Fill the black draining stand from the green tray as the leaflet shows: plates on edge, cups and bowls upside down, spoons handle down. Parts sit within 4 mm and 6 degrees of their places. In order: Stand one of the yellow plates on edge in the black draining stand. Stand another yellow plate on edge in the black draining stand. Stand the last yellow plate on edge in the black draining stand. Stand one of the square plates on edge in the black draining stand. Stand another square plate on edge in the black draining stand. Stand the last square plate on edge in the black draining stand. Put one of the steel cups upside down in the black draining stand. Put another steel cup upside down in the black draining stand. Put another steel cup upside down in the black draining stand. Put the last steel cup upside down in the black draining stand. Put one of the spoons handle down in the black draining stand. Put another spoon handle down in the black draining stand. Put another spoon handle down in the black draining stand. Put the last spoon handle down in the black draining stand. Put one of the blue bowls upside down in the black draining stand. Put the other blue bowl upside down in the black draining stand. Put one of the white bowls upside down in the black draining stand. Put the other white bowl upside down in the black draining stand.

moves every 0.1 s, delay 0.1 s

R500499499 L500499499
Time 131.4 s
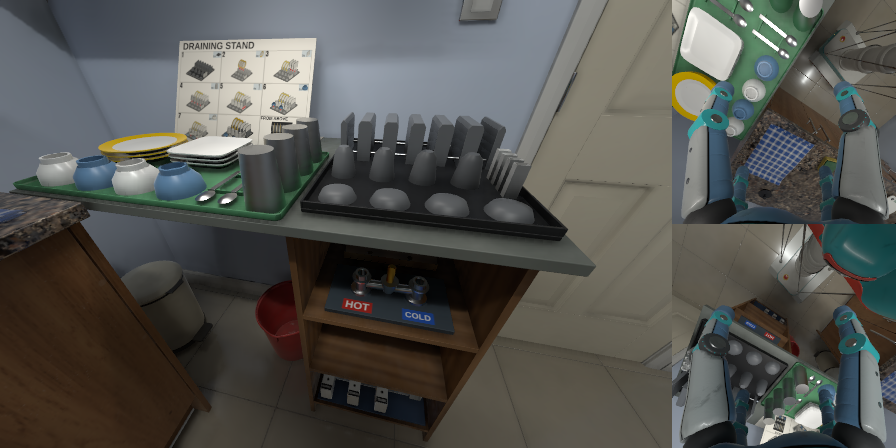C534 R514470280500600500408500539126t500427623i572500623m500572623r428500623e581434262 L420465335500600500592500461126t500573623i573500623m500427623r427500623e377426277 E523534

E506490
E519466
E534440
E542426
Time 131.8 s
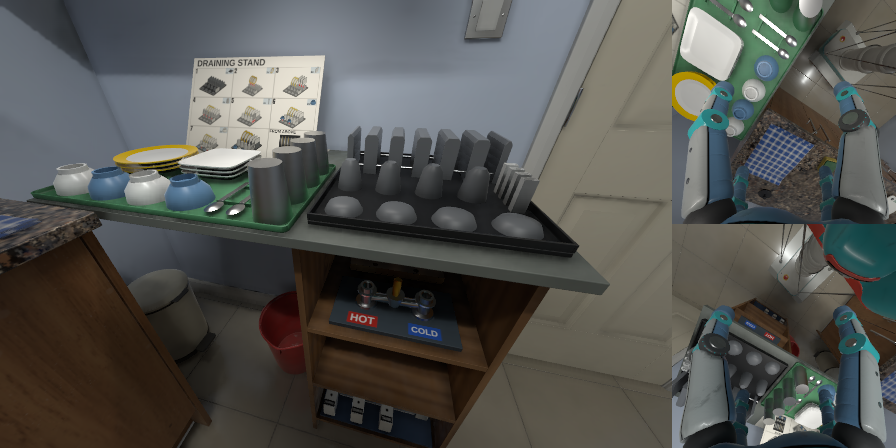C530 R516472279500600500410500543126t500427623i572500623m500572623r428500623e582436258 L425466337500600500590500457126t500573623i573500623m500427623r427500623e379427282 E526529

E537436
hold
hold
hold
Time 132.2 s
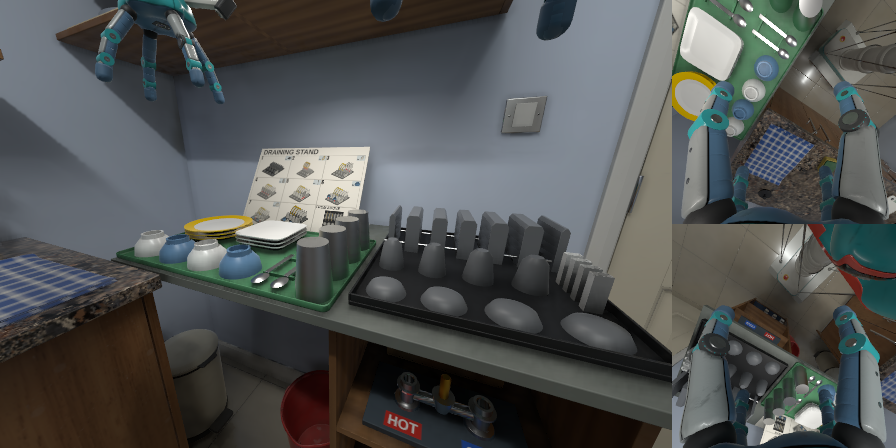C515 R523478275500600500417500556126t500427623i572500623m500572623r428500623e586442245 L442472346500600500583500444126t500573623i573500623m500427623r427500623e389433298 E534515

hold
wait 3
R499500500 L499500500
R499506500e500515504 L500506500e501504498
R500514499e500529507 L500514499e502511497
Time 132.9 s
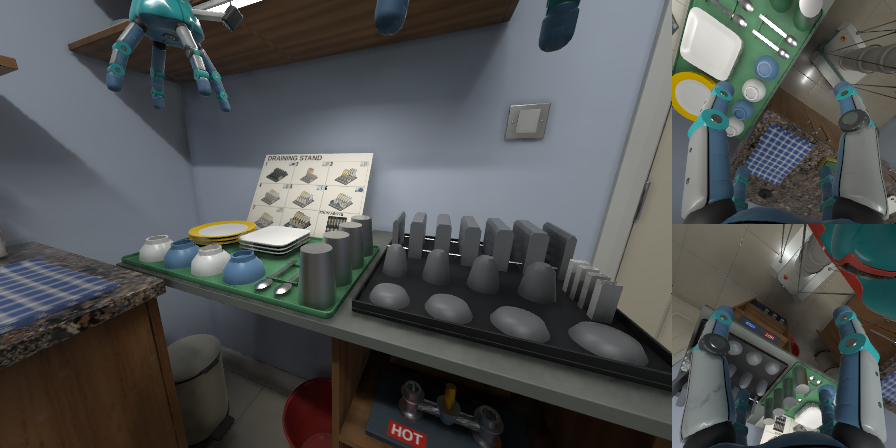C515 R523479275500600501417500556126t500427623i572500623m500572623r428500623e586442244 L442473346500600500583500444126t500573623i573500623m500427623r427500623e389433299 E534514

R500522499e500535507 L500521499e501518498
R500525500e500534506 L500525500e500520499
R499524499e500532505 L499525500e500521500
R500521499e500529504 L499521499e500521500
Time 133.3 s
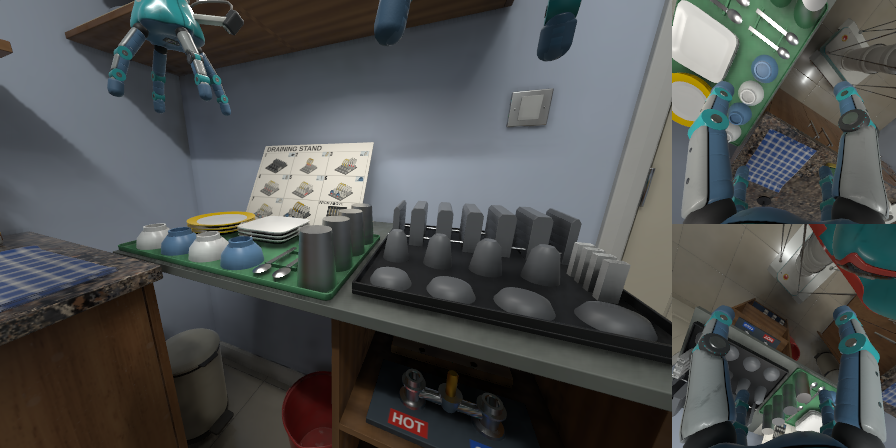C515 R524480275500600500417500556126t500427623i572500623m500572623r428500623e586446247 L442474346500600500583500444126t500573623i573500623m500427623r427500623e390431298 E534514

R500520499e500528504 L500520499e500522501
R499519500e499526504 L500518499e500521501
R499518500e499525504 L500517499e500520500
R500513499e498522503 L499513499e501519500
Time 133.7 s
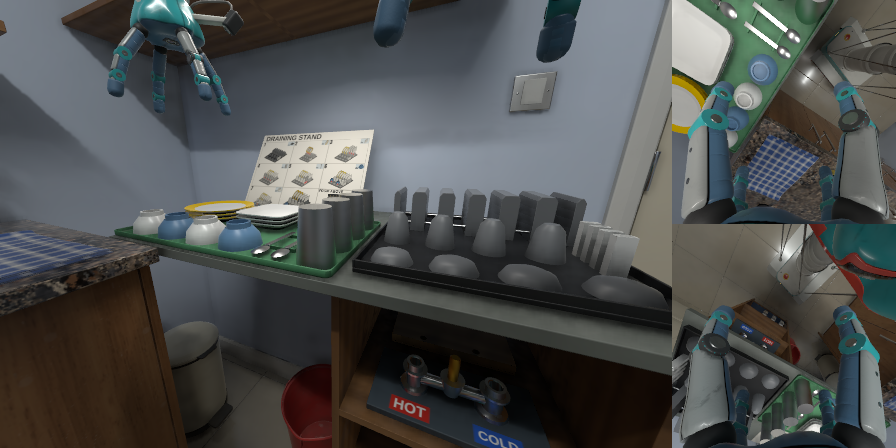C515 R523480275500600500417500556126t500427623i572500623m500572623r428500623e586449249 L442474346500600500583500444126t500573623i573500623m500427623r427500623e389431298 E534514

Re498515502 Le501512499
L500500499
hold
hold
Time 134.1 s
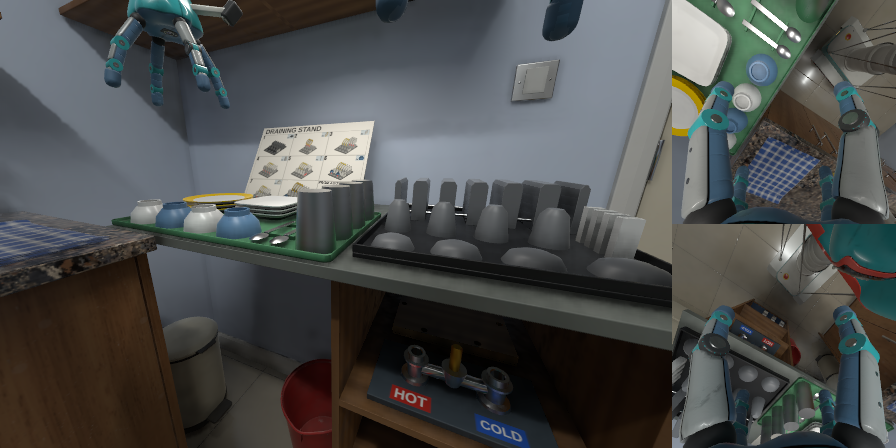C515 R524477275500600500418500557126t500427623i572500623m500572623r428500623e585451249 L442472346500600500583500444126t500573623i573500623m500427623r427500623e390431297 E534514

hold
hold
R499499499 B496500508
B488500524
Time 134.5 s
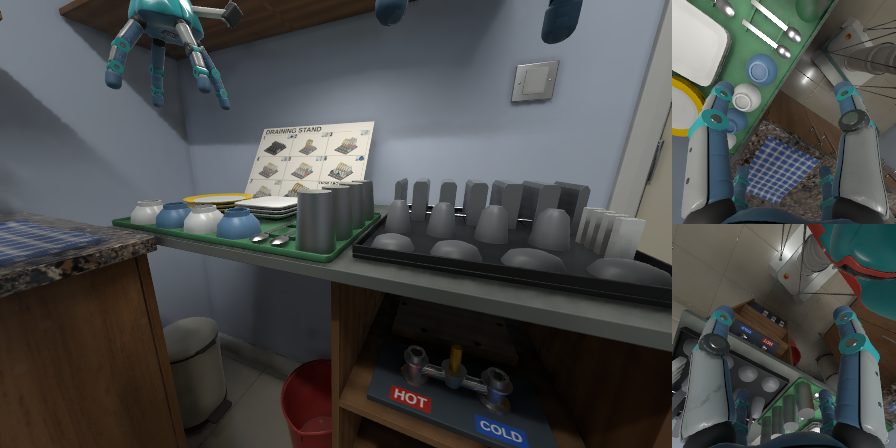C515 R524478275500600500417500556126t500427623i572500623m500572623r428500623e585451249 L442472346500600500583500444126t500573623i573500623m500427623r427500623e390431298 E534514

L497498497 B480500542
R496498496 L495497495 B475500555
B472501566
B471502571
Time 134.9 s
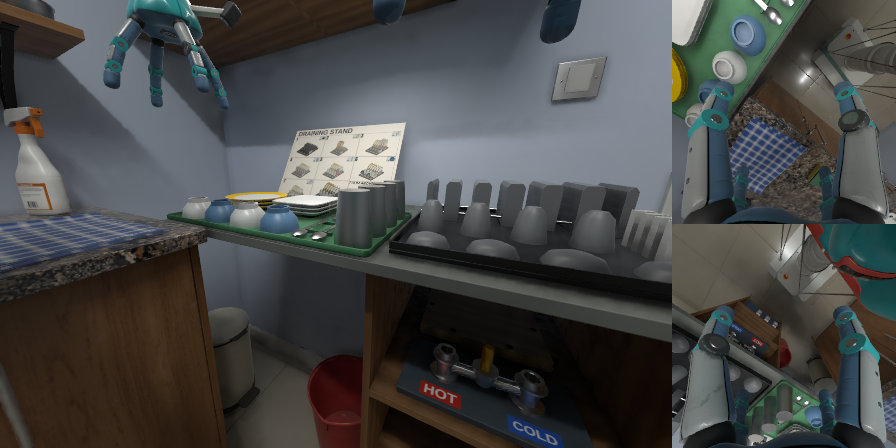C514 R523478275500600501417500556126t500427623i572500623m500572623r428500623e587451249 L442472346500600501583500444126t500573623i573500623m500427623r427500623e392432301 E534514

R500499501 B473503570
B479505563
B487506550
B497507531
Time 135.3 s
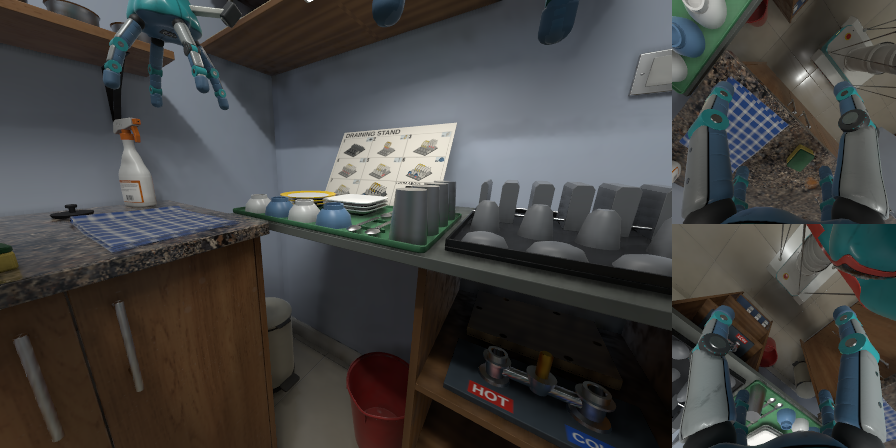C514 R523477275500600501417500556126t500427623i572500623m500572623r428500623e586451249 L442472346500600501583500444126t500573623i573500623m500427623r427500623e391432300 E534514

L501500502 B509507517
R502500500 L502499502 B523507507
L502500502 B537507497
B548505491
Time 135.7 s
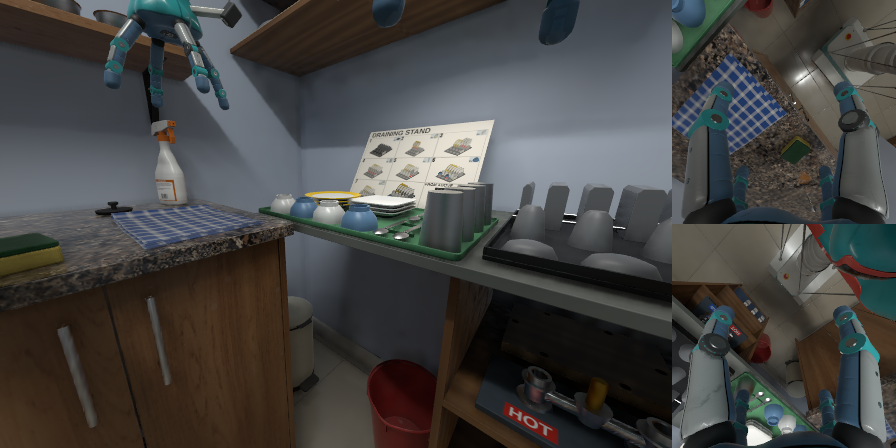C514 R523478275501600501417500556126t500427623i572500623m500572623r428500623e585451248 L442472346500600501583500444126t500573623i573500623m500427623r427500623e389432297 E534514

B555504492
B560504495
B561503497
B557503496
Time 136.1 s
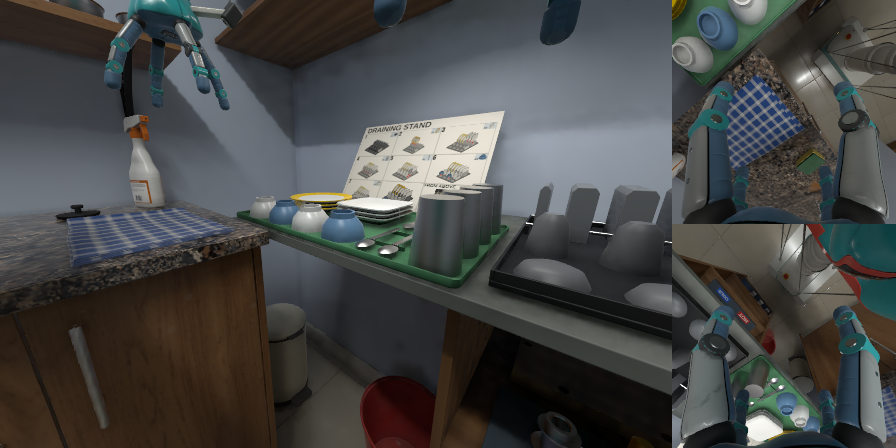C515 R523478275500600500417500556126t500427623i572500623m500572623r428500623e583451246 L442472346500600500583500444126t500573623i573500623m500427623r427500623e388431295 E534514

B550503496
R499498498 L499498498 B540503495
B527503491
B513504487
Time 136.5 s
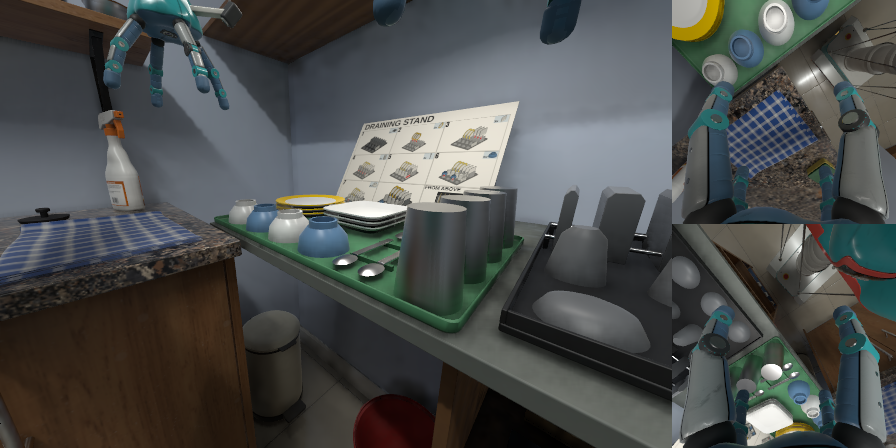C515 R523478275500600500417500556126t500427623i572500623m500572623r428500623e584451248 L442472346500600500583500444126t500573623i573500623m500427623r427500623e388431296 E534514

B504504480
B500503473
R500499499 L500499500 B499502461
B498501449
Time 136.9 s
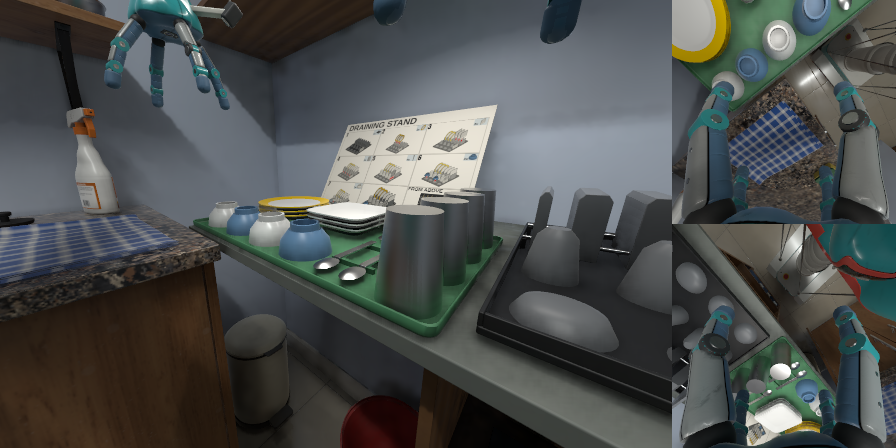C514 R523478275500600500417500556126t500427623i572500623m500572623r428500623e585451251 L442472346500600500583500444126t500573623i573500623m500427623r427500623e389431296 E534514

L502499500 B498501439
B498499433
B498497433
L501499500 B498495435
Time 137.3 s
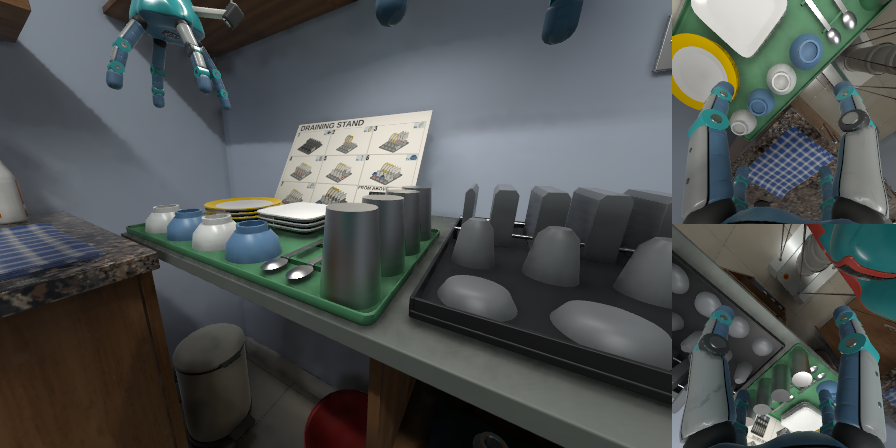C515 R524478275500600500417500556126t500427623i572500623m500572623r428500623e585451252 L443472346500600500583500444126t500573623i573500623m500427623r427500623e388431295 E534514

B499493441
R500499499 B500491455
L499499500 B500490470
hold
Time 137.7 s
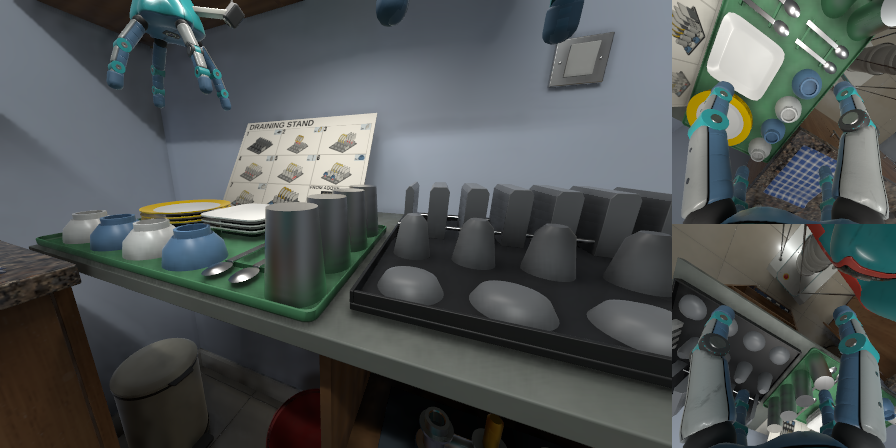C515 R524478275500600500417500556126t500427623i572500623m500572623r428500623e585451250 L443472346500600500583500444126t500573623i573500623m500427623r427500623e389431296 E534514

R497498499 L496498498
hold
hold
hold
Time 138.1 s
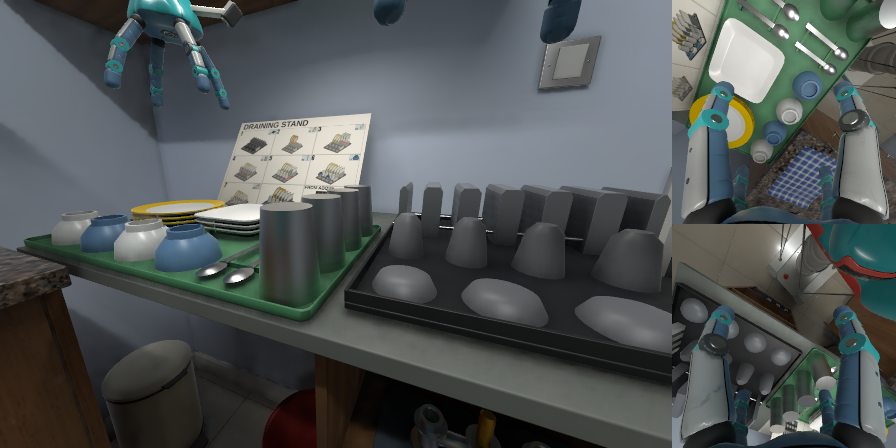C515 R523478275500600500417500556126t500427623i572500623m500572623r428500623e585451250 L442472346500600501583500444126t500573623i573500623m500427623r427500623e390431298 E534514

hold
hold
B500500500
hold
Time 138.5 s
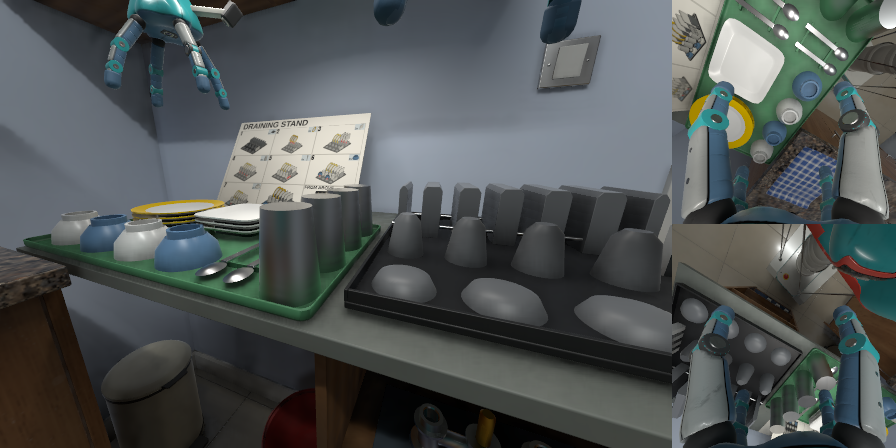C515 R523478275500600500417500556126t500427623i572500623m500572623r428500623e585451250 L442472346500600500583500444126t500573623i573500623m500427623r427500623e390431298 E534514

hold
hold
L499499500
Lt500497500i496500500m500504500r504500500
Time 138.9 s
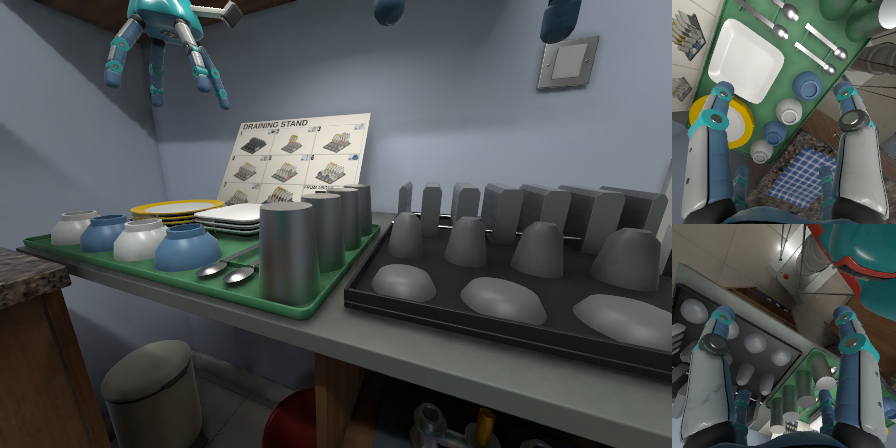C515 R523478275500600500417500556126t500427623i572500623m500572623r428500623e585451249 L442472346500600500583500444126t500573623i573500623m500427623r427500623e389431297 E534514

R503500496 L496501503500499500500t500488500i488500500m500512500r512500500
R509501493e512496493 L493505509500498500500t500488500i488500500m500512500r512500500
R519503488500501500500e523490484 L487510518500496499500t500490500i489500500m500511500r511500500
R527505483500502500500e531485476 L481514525501494499500t500494500i489500500m500511500r511500500
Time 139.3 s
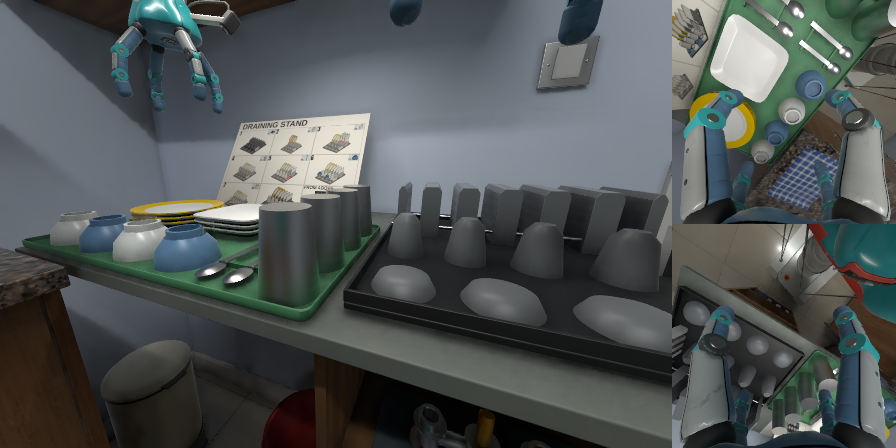C515 R526478273500600501417500557126t500427623i572500623m500572623r428500623e587450248 L440474349500600500584500446109t500561623i561500624m500439624r439500624e389432298 E534514

R533507478500503500500e537484468 L476519532501492499500t500495500i489500500m500511500r511500500
R539507474500503500500e540492465 L472522538501491499500t500495500i489500500m500511500r511500500
R541508473499503500500e539504466 L470523540500491499500t500494500i489500500m500511500r511500500
R541508473499503500500 L471522540501491499500t500493500i489500500m500511500r511500500
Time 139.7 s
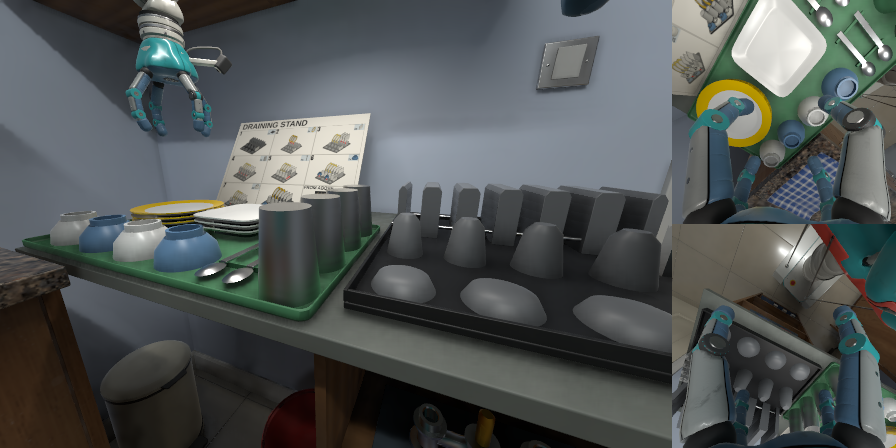C515 R541482263500600501420500560126t500427623i572500623m500572623r428500623e603445236 L429483364502600501590498456089t500554624i548500623m500452623r452500623e390435301 E534514

R541508473500503500500 L471522540501491499500t500492500i488500500m500512500r512500500
R541509473500503500500 L470522539501491499500t500491500i488500500m500512500r512500500
R541509473499503500500 L474520536501491499500t500491500i488500500m500512500r512500500
R541508473499503500500 L478517531501493499500t500489500i487500500m500513500r513500500
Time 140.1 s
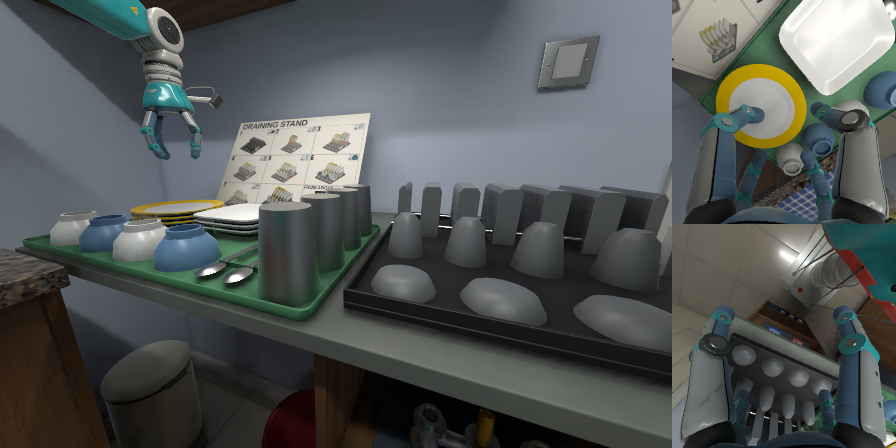C515 R559486252500600501423499563126t500427623i572500623m500572623r428500623e618450219 L417493382504600501595497469066t500544624i535500624m500465624r465500624e399436309 E534514

R541508473500503500500 L484511522501495500500t500488500i487500500m500513500r513500500
R541508472500503500500 L489506514501496500500t500487499i494500499m500506499r506500499
R541508472500503499500 L495502507t500487499i494500499m500506499r506500499
R542509472500503499500 L498500503501500500500t500492499i495500498m500505498r505500498
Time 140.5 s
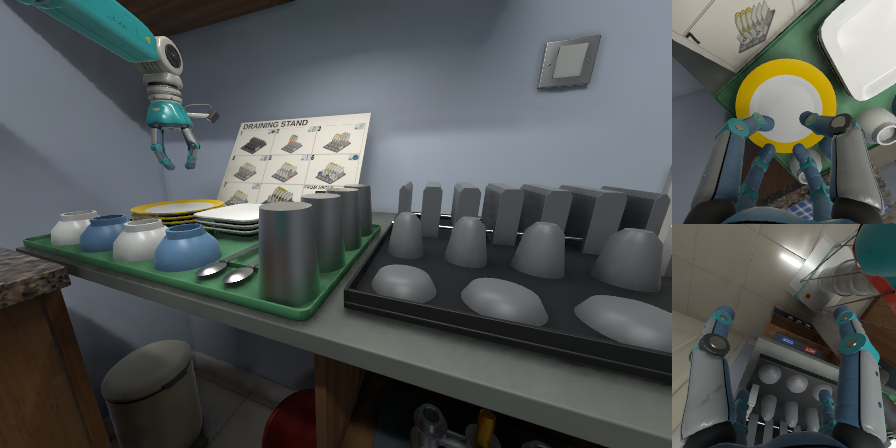C515 R577490240499600500426499567126t500427623i572500623m500572623r428500623e628455197 L411498391504600502597496476039t500529623i523500623m500477623r477500623e407442316 E534514

R542509473500503500500 Lt500489495i479500491m500521491r521500491
R540508473500503500500 Lt500496500i499500500m500501500r501500500
R536507476500503500500
R531506480 Lt500501503
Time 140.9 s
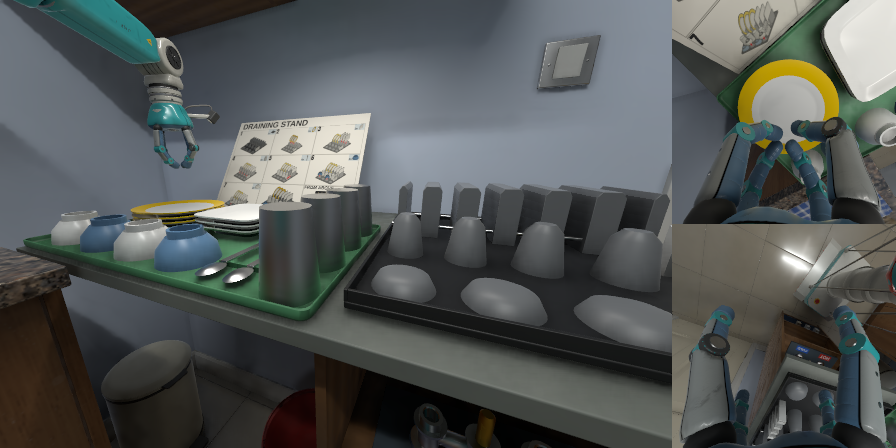C515 R595495229500600501429499570126t500427623i572500623m500572623r428500623e630458170 L411498391504600503597496475019t500520621i513500620m500487620r487500620e408442317 E534514

R523504485499501499500 Lt500493497i489500495m500511495r511500495
R515502490499501499500 L500499499t500499500i502500501m500498501r498500501
R507501495500501500500 Lt500501501
Li507500503m500493503
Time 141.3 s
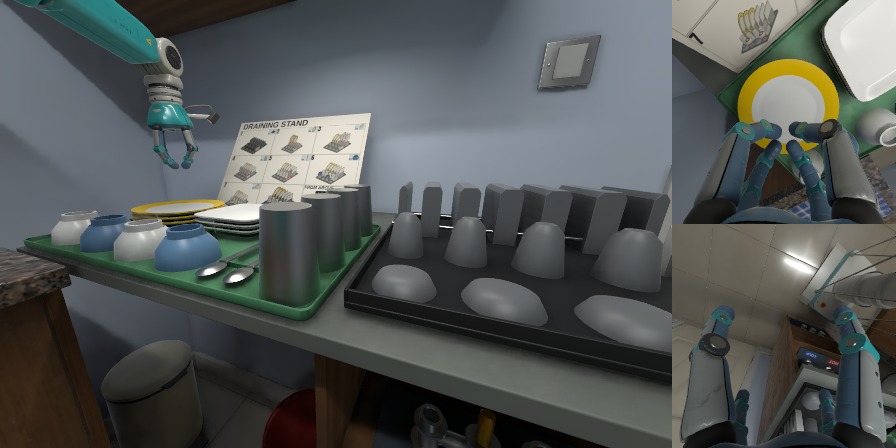C515 R604497223500600500430500571126t500427623i572500623m500572623r428500623e626455156 L411498391504600503597496475018t500517622i514500621m500486621r486500621e407442317 E534514

hold
L500499500
hold
hold
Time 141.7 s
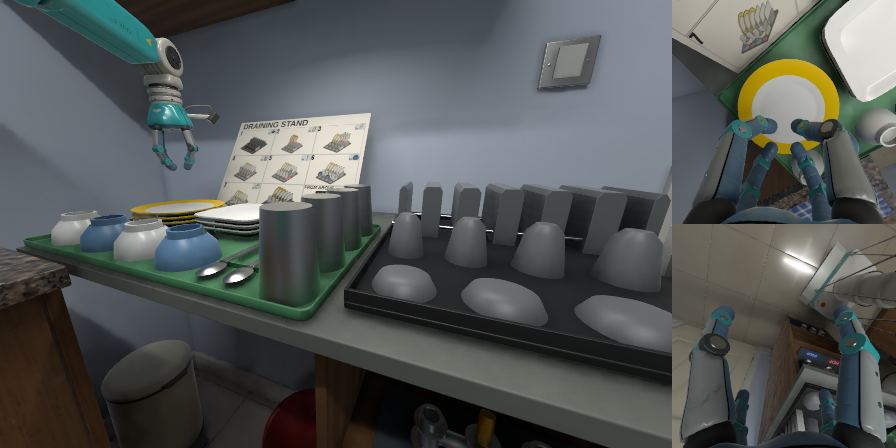C515 R604497223500600500430500572126t500427623i572500623m500572623r428500623e625455155 L411498391504600503597496475025t500520623i519500623m500481623r480500623e407442317 E534514

hold
R500498499 L499498499
L499497499
hold
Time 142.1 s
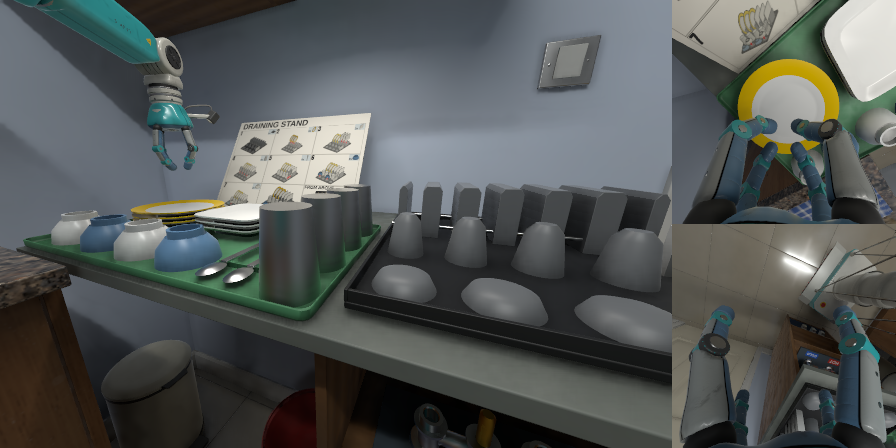C515 R605497223500600500430500572126t500427623i572500623m500572623r428500623e625455155 L411498391504600503597496475026t500520623i519500623m500481623r480500623e407442317 E534514

R499498500
hold
hold
hold
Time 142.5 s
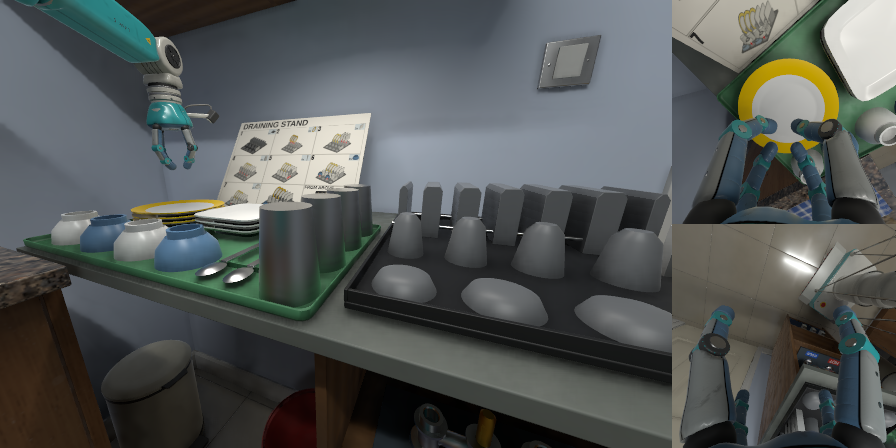C515 R604496223500600500430500572126t500427623i572500623m500572623r428500623e625455155 L411498391504600503597496475026t500520623i519500623m500481623r480500623e407442317 E534514

hold
hold
hold
hold
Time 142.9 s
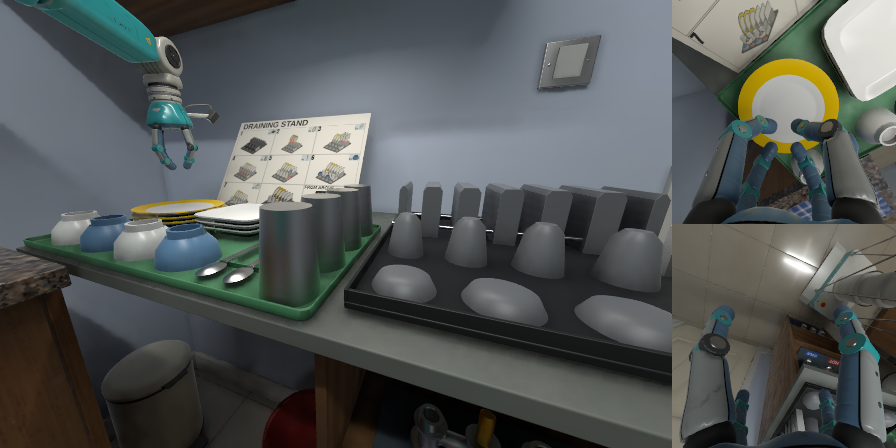C515 R604496223500600500430500572126t500427623i572500623m500572623r428500623e625455155 L411498391504600503597496475026t500520623i519500623m500481623r480500623e407442317 E534514

hold
L499498499
L497496499501499500500
R500499499 L494493499
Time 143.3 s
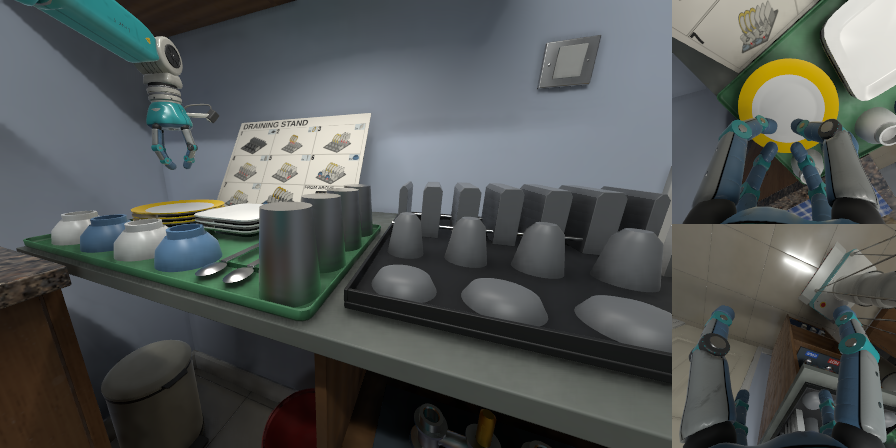C515 R604496223500600500430500572126t500427623i572500623m500572623r428500623e625455155 L411497391504600503597497475026t500520623i519500623m500481623r480500623e407442317 E534514

L492491499501499501500
L490490499502498501500
L488488498502498501500
L486487497502497500500
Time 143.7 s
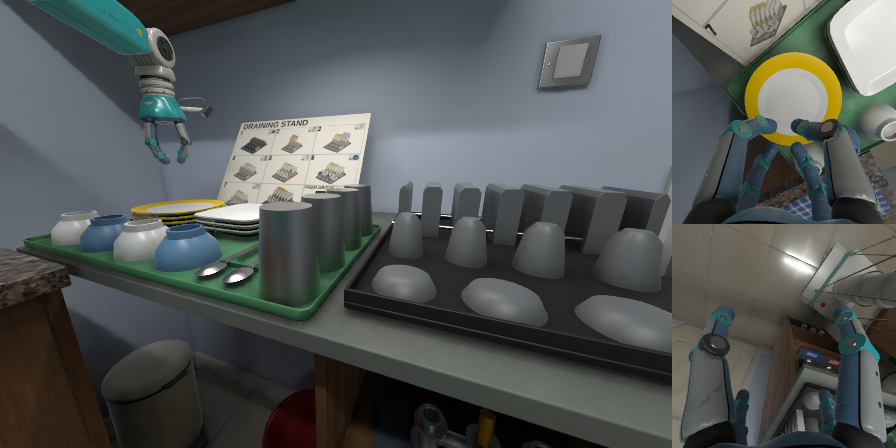C515 R604496223500600500430500572126t500427623i572500623m500572623r428500623e625455155 L407494391503600506597498478026t500520623i519500623m500481623r480500623e405441315 E534514

L484486497502497500500e494494493
L482485496503496501500e493492492
L480484495503496501500e491494491
L478485494503496500500e489496491
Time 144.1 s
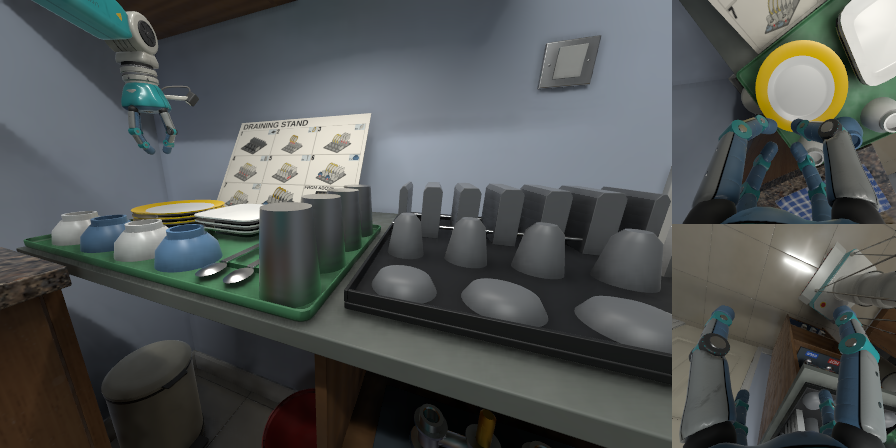C515 R604497223500600500430500572126t500427623i572500623m500572623r428500623e625455155 L400488390502600510598500483026t500520623i519500623m500481623r480500623e402438313 E534514

Re499497499 L477486494503495500500e488496491
L476487492502495500500e487497490
L475489491502495500500e486498490
L475491491502495499500e486500490
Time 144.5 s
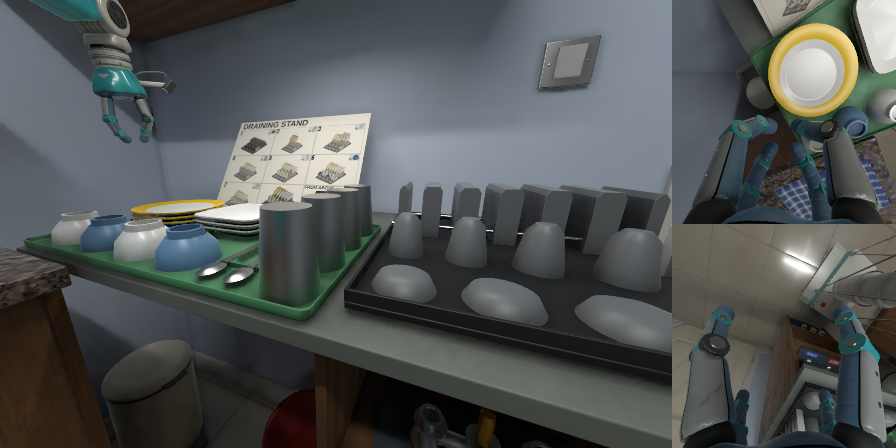C515 R604496223500600500430500572126t500427623i572500623m500572623r428500623e625454155 L390482387502599514599500490026t500520623i519500623m500481623r480500623e397437308 E534514

L475494490501495499500e485502490
L475497489501494498500e485503490
L477500489501494498500e485503491
L479503490500495497500e486506492
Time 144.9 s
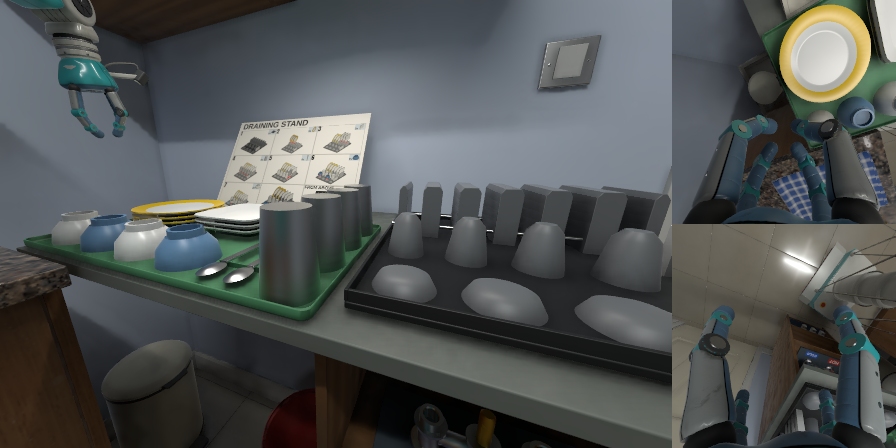C515 R604496223500600500430500572126t500427623i572500623m500572623r428500623e625454155 L379480383503599516600497498026t500520623i519500623m500481623r480500623e391437304 E534514

L482506491499496497500e487508494
L484511491499497497500e486510495
L487513492499497497500e486512496
L491515494498497497500e489513498
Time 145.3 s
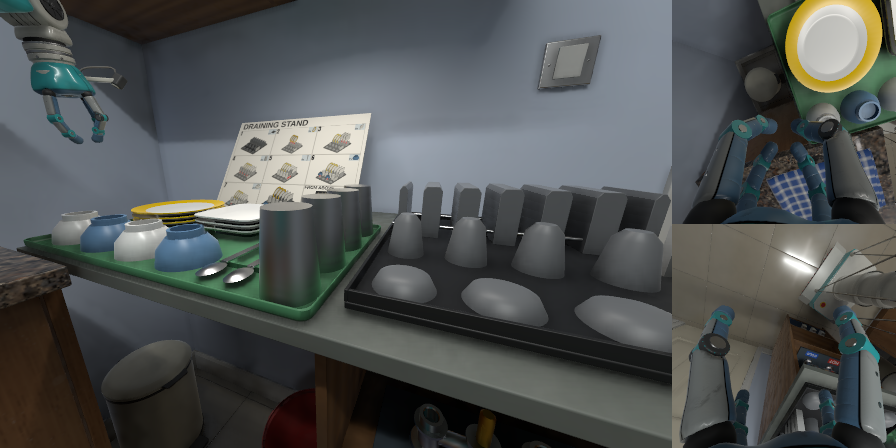C515 R604496223500600500430500572126t500427623i572500623m500572623r428500623e625454155 L371484379507599516600493504026t500520623i519500623m500481623r480500623e384440301 E534514

L495517496497498496500e492513501
L499518497497500496500e493514502
L502518498497500497500e493514503
L507519500497501497500e495514505
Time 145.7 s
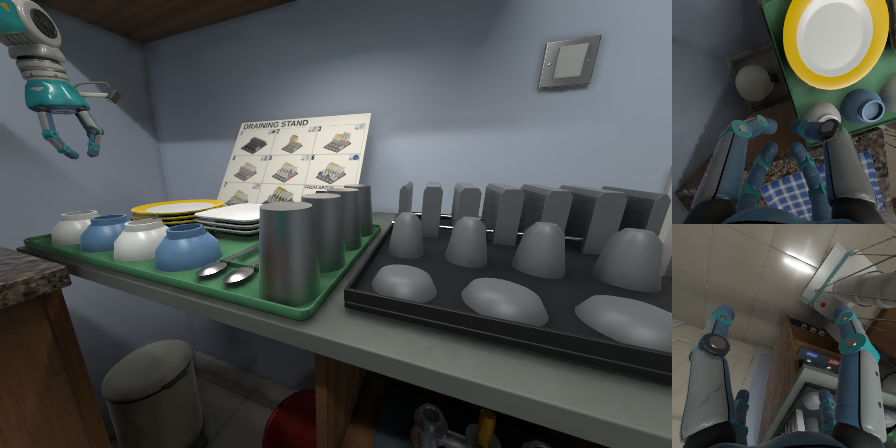C515 R604496223500600500430500572126t500427623i572500623m500572623r428500623e625454155 L370492377512599512599487507026t500520623i519500623m500481623r480500623e380446301 E534514

L511518503497502497500
L514517504497503498500
L517515505497503498500
L519512506497504498500e504511510
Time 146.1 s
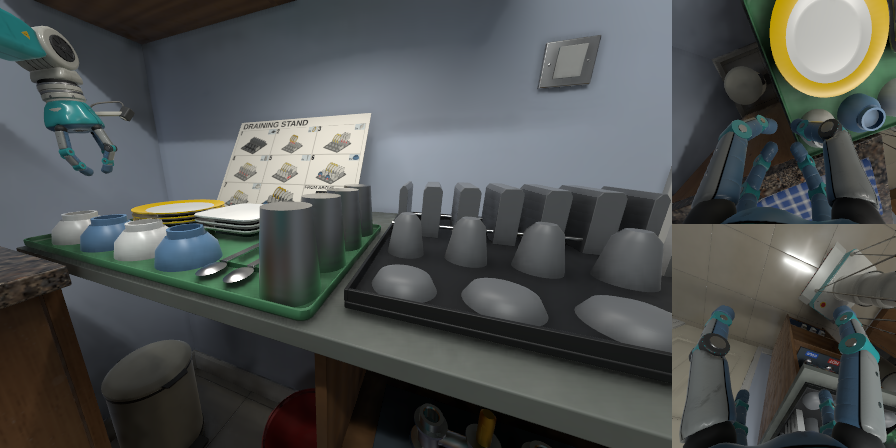C515 R604496223500600500430500572126t500427623i572500623m500572623r428500623e625454154 L375500378516598507599484504026t500520623i519500623m500481623r480500623e379452303 E534514

L521510507498505499500e505508511
L525507509498505500500e508505512
L525505509498505500500e509505512
L524502509499506501500e509503511
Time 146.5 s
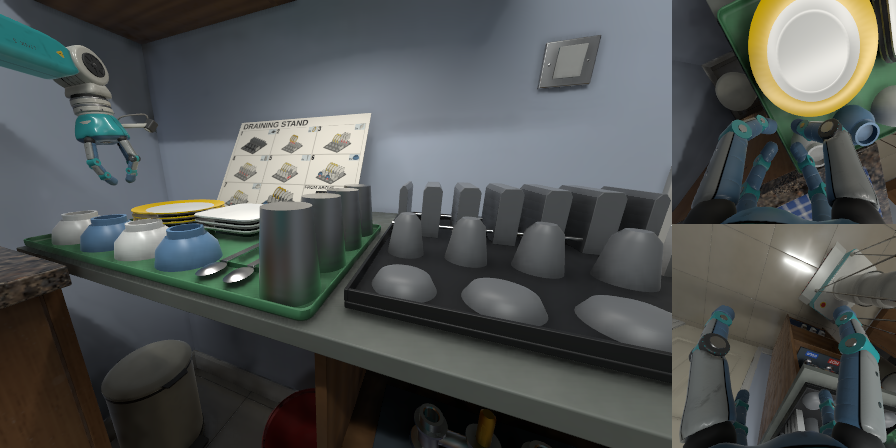C515 R604496223500600500430500572126t500427623i572500623m500572623r428500623e625454154 L384505381518598502598482499026t500520623i519500623m500481623r480500623e381456308 E534514

L524500508499506501500e510501510
L524497508500506502500e510499510
L523495507500505502500e510498509
L522493507500505502500e511497509
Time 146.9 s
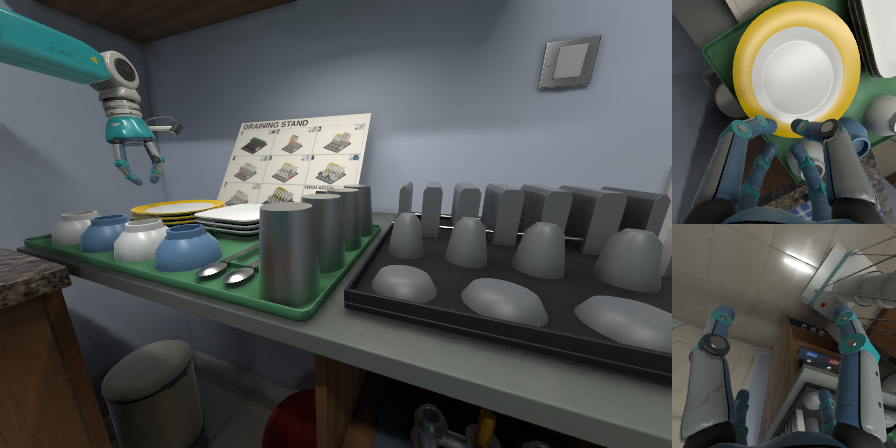C515 R604497223500600500430500572126t500427623i572500623m500572623r428500623e625454154 L394505385515599500598485490026t500520623i519500623m500481623r480500623e385457313 E534514

L520491507501505503500e510497508
L519490506501505503500e510495507
L517490505501504503500e510493506
L515490505502504503500
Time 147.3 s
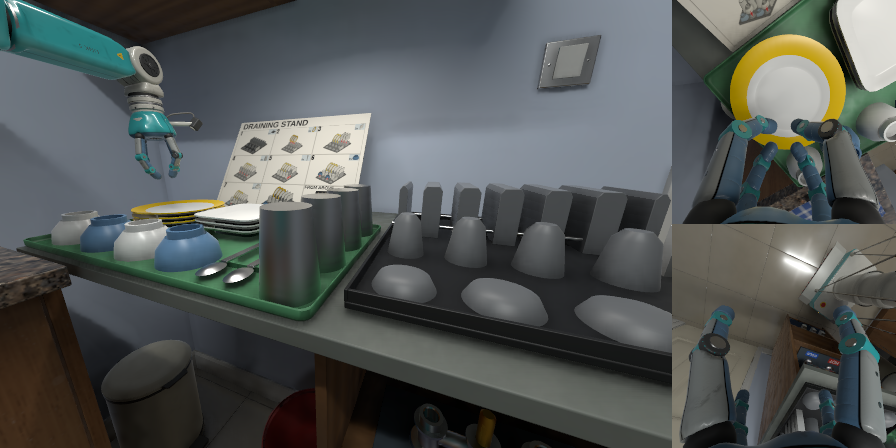C515 R604496223500600500430500572126t500427623i572500623m500572623r428500623e625454154 L403502388511599499598489483026t500520623i519500623m500481623r480500623e390455316 E534514

L513490504502504503500
L512490503501503502500
L511490503501502502500e507493502
L509490502502502502500
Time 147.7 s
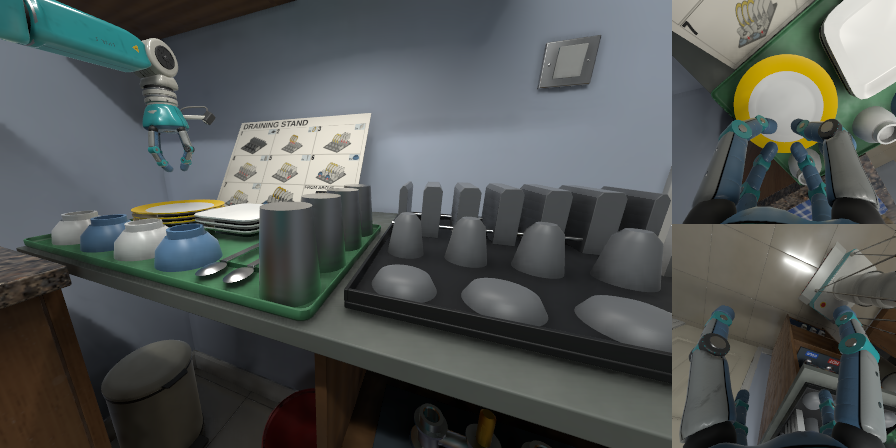C515 R604496223500600500430500572126t500427623i572500623m500572623r428500623e625454155 L408498390508600501597493478026t500520623i519500623m500481623r480500623e393453318 E534514

L507491501502502502500
L504493501
L504495501500501501500
L502496501500501501500
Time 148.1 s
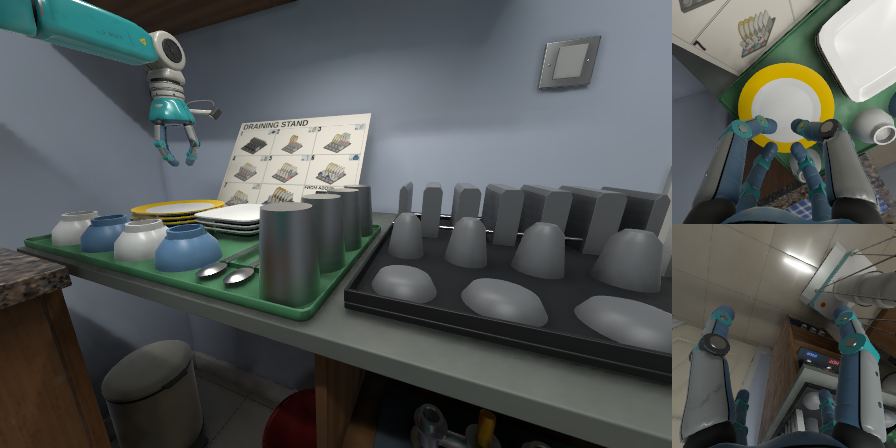C515 R604497223500600500430500572126t500427623i572500623m500572623r428500623e625454154 L411496391505600503597496476026t500520623i519500623m500481623r480500623e395451319 E534514

hold
hold
L500500499t500499500i499500500m500501500r501500500
L504503501t500495500i496500500m500504500r505500500
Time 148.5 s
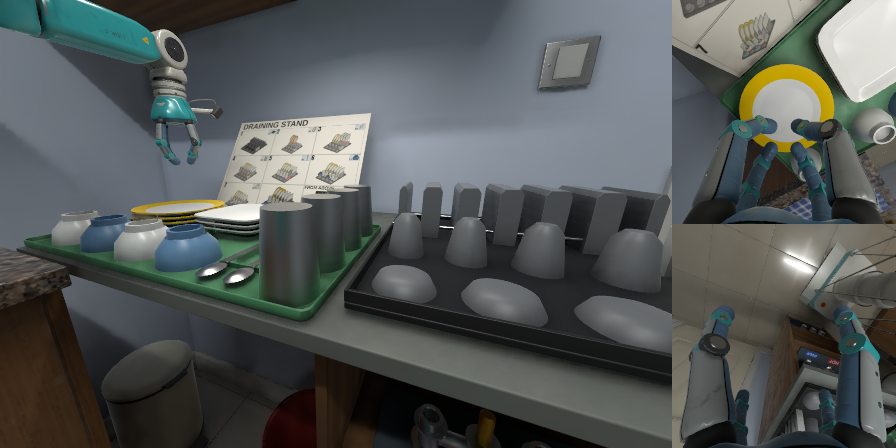C515 R604497223500600500430500572126t500427623i572500623m500572623r428500623e625454155 L411495391504600502597496475026t500520623i519500623m500481623r480500623e396451319 E534514

L509506504t500497500i497500500m500503500r503500500
L517513509t500491496i487500494m500513494r513500494
L524519513t500498500i498500500m500502500r502500500
L531524516t500492496i489500494m500511494r512500494e524506515
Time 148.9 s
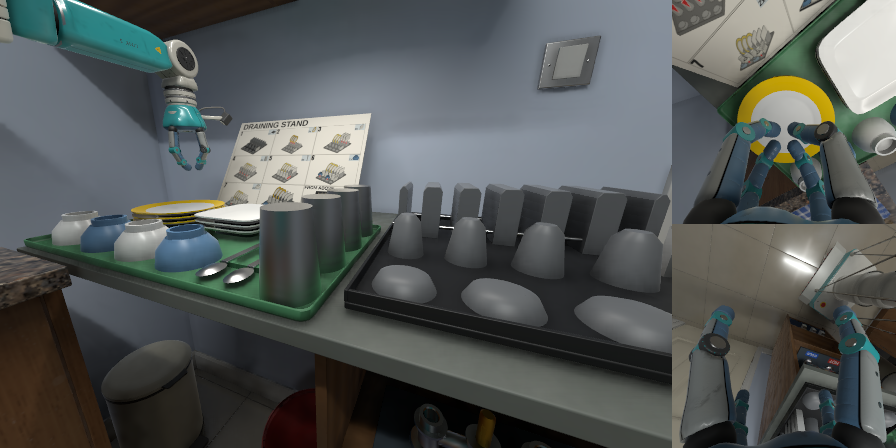C515 R604497223500600500430500572126t500427623i572500623m500572623r428500623e625454155 L417500394504600502597496475011t500513622i512500621m500488621r488500621e398452322 E534514

L534527517t500486492i482500488m500518488r519500488
L532527516t500503501i504500502m500496502r496500502
L526527513t500507504i508500505
L518524509
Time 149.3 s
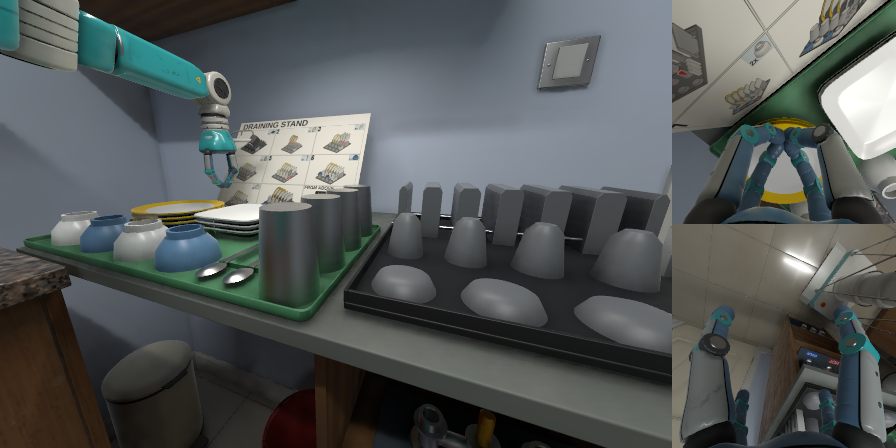C515 R604497223500600500430500572126t500427623i572500623m500572623r428500623e625454154 L430512401504600502597497475006t500510621i509500620m500491620r491500620e410456329 E534514

L510520504
L500514500
L494509496
L490503494
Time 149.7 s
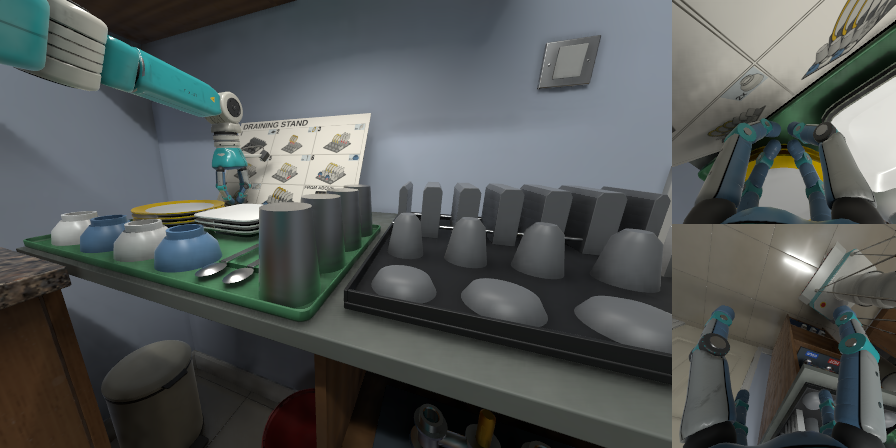C515 R604497223500600500430500572126t500427623i572500623m500572623r428500623e625454154 L434520403504600502597496475016t500515623i514500623m500486623r486500623e414461332 E534514

L488500493
L487498493
L488496493
L488492493
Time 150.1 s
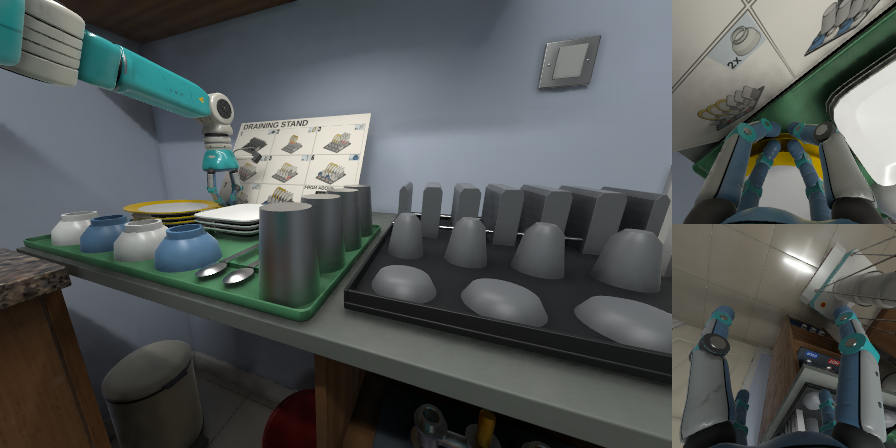C515 R604497223500600500430500572126t500427623i572500623m500572623r428500623e625454154 L429520400504600503597497476016t500515623i514500623m500486623r486500623e409460330 E534514

L488487492501501499500r500500501
L484481490501501498500
L477477488502501495500
L468475483505503490500
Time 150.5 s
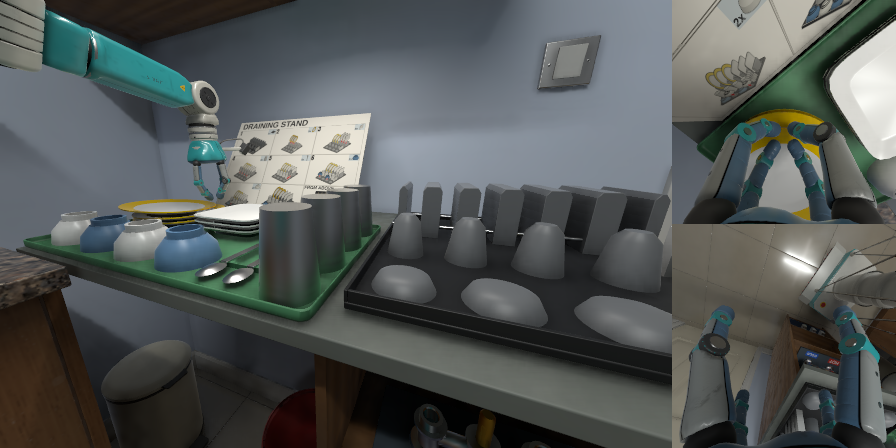C515 R604497223500600500430500572126t500427623i572500623m500572623r428500623e625454154 L423515396506600504597495474016t500515623i514500623m500486623r485500624e402457326 E534514

L459475479507505485500
L450479475508506481500
L447485474509506478500
L449493475509506479500
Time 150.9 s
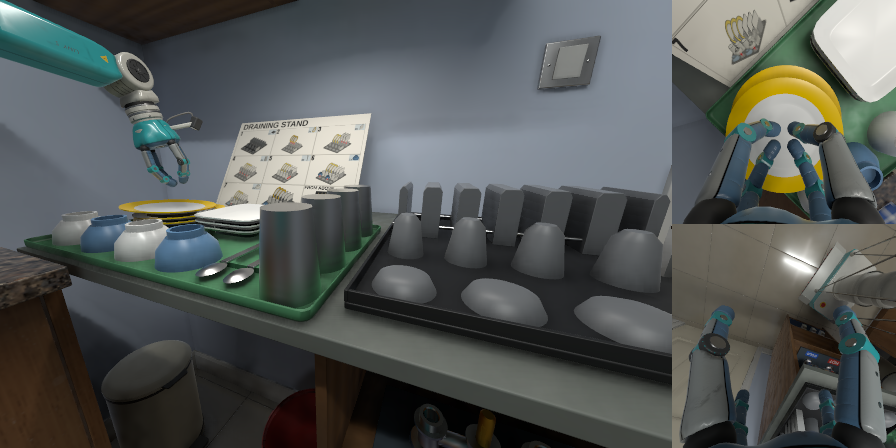C515 R604497223500600500430500572126t500427623i572500623m500572623r428500623e625454155 L405505387530594514591476466016t500515623i514500623m500486623r485500624e385453311 E534514

L452501478508506481500
L459508483507505485500
L469512488505503489500
L478511491503502492500
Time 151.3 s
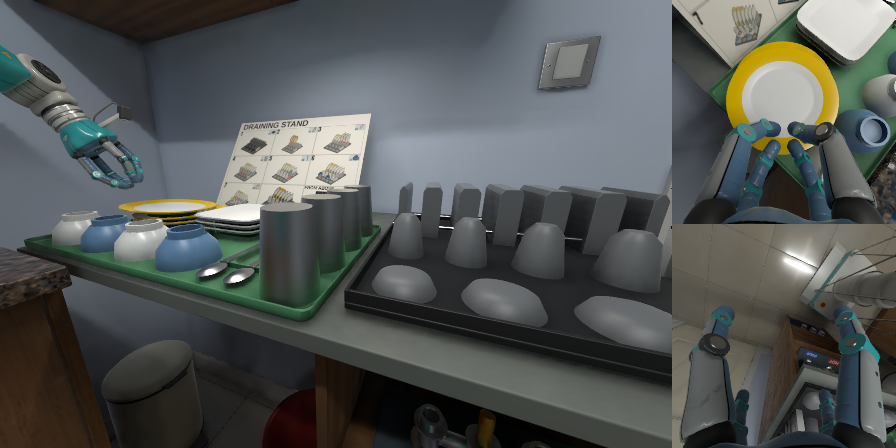C515 R604497223500600500430500572126t500427623i572500623m500572623r428500623e625454155 L386507379554582521580459456016t500515623i514500623m500486623r485500624e376452299 E534514

L487507494502502495500
L494503497
hold
hold
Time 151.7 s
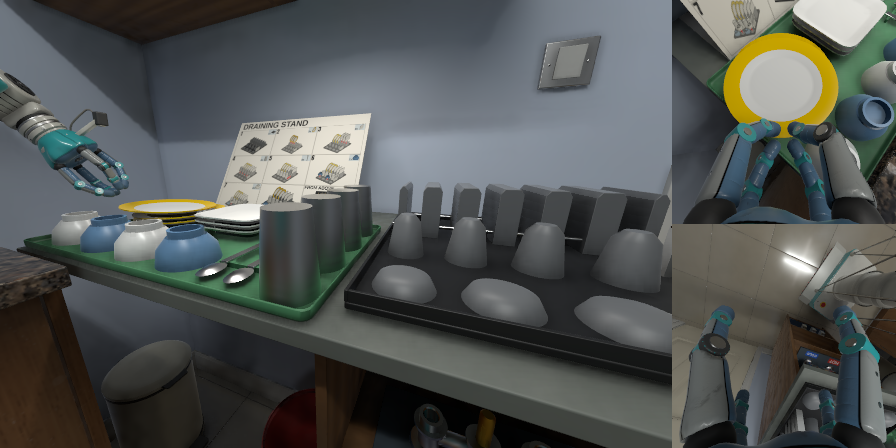C515 R604497223500600500430500572126t500427623i572500623m500572623r428500623e625454155 L382510377559578522576456453016t500515623i514500623m500486623r485500624e376454299 E534514

L500498500
hold
L500500500t500505499i506500500m500495500r495500499
L500502501
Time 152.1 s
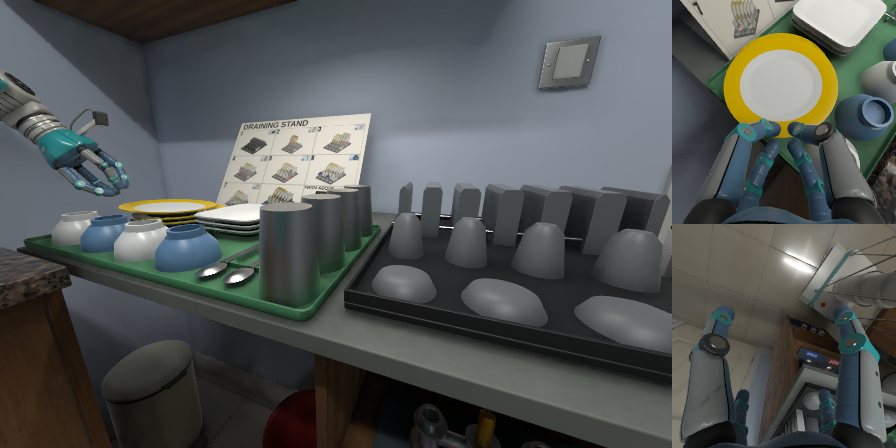C515 R604497223500600500430500572126t500427623i572500623m500572623r428500623e625454155 L382509377559578522576456453016t500515623i514500623m500485623r485500624e376454299 E534514

L499506501t500504500
L499509502
L500512502
L501513502
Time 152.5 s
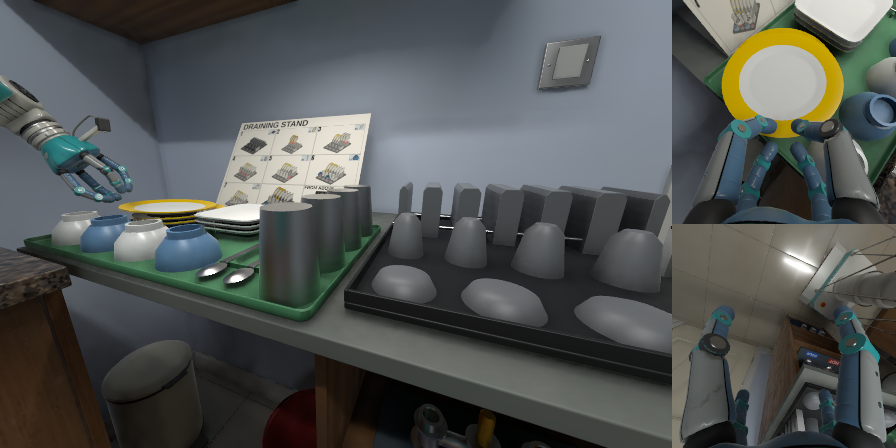C515 R604497223500600500430500572126t500427623i572500623m500572623r428500623e625454155 L381513378559578522576456453026t500520623i520500623m500481623r481500623e376454301 E534514

L501512502
L502510501
L503507501
L505504501
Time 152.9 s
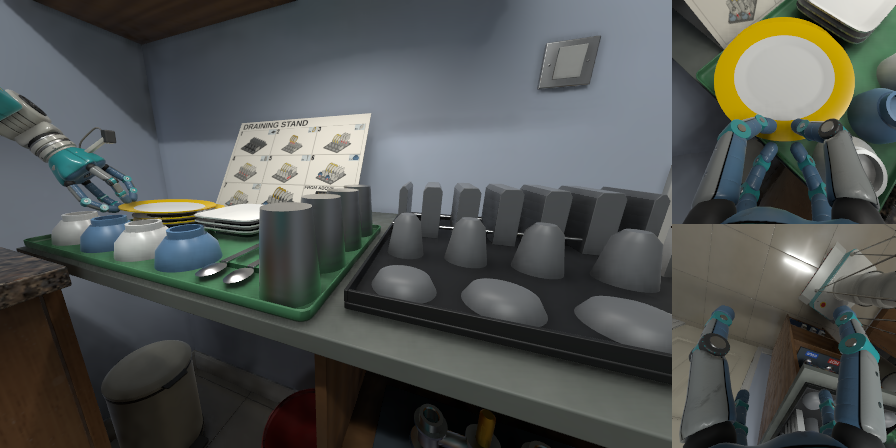C515 R604497223500600500430500572126t500427623i572500623m500572623r428500623e625454154 L382518379559578522576456453026t500520623i520500623m500481623r481500623e377456303 E534514

L506502502
L506500502
L504499502
L503499501
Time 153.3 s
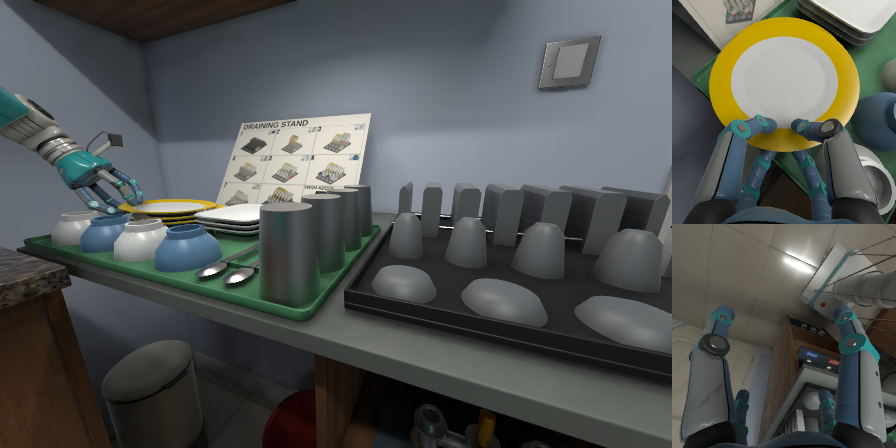C515 R604497223500600500430500572126t500427623i572500623m500572623r428500623e625454154 L385519380559578522576456453026t500520623i520500623m500481623r481500623e378456303 E534514

hold
hold
hold
Lt500495500i495500500m500504500r504500500
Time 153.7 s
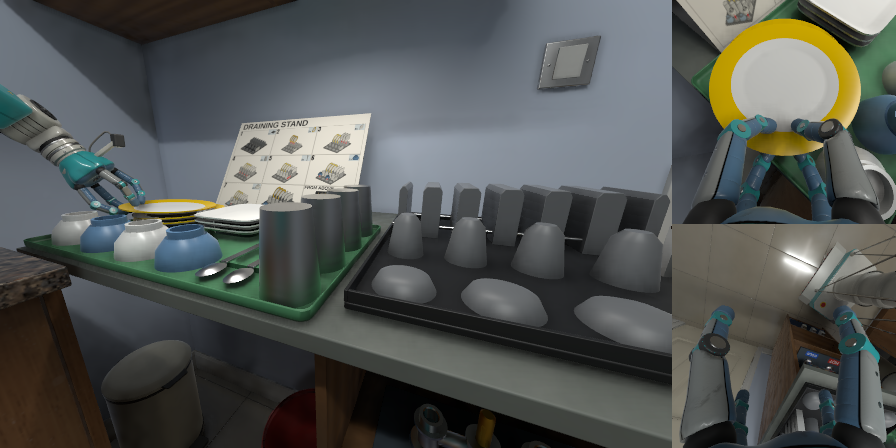C515 R604497223500600500430500572126t500427623i572500623m500572623r428500623e625454155 L385519380559578522576456453026t500520623i520500623m500481623r481500623e378456304 E534514

L500498500
Lt500495500i495500500r504500500
Lt500495500i495500500m500504500r504500500
L500498499t500495500i495500500m500504500r504500500
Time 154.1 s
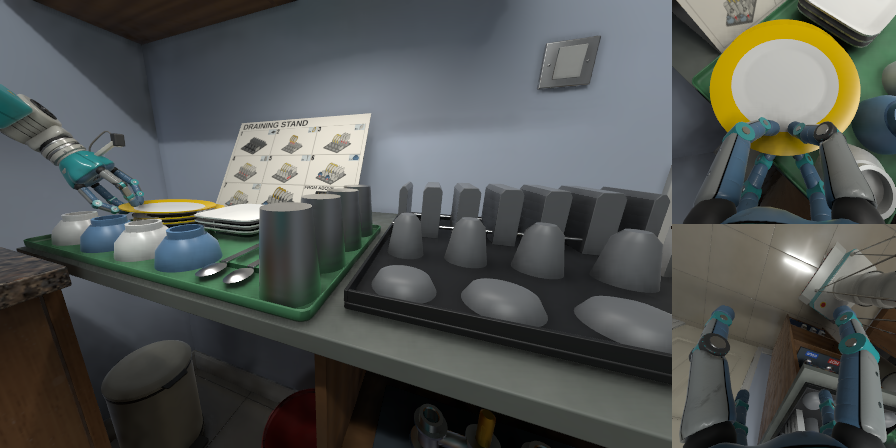C515 R604497223500600500430500572126t500427623i572500623m500572623r428500623e625454155 L385519380559578522576456453017t500515623i515500623m500484623r484500623e378456304 E534514

L500497499t500495500i499500500m500504500r504500500
L500494500t500495500i500500499r500500501
L501489500500500499500t500494497i489500495m500509496r509500496
L502481501500500498500t500482487i472500481m500527481r528500480
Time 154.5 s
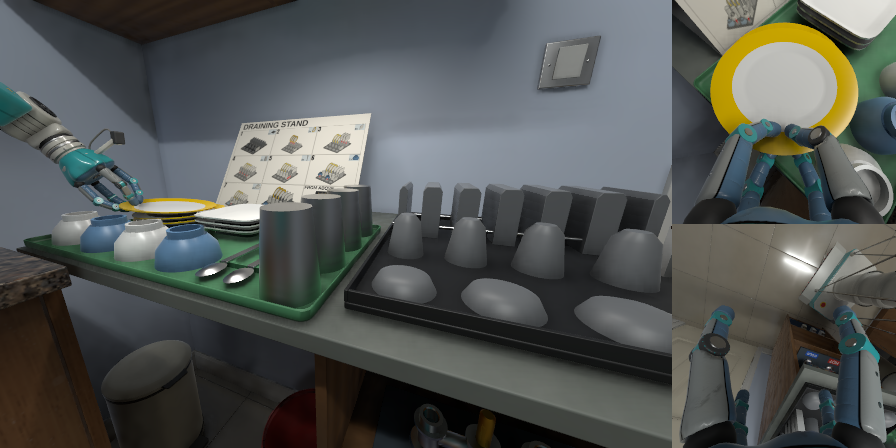C515 R604497223500600500430500572126t500427623i572500623m500572623r428500623e625454155 L386518380559578522576456453010t500510624i513500623m500486623r486500624e378456303 E534514

L504473501501500498500t500473476i462500465m500538464r539500462
L505467502501500497500t500472475i462500461m500540458r540500458
L507463502501500497500t500475477r539500460
L510463502502500498500i464500463m500537461r537500462
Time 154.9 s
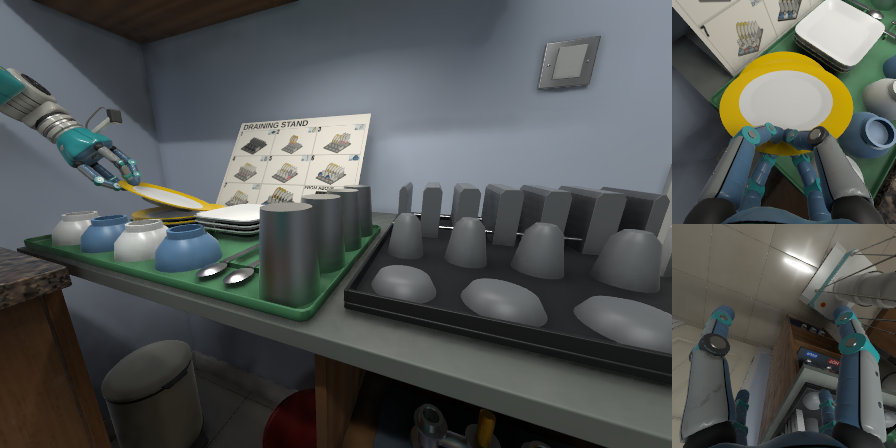C515 R604497223500600500430500572126t500427623i572500623m500572623r428500623e625455155 L388506381563574523574453452000t500505620i507500620m500491621r491500621e377454301 E534514

L516464500503500499500m500536463r536500463
L526467497504501500500
L535471494505501503500
L546474492506501506500
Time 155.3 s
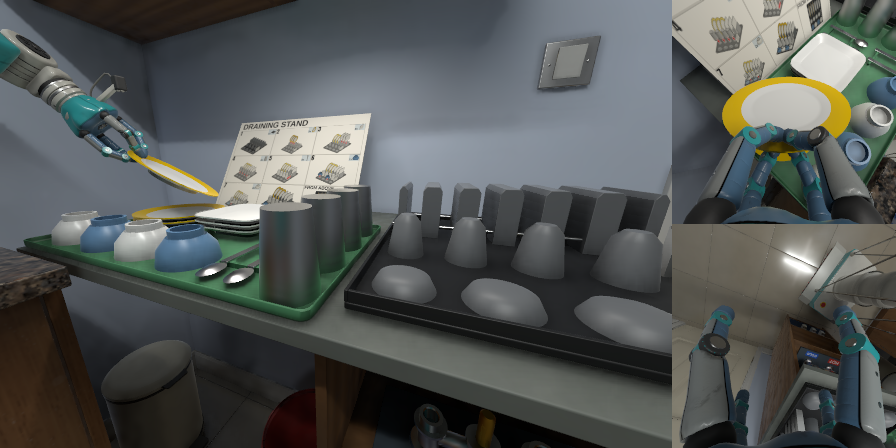C515 R604497223500600500430500572126t500427623i572500623m500572623r428500623e625455155 L397491380563573526574455450000t500505620i507500621m500492621r492500621e375451296 E534514

L553477490507502507500
L557478489508502508500
L558479488508502508500e499499498
L557480488507502508500
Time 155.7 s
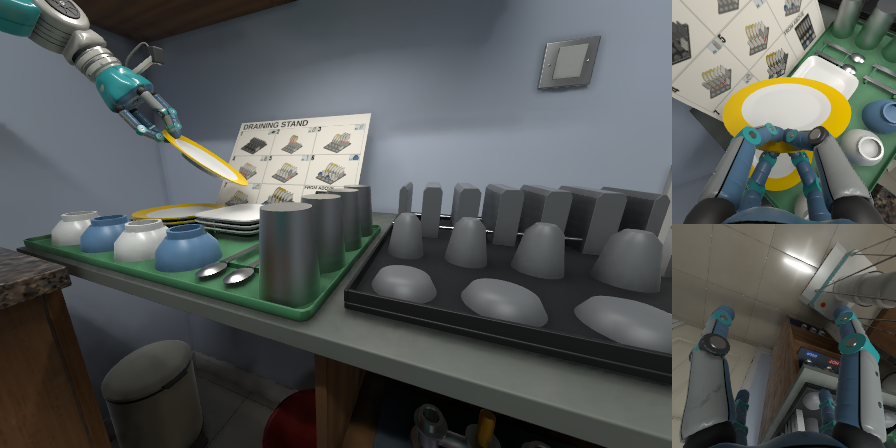C515 R604497223500600500430500572126t500427623i572500623m500572623r428500623e625455155 L419482376554577533577470444000t500505620i507500621m500492621r492500621e373448290 E534514

L558479489508502508500
L558481488508502509500
L558481488508502509500
L559482488509502510500
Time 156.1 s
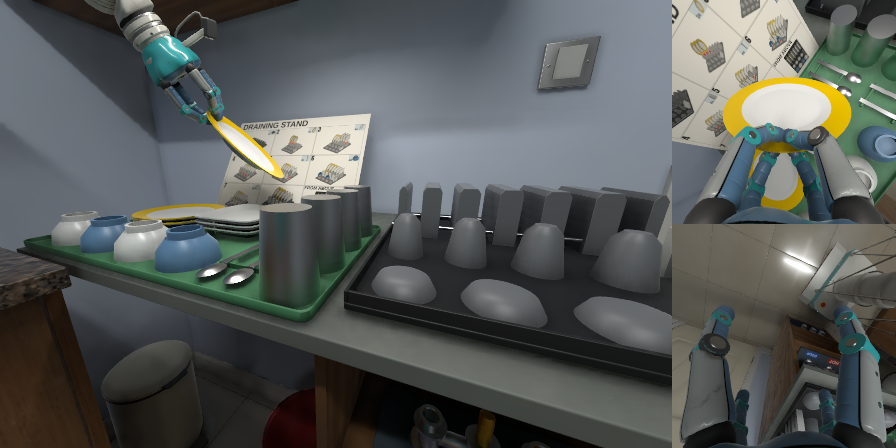C515 R604497223500600500430500572126t500427623i572500623m500572623r428500623e625455155 L444475372544580540578487439000t500505620i507500621m500492621r492500621e375448295 E534514

L559484487510502511500t500476478i464500461m499536462
L560487487510503511500
L560488487511503512500
L560488486512502513500
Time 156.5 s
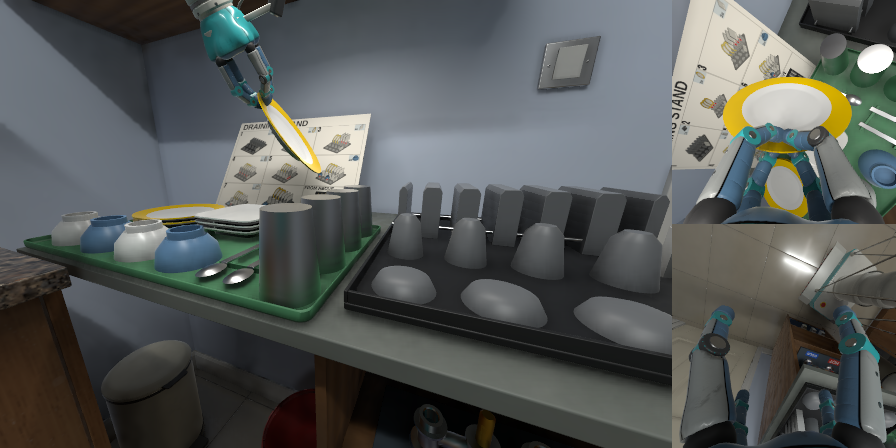C515 R604497223500600500430500572126t500427623i572500623m500572623r428500623e625455154 L470469367532580550576509436000t500505620i507500621m500492621r492500621e387449312 E534514

L561488486512502513500e564493537
L560491486511503513500e567489528
L559493486511503513500
L559497485511503512500
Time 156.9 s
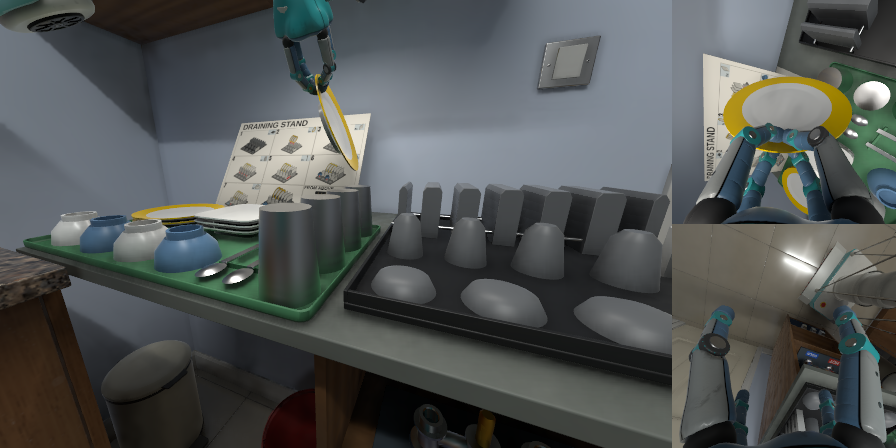C515 R604497223500600500430500572126t500427623i572500623m500572623r428500623e625454154 L496465362518576562569535437000t500505620i507500621m500492621r492500621e414447328 E534514

L560501485511503512500
L559505486510502512500t500476480m499536462r535500464e569489497
L559507486510502511500e567486489
L552506487509502510500e559491486
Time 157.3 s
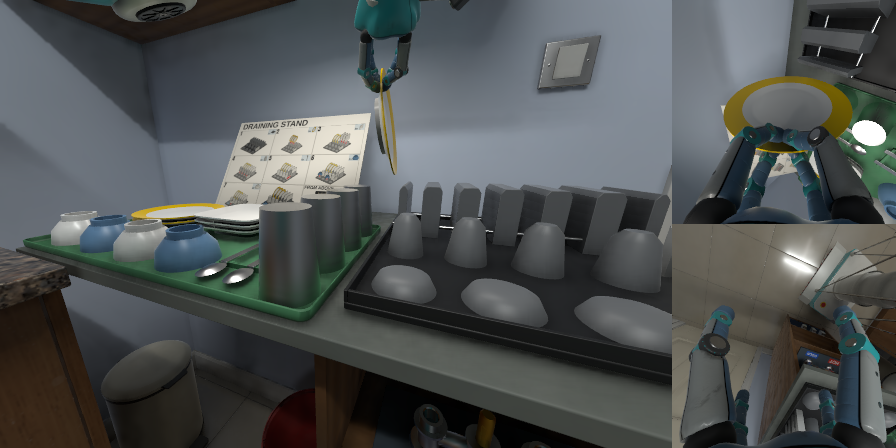C515 R604497223500600500430500572126t500427623i572500623m500572623r428500623e625454154 L522466356507569573559556441000t500505620i507500621m500492621r492500621e445443331 E534514

L543505489507502508500e550498486
L531504492505502506500
L520502495504502503500
L509500496502501501500
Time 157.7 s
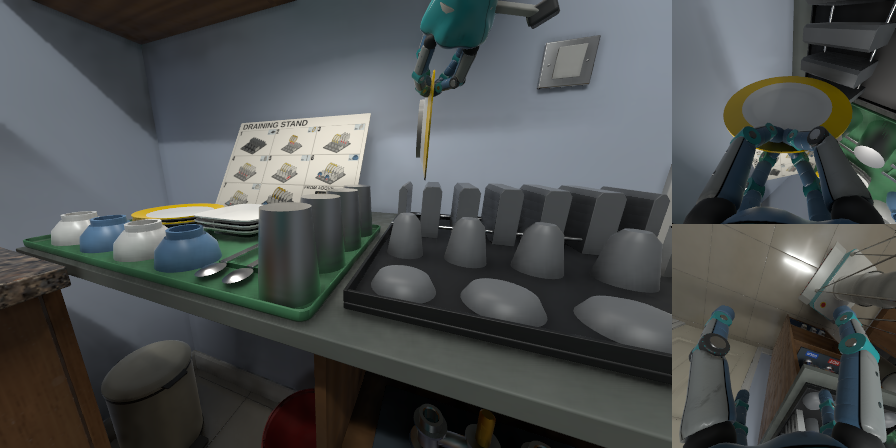C515 R604497223500600500430500572126t500427623i572500623m500572623r428500623e625454154 L538469353501562578550568446000t500505620i507500621m500492621r492500621e466441325 E534514

L502499498
hold
hold
L498496500501501501500
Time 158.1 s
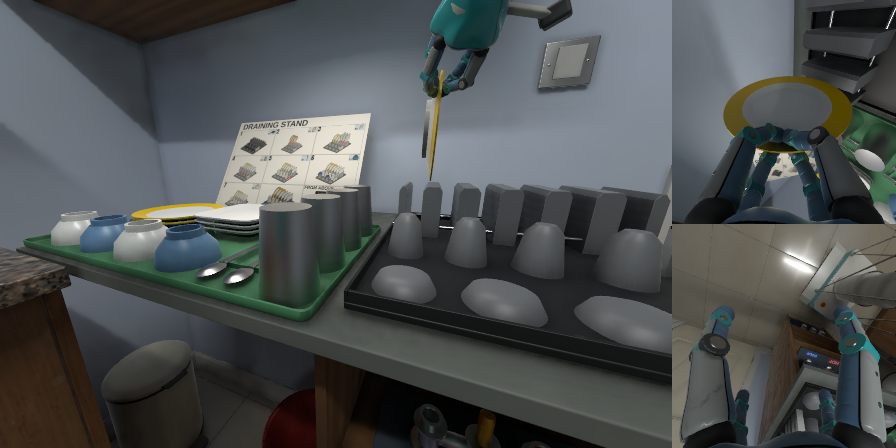C515 R604497223500600500430500572126t500427623i572500623m500572623r428500623e625454154 L540469353501561579549568446000t500505620i507500621m500492621r492500621e469441324 E534514

L496494501501501502500
L495494501500501502500i464499460m499536461r535499464
L496496501500501502500
L497498501
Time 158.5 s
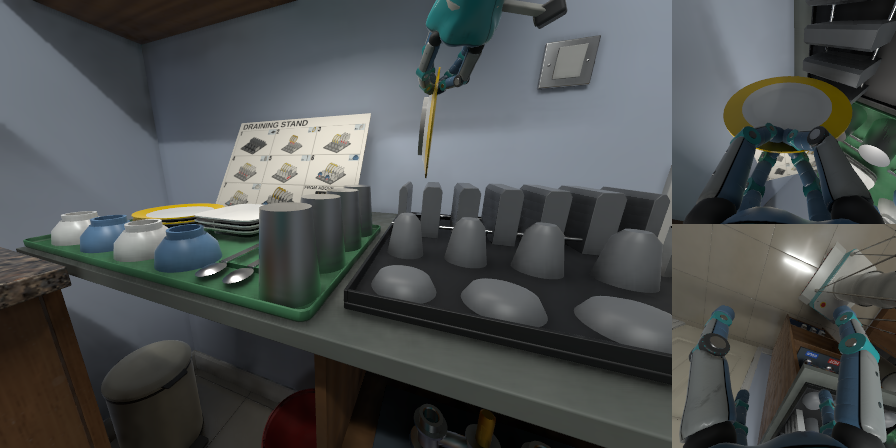C515 R604497223500600500430500572126t500427623i572500623m500572623r428500623e625454154 L539468353501561579547570446000t500505620i507500621m500492621r492500621e468440324 E534514

L497501501501501501500
L498504500
L499506499
L499507499
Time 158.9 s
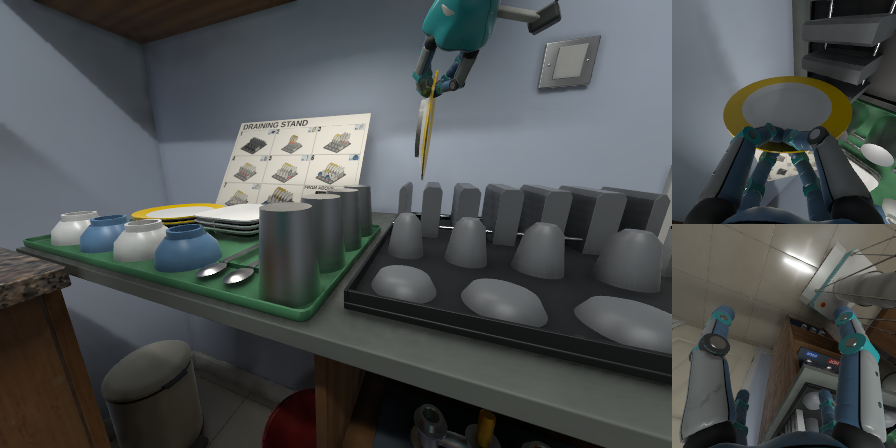C515 R604497223500600500430500572126t500427623i572500623m500572623r428500623e625454154 L538469354501561579545571446000t500505620i507500621m500492621r492500621e467440325 E534514

L499509499
L499513499
L499519499
L499524500
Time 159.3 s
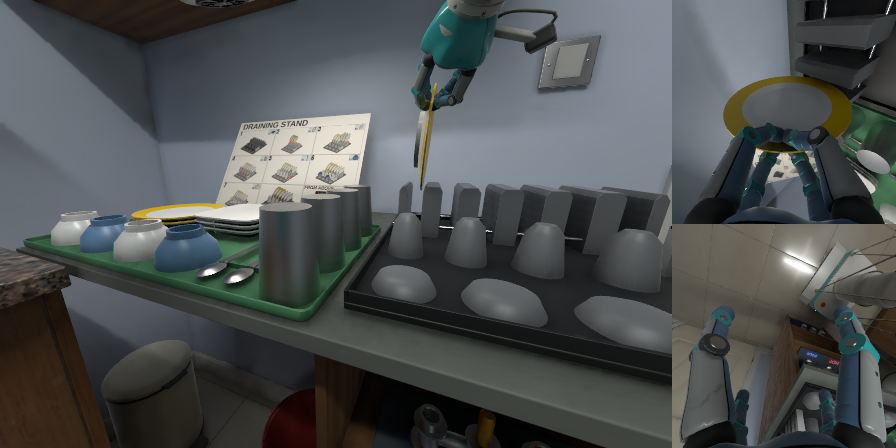C515 R604497223500600500430500572126t500427623i572500623m500572623r428500623e625454154 L538475354501561580545571446000t500505620i507500621m500492621r492500621e467443326 E534514

L498526500500500500500t499477481i464499459m499536461
L498524499
L498520499
L498516499t499477481i464499459m499536461r535499465
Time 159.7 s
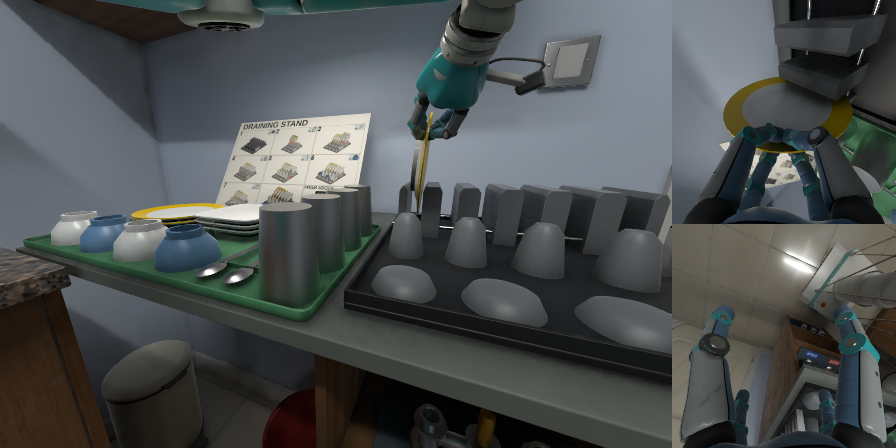C515 R604497223500600500430500572126t500427623i572500623m500572623r428500623e625454154 L537486354501561579545571446000t500505620i507500621m500492621r492500621e467448328 E534514

L499511499t499477481i464499459m499536461r535499465
L499506499t499477481i464499459m499536461r535499465
L499503499t499477481m499536461r535499465
Lt499477481m499536461r535499465
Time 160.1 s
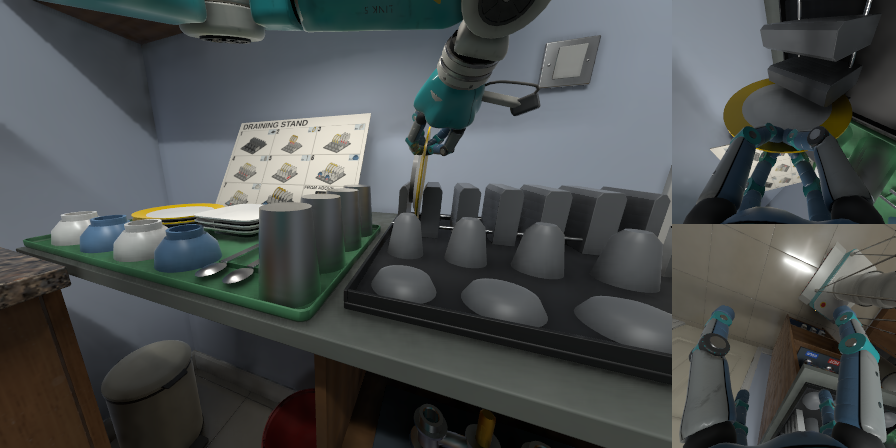C515 R604497223500600500430500572126t500427623i572500623m500572623r428500623e625454154 L537491354501561579545571446000t500505620i507500621m500492621r492500621e468451328 E534514

Lt499477481i464499458m499536460r535499464
Lt499477481i464499458m499536460r535499464
Lt499477481i464499458m499536461r535499464
Lt499482487i469499471m499530473r529499476
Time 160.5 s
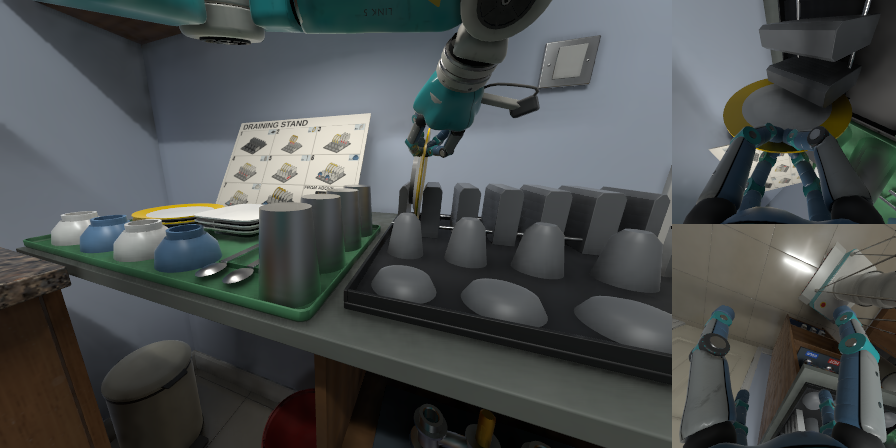C515 R604497223500600500430500572126t500427623i572500623m500572623r428500623e625454154 L537491354501561579545571446000t500505620i507500620m500492621r492500621e467451329 E534514

L500498499t500494496i487500492m499512492r512500493
L501498499t500501500i501500500m500499500r499500500
Lt500502500i502500500m500498500r498500500
Lt500503500i503500500m500497500r497500500
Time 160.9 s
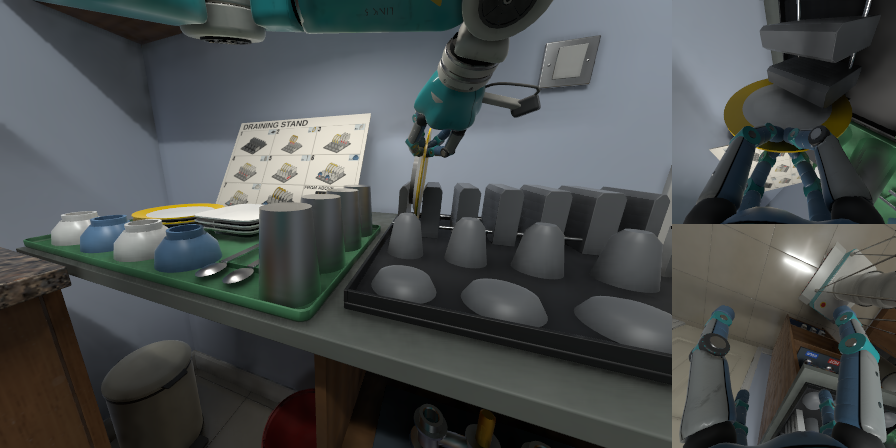C515 R604497223500600500430500572126t500427623i572500623m500572623r428500623e625454154 L537491354501561579545571446004t500507621i508500621m500490621r490500621e468451329 E534514

L498496496t500503500i504500500m500496500r497500500
L495491491t500509501i509500501m500492501r492500501
L490483486498499499500t500510501m500492501r491500501
L483476483496497498500t500508502i507500502m500495502r494500502e489475495
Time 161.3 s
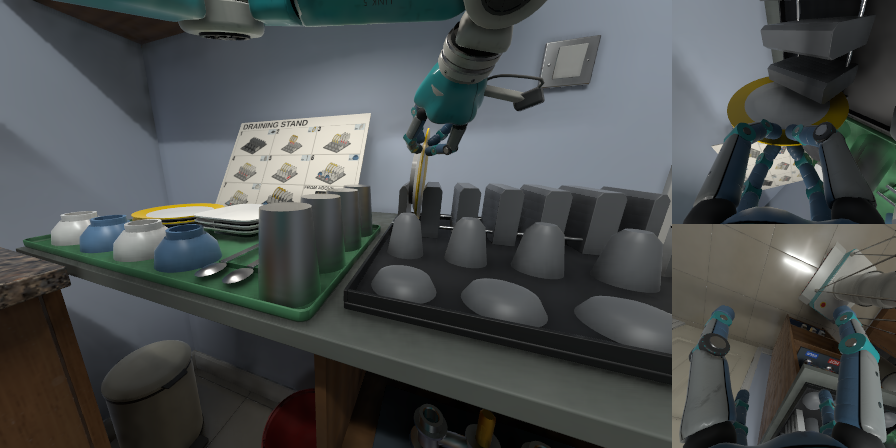C515 R604497223500600500430500572126t500427623i572500623m500572623r428500623e625454154 L536489352501561579545571446016t500514622i514500621m500484622r485500622e467450328 E534514

L475469484494494497500e480460490
L467467488491491495500m500499501e471458489
L458473498487488494500e461473496
L451481510485487493500
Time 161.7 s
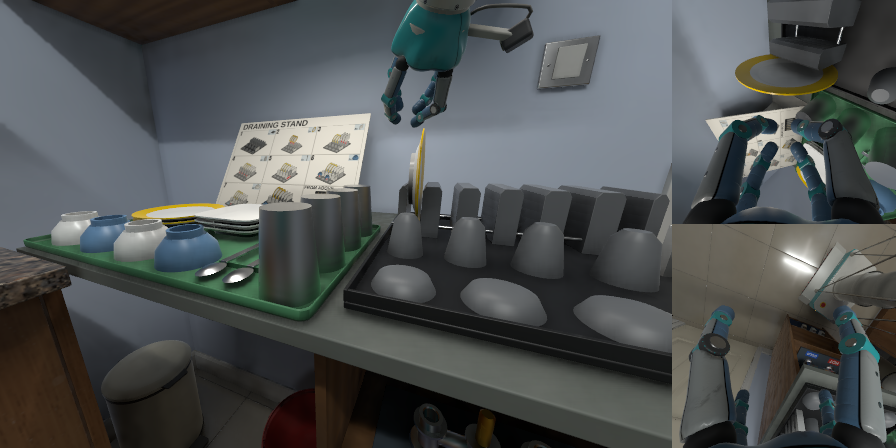C515 R604497223500600500430500572126t500427623i572500623m500572623r428500623e625455155 L524477346497569572555561443026t500520623i519500623m500481623r480500623e459436325 E534514

L446491521485487493500
L444500528486487494500
L442504530486487494500
L441507529487488494500
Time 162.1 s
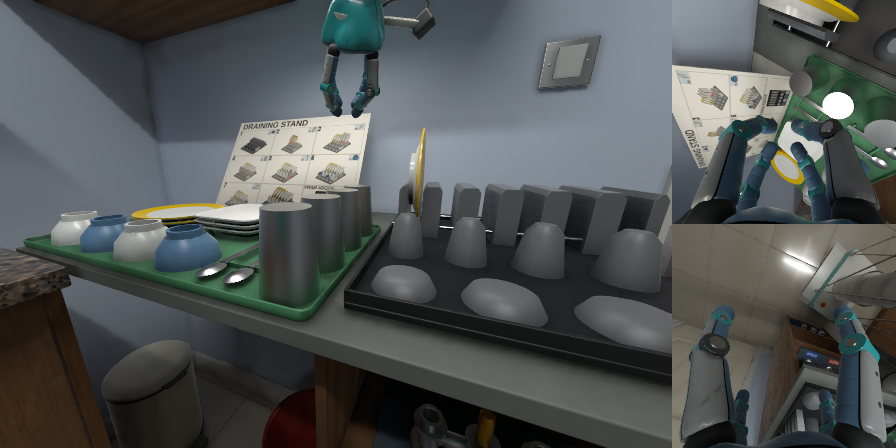C515 R604497223500600500430500572126t500427623i572500623m500572623r428500623e625454154 L501475355493584554572542444026t500520623i519500623m500481623r480500623e436435327 E534514

L441509527489490494500
L441512526490491495500e451512490
L441513525490491496500e456510487
L441514524490491496500
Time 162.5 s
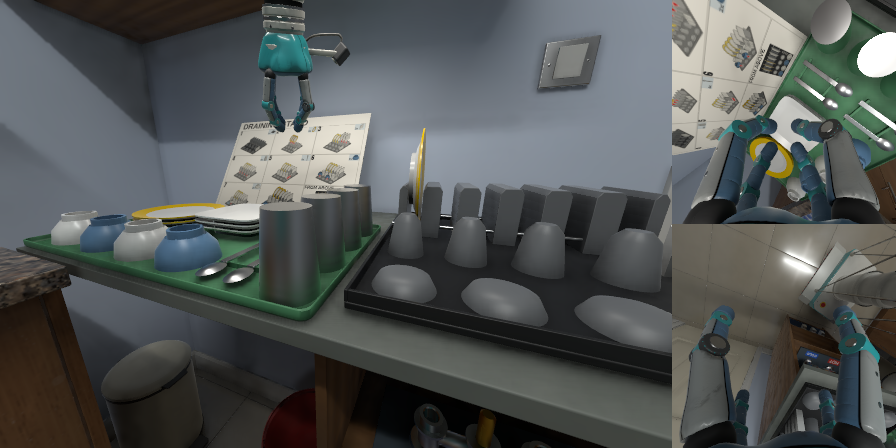C515 R604496223500600500430500572126t500427623i572500623m500572623r428500623e625454154 L476480366494592538583526450026t500520623i519500623m500481623r480500623e414441325 E534514

L441514524490491496500
L440514524491491496500
L440514524491492495500
L440515524491492495500
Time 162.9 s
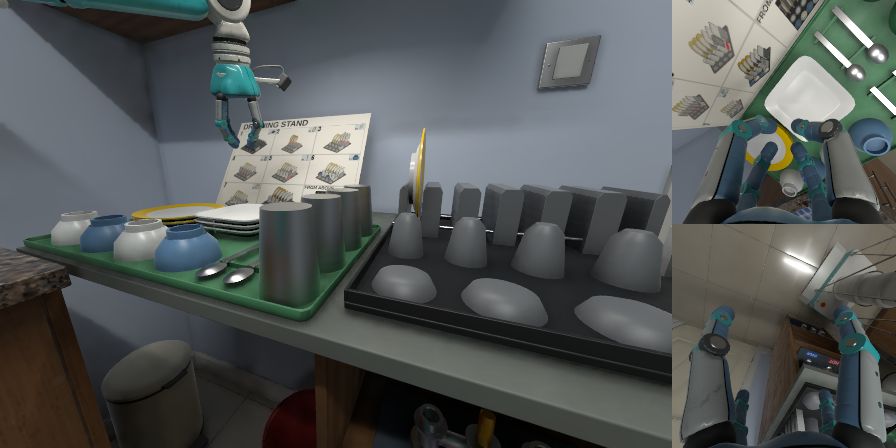C515 R604497223500600500430500572126t500427623i572500623m500572623r428500623e625454154 L450487376496597523590513459026t500520623i519500623m500481623r480500623e398446320 E534514

L441515523490491496500
L443514523490491496500
L448513521492492496500
L455511517493494497500
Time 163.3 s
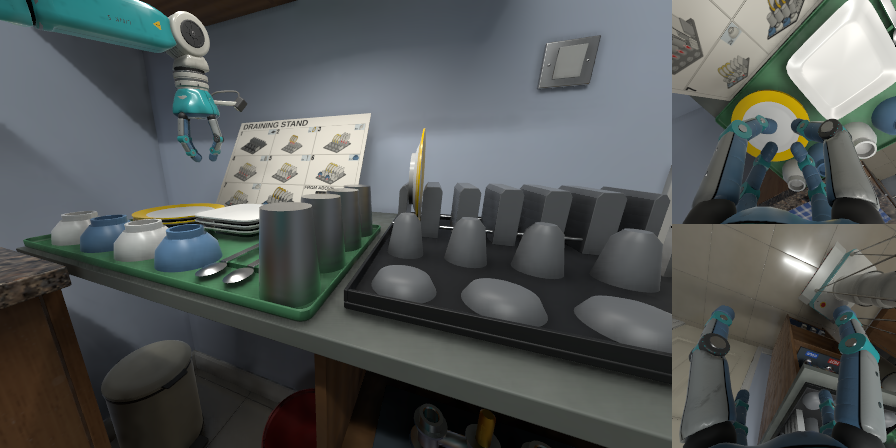C515 R604497223500600500430500572126t500427623i572500623m500572623r428500623e625454154 L425494386502600509595501469026t500520623i519500623m500481623r480500623e393450317 E534514

L467507512495496498500
L479504508497497499500
L491501504
L497500501
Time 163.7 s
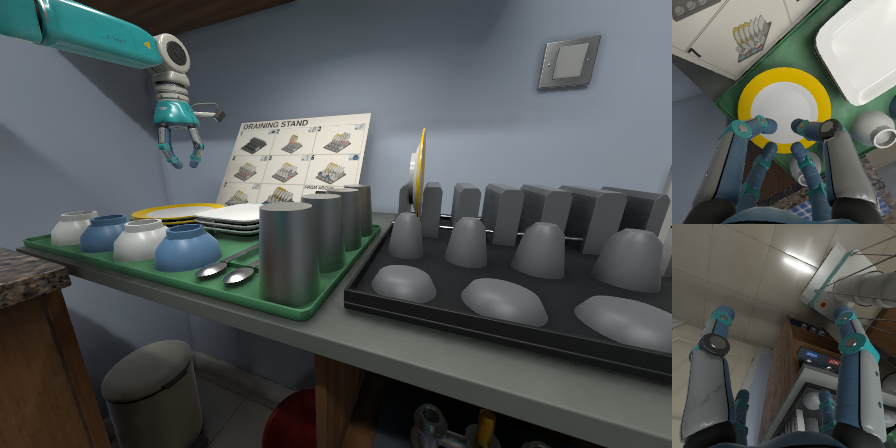C515 R604497223500600500430500572126t500427623i572500623m500572623r428500623e625454154 L412497391505600502597496475026t500520623i519500623m500481623r480500623e395453319 E534514

hold
hold
L504502501t500496500i496500500m500505500r505500500
L509506504t500495498i494500497m500507497r507500497
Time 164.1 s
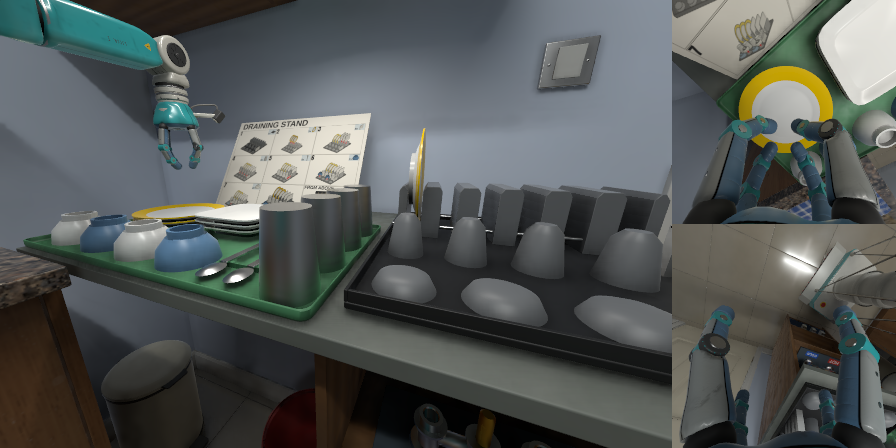C515 R604497223500600500430500572126t500427623i572500623m500572623r428500623e625454154 L412497391504600502597497475026t500520623i519500623m500481623r480500623e395453320 E534514

L517513509t500484492i478500488m500523488r523500488
L524519513t500497499i496500499m500505498r505500498
L530525516t500490495i486500493m500515492r515500492
L533528518t500505504i507500505m500493505r492500505
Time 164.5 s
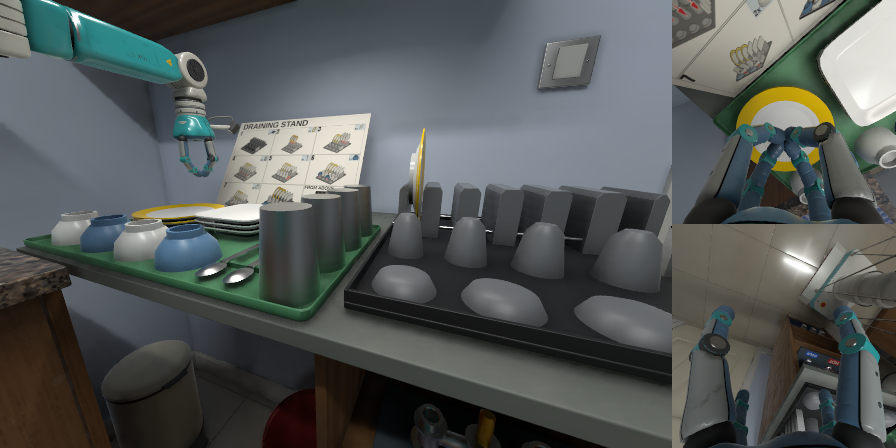C515 R604497223500600500430500572126t500427623i572500623m500572623r428500623e625454155 L421504395504600502597497475005t500510620i508500619m500492619r492500619e400455324 E534514

L530529516t500498499i496500498m500505498r505500498
L525527513t500505503i507500504m500493503r493500504
L516523508t500504502r494500503e516510508
L509519504e509507504
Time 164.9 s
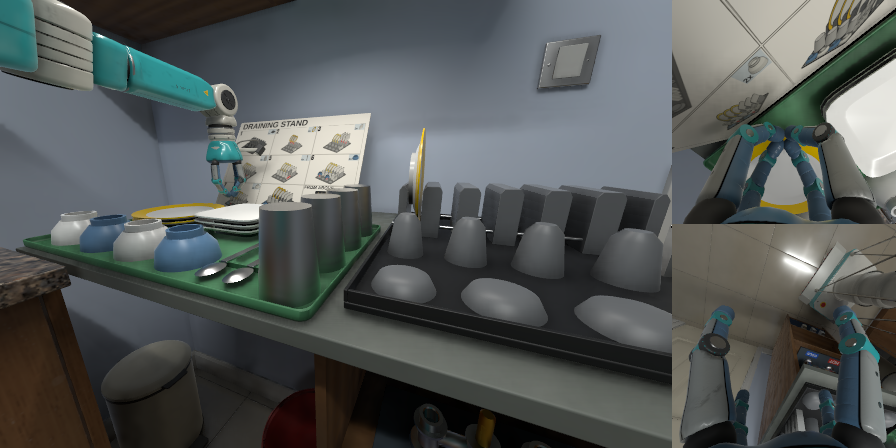C515 R604497223500600500430500572126t500427623i572500623m500572623r428500623e625454154 L433517402504600502597497475008t500512621i510500621m500490621r490500621e411462331 E534514

L500513500e500504500
L494509496
L490503494m500499501
L489499493
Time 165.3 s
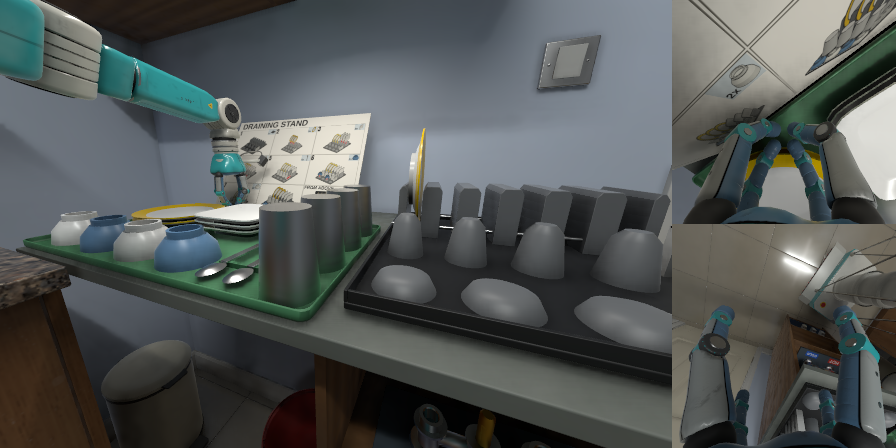C515 R604497223500600500430500572126t500427623i572500623m500572623r428500623e625454154 L433523402504600502597497475016t500515623i514500623m500486623r486500623e412464332 E534514

L488497492
L488496492
L487492493
L487488493500500499500
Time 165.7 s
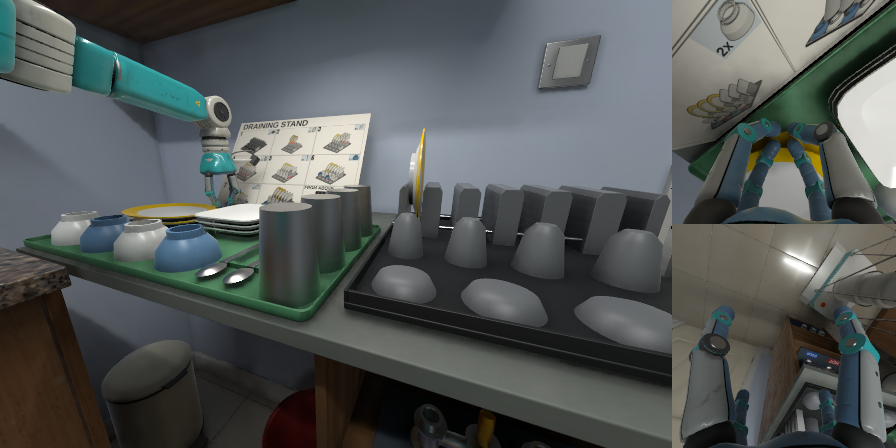C515 R604497223500600500430500572126t500427623i572500623m500572623r428500623e625454154 L428522399504600503597497475016t500515623i514500623m500485623r486500623e407462329 E534514

L484482491501500497500
L478477488503501495500
L468474483505503490500
L458475478507505485500
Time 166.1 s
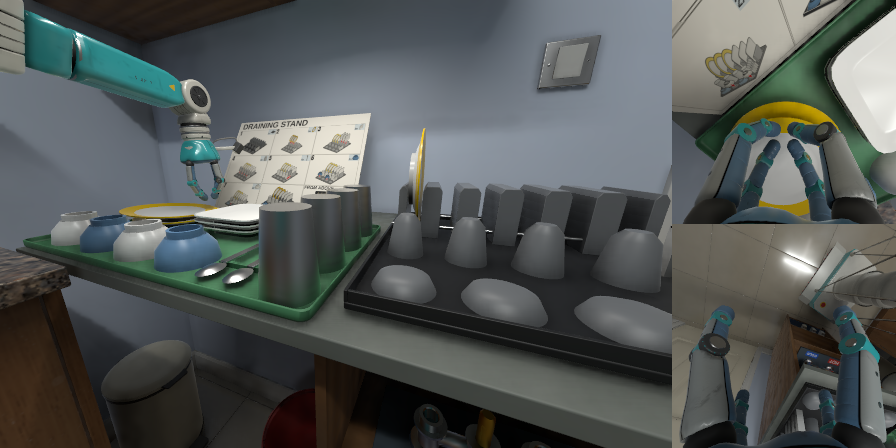C515 R604497223500600500430500572126t500427623i572500623m500572623r428500623e625454154 L420514395510599506596492474016t500515623i514500623m500485623r485500623e398459324 E534514

L450480474508506481500
L446485473509507478500
L448493475509506478500
L453501479508505481500
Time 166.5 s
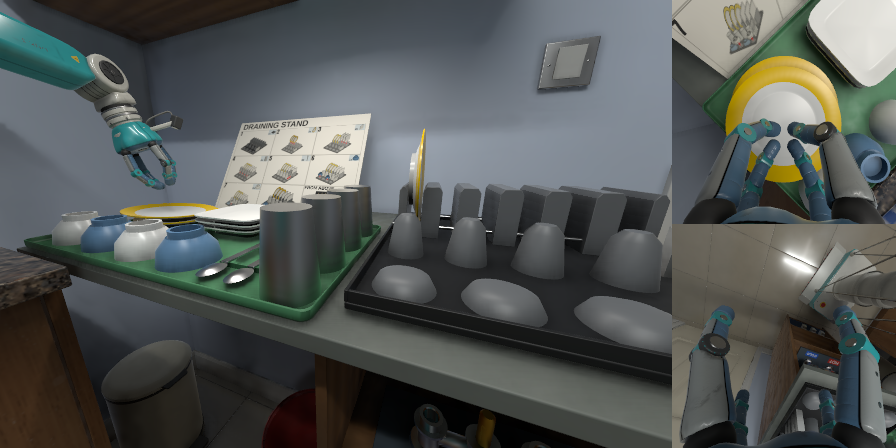C515 R604497223500600500430500572126t500427623i572500623m500572623r428500623e625455155 L399507384538591516588470463016t500515623i514500623m500485623r485500623e381454306 E534514

L460508483507504485500
L468511487506504489500
L478510491504503493500
L488506495502502495500
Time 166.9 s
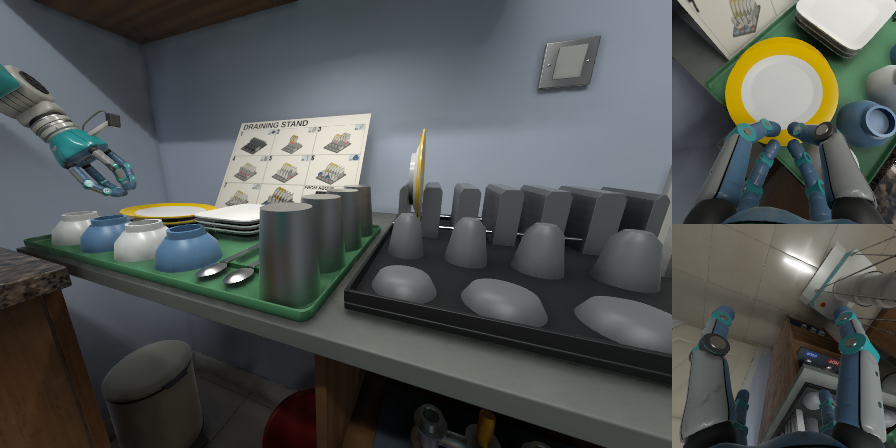C515 R604497223500600500430500572126t500427623i572500623m500572623r428500623e625454155 L383510378556580522578458455016t500515623i514500623m500485623r485500623e376452299 E534514

L495503498
L498500499
hold
hold
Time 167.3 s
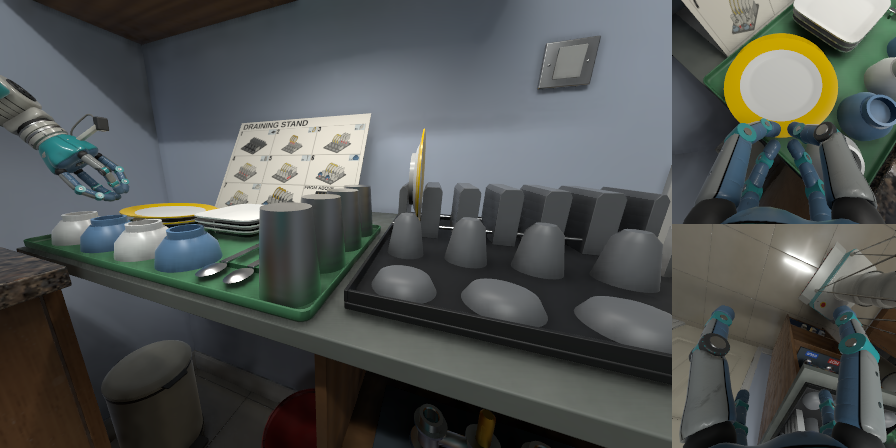C515 R604497223500600500430500572126t500427623i572500623m500572623r428500623e625454154 L381512377559578522576456453016t500515623i514500623m500485623r485500623e376454300 E534514

L500501500t500504500i505500500m500496500r496500500
L500504501t500505500i506500500m500495500r495500500
L500508502
L500511502
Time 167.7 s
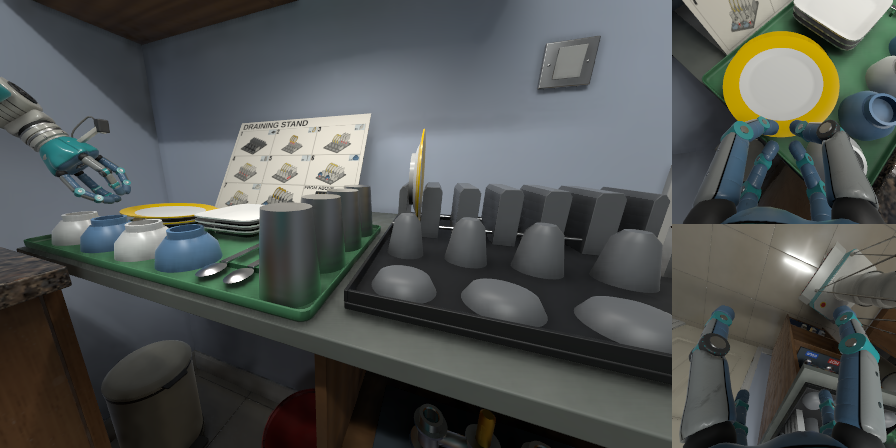C515 R604497223500600500430500572126t500427623i572500623m500572623r428500623e625454155 L381513377559578522576456453023t500518623i518500623m500482623r482500623e376454300 E534514

L500513502i501500500
L500514502
L502511502
L503508501
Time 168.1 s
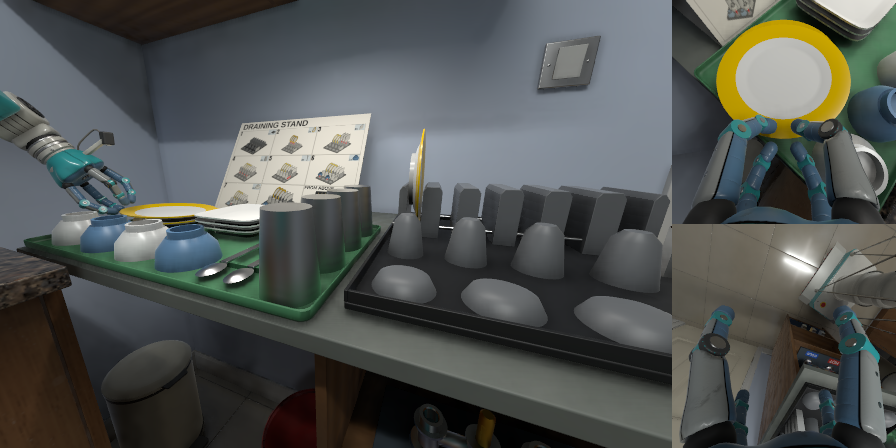C515 R604497223500600500430500572126t500427623i572500623m500572623r428500623e625454155 L382519378559578522576456453026t500519623i520500623m500480623r481500623e377456303 E534514

L504505501
L505503502
L506502502
L506501502
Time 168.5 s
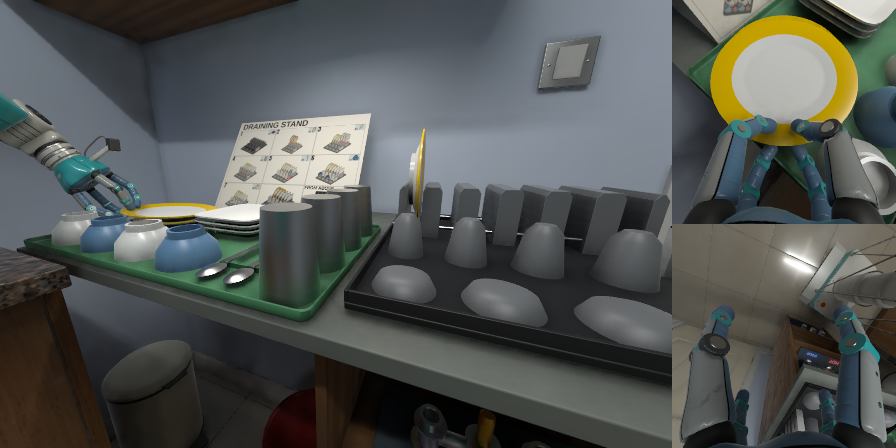C515 R604497223500600500430500572126t500427623i572500623m500572623r428500623e625454155 L384522379559578522576456453026t500519623i520500623m500480623r481500623e378457304 E534514

L504499501
L503499501
L501499500
hold
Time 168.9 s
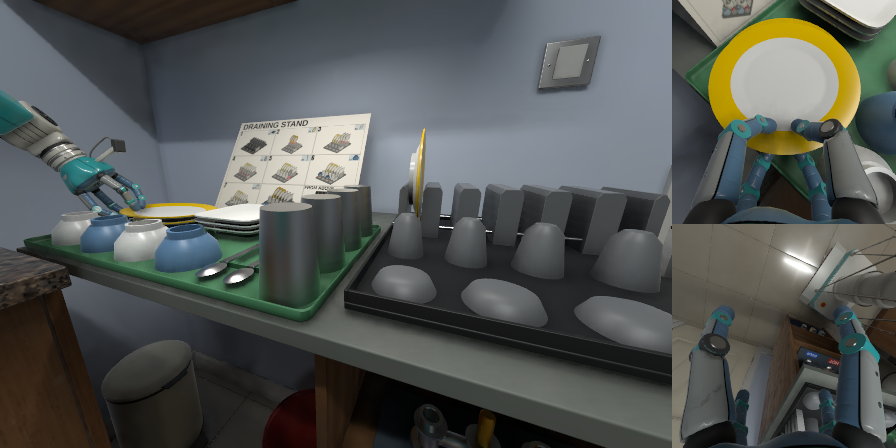C515 R604497223500600500430500572126t500427623i572500623m500572623r428500623e625454154 L385522380559578522577456453026t500519623i520500623m500480623r481500623e378457304 E534514

hold
hold
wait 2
L499499499
hold
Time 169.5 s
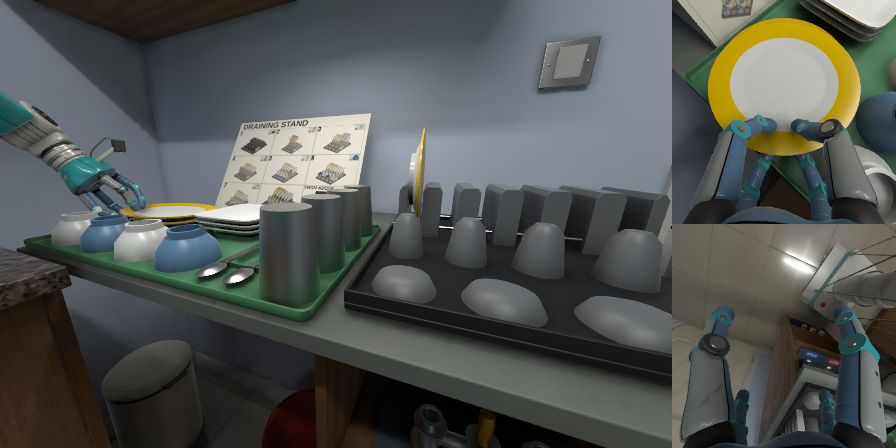C515 R604497223500600500430500572126t500427623i572500623m500572623r428500623e625454155 L385522380559578522576456453026t500519623i520500623m500480623r481500623e378457304 E534514

hold
L500499500
hold
Lt500495500i495500500m500506500r506500500
hold
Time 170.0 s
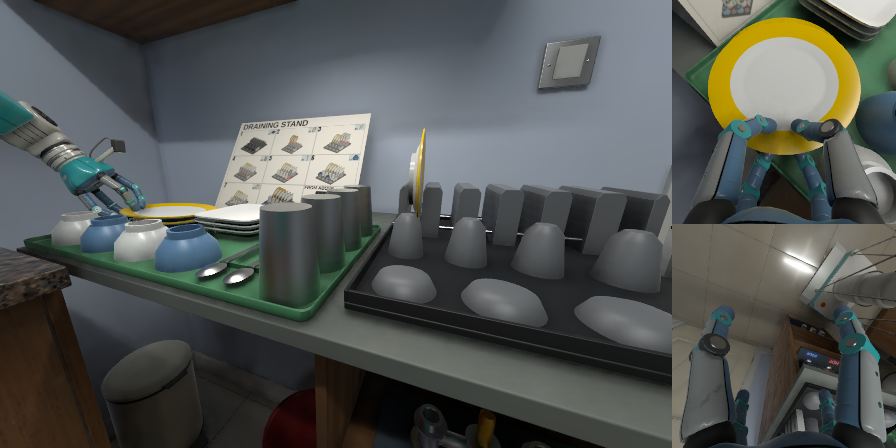C515 R604497223500600500430500572126t500427623i572500623m500572623r428500623e625454154 L385522380559578522577456453026t500519623i520500623m500480623r481500623e378457304 E534514

L500498500t500495500i498500500m500506500r506500500
Lt500495500i501500500m500506500r506500500
Lt500499500m500506500r506500500
Lt500501500m500506500r506500500
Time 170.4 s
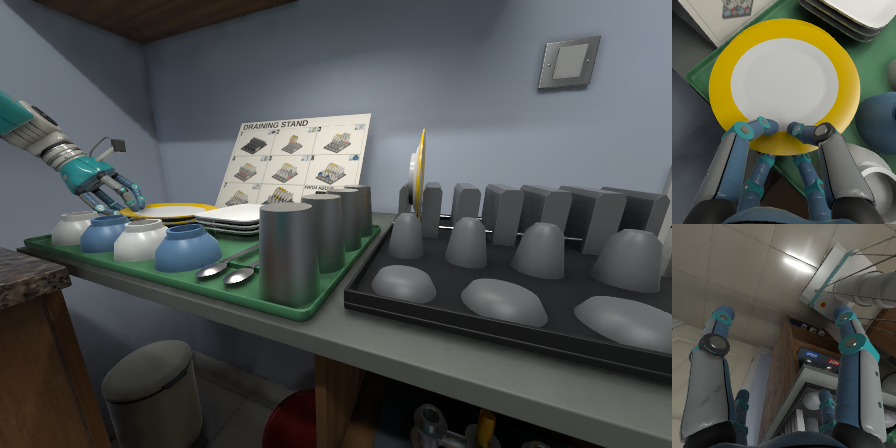C515 R604497223500600500430500572126t500427623i572500623m500572623r428500623e625454155 L385522380559578522576456453013t500514624i518500623m500487624r488500624e378457304 E534514

L500496499m500507499r502500499
L501492500t500493497i491500496m500510495r510500495
L502484501500500499500t500479488i472500483m500526481r527500480
L503476501501500498500t500473482i466500475m500531472r534500471
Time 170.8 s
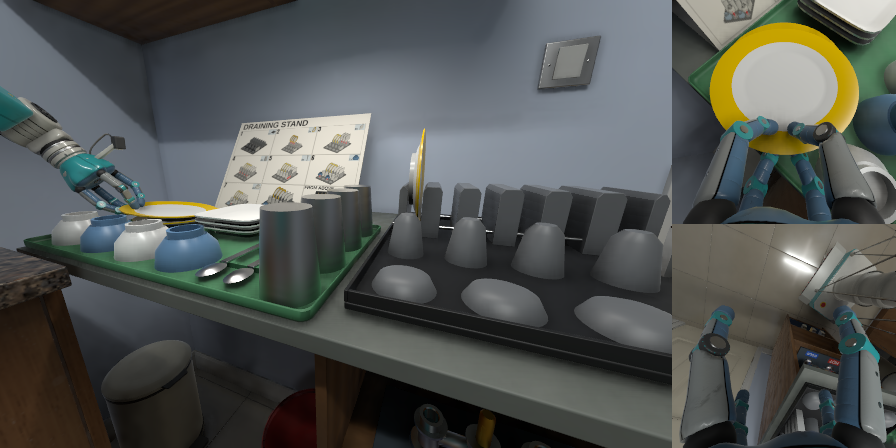C515 R604497223500600500430500572126t500427623i572500623m500572623r428500623e625454155 L386520380559578522576456453007t500513623i516500622m500493623r491500623e378456304 E534514

L504469501501500497500t500477484i470500478m500531472r533500471
L505463502501500497500m500531471r533500470
L507461502501500497500t500480485i472500479m500532471r533500469
L509460501501500497500i473500478
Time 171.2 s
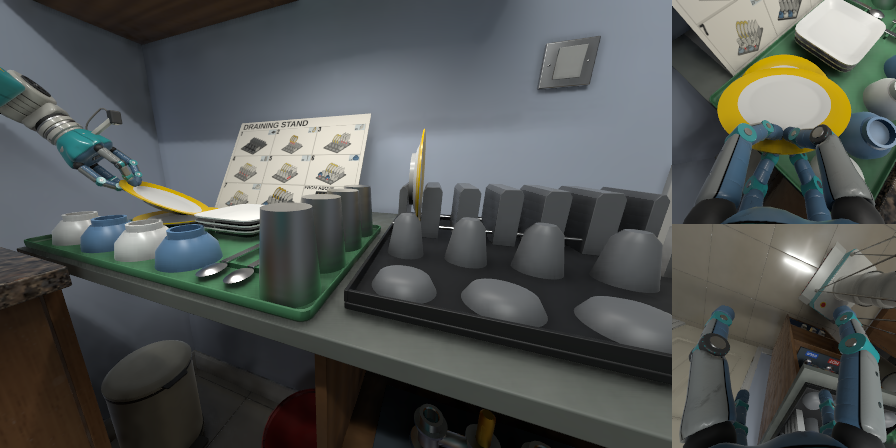C515 R604497223500600500430500572126t500427623i572500623m500572623r428500623e625454155 L388506381562574524574453452000t500508621i510500620m500495621r494500621e377454301 E534514

L516461499502500498500
L525464496503500500500e492494484
L536467492504501501500t500478482i471500474m499534466r535500464
L546470489504501502500t500475479i468500470m499536461r537500458
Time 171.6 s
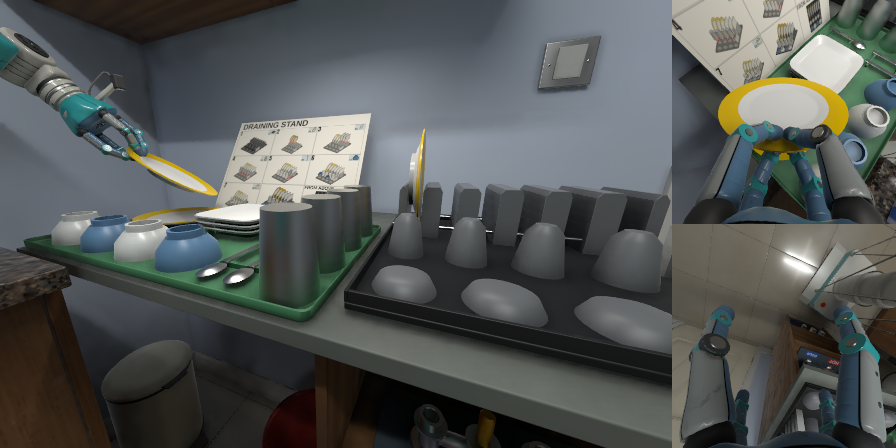C515 R604497223500600500430500572126t500427623i572500623m500572623r428500623e625455155 L396491380564573526573453451000t500508621i510500620m500495621r494500621e375451296 E534514

L552473486504501504500t500474478i467500468m499537459r538500456
L555473486505501505500m499537459
L555473485505501505500t499475478m499537459r538500457
L556474485504501504500t499475478m499537459
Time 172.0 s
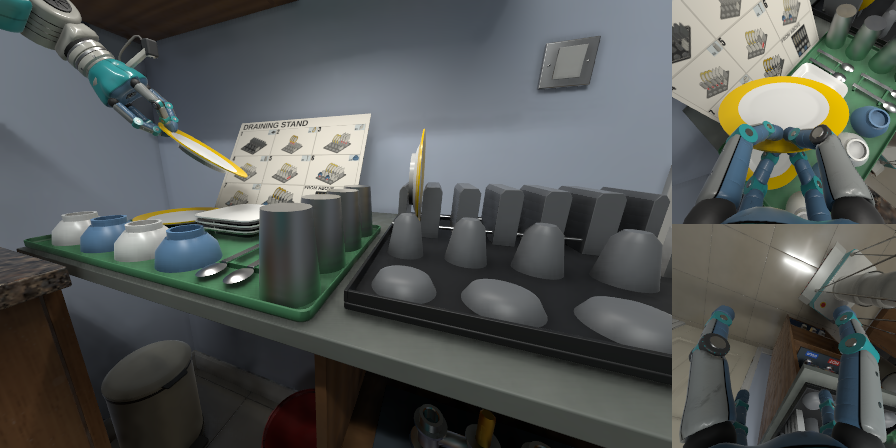C515 R604497223500600500430500572126t500427623i572500623m500572623r428500623e625455155 L419479374559575530576462447000t500508620i510500620m500495621r494500621e372448289 E534514

L557474485504501504500t499475478m499537459
L557474485504501504500t499475478m498537459
L557474485504501504500t499475478m498537459
L556474484504501504500t499475478m498537459
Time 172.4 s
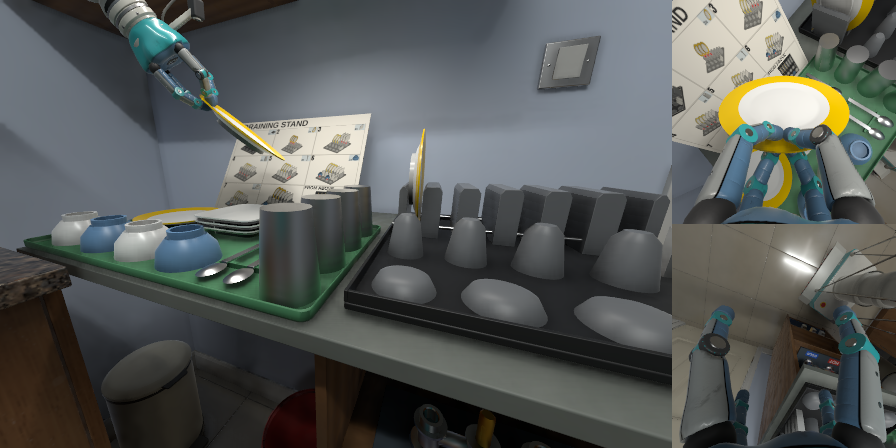C515 R604497223500600500430500572126t500427623i572500623m500572623r428500623e625455155 L444469368554578533577471444000t500507620i510500620m500495621r494500621e375447293 E534514

L556473483504501504500t499475478m498537459
L555473483504501504500t499475478m498537459
L556473483504501504500t499475478m498537459r538500456e538499541
L556474483504501504500t499475479m498537459
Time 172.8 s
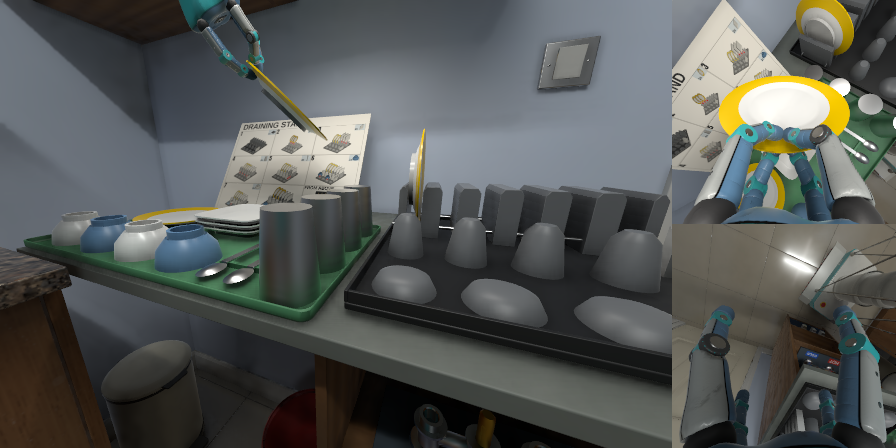C515 R604497223500600500430500572126t500427623i572500623m500572623r428500623e625454154 L468458361549579537578480441000t500507620i510500620m500495621r494500621e384449308 E534514

L557473482505501504500t499475479i467500469m498537459
L556474482504501504500t499475479m498537459
L556477482505501505500t499475479m498537459
L556483483506501506500t499475479m497537459
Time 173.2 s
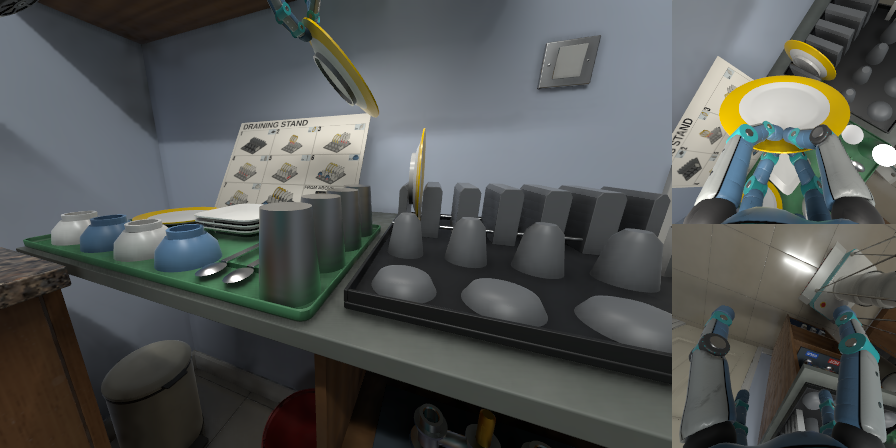C515 R604497223500600500430500572126t500427623i572500623m500572623r428500623e625454154 L492447354544580541578488439000t500507620i510500620m500495621r494500621e406445323 E534514

L556491485508501508500t499475479m497537459
L556501487509502511500t499475479i468500469m497537459r538500455
L557511489511503514500t499475479m497537459
L558519490514504516500t499475479m497537459
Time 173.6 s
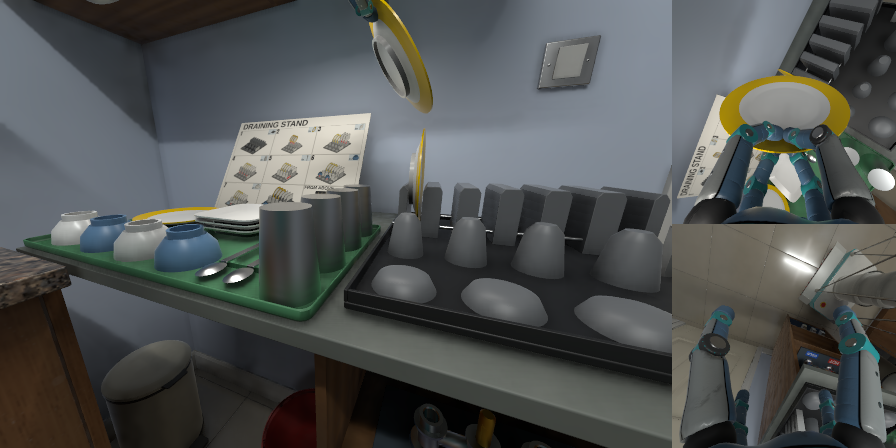C515 R604497223500600500430500572126t500427623i572500623m500572623r428500623e625454154 L517446349532581549577508437000t500507620i510500621m500495621r494500621e433438328 E534514

L556525492516504517500t498475479m497537459
L554530494518504520500t498476479i468500470m497537459
L549532497518504521500t498476479m497537459
L541529499517505520500t498476479m497537459
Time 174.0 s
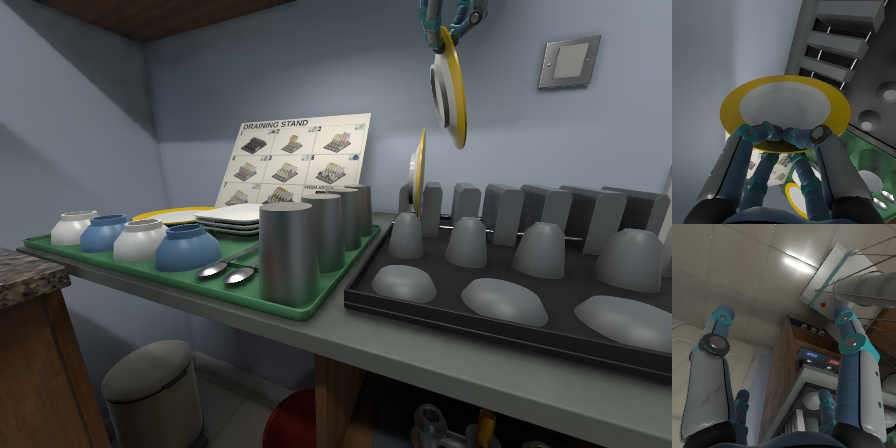C515 R604497223500600500430500572126t500427623i572500623m500572623r428500623e625454154 L540458347513574566566543439000t500507620i510500621m500495621r494500621e462436324 E534514

L530525500514504517500t498476479m497537458
L519517500510503512500t498476479m497537458
L511509500506502506500t498476479m497537458r538500454
L504503500503501502500t498476479m497537458
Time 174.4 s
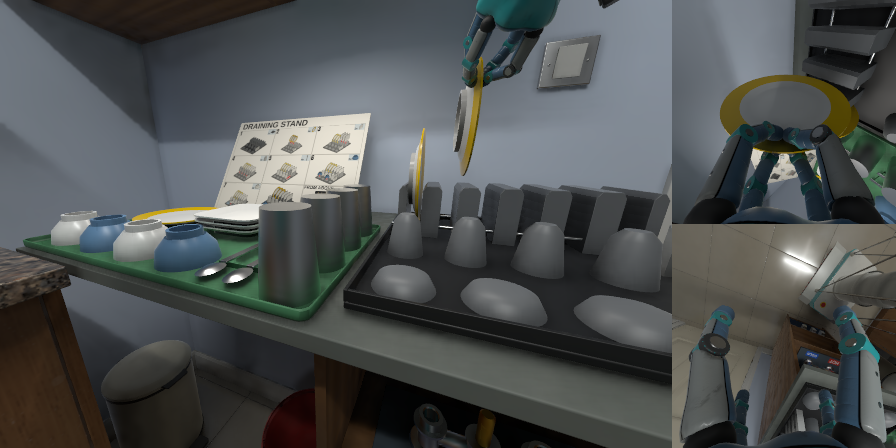C515 R604497223500600500430500572126t500427623i572500623m500572623r428500623e625454154 L552467348501562578550567446000t500507620i510500621m500495621r494500621e480440317 E534514

Lt498476480i469499471m497537459
Lt498476480i469499471m496537459
Lt498476480i469499471m496537459
L499499499500500500500t498476480i469499471m496537458
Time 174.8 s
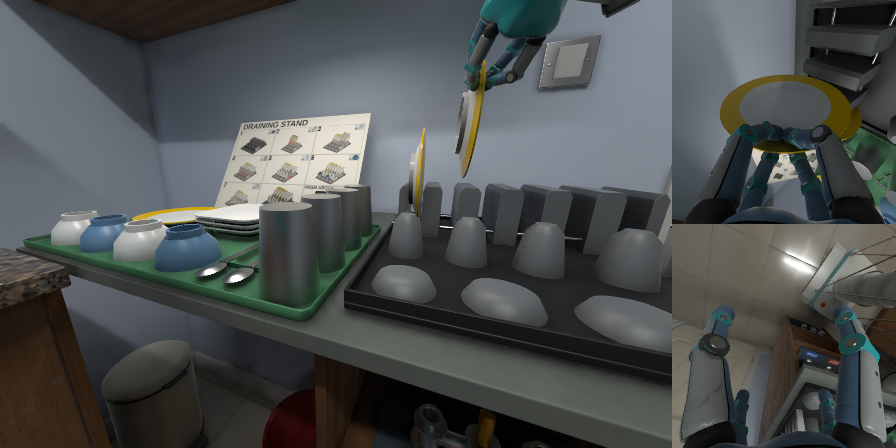C515 R604497223500600500430500572126t500427623i572500623m500572623r428500623e625454154 L553468348501561579550568447000t500507620i510500621m500495621r494500621e482440316 E534514

L497501499500500501500t498476480m496537459
L496505500t498476480i469499472m496537459
L495510501501499501500t498476480i469499472m496537459
L495516501501499501500t498476480i469499472m496537458
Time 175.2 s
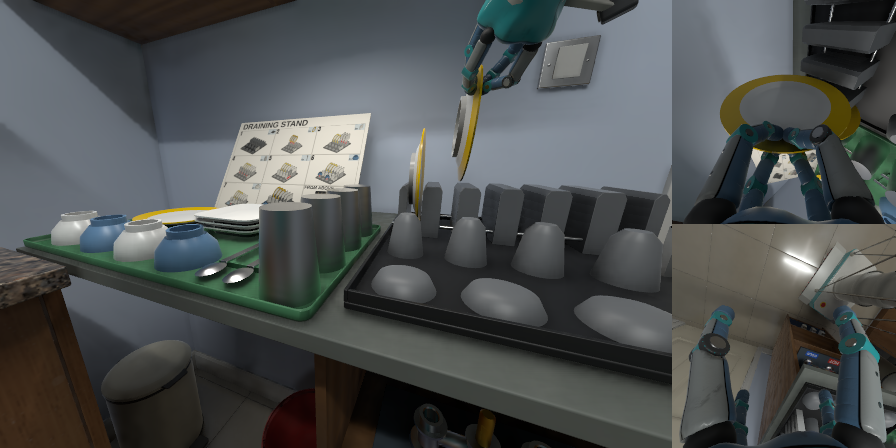C515 R604497223500600500430500572126t500427623i572500623m500572623r428500623e625454154 L552470348500561579549569447000t500507620i510500621m500495621r494500621e481441317 E534514

L496521500t498476480i469499472m496537458r538499453
L497525499t498476480i469499472m496537458
L498527499t498476480i470499472m496537458
L498526500t498476480i470499472m496537458
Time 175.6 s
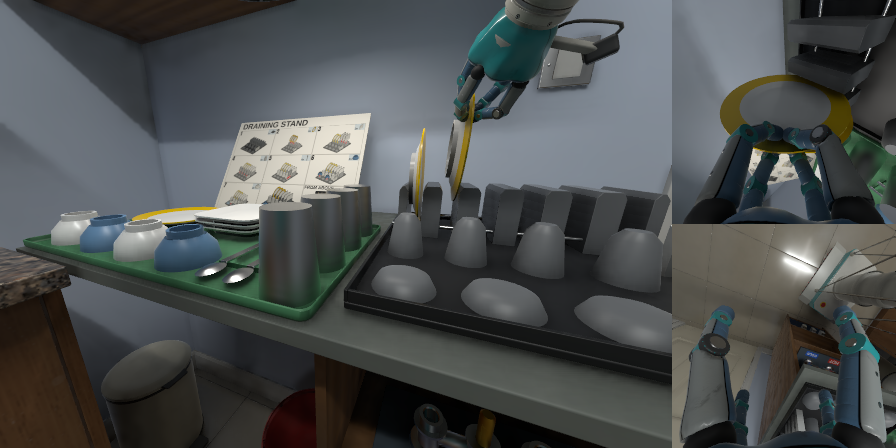C515 R604497223500600500430500572126t500427623i572500623m500572623r428500623e625454154 L550480348499561579549570447000t500507620i510500621m500495621r494500621e481445319 E534514

L498522500t498476480i470499473m496537458
L498517499t498476480i470499473m496537458
L499512499t498476480i470499473m496537458r538499453
L499508499t498476480i470499473m496537458
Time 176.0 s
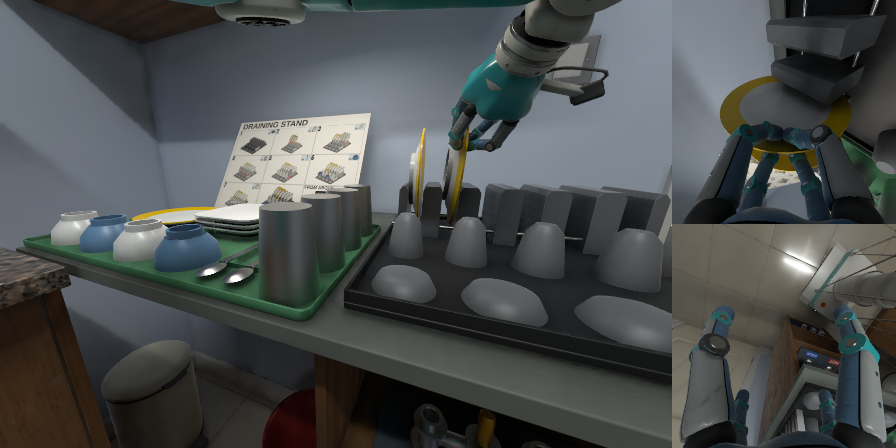C515 R604497223500600500430500572126t500427623i572500623m500572623r428500623e625454154 L550490349499561579549570447000t500507620i510500621m500495621r494500621e481450321 E534514

L499504499t498477480i470499473m495537458
L500501499t498477480i470499473m495537458r538499452
L500500499t498477481i470499474m495537458r538499452
Lt498477481i470499474m495537458r538499452
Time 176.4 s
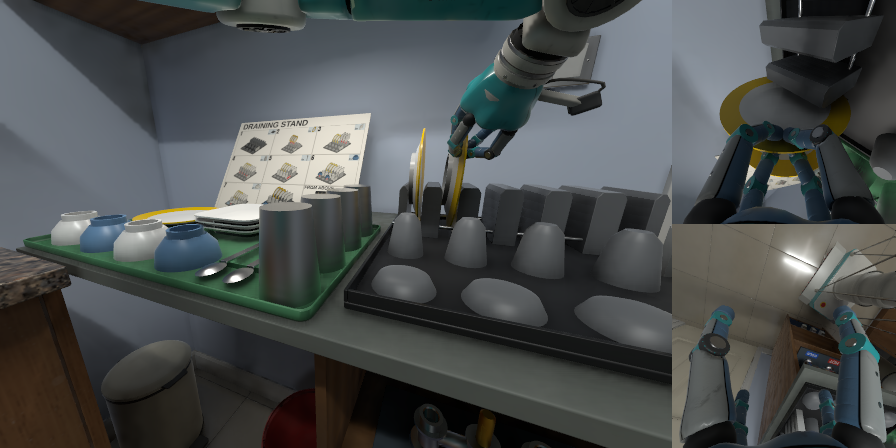C515 R604497223500600500430500572126t500427623i572500623m500572623r428500623e625454154 L550492349499561579549570448000t500507620i510500620m500495621r494500621e481451322 E534514

Lt497477481i471499474m495537458r538499452
Lt497477481i471499474m495537458r538499452
Lt499487492i483499489m498523483r525499480
L500499499t500500499i499500500m500501500r501500500
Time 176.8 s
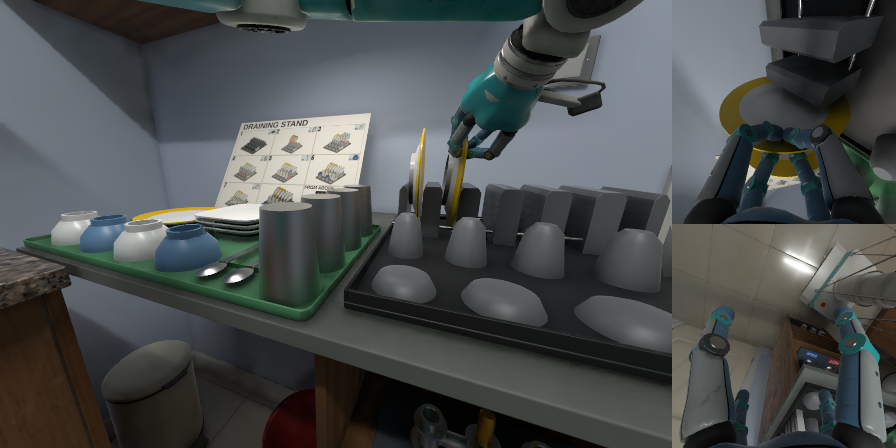C515 R604497223500600500430500572126t500427623i572500623m500572623r428500623e625454154 L550492349499561580549570448000t500508620i510500620m500495621r494500621e481451322 E534514

Lt500501500i502500500m500499500r499500500
L501499499t500502500i503500500m500498500r498500500
L500498498t500503500i504500500m500497499r497500499
L497494494t500507501i508500501m500490500r491500500
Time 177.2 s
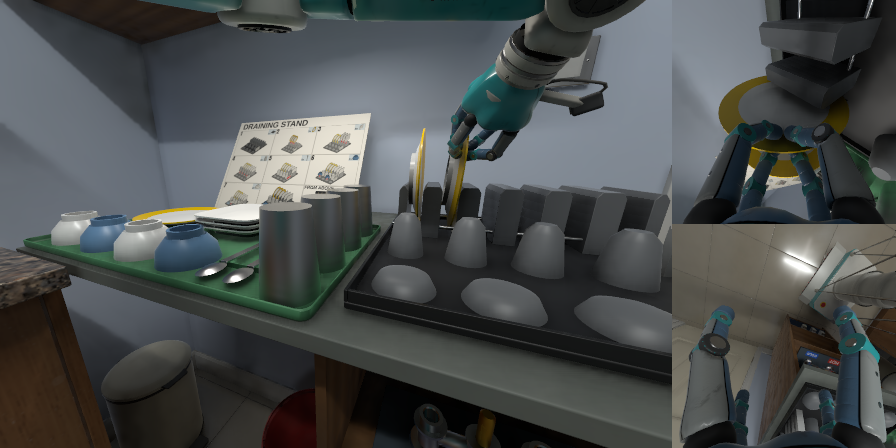C515 R604497223500600500430500572126t500427623i572500623m500572623r428500623e625454154 L550492348499561579549570447006t500510621i512500621m500492622r491500622e481451321 E534514

L493486489t500510501i509500501m500488500r488500500
L489478485499500500500t500507502i506500502m500491501r491500501e492477496
L485469483498500499500t500503501i502500501
L482460483497499497500i500500501
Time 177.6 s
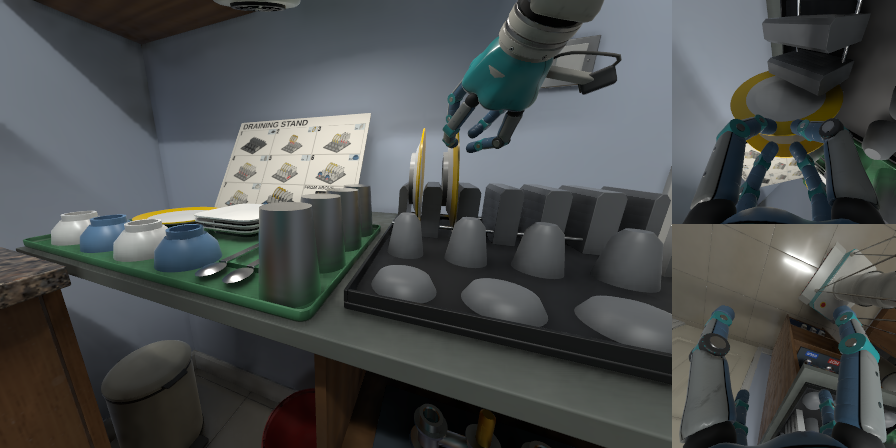C515 R604497223500600500430500572126t500427623i572500623m500572623r428500623e625455154 L547486344499561579549569447025t500520623i520500622m500481622r481500622e480446321 E534514

L476459488495499495500
L468464496493498494500
L459475503492498493500
L450488509491498492500
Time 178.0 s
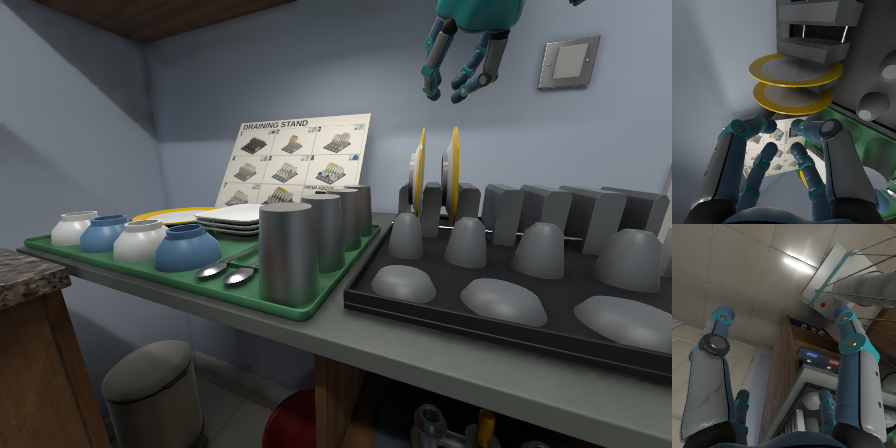C515 R604497223500600500430500572126t500427623i572500623m500572623r428500623e625454154 L536471339503568574555560442026t500520623i520500623m500481623r480500623e468437322 E534514

L443500514491498491500
L439506516491498491500
L438508516490497491500
L439509515490497491500
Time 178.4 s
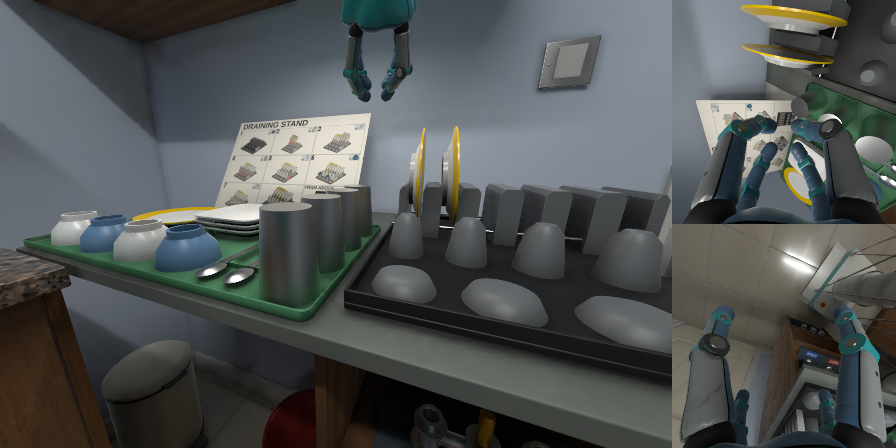C515 R604497223500600500430500572126t500427623i572500623m500572623r428500623e625454154 L511471345511576564563544437026t500520623i520500623m500481623r480500623e440438329 E534514

L438509516490498491500
L437509516491498491500
L437510517491498492500
L439512517491498492500
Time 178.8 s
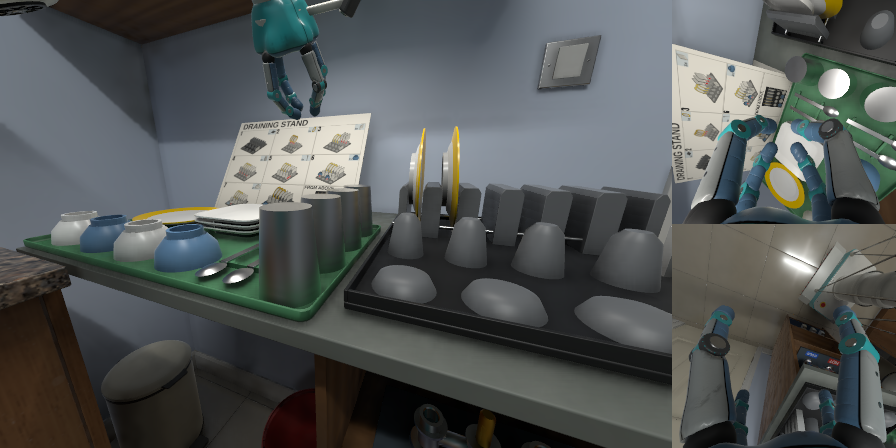C515 R604497223500600500430500572126t500427623i572500623m500572623r428500623e625454154 L485476351520582554570526434026t500520623i520500623m500481623r480500623e407445324 E534514

L439513517490498492500
L439514517491498492500
L439515518491498492500
L439516518491498492500
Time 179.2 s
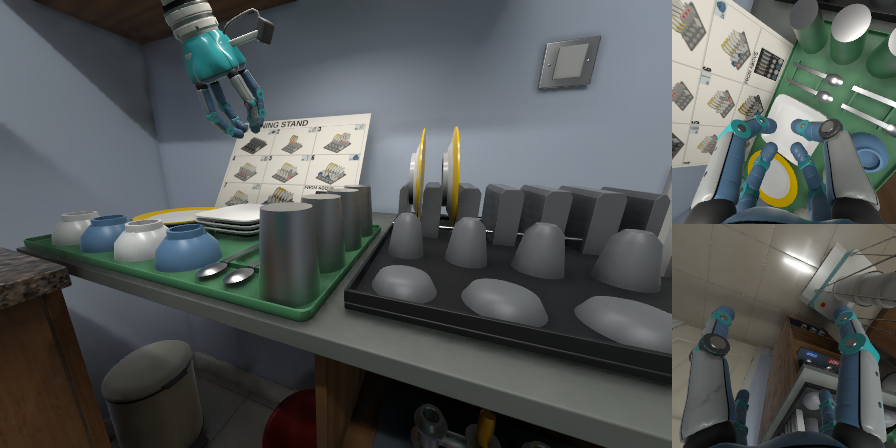C515 R604497223500600500430500572126t500427623i572500623m500572623r428500623e625454155 L459483359529585543574508434026t500520623i520500623m500481623r480500623e382449306 E534514

L440516518492498492500e479502466
L440517518492498492500e485504474
L441517518491499492500e491504484
L440517518491499493500
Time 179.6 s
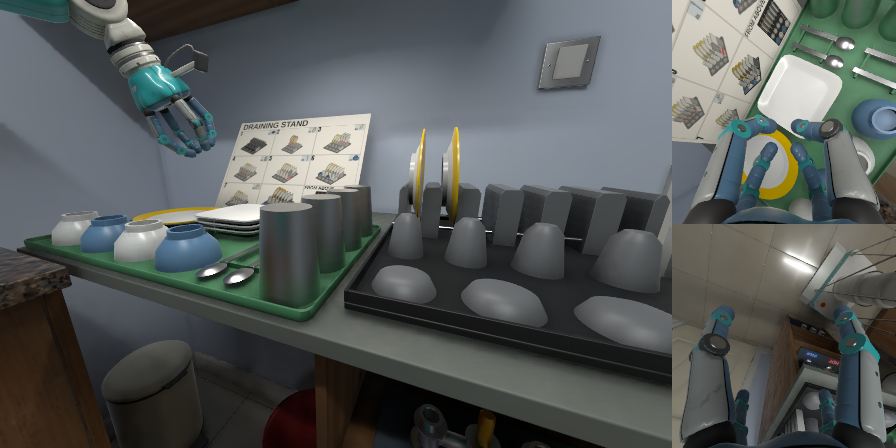C515 R604497223500600500430500572126t500427623i572500623m500572623r428500623e625454155 L433490366540586533576490436026t500520623i520500623m500481623r480500623e372449290 E534514

L440516518492498493500
L439517518492498492500
L442517518492498492500
L444517517492499493500
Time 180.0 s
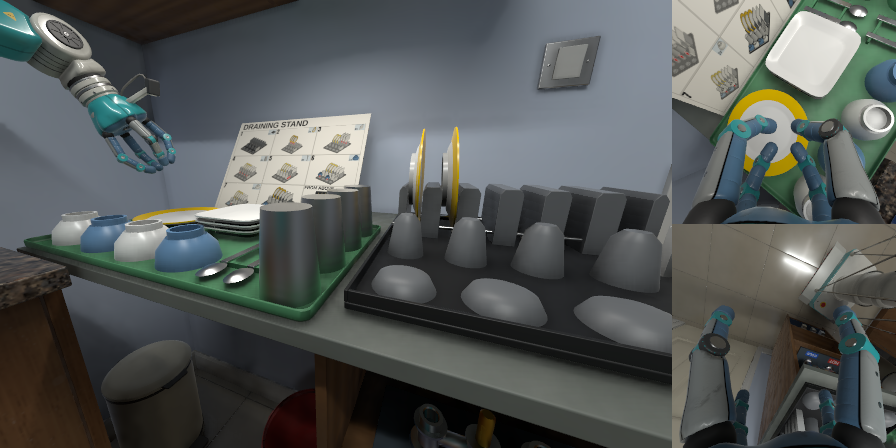C515 R604497223500600500430500572126t500427623i572500623m500572623r428500623e625454155 L407498374549584524575472440026t500520623i520500623m500481623r480500623e372451289 E534514

L450519515493499494500
L457522513494498494500
L468524509495499496500
L480524506
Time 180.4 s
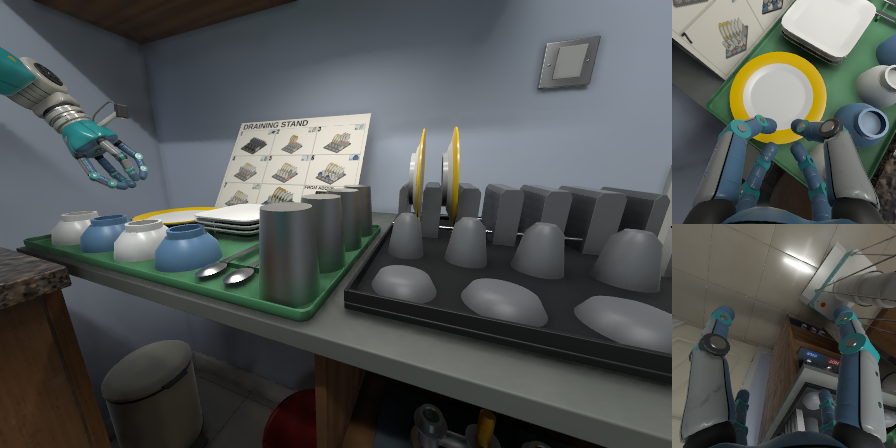C515 R604497223500600500430500572126t500427623i572500623m500572623r428500623e625454154 L387507380557580516573459445026t500520623i520500623m500481623r480500623e377454301 E534514

L490521503499499499500
L496516500
L498509500
L500504500
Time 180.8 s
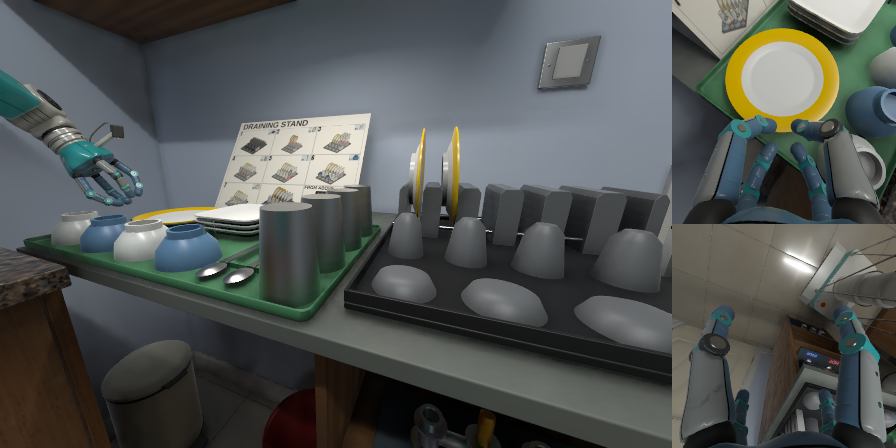C515 R604497223500600500430500572126t500427623i572500623m500572623r428500623e625454154 L383515381558580515573457446026t500520623i520500623m500481623r480500623e381458308 E534514

hold
hold
hold
L500501500
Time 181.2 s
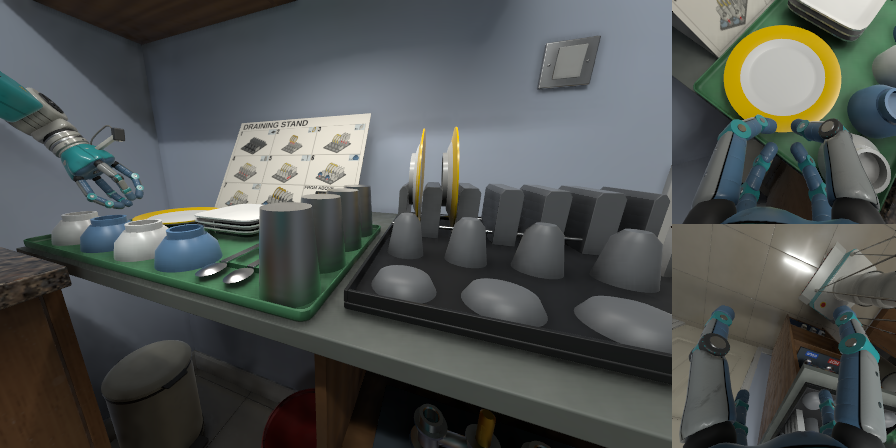C515 R604497223500600500430500572126t500427623i572500623m500572623r428500623e625454155 L383516381558580515573457446026t500520623i520500623m500481623r480500623e381458309 E534514

L501504500
L503509501
L504513502500501500500
L504515502
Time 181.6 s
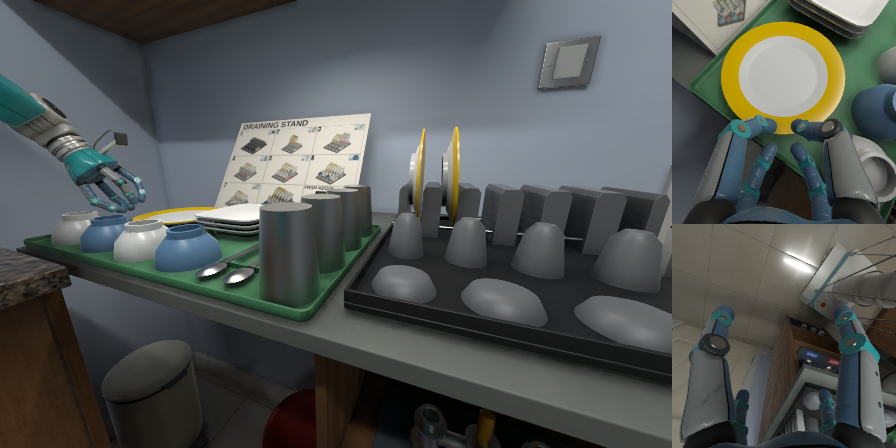C515 R604497223500600500430500572126t500427623i572500623m500572623r428500623e625454155 L384519382558580515573457446026t500520623i520500623m500481623r480500623e381459309 E534514

L504514502
L505511501501500500500
L507507501
L506504502
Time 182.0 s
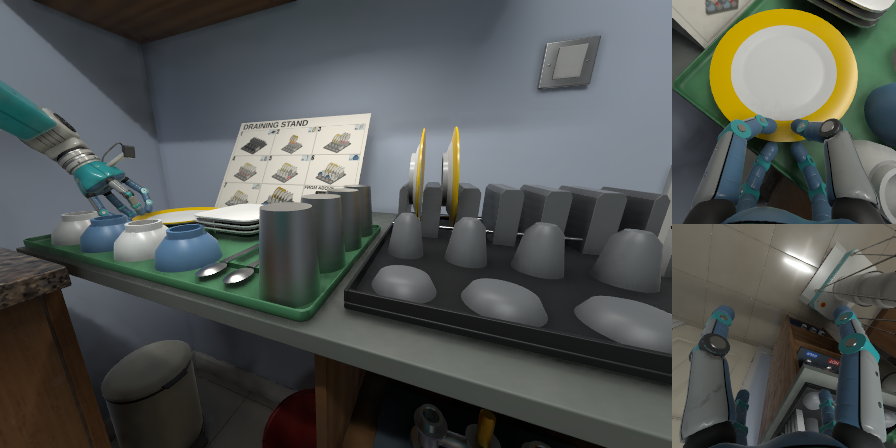C515 R604497223500600500430500572126t500427623i572500623m500572623r428500623e625454155 L386525383558580515572458446025t500520623i520500623m500481622r480500623e383461311 E534514

L507503501m500498501
L507503501
L505503501m500497502
Lm500496502
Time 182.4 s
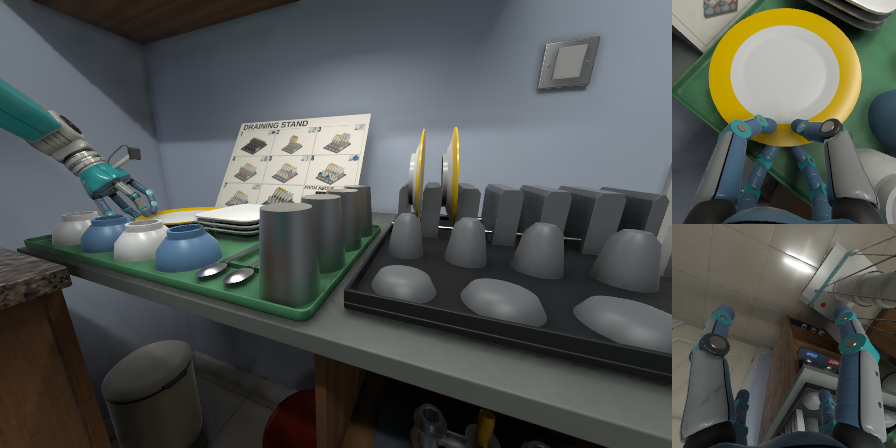C514 R604497223500600500430500572126t500427623i572500623m500572623r428500623e625455155 L389526383558580516573458445023t500520623i520500623m500483622r480500623e382460311 E534514

L500500500m500495502
Lm500494502
Lm500494502
Lt500497500i497500500m500501501r503500500
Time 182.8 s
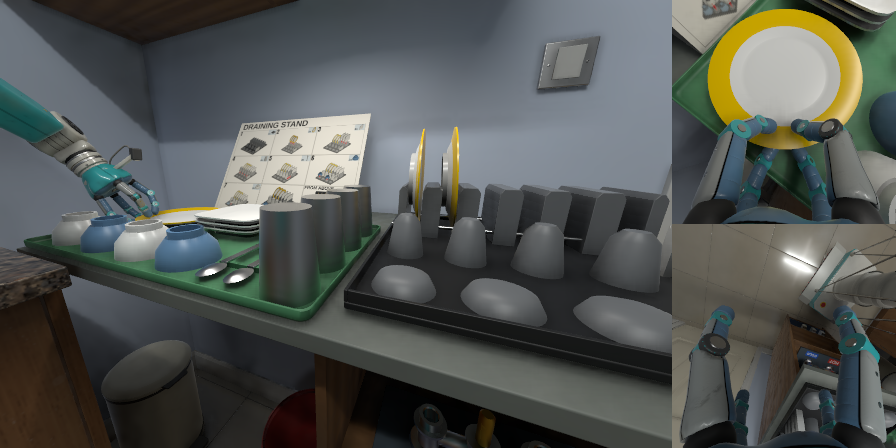C515 R604497223500600500430500572126t500427623i572500623m500572623r428500623e625454155 L389526383558580516573458445023t500520623i520500623m500483623r480500623e383461311 E534514

Lt500496500i496500500m500503500
L500499500t500496500i496500500m500504500r504500500
Lt500496500i495500500m500505500r504500500
Lt500496500i495500500m500505500r504500500
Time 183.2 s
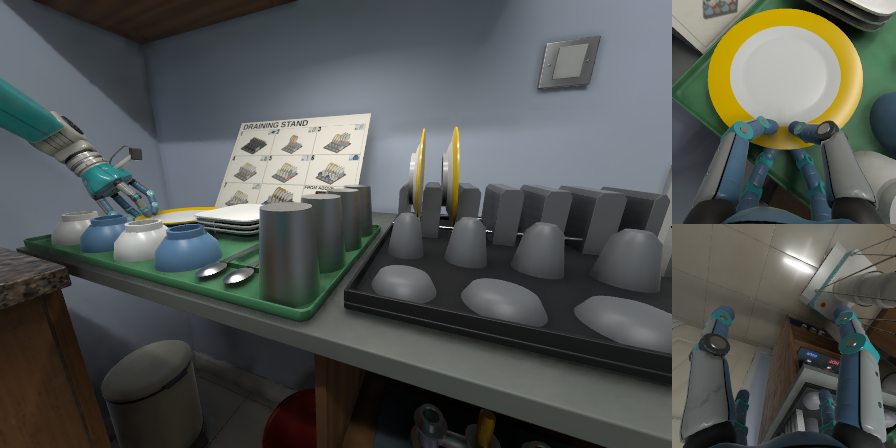C515 R604497223500600500430500572126t500427623i572500623m500572623r428500623e625454155 L389526383558580516573458446017t500516623i517500623m500485623r483500623e383461311 E534514

L500499499t500496501i499500500m500500499r504500501
L500498499t500496500i500500499m500499499r499500500
L501494500t500494496i488500494m500512494r510500495
L501489500t500482487i471500481m500531480r528500480
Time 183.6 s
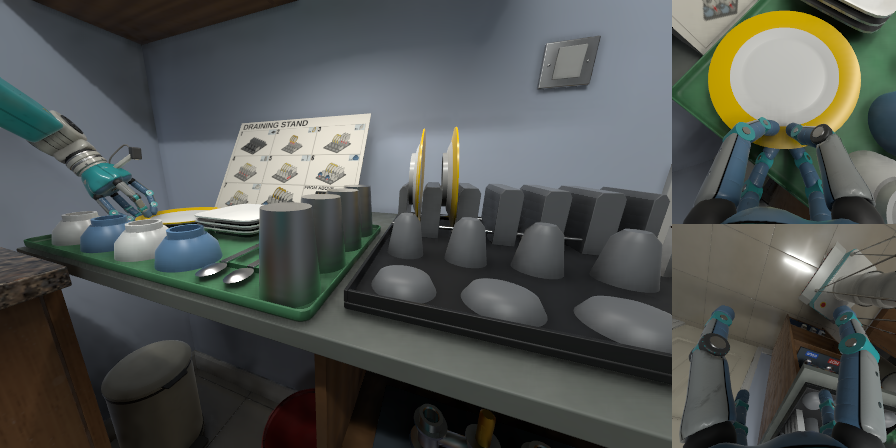C515 R604497223500600500430500572126t500427623i572500623m500572623r428500623e625454155 L389525383558580515572458446014t500512624i516500623m500485624r484500624e383461311 E534514

L502480500500500499500t500477482i467500475m500536472r534500473
L503472500501500498500t500481486i470500477r532500475
L503466501501500497500t500483487i470500475m500537467r534500470
L505461502501500497500t500482486i468500471m500539462r536500465
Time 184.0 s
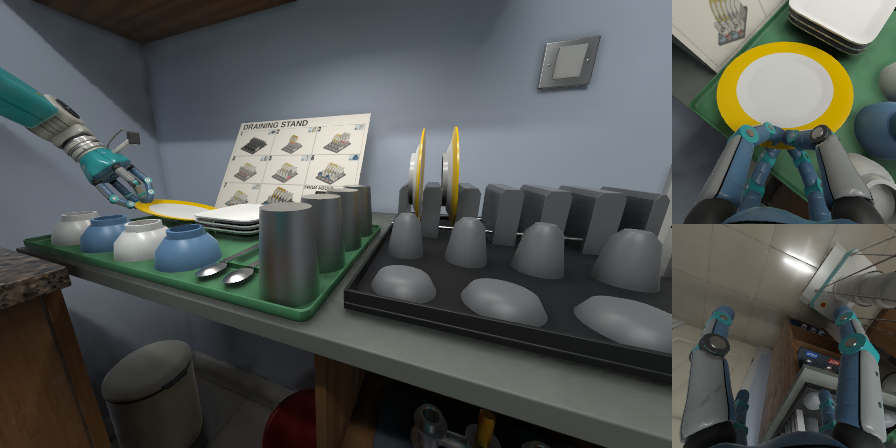C515 R604497223500600500430500572126t500427623i572500623m500572623r428500623e625454155 L391516384561578516571456445002t500505618i508500619m500490622r489500622e382458309 E534514

L506458501501500497500t500484489i472500476m500535468r532500472
L509458500t500487492i475500481m500530475r526500479
L516459498501500498500t500487491i475500480
L525462494502500499500
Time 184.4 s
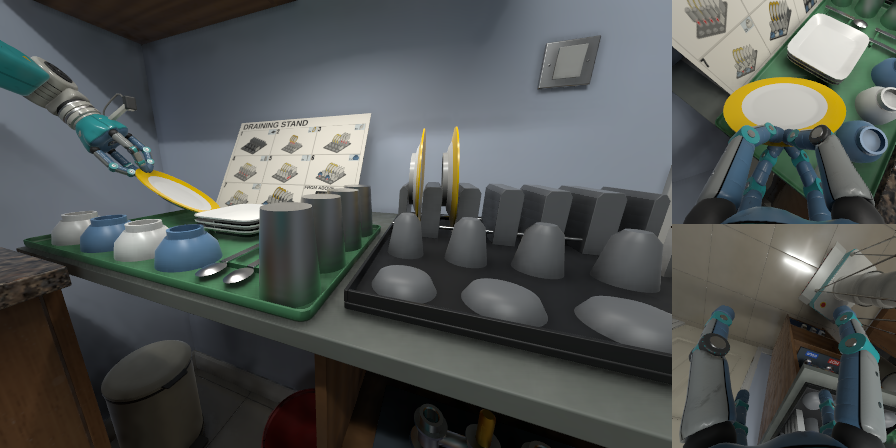C515 R604497223500600500430500572126t500427623i572500623m500572623r428500623e625454154 L394499384563575517569454444000t500506619i507500620m500492621r492500620e380455306 E534514

L535465489503500500500t500483488i472500475m500532470r529500475
L544466486503500501500t500481485i469500470m500535464r532500470
L551467484503501502500t500479482i466500465m500537459r534500465e491499485
L554468483503501503500
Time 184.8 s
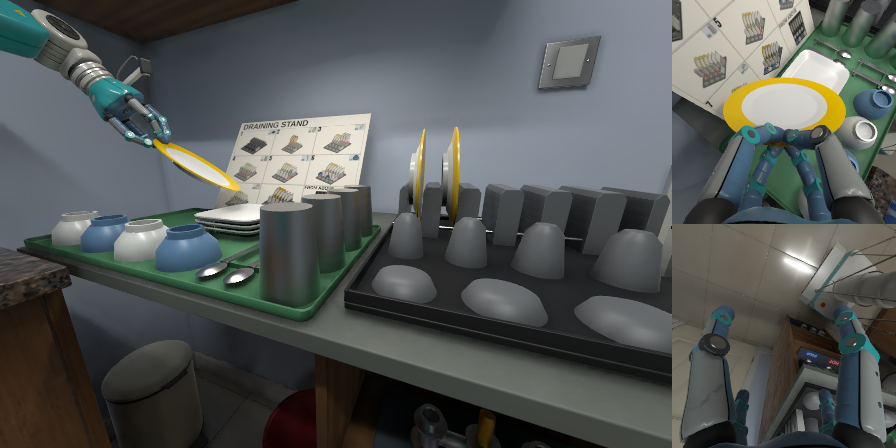C515 R604497223500600500430500572126t500427623i572500623m500572623r428500623e625455155 L411484379563575520570457443000t500505619i507500620m500492621r492500620e376451298 E534514

L555469483504500503500
L554470483504500503500t500479483
L555469482503501503500
L556469482503501503500
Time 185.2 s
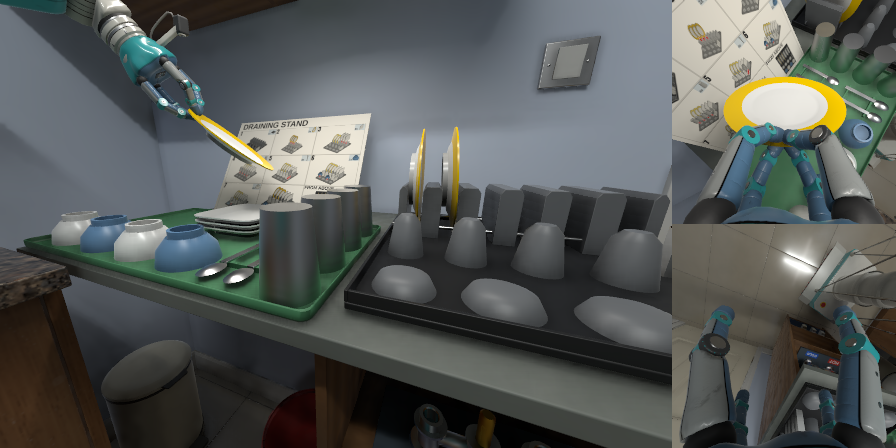C515 R604497223500600500430500572126t500427623i572500623m500572623r428500623e625455155 L434472372559578523571464440000t500505619i507500620m500492621r492500620e375451296 E534514

L556470482504500502500
L555471481504500502500t500480484i466500464m500537458r534500466
L555472480504501503500
L556474480504501504500
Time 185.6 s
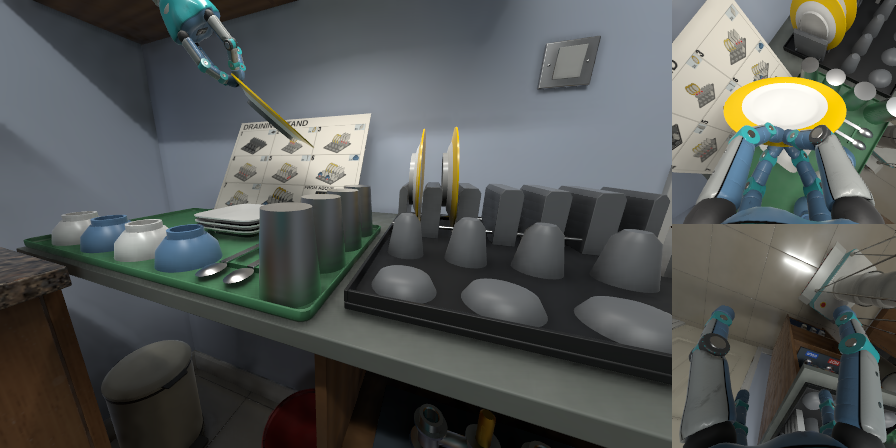C515 R604497223500600500430500572126t500427623i572500623m500572623r428500623e625454155 L459460364555579527573471438000t500505619i507500620m500492621r492500620e381448304 E534514

L558476479505501505500e535483526
L557478478505500505500e539480523
L557477478506500504500e544479521
L557478478505501504500t500480485i466500463m500538457e549478519
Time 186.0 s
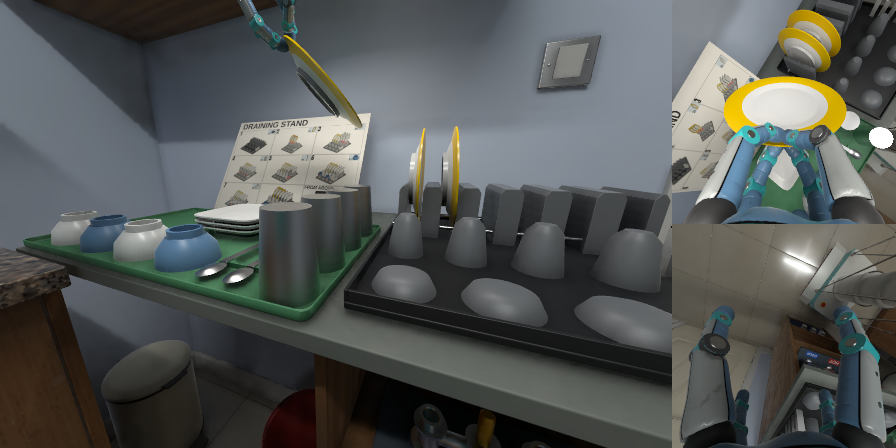C515 R604497223500600500430500572126t500427623i572500623m500572623r428500623e625454155 L483450356549581532574481436000t500505619i507500620m500492621r492500620e396441315 E534514

L557479478505501505500
L558480478506501505500
L558485479507501506500
L557493482508501508500
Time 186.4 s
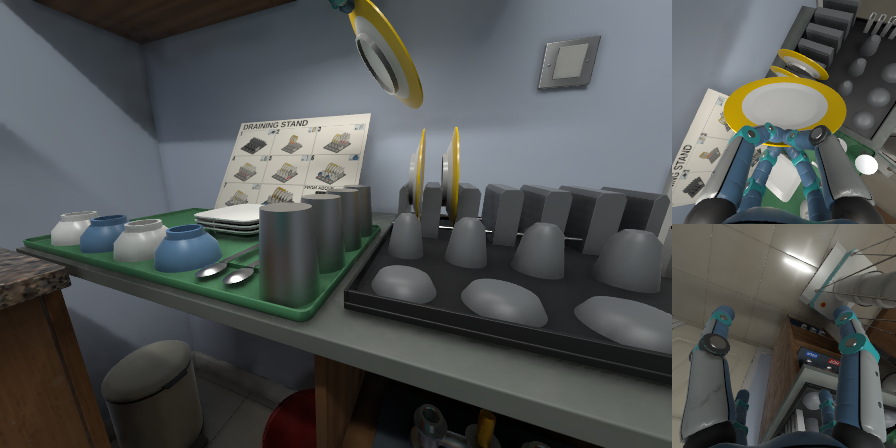C515 R604497223500600500430500572126t500427623i572500623m500572623r428500623e625454154 L508442347543582538574492433000t500505619i507500620m500492621r492500620e419431322 E534514

L558503485511502511500e564482494
L558513488513502513500e565487489
L558520490515502514500t500481485m499538455e567494486
L557526492516502515500e569500483
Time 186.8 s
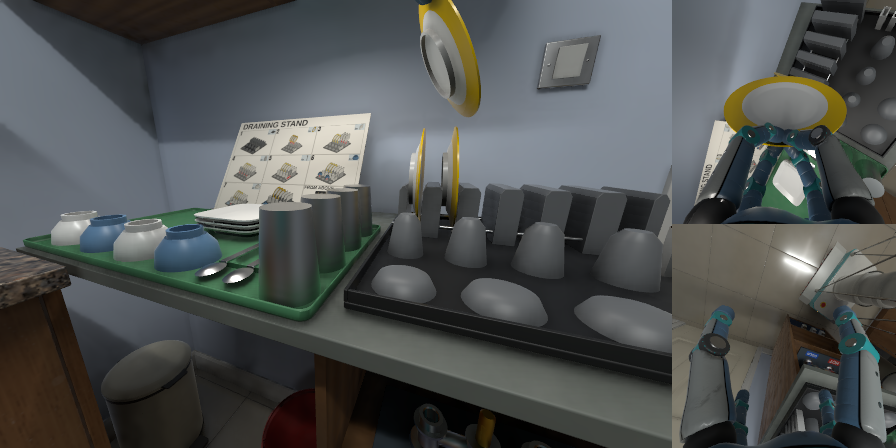C515 R604496223500600500430500572126t500427623i572500623m500572623r428500623e625454155 L534445342528582550572517432000t500505619i507500620m500492621r492500620e447424320 E534514

L554530495517503517500
L552534496518503518500
L545535497518503517500
L535531499516502515500
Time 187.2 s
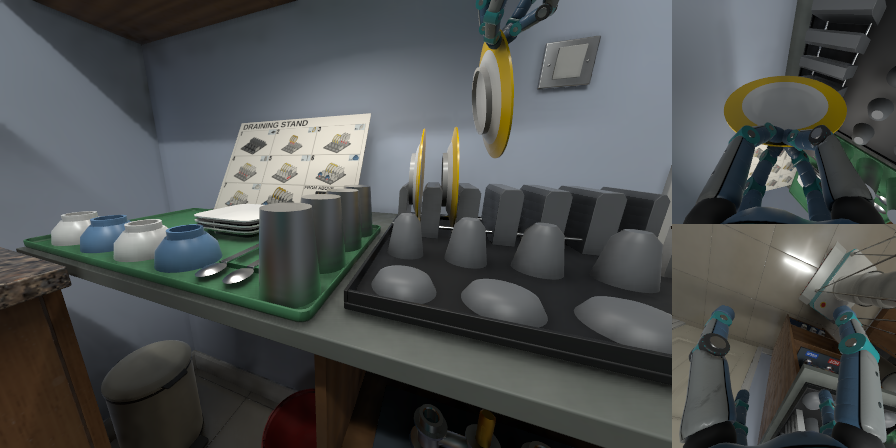C515 R604497223500600500430500572126t500427623i572500623m500572623r428500623e625454154 L557459341510572569561551438000t500505619i507500620m500492621r492500620e477427311 E534514

L523522501512502512500t500482486i466500462r533501467
L514514500508502508500
L506507500
hold
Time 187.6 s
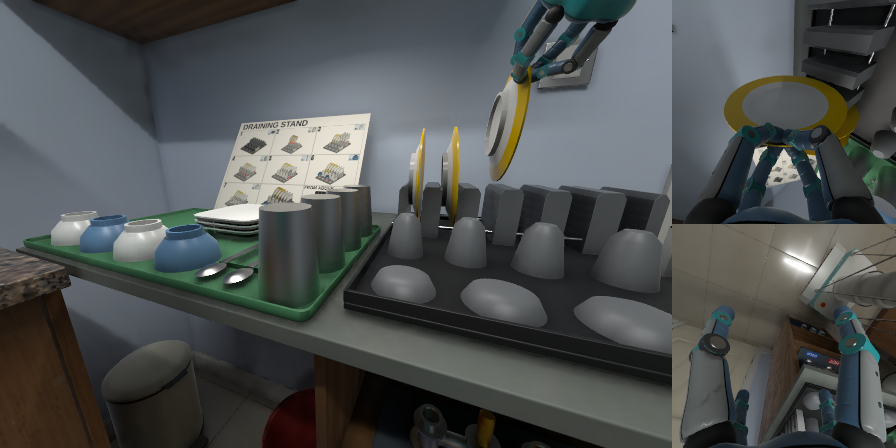C515 R604497223500600500430500572126t500427623i572500623m500572623r428500623e625454154 L566468341501561579549568446000t500505619i507500620m500492621r492500620e493435302 E534514

L499498500501500500500
L499498499
hold
L498499499t500482487i465501461m499538454r533501468
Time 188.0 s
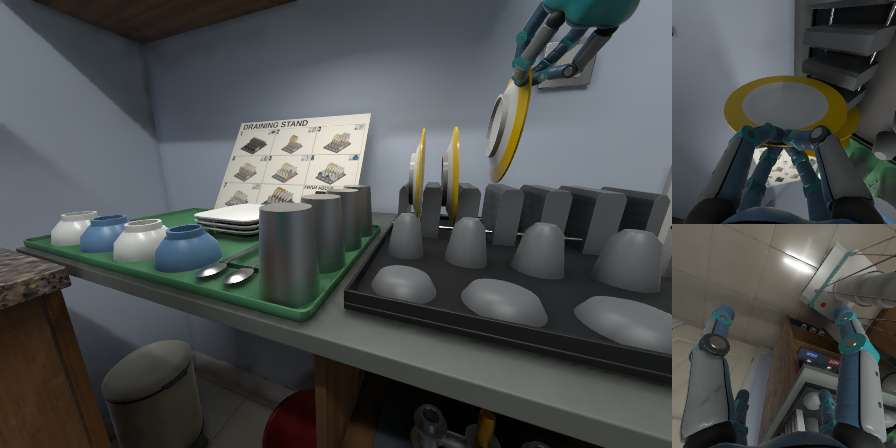C515 R604497223500600500430500572126t500427623i572500623m500572623r428500623e625454154 L566468342501561579549569447000t500505619i507500620m500492621r492500620e494435302 E534514

L496501499500499500500
L496506499500499501500
L496511499
L497517499
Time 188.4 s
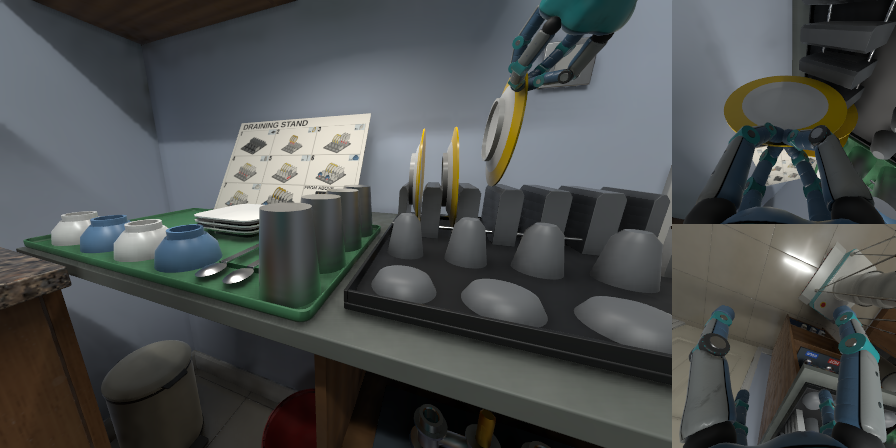C515 R604497223500600500430500572126t500427623i572500623m500572623r428500623e625454154 L565471341500561579549569447000t500505619i507500620m500492621r492500620e493435302 E534514

L497522499
L498526499
L498526499i465501460m499538453r533501468
L498523499
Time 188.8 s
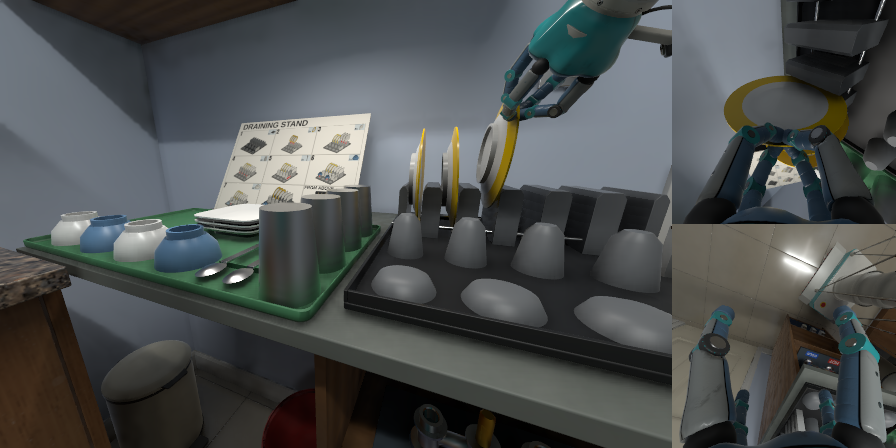C515 R604497223500600500430500572126t500427623i572500623m500572623r428500623e625454154 L564481342500561579549569447000t500505619i507500620m500492621r492500620e493439305 E534514

L498519499
L498514499
L499509500t500483488i465501460m499538452r533501468
L499505500
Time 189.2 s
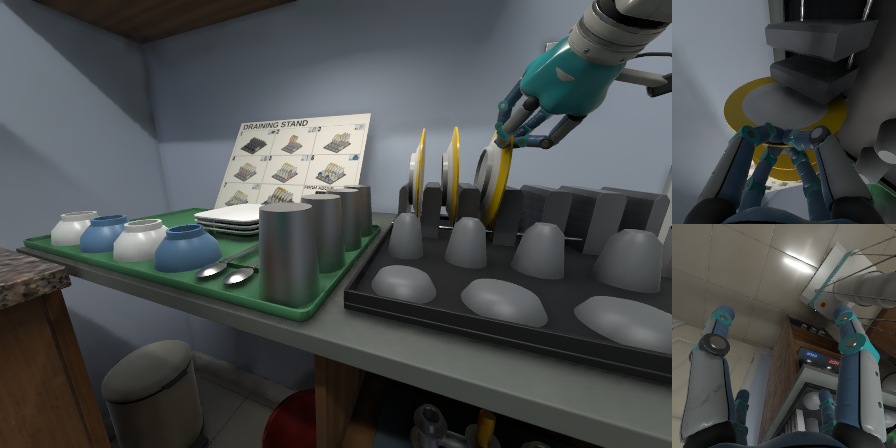C515 R604497223500600500430500572126t500427623i572500623m500572623r428500623e625454154 L563489342500561579549569447000t500505619i507500620m500492621r492500620e494442307 E534514

L499503499
hold
hold
hold
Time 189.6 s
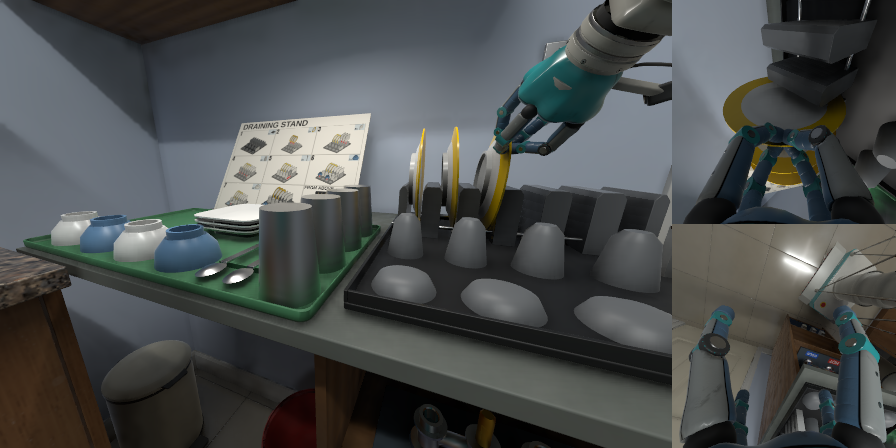C515 R604497223500600500430500572126t500427623i572500623m500572623r428500623e625454154 L563491342500561579549569447000t500505619i507500620m500492621r492500620e494443307 E534514

L500499499t500491495i478501483m499525480r519501487
Lt500500499i499500500m500501500r501500500
L501499499t500501500i501500500m500499500r499500500
L500497498t500502500i503500500m500498500r498500500
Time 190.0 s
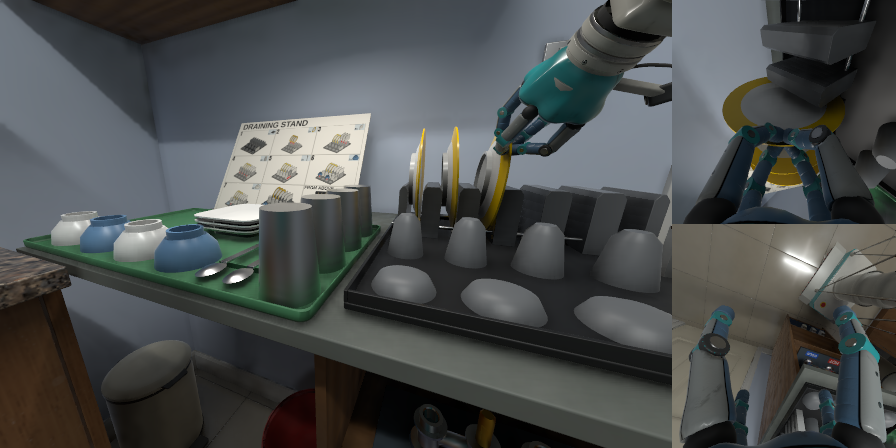C515 R604497223500600500430500572126t500427623i572500623m500572623r428500623e625454154 L564491342500561579549569447002t500507620i508500620m500491622r491500621e494443307 E534514

L498495496t500503500i504500500m500497499r497500499
L495491492t500507501i507500501m500492500r494500500
L488485488499501500500t500510502i509500502m500491501r492500501
L480479485499501499500i507500502r494500502
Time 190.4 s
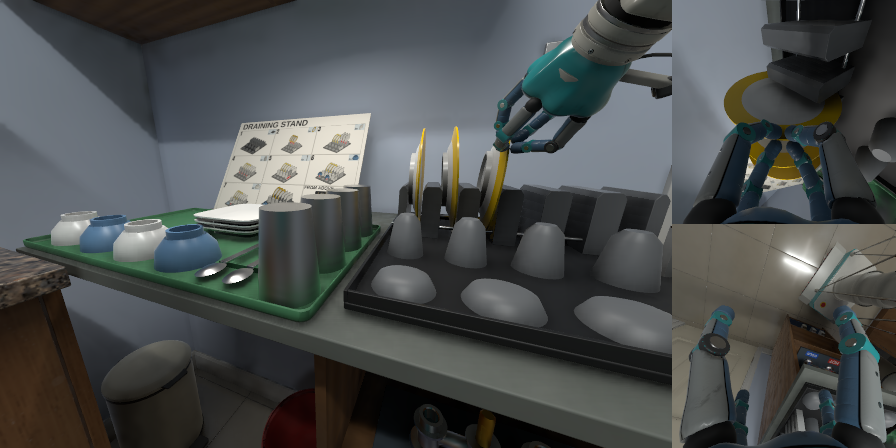C515 R604497223500600500430500572126t500427623i572500623m500572623r428500623e625454154 L562489339500561579549569447013t500512621i514500621m500486622r486500621e494442307 E534514

L469475488498499498500t500505502
L459474492497498498500r498500501
L448474499497497498500
L442475504496497497500
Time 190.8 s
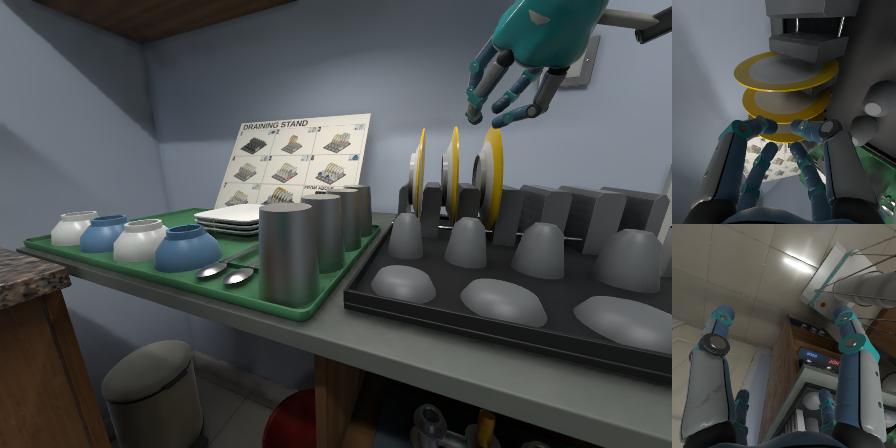C515 R604497223500600500430500572126t500427623i572500623m500572623r428500623e625454154 L548479335501563577551566445025t500519623i519500623m500481623r481500623e482432311 E534514

L439478508495497496500
L438482511495496496500
L437488513494495496500e434494512
L437491514493495495500e431499508
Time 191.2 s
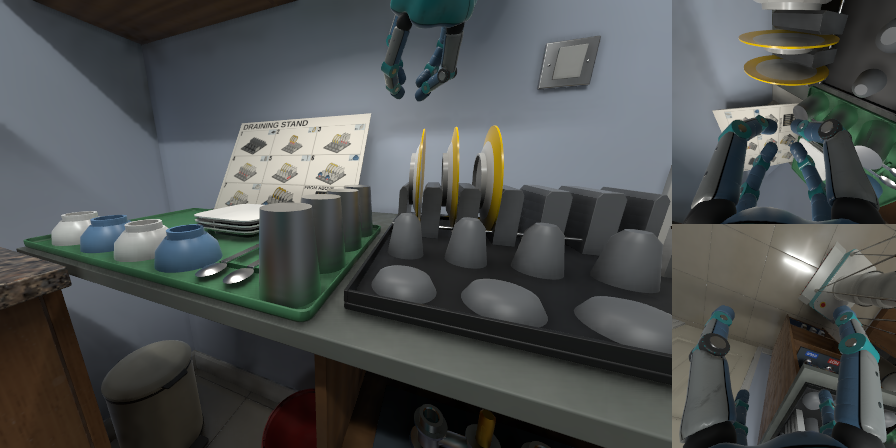C515 R604497223500600500430500572126t500427623i572500623m500572623r428500623e625454154 L522471338501568573558559444025t500519623i519500623m500481623r481500623e456425319 E534514

L436494515493495495500e429506505
L436497516493495495500e429512500
L436498517493495495500e430517495
L436498517493495495500e431520489
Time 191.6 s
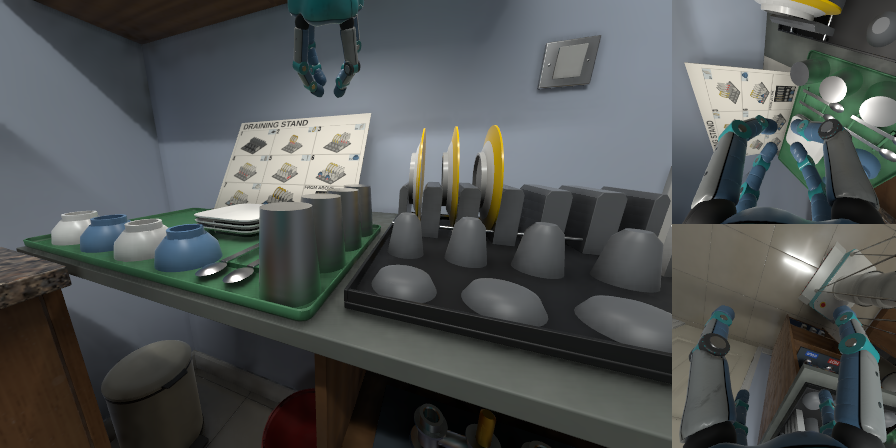C515 R604497223500600500430500572126t500427623i572500623m500572623r428500623e625454154 L494470345503575566566548442025t500519623i519500623m500481623r481500623e426427321 E534514

L436497517494495495500e435522482
L437497517493495495500
L436496518493495495500
L437496520493495495500
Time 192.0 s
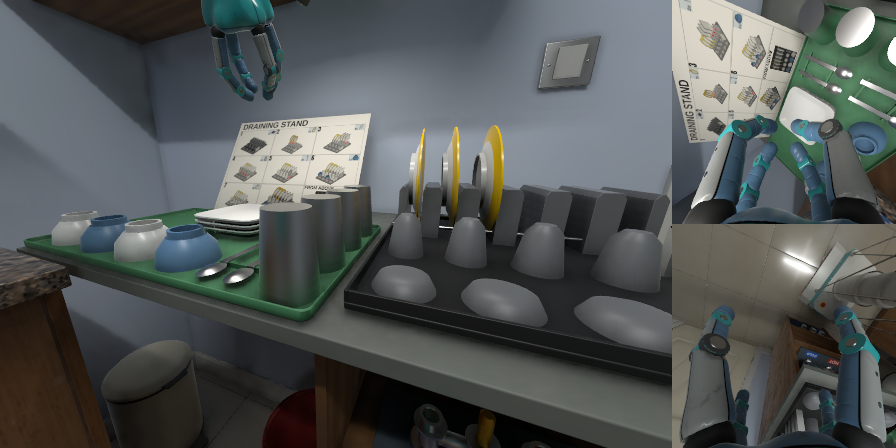C515 R604497223500600500430500572126t500427623i572500623m500572623r428500623e625455154 L467469352505581558573536442025t500519623i519500623m500481623r481500623e397437314 E534514

L438494521493494494500
L438493522493494494500
L438493522493495495500
L439493522493495495500
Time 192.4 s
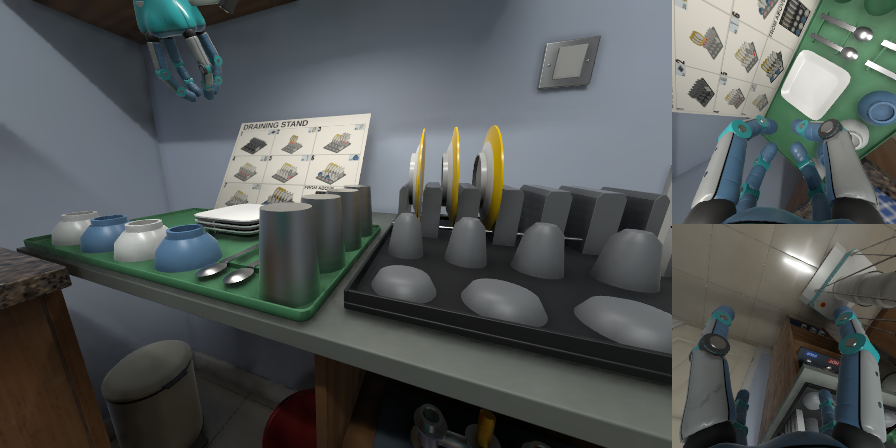C515 R604497223500600500430500572126t500427623i572500623m500572623r428500623e625454155 L440468361509586549581523445025t500519623i519500623m500481623r481500623e380448302 E534514

L439493523493495494500
L440493522493495494500e493509493
L445494520494495495500
L454495516495496496500
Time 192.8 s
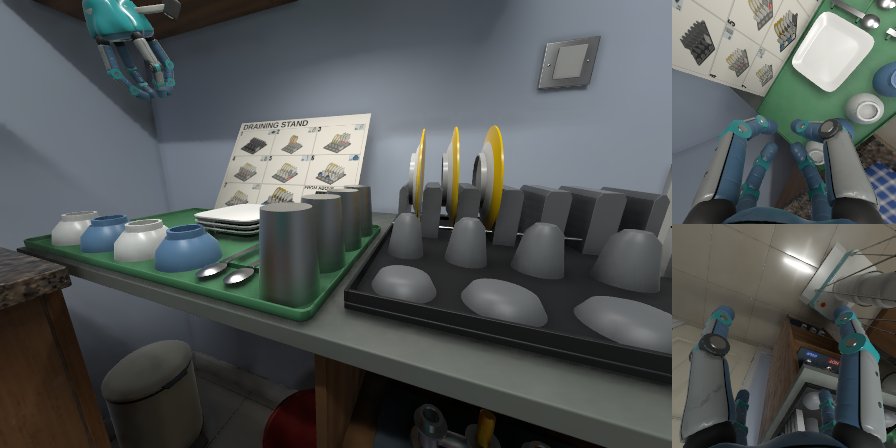C515 R604497223500600500430500572126t500427623i572500623m500572623r428500623e625454155 L414465370514590541586510449025t500519623i519500623m500481623r481500623e374453296 E534514

L467496511496497498500
L480496507498498499500
L490498504
hold
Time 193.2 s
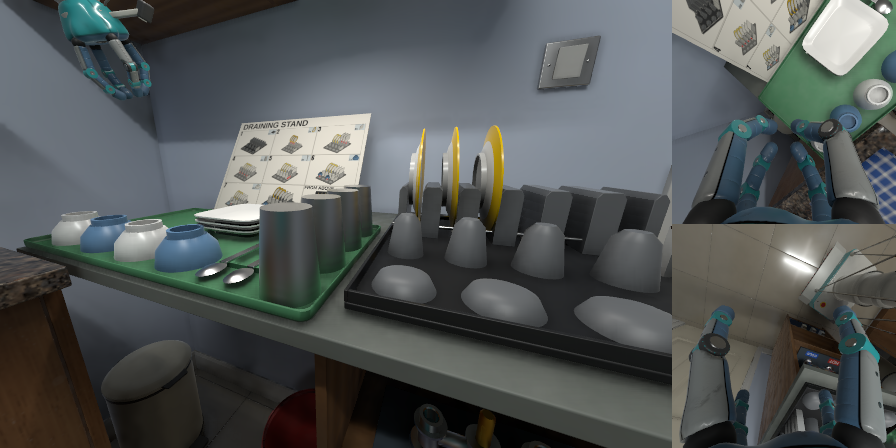C515 R604497223500600500430500572126t500427623i572500623m500572623r428500623e625454154 L401464375516592537588504452025t500519623i519500623m500481623r481500623e375452296 E534514

hold
hold
hold
B499500501
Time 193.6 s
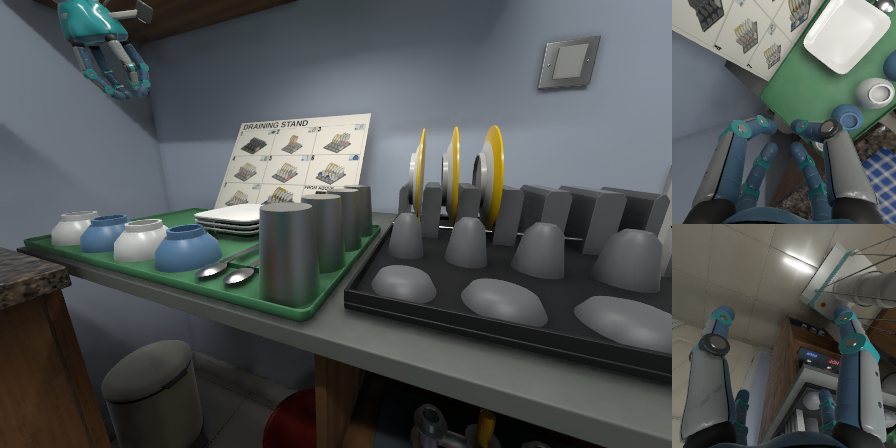C515 R604497223500600500430500572126t500427623i572500623m500572623r428500623e625454155 L401464375516592537588504452025t500519623i519500623m500481623r481500623e375452296 E534514

B492500509
B479500525
R497498497 L496497496 B465499542
R496497496 B454499556
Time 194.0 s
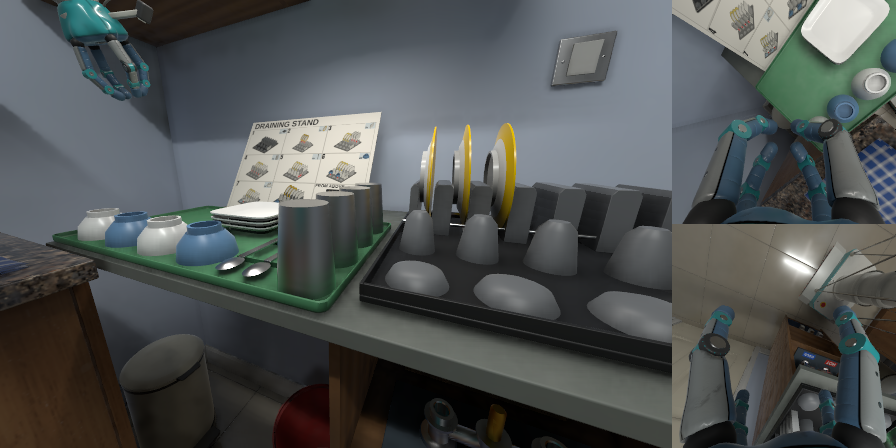C515 R604497223499600499430500572126t500427623i572500623m500572623r428500623e625454154 L401465375515592537588504452025t500519623i519500623m500481623r481500623e376452299 E534514

L497498496 B446500566
B444500574
R500499501 L499499500 B446500578
R500499500 L499498499 B453502572
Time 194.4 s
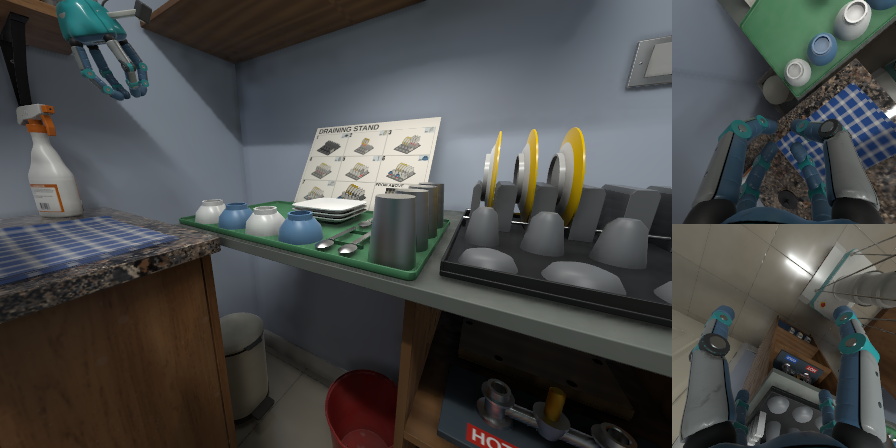C515 R604497223500600500430500572126t500427623i572500623m500572623r428500623e626455155 L400464375516592537588504452025t500519623i519500623m500481623r481500623e378453301 E534514

B463502564
B477502550
R501500501 L502500502 B488502529
R502500501 L504500503 B487501504
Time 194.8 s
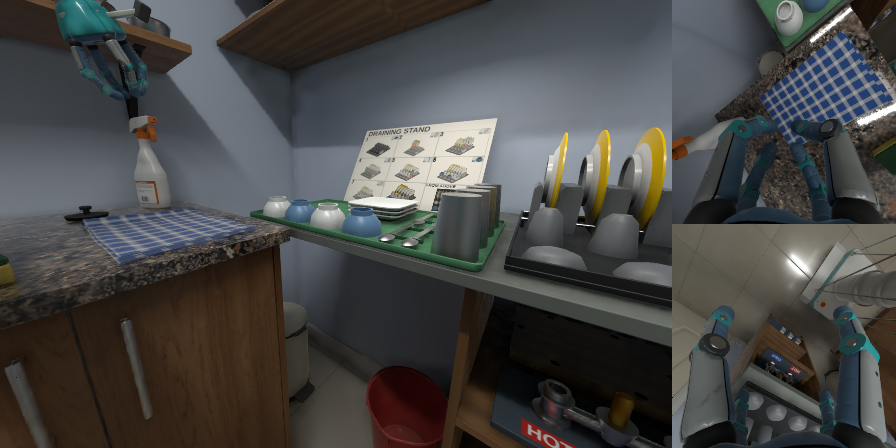C514 R604497223500600500430500572126t500427623i572500623m500572623r428500623e626455155 L400464374516591537588504452025t500519623i519500623m500481623r481500623e376453298 E534514

R502500499 L505499502 B476502485
B464502469
R496496494 B454500462
L498498498 B446500451
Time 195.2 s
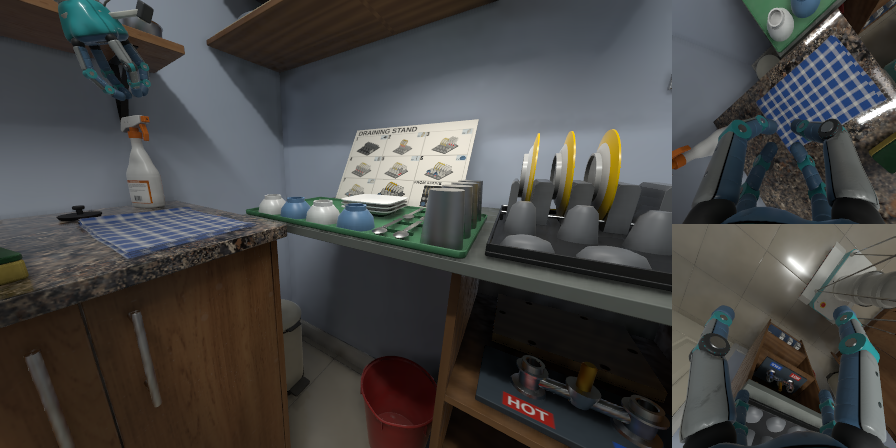C515 R604497223500600500430500572126t500427623i572500623m500572623r428500623e627455158 L401464375516592537588504452025t500519623i519500623m500481623r481500623e375452297 E534514

R501499499 L502499501 B440500438
L502499501 B438500432
B442498434
B447497433
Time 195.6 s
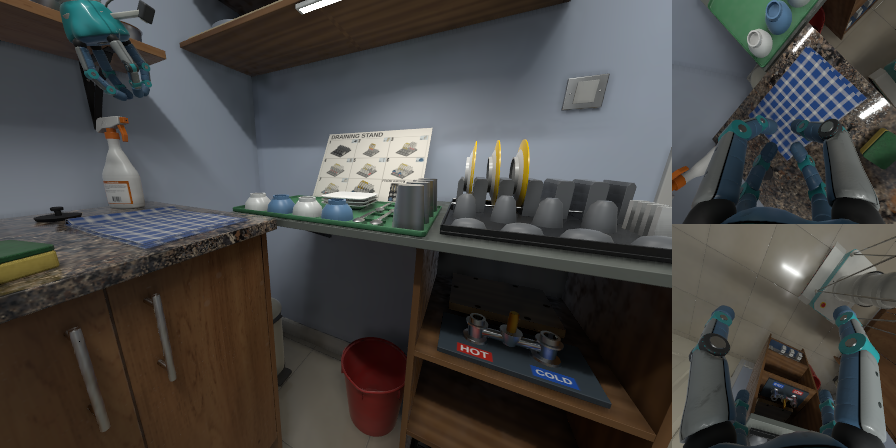C514 R605497222500600500430500572126t500427623i572500623m500572623r428500623e628454159 L401464375516592537588504452025t500519623i519500623m500481623r481500623e375452298 E534514

B454498437
B464498446
L498500500 B477497458
B491497469
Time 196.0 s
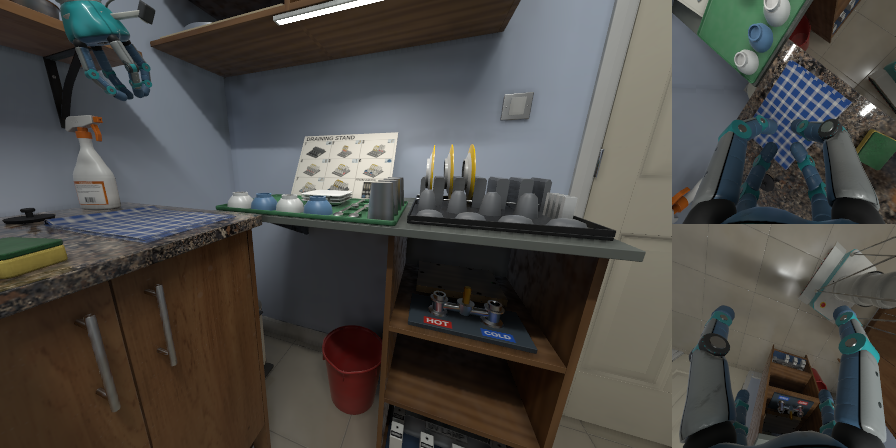C514 R604496222500600500430500572126t500427623i572500623m500572623r428500623e627454157 L401464375516591537588504453025t500519623i519500623m500481623r481500623e375452297 E534514

R503501503 L503499502 B506497477
B520498476
R500499502 B533498472
B544498467
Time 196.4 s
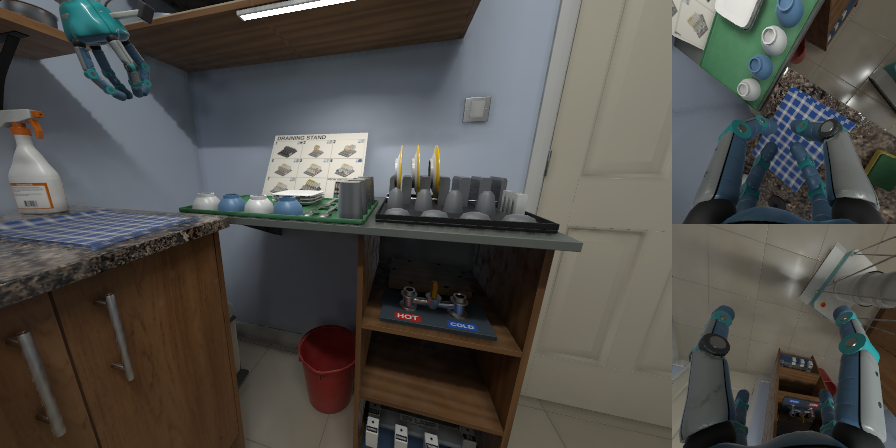C514 R605497222500600500430500572126t500427623i572500623m500572623r428500623e625455155 L401464375516591537588504452025t500519623i519500623m500481623r481500623e373452294 E534514

B553499459
B559498451
B561498445
B561497445
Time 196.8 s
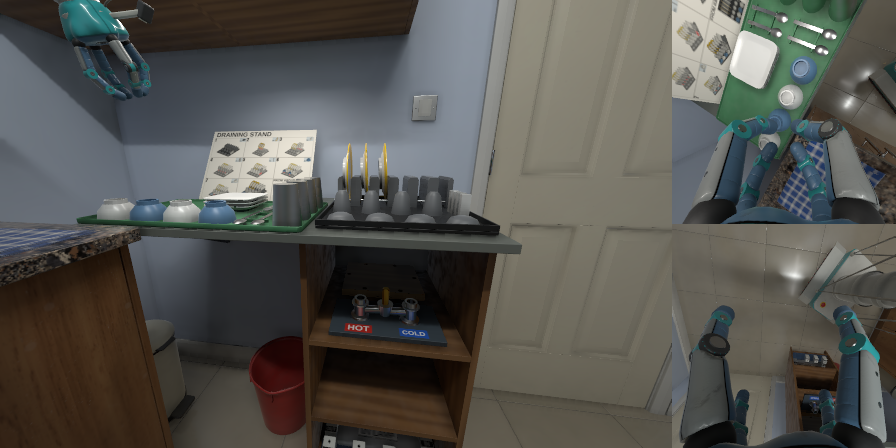C515 R604497222500600500430500572126t500427623i572500623m500572623r428500623e625454155 L401464375516592537588504452025t500519623i519500623m500481623r481500623e371452291 E534514

B558496451
B550495460
B539494476
B528493495
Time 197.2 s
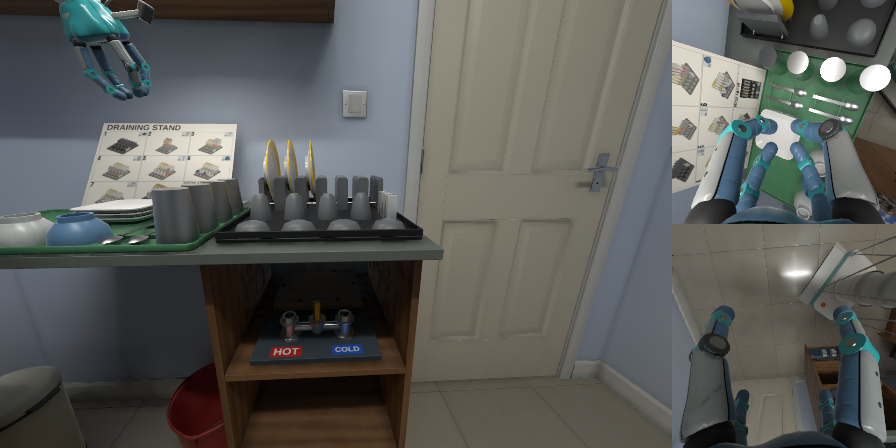C515 R604497222500600500430500572126t500427623i572500623m500572623r428500623e625454154 L401464375515592537588504452025t500519623i519500623m500481623r481500623e372452292 E534514

R498498498 L496498496 B515492510
L496498496 B511491522
B518492527
L501499501 B531493542
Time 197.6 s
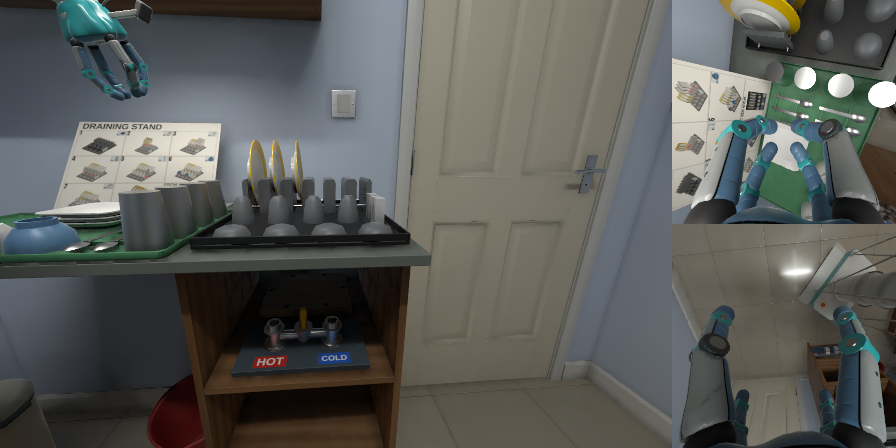C514 R604496223500600500430500572126t500427623i572500623m500572623r428500623e625455155 L401464375516591537588504452025t500519623i519500623m500481623r481500623e375453296 E534514

L503501505 B544495566
R501500505 L499501503 B553497583
B558499593
L498498497 B561503593
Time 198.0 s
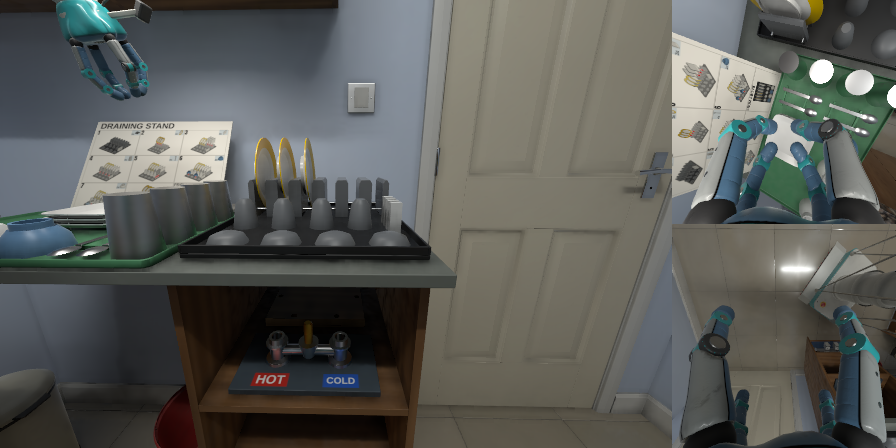C515 R604497223500600500430500572126t500427623i572500623m500572623r428500623e622455149 L400464374515592537588504452025t500519623i519500623m500481623r481500623e375452297 E534514

B561505587
R499499503 B554505577
L500497498 B545506559
R499498497 B532508532
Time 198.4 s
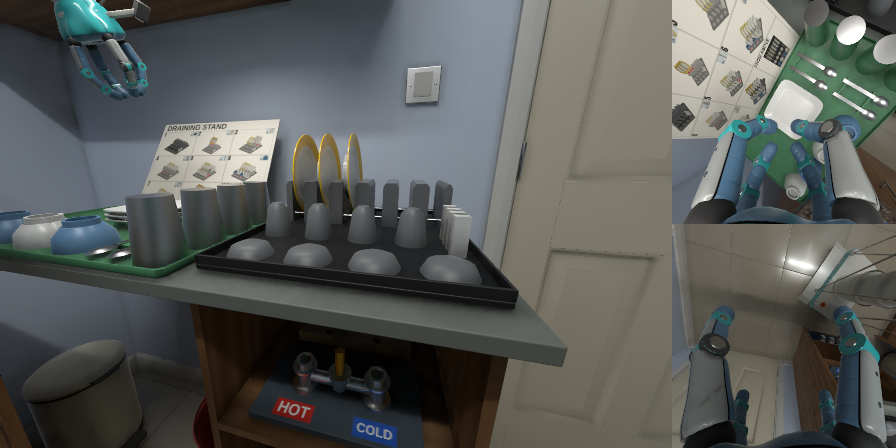C515 R604497223500600500430500572126t500427623i572500623m500572623r428500623e622455150 L400464374515592537588504452025t500519623i519500623m500481623r481500623e375453297 E534514

R499498498 L500500501 B518509508
R499498496 L501499500
hold
hold
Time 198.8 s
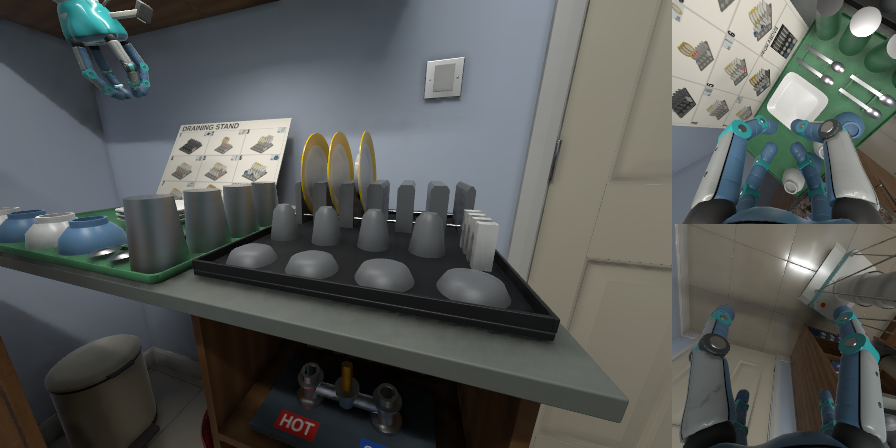C515 R604497223500600500430500572126t500427623i572500623m500572623r428500623e625455155 L401464375516592537588504452025t500519623i519500623m500481623r481500623e374452296 E534514

hold
hold
hold
hold
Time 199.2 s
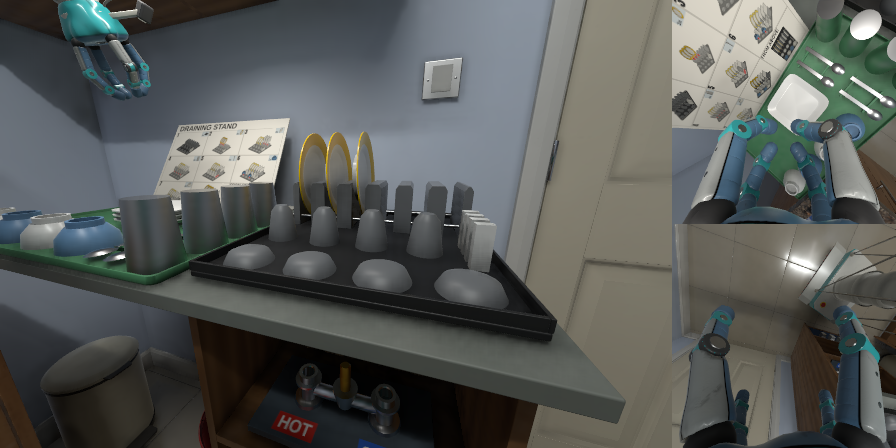C515 R604497223500600500430500572126t500427623i572500623m500572623r428500623e625454154 L401464375515592537588504452025t500519623i519500623m500481623r481500623e374452296 E534514

hold
hold
L501504503498499500500 B500500500
L501511505496498501500
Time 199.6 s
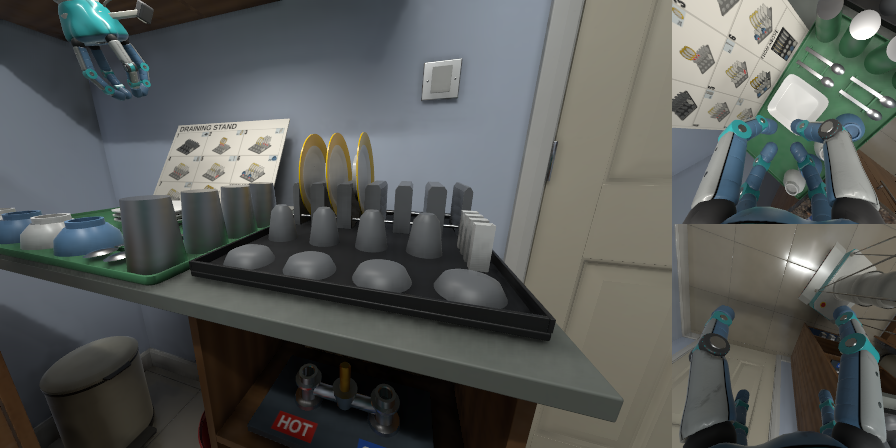C515 R604497223500600500430500572126t500427623i572500623m500572623r428500623e625454154 L401464375516592537588504452025t500519623i519500623m500481623r481500623e375452296 E534514

L503522511492496502500
L504529514489494502500
L505537518487492502500
L505543521485492503500
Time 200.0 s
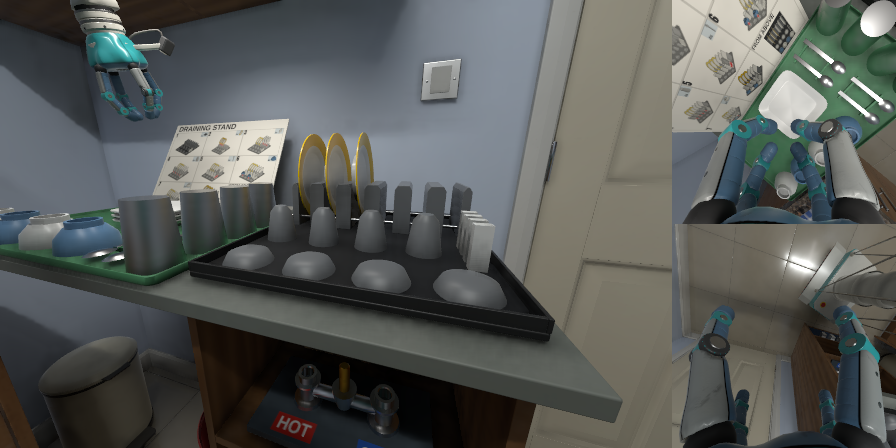C514 R604497223500600500430500572126t500427623i572500623m500572623r428500623e625455155 L402475380511596525591500459025t500519623i519500623m500481623r481500623e378450301 E534514

R500499501 L505541520486492503500
L504534516488493503500
L503523511491495502500
L502515507495497501500
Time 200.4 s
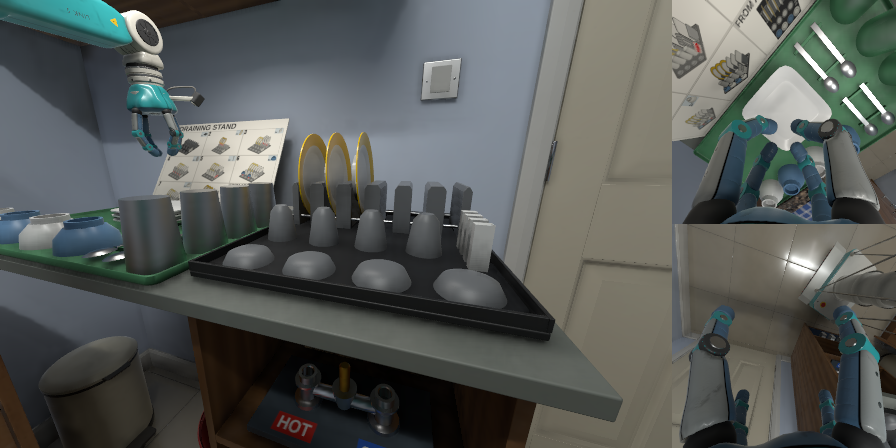C515 R604496223500600500430500572126t500427623i572500623m500572623r428500623e625455155 L404492388505600506595497469025t500519623i519500623m500481623r481500623e389448313 E534514

L500507503498499500500
L499501501
L500498500500500500500
hold
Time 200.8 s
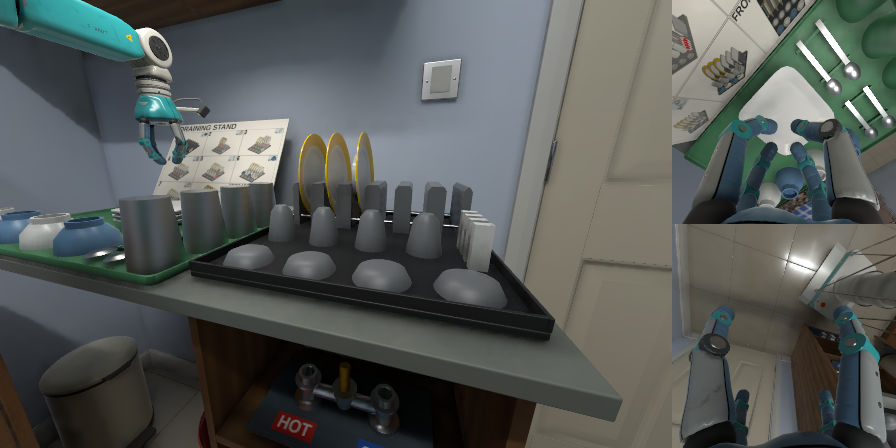C515 R604496223500600500430500572126t500427623i572500623m500572623r428500623e625455155 L404495389505600502596496471025t500519623i519500623m500481623r481500623e393449317 E534514

Lt500499500i499500500m500502500r502500500
L504502500500501500500t500495498i493500497m500507497r507500497
L509507502500502500500t500499500i499500500m500502500r501500500
L518514506500504500500t500494497i491500496m500509496r509500496
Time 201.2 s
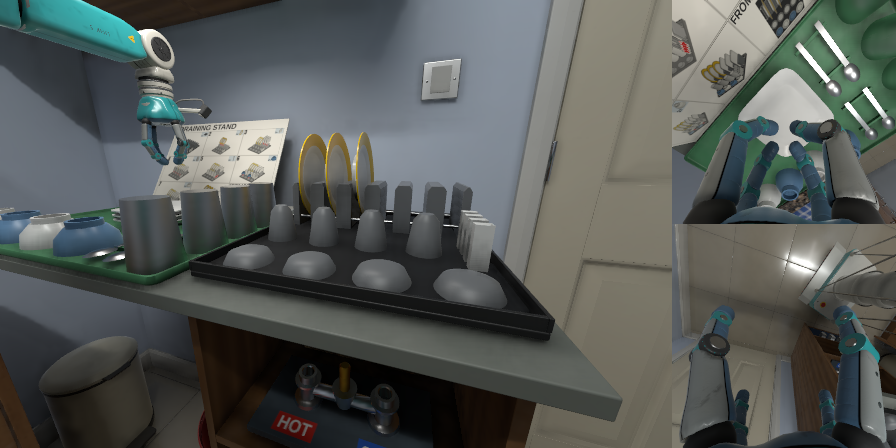C515 R604496223500600500430500572126t500427623i572500623m500572623r428500623e625455155 L406496390505600502595496470019t500517622i516500621m500484622r484500622e394449317 E534514

L525519509500506500500t500502501i503500501m500497501r498500501e514501510
R500499500 L532525511500508500500t500496498i494500497m500506497r507500497
L535527512500509500500t500503502i505500503m500495503r495500503
L532529510500508500500r496500502
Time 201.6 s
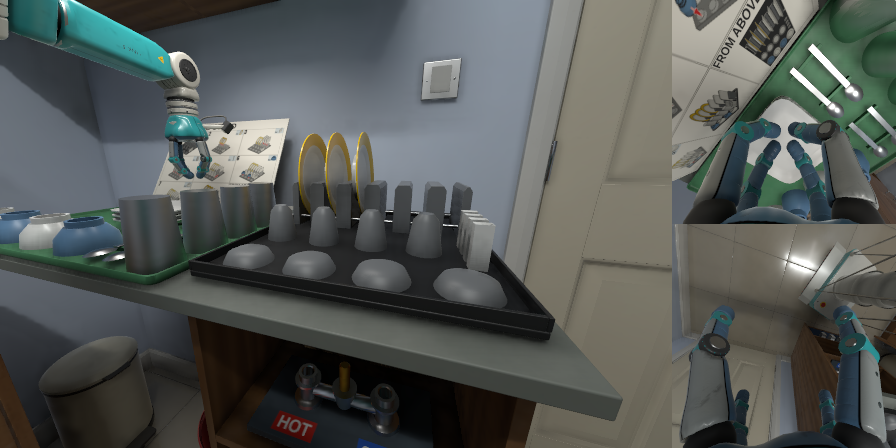C515 R604496223500600500430500572126t500427623i572500623m500572623r428500623e625455155 L417505394504600502592496461014t500515621i513500620m500487620r488500621e399450322 E534514

L527528509500506500500
L518524505500505500500i502500501m500498501
L509520502
R499499498 L500514500
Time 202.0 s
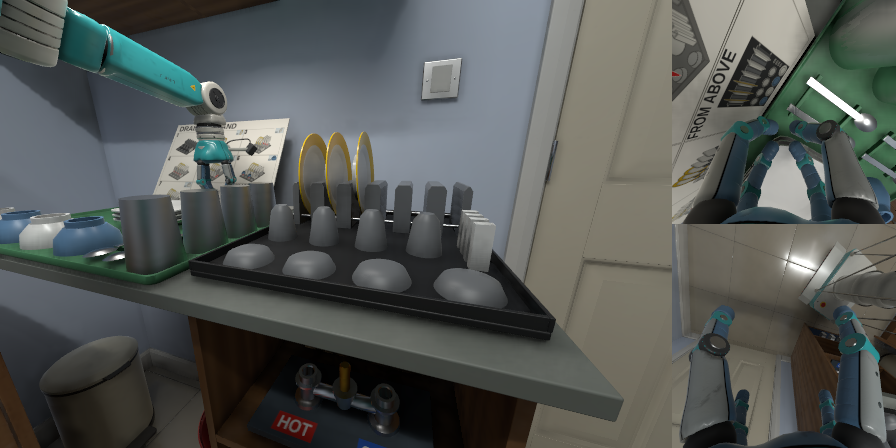C515 R604496223500600500430500572126t500427623i572500623m500572623r428500623e625455155 L428517397504600501588497453022t500517623i518500623m500483623r483500623e407455327 E534514

L494508498500501499500
L489502497
L487499496
L487497495
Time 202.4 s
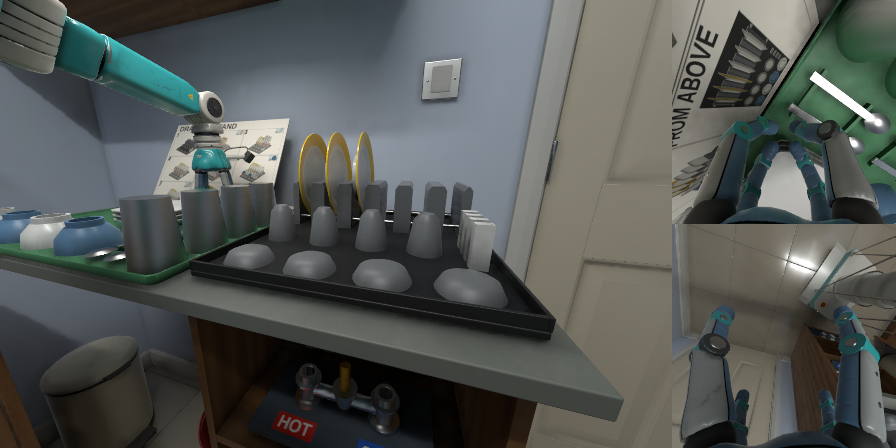C515 R604496223500600500430500572126t500427623i572500623m500572623r428500623e625454154 L425521397505600501588496452022t500518623i518500623m500483623r483500623e406456327 E534514

L487496495
L487491496
L486486496
L482480493501500498500
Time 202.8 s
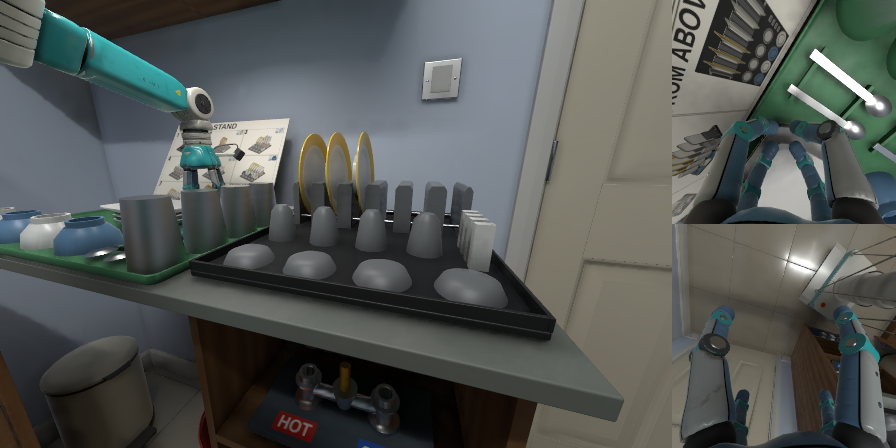C515 R604496223500600500430500572126t500427623i572500623m500572623r428500623e625454154 L420518395505600501588496452022t500518623i518500623m500483623r483500623e402456325 E534514

L476477489502500495500
L466476484503500489500
L458476479504500484500
L450480474505500480500
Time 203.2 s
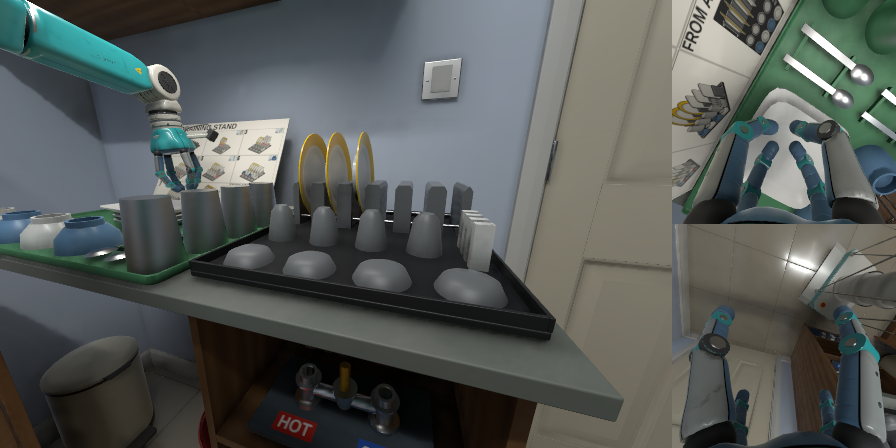C515 R604497223500600500430500572126t500427623i572500623m500572623r428500623e625454154 L408509390517598505587488452022t500518623i518500623m500483623r483500623e392453318 E534514

L448485472506500477500
L449494475506500478500
L453502479505500481500
L460508484504500484500
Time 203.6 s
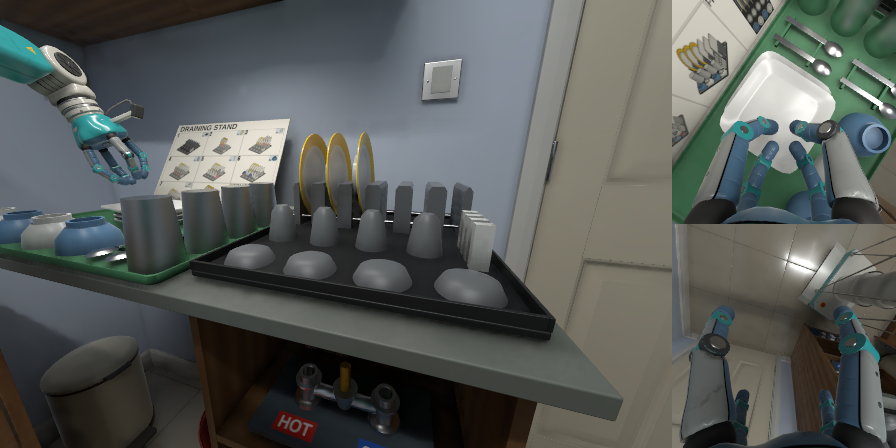C514 R604496223500600500430500572126t500427623i572500623m500572623r428500623e625454155 L387504379546588514579466450022t500518623i518500623m500482623r483500623e378453303 E534514

L468511488503500488500
L479510493502500492500
L486507495501500496500
L494503498501500498500
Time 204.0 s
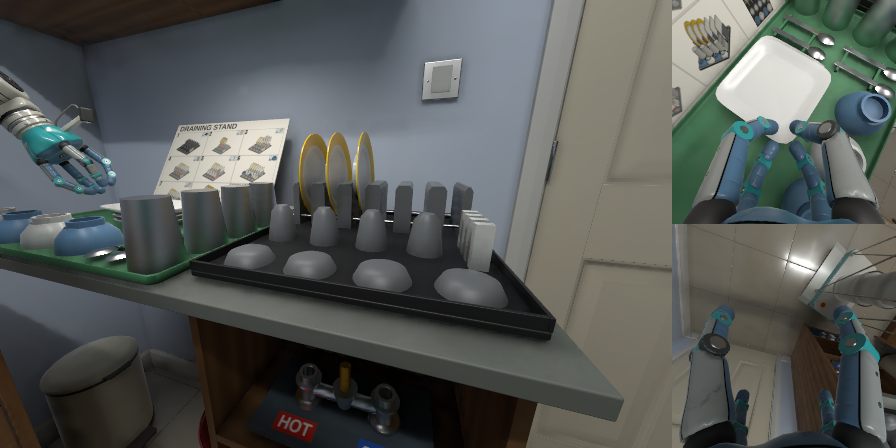C515 R604496223500600500430500572126t500427623i572500623m500572623r428500623e625454154 L375509375559579518573456448022t500518623i518500623m500482623r483500623e377455302 E534514

hold
hold
hold
hold
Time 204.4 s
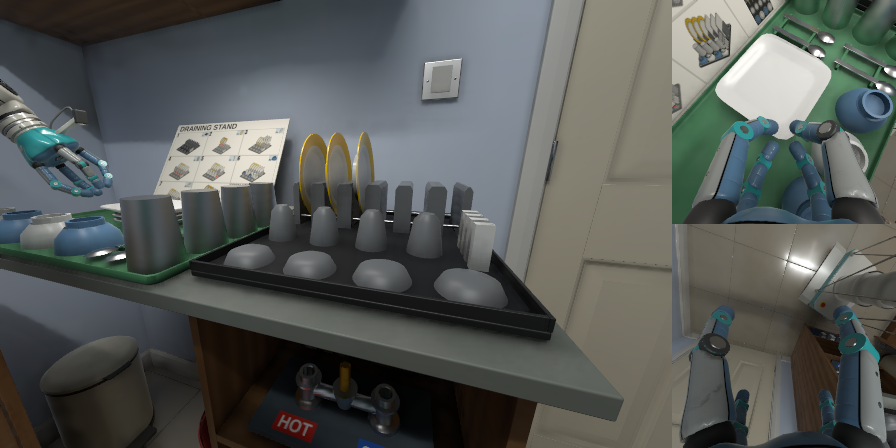C515 R604496223500600500430500572126t500427623i572500623m500572623r428500623e625454154 L374509374560578518573456448022t500518623i518500623m500482623r483500623e378456303 E534514

hold
hold
hold
L500501500t500502500i502500500m500498500r498500500
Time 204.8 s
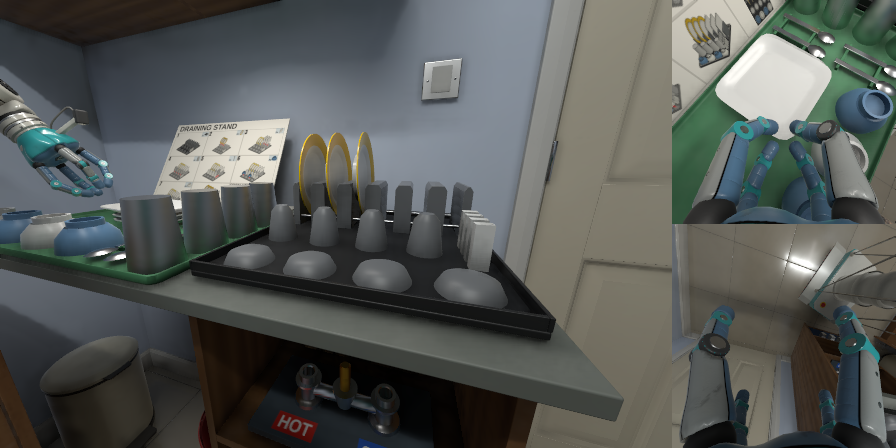C515 R604496223500600500430500572126t500427623i572500623m500572623r428500623e625454154 L374509374560578518573456448022t500518623i518500623m500482623r483500623e378456303 E534514

L500504500
L500508500
L501512500
L501514500
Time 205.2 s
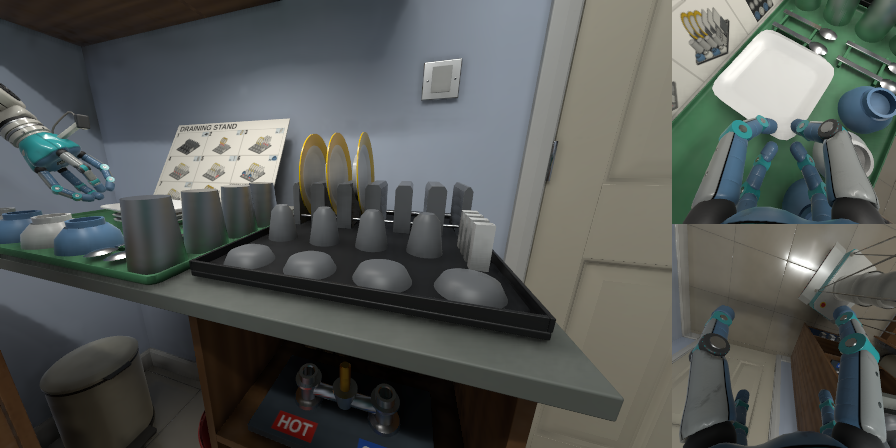C515 R604496223500600500430500572126t500427623i572500623m500572623r428500623e625454154 L374512375560578518573456448025t500519623i519500623m500481623r481500623e378456304 E534514

L501514500
L501511500
L503508501
L505505501
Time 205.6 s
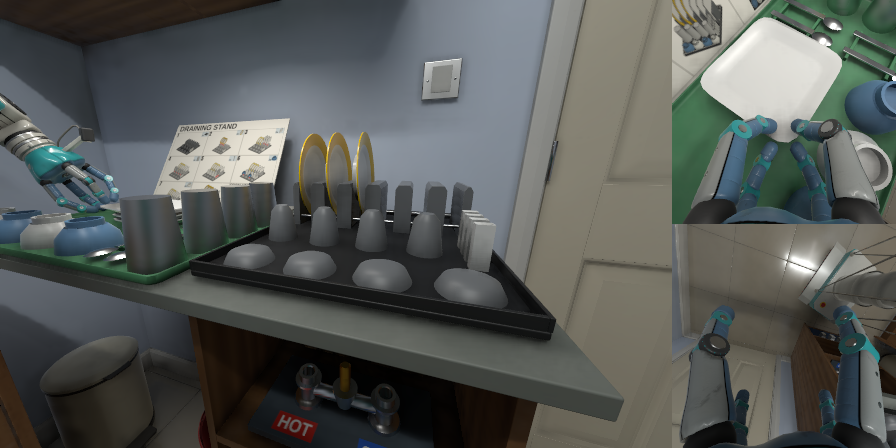C515 R604496223500600500430500572126t500427623i572500623m500572623r428500623e625454154 L375518375560578518573456448026t500519623i519500623m500481623r481500623e379457305 E534514

L506503501
L505501501
L505500501
L504499501
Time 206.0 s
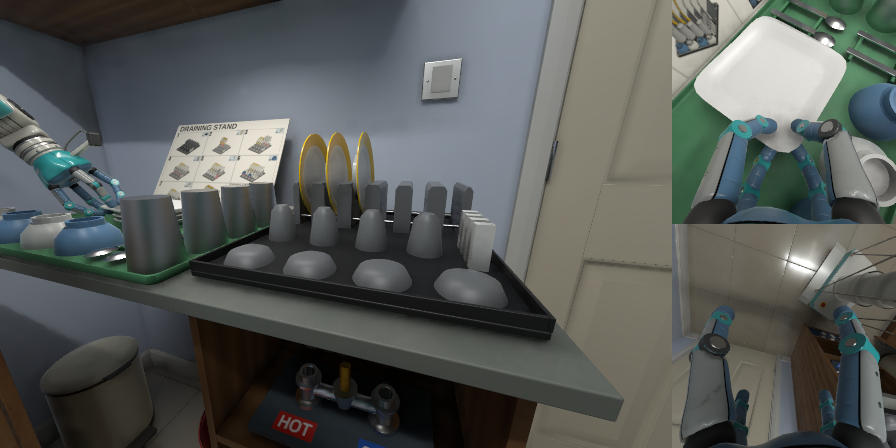C515 R604496223500600500430500572126t500427623i572500623m500572623r428500623e625454154 L377519375560578518573456448026t500519623i519500623m500481623r481500623e379458305 E534514

L502499501
L501499500
hold
hold
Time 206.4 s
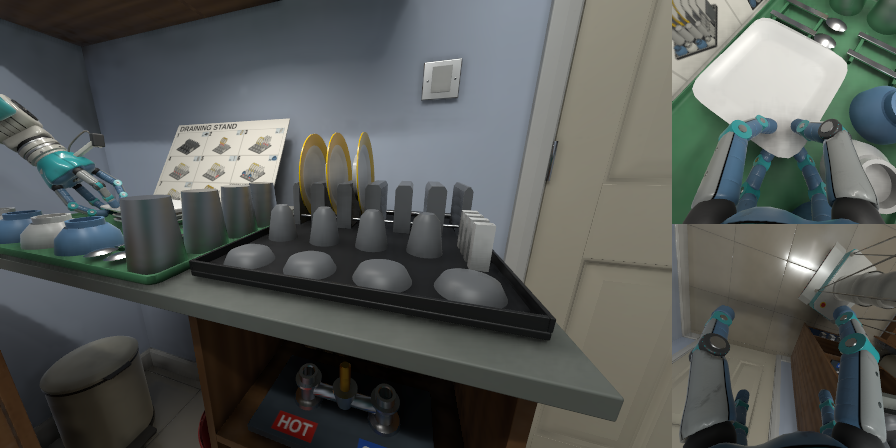C515 R604496223500600500430500572126t500427623i572500623m500572623r428500623e625454154 L378520376560578518573456448026t500519623i519500623m500481623r481500623e379457305 E534514

hold
hold
L500498500t500496500i496500500m500505500r504500500
Lt500495500i495500500
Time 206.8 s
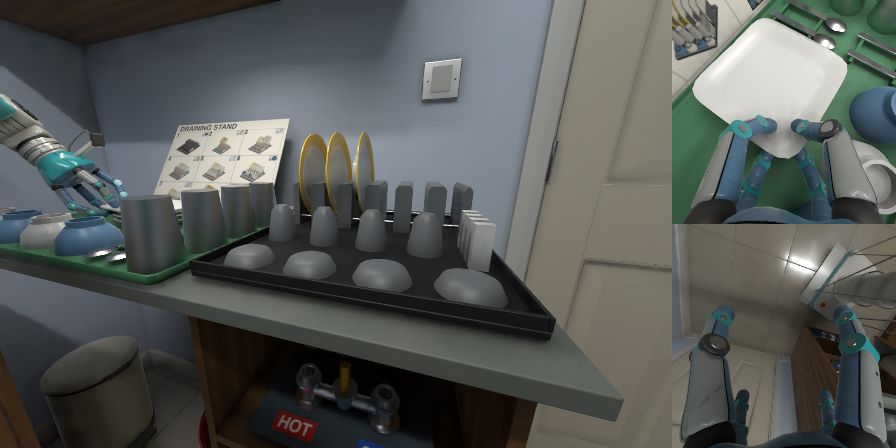C515 R604496223500600500430500572126t500427623i572500623m500572623r428500623e625454154 L378520376560578518573456448025t500519623i519500623m500481623r481500623e379457305 E534514

Lt500495500i495500500m500506500r504500500
Lt500495500i495500500m500506500r505500500
L499498500t500495500i495500500m500506500r505500500
L500497500t500495500i494500500m500506499r505500500
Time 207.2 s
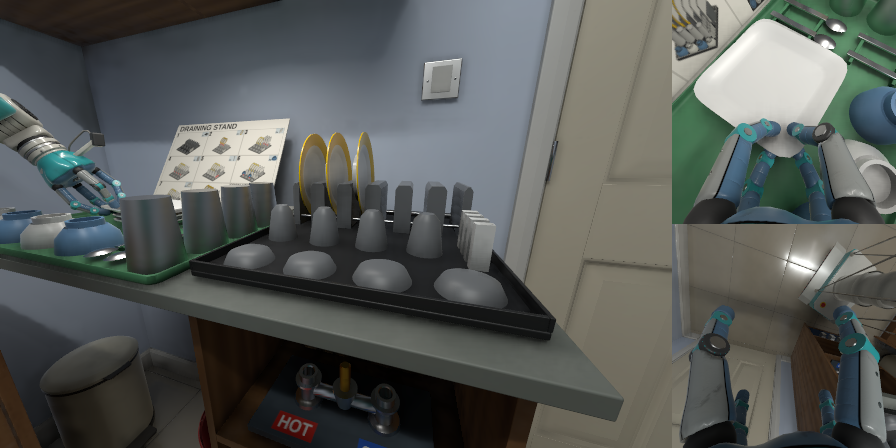C515 R604496223500600500430500572126t500427623i572500623m500572623r428500623e625454154 L378519376560578518573456448013t500513623i514500623m500487624r486500623e379457305 E534514

L501494500t500495500i494500500m500507499r506500500
L501489500500500499500t500495500i499500499m500502499r501500499
L502481500500500498500t500494500
L504473501501500497500t500498499i495500498m500505498r505500498
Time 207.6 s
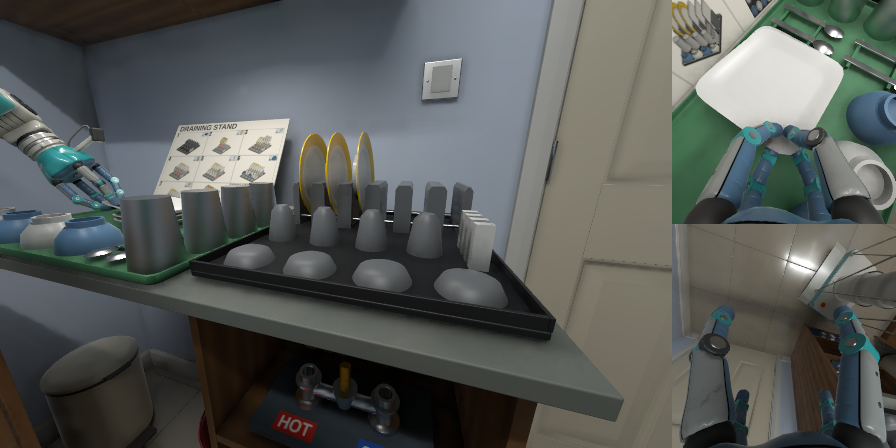C515 R604496223500600500430500572126t500427623i572500623m500572623r428500623e625454154 L379516376561577518573455448006t500508624i511500624m500489624r487500624e378457305 E534514

L506466501501500496500t500487491i477500487m500523486r524500487
L507461501501500496500t500476479i463500469m500537468r538500469
L509459500502500498500t500470471i459500455m500542454r542500456
L513458498503501501500m500540455r540500457
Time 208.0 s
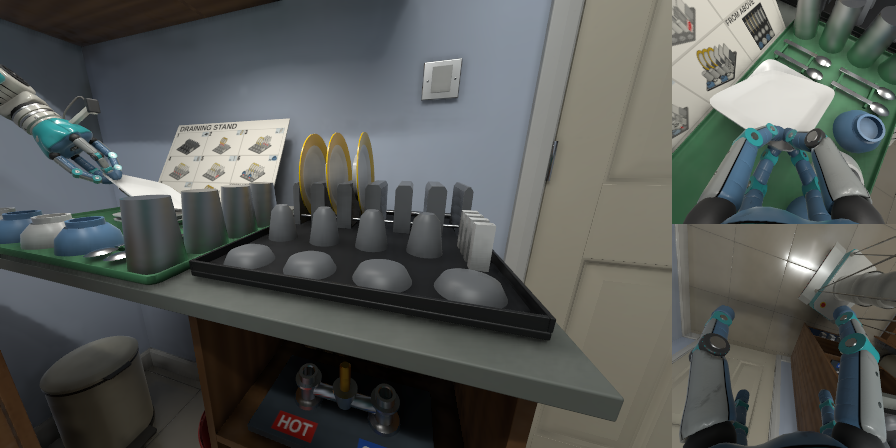C515 R604496223500600500430500572126t500427623i572500623m500572623r428500623e625454154 L381502377564574519570453447000t500505622i507500622m500493623r492500622e377455302 E534514

L519457494505501505500t500472473r539500458
L525455490508502509500t500472474
L531453485510502514500
L536453482511502517500e490495473
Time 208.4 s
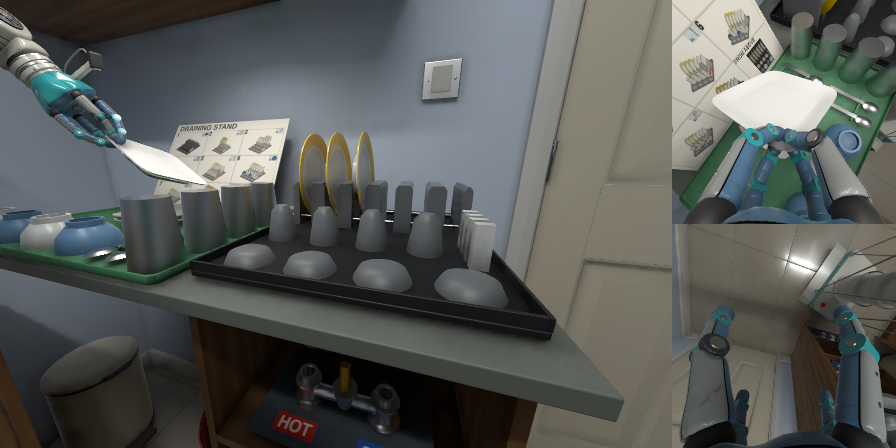C515 R604496223500600500430500572126t500427623i572500623m500572623r428500623e625454154 L391483374557578525573465442000t500504622i507500622m500493623r492500622e373451292 E534514

L541455481511503517500e494497482
L544458482509502514500
L547462483507502511500
R500499500 L550466483505501508500
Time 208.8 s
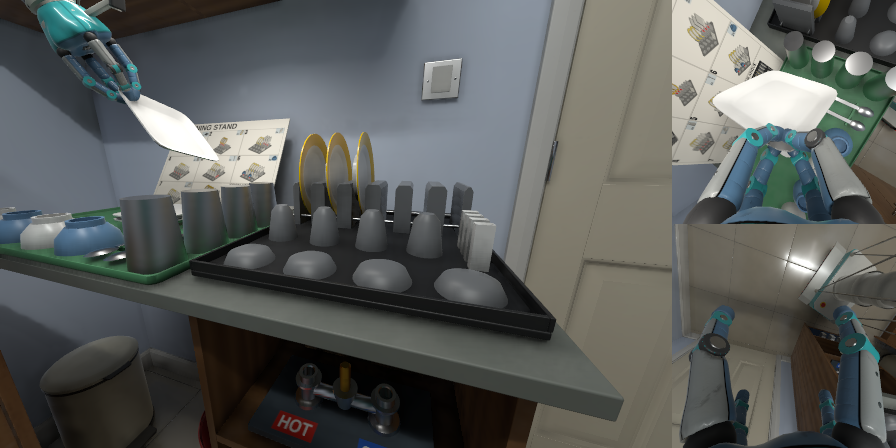C515 R604496223500600500430500572126t500427623i572500623m500572623r428500623e625454155 L408465366538586535577492437000t500504622i507500622m500493623r492500622e370448284 E534514

L552468484504501506500
L552469484504501505500
L552470484504501505500
L552469483504501505500
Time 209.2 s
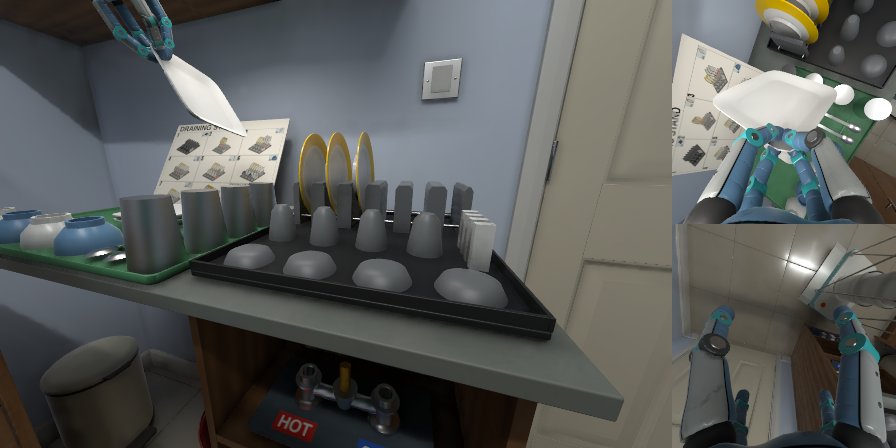C515 R604496223500600500430500572126t500427623i572500623m500572623r428500623e625454155 L430452359529587540576504435000t500504622i507500622m500493623r492500622e374447292 E534514

L553469483503501506500
L553470484503501506500e546491546
L554474485504501506500e550484538
L555479485505501507500e548477525
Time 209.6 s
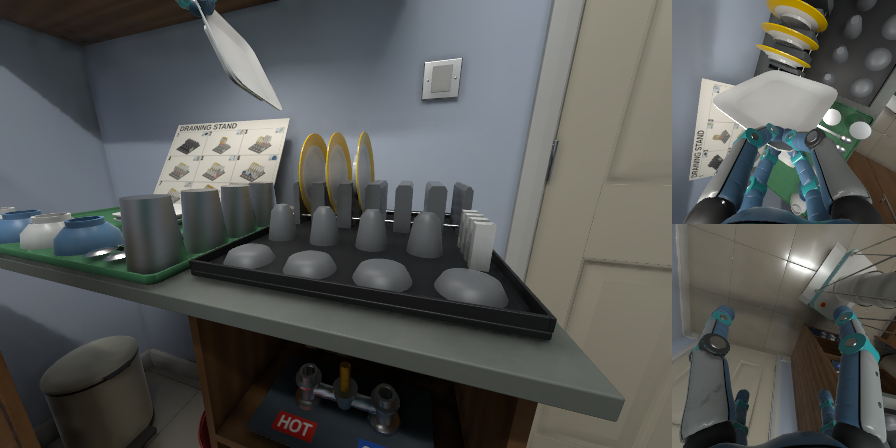C515 R604496223500600500430500572126t500427623i572500623m500572623r428500623e625454154 L453440353522587544574514435000t500504622i507500622m500493623r492500622e390445312 E534514

L556489487505501508500e545472514
L557497489506501509500e544469506
L558505492507502510500t500473475e544468500
L559511493507502511500e546468496
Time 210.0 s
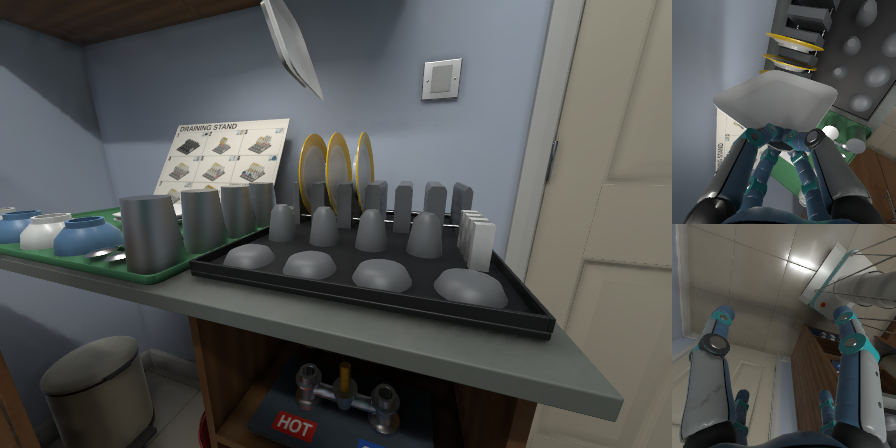C515 R604496223500600500430500572126t500427623i572500623m500572623r428500623e625454155 L477437348511586550571529435000t500504622i507500622m500493623r492500622e410433319 E534514

L559514495507502512500e550469492
L558517497507502511500e554473490
L553521502507502510500e554483492
L549527508507502510500e554496498
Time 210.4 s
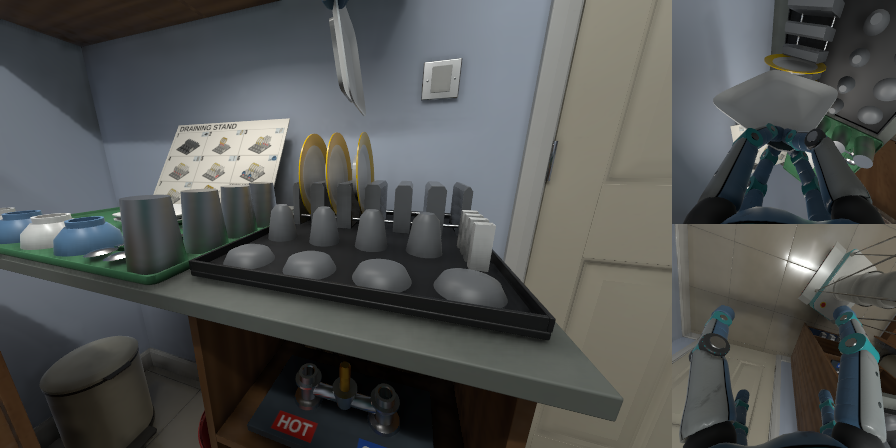C515 R604496223500600500430500572126t500427623i572500623m500572623r428500623e625455155 L503444347497581558562547438000t500504622i507500622m500493623r492500622e432420317 E534514

L545533514507501510500
L541537518506501510500
L534535519505502508500
L528530517505502507500i460501454m501540454
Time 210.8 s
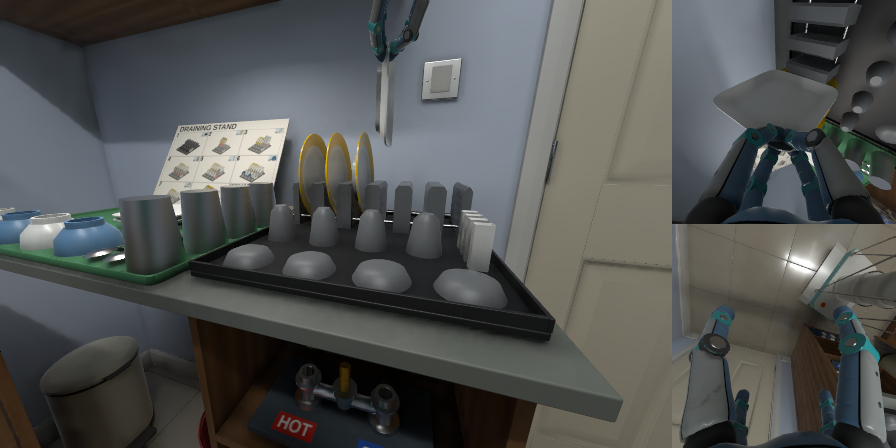C515 R604497223500600500430500572126t500427623i572500623m500572623r428500623e625454154 L521458354486574565553561442000t500504622i507500622m500493623r492500622e455422317 E534514

L520521511504501505500
L513513507503501503500
L506505503
hold
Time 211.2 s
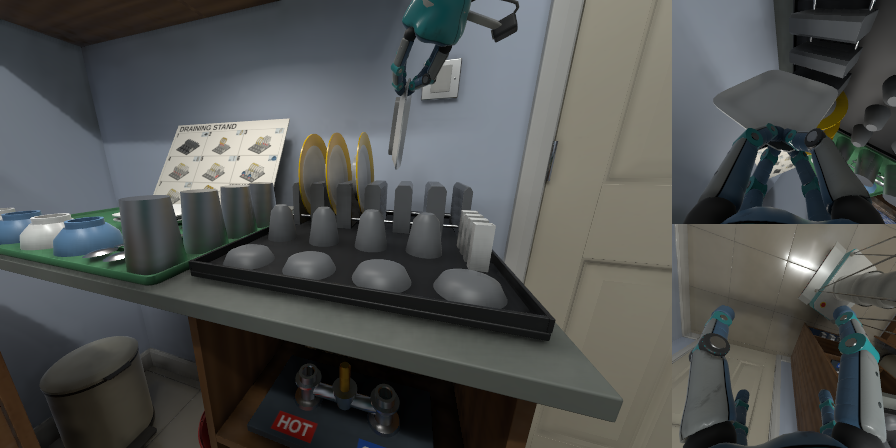C515 R604497223500600500430500572126t500427623i572500623m500572623r428500623e625454154 L529467359482570569548568444000t500504622i507500622m500493623r492500622e467428317 E534514

L499498499500500500500
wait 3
Lt501474476i460501454m501540454r539501459
L499498498
L498497498
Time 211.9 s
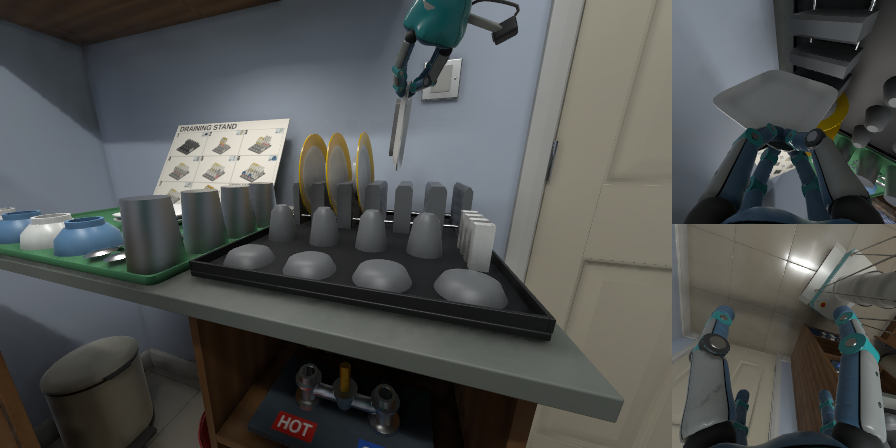C515 R604497223500600500430500572126t500427623i572500623m500572623r428500623e625454154 L530467360482570569548567444000t500504622i507500622m500493623r492500622e467428317 E534514

hold
hold
hold
L499500500499500500500
L498503501498499500500
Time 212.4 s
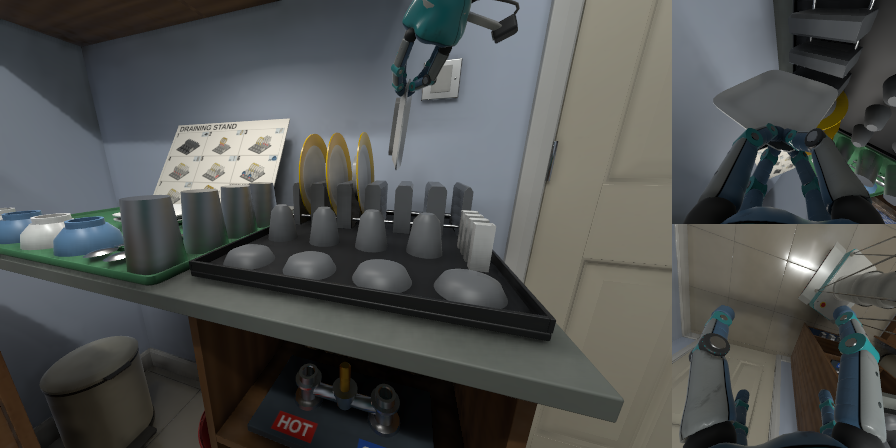C515 R604497223500600500430500572126t500427623i572500623m500572623r428500623e625454154 L529467359482570569548567444000t500504621i507500622m500493623r492500622e467428317 E534514

L497508502497499500500
L497514502497500500500
L497521502498500500500
L497525501499500500500t501474477i460501453m501540454r539501459
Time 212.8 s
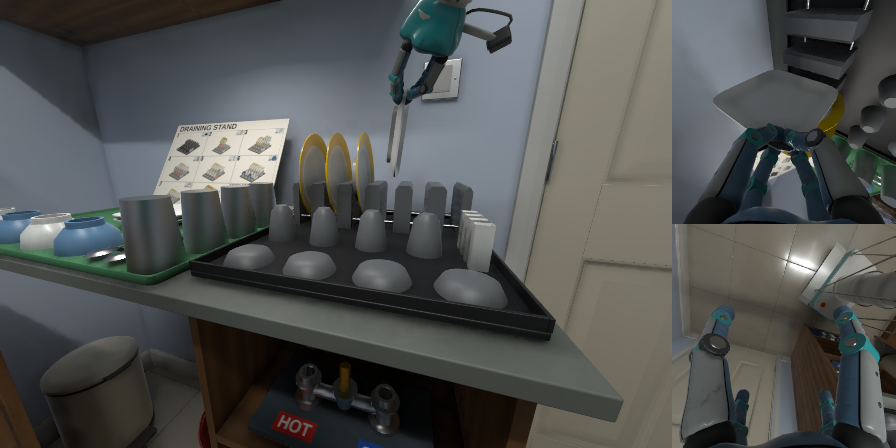C515 R604497223500600500430500572126t500427623i572500623m500572623r428500623e625454154 L528471360482573566548565441000t500504621i507500622m500493623r492500622e467430319 E534514

L497527500499500500500t501474477i460501453m501540454r539501459
L497526500t501474477i460501453m501540454r539501459
L498523500t501474477i460501453m501540453r539501459
L498519499t501474477i460501453m501540453r539501459
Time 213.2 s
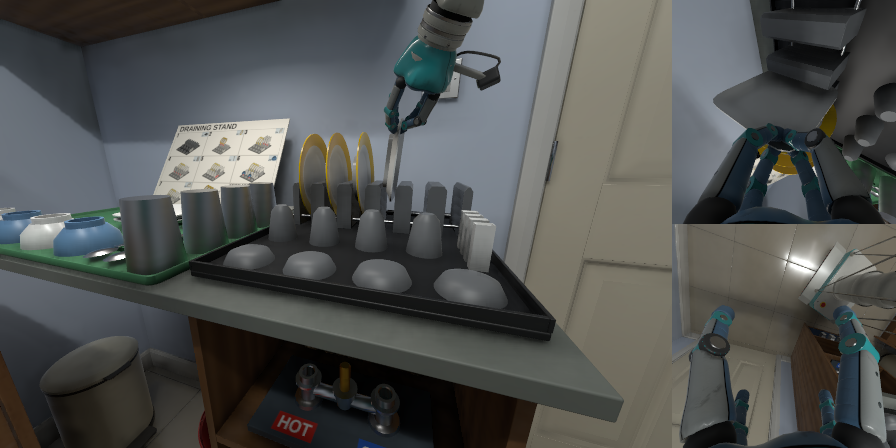C515 R604497223500600500430500572126t500427623i572500623m500572623r428500623e625454154 L527483361481574564548564440000t500504622i507500622m500493623r492500622e466435322 E534514

L498514499t501474477i460501453m501541453r539501459
L499509499t501474477i460501452m501541453r539501459
L499505499t501474477i460501452m501541453r539501459
L499503499t501474477i460501452m501541453r539501459
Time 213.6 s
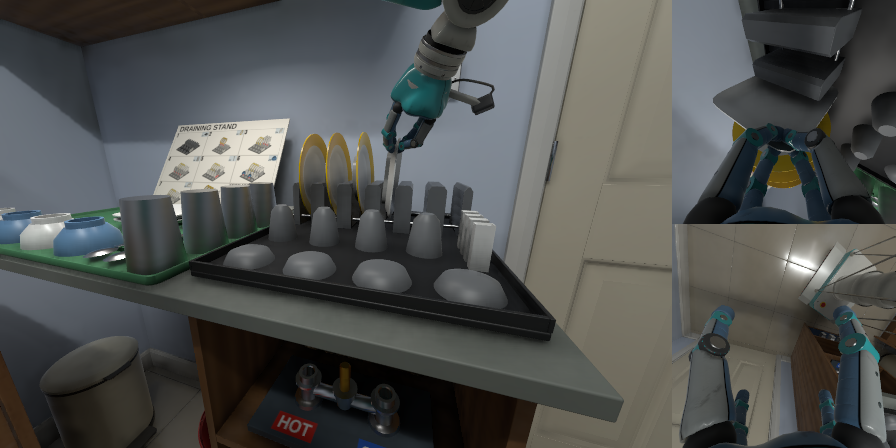C515 R604497223500600500430500572126t500427623i572500623m500572623r428500623e625454154 L527490361482574564548564440000t500504622i507500622m500493623r492500622e466438324 E534514

Lt501474477i460501452m501541453r539501459
Lt501474477i460501452m501541453r539501459
Lt501474477i460501452m501541453r539501459
Lt501474477i460501452m501541453r539501459
L500499500t501480484i465501466m501535467r533501471
Lt500492495i486501491m501514491r513501492
L501499499t500501500i501500500m500499500r499500500
Lt500502500i502500500m500498500r498500500
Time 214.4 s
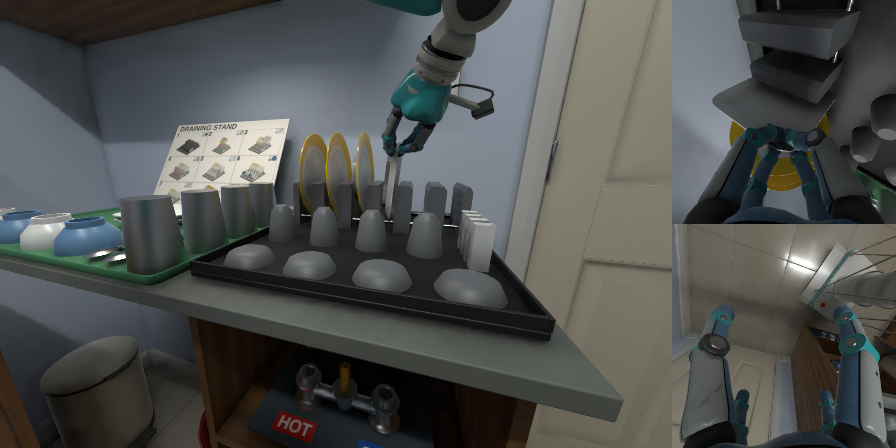C515 R604497223500600500430500572126t500427623i572500623m500572623r428500623e625455154 L527491361482574564548564440000t500505622i507500622m500493623r492500622e466438324 E534514

Lt500503500i503500500m500497500r498500500
Lt500504499i503500499m500497499r497500499
L499499500t500512501i510500500m500490500r490500500
Lt500514501i511500500m500489500r488500500
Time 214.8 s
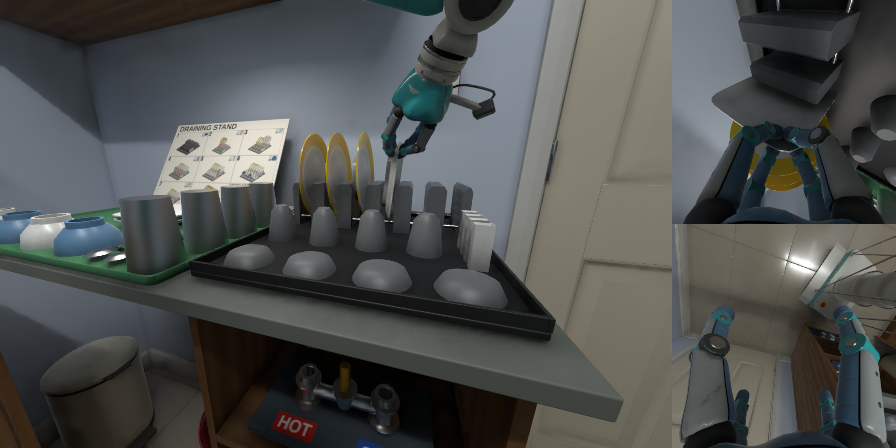C515 R604497223500600500430500572126t500427623i572500623m500572623r428500623e625454154 L527491361481574564548564440006t500509622i510500623m500489623r488500623e467438324 E534514

L498498500t500509501i508500501m500493501r493500501
Lt500502500m500497500r498500500
L498498499i501500500r501500500
L497494496t500499500
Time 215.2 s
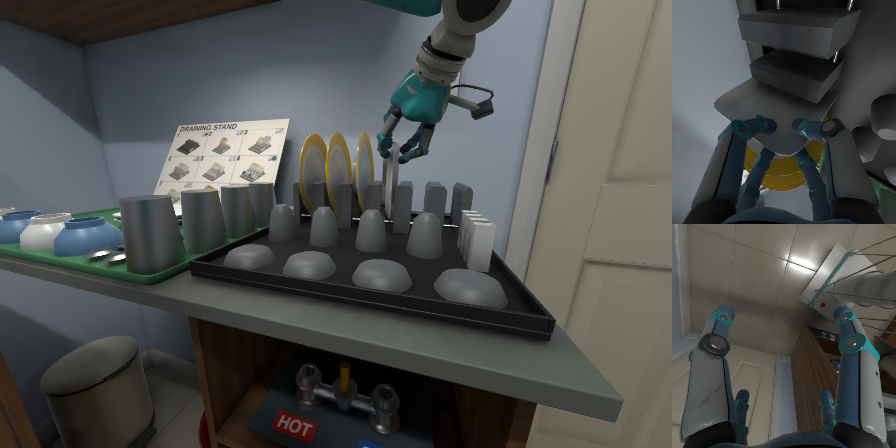C515 R604497223500600500430500572126t500427623i572500623m500572623r428500623e625454154 L527491361481574564548564440027t500520623i520500623m500480623r479500623e466438324 E534514

L496489493
L492483490
L486479487499499499500
L474475486e474481497
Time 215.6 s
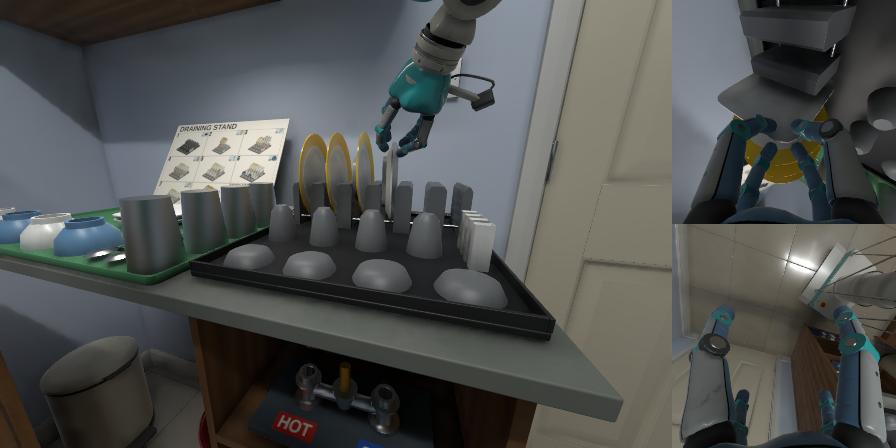C515 R604497223500600500430500572126t500427623i572500623m500572623r428500623e625455154 L525488359481574565548564440026t500520623i520500623m500480623r480500623e464436323 E534514

L463475488498498498500
L452477492496497498500
L446482497495497497500
L442488502495496497500
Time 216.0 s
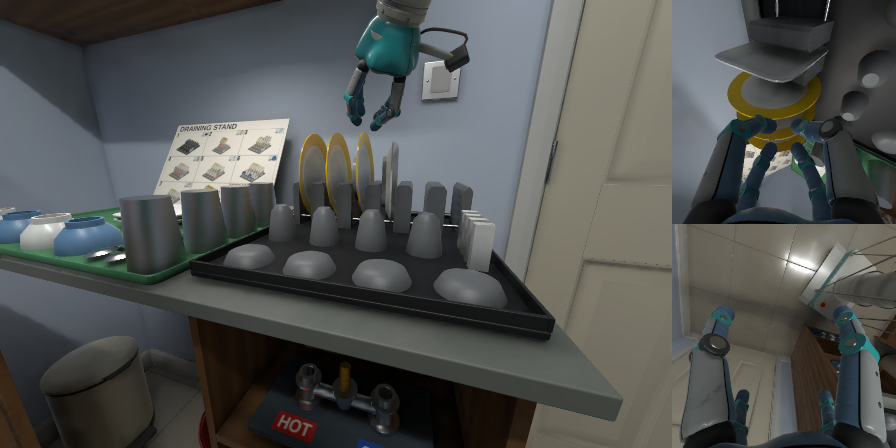C515 R604496223500600500430500572126t500427623i572500623m500572623r428500623e625455155 L510478354482577562551561439026t500520623i520500623m500480623r480500623e449429323 E534514

L441494506494495497500
L441501511493495496500
L443508516492494495500e444514493
L443512519491494495500e447516490
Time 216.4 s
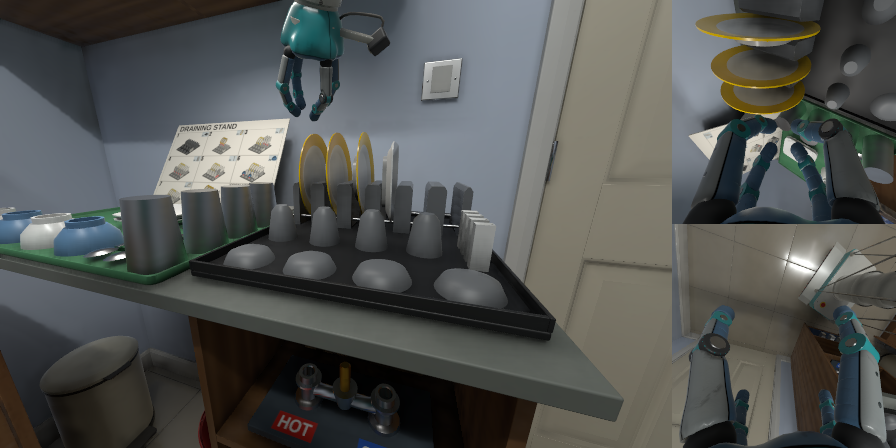C515 R604496223500600500430500572126t500427623i572500623m500572623r428500623e625454155 L485476356483583554558552438026t500520623i520500623m500480623r480500623e423431322 E534514

L443512519491494495500
L443513520491494495500
L442513521491493495500
L443513522491493494500
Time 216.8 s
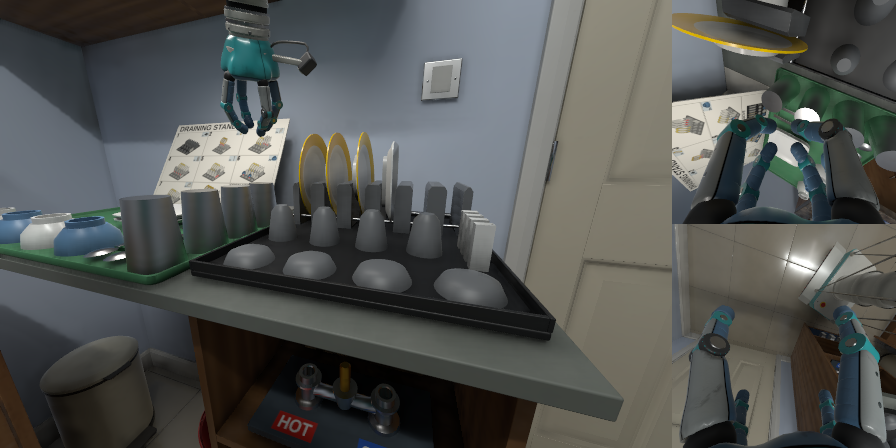C515 R604496223500600500430500572126t500427623i572500623m500572623r428500623e625454155 L461482364486590541568538437026t500520623i520500623m500480623r480500623e401439317 E534514

L444514523490493494500
L445514523489492494500
L445514525489492493500
L445514526489492492500
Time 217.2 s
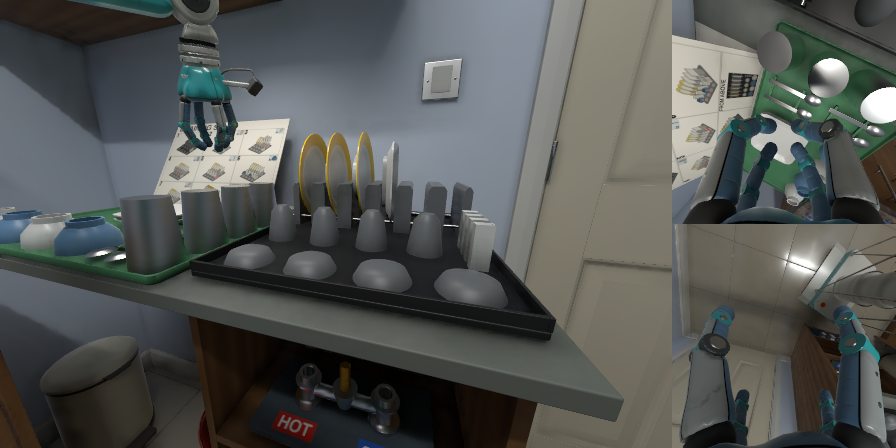C515 R604496223500600500430500572126t500427623i572500623m500572623r428500623e625454155 L437489373492596525577522441026t500520623i520500623m500480623r480500623e389446311 E534514

L447514525489492493500
L451513522489492494500
L460510519491494495500e512500511
L471507514494495496500
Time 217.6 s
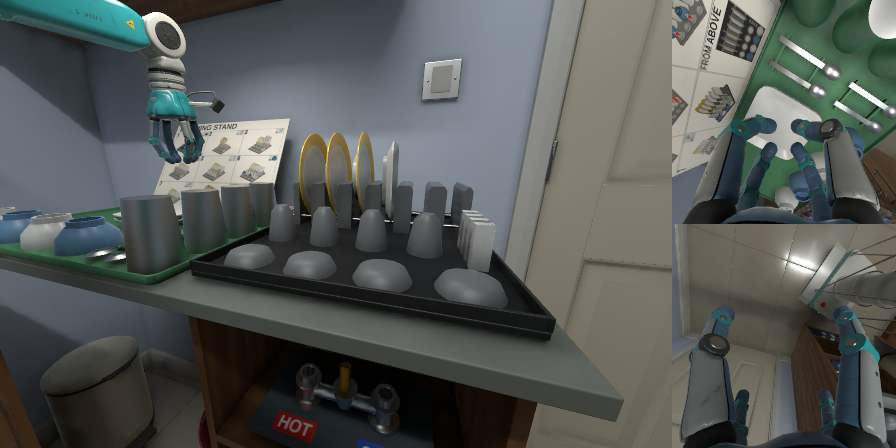C515 R604496223500600500430500572126t500427623i572500623m500572623r428500623e625454154 L414495383501600508585503448026t500520623i520500623m500480623r480500623e388449312 E534514

L481503509497497497500
L490502503
L497499501
hold
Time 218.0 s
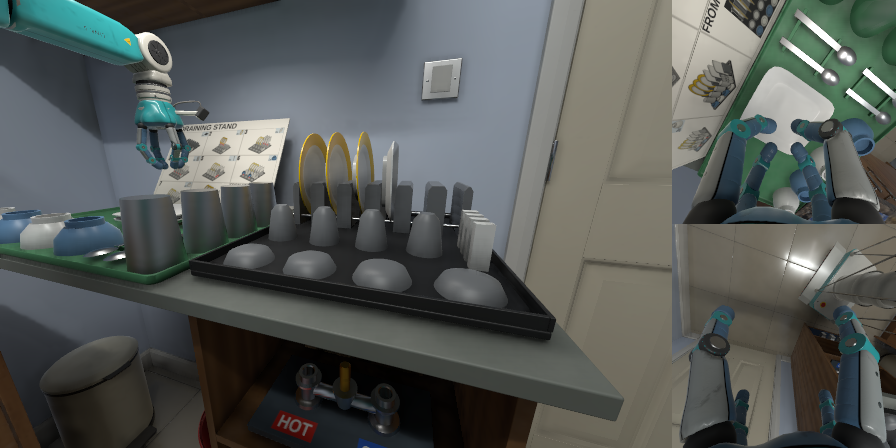C515 R604496223500600500430500572126t500427623i572500623m500572623r428500623e625454154 L405498388506600502588496452026t500520623i520500623m500480623r480500623e392449316 E534514

hold
hold
L499499499
L502501500t500498499i497500499m500503499r503500499
L506504502499499500500t500489495i485500493m500515493r515500493
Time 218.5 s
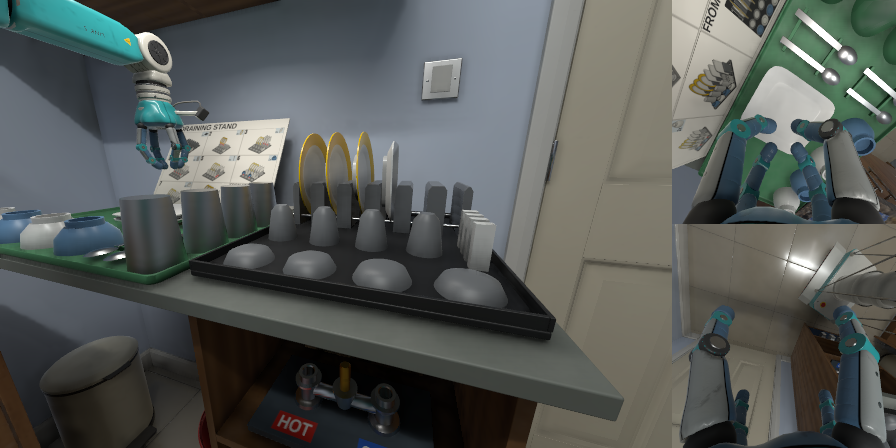C515 R604496223500600500430500572126t500427623i572500623m500572623r428500623e625454155 L405498388505600502588496452026t500519623i520500623m500480623r480500623e392449316 E534514

L513510505t500497499i495500498m500505498r505500498
L521517509t500490495i485500492m500515492r515500492
L528522512t500502502i501500502m500499502r499500502
L534526514t500494497i492500496m500509496r508500496
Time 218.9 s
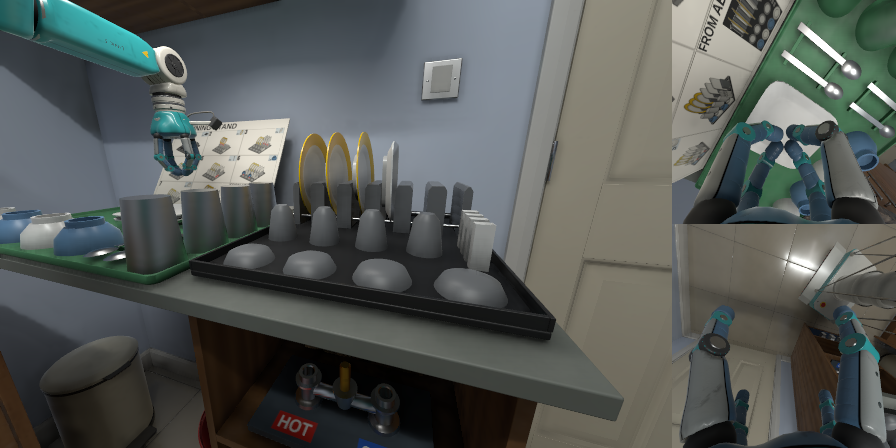C515 R604496223500600500430500572126t500427623i572500623m500572623r428500623e625454155 L412504391505600501588496453006t500511619i508500617m500492618r492500617e395450319 E534514

L534528513t500507504i510500505m500491505r490500505
L531529512m500491504
L522526509
L512522505i504500502
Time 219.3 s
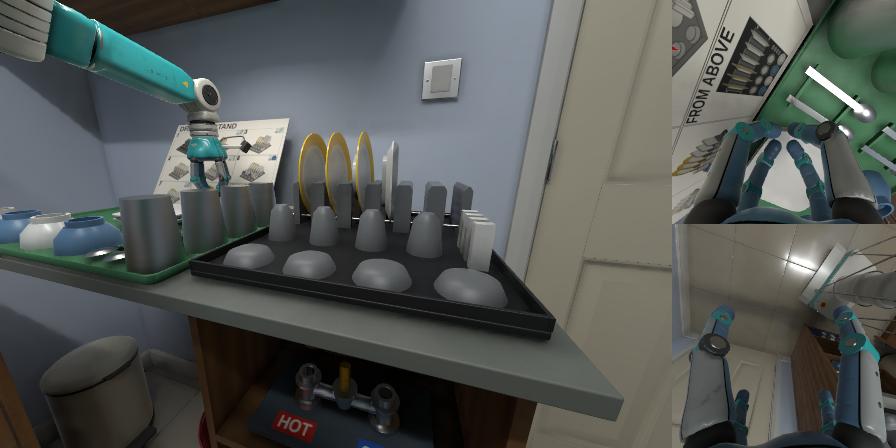C515 R604496223500600500430500572126t500427623i572500623m500572623r428500623e625454154 L426516397505600501588496453017t500516623i515500622m500485622r485500622e405454326 E534514

L503517501500500500500r498500501
L496511498
L491505497
L488501496
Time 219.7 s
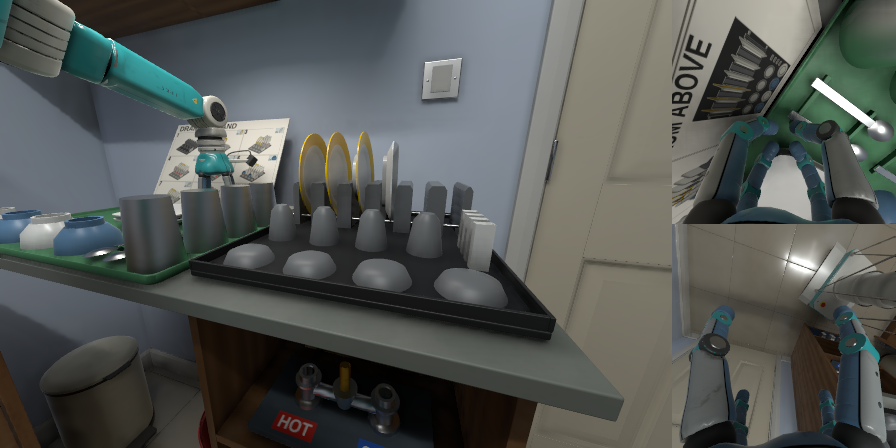C515 R604496223500600500430500572126t500427623i572500623m500572623r428500623e625454154 L427523397505600501588496453021t500517623i518500623m500483623r482500623e407457328 E534514

L487498496
L486497496
L487494495
L487489495
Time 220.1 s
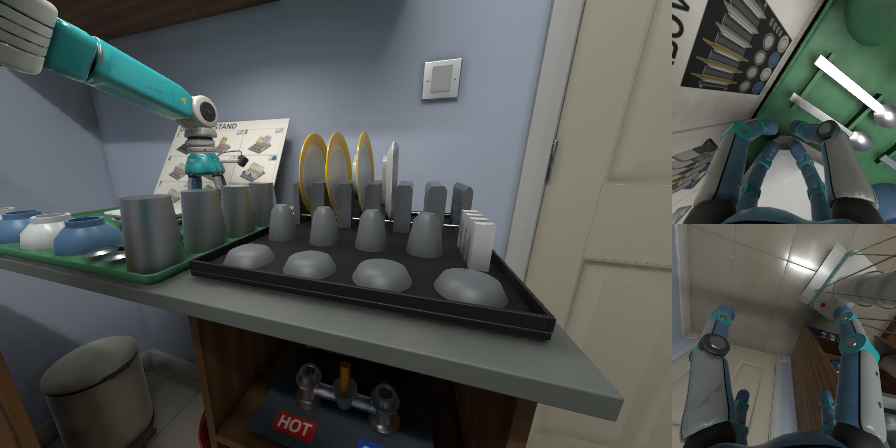C515 R604496223500600500430500572126t500427623i572500623m500572623r428500623e625454154 L421523396505600501588496453022t500517623i518500623m500483623r482500623e404457326 E534514

L484483494500500499500
L480478492501500496500
L472475487503500492500
L462475481504500487500
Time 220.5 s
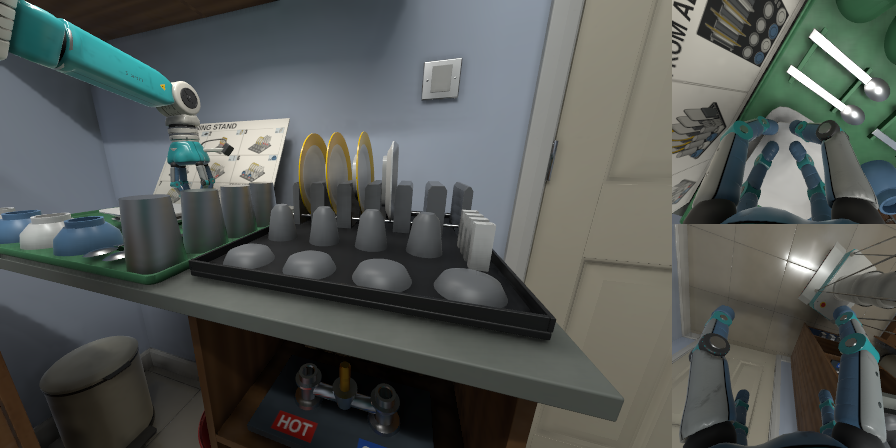C515 R604496223500600500430500572126t500427623i572500623m500572623r428500623e625454154 L414516393509600502588493453022t500517623i518500623m500483623r482500623e398455322 E534514

L454478476505500482500
L449482472506500478500
L448489472506500477500
L450497476505500478500
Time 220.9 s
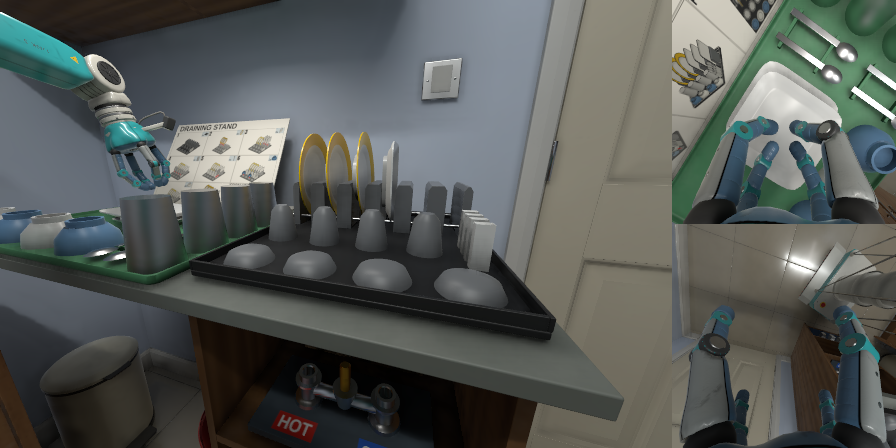C515 R604496223500600500430500572126t500427623i572500623m500572623r428500623e625454155 L394507382535593511583474451022t500517623i518500623m500483623r482500623e382453307 E534514

L456505481504500482500
L464510486504500487500
L473511490503500491500
L483509494502500494500
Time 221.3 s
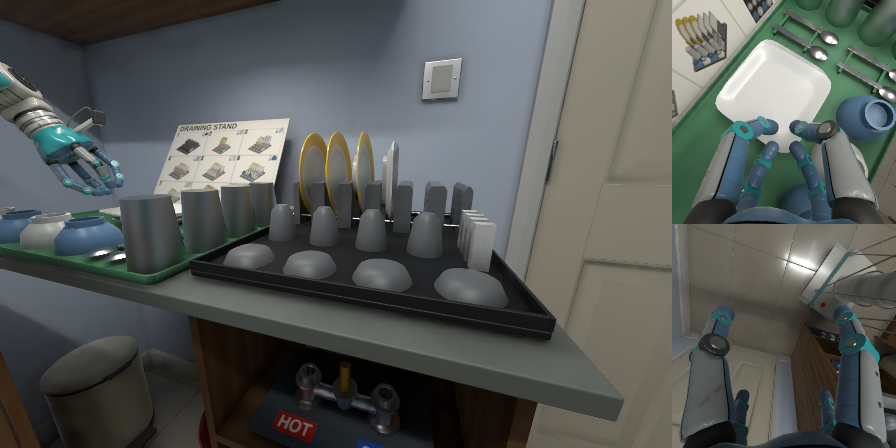C515 R604496223500600500430500572126t500427623i572500623m500572623r428500623e625454155 L377510375556581517575458449022t500517623i518500623m500483623r482500623e377454301 E534514

L491505497501500496500
hold
L499499500
hold
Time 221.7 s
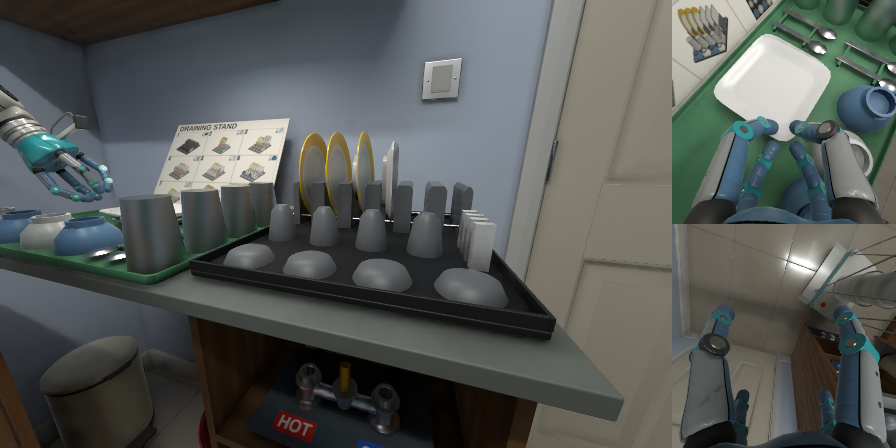C515 R604496223500600500430500572126t500427623i572500623m500572623r428500623e625454155 L374512374560578518573455448022t500517623i518500623m500483623r482500623e378456303 E534514

hold
L500502499t500502500i502500500m500498500r498500500
L500504499
L500508500t500502500
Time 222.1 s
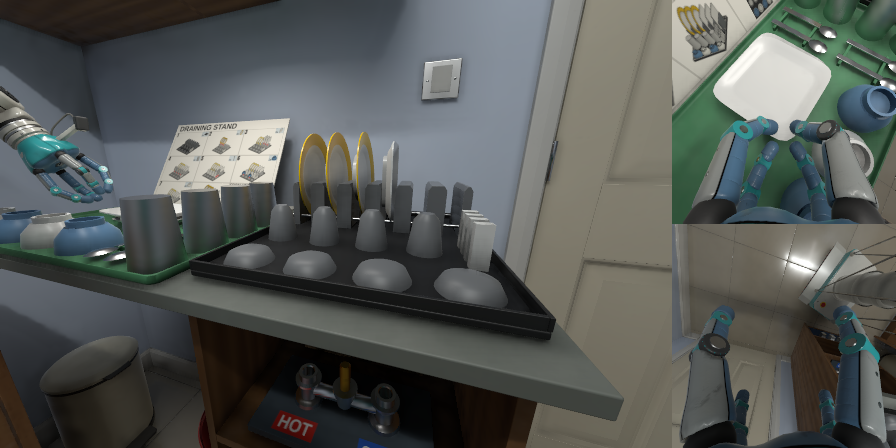C515 R604496223500600500430500572126t500427623i572500623m500572623r428500623e625454155 L374512374560578518573455449023t500518623i518500623m500482623r481500623e378456304 E534514

L499512500
L499514500
L500513500500501500500
L502511500
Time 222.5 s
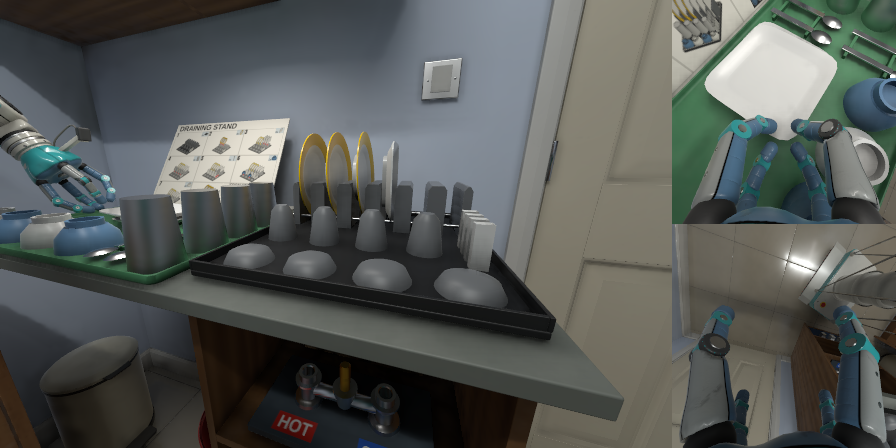C515 R604496223500600500430500572126t500427623i572500623m500572623r428500623e625454155 L373518374560578518573455449026t500520623i519500623m500481623r480500623e379458305 E534514

L503508500
L504505501
L505503501
L506501502
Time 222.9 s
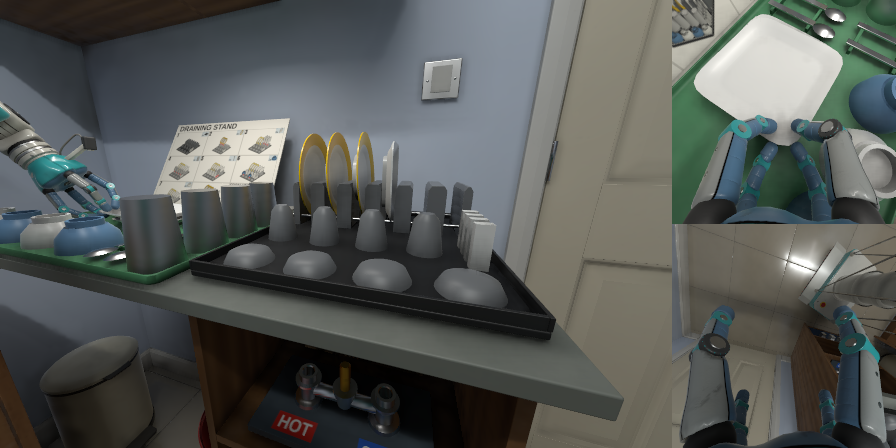C515 R604496223500600500430500572126t500427623i572500623m500572623r428500623e625454155 L375521375560578517573455448026t500520623i519500623m500481623r480500623e379459307 E534514

L506500502
L504500501
L502499500
hold
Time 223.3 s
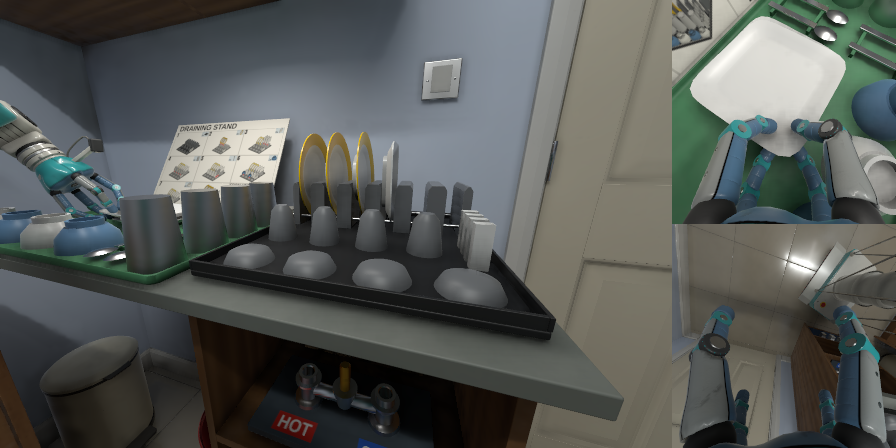C515 R604496223500600500430500572126t500427623i572500623m500572623r428500623e625454155 L377522375560578517573455448026t500520623i519500623m500481623r480500623e379459307 E534514

hold
hold
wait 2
L500500500
hold
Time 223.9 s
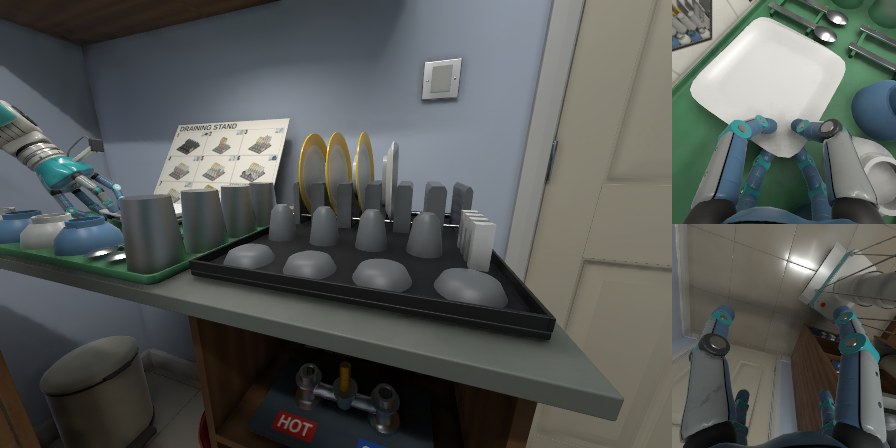C515 R604496223500600500430500572126t500427623i572500623m500572623r428500623e625454155 L377522375560578517573455448026t500520623i519500623m500481623r480500623e379458306 E534514

hold
hold
L500498499t500495500i495500500m500504500r505500500
L500497500
Lt500495500m500504500
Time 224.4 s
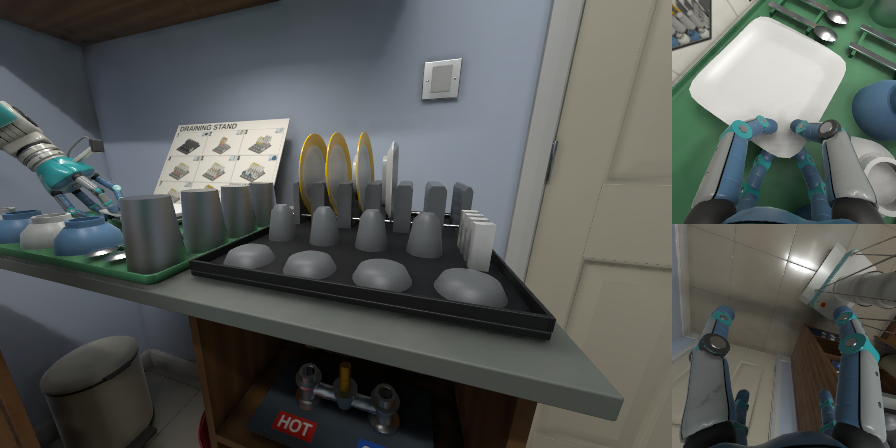C515 R604496223500600500430500572126t500427623i572500623m500572623r428500623e625454155 L377522375560578517573455448022t500517623i518500623m500482623r482500623e379458307 E534514

Lt500495500i495500500m500505500r505500500
Lt500495500i495500500r505500500
L500498499t500495500i495500500m500505500r505500500
L501494499t500495500i495500500m500505500r501500500
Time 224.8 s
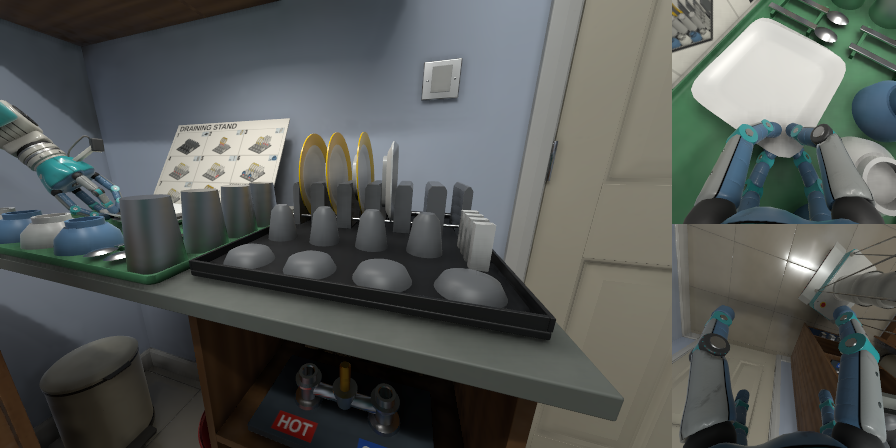C515 R604496223500600500430500572126t500427623i572500623m500572623r428500623e625454155 L377522376560578517573455448012t500512624i512500623m500486623r487500624e379458307 E534514

L501488500501500499500t500494500i495500500m500500499
L503479501501500498500t500493499i498500500m500500499
L504472501501500497500t500497498i497500498m500504498r504500498
L505464502501500497500t500487490i480500486m500522487r523500486
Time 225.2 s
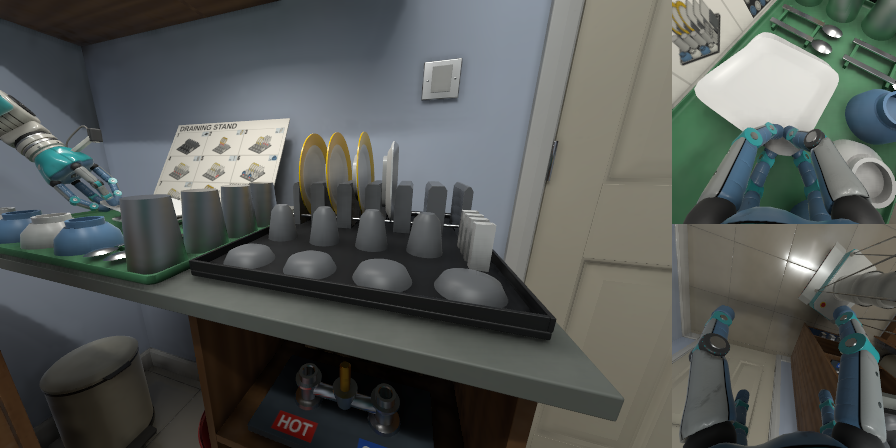C515 R604496223500600500430500572126t500427623i572500623m500572623r428500623e625454155 L379516376562577518572454447006t500506624i509500624m500487623r486500624e379457305 E534514

L506460501501500497500t500476480i466500469m500536471r537500470
L509459501502500497500t500470471i460500455m500540458r541500457
L513459500502500498500t500471473i461500457m500538460r538500460
L522460496503500501500
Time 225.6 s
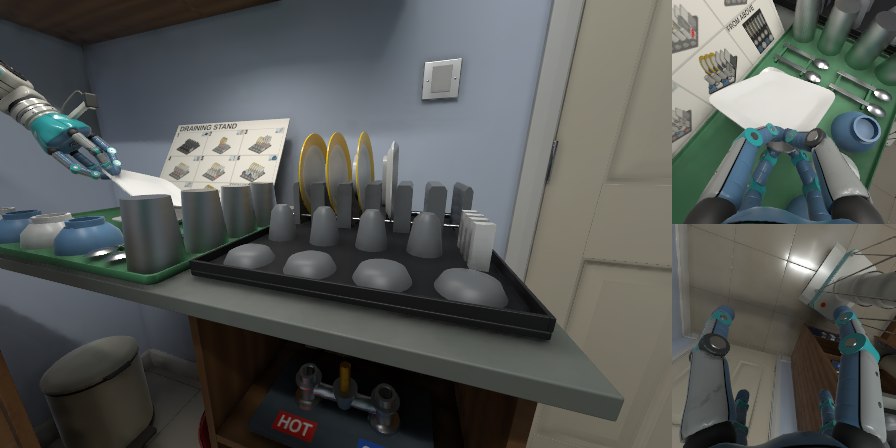C515 R604496223500600500430500572126t500427623i572500623m500572623r428500623e625454155 L382499376565574520570453446000t500504621i506500622m500492621r492500622e377454301 E534514

L532462493505501505500t500472474
L541463489507502509500
L549464486508502511500
L553465485508502512500
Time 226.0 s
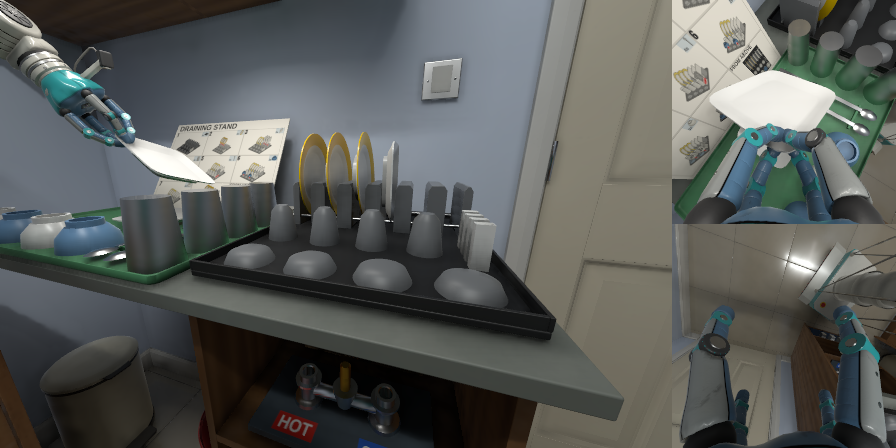C515 R604496223500600500430500572126t500427623i572500623m500572623r428500623e625454155 L397484373557578524573464442000t500504621i506500622m500492621r492500621e372450291 E534514

L555466485508502513500
L555467485508502514500
L555466484508502513500
L554465484508502513500
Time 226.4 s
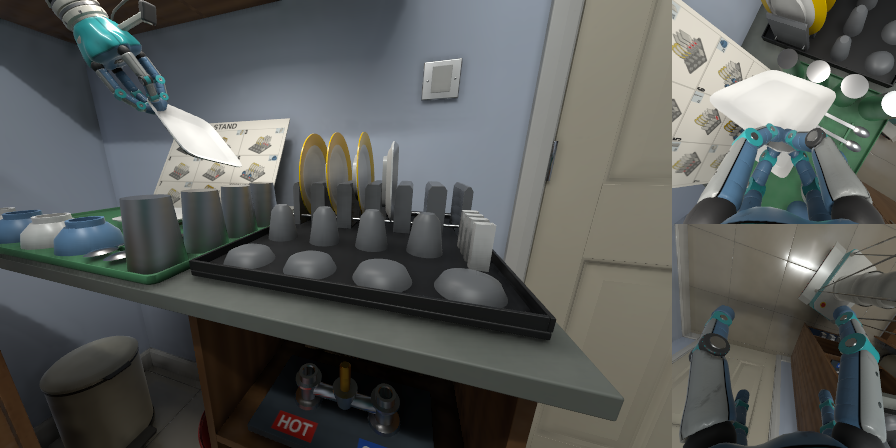C515 R604496223500600500430500572126t500427623i572500623m500572623r428500623e625454155 L420470367541585532577487437000t500504621i506500622m500492621r492500621e372447286 E534514

L555465484508502513500
L556466484508502513500t500472473r538500461
L554466484508502513500
L554466484508502513500e548494552
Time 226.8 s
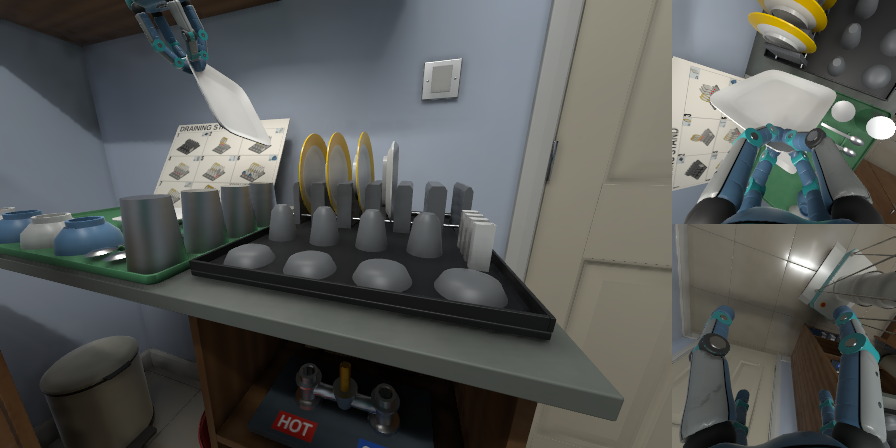C515 R604496223500600500430500572126t500427623i572500623m500572623r428500623e625454155 L443456360524588542575511435000t500504621i506500622m500492621r492500621e379447300 E534514

L555466484508502513500e558485546
L556467483508502513500i461500456r537501462e561474533
L556470483508502513500e560466518
L556477485508501512500e557463507
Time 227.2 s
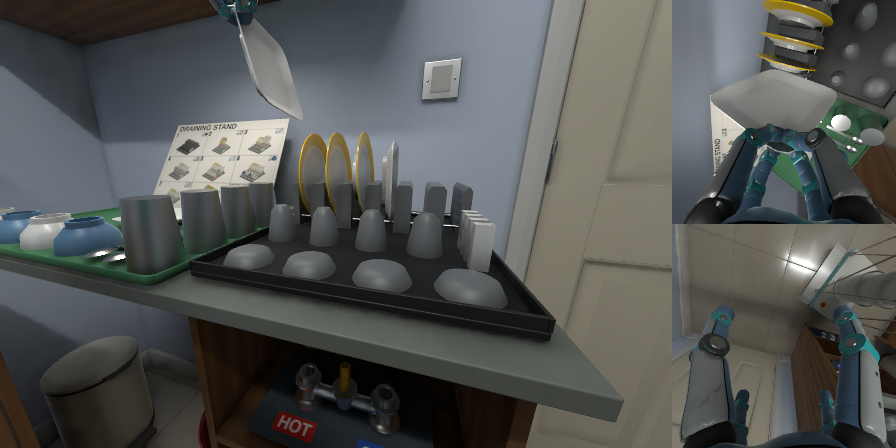C515 R604497223500600500430500572126t500427623i572500623m500572623r428500623e625455154 L467442354508586551569532435000t500504621i506500622m500492621r492500621e402441319 E534514

L557487487507501510500e555466500
L559498489506502509500e551469494
L560507491505502508500e551470488
L561513492504501506500e552471483
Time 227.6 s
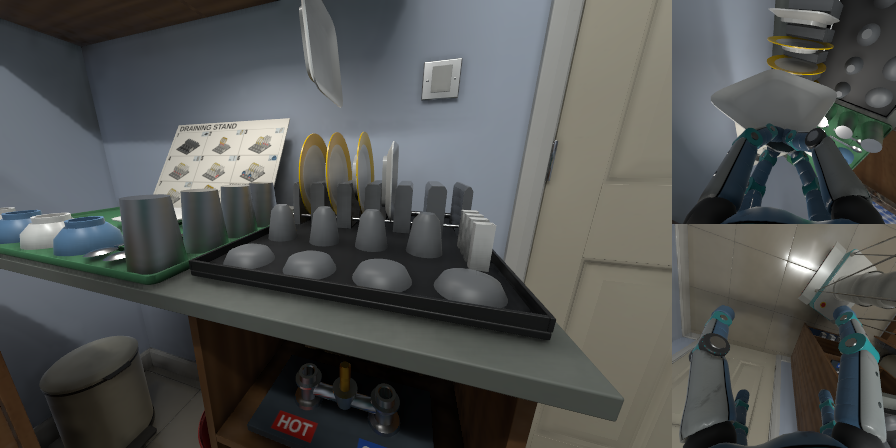C515 R604496223500600500430500572126t500427623i572500623m500572623r428500623e625454154 L492439349495581558561549437000t500504621i506500622m500492621r492500621e426426320 E534514

L560516493504501506500r537501463e554477481
L557521496504502506500e557490486
L555526501504501506500e557504492
L551533507504501505500
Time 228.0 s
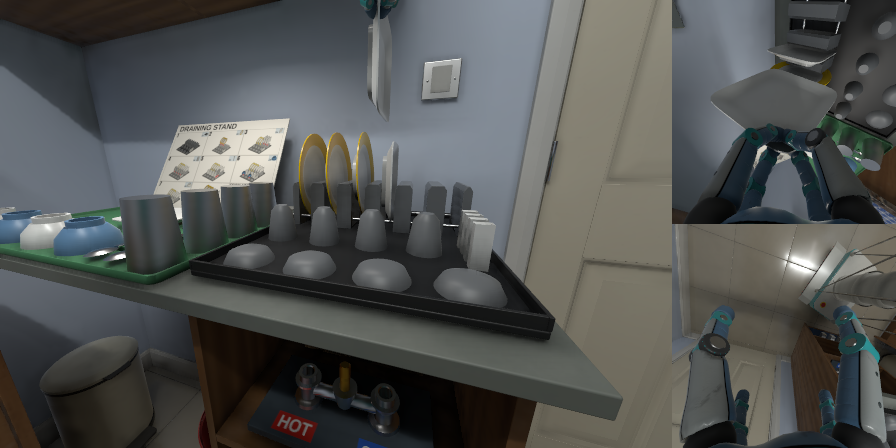C515 R604496223500600500430500572126t500427623i572500623m500572623r428500623e625454155 L517447348488577563555558440000t500504621i506500622m500492621r492500621e450417313 E534514

L548537510504502505500i461500455r537501464
L540535511503502505500
L533531510503501504500
L524522508502501502500
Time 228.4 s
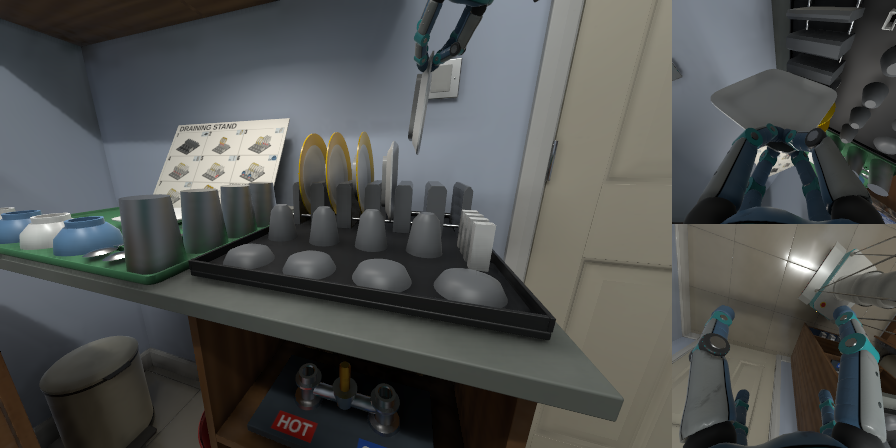C515 R604496223500600500430500572126t500427623i572500623m500572623r428500623e625454154 L537462353483573566549565442000t500504621i506500622m500492621r492500622e472425312 E534514

L515514505501500501500
L506506502501500501500t500472474i461500454m501538461r537501465
hold
hold
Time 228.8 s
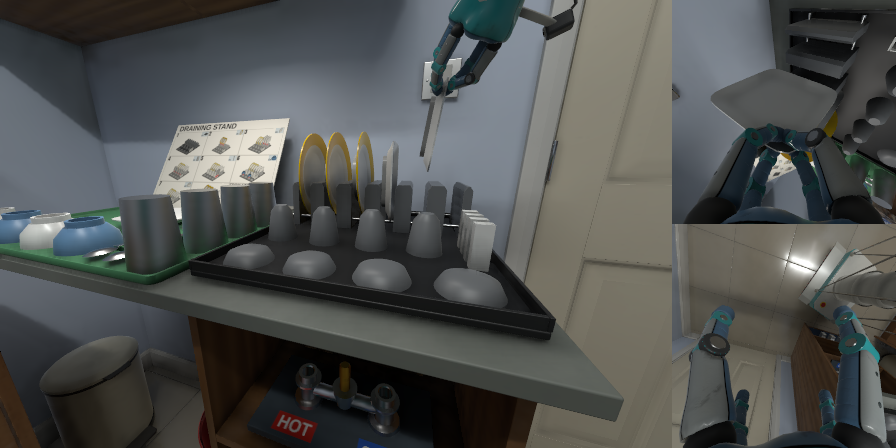C515 R604496223500600500430500572126t500427623i572500623m500572623r428500623e625454154 L543468355481571568547567443000t500504621i506500622m500492621r492500622e481431311 E534514

hold
Li461500453m501538461r537501465
L500497498
hold
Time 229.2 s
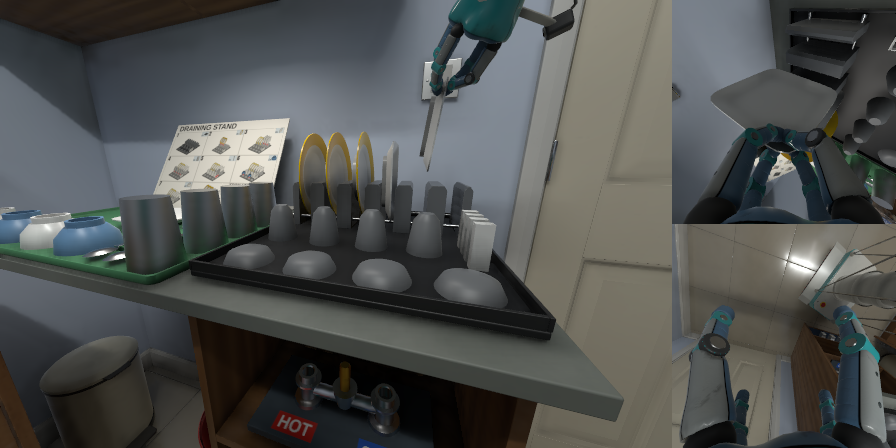C515 R604496223500600500430500572126t500427623i572500623m500572623r428500623e625454154 L543468355481571568547567443000t500504621i506500622m500492621r492500622e481431311 E534514

hold
L499498499i461500452m501538461r536501465
hold
Li461500451m501538461r536501466
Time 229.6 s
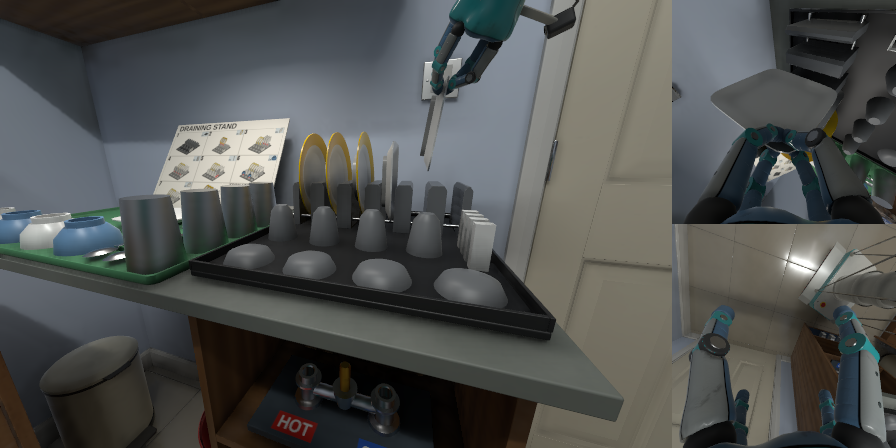C515 R604496223500600500430500572126t500427623i572500623m500572623r428500623e625454154 L543468355481571568547567443000t500504621i506500622m500492621r492500622e481431311 E534514

L499499500
L498501501499499499500
L496505503498498499500
L496510503498497498500
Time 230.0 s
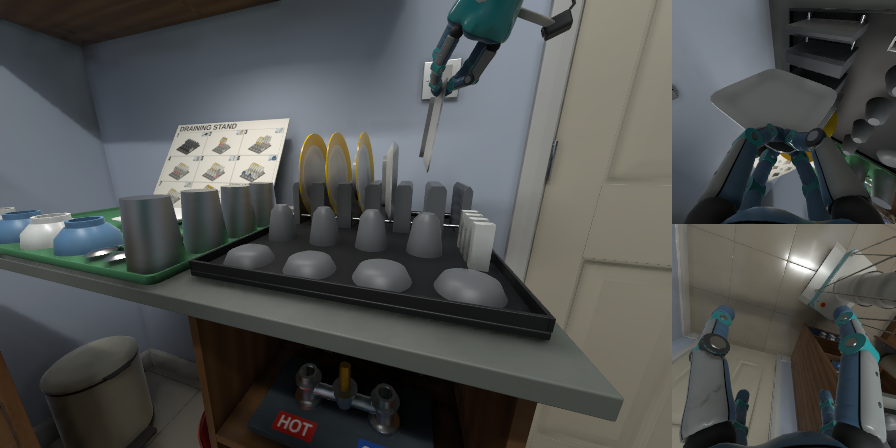C515 R604496223500600500430500572126t500427623i572500623m500572623r428500623e625454154 L542468355481572567548566442000t500504621i506500622m500492621r492500622e481431311 E534514

L496517502498498498500i461500450m501538461r536501466
L497523501498498499500m501538462r536501467
L497526501m501538462r536501467
L498527500m501538462r536501467
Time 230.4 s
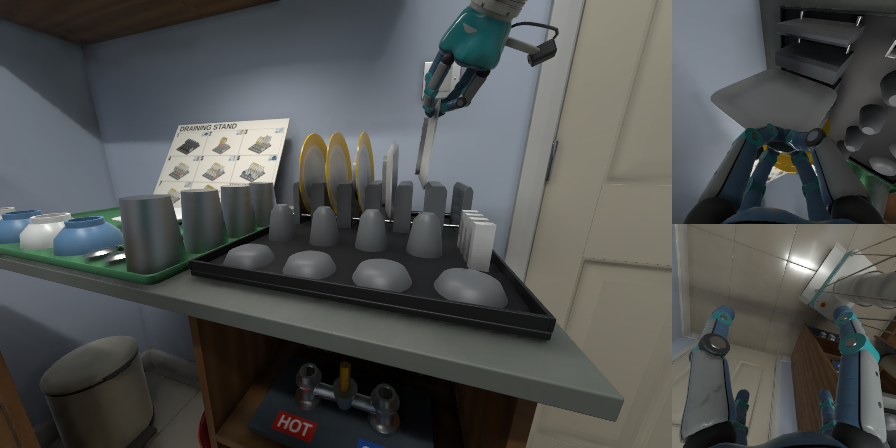C515 R604496223500600500430500572126t500427623i572500623m500572623r428500623e625454154 L541477356480575564552563442000t500504621i506500622m500492621r492500622e480434314 E534514

L498524500i461500449m501538462r536501467
L498521500m501538462r536501467
L498516500m501538462r536501467
L498512499m501538462r536501467
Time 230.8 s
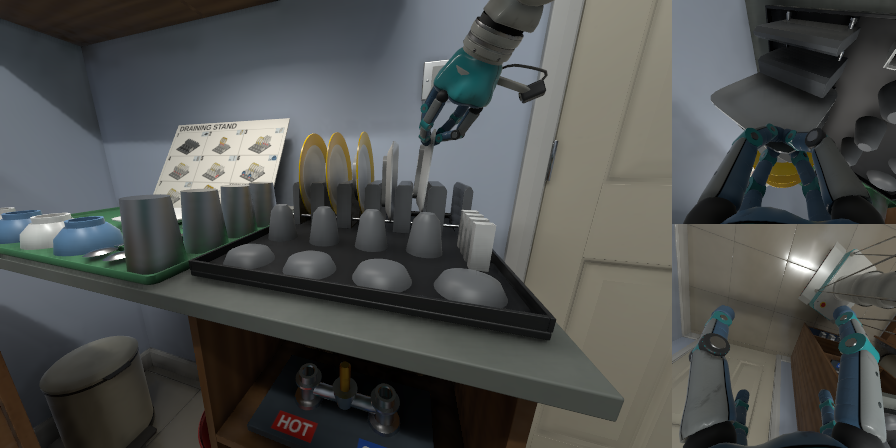C515 R604496223500600500430500572126t500427623i572500623m500572623r428500623e625454154 L541488357480575564552563442000t500504621i506500622m500492621r492500622e480438317 E534514

L498507499m501538461r536501467
L499504499i461501448m501538462r536502468
Lt501472474m501538462r536502468
Lt501472474m501538462r536502468
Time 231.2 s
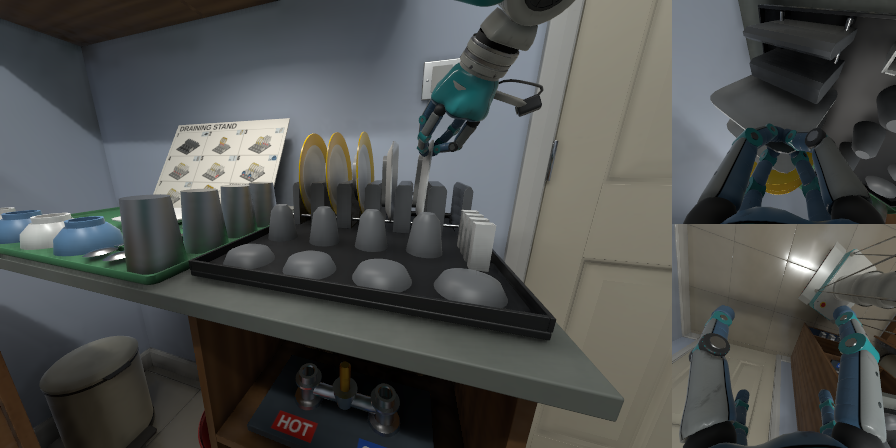C515 R604496223500600500430500572126t500427623i572500623m500572623r428500623e625454155 L540491357480575564552563442000t500504621i506500622m500492621r492500622e480440318 E534514

Lt501472474m501538462r536502467
Lt501472474i461501447m501538462r536502467
L499499500t501472474m501538462r535502468
Lt501472474m501538462r535502468
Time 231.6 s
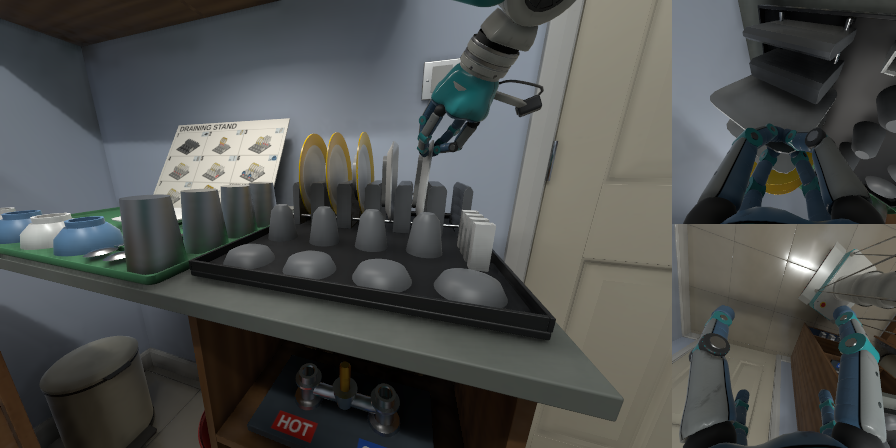C515 R604496223500600500430500572126t500427623i572500623m500572623r428500623e625454155 L540491357480575564552563442000t500504621i506500622m500492621r492500622e480440318 E534514

L499499500500500500500t500478482i465501463m501531474r529502478
L500499499t500492495i485500490m500512493r511501494
Lt500501500i501500500m500499500r499500500
L501499499t500502500i502500500m500498500r498500500
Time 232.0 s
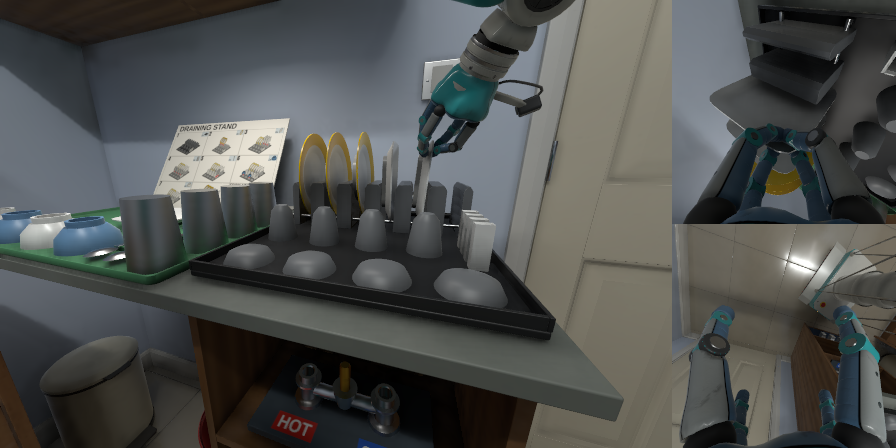C515 R604496223500600500430500572126t500427623i572500623m500572623r428500623e625454155 L540491357481575564552563442000t500505622i507500622m500492622r491500622e480440318 E534514

Lt500503500i503500500m500497500r498500500
Lt500503499i503500499m500497499r497500499
L499499500t500512500i510500500m500490500r491500500
L498499500t500514501i511500501m500489501r489500500
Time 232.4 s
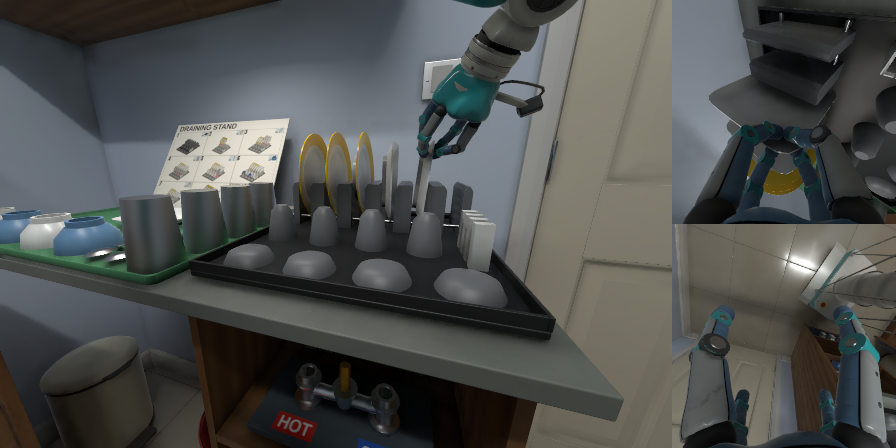C515 R604496223500600500430500572126t500427623i572500623m500572623r428500623e625454154 L541492357480575564552563442008t500509621i511500622m500488622r487500622e480440317 E534514

Lt500509501i508500501m500493501r493500500
L498498500t500503501m500498501r498500501
L498497499
L498494497
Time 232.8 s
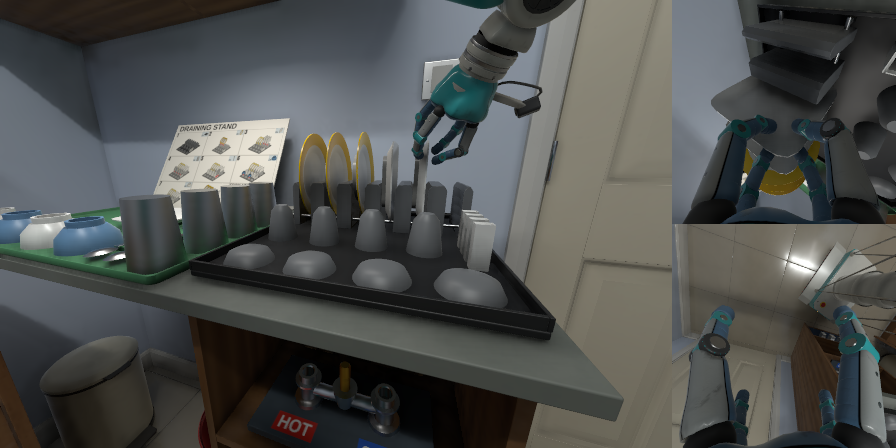C515 R604496223500600500430500572126t500427623i572500623m500572623r428500623e625454154 L540492357480575564552563442027t500520623i520500623m500480623r479500623e480440318 E534514

L496490493
L491483489
L485479486499500499500
L473478486499500498500
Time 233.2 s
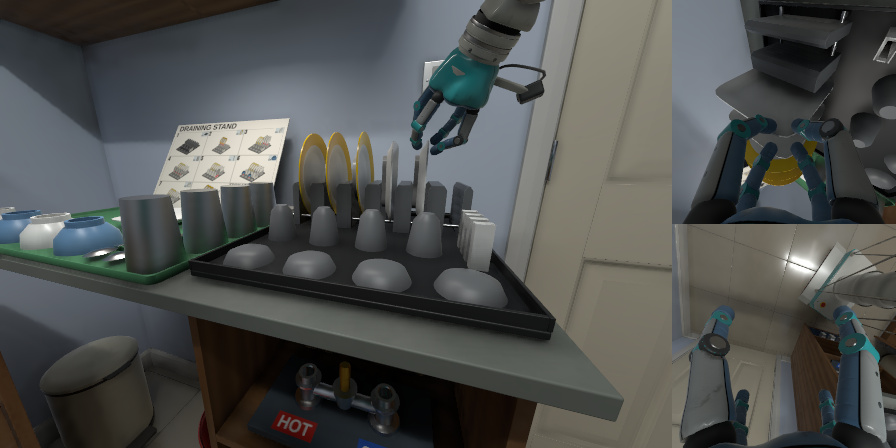C515 R604496223500600500430500572126t500427623i572500623m500572623r428500623e625454154 L537487354481575564552563442027t500520623i520500623m500480623r480500623e477437318 E534514

L462480487498499497500
L450484490497499496500
L442489494497499495500e438485509
L439493498496498494500
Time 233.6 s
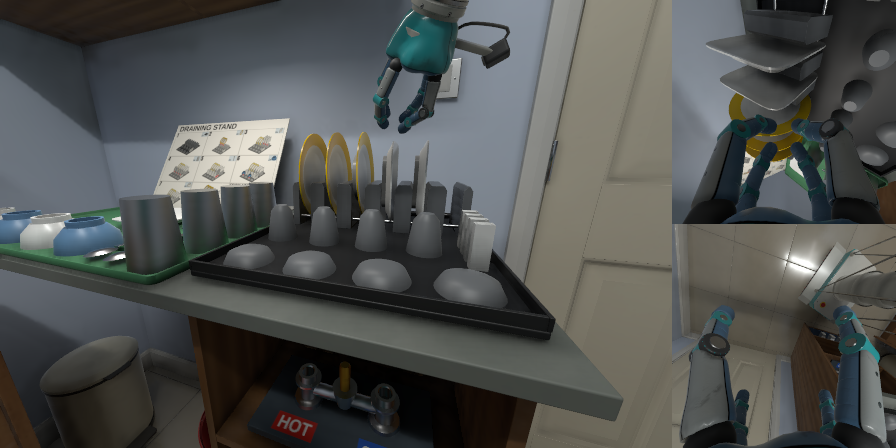C515 R604496223500600500430500572126t500427623i572500623m500572623r428500623e625454155 L520480349485578561555558440027t500520623i520500623m500480623r480500623e461430321 E534514

L437496500495498493500
L437499504494498491500
L437501508494498490500
L437503511493497490500
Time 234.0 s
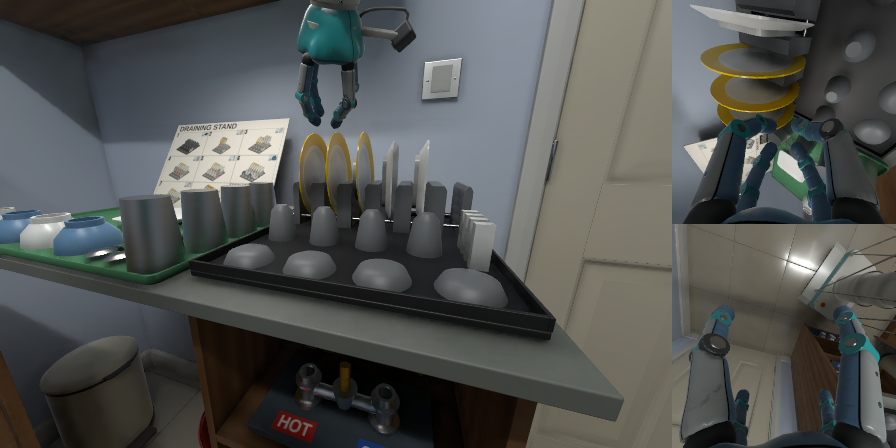C515 R604496223500600500430500572126t500427623i572500623m500572623r428500623e625454154 L493479349493583555563546438027t500520623i520500623m500480623r480500623e430429323 E534514

L438505512493497490500
L438505513493498489500
L437505513493498489500
L437505513493497490500
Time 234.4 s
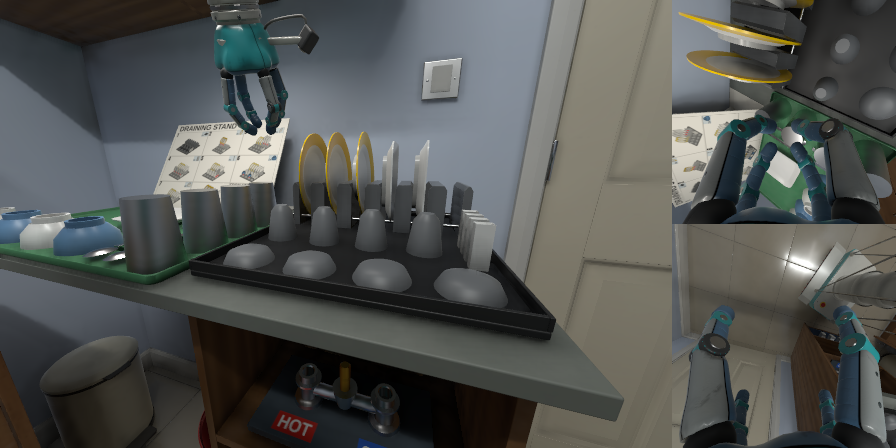C515 R604496223500600500430500572126t500427623i572500623m500572623r428500623e625454154 L467482354506588547571529436027t500520623i520500623m500480623r480500623e397439315 E534514

L438505513493497490500
L438505513493498489500
L438506513493498489500e469525464
L439509513493498489500e477525470
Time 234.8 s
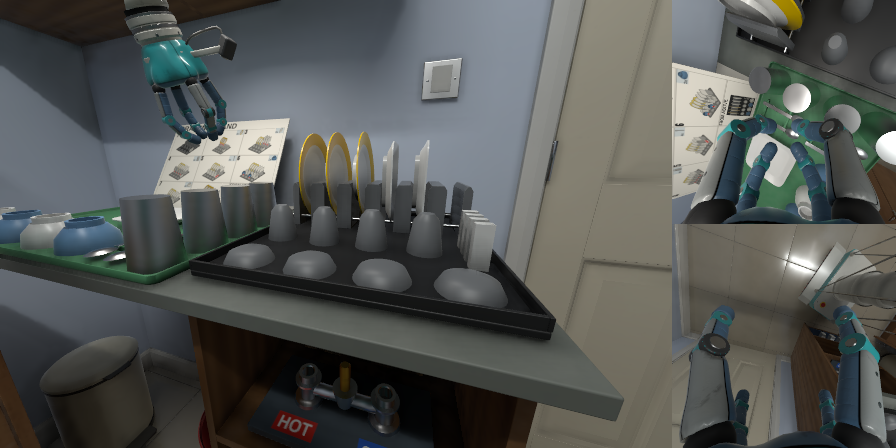C515 R604496223500600500430500572126t500427623i572500623m500572623r428500623e625454155 L440485359519591538577510437027t500520623i520500623m500480623r480500623e376451299 E534514

L440512514493498488500
L440516515492497488500
L442518516492497489500
L442519516493498489500e497508496
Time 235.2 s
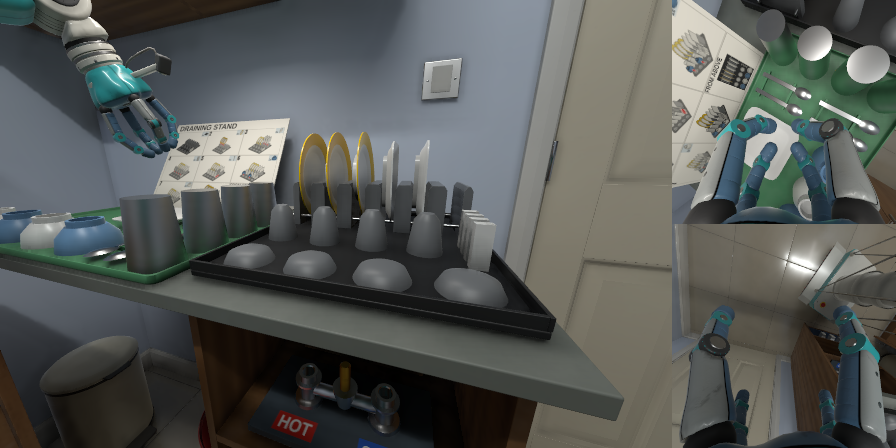C515 R604496223500600500430500572126t500427623i572500623m500572623r428500623e625454155 L415491366535589529579488440027t500520623i520500623m500480623r480500623e368460287 E534514

L443519516493498488500e501505505
L444520516493498488500e506498514
L447522515493498489500e511491522
L457523512494498491500e515487527
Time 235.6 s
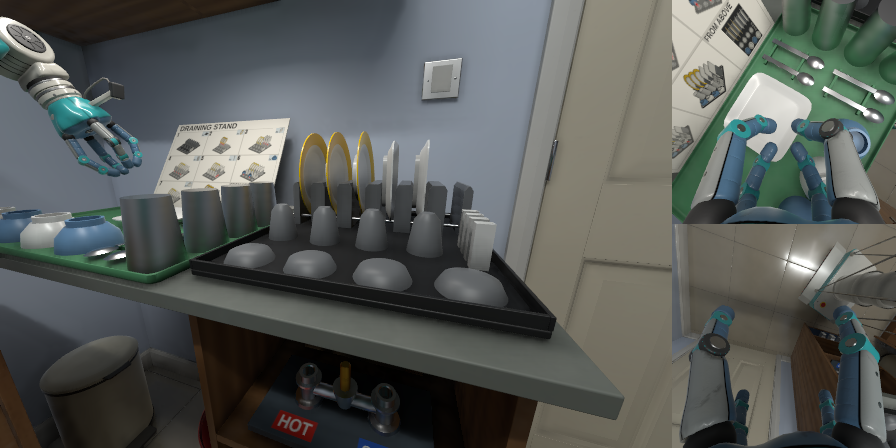C515 R604496223500600500430500572126t500427623i572500623m500572623r428500623e625454155 L391500372550584520577468444027t500520623i520500623m500480623r480500623e369461289 E534514

L467523509495498493500e520484531
L477524506497499496500e520488529
L487523505499499498500e517495524
L494519503
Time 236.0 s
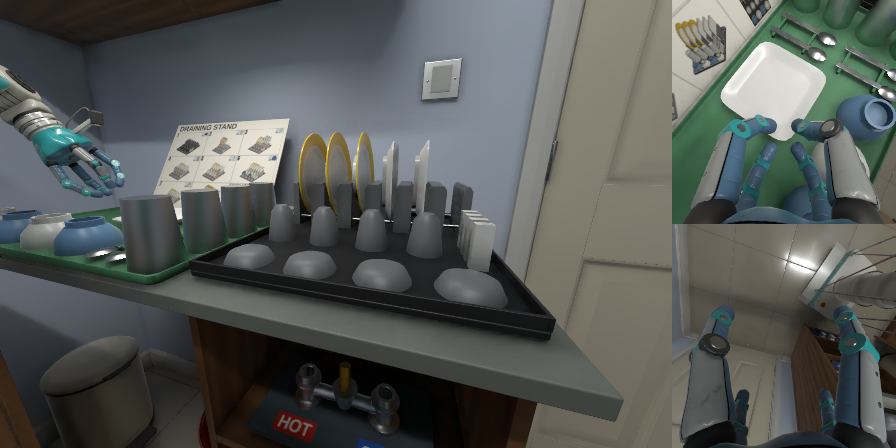C515 R604496223500600500430500572126t500427623i572500623m500572623r428500623e625454154 L378511376557580516574458448027t500520623i520500623m500480623r480500623e377456301 E534514

L497514500
L499507499
hold
hold
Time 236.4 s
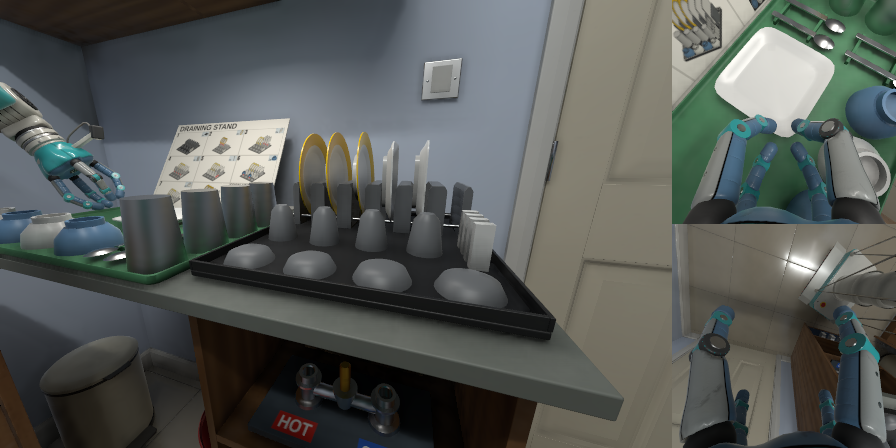C515 R604496223500600500430500572126t500427623i572500623m500572623r428500623e625454155 L377516376557580517574457449027t500520623i520500623m500480623r480500623e380456305 E534514

hold
hold
hold
L501499500
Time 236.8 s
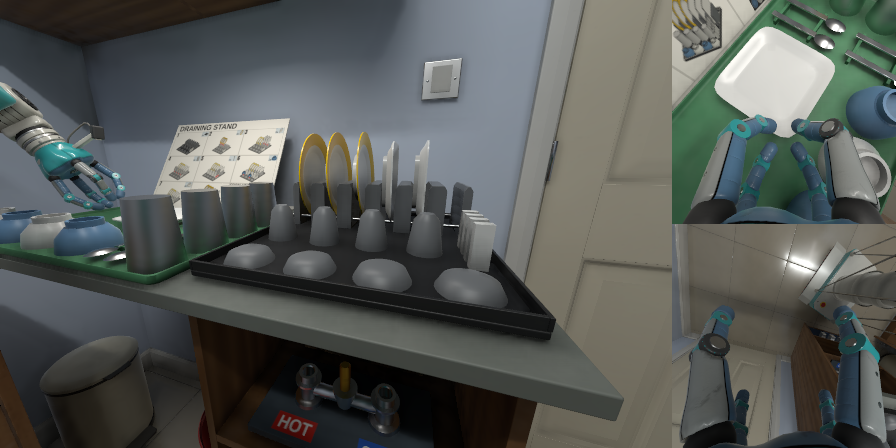C515 R604496223500600500430500572126t500427623i572500623m500572623r428500623e625454155 L377516376557580517575458449027t500520623i520500623m500480623r480500623e380456305 E534514

hold
hold
L500502500
L500505500
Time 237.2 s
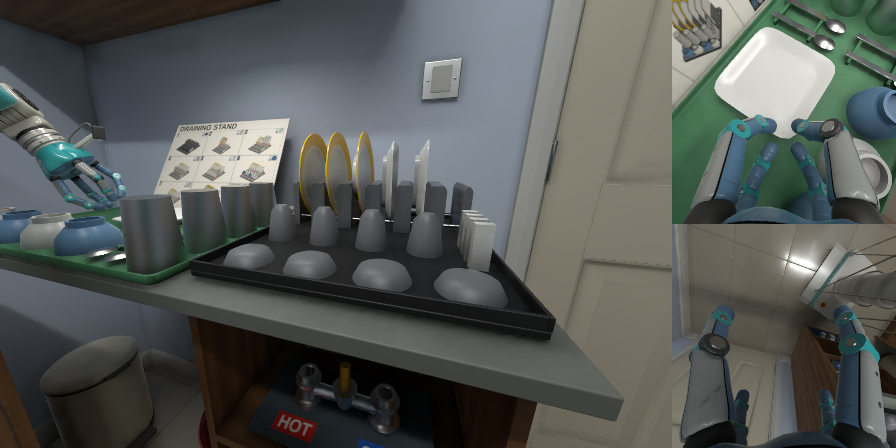C515 R604496223500600500430500572126t500427623i572500623m500572623r428500623e625454155 L377517376557580517575458449027t500520623i520500623m500480623r480500623e380456305 E534514

L501509499500500499500
L501513499
L502515499e500505502
L503514500501500500500e499505502
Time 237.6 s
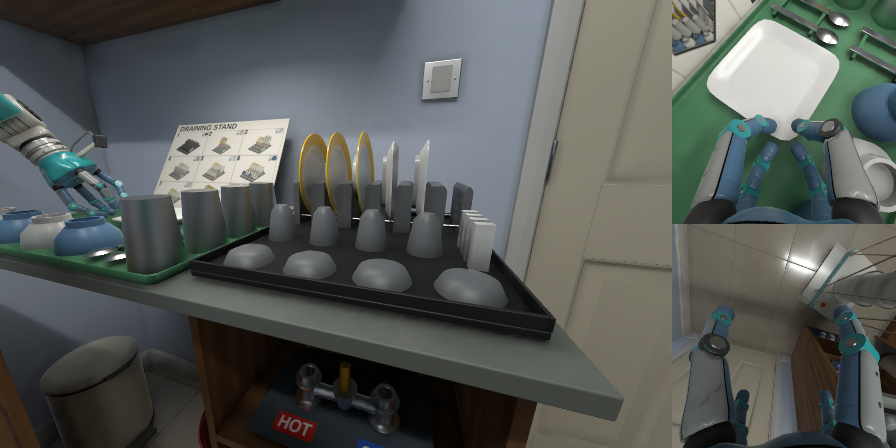C515 R604496223500600500430500572126t500427623i572500623m500572623r428500623e625454155 L378522376558580517574457449027t500520623i520500623m500480623r480500623e381456307 E534514

L504511500e499503501
L507507501e499502501
L506504501
L505501501
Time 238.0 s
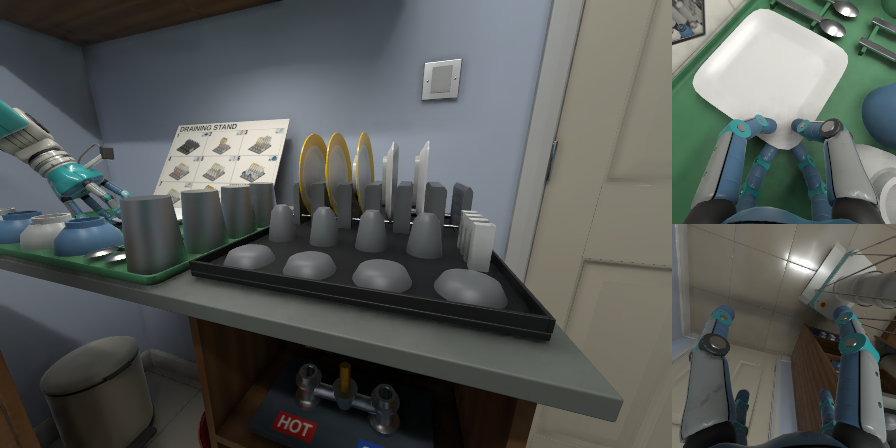C515 R604497223500600500430500572126t500427623i572500623m500572623r428500623e625454154 L380526377558580517574457448027t500520623i520500623m500480623r480500623e380458308 E534514

L505499501
L503499500
L501499500
L500499500
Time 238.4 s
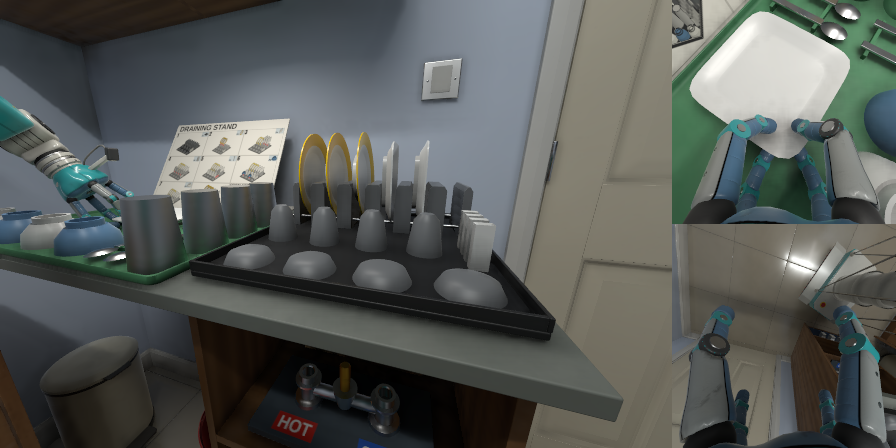C515 R604496223500600500430500572126t500427623i572500623m500572623r428500623e625454155 L382527377558580518574458448027t500520623i520500623m500480623r480500623e380458307 E534514

hold
hold
Lt500496500i497500500m500504500r505500500
L500498500i496500500
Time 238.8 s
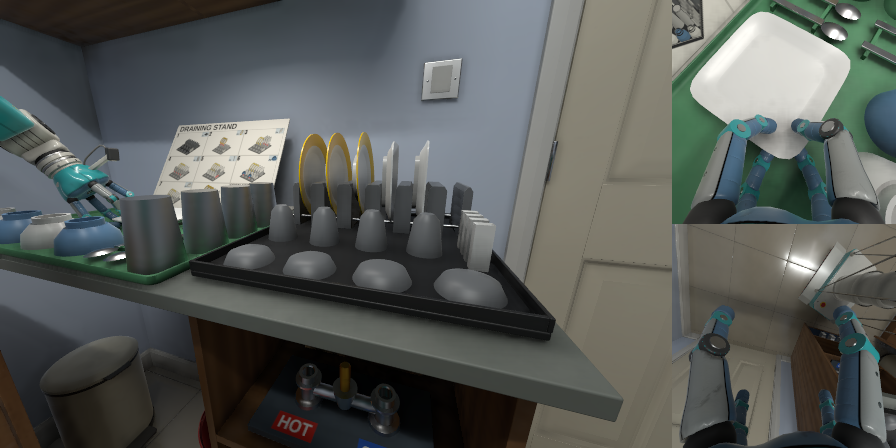C515 R604496223500600500430500572126t500427623i572500623m500572623r428500623e625454155 L382527377558580518574458448026t500520623i520500623m500480623r480500623e380458307 E534514

Lt500495500m500505500r506500499
L500498499t500495500i496500500m500505500r506500499
L499498499t500496500i496500500m500505500r506500500
L500497500t500495500i496500500m500505500r505500500
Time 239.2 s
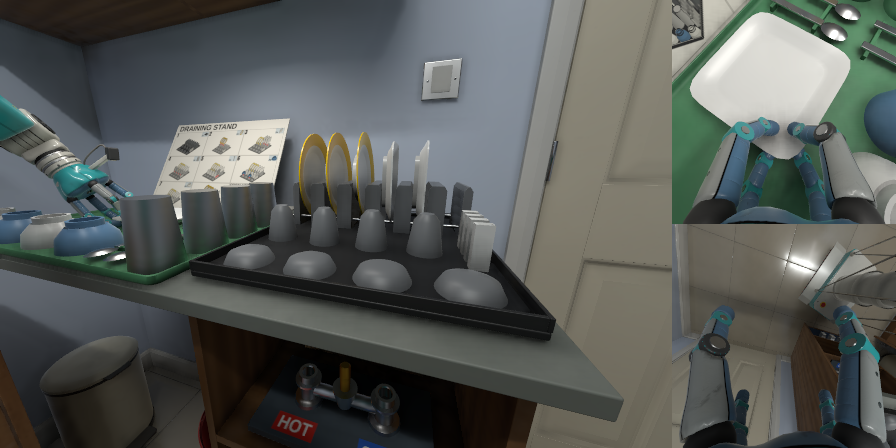C515 R604496223500600500430500572126t500427623i572500623m500572623r428500623e625454155 L382526377558580518574457448015t500514623i516500623m500485623r486500623e380458307 E534514

L501494500t500495500i496500500m500501500r499500500
L501488500500501499500t500495500i495500500r499500499
L502479500501500498500t500494499i495500500
L503472501501500497500t500494499i495500500
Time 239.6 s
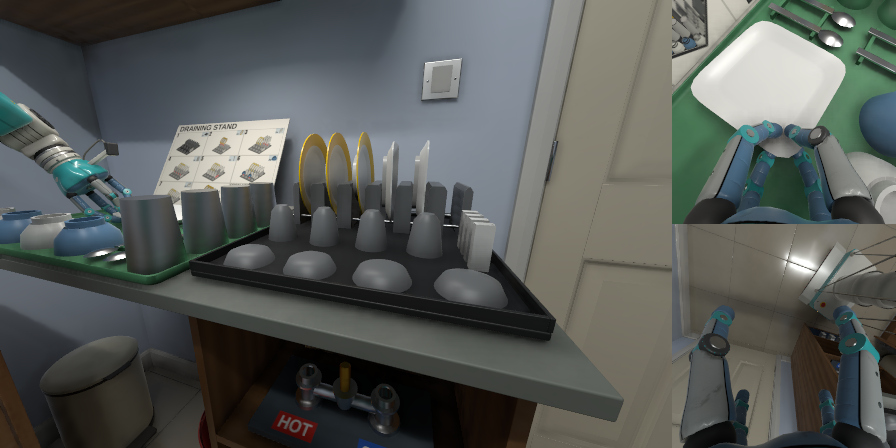C515 R604496223500600500430500572126t500427623i572500623m500572623r428500623e625454155 L382523377559579517574457448010t500509624i511500623m500486624r486500624e380457307 E534514

L504464501501500497500t500495500i495500500
L505460501501500497500t500496500i494500500
L507458501501500497500t500498499i497500499m500503499r503500499
L509457500501500497500t500488492i483500488m500518490r517500491
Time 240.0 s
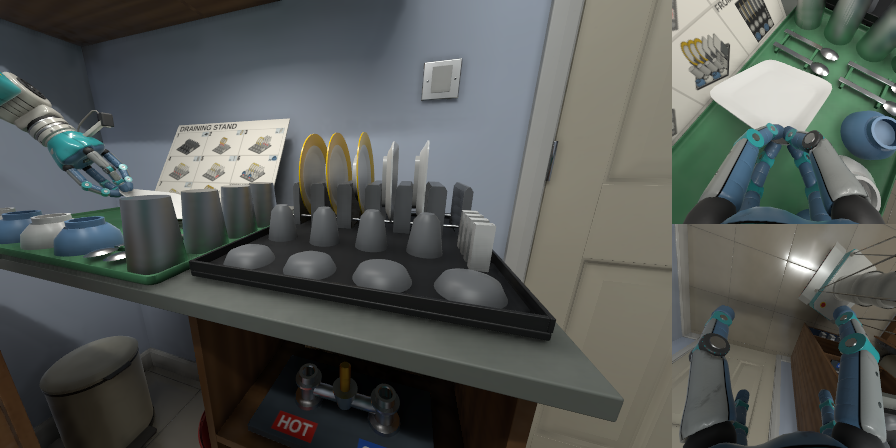C515 R604496223500600500430500572126t500427623i572500623m500572623r428500623e625455155 L384508378562576519572455447006t500506624i508500625m500486624r486500623e377455302 E534514

L515459497502500499500t500480486i471500478m500529481r528500482
L522459494503501501500
L531459490504501504500t500481487i472500479e490493478
L540458487505501507500t500480486i471500478m500522484r522500484
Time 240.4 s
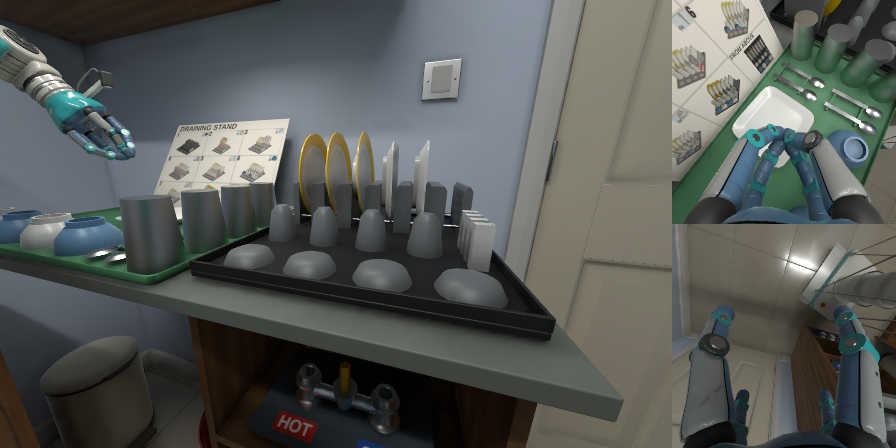C515 R604496223500600500430500572126t500427623i572500623m500572623r428500623e625455155 L392490376562575521571456445000t500504623i506500623m500495620r493500620e374453296 E534514

L545459484506501509500t500479485i471500476m500523483r523500483
L547459483507502510500t500479484i470500475m500524481r524500482
L548460483507502510500t500484489i477500483m500517488r517500489
L550460482506502510500t500491494i486500491m500508495r508500495
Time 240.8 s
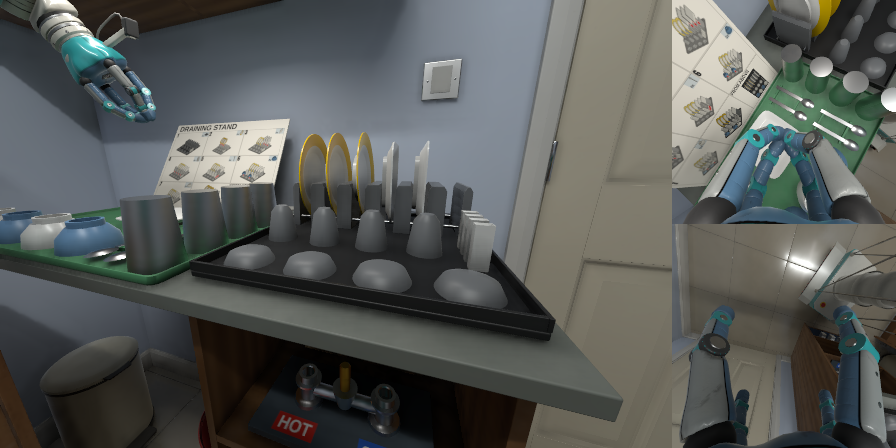C515 R604497223500600500430500572126t500427623i572500623m500572623r428500623e625455155 L411473370551582527575472440000t500504623i506500623m500495620r493500620e371450288 E534514

L552462482506501511500t500498498i496500497m500499500r499500500
L553465484507501512500m500499500r499500500
L555466484508502512500i495500497
L556467483508502512500
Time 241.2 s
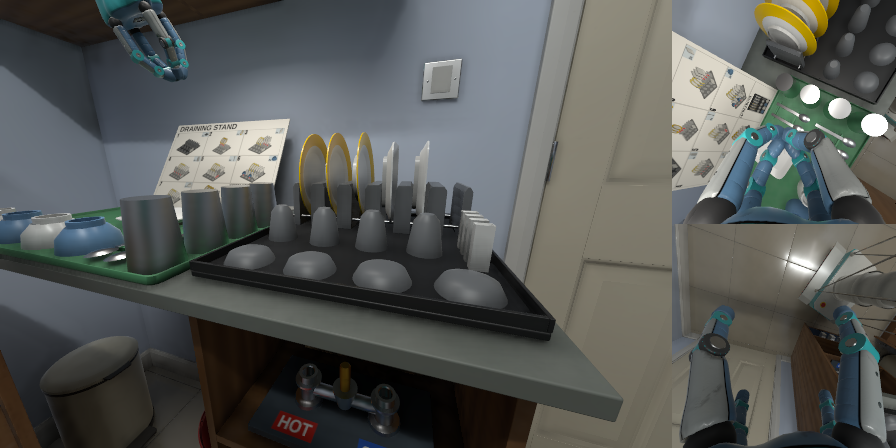C515 R604497223500600500430500572126t500427623i572500623m500572623r428500623e625455155 L434458363537586534577492437000t500505623i508500623m500493621r490500621e375448294 E534514

L556468483508502513500t500499500i498500500m500498502r498500502
L556469484508502513500i497500500m500500502r500500502e546485542
L556474484508502512500e551480535
L558478483507502511500m500503500r503500500e555478529
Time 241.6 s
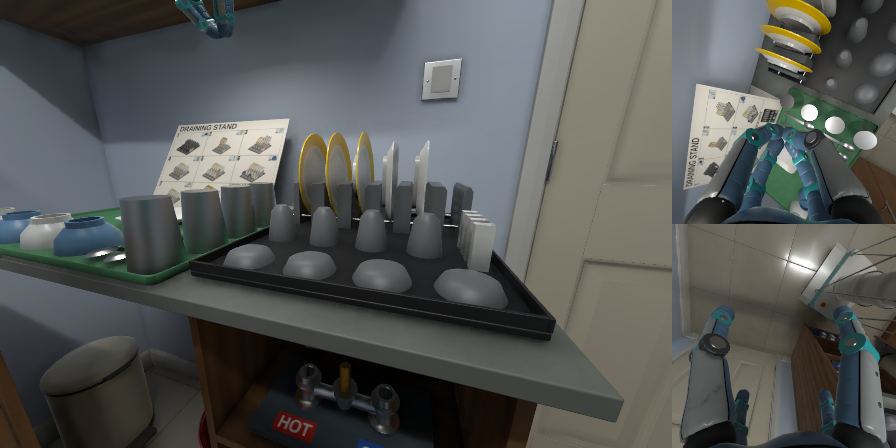C515 R604497223500600500430500572126t500427623i572500623m500572623r428500623e625454154 L457445356521587544575515435001t500506624i509500625m500491623r489500623e390444312 E534514

L560486484506501510500m500504500r505500500e555474519
L561493486505501509500m500504500e551468506
L561498485505501507500t500500499m500504500r506500500e548466497
L562501485505501506500t500498498i496500497m500503498r504500497e550467493
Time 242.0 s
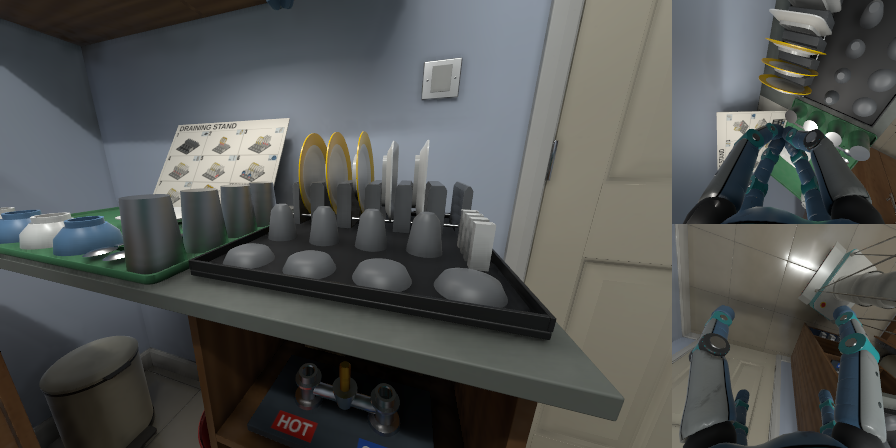C515 R604496223500600500430500572126t500427623i572500623m500572623r428500623e625454154 L483440350509586551570531436000t500506624i509500625m500493624r491500624e414432320 E534514

L562504486504501506500t500496497i492500496m500506496r507500496e555471491
L562505487504501506500e559480491
L562506488504502506500e563489491
L561510490504502507500e563491485
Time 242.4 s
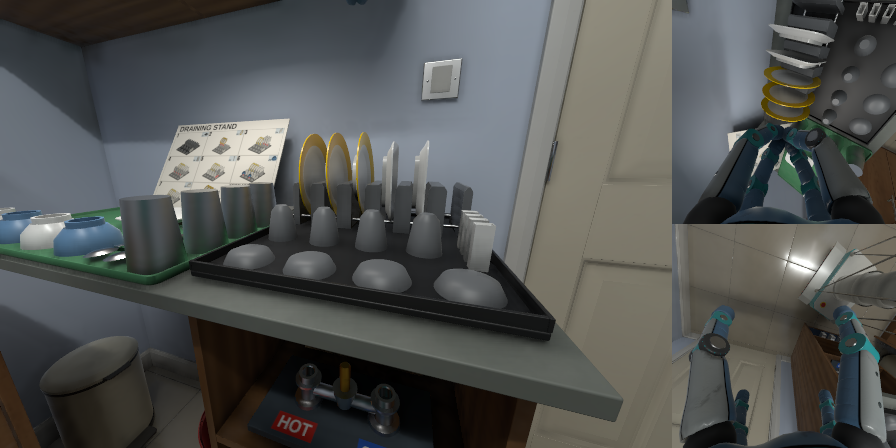C515 R604497223500600500430500572126t500427623i572500623m500572623r428500623e625454155 L510442345501583556566541437000t500506623i508500624m500494623r492500624e438420317 E534514

L558516495505501508500m500505497e562497483
L554522500506501508500e560508485
L552531506506502509500e560518488
L549535511506502510500
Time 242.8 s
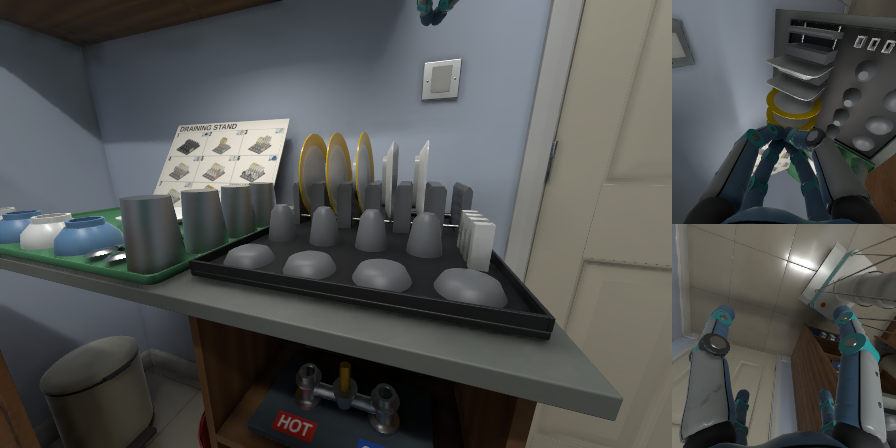C515 R604496223500600500430500572126t500427623i572500623m500572623r428500623e625454155 L535450344492578562559554440000t500506623i508500624m500494623r492500624e466419310 E534514

L543533511506502509500
L536528509506502508500
L525520506504502505500i494500496
L516513503503501503500
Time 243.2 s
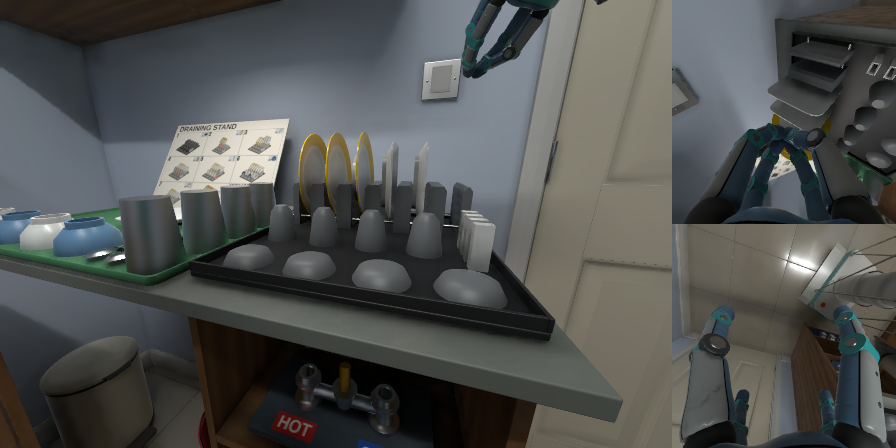C515 R604497223500600500430500572126t500427623i572500623m500572623r428500623e625455154 L553464349483572568549566443000t500506623i508500624m500494623r492500624e489431304 E534514

L507505502
hold
hold
Lt500497498
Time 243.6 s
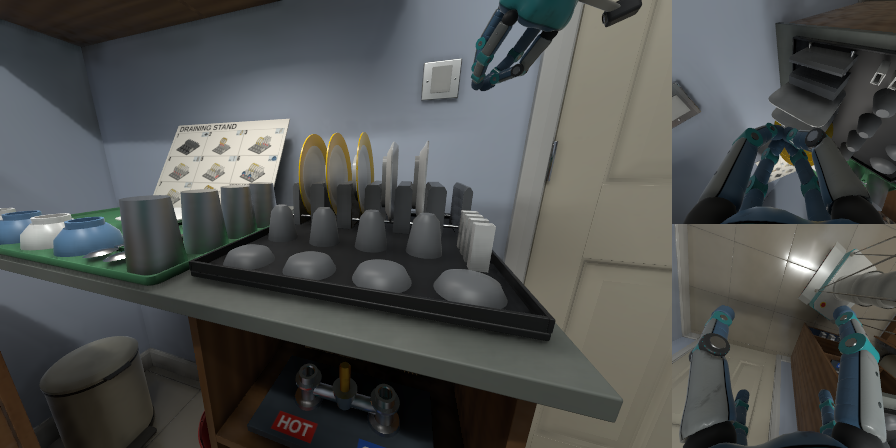C515 R604497223500600500430500572126t500427623i572500623m500572623r428500623e625455154 L556467350482570569548567444000t500506623i508500624m500494623r492500624e495436301 E534514

L499498499i494500497
L493499499t500502499i499500499m500500499r502500498
L483499498499500499500t500510500i508500500m500492500r494500499
L469499497498500498500t500514500i513500500m500487500r489500499
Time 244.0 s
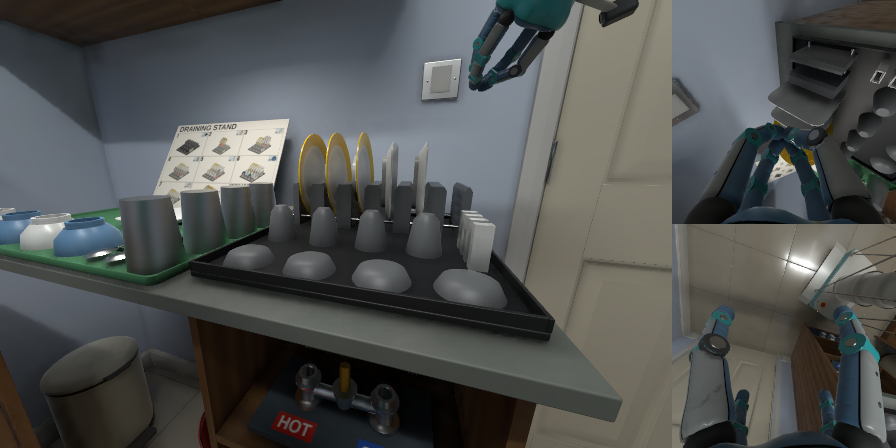C515 R604497223500600500430500572126t500427623i572500623m500572623r428500623e625455154 L554467350483570569548567444001t500508622i509500624m500493623r491500623e493435302 E534514

L457500497497499497500t500512501i512500500m500488501r489500500
L447501496497499496500
L440502495497499495500t500502500i503500500
L436502494497499495500r499500500
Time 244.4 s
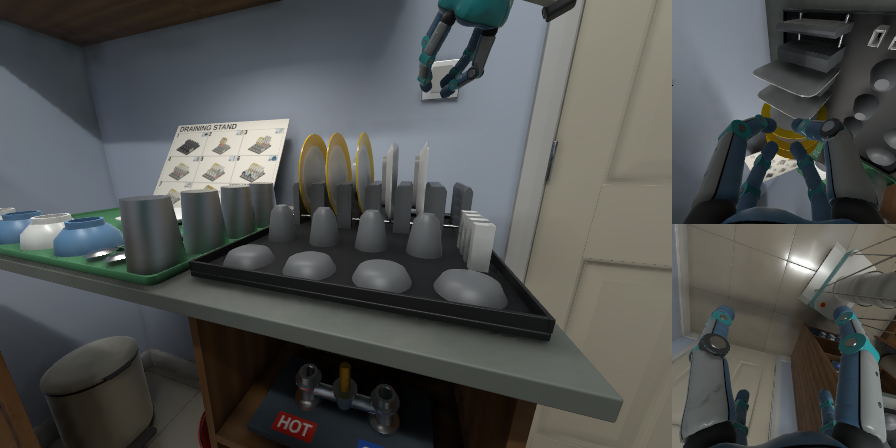C515 R604497223500600500430500572126t500427623i572500623m500572623r428500623e625454154 L535468348486573567552563442026t500521623i521500623m500481623r481500623e474427313 E534514

L435502495496498495500
L436503497495498495500
L437504499495498494500i499500500e431503505
L437506503494498493500t500499501e429509501
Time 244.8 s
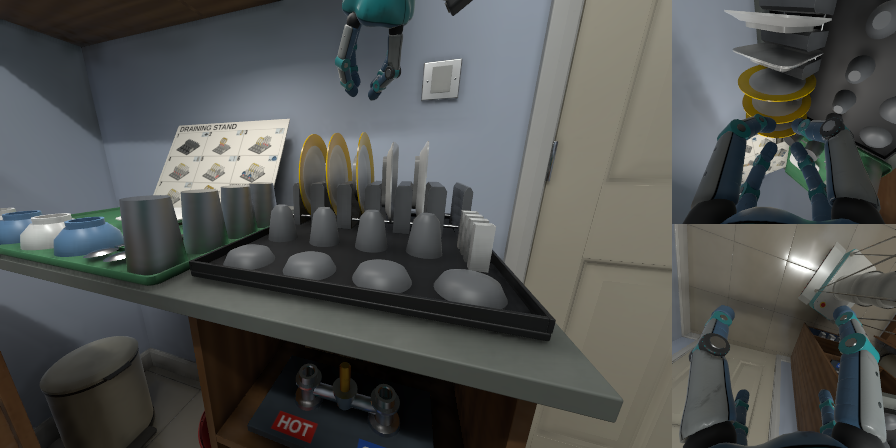C515 R604497223500600500430500572126t500427623i572500623m500572623r428500623e625454154 L507470347491578562558555440027t500521623i521500623m500480624r480500623e444424320 E534514

L437507507493498492500e426516497
L437510511493498490500t500499500e425523492
L438511513493498490500
L438511514492497490500
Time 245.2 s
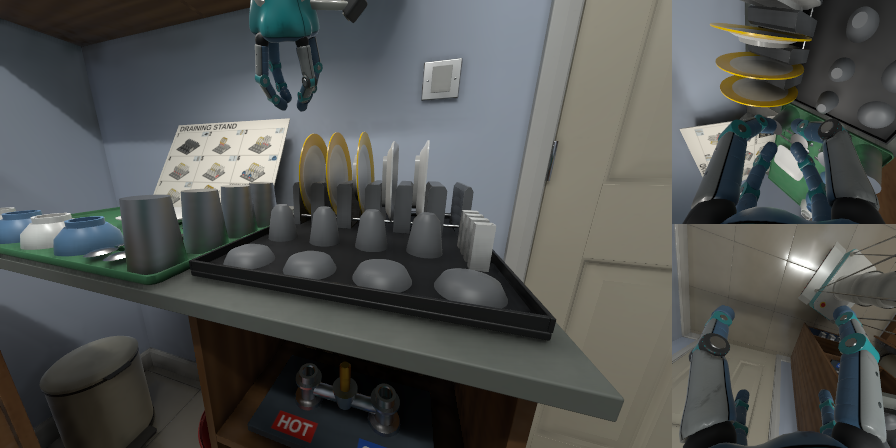C515 R604496223500600500430500572126t500427623i572500623m500572623r428500623e625455154 L481474350501584555566540437026t500520623i520500623m500480624r480500623e412430318 E534514

L437511514492497489500
L437511514492497489500
L438511514492498489500
L438511514492498489500
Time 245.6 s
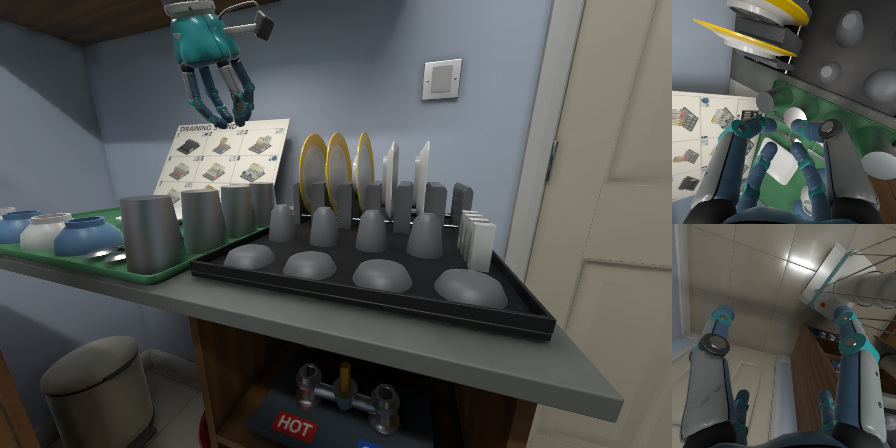C515 R604497223500600500430500572126t500427623i572500623m500572623r428500623e625455154 L454480355514588545574521436026t500519623i520500623m500480624r480500623e385445307 E534514

L438512515492497489500e469530465
L439513515492497489500
L440515515492498489500
L440518515492498489500
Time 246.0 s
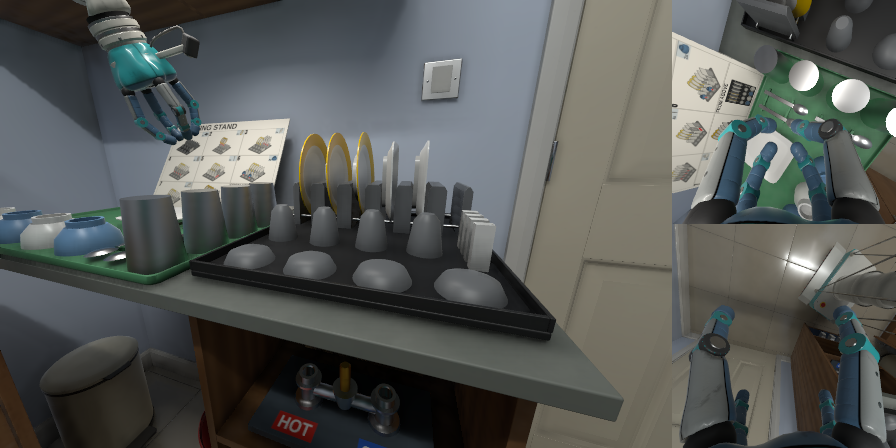C515 R604496223500600500430500572126t500427623i572500623m500572623r428500623e625455155 L428486362528589535578500437026t500519623i520500623m500480624r480500623e371458291 E534514

L440520516492497489500e493511487
L441521517492497489500e497509495
L443521516492498489500e501505504
L444522515492498489500e505499512
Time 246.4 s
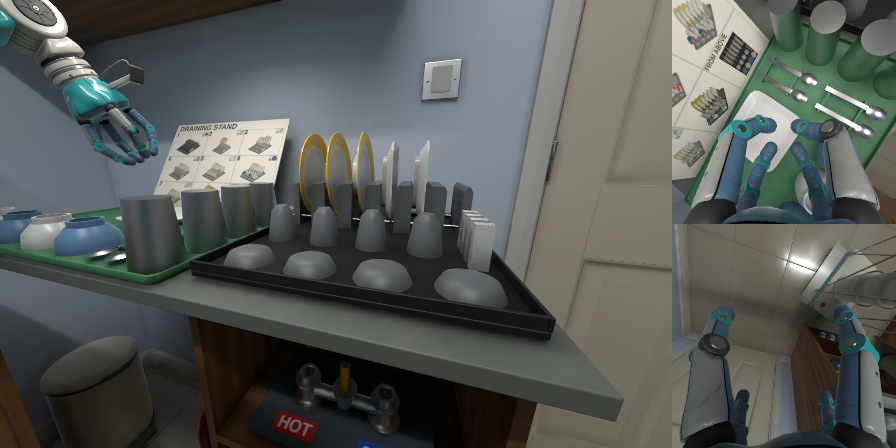C515 R604496223500600500430500572126t500427623i572500623m500572623r428500623e625454155 L403495368543587525578479441026t500519623i520500623m500480624r480500623e367463285 E534514

L447522515492498489500e511490521
L456523512494498491500e514485525
L466524510496498493500e518483529
L477525506497499496500e519486528
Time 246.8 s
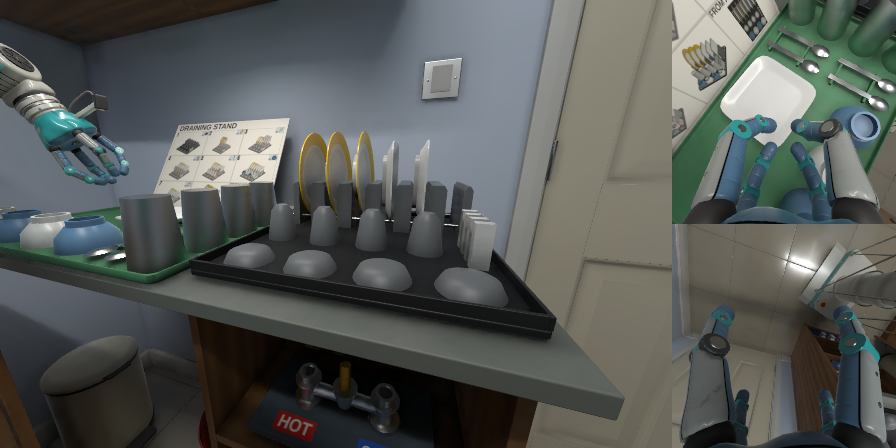C515 R604496223500600500430500572126t500427623i572500623m500572623r428500623e625454154 L383505374556581518575461447026t500519623i520500623m500480624r480500623e371459293 E534514

L486524504499499498500
L493519503
L497514501
L499508500
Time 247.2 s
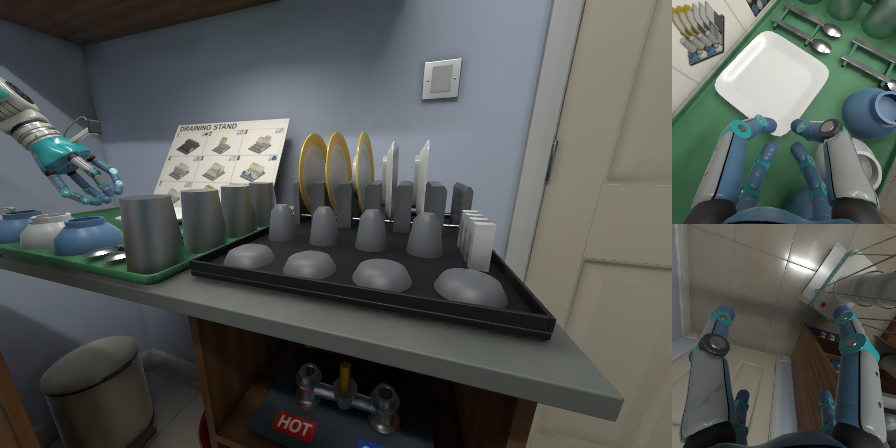C515 R604496223500600500430500572126t500427623i572500623m500572623r428500623e625454154 L377515376558580517574458448026t500519623i520500623m500480624r480500623e378455303 E534514

hold
hold
L501501500
L501505502
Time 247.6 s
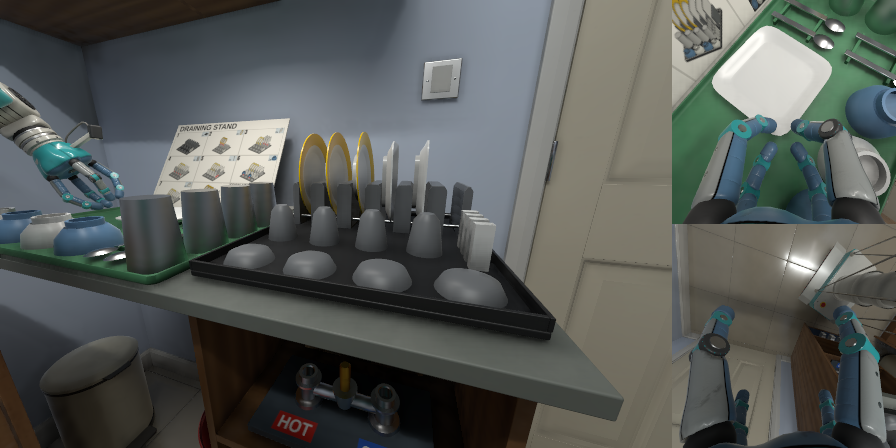C515 R604496223500600500430500572126t500427623i572500623m500572623r428500623e625454155 L377516376557580518574458448026t500519623i520500623m500480624r480500623e379455305 E534514

L501511504
L502514505499500500500
L502515504e506508511
L502513503e503508506
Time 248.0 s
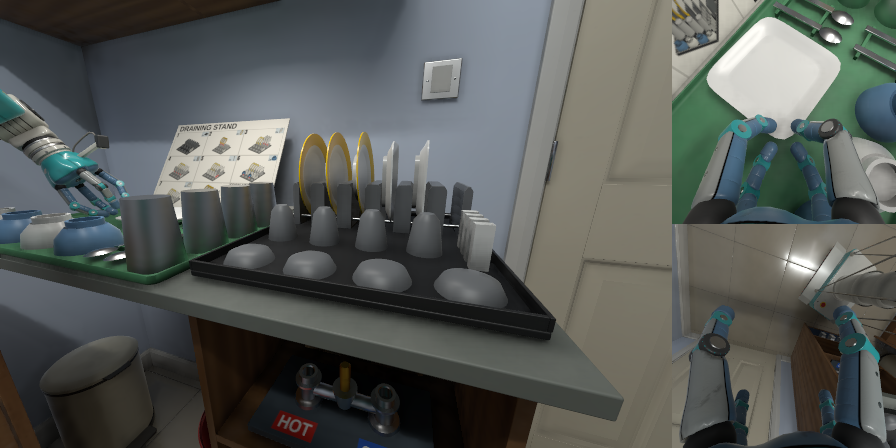C515 R604496223500600500430500572126t500427623i572500623m500572623r428500623e625454154 L378521377557580517575457449026t500519623i520500623m500480624r480500623e382456309 E534514

L501509501500500499500e502507504
L501504501
hold
L501499500
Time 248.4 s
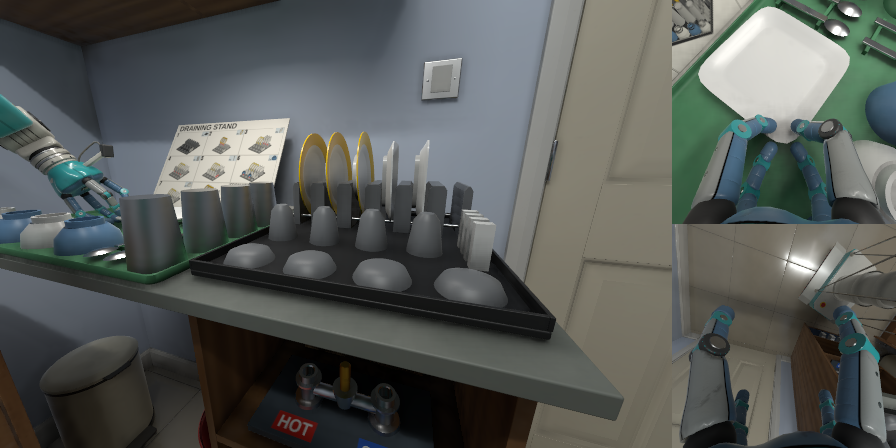C515 R604496223500600500430500572126t500427623i572500623m500572623r428500623e625454155 L378525378558580517574457449026t500519623i520500623m500480624r480500623e383459311 E534514

hold
hold
hold
L500500499
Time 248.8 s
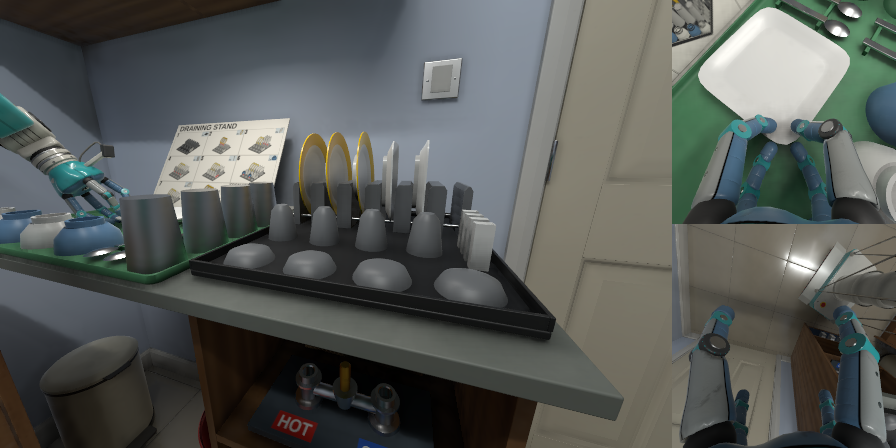C515 R604496223500600500430500572126t500427623i572500623m500572623r428500623e625454155 L378525378558580517574457449026t500519623i520500623m500480624r480500623e383459311 E534514

L500502499
L500502500
L500502500
L500502500e498503498
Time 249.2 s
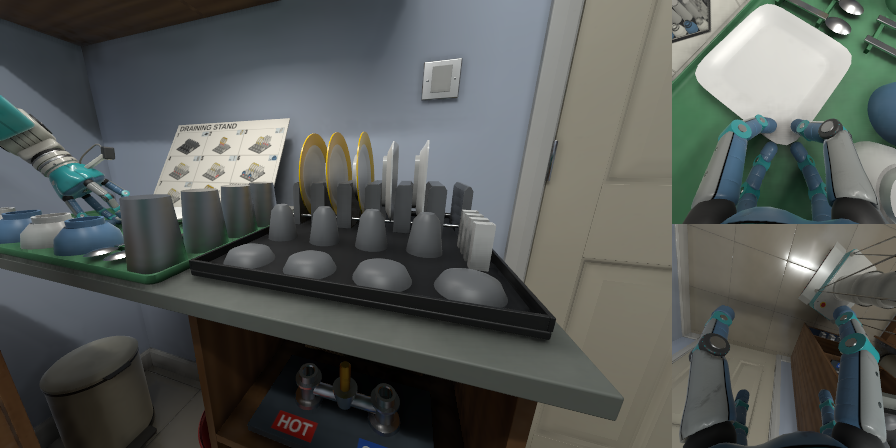C515 R604496223500600500430500572126t500427623i572500623m500572623r428500623e625454155 L378526378558580517574457449026t500519623i520500623m500480624r480500623e383460311 E534514

L500502499
L499498499e501499501
Le503498502
hold
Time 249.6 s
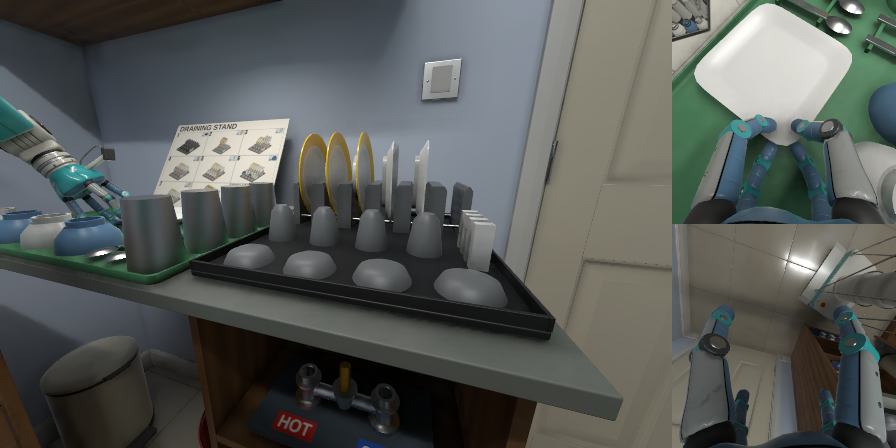C515 R604496223500600500430500572126t500427623i572500623m500572623r428500623e625454155 L378526378558580517574457449026t500520623i520500623m500480623r480500623e383460311 E534514

hold
hold
hold
L501499500
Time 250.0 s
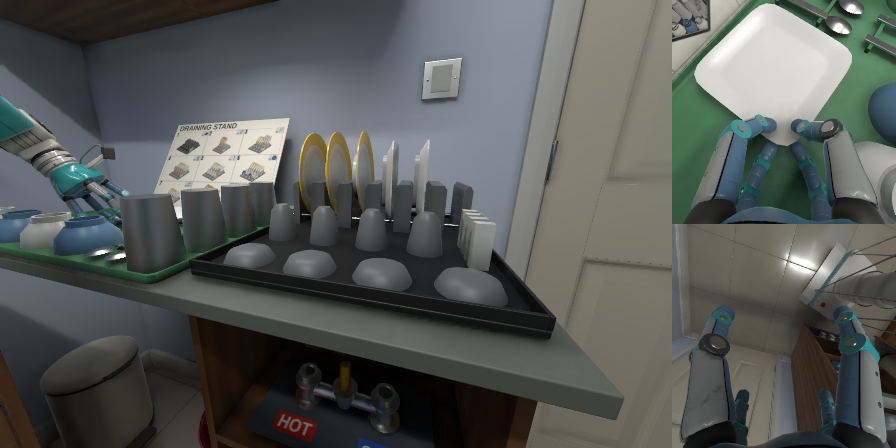C515 R604496223500600500430500572126t500427623i572500623m500572623r428500623e625454155 L378526378558580517574457449026t500520623i520500623m500480623r480500623e383460311 E534514

L502499500
L503499500
L504499501
L505499501
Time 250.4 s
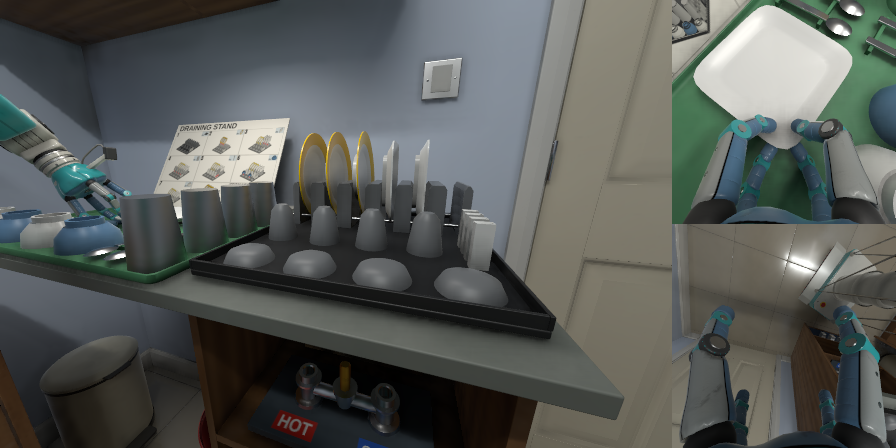C515 R604496223500600500430500572126t500427623i572500623m500572623r428500623e625454155 L379526379558580517574457449026t500520623i520500623m500480623r480500623e383459311 E534514

L505499501
L504498501e496502498
hold
L500499499
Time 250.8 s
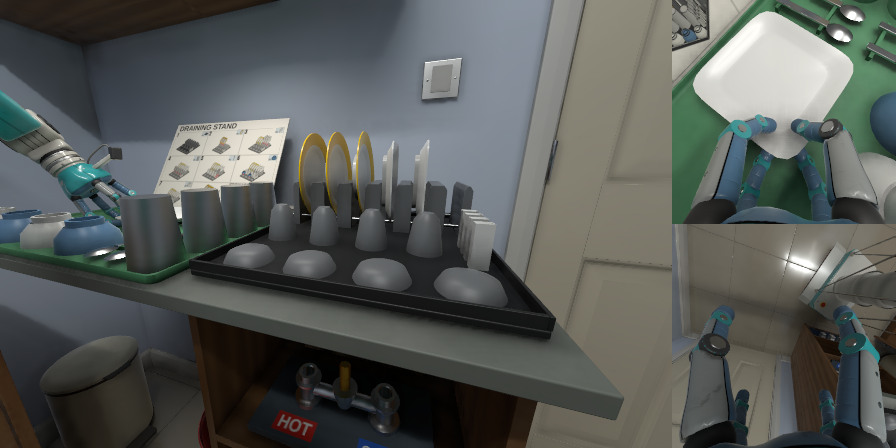C515 R604496223500600500430500572126t500427623i572500623m500572623r428500623e625454155 L381526379558580517574457448026t500520623i520500623m500480623r480500623e382459310 E534514

hold
hold
hold
hold
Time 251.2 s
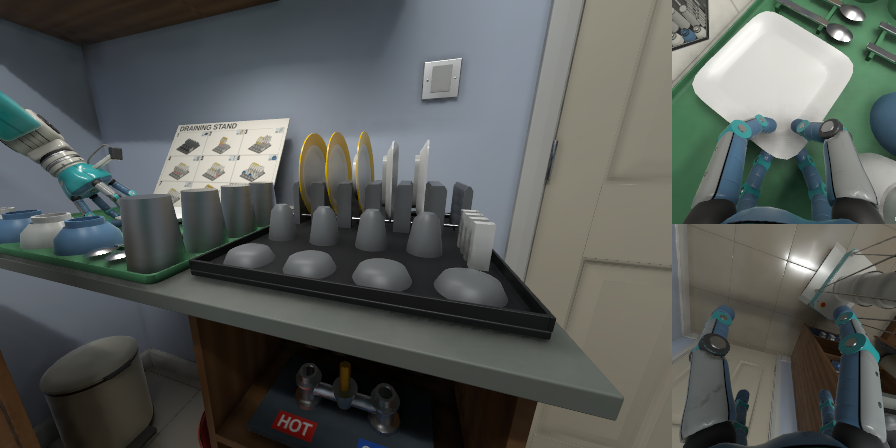C515 R604496223500600500430500572126t500427623i572500623m500572623r428500623e625454155 L382526379558580517574457449026t500520623i520500623m500480623r480500623e382459310 E534514

hold
Lt500496500i494500500m500506500r505500500
hold
Lt500496500i494500499m500506499
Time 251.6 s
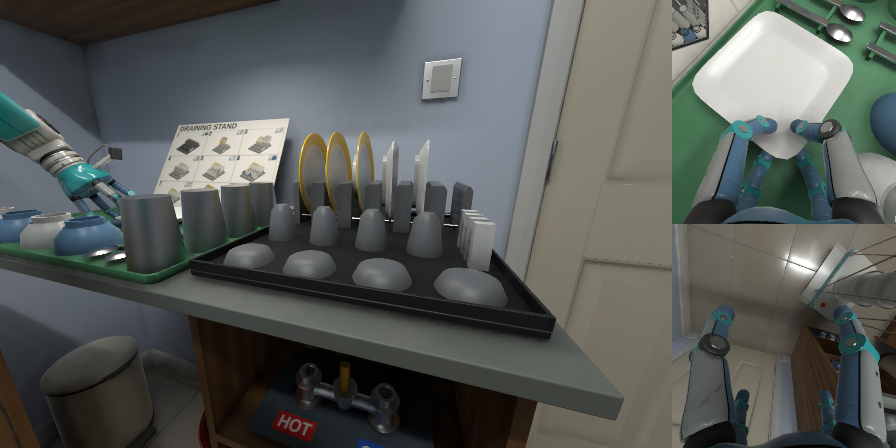C515 R604496223500600500430500572126t500427623i572500623m500572623r428500623e625454155 L381526379558580517574457449022t500518623i518500624m500482624r482500623e382459310 E534514

Lt500496500i494500499m500506499r505500500
L500498500t500496500i494500500m500506500r505500500
Lt500496500m500505500r505500500
Lt500495500i494500499m500500499r500500499
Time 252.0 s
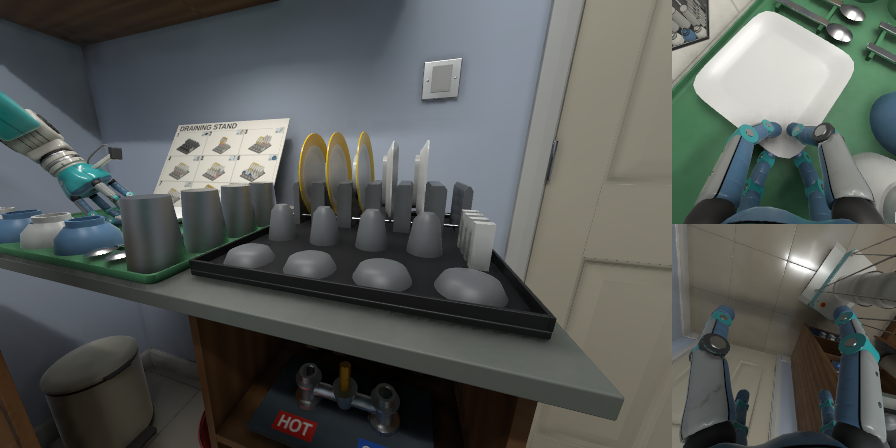C515 R604496223500600500430500572126t500427623i572500623m500572623r428500623e625454155 L381526379558580517574457449013t500513623i513500624m500487624r486500624e382459310 E534514

Lt500495500i493500499r500500499
Lt500495500i492500499
Lt500495500i492500499
Lt500495500
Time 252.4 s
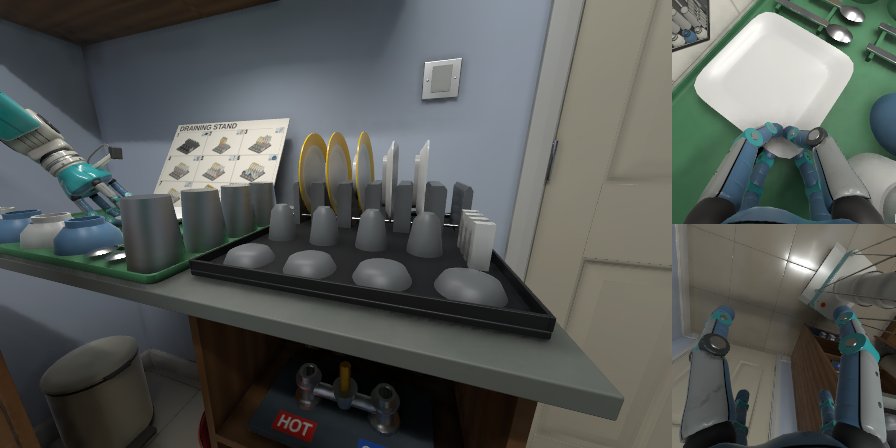C515 R604496223500600500430500572126t500427623i572500623m500572623r428500623e625454155 L382526379558580517574457448009t500507623i510500625m500485624r484500624e382459310 E534514

Lt500494496i486500492m500513494r513500494
Lt500482486i468500474m500531479r531500479
Lt500473474i458500454m500542461r542500461
Lt500474474i456500448m500543456r544500455
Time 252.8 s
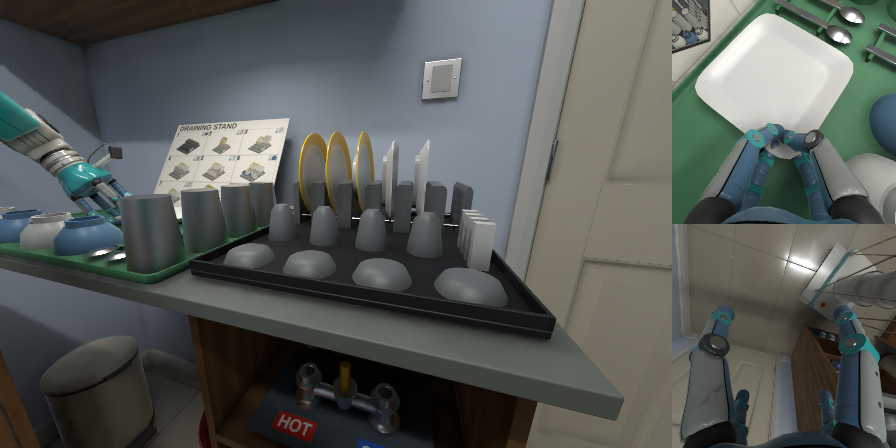C515 R604496223500600500430500572126t500427623i572500623m500572623r428500623e625454155 L382525379558579517574457448001t500500620i508500625m500486623r485500624e382459310 E534514

Lt500478479m500542456
Li457500450r542500456
Lt500479480
L499500499e497502498
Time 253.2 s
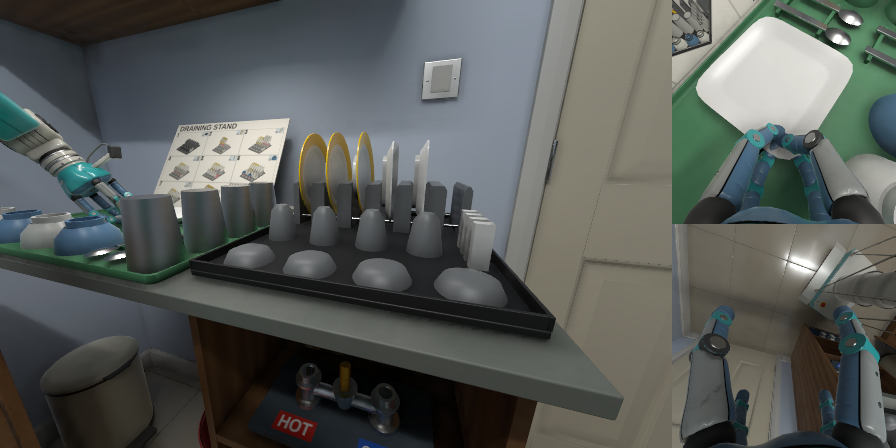C515 R604496223500600500430500572126t500427623i572500623m500572623r428500623e625454155 L382525379559579518574456448000t500499618i508500624m500487623r487500623e382459310 E534514

hold
L498498500
L498495500
L499491500
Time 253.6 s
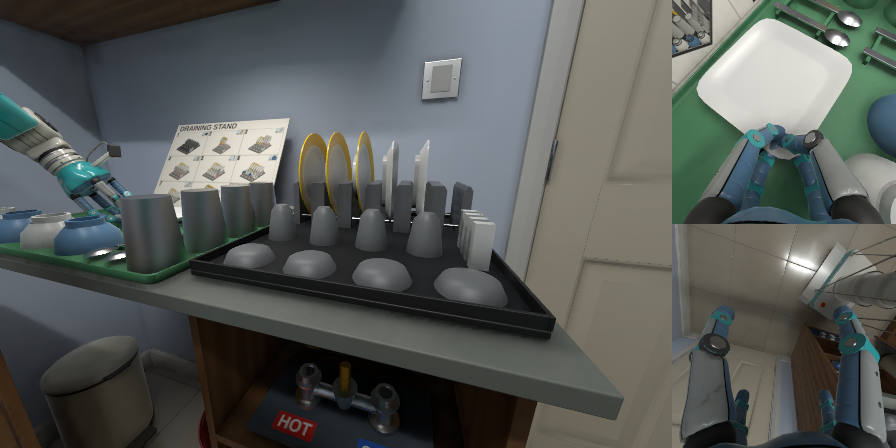C515 R604496223500600500430500572126t500427623i572500623m500572623r428500623e625454155 L382524379559579517574456448000t500499618i508500624m500487623r487500623e381460309 E534514

L499487500
L498484500
L499484500
L499488499
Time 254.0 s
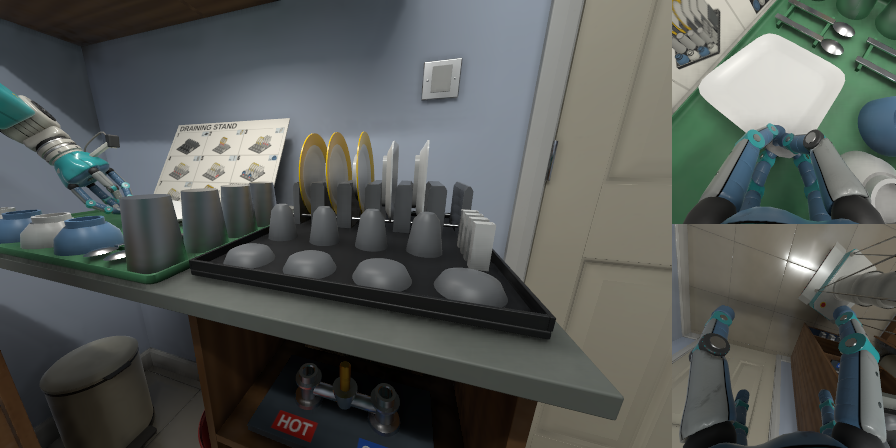C515 R604496223500600500430500572126t500427623i572500623m500572623r428500623e625454155 L381519379558579517574457448000t500500618i507500624m500489622r487500623e380458308 E534514

Lt500479480m500539458
hold
hold
hold
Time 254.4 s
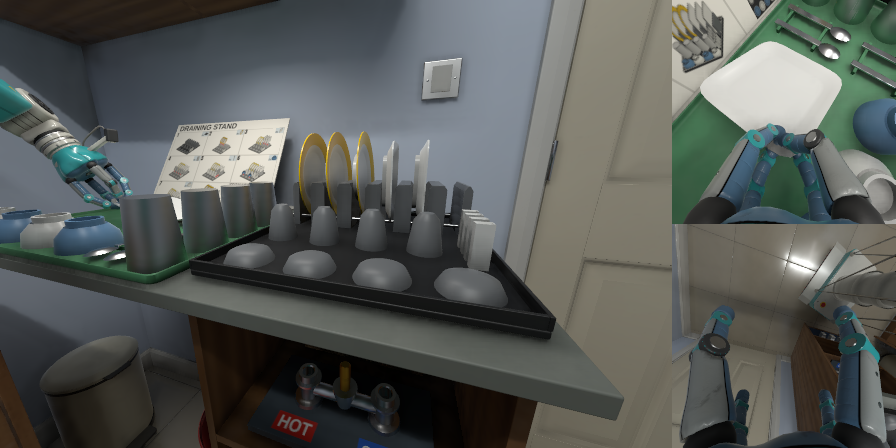C515 R604496223500600500430500572126t500427623i572500623m500572623r428500623e625454155 L381517379558580517574457448000t500500618i507500624m500490622r487500623e380457307 E534514

hold
L500500500t500479481m500539460
hold
hold
hold
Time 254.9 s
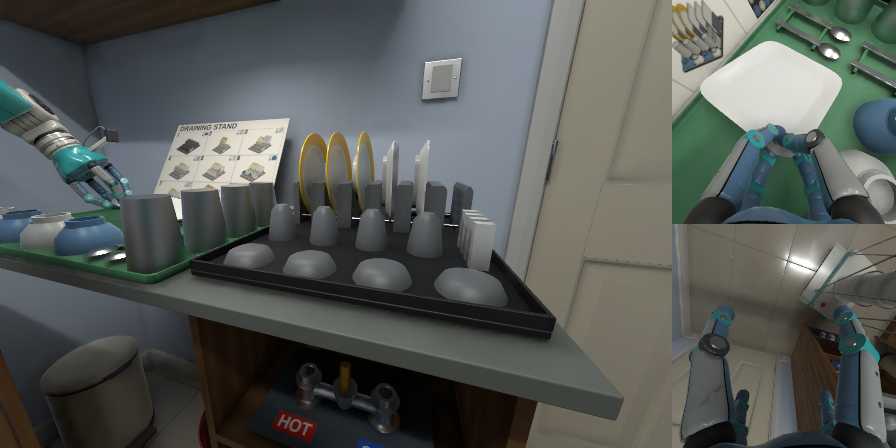C515 R604496223500600500430500572126t500427623i572500623m500572623r428500623e625454155 L381517379558580517574457448000t500500618i507500624m500490622r487500623e380457307 E534514

L500496500t500480483i459500454m500537463r540500460
L501492500500500500500t500482485i460500458m500536466r538501463
L502486501501500499500t500482486i461500460m500535468r538501465
L504480501501500498500t500483486i461500461m500534469r537501466
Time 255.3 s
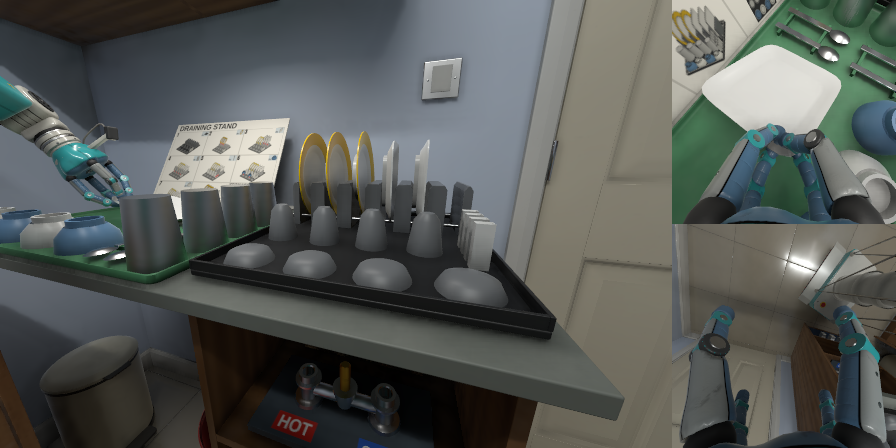C515 R604496223500600500430500572126t500427623i572500623m500572623r428500623e625454155 L382515379558579517574457448000t500500619i507500624m500490622r488500623e380457306 E534514

L505475501501500497500t500483487i462500462m500533470r536501467
L505472501500500497500i462500463m500533471r535501469
L505470502501500497500t500483487i463500463r534501469
L505471502501500497500i463500464m501532472r534501470
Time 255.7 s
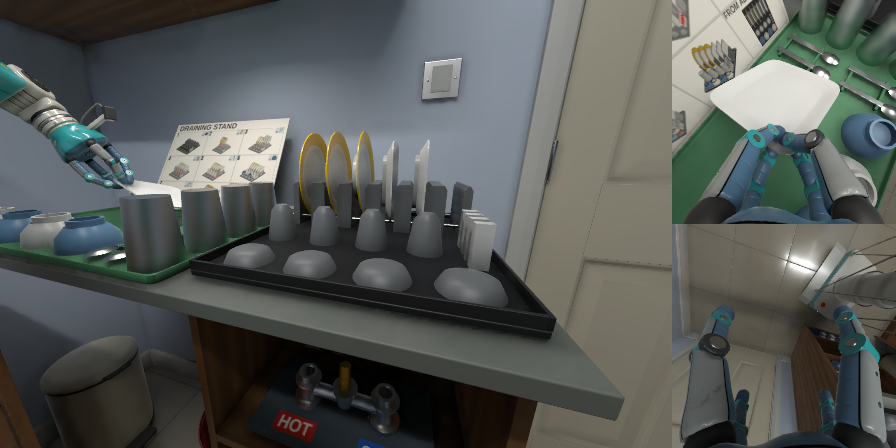C515 R604496223500600500430500572126t500427623i572500623m500572623r428500623e625454155 L384505380561577518572454448000t500501619i507500624m500490622r488500622e379455305 E534514

L505474501501500497500m501532472r534502470
L505478501501500497500m501532472r534502470
L503484500t500484487r534502471
L502489500500500498500m501532473r533502471
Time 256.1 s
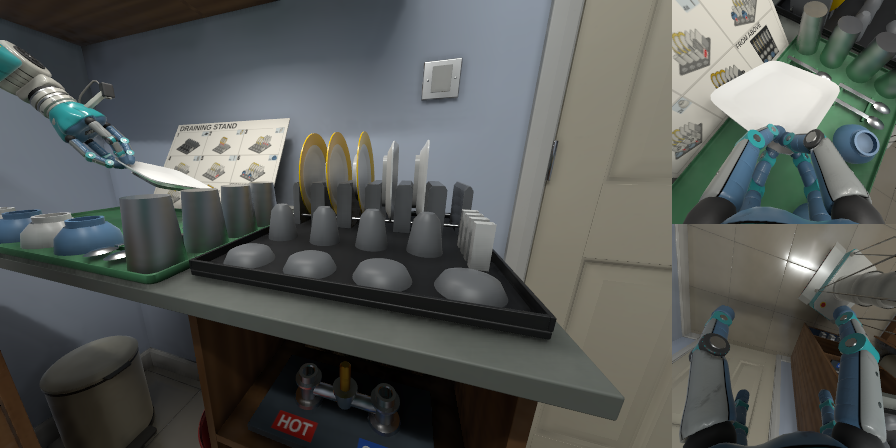C515 R604496223500600500430500572126t500427623i572500623m500572623r428500623e625454155 L386495381564574519570452447000t500501619i507500624m500490622r489500622e379454304 E534514

L501493500m501532473r533502471
Li464500465m501532473r533502471
Lm501532473r533503471
Lm501532473r533503471
L500498499501500500500m501532473r533503471
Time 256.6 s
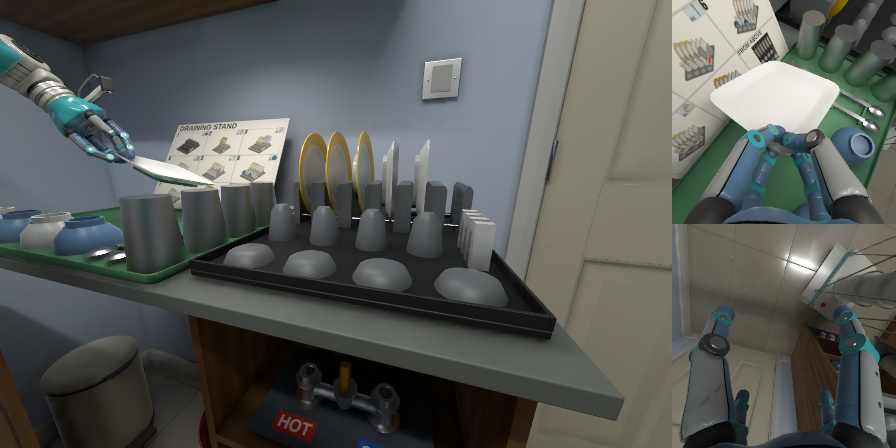C515 R604496223500600500430500572126t500427623i572500623m500572623r428500623e625454155 L387493381565574519570451447000t500501619i507500624m500490622r489500622e379454304 E534514

L505495497501500501500m501532473r533503471
L512489494502500503500m501532473r533503471
L523481489503500505500t501483487m501532473r533503471
L533473486504501507500t501483487m502532473r533504471
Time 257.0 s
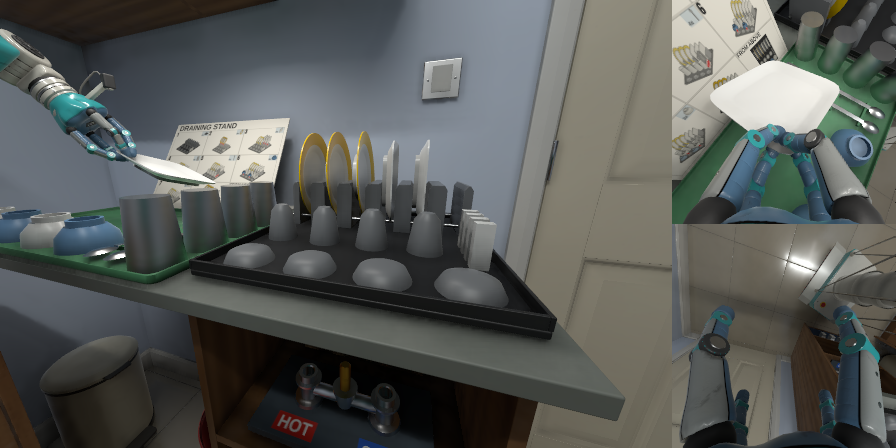C515 R604496223500600500430500572126t500427623i572500623m500572623r428500623e625454154 L389491380563575519571454447000t500501619i507500624m500490622r489500622e377453301 E534514

L541466482505501508500t501483487m502532473r533504471
L547463480505501509500t501483487m502532473r533504471
L550461479505501510500t501483487m502531473r533504472e496498490
L550462480506501511500t501483487m502531473r533504472e500499500
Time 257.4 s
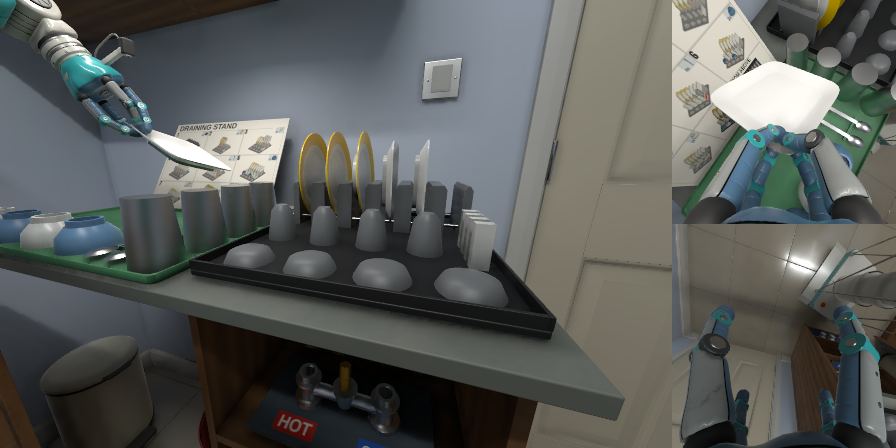C515 R604496223500600500430500572126t500427623i572500623m500572623r428500623e625454155 L406479373554581524575466443000t500501619i507500624m500490622r489500622e372450290 E534514

L552463481506501511500t501483487m502531473r533504472
L553464481506501511500t501483486m502531473r533505471
L554466482506501512500t501483486m502531473r533505471
L556467483507501513500t501483486m502531473r533505471
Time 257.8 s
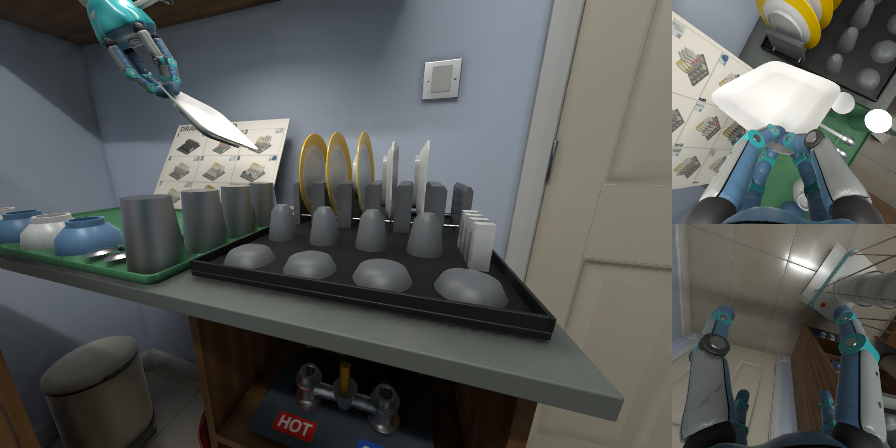C515 R604496223500600500430500572126t500427623i572500623m500572623r428500623e625454155 L428463365540587530579485440000t500501619i507500624m500490622r489500622e374449293 E534514

L557468483507501513500t501483487m502531474r533505472
L556469483507501513500t501483487m502531474r533505472
L557471484507501512500t501483487m502531474r533505472e552483540
L558476484506501511500t501483486m502531474r533505472e557478532
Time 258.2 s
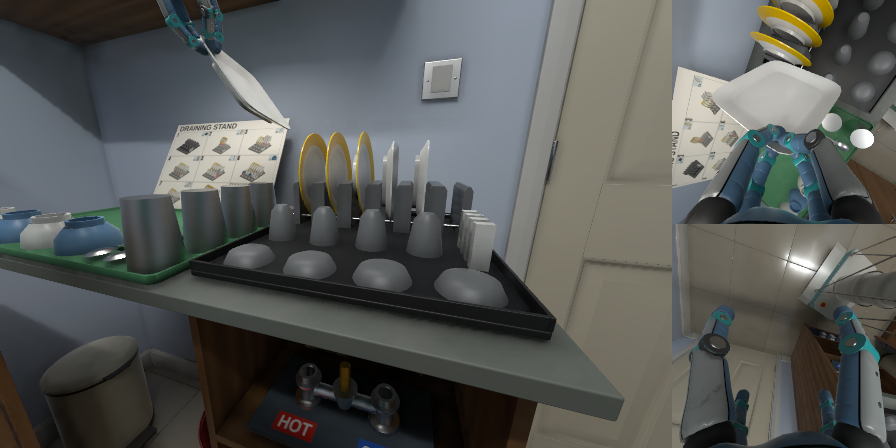C515 R604496223500600500430500572126t500427623i572500623m500572623r428500623e625454155 L452450358522590539578508438000t500501619i507500624m500490622r489500622e389445311 E534514

L560482484505502511500t501483486m502531474r533506472e557473521
L561490484505502510500t501483486m502531474r532506472e554467509
L563496485505501508500t501483486m502531474r532506472e551464499
L563501485504501506500t501483486m502531474r532506472e552464493
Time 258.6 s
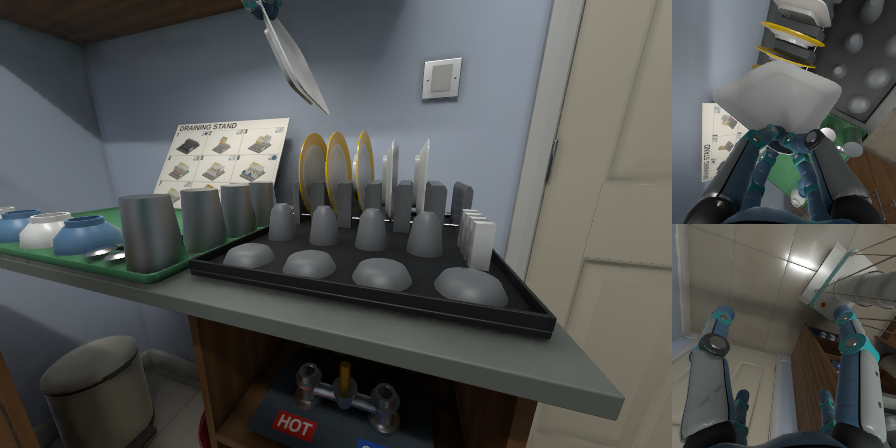C515 R604496223500600500430500572126t500427623i572500623m500572623r428500623e625454154 L478443352508589545574525438000t500501619i507500624m500490622r489500622e413433321 E534514

L563503485504501506500t501483486m502531474r532506472e556468489
L563503486504500506500t501483486m502531474r532506473e561477489
L563505487503501506500t501483486m502530474r532506473e564483486
L561509490504501507500t501483486m502530474r532506473e564490484
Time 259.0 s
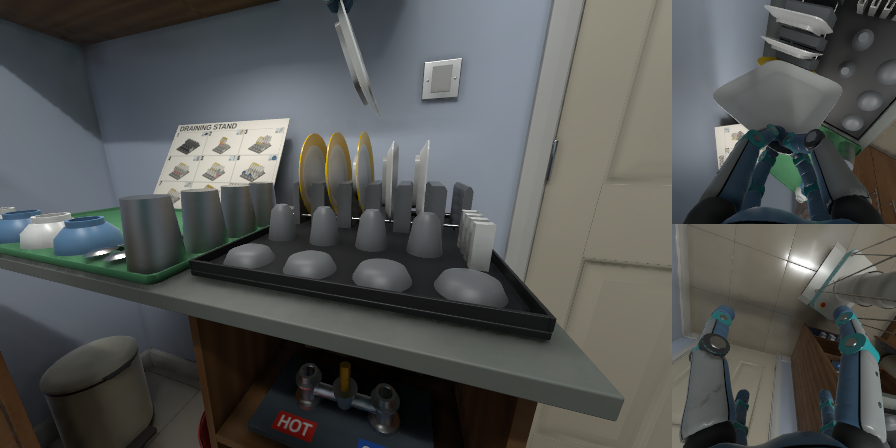C515 R604496223500600500430500572126t500427623i572500623m500572623r428500623e625454155 L505444346499587550571536439000t500501619i507500624m500490622r489500622e438420317 E534514

L558515496505501508500t501483486m502530475r532507473e565501486
L554522502505501508500t501483486m503530475r532507473e563512488
L551530509505502509500t501483486m503530475r532507473e562521489
L547536514506502510500t501483486m503530475r532507473e561528488
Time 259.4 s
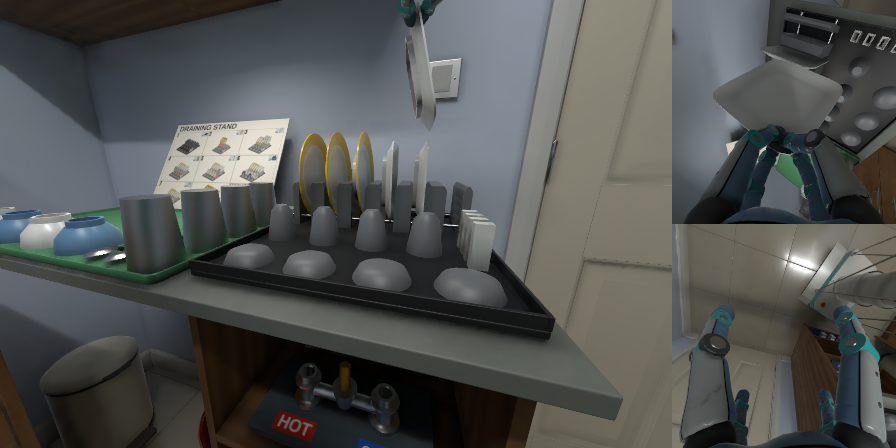C515 R604496223500600500430500572126t500427623i572500623m500572623r428500623e625454155 L530450345489583555565548441000t500501619i507500624m500490622r489500622e466420311 E534514

L541535514506501510500t501483486m503530475r532507473
L534530512505501509500t501482486m503530475r532507473
L524521509504501506500t501482486m503530475r532507473
L515513506503501503500t501482486m503530475r532508473
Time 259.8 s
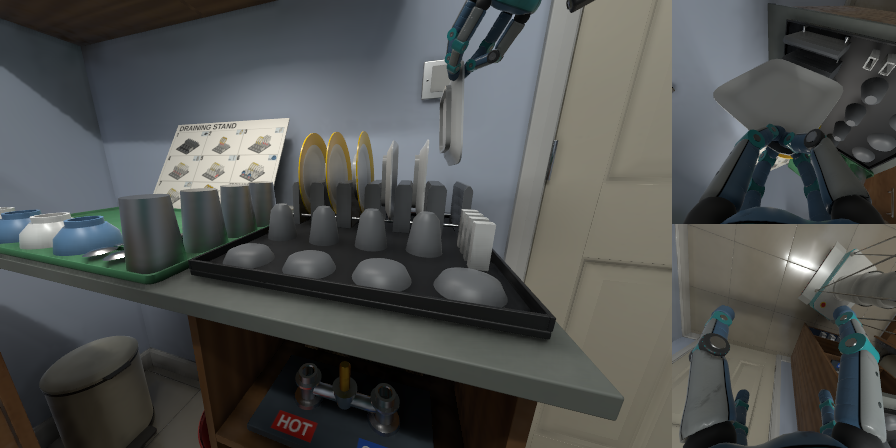C515 R604496223500600500430500572126t500427623i572500623m500572623r428500623e625454154 L548465351478576561556561444000t500501619i507500624m500490622r489500622e490433304 E534514

L506504503t501482486m503530476r531508474
Lt501482486m503530476r531508474
Lt501482486m503530476r531508474
Lt501482486m503529476r531508474
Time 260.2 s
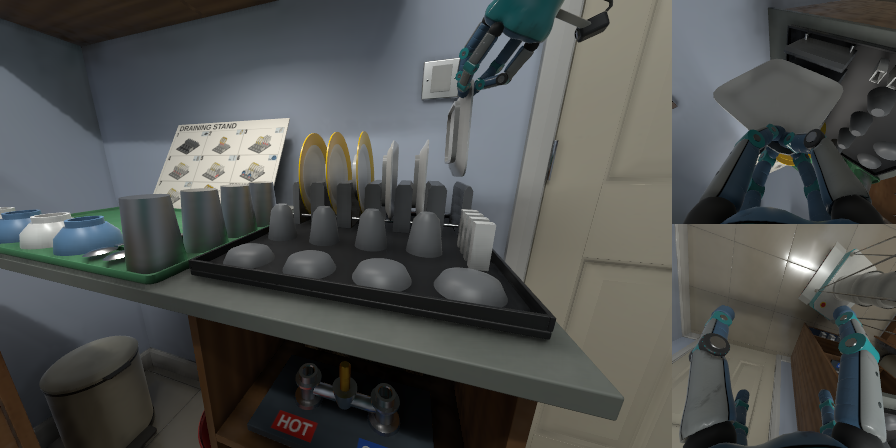C515 R604496223500600500430500572126t500427623i572500623m500572623r428500623e625454155 L553469353476574563554564445000t500501619i507500624m500490622r489500622e496439301 E534514

Lt501482485m503529476r531508474
L500499499500500501500t501482485m503529476r531508474
L500500499501500501500t501482485m503529476r531509474
L501502498502500501500t501482485m503529476r531509474
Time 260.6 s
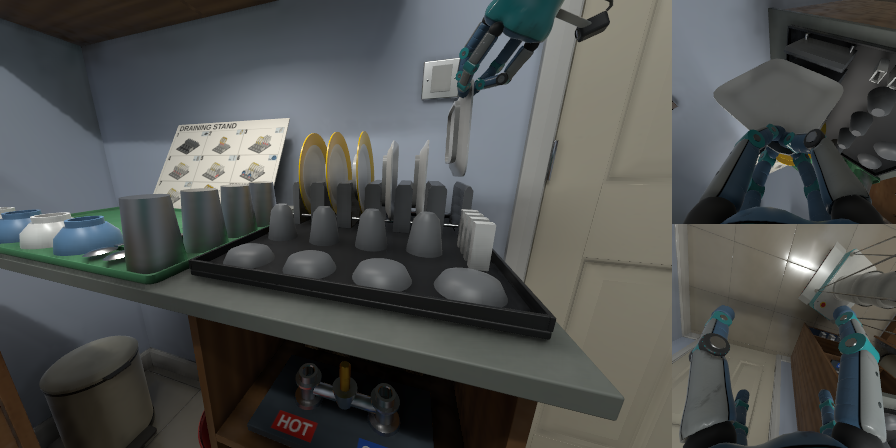C515 R604496223500600500430500572126t500427623i572500623m500572623r428500623e625454154 L553469353476574563554564445000t500501619i507500624m500490622r489500622e496439301 E534514

L502504498503500502500t501482485m503529476r531509474
L504509497503500504500t501482485m503529476r531509474
L504515497503500504500t501482485m503529476r531509474
L504519497503500504500t501482485m503529476r531509474
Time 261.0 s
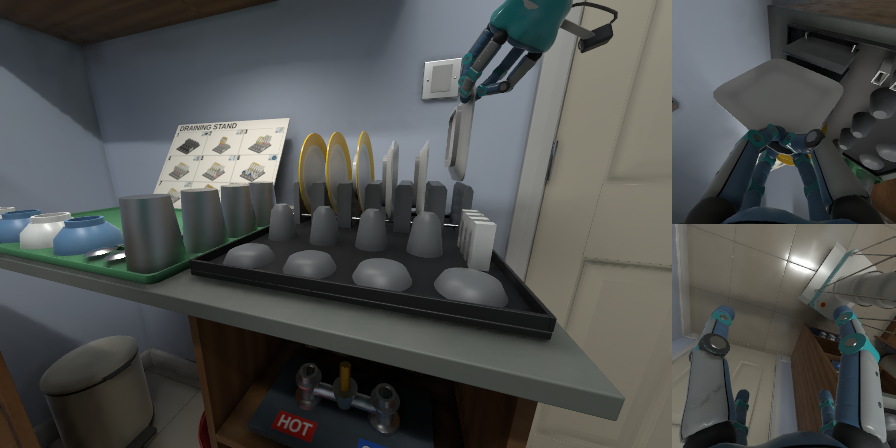C515 R604496223500600500430500572126t500427623i572500623m500572623r428500623e625454154 L554472353473571565551568447000t500501619i507500624m500490622r489500622e499441300 E534514

L502521498503500503500t501482485m503529476r531509474
L501523498502500503500t501482485m503529477r531510475
L500522499t501482485m503529477r531510475
L499521499t501482485m503529477r530510475
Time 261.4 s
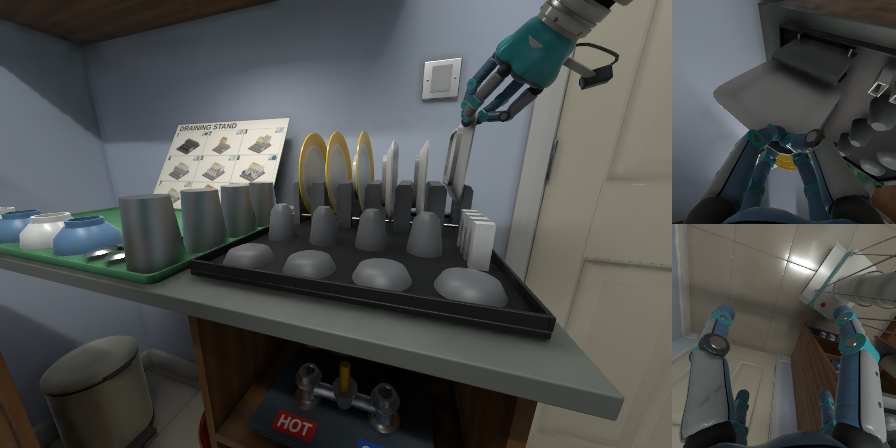C515 R604496223500600500430500572126t500427623i572500623m500572623r428500623e625454155 L555481352469567567547572450000t500501619i507500624m500490622r489500622e501446300 E534514

L498516499t501482485m503529477r530510475
L498511499t501482485m503528477r530510475
L499507500t501482485m503528477r530510475
L500504500t501482485m503528477r530510475
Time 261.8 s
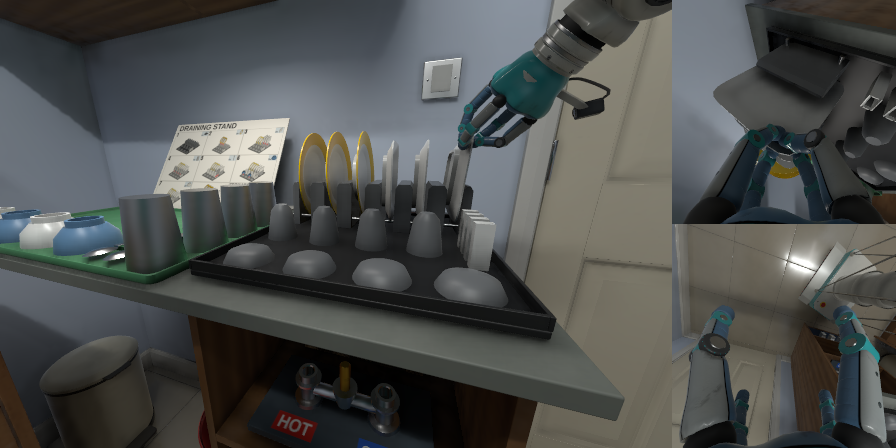C515 R604496223500600500430500572126t500427623i572500623m500572623r428500623e625454154 L555489352469567567547572450000t500501619i507500624m500490622r489500622e501449302 E534514

Lt501482485m503528477r530511475
L499499499t502482485m503528478r530511475
L499499499t502482485m503528478r530511475
Lt502482485m503528478r530511475
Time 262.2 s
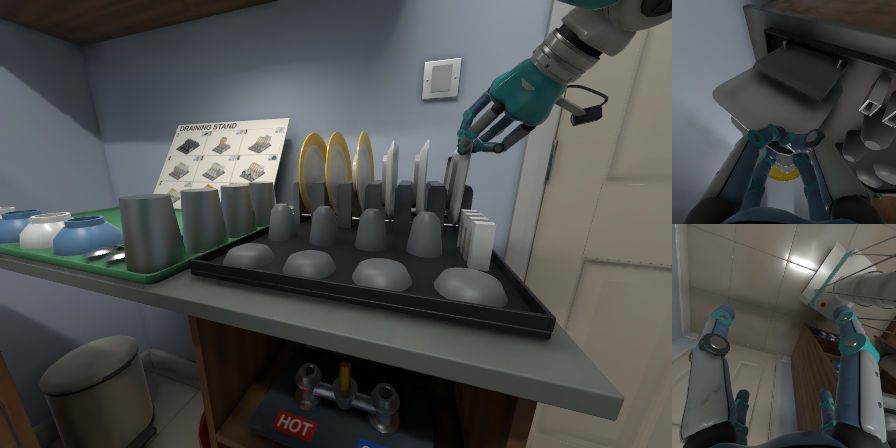C515 R604496223500600500430500572126t500427623i572500623m500572623r428500623e625454155 L555491352469567567547572450000t500501619i507500624m500490622r489500622e501449302 E534514

Lt502482485m503528478r530511475
Lt501490493i478500485m502516490r518506489
L500499499t500501500i499500500m500501500r501500500
L501499499t500502500i501500500m500499500r499500500
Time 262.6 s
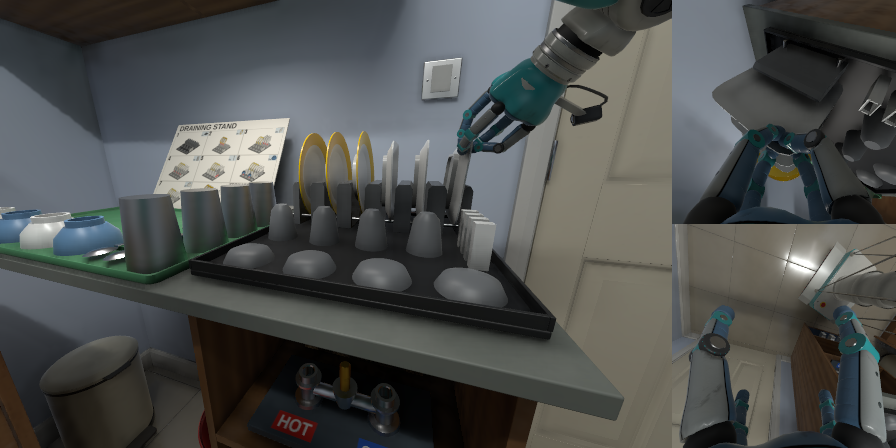C515 R604496223500600500430500572126t500427623i572500623m500572623r428500623e625454155 L555491352469567567547572450000t500501619i507500624m500490622r488500622e501449302 E534514

Lt500503500i502500499m500498499r498500499
Lt500504500i502500499m500497499r498500499
Lt500511502i510500499m500492500r493500500
L499499499t500524503i517500499m500483500r482500500
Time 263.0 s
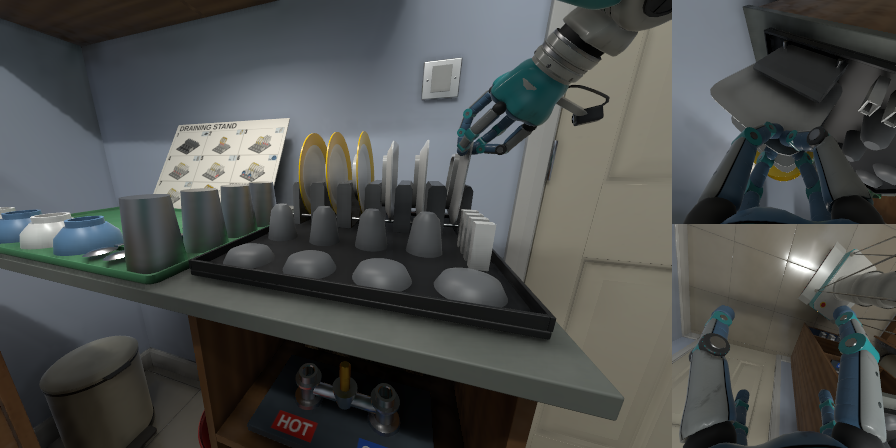C515 R604496223500600500430500572126t500427623i572500623m500572623r428500623e625454155 L555491352469567567547572450004t500504619i510500624m500487622r485500622e501450302 E534514

L498498500t500528503i524500499m500477501r477500500
L498498500t500529502i527500500m500473501r473500500
L498498500t500520501i521500500r483500500
L498496498m500490500r492500500
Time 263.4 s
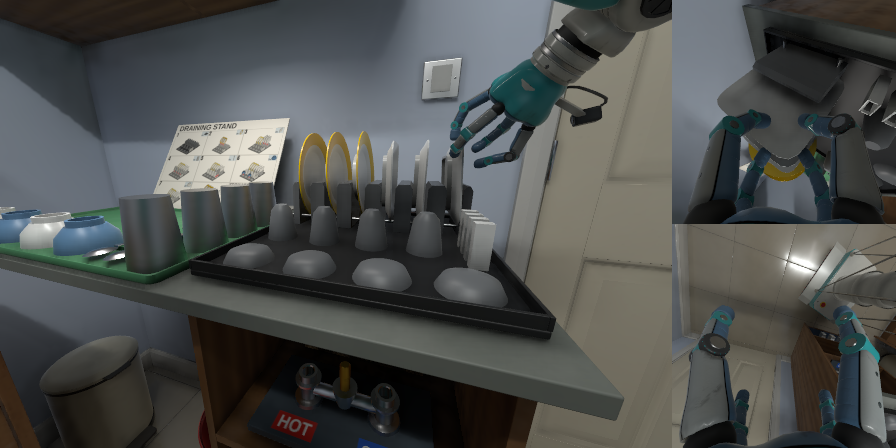C515 R604496223500600500430500572126t500427623i572500623m500572623r428500623e625454155 L555491352469567567547572450055t500533623i532500624m500465623r463500623e501449302 E534514

L497492495
L493487489
L488482484501498499500
L479480478501494498500
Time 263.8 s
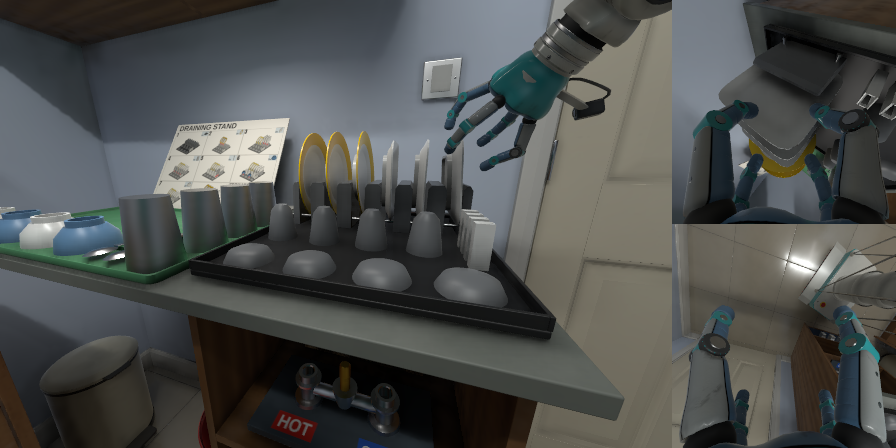C515 R604496223500600500430500572126t500427623i572500623m500572623r428500623e625454154 L553488350469567568547572450076t500544623i545500623m500455623r456500623e499446303 E534514

L469482474501490496500e478468504
L459487472502485493500e473460499
L449492471503480492500e471457494
L445497473503476491500e470462494
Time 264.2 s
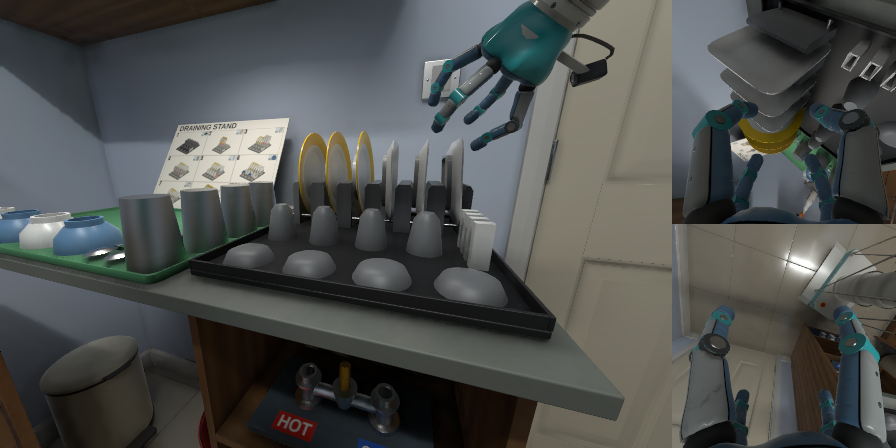C515 R604496223500600500430500572126t500427623i572500623m500572623r428500623e625454154 L541482340464567565558570459076t500544623i545500623m500455623r456500623e489432304 E534514

L444501477504473489500e469472500
L446504484504469487500e468481507
L449505490505467486500
L450506494505464485500
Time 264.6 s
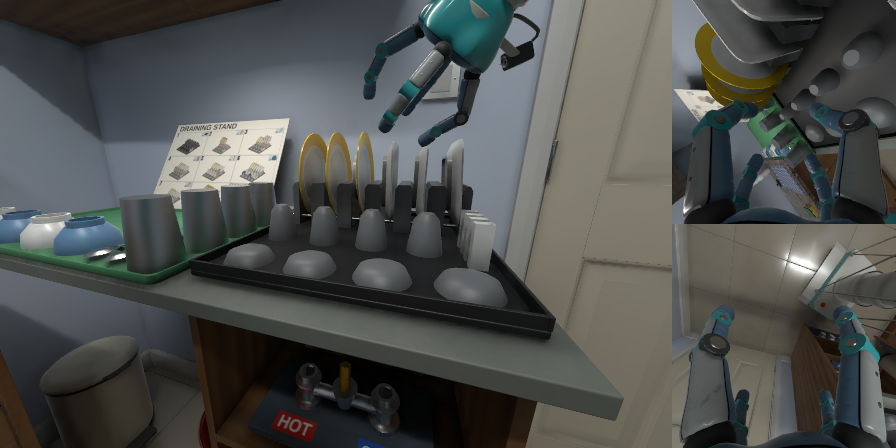C515 R604496223500600500430500572126t500427623i572500623m500572623r428500623e625454155 L517483329452571552579561490076t500544623i545500623m500455623r456500623e476419304 E534514

L451507496505463484500
L451507498506462484500
L451507498506463484500
L451507498506463485500
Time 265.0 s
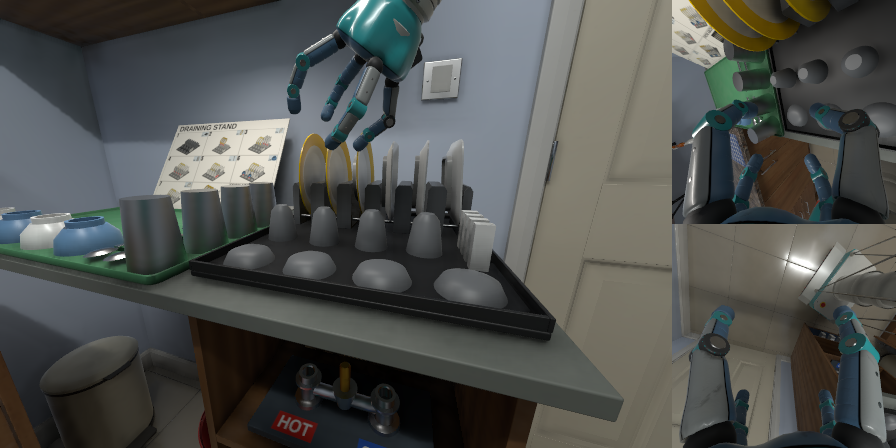C515 R604496223500600500430500572126t500427623i572500623m500572623r428500623e625454154 L496487327447579530583540539076t500544623i545500623m500455623r456500623e458415309 E534514

L450507498506463485500
L451507498506463484500e431513510
L453507498506463484500e426524510
L453507500505463484500e424530504
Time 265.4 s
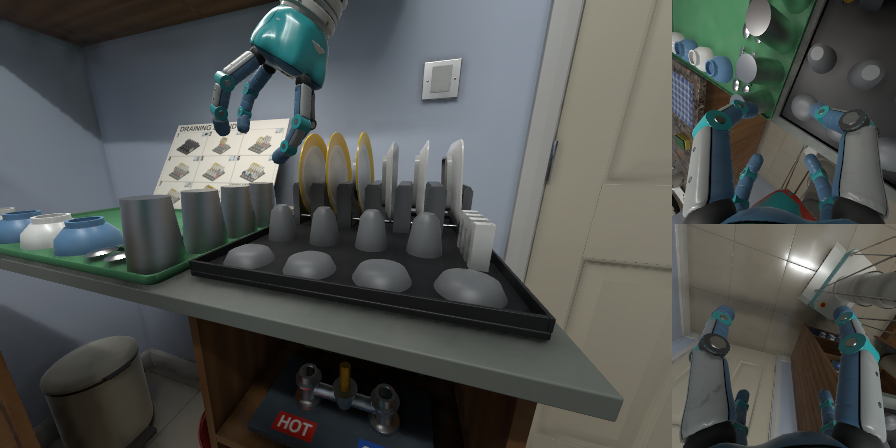C515 R604496223500600500430500572126t500427623i572500623m500572623r428500623e625454155 L475490325456589510556518581076t500544623i545500623m500455623r456500623e432416313 E534514

L455506501506463485500e425535496
L457506500506463485500e428544490
L458506501506463485500
L461505502505465486500
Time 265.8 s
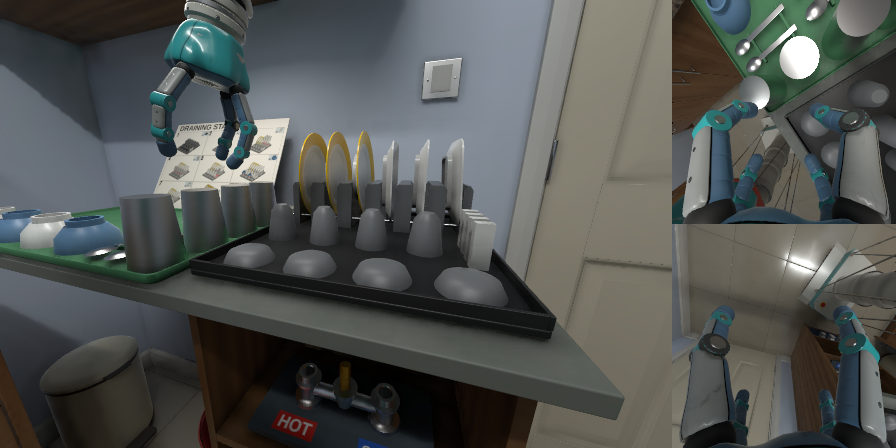C515 R604496223500600500430500572126t500427623i572500623m500572623r428500623e625454155 L456494325476597499506503600076t500544623i545500623m500455623r456500623e399432312 E534514

L466505501505469487500
L474504501504476490500
L482502501503484494500
L490501500501491497500
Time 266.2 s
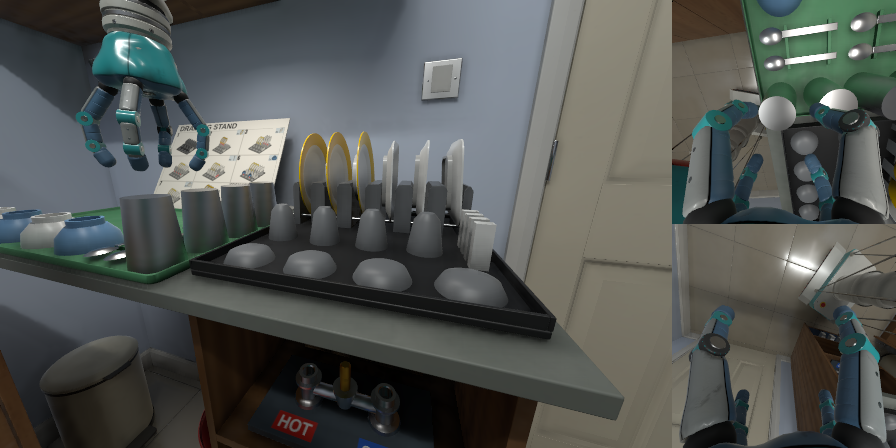C515 R604496223500600500430500572126t500427623i572500623m500572623r428500623e625454155 L443497326496600499462500592076t500544623i545500623m500455623r456500623e378452301 E534514

hold
L499499500500499500500
hold
hold
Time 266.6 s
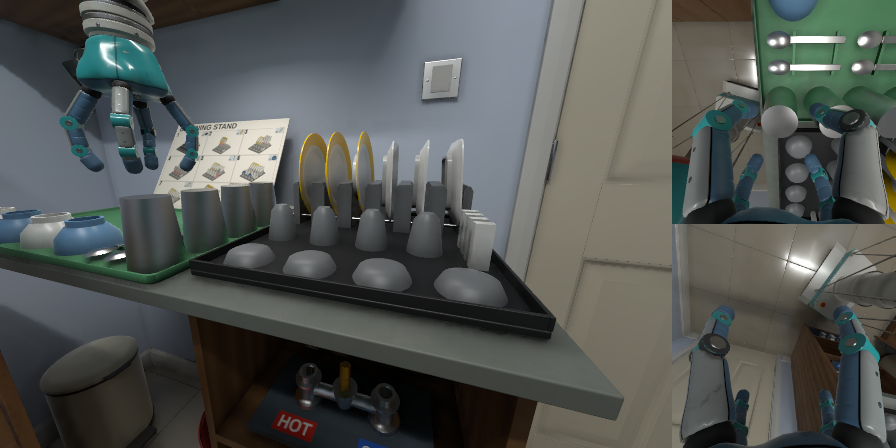C515 R604496223500600500430500572126t500427623i572500623m500572623r428500623e625454155 L440497326499600500454500589076t500544623i545500623m500455623r456500623e375456299 E534514

L500503498t500495500i495500500m500505500r505500500
L500508497
L500515496t500495500i495500500m500505500r505500500
L501521495500500499500t500495500i495500500m500505500r505500500
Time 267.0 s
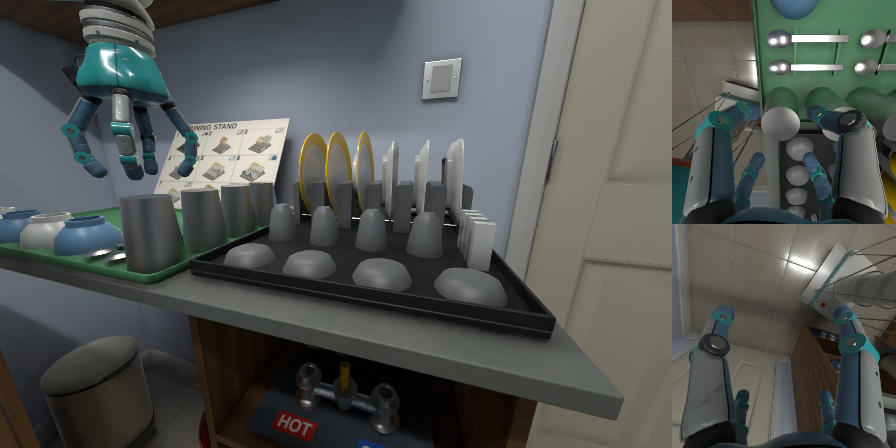C515 R604496223500600500430500572126t500427623i572500623m500572623r428500623e625454155 L440500325499600500454500589068t500540623i541500623m500459623r459500623e375457298 E534514

L500524496t500495500i495500500m500505500r505500500
L500522497t500495500i495500500m500505500r505500500
L500516499t500495500i495500500m500505500r505500500
L500510499t500495500i494500500m500505500r505500500
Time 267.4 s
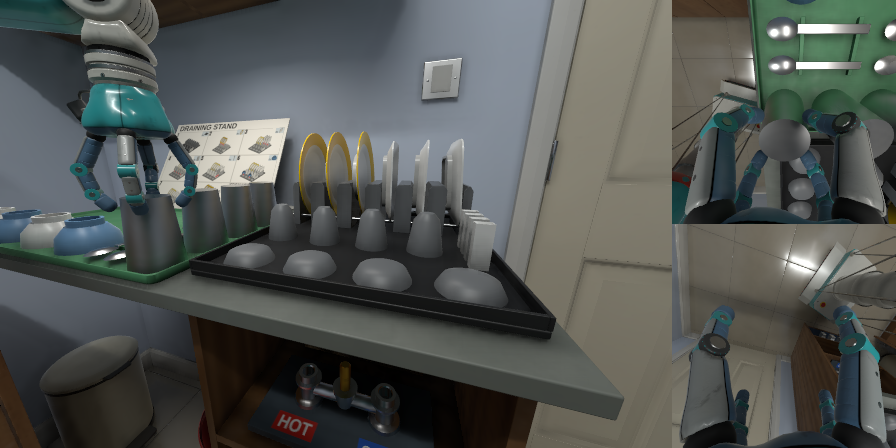C515 R604496223500600500430500572126t500427623i572500623m500572623r428500623e625454155 L440510324500600500454500589057t500535623i536500623m500464623r464500623e374458297 E534514

L500505499t500501500i494500500m500505500r505500500
Lt500501500i494500500m500505500r505500500
L499500500t500496499i496500499m500504499r503500499
L500499500t500490497i490500496m500508497r509500497
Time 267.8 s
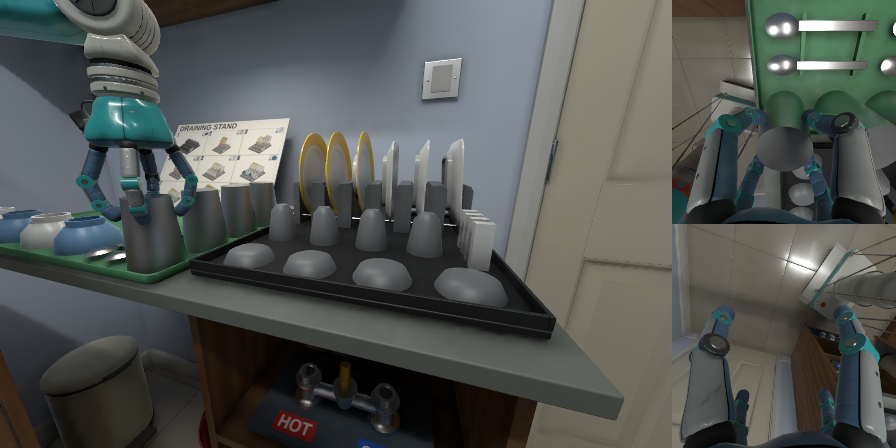C515 R604496223500600500430500572126t500427623i572500623m500572623r428500623e625454155 L440512324500600500454500589053t500534623i533500624m500468624r468500623e374458297 E534514

L500495500t500486496i483500494m500515495r516500495
L501489500t500487496i482500494m500516495r517500495
L507481501m500516495
L516476502
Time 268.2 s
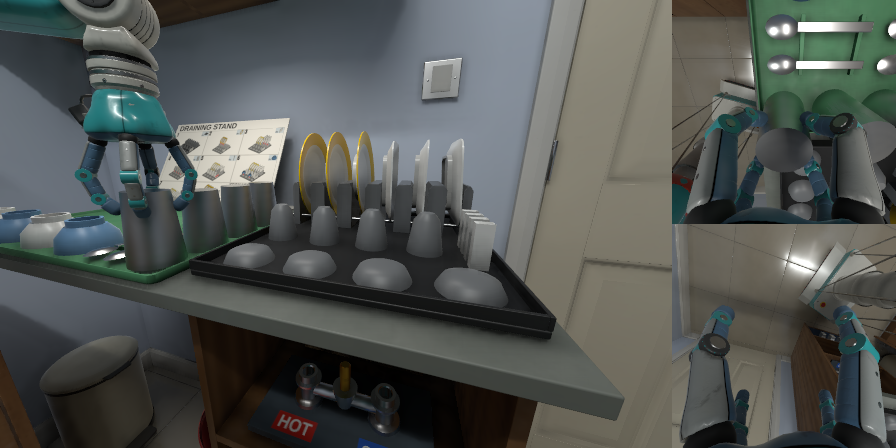C515 R604496223500600500430500572126t500427623i572500623m500572623r428500623e625454155 L441509324500600500453500589050t500532623i532500623m500469623r469500623e374458297 E534514

L530475504r516501495
L541476506r516501495
L551480507
L557484508
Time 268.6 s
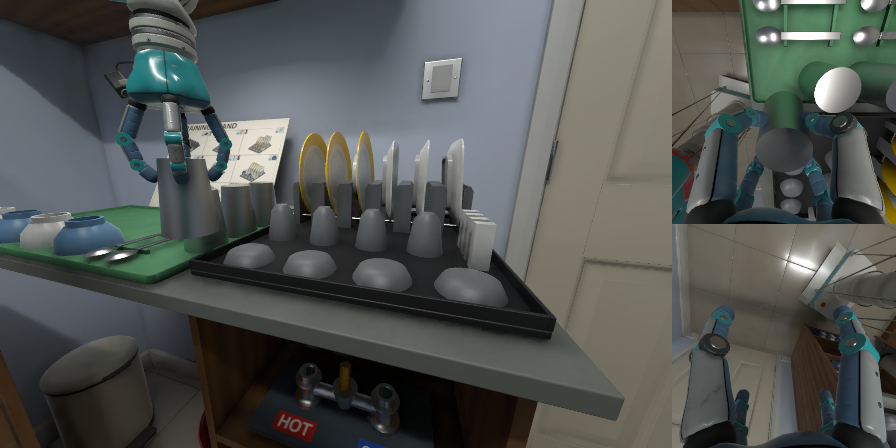C515 R604496223500600500430500572126t500427623i572500623m500572623r428500623e625454155 L455499326500600500454500589050t500532623i532500623m500469623r469500623e383446306 E534514

L560488508e559462523
L561490507e561468518
L561491506501501499500
L561492506i483501495r516501495
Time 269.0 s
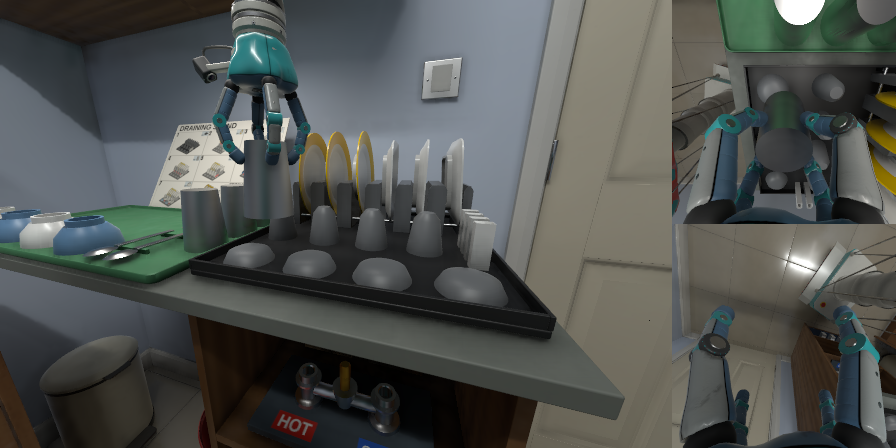C515 R604496223500600500430500572126t500427623i572500623m500572623r428500623e625454155 L481494330499600500454500589050t500532623i532500623m500469623r469500623e409429316 E534514

L561492506i483501495r516501495
L562492505i483501495r516501495
L561493503i483501494r516501494
L560495502i483502494r516502494
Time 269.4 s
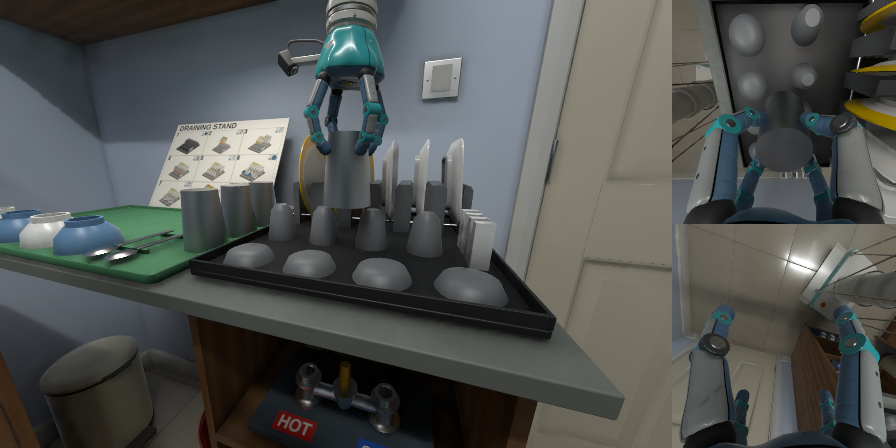C515 R604496223500600500430500572126t500427623i572500623m500572623r428500623e625454155 L508491333499600500454500589050t500532623i532500623m500469623r469500623e435425320 E534514

L553496501i483502494r516502494
L546497501i483502495r516502495e546505494
L532498500i483502495r516502495
L520498500i483502495r516502495
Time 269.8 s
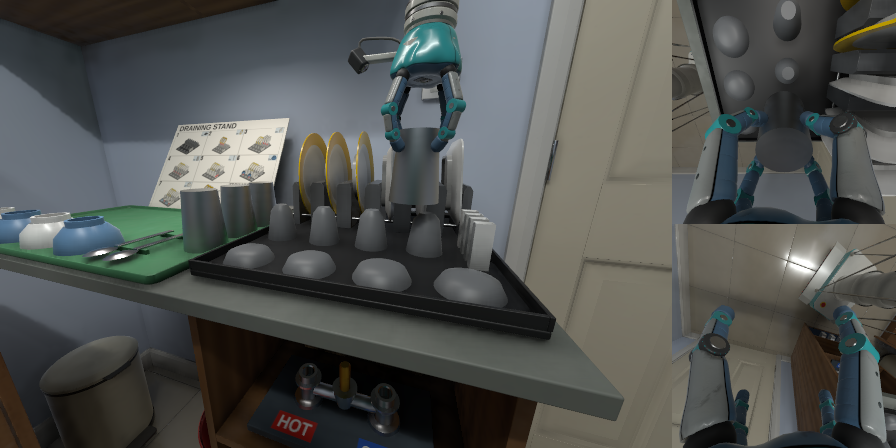C515 R604496223500600500430500572126t500427623i572500623m500572623r428500623e625455154 L530491334499600500454500589050t500532623i532500623m500469623r469500623e459427319 E534514

L509498500i483502494r516502495
Li483502494r516502495
Li483502494r516502495
Li483502495r516502495
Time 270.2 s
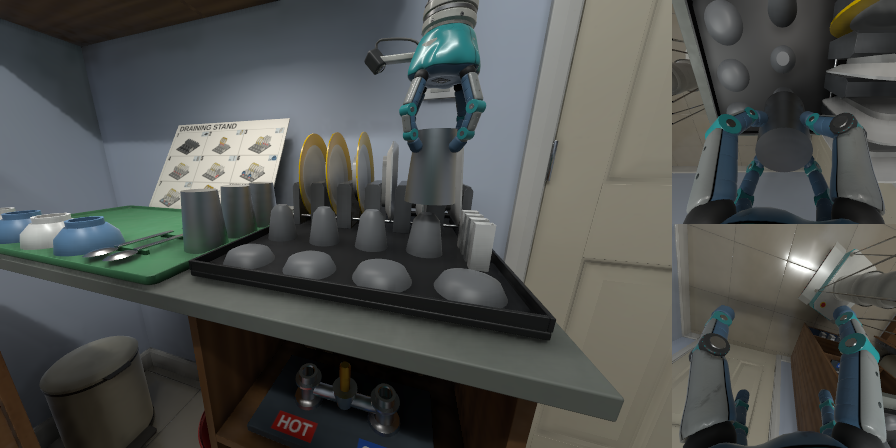C515 R604496223500600500430500572126t500427623i572500623m500572623r428500623e625454154 L534491334500600500454500589050t500532623i532500623m500469623r469500623e464428318 E534514

Li483502495r516502495
Li483502495r516502495
L499498499i483502494r516502494
L499497499i483502494r516502495
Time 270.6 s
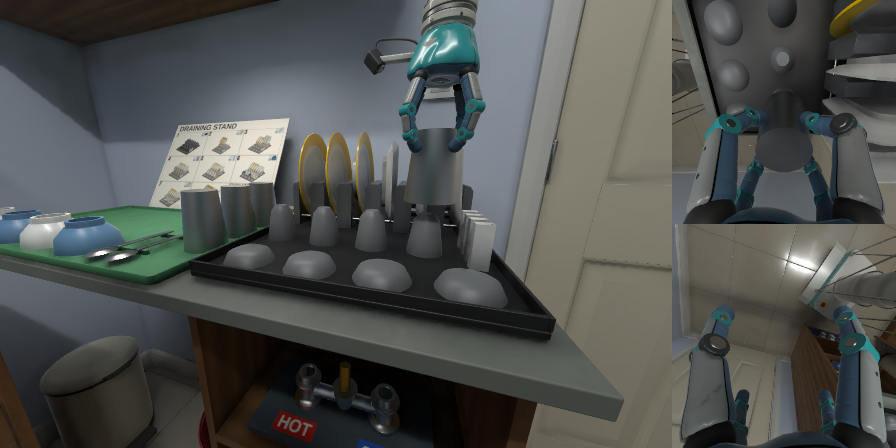C515 R604496223500600500430500572126t500427623i572500623m500572623r428500623e625454154 L534491334500600501454500589050t500532623i532500623m500469623r469500623e464428318 E534514

Li483503494r516503495
Li483503495r516503495
Li483503495r516503495
Li483503495r516503495
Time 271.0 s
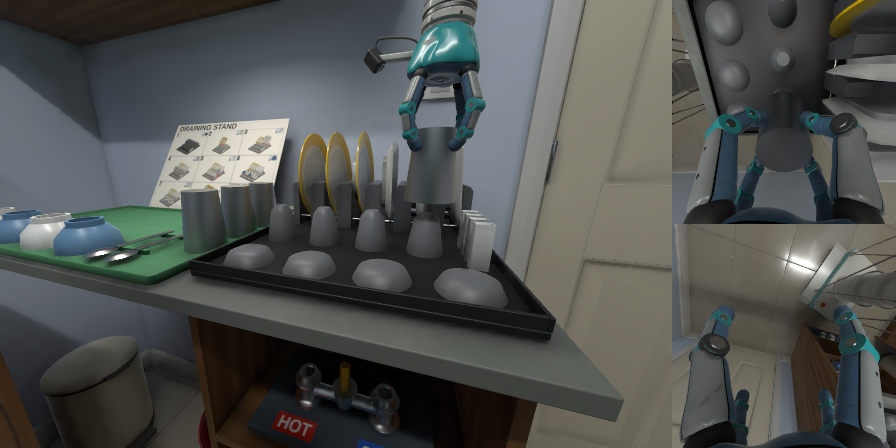C515 R604496223500600500430500572126t500427623i572500623m500572623r428500623e625454154 L533490334500600501454500589050t500532623i532500623m500469623r469500623e464428318 E534514

L500501499i483503494r516503495
L500504499i483503494r516503495
L500511499i483503494r516503495
L500518499i483503494r516503495
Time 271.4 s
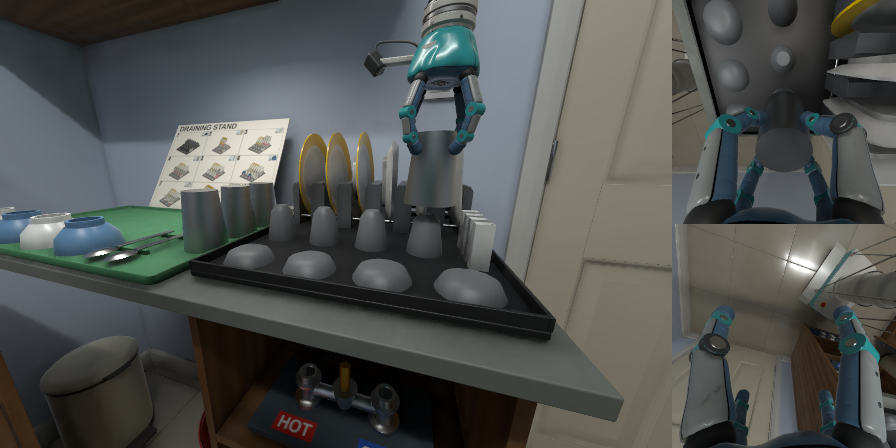C515 R604496223500600500430500572126t500427623i572500623m500572623r428500623e625454154 L534492334500600501454499589050t500532623i532500623m500469623r469500623e464428319 E534514

L500525499i483503494r516503494
L500528499i483503494r516503494
L500527499499500501500i483503494r516503494
L500521499t500487496i483503494r516503495
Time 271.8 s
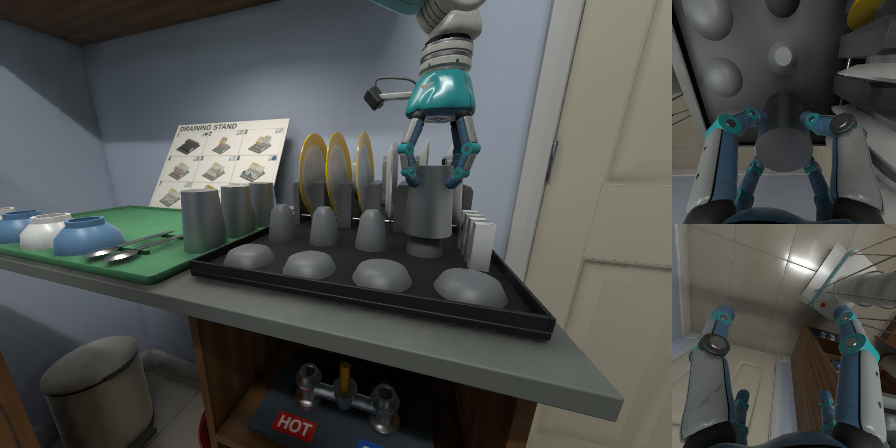C515 R604496223500600500430500572126t500427623i572500623m500572623r428500623e625454154 L534503334500600500454500589050t500532623i532500623m500469623r469500623e465432321 E534514

L499515499500500500500i483503494r516503495
L499507499i483503494r516503495
L499502499i483503494r516503495
Li483503494r516503495
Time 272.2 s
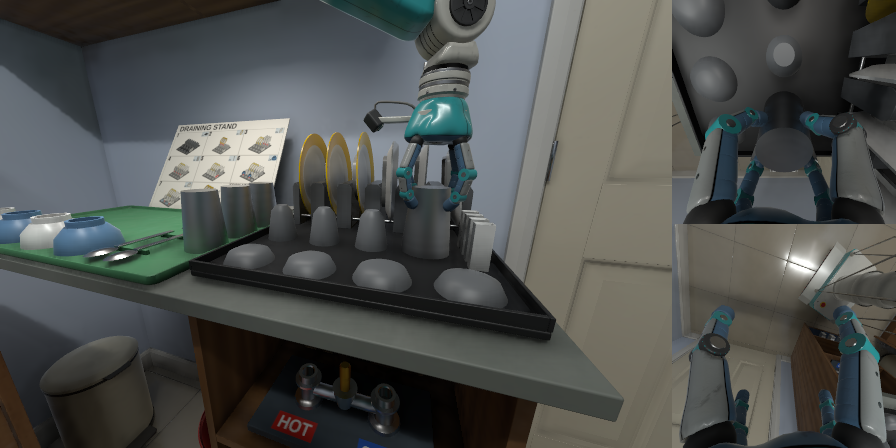C515 R604496223500600500430500572126t500427623i572500623m500572623r428500623e625454154 L534509334499600500454500589050t500532623i532500623m500469623r469500623e467435322 E534514

Li483503494m500515495r516503495
Li483503494r516503494
Li483503494r516503494
Lt500494499i491502498m500508498r508502498
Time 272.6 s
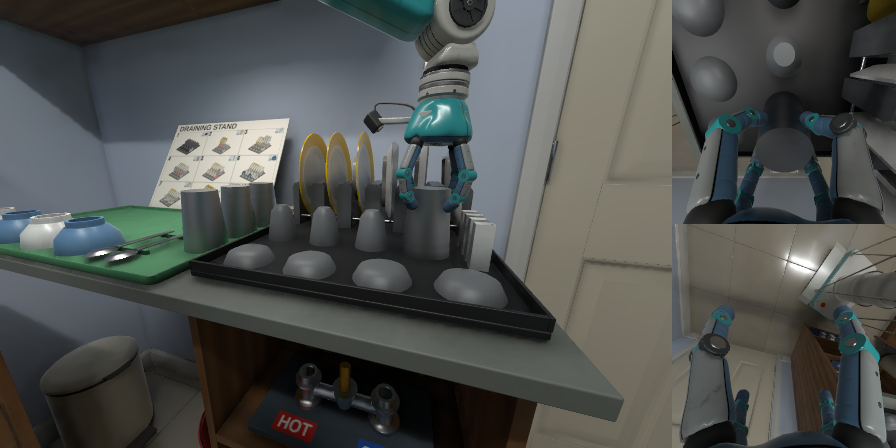C515 R604496223500600500430500572126t500427623i572500623m500572623r428500623e625454154 L534510334499600500454500589050t500532623i532500623m500469623r469500623e467435322 E534514

Lt500501500i499500500m500501500r500500501
Lt500501500i501500500m500499500r499500500
Lt500502500i503500500m500497500r498500500
L500495499t500503500i504500500m500496500r497500500
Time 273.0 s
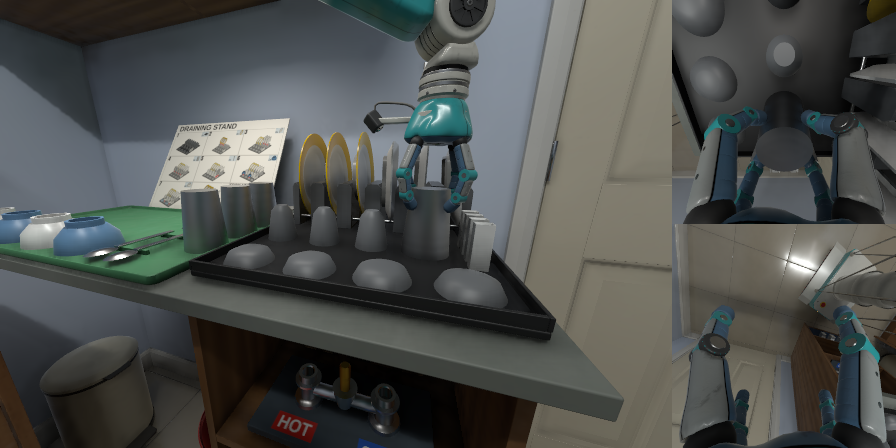C515 R604496223500600500430500572126t500427623i572500623m500572623r428500623e625454154 L534510334499600500454500589053t500534623i533500623m500467623r467500623e467435322 E534514

L499490499t500508500i508500500m500492500r492500500
L498484499t500510500i510500500m500490500r490500500
L495478499r491500500
L487477500m500495500
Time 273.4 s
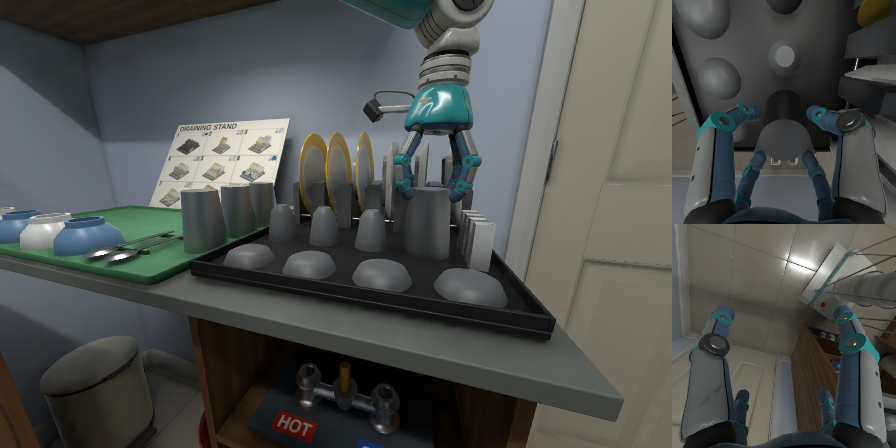C515 R604496223500600500430500572126t500427623i572500623m500572623r428500623e625454154 L533505334499600500454500589070t500542623i542500624m500459623r459500623e466434322 E534514

L477480502
L463488505
L451498508m500499500
L444504509e449495504
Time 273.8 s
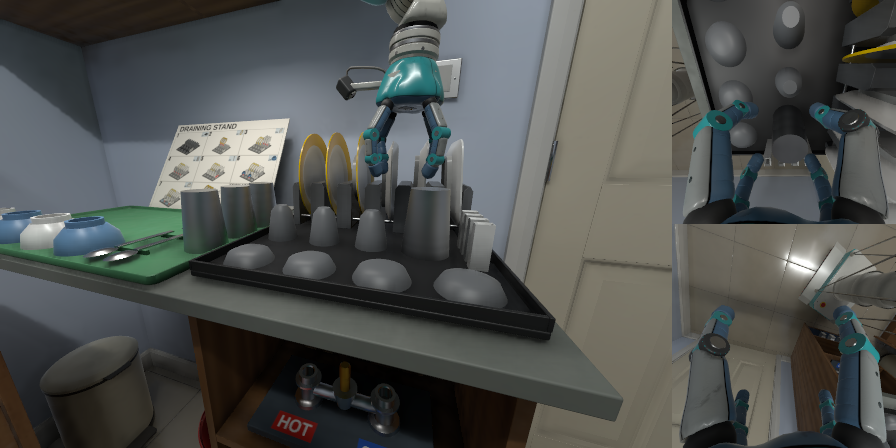C515 R604496223500600500430500572126t500427623i572500623m500572623r428500623e625454155 L521499335499600500454500589075t500544623i544500623m500456623r456500623e455429322 E534514

L440505509e445497501
L438503508
L437501508
L437499508
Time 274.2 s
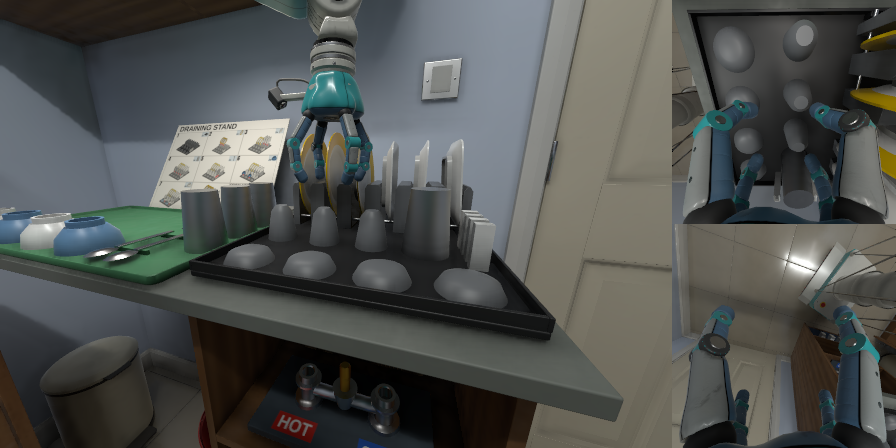C515 R604496223500600500430500572126t500427623i572500623m500572623r428500623e625454155 L495501339500600500454500589076t500544623i544500623m500456623r455500623e432428323 E534514

L437498508
L438498508
L438497507
L442496505
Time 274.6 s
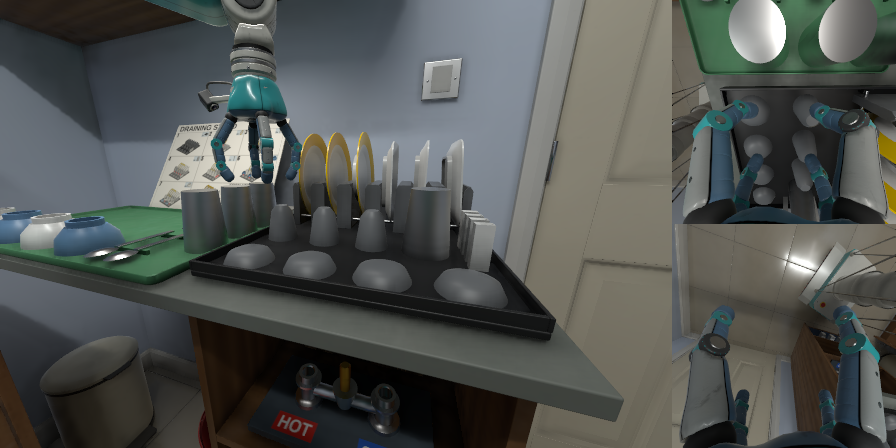C515 R604496223500600500430500572126t500427623i572500623m500572623r428500623e625454155 L468501342500600500454500589076t500544623i544500623m500456623r455500623e405434318 E534514

L450495503
L462494502
L474493500500499501500
L486494499
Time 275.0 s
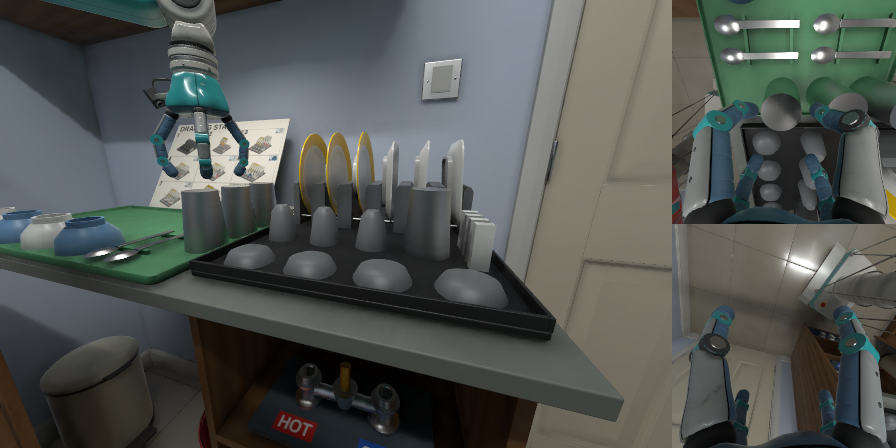C515 R604496223500600500430500572126t500427623i572500623m500572623r428500623e625454155 L449500343500600500454500589076t500544623i544500623m500456623r455500623e387444309 E534514

L495497499
L499498500500500500500
hold
hold
L500503499t500495500i495500500m500505500r505500500
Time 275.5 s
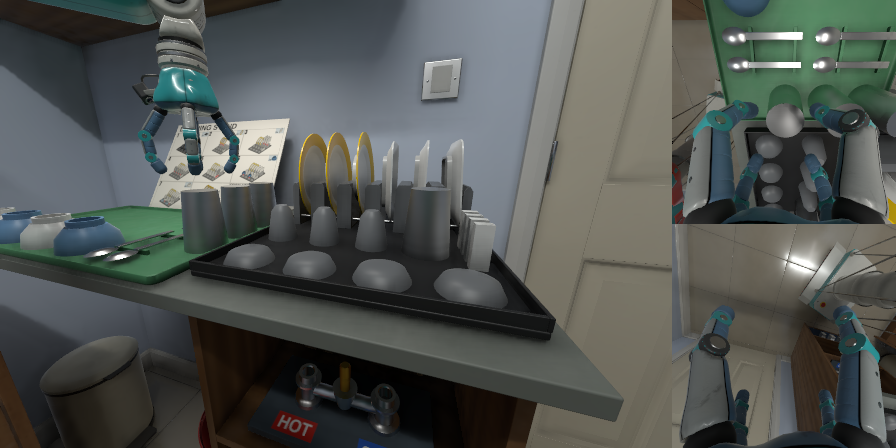C515 R604496223500600500430500572126t500427623i572500623m500572623r428500623e625454155 L446499343500600500453500589076t500544623i544500623m500456623r455500623e385446307 E534514

L500508500
L500515500t500495500i495500500m500505500r505500500
L500520500t500495500i495500500m500505500r505500500
L500522500t500495500i495500500m500505500r505500500
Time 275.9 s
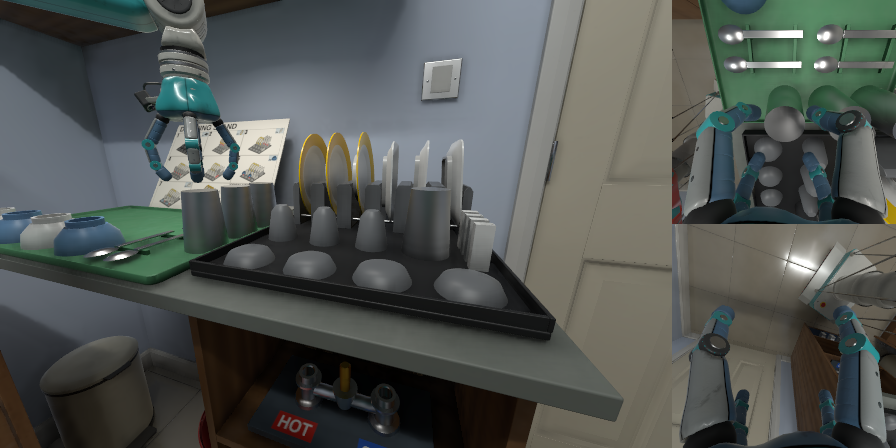C515 R604496223500600500430500572126t500427623i572500623m500572623r428500623e625454155 L447502343500600500453500589067t500540623i540500623m500460623r460500623e385446307 E534514

L500521500t500495500i494500500m500505500r505500500
L500515499500501499500t500495500i494500500m500505500r505500500
L499509500t500495500i494500500m500505500r505500500
L499504499500500500500t500501500i494500500m500505500r505500500
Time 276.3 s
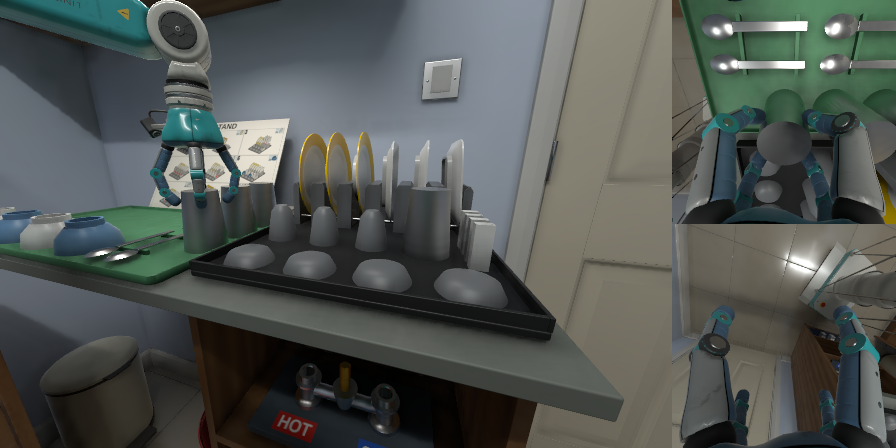C515 R604496223500600500430500572126t500427623i572500623m500572623r428500623e625454154 L447511344500600500454500589056t500534623i534500624m500465623r465500623e385447308 E534514

L500501499t500502500i499500500m500505500r505500500
Lt500495499i494500498m500504499r505500499
L500499500t500489498i487500496m500511497r511500497
L500494500t500485496i480500493m500517494r517500494
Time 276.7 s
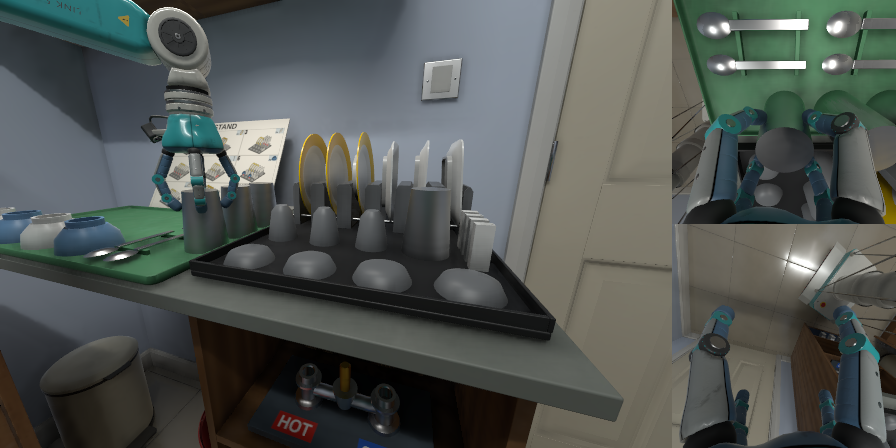C515 R604496223500600500430500572126t500427623i572500623m500572623r428500623e625454155 L447513344500600500454500589052t500534623i533500624m500469624r468500624e385447308 E534514

L502487499r518500494
L507477498m500517494
L515468498
L526463497
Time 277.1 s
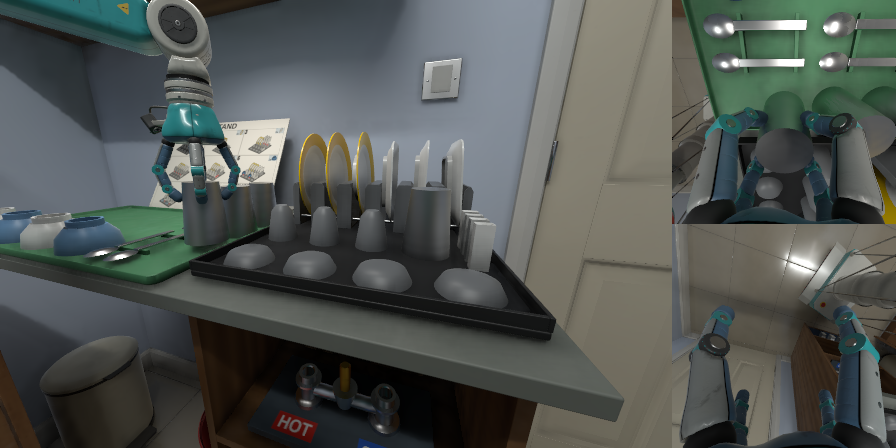C515 R604496223500600500430500572126t500427623i572500623m500572623r428500623e625454155 L448508343500600500454500589050t500532623i532500623m500469623r469500623e386446308 E534514

L537461496
L549466496e540470515
L556475497e549469516
L562483498e555473516
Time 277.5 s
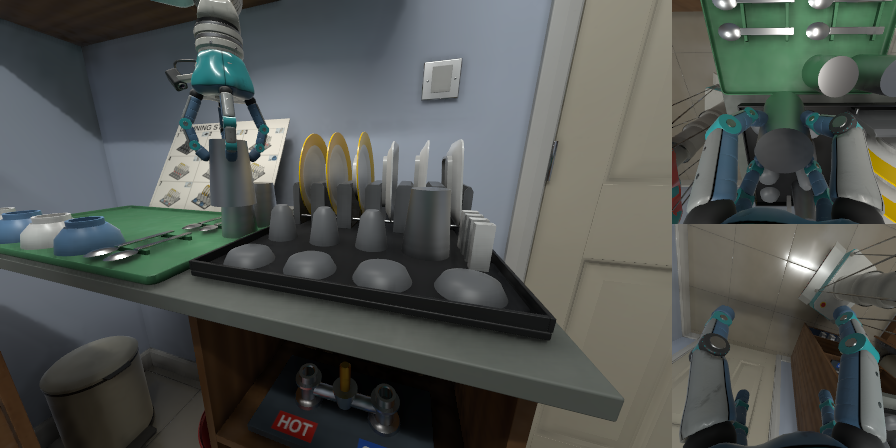C515 R604496223500600500430500572126t500427623i572500623m500572623r428500623e625454155 L463492342500600499454500589050t500532623i532500623m500469623r469500623e398437314 E534514

L564492498e559480515
L565498497
L565501496
L558503495
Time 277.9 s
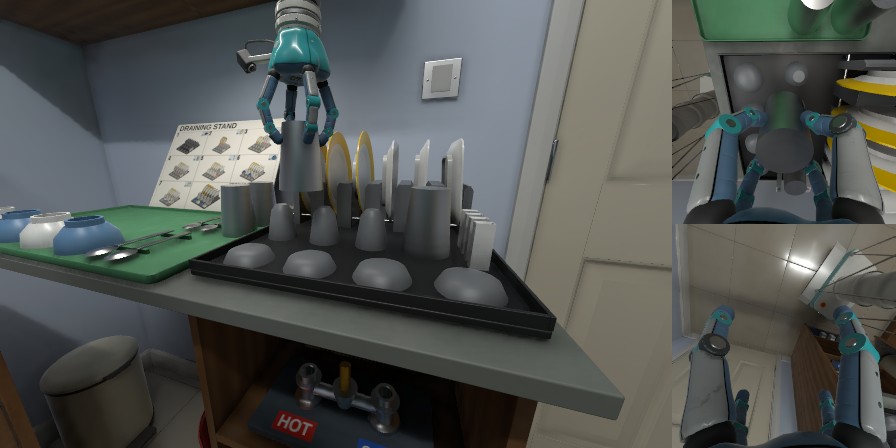C515 R604496223500600500430500572126t500427623i572500623m500572623r428500623e625454155 L491488342499600499454500589050t500532623i532500623m500469623r469500623e423427320 E534514

L548504494
L534503495
L522502496i482499494r517499494
L510500498i482499494r517499494
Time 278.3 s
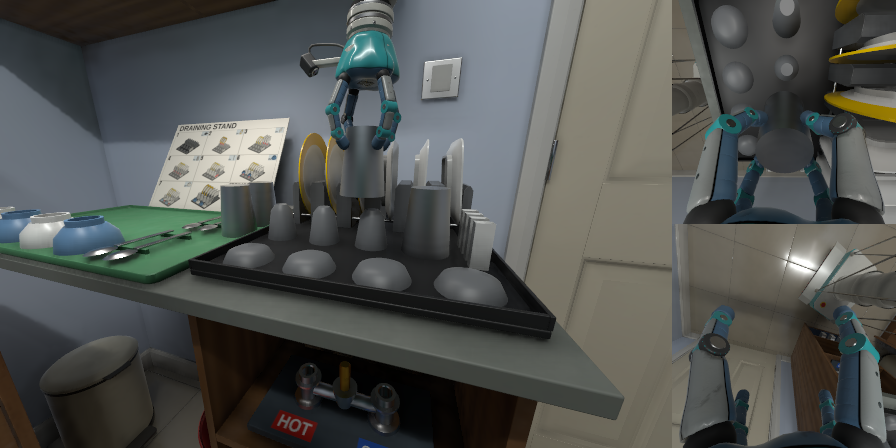C515 R604496223500600500430500572126t500427623i572500623m500572623r428500623e625454155 L512490340499600499454500589050t500532623i532500623m500469623r469500623e443427322 E534514

L502499499i482499494r517499494
Li482499494r517499494
Li482498494r517498494
Li482498494r517498494
L500502500i482498494r517498494
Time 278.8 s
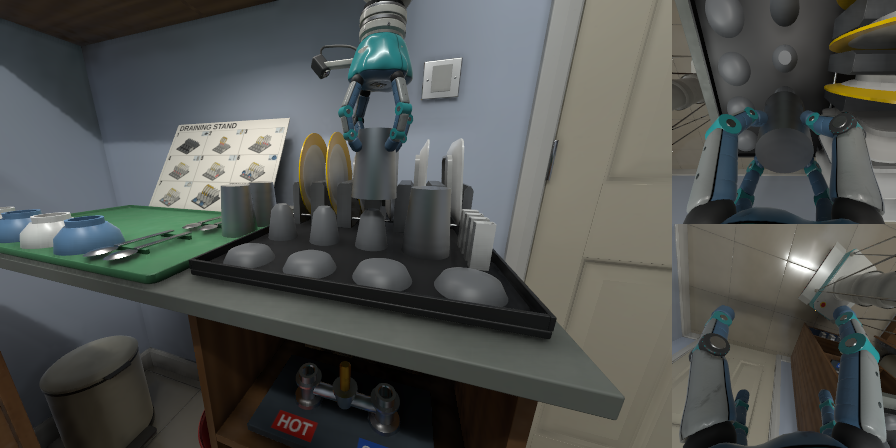C515 R604496223500600500430500572126t500427623i572500623m500572623r428500623e625454155 L515490339500600499454500589050t500532623i532500623m500469623r469500623e446427322 E534514

L500507500501500499500i482498494r517498494
L499515499i482498494r517498494
L499522500501500500500i482498494r517498494
L499527500i482498494r517498494e505506504
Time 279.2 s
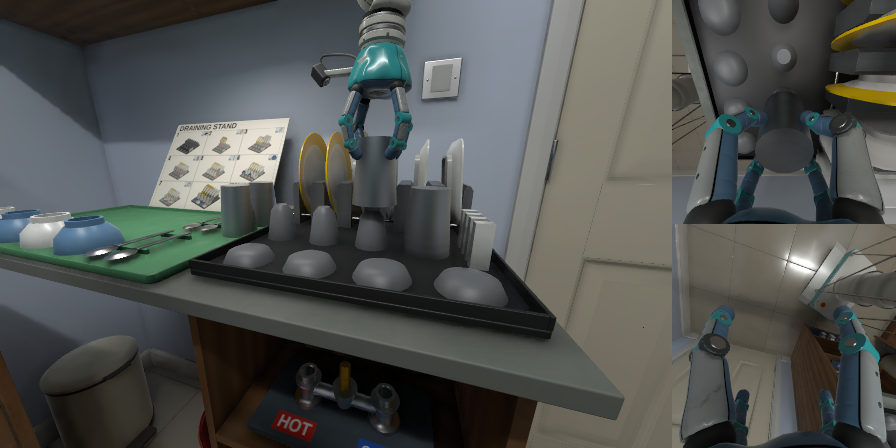C515 R604496223500600500430500572126t500427623i572500623m500572623r428500623e625454155 L515494340500600500454500589050t500532623i532500623m500469623r469500623e446429323 E534514

L500529499i482498494r517498494
L500525499i482498494r517498494
L499519499i482498494r517498494
L499511500i482498494r517498494
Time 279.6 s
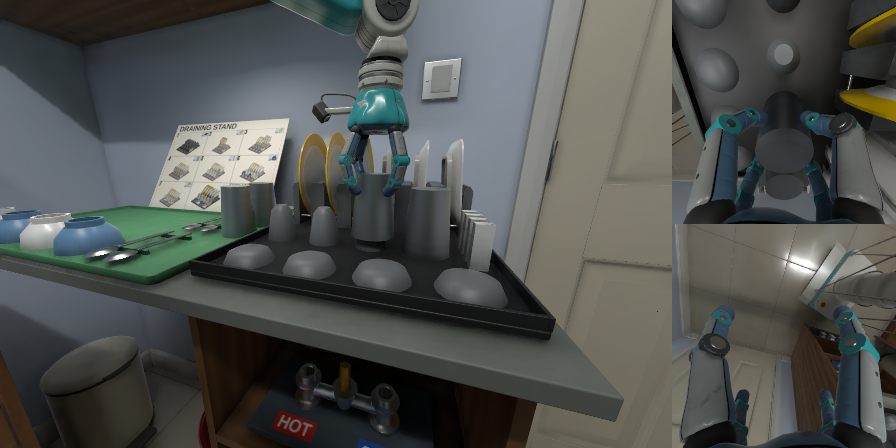C515 R604496223500600500430500572126t500427623i572500623m500572623r428500623e625454155 L515507340500600501454499589050t500532623i532500623m500469623r469500623e448432325 E534514

L500504499t500487495i482498494r517498494
L500501499i482497494r517497494
Li482497494r517497494
Lt500487496i482497494r517497494
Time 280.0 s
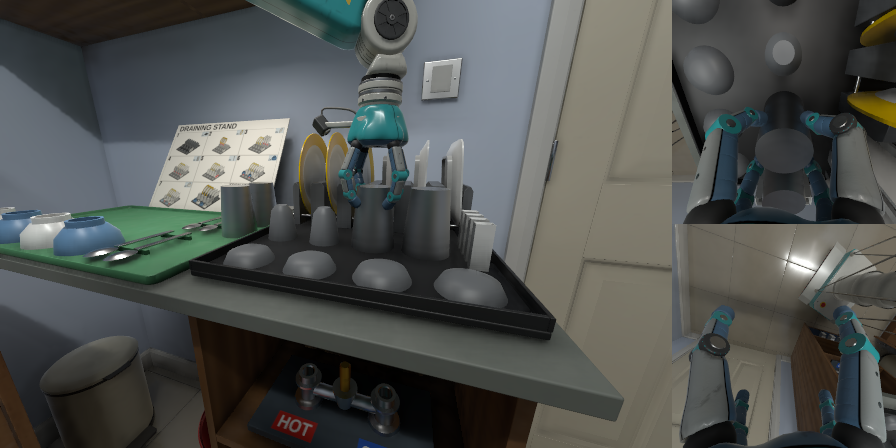C515 R604496223500600500430500572126t500427623i572500623m500572623r428500623e625454155 L515510340500600501454499589050t500532623i532500623m500469623r469500623e448434326 E534514

L499498499i482497494r517497494
Lt500490497i486498496m500513496r513498496
Lt500497499i495499499m500504499r504499499
Lt500501500i501500500m500499500r499500500
L500497500t500502500i502500500m500498500r498500500
L500496500t500503500i503500500m500497500r497500500
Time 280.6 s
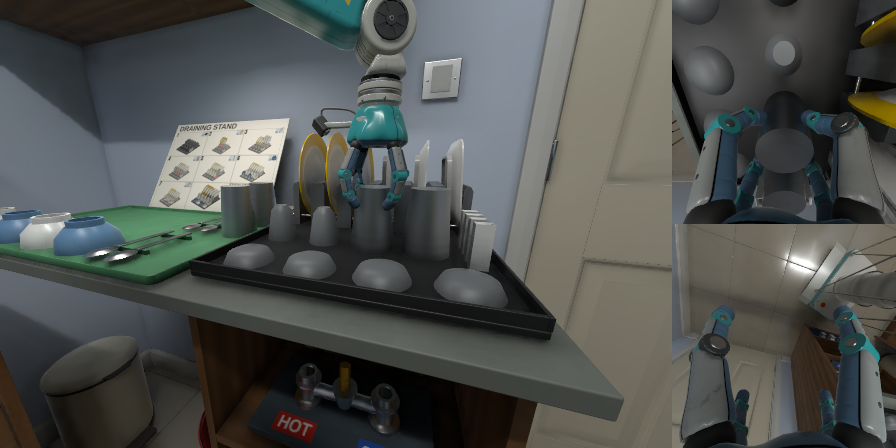C515 R604496223500600500430500572126t500427623i572500623m500572623r428500623e625454154 L515510340500600501454499589053t500534623i533500623m500468623r467500623e448434326 E534514

L499493499t500504500i504500500m500496500r496500500
L499489498t500510500i511500500m500489500r489500500
L497482498
L493476499m500492500
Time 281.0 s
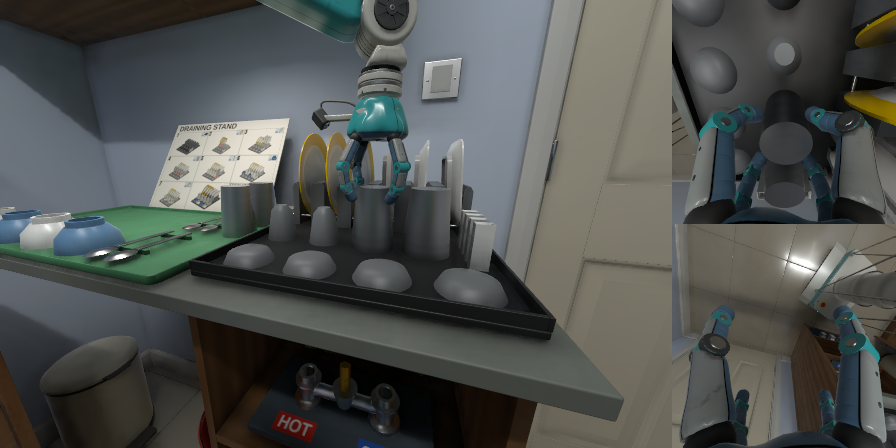C515 R604496223500600500430500572126t500427623i572500623m500572623r428500623e625454154 L515507339500600501454499589067t500541623i540500624m500461623r460500623e448433326 E534514

L483475501t500502500
L472480503
L459489506
L448498509
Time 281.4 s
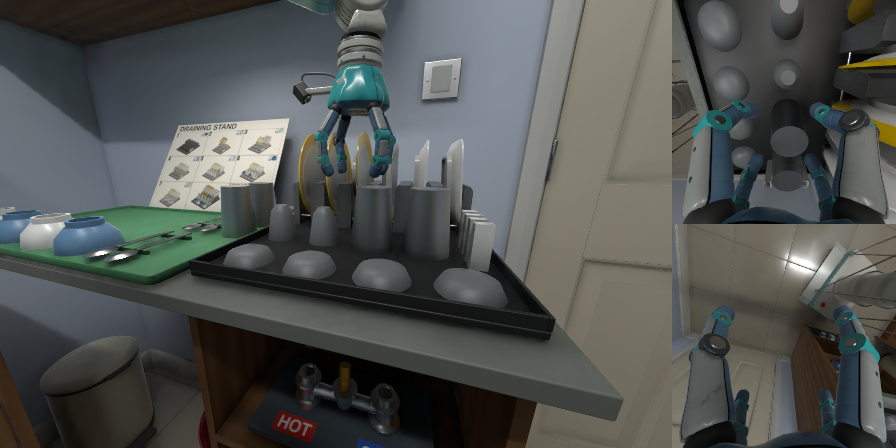C515 R604496223500600500430500572126t500427623i572500623m500572623r428500623e625454155 L506498340500600501454499589076t500545623i545500623m500456623r456500623e440429324 E534514

L443501512
L442502514
L441500516e451510489
L443497517500500501500
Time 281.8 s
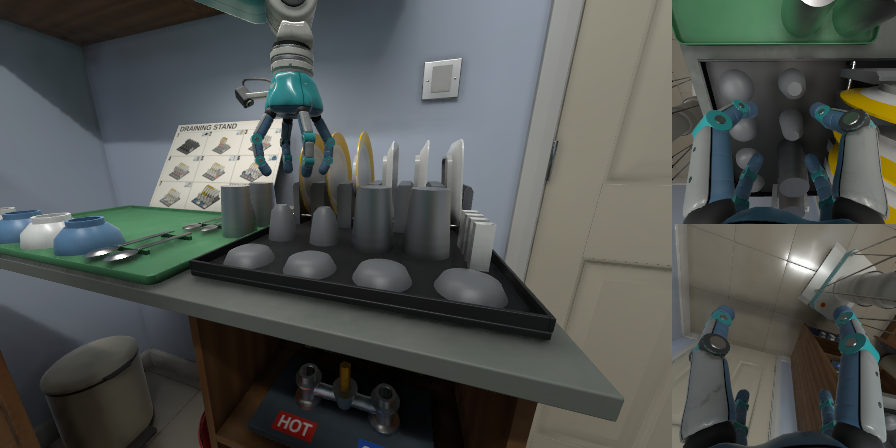C515 R604496223500600500430500572126t500427623i572500623m500572623r428500623e625454155 L482499346501600501454500589076t500545623i545500623m500456623r456500623e418432322 E534514

L445495520
L450496523
L460498525
L471499524
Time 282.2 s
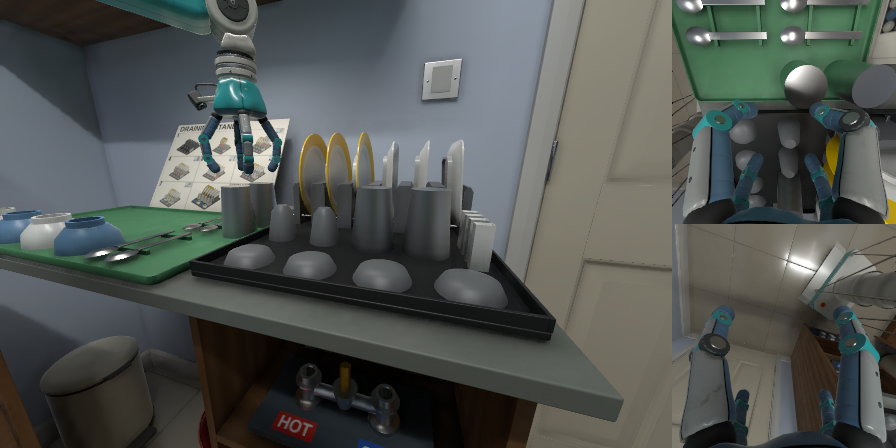C515 R604496223500600500430500572126t500427623i572500623m500572623r428500623e625455155 L459498355500600501454500589076t500545623i545500623m500456623r456500623e400438316 E534514

L483499521
L493500515500500500500
L499500508
hold
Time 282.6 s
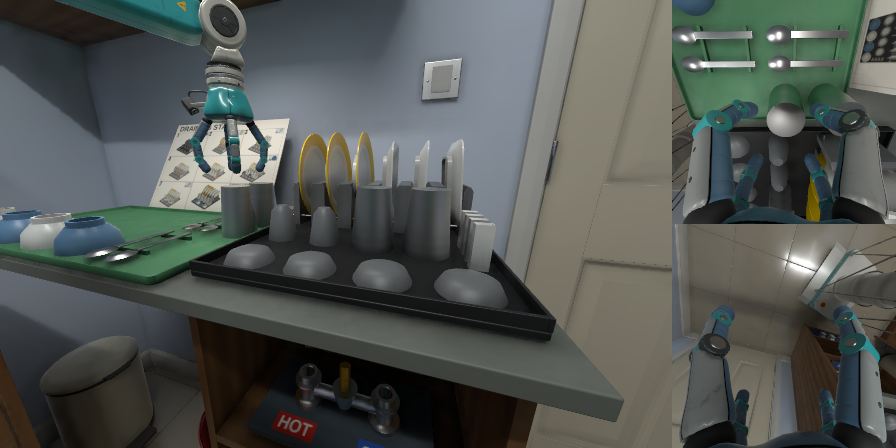C515 R604496223500600500430500572126t500427623i572500623m500572623r428500623e625454154 L453499363500600500454500589076t500545623i545500623m500456623r456500623e398440316 E534514

hold
hold
L499503499t500495500i495500500m500505500r505500500
L499508499
L499514499499500500500t500495500i495500500m500505500r505500500
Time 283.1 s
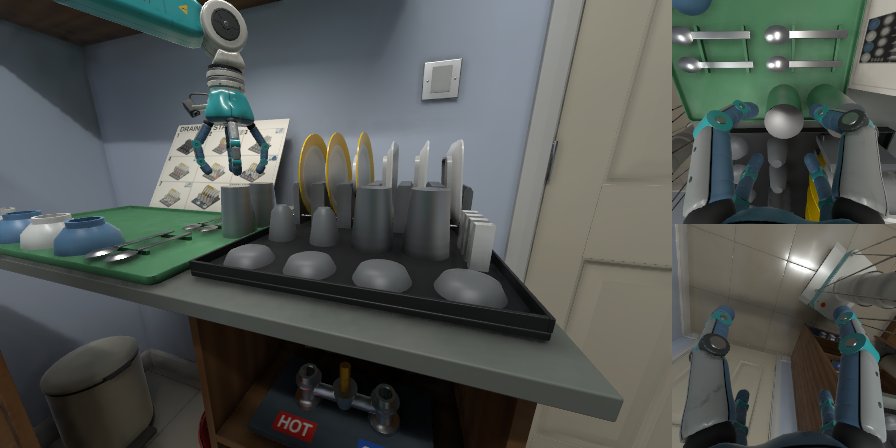C515 R604497223500600500430500572126t500427623i572500623m500572623r428500623e625454155 L453500363500600501454499589072t500542623i543500624m500457623r457500623e398440316 E534514

L500519499t500495500i495500500m500505500r505500500e503501502
L500521499t500495500i495500500m500505500r505500500
L500519499t500495500i495500500m500505500r505500500
L499515500t500495500i494500500m500505500r505500500
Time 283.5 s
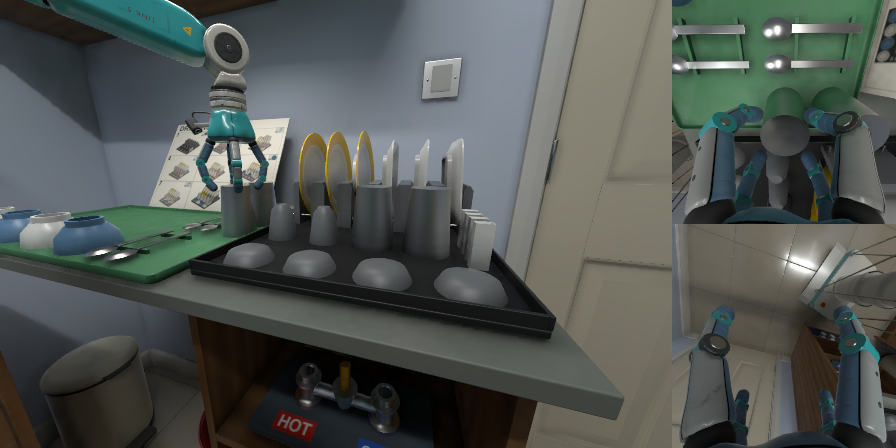C515 R604496223500600500430500572126t500427623i572500623m500572623r428500623e625454155 L453508363500600500454500589060t500536623i537500624m500463623r463500623e399441317 E534514

L499509500t500495500i494500500m500505500r505500500
L500504499t500501500i494500500m500505500r505500500
Lt500502500i497500500m500505500r505500500
L500500499t500496499i495500498m500504499r504500499
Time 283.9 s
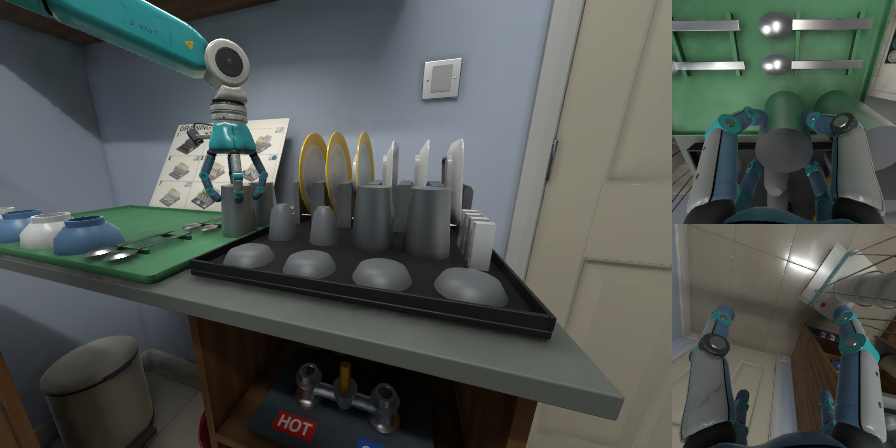C515 R604496223500600500430500572126t500427623i572500623m500572623r428500623e625454155 L453512363500600500454500589053t500534623i533500624m500468623r467500623e399442318 E534514

Lt500489497i488500496m500508497r510500497
L500494499t500486496i481500493m500516494r517500494
L501487499t500486496m500517494r518500494
L504475497
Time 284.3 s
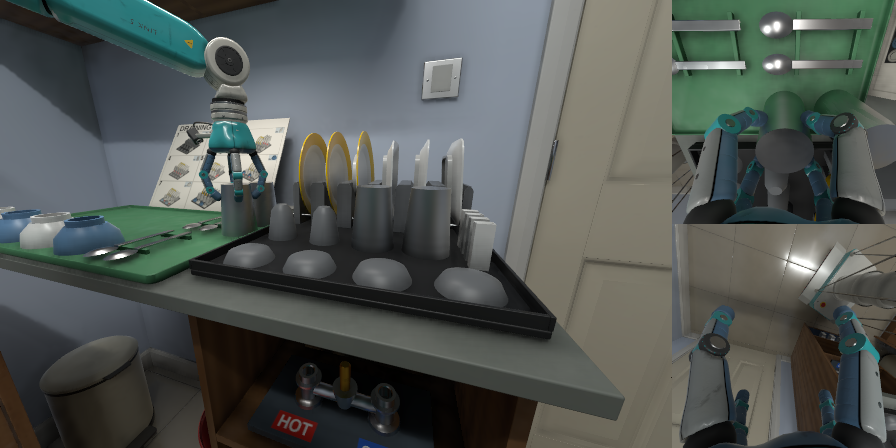C515 R604496223500600500430500572126t500427623i572500623m500572623r428500623e625454154 L453511363500600500454500589050t500533623i532500623m500469623r469500623e399442318 E534514

L508466493t500487496
L515458488500499501500
L523456483
L533462479500500500500e517481500
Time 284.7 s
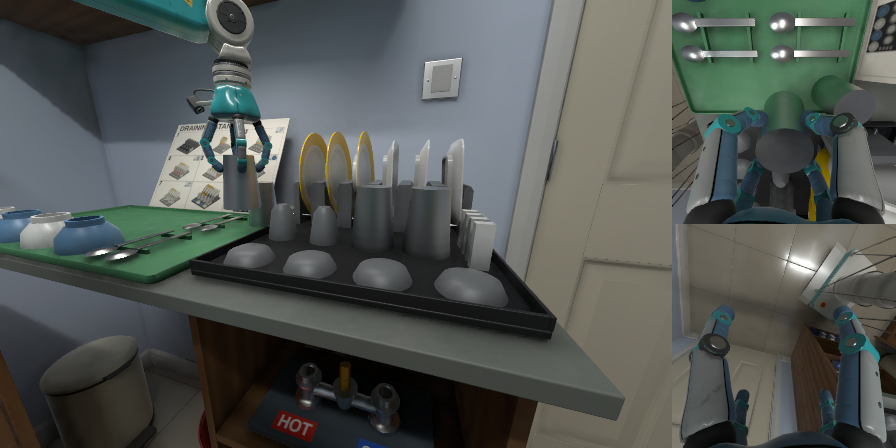C515 R604496223500600500430500572126t500427623i572500623m500572623r428500623e625454155 L458496359500600500453500588050t500532623i532500623m500469623r469500623e400439317 E534514

L541473476e524480502
L549488477e533482506
L555499479
L552505484
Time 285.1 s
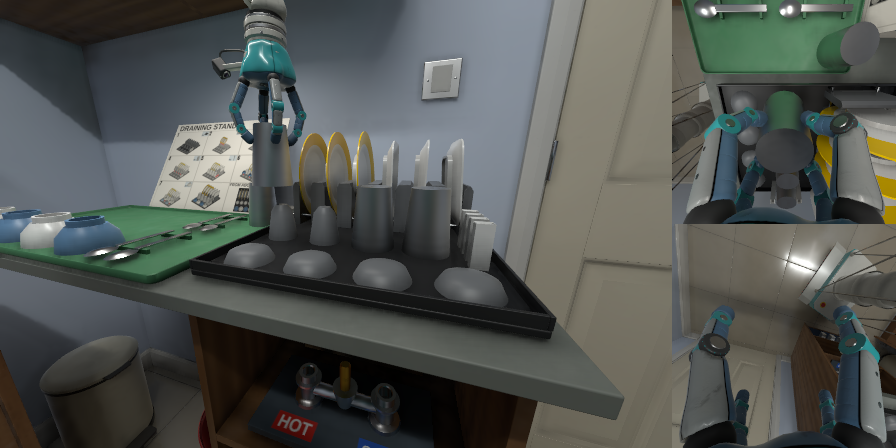C515 R604496223500600500430500572126t500427623i572500623m500572623r428500623e625454155 L477487350499600500454500589050t500532623i532500623m500469623r469500623e410431318 E534514

L545507488
L532505493
L521503496
L510501498i482499494r517499494
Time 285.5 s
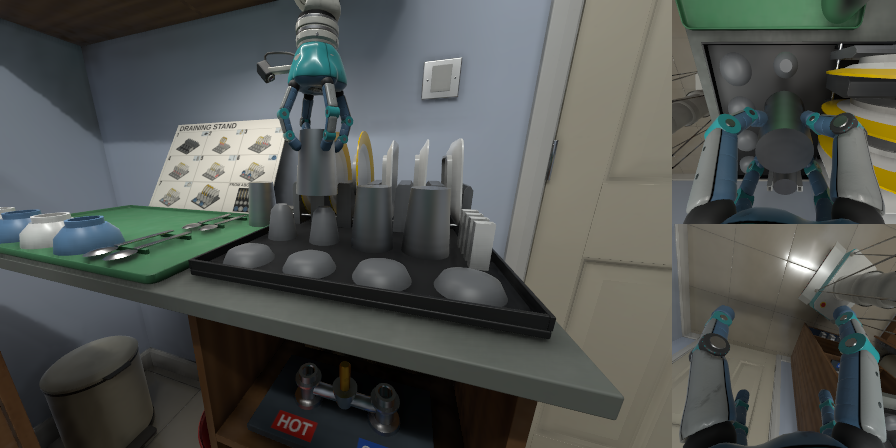C515 R604496223500600500430500572126t500427623i572500623m500572623r428500623e625454155 L494490346499600500453500588050t500532623i532500623m500469623r469500623e426428322 E534514

Li482499494r517499494
Li482499494r517499494
Li482498494r517498494
L499499499i482498494r517498494
L499502499i482498494r517498494
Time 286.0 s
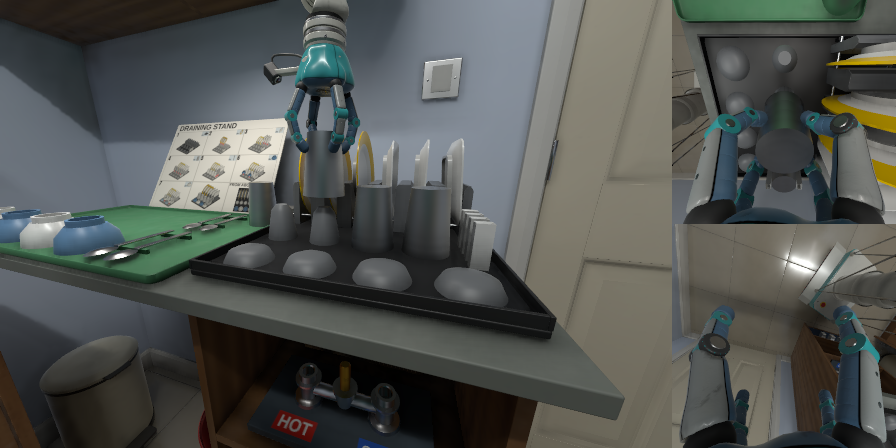C515 R604496223500600500430500572126t500427623i572500623m500572623r428500623e625454155 L496491346500600500453500588050t500532623i532500623m500469623r469500623e429428322 E534514

L499507500i482498494r517498494
L500514500501500499500i482498494r517498494
L500521499i482498494r517498494
L499527499i482498495r517498494e503505504
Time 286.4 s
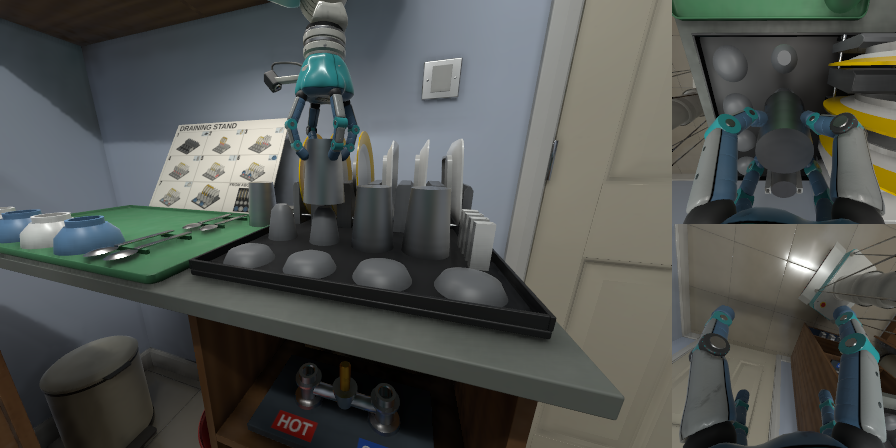C515 R604496223500600500430500572126t500427623i572500623m500572623r428500623e625454155 L496494346500600500453500589050t500532623i532500623m500469623r469500623e429429323 E534514

L499529499i482498495r517498494e504506505
L500525499i482498495r517498494
L500519499i482498494r517498494
L499511499i482497494r517497494
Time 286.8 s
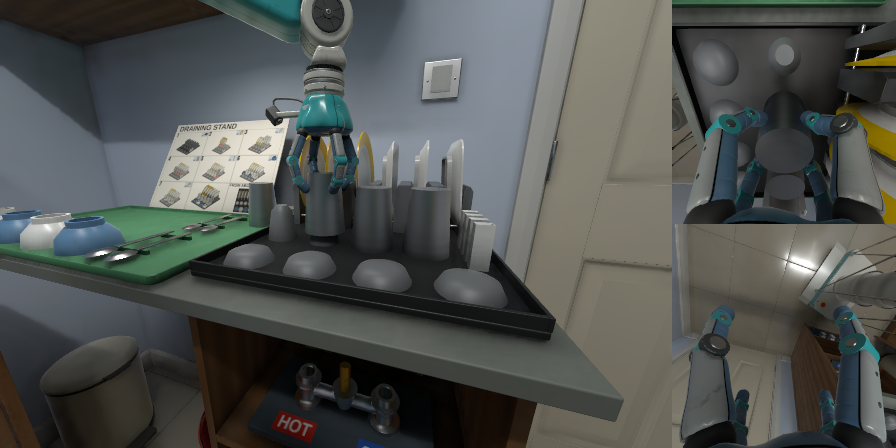C515 R604496223500600500430500572126t500427623i572500623m500572623r428500623e625454154 L496507346500600500453500588050t500532623i532500623m500469623r469500623e430433325 E534514

L499505499i482497494r517497494
Li482497494r517497494
Li482497494r517497494
Li482497494r517497494
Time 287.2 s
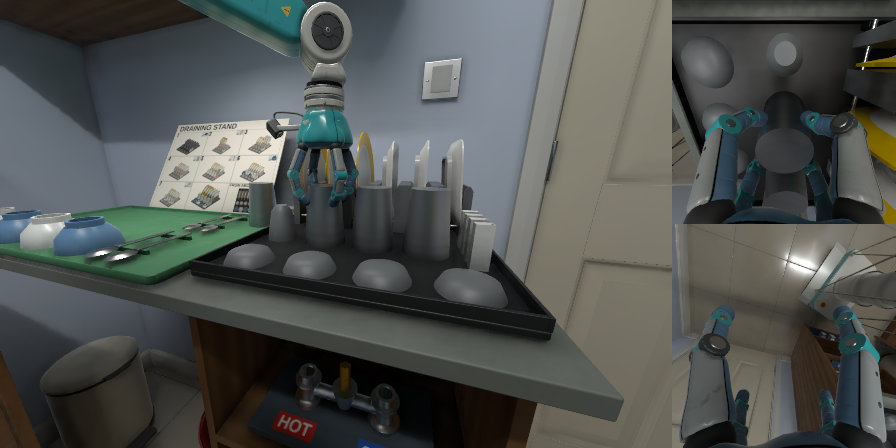C515 R604496223500600500430500572126t500427623i572500623m500572623r428500623e625454154 L496510345500600501453500588050t500532623i532500623m500469623r469500623e430434326 E534514

Li482497494r517497494
Lt500490497i486498496m500512496r513498496
Lt500497499i495499499m500504499r505499499
L499497500t500501500i501500500m500499500r499500500
Lt500502500i502500500m500498500r498500500
L500497499t500503500i503500500m500497500r497500500
L500494499t500504500i504500500m500496500r496500500
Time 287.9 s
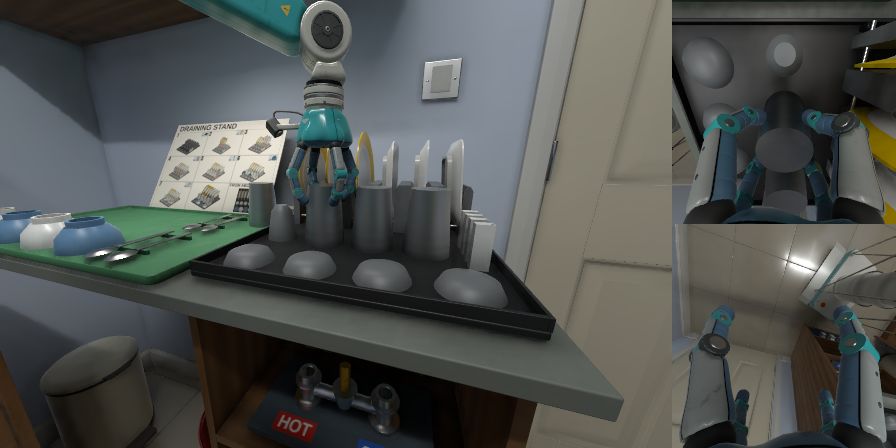C515 R604496223500600500430500572126t500427623i572500623m500572623r428500623e625454154 L496510346500600501453500588054t500535623i534500624m500467623r467500623e430434326 E534514

L499489499t500510500i511500500m500489500r489500500
L497481498t500508500m500490500
L493475497m500492500
L484473494
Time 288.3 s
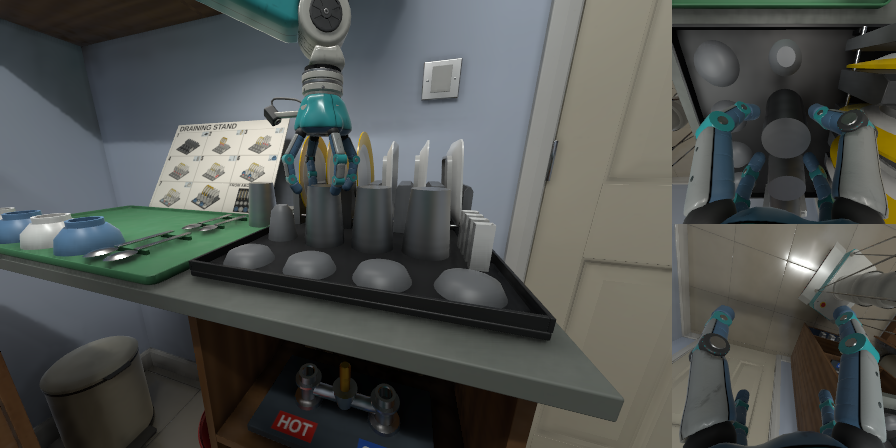C515 R604496223500600500430500572126t500427623i572500623m500572623r428500623e625454154 L495504345500600501453500588072t500544623i543500624m500458623r457500623e429432325 E534514

L474474493
L462480495
L454488499
L451494509500500501500
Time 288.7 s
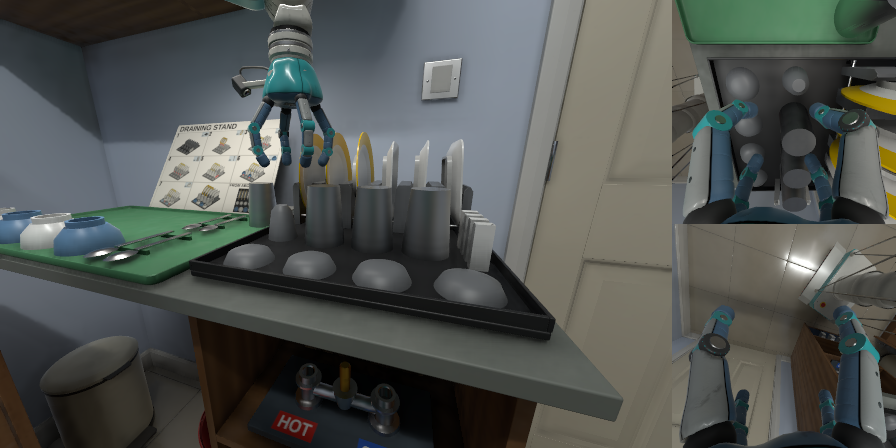C515 R604496223500600500430500572126t500427623i572500623m500572623r428500623e625454155 L482495343501600501453500588075t500544623i545500624m500456623r456500623e417431321 E534514

L454497520
L462501532e481510495
L471504543e496506501
L481505551
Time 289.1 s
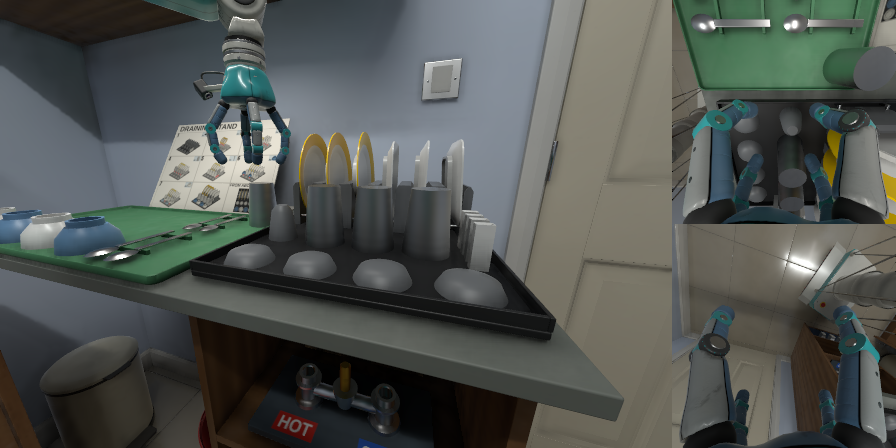C515 R604496223500600500430500572126t500427623i572500623m500572623r428500623e625454155 L464495353500600501453500589075t500544623i545500624m500456623r456500623e403436317 E534514

L488506554
L494506549500501500500
L497505542500501500500
L498503530
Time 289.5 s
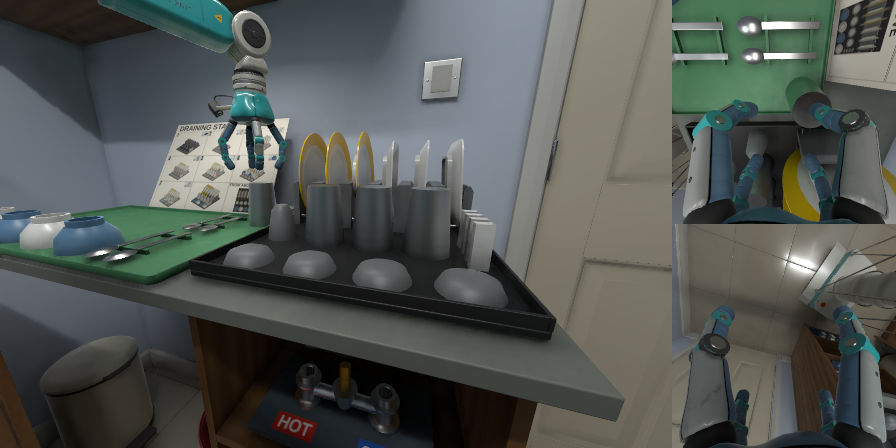C515 R604496223500600500430500572126t500427623i572500623m500572623r428500623e625454154 L459498375500600500454500589075t500544623i545500624m500456623r456500623e409438322 E534514

L498501519
L499500509
hold
hold
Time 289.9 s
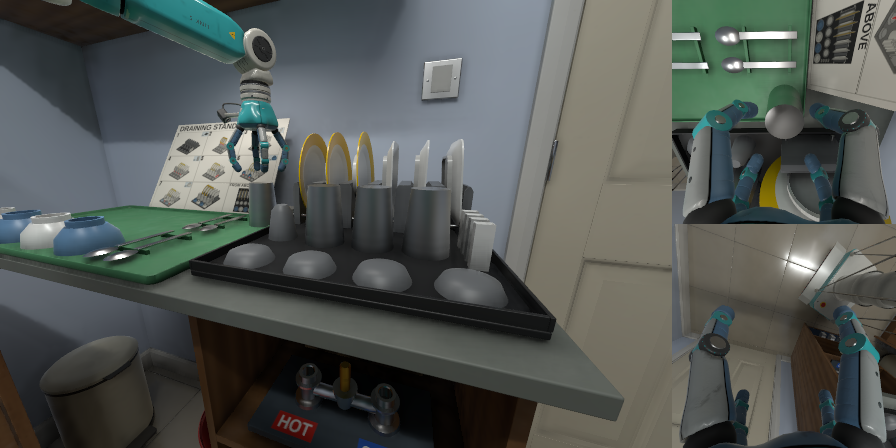C515 R604496223500600500430500572126t500427623i572500623m500572623r428500623e625454154 L459499383500600500454500589075t500544623i545500624m500456623r456500623e416440325 E534514

hold
L499503499t500496500i496500499m500504500r504500500
L499507499t500495500m500505500r505500500
L499514500t500495500i495500500m500505500r505500500
L500518500500499500500t500495500i495500500m500505500r505500500
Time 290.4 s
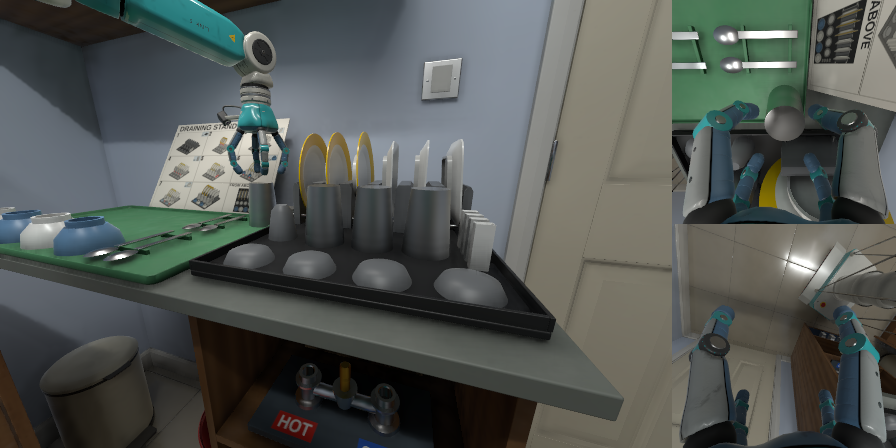C515 R604496223500600500430500572126t500427623i572500623m500572623r428500623e625454155 L459501383500600500454500589070t500541623i542500623m500458623r458500623e415440326 E534514

L500521499t500495500i495500500m500505500r505500500
L500519499t500495500i495500500m500505500r505500500
L499514499t500495500i495500500m500505500r505500500
L499508500t500495500i495500500m500505500r505500500
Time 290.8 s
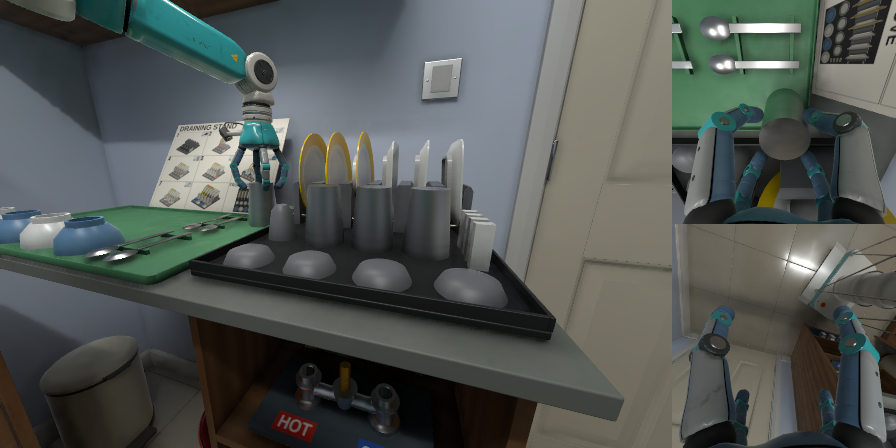C515 R604496223500600500430500572126t500427623i572500623m500572623r428500623e625454155 L459510383500600500453500588059t500535623i537500623m500464623r463500623e415443327 E534514

L500504500t500501500i495500500m500505500r505500500
L500501499t500502500i495500500m500505500r505500500
Lt500498500i499500500m500501500r501500500
Lt500492498i492500498m500507498r508500498
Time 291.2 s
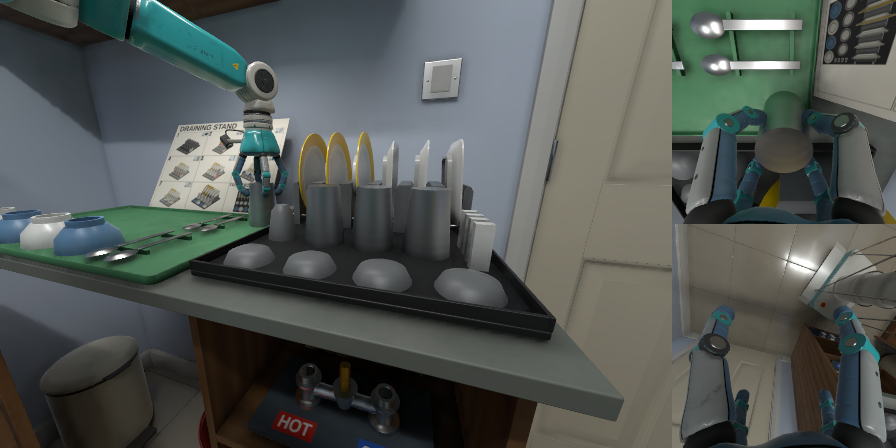C515 R604496223500600500430500572126t500427623i572500623m500572623r428500623e625454155 L459512383500600500453500588053t500535623i534500623m500468623r468500623e415444327 E534514

L500494499t500488497i486500496m500513496r514500495e503496500
L500488497t500486496i482500494m500517494r518500494
L502478491500500500500t500487496
L503471481
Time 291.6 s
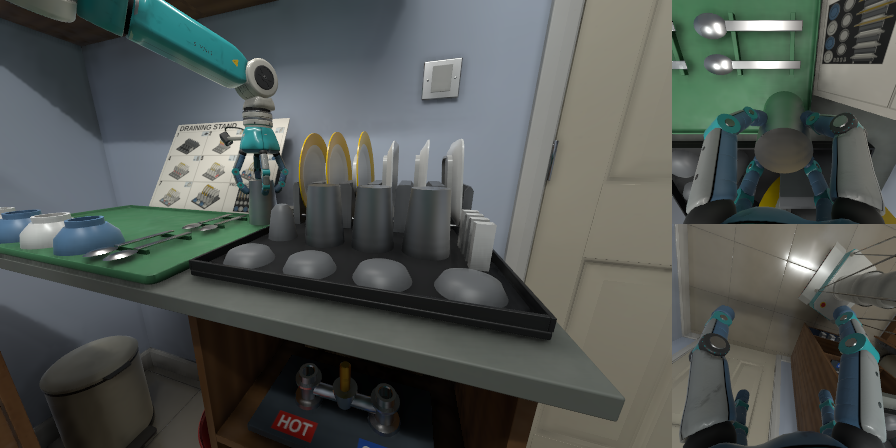C515 R604496223500600500430500572126t500427623i572500623m500572623r428500623e625454154 L459510382500600500453500588050t500532623i532500623m500469623r469500623e415443327 E534514

L505467468
L508466458
L514471452
L520477452
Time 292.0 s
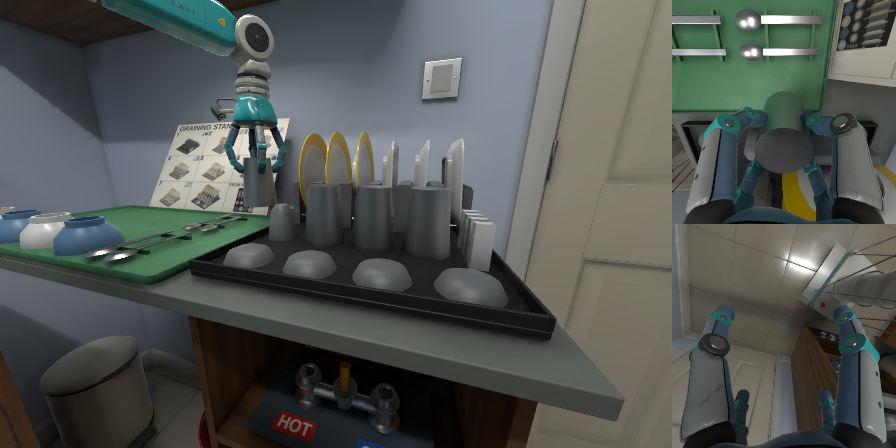C515 R604496223500600500430500572126t500427623i572500623m500572623r428500623e625454155 L461498370500600500453500588050t500532623i532500623m500469623r469500623e409437321 E534514

L525485461e503488494
L527490471e512488499
L524495483e515491502
L518498493
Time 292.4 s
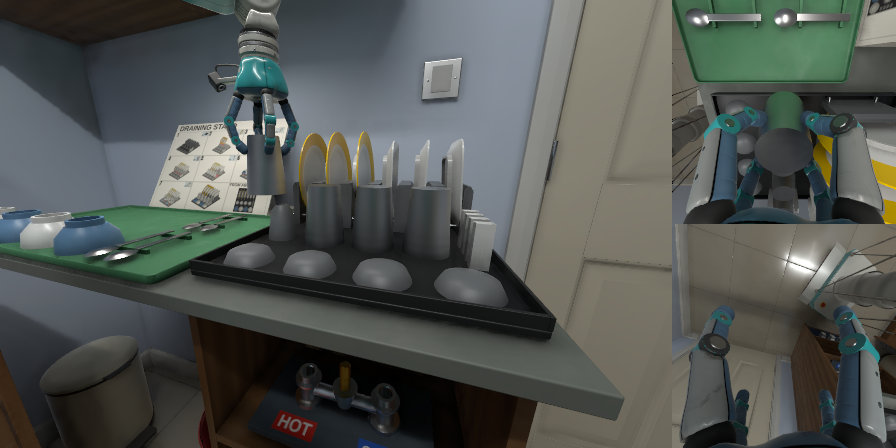C515 R604496223500600500430500572126t500427623i572500623m500572623r428500623e625454155 L472491353500600500453500589050t500532623i532500623m500469623r469500623e409432318 E534514

L510499498
Li483499494r516499494
Li483499494r516499494
Li483498494r517498494
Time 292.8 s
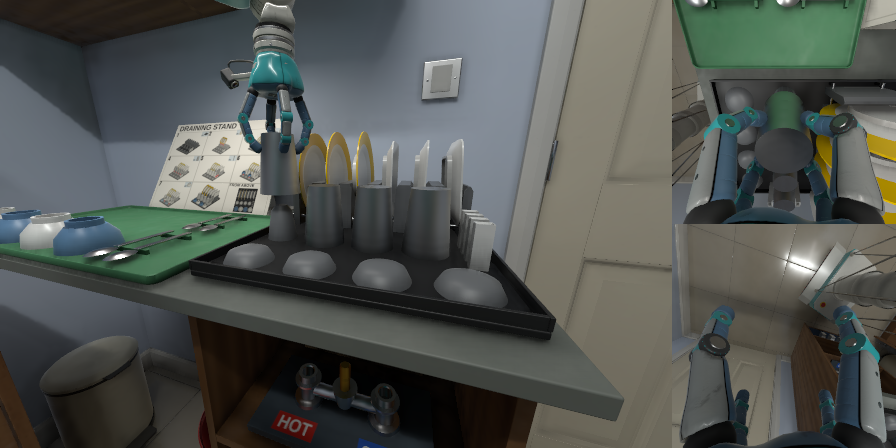C515 R604496223500600500430500572126t500427623i572500623m500572623r428500623e625454155 L477491351500600500453500588050t500532623i532500623m500469623r469500623e413431319 E534514

L499500500i483498495r516498495
L500503500i483498495r516498495
L500507500i483498495r516498495
L500514500501500501500i483498494r516498494
L500522500i483498494r516498494
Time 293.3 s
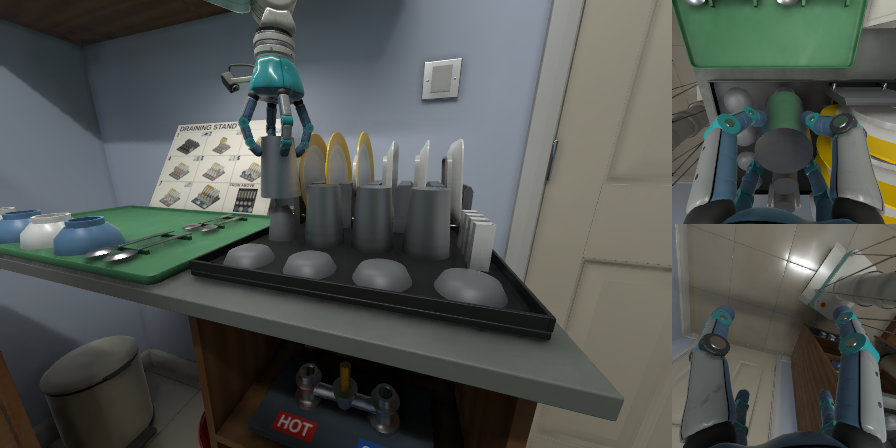C515 R604496223500600500430500572126t500427623i572500623m500572623r428500623e625454155 L477493352500600500453500588050t500532623i532500623m500469623r469500623e413432320 E534514

L500527500i483498495r516498495
L499529500i483498495r516498495
L499525499i483498495r516498495
L500519499i483498495r516498495
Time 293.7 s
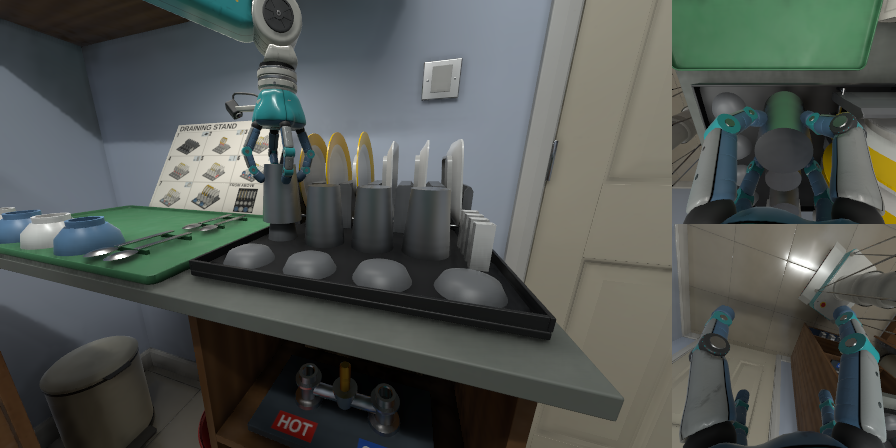C515 R604496223500600500430500572126t500427623i572500623m500572623r428500623e625454154 L477504352499600500453499588050t500532623i532500623m500469623r469500623e414435322 E534514

L500511499i483497495r516497495
L500505499i483497495r516497495
Li483497495r516497495
Li483497495r516497495
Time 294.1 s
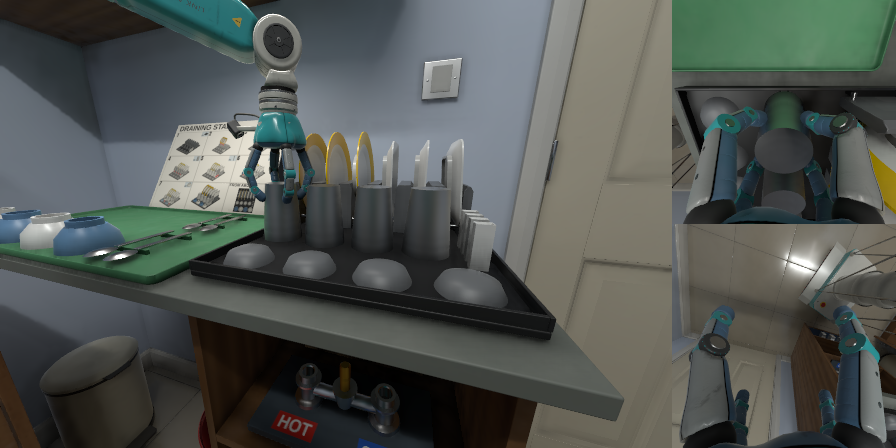C515 R604496223500600500430500572126t500427623i572500623m500572623r428500623e625454154 L477510352499600500453499588050t500532623i532500623m500469623r469500623e415437323 E534514

Li483497495r516497495
Li483497495r516497495
L499499500t500491497i487498496m500512496r512498496
L499498500t500497499i496499499m500504499r504499499
Lt500501500i501500500m500499500r499500500
L500497499t500502500i502500500m500498500r498500500
L500497499t500503500i503500500m500497500r497500500
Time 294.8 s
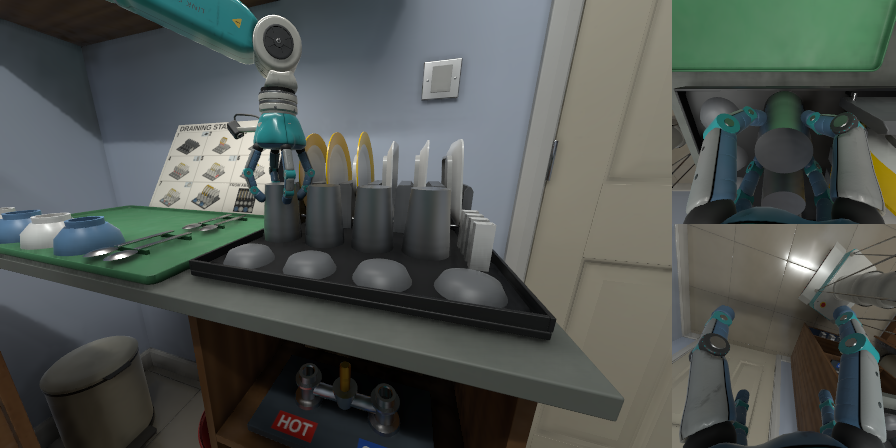C515 R604496223500600500430500572126t500427623i572500623m500572623r428500623e625454154 L477510352499600500453499588052t500533623i533500623m500468623r468500623e415437323 E534514

L500493499t500504500i504500500m500496500r496500500
L499488499501501500500t500510500i510500500m500489500r489500500
L495480498
L490474498502502500500e488492490
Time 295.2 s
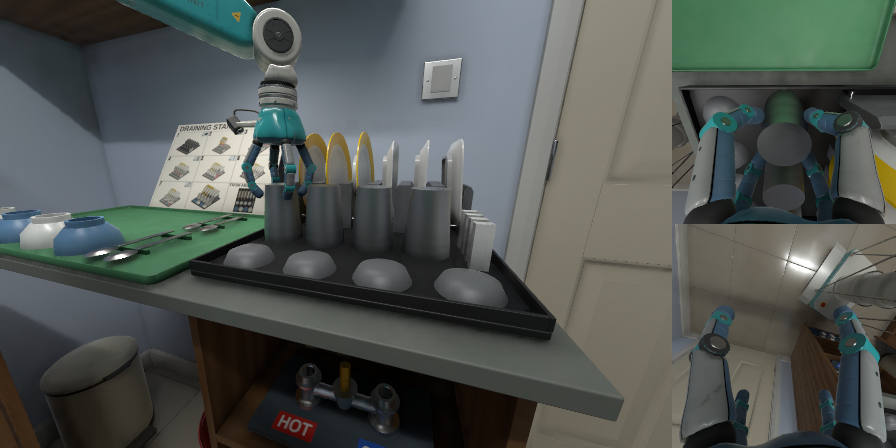C515 R604496223500600500430500572126t500427623i572500623m500572623r428500623e625454154 L477508352499600501454499589063t500539623i538500623m500463623r463500623e414436323 E534514

L478472498505506501500
L465476500509510502500
L452486505513514502500r499500500
L442495511516517503500
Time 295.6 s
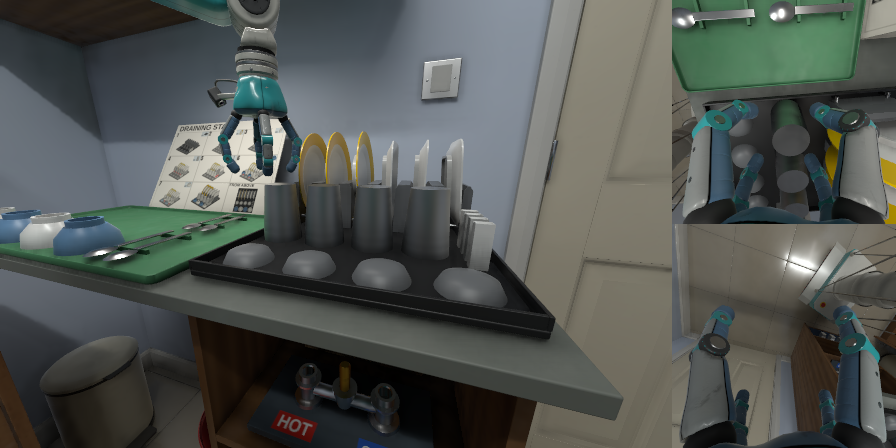C515 R604496223500600500430500572126t500427623i572500623m500572623r428500623e625454155 L468497352498600509461491592075t500545623i544500623m500456623r456500623e404435317 E534514

L438501517518520504500
L440503521519521504500
L446505520518519504500
L454505518516517503500
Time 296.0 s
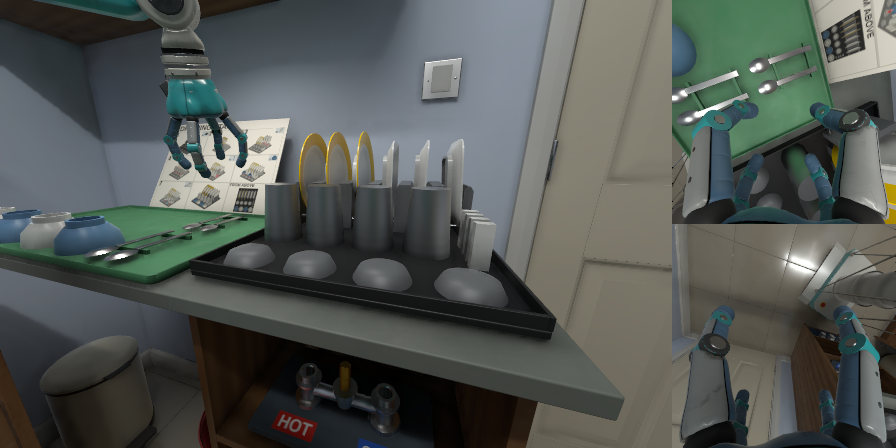C515 R604496223500600500430500572126t500427623i572500623m500572623r428500623e625454155 L443497359500594535489465593076t500545623i544500623m500456623r456500623e381449304 E534514

L467503513511512503500e479529475
L479501508507508502500
L490500505504504501500
hold
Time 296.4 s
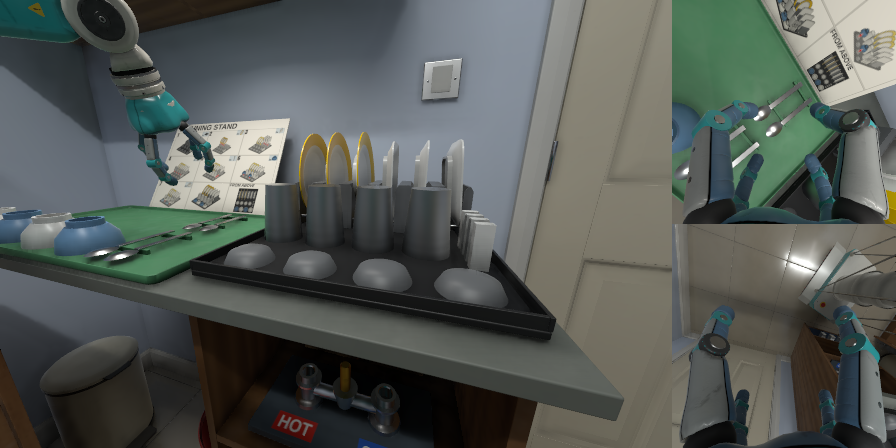C515 R604496223500600500430500572126t500427623i572500623m500572623r428500623e625454155 L428499365505586551508449586076t500545623i544500623m500456623r456500623e370462292 E534514

hold
hold
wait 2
L501499499
hold
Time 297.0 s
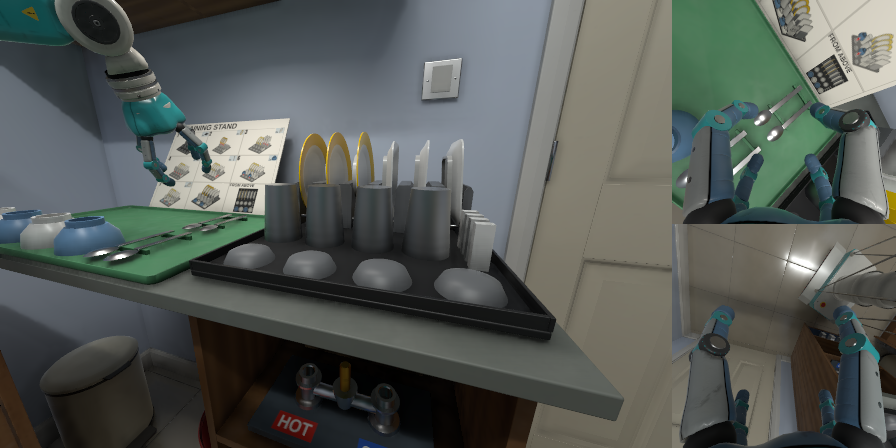C515 R604496223500600500430500572126t500427623i572500623m500572623r428500623e625454155 L427500366505585552509448585076t500545623i544500623m500456623r456500623e370463292 E534514

hold
hold
Lt500492500i496500501m500504501r504500501
Li497500501m500503501r503500501
Lt500492500i497500501m500507499r503500501
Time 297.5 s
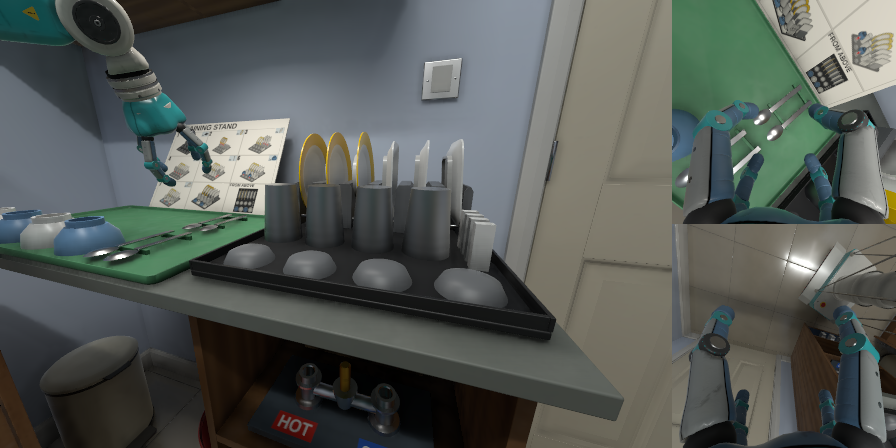C515 R604496223500600500430500572126t500427623i572500623m500572623r428500623e625454155 L427500366505585552509448585070t500541623i543500623m500457623r457500623e370463292 E534514

Lt500492500i497500501m500507499r503500501
Lt500493500i497500501m500507499r503500501
Lt500493500i497500501m500507499r503500501
Li497500501m500507499r503500501
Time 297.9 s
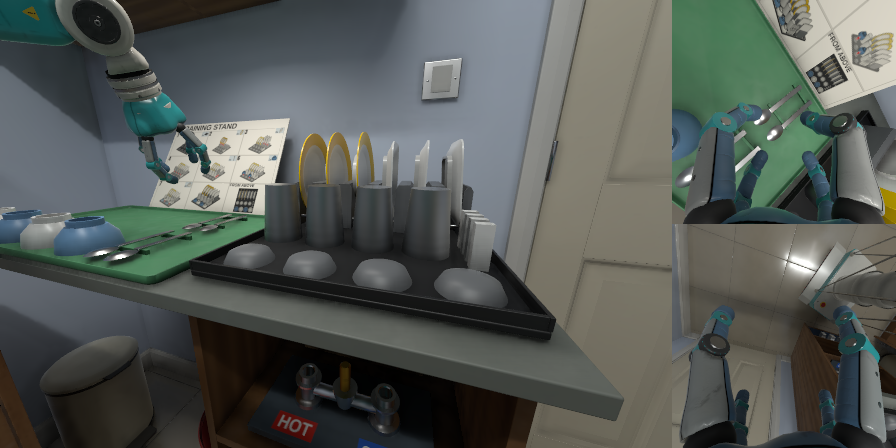C515 R604496223500600500430500572126t500427623i572500623m500572623r428500623e625454155 L427500366505585552509448585053t500531623i540500625m500465622r460500625e370463292 E534514

Li496500501m500507499r504500501
Li495500500m500507498r505500500
Li495500500m500507498r505500500
Li495500500m500507498r505500500
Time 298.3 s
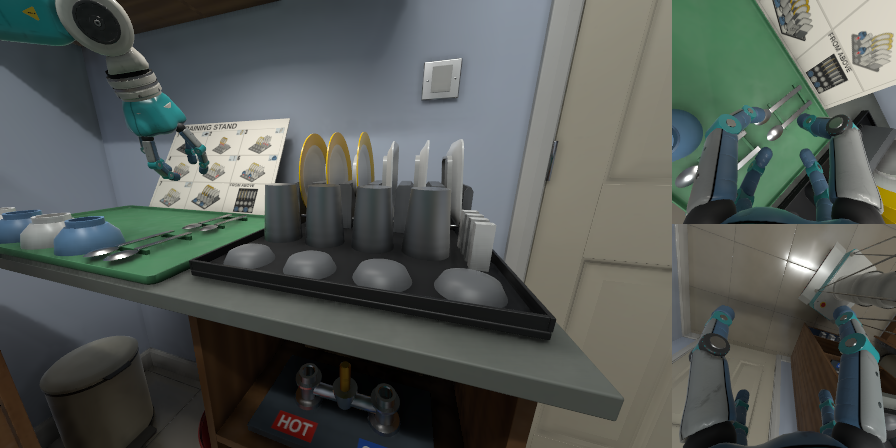C515 R604496223500600500430500572126t500427623i572500623m500572623r428500623e625454155 L427500366505585552509448585042t500528623i535500625m500473621r465500625e370463292 E534514

Li495500500m500506498r505500500
Li495500500m500506498r505500500 B499500499
Li495500499m500506497r505500499 B492500495
Li495500499m500506497r505500499 B480500488
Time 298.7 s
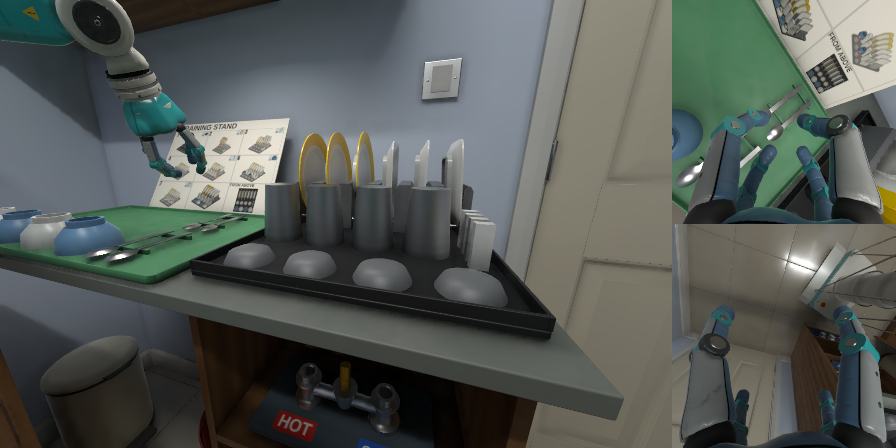C515 R604496223500600500430500572126t500427623i572500623m500572623r428500623e625454155 L427500366505586552509448585035t500528623i530500625m500480618r470500625e370463292 E534514

Li495500499m500506497r505500499 B466501478
R497497495 L498497496i495500500m500506497r505500500 B454501470
Li496500500m500506497r504500500 B445500465
Li495500500m500506497r505500500 B441500461
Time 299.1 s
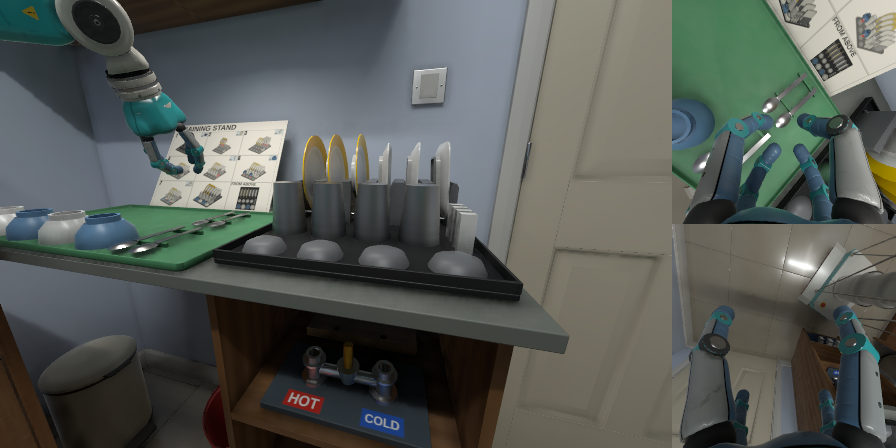C515 R604496222500600500430500572126t500427623i572500623m500572623r428500623e627454158 L427500366505585552509448585028t500528623i524500625m500487615r476500625e371463293 E534514

Li495500499m500506497r505500499 B441500457
Li494500499m500505496r505500499 B446499458
Lm500505496r504500499 B453499460
Li497500499m500505496 B464499464
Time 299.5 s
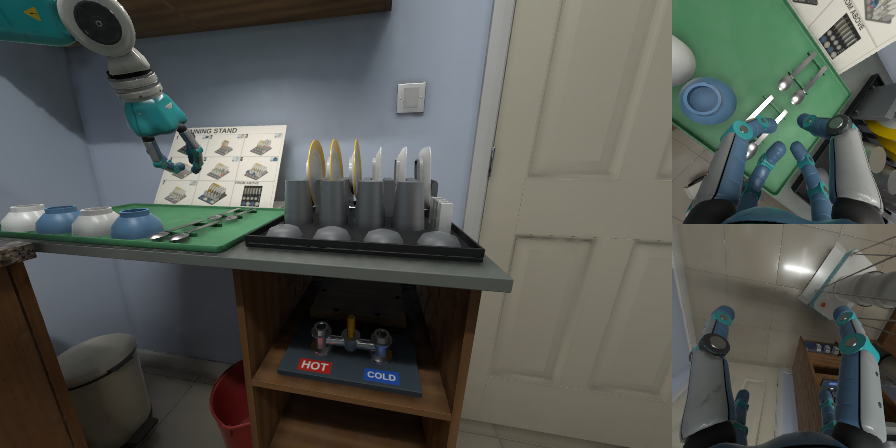C514 R604496223500600500430500572126t500427623i572500623m500572623r428500623e627454158 L427500366505585552509448585021t500528623i518500624m500494611r481500624e371463293 E534514

Lm500505496 B478499471
Lm500505496
Lm500505496
L499500501m500505496
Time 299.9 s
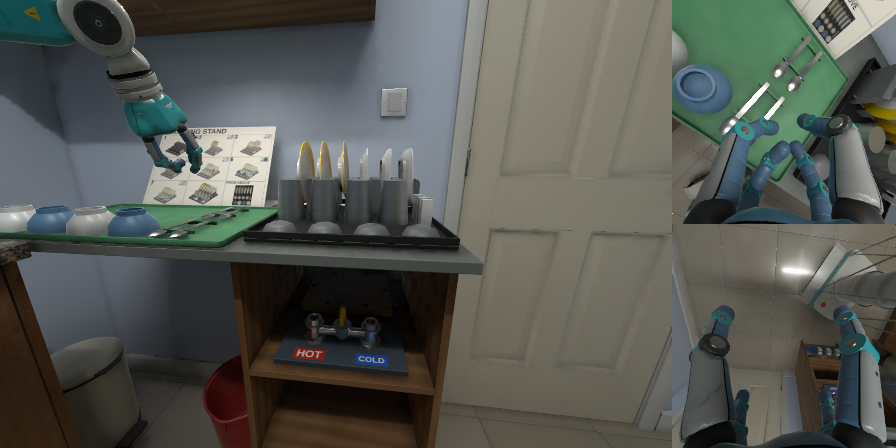C514 R604496222500600500430500572126t500427623i572500623m500572623r428500623e625454155 L427500366505585552509448585016t500528623i517500623m500499606r483500624e370463292 E534514

Lm500504496
Lm500504496
R500499500 Lm500504495
Lm500504495
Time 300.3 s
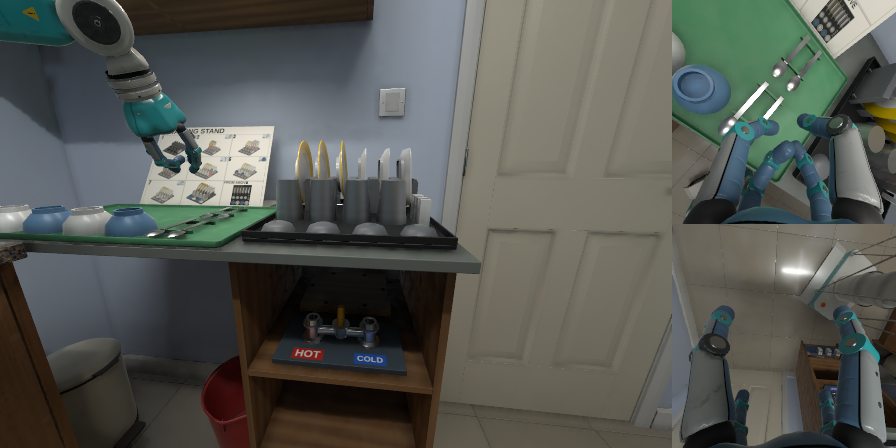C514 R604496222500600500430500572126t500427623i572500623m500572623r428500623e625454155 L427500366505585552509448585011t500528623i517500623m500504602r483500624e370463292 E534514

Lm500504495
Lm500504495
Lm500503495
Lt500497502m500503495
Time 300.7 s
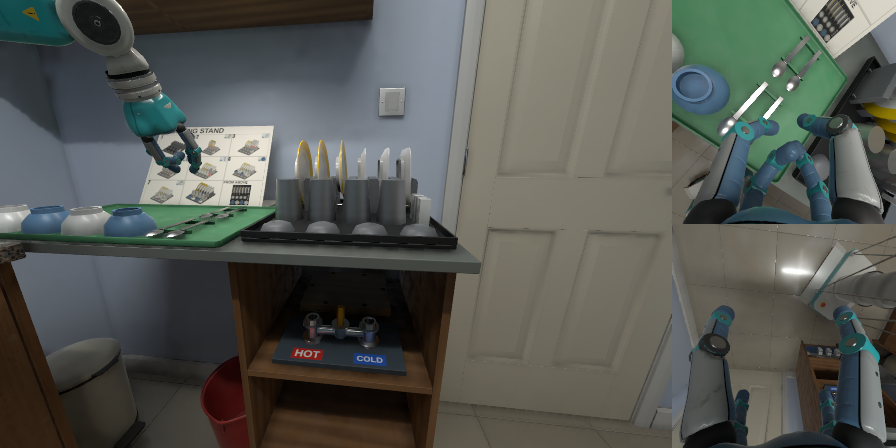C515 R604496223500600500430500572126t500427623i572500623m500572623r428500623e625454155 L427500366505585552509448585006t500528623i517500623m500509596r483500624e370463292 E534514

Lt500495501m500503495
Lt500490497m500503495
Lt500487495m500503495
Lt500487494m500503495
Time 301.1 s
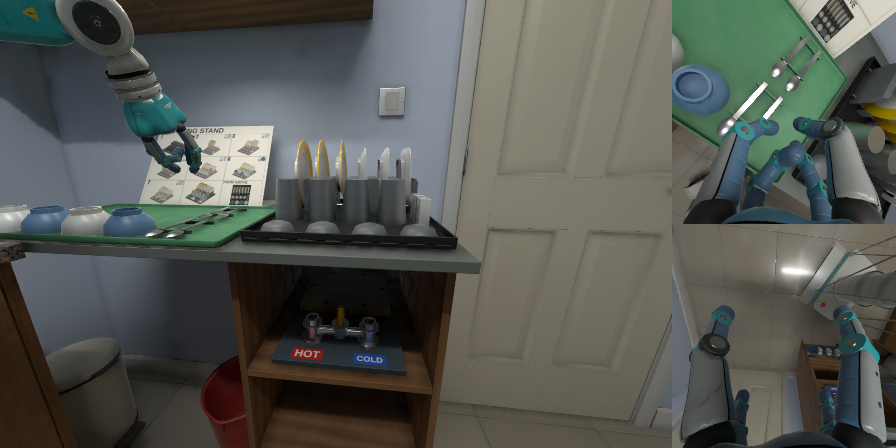C515 R604496223500600500430500572126t500427623i572500623m500572623r428500623e625454155 L427500366505585552509448585000t500520623i517500623m500512590r483500624e370463292 E534514

Lt500488493m500502495
Lt500488493m500502495
Lt500490493m500502495
Lt500492494m500502495
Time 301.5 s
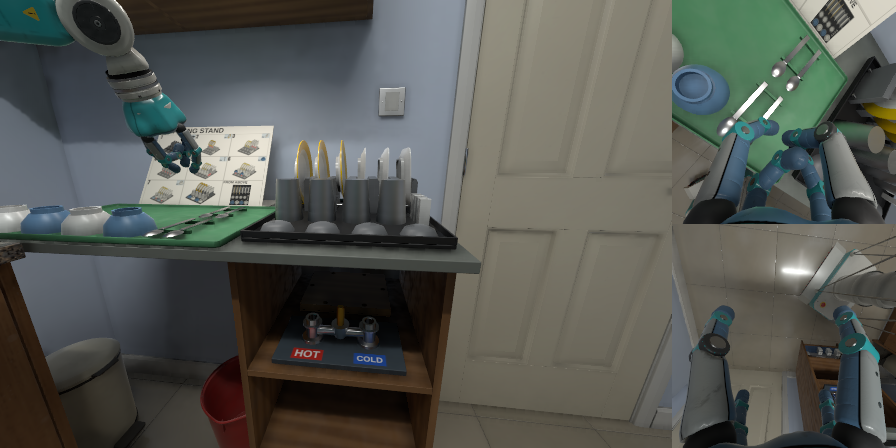C515 R604496223500600500430500572126t500427623i572500623m500572623r428500623e625454155 L427500366505585552509448585000t500505614i517500623m500515584r483500624e370463292 E534514

Lt500493495m500502496
Lt500493496
Lt500494497m500501498
Lt500494496
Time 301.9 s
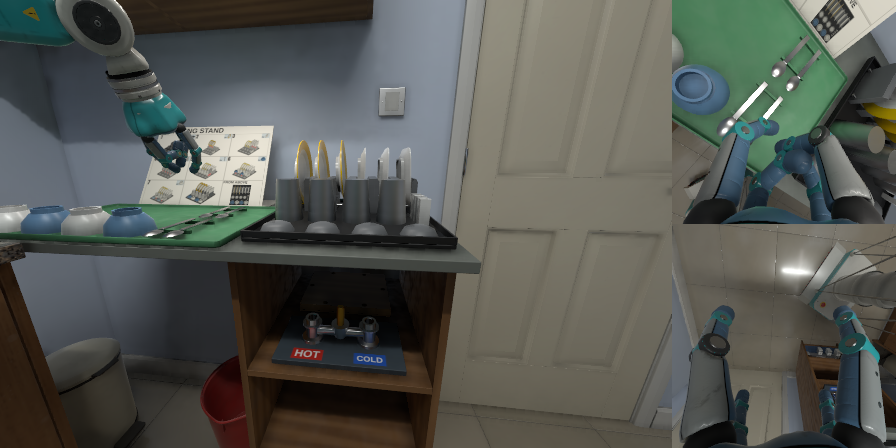C515 R604496223500600500430500572126t500427623i572500623m500572623r428500623e625454155 L427500366505585552509448585000t500496609i517500623m500517580r483500624e370463292 E534514

L499502500t500482481
L499509499t500482481
L498519499t500483480
L497531499
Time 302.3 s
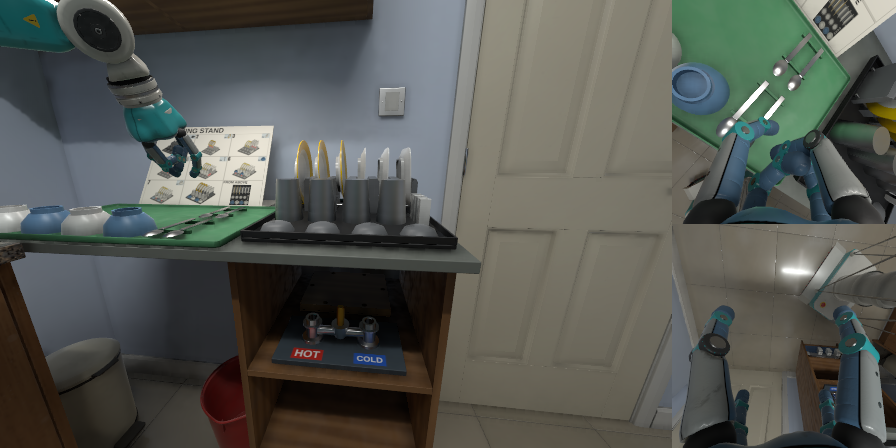C515 R604496223500600500430500572126t500427623i572500623m500572623r428500623e625454154 L427503366505585552509448585000t500490606i516500623m500515580r483500624e370463292 E534514

L497539499t500488480e500492498
L498541499e503485502
L499535499e504488505
L499524499499501500500e504492505
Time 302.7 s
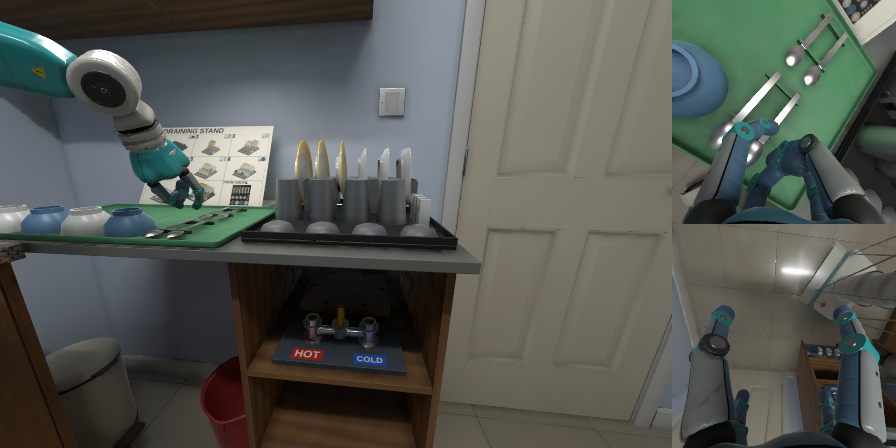C515 R604496223500600500430500572126t500427623i572500623m500572623r428500623e625454154 L426519366505585552509448585000t500486600i516500623m500514579r483500624e370460291 E534514

L499512499e503495503
L500504499
hold
hold
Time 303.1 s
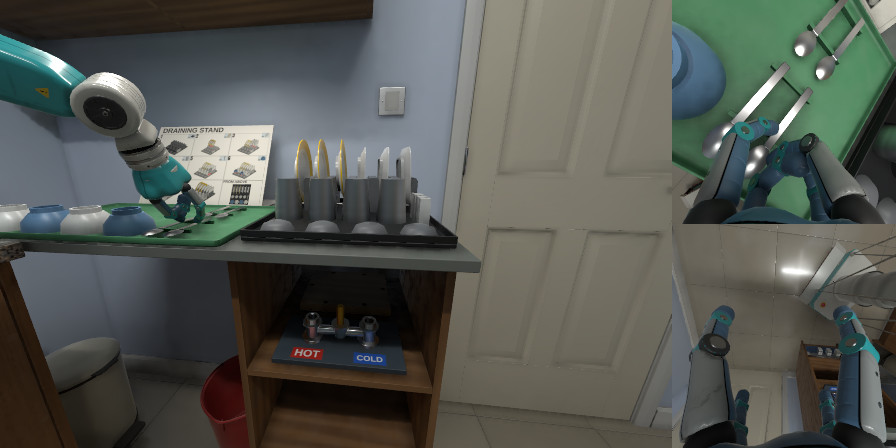C515 R604496223500600500430500572126t500427623i572500623m500572623r428500623e625454155 L426524365505586551509449585000t500486601i516500623m500515579r483500624e371457293 E534514

Lt500490484
L499499500
L498501501500499500500
L497503501
L497504501
L498504500
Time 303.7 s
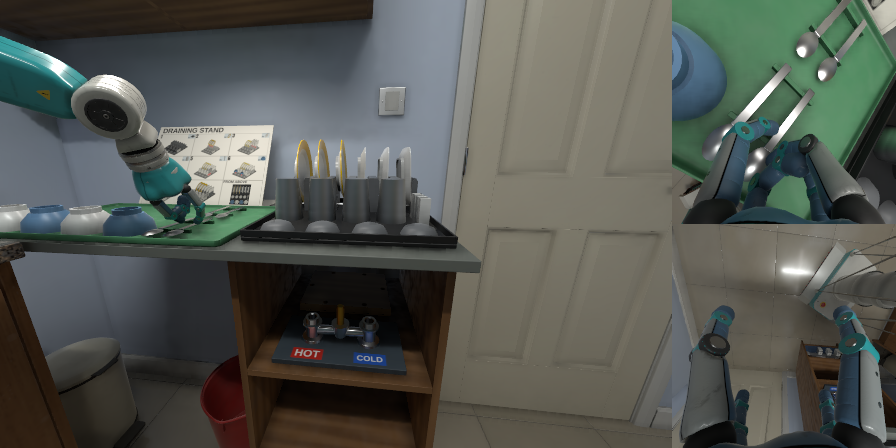C515 R604496223500600500430500572126t500427623i572500623m500572623r428500623e625454155 L425525366505586551509449585000t500486600i516500623m500515579r483500624e371457293 E534514

L500504500
L501504500
L500503500500500499500
L499502499
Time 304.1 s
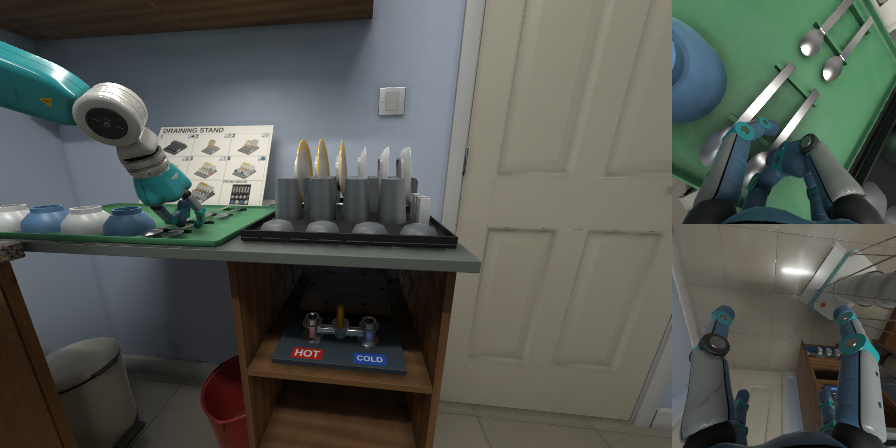C515 R604496223500600500430500572126t500427623i572500623m500572623r428500623e625454155 L425527366505586551509449585000t500486600i516500623m500515578r483500624e372457294 E534514

L499502499
L500502499
L500499500
hold
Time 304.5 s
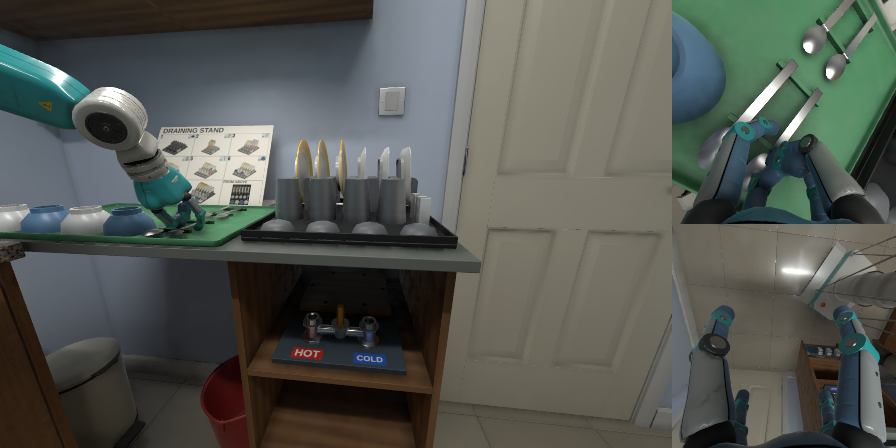C515 R604496223500600500430500572126t500427623i572500623m500572623r428500623e625454155 L425528366506586551508449585000t500486599i516500623m500515578r484500623e372457294 E534514

hold
hold
hold
hold
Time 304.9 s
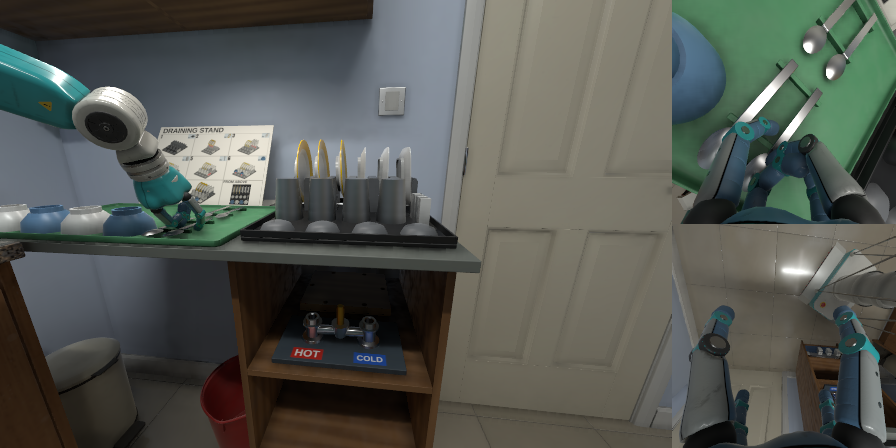C515 R604496223500600500430500572126t500427623i572500623m500572623r428500623e625454155 L425528366505586551508449585000t500486600i516500623m500515578r483500623e372457294 E534514

hold
hold
L499498500501500501500
L499497500
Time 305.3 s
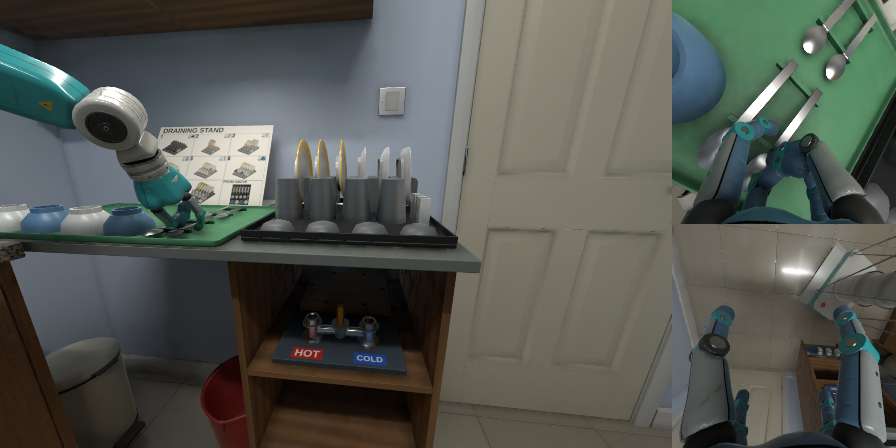C515 R604496223500600500430500572126t500427623i572500623m500572623r428500623e625454155 L425528366505586551508449585000t500486600i516500623m500515578r483500623e372457294 E534514

hold
hold
Li498500500r502500500
Li491500500r509500500
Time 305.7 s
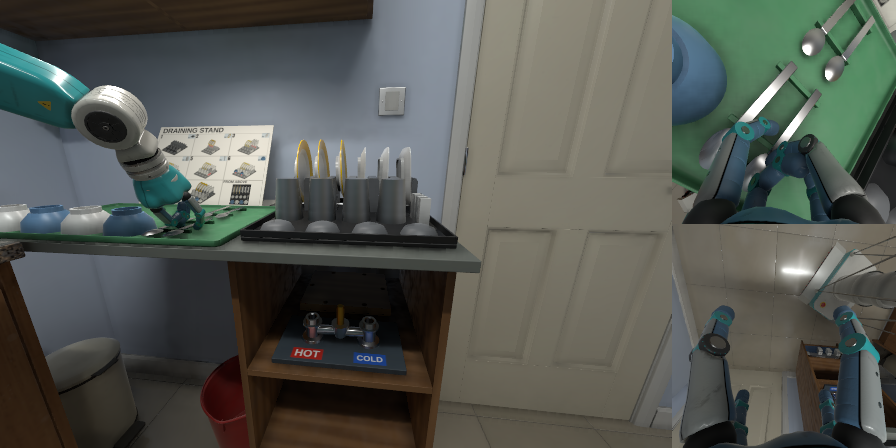C515 R604496223500600500430500572126t500427623i572500623m500572623r428500623e625454155 L425528366505585552509448585000t500486599i516500623m500515578r483500623e372457294 E534514

Li491500500
Lr508500500
Li494500499r506500499
Li491500498r509500497
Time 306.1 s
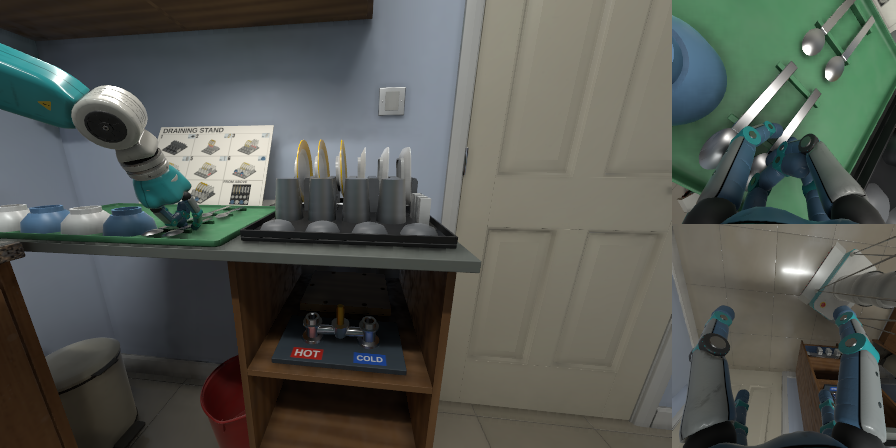C515 R604496223500600500430500572126t500427623i572500623m500572623r428500623e625454155 L425528366505585552509448585000t500486600i511500624m500515578r489500625e372457294 E534514

Li488500496r513500495
Li485500493r515500492
Li483500490r517500490
hold
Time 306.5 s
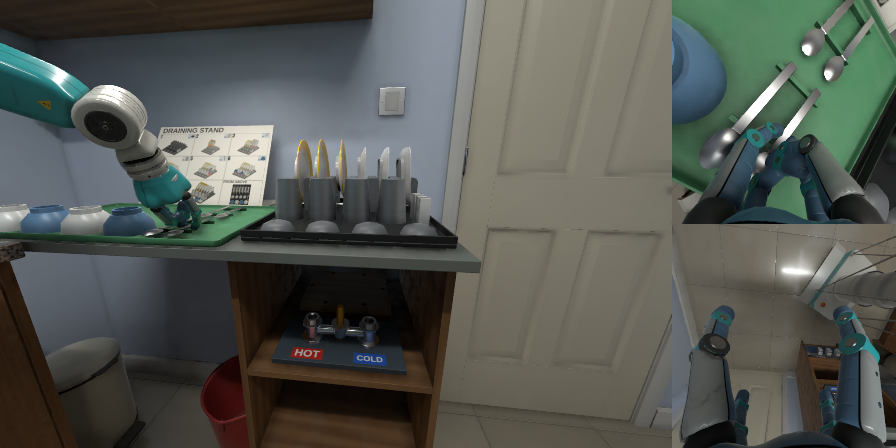C515 R604496223500600500430500572126t500427623i572500623m500572623r428500623e625454155 L425528366505585552509448585000t500486599i510500626m500515578r490500625e372457294 E534514

Lr517500490
hold
hold
L500498499
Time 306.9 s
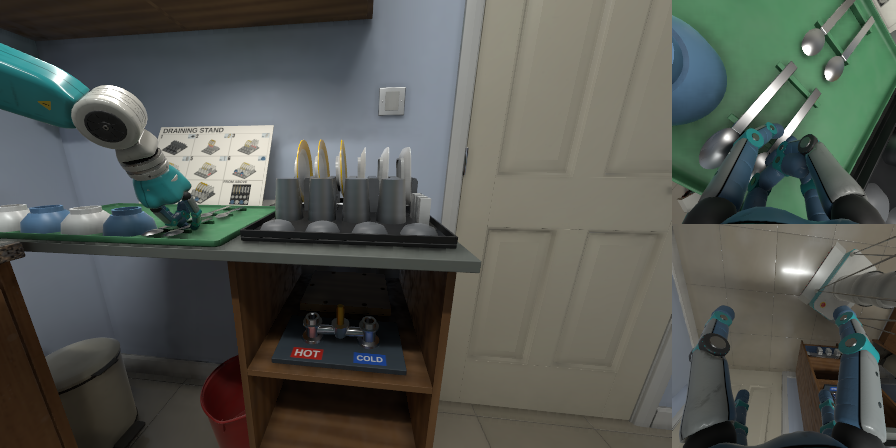C515 R604496223500600500430500572126t500427623i572500623m500572623r428500623e625454155 L425528366505585552509448585000t500485599i510500625m500515578r490500625e372457294 E534514

L500496499
L500494500
L500493500
L499494500
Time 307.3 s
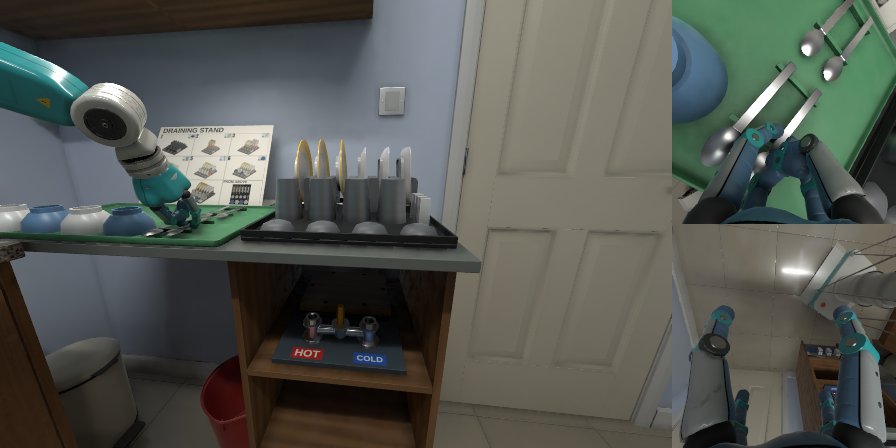C515 R604496223500600500430500572126t500427623i572500623m500572623r428500623e625454155 L425527366505586552509448585000t500486600i510500625m500515578r490500625e372457293 E534514

L500496500
hold
hold
hold
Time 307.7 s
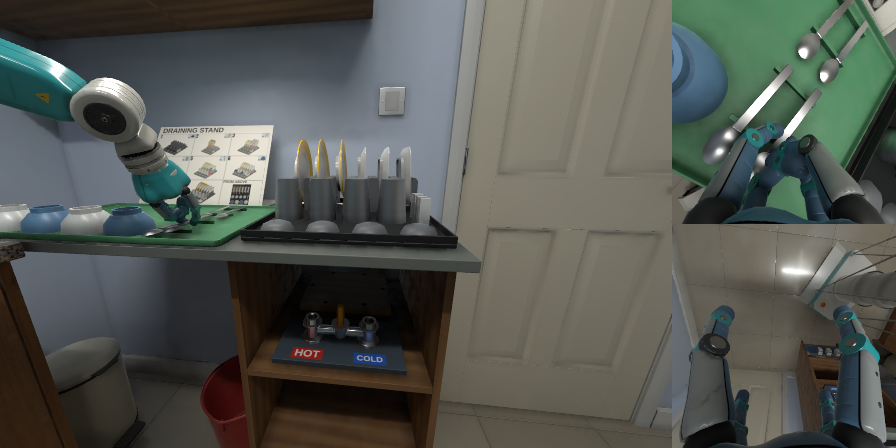C515 R604496223500600500430500572126t500427623i572500623m500572623r428500623e625454155 L425525366505585552509448585000t500485599i510500625m500515578r490500625e371457293 E534514

L499494499
L500488500
L504481501500502502500
L509475503501505504500
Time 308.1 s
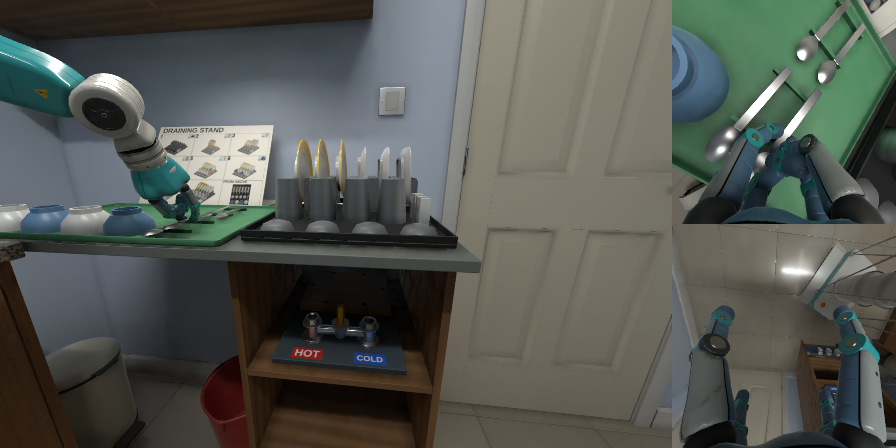C515 R604496223500600500430500572126t500427623i572500623m500572623r428500623e625454155 L425523366505585552509448585000t500485600i510500625m500515578r490500625e371457292 E534514

L519468506503511507500
L529466508504516511500
L539465511505522515500
L546466514506526518500
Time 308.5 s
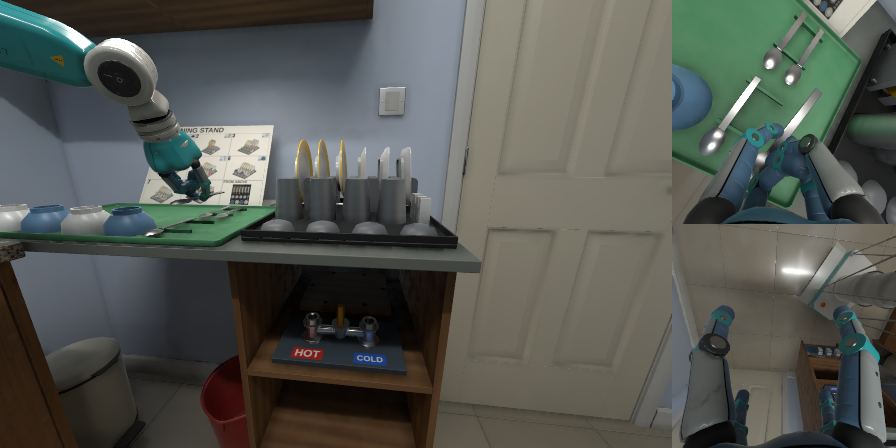C515 R604496223500600500430500572126t500427623i572500623m500572623r428500623e625454155 L432511369504584554527447580000t500485599i510500625m500515578r491500625e374455297 E534514

L549467515506527519500
L549467514507527519500
L549467514507528520500e537479526
L549469514507528520500
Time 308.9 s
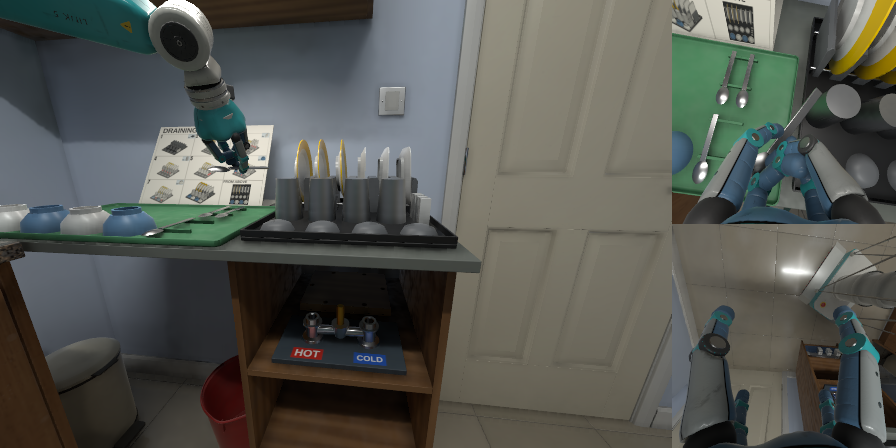C515 R604496223500600500430500572126t500427623i572500623m500572623r428500623e625454154 L453497375504580560569454556000t500485599i510500625m500515578r491500625e387447310 E534514

L551471514507528520500
L551478513507526520500
L554485514507526522500
L557492514507526523500
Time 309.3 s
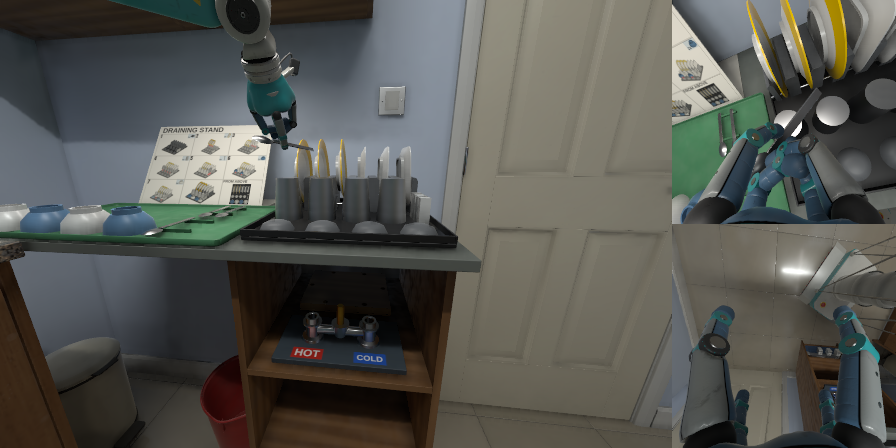C515 R604496223500600500430500572126t500427623i572500623m500572623r428500623e625454155 L475485382506575566595476518000t500485600i510500625m500515578r491500625e405439320 E534514

L558497513508526524500
L558499513508526524500e558494511
L558501512508525524500
L557501511509525524500
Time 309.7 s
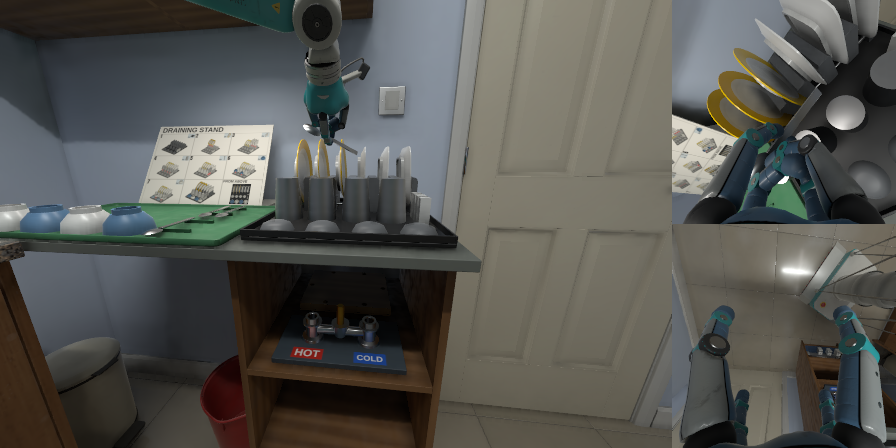C515 R604496223500600500430500572126t500427623i572500623m500572623r428500623e625454154 L499483388506570571597512480000t500485598i510500625m500515578r491500625e429435327 E534514

L553504508509524525500
L548505504508524526500
L543507499509524527500
L538510496509523528500
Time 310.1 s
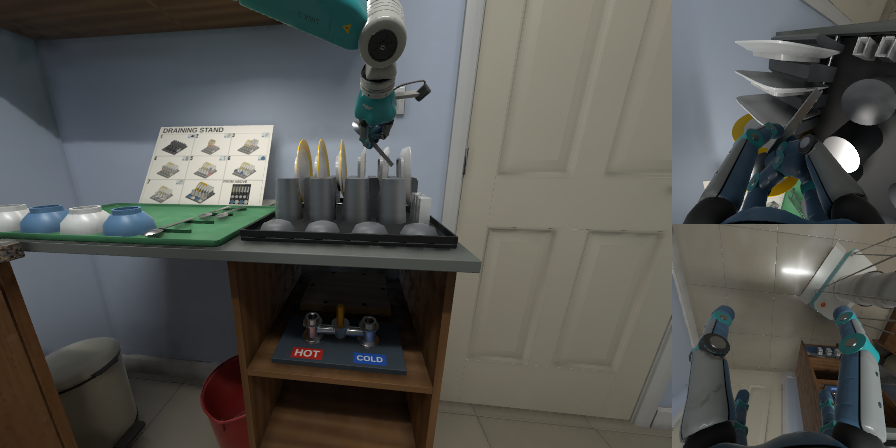C515 R604496223500600500430500572126t500427623i572500623m500572623r428500623e625454154 L523485392508564577572549452000t500485599i510500625m500515578r491500625e452437327 E534514

L536512493509522529500
L535512491509522529500
L530511491509520525500
L525509493507517521500
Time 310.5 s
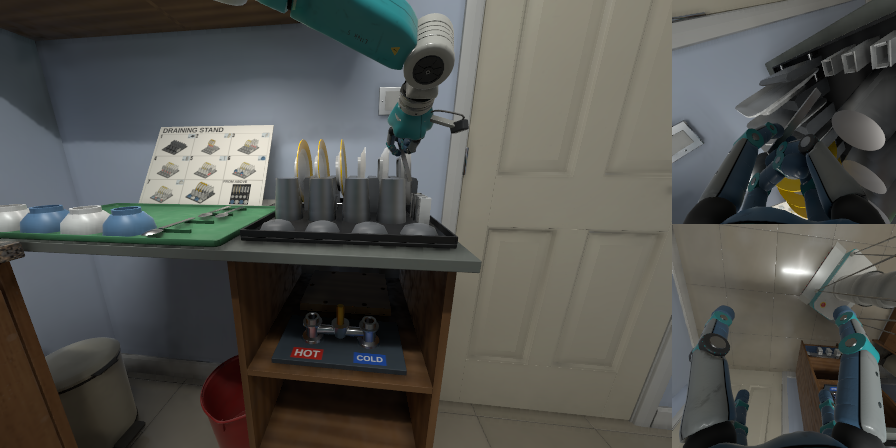C515 R604496223500600500430500572126t500427623i572500623m500572623r428500623e625454154 L539490391509557582526578443000t500485600i510500625m500515578r491500625e469441324 E534514

L518506495505512516500
L511503497503507510500
L505501498502504505500
hold
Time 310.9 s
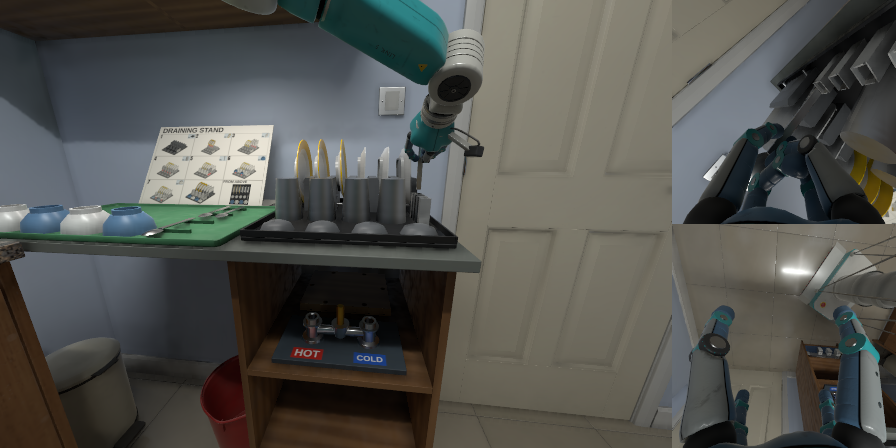C515 R604496223500600500430500572126t500427623i572500623m500572623r428500623e625454154 L548494389511553584495585447000t500485599i510500625m500515578r491500625e477444322 E534514

hold
hold
hold
hold
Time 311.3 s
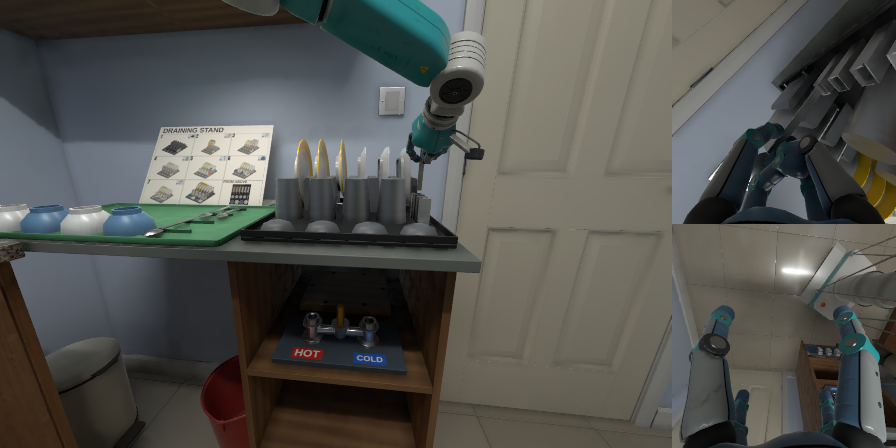C515 R604496223500600500430500572126t500427623i572500623m500572623r428500623e625454154 L548494389511552584493585448000t500485599i510500625m500515578r491500625e477445322 E534514

L498497499
hold
L499498499
hold
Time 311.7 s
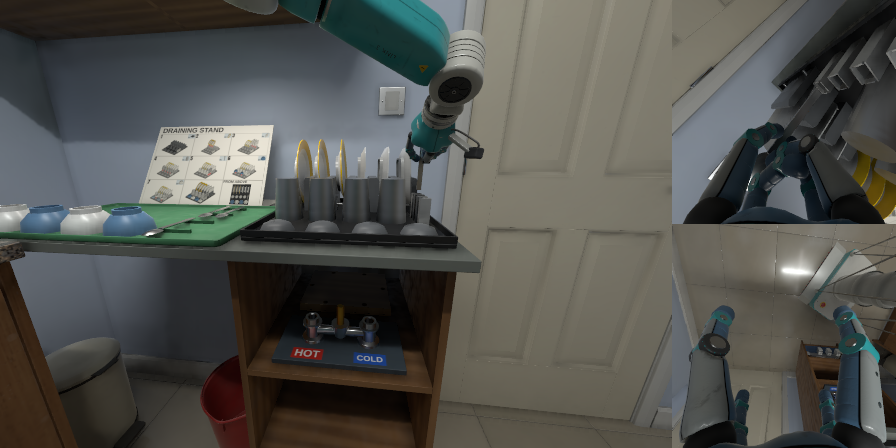C515 R604496223500600500430500572126t500427623i572500623m500572623r428500623e625454154 L548494389511552584493585448000t500485600i510500625m500515577r491500625e477444322 E534514

hold
hold
L499499500
L499500500
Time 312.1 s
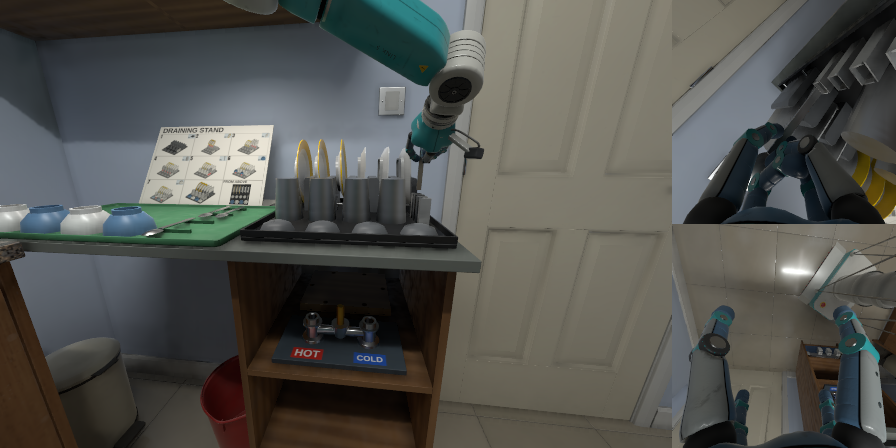C515 R604496223500600500430500572126t500427623i572500623m500572623r428500623e625454154 L548494389511552584493585448000t500485599i510500625m500515578r491500625e477444322 E534514

L499501500
L499502500
L499502500
L499501501
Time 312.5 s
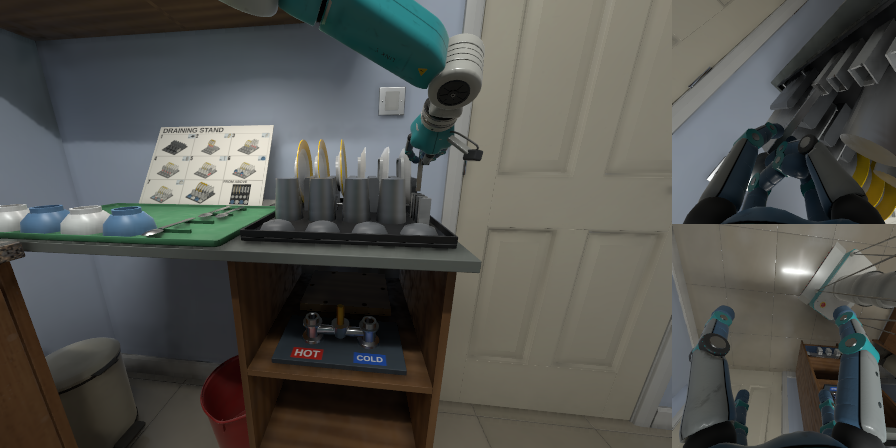C515 R604496223500600500430500572126t500427623i572500623m500572623r428500623e625454154 L548495389511552584494585448000t500485599i510500625m500515578r491500625e477445322 E534514

L499501502
L499502502
L499502502
L499502502
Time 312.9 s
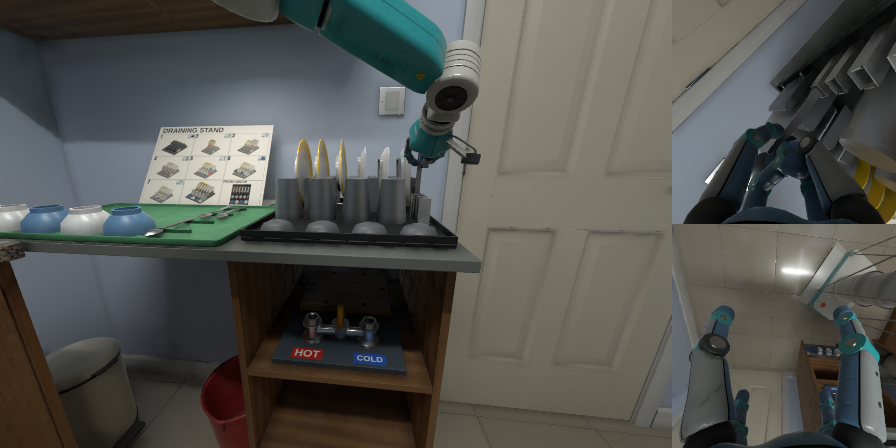C515 R604496223500600500430500572126t500427623i572500623m500572623r428500623e625454154 L548496390511552584493585448000t500485599i510500625m500515577r491500625e477446322 E534514

L499502500
L499503499
L500504498
L500504498
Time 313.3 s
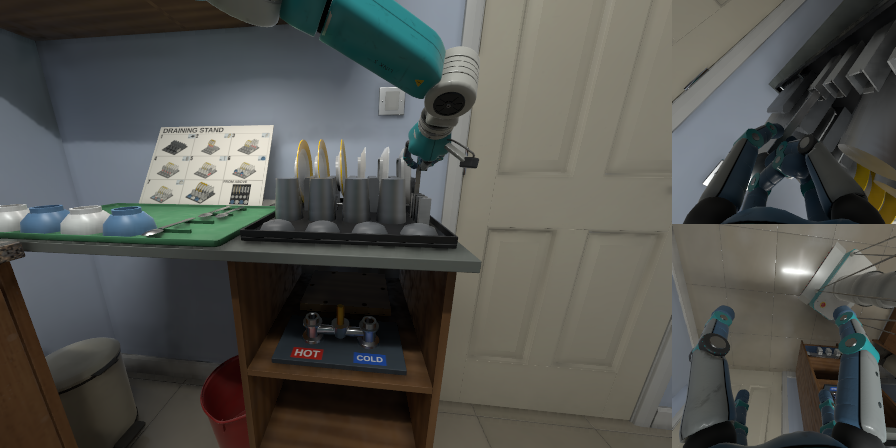C515 R604496223500600500430500572126t500427623i572500623m500572623r428500623e625454154 L547498390511552584494585448000t500485599i510500625m500515578r491500625e477447322 E534514

L500503499
L499503499
L499503499
L500503499
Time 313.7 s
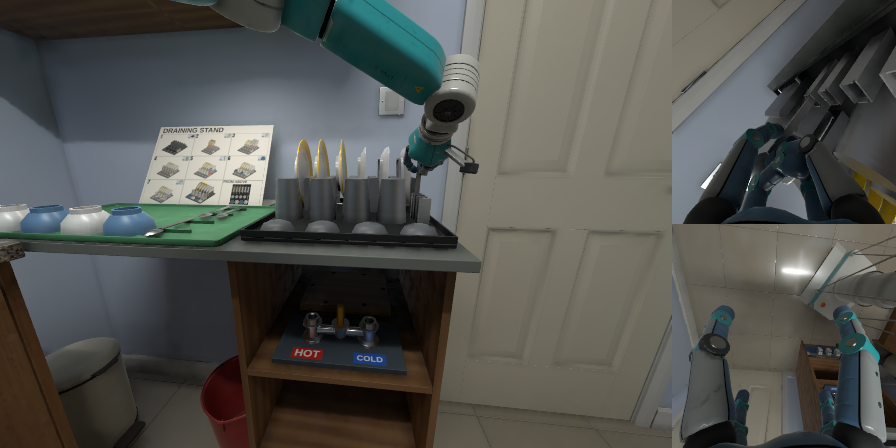C515 R604496223500600500430500572126t500427623i572500623m500572623r428500623e625454154 L548500390511552584493585448000t500485600i510500625m500515577r491500625e478448323 E534514

L500503499
L499504499
L499504499
L500503499
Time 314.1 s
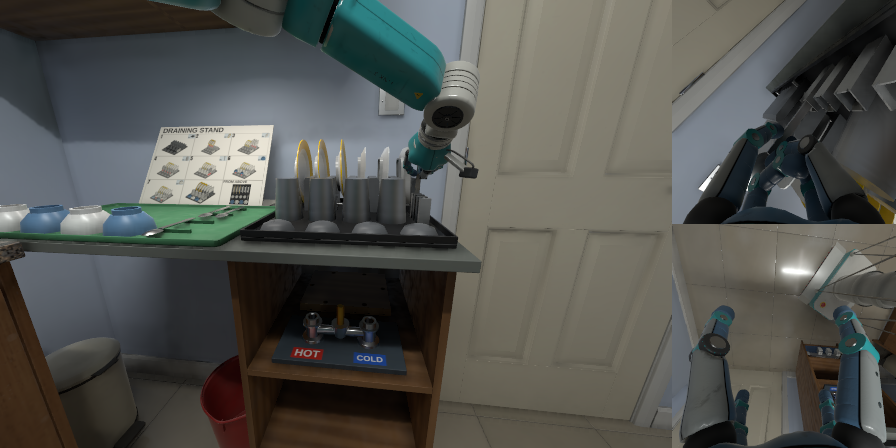C515 R604496223500600500430500572126t500427623i572500623m500572623r428500623e625454154 L548502390511552584493585448000t500485598i510500625m500515577r491500625e478449323 E534514

L500503499
L499503499
L499502499
hold
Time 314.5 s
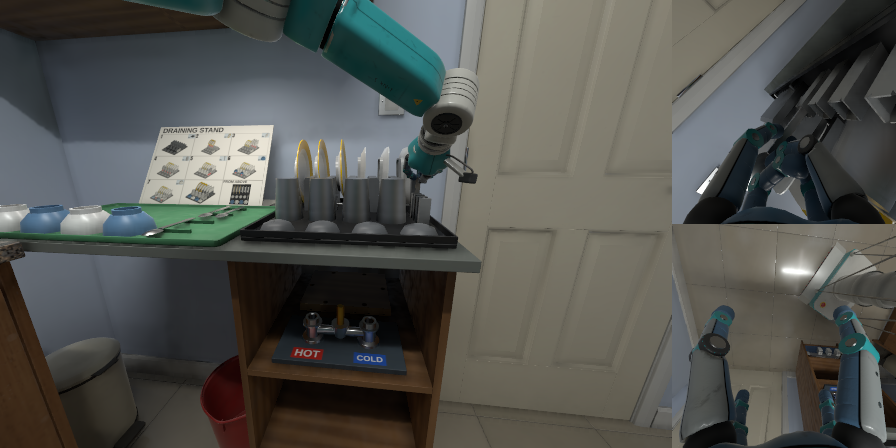C515 R604496223500600500430500572126t500427623i572500623m500572623r428500623e625454154 L548504390511552584493585448000t500485599i510500625m500515577r491500625e478450323 E534514

hold
hold
Li509500500r491500500
hold
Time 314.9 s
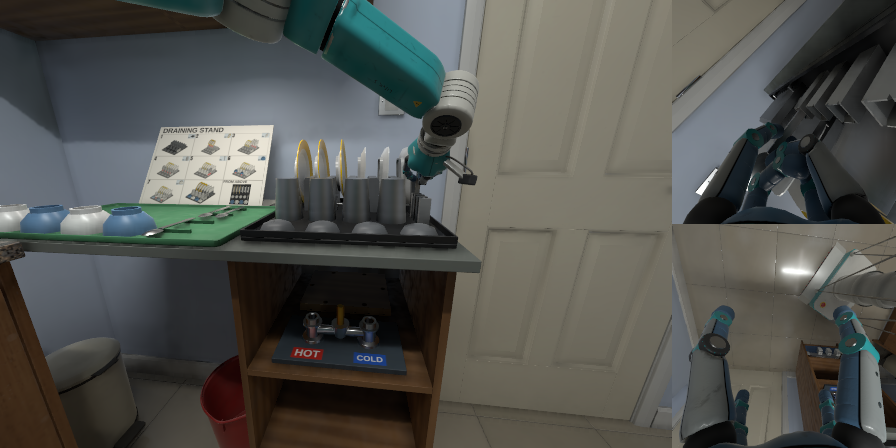C515 R604496223500600500430500572126t500427623i572500623m500572623r428500623e625454154 L548505390511552584493585448000t500485600i510500625m500515577r491500625e478450323 E534514

Li509500500r491500500
Li507500500r492500500
Li502500500r497500500
Li500500499r500500499
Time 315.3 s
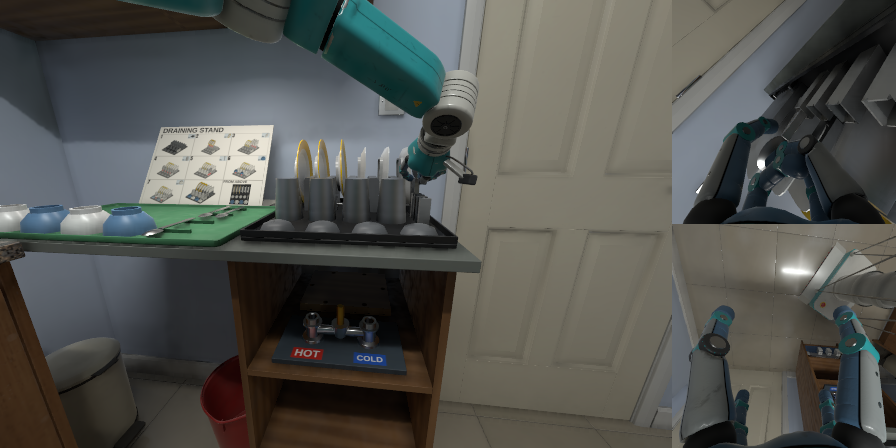C515 R604496223500600500430500572126t500427623i572500623m500572623r428500623e625454154 L548505390511552584493585448000t500485598i518500625m500515577r482500624e478450323 E534514

hold
Li499500499
hold
hold
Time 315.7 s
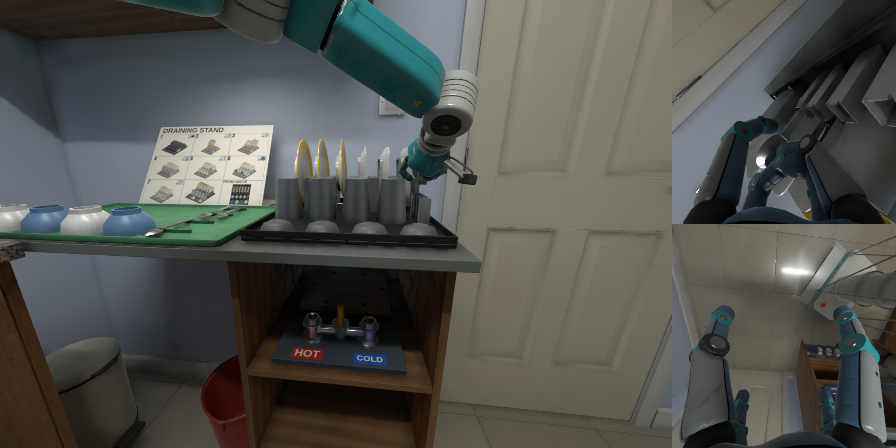C515 R604496223500600500430500572126t500427623i572500623m500572623r428500623e625454154 L548505390511552584493585448000t500485599i518500624m500515577r481500624e478450323 E534514

L500498500
L500498502
L500499504
L500499505
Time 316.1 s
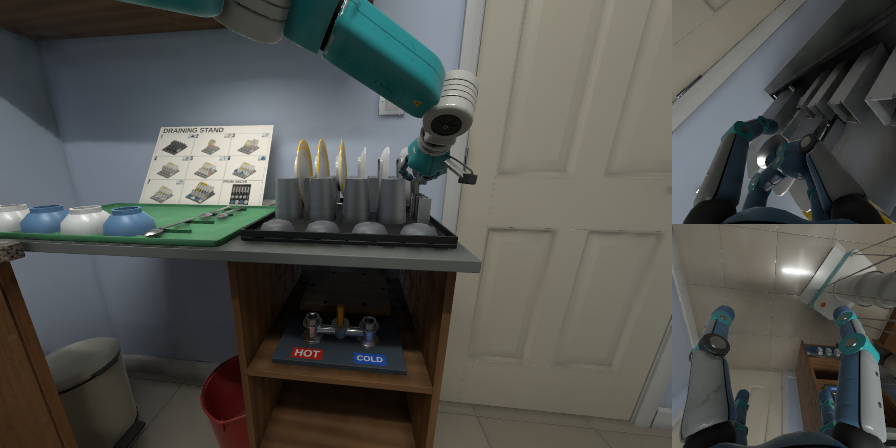C515 R604496223500600500430500572126t500427623i572500623m500572623r428500623e625454154 L548505390511552584493585448000t500485600i518500624m500515577r482500624e478450323 E534514

L500498504
L500498504
L500498504
L500499504
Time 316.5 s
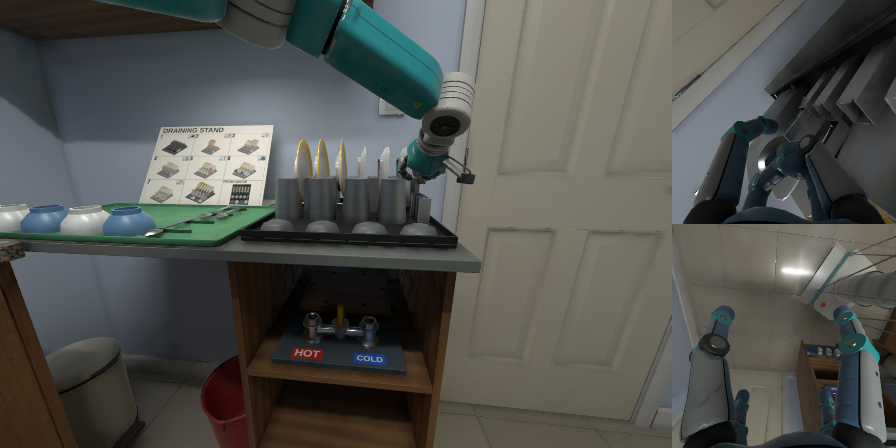C515 R604496223500600500430500572126t500427623i572500623m500572623r428500623e625454154 L548505393511552584493585448000t500485598i518500624m500515577r482500624e479452323 E534514

L499498499
L499498499t500487476
Lt500488479
Lt500489480
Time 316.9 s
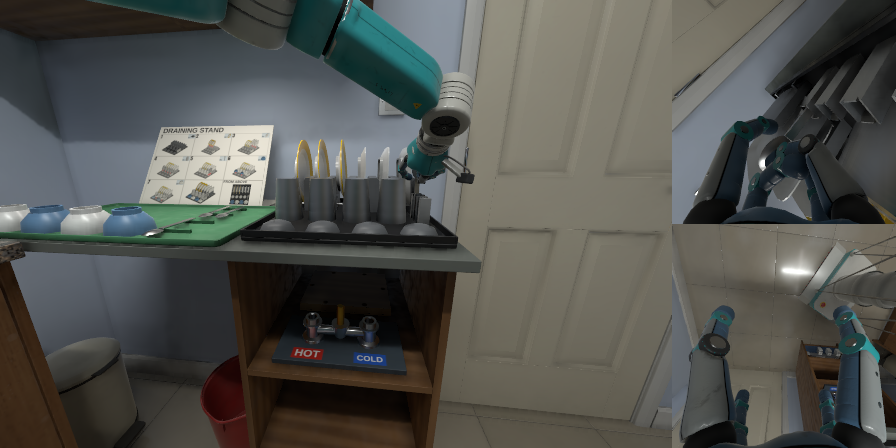C515 R604496223500600500430500572126t500427623i572500623m500572623r428500623e625454154 L548504393511552585493585448000t500485599i518500624m500515577r482500624e479452323 E534514

Lt500491485
hold
Lt500490483
L499499497t500491486
L499499495
L498497490t500492487
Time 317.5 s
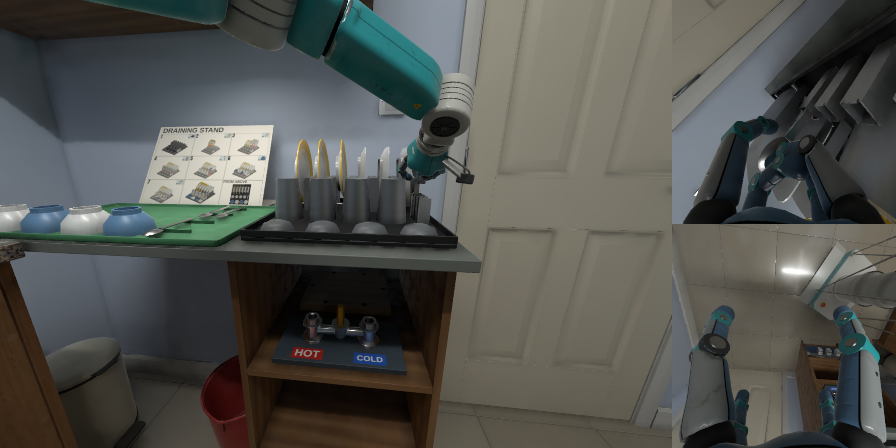C515 R604496223500600500430500572126t500427623i572500623m500572623r428500623e625454154 L548505393511552584493585448000t500485598i518500624m500515577r482500624e479452323 E534514

L498494484
L497491479
L497489477
L497489480500499499500
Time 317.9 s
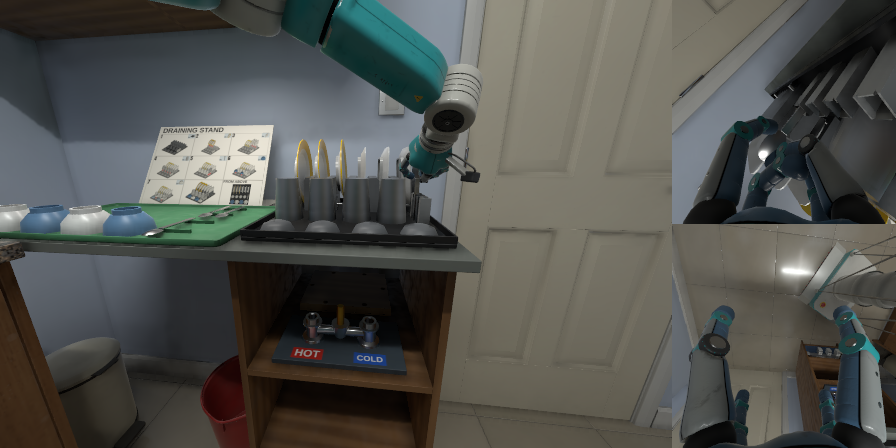C515 R604496223500600500430500572126t500427623i572500623m500572623r428500623e625454154 L547503387511552584493585448000t500485599i518500624m500515576r482500624e478448323 E534514

L497491485
L498494490500500500500
L499497496
hold
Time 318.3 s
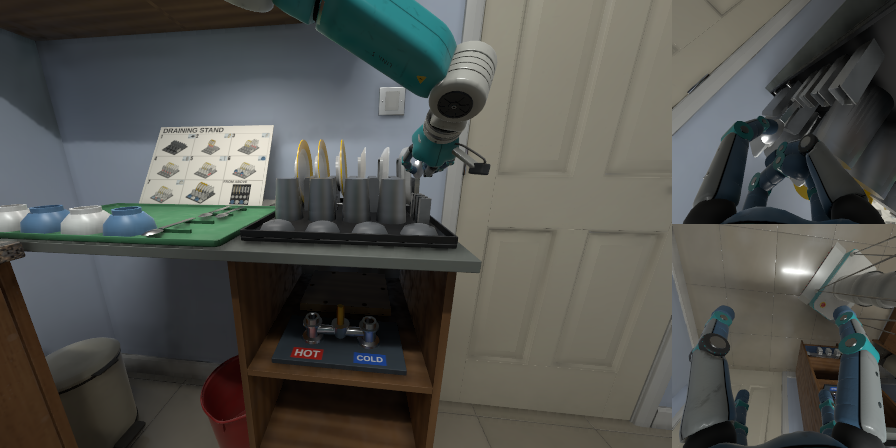C515 R604496223500600500430500572126t500427623i572500623m500572623r428500623e625454155 L546500380511552585494585448000t500485598i518500624m500515577r482500624e476443322 E534514

hold
Li499500500
Lr502500500
hold
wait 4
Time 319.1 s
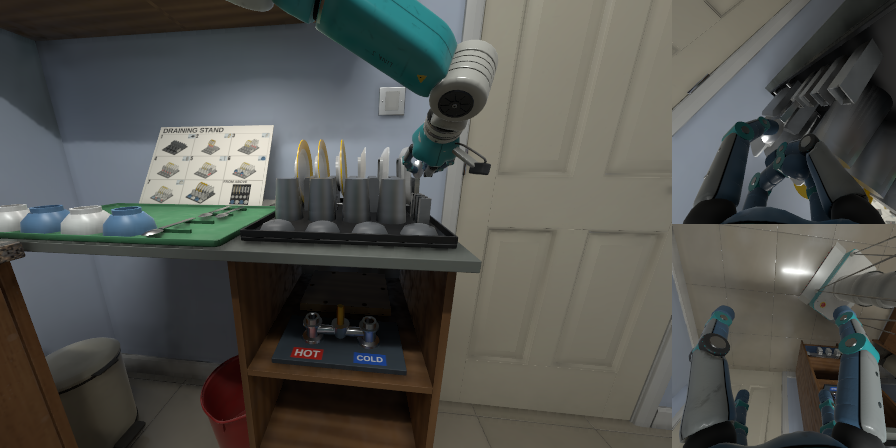C515 R604496223500600500430500572126t500427623i572500623m500572623r428500623e625454154 L547500380511552585494585448000t500485599i517500624m500515576r483500623e476443322 E534514

hold
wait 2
L493497499499497497500
L485496498498494492500
L474495496496490486500
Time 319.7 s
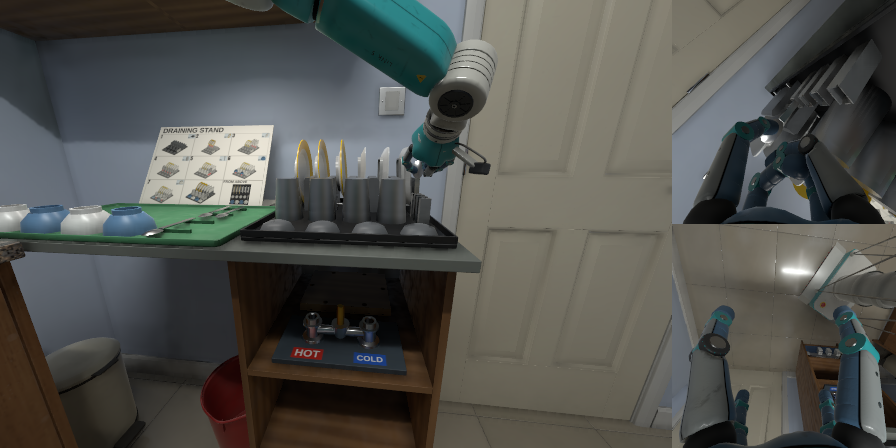C515 R604496223500600500430500572126t500427623i572500623m500572623r428500623e625454154 L545500380511553584496585448000t500485598i517500624m500515577r483500623e475443322 E534514

L464494495494486481500
L454492494492482475500
L448492494491479472500
L444492494491477470500
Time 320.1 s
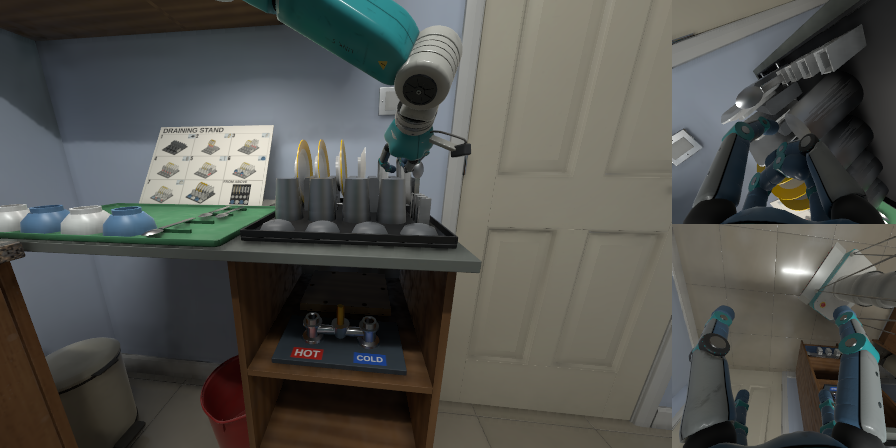C515 R604496223500600500430500572126t500427623i572500623m500572623r428500623e625454154 L531498378509557582530577443000t500485599i517500624m500515576r483500623e461439326 E534514

L444494495491477471500e442496504
L443497496491476471500e442499501
L442499497491475472500
L442501499491474473500
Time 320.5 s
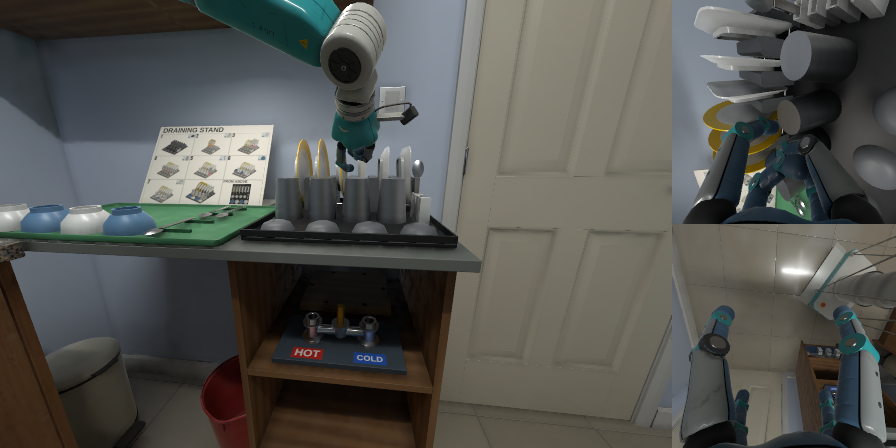C515 R604496223500600500430500572126t500427623i572500623m500572623r428500623e625454154 L507496376509563577576546454000t500485598i517500624m500515577r483500623e436437328 E534514

L442503500491474474500
L442504501491474474500
L441504502491473474500
L444506505492473475500
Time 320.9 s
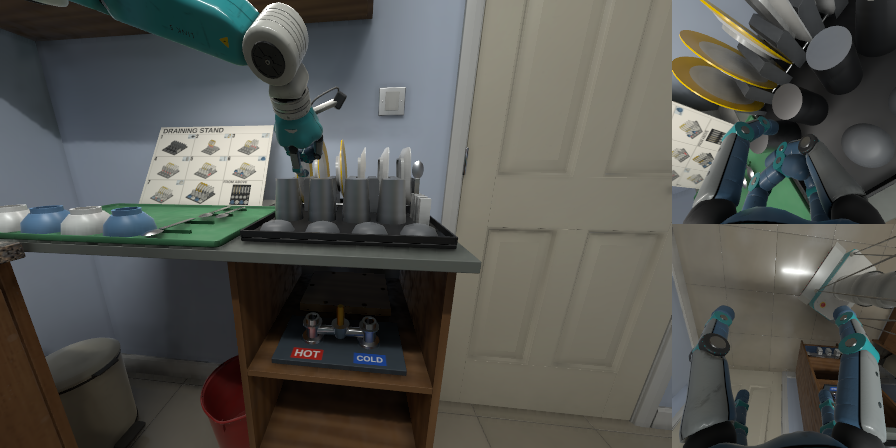C515 R604496223500600500430500572126t500427623i572500623m500572623r428500623e625454154 L482498375507570571599505485000t500485599i517500624m500515576r483500623e410442324 E534514

L448507510492472475500
L453510517492471476500
L457513523492471478500
L461515528492470479500
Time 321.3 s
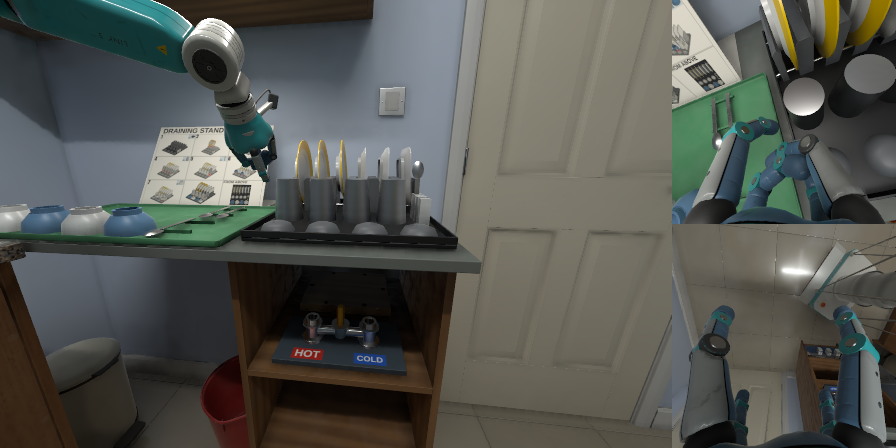C515 R604496223500600500430500572126t500427623i572500623m500572623r428500623e625454155 L459502379506576565591469528000t500485598i517500624m500515576r483500623e392448315 E534514

L463515531493469479500
L464515531493470479500e500501500
L464516531493470479500
L468517528494473481500
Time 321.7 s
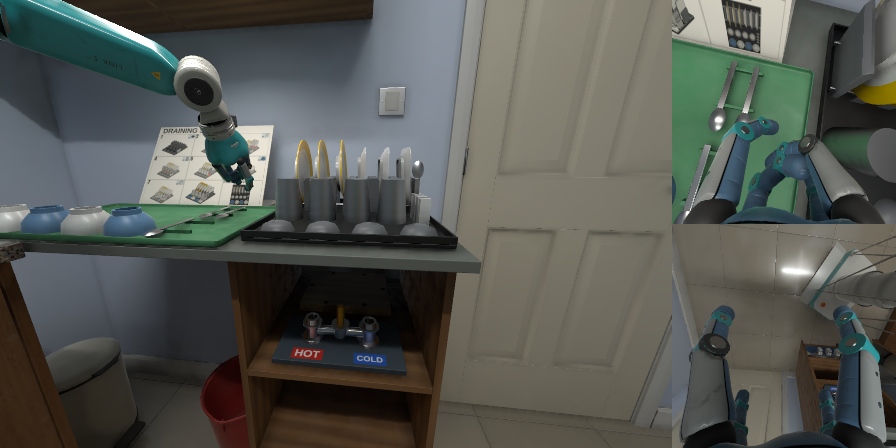C515 R604496223500600500430500572126t500427623i572500623m500572623r428500623e625454154 L442510392504582557555450567000t500485598i517500624m500515576r483500623e389450314 E534514

L472521524494476484500
L479520518496482488500
L486519512498488492500
L493515505499494496500
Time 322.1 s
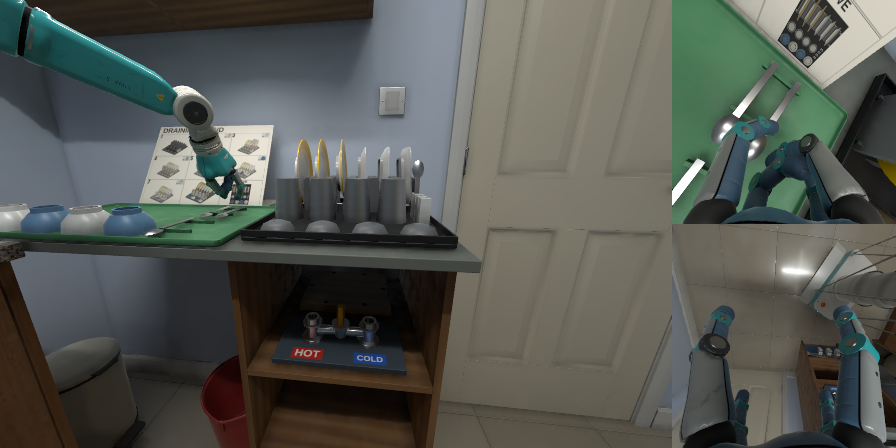C515 R604496223500600500430500572126t500427623i572500623m500572623r428500623e625454154 L431518402505585552515448584000t500485599i517500624m500516576r483500623e392452316 E534514

L498511501
hold
hold
hold
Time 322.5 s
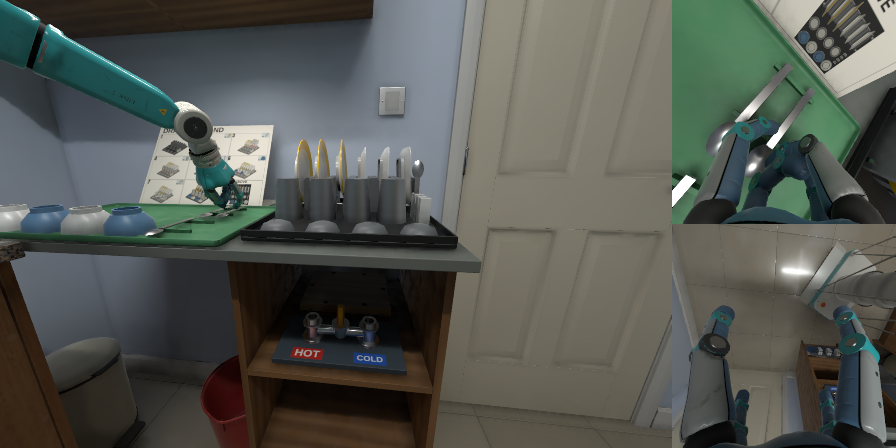C515 R604496223500600500430500572126t500427623i572500623m500572623r428500623e625454154 L429524404505586551509448585000t500485598i517500624m500515576r483500623e393453318 E534514

L499500500
L499502501
L499504502
L500504501
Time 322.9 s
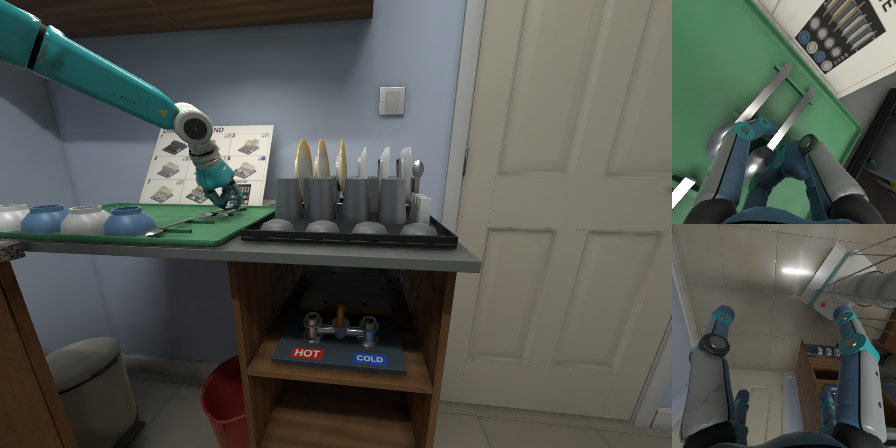C515 R604496223500600500430500572126t500427623i572500623m500572623r428500623e625454155 L429524404505586551509448585000t500485599i517500624m500515576r483500623e393454318 E534514

L500505500
L500504499500499500500
L500503499
L500502499
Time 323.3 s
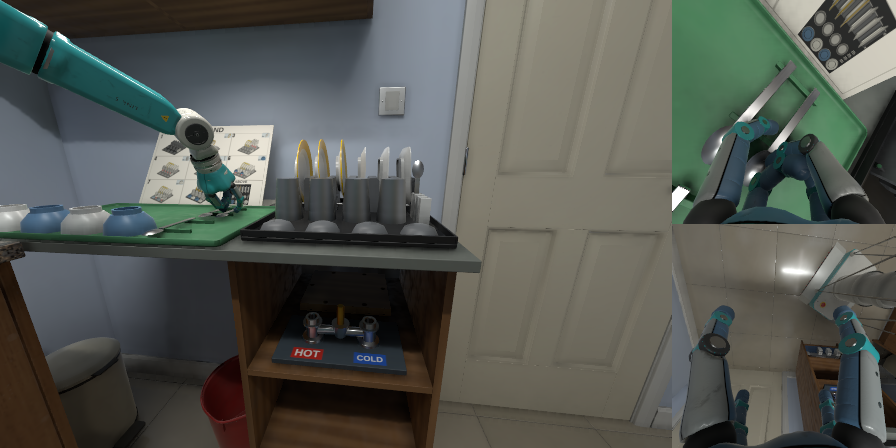C515 R604496223500600500430500572126t500427623i572500623m500572623r428500623e625454155 L429526405505586551508448585000t500485598i517500624m500515576r483500623e394454319 E534514

L500502500
L499502500
L499502500
L499499499
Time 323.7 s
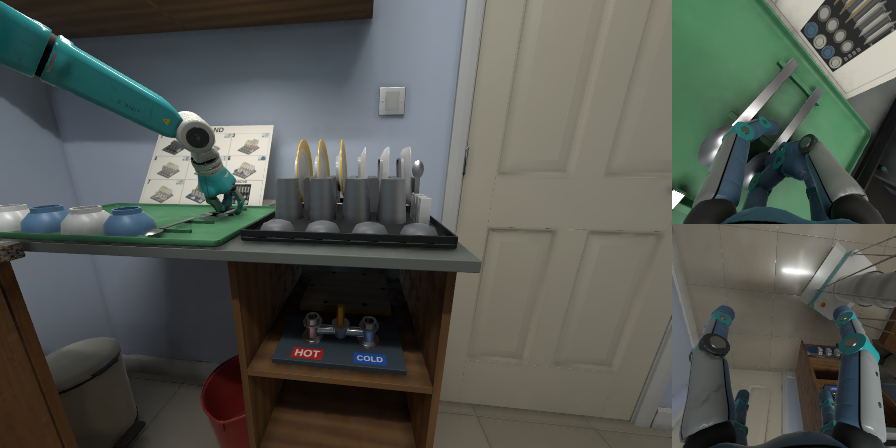C515 R604496223500600500430500572126t500427623i572500623m500572623r428500623e625454155 L429528405505586551508448585000t500485598i517500624m500515576r484500623e394455319 E534514

Lr499500500
hold
Lr498500500
hold
L500498500
Lr499500500
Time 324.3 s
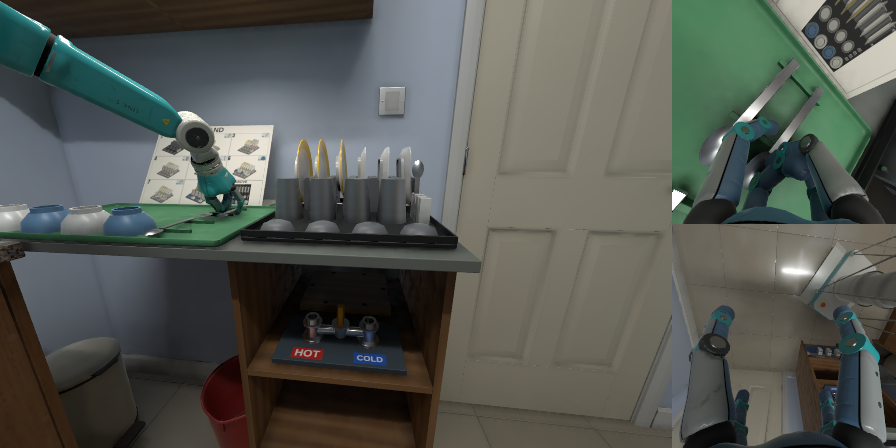C515 R604496223500600500430500572126t500427623i572500623m500572623r428500623e625454155 L429528405504586551508448585000t500485598i517500623m500515576r483500623e394455319 E534514

L499498500500501499500r500500501
L499497500r501500500
hold
hold
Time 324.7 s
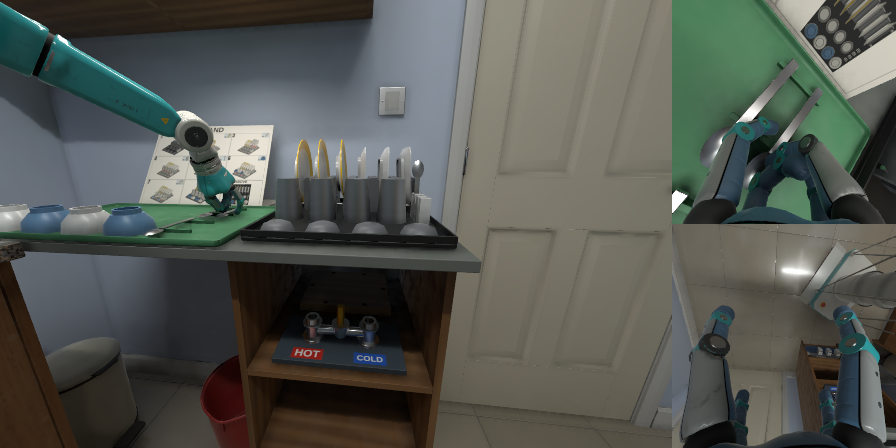C515 R604496223500600500430500572126t500427623i572500623m500572623r428500623e625454155 L429527405506586551508449585000t500485598i517500623m500515576r482500623e394455319 E534514

hold
L499499500i491500500r509500500
hold
Li491500499r509500500
Li495500499
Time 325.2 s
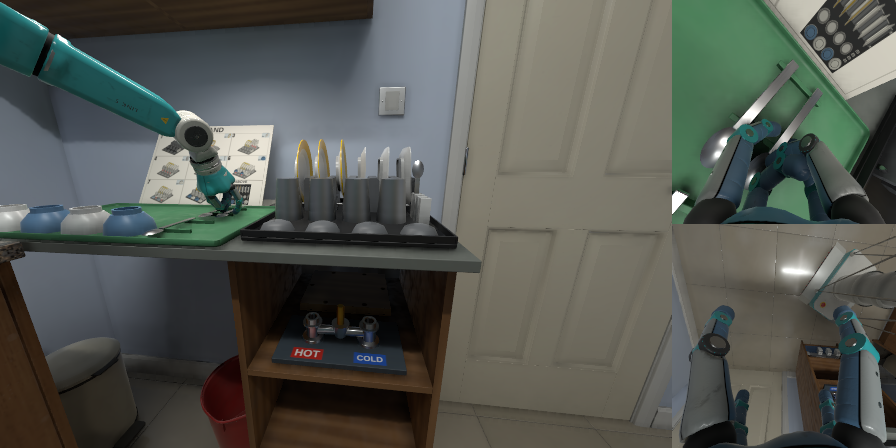C515 R604496223500600500430500572126t500427623i572500623m500572623r428500623e625454155 L428527405506586551508448585000t500485599i512500624m500516576r488500624e394455319 E534514

Li492500498r508500498
Li489500496r512500496
Li486500494r515500494
Li483500491r517500491
Li481500489
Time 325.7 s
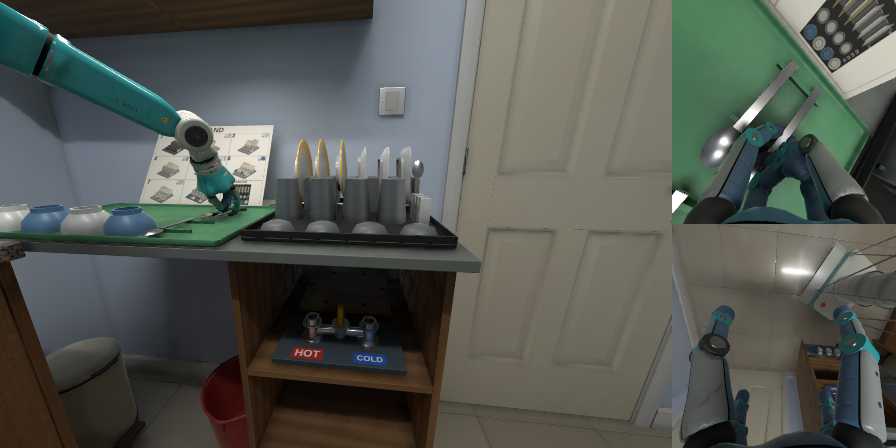C515 R604496223500600500430500572126t500427623i572500623m500572623r428500623e625454155 L428527405506586551508448585000t500485598i509500625m500515576r490500625e394455319 E534514

Lr515500491
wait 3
L500499500
L500500500
hold
hold
L500498500
L500497500
L500495500
L500493500
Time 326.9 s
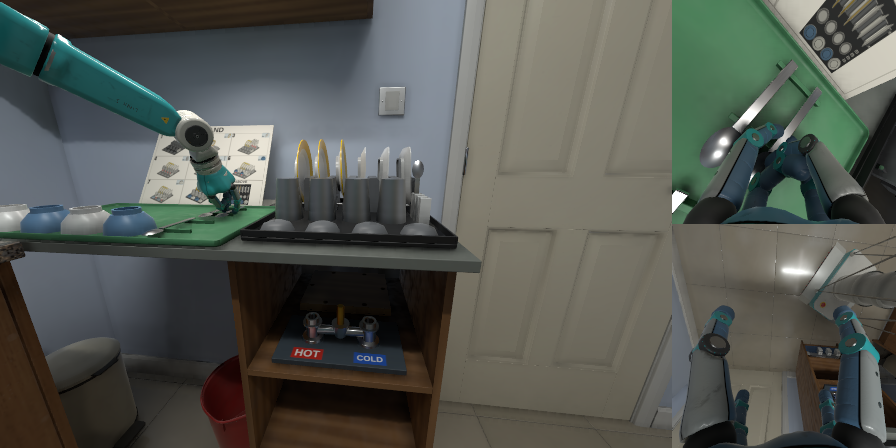C515 R604496223500600500430500572126t500427623i572500623m500572623r428500623e625454154 L429527405506586551508449585000t500485599i509500625m500515576r490500625e394455319 E534514

L500493500
L500495500
hold
hold
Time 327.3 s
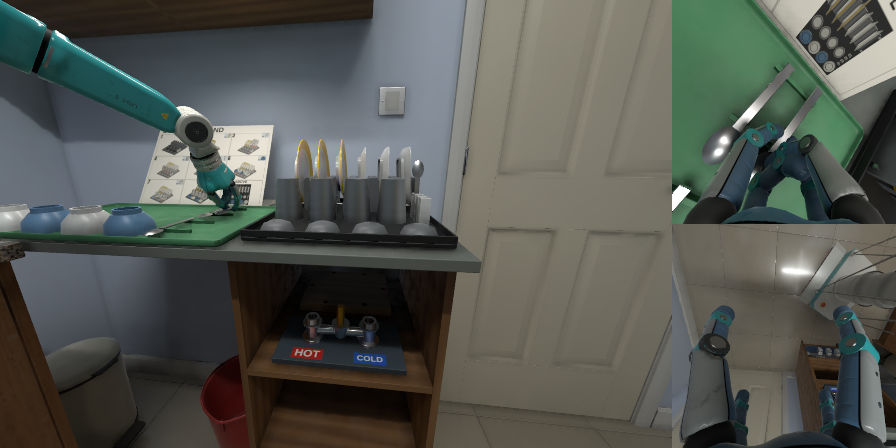C515 R604496223500600500430500572126t500427623i572500623m500572623r428500623e625454155 L429525405506586551508449585000t500485598i509500625m500515576r490500625e393454319 E534514

L500493499
L500488499500500501500
L503481496500502502500
L507475493501505504500
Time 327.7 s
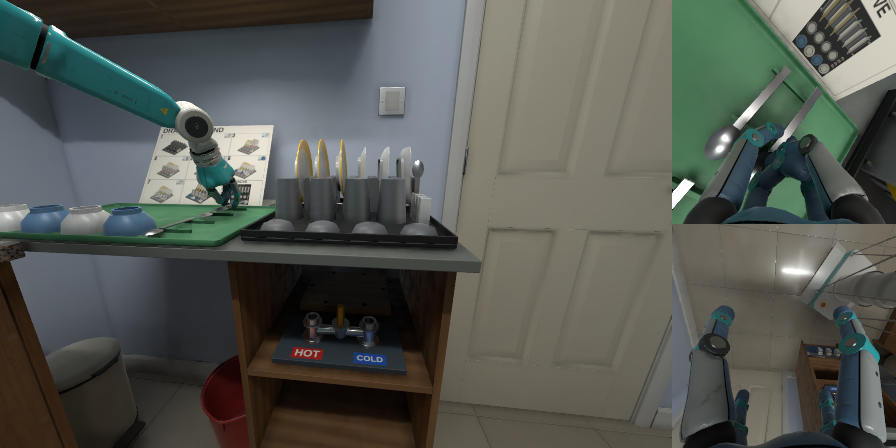C515 R604496223500600500430500572126t500427623i572500623m500572623r428500623e625454155 L429522405505586551509449585000t500485598i509500625m500515576r490500625e393454318 E534514

L515470486503510507500
L524468478504516511500
L532469471505521515500
L537470467506525518500
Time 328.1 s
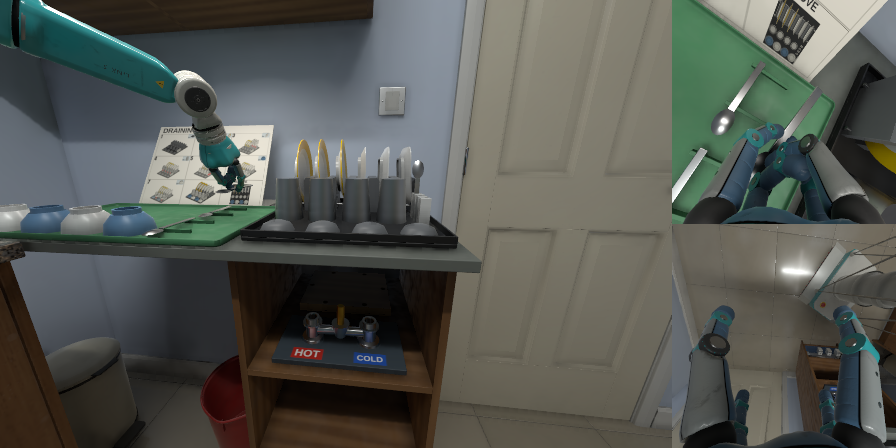C515 R604496223500600500430500572126t500427623i572500623m500572623r428500623e625454155 L437510398504584554531448579000t500485598i509500625m500515576r490500625e390451315 E534514

L539471464506526519500
L540471463506527519500
L541472463506527519500e510488503
L541473464506527519500
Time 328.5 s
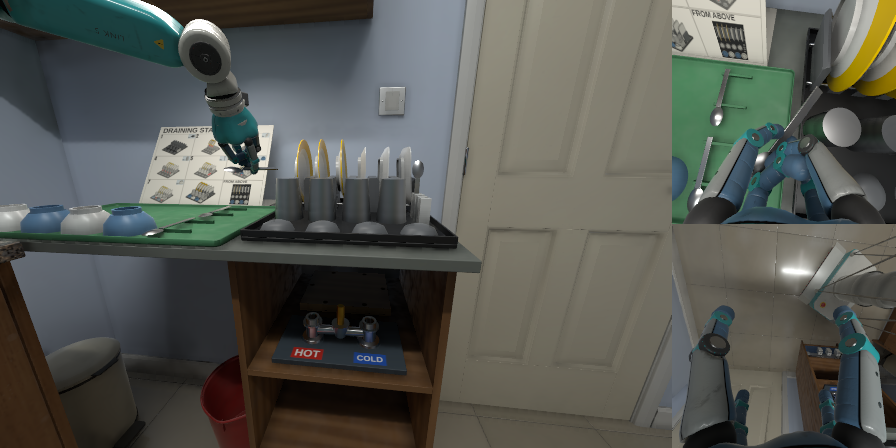C515 R604496223500600500430500572126t500427623i572500623m500572623r428500623e625454155 L454498383503579561572456554000t500485598i509500625m500515576r490500625e391448314 E534514

L543474466506527520500
L545478469506527521500
L549484475506526522500
L553490480507526523500e546481517
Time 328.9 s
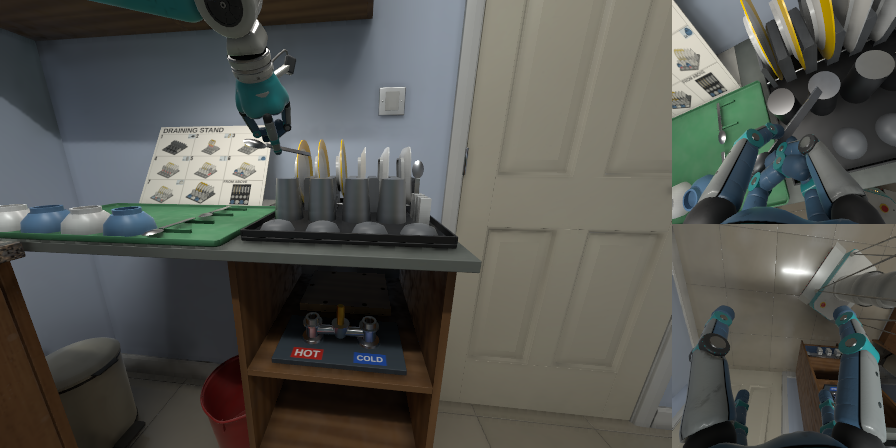C515 R604496223500600500430500572126t500427623i572500623m500572623r428500623e625454155 L473488369505575566597480516000t500485599i509500625m500515576r490500625e399442318 E534514

L557495485508526524500e555481516
L557498490508526525500e559485513
L558501492507526526500e561489509
L558502494508526526500e561492505
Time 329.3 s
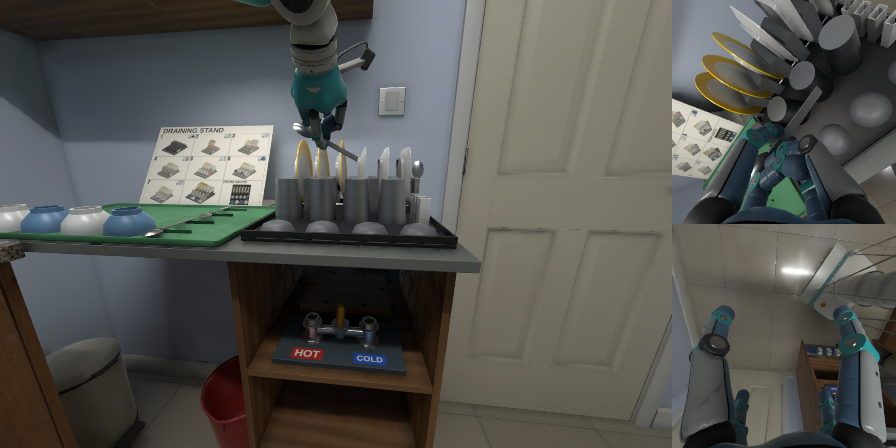C515 R604496223500600500430500572126t500427623i572500623m500572623r428500623e625454155 L498486364505569572596517476000t500485598i509500625m500515576r490500625e421435325 E534514

L554502500508525526500
L550503507508524527500
L546506515508523528500
L543507521508523529500
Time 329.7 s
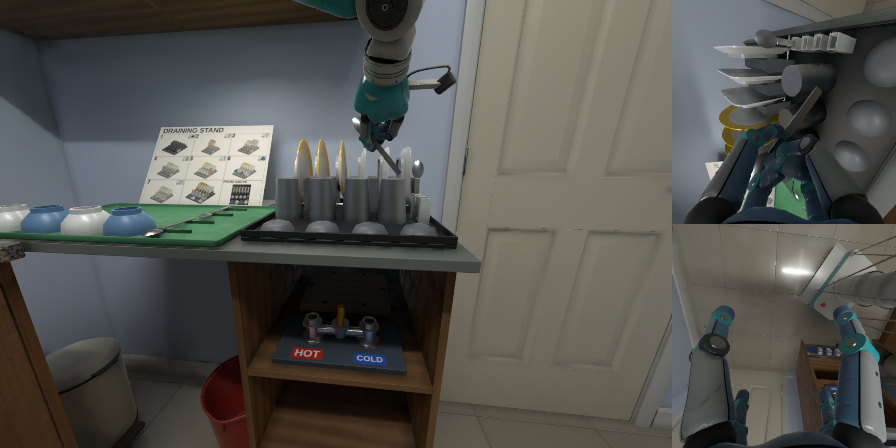C515 R604496223500600500430500572126t500427623i572500623m500572623r428500623e625454155 L521488366506563578567555450000t500485598i509500625m500515576r490500625e447433326 E534514

L541508524508523529500
L538507525509522529500
L534506523508520526500
L529505520507517522500
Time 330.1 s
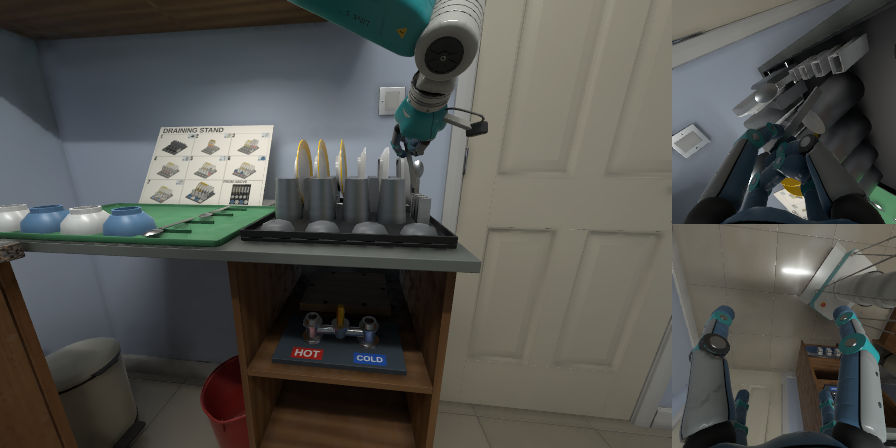C515 R604496223500600500430500572126t500427623i572500623m500572623r428500623e625454154 L539492377507556583518581444000t500485598i509500625m500515576r490500625e466437324 E534514

L520503514505512515500
L513502509503508510500
L506499504502504505500
hold
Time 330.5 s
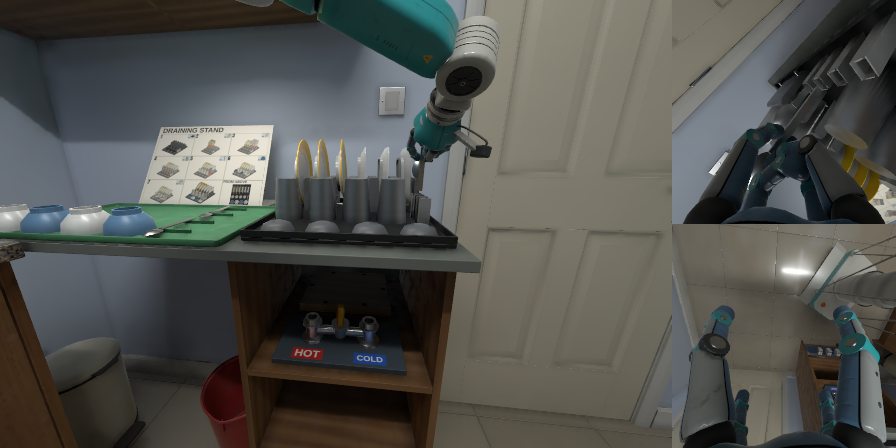C515 R604496223500600500430500572126t500427623i572500623m500572623r428500623e625454154 L547493382509552585492585448000t500485598i509500625m500515576r490500625e475443322 E534514

hold
hold
hold
hold
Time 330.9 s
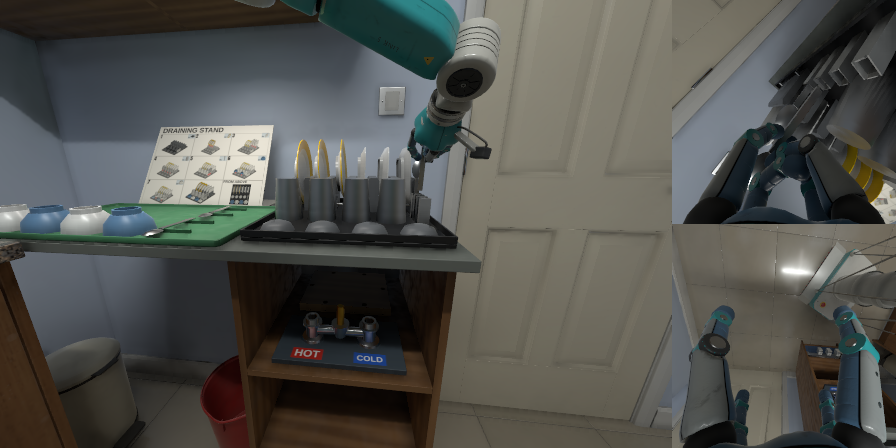C515 R604496223500600500430500572126t500427623i572500623m500572623r428500623e625454154 L547493383509552585492585449000t500485599i509500625m500516576r490500625e476443322 E534514

hold
hold
hold
L499500499
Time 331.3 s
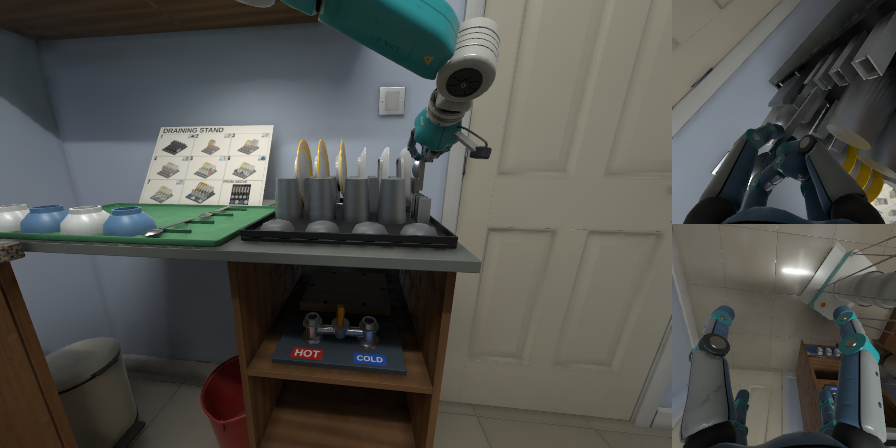C515 R604496223500600500430500572126t500427623i572500623m500572623r428500623e625454154 L547493383509552585492585449000t500485598i509500625m500515576r490500625e476443322 E534514

L500502499
L500502499
L499502500
L499502501
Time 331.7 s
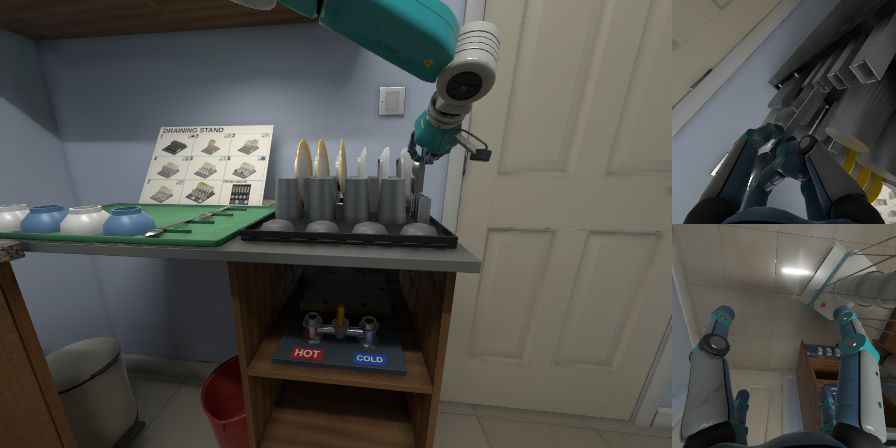C515 R604496223500600500430500572126t500427623i572500623m500572623r428500623e625454154 L547494382509552585492585449000t500485598i509500625m500515576r490500625e476443322 E534514

L498502502
L499502502
L499502502
L499502501
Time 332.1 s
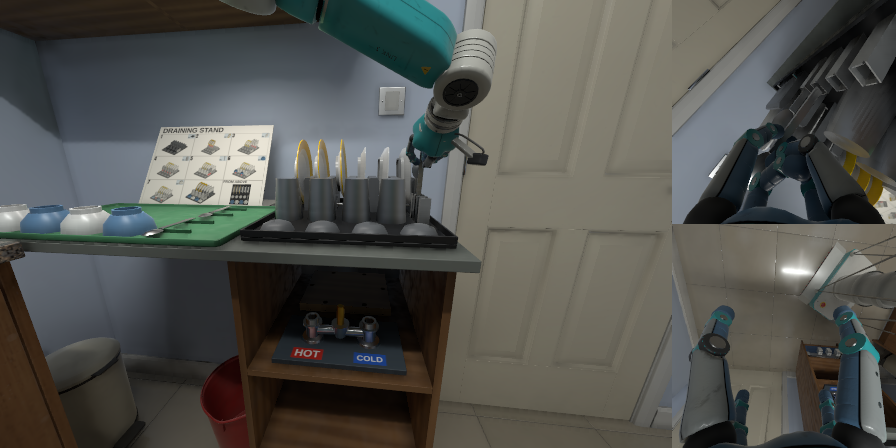C515 R604496223500600500430500572126t500427623i572500623m500572623r428500623e625454154 L547496384509552585492585449000t500485598i509500625m500515576r490500625e476444322 E534514

L499502500
L499503499
L500503499
L500504499
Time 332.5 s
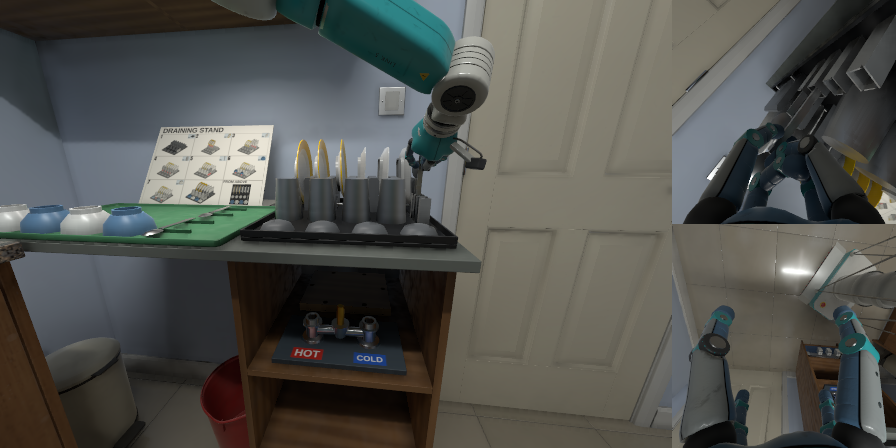C515 R604496223500600500430500572126t500427623i572500623m500572623r428500623e625454154 L547498384509552585492585449000t500485598i509500625m500515576r490500625e476445322 E534514

L500504498
L500504498
L500504499
L499504499
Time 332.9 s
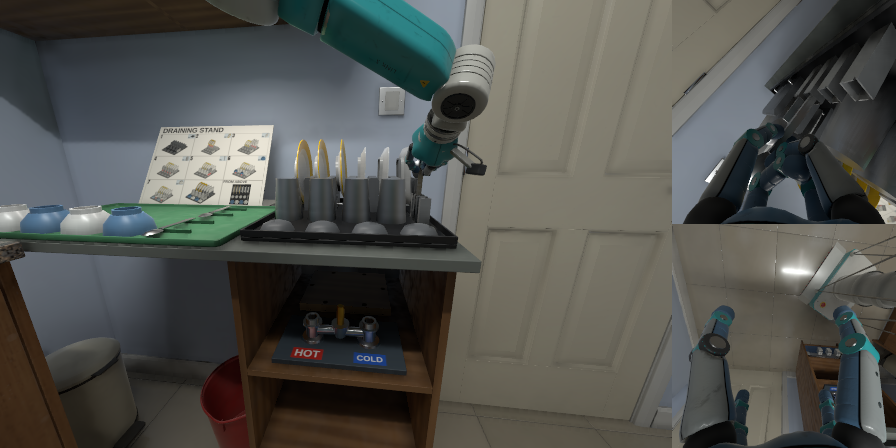C515 R604496223500600500430500572126t500427623i572500623m500572623r428500623e625454154 L547500384509552585492585449000t500485599i509500625m500516576r490500625e477447323 E534514

L499504499
L499503499
L500503499
L500504499
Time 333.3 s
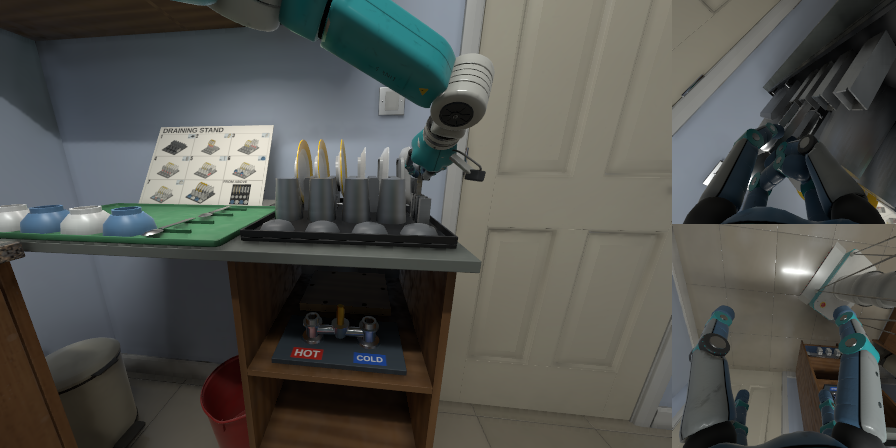C515 R604496223500600500430500572126t500427623i572500623m500572623r428500623e625454154 L547502384509552585492586449000t500485598i509500625m500515576r490500625e477448323 E534514

L499503499
hold
hold
hold
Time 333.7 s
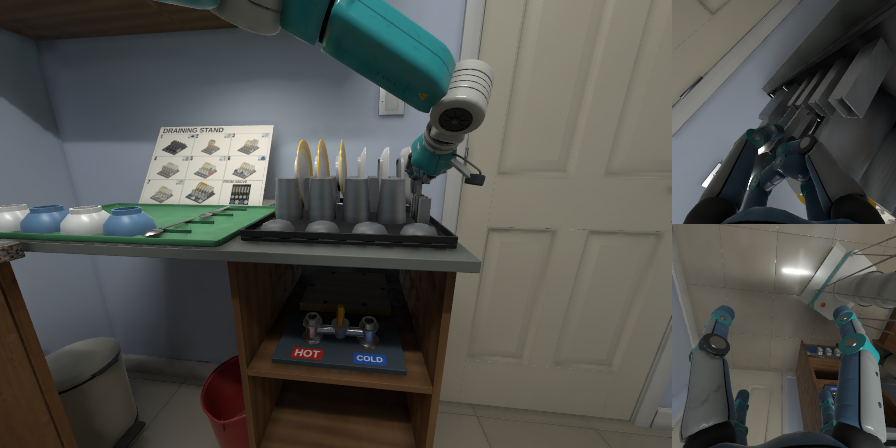C515 R604496223500600500430500572126t500427623i572500623m500572623r428500623e625454154 L547504383509552585492586449000t500485598i509500625m500515576r490500625e477449323 E534514

Li509500501r492500501
Li509500500r491500500
Li509500500r491500500
Li510500500r492500500
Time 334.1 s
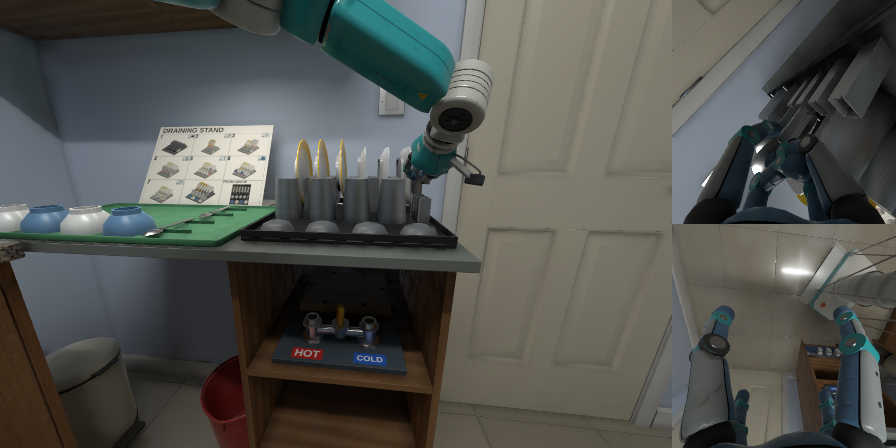C515 R604496223500600500430500572126t500427623i572500623m500572623r428500623e625454154 L547504383509552585492585449000t500485598i515500625m500515576r484500625e477449323 E534514

Li505500499r497500499
Li502500499
hold
Lr500500499
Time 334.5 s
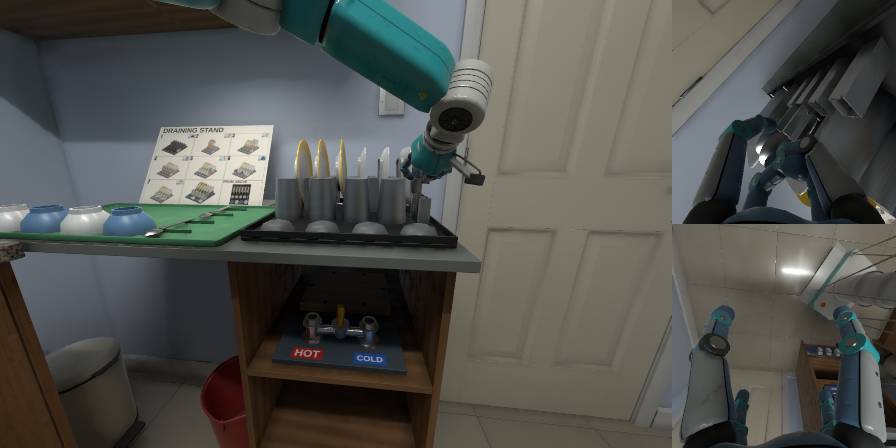C515 R604496223500600500430500572126t500427623i572500623m500572623r428500623e625454154 L547504383509552585492586449000t500485598i520500624m500515576r480500624e477449323 E534514

hold
hold
L500499501
L500499503
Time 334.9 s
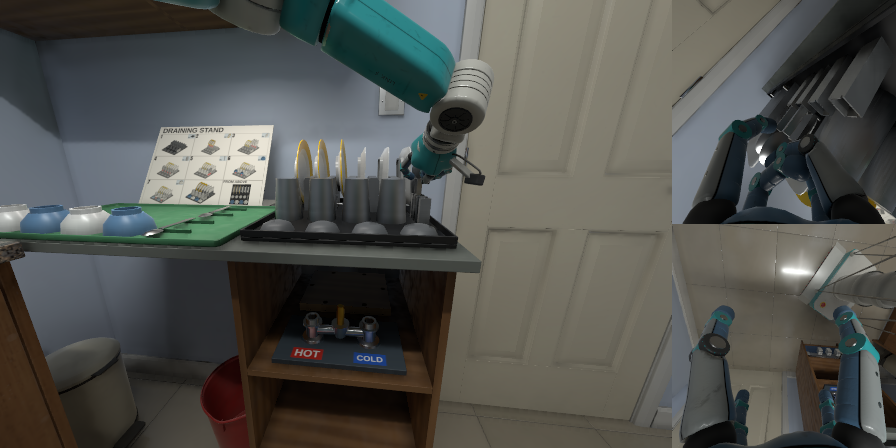C515 R604496223500600500430500572126t500427623i572500623m500572623r428500623e625454154 L547504384509552585492586449000t500485599i520500624m500516575r480500624e477449323 E534514

L500499504
L500498504
L500498504
L500499504
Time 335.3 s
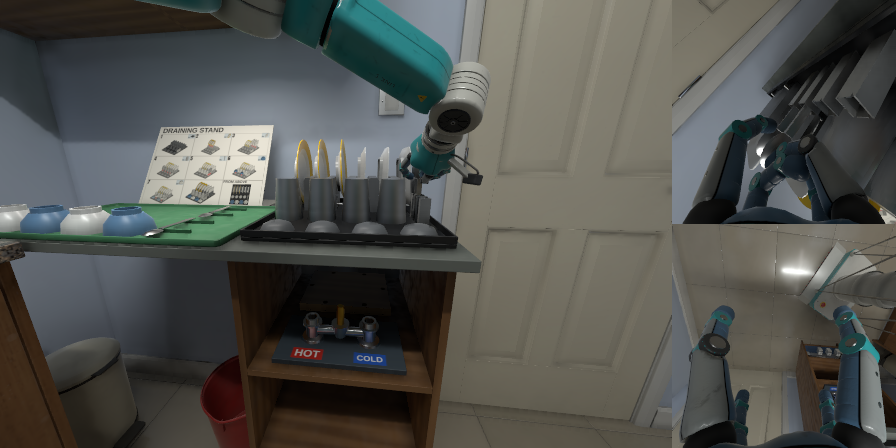C515 R604496223500600500430500572126t500427623i572500623m500572623r428500623e625454154 L547504386509552585492586449000t500485598i520500624m500515576r480500624e478449323 E534514

L501499505
L501498505
L499498499t500489481
Lt500486474
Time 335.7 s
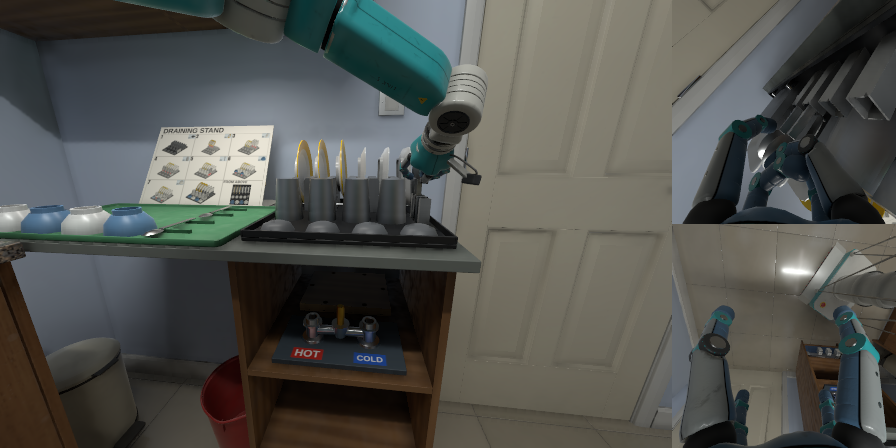C514 R604496223500600500430500572126t500427623i572500623m500572623r428500623e625454155 L547504387509552585492586449000t500485597i520500624m500516575r480500624e478450323 E534514

Lt500487475
Lt500490481
Lt500488476
Lt500491483
hold
L500498497t500492487
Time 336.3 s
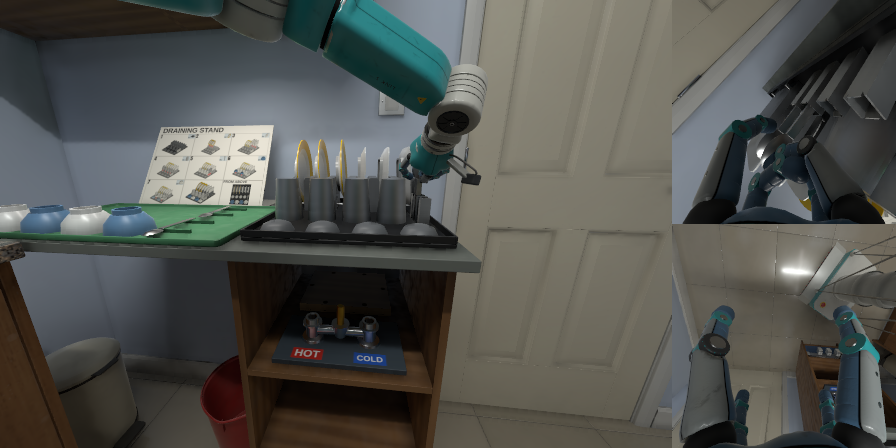C515 R604496223500600500430500572126t500427623i572500623m500572623r428500623e625454154 L547504387509552585492586449000t500484597i520500624m500515575r480500624e478450323 E534514

L500498494t500492488
L499496488
L498494483500500499500t500492487
L493490479499499497500
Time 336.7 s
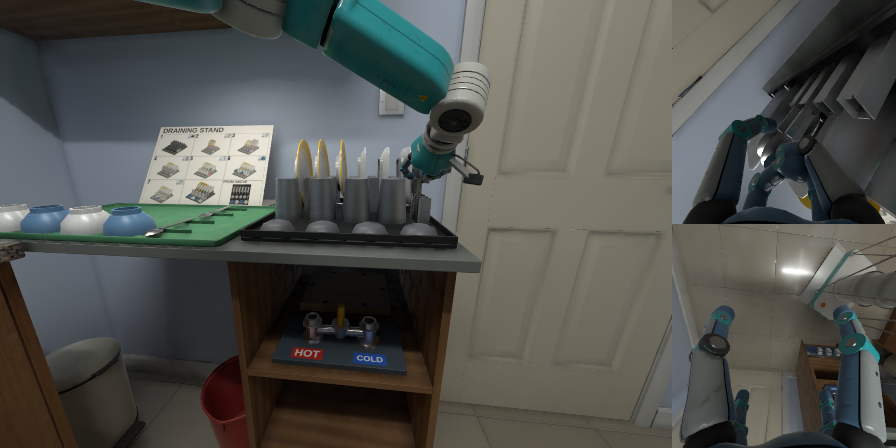C515 R604496223500600500430500572126t500427623i572500623m500572623r428500623e625454154 L547504384509552585492586449000t500484598i520500624m500515575r480500624e478449323 E534514

L486487477498496494500
L475487479496491488500
L463487484495486482500
L453488490493482476500t500492486
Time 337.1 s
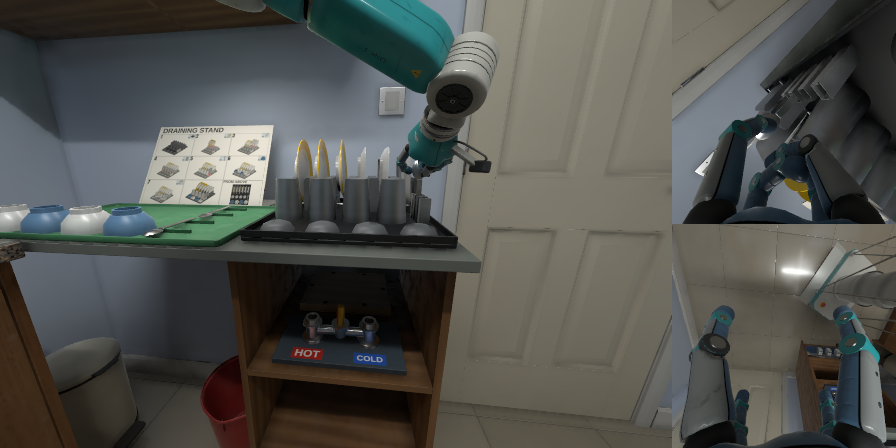C515 R604496223500600500430500572126t500427623i572500623m500572623r428500623e625454155 L541499375509553584504584446000t500485599i520500624m500515575r480500624e471442324 E534514

L446490494492479472500
L442491497491477470500
L442492498491477470500
L443493499491477471500e439500501
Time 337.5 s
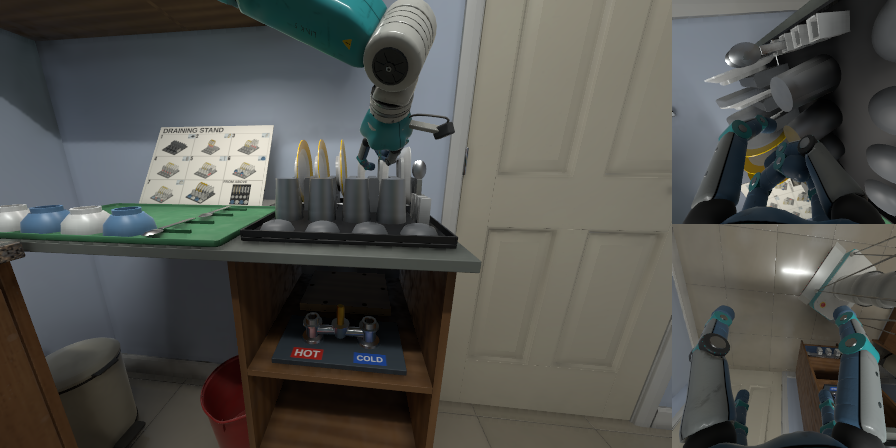C515 R604496223500600500430500572126t500427623i572500623m500572623r428500623e625454154 L519496372507560580551567446000t500485598i520500624m500515575r480500624e448438328 E534514

L441495501491476471500e438502496
L442497505492475472500e440507492
L441500509492474473500e440510488
L440501511491473474500
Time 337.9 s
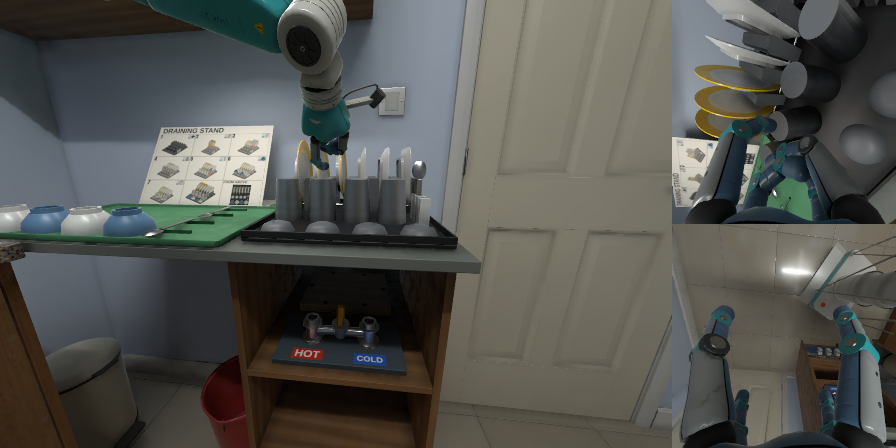C515 R604496223500600500430500572126t500427623i572500623m500572623r428500623e625454155 L494494372507566574589529465000t500485598i520500624m500515575r480500624e421439327 E534514

L441502512491473474500
L442504515492473475500
L443506517492473475500
L446510520492472476500
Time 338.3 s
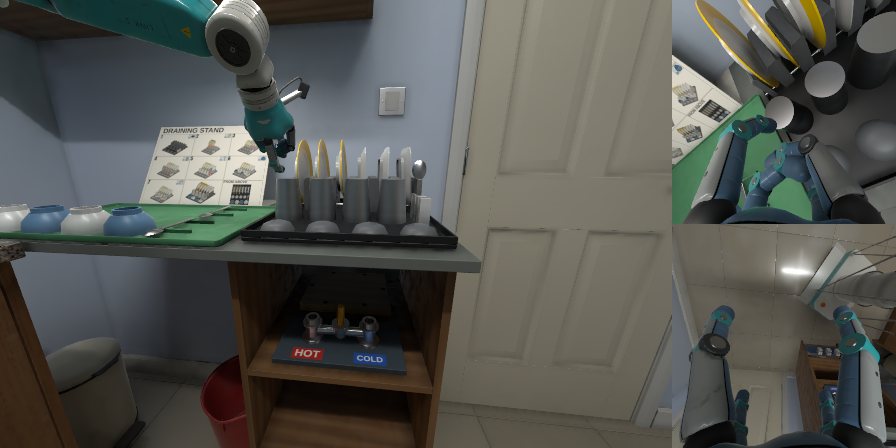C515 R604496223500600500430500572126t500427623i572500623m500572623r428500623e625454155 L468496377506573568599489503000t500485598i520500624m500515575r480500624e398445319 E534514

L450513524493471477500
L452517528493469478500
L454519529492469479500
L455520530492470479500
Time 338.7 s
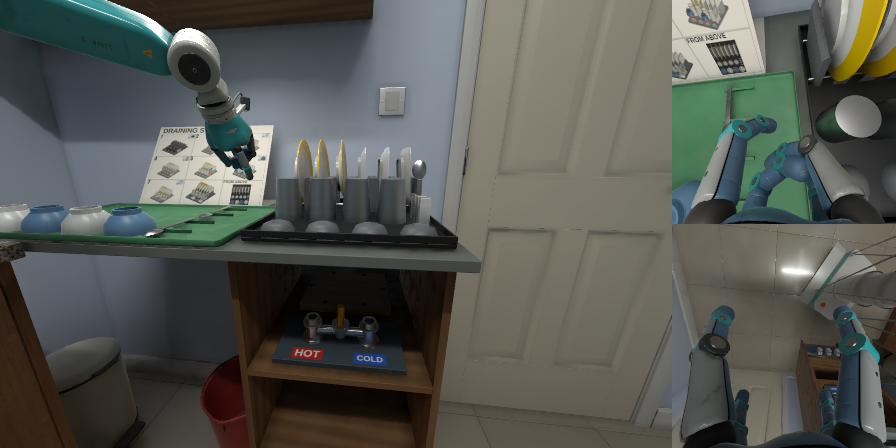C515 R604496223500600500430500572126t500427623i572500623m500572623r428500623e625454155 L446502388504579562578459547000t500485598i520500624m500515575r480500624e387450312 E534514

L455520530493470479500
L458521527494471480500e503502504
L464523524494475483500
L473522519496481487500
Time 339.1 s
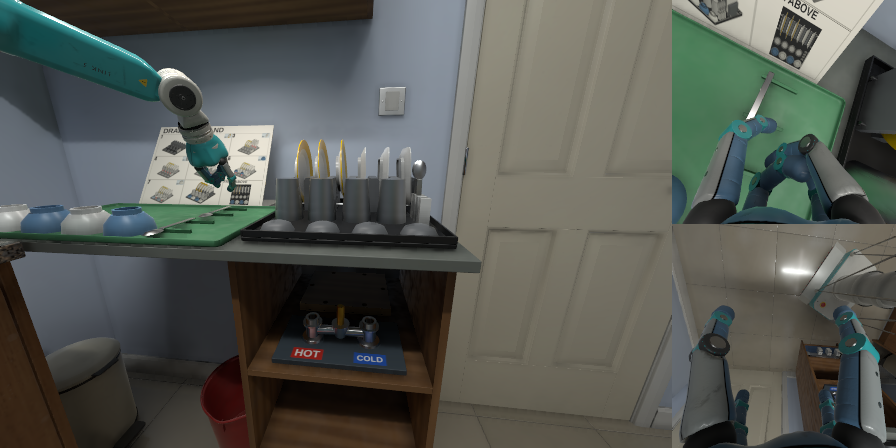C515 R604496223500600500430500572126t500427623i572500623m500572623r428500623e625454154 L427512400504584554534448578000t500485599i520500624m500516575r480500624e387452312 E534514

L480522512497487491500
L489517506499493495500
L496512502
L500506499
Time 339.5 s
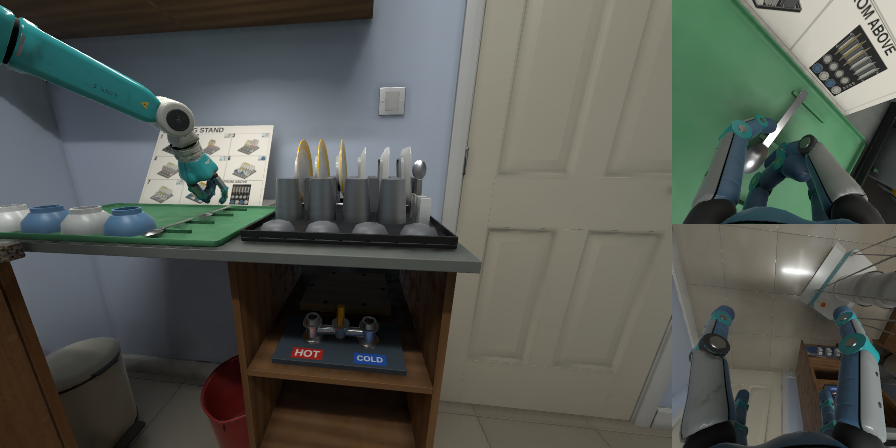C515 R604496223500600500430500572126t500427623i572500623m500572623r428500623e625454154 L418521406506586551509449585000t500485598i520500624m500515575r480500624e389454315 E534514

L500501499500500500500
hold
hold
hold
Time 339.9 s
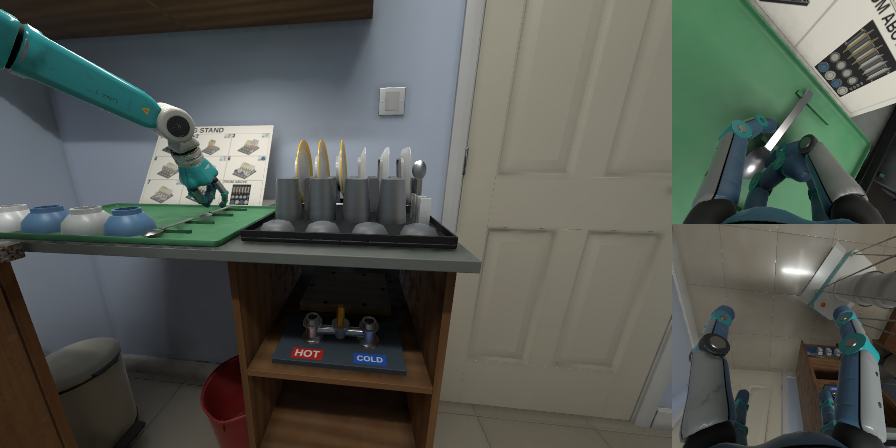C515 R604496223500600500430500572126t500427623i572500623m500572623r428500623e625454155 L418523406506586551508448585000t500485599i520500624m500516575r480500624e389454316 E534514

L500501499
L499503499500500501500
L499504500
L499504500
L499504499
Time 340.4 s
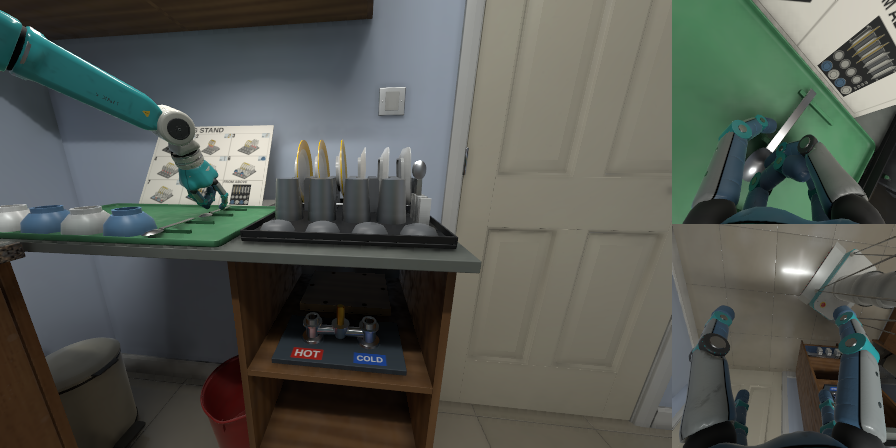C515 R604496223500600500430500572126t500427623i572500623m500572623r428500623e625454155 L418525406505586551509449585000t500485597i520500624m500515575r480500624e390455316 E534514

L500503499
L500503500
L500503500
L499502499
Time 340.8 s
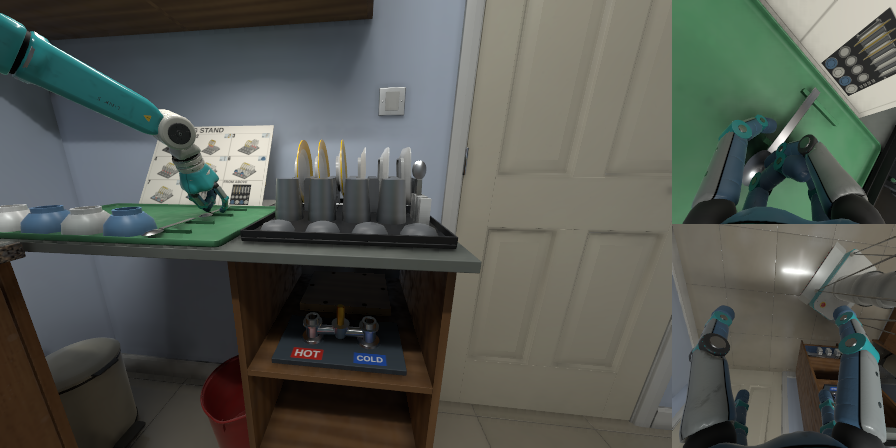C515 R604496223500600500430500572126t500427623i572500623m500572623r428500623e625454155 L418527406505586551509449585000t500485598i520500624m500515575r480500624e390455317 E534514

L499502499
L499502500
L500499500
Lr499500500
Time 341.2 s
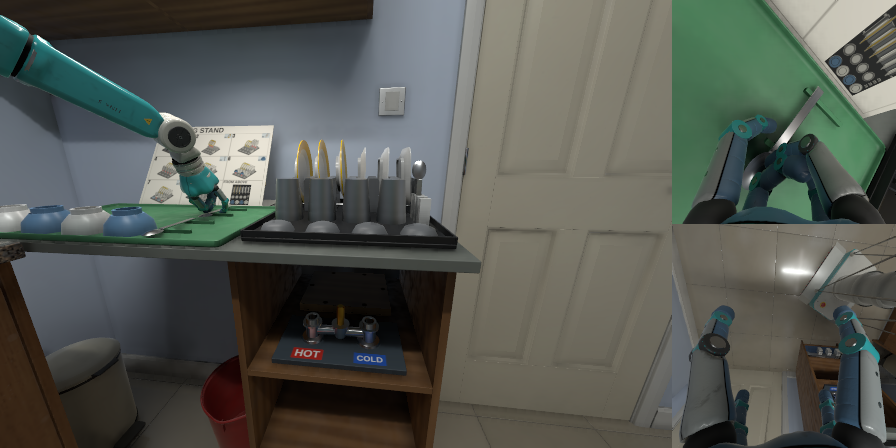C515 R604496223500600500430500572126t500427623i572500623m500572623r428500623e625454155 L418528406505586551509448585000t500485598i520500624m500516575r481500623e390455317 E534514

hold
hold
Lr499500500
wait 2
L500498500
L500497500500499500500
hold
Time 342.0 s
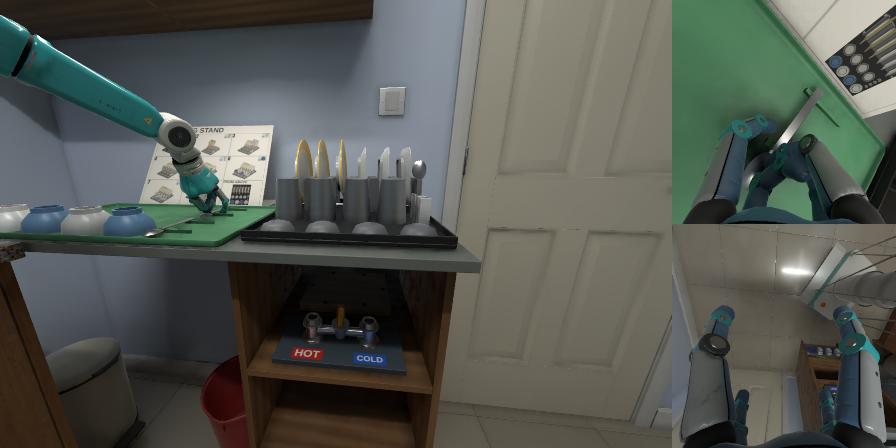C515 R604496223500600500430500572126t500427623i572500623m500572623r428500623e625454155 L418528406505586551509449585000t500485599i520500624m500516575r480500623e390455317 E534514

Lr501500500
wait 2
Li491500501r509500501
hold
Li491500500r509500500
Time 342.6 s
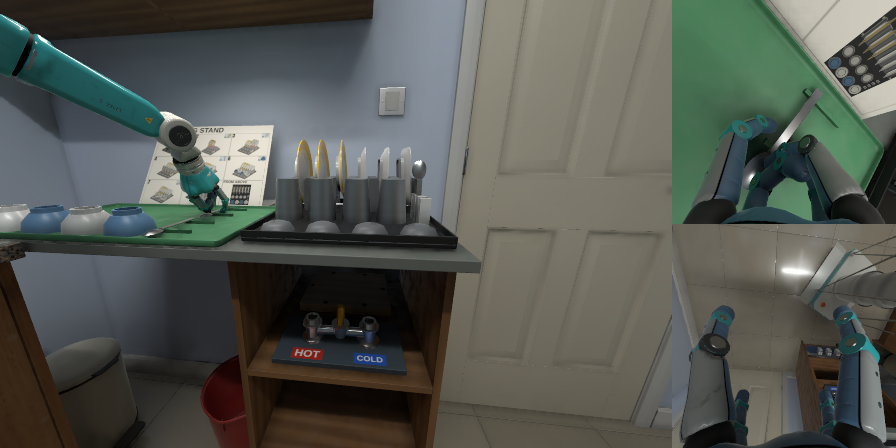C515 R604496223500600500430500572126t500427623i572500623m500572623r428500623e625454154 L418527406504586551508449585000t500485598i519500624m500515575r482500623e390455317 E534514

Li492500498r508500499
hold
Li493500497r507500498
Li489500496r511500496
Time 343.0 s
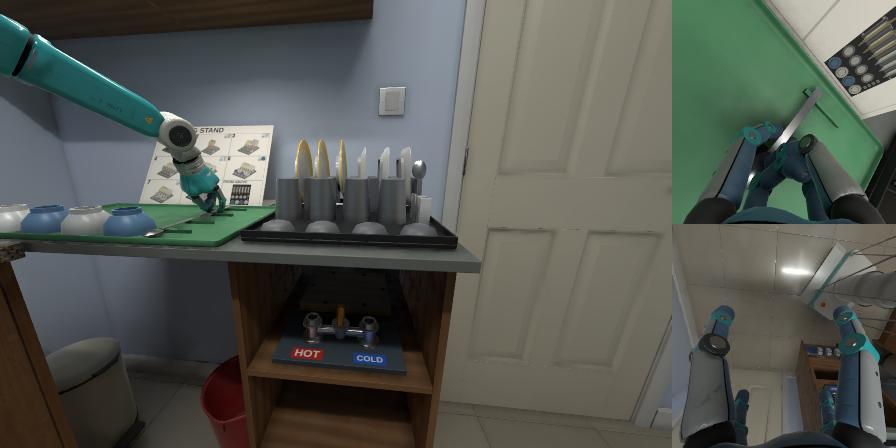C515 R604496223500600500430500572126t500427623i572500623m500572623r428500623e625454154 L418527406504586551508449585000t500485598i511500624m500516575r489500625e390455317 E534514

Li486500495r513500495
Li486500494r515500493
Li483500491r518500490
L499499500i482500489
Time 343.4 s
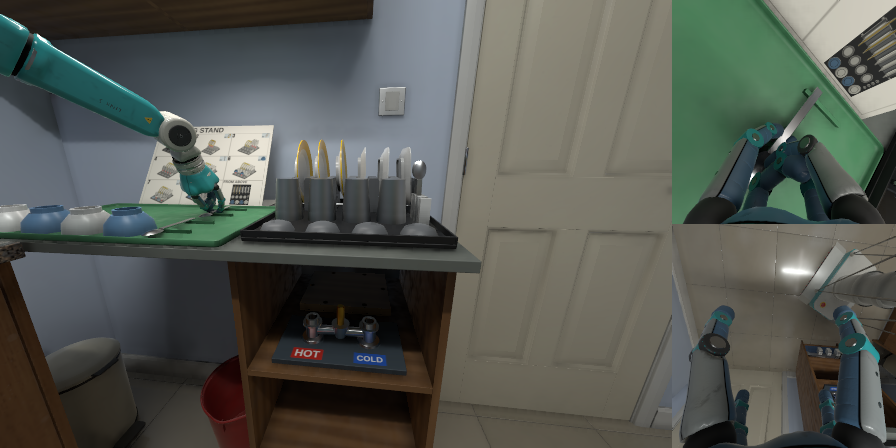C515 R604496223500600500430500572126t500427623i572500623m500572623r428500623e625454155 L418527406504586551508449585000t500485598i510500625m500515575r491500625e390455317 E534514

hold
hold
L500497500
L500496500
L500494499500500499500
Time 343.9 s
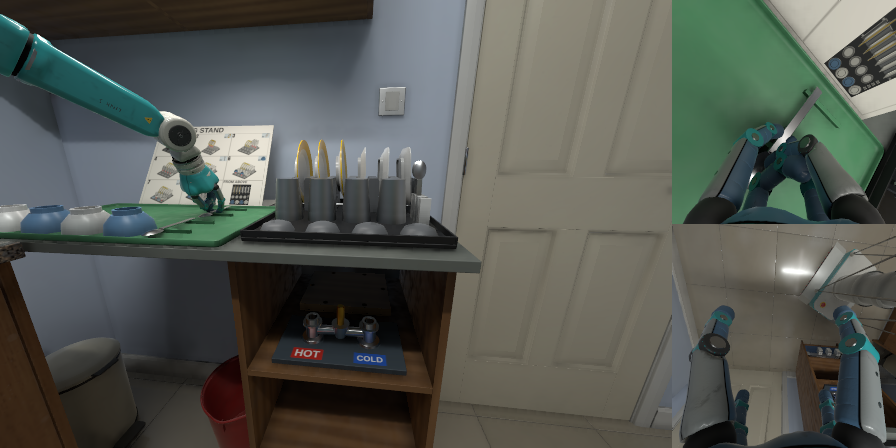C515 R604496223500600500430500572126t500427623i572500623m500572623r428500623e625454155 L418527406504586551508449585000t500485598i510500625m500516575r491500625e390455317 E534514

L499493499
L499494499
L500496500
hold
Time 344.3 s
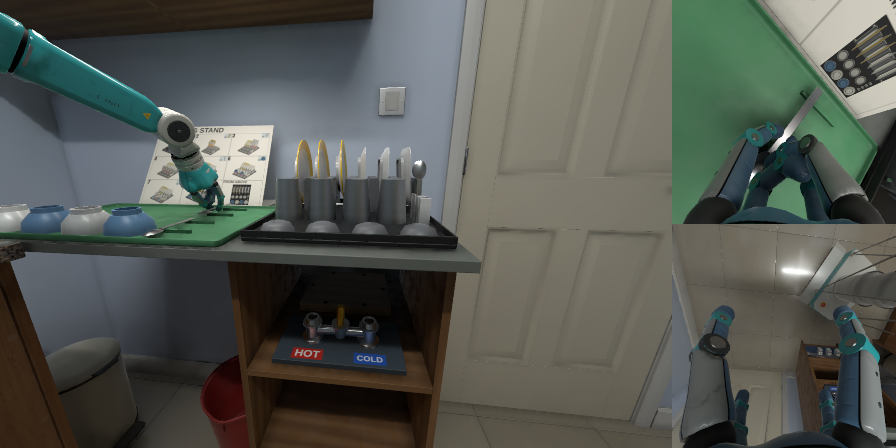C515 R604496223500600500430500572126t500427623i572500623m500572623r428500623e625454155 L417525406505586551508449585000t500485598i510500625m500515575r491500625e390455316 E534514

hold
hold
L499494499
L500488499
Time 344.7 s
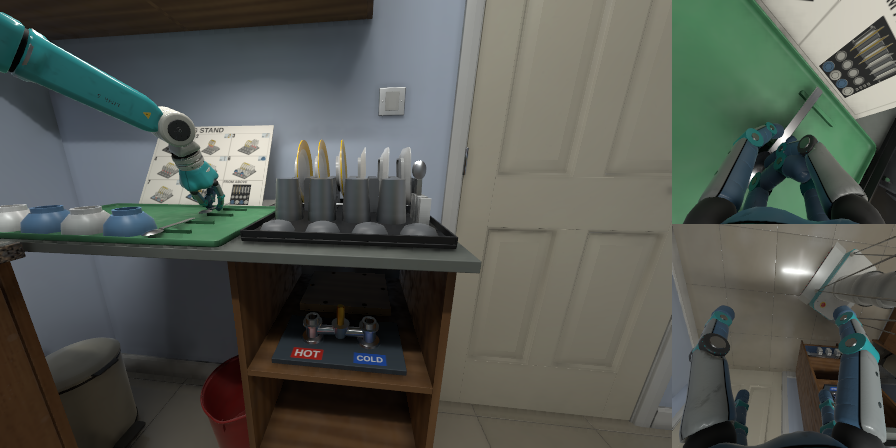C515 R604496223500600500430500572126t500427623i572500623m500572623r428500623e625454154 L418525406505586551508449586000t500485598i510500625m500515575r491500625e390455316 E534514

L504481496500502502500
L509475493501505504500
L517472485503510507500
L525471478504516510500
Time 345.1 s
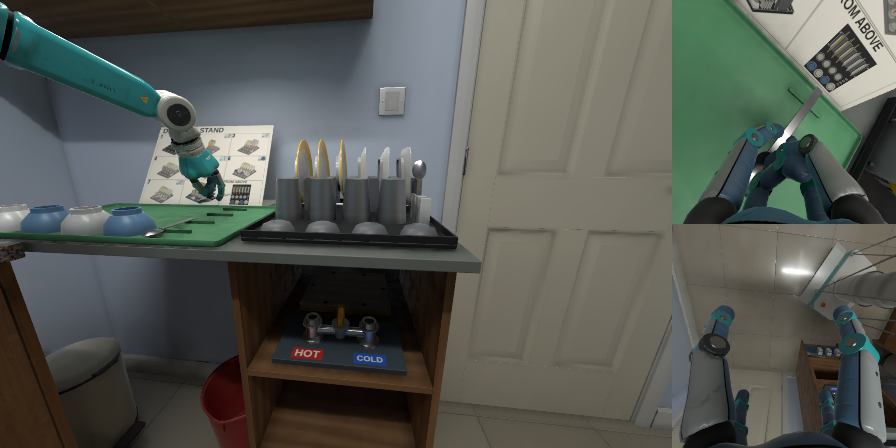C515 R604496223500600500430500572126t500427623i572500623m500572623r428500623e625454154 L420516404504585552515448584000t500485598i510500625m500516574r491500625e388453314 E534514

L534472471505521513500
L540474466506524516500
L542476463506525517500
L544477463506526517500
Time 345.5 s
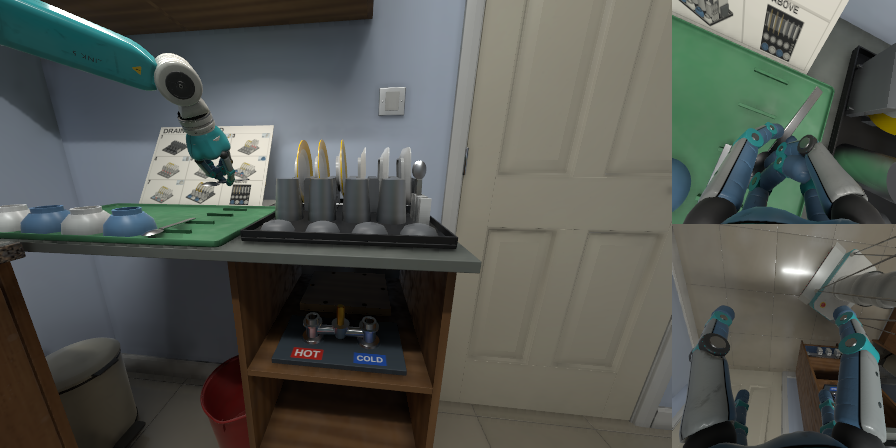C515 R604496223500600500430500572126t500427623i572500623m500572623r428500623e625454155 L436505391504582557550449570000t500485598i510500625m500515575r491500625e385451310 E534514

L545479466506527518500
L548482469506527519500
L551485474507527521500e525488518
L553488479507527523500
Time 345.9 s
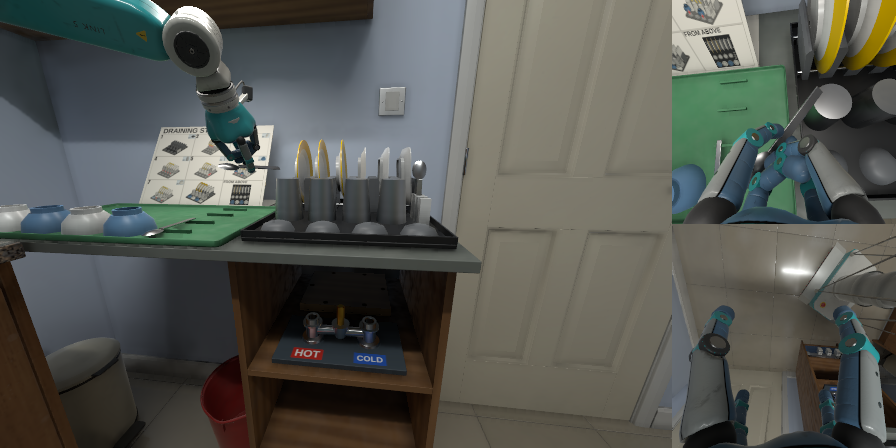C515 R604496223500600500430500572126t500427623i572500623m500572623r428500623e625454155 L456497377505577563585463538000t500484598i509500625m500516575r491500625e388449312 E534514

L556490483508527524500
L556493485508527524500
L556494486508527524500
L557493486508527525500e554486517
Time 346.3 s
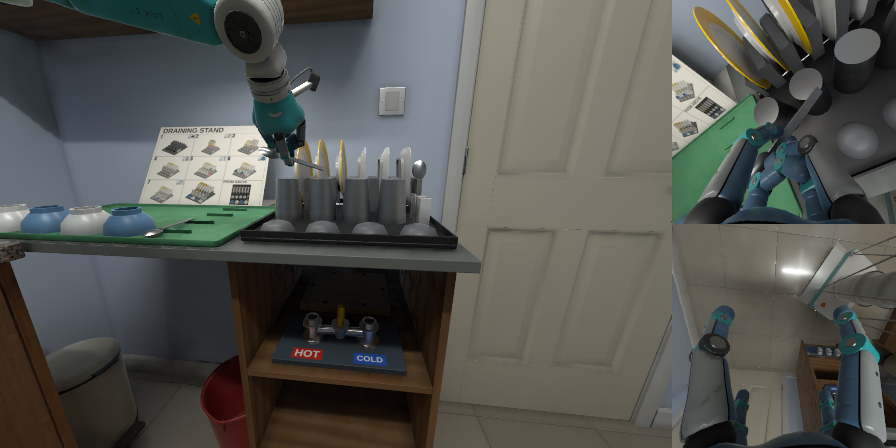C515 R604496223500600500430500572126t500427623i572500623m500572623r428500623e625454154 L480494371505572570600496496000t500485597i509500625m500515575r490500625e405443322 E534514

L557494487508527526500e556485512
L555495491508527526500e555487507
L552497496508526526500e554492504
L550498501508524527500
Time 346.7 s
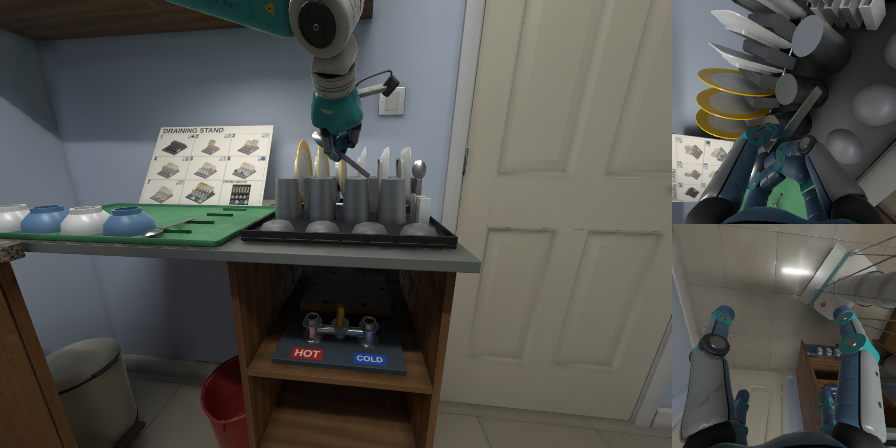C515 R604496223500600500430500572126t500427623i572500623m500572623r428500623e625454155 L504492367508565575584536460000t500484598i509500625m500516575r490500625e428438328 E534514

L549500507509523528500
L548502510509523528500
L547503512509523528500
L546503512509522529500
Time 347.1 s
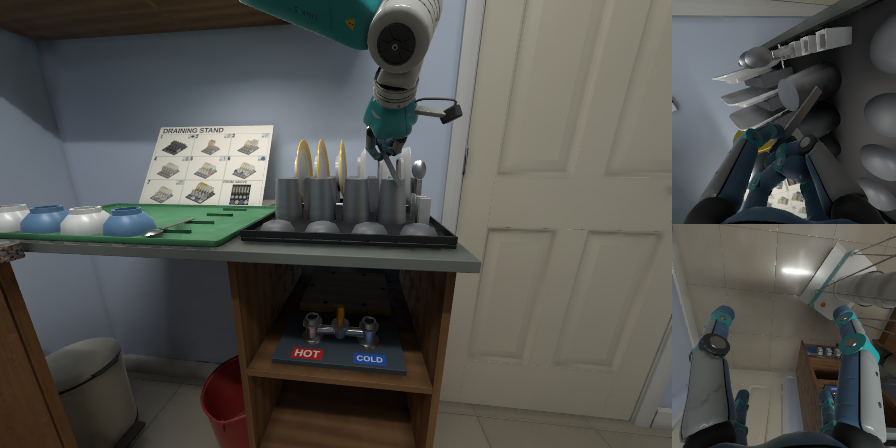C515 R604496223500600500430500572126t500427623i572500623m500572623r428500623e625454154 L526492370508559580544570444000t500485598i509500625m500516574r491500625e451437327 E534514

L542502511509520526500
L535501509508517522500
L524500506505513516500
L515499503503509510500
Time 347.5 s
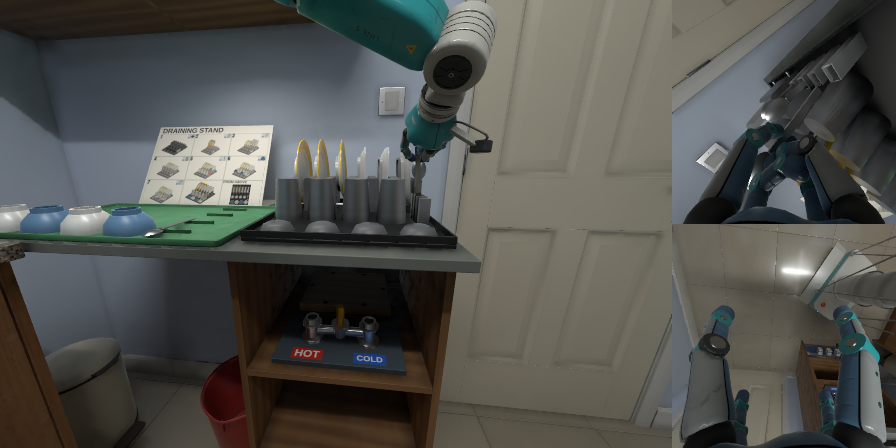C515 R604496223500600500430500572126t500427623i572500623m500572623r428500623e625454154 L543494376510553584500585447000t500485598i509500625m500515575r491500625e469440324 E534514

L507499501
L502499500501501501500
hold
hold
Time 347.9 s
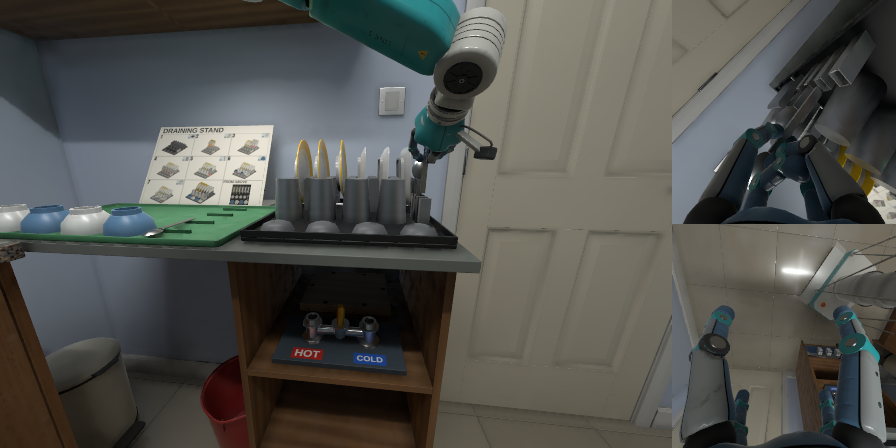C515 R604496223500600500430500572126t500427623i572500623m500572623r428500623e625454154 L546494376512552585492586449000t500484598i509500625m500516575r491500625e473441322 E534514

hold
L501499499
L501500498
L500501498
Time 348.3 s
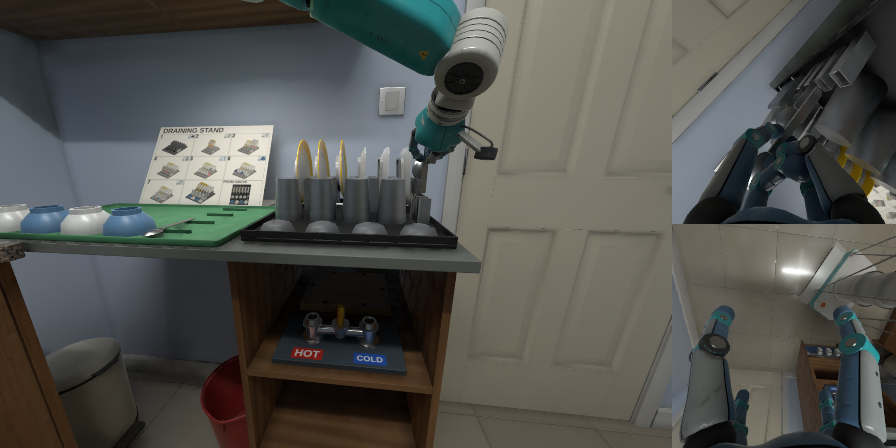C515 R604496223500600500430500572126t500427623i572500623m500572623r428500623e625454154 L546494376512552585492586449000t500485597i509500625m500515575r491500625e473442322 E534514

L499501500
L499502501
L499502502
L499502502
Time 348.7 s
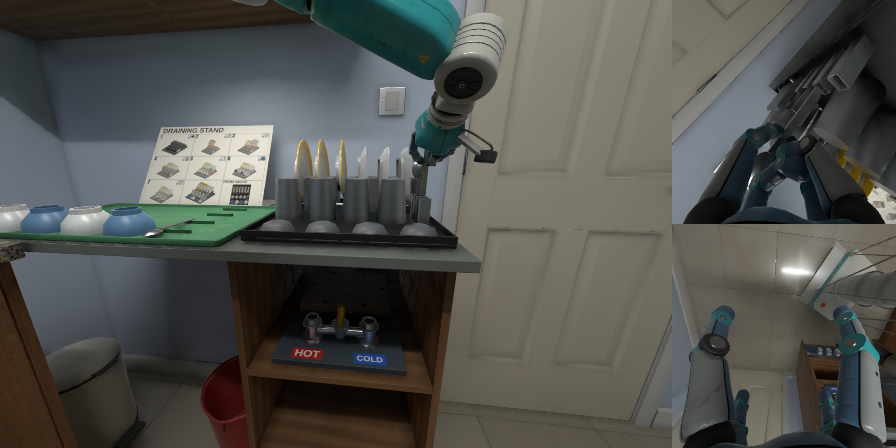C515 R604496223500600500430500572126t500427623i572500623m500572623r428500623e625454154 L546495376512552585492586449000t500484598i509500625m500516575r491500625e473442323 E534514

L498502502
L498502502
L499502501
L500503500
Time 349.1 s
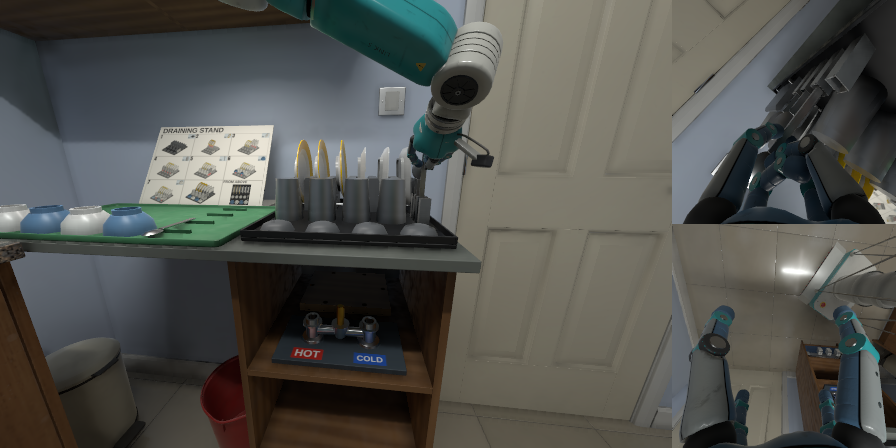C515 R604496223500600500430500572126t500427623i572500623m500572623r428500623e625454154 L546497378512552585492586449000t500485598i509500625m500516574r491500625e473443323 E534514

L500503499
L500503499
L500504498
L500504498
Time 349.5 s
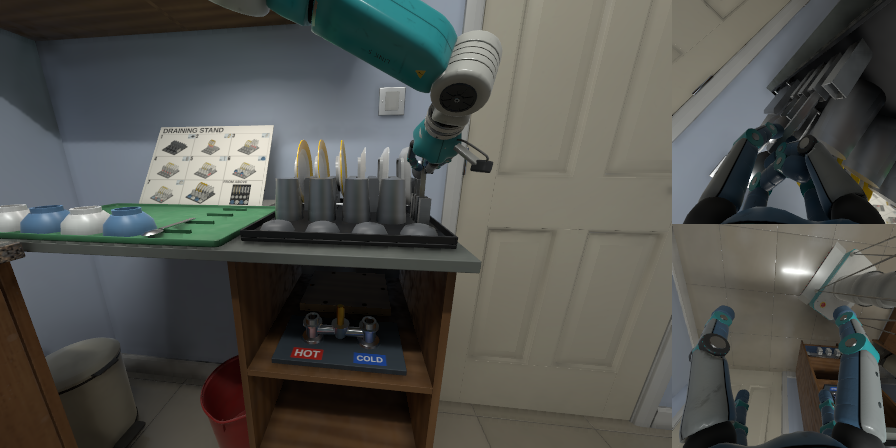C515 R604496223500600500430500572126t500427623i572500623m500572623r428500623e625454154 L546499378512552585492586449000t500485598i509500625m500515575r491500625e474444323 E534514

L500504499
L500504499
L499504499
L499504499
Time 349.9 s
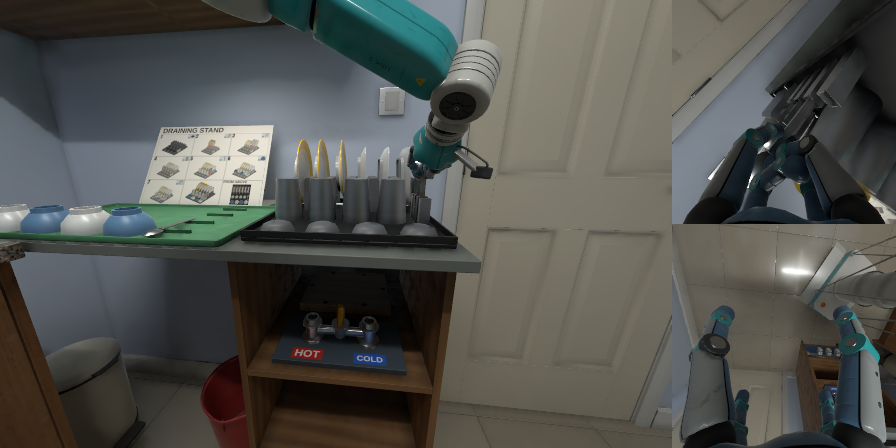C515 R604496223500600500430500572126t500427623i572500623m500572623r428500623e625454154 L546501377512552585492586449000t500484598i509500625m500516574r491500625e474445323 E534514

L500504499
L500504499
L500503499
L499503499
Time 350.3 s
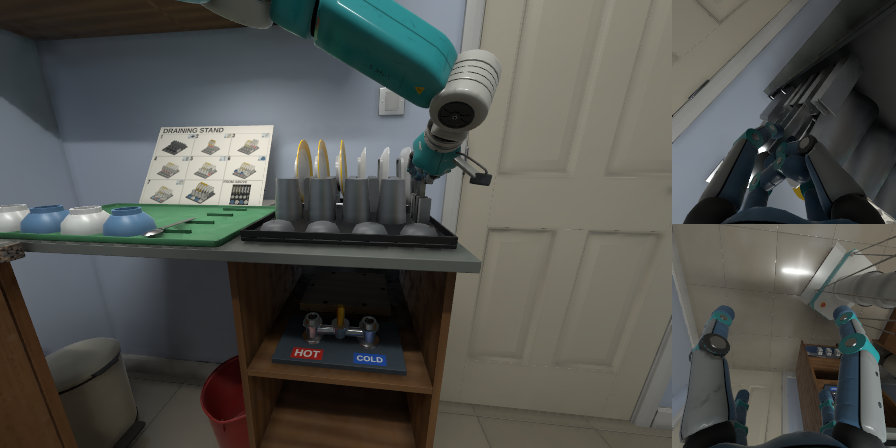C515 R604496223500600500430500572126t500427623i572500623m500572623r428500623e625454154 L546504377512552585492586449000t500485597i509500625m500515575r491500625e475447324 E534514

L499504500
L499504500
L500504499
L499504499
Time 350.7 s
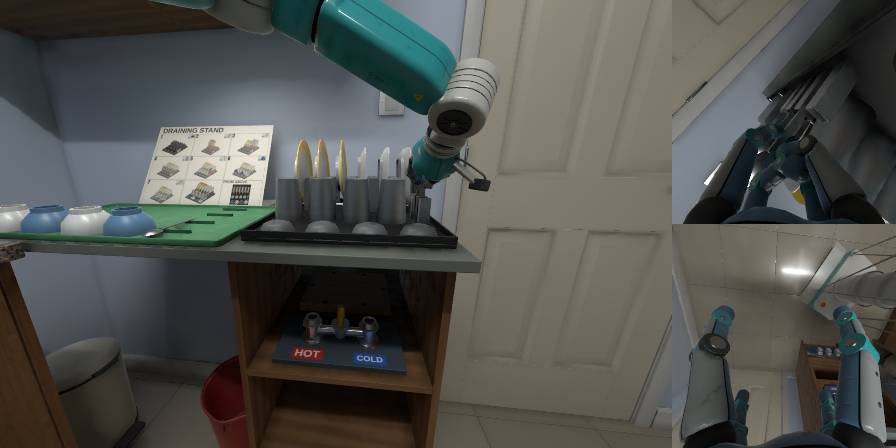C515 R604496223500600500430500572126t500427623i572500623m500572623r428500623e625454154 L546506377512552585492586449000t500484598i509500625m500516575r491500625e475448324 E534514

L499504499
L499504500
L500504500
L500503499
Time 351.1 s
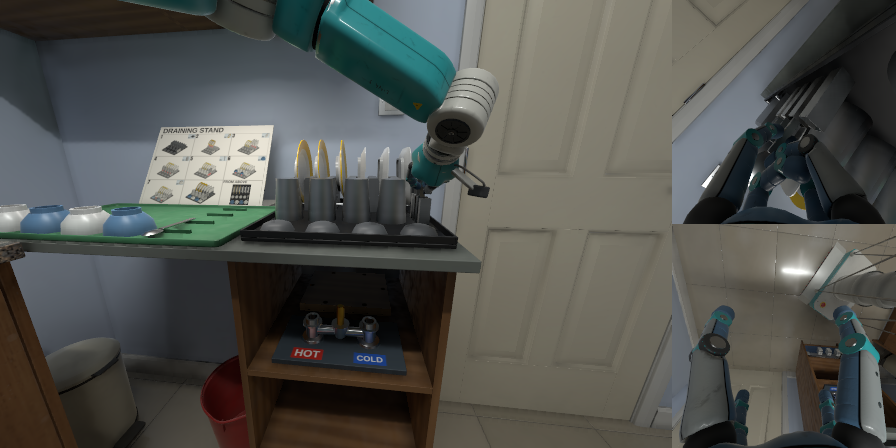C515 R604496223500600500430500572126t500427623i572500623m500572623r428500623e625454154 L546509377512552585492586449000t500485598i509500625m500516574r491500625e476449324 E534514

L499502499
L499501499
hold
hold
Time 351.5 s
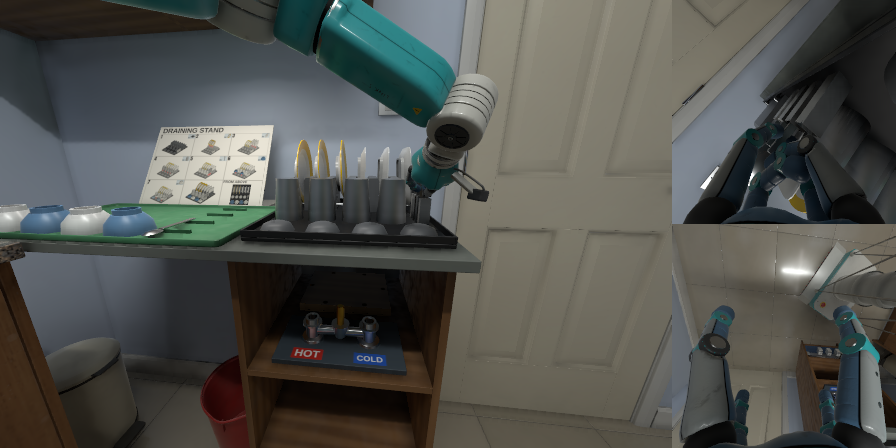C515 R604496223500600500430500572126t500427623i572500623m500572623r428500623e625454154 L546510377512552585492586449000t500485598i509500625m500516575r491500625e476450324 E534514

hold
Li509500500r491500500
hold
Li509500500r491500500
Li509500500r491500500
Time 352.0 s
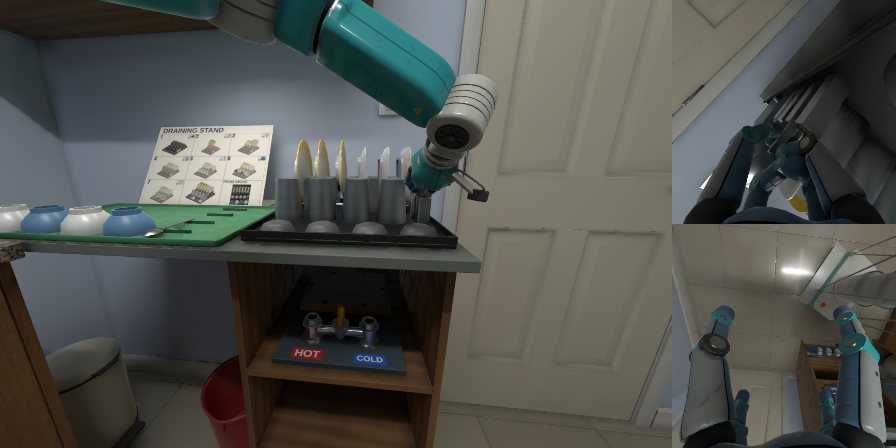C515 R604496223500600500430500572126t500427623i572500623m500572623r428500623e625454154 L546510377512552585492586449000t500484598i514500624m500516574r486500625e476450324 E534514

Li504500500r496500500
Li501500499r499500499
hold
hold
Lr500500499
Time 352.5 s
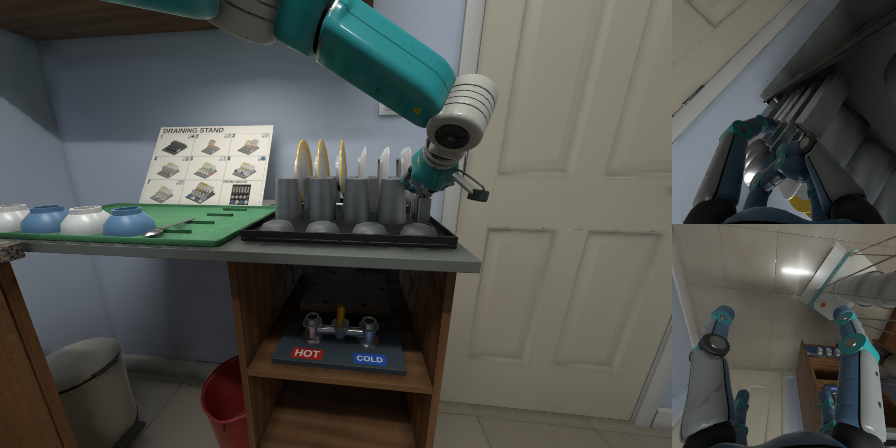C515 R604496223500600500430500572126t500427623i572500623m500572623r428500623e625454154 L546510377512552585492586449000t500484598i519500624m500516574r481500624e476450324 E534514

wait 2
L500497500
L500495500
L500494500
L499493500
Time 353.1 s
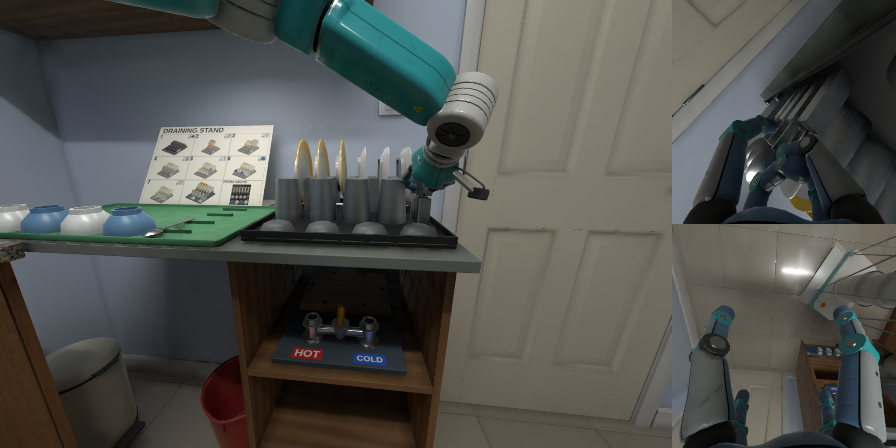C515 R604496223500600500430500572126t500427623i572500623m500572623r428500623e625454154 L546509378512552585492586449000t500485598i519500623m500516574r481500623e476450324 E534514

L499493500
L499494500
L500494500
L500493500
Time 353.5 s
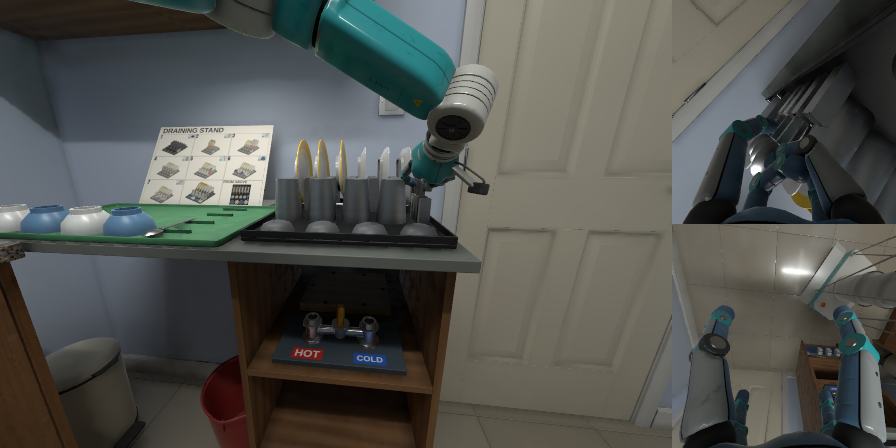C515 R604496223500600500430500572126t500427623i572500623m500572623r428500623e625454154 L546507378512552585492586449000t500485598i519500623m500516574r481500623e475449324 E534514

L500493500
L499493500
L499495501
L500497502
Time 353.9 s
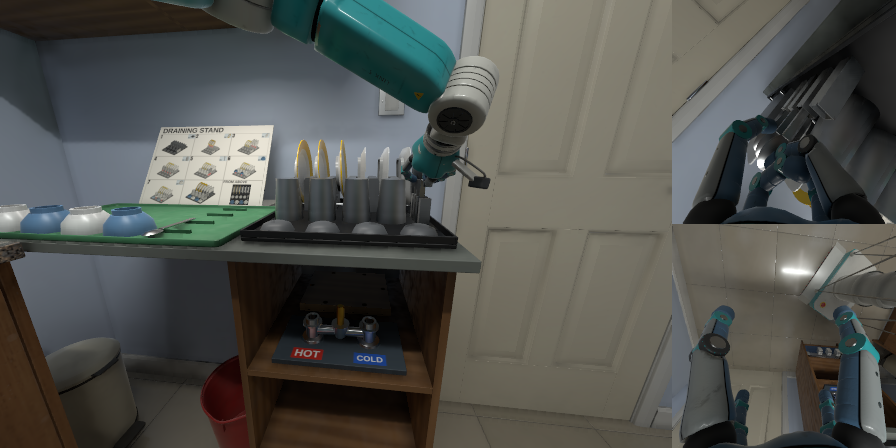C515 R604496223500600500430500572126t500427623i572500623m500572623r428500623e625454154 L546505378512552585492586449000t500484598i519500623m500516574r481500623e475448324 E534514

L500499504
L500499504
L500499504
L500498504
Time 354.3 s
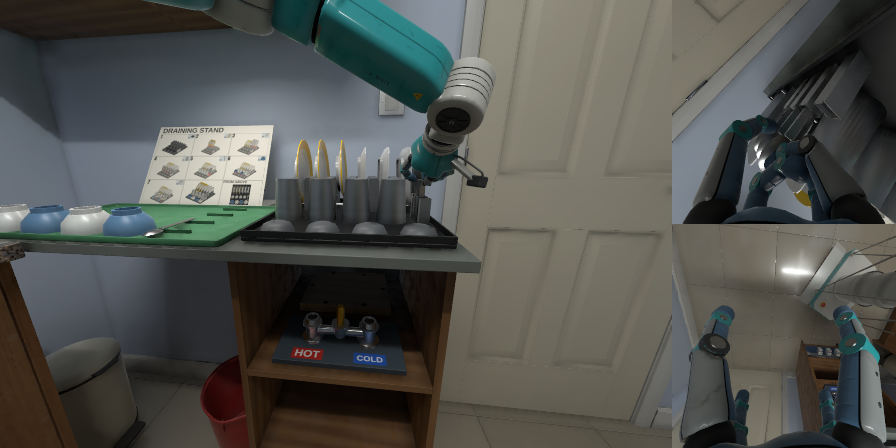C515 R604496223500600500430500572126t500427623i572500623m500572623r428500623e625454154 L546504380512552585492586449000t500485597i519500623m500516574r481500623e475448324 E534514

L499498499t500490483
Lt500489479
L500499500
hold
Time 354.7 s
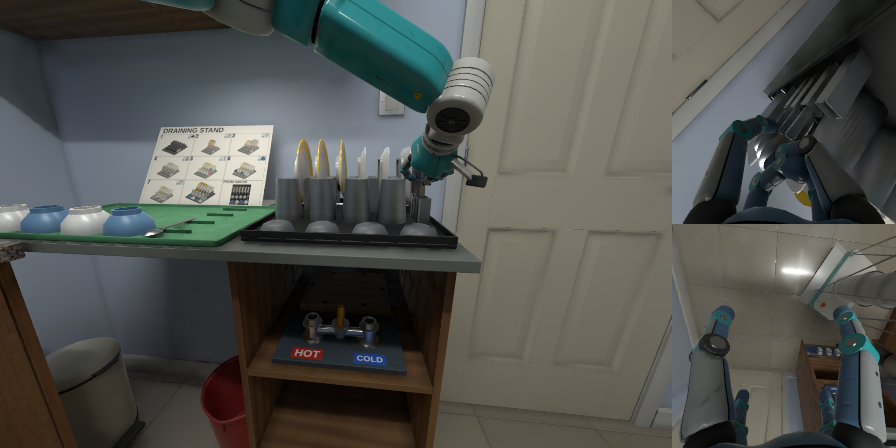C515 R604496223500600500430500572126t500427623i572500623m500572623r428500623e625454154 L546504380512552585492586449000t500484597i519500623m500516574r481500623e475448324 E534514

hold
hold
L499499497
L499499493
L498496487
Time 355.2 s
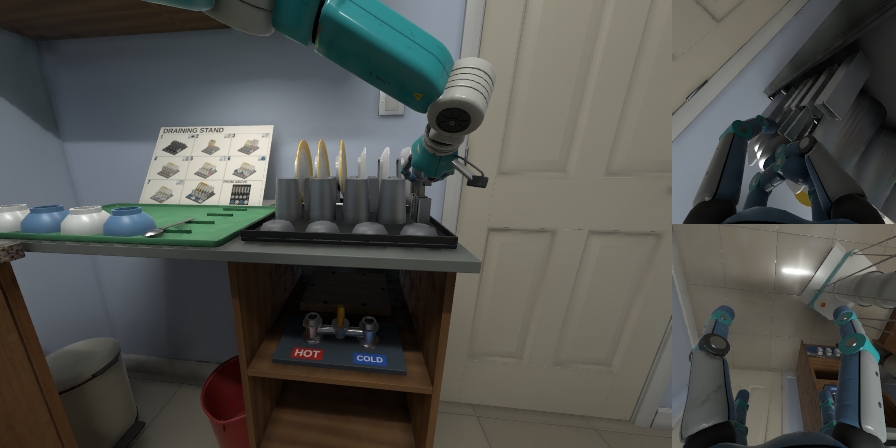C515 R604496223500600500430500572126t500427623i572500623m500572623r428500623e625454154 L546505379512552585492586449000t500484596i519500623m500515573r481500623e475448324 E534514

L498493482
L497490479
L497489478
L497490482
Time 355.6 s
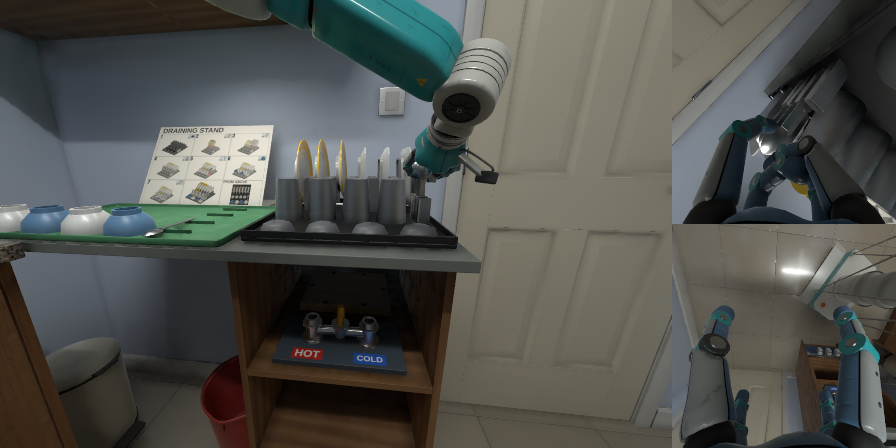C515 R604496223500600500430500572126t500427623i572500623m500572623r428500623e625454154 L546502372512552585492586449000t500483596i519500623m500515574r481500623e474445323 E534514

L498492488
L498495494
hold
hold
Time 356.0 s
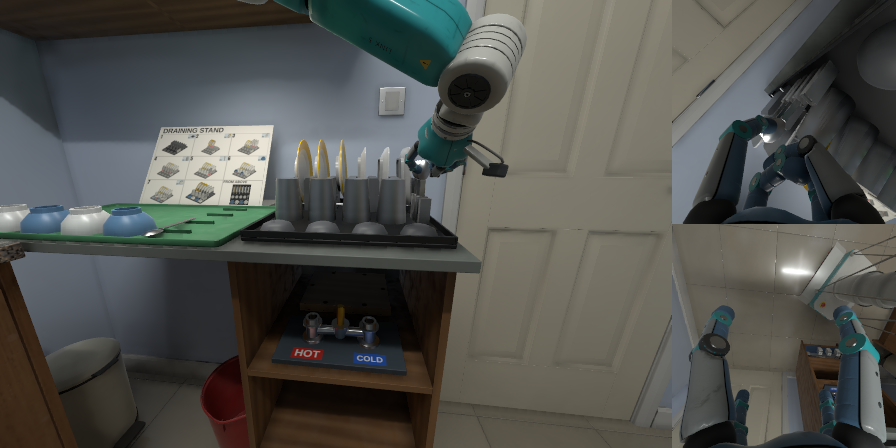C515 R604496223500600500430500572126t500427623i572500623m500572623r428500623e625454154 L545500367512552585492586449000t500483597i519500623m500515573r481500623e474442322 E534514

hold
Li497500500r503500500
hold
hold
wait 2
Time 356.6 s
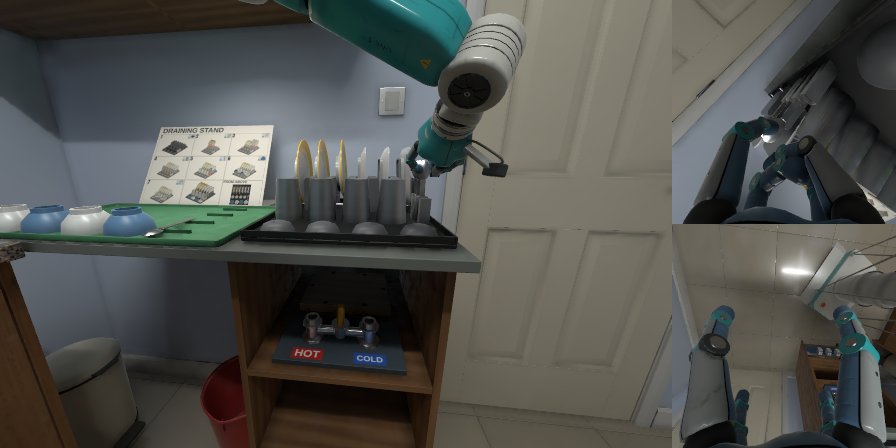C515 R604496223500600500430500572126t500427623i572500623m500572623r428500623e625454154 L545500367512552585492586449000t500483597i517500623m500515573r483500623e474442322 E534514

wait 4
L494498499499498496500
L486498500497494492500
L475498501495489486500
L465498502492485481500
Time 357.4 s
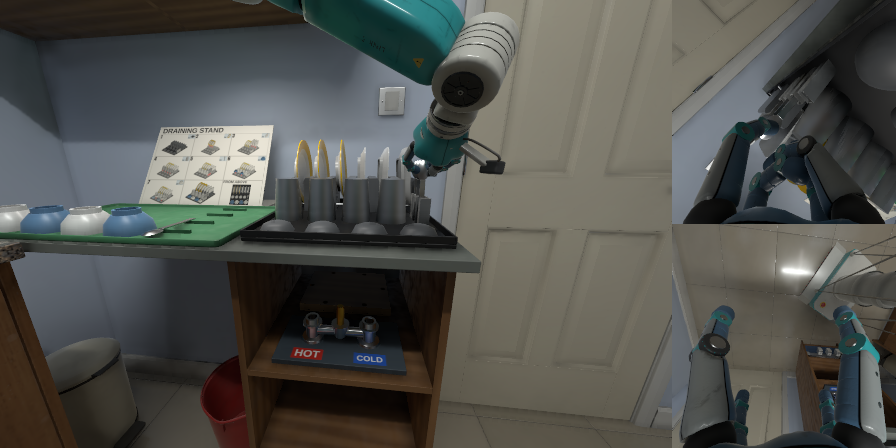C515 R604496223500600500430500572126t500427623i572500623m500572623r428500623e625454154 L542500368511553584499585447000t500483596i517500623m500515573r483500623e471442323 E534514

L456498503490482476500
L449498503489479473500
L445498503489476472500
L444499503489475472500
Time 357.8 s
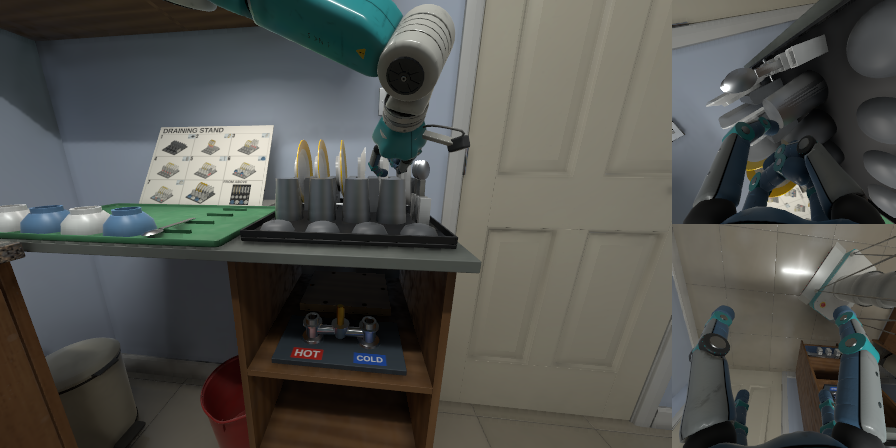C515 R604496223500600500430500572126t500427623i572500623m500572623r428500623e625454154 L524500368509560579540570442000t500483596i517500623m500515573r483500623e453441329 E534514

L444501503489474474500e445503501
L442503503489472475500e445504497
L442503503490472476500e446506493
L442504503490471476500e445508489
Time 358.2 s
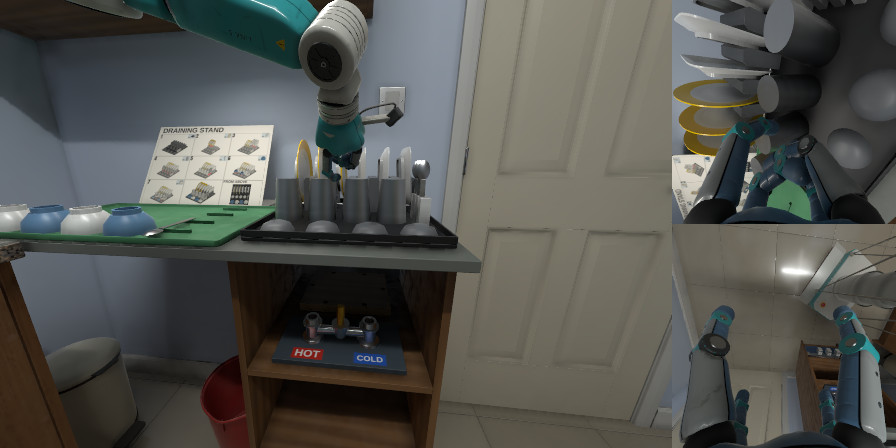C515 R604496223500600500430500572126t500427623i572500623m500572623r428500623e625454154 L500501369506570572583536458000t500483596i517500623m500515573r483500623e428442330 E534514

L440504503490471476500e444508483
L440504504490471476500
L441505503490471477500
L442505503490470478500
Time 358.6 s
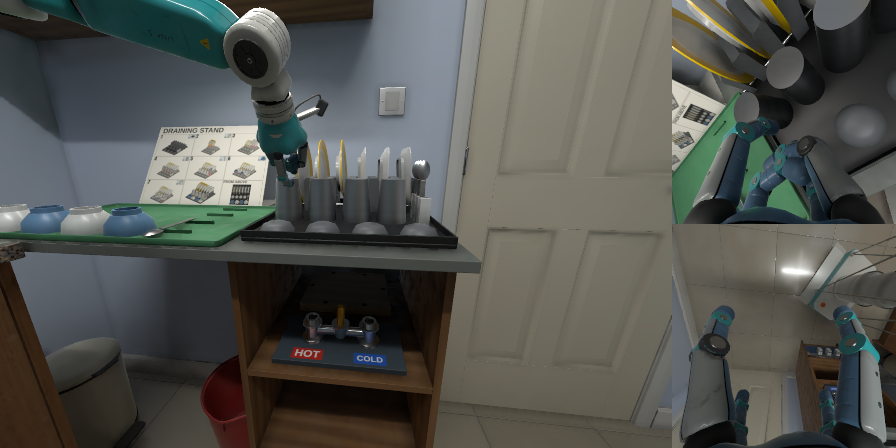C515 R604496223500600500430500572126t500427623i572500623m500572623r428500623e625454154 L474504371504578563600498496000t500483596i517500623m500515573r483500623e404446323 E534514

L444506503490469479500
L446507504491468480500
L448508503491468482500
L449509503491467484500
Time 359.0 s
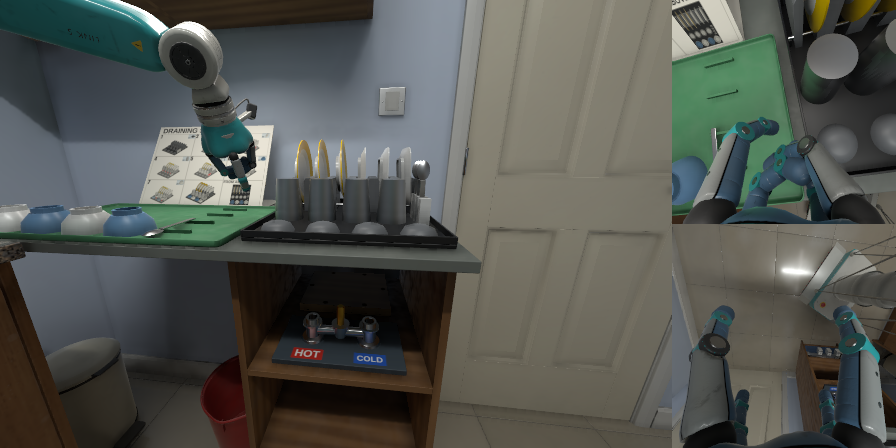C515 R604496223500600500430500572126t500427623i572500623m500572623r428500623e625454155 L450507372504585552585470543000t500483597i517500623m500515573r483500623e386450310 E534514

L450510503491466485500
L452511503491466485500
L456513503492469486500
L461515503493473488500
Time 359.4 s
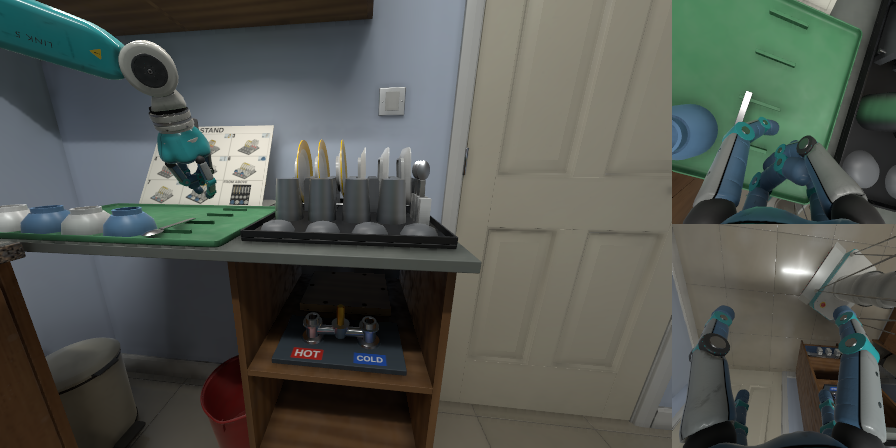C515 R604496223500600500430500572126t500427623i572500623m500572623r428500623e625454155 L429512373502591542545462581000t500483596i517500623m500515573r483500623e377452301 E534514

L471517502495481491500
L481517501497488494500
L490514500498493497500
L496510499
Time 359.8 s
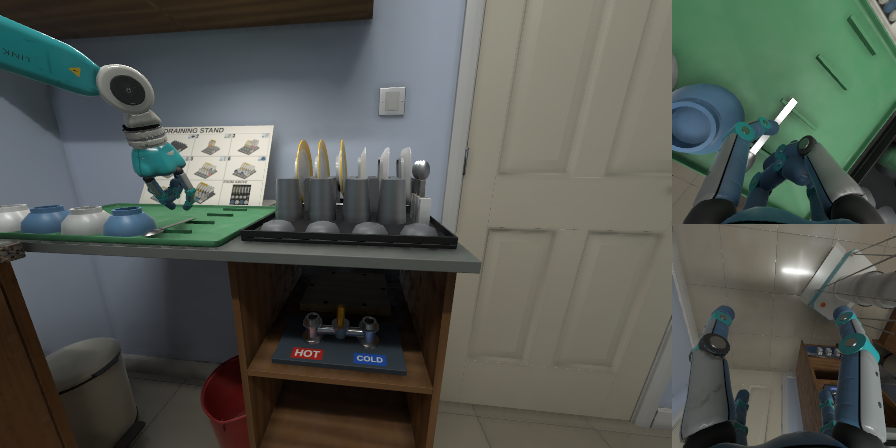C515 R604496223500600500430500572126t500427623i572500623m500572623r428500623e625454155 L415520374504594535512465593000t500483596i517500623m500515573r483500623e375453297 E534514

L499505499
hold
hold
hold
hold
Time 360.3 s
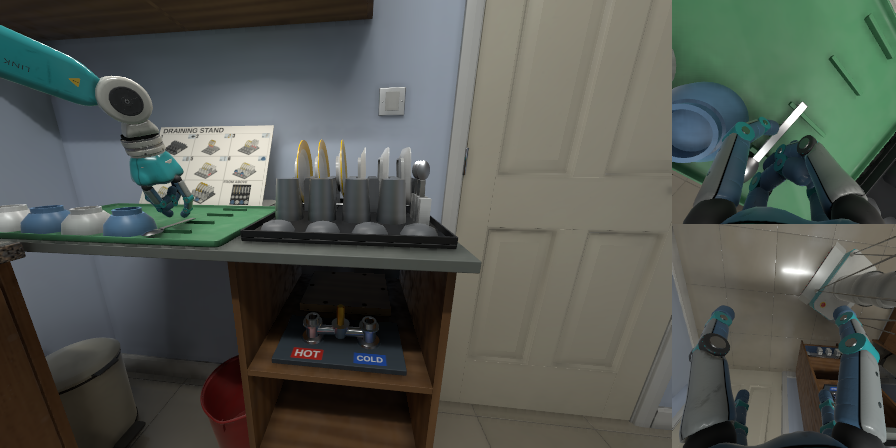C515 R604496223500600500430500572126t500427623i572500623m500572623r428500623e625454155 L414523373503594534509466593000t500483596i517500623m500515573r483500623e375453297 E534514

L501499500
hold
hold
L500499500
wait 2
L499500499
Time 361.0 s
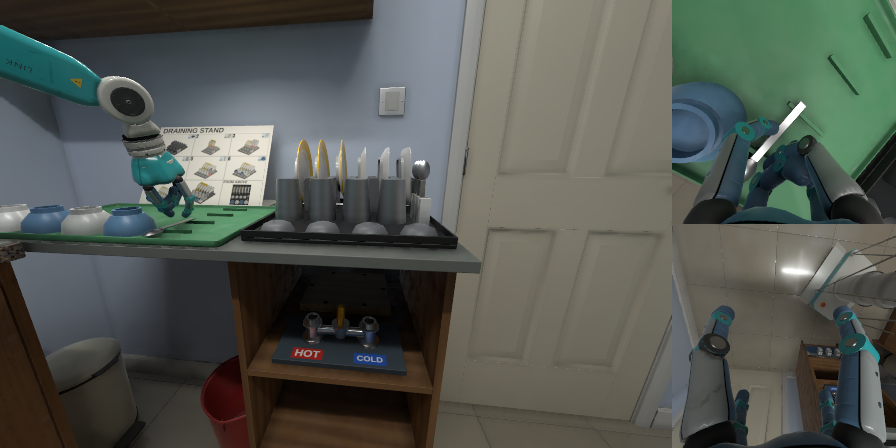C515 R604496223500600500430500572126t500427623i572500623m500572623r428500623e625454155 L415523374503594534510466593000t500483597i517500623m500516573r483500623e375453298 E534514

L499503499
L499504499
L499504499
L499505499
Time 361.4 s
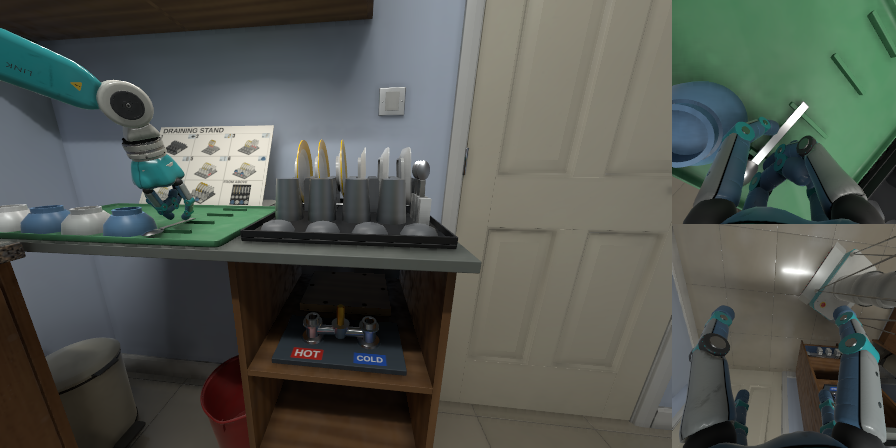C515 R604496223500600500430500572126t500427623i572500623m500572623r428500623e625454155 L415524373503594534510466593000t500483596i517500623m500515573r483500623e375453298 E534514

L499505499
L500504499
L500503499
L500503500
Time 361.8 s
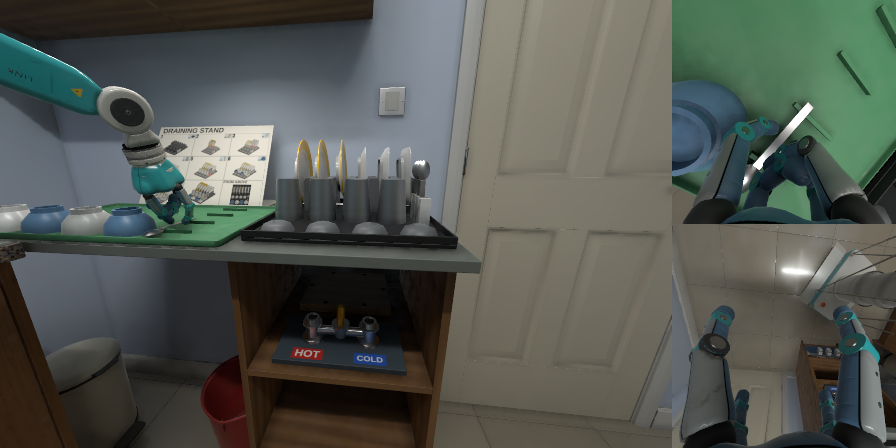C515 R604496223500600500430500572126t500427623i572500623m500572623r428500623e625454155 L414527373503594534510466593000t500483596i517500623m500515573r483500623e375453298 E534514

L500502500
L500502500
L500502499
L500502499
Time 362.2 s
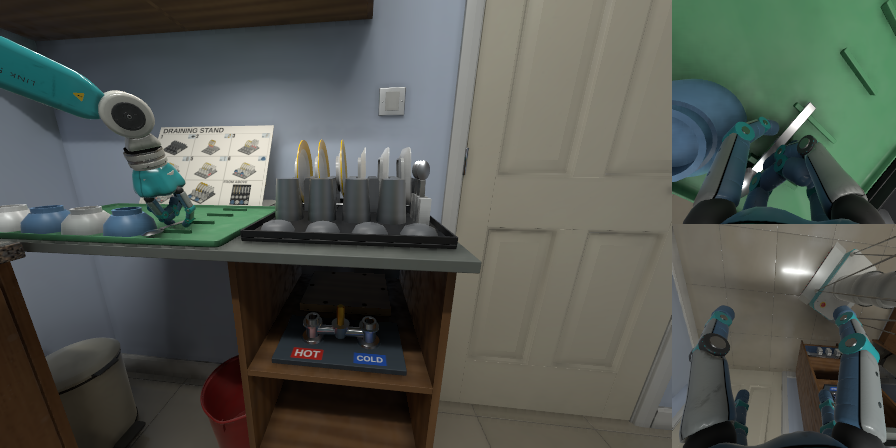C515 R604496223500600500430500572126t500427623i572500623m500572623r428500623e625454155 L414528373503594534510466593000t500483596i517500623m500515573r483500623e376453299 E534514

L500499500
Li500500499
hold
Lr499500501
L499499499
Li500500501
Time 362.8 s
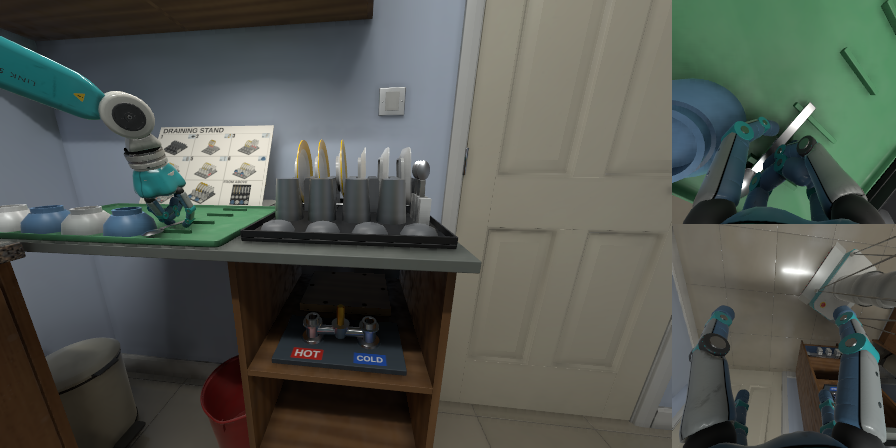C515 R604496223500600500430500572126t500427623i572500623m500572623r428500623e625454155 L415528373503594534510466593000t500483596i516500622m500515573r484500623e376453299 E534514

Lr498500501
L499498498
L499497497499500500500r498500500
L499498498
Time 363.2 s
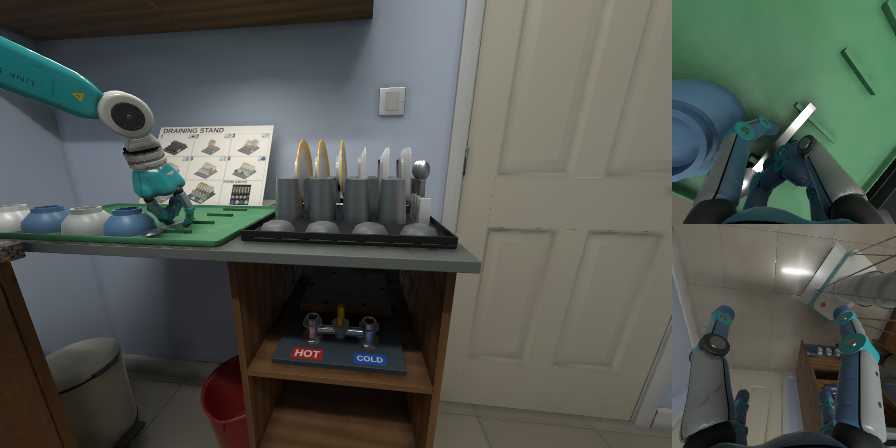C515 R604496223500600500430500572126t500427623i572500623m500572623r428500623e625454155 L414528373503594534510466593000t500483596i517500623m500516572r483500624e375453298 E534514

Lr500500499
Lr501500500
hold
Li492500500r508500500
Li491500500r509500500
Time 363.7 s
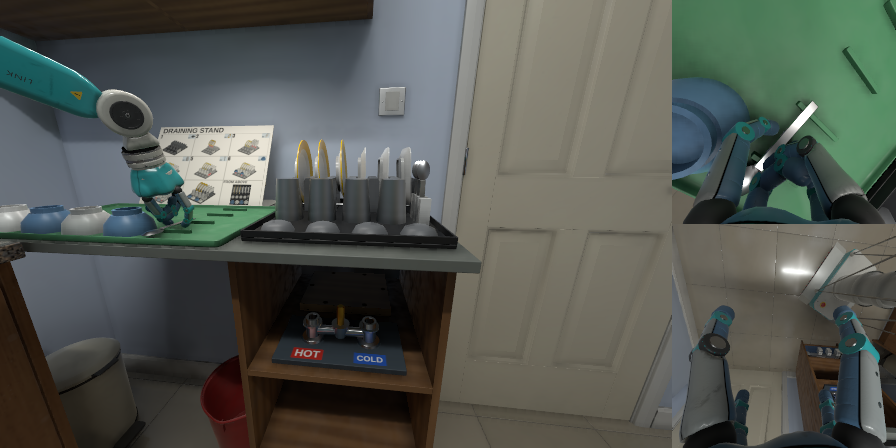C515 R604496223500600500430500572126t500427623i572500623m500572623r428500623e625454155 L414528373503594533510466594000t500483596i516500624m500515573r483500624e375453298 E534514

Li491500500r509500500
Li495500499r506500499
Li493500498r508500498
Li490500496r512500496
Li487500494r514500494
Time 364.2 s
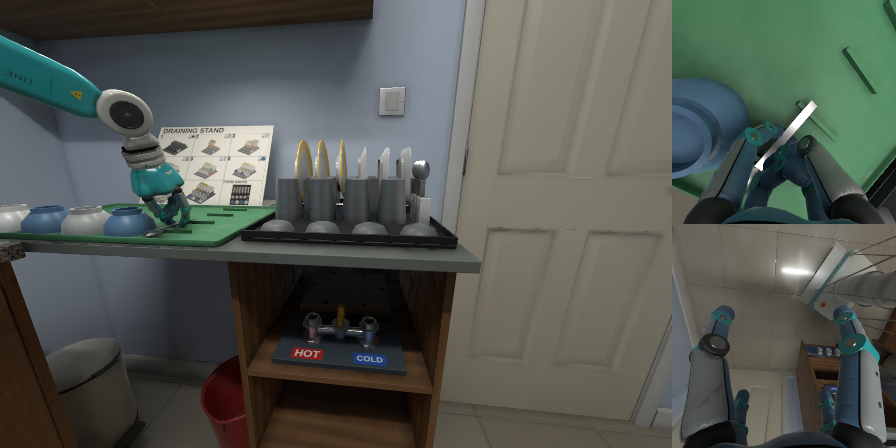C515 R604496223500600500430500572126t500427623i572500623m500572623r428500623e625454155 L414528373503594533510466594000t500483596i510500625m500515572r490500625e375453298 E534514

Li485500491r517500491
Li484500490r518500489
Li483500490
hold
hold
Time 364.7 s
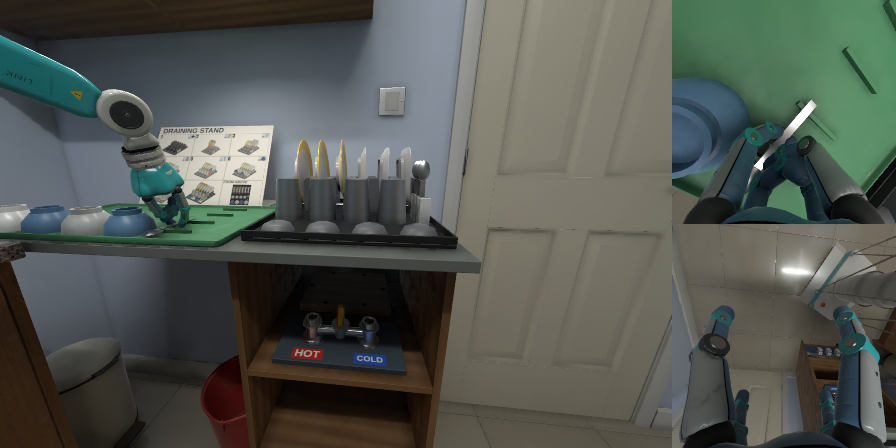C515 R604496223500600500430500572126t500427623i572500623m500572623r428500623e625454155 L414528373503594533510466594000t500483596i510500625m500515572r491500625e375453298 E534514

L500497500
L500496500
L500494500
L499493499
L500494499
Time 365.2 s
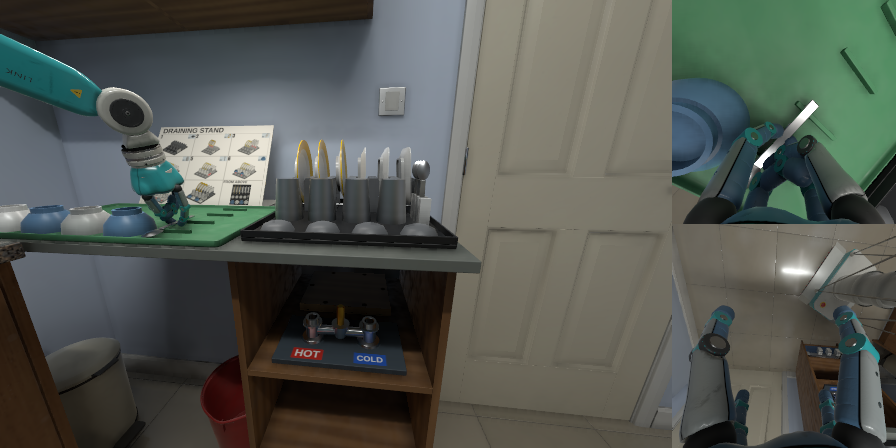C515 R604496223500600500430500572126t500427623i572500623m500572623r428500623e625454155 L414527373503594533510466594000t500483596i510500625m500516572r491500625e375453298 E534514

L500495500
hold
hold
hold
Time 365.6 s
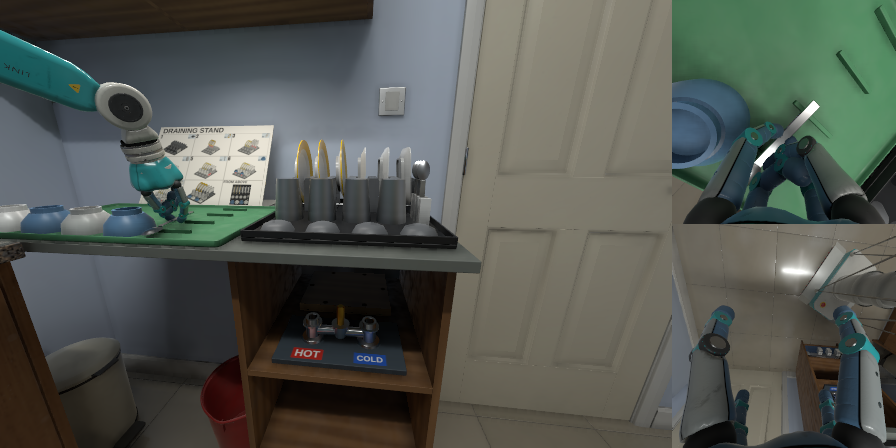C515 R604496223500600500430500572126t500427623i572500623m500572623r428500623e625454155 L414525373503594533510466594000t500483596i510500625m500515572r491500625e375453298 E534514

L500494499
L500488499
L504482499501503502500
L510478499503507504500
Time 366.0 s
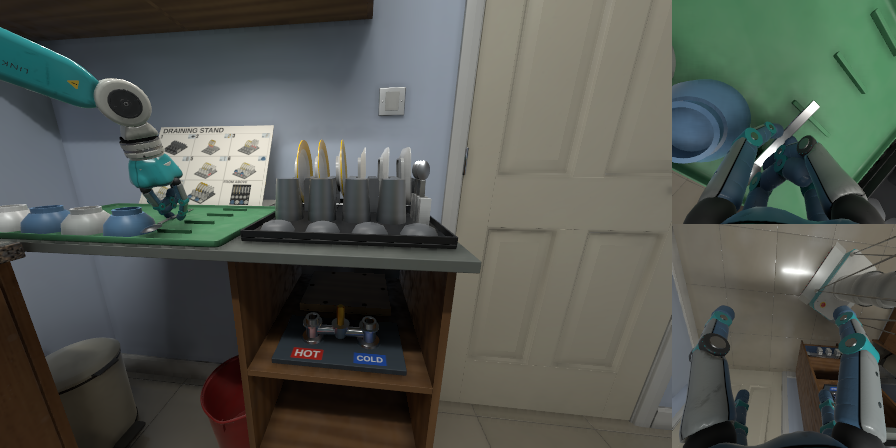C515 R604496223500600500430500572126t500427623i572500623m500572623r428500623e625454154 L414523372503594533510466594000t500483596i510500625m500516572r491500625e375453297 E534514

L519478497505514507500
L527479496507520510500
L536483495509527514500
L543487494510532516500
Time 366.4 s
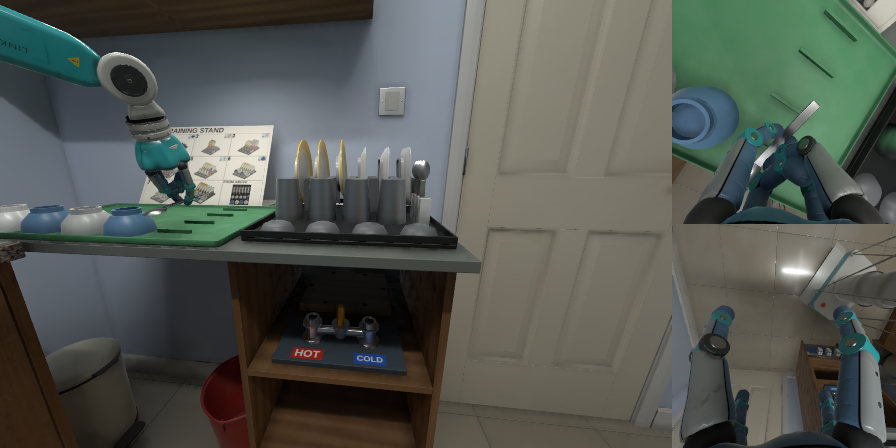C515 R604496223500600500430500572126t500427623i572500623m500572623r428500623e625454155 L422514372501592540531462587000t500483596i510500625m500515572r491500625e375452297 E534514

L545489494511533517500
L545490494511533518500
L548490494511533519500
L551490495511533519500
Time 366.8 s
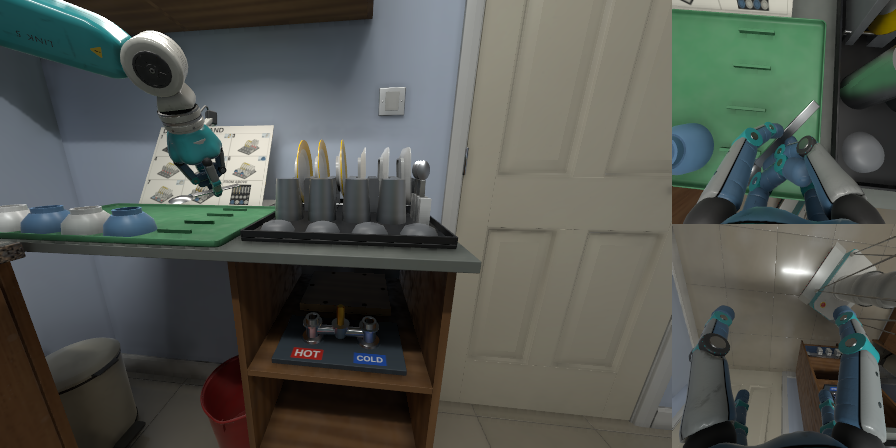C515 R604496223500600500430500572126t500427623i572500623m500572623r428500623e625454155 L441509370501584553576465555000t500483596i510500625m500516572r491500625e380451304 E534514

L553491497511531521500e532497531
L556491499512529523500
L560490500512528524500
L562491500512527525500
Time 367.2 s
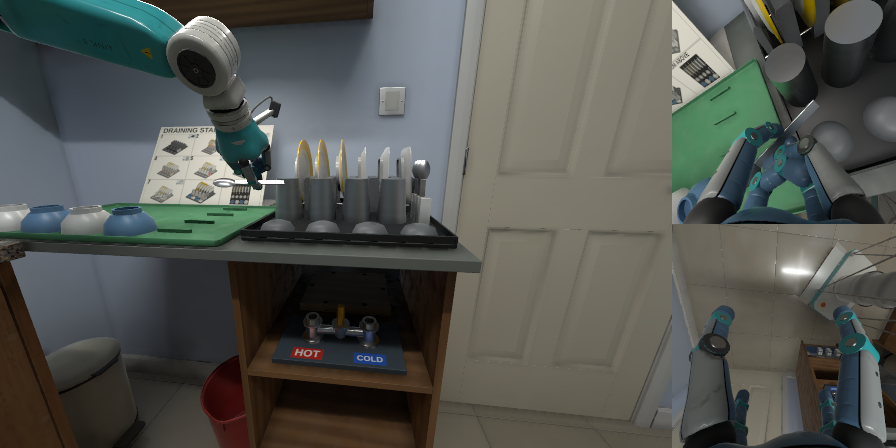C515 R604496223500600500430500572126t500427623i572500623m500572623r428500623e625454155 L464505369503575566599489508000t500483596i510500625m500516572r491500625e394450318 E534514

L562492500513527527500
L562493500513526527500e564494522
L561494499512523528500
L561494498512522530500
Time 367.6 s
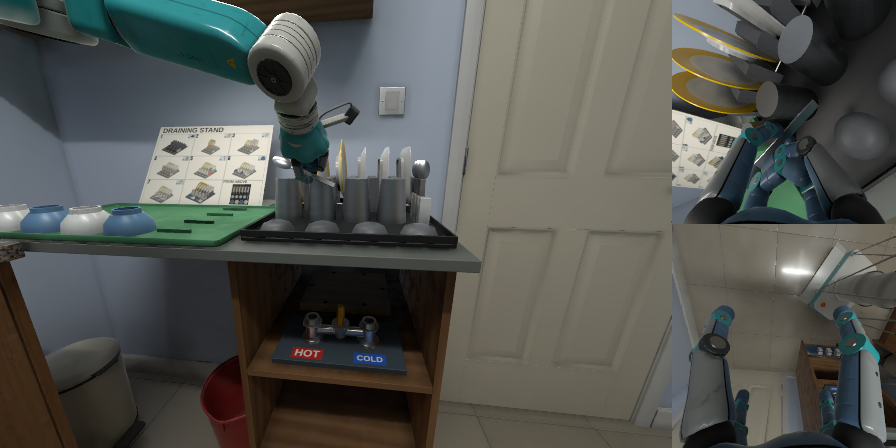C515 R604496223500600500430500572126t500427623i572500623m500572623r428500623e625454154 L491502370504563577591530471000t500483596i510500625m500515572r491500625e419449330 E534514

L560496498512521532500
L559497498513519532500
L559497497513519532500
L557498497513518532500
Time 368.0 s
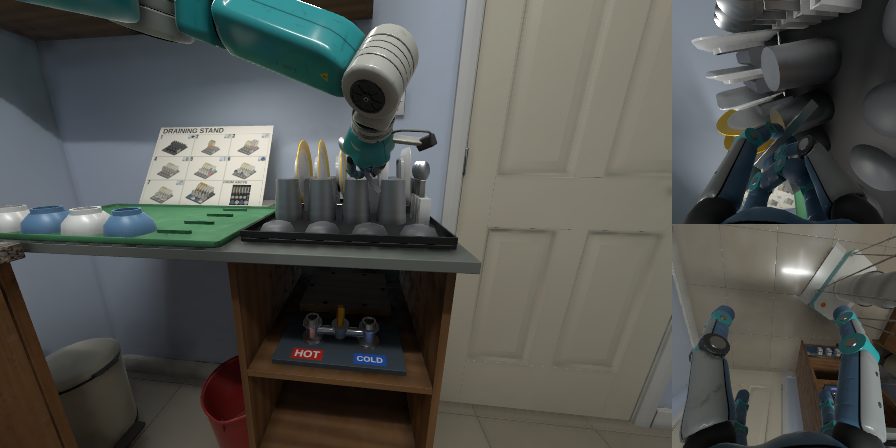C515 R604496223500600500430500572126t500427623i572500623m500572623r428500623e625454154 L517501370503550587554572457000t500483596i510500625m500516572r491500625e450448332 E534514

L552497497512517529500
L544497497510515525500
L531498498507511518500
L520498499504507511500
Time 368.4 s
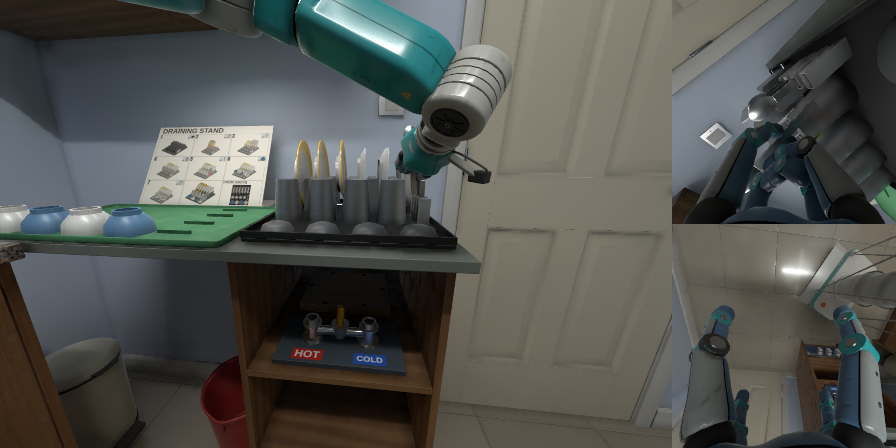C515 R604496223500600500430500572126t500427623i572500623m500572623r428500623e625454154 L540500370506536593507593463000t500483596i510500625m500515572r491500625e472448326 E534514

L509498499502503505500
hold
hold
L499498500
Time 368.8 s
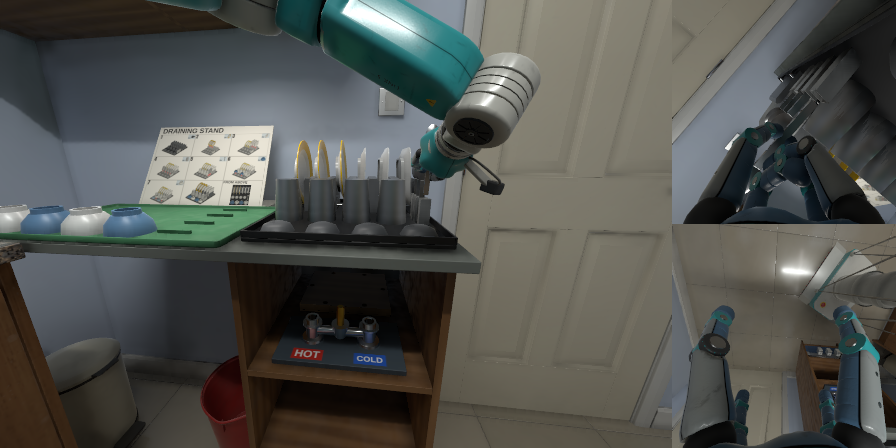C515 R604496223500600500430500572126t500427623i572500623m500572623r428500623e625454154 L545500370508533594495594467000t500483596i510500625m500516572r491500625e477449323 E534514

hold
L500499499
L500500498499500500500
L500501498
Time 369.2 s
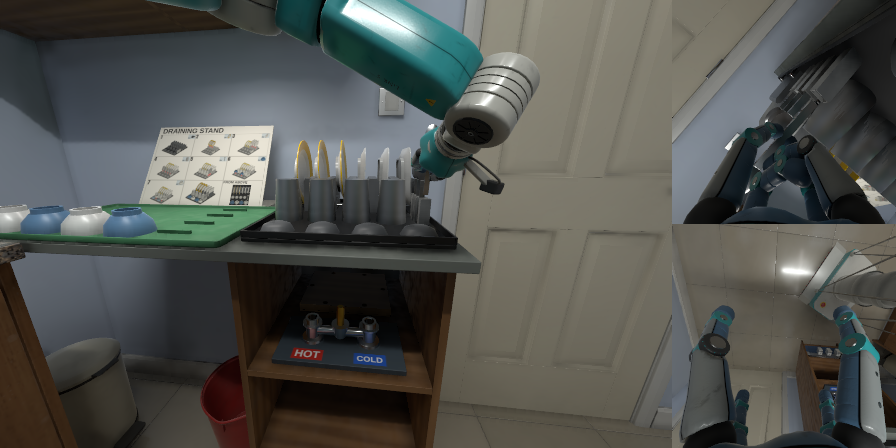C515 R604496223500600500430500572126t500427623i572500623m500572623r428500623e625454154 L545500370508533594495594467000t500483596i510500625m500516572r491500625e477449323 E534514

L499501499
L499501500
L499502501
L499502502
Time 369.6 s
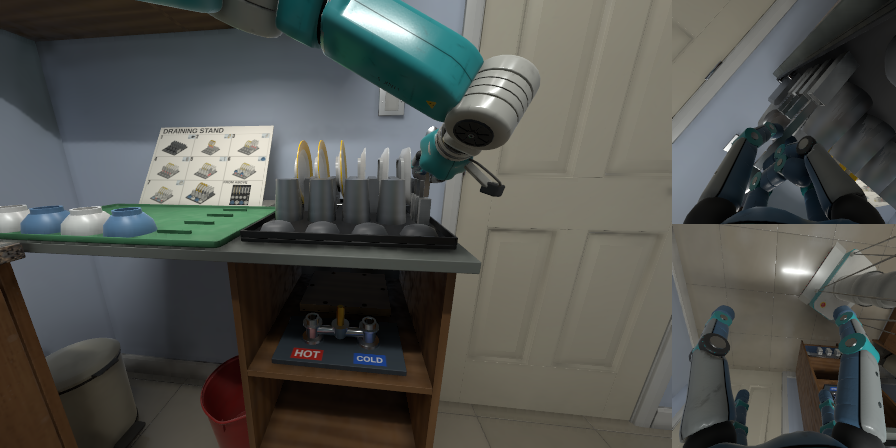C515 R604496223500600500430500572126t500427623i572500623m500572623r428500623e625454154 L545501370508534594495594466000t500483596i510500625m500516572r491500625e477450323 E534514

L499502502
L498502502
L498502502
L499503501
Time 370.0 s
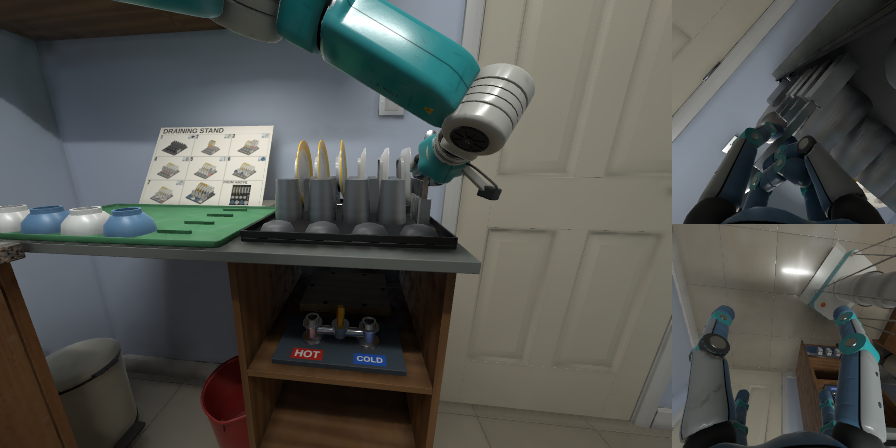C515 R604496223500600500430500572126t500427623i572500623m500572623r428500623e625454154 L545502371508534594495594466000t500483596i510500625m500516572r491500625e477451324 E534514

L500503499
L500504498
L500504498
L500504498
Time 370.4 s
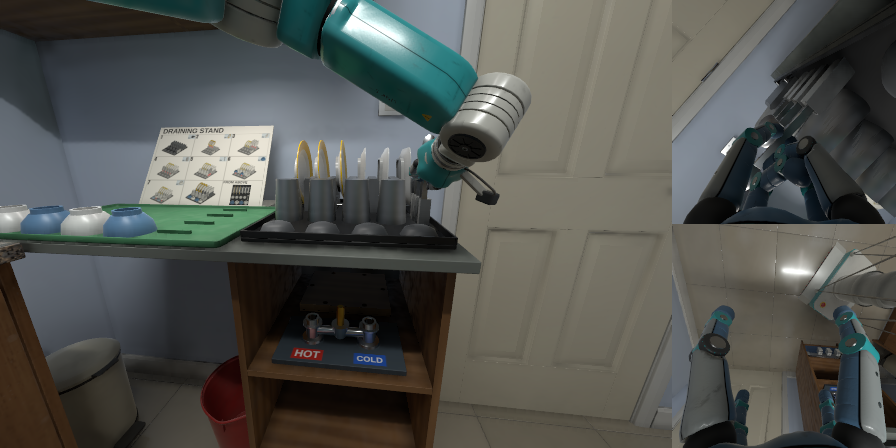C515 R604496223500600500430500572126t500427623i572500623m500572623r428500623e625454154 L545504371508534594495594466000t500483596i510500625m500516572r491500625e478452324 E534514

L500503499
L500503499
L500504499
L500504499
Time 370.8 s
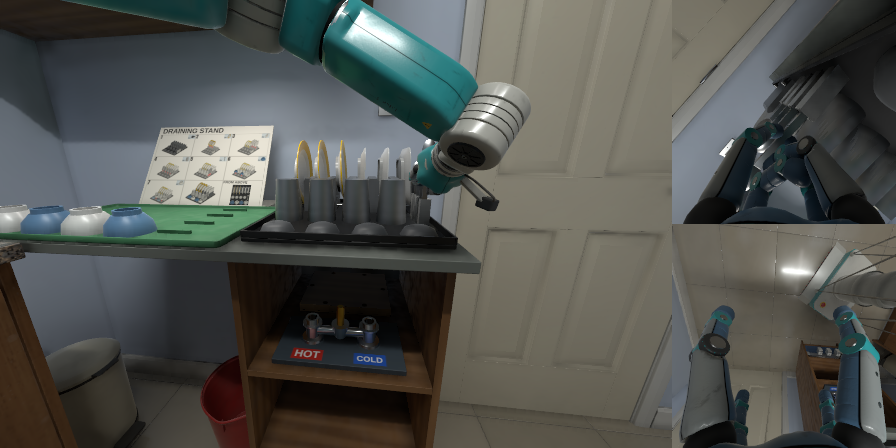C515 R604496223500600500430500572126t500427623i572500623m500572623r428500623e625454154 L545507371508534594495594466000t500483596i510500625m500516572r491500625e478453324 E534514

L499504499
L499504499
L499503499
L500503499
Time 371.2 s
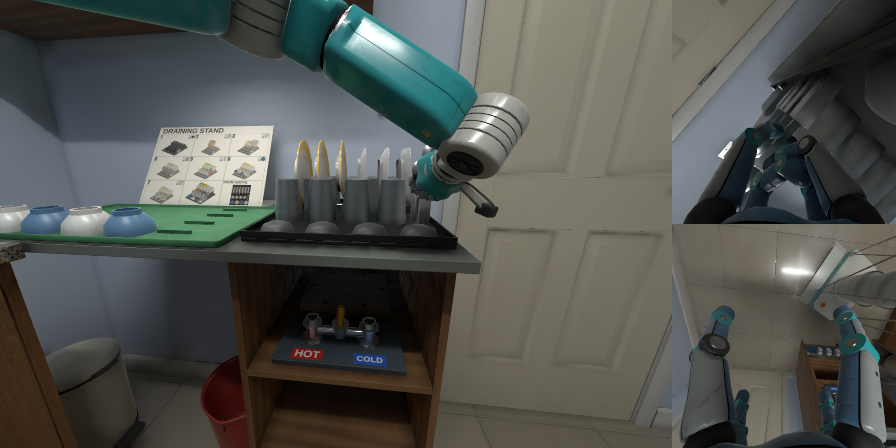C515 R604496223500600500430500572126t500427623i572500623m500572623r428500623e625454154 L545509371508534594495594466000t500483596i510500625m500516571r491500625e479455324 E534514

L500504499
L499504499
L499503499
hold
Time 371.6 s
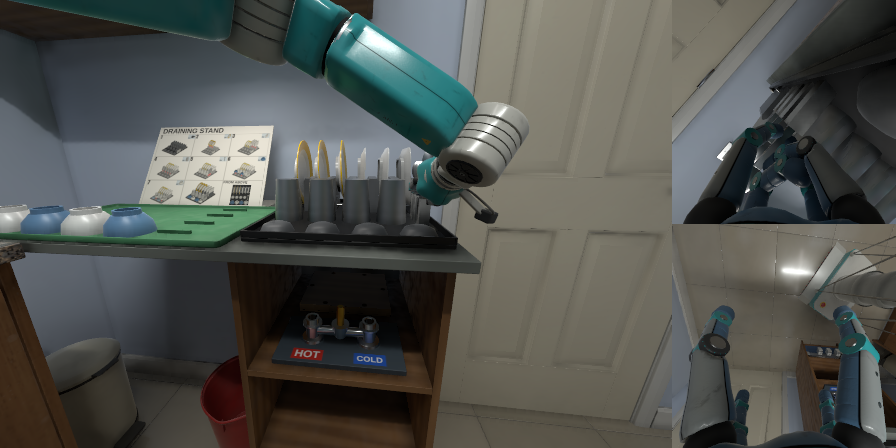C515 R604496223500600500430500572126t500427623i572500623m500572623r428500623e625454154 L545511370508534594495594466000t500483596i510500625m500516572r491500625e479456324 E534514

hold
hold
L499499500
hold
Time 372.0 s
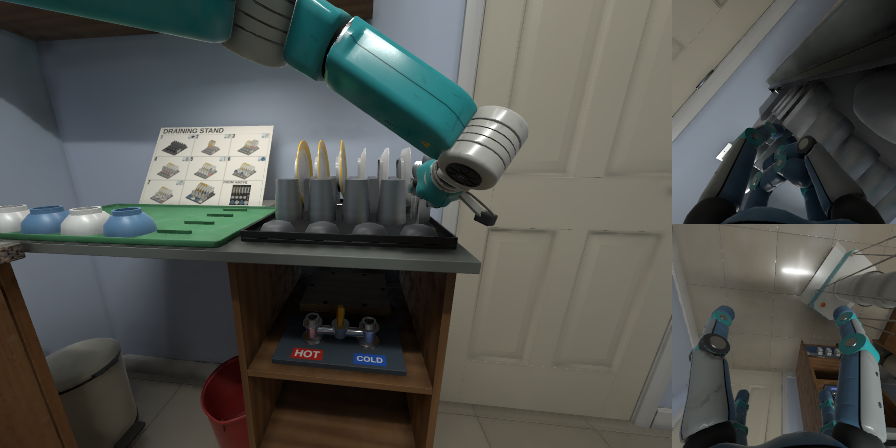C515 R604496223500600500430500572126t500427623i572500623m500572623r428500623e625454154 L545512370508534594495594466000t500483596i510500625m500516572r491500625e480456324 E534514

hold
hold
Li508500500r492500500
Li509500500r491500500
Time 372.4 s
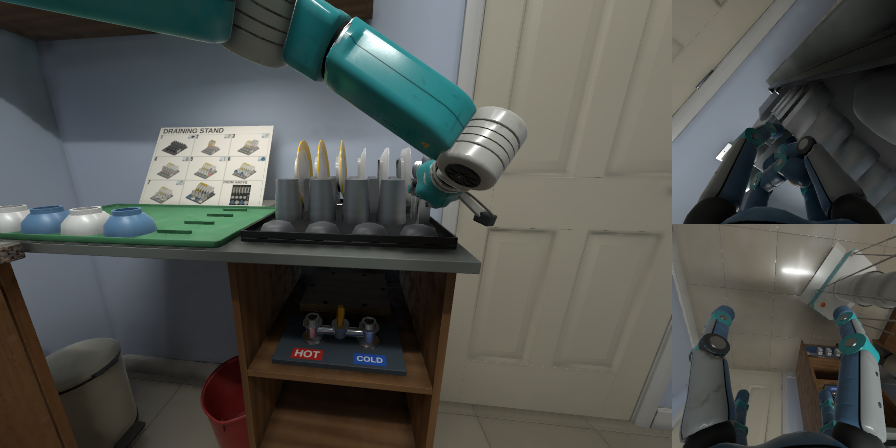C515 R604496223500600500430500572126t500427623i572500623m500572623r428500623e625454154 L545512371508534594495594466000t500483596i510500625m500516572r491500625e479456324 E534514

L499498499i509500500r491500500
Li506500500m500501506
Li501500500r499500500
L499499500i498500499r501500499
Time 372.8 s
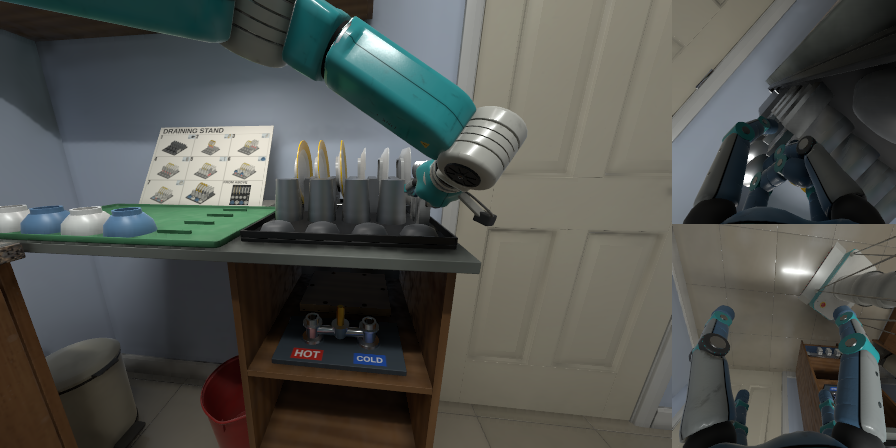C515 R604496223500600500430500572126t500427623i572500623m500572623r428500623e625454154 L545512370508534594495594466000t500483596i519500624m500516572r483500624e479456324 E534514

hold
hold
hold
hold
hold
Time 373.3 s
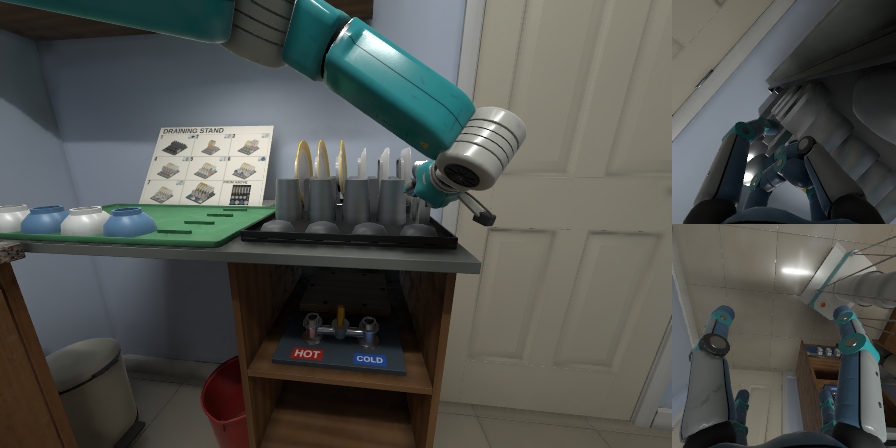C515 R604496223500600500430500572126t500427623i572500623m500572623r428500623e625454154 L545512371508534594495594466000t500483596i517500624m500515571r484500623e479456324 E534514

L500498498
hold
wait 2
L500497500
L500496501
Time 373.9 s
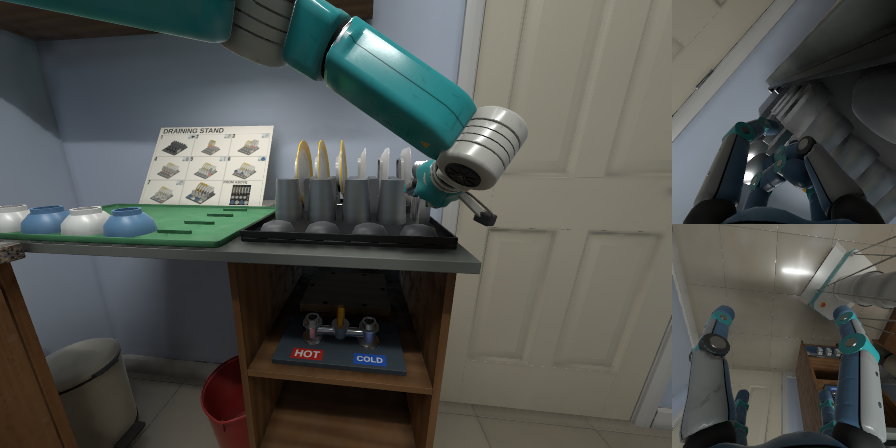C515 R604496223500600500430500572126t500427623i572500623m500572623r428500623e625454154 L545512370508534594495594466000t500482596i517500624m500515571r484500623e479456324 E534514

L500495501
L499495501
L499495502
L500497503
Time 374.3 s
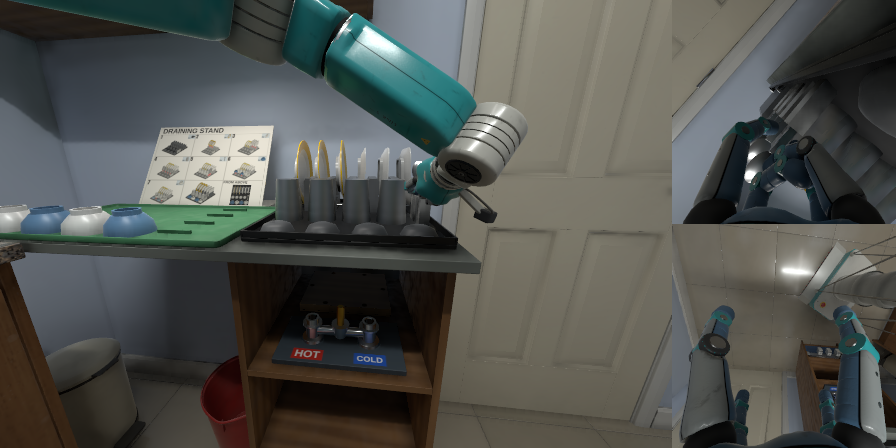C515 R604496223500600500430500572126t500427623i572500623m500572623r428500623e625454154 L545511371508534594495594466000t500483596i517500624m500515571r484500623e479456324 E534514

L500498504
L500499504
L500499505
L500499505
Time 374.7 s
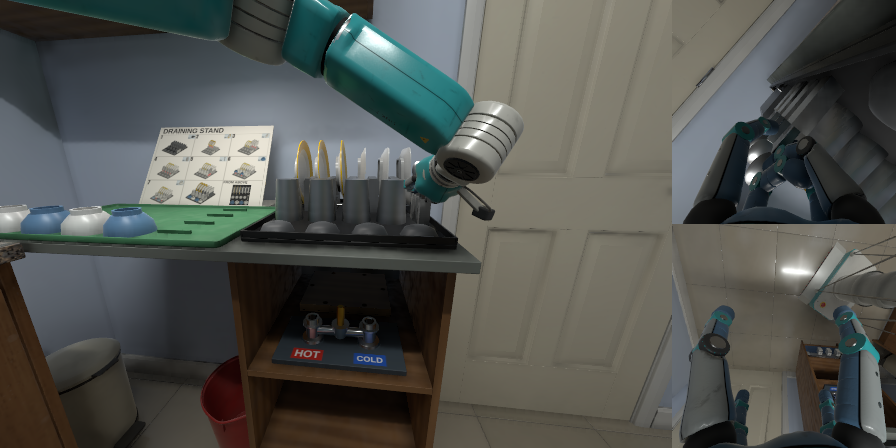C515 R604496223500600500430500572126t500427623i572500623m500572623r428500623e625454154 L545510373508534594495594466000t500483596i517500624m500515571r484500623e479456324 E534514

L500499505
L500498505
L499498499
Lm500501507
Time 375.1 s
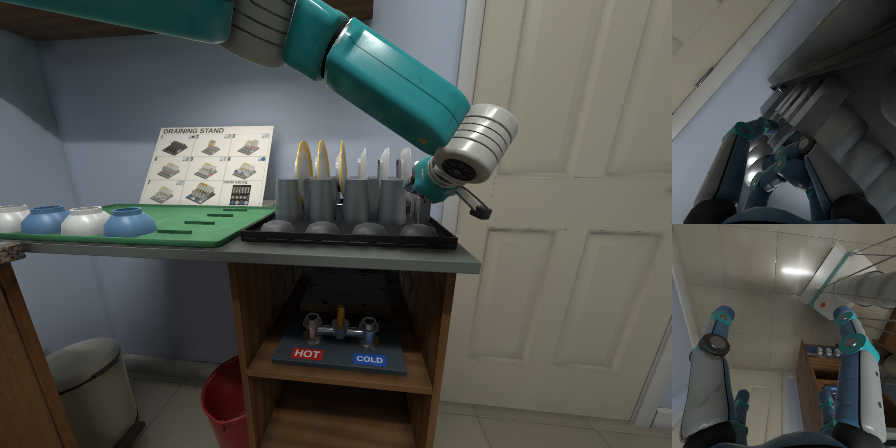C515 R604496223500600500430500572126t500427623i572500623m500572623r428500623e625454155 L546510375508534594495594466000t500482595i517500624m500516570r484500623e479456325 E534514

hold
hold
hold
hold
L500499497
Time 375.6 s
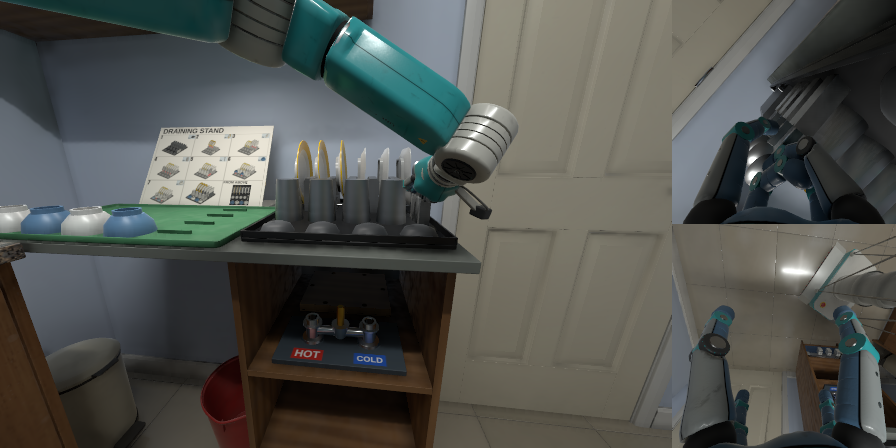C515 R604496223500600500430500572126t500427623i572500623m500572623r428500623e625454154 L545510374508534594495594466000t500483596i517500624m500515571r484500623e479456325 E534514

L499498493
L499497487
L497495481
L493492475500499499500
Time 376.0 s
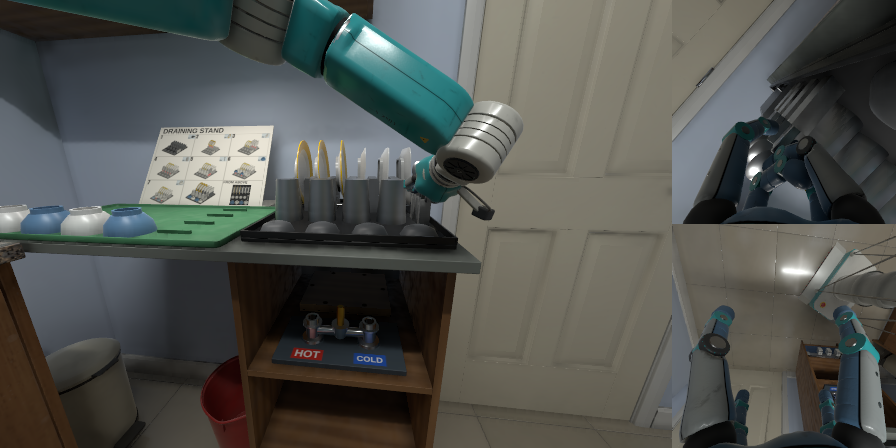C515 R604496223500600500430500572126t500427623i572500623m500572623r428500623e625454154 L545510372508534594495594466000t500482596i517500624m500515571r484500623e479455324 E534514

L486488471499497497500
L476483471498493495500
L466479473496490494500
L457477478494486491500
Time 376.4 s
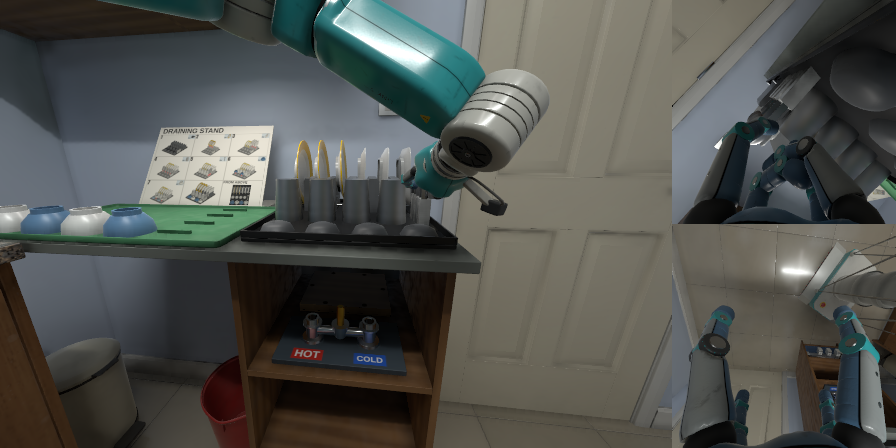C515 R604496223500600500430500572126t500427623i572500623m500572623r428500623e625454154 L539506360505535593501593464000t500483596i517500624m500515571r484500623e476450324 E534514

L449476482493483489500e470476504
L444479487492480488500e468470499
L442482490491478486500e464469497
L440486494491476485500e458471496
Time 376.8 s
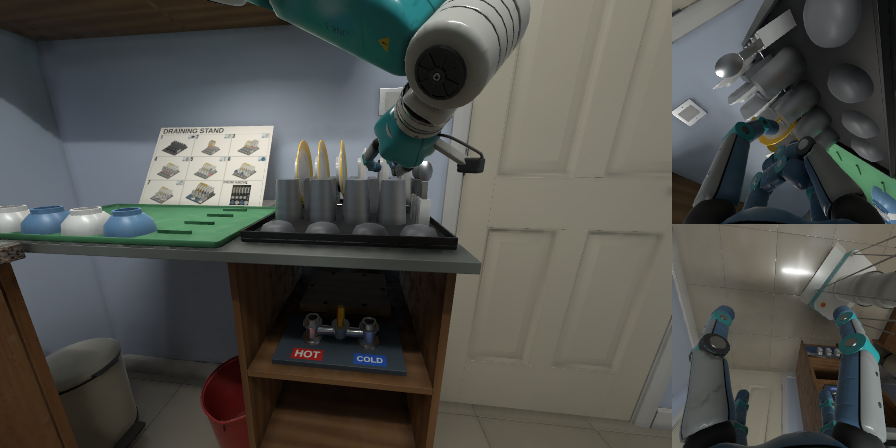C515 R604496223500600500430500572126t500427623i572500623m500572623r428500623e625454154 L518497352490545589524588458000t500482596i517500623m500515571r484500623e464439325 E534514

L438489497490474484500e450479498
L437491499489474483500e443490500
L437491500489474483500
L438491500489473483500
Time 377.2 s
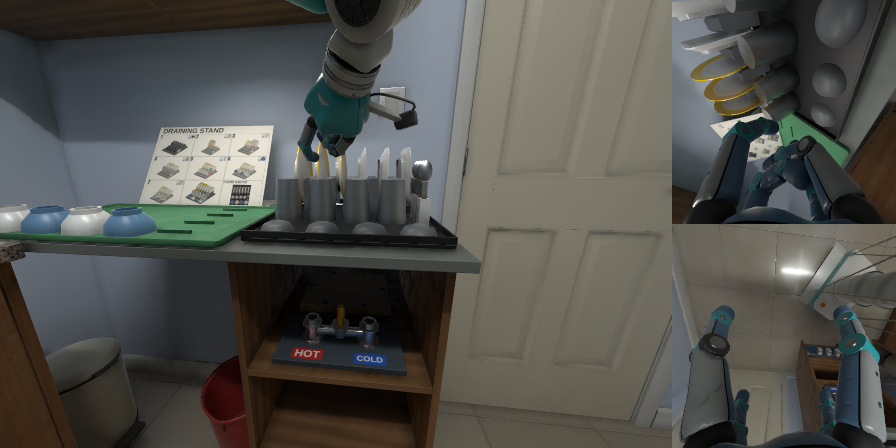C515 R604496223500600500430500572126t500427623i572500623m500572623r428500623e625454154 L492493349473562574558572461000t500482596i517500623m500515570r484500623e442430325 E534514

L438491500489473483500
L438490500489473482500
L439489499488472482500
L440489499488470481500
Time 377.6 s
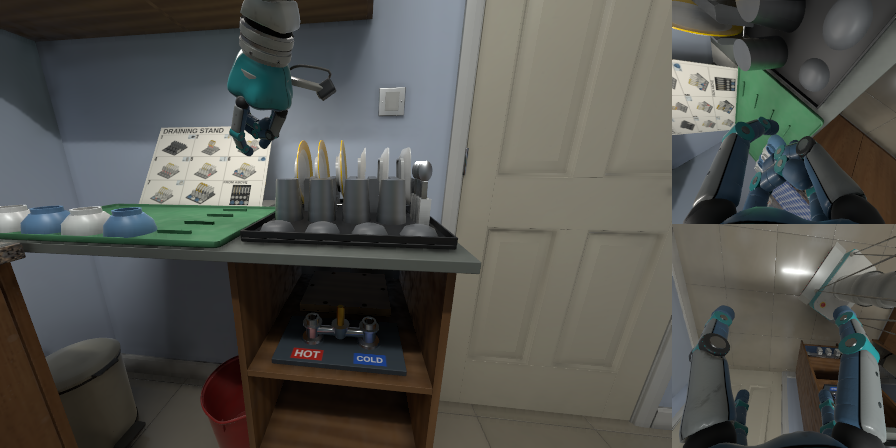C515 R604496223500600500430500572126t500427623i572500623m500572623r428500623e625454154 L465490348468580550586547480000t500482596i517500623m500515571r484500623e411434320 E534514

L440488500488469481500
L440488500487469480500
L441488500488470481500
L447489500489473483500
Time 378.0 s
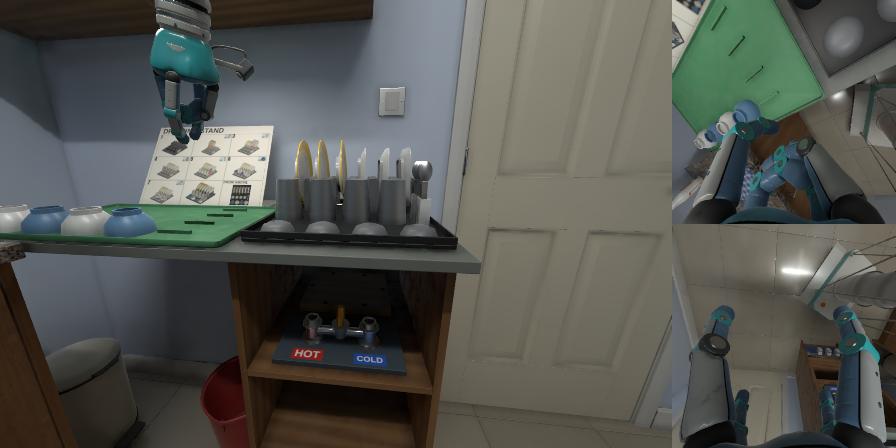C515 R604496223500600500430500572126t500427623i572500623m500572623r428500623e625454154 L440486347479596520597518516000t500482596i517500623m500515570r484500623e386445308 E534514

L455491499491478486500
L467493499493484490500
L479496499496489494500
L490497500498494497500
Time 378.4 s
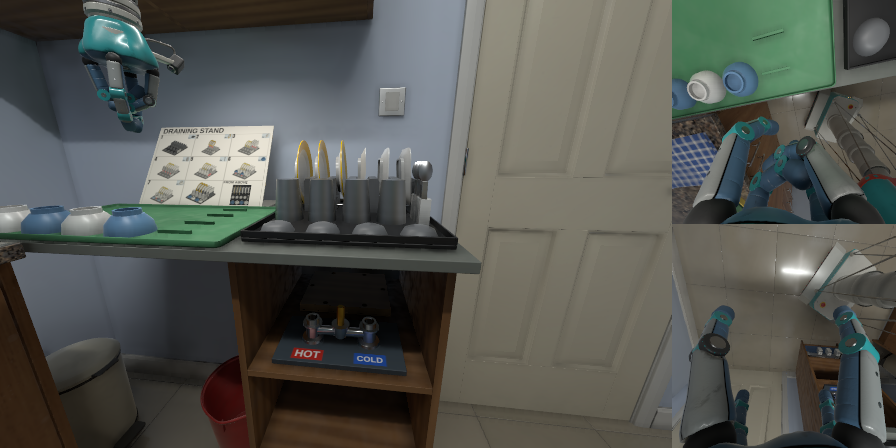C515 R604496223500600500430500572126t500427623i572500623m500572623r428500623e625454155 L421483347497600502589502546000t500483596i517500623m500515571r484500623e375453297 E534514

hold
hold
hold
hold
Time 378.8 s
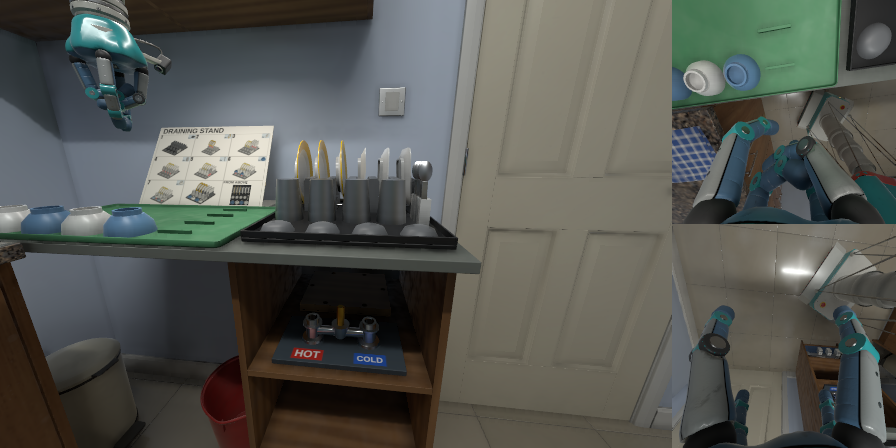C515 R604496223500600500430500572126t500427623i572500623m500572623r428500623e625454154 L418482347500600500586500551000t500482596i517500623m500515570r484500623e374454296 E534514

hold
B497500504
Lm500501507 B489500517
B479500534
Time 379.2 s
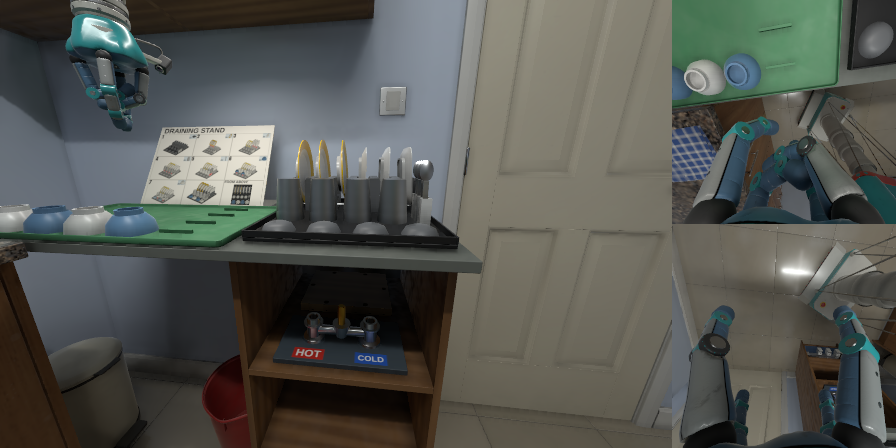C515 R604496223500600500430500572126t500427623i572500623m500572623r428500623e625454154 L418482347499600500586501551000t500482596i517500623m500515570r484500623e374454297 E534514

R497498497 L496498495 B469500548
R498498498 L497498496 B463501557
B460502567
R500499501 L499499500 B462502569
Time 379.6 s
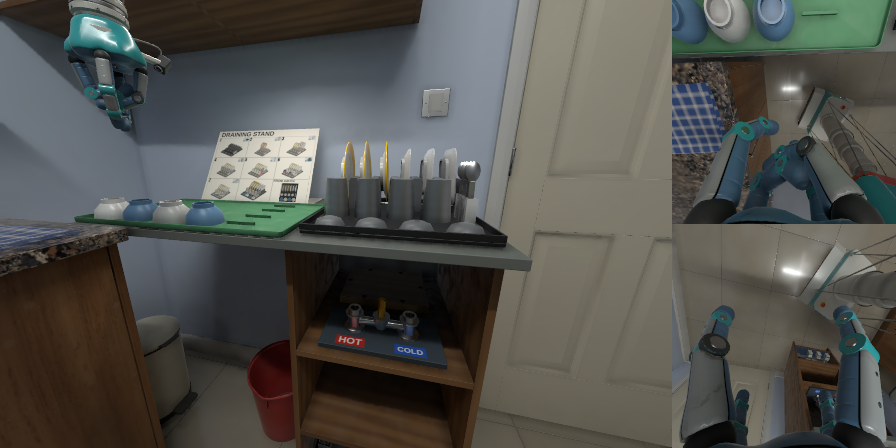C514 R604496223500600500430500572126t500427623i572500623m500572623r428500623e625455154 L418482346500600500586500551000t500482596i517500623m500515570r484500623e377454300 E534514

B466503568
B474504558
B484505547
R501499501 L502500502 B496505531
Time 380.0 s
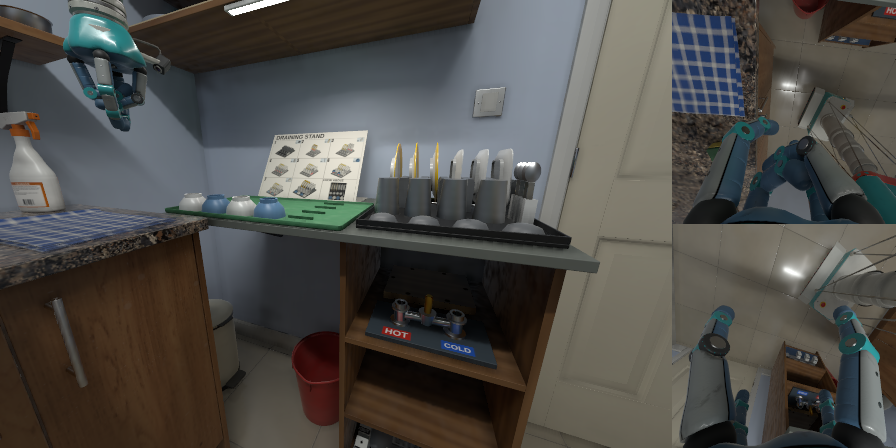C514 R604496223500600500430500572126t500427623i572500623m500572623r428500623e625455154 L418482346500600500586500551000t500482596i517500623m500515570r484500623e376454299 E534514

B509505520
B523504514
R501500501 L502500503 B536503509
B546502508
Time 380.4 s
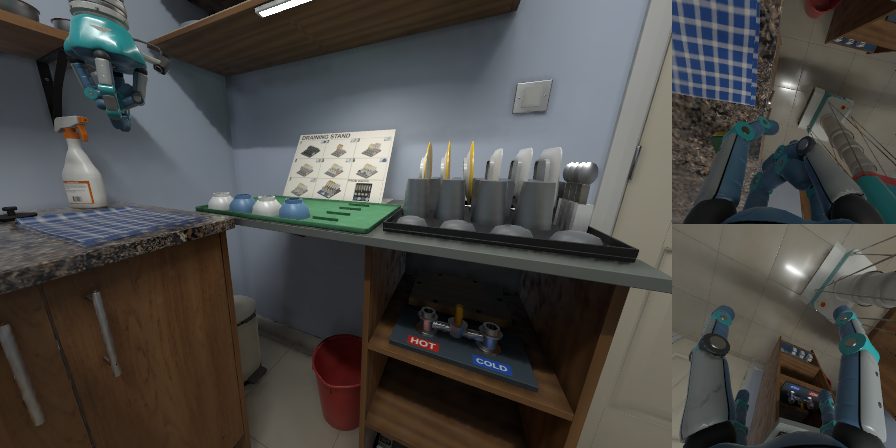C514 R604496223500600500430500572126t500427623i572500623m500572623r428500623e624455153 L418482346500600500586500551000t500482596i517500623m500515570r484500623e373454295 E534514

B554502515
B560502520
B562502521
R500499501 B560502520
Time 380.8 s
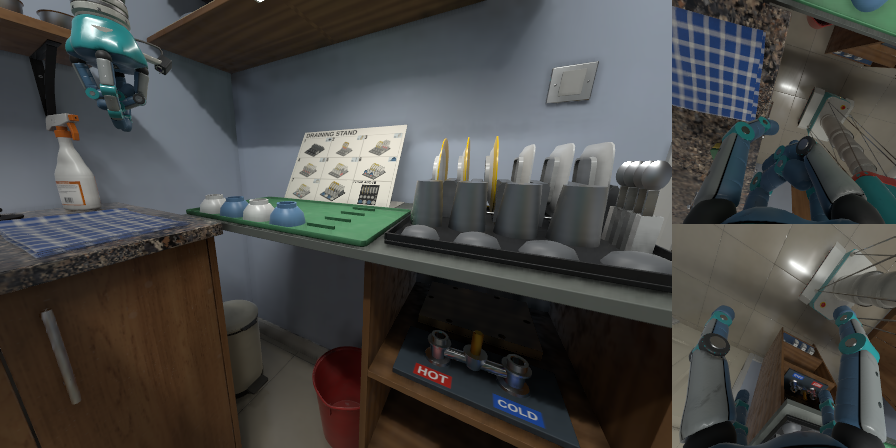C514 R604496223500600500430500572126t500427623i572500623m500572623r428500623e623455150 L418482347500600500586500551000t500482596i517500623m500515570r484500623e373454295 E534514

B555503519
B548503513
B536504503
B524504496
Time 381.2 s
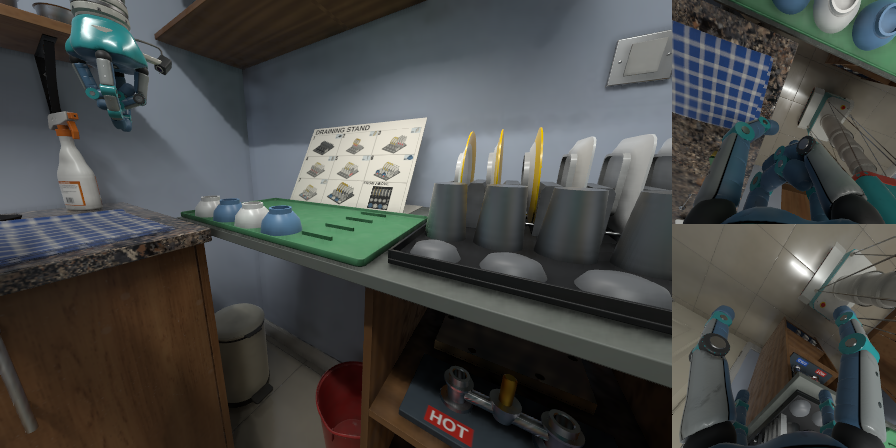C515 R604496223500600499430500572126t500427623i572500623m500572623r428500623e623454152 L418483347499600500586501551000t500482596i517500623m500515570r484500623e373454295 E534514

hold
B502505478
R499498497 L499498498 B500504471
R500499499 B500503459
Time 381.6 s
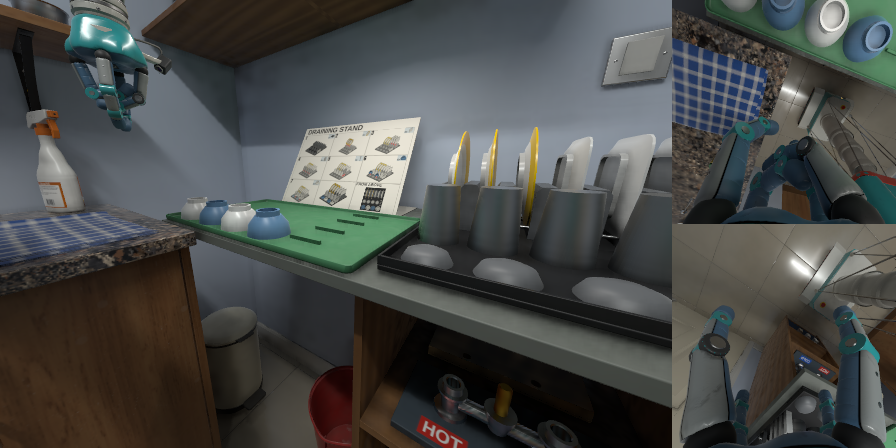C514 R604496223500600500430500572126t500427623i572500623m500572623r428500623e626455156 L418482346500600500586500551000t500482596i517500623m500515570r484500623e373454295 E534514

L502500502 B499503445
R500499499 L501499500 B499502436
B500500433
L501499500 B500498433
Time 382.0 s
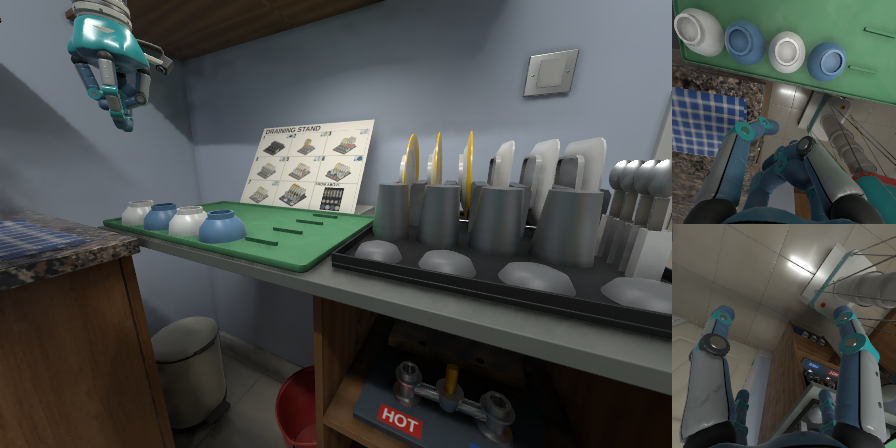C514 R604496222500600500430500572126t500427623i572500623m500572623r428500623e626454157 L419482347500600500586500551000t500482596i517500623m500515570r484500623e373454294 E534514

L501499501500501500500 B501497437
B501495447
B501494462
L499499499 B501493480
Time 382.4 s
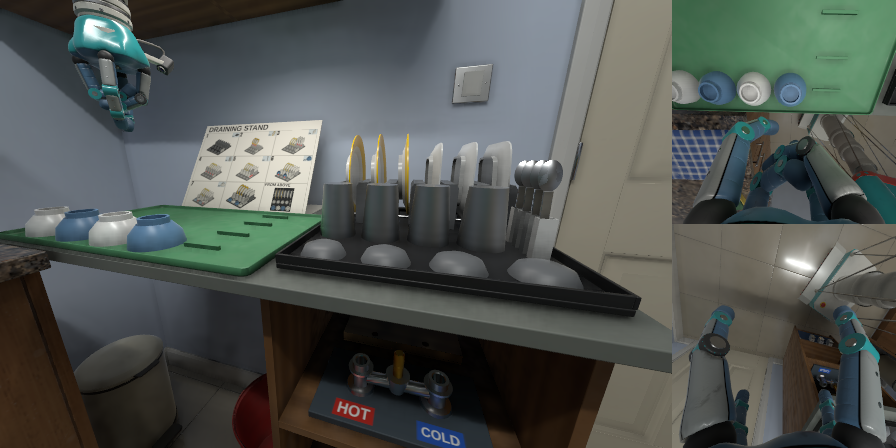C515 R604496222500600500430500572126t500427623i572500623m500572623r428500623e626454156 L419482347499600500587500550000t500482596i517500623m500515570r484500623e373454295 E534514

L499499499
R499499501 L498499499
hold
L499498499500499500500
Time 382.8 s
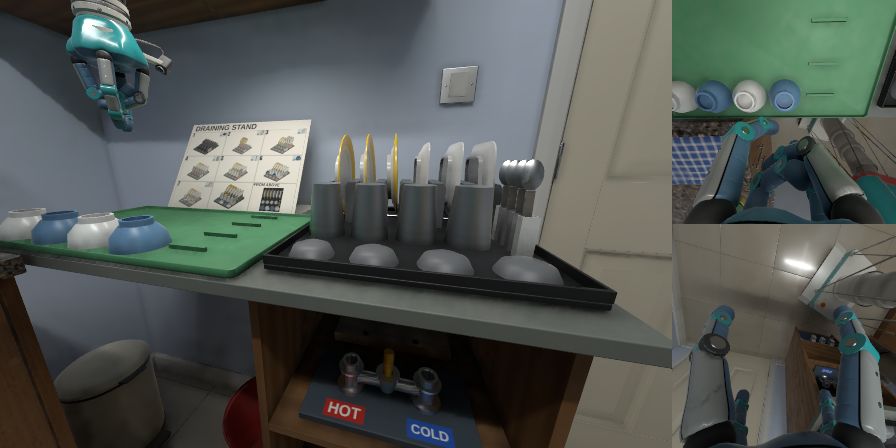C515 R604496223500600500430500572126t500427623i572500623m500572623r428500623e625454154 L418482347500600500587500550000t500482596i517500623m500515570r484500623e374454296 E534514

L500499500
hold
hold
hold
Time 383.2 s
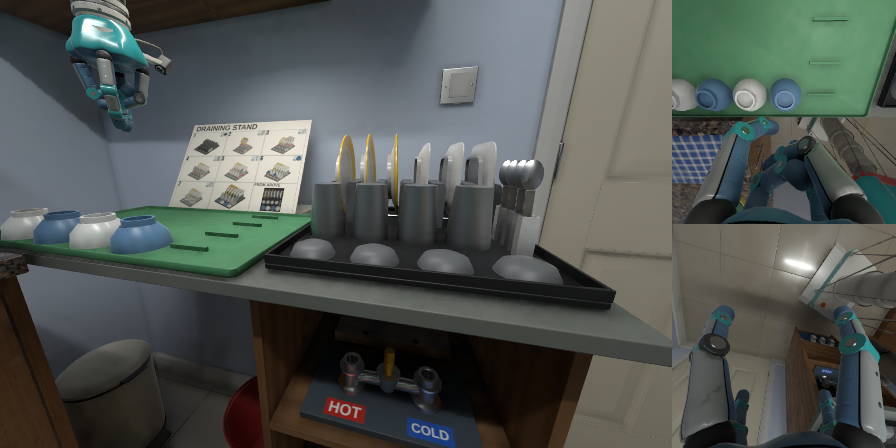C515 R604496223500600500430500572126t500427623i572500623m500572623r428500623e625455155 L418482347499600500586500551000t500482596i517500623m500515570r484500623e374454296 E534514

hold
Lt500493487i496500500m500501515r503500500 B500500500
Lt500512515i505500500m500470551r495500500
Lt500541527i514500500m500455553r486500500
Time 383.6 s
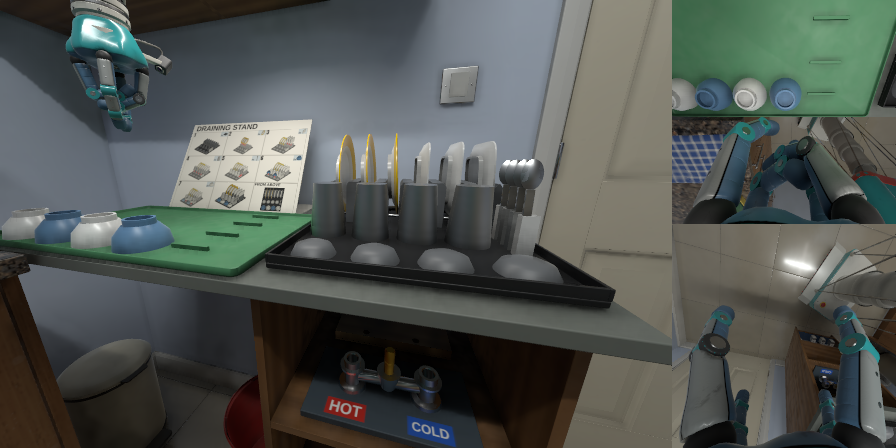C515 R604496223500600500430500572126t500427623i572500623m500572623r428500623e625454155 L418482347499600500586501551000t500483597i516500624m500516571r485500623e374454296 E534514

Lt500549523i520500500m500450547r480500500
Lt500546510i524500500m500447528r476500500
Lt500537502i528500500m500456507r472500500
Lt500529500i530500499m500464502r470500499
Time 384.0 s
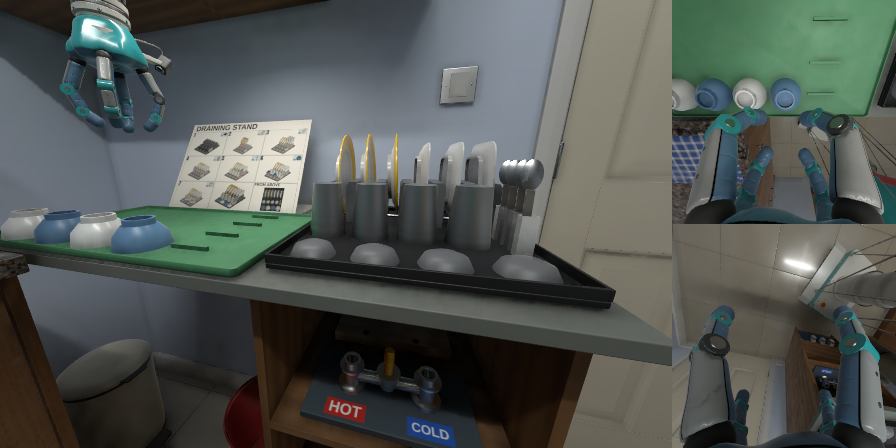C515 R604496223500600500430500572126t500427623i572500623m500572623r428500623e625454154 L418482347499600500586501551057t500538624i537500624m500468623r463500624e374454296 E534514

Lt500529499i530500499m500467500r469500499
Lt500519500i519500500m500480500r481500500
Li510500500m500489499r490500500
Lt500504499i504500499m500496499r496500499
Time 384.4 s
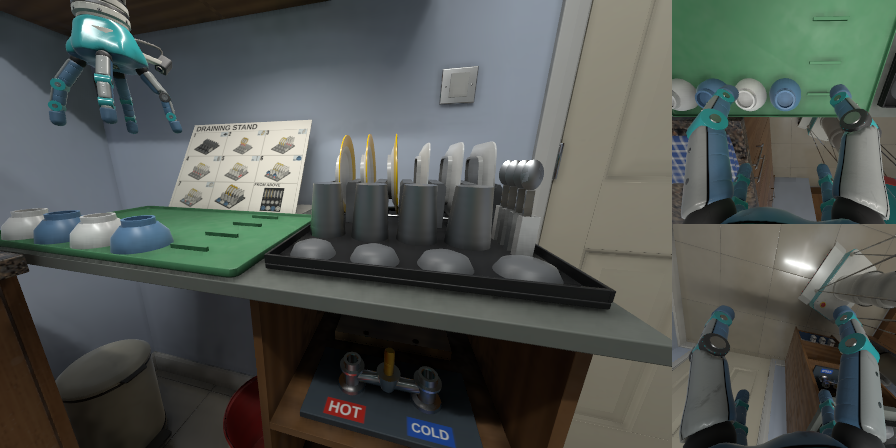C515 R604496223500600500430500572126t500427623i572500623m500572623r428500623e625454155 L418482347499600500586501551126t500570624i570500624m500430624r430500624e374454296 E534514

L500501499t500492500i494500499m500505499r506500499
L499508499t500489499i490500499m500510499r511500499
L499517499t500488499i489500499m500511499r511500499
L499529498t500492499i489500499m500511499r511500499
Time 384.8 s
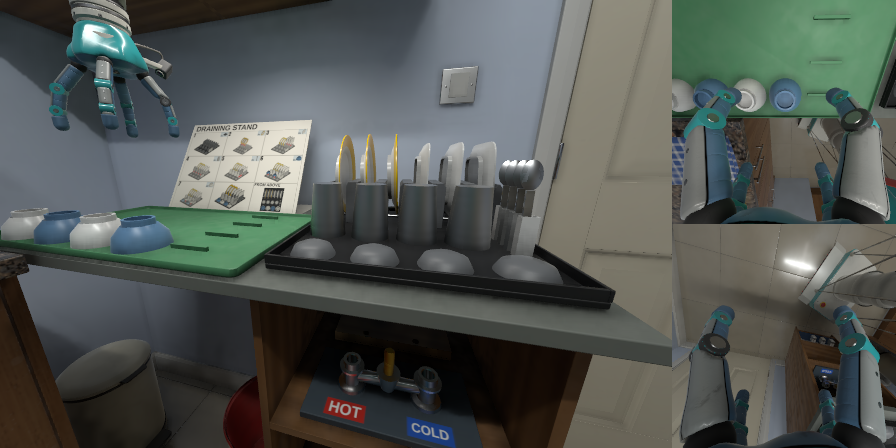C515 R604496223500600500430500572126t500427623i572500623m500572623r428500623e625454155 L418485347500600500586500551112t500562624i563500623m500437623r437500623e374454296 E534514

L499538497t500494500i488500500m500512500r512500500
L498541497t500495500i487500500m500512500r512500500
L498536498t500495500i494500500m500506500r506500500
L499527498500500499500t500494500i495500500m500505500r505500500
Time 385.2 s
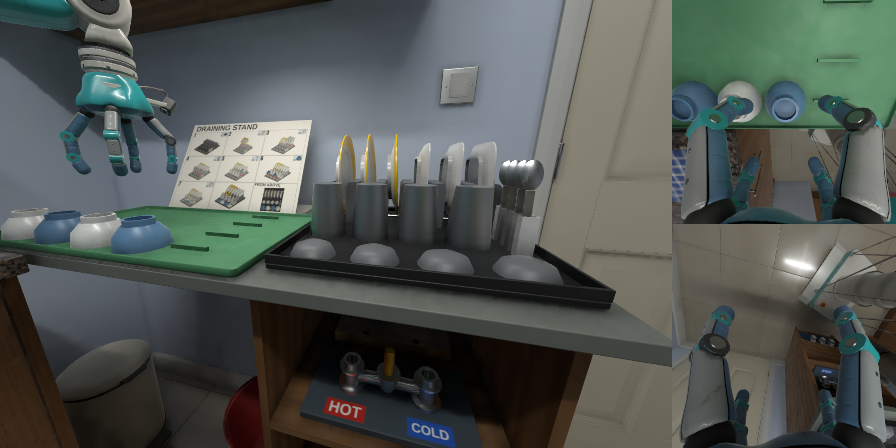C515 R604496223500600500430500572126t500427623i572500623m500572623r428500623e625454155 L418501346499600500586501551091t500554623i549500623m500450623r451500623e371456293 E534514

L499515498t500492500m500503500e498505498
L500506499t500497500i488500499m500512499r512500499
Lt500502500i499500500m500502500r501500500
Lt500501500i499500500m500501500r501500500
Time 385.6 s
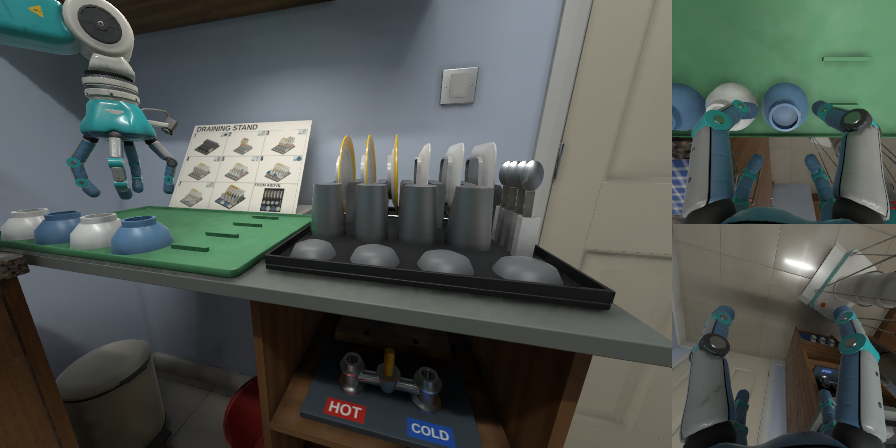C515 R604497223500600500430500572126t500427623i572500623m500572623r428500623e625455155 L418508345500600500586500551077t500548623i542500623m500458623r458500622e371458291 E534514

Lt500497500i504500501m500496501r496500501
L499500499t500495500i495500501m500505501r505500501
L499503499t500495500i495500500m500505500r505500500
L500508499t500495500r505500500
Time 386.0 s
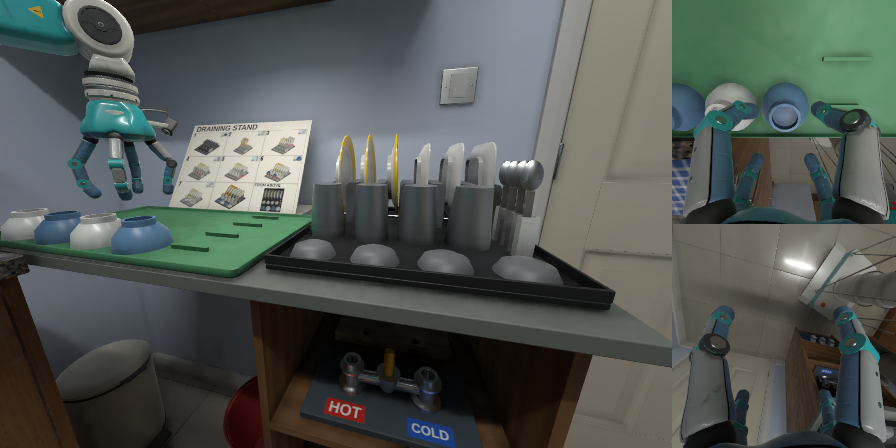C515 R604497223500600500430500572126t500427623i572500623m500572623r428500623e625455155 L418508345500600500586500551075t500546623i542500624m500458624r458500623e371458291 E534514

L500514499t500495500i495500500m500505500r505500500
L500517499t500495500i495500500m500505500r505500500
L500518499t500495500i495500500m500505500r505500500
L500517500t500495500i495500500m500505500r505500500
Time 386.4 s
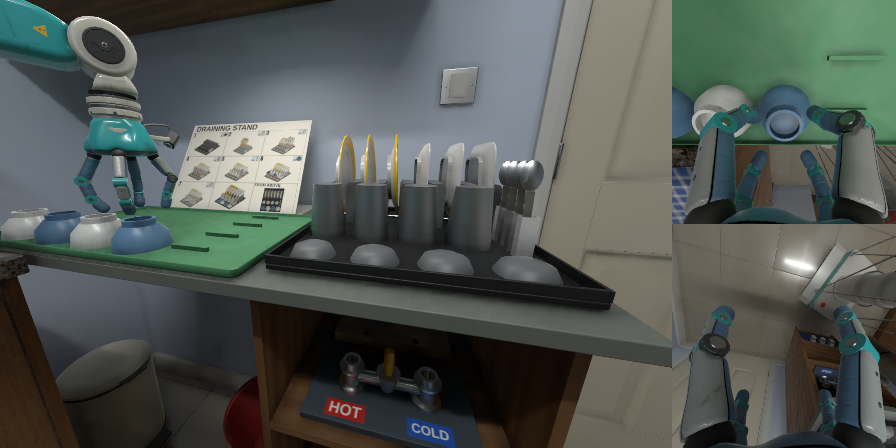C515 R604497223500600500430500572126t500427623i572500623m500572623r428500623e625455155 L418515345500600500586500551063t500540623i536500623m500464623r464500623e370458291 E534514

L500512500t500495500i495500500m500505500r505500500
L500506499t500495500i495500500m500505500r505500500
L500502499t500495500i495500500m500505500r505500500
Lt500494500i495500500m500505500r505500500
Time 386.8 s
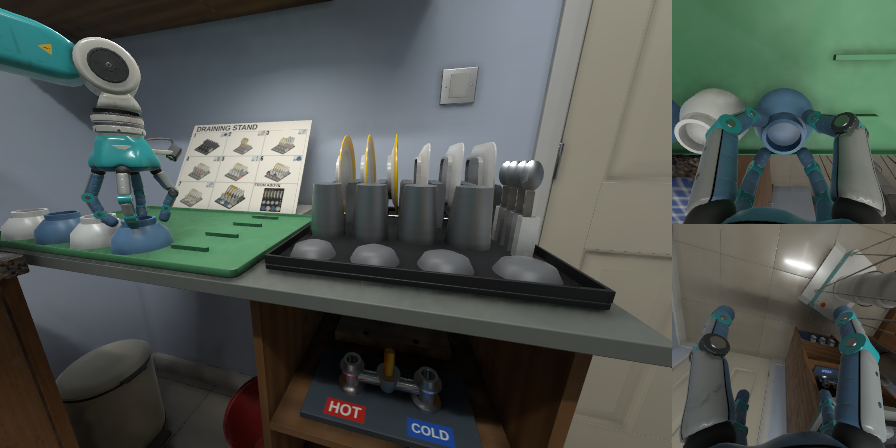C515 R604497223500600500430500572126t500427623i572500623m500572623r428500623e625455155 L418520345500600500586500551051t500534623i531500623m500469623r469500623e371457292 E534514

L499500500t500494500i498500500m500505500r505500500
Lt500494500i500500499m500501500r501500500
Lt500496499i493500498m500506498r506500498
L500498500t500492497i486500496m500513496r513500496
L501493500t500488495i481500493m500519493r519500493
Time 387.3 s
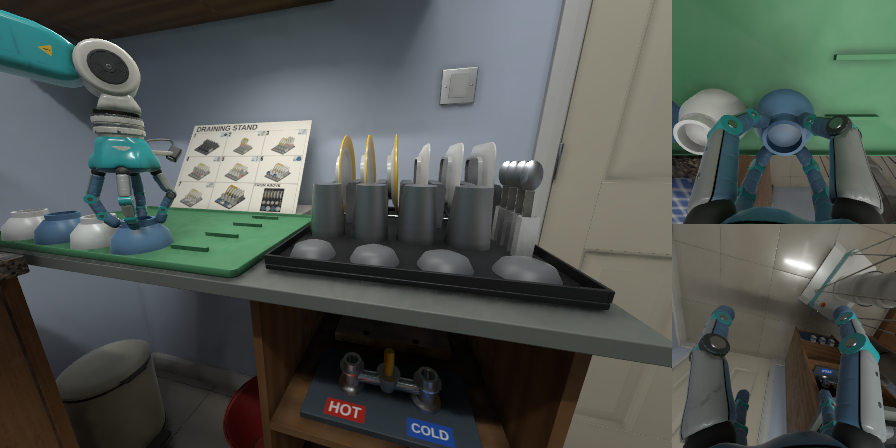C515 R604497223500600500430500572126t500427623i572500623m500572623r428500623e625455155 L418520345500600500586500551044t500530624i529500623m500472623r471500623e371457292 E534514

L505487499m500518493
L513482496r517500493
L524480494m500516493
L537482492
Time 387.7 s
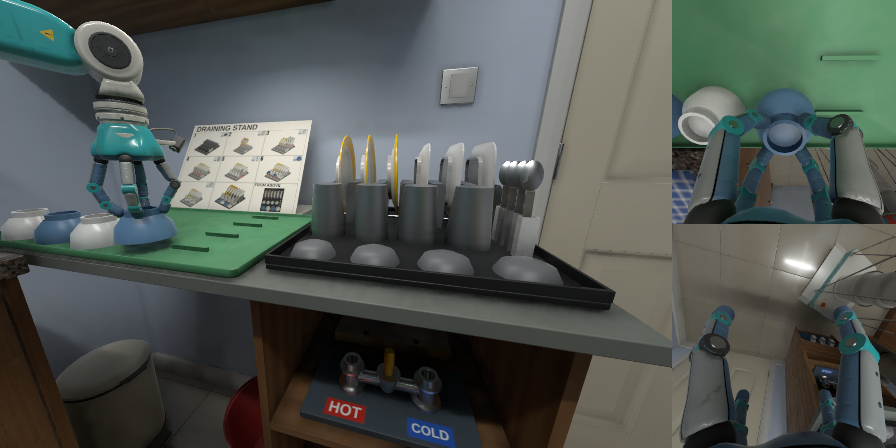C515 R604497223500600500430500572126t500427623i572500623m500572623r428500623e625455155 L422514344500600500586500551043t500529623i528500623m500474623r473500623e371457292 E534514

L548486490
L554492489
L557497488
L558499488
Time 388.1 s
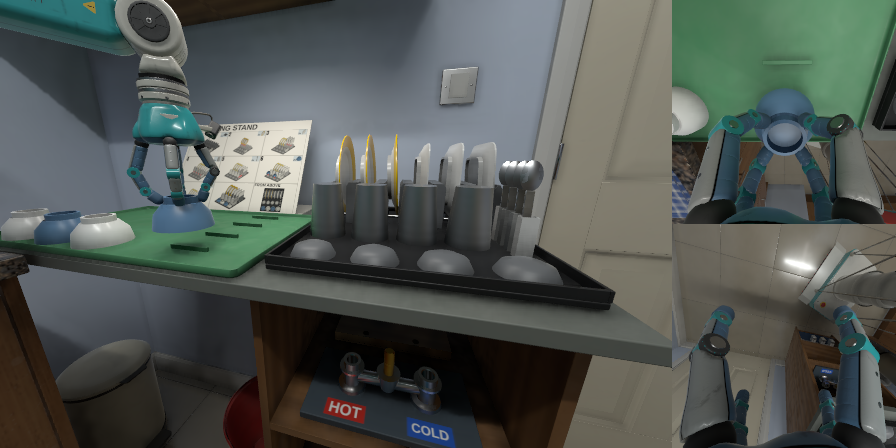C515 R604497223500600500430500572126t500427623i572500623m500572623r428500623e625455155 L443510340499600500586500551043t500530623i528500623m500474623r473500623e379451303 E534514

L559499488e543479532
L559499488e548478529
L559499488e552480526
L558500487
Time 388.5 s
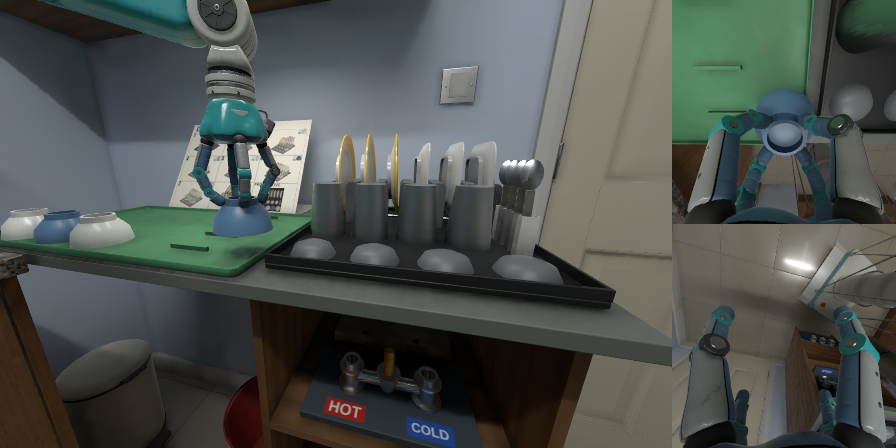C515 R604496223500600500430500572126t500427623i572500623m500572623r428500623e625454155 L468510335499600500586501551043t500530623i528500623m500474623r473500623e398442317 E534514

L558499488
L558499488
L558499488
L558499488501500499500e559494506
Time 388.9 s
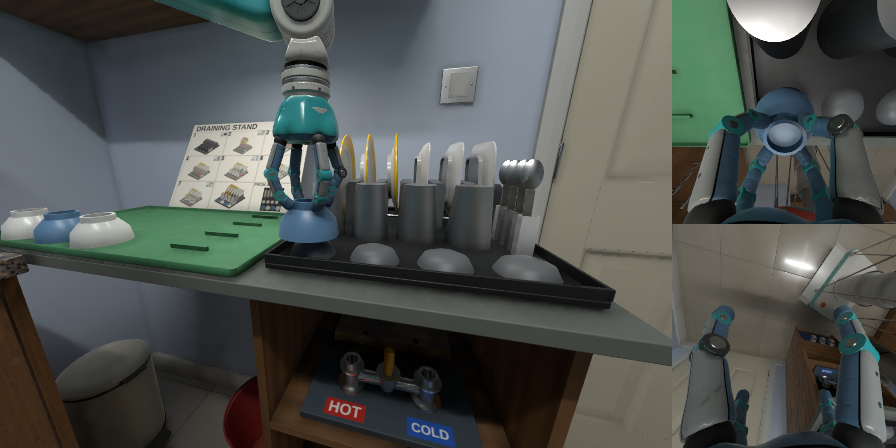C515 R604496223500600500430500572126t500427623i572500623m500572623r428500623e625454155 L494510330499600499586501551043t500530623i528500623m500474623r473500623e422437326 E534514

L558499487e559495501
L558498487
L555497488
L549496489t500487495i483501494m501515494r516501494
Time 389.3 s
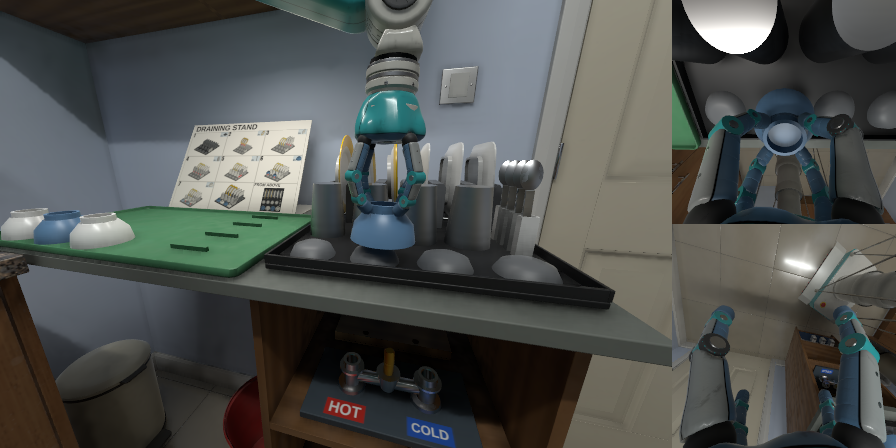C515 R604496223500600500430500572126t500427623i572500623m500572623r428500623e625454155 L519510326499600500586501551043t500530623i528500623m500474623r473500623e448436327 E534514

L539496491
L526496493
L515496495
L506497498i483501494r516501494
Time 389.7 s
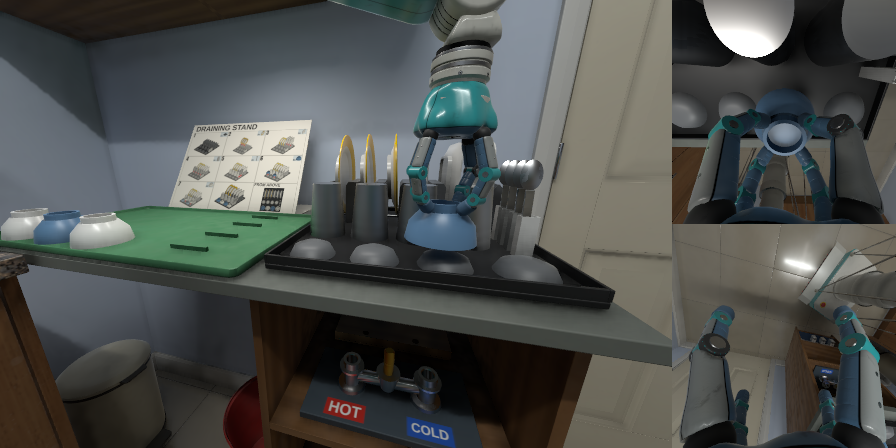C515 R604496223500600500430500572126t500427623i572500623m500572623r428500623e625455155 L534508322499600500586500551043t500529623i528500623m500473623r473500623e464438324 E534514

Li483501494m501515495r516501494
Li483501494m501515495r516501494
Li483501494m501515494r516501494
L499500499i483501494m501516494r516501494
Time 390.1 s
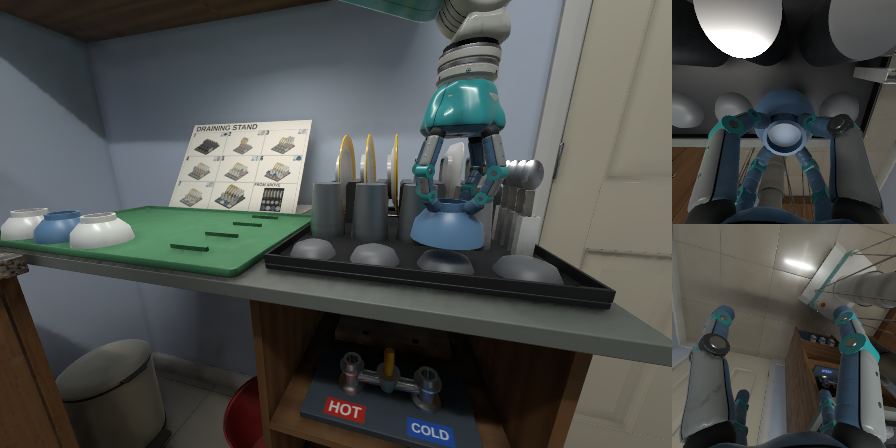C515 R604496223500600500430500572126t500427623i572500623m500572623r428500623e625454155 L535508322500600500586500551043t500529623i528500623m500473623r473500623e466438324 E534514

L500502498i483501494m501516494r516501494
L500506497i483501494m501516494r516501494
L501511497501500500500i483501494m501516494r516501494
L501514497i483502494m501516494r516502494
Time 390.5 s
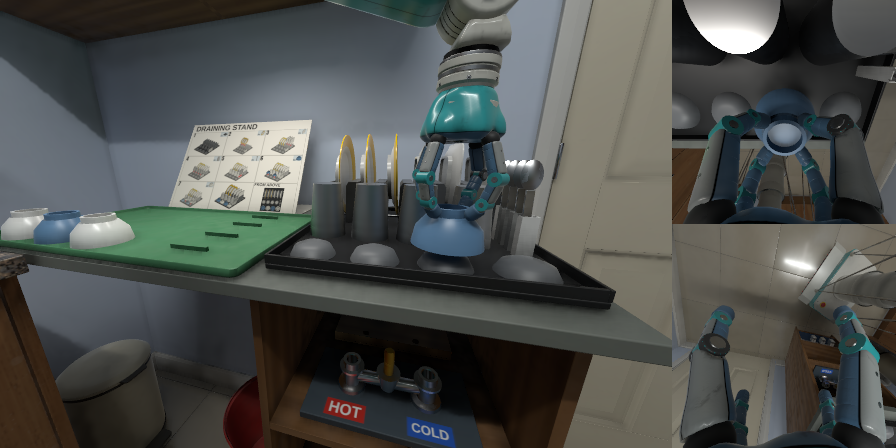C515 R604496223500600500430500572126t500427623i572500623m500572623r428500623e625454155 L535511322500600500586500551043t500529623i528500623m500473623r473500623e466438324 E534514

L500515497i483502494m501516494r516502494
L500512498i483502494m501516494r516502494
L500508499i483502494m501516494r516502494
L499503499i483502494m501516494r516502494
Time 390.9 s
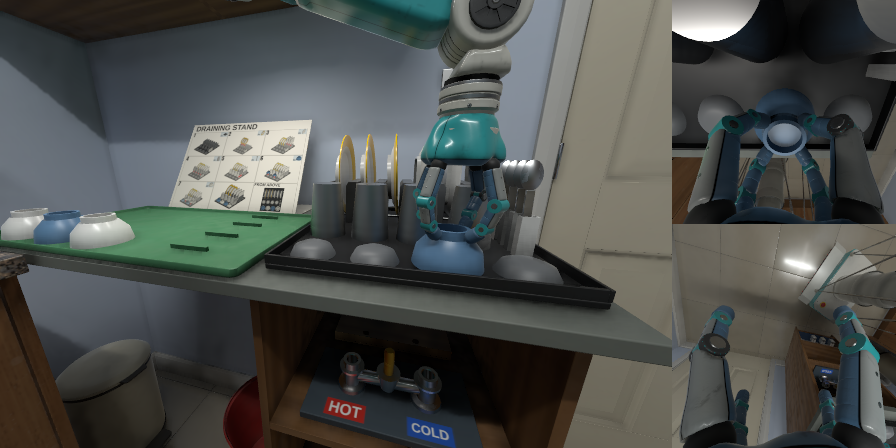C515 R604496223500600500430500572126t500427623i572500623m500572623r428500623e625454154 L536517321500600501586500551043t500529623i528500623m500473623r473500623e468441325 E534514

L499500499i483502494m501516494r516502494
L499500499501500500500i483502494m502516494r516502494
Li483502494m502516494r516502494
Li483502494m502516494r516502494
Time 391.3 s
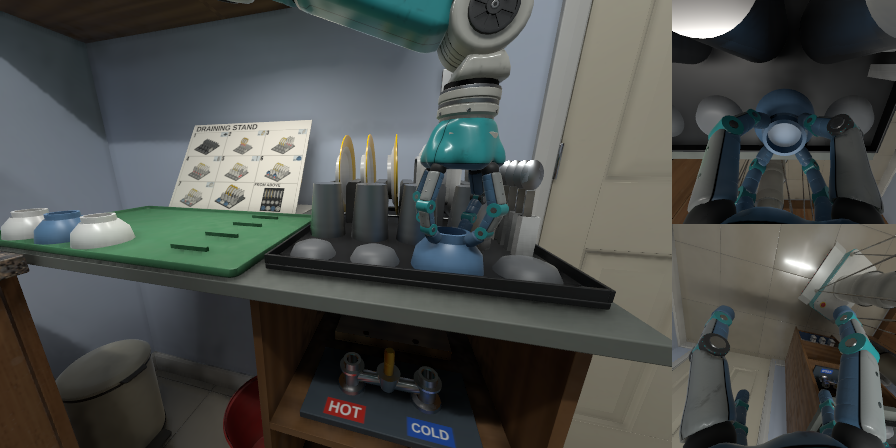C515 R604496223500600500430500572126t500427623i572500623m500572623r428500623e625455155 L536517321500600502586499552043t500529623i529500623m500473623r473500623e468441325 E534514

Lt500492498i489501497m501510497r510501497
L500499500t500499500i498500500m500502500r502500500
Lt500501500i501500500m500499500r499500500
Lt500502500i502500500m500498500r498500500
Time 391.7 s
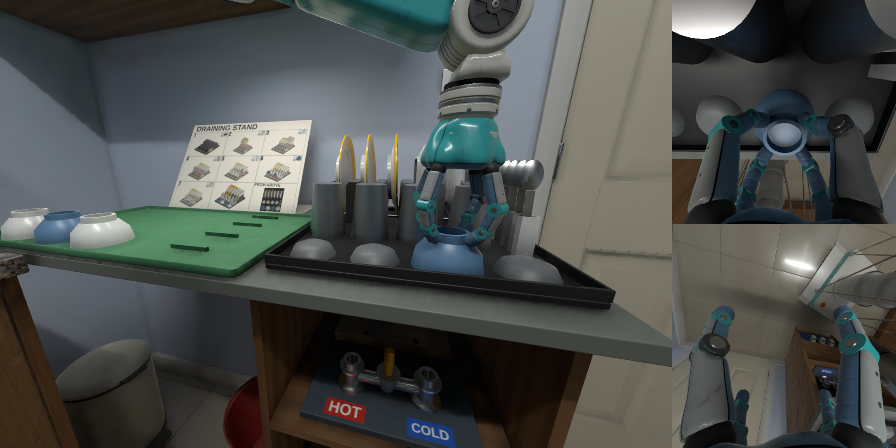C515 R604496223500600500430500572126t500427623i572500623m500572623r428500623e625455155 L536517321500600502586499552045t500530624i529500624m500472623r472500623e468441325 E534514

L499498499t500503500i503500500m500497500r497500500
Lt500506500i506500500m500492500r493500500
L500495500t500514500i514500500m500484500r485500500
L500491500r486500500
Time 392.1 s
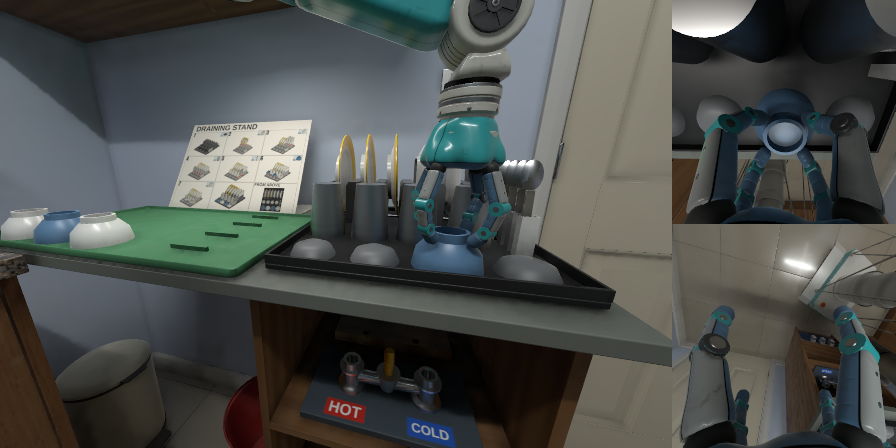C515 R604496223500600500430500572126t500427623i572500623m500572623r428500623e625454155 L536517321500600502586499551055t500535624i534500624m500467623r467500623e468441325 E534514

L498487500
L493484501e491489498
L484482504m500498500
L471483507
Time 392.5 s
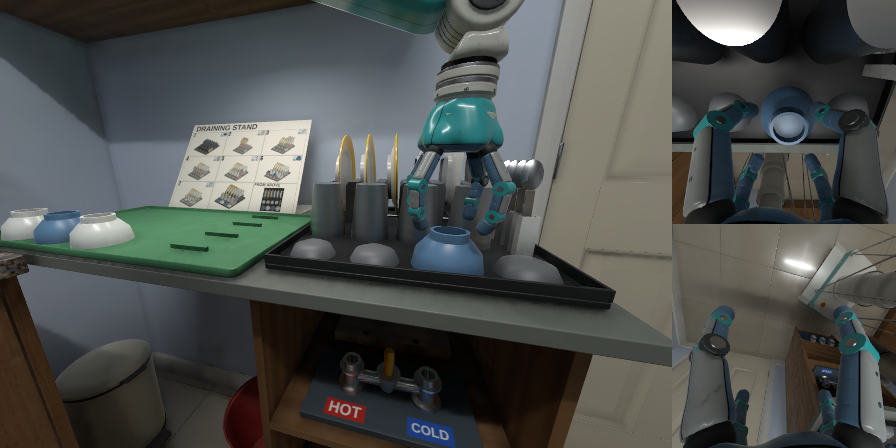C515 R604496223500600500430500572126t500427623i572500623m500572623r428500623e625454155 L534512321500600502586499551077t500546624i545500624m500455623r455500623e466439324 E534514

L458488510i501500500r499500500
L447493512
L439497513
L436498514
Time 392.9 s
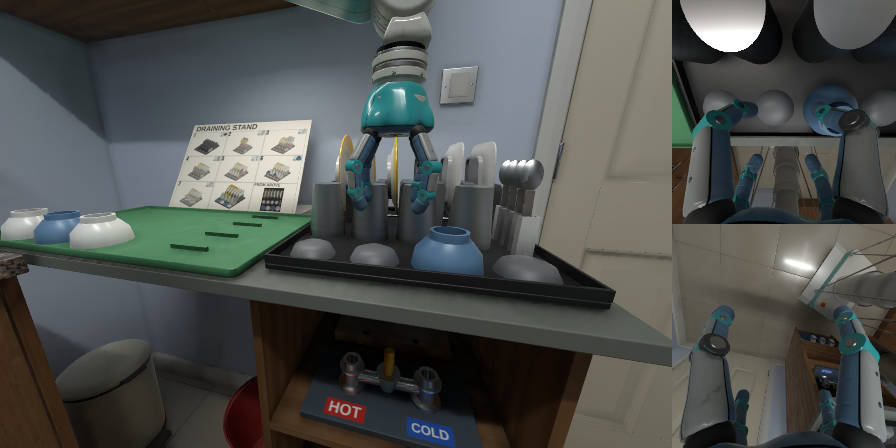C515 R604496223500600500430500572126t500427623i572500623m500572623r428500623e625454155 L515508326500600502586499551078t500546624i545500624m500455623r455500623e449435326 E534514

L435499515e436502496
L436499514e437504490
L436498513e438509486
L435498514499500501500e438514482
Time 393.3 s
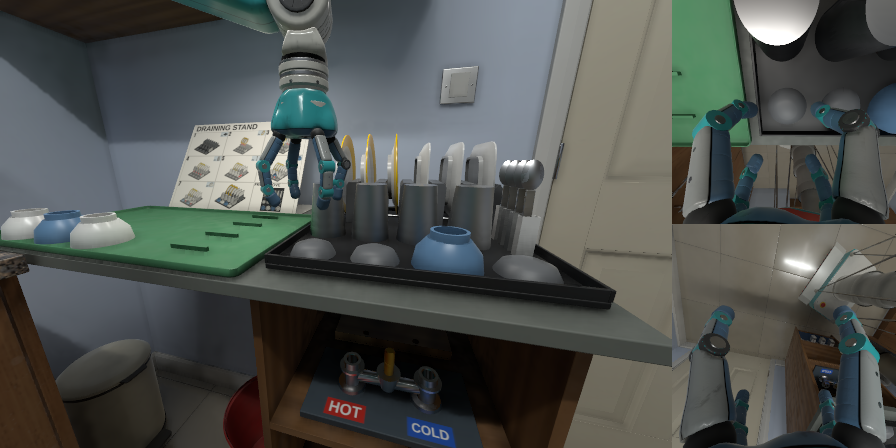C515 R604496223500600500430500572126t500427623i572500623m500572623r428500623e625454155 L487508332500600502586499551078t500546624i545500624m500455623r455500623e421435325 E534514

L436498514e441517478
L437498514e446519474
L436498514
L436498514
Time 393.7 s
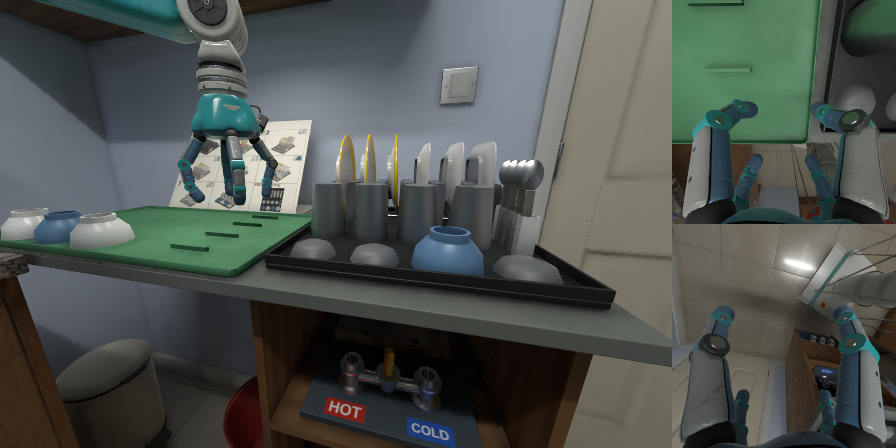C515 R604496223500600500430500572126t500427623i572500623m500572623r428500623e625454155 L459508338500600501586499551078t500546624i545500624m500455623r455500623e395443315 E534514

L435498514
L436498514
L436499514499500501500
L436499514e478519471
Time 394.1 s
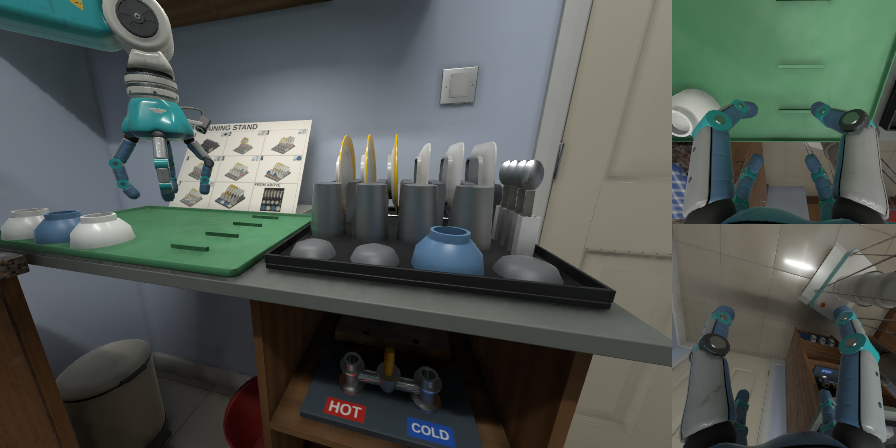C515 R604496223500600500430500572126t500427623i572500623m500572623r428500623e625455155 L431508344501600501586499551078t500546624i545500624m500455623r455500623e377453300 E534514

L437498514
L437498514
L436499513
L436499513e494508488
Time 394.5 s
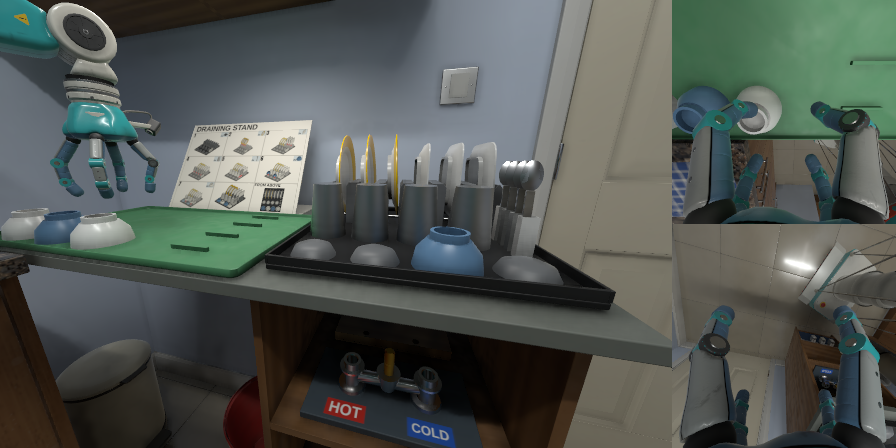C515 R604497223500600500430500572126t500427623i572500623m500572623r428500623e625455155 L404508350501600500586499551078t500546624i545500624m500455623r455500623e369459288 E534514

L440500513e496506492
L447501512500500501500e499502498
L457501510499500501500e501499502
L470501507
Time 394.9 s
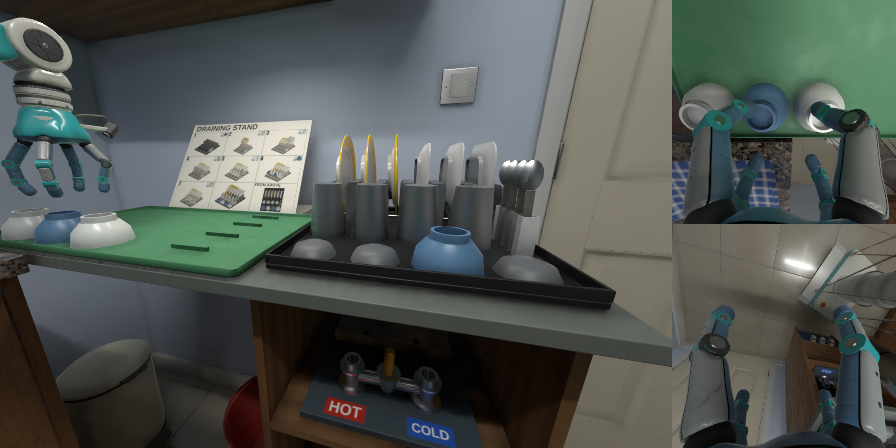C515 R604496223500600500430500572126t500427623i572500623m500572623r428500623e625454155 L379508355500600500586500551078t500546624i545500624m500455623r455500623e367461284 E534514

L482501505
L492501502
hold
hold
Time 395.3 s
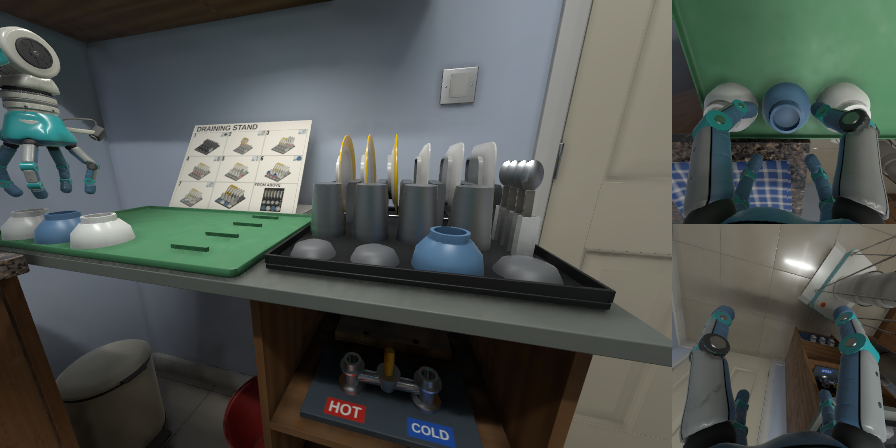C515 R604496223500600500430500572126t500427623i572500623m500572623r428500623e625455155 L372509357500600500586500551078t500546624i545500624m500455623r455500623e368461286 E534514

hold
hold
L501504499t500495500i495500500m500505500r505500500
L501511499
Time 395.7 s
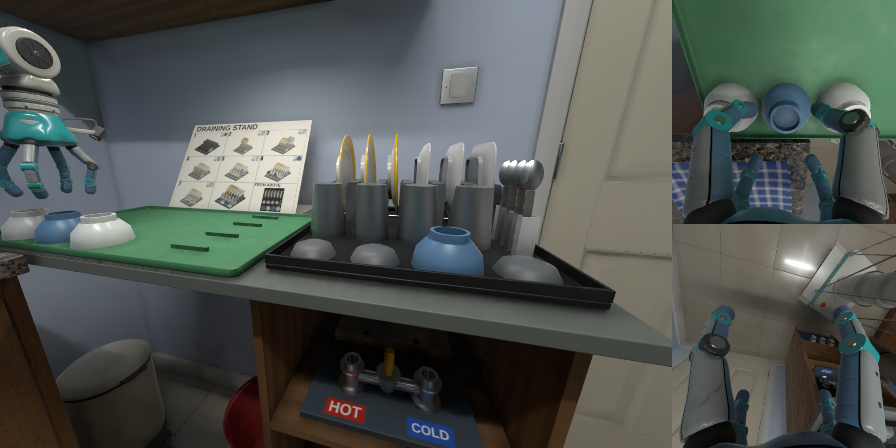C515 R604496223500600500430500572126t500427623i572500623m500572623r428500623e625455155 L372510357500600500586500551078t500546624i545500624m500455623r455500623e367461286 E534514

L501516499t500495500m500505500r505500500
L501518500t500495500i495500500m500505500r505500500
L501516500t500495500i495500500m500505500r505500500
L500512500t500494500i495500500m500505500r505500500
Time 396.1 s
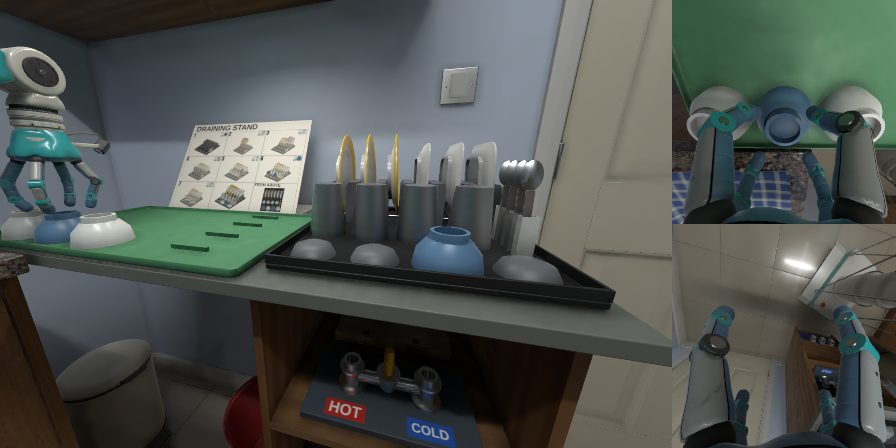C515 R604496223500600500430500572126t500427623i572500623m500572623r428500623e625455155 L373517357500600500586500551065t500539624i539500624m500461623r461500623e367461285 E534514

L500506499t500494500i494500500m500505500r505500500
L500502499t500494500i494500500m500506500r505500500
Lt500494500i494500500m500506500r506500500
Lt500494500i494500500m500506500r506500500
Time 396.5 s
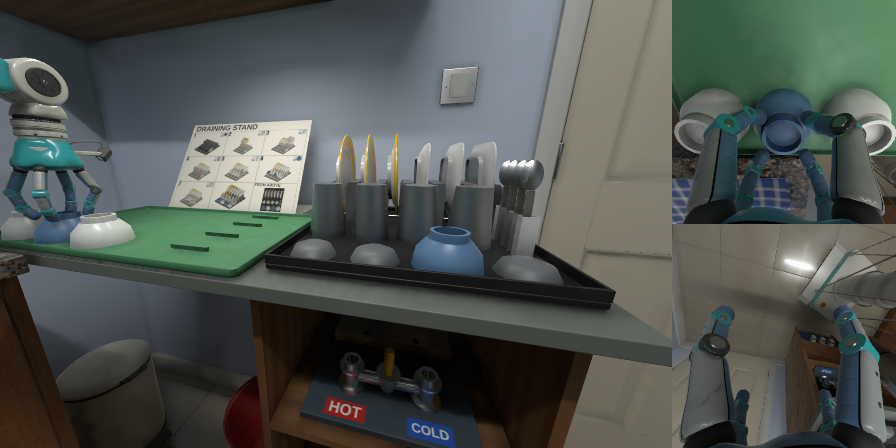C515 R604496223500600500430500572126t500427623i572500623m500572623r428500623e625455155 L373520357500600500586500551051t500532624i533500624m500467623r466500623e367461285 E534514

L500499500t500494500i494500500m500506500r506500500
L500498500t500499500i494500500m500506500r506500500
L500494500i499500499m500501499r503500499
L500488500t500493498i492500497m500508497r507500498e499504498
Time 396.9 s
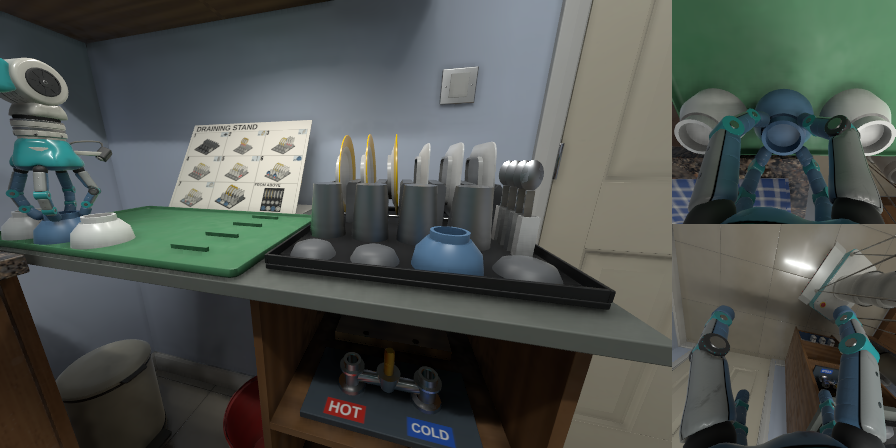C515 R604496223500600500430500572126t500427623i572500623m500572623r428500623e625454155 L373519357500600500586500551045t500529624i530500624m500470624r471500624e367461285 E534514

L503478499t500488495i485500494m500514494r513500495
L507469498t500485494i480500492m500519493r517500493
L516465495i481500493
L527465493m500519493
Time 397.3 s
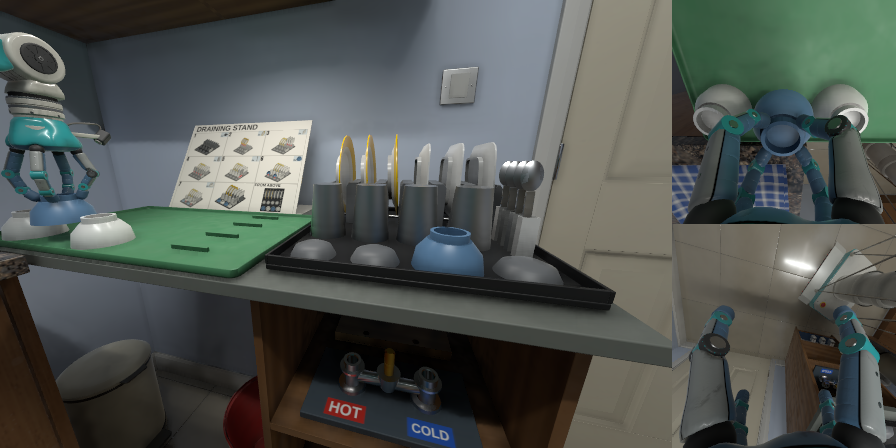C515 R604497223500600500430500572126t500427623i572500623m500572623r428500623e625455155 L375510356500600500586500551042t500526623i529500623m500471623r473500623e367462285 E534514

L538473491500500500500
L547482490e502499504
L554491488e504499509
L558496488e505497511
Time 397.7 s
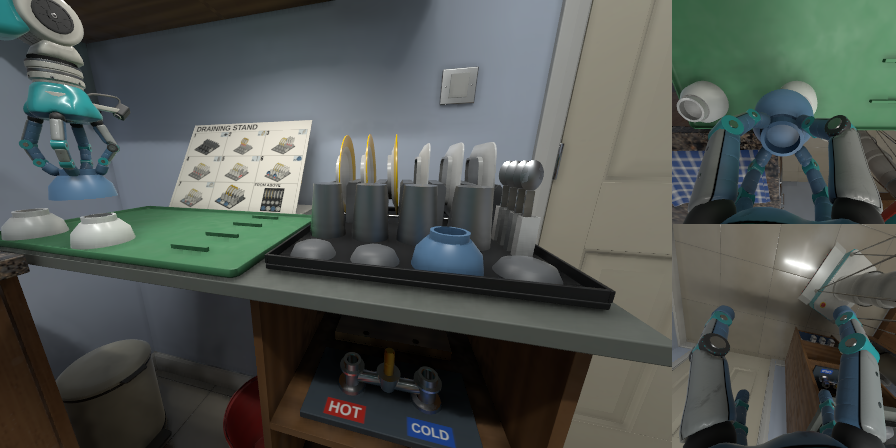C515 R604496223500600500430500572126t500427623i572500623m500572623r428500623e625454155 L393499353499600500586500551042t500526623i529500623m500471623r473500623e368460286 E534514

L560499487500500499500
L560500487
L560500487
L560499487
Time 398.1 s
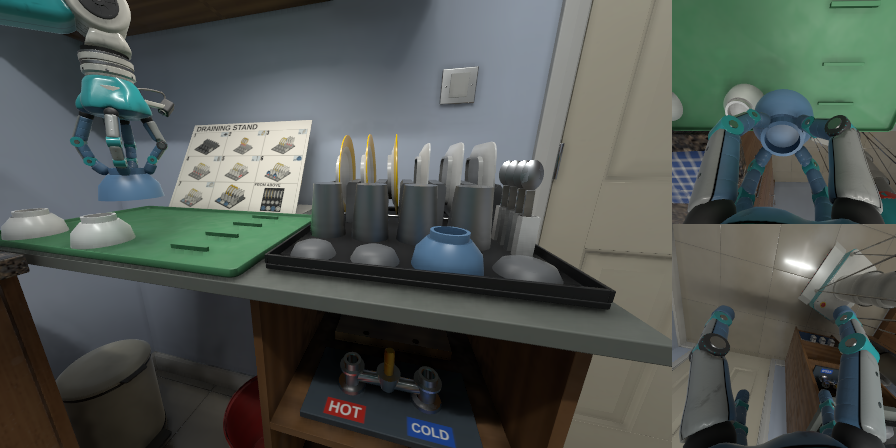C515 R604496223500600500430500572126t500427623i572500623m500572623r428500623e625455155 L419499347500600500586500551042t500526623i529500623m500471623r473500623e371457293 E534514

L559499487
L559499487
L560499487
L559499487e537479529
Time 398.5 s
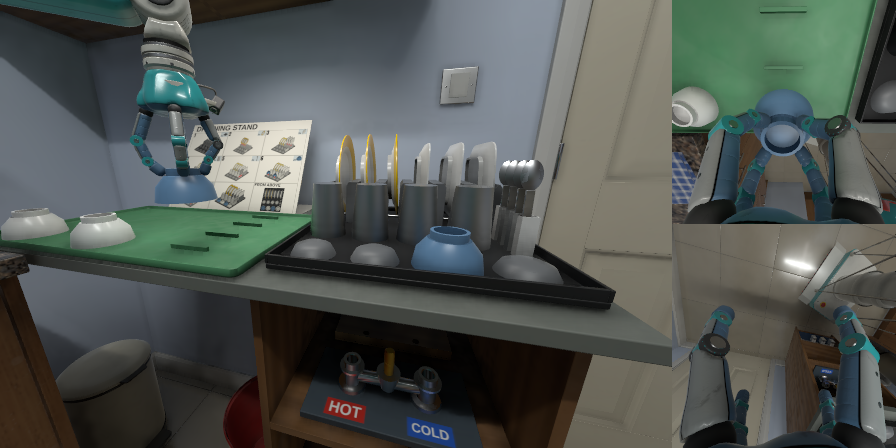C515 R604496223500600500430500572126t500427623i572500623m500572623r428500623e625455155 L445499342499600500586501551042t500526623i529500623m500471623r473500623e381449305 E534514

L559499487e542477527
L560499487501500499500
L558503487t500488496i481499493m501519493r515499495
L553508488i481499493m501519493r515499495
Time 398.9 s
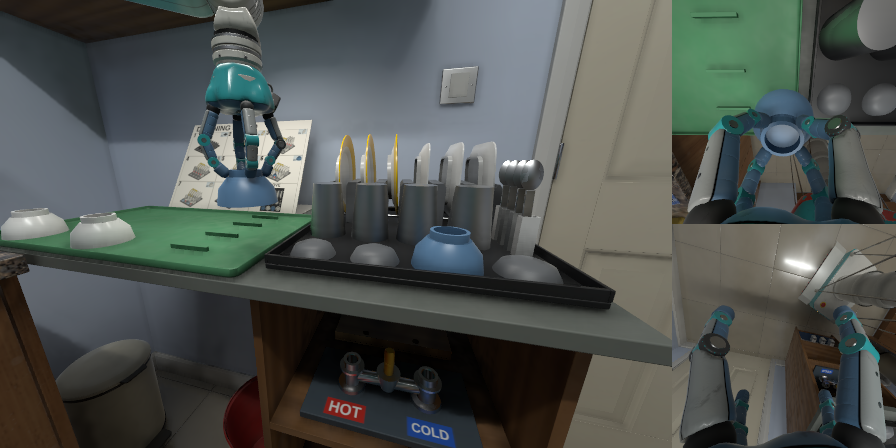C515 R604496223500600500430500572126t500427623i572500623m500572623r428500623e625454155 L471500337499600500586500551042t500526623i529500623m500471623r473500623e400440317 E534514

L546512489i481499493m501519493r515499495
L537514491i481499493m502519493r515499494
L524514493i481499493m502519493r516499494
L513512496i481499493m502519493r516499494e515499504
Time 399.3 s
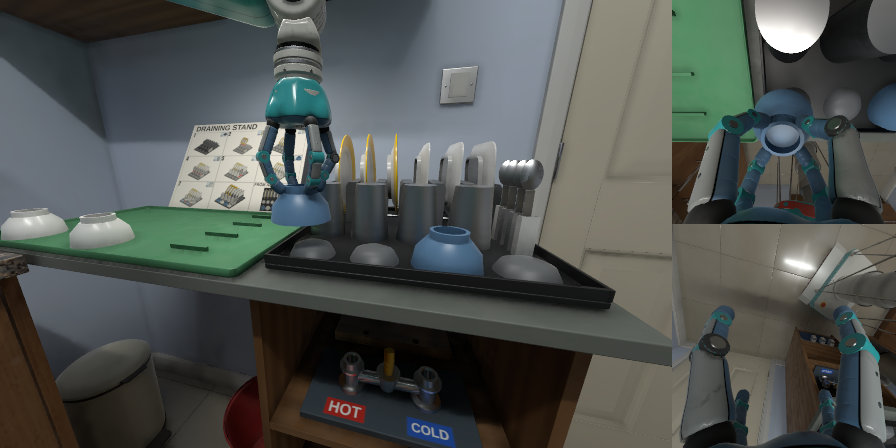C515 R604496223500600500430500572126t500427623i572500623m500572623r428500623e625454155 L489505332499600500586500551042t500526623i529500623m500471623r473500623e418437325 E534514

L505506498i481499493m502519493r515499494
Li481499493m502519493r515499494
Li481499493m502519493r515498494
Li481498493m502519493r515498494
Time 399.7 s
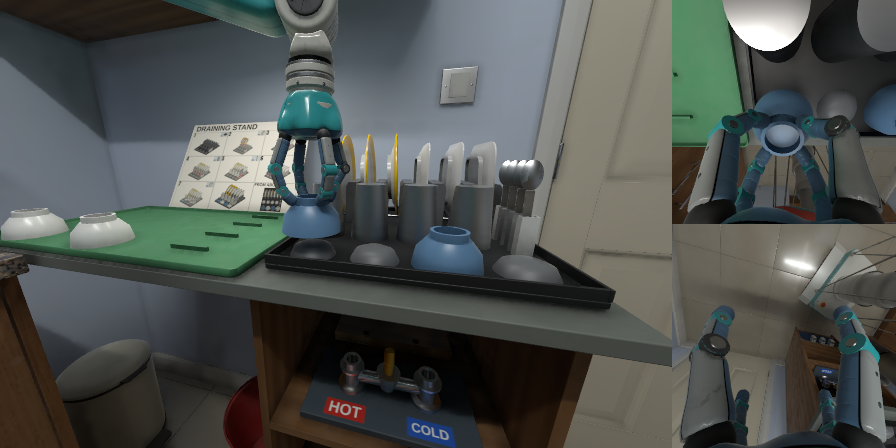C515 R604496223500600500430500572126t500427623i572500623m500572623r428500623e625454155 L492508332500600500586500552042t500526623i529500623m500471623r473500623e423437326 E534514

Li481498493m502519493r515498494
L500501500i481498493m502519493r515498494
L500505500i481498493m502519493r515498494
L501510500i481498493m502519493r515498494
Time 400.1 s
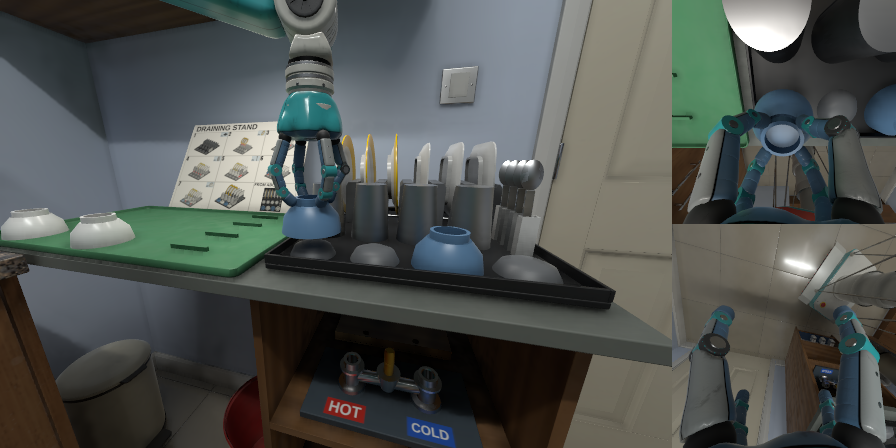C515 R604496223500600500430500572126t500427623i572500623m500572623r428500623e625454155 L492509332500600500586500551042t500526623i529500623m500471623r473500623e423437326 E534514

L501514500i481498493m502519493r515498494
L500515500501500500500i481498493m502519493r515498494
L500513500i481498493m502519493r515498495
L500509500i481498493m502519493r515498495
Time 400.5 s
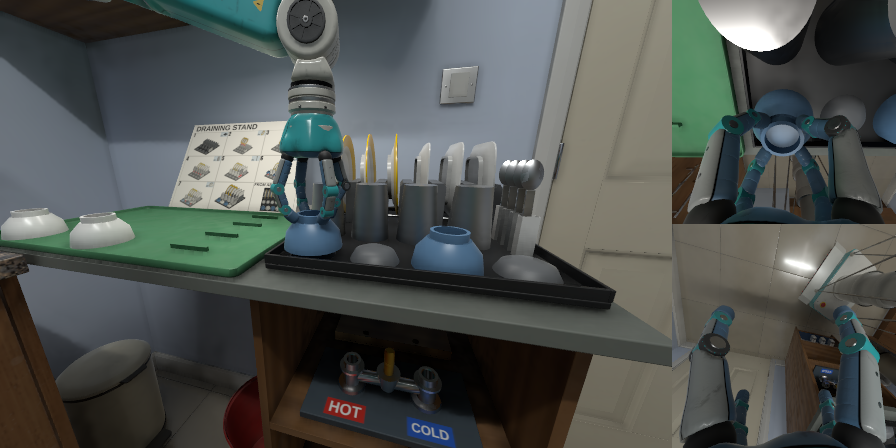C515 R604496223500600500430500572126t500427623i572500623m500572623r428500623e625454155 L492515332500600501586500552042t500526623i529500623m500471623r473500623e424439327 E534514

L500505499i481498493m502519493r515498495
Li481498493m502519493r515498495
Li481498493m502519493r515498494
L499499500i481498493m503519493r515498495
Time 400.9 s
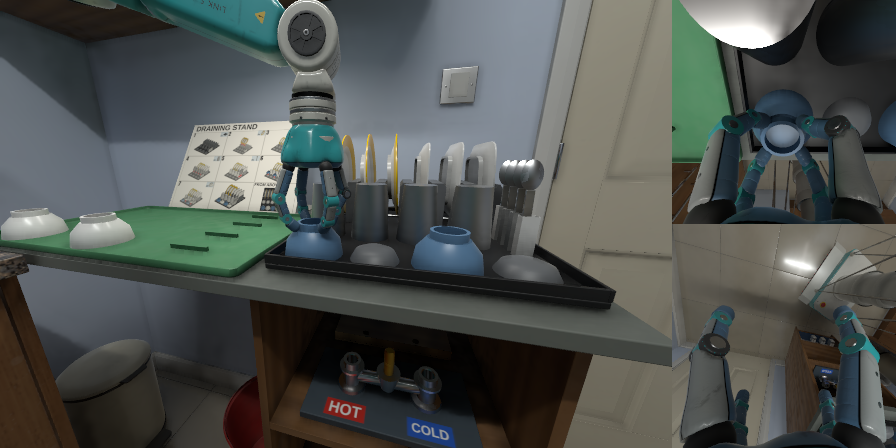C515 R604496223500600500430500572126t500427623i572500623m500572623r428500623e625454155 L493517332500600501586500552042t500526623i529500623m500471623r473500623e425440328 E534514

Li481498493m503519493r515498495
Li481498493m503519493r515498495
Li481498493m503519493r515498495
Lt500494498i490499497m501510497r508499498
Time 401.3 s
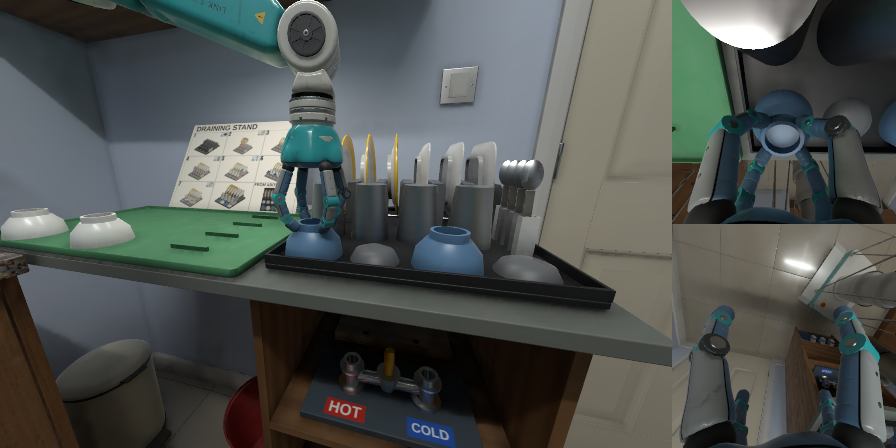C515 R604496223500600500430500572126t500427623i572500623m500572623r428500623e625454155 L492517332500600501586500552042t500526623i529500623m500471623r473500623e425440328 E534514

L500498499t500499500i499500500m500501500r501500500
Lt500501500i501500500m500499500r499500500
Lt500503500i502500500m500497500r497500500
L499498500t500504500i503500500m500497500r496500500
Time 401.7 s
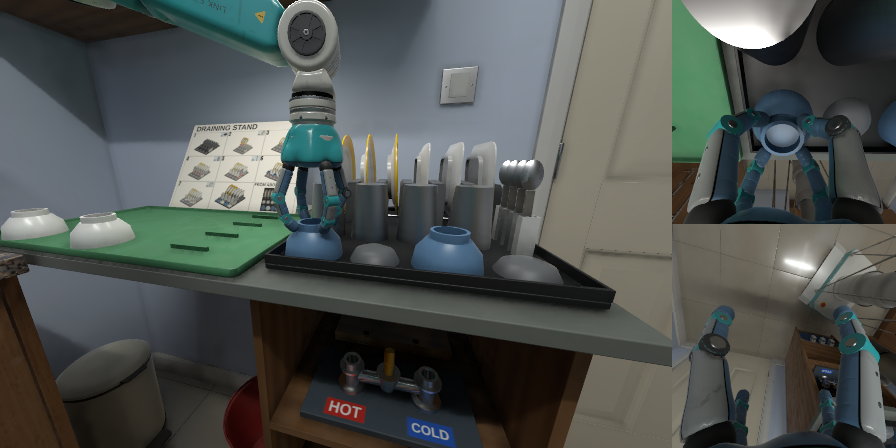C515 R604496223500600500430500572126t500427623i572500623m500572623r428500623e625454155 L493517332500600501586500552046t500528624i531500624m500469623r471500623e425440328 E534514

L499497500t500508500i508500500m500492500r492500500
L500495499t500515500i515500500m500485500r485500500
L500491499t500513500i512500500m500488500
L498487500
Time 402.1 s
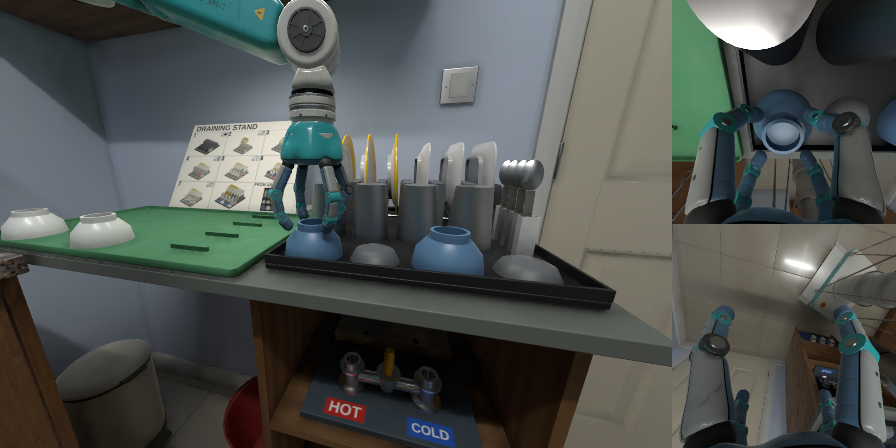C515 R604496223500600500430500572126t500427623i572500623m500572623r428500623e625454155 L493516332500600501586500552068t500540624i541500624m500459624r461500623e425440328 E534514

L494483501
L486481503r498500500
L475483505
L463488507500499501500r499500500
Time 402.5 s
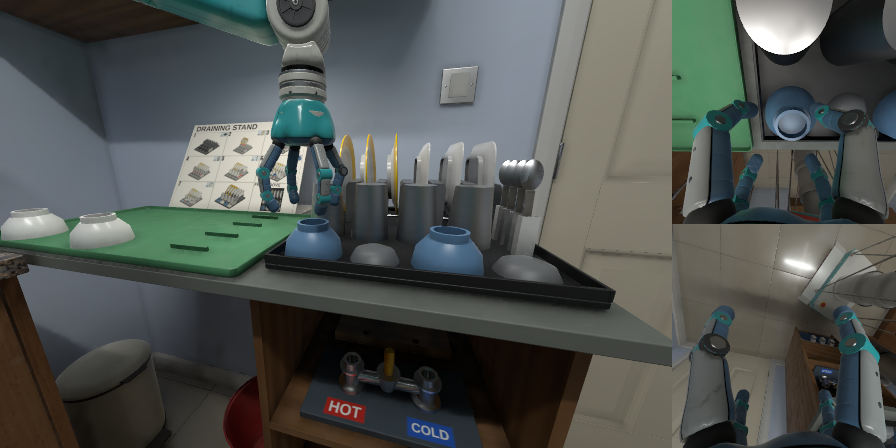C515 R604496223500600500430500572126t500427623i572500623m500572623r428500623e625454155 L488509333500600501586499552077t500545624i545500624m500455623r455500623e420438326 E534514

L452494510
L445498511500499500500
L442499511499498500500
L442499511
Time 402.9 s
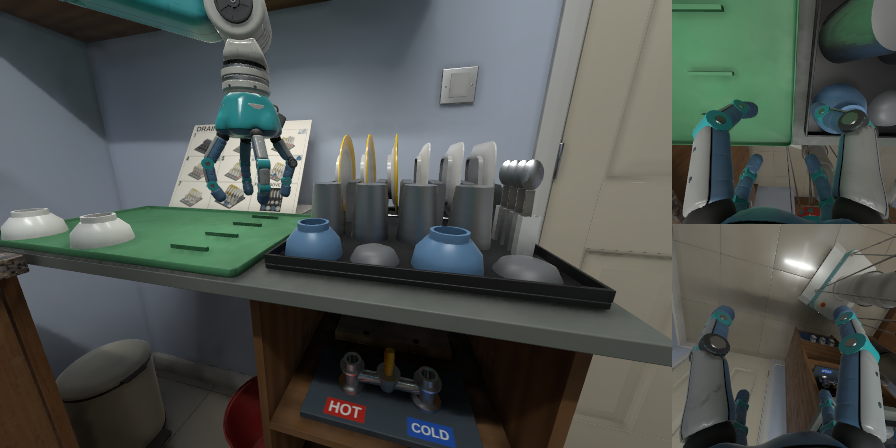C515 R604496223500600500430500572126t500427623i572500623m500572623r428500623e625455155 L467507338500600501585499553077t500545624i545500624m500454623r455500623e402442319 E534514

L442498512500499501500
L441498511500498501500
L441498511
L441499511500498500500
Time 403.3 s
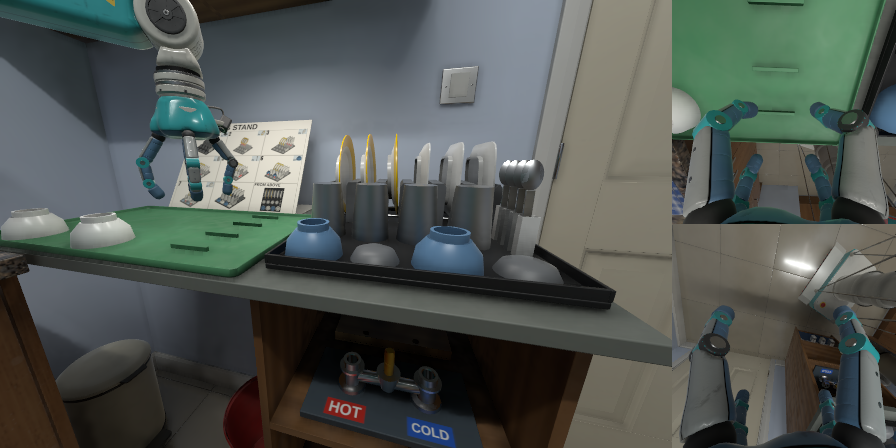C515 R604496223500600500430500572126t500427623i572500623m500572623r428500623e625455155 L442507342500600500584500555077t500545624i545500624m500454623r455500623e383449307 E534514

L441499512e476516470
L441498512500499500500e480517473
L442499511499499501500e485516478
L446500510499498501500
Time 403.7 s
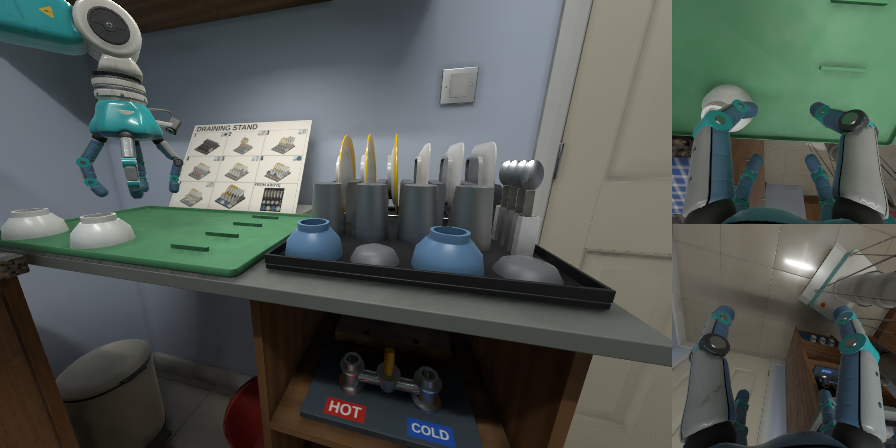C515 R604496223500600500430500572126t500427623i572500623m500572623r428500623e625455155 L417507347501600500583499556077t500545624i545500624m500454623r455500623e372456293 E534514

L452500510
L463499508
L474500506
L486500503
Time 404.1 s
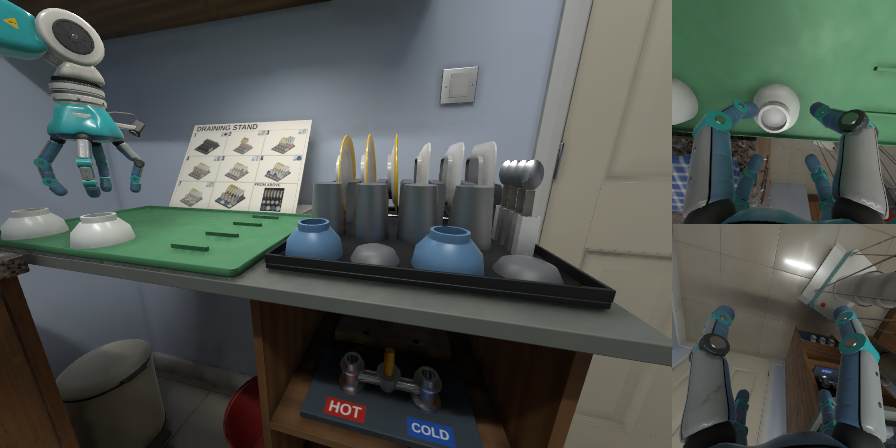C515 R604496223500600500430500572126t500427623i572500623m500572623r428500623e625455155 L398508351500600500582500558077t500545624i545500624m500454623r455500623e368459287 E534514

L495500501500499500500
L499499500
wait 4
L501499500
hold
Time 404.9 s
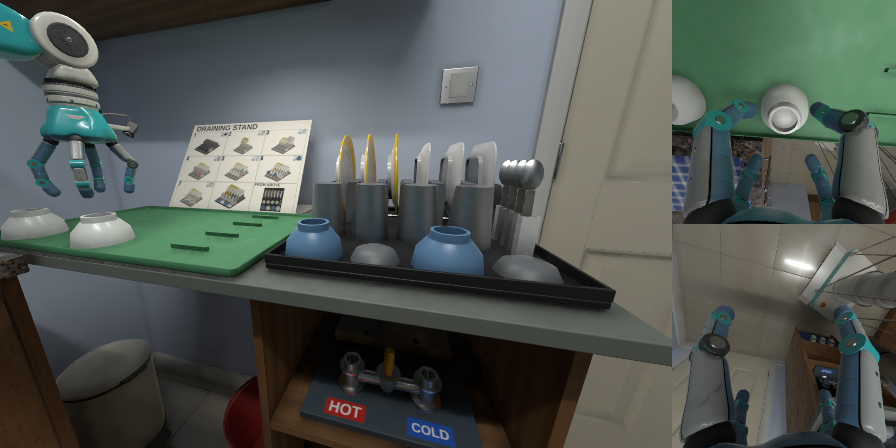C515 R604496223500600500430500572126t500427623i572500623m500572623r428500623e625454155 L395508352500600500581500558077t500545624i545500624m500454623r455500623e368459286 E534514

hold
hold
L499502499t500495500i495500500m500505500r505500500
L499506498
L499512498t500495500i495500500r505500500
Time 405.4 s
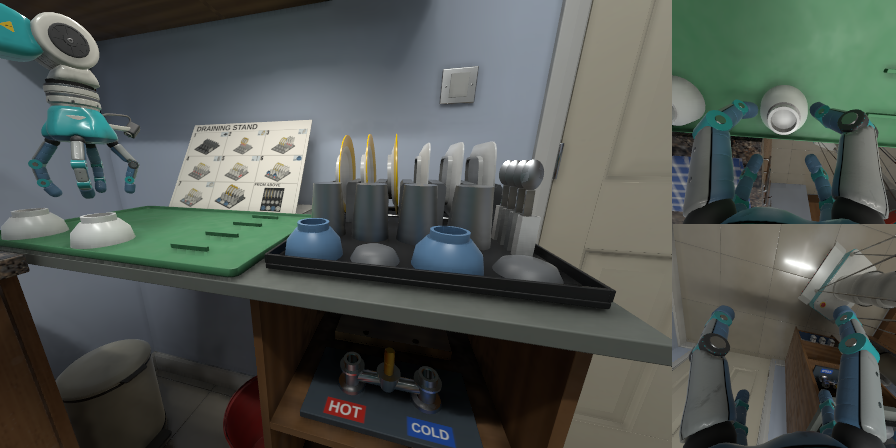C515 R604496223500600500430500572126t500427623i572500623m500572623r428500623e625454155 L396509352500600500581500558076t500544624i544500624m500455623r455500623e368459286 E534514

L499516498501500500500t500495500i495500500m500505500r505500500
L499517498t500494500i494500500m500505500r505500500e499504499
L499516498t500494500i494500500m500505500r505500500e499504499
L499512499t500494500i494500500m500506500r505500500e500503501
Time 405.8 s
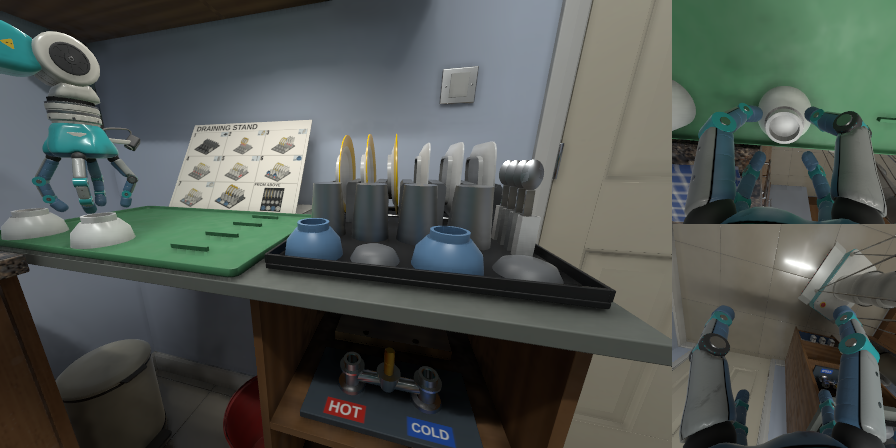C515 R604496223500600500430500572126t500427623i572500623m500572623r428500623e625454155 L395515351500600500581500558063t500537624i538500624m500461624r461500623e367460285 E534514

L500508499t500493500i494500500m500506500r505500500
L500503500t500493500i494500500m500506500r505500500
Lt500493500i494500500m500506500r505500500
L500500500t500499500i494500500m500506500r505500500
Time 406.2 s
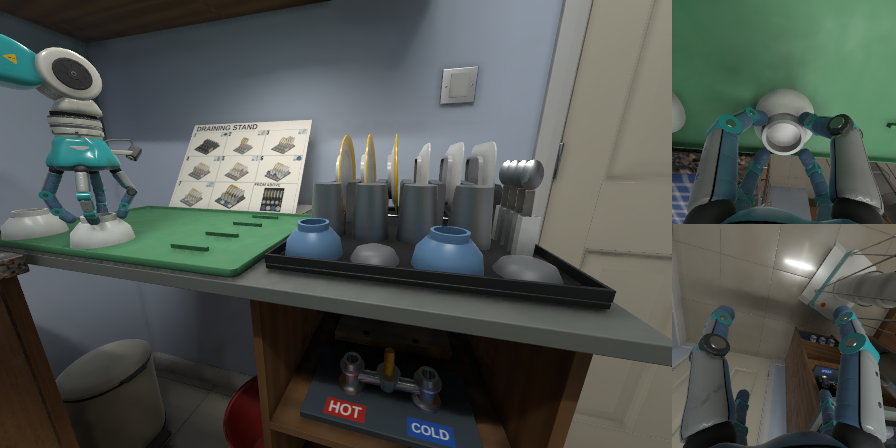C515 R604496223500600500430500572126t500427623i572500623m500572623r428500623e625454155 L395520351500600500581500558048t500529624i531500624m500468624r467500623e367461285 E534514

Li496500500m500501500r505500500
Lt500501499i499500499m500501499r505500500
L500498500t500495498i494500498m500505498r503500499
L500494500t500490497i488500495m500512496r510500496
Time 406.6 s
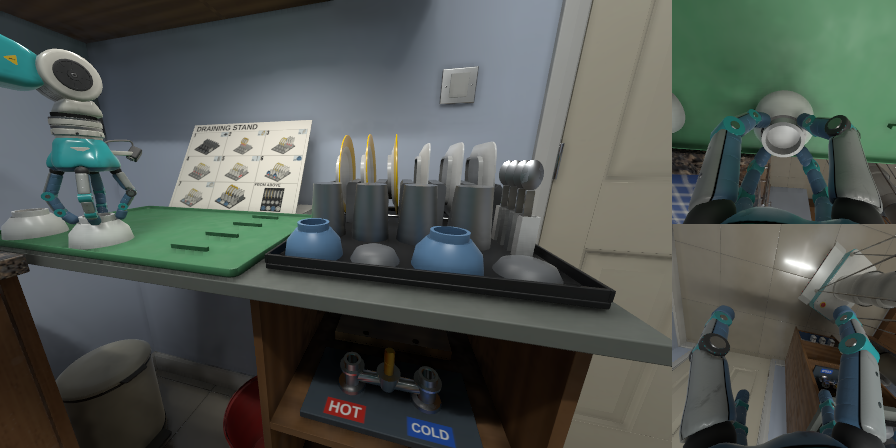C515 R604496223500600500430500572126t500427623i572500623m500572623r428500623e625455155 L395520351500600500581500558046t500528624i529500624m500469624r471500624e367461285 E534514

L500488499t500487496i482500493m500518494r516500494
L503477498t500487495i481500493m500519493r518500493
L508468498
L518465496
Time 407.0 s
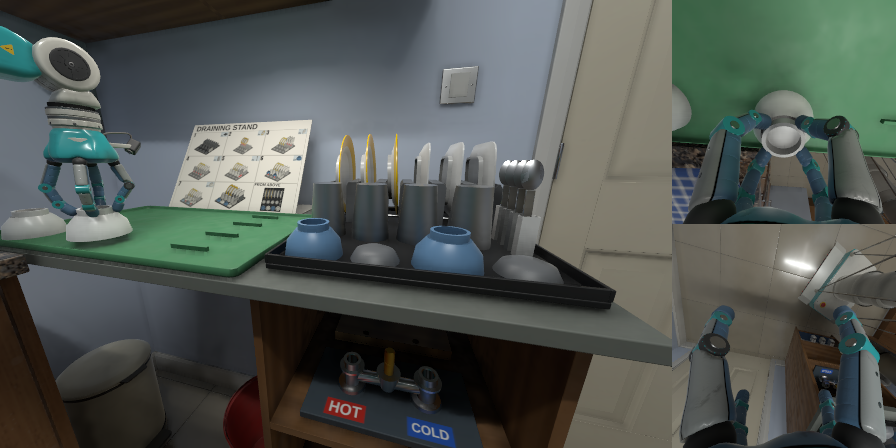C515 R604496223500600500430500572126t500427623i572500623m500572623r428500623e625455155 L396515351500600500581500558041t500525623i527500623m500471623r472500623e367461285 E534514

L528466493
L540474490
L550482488
L557491487
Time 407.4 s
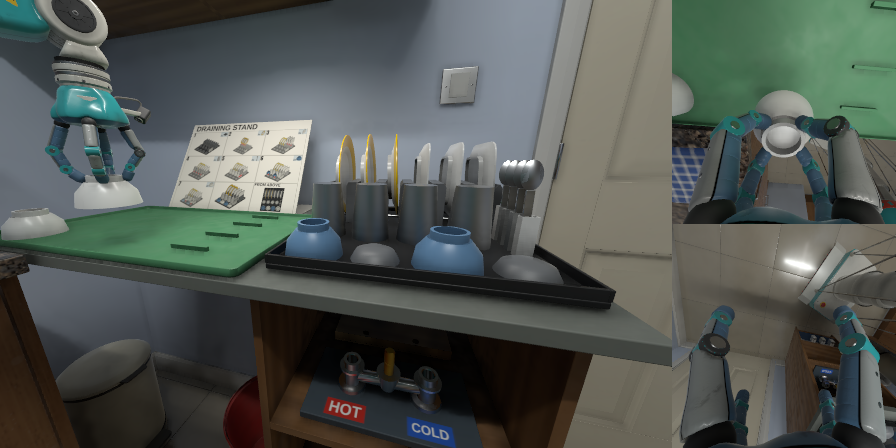C515 R604496223500600500430500572126t500427623i572500623m500572623r428500623e625455155 L408501348500600501581500558041t500525623i527500623m500471623r472500623e369458288 E534514

L560497487
L560500486
L561500486
L562499486
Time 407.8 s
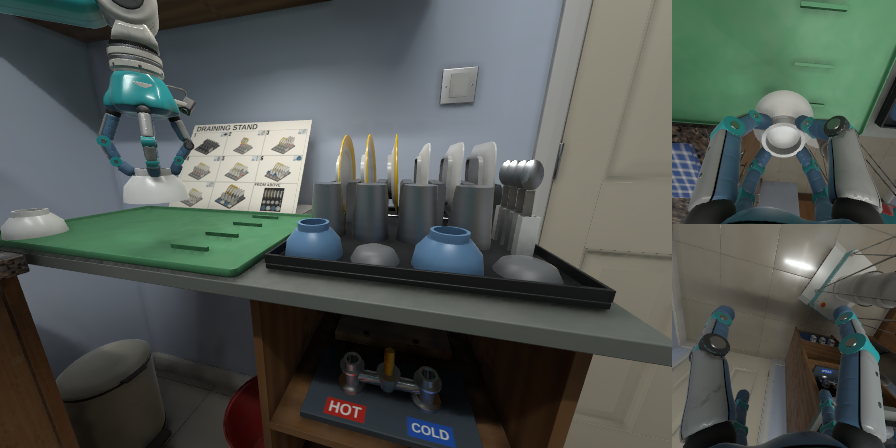C515 R604496223500600500430500572126t500427623i572500623m500572623r428500623e625454155 L433499343499600500581501558041t500525623i527500623m500471623r472500623e377452299 E534514

L561499486e537478531
L561500486e543477530
L561498485501500499500e547479528
L561500485e551482526
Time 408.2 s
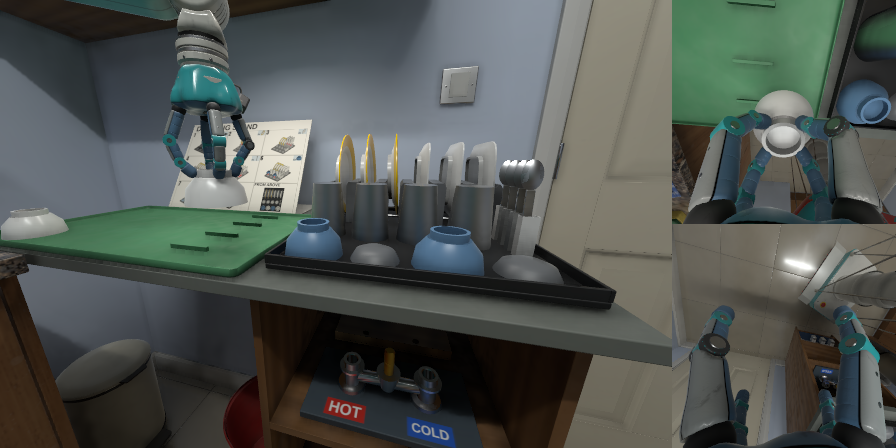C515 R604496223500600500430500572126t500427623i572500623m500572623r428500623e625454155 L460500337499600500581501558041t500525623i527500623m500471623r472500623e393443313 E534514

L561499486
L561499486
L560500486
L561499485e561490509
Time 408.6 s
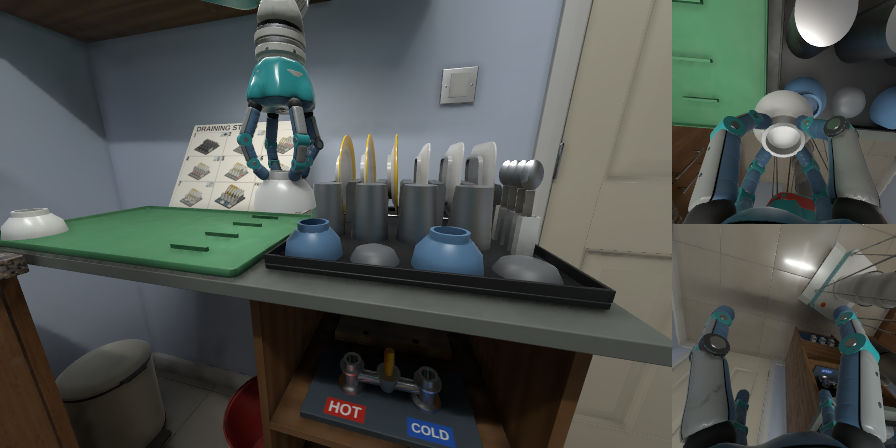C515 R604496223500600500430500572126t500427623i572500623m500572623r428500623e625454155 L486500331499600500581501558041t500525623i527500623m500471623r472500623e416436323 E534514

L561499485i482499493m499519493r518499493
L562499485i482499493m499519493r518499493
L561499485i482499493m499519493r518499493
L560499486i482499493m499519493r518499493
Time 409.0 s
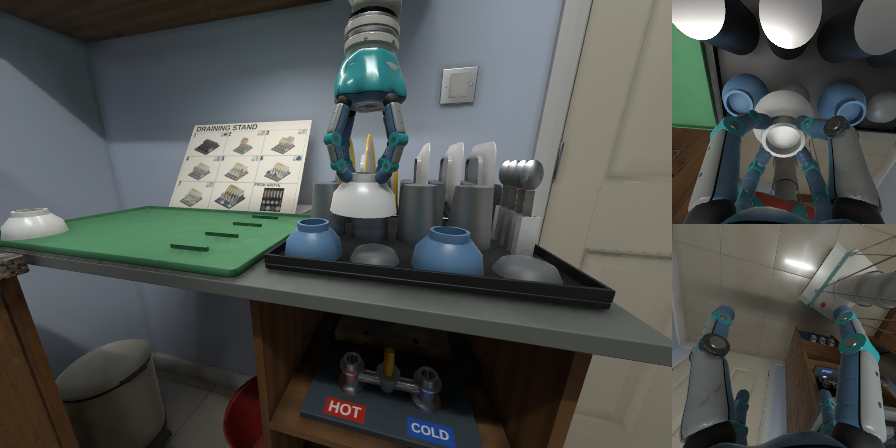C515 R604496223500600500430500572126t500427623i572500623m500572623r428500623e625454155 L513500325499600500581501558041t500525623i527500623m500471623r472500623e443433326 E534514

L560500486i482499493m498519493r518499493
L558503486i482499493m498519493r518499493e557508484
L555507486i482499493m498519493r518499493
L546511488i482499493m498519493r518499493
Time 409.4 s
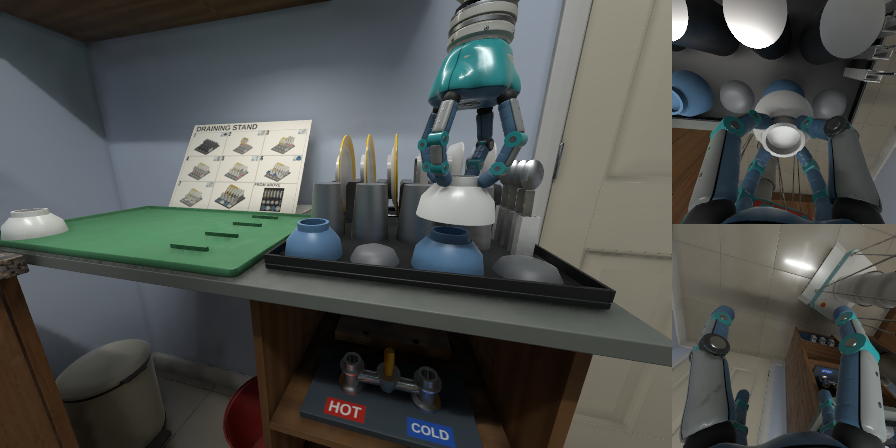C515 R604496223500600500430500572126t500427623i572500623m500572623r428500623e625454155 L539501320499600500581501558041t500525623i527500623m500471623r472500623e469436321 E534514

L536515490i482499493m498519493r518499493
L524514494i482499493m498519493r518499493
L514512496i482499493m498519493r517499493
L506506498i482499493m498519493r517499493
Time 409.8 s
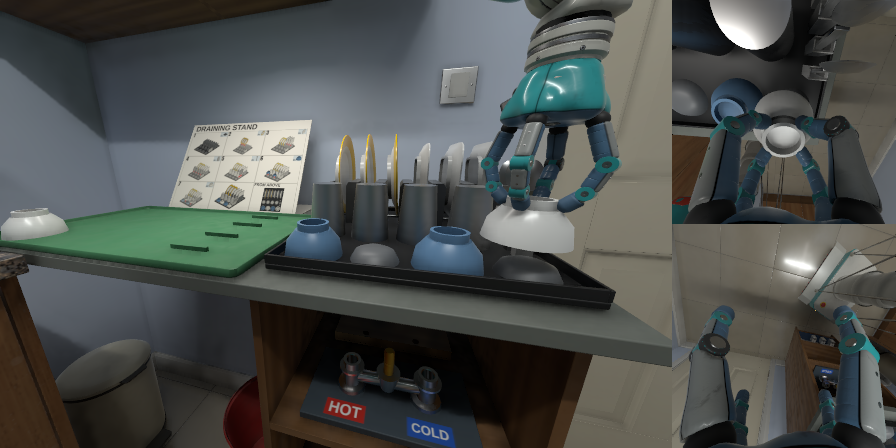C515 R604497223500600500430500572126t500427623i572500623m500572623r428500623e625455155 L556507316499600500581501558041t500525623i527500623m500471623r472500623e485443315 E534514

Li482499493m498519493r517499493
Li482499493m498519493r517499493
Li482499493m498519493r517499493
Li482499493m498519493r517499493
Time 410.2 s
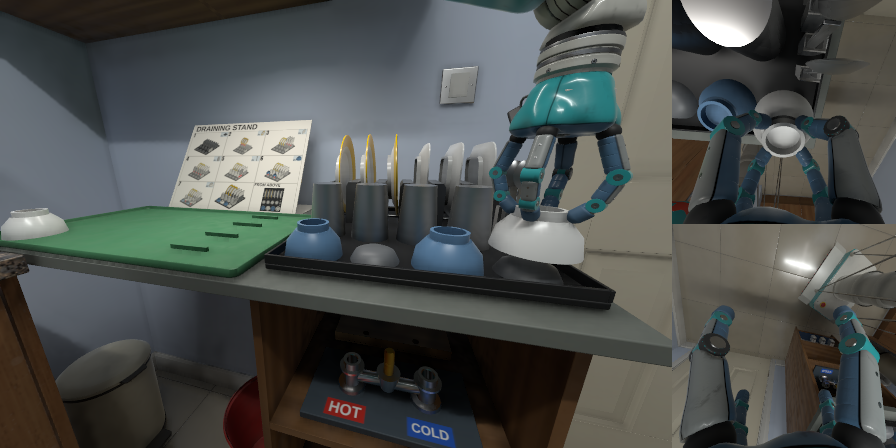C515 R604496223500600500430500572126t500427623i572500623m500572623r428500623e625455155 L558509315499600500581500558041t500525623i527500623m500471623r472500623e487445315 E534514

Li482498493m498519493r517498493
L499498499i482498493m498519493r517498493
Li482498493m498519493r517498493
L499498499i482498493m498519493r517498493
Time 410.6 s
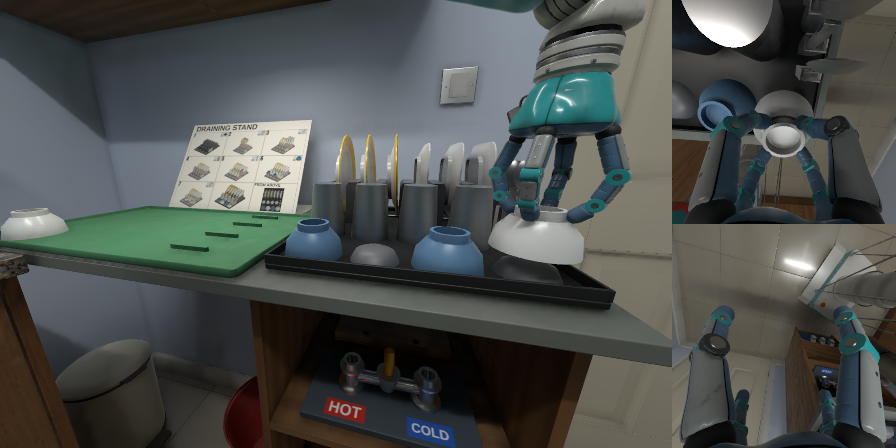C515 R604496223500600500430500572126t500427623i572500623m500572623r428500623e625454154 L558509315500600500581500558041t500525623i527500623m500471623r472500623e487444315 E534514

Li482498493m498519493r517498493
Li482498493m498519493r518498493
Li482498493m498519493r518498493
L500500500i482498493m497519493r518498493
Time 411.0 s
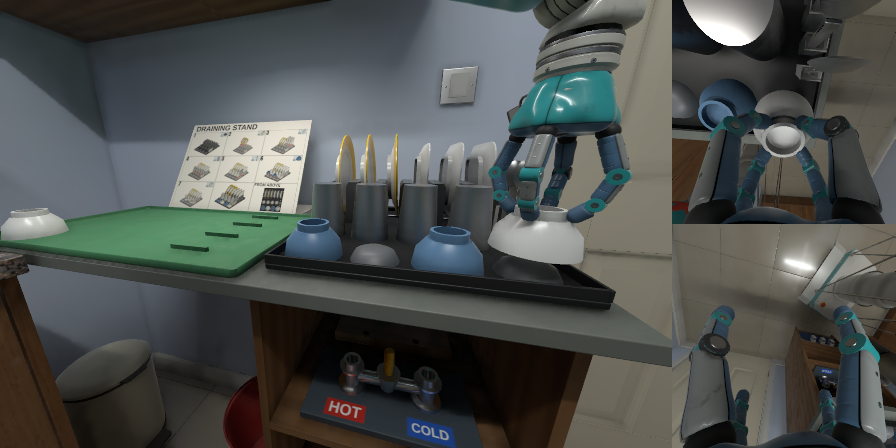C515 R604496223500600500430500572126t500427623i572500623m500572623r428500623e625454154 L557509315500600500581500558041t500525623i527500623m500471623r472500623e487444315 E534514

L500503500i482498493m497519493r518498493
L500507501i482498493m497519493r518498493
L501512501500500499500i482498493m497519493r518498493
L501514501i482498493m497519493r518498493
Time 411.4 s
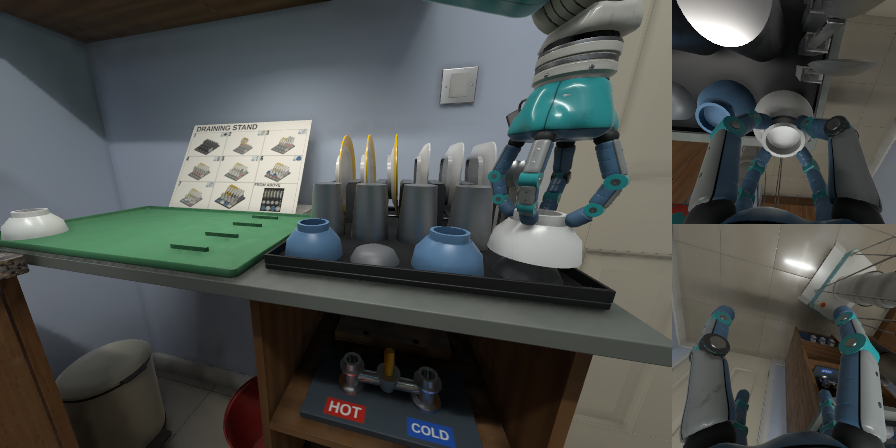C515 R604496223500600500430500572126t500427623i572500623m500572623r428500623e625455155 L558510316500600500581500558041t500525623i527500623m500471623r472500623e487445315 E534514

L500513500i482498493m497519493r518498493
L500510500i482498493m497519493r518498493
L500507499i482498493m497519493r518498493
L500503499i482498493m497519493r518498493
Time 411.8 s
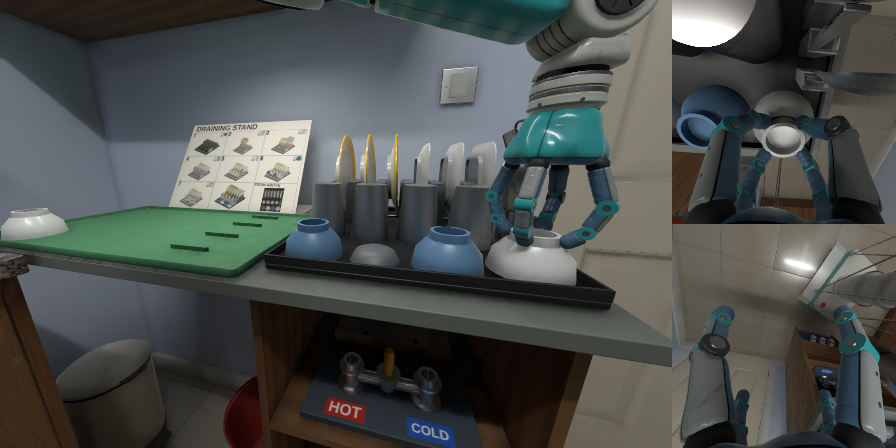C515 R604496223500600500430500572126t500427623i572500623m500572623r428500623e625454154 L558517316500600500581500558041t500525623i527500623m500471623r472500623e488448316 E534514

Li482498493m497518493r516498494
Li482498493m497518493r516498494
L500501499500500500500i482498493m497518493r516498494
Li482498493m497518493r516498494
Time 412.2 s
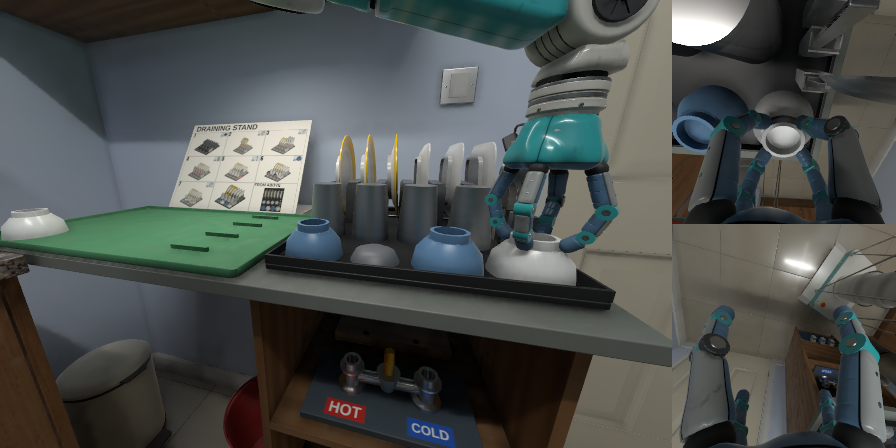C515 R604496223500600500430500572126t500427623i572500623m500572623r428500623e625455155 L558517316501600500581500558041t500525623i527500623m500471623r472500623e488449316 E534514

Lt500494498i491499498m498510498r509499498
L499500500t500499500i499500500m500501500r501500500
L499499500t500501500i501500500m500498500r498500500
Lt500503500i503500500m500497500r497500500
Lt500504500i504500500m500497500r496500500
L500498499t500509500i508500500m500493500r493500500
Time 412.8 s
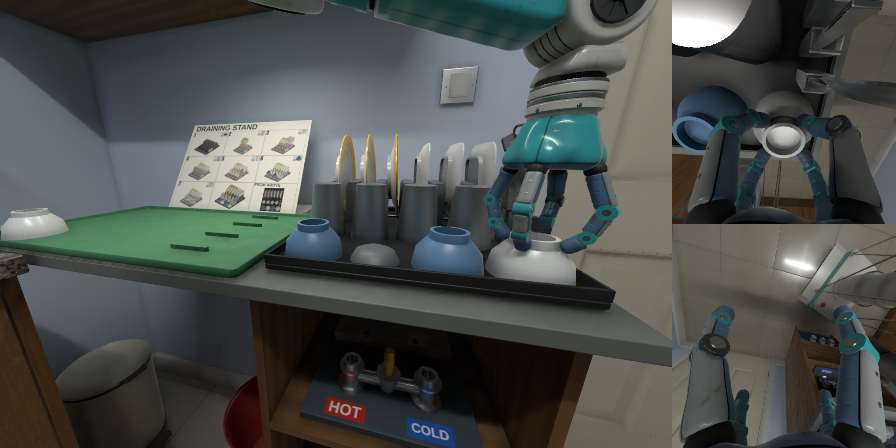C515 R604496223500600500430500572126t500427623i572500623m500572623r428500623e625455155 L558517316500600500581500559046t500528623i529500624m500468623r470500623e488449316 E534514

L500495499t500516500i515500500m500485500r485500500
L500490499t500514500i514500500m500488500
L497486500
L493482501
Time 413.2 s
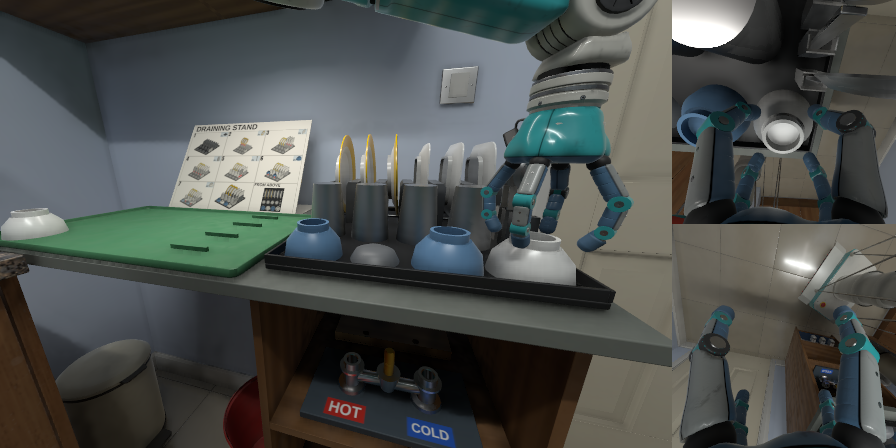C515 R604496223500600500430500572126t500427623i572500623m500572623r428500623e625455155 L558515316501600500581499559074t500543624i543500624m500456623r457500623e488448316 E534514

L484481503
L472483506
L460488509500501500500
L449494512
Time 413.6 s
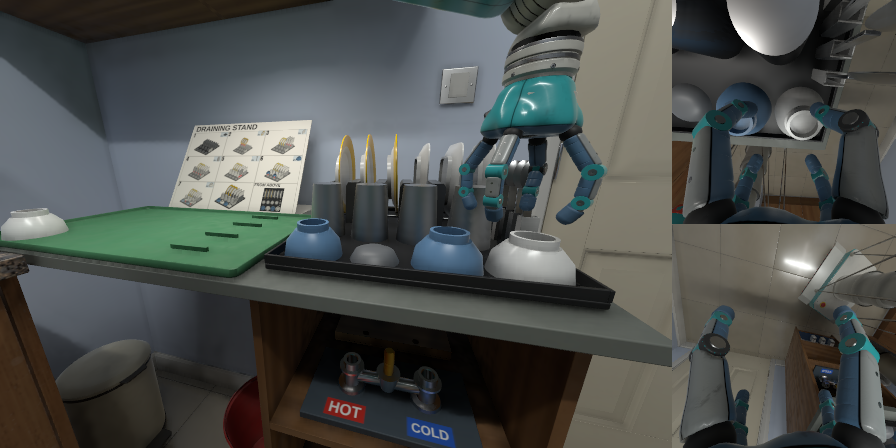C515 R604497223500600500430500572126t500427623i572500623m500572623r428500623e625455155 L549508318501600500581499558077t500545623i546500624m500455623r454500623e480443319 E534514

L442497514e446486517
L439498514500501501500e443488514
L439498513e442493511
L438499513e441496507
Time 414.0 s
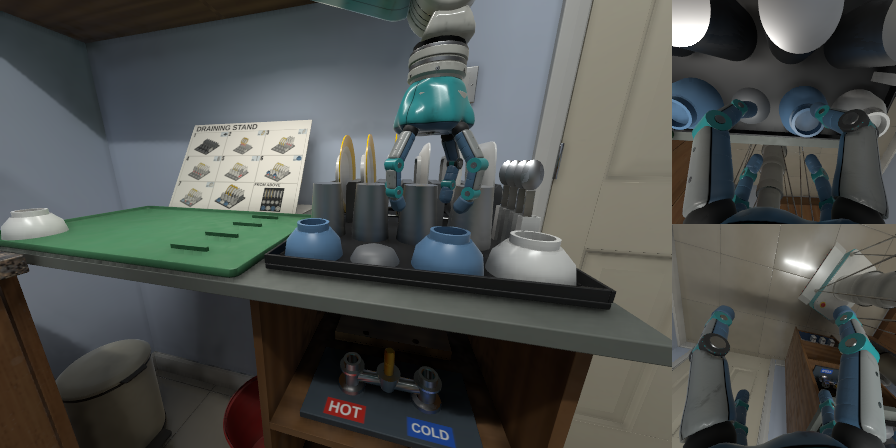C515 R604496223500600500430500572126t500427623i572500623m500572623r428500623e625455154 L525507324501600500582499557077t500545623i546500624m500455623r454500623e458437326 E534514

L438499514e439499503
L439498514499501500500e439502499
L438498514e439505494
L439499513500501501500
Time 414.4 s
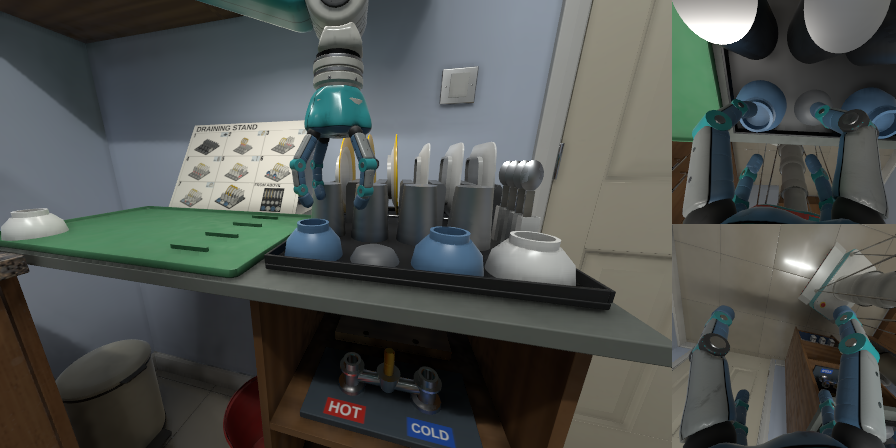C515 R604497223500600500430500572126t500427623i572500623m500572623r428500623e625455155 L498508330501600500583499556077t500545623i546500624m500455623r454500623e431436327 E534514

L439499513
L438498514500501501500
L438498514
L439498513
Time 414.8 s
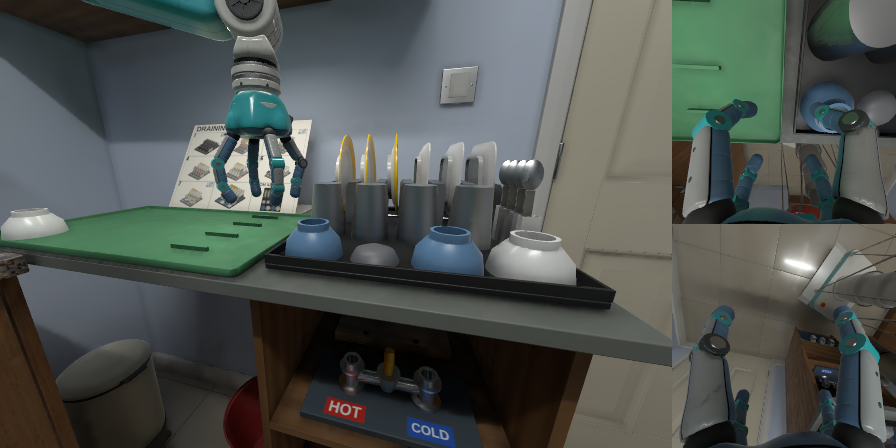C515 R604496223500600500430500572126t500427623i572500623m500572623r428500623e625454155 L471508336501600500583499555077t500545623i546500624m500455623r454500623e405441321 E534514

L440498513
L439499513500501501500
L438499514
L439498514
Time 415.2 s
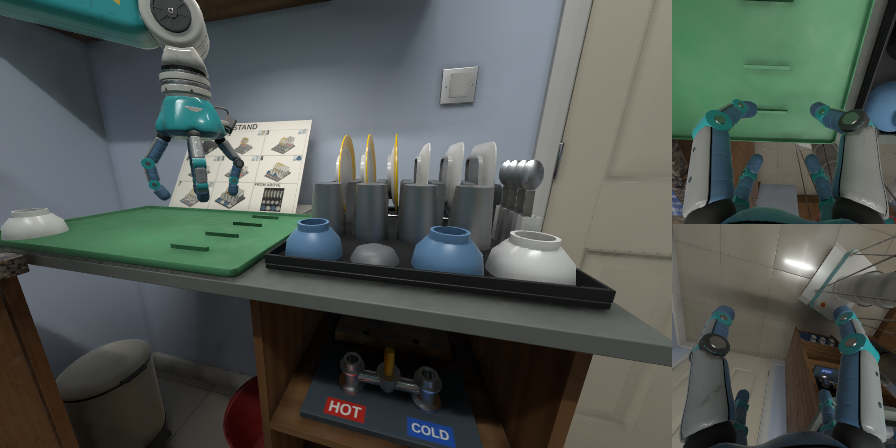C515 R604496223500600500430500572126t500427623i572500623m500572623r428500623e625455155 L445508341501600500584500554077t500545623i546500624m500455623r454500623e384448308 E534514

L439498514
L439498514500501501500e479516472
L438499513e483516475
L439499513e487512479
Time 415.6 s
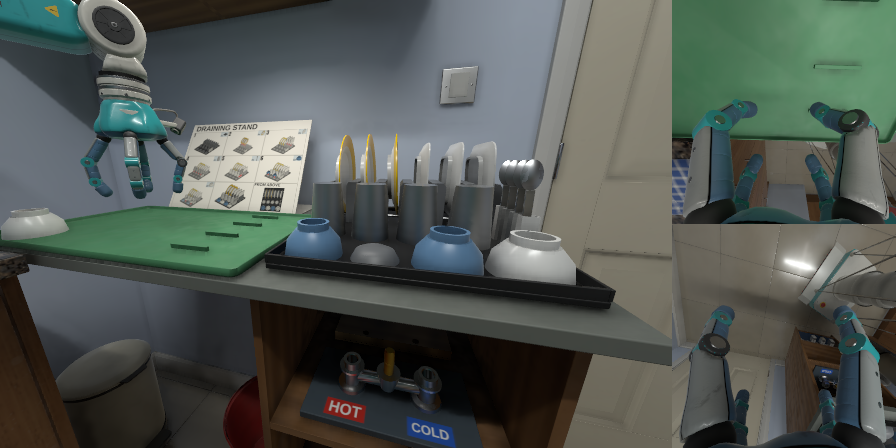C515 R604496223500600500430500572126t500427623i572500623m500572623r428500623e625454155 L418507347500600500584500554077t500545623i546500624m500455623r454500623e373455294 E534514

L438499513500501501500e490508482
L439498514e494505488
L439499514e496504491
L440498513500501500500e498502496
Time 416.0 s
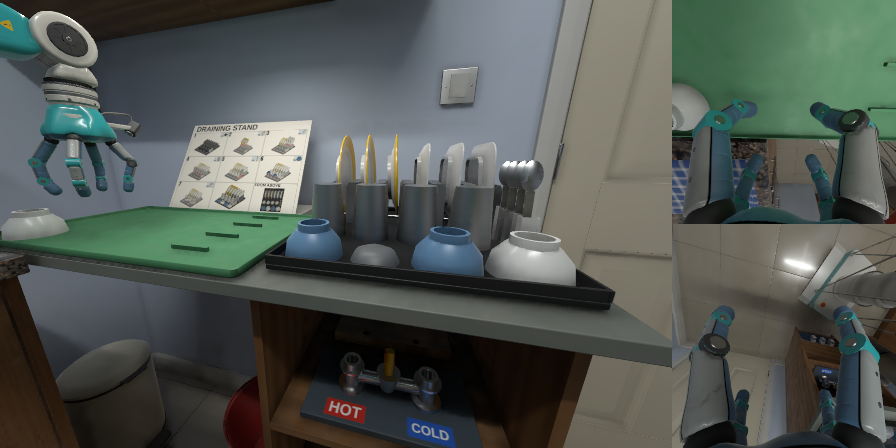C515 R604497223500600500430500572126t500427623i572500623m500572623r428500623e625454155 L392508353500600500585500553077t500545623i546500624m500455623r454500623e368459286 E534514

L439499513e501498503
L439499514500501501500e504496509
L444500513500501501500e506496513
L450500512e508494516
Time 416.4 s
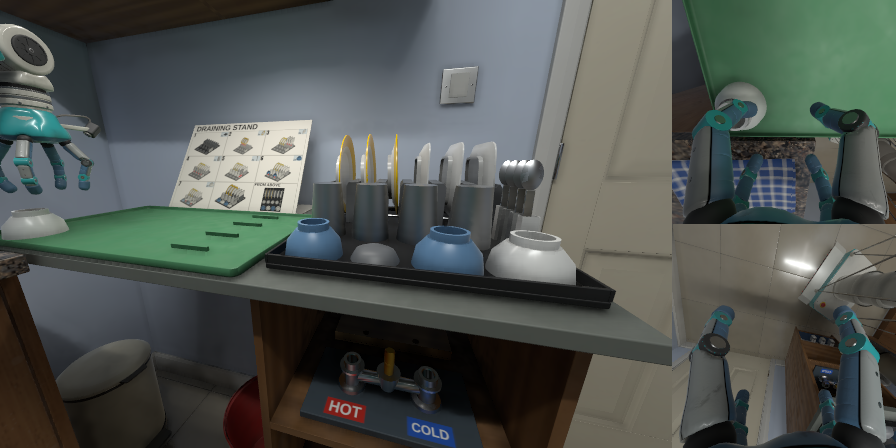C515 R604496223500600500430500572126t500427623i572500623m500572623r428500623e625454155 L366508359500600499585500552077t500545623i546500624m500455623r454500623e368459287 E534514

L461501509e508495516
L474501507500501501500
L485500504
hold
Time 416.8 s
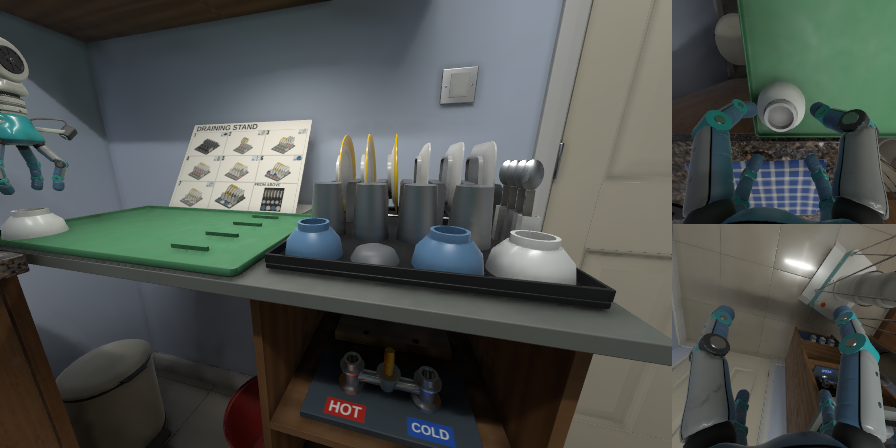C515 R604496223500600500430500572126t500427623i572500623m500572623r428500623e625454155 L351509362500600499586500551077t500545623i546500624m500455623r454500623e372457293 E534514

hold
hold
hold
L500500500
hold
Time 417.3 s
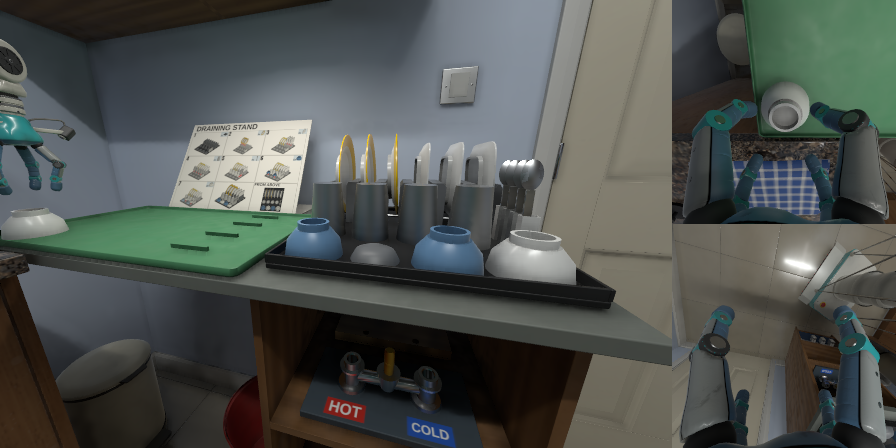C515 R604496223500600500430500572126t500427623i572500623m500572623r428500623e625454155 L350509362500600500586500551077t500545623i546500624m500455623r454500623e372456294 E534514

L501500500
hold
hold
hold
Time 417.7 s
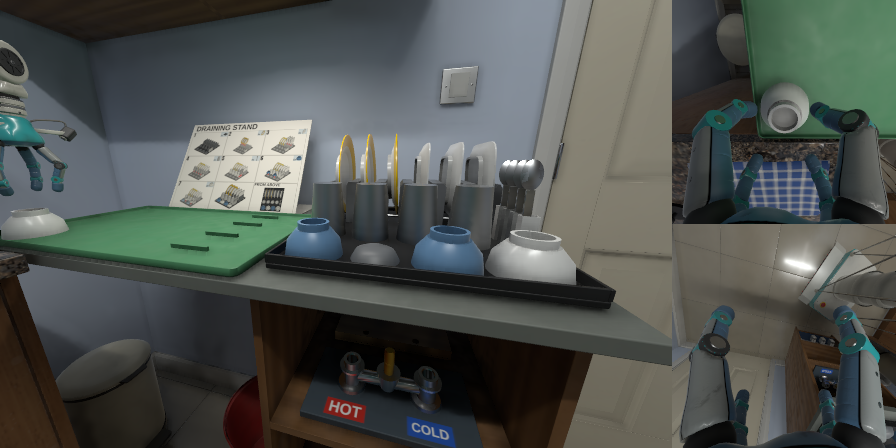C515 R604496223500600500430500572126t500427623i572500623m500572623r428500623e625454155 L350509363500600500586500551077t500545623i546500624m500455623r454500623e372456294 E534514

L499505499t500495500i495500500m500505500r505500500
L499511499
L500516500t500495500m500505500r505500500
L500519500501500500500t500495500i495500500m500505500r505500500
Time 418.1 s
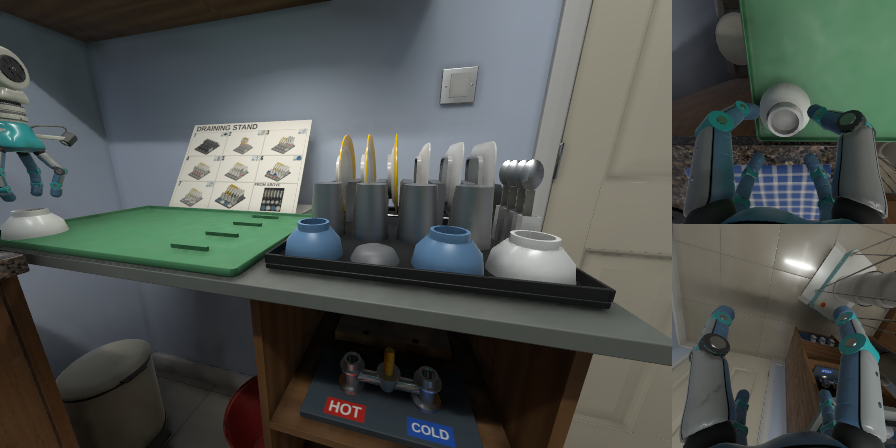C515 R604496223500600500430500572126t500427623i572500623m500572623r428500623e625454155 L350512363500600499586501551069t500541624i542500624m500458623r458500623e372457294 E534514

L500517500t500495500i495500500m500505500r505500500
L500513499t500494500i494500500m500505500r505500500
L500507499t500494500i494500500m500505500r505500500
L500502500t500494500i494500500m500505500r505500500
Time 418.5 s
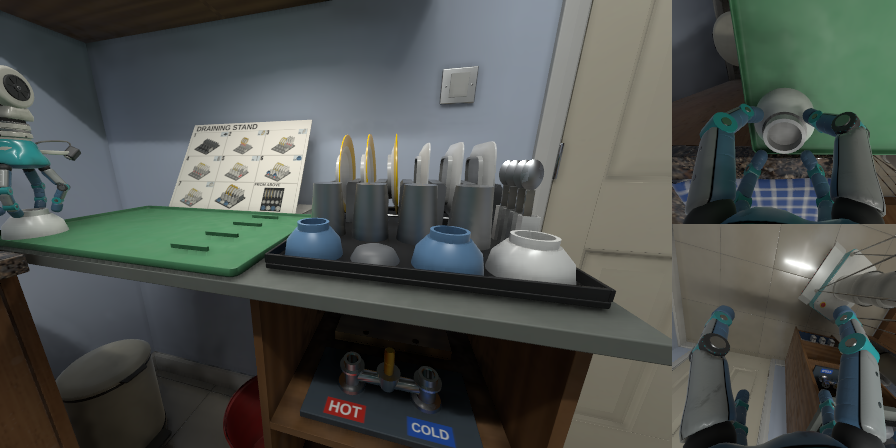C515 R604496223500600500430500572126t500427623i572500623m500572623r428500623e625454155 L350520363500600500586500551058t500535624i537500624m500464623r463500623e372457294 E534514

L500500500t500494500i494500500m500505500r505500500
Lt500494500i494500500m500506500r505500500
Lt500494500i494500500m500506500r505500500
Lt500499500i494500500m500503500r505500500
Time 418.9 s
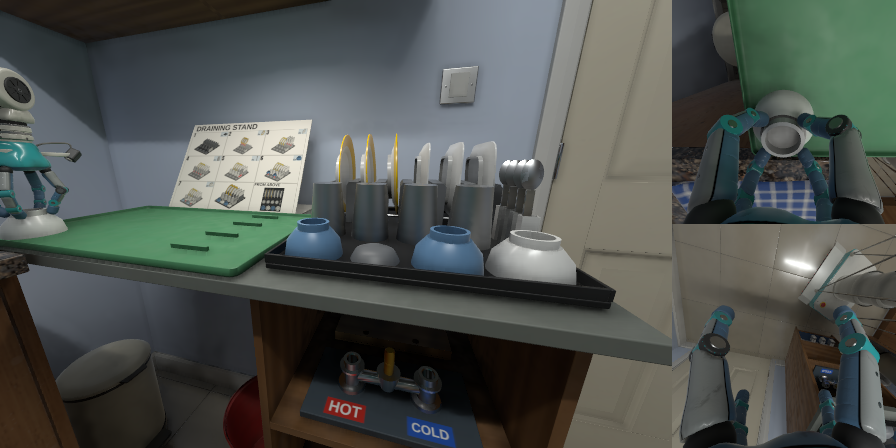C515 R604496223500600500430500572126t500427623i572500623m500572623r428500623e625454155 L350520363500600500586500551046t500528624i530500624m500469624r469500623e372457295 E534514

L500494499t500500499i498500499m500500499r505500500
L500487499t500495498i495500498m500505498r503500499e500496499
L503477498t500490497i489500496m500512497r509500497
L508469498t500487495i483500493m500518494r515500494
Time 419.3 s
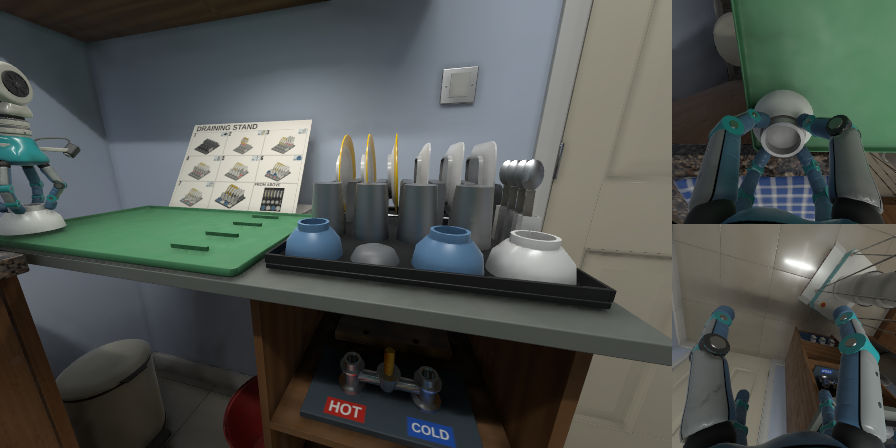C515 R604496223500600500430500572126t500427623i572500623m500572623r428500623e625454155 L350516363500600500586500551045t500527623i529500624m500469623r471500624e372456294 E534514

L518465496t500486495i481500493m500520493r517500493
L528465493
L539473490
L549482488
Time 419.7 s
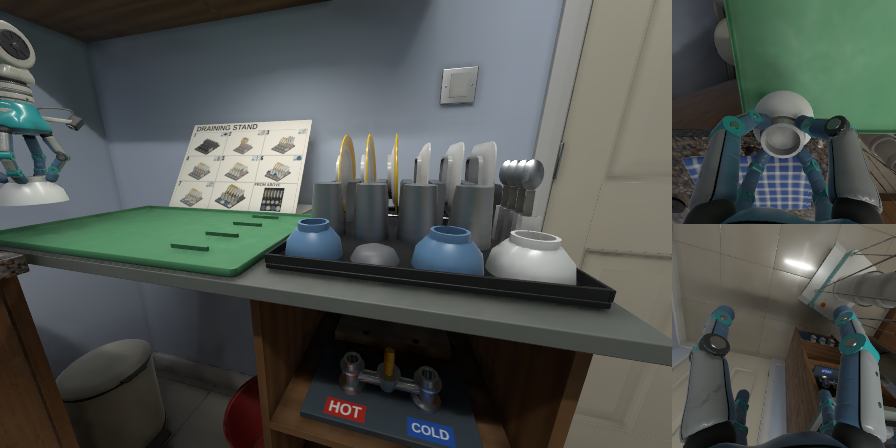C515 R604496223500600500430500572126t500427623i572500623m500572623r428500623e625455155 L360502360500600501586500551043t500526623i527500623m500470623r472500623e370455290 E534514

L557491487
L560497487e497503494
L562499486500500499500e499503500
L561499486e502500505
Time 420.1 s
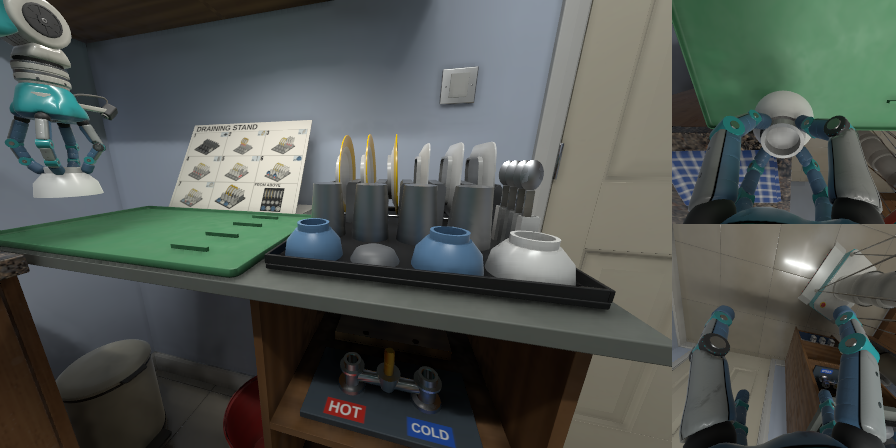C515 R604496223500600500430500572126t500427623i572500623m500572623r428500623e625455155 L385499355499600501586501551043t500526623i527500623m500470623r472500623e369456286 E534514

L561499486e505497510
L563499486e508496516
L562499486
L562499486
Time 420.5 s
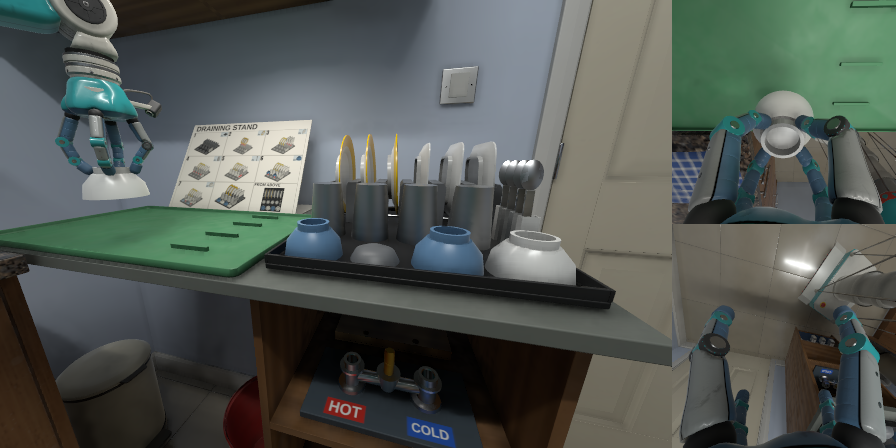C515 R604496223500600500430500572126t500427623i572500623m500572623r428500623e625455155 L412499349499600500586500551043t500526623i527500623m500470623r472500623e370455290 E534514

L562500486
L561499486500500499500t500488496i482499494r517499494
L562499486i482499494r517499494
L561499486i482499494r517499494
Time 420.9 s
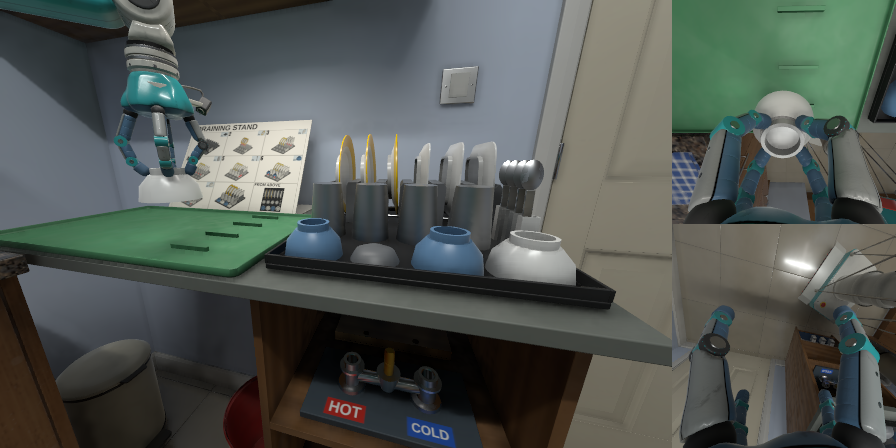C515 R604496223500600500430500572126t500427623i572500623m500572623r428500623e625454155 L438499343499600500586500551043t500526623i527500623m500470623r472500623e378451301 E534514

L561499486t500488495i482498493r517498494
L562499485i482498493r517498494e543485532
L562499485i482498493r517498494e547484529
L562498486i482498493r517498494e551486527
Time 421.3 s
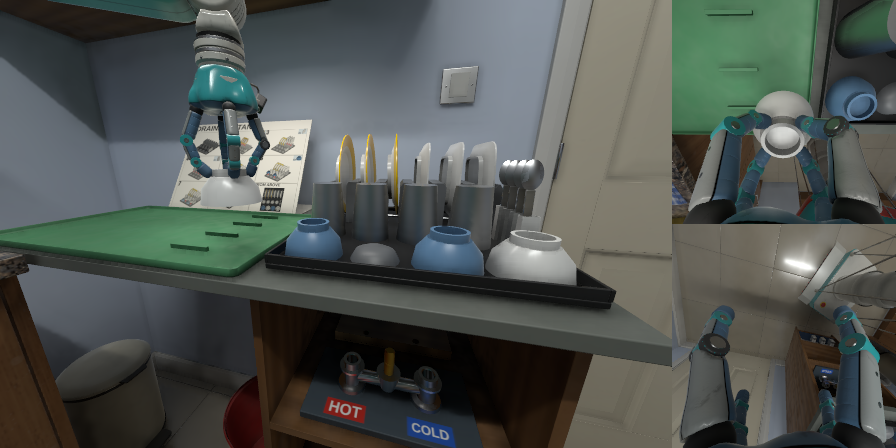C515 R604496223500600500430500572126t500427623i572500623m500572623r428500623e625454154 L465499337499600500586501551043t500526623i527500623m500470623r472500623e394445316 E534514

L562499486i482498493r517498494e554489524
L561500486i482498493r517498494e556491519
L560503485i482498493r517498494e557494515
L557507485i482498493r517498494e555497511
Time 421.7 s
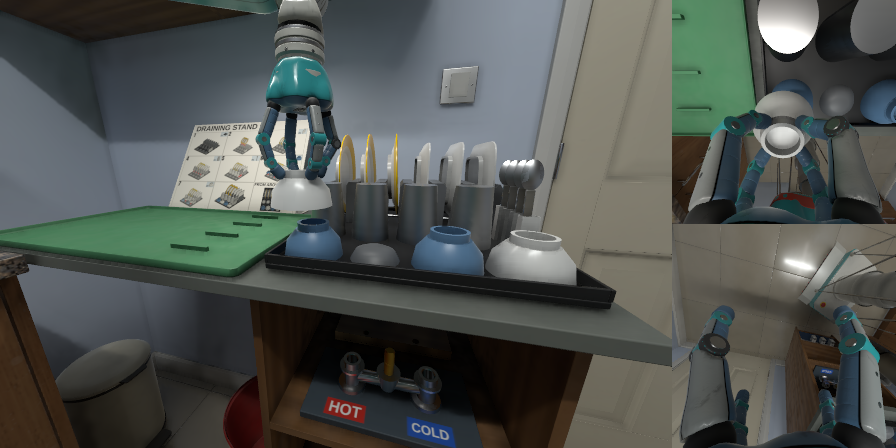C515 R604496223500600500430500572126t500427623i572500623m500572623r428500623e625454154 L492500332499600500586501551043t500526623i527500623m500470623r472500623e418440326 E534514

L547511488i482498493r517498494
L538514490i482498493r517498494
L525514493i482498493r517498494
L514512496i482497493r517497494
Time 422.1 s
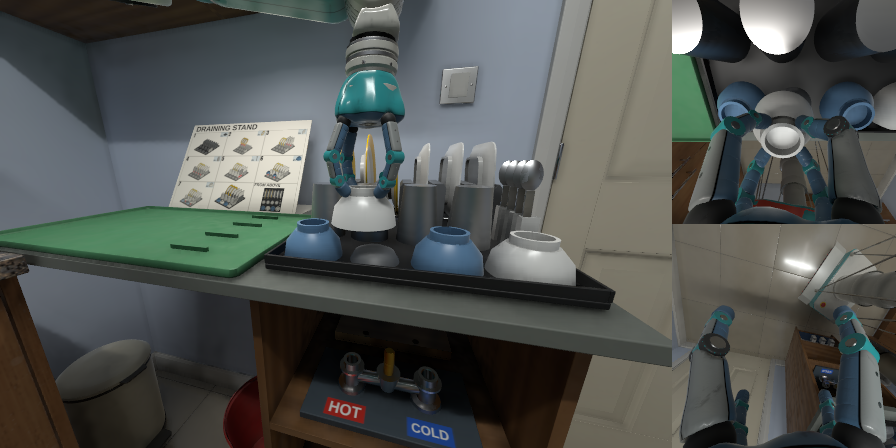C515 R604497223500600500430500572126t500427623i572500623m500572623r428500623e625454154 L511505327499600500586501551043t500526623i527500623m500470623r472500623e439440330 E534514

L505506498i482497493r517497494
L501501499i482497493r517497494
L500498500501500499500i482497493r517497494
Li482497493r517497494
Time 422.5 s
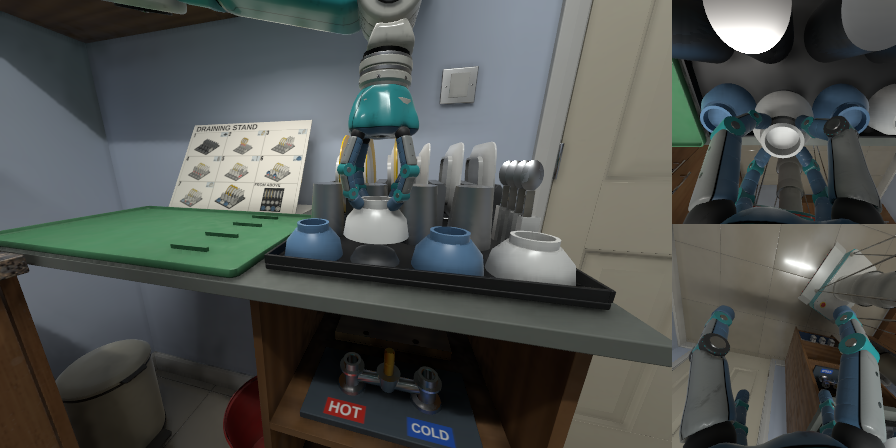C515 R604496223500600500430500572126t500427623i572500623m500572623r428500623e625455155 L514508327500600500586500551043t500526623i527500623m500470623r472500623e444442330 E534514

Li482497493r517497494
L499499499i482497493r517497494
Li482497493r517497494
L499500500i482497493r517497494
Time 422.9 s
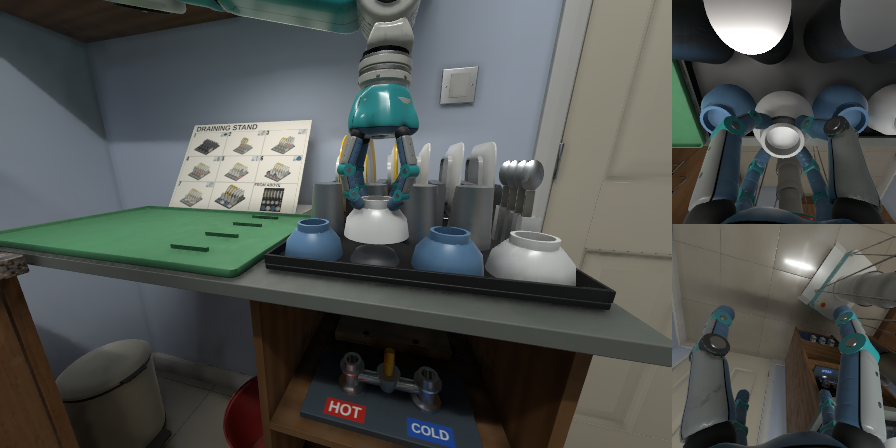C515 R604497223500600500430500572126t500427623i572500623m500572623r428500623e625455154 L514508327500600501586500551043t500526623i527500623m500470623r472500623e443442330 E534514

L500503500t500488496i482497493r517497494
L500508500i482497493r517497494
L501513500500500501500i482497493r517497494
L500515500i482497493r517497494
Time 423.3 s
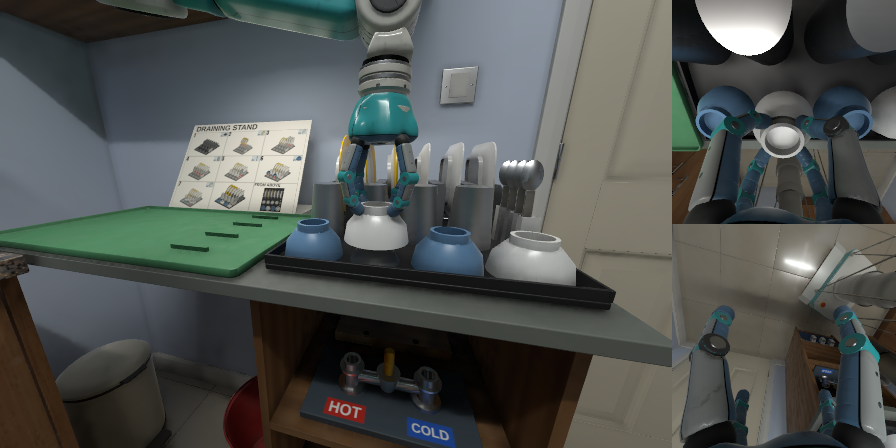C515 R604496223500600500430500572126t500427623i572500623m500572623r428500623e625455155 L514511327500600501586500551043t500526623i527500623m500470623r472500623e444443331 E534514

L500515500i482497493r517497494
L500512500i482497493r517497494
L500507499i482497493r517497494
L500503499i482496493r517497494
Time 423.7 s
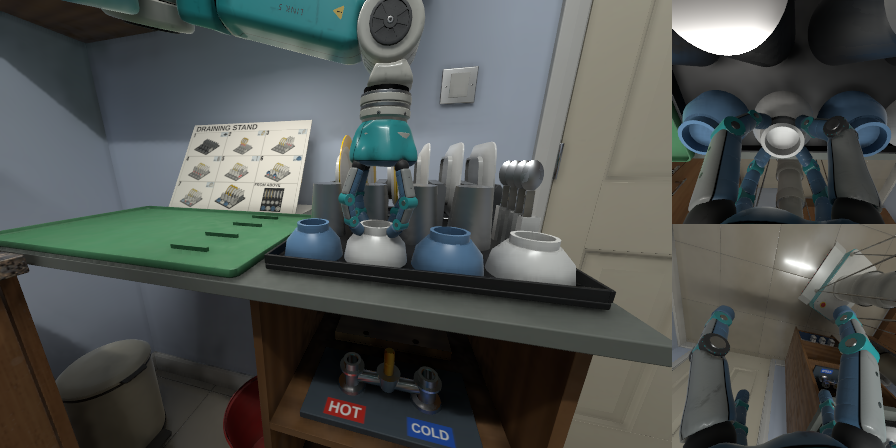C515 R604496223500600500430500572126t500427623i572500623m500572623r428500623e625455154 L514517327499600500586501551043t500526623i527500623m500470623r472500623e445446332 E534514

Li482496493r517496494
Lt500489496i482496493r517496494
Li482496493r517496494
Li482496493r517496494
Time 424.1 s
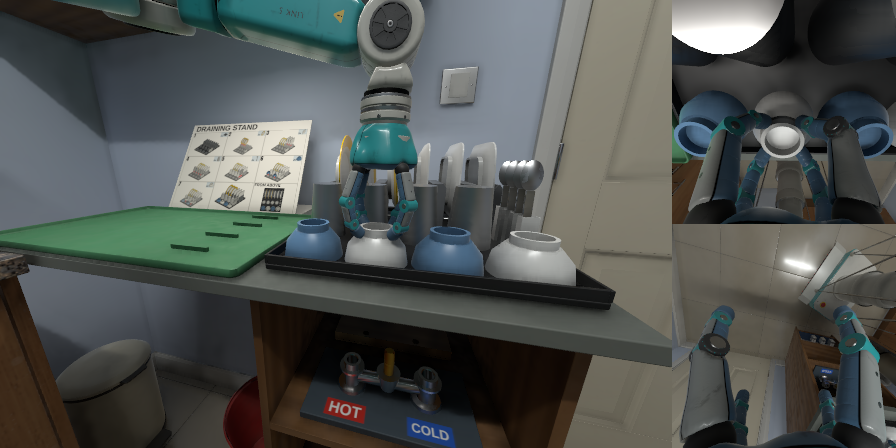C515 R604497223500600500430500572126t500427623i572500623m500572623r428500623e625455155 L514518327499600500586500551043t500526623i527500623m500470623r472500623e446446332 E534514

Lt500494498i491498497m500510497r509498497
L499499500t500499500i499500500m500501500r501500500
L499498500t500502500i501500500m500499500r498500500
Lt500503500i503500500m500497500r497500500
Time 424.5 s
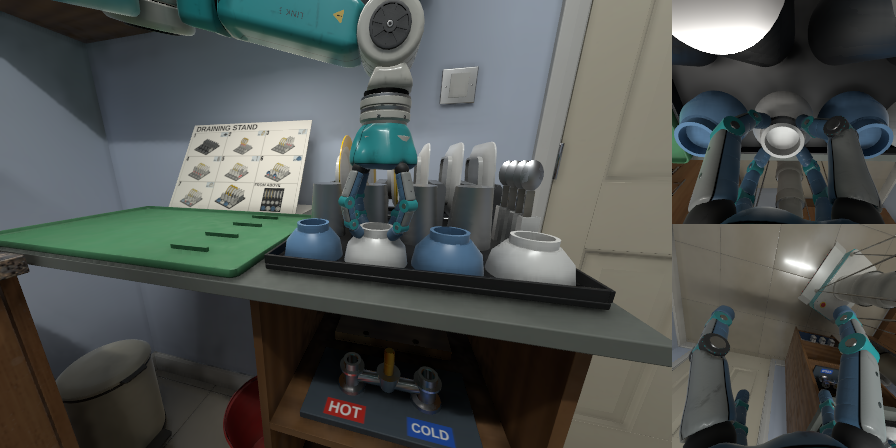C515 R604497223500600500430500572126t500427623i572500623m500572623r428500623e625455155 L514518327499600500586500551045t500527624i528500624m500469624r471500623e446446332 E534514

L500498499t500504500i504500500m500497500r497500500
L500497499t500509500i508500500m500493500r493500500
L500495499t500513500i512500500m500489500r488500500
L499492500t500510499m500493499r491500500
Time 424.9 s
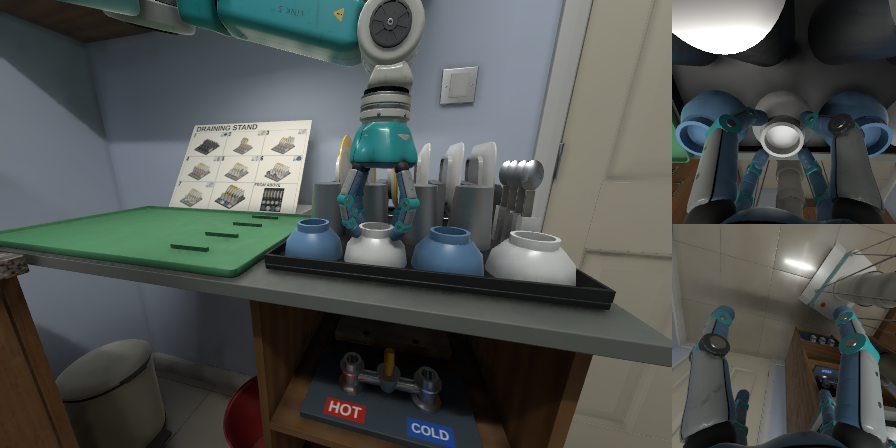C515 R604496223500600500430500572126t500427623i572500623m500572623r428500623e625455155 L514517327499600500586501551057t500534624i534500624m500464624r466500623e446446332 E534514

L499486499501500500500i506500499
L500478497503500500500m500499500
L501470492506500499500e498480492
L501463486510500497500e498474488
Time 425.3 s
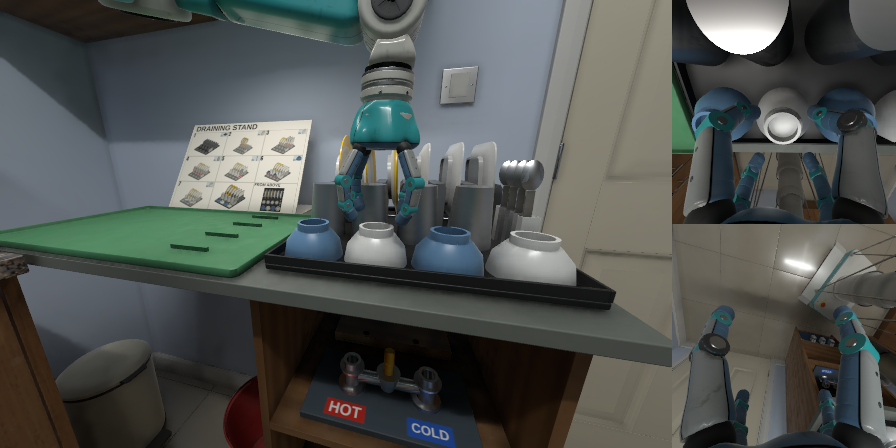C515 R604496223500600500430500572126t500427623i572500623m500572623r428500623e625455154 L515510326499600504586499551070t500542623i542500623m500458623r459500623e445443331 E534514

L502458478516500495500e499469484
L503456472521500494500e503465479
L504456469523501493500
L503461471522501494500
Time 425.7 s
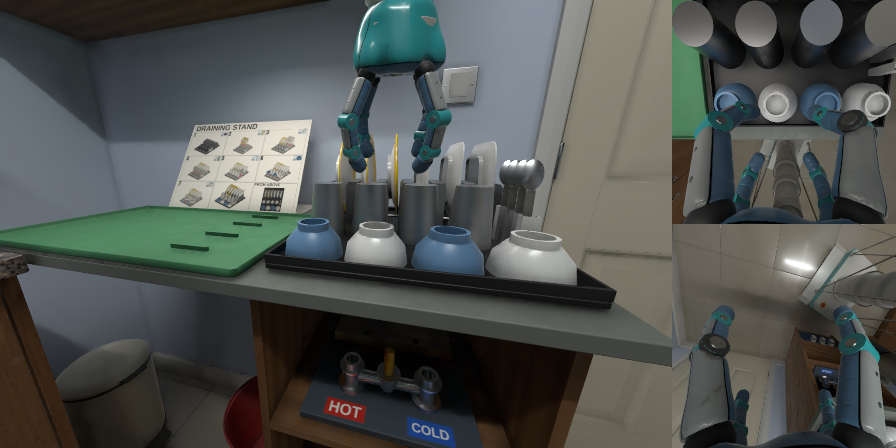C515 R604496223500600500430500572126t500427623i572500623m500572623r428500623e625454155 L516492317507595529585479548071t500542623i542500623m500458623r459500623e445430324 E534514

L502470478517500495500
L501479485512500497500
L501488491507500498500
hold
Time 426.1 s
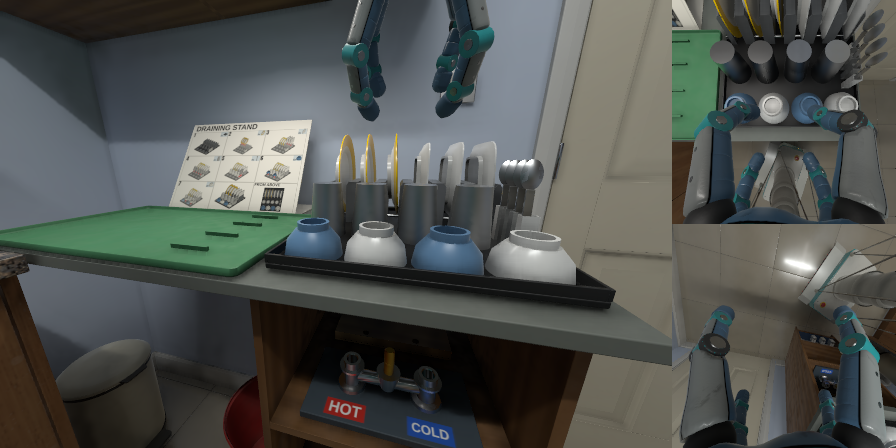C515 R604496223500600500430500572126t500427623i572500623m500572623r428500623e625454155 L517481309513586550583463541071t500542623i542500623m500458623r459500623e448419316 E534514

L499498499
hold
hold
hold
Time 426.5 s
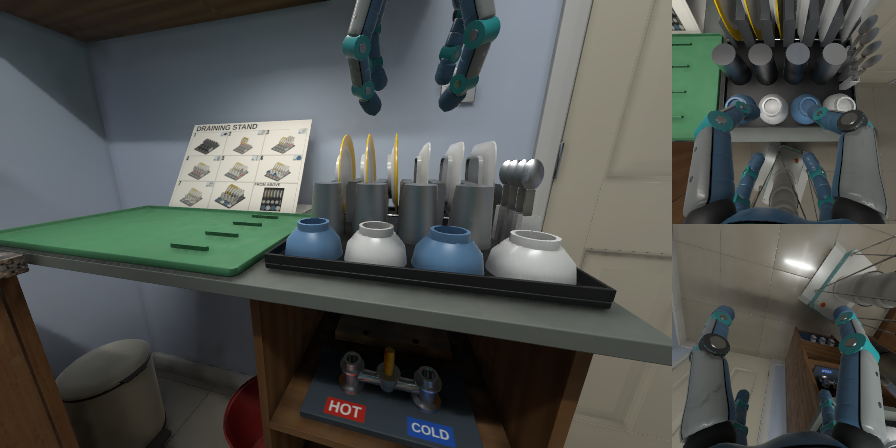C515 R604496223500600500430500572126t500427623i572500623m500572623r428500623e625454155 L517480309513585551583462541071t500542623i542500623m500458623r459500623e448418315 E534514

hold
hold
hold
hold
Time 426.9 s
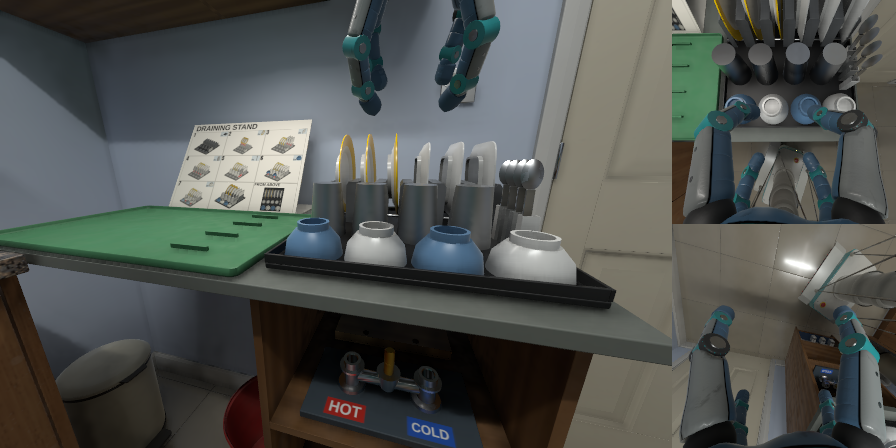C515 R604496223500600500430500572126t500427623i572500623m500572623r428500623e625454155 L517480309513585551583463541071t500542623i542500623m500458623r459500623e448418315 E534514

hold
hold
hold
hold
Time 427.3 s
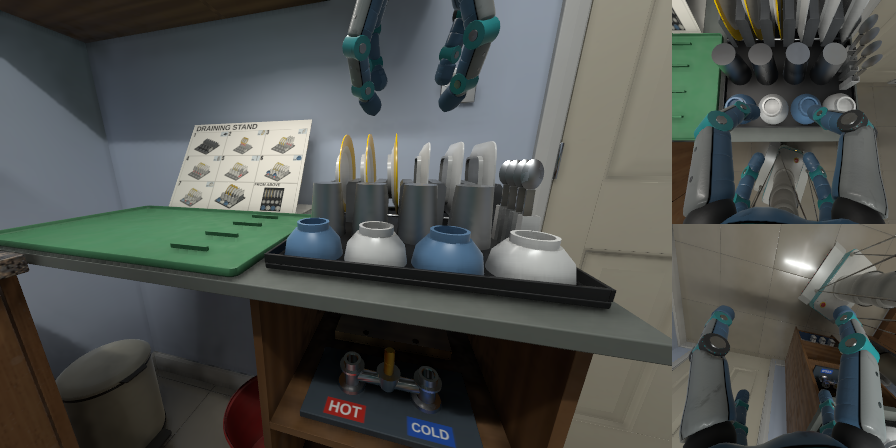C515 R604496223500600500430500572126t500427623i572500623m500572623r428500623e625454155 L517480309513585551583463541071t500542623i542500623m500458623r459500623e448418315 E534514

hold
hold
hold
hold
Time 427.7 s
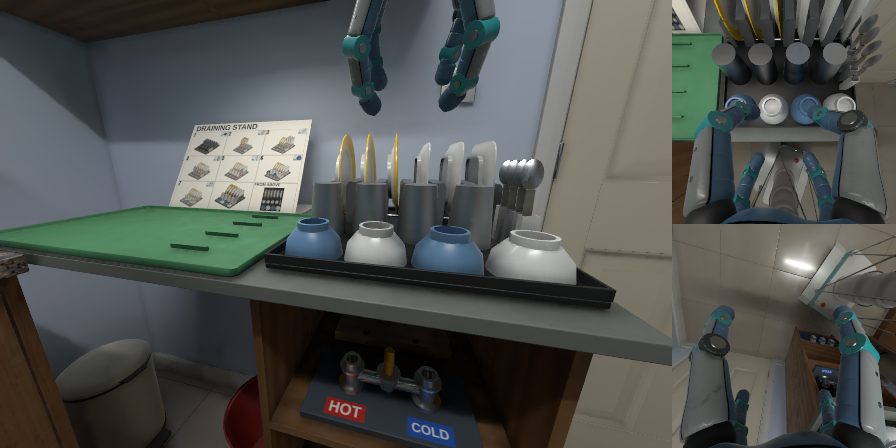C515 R604496223500600500430500572126t500427623i572500623m500572623r428500623e625454155 L517480309513585551583463541071t500542623i542500623m500458623r459500623e448418315 E534514

done
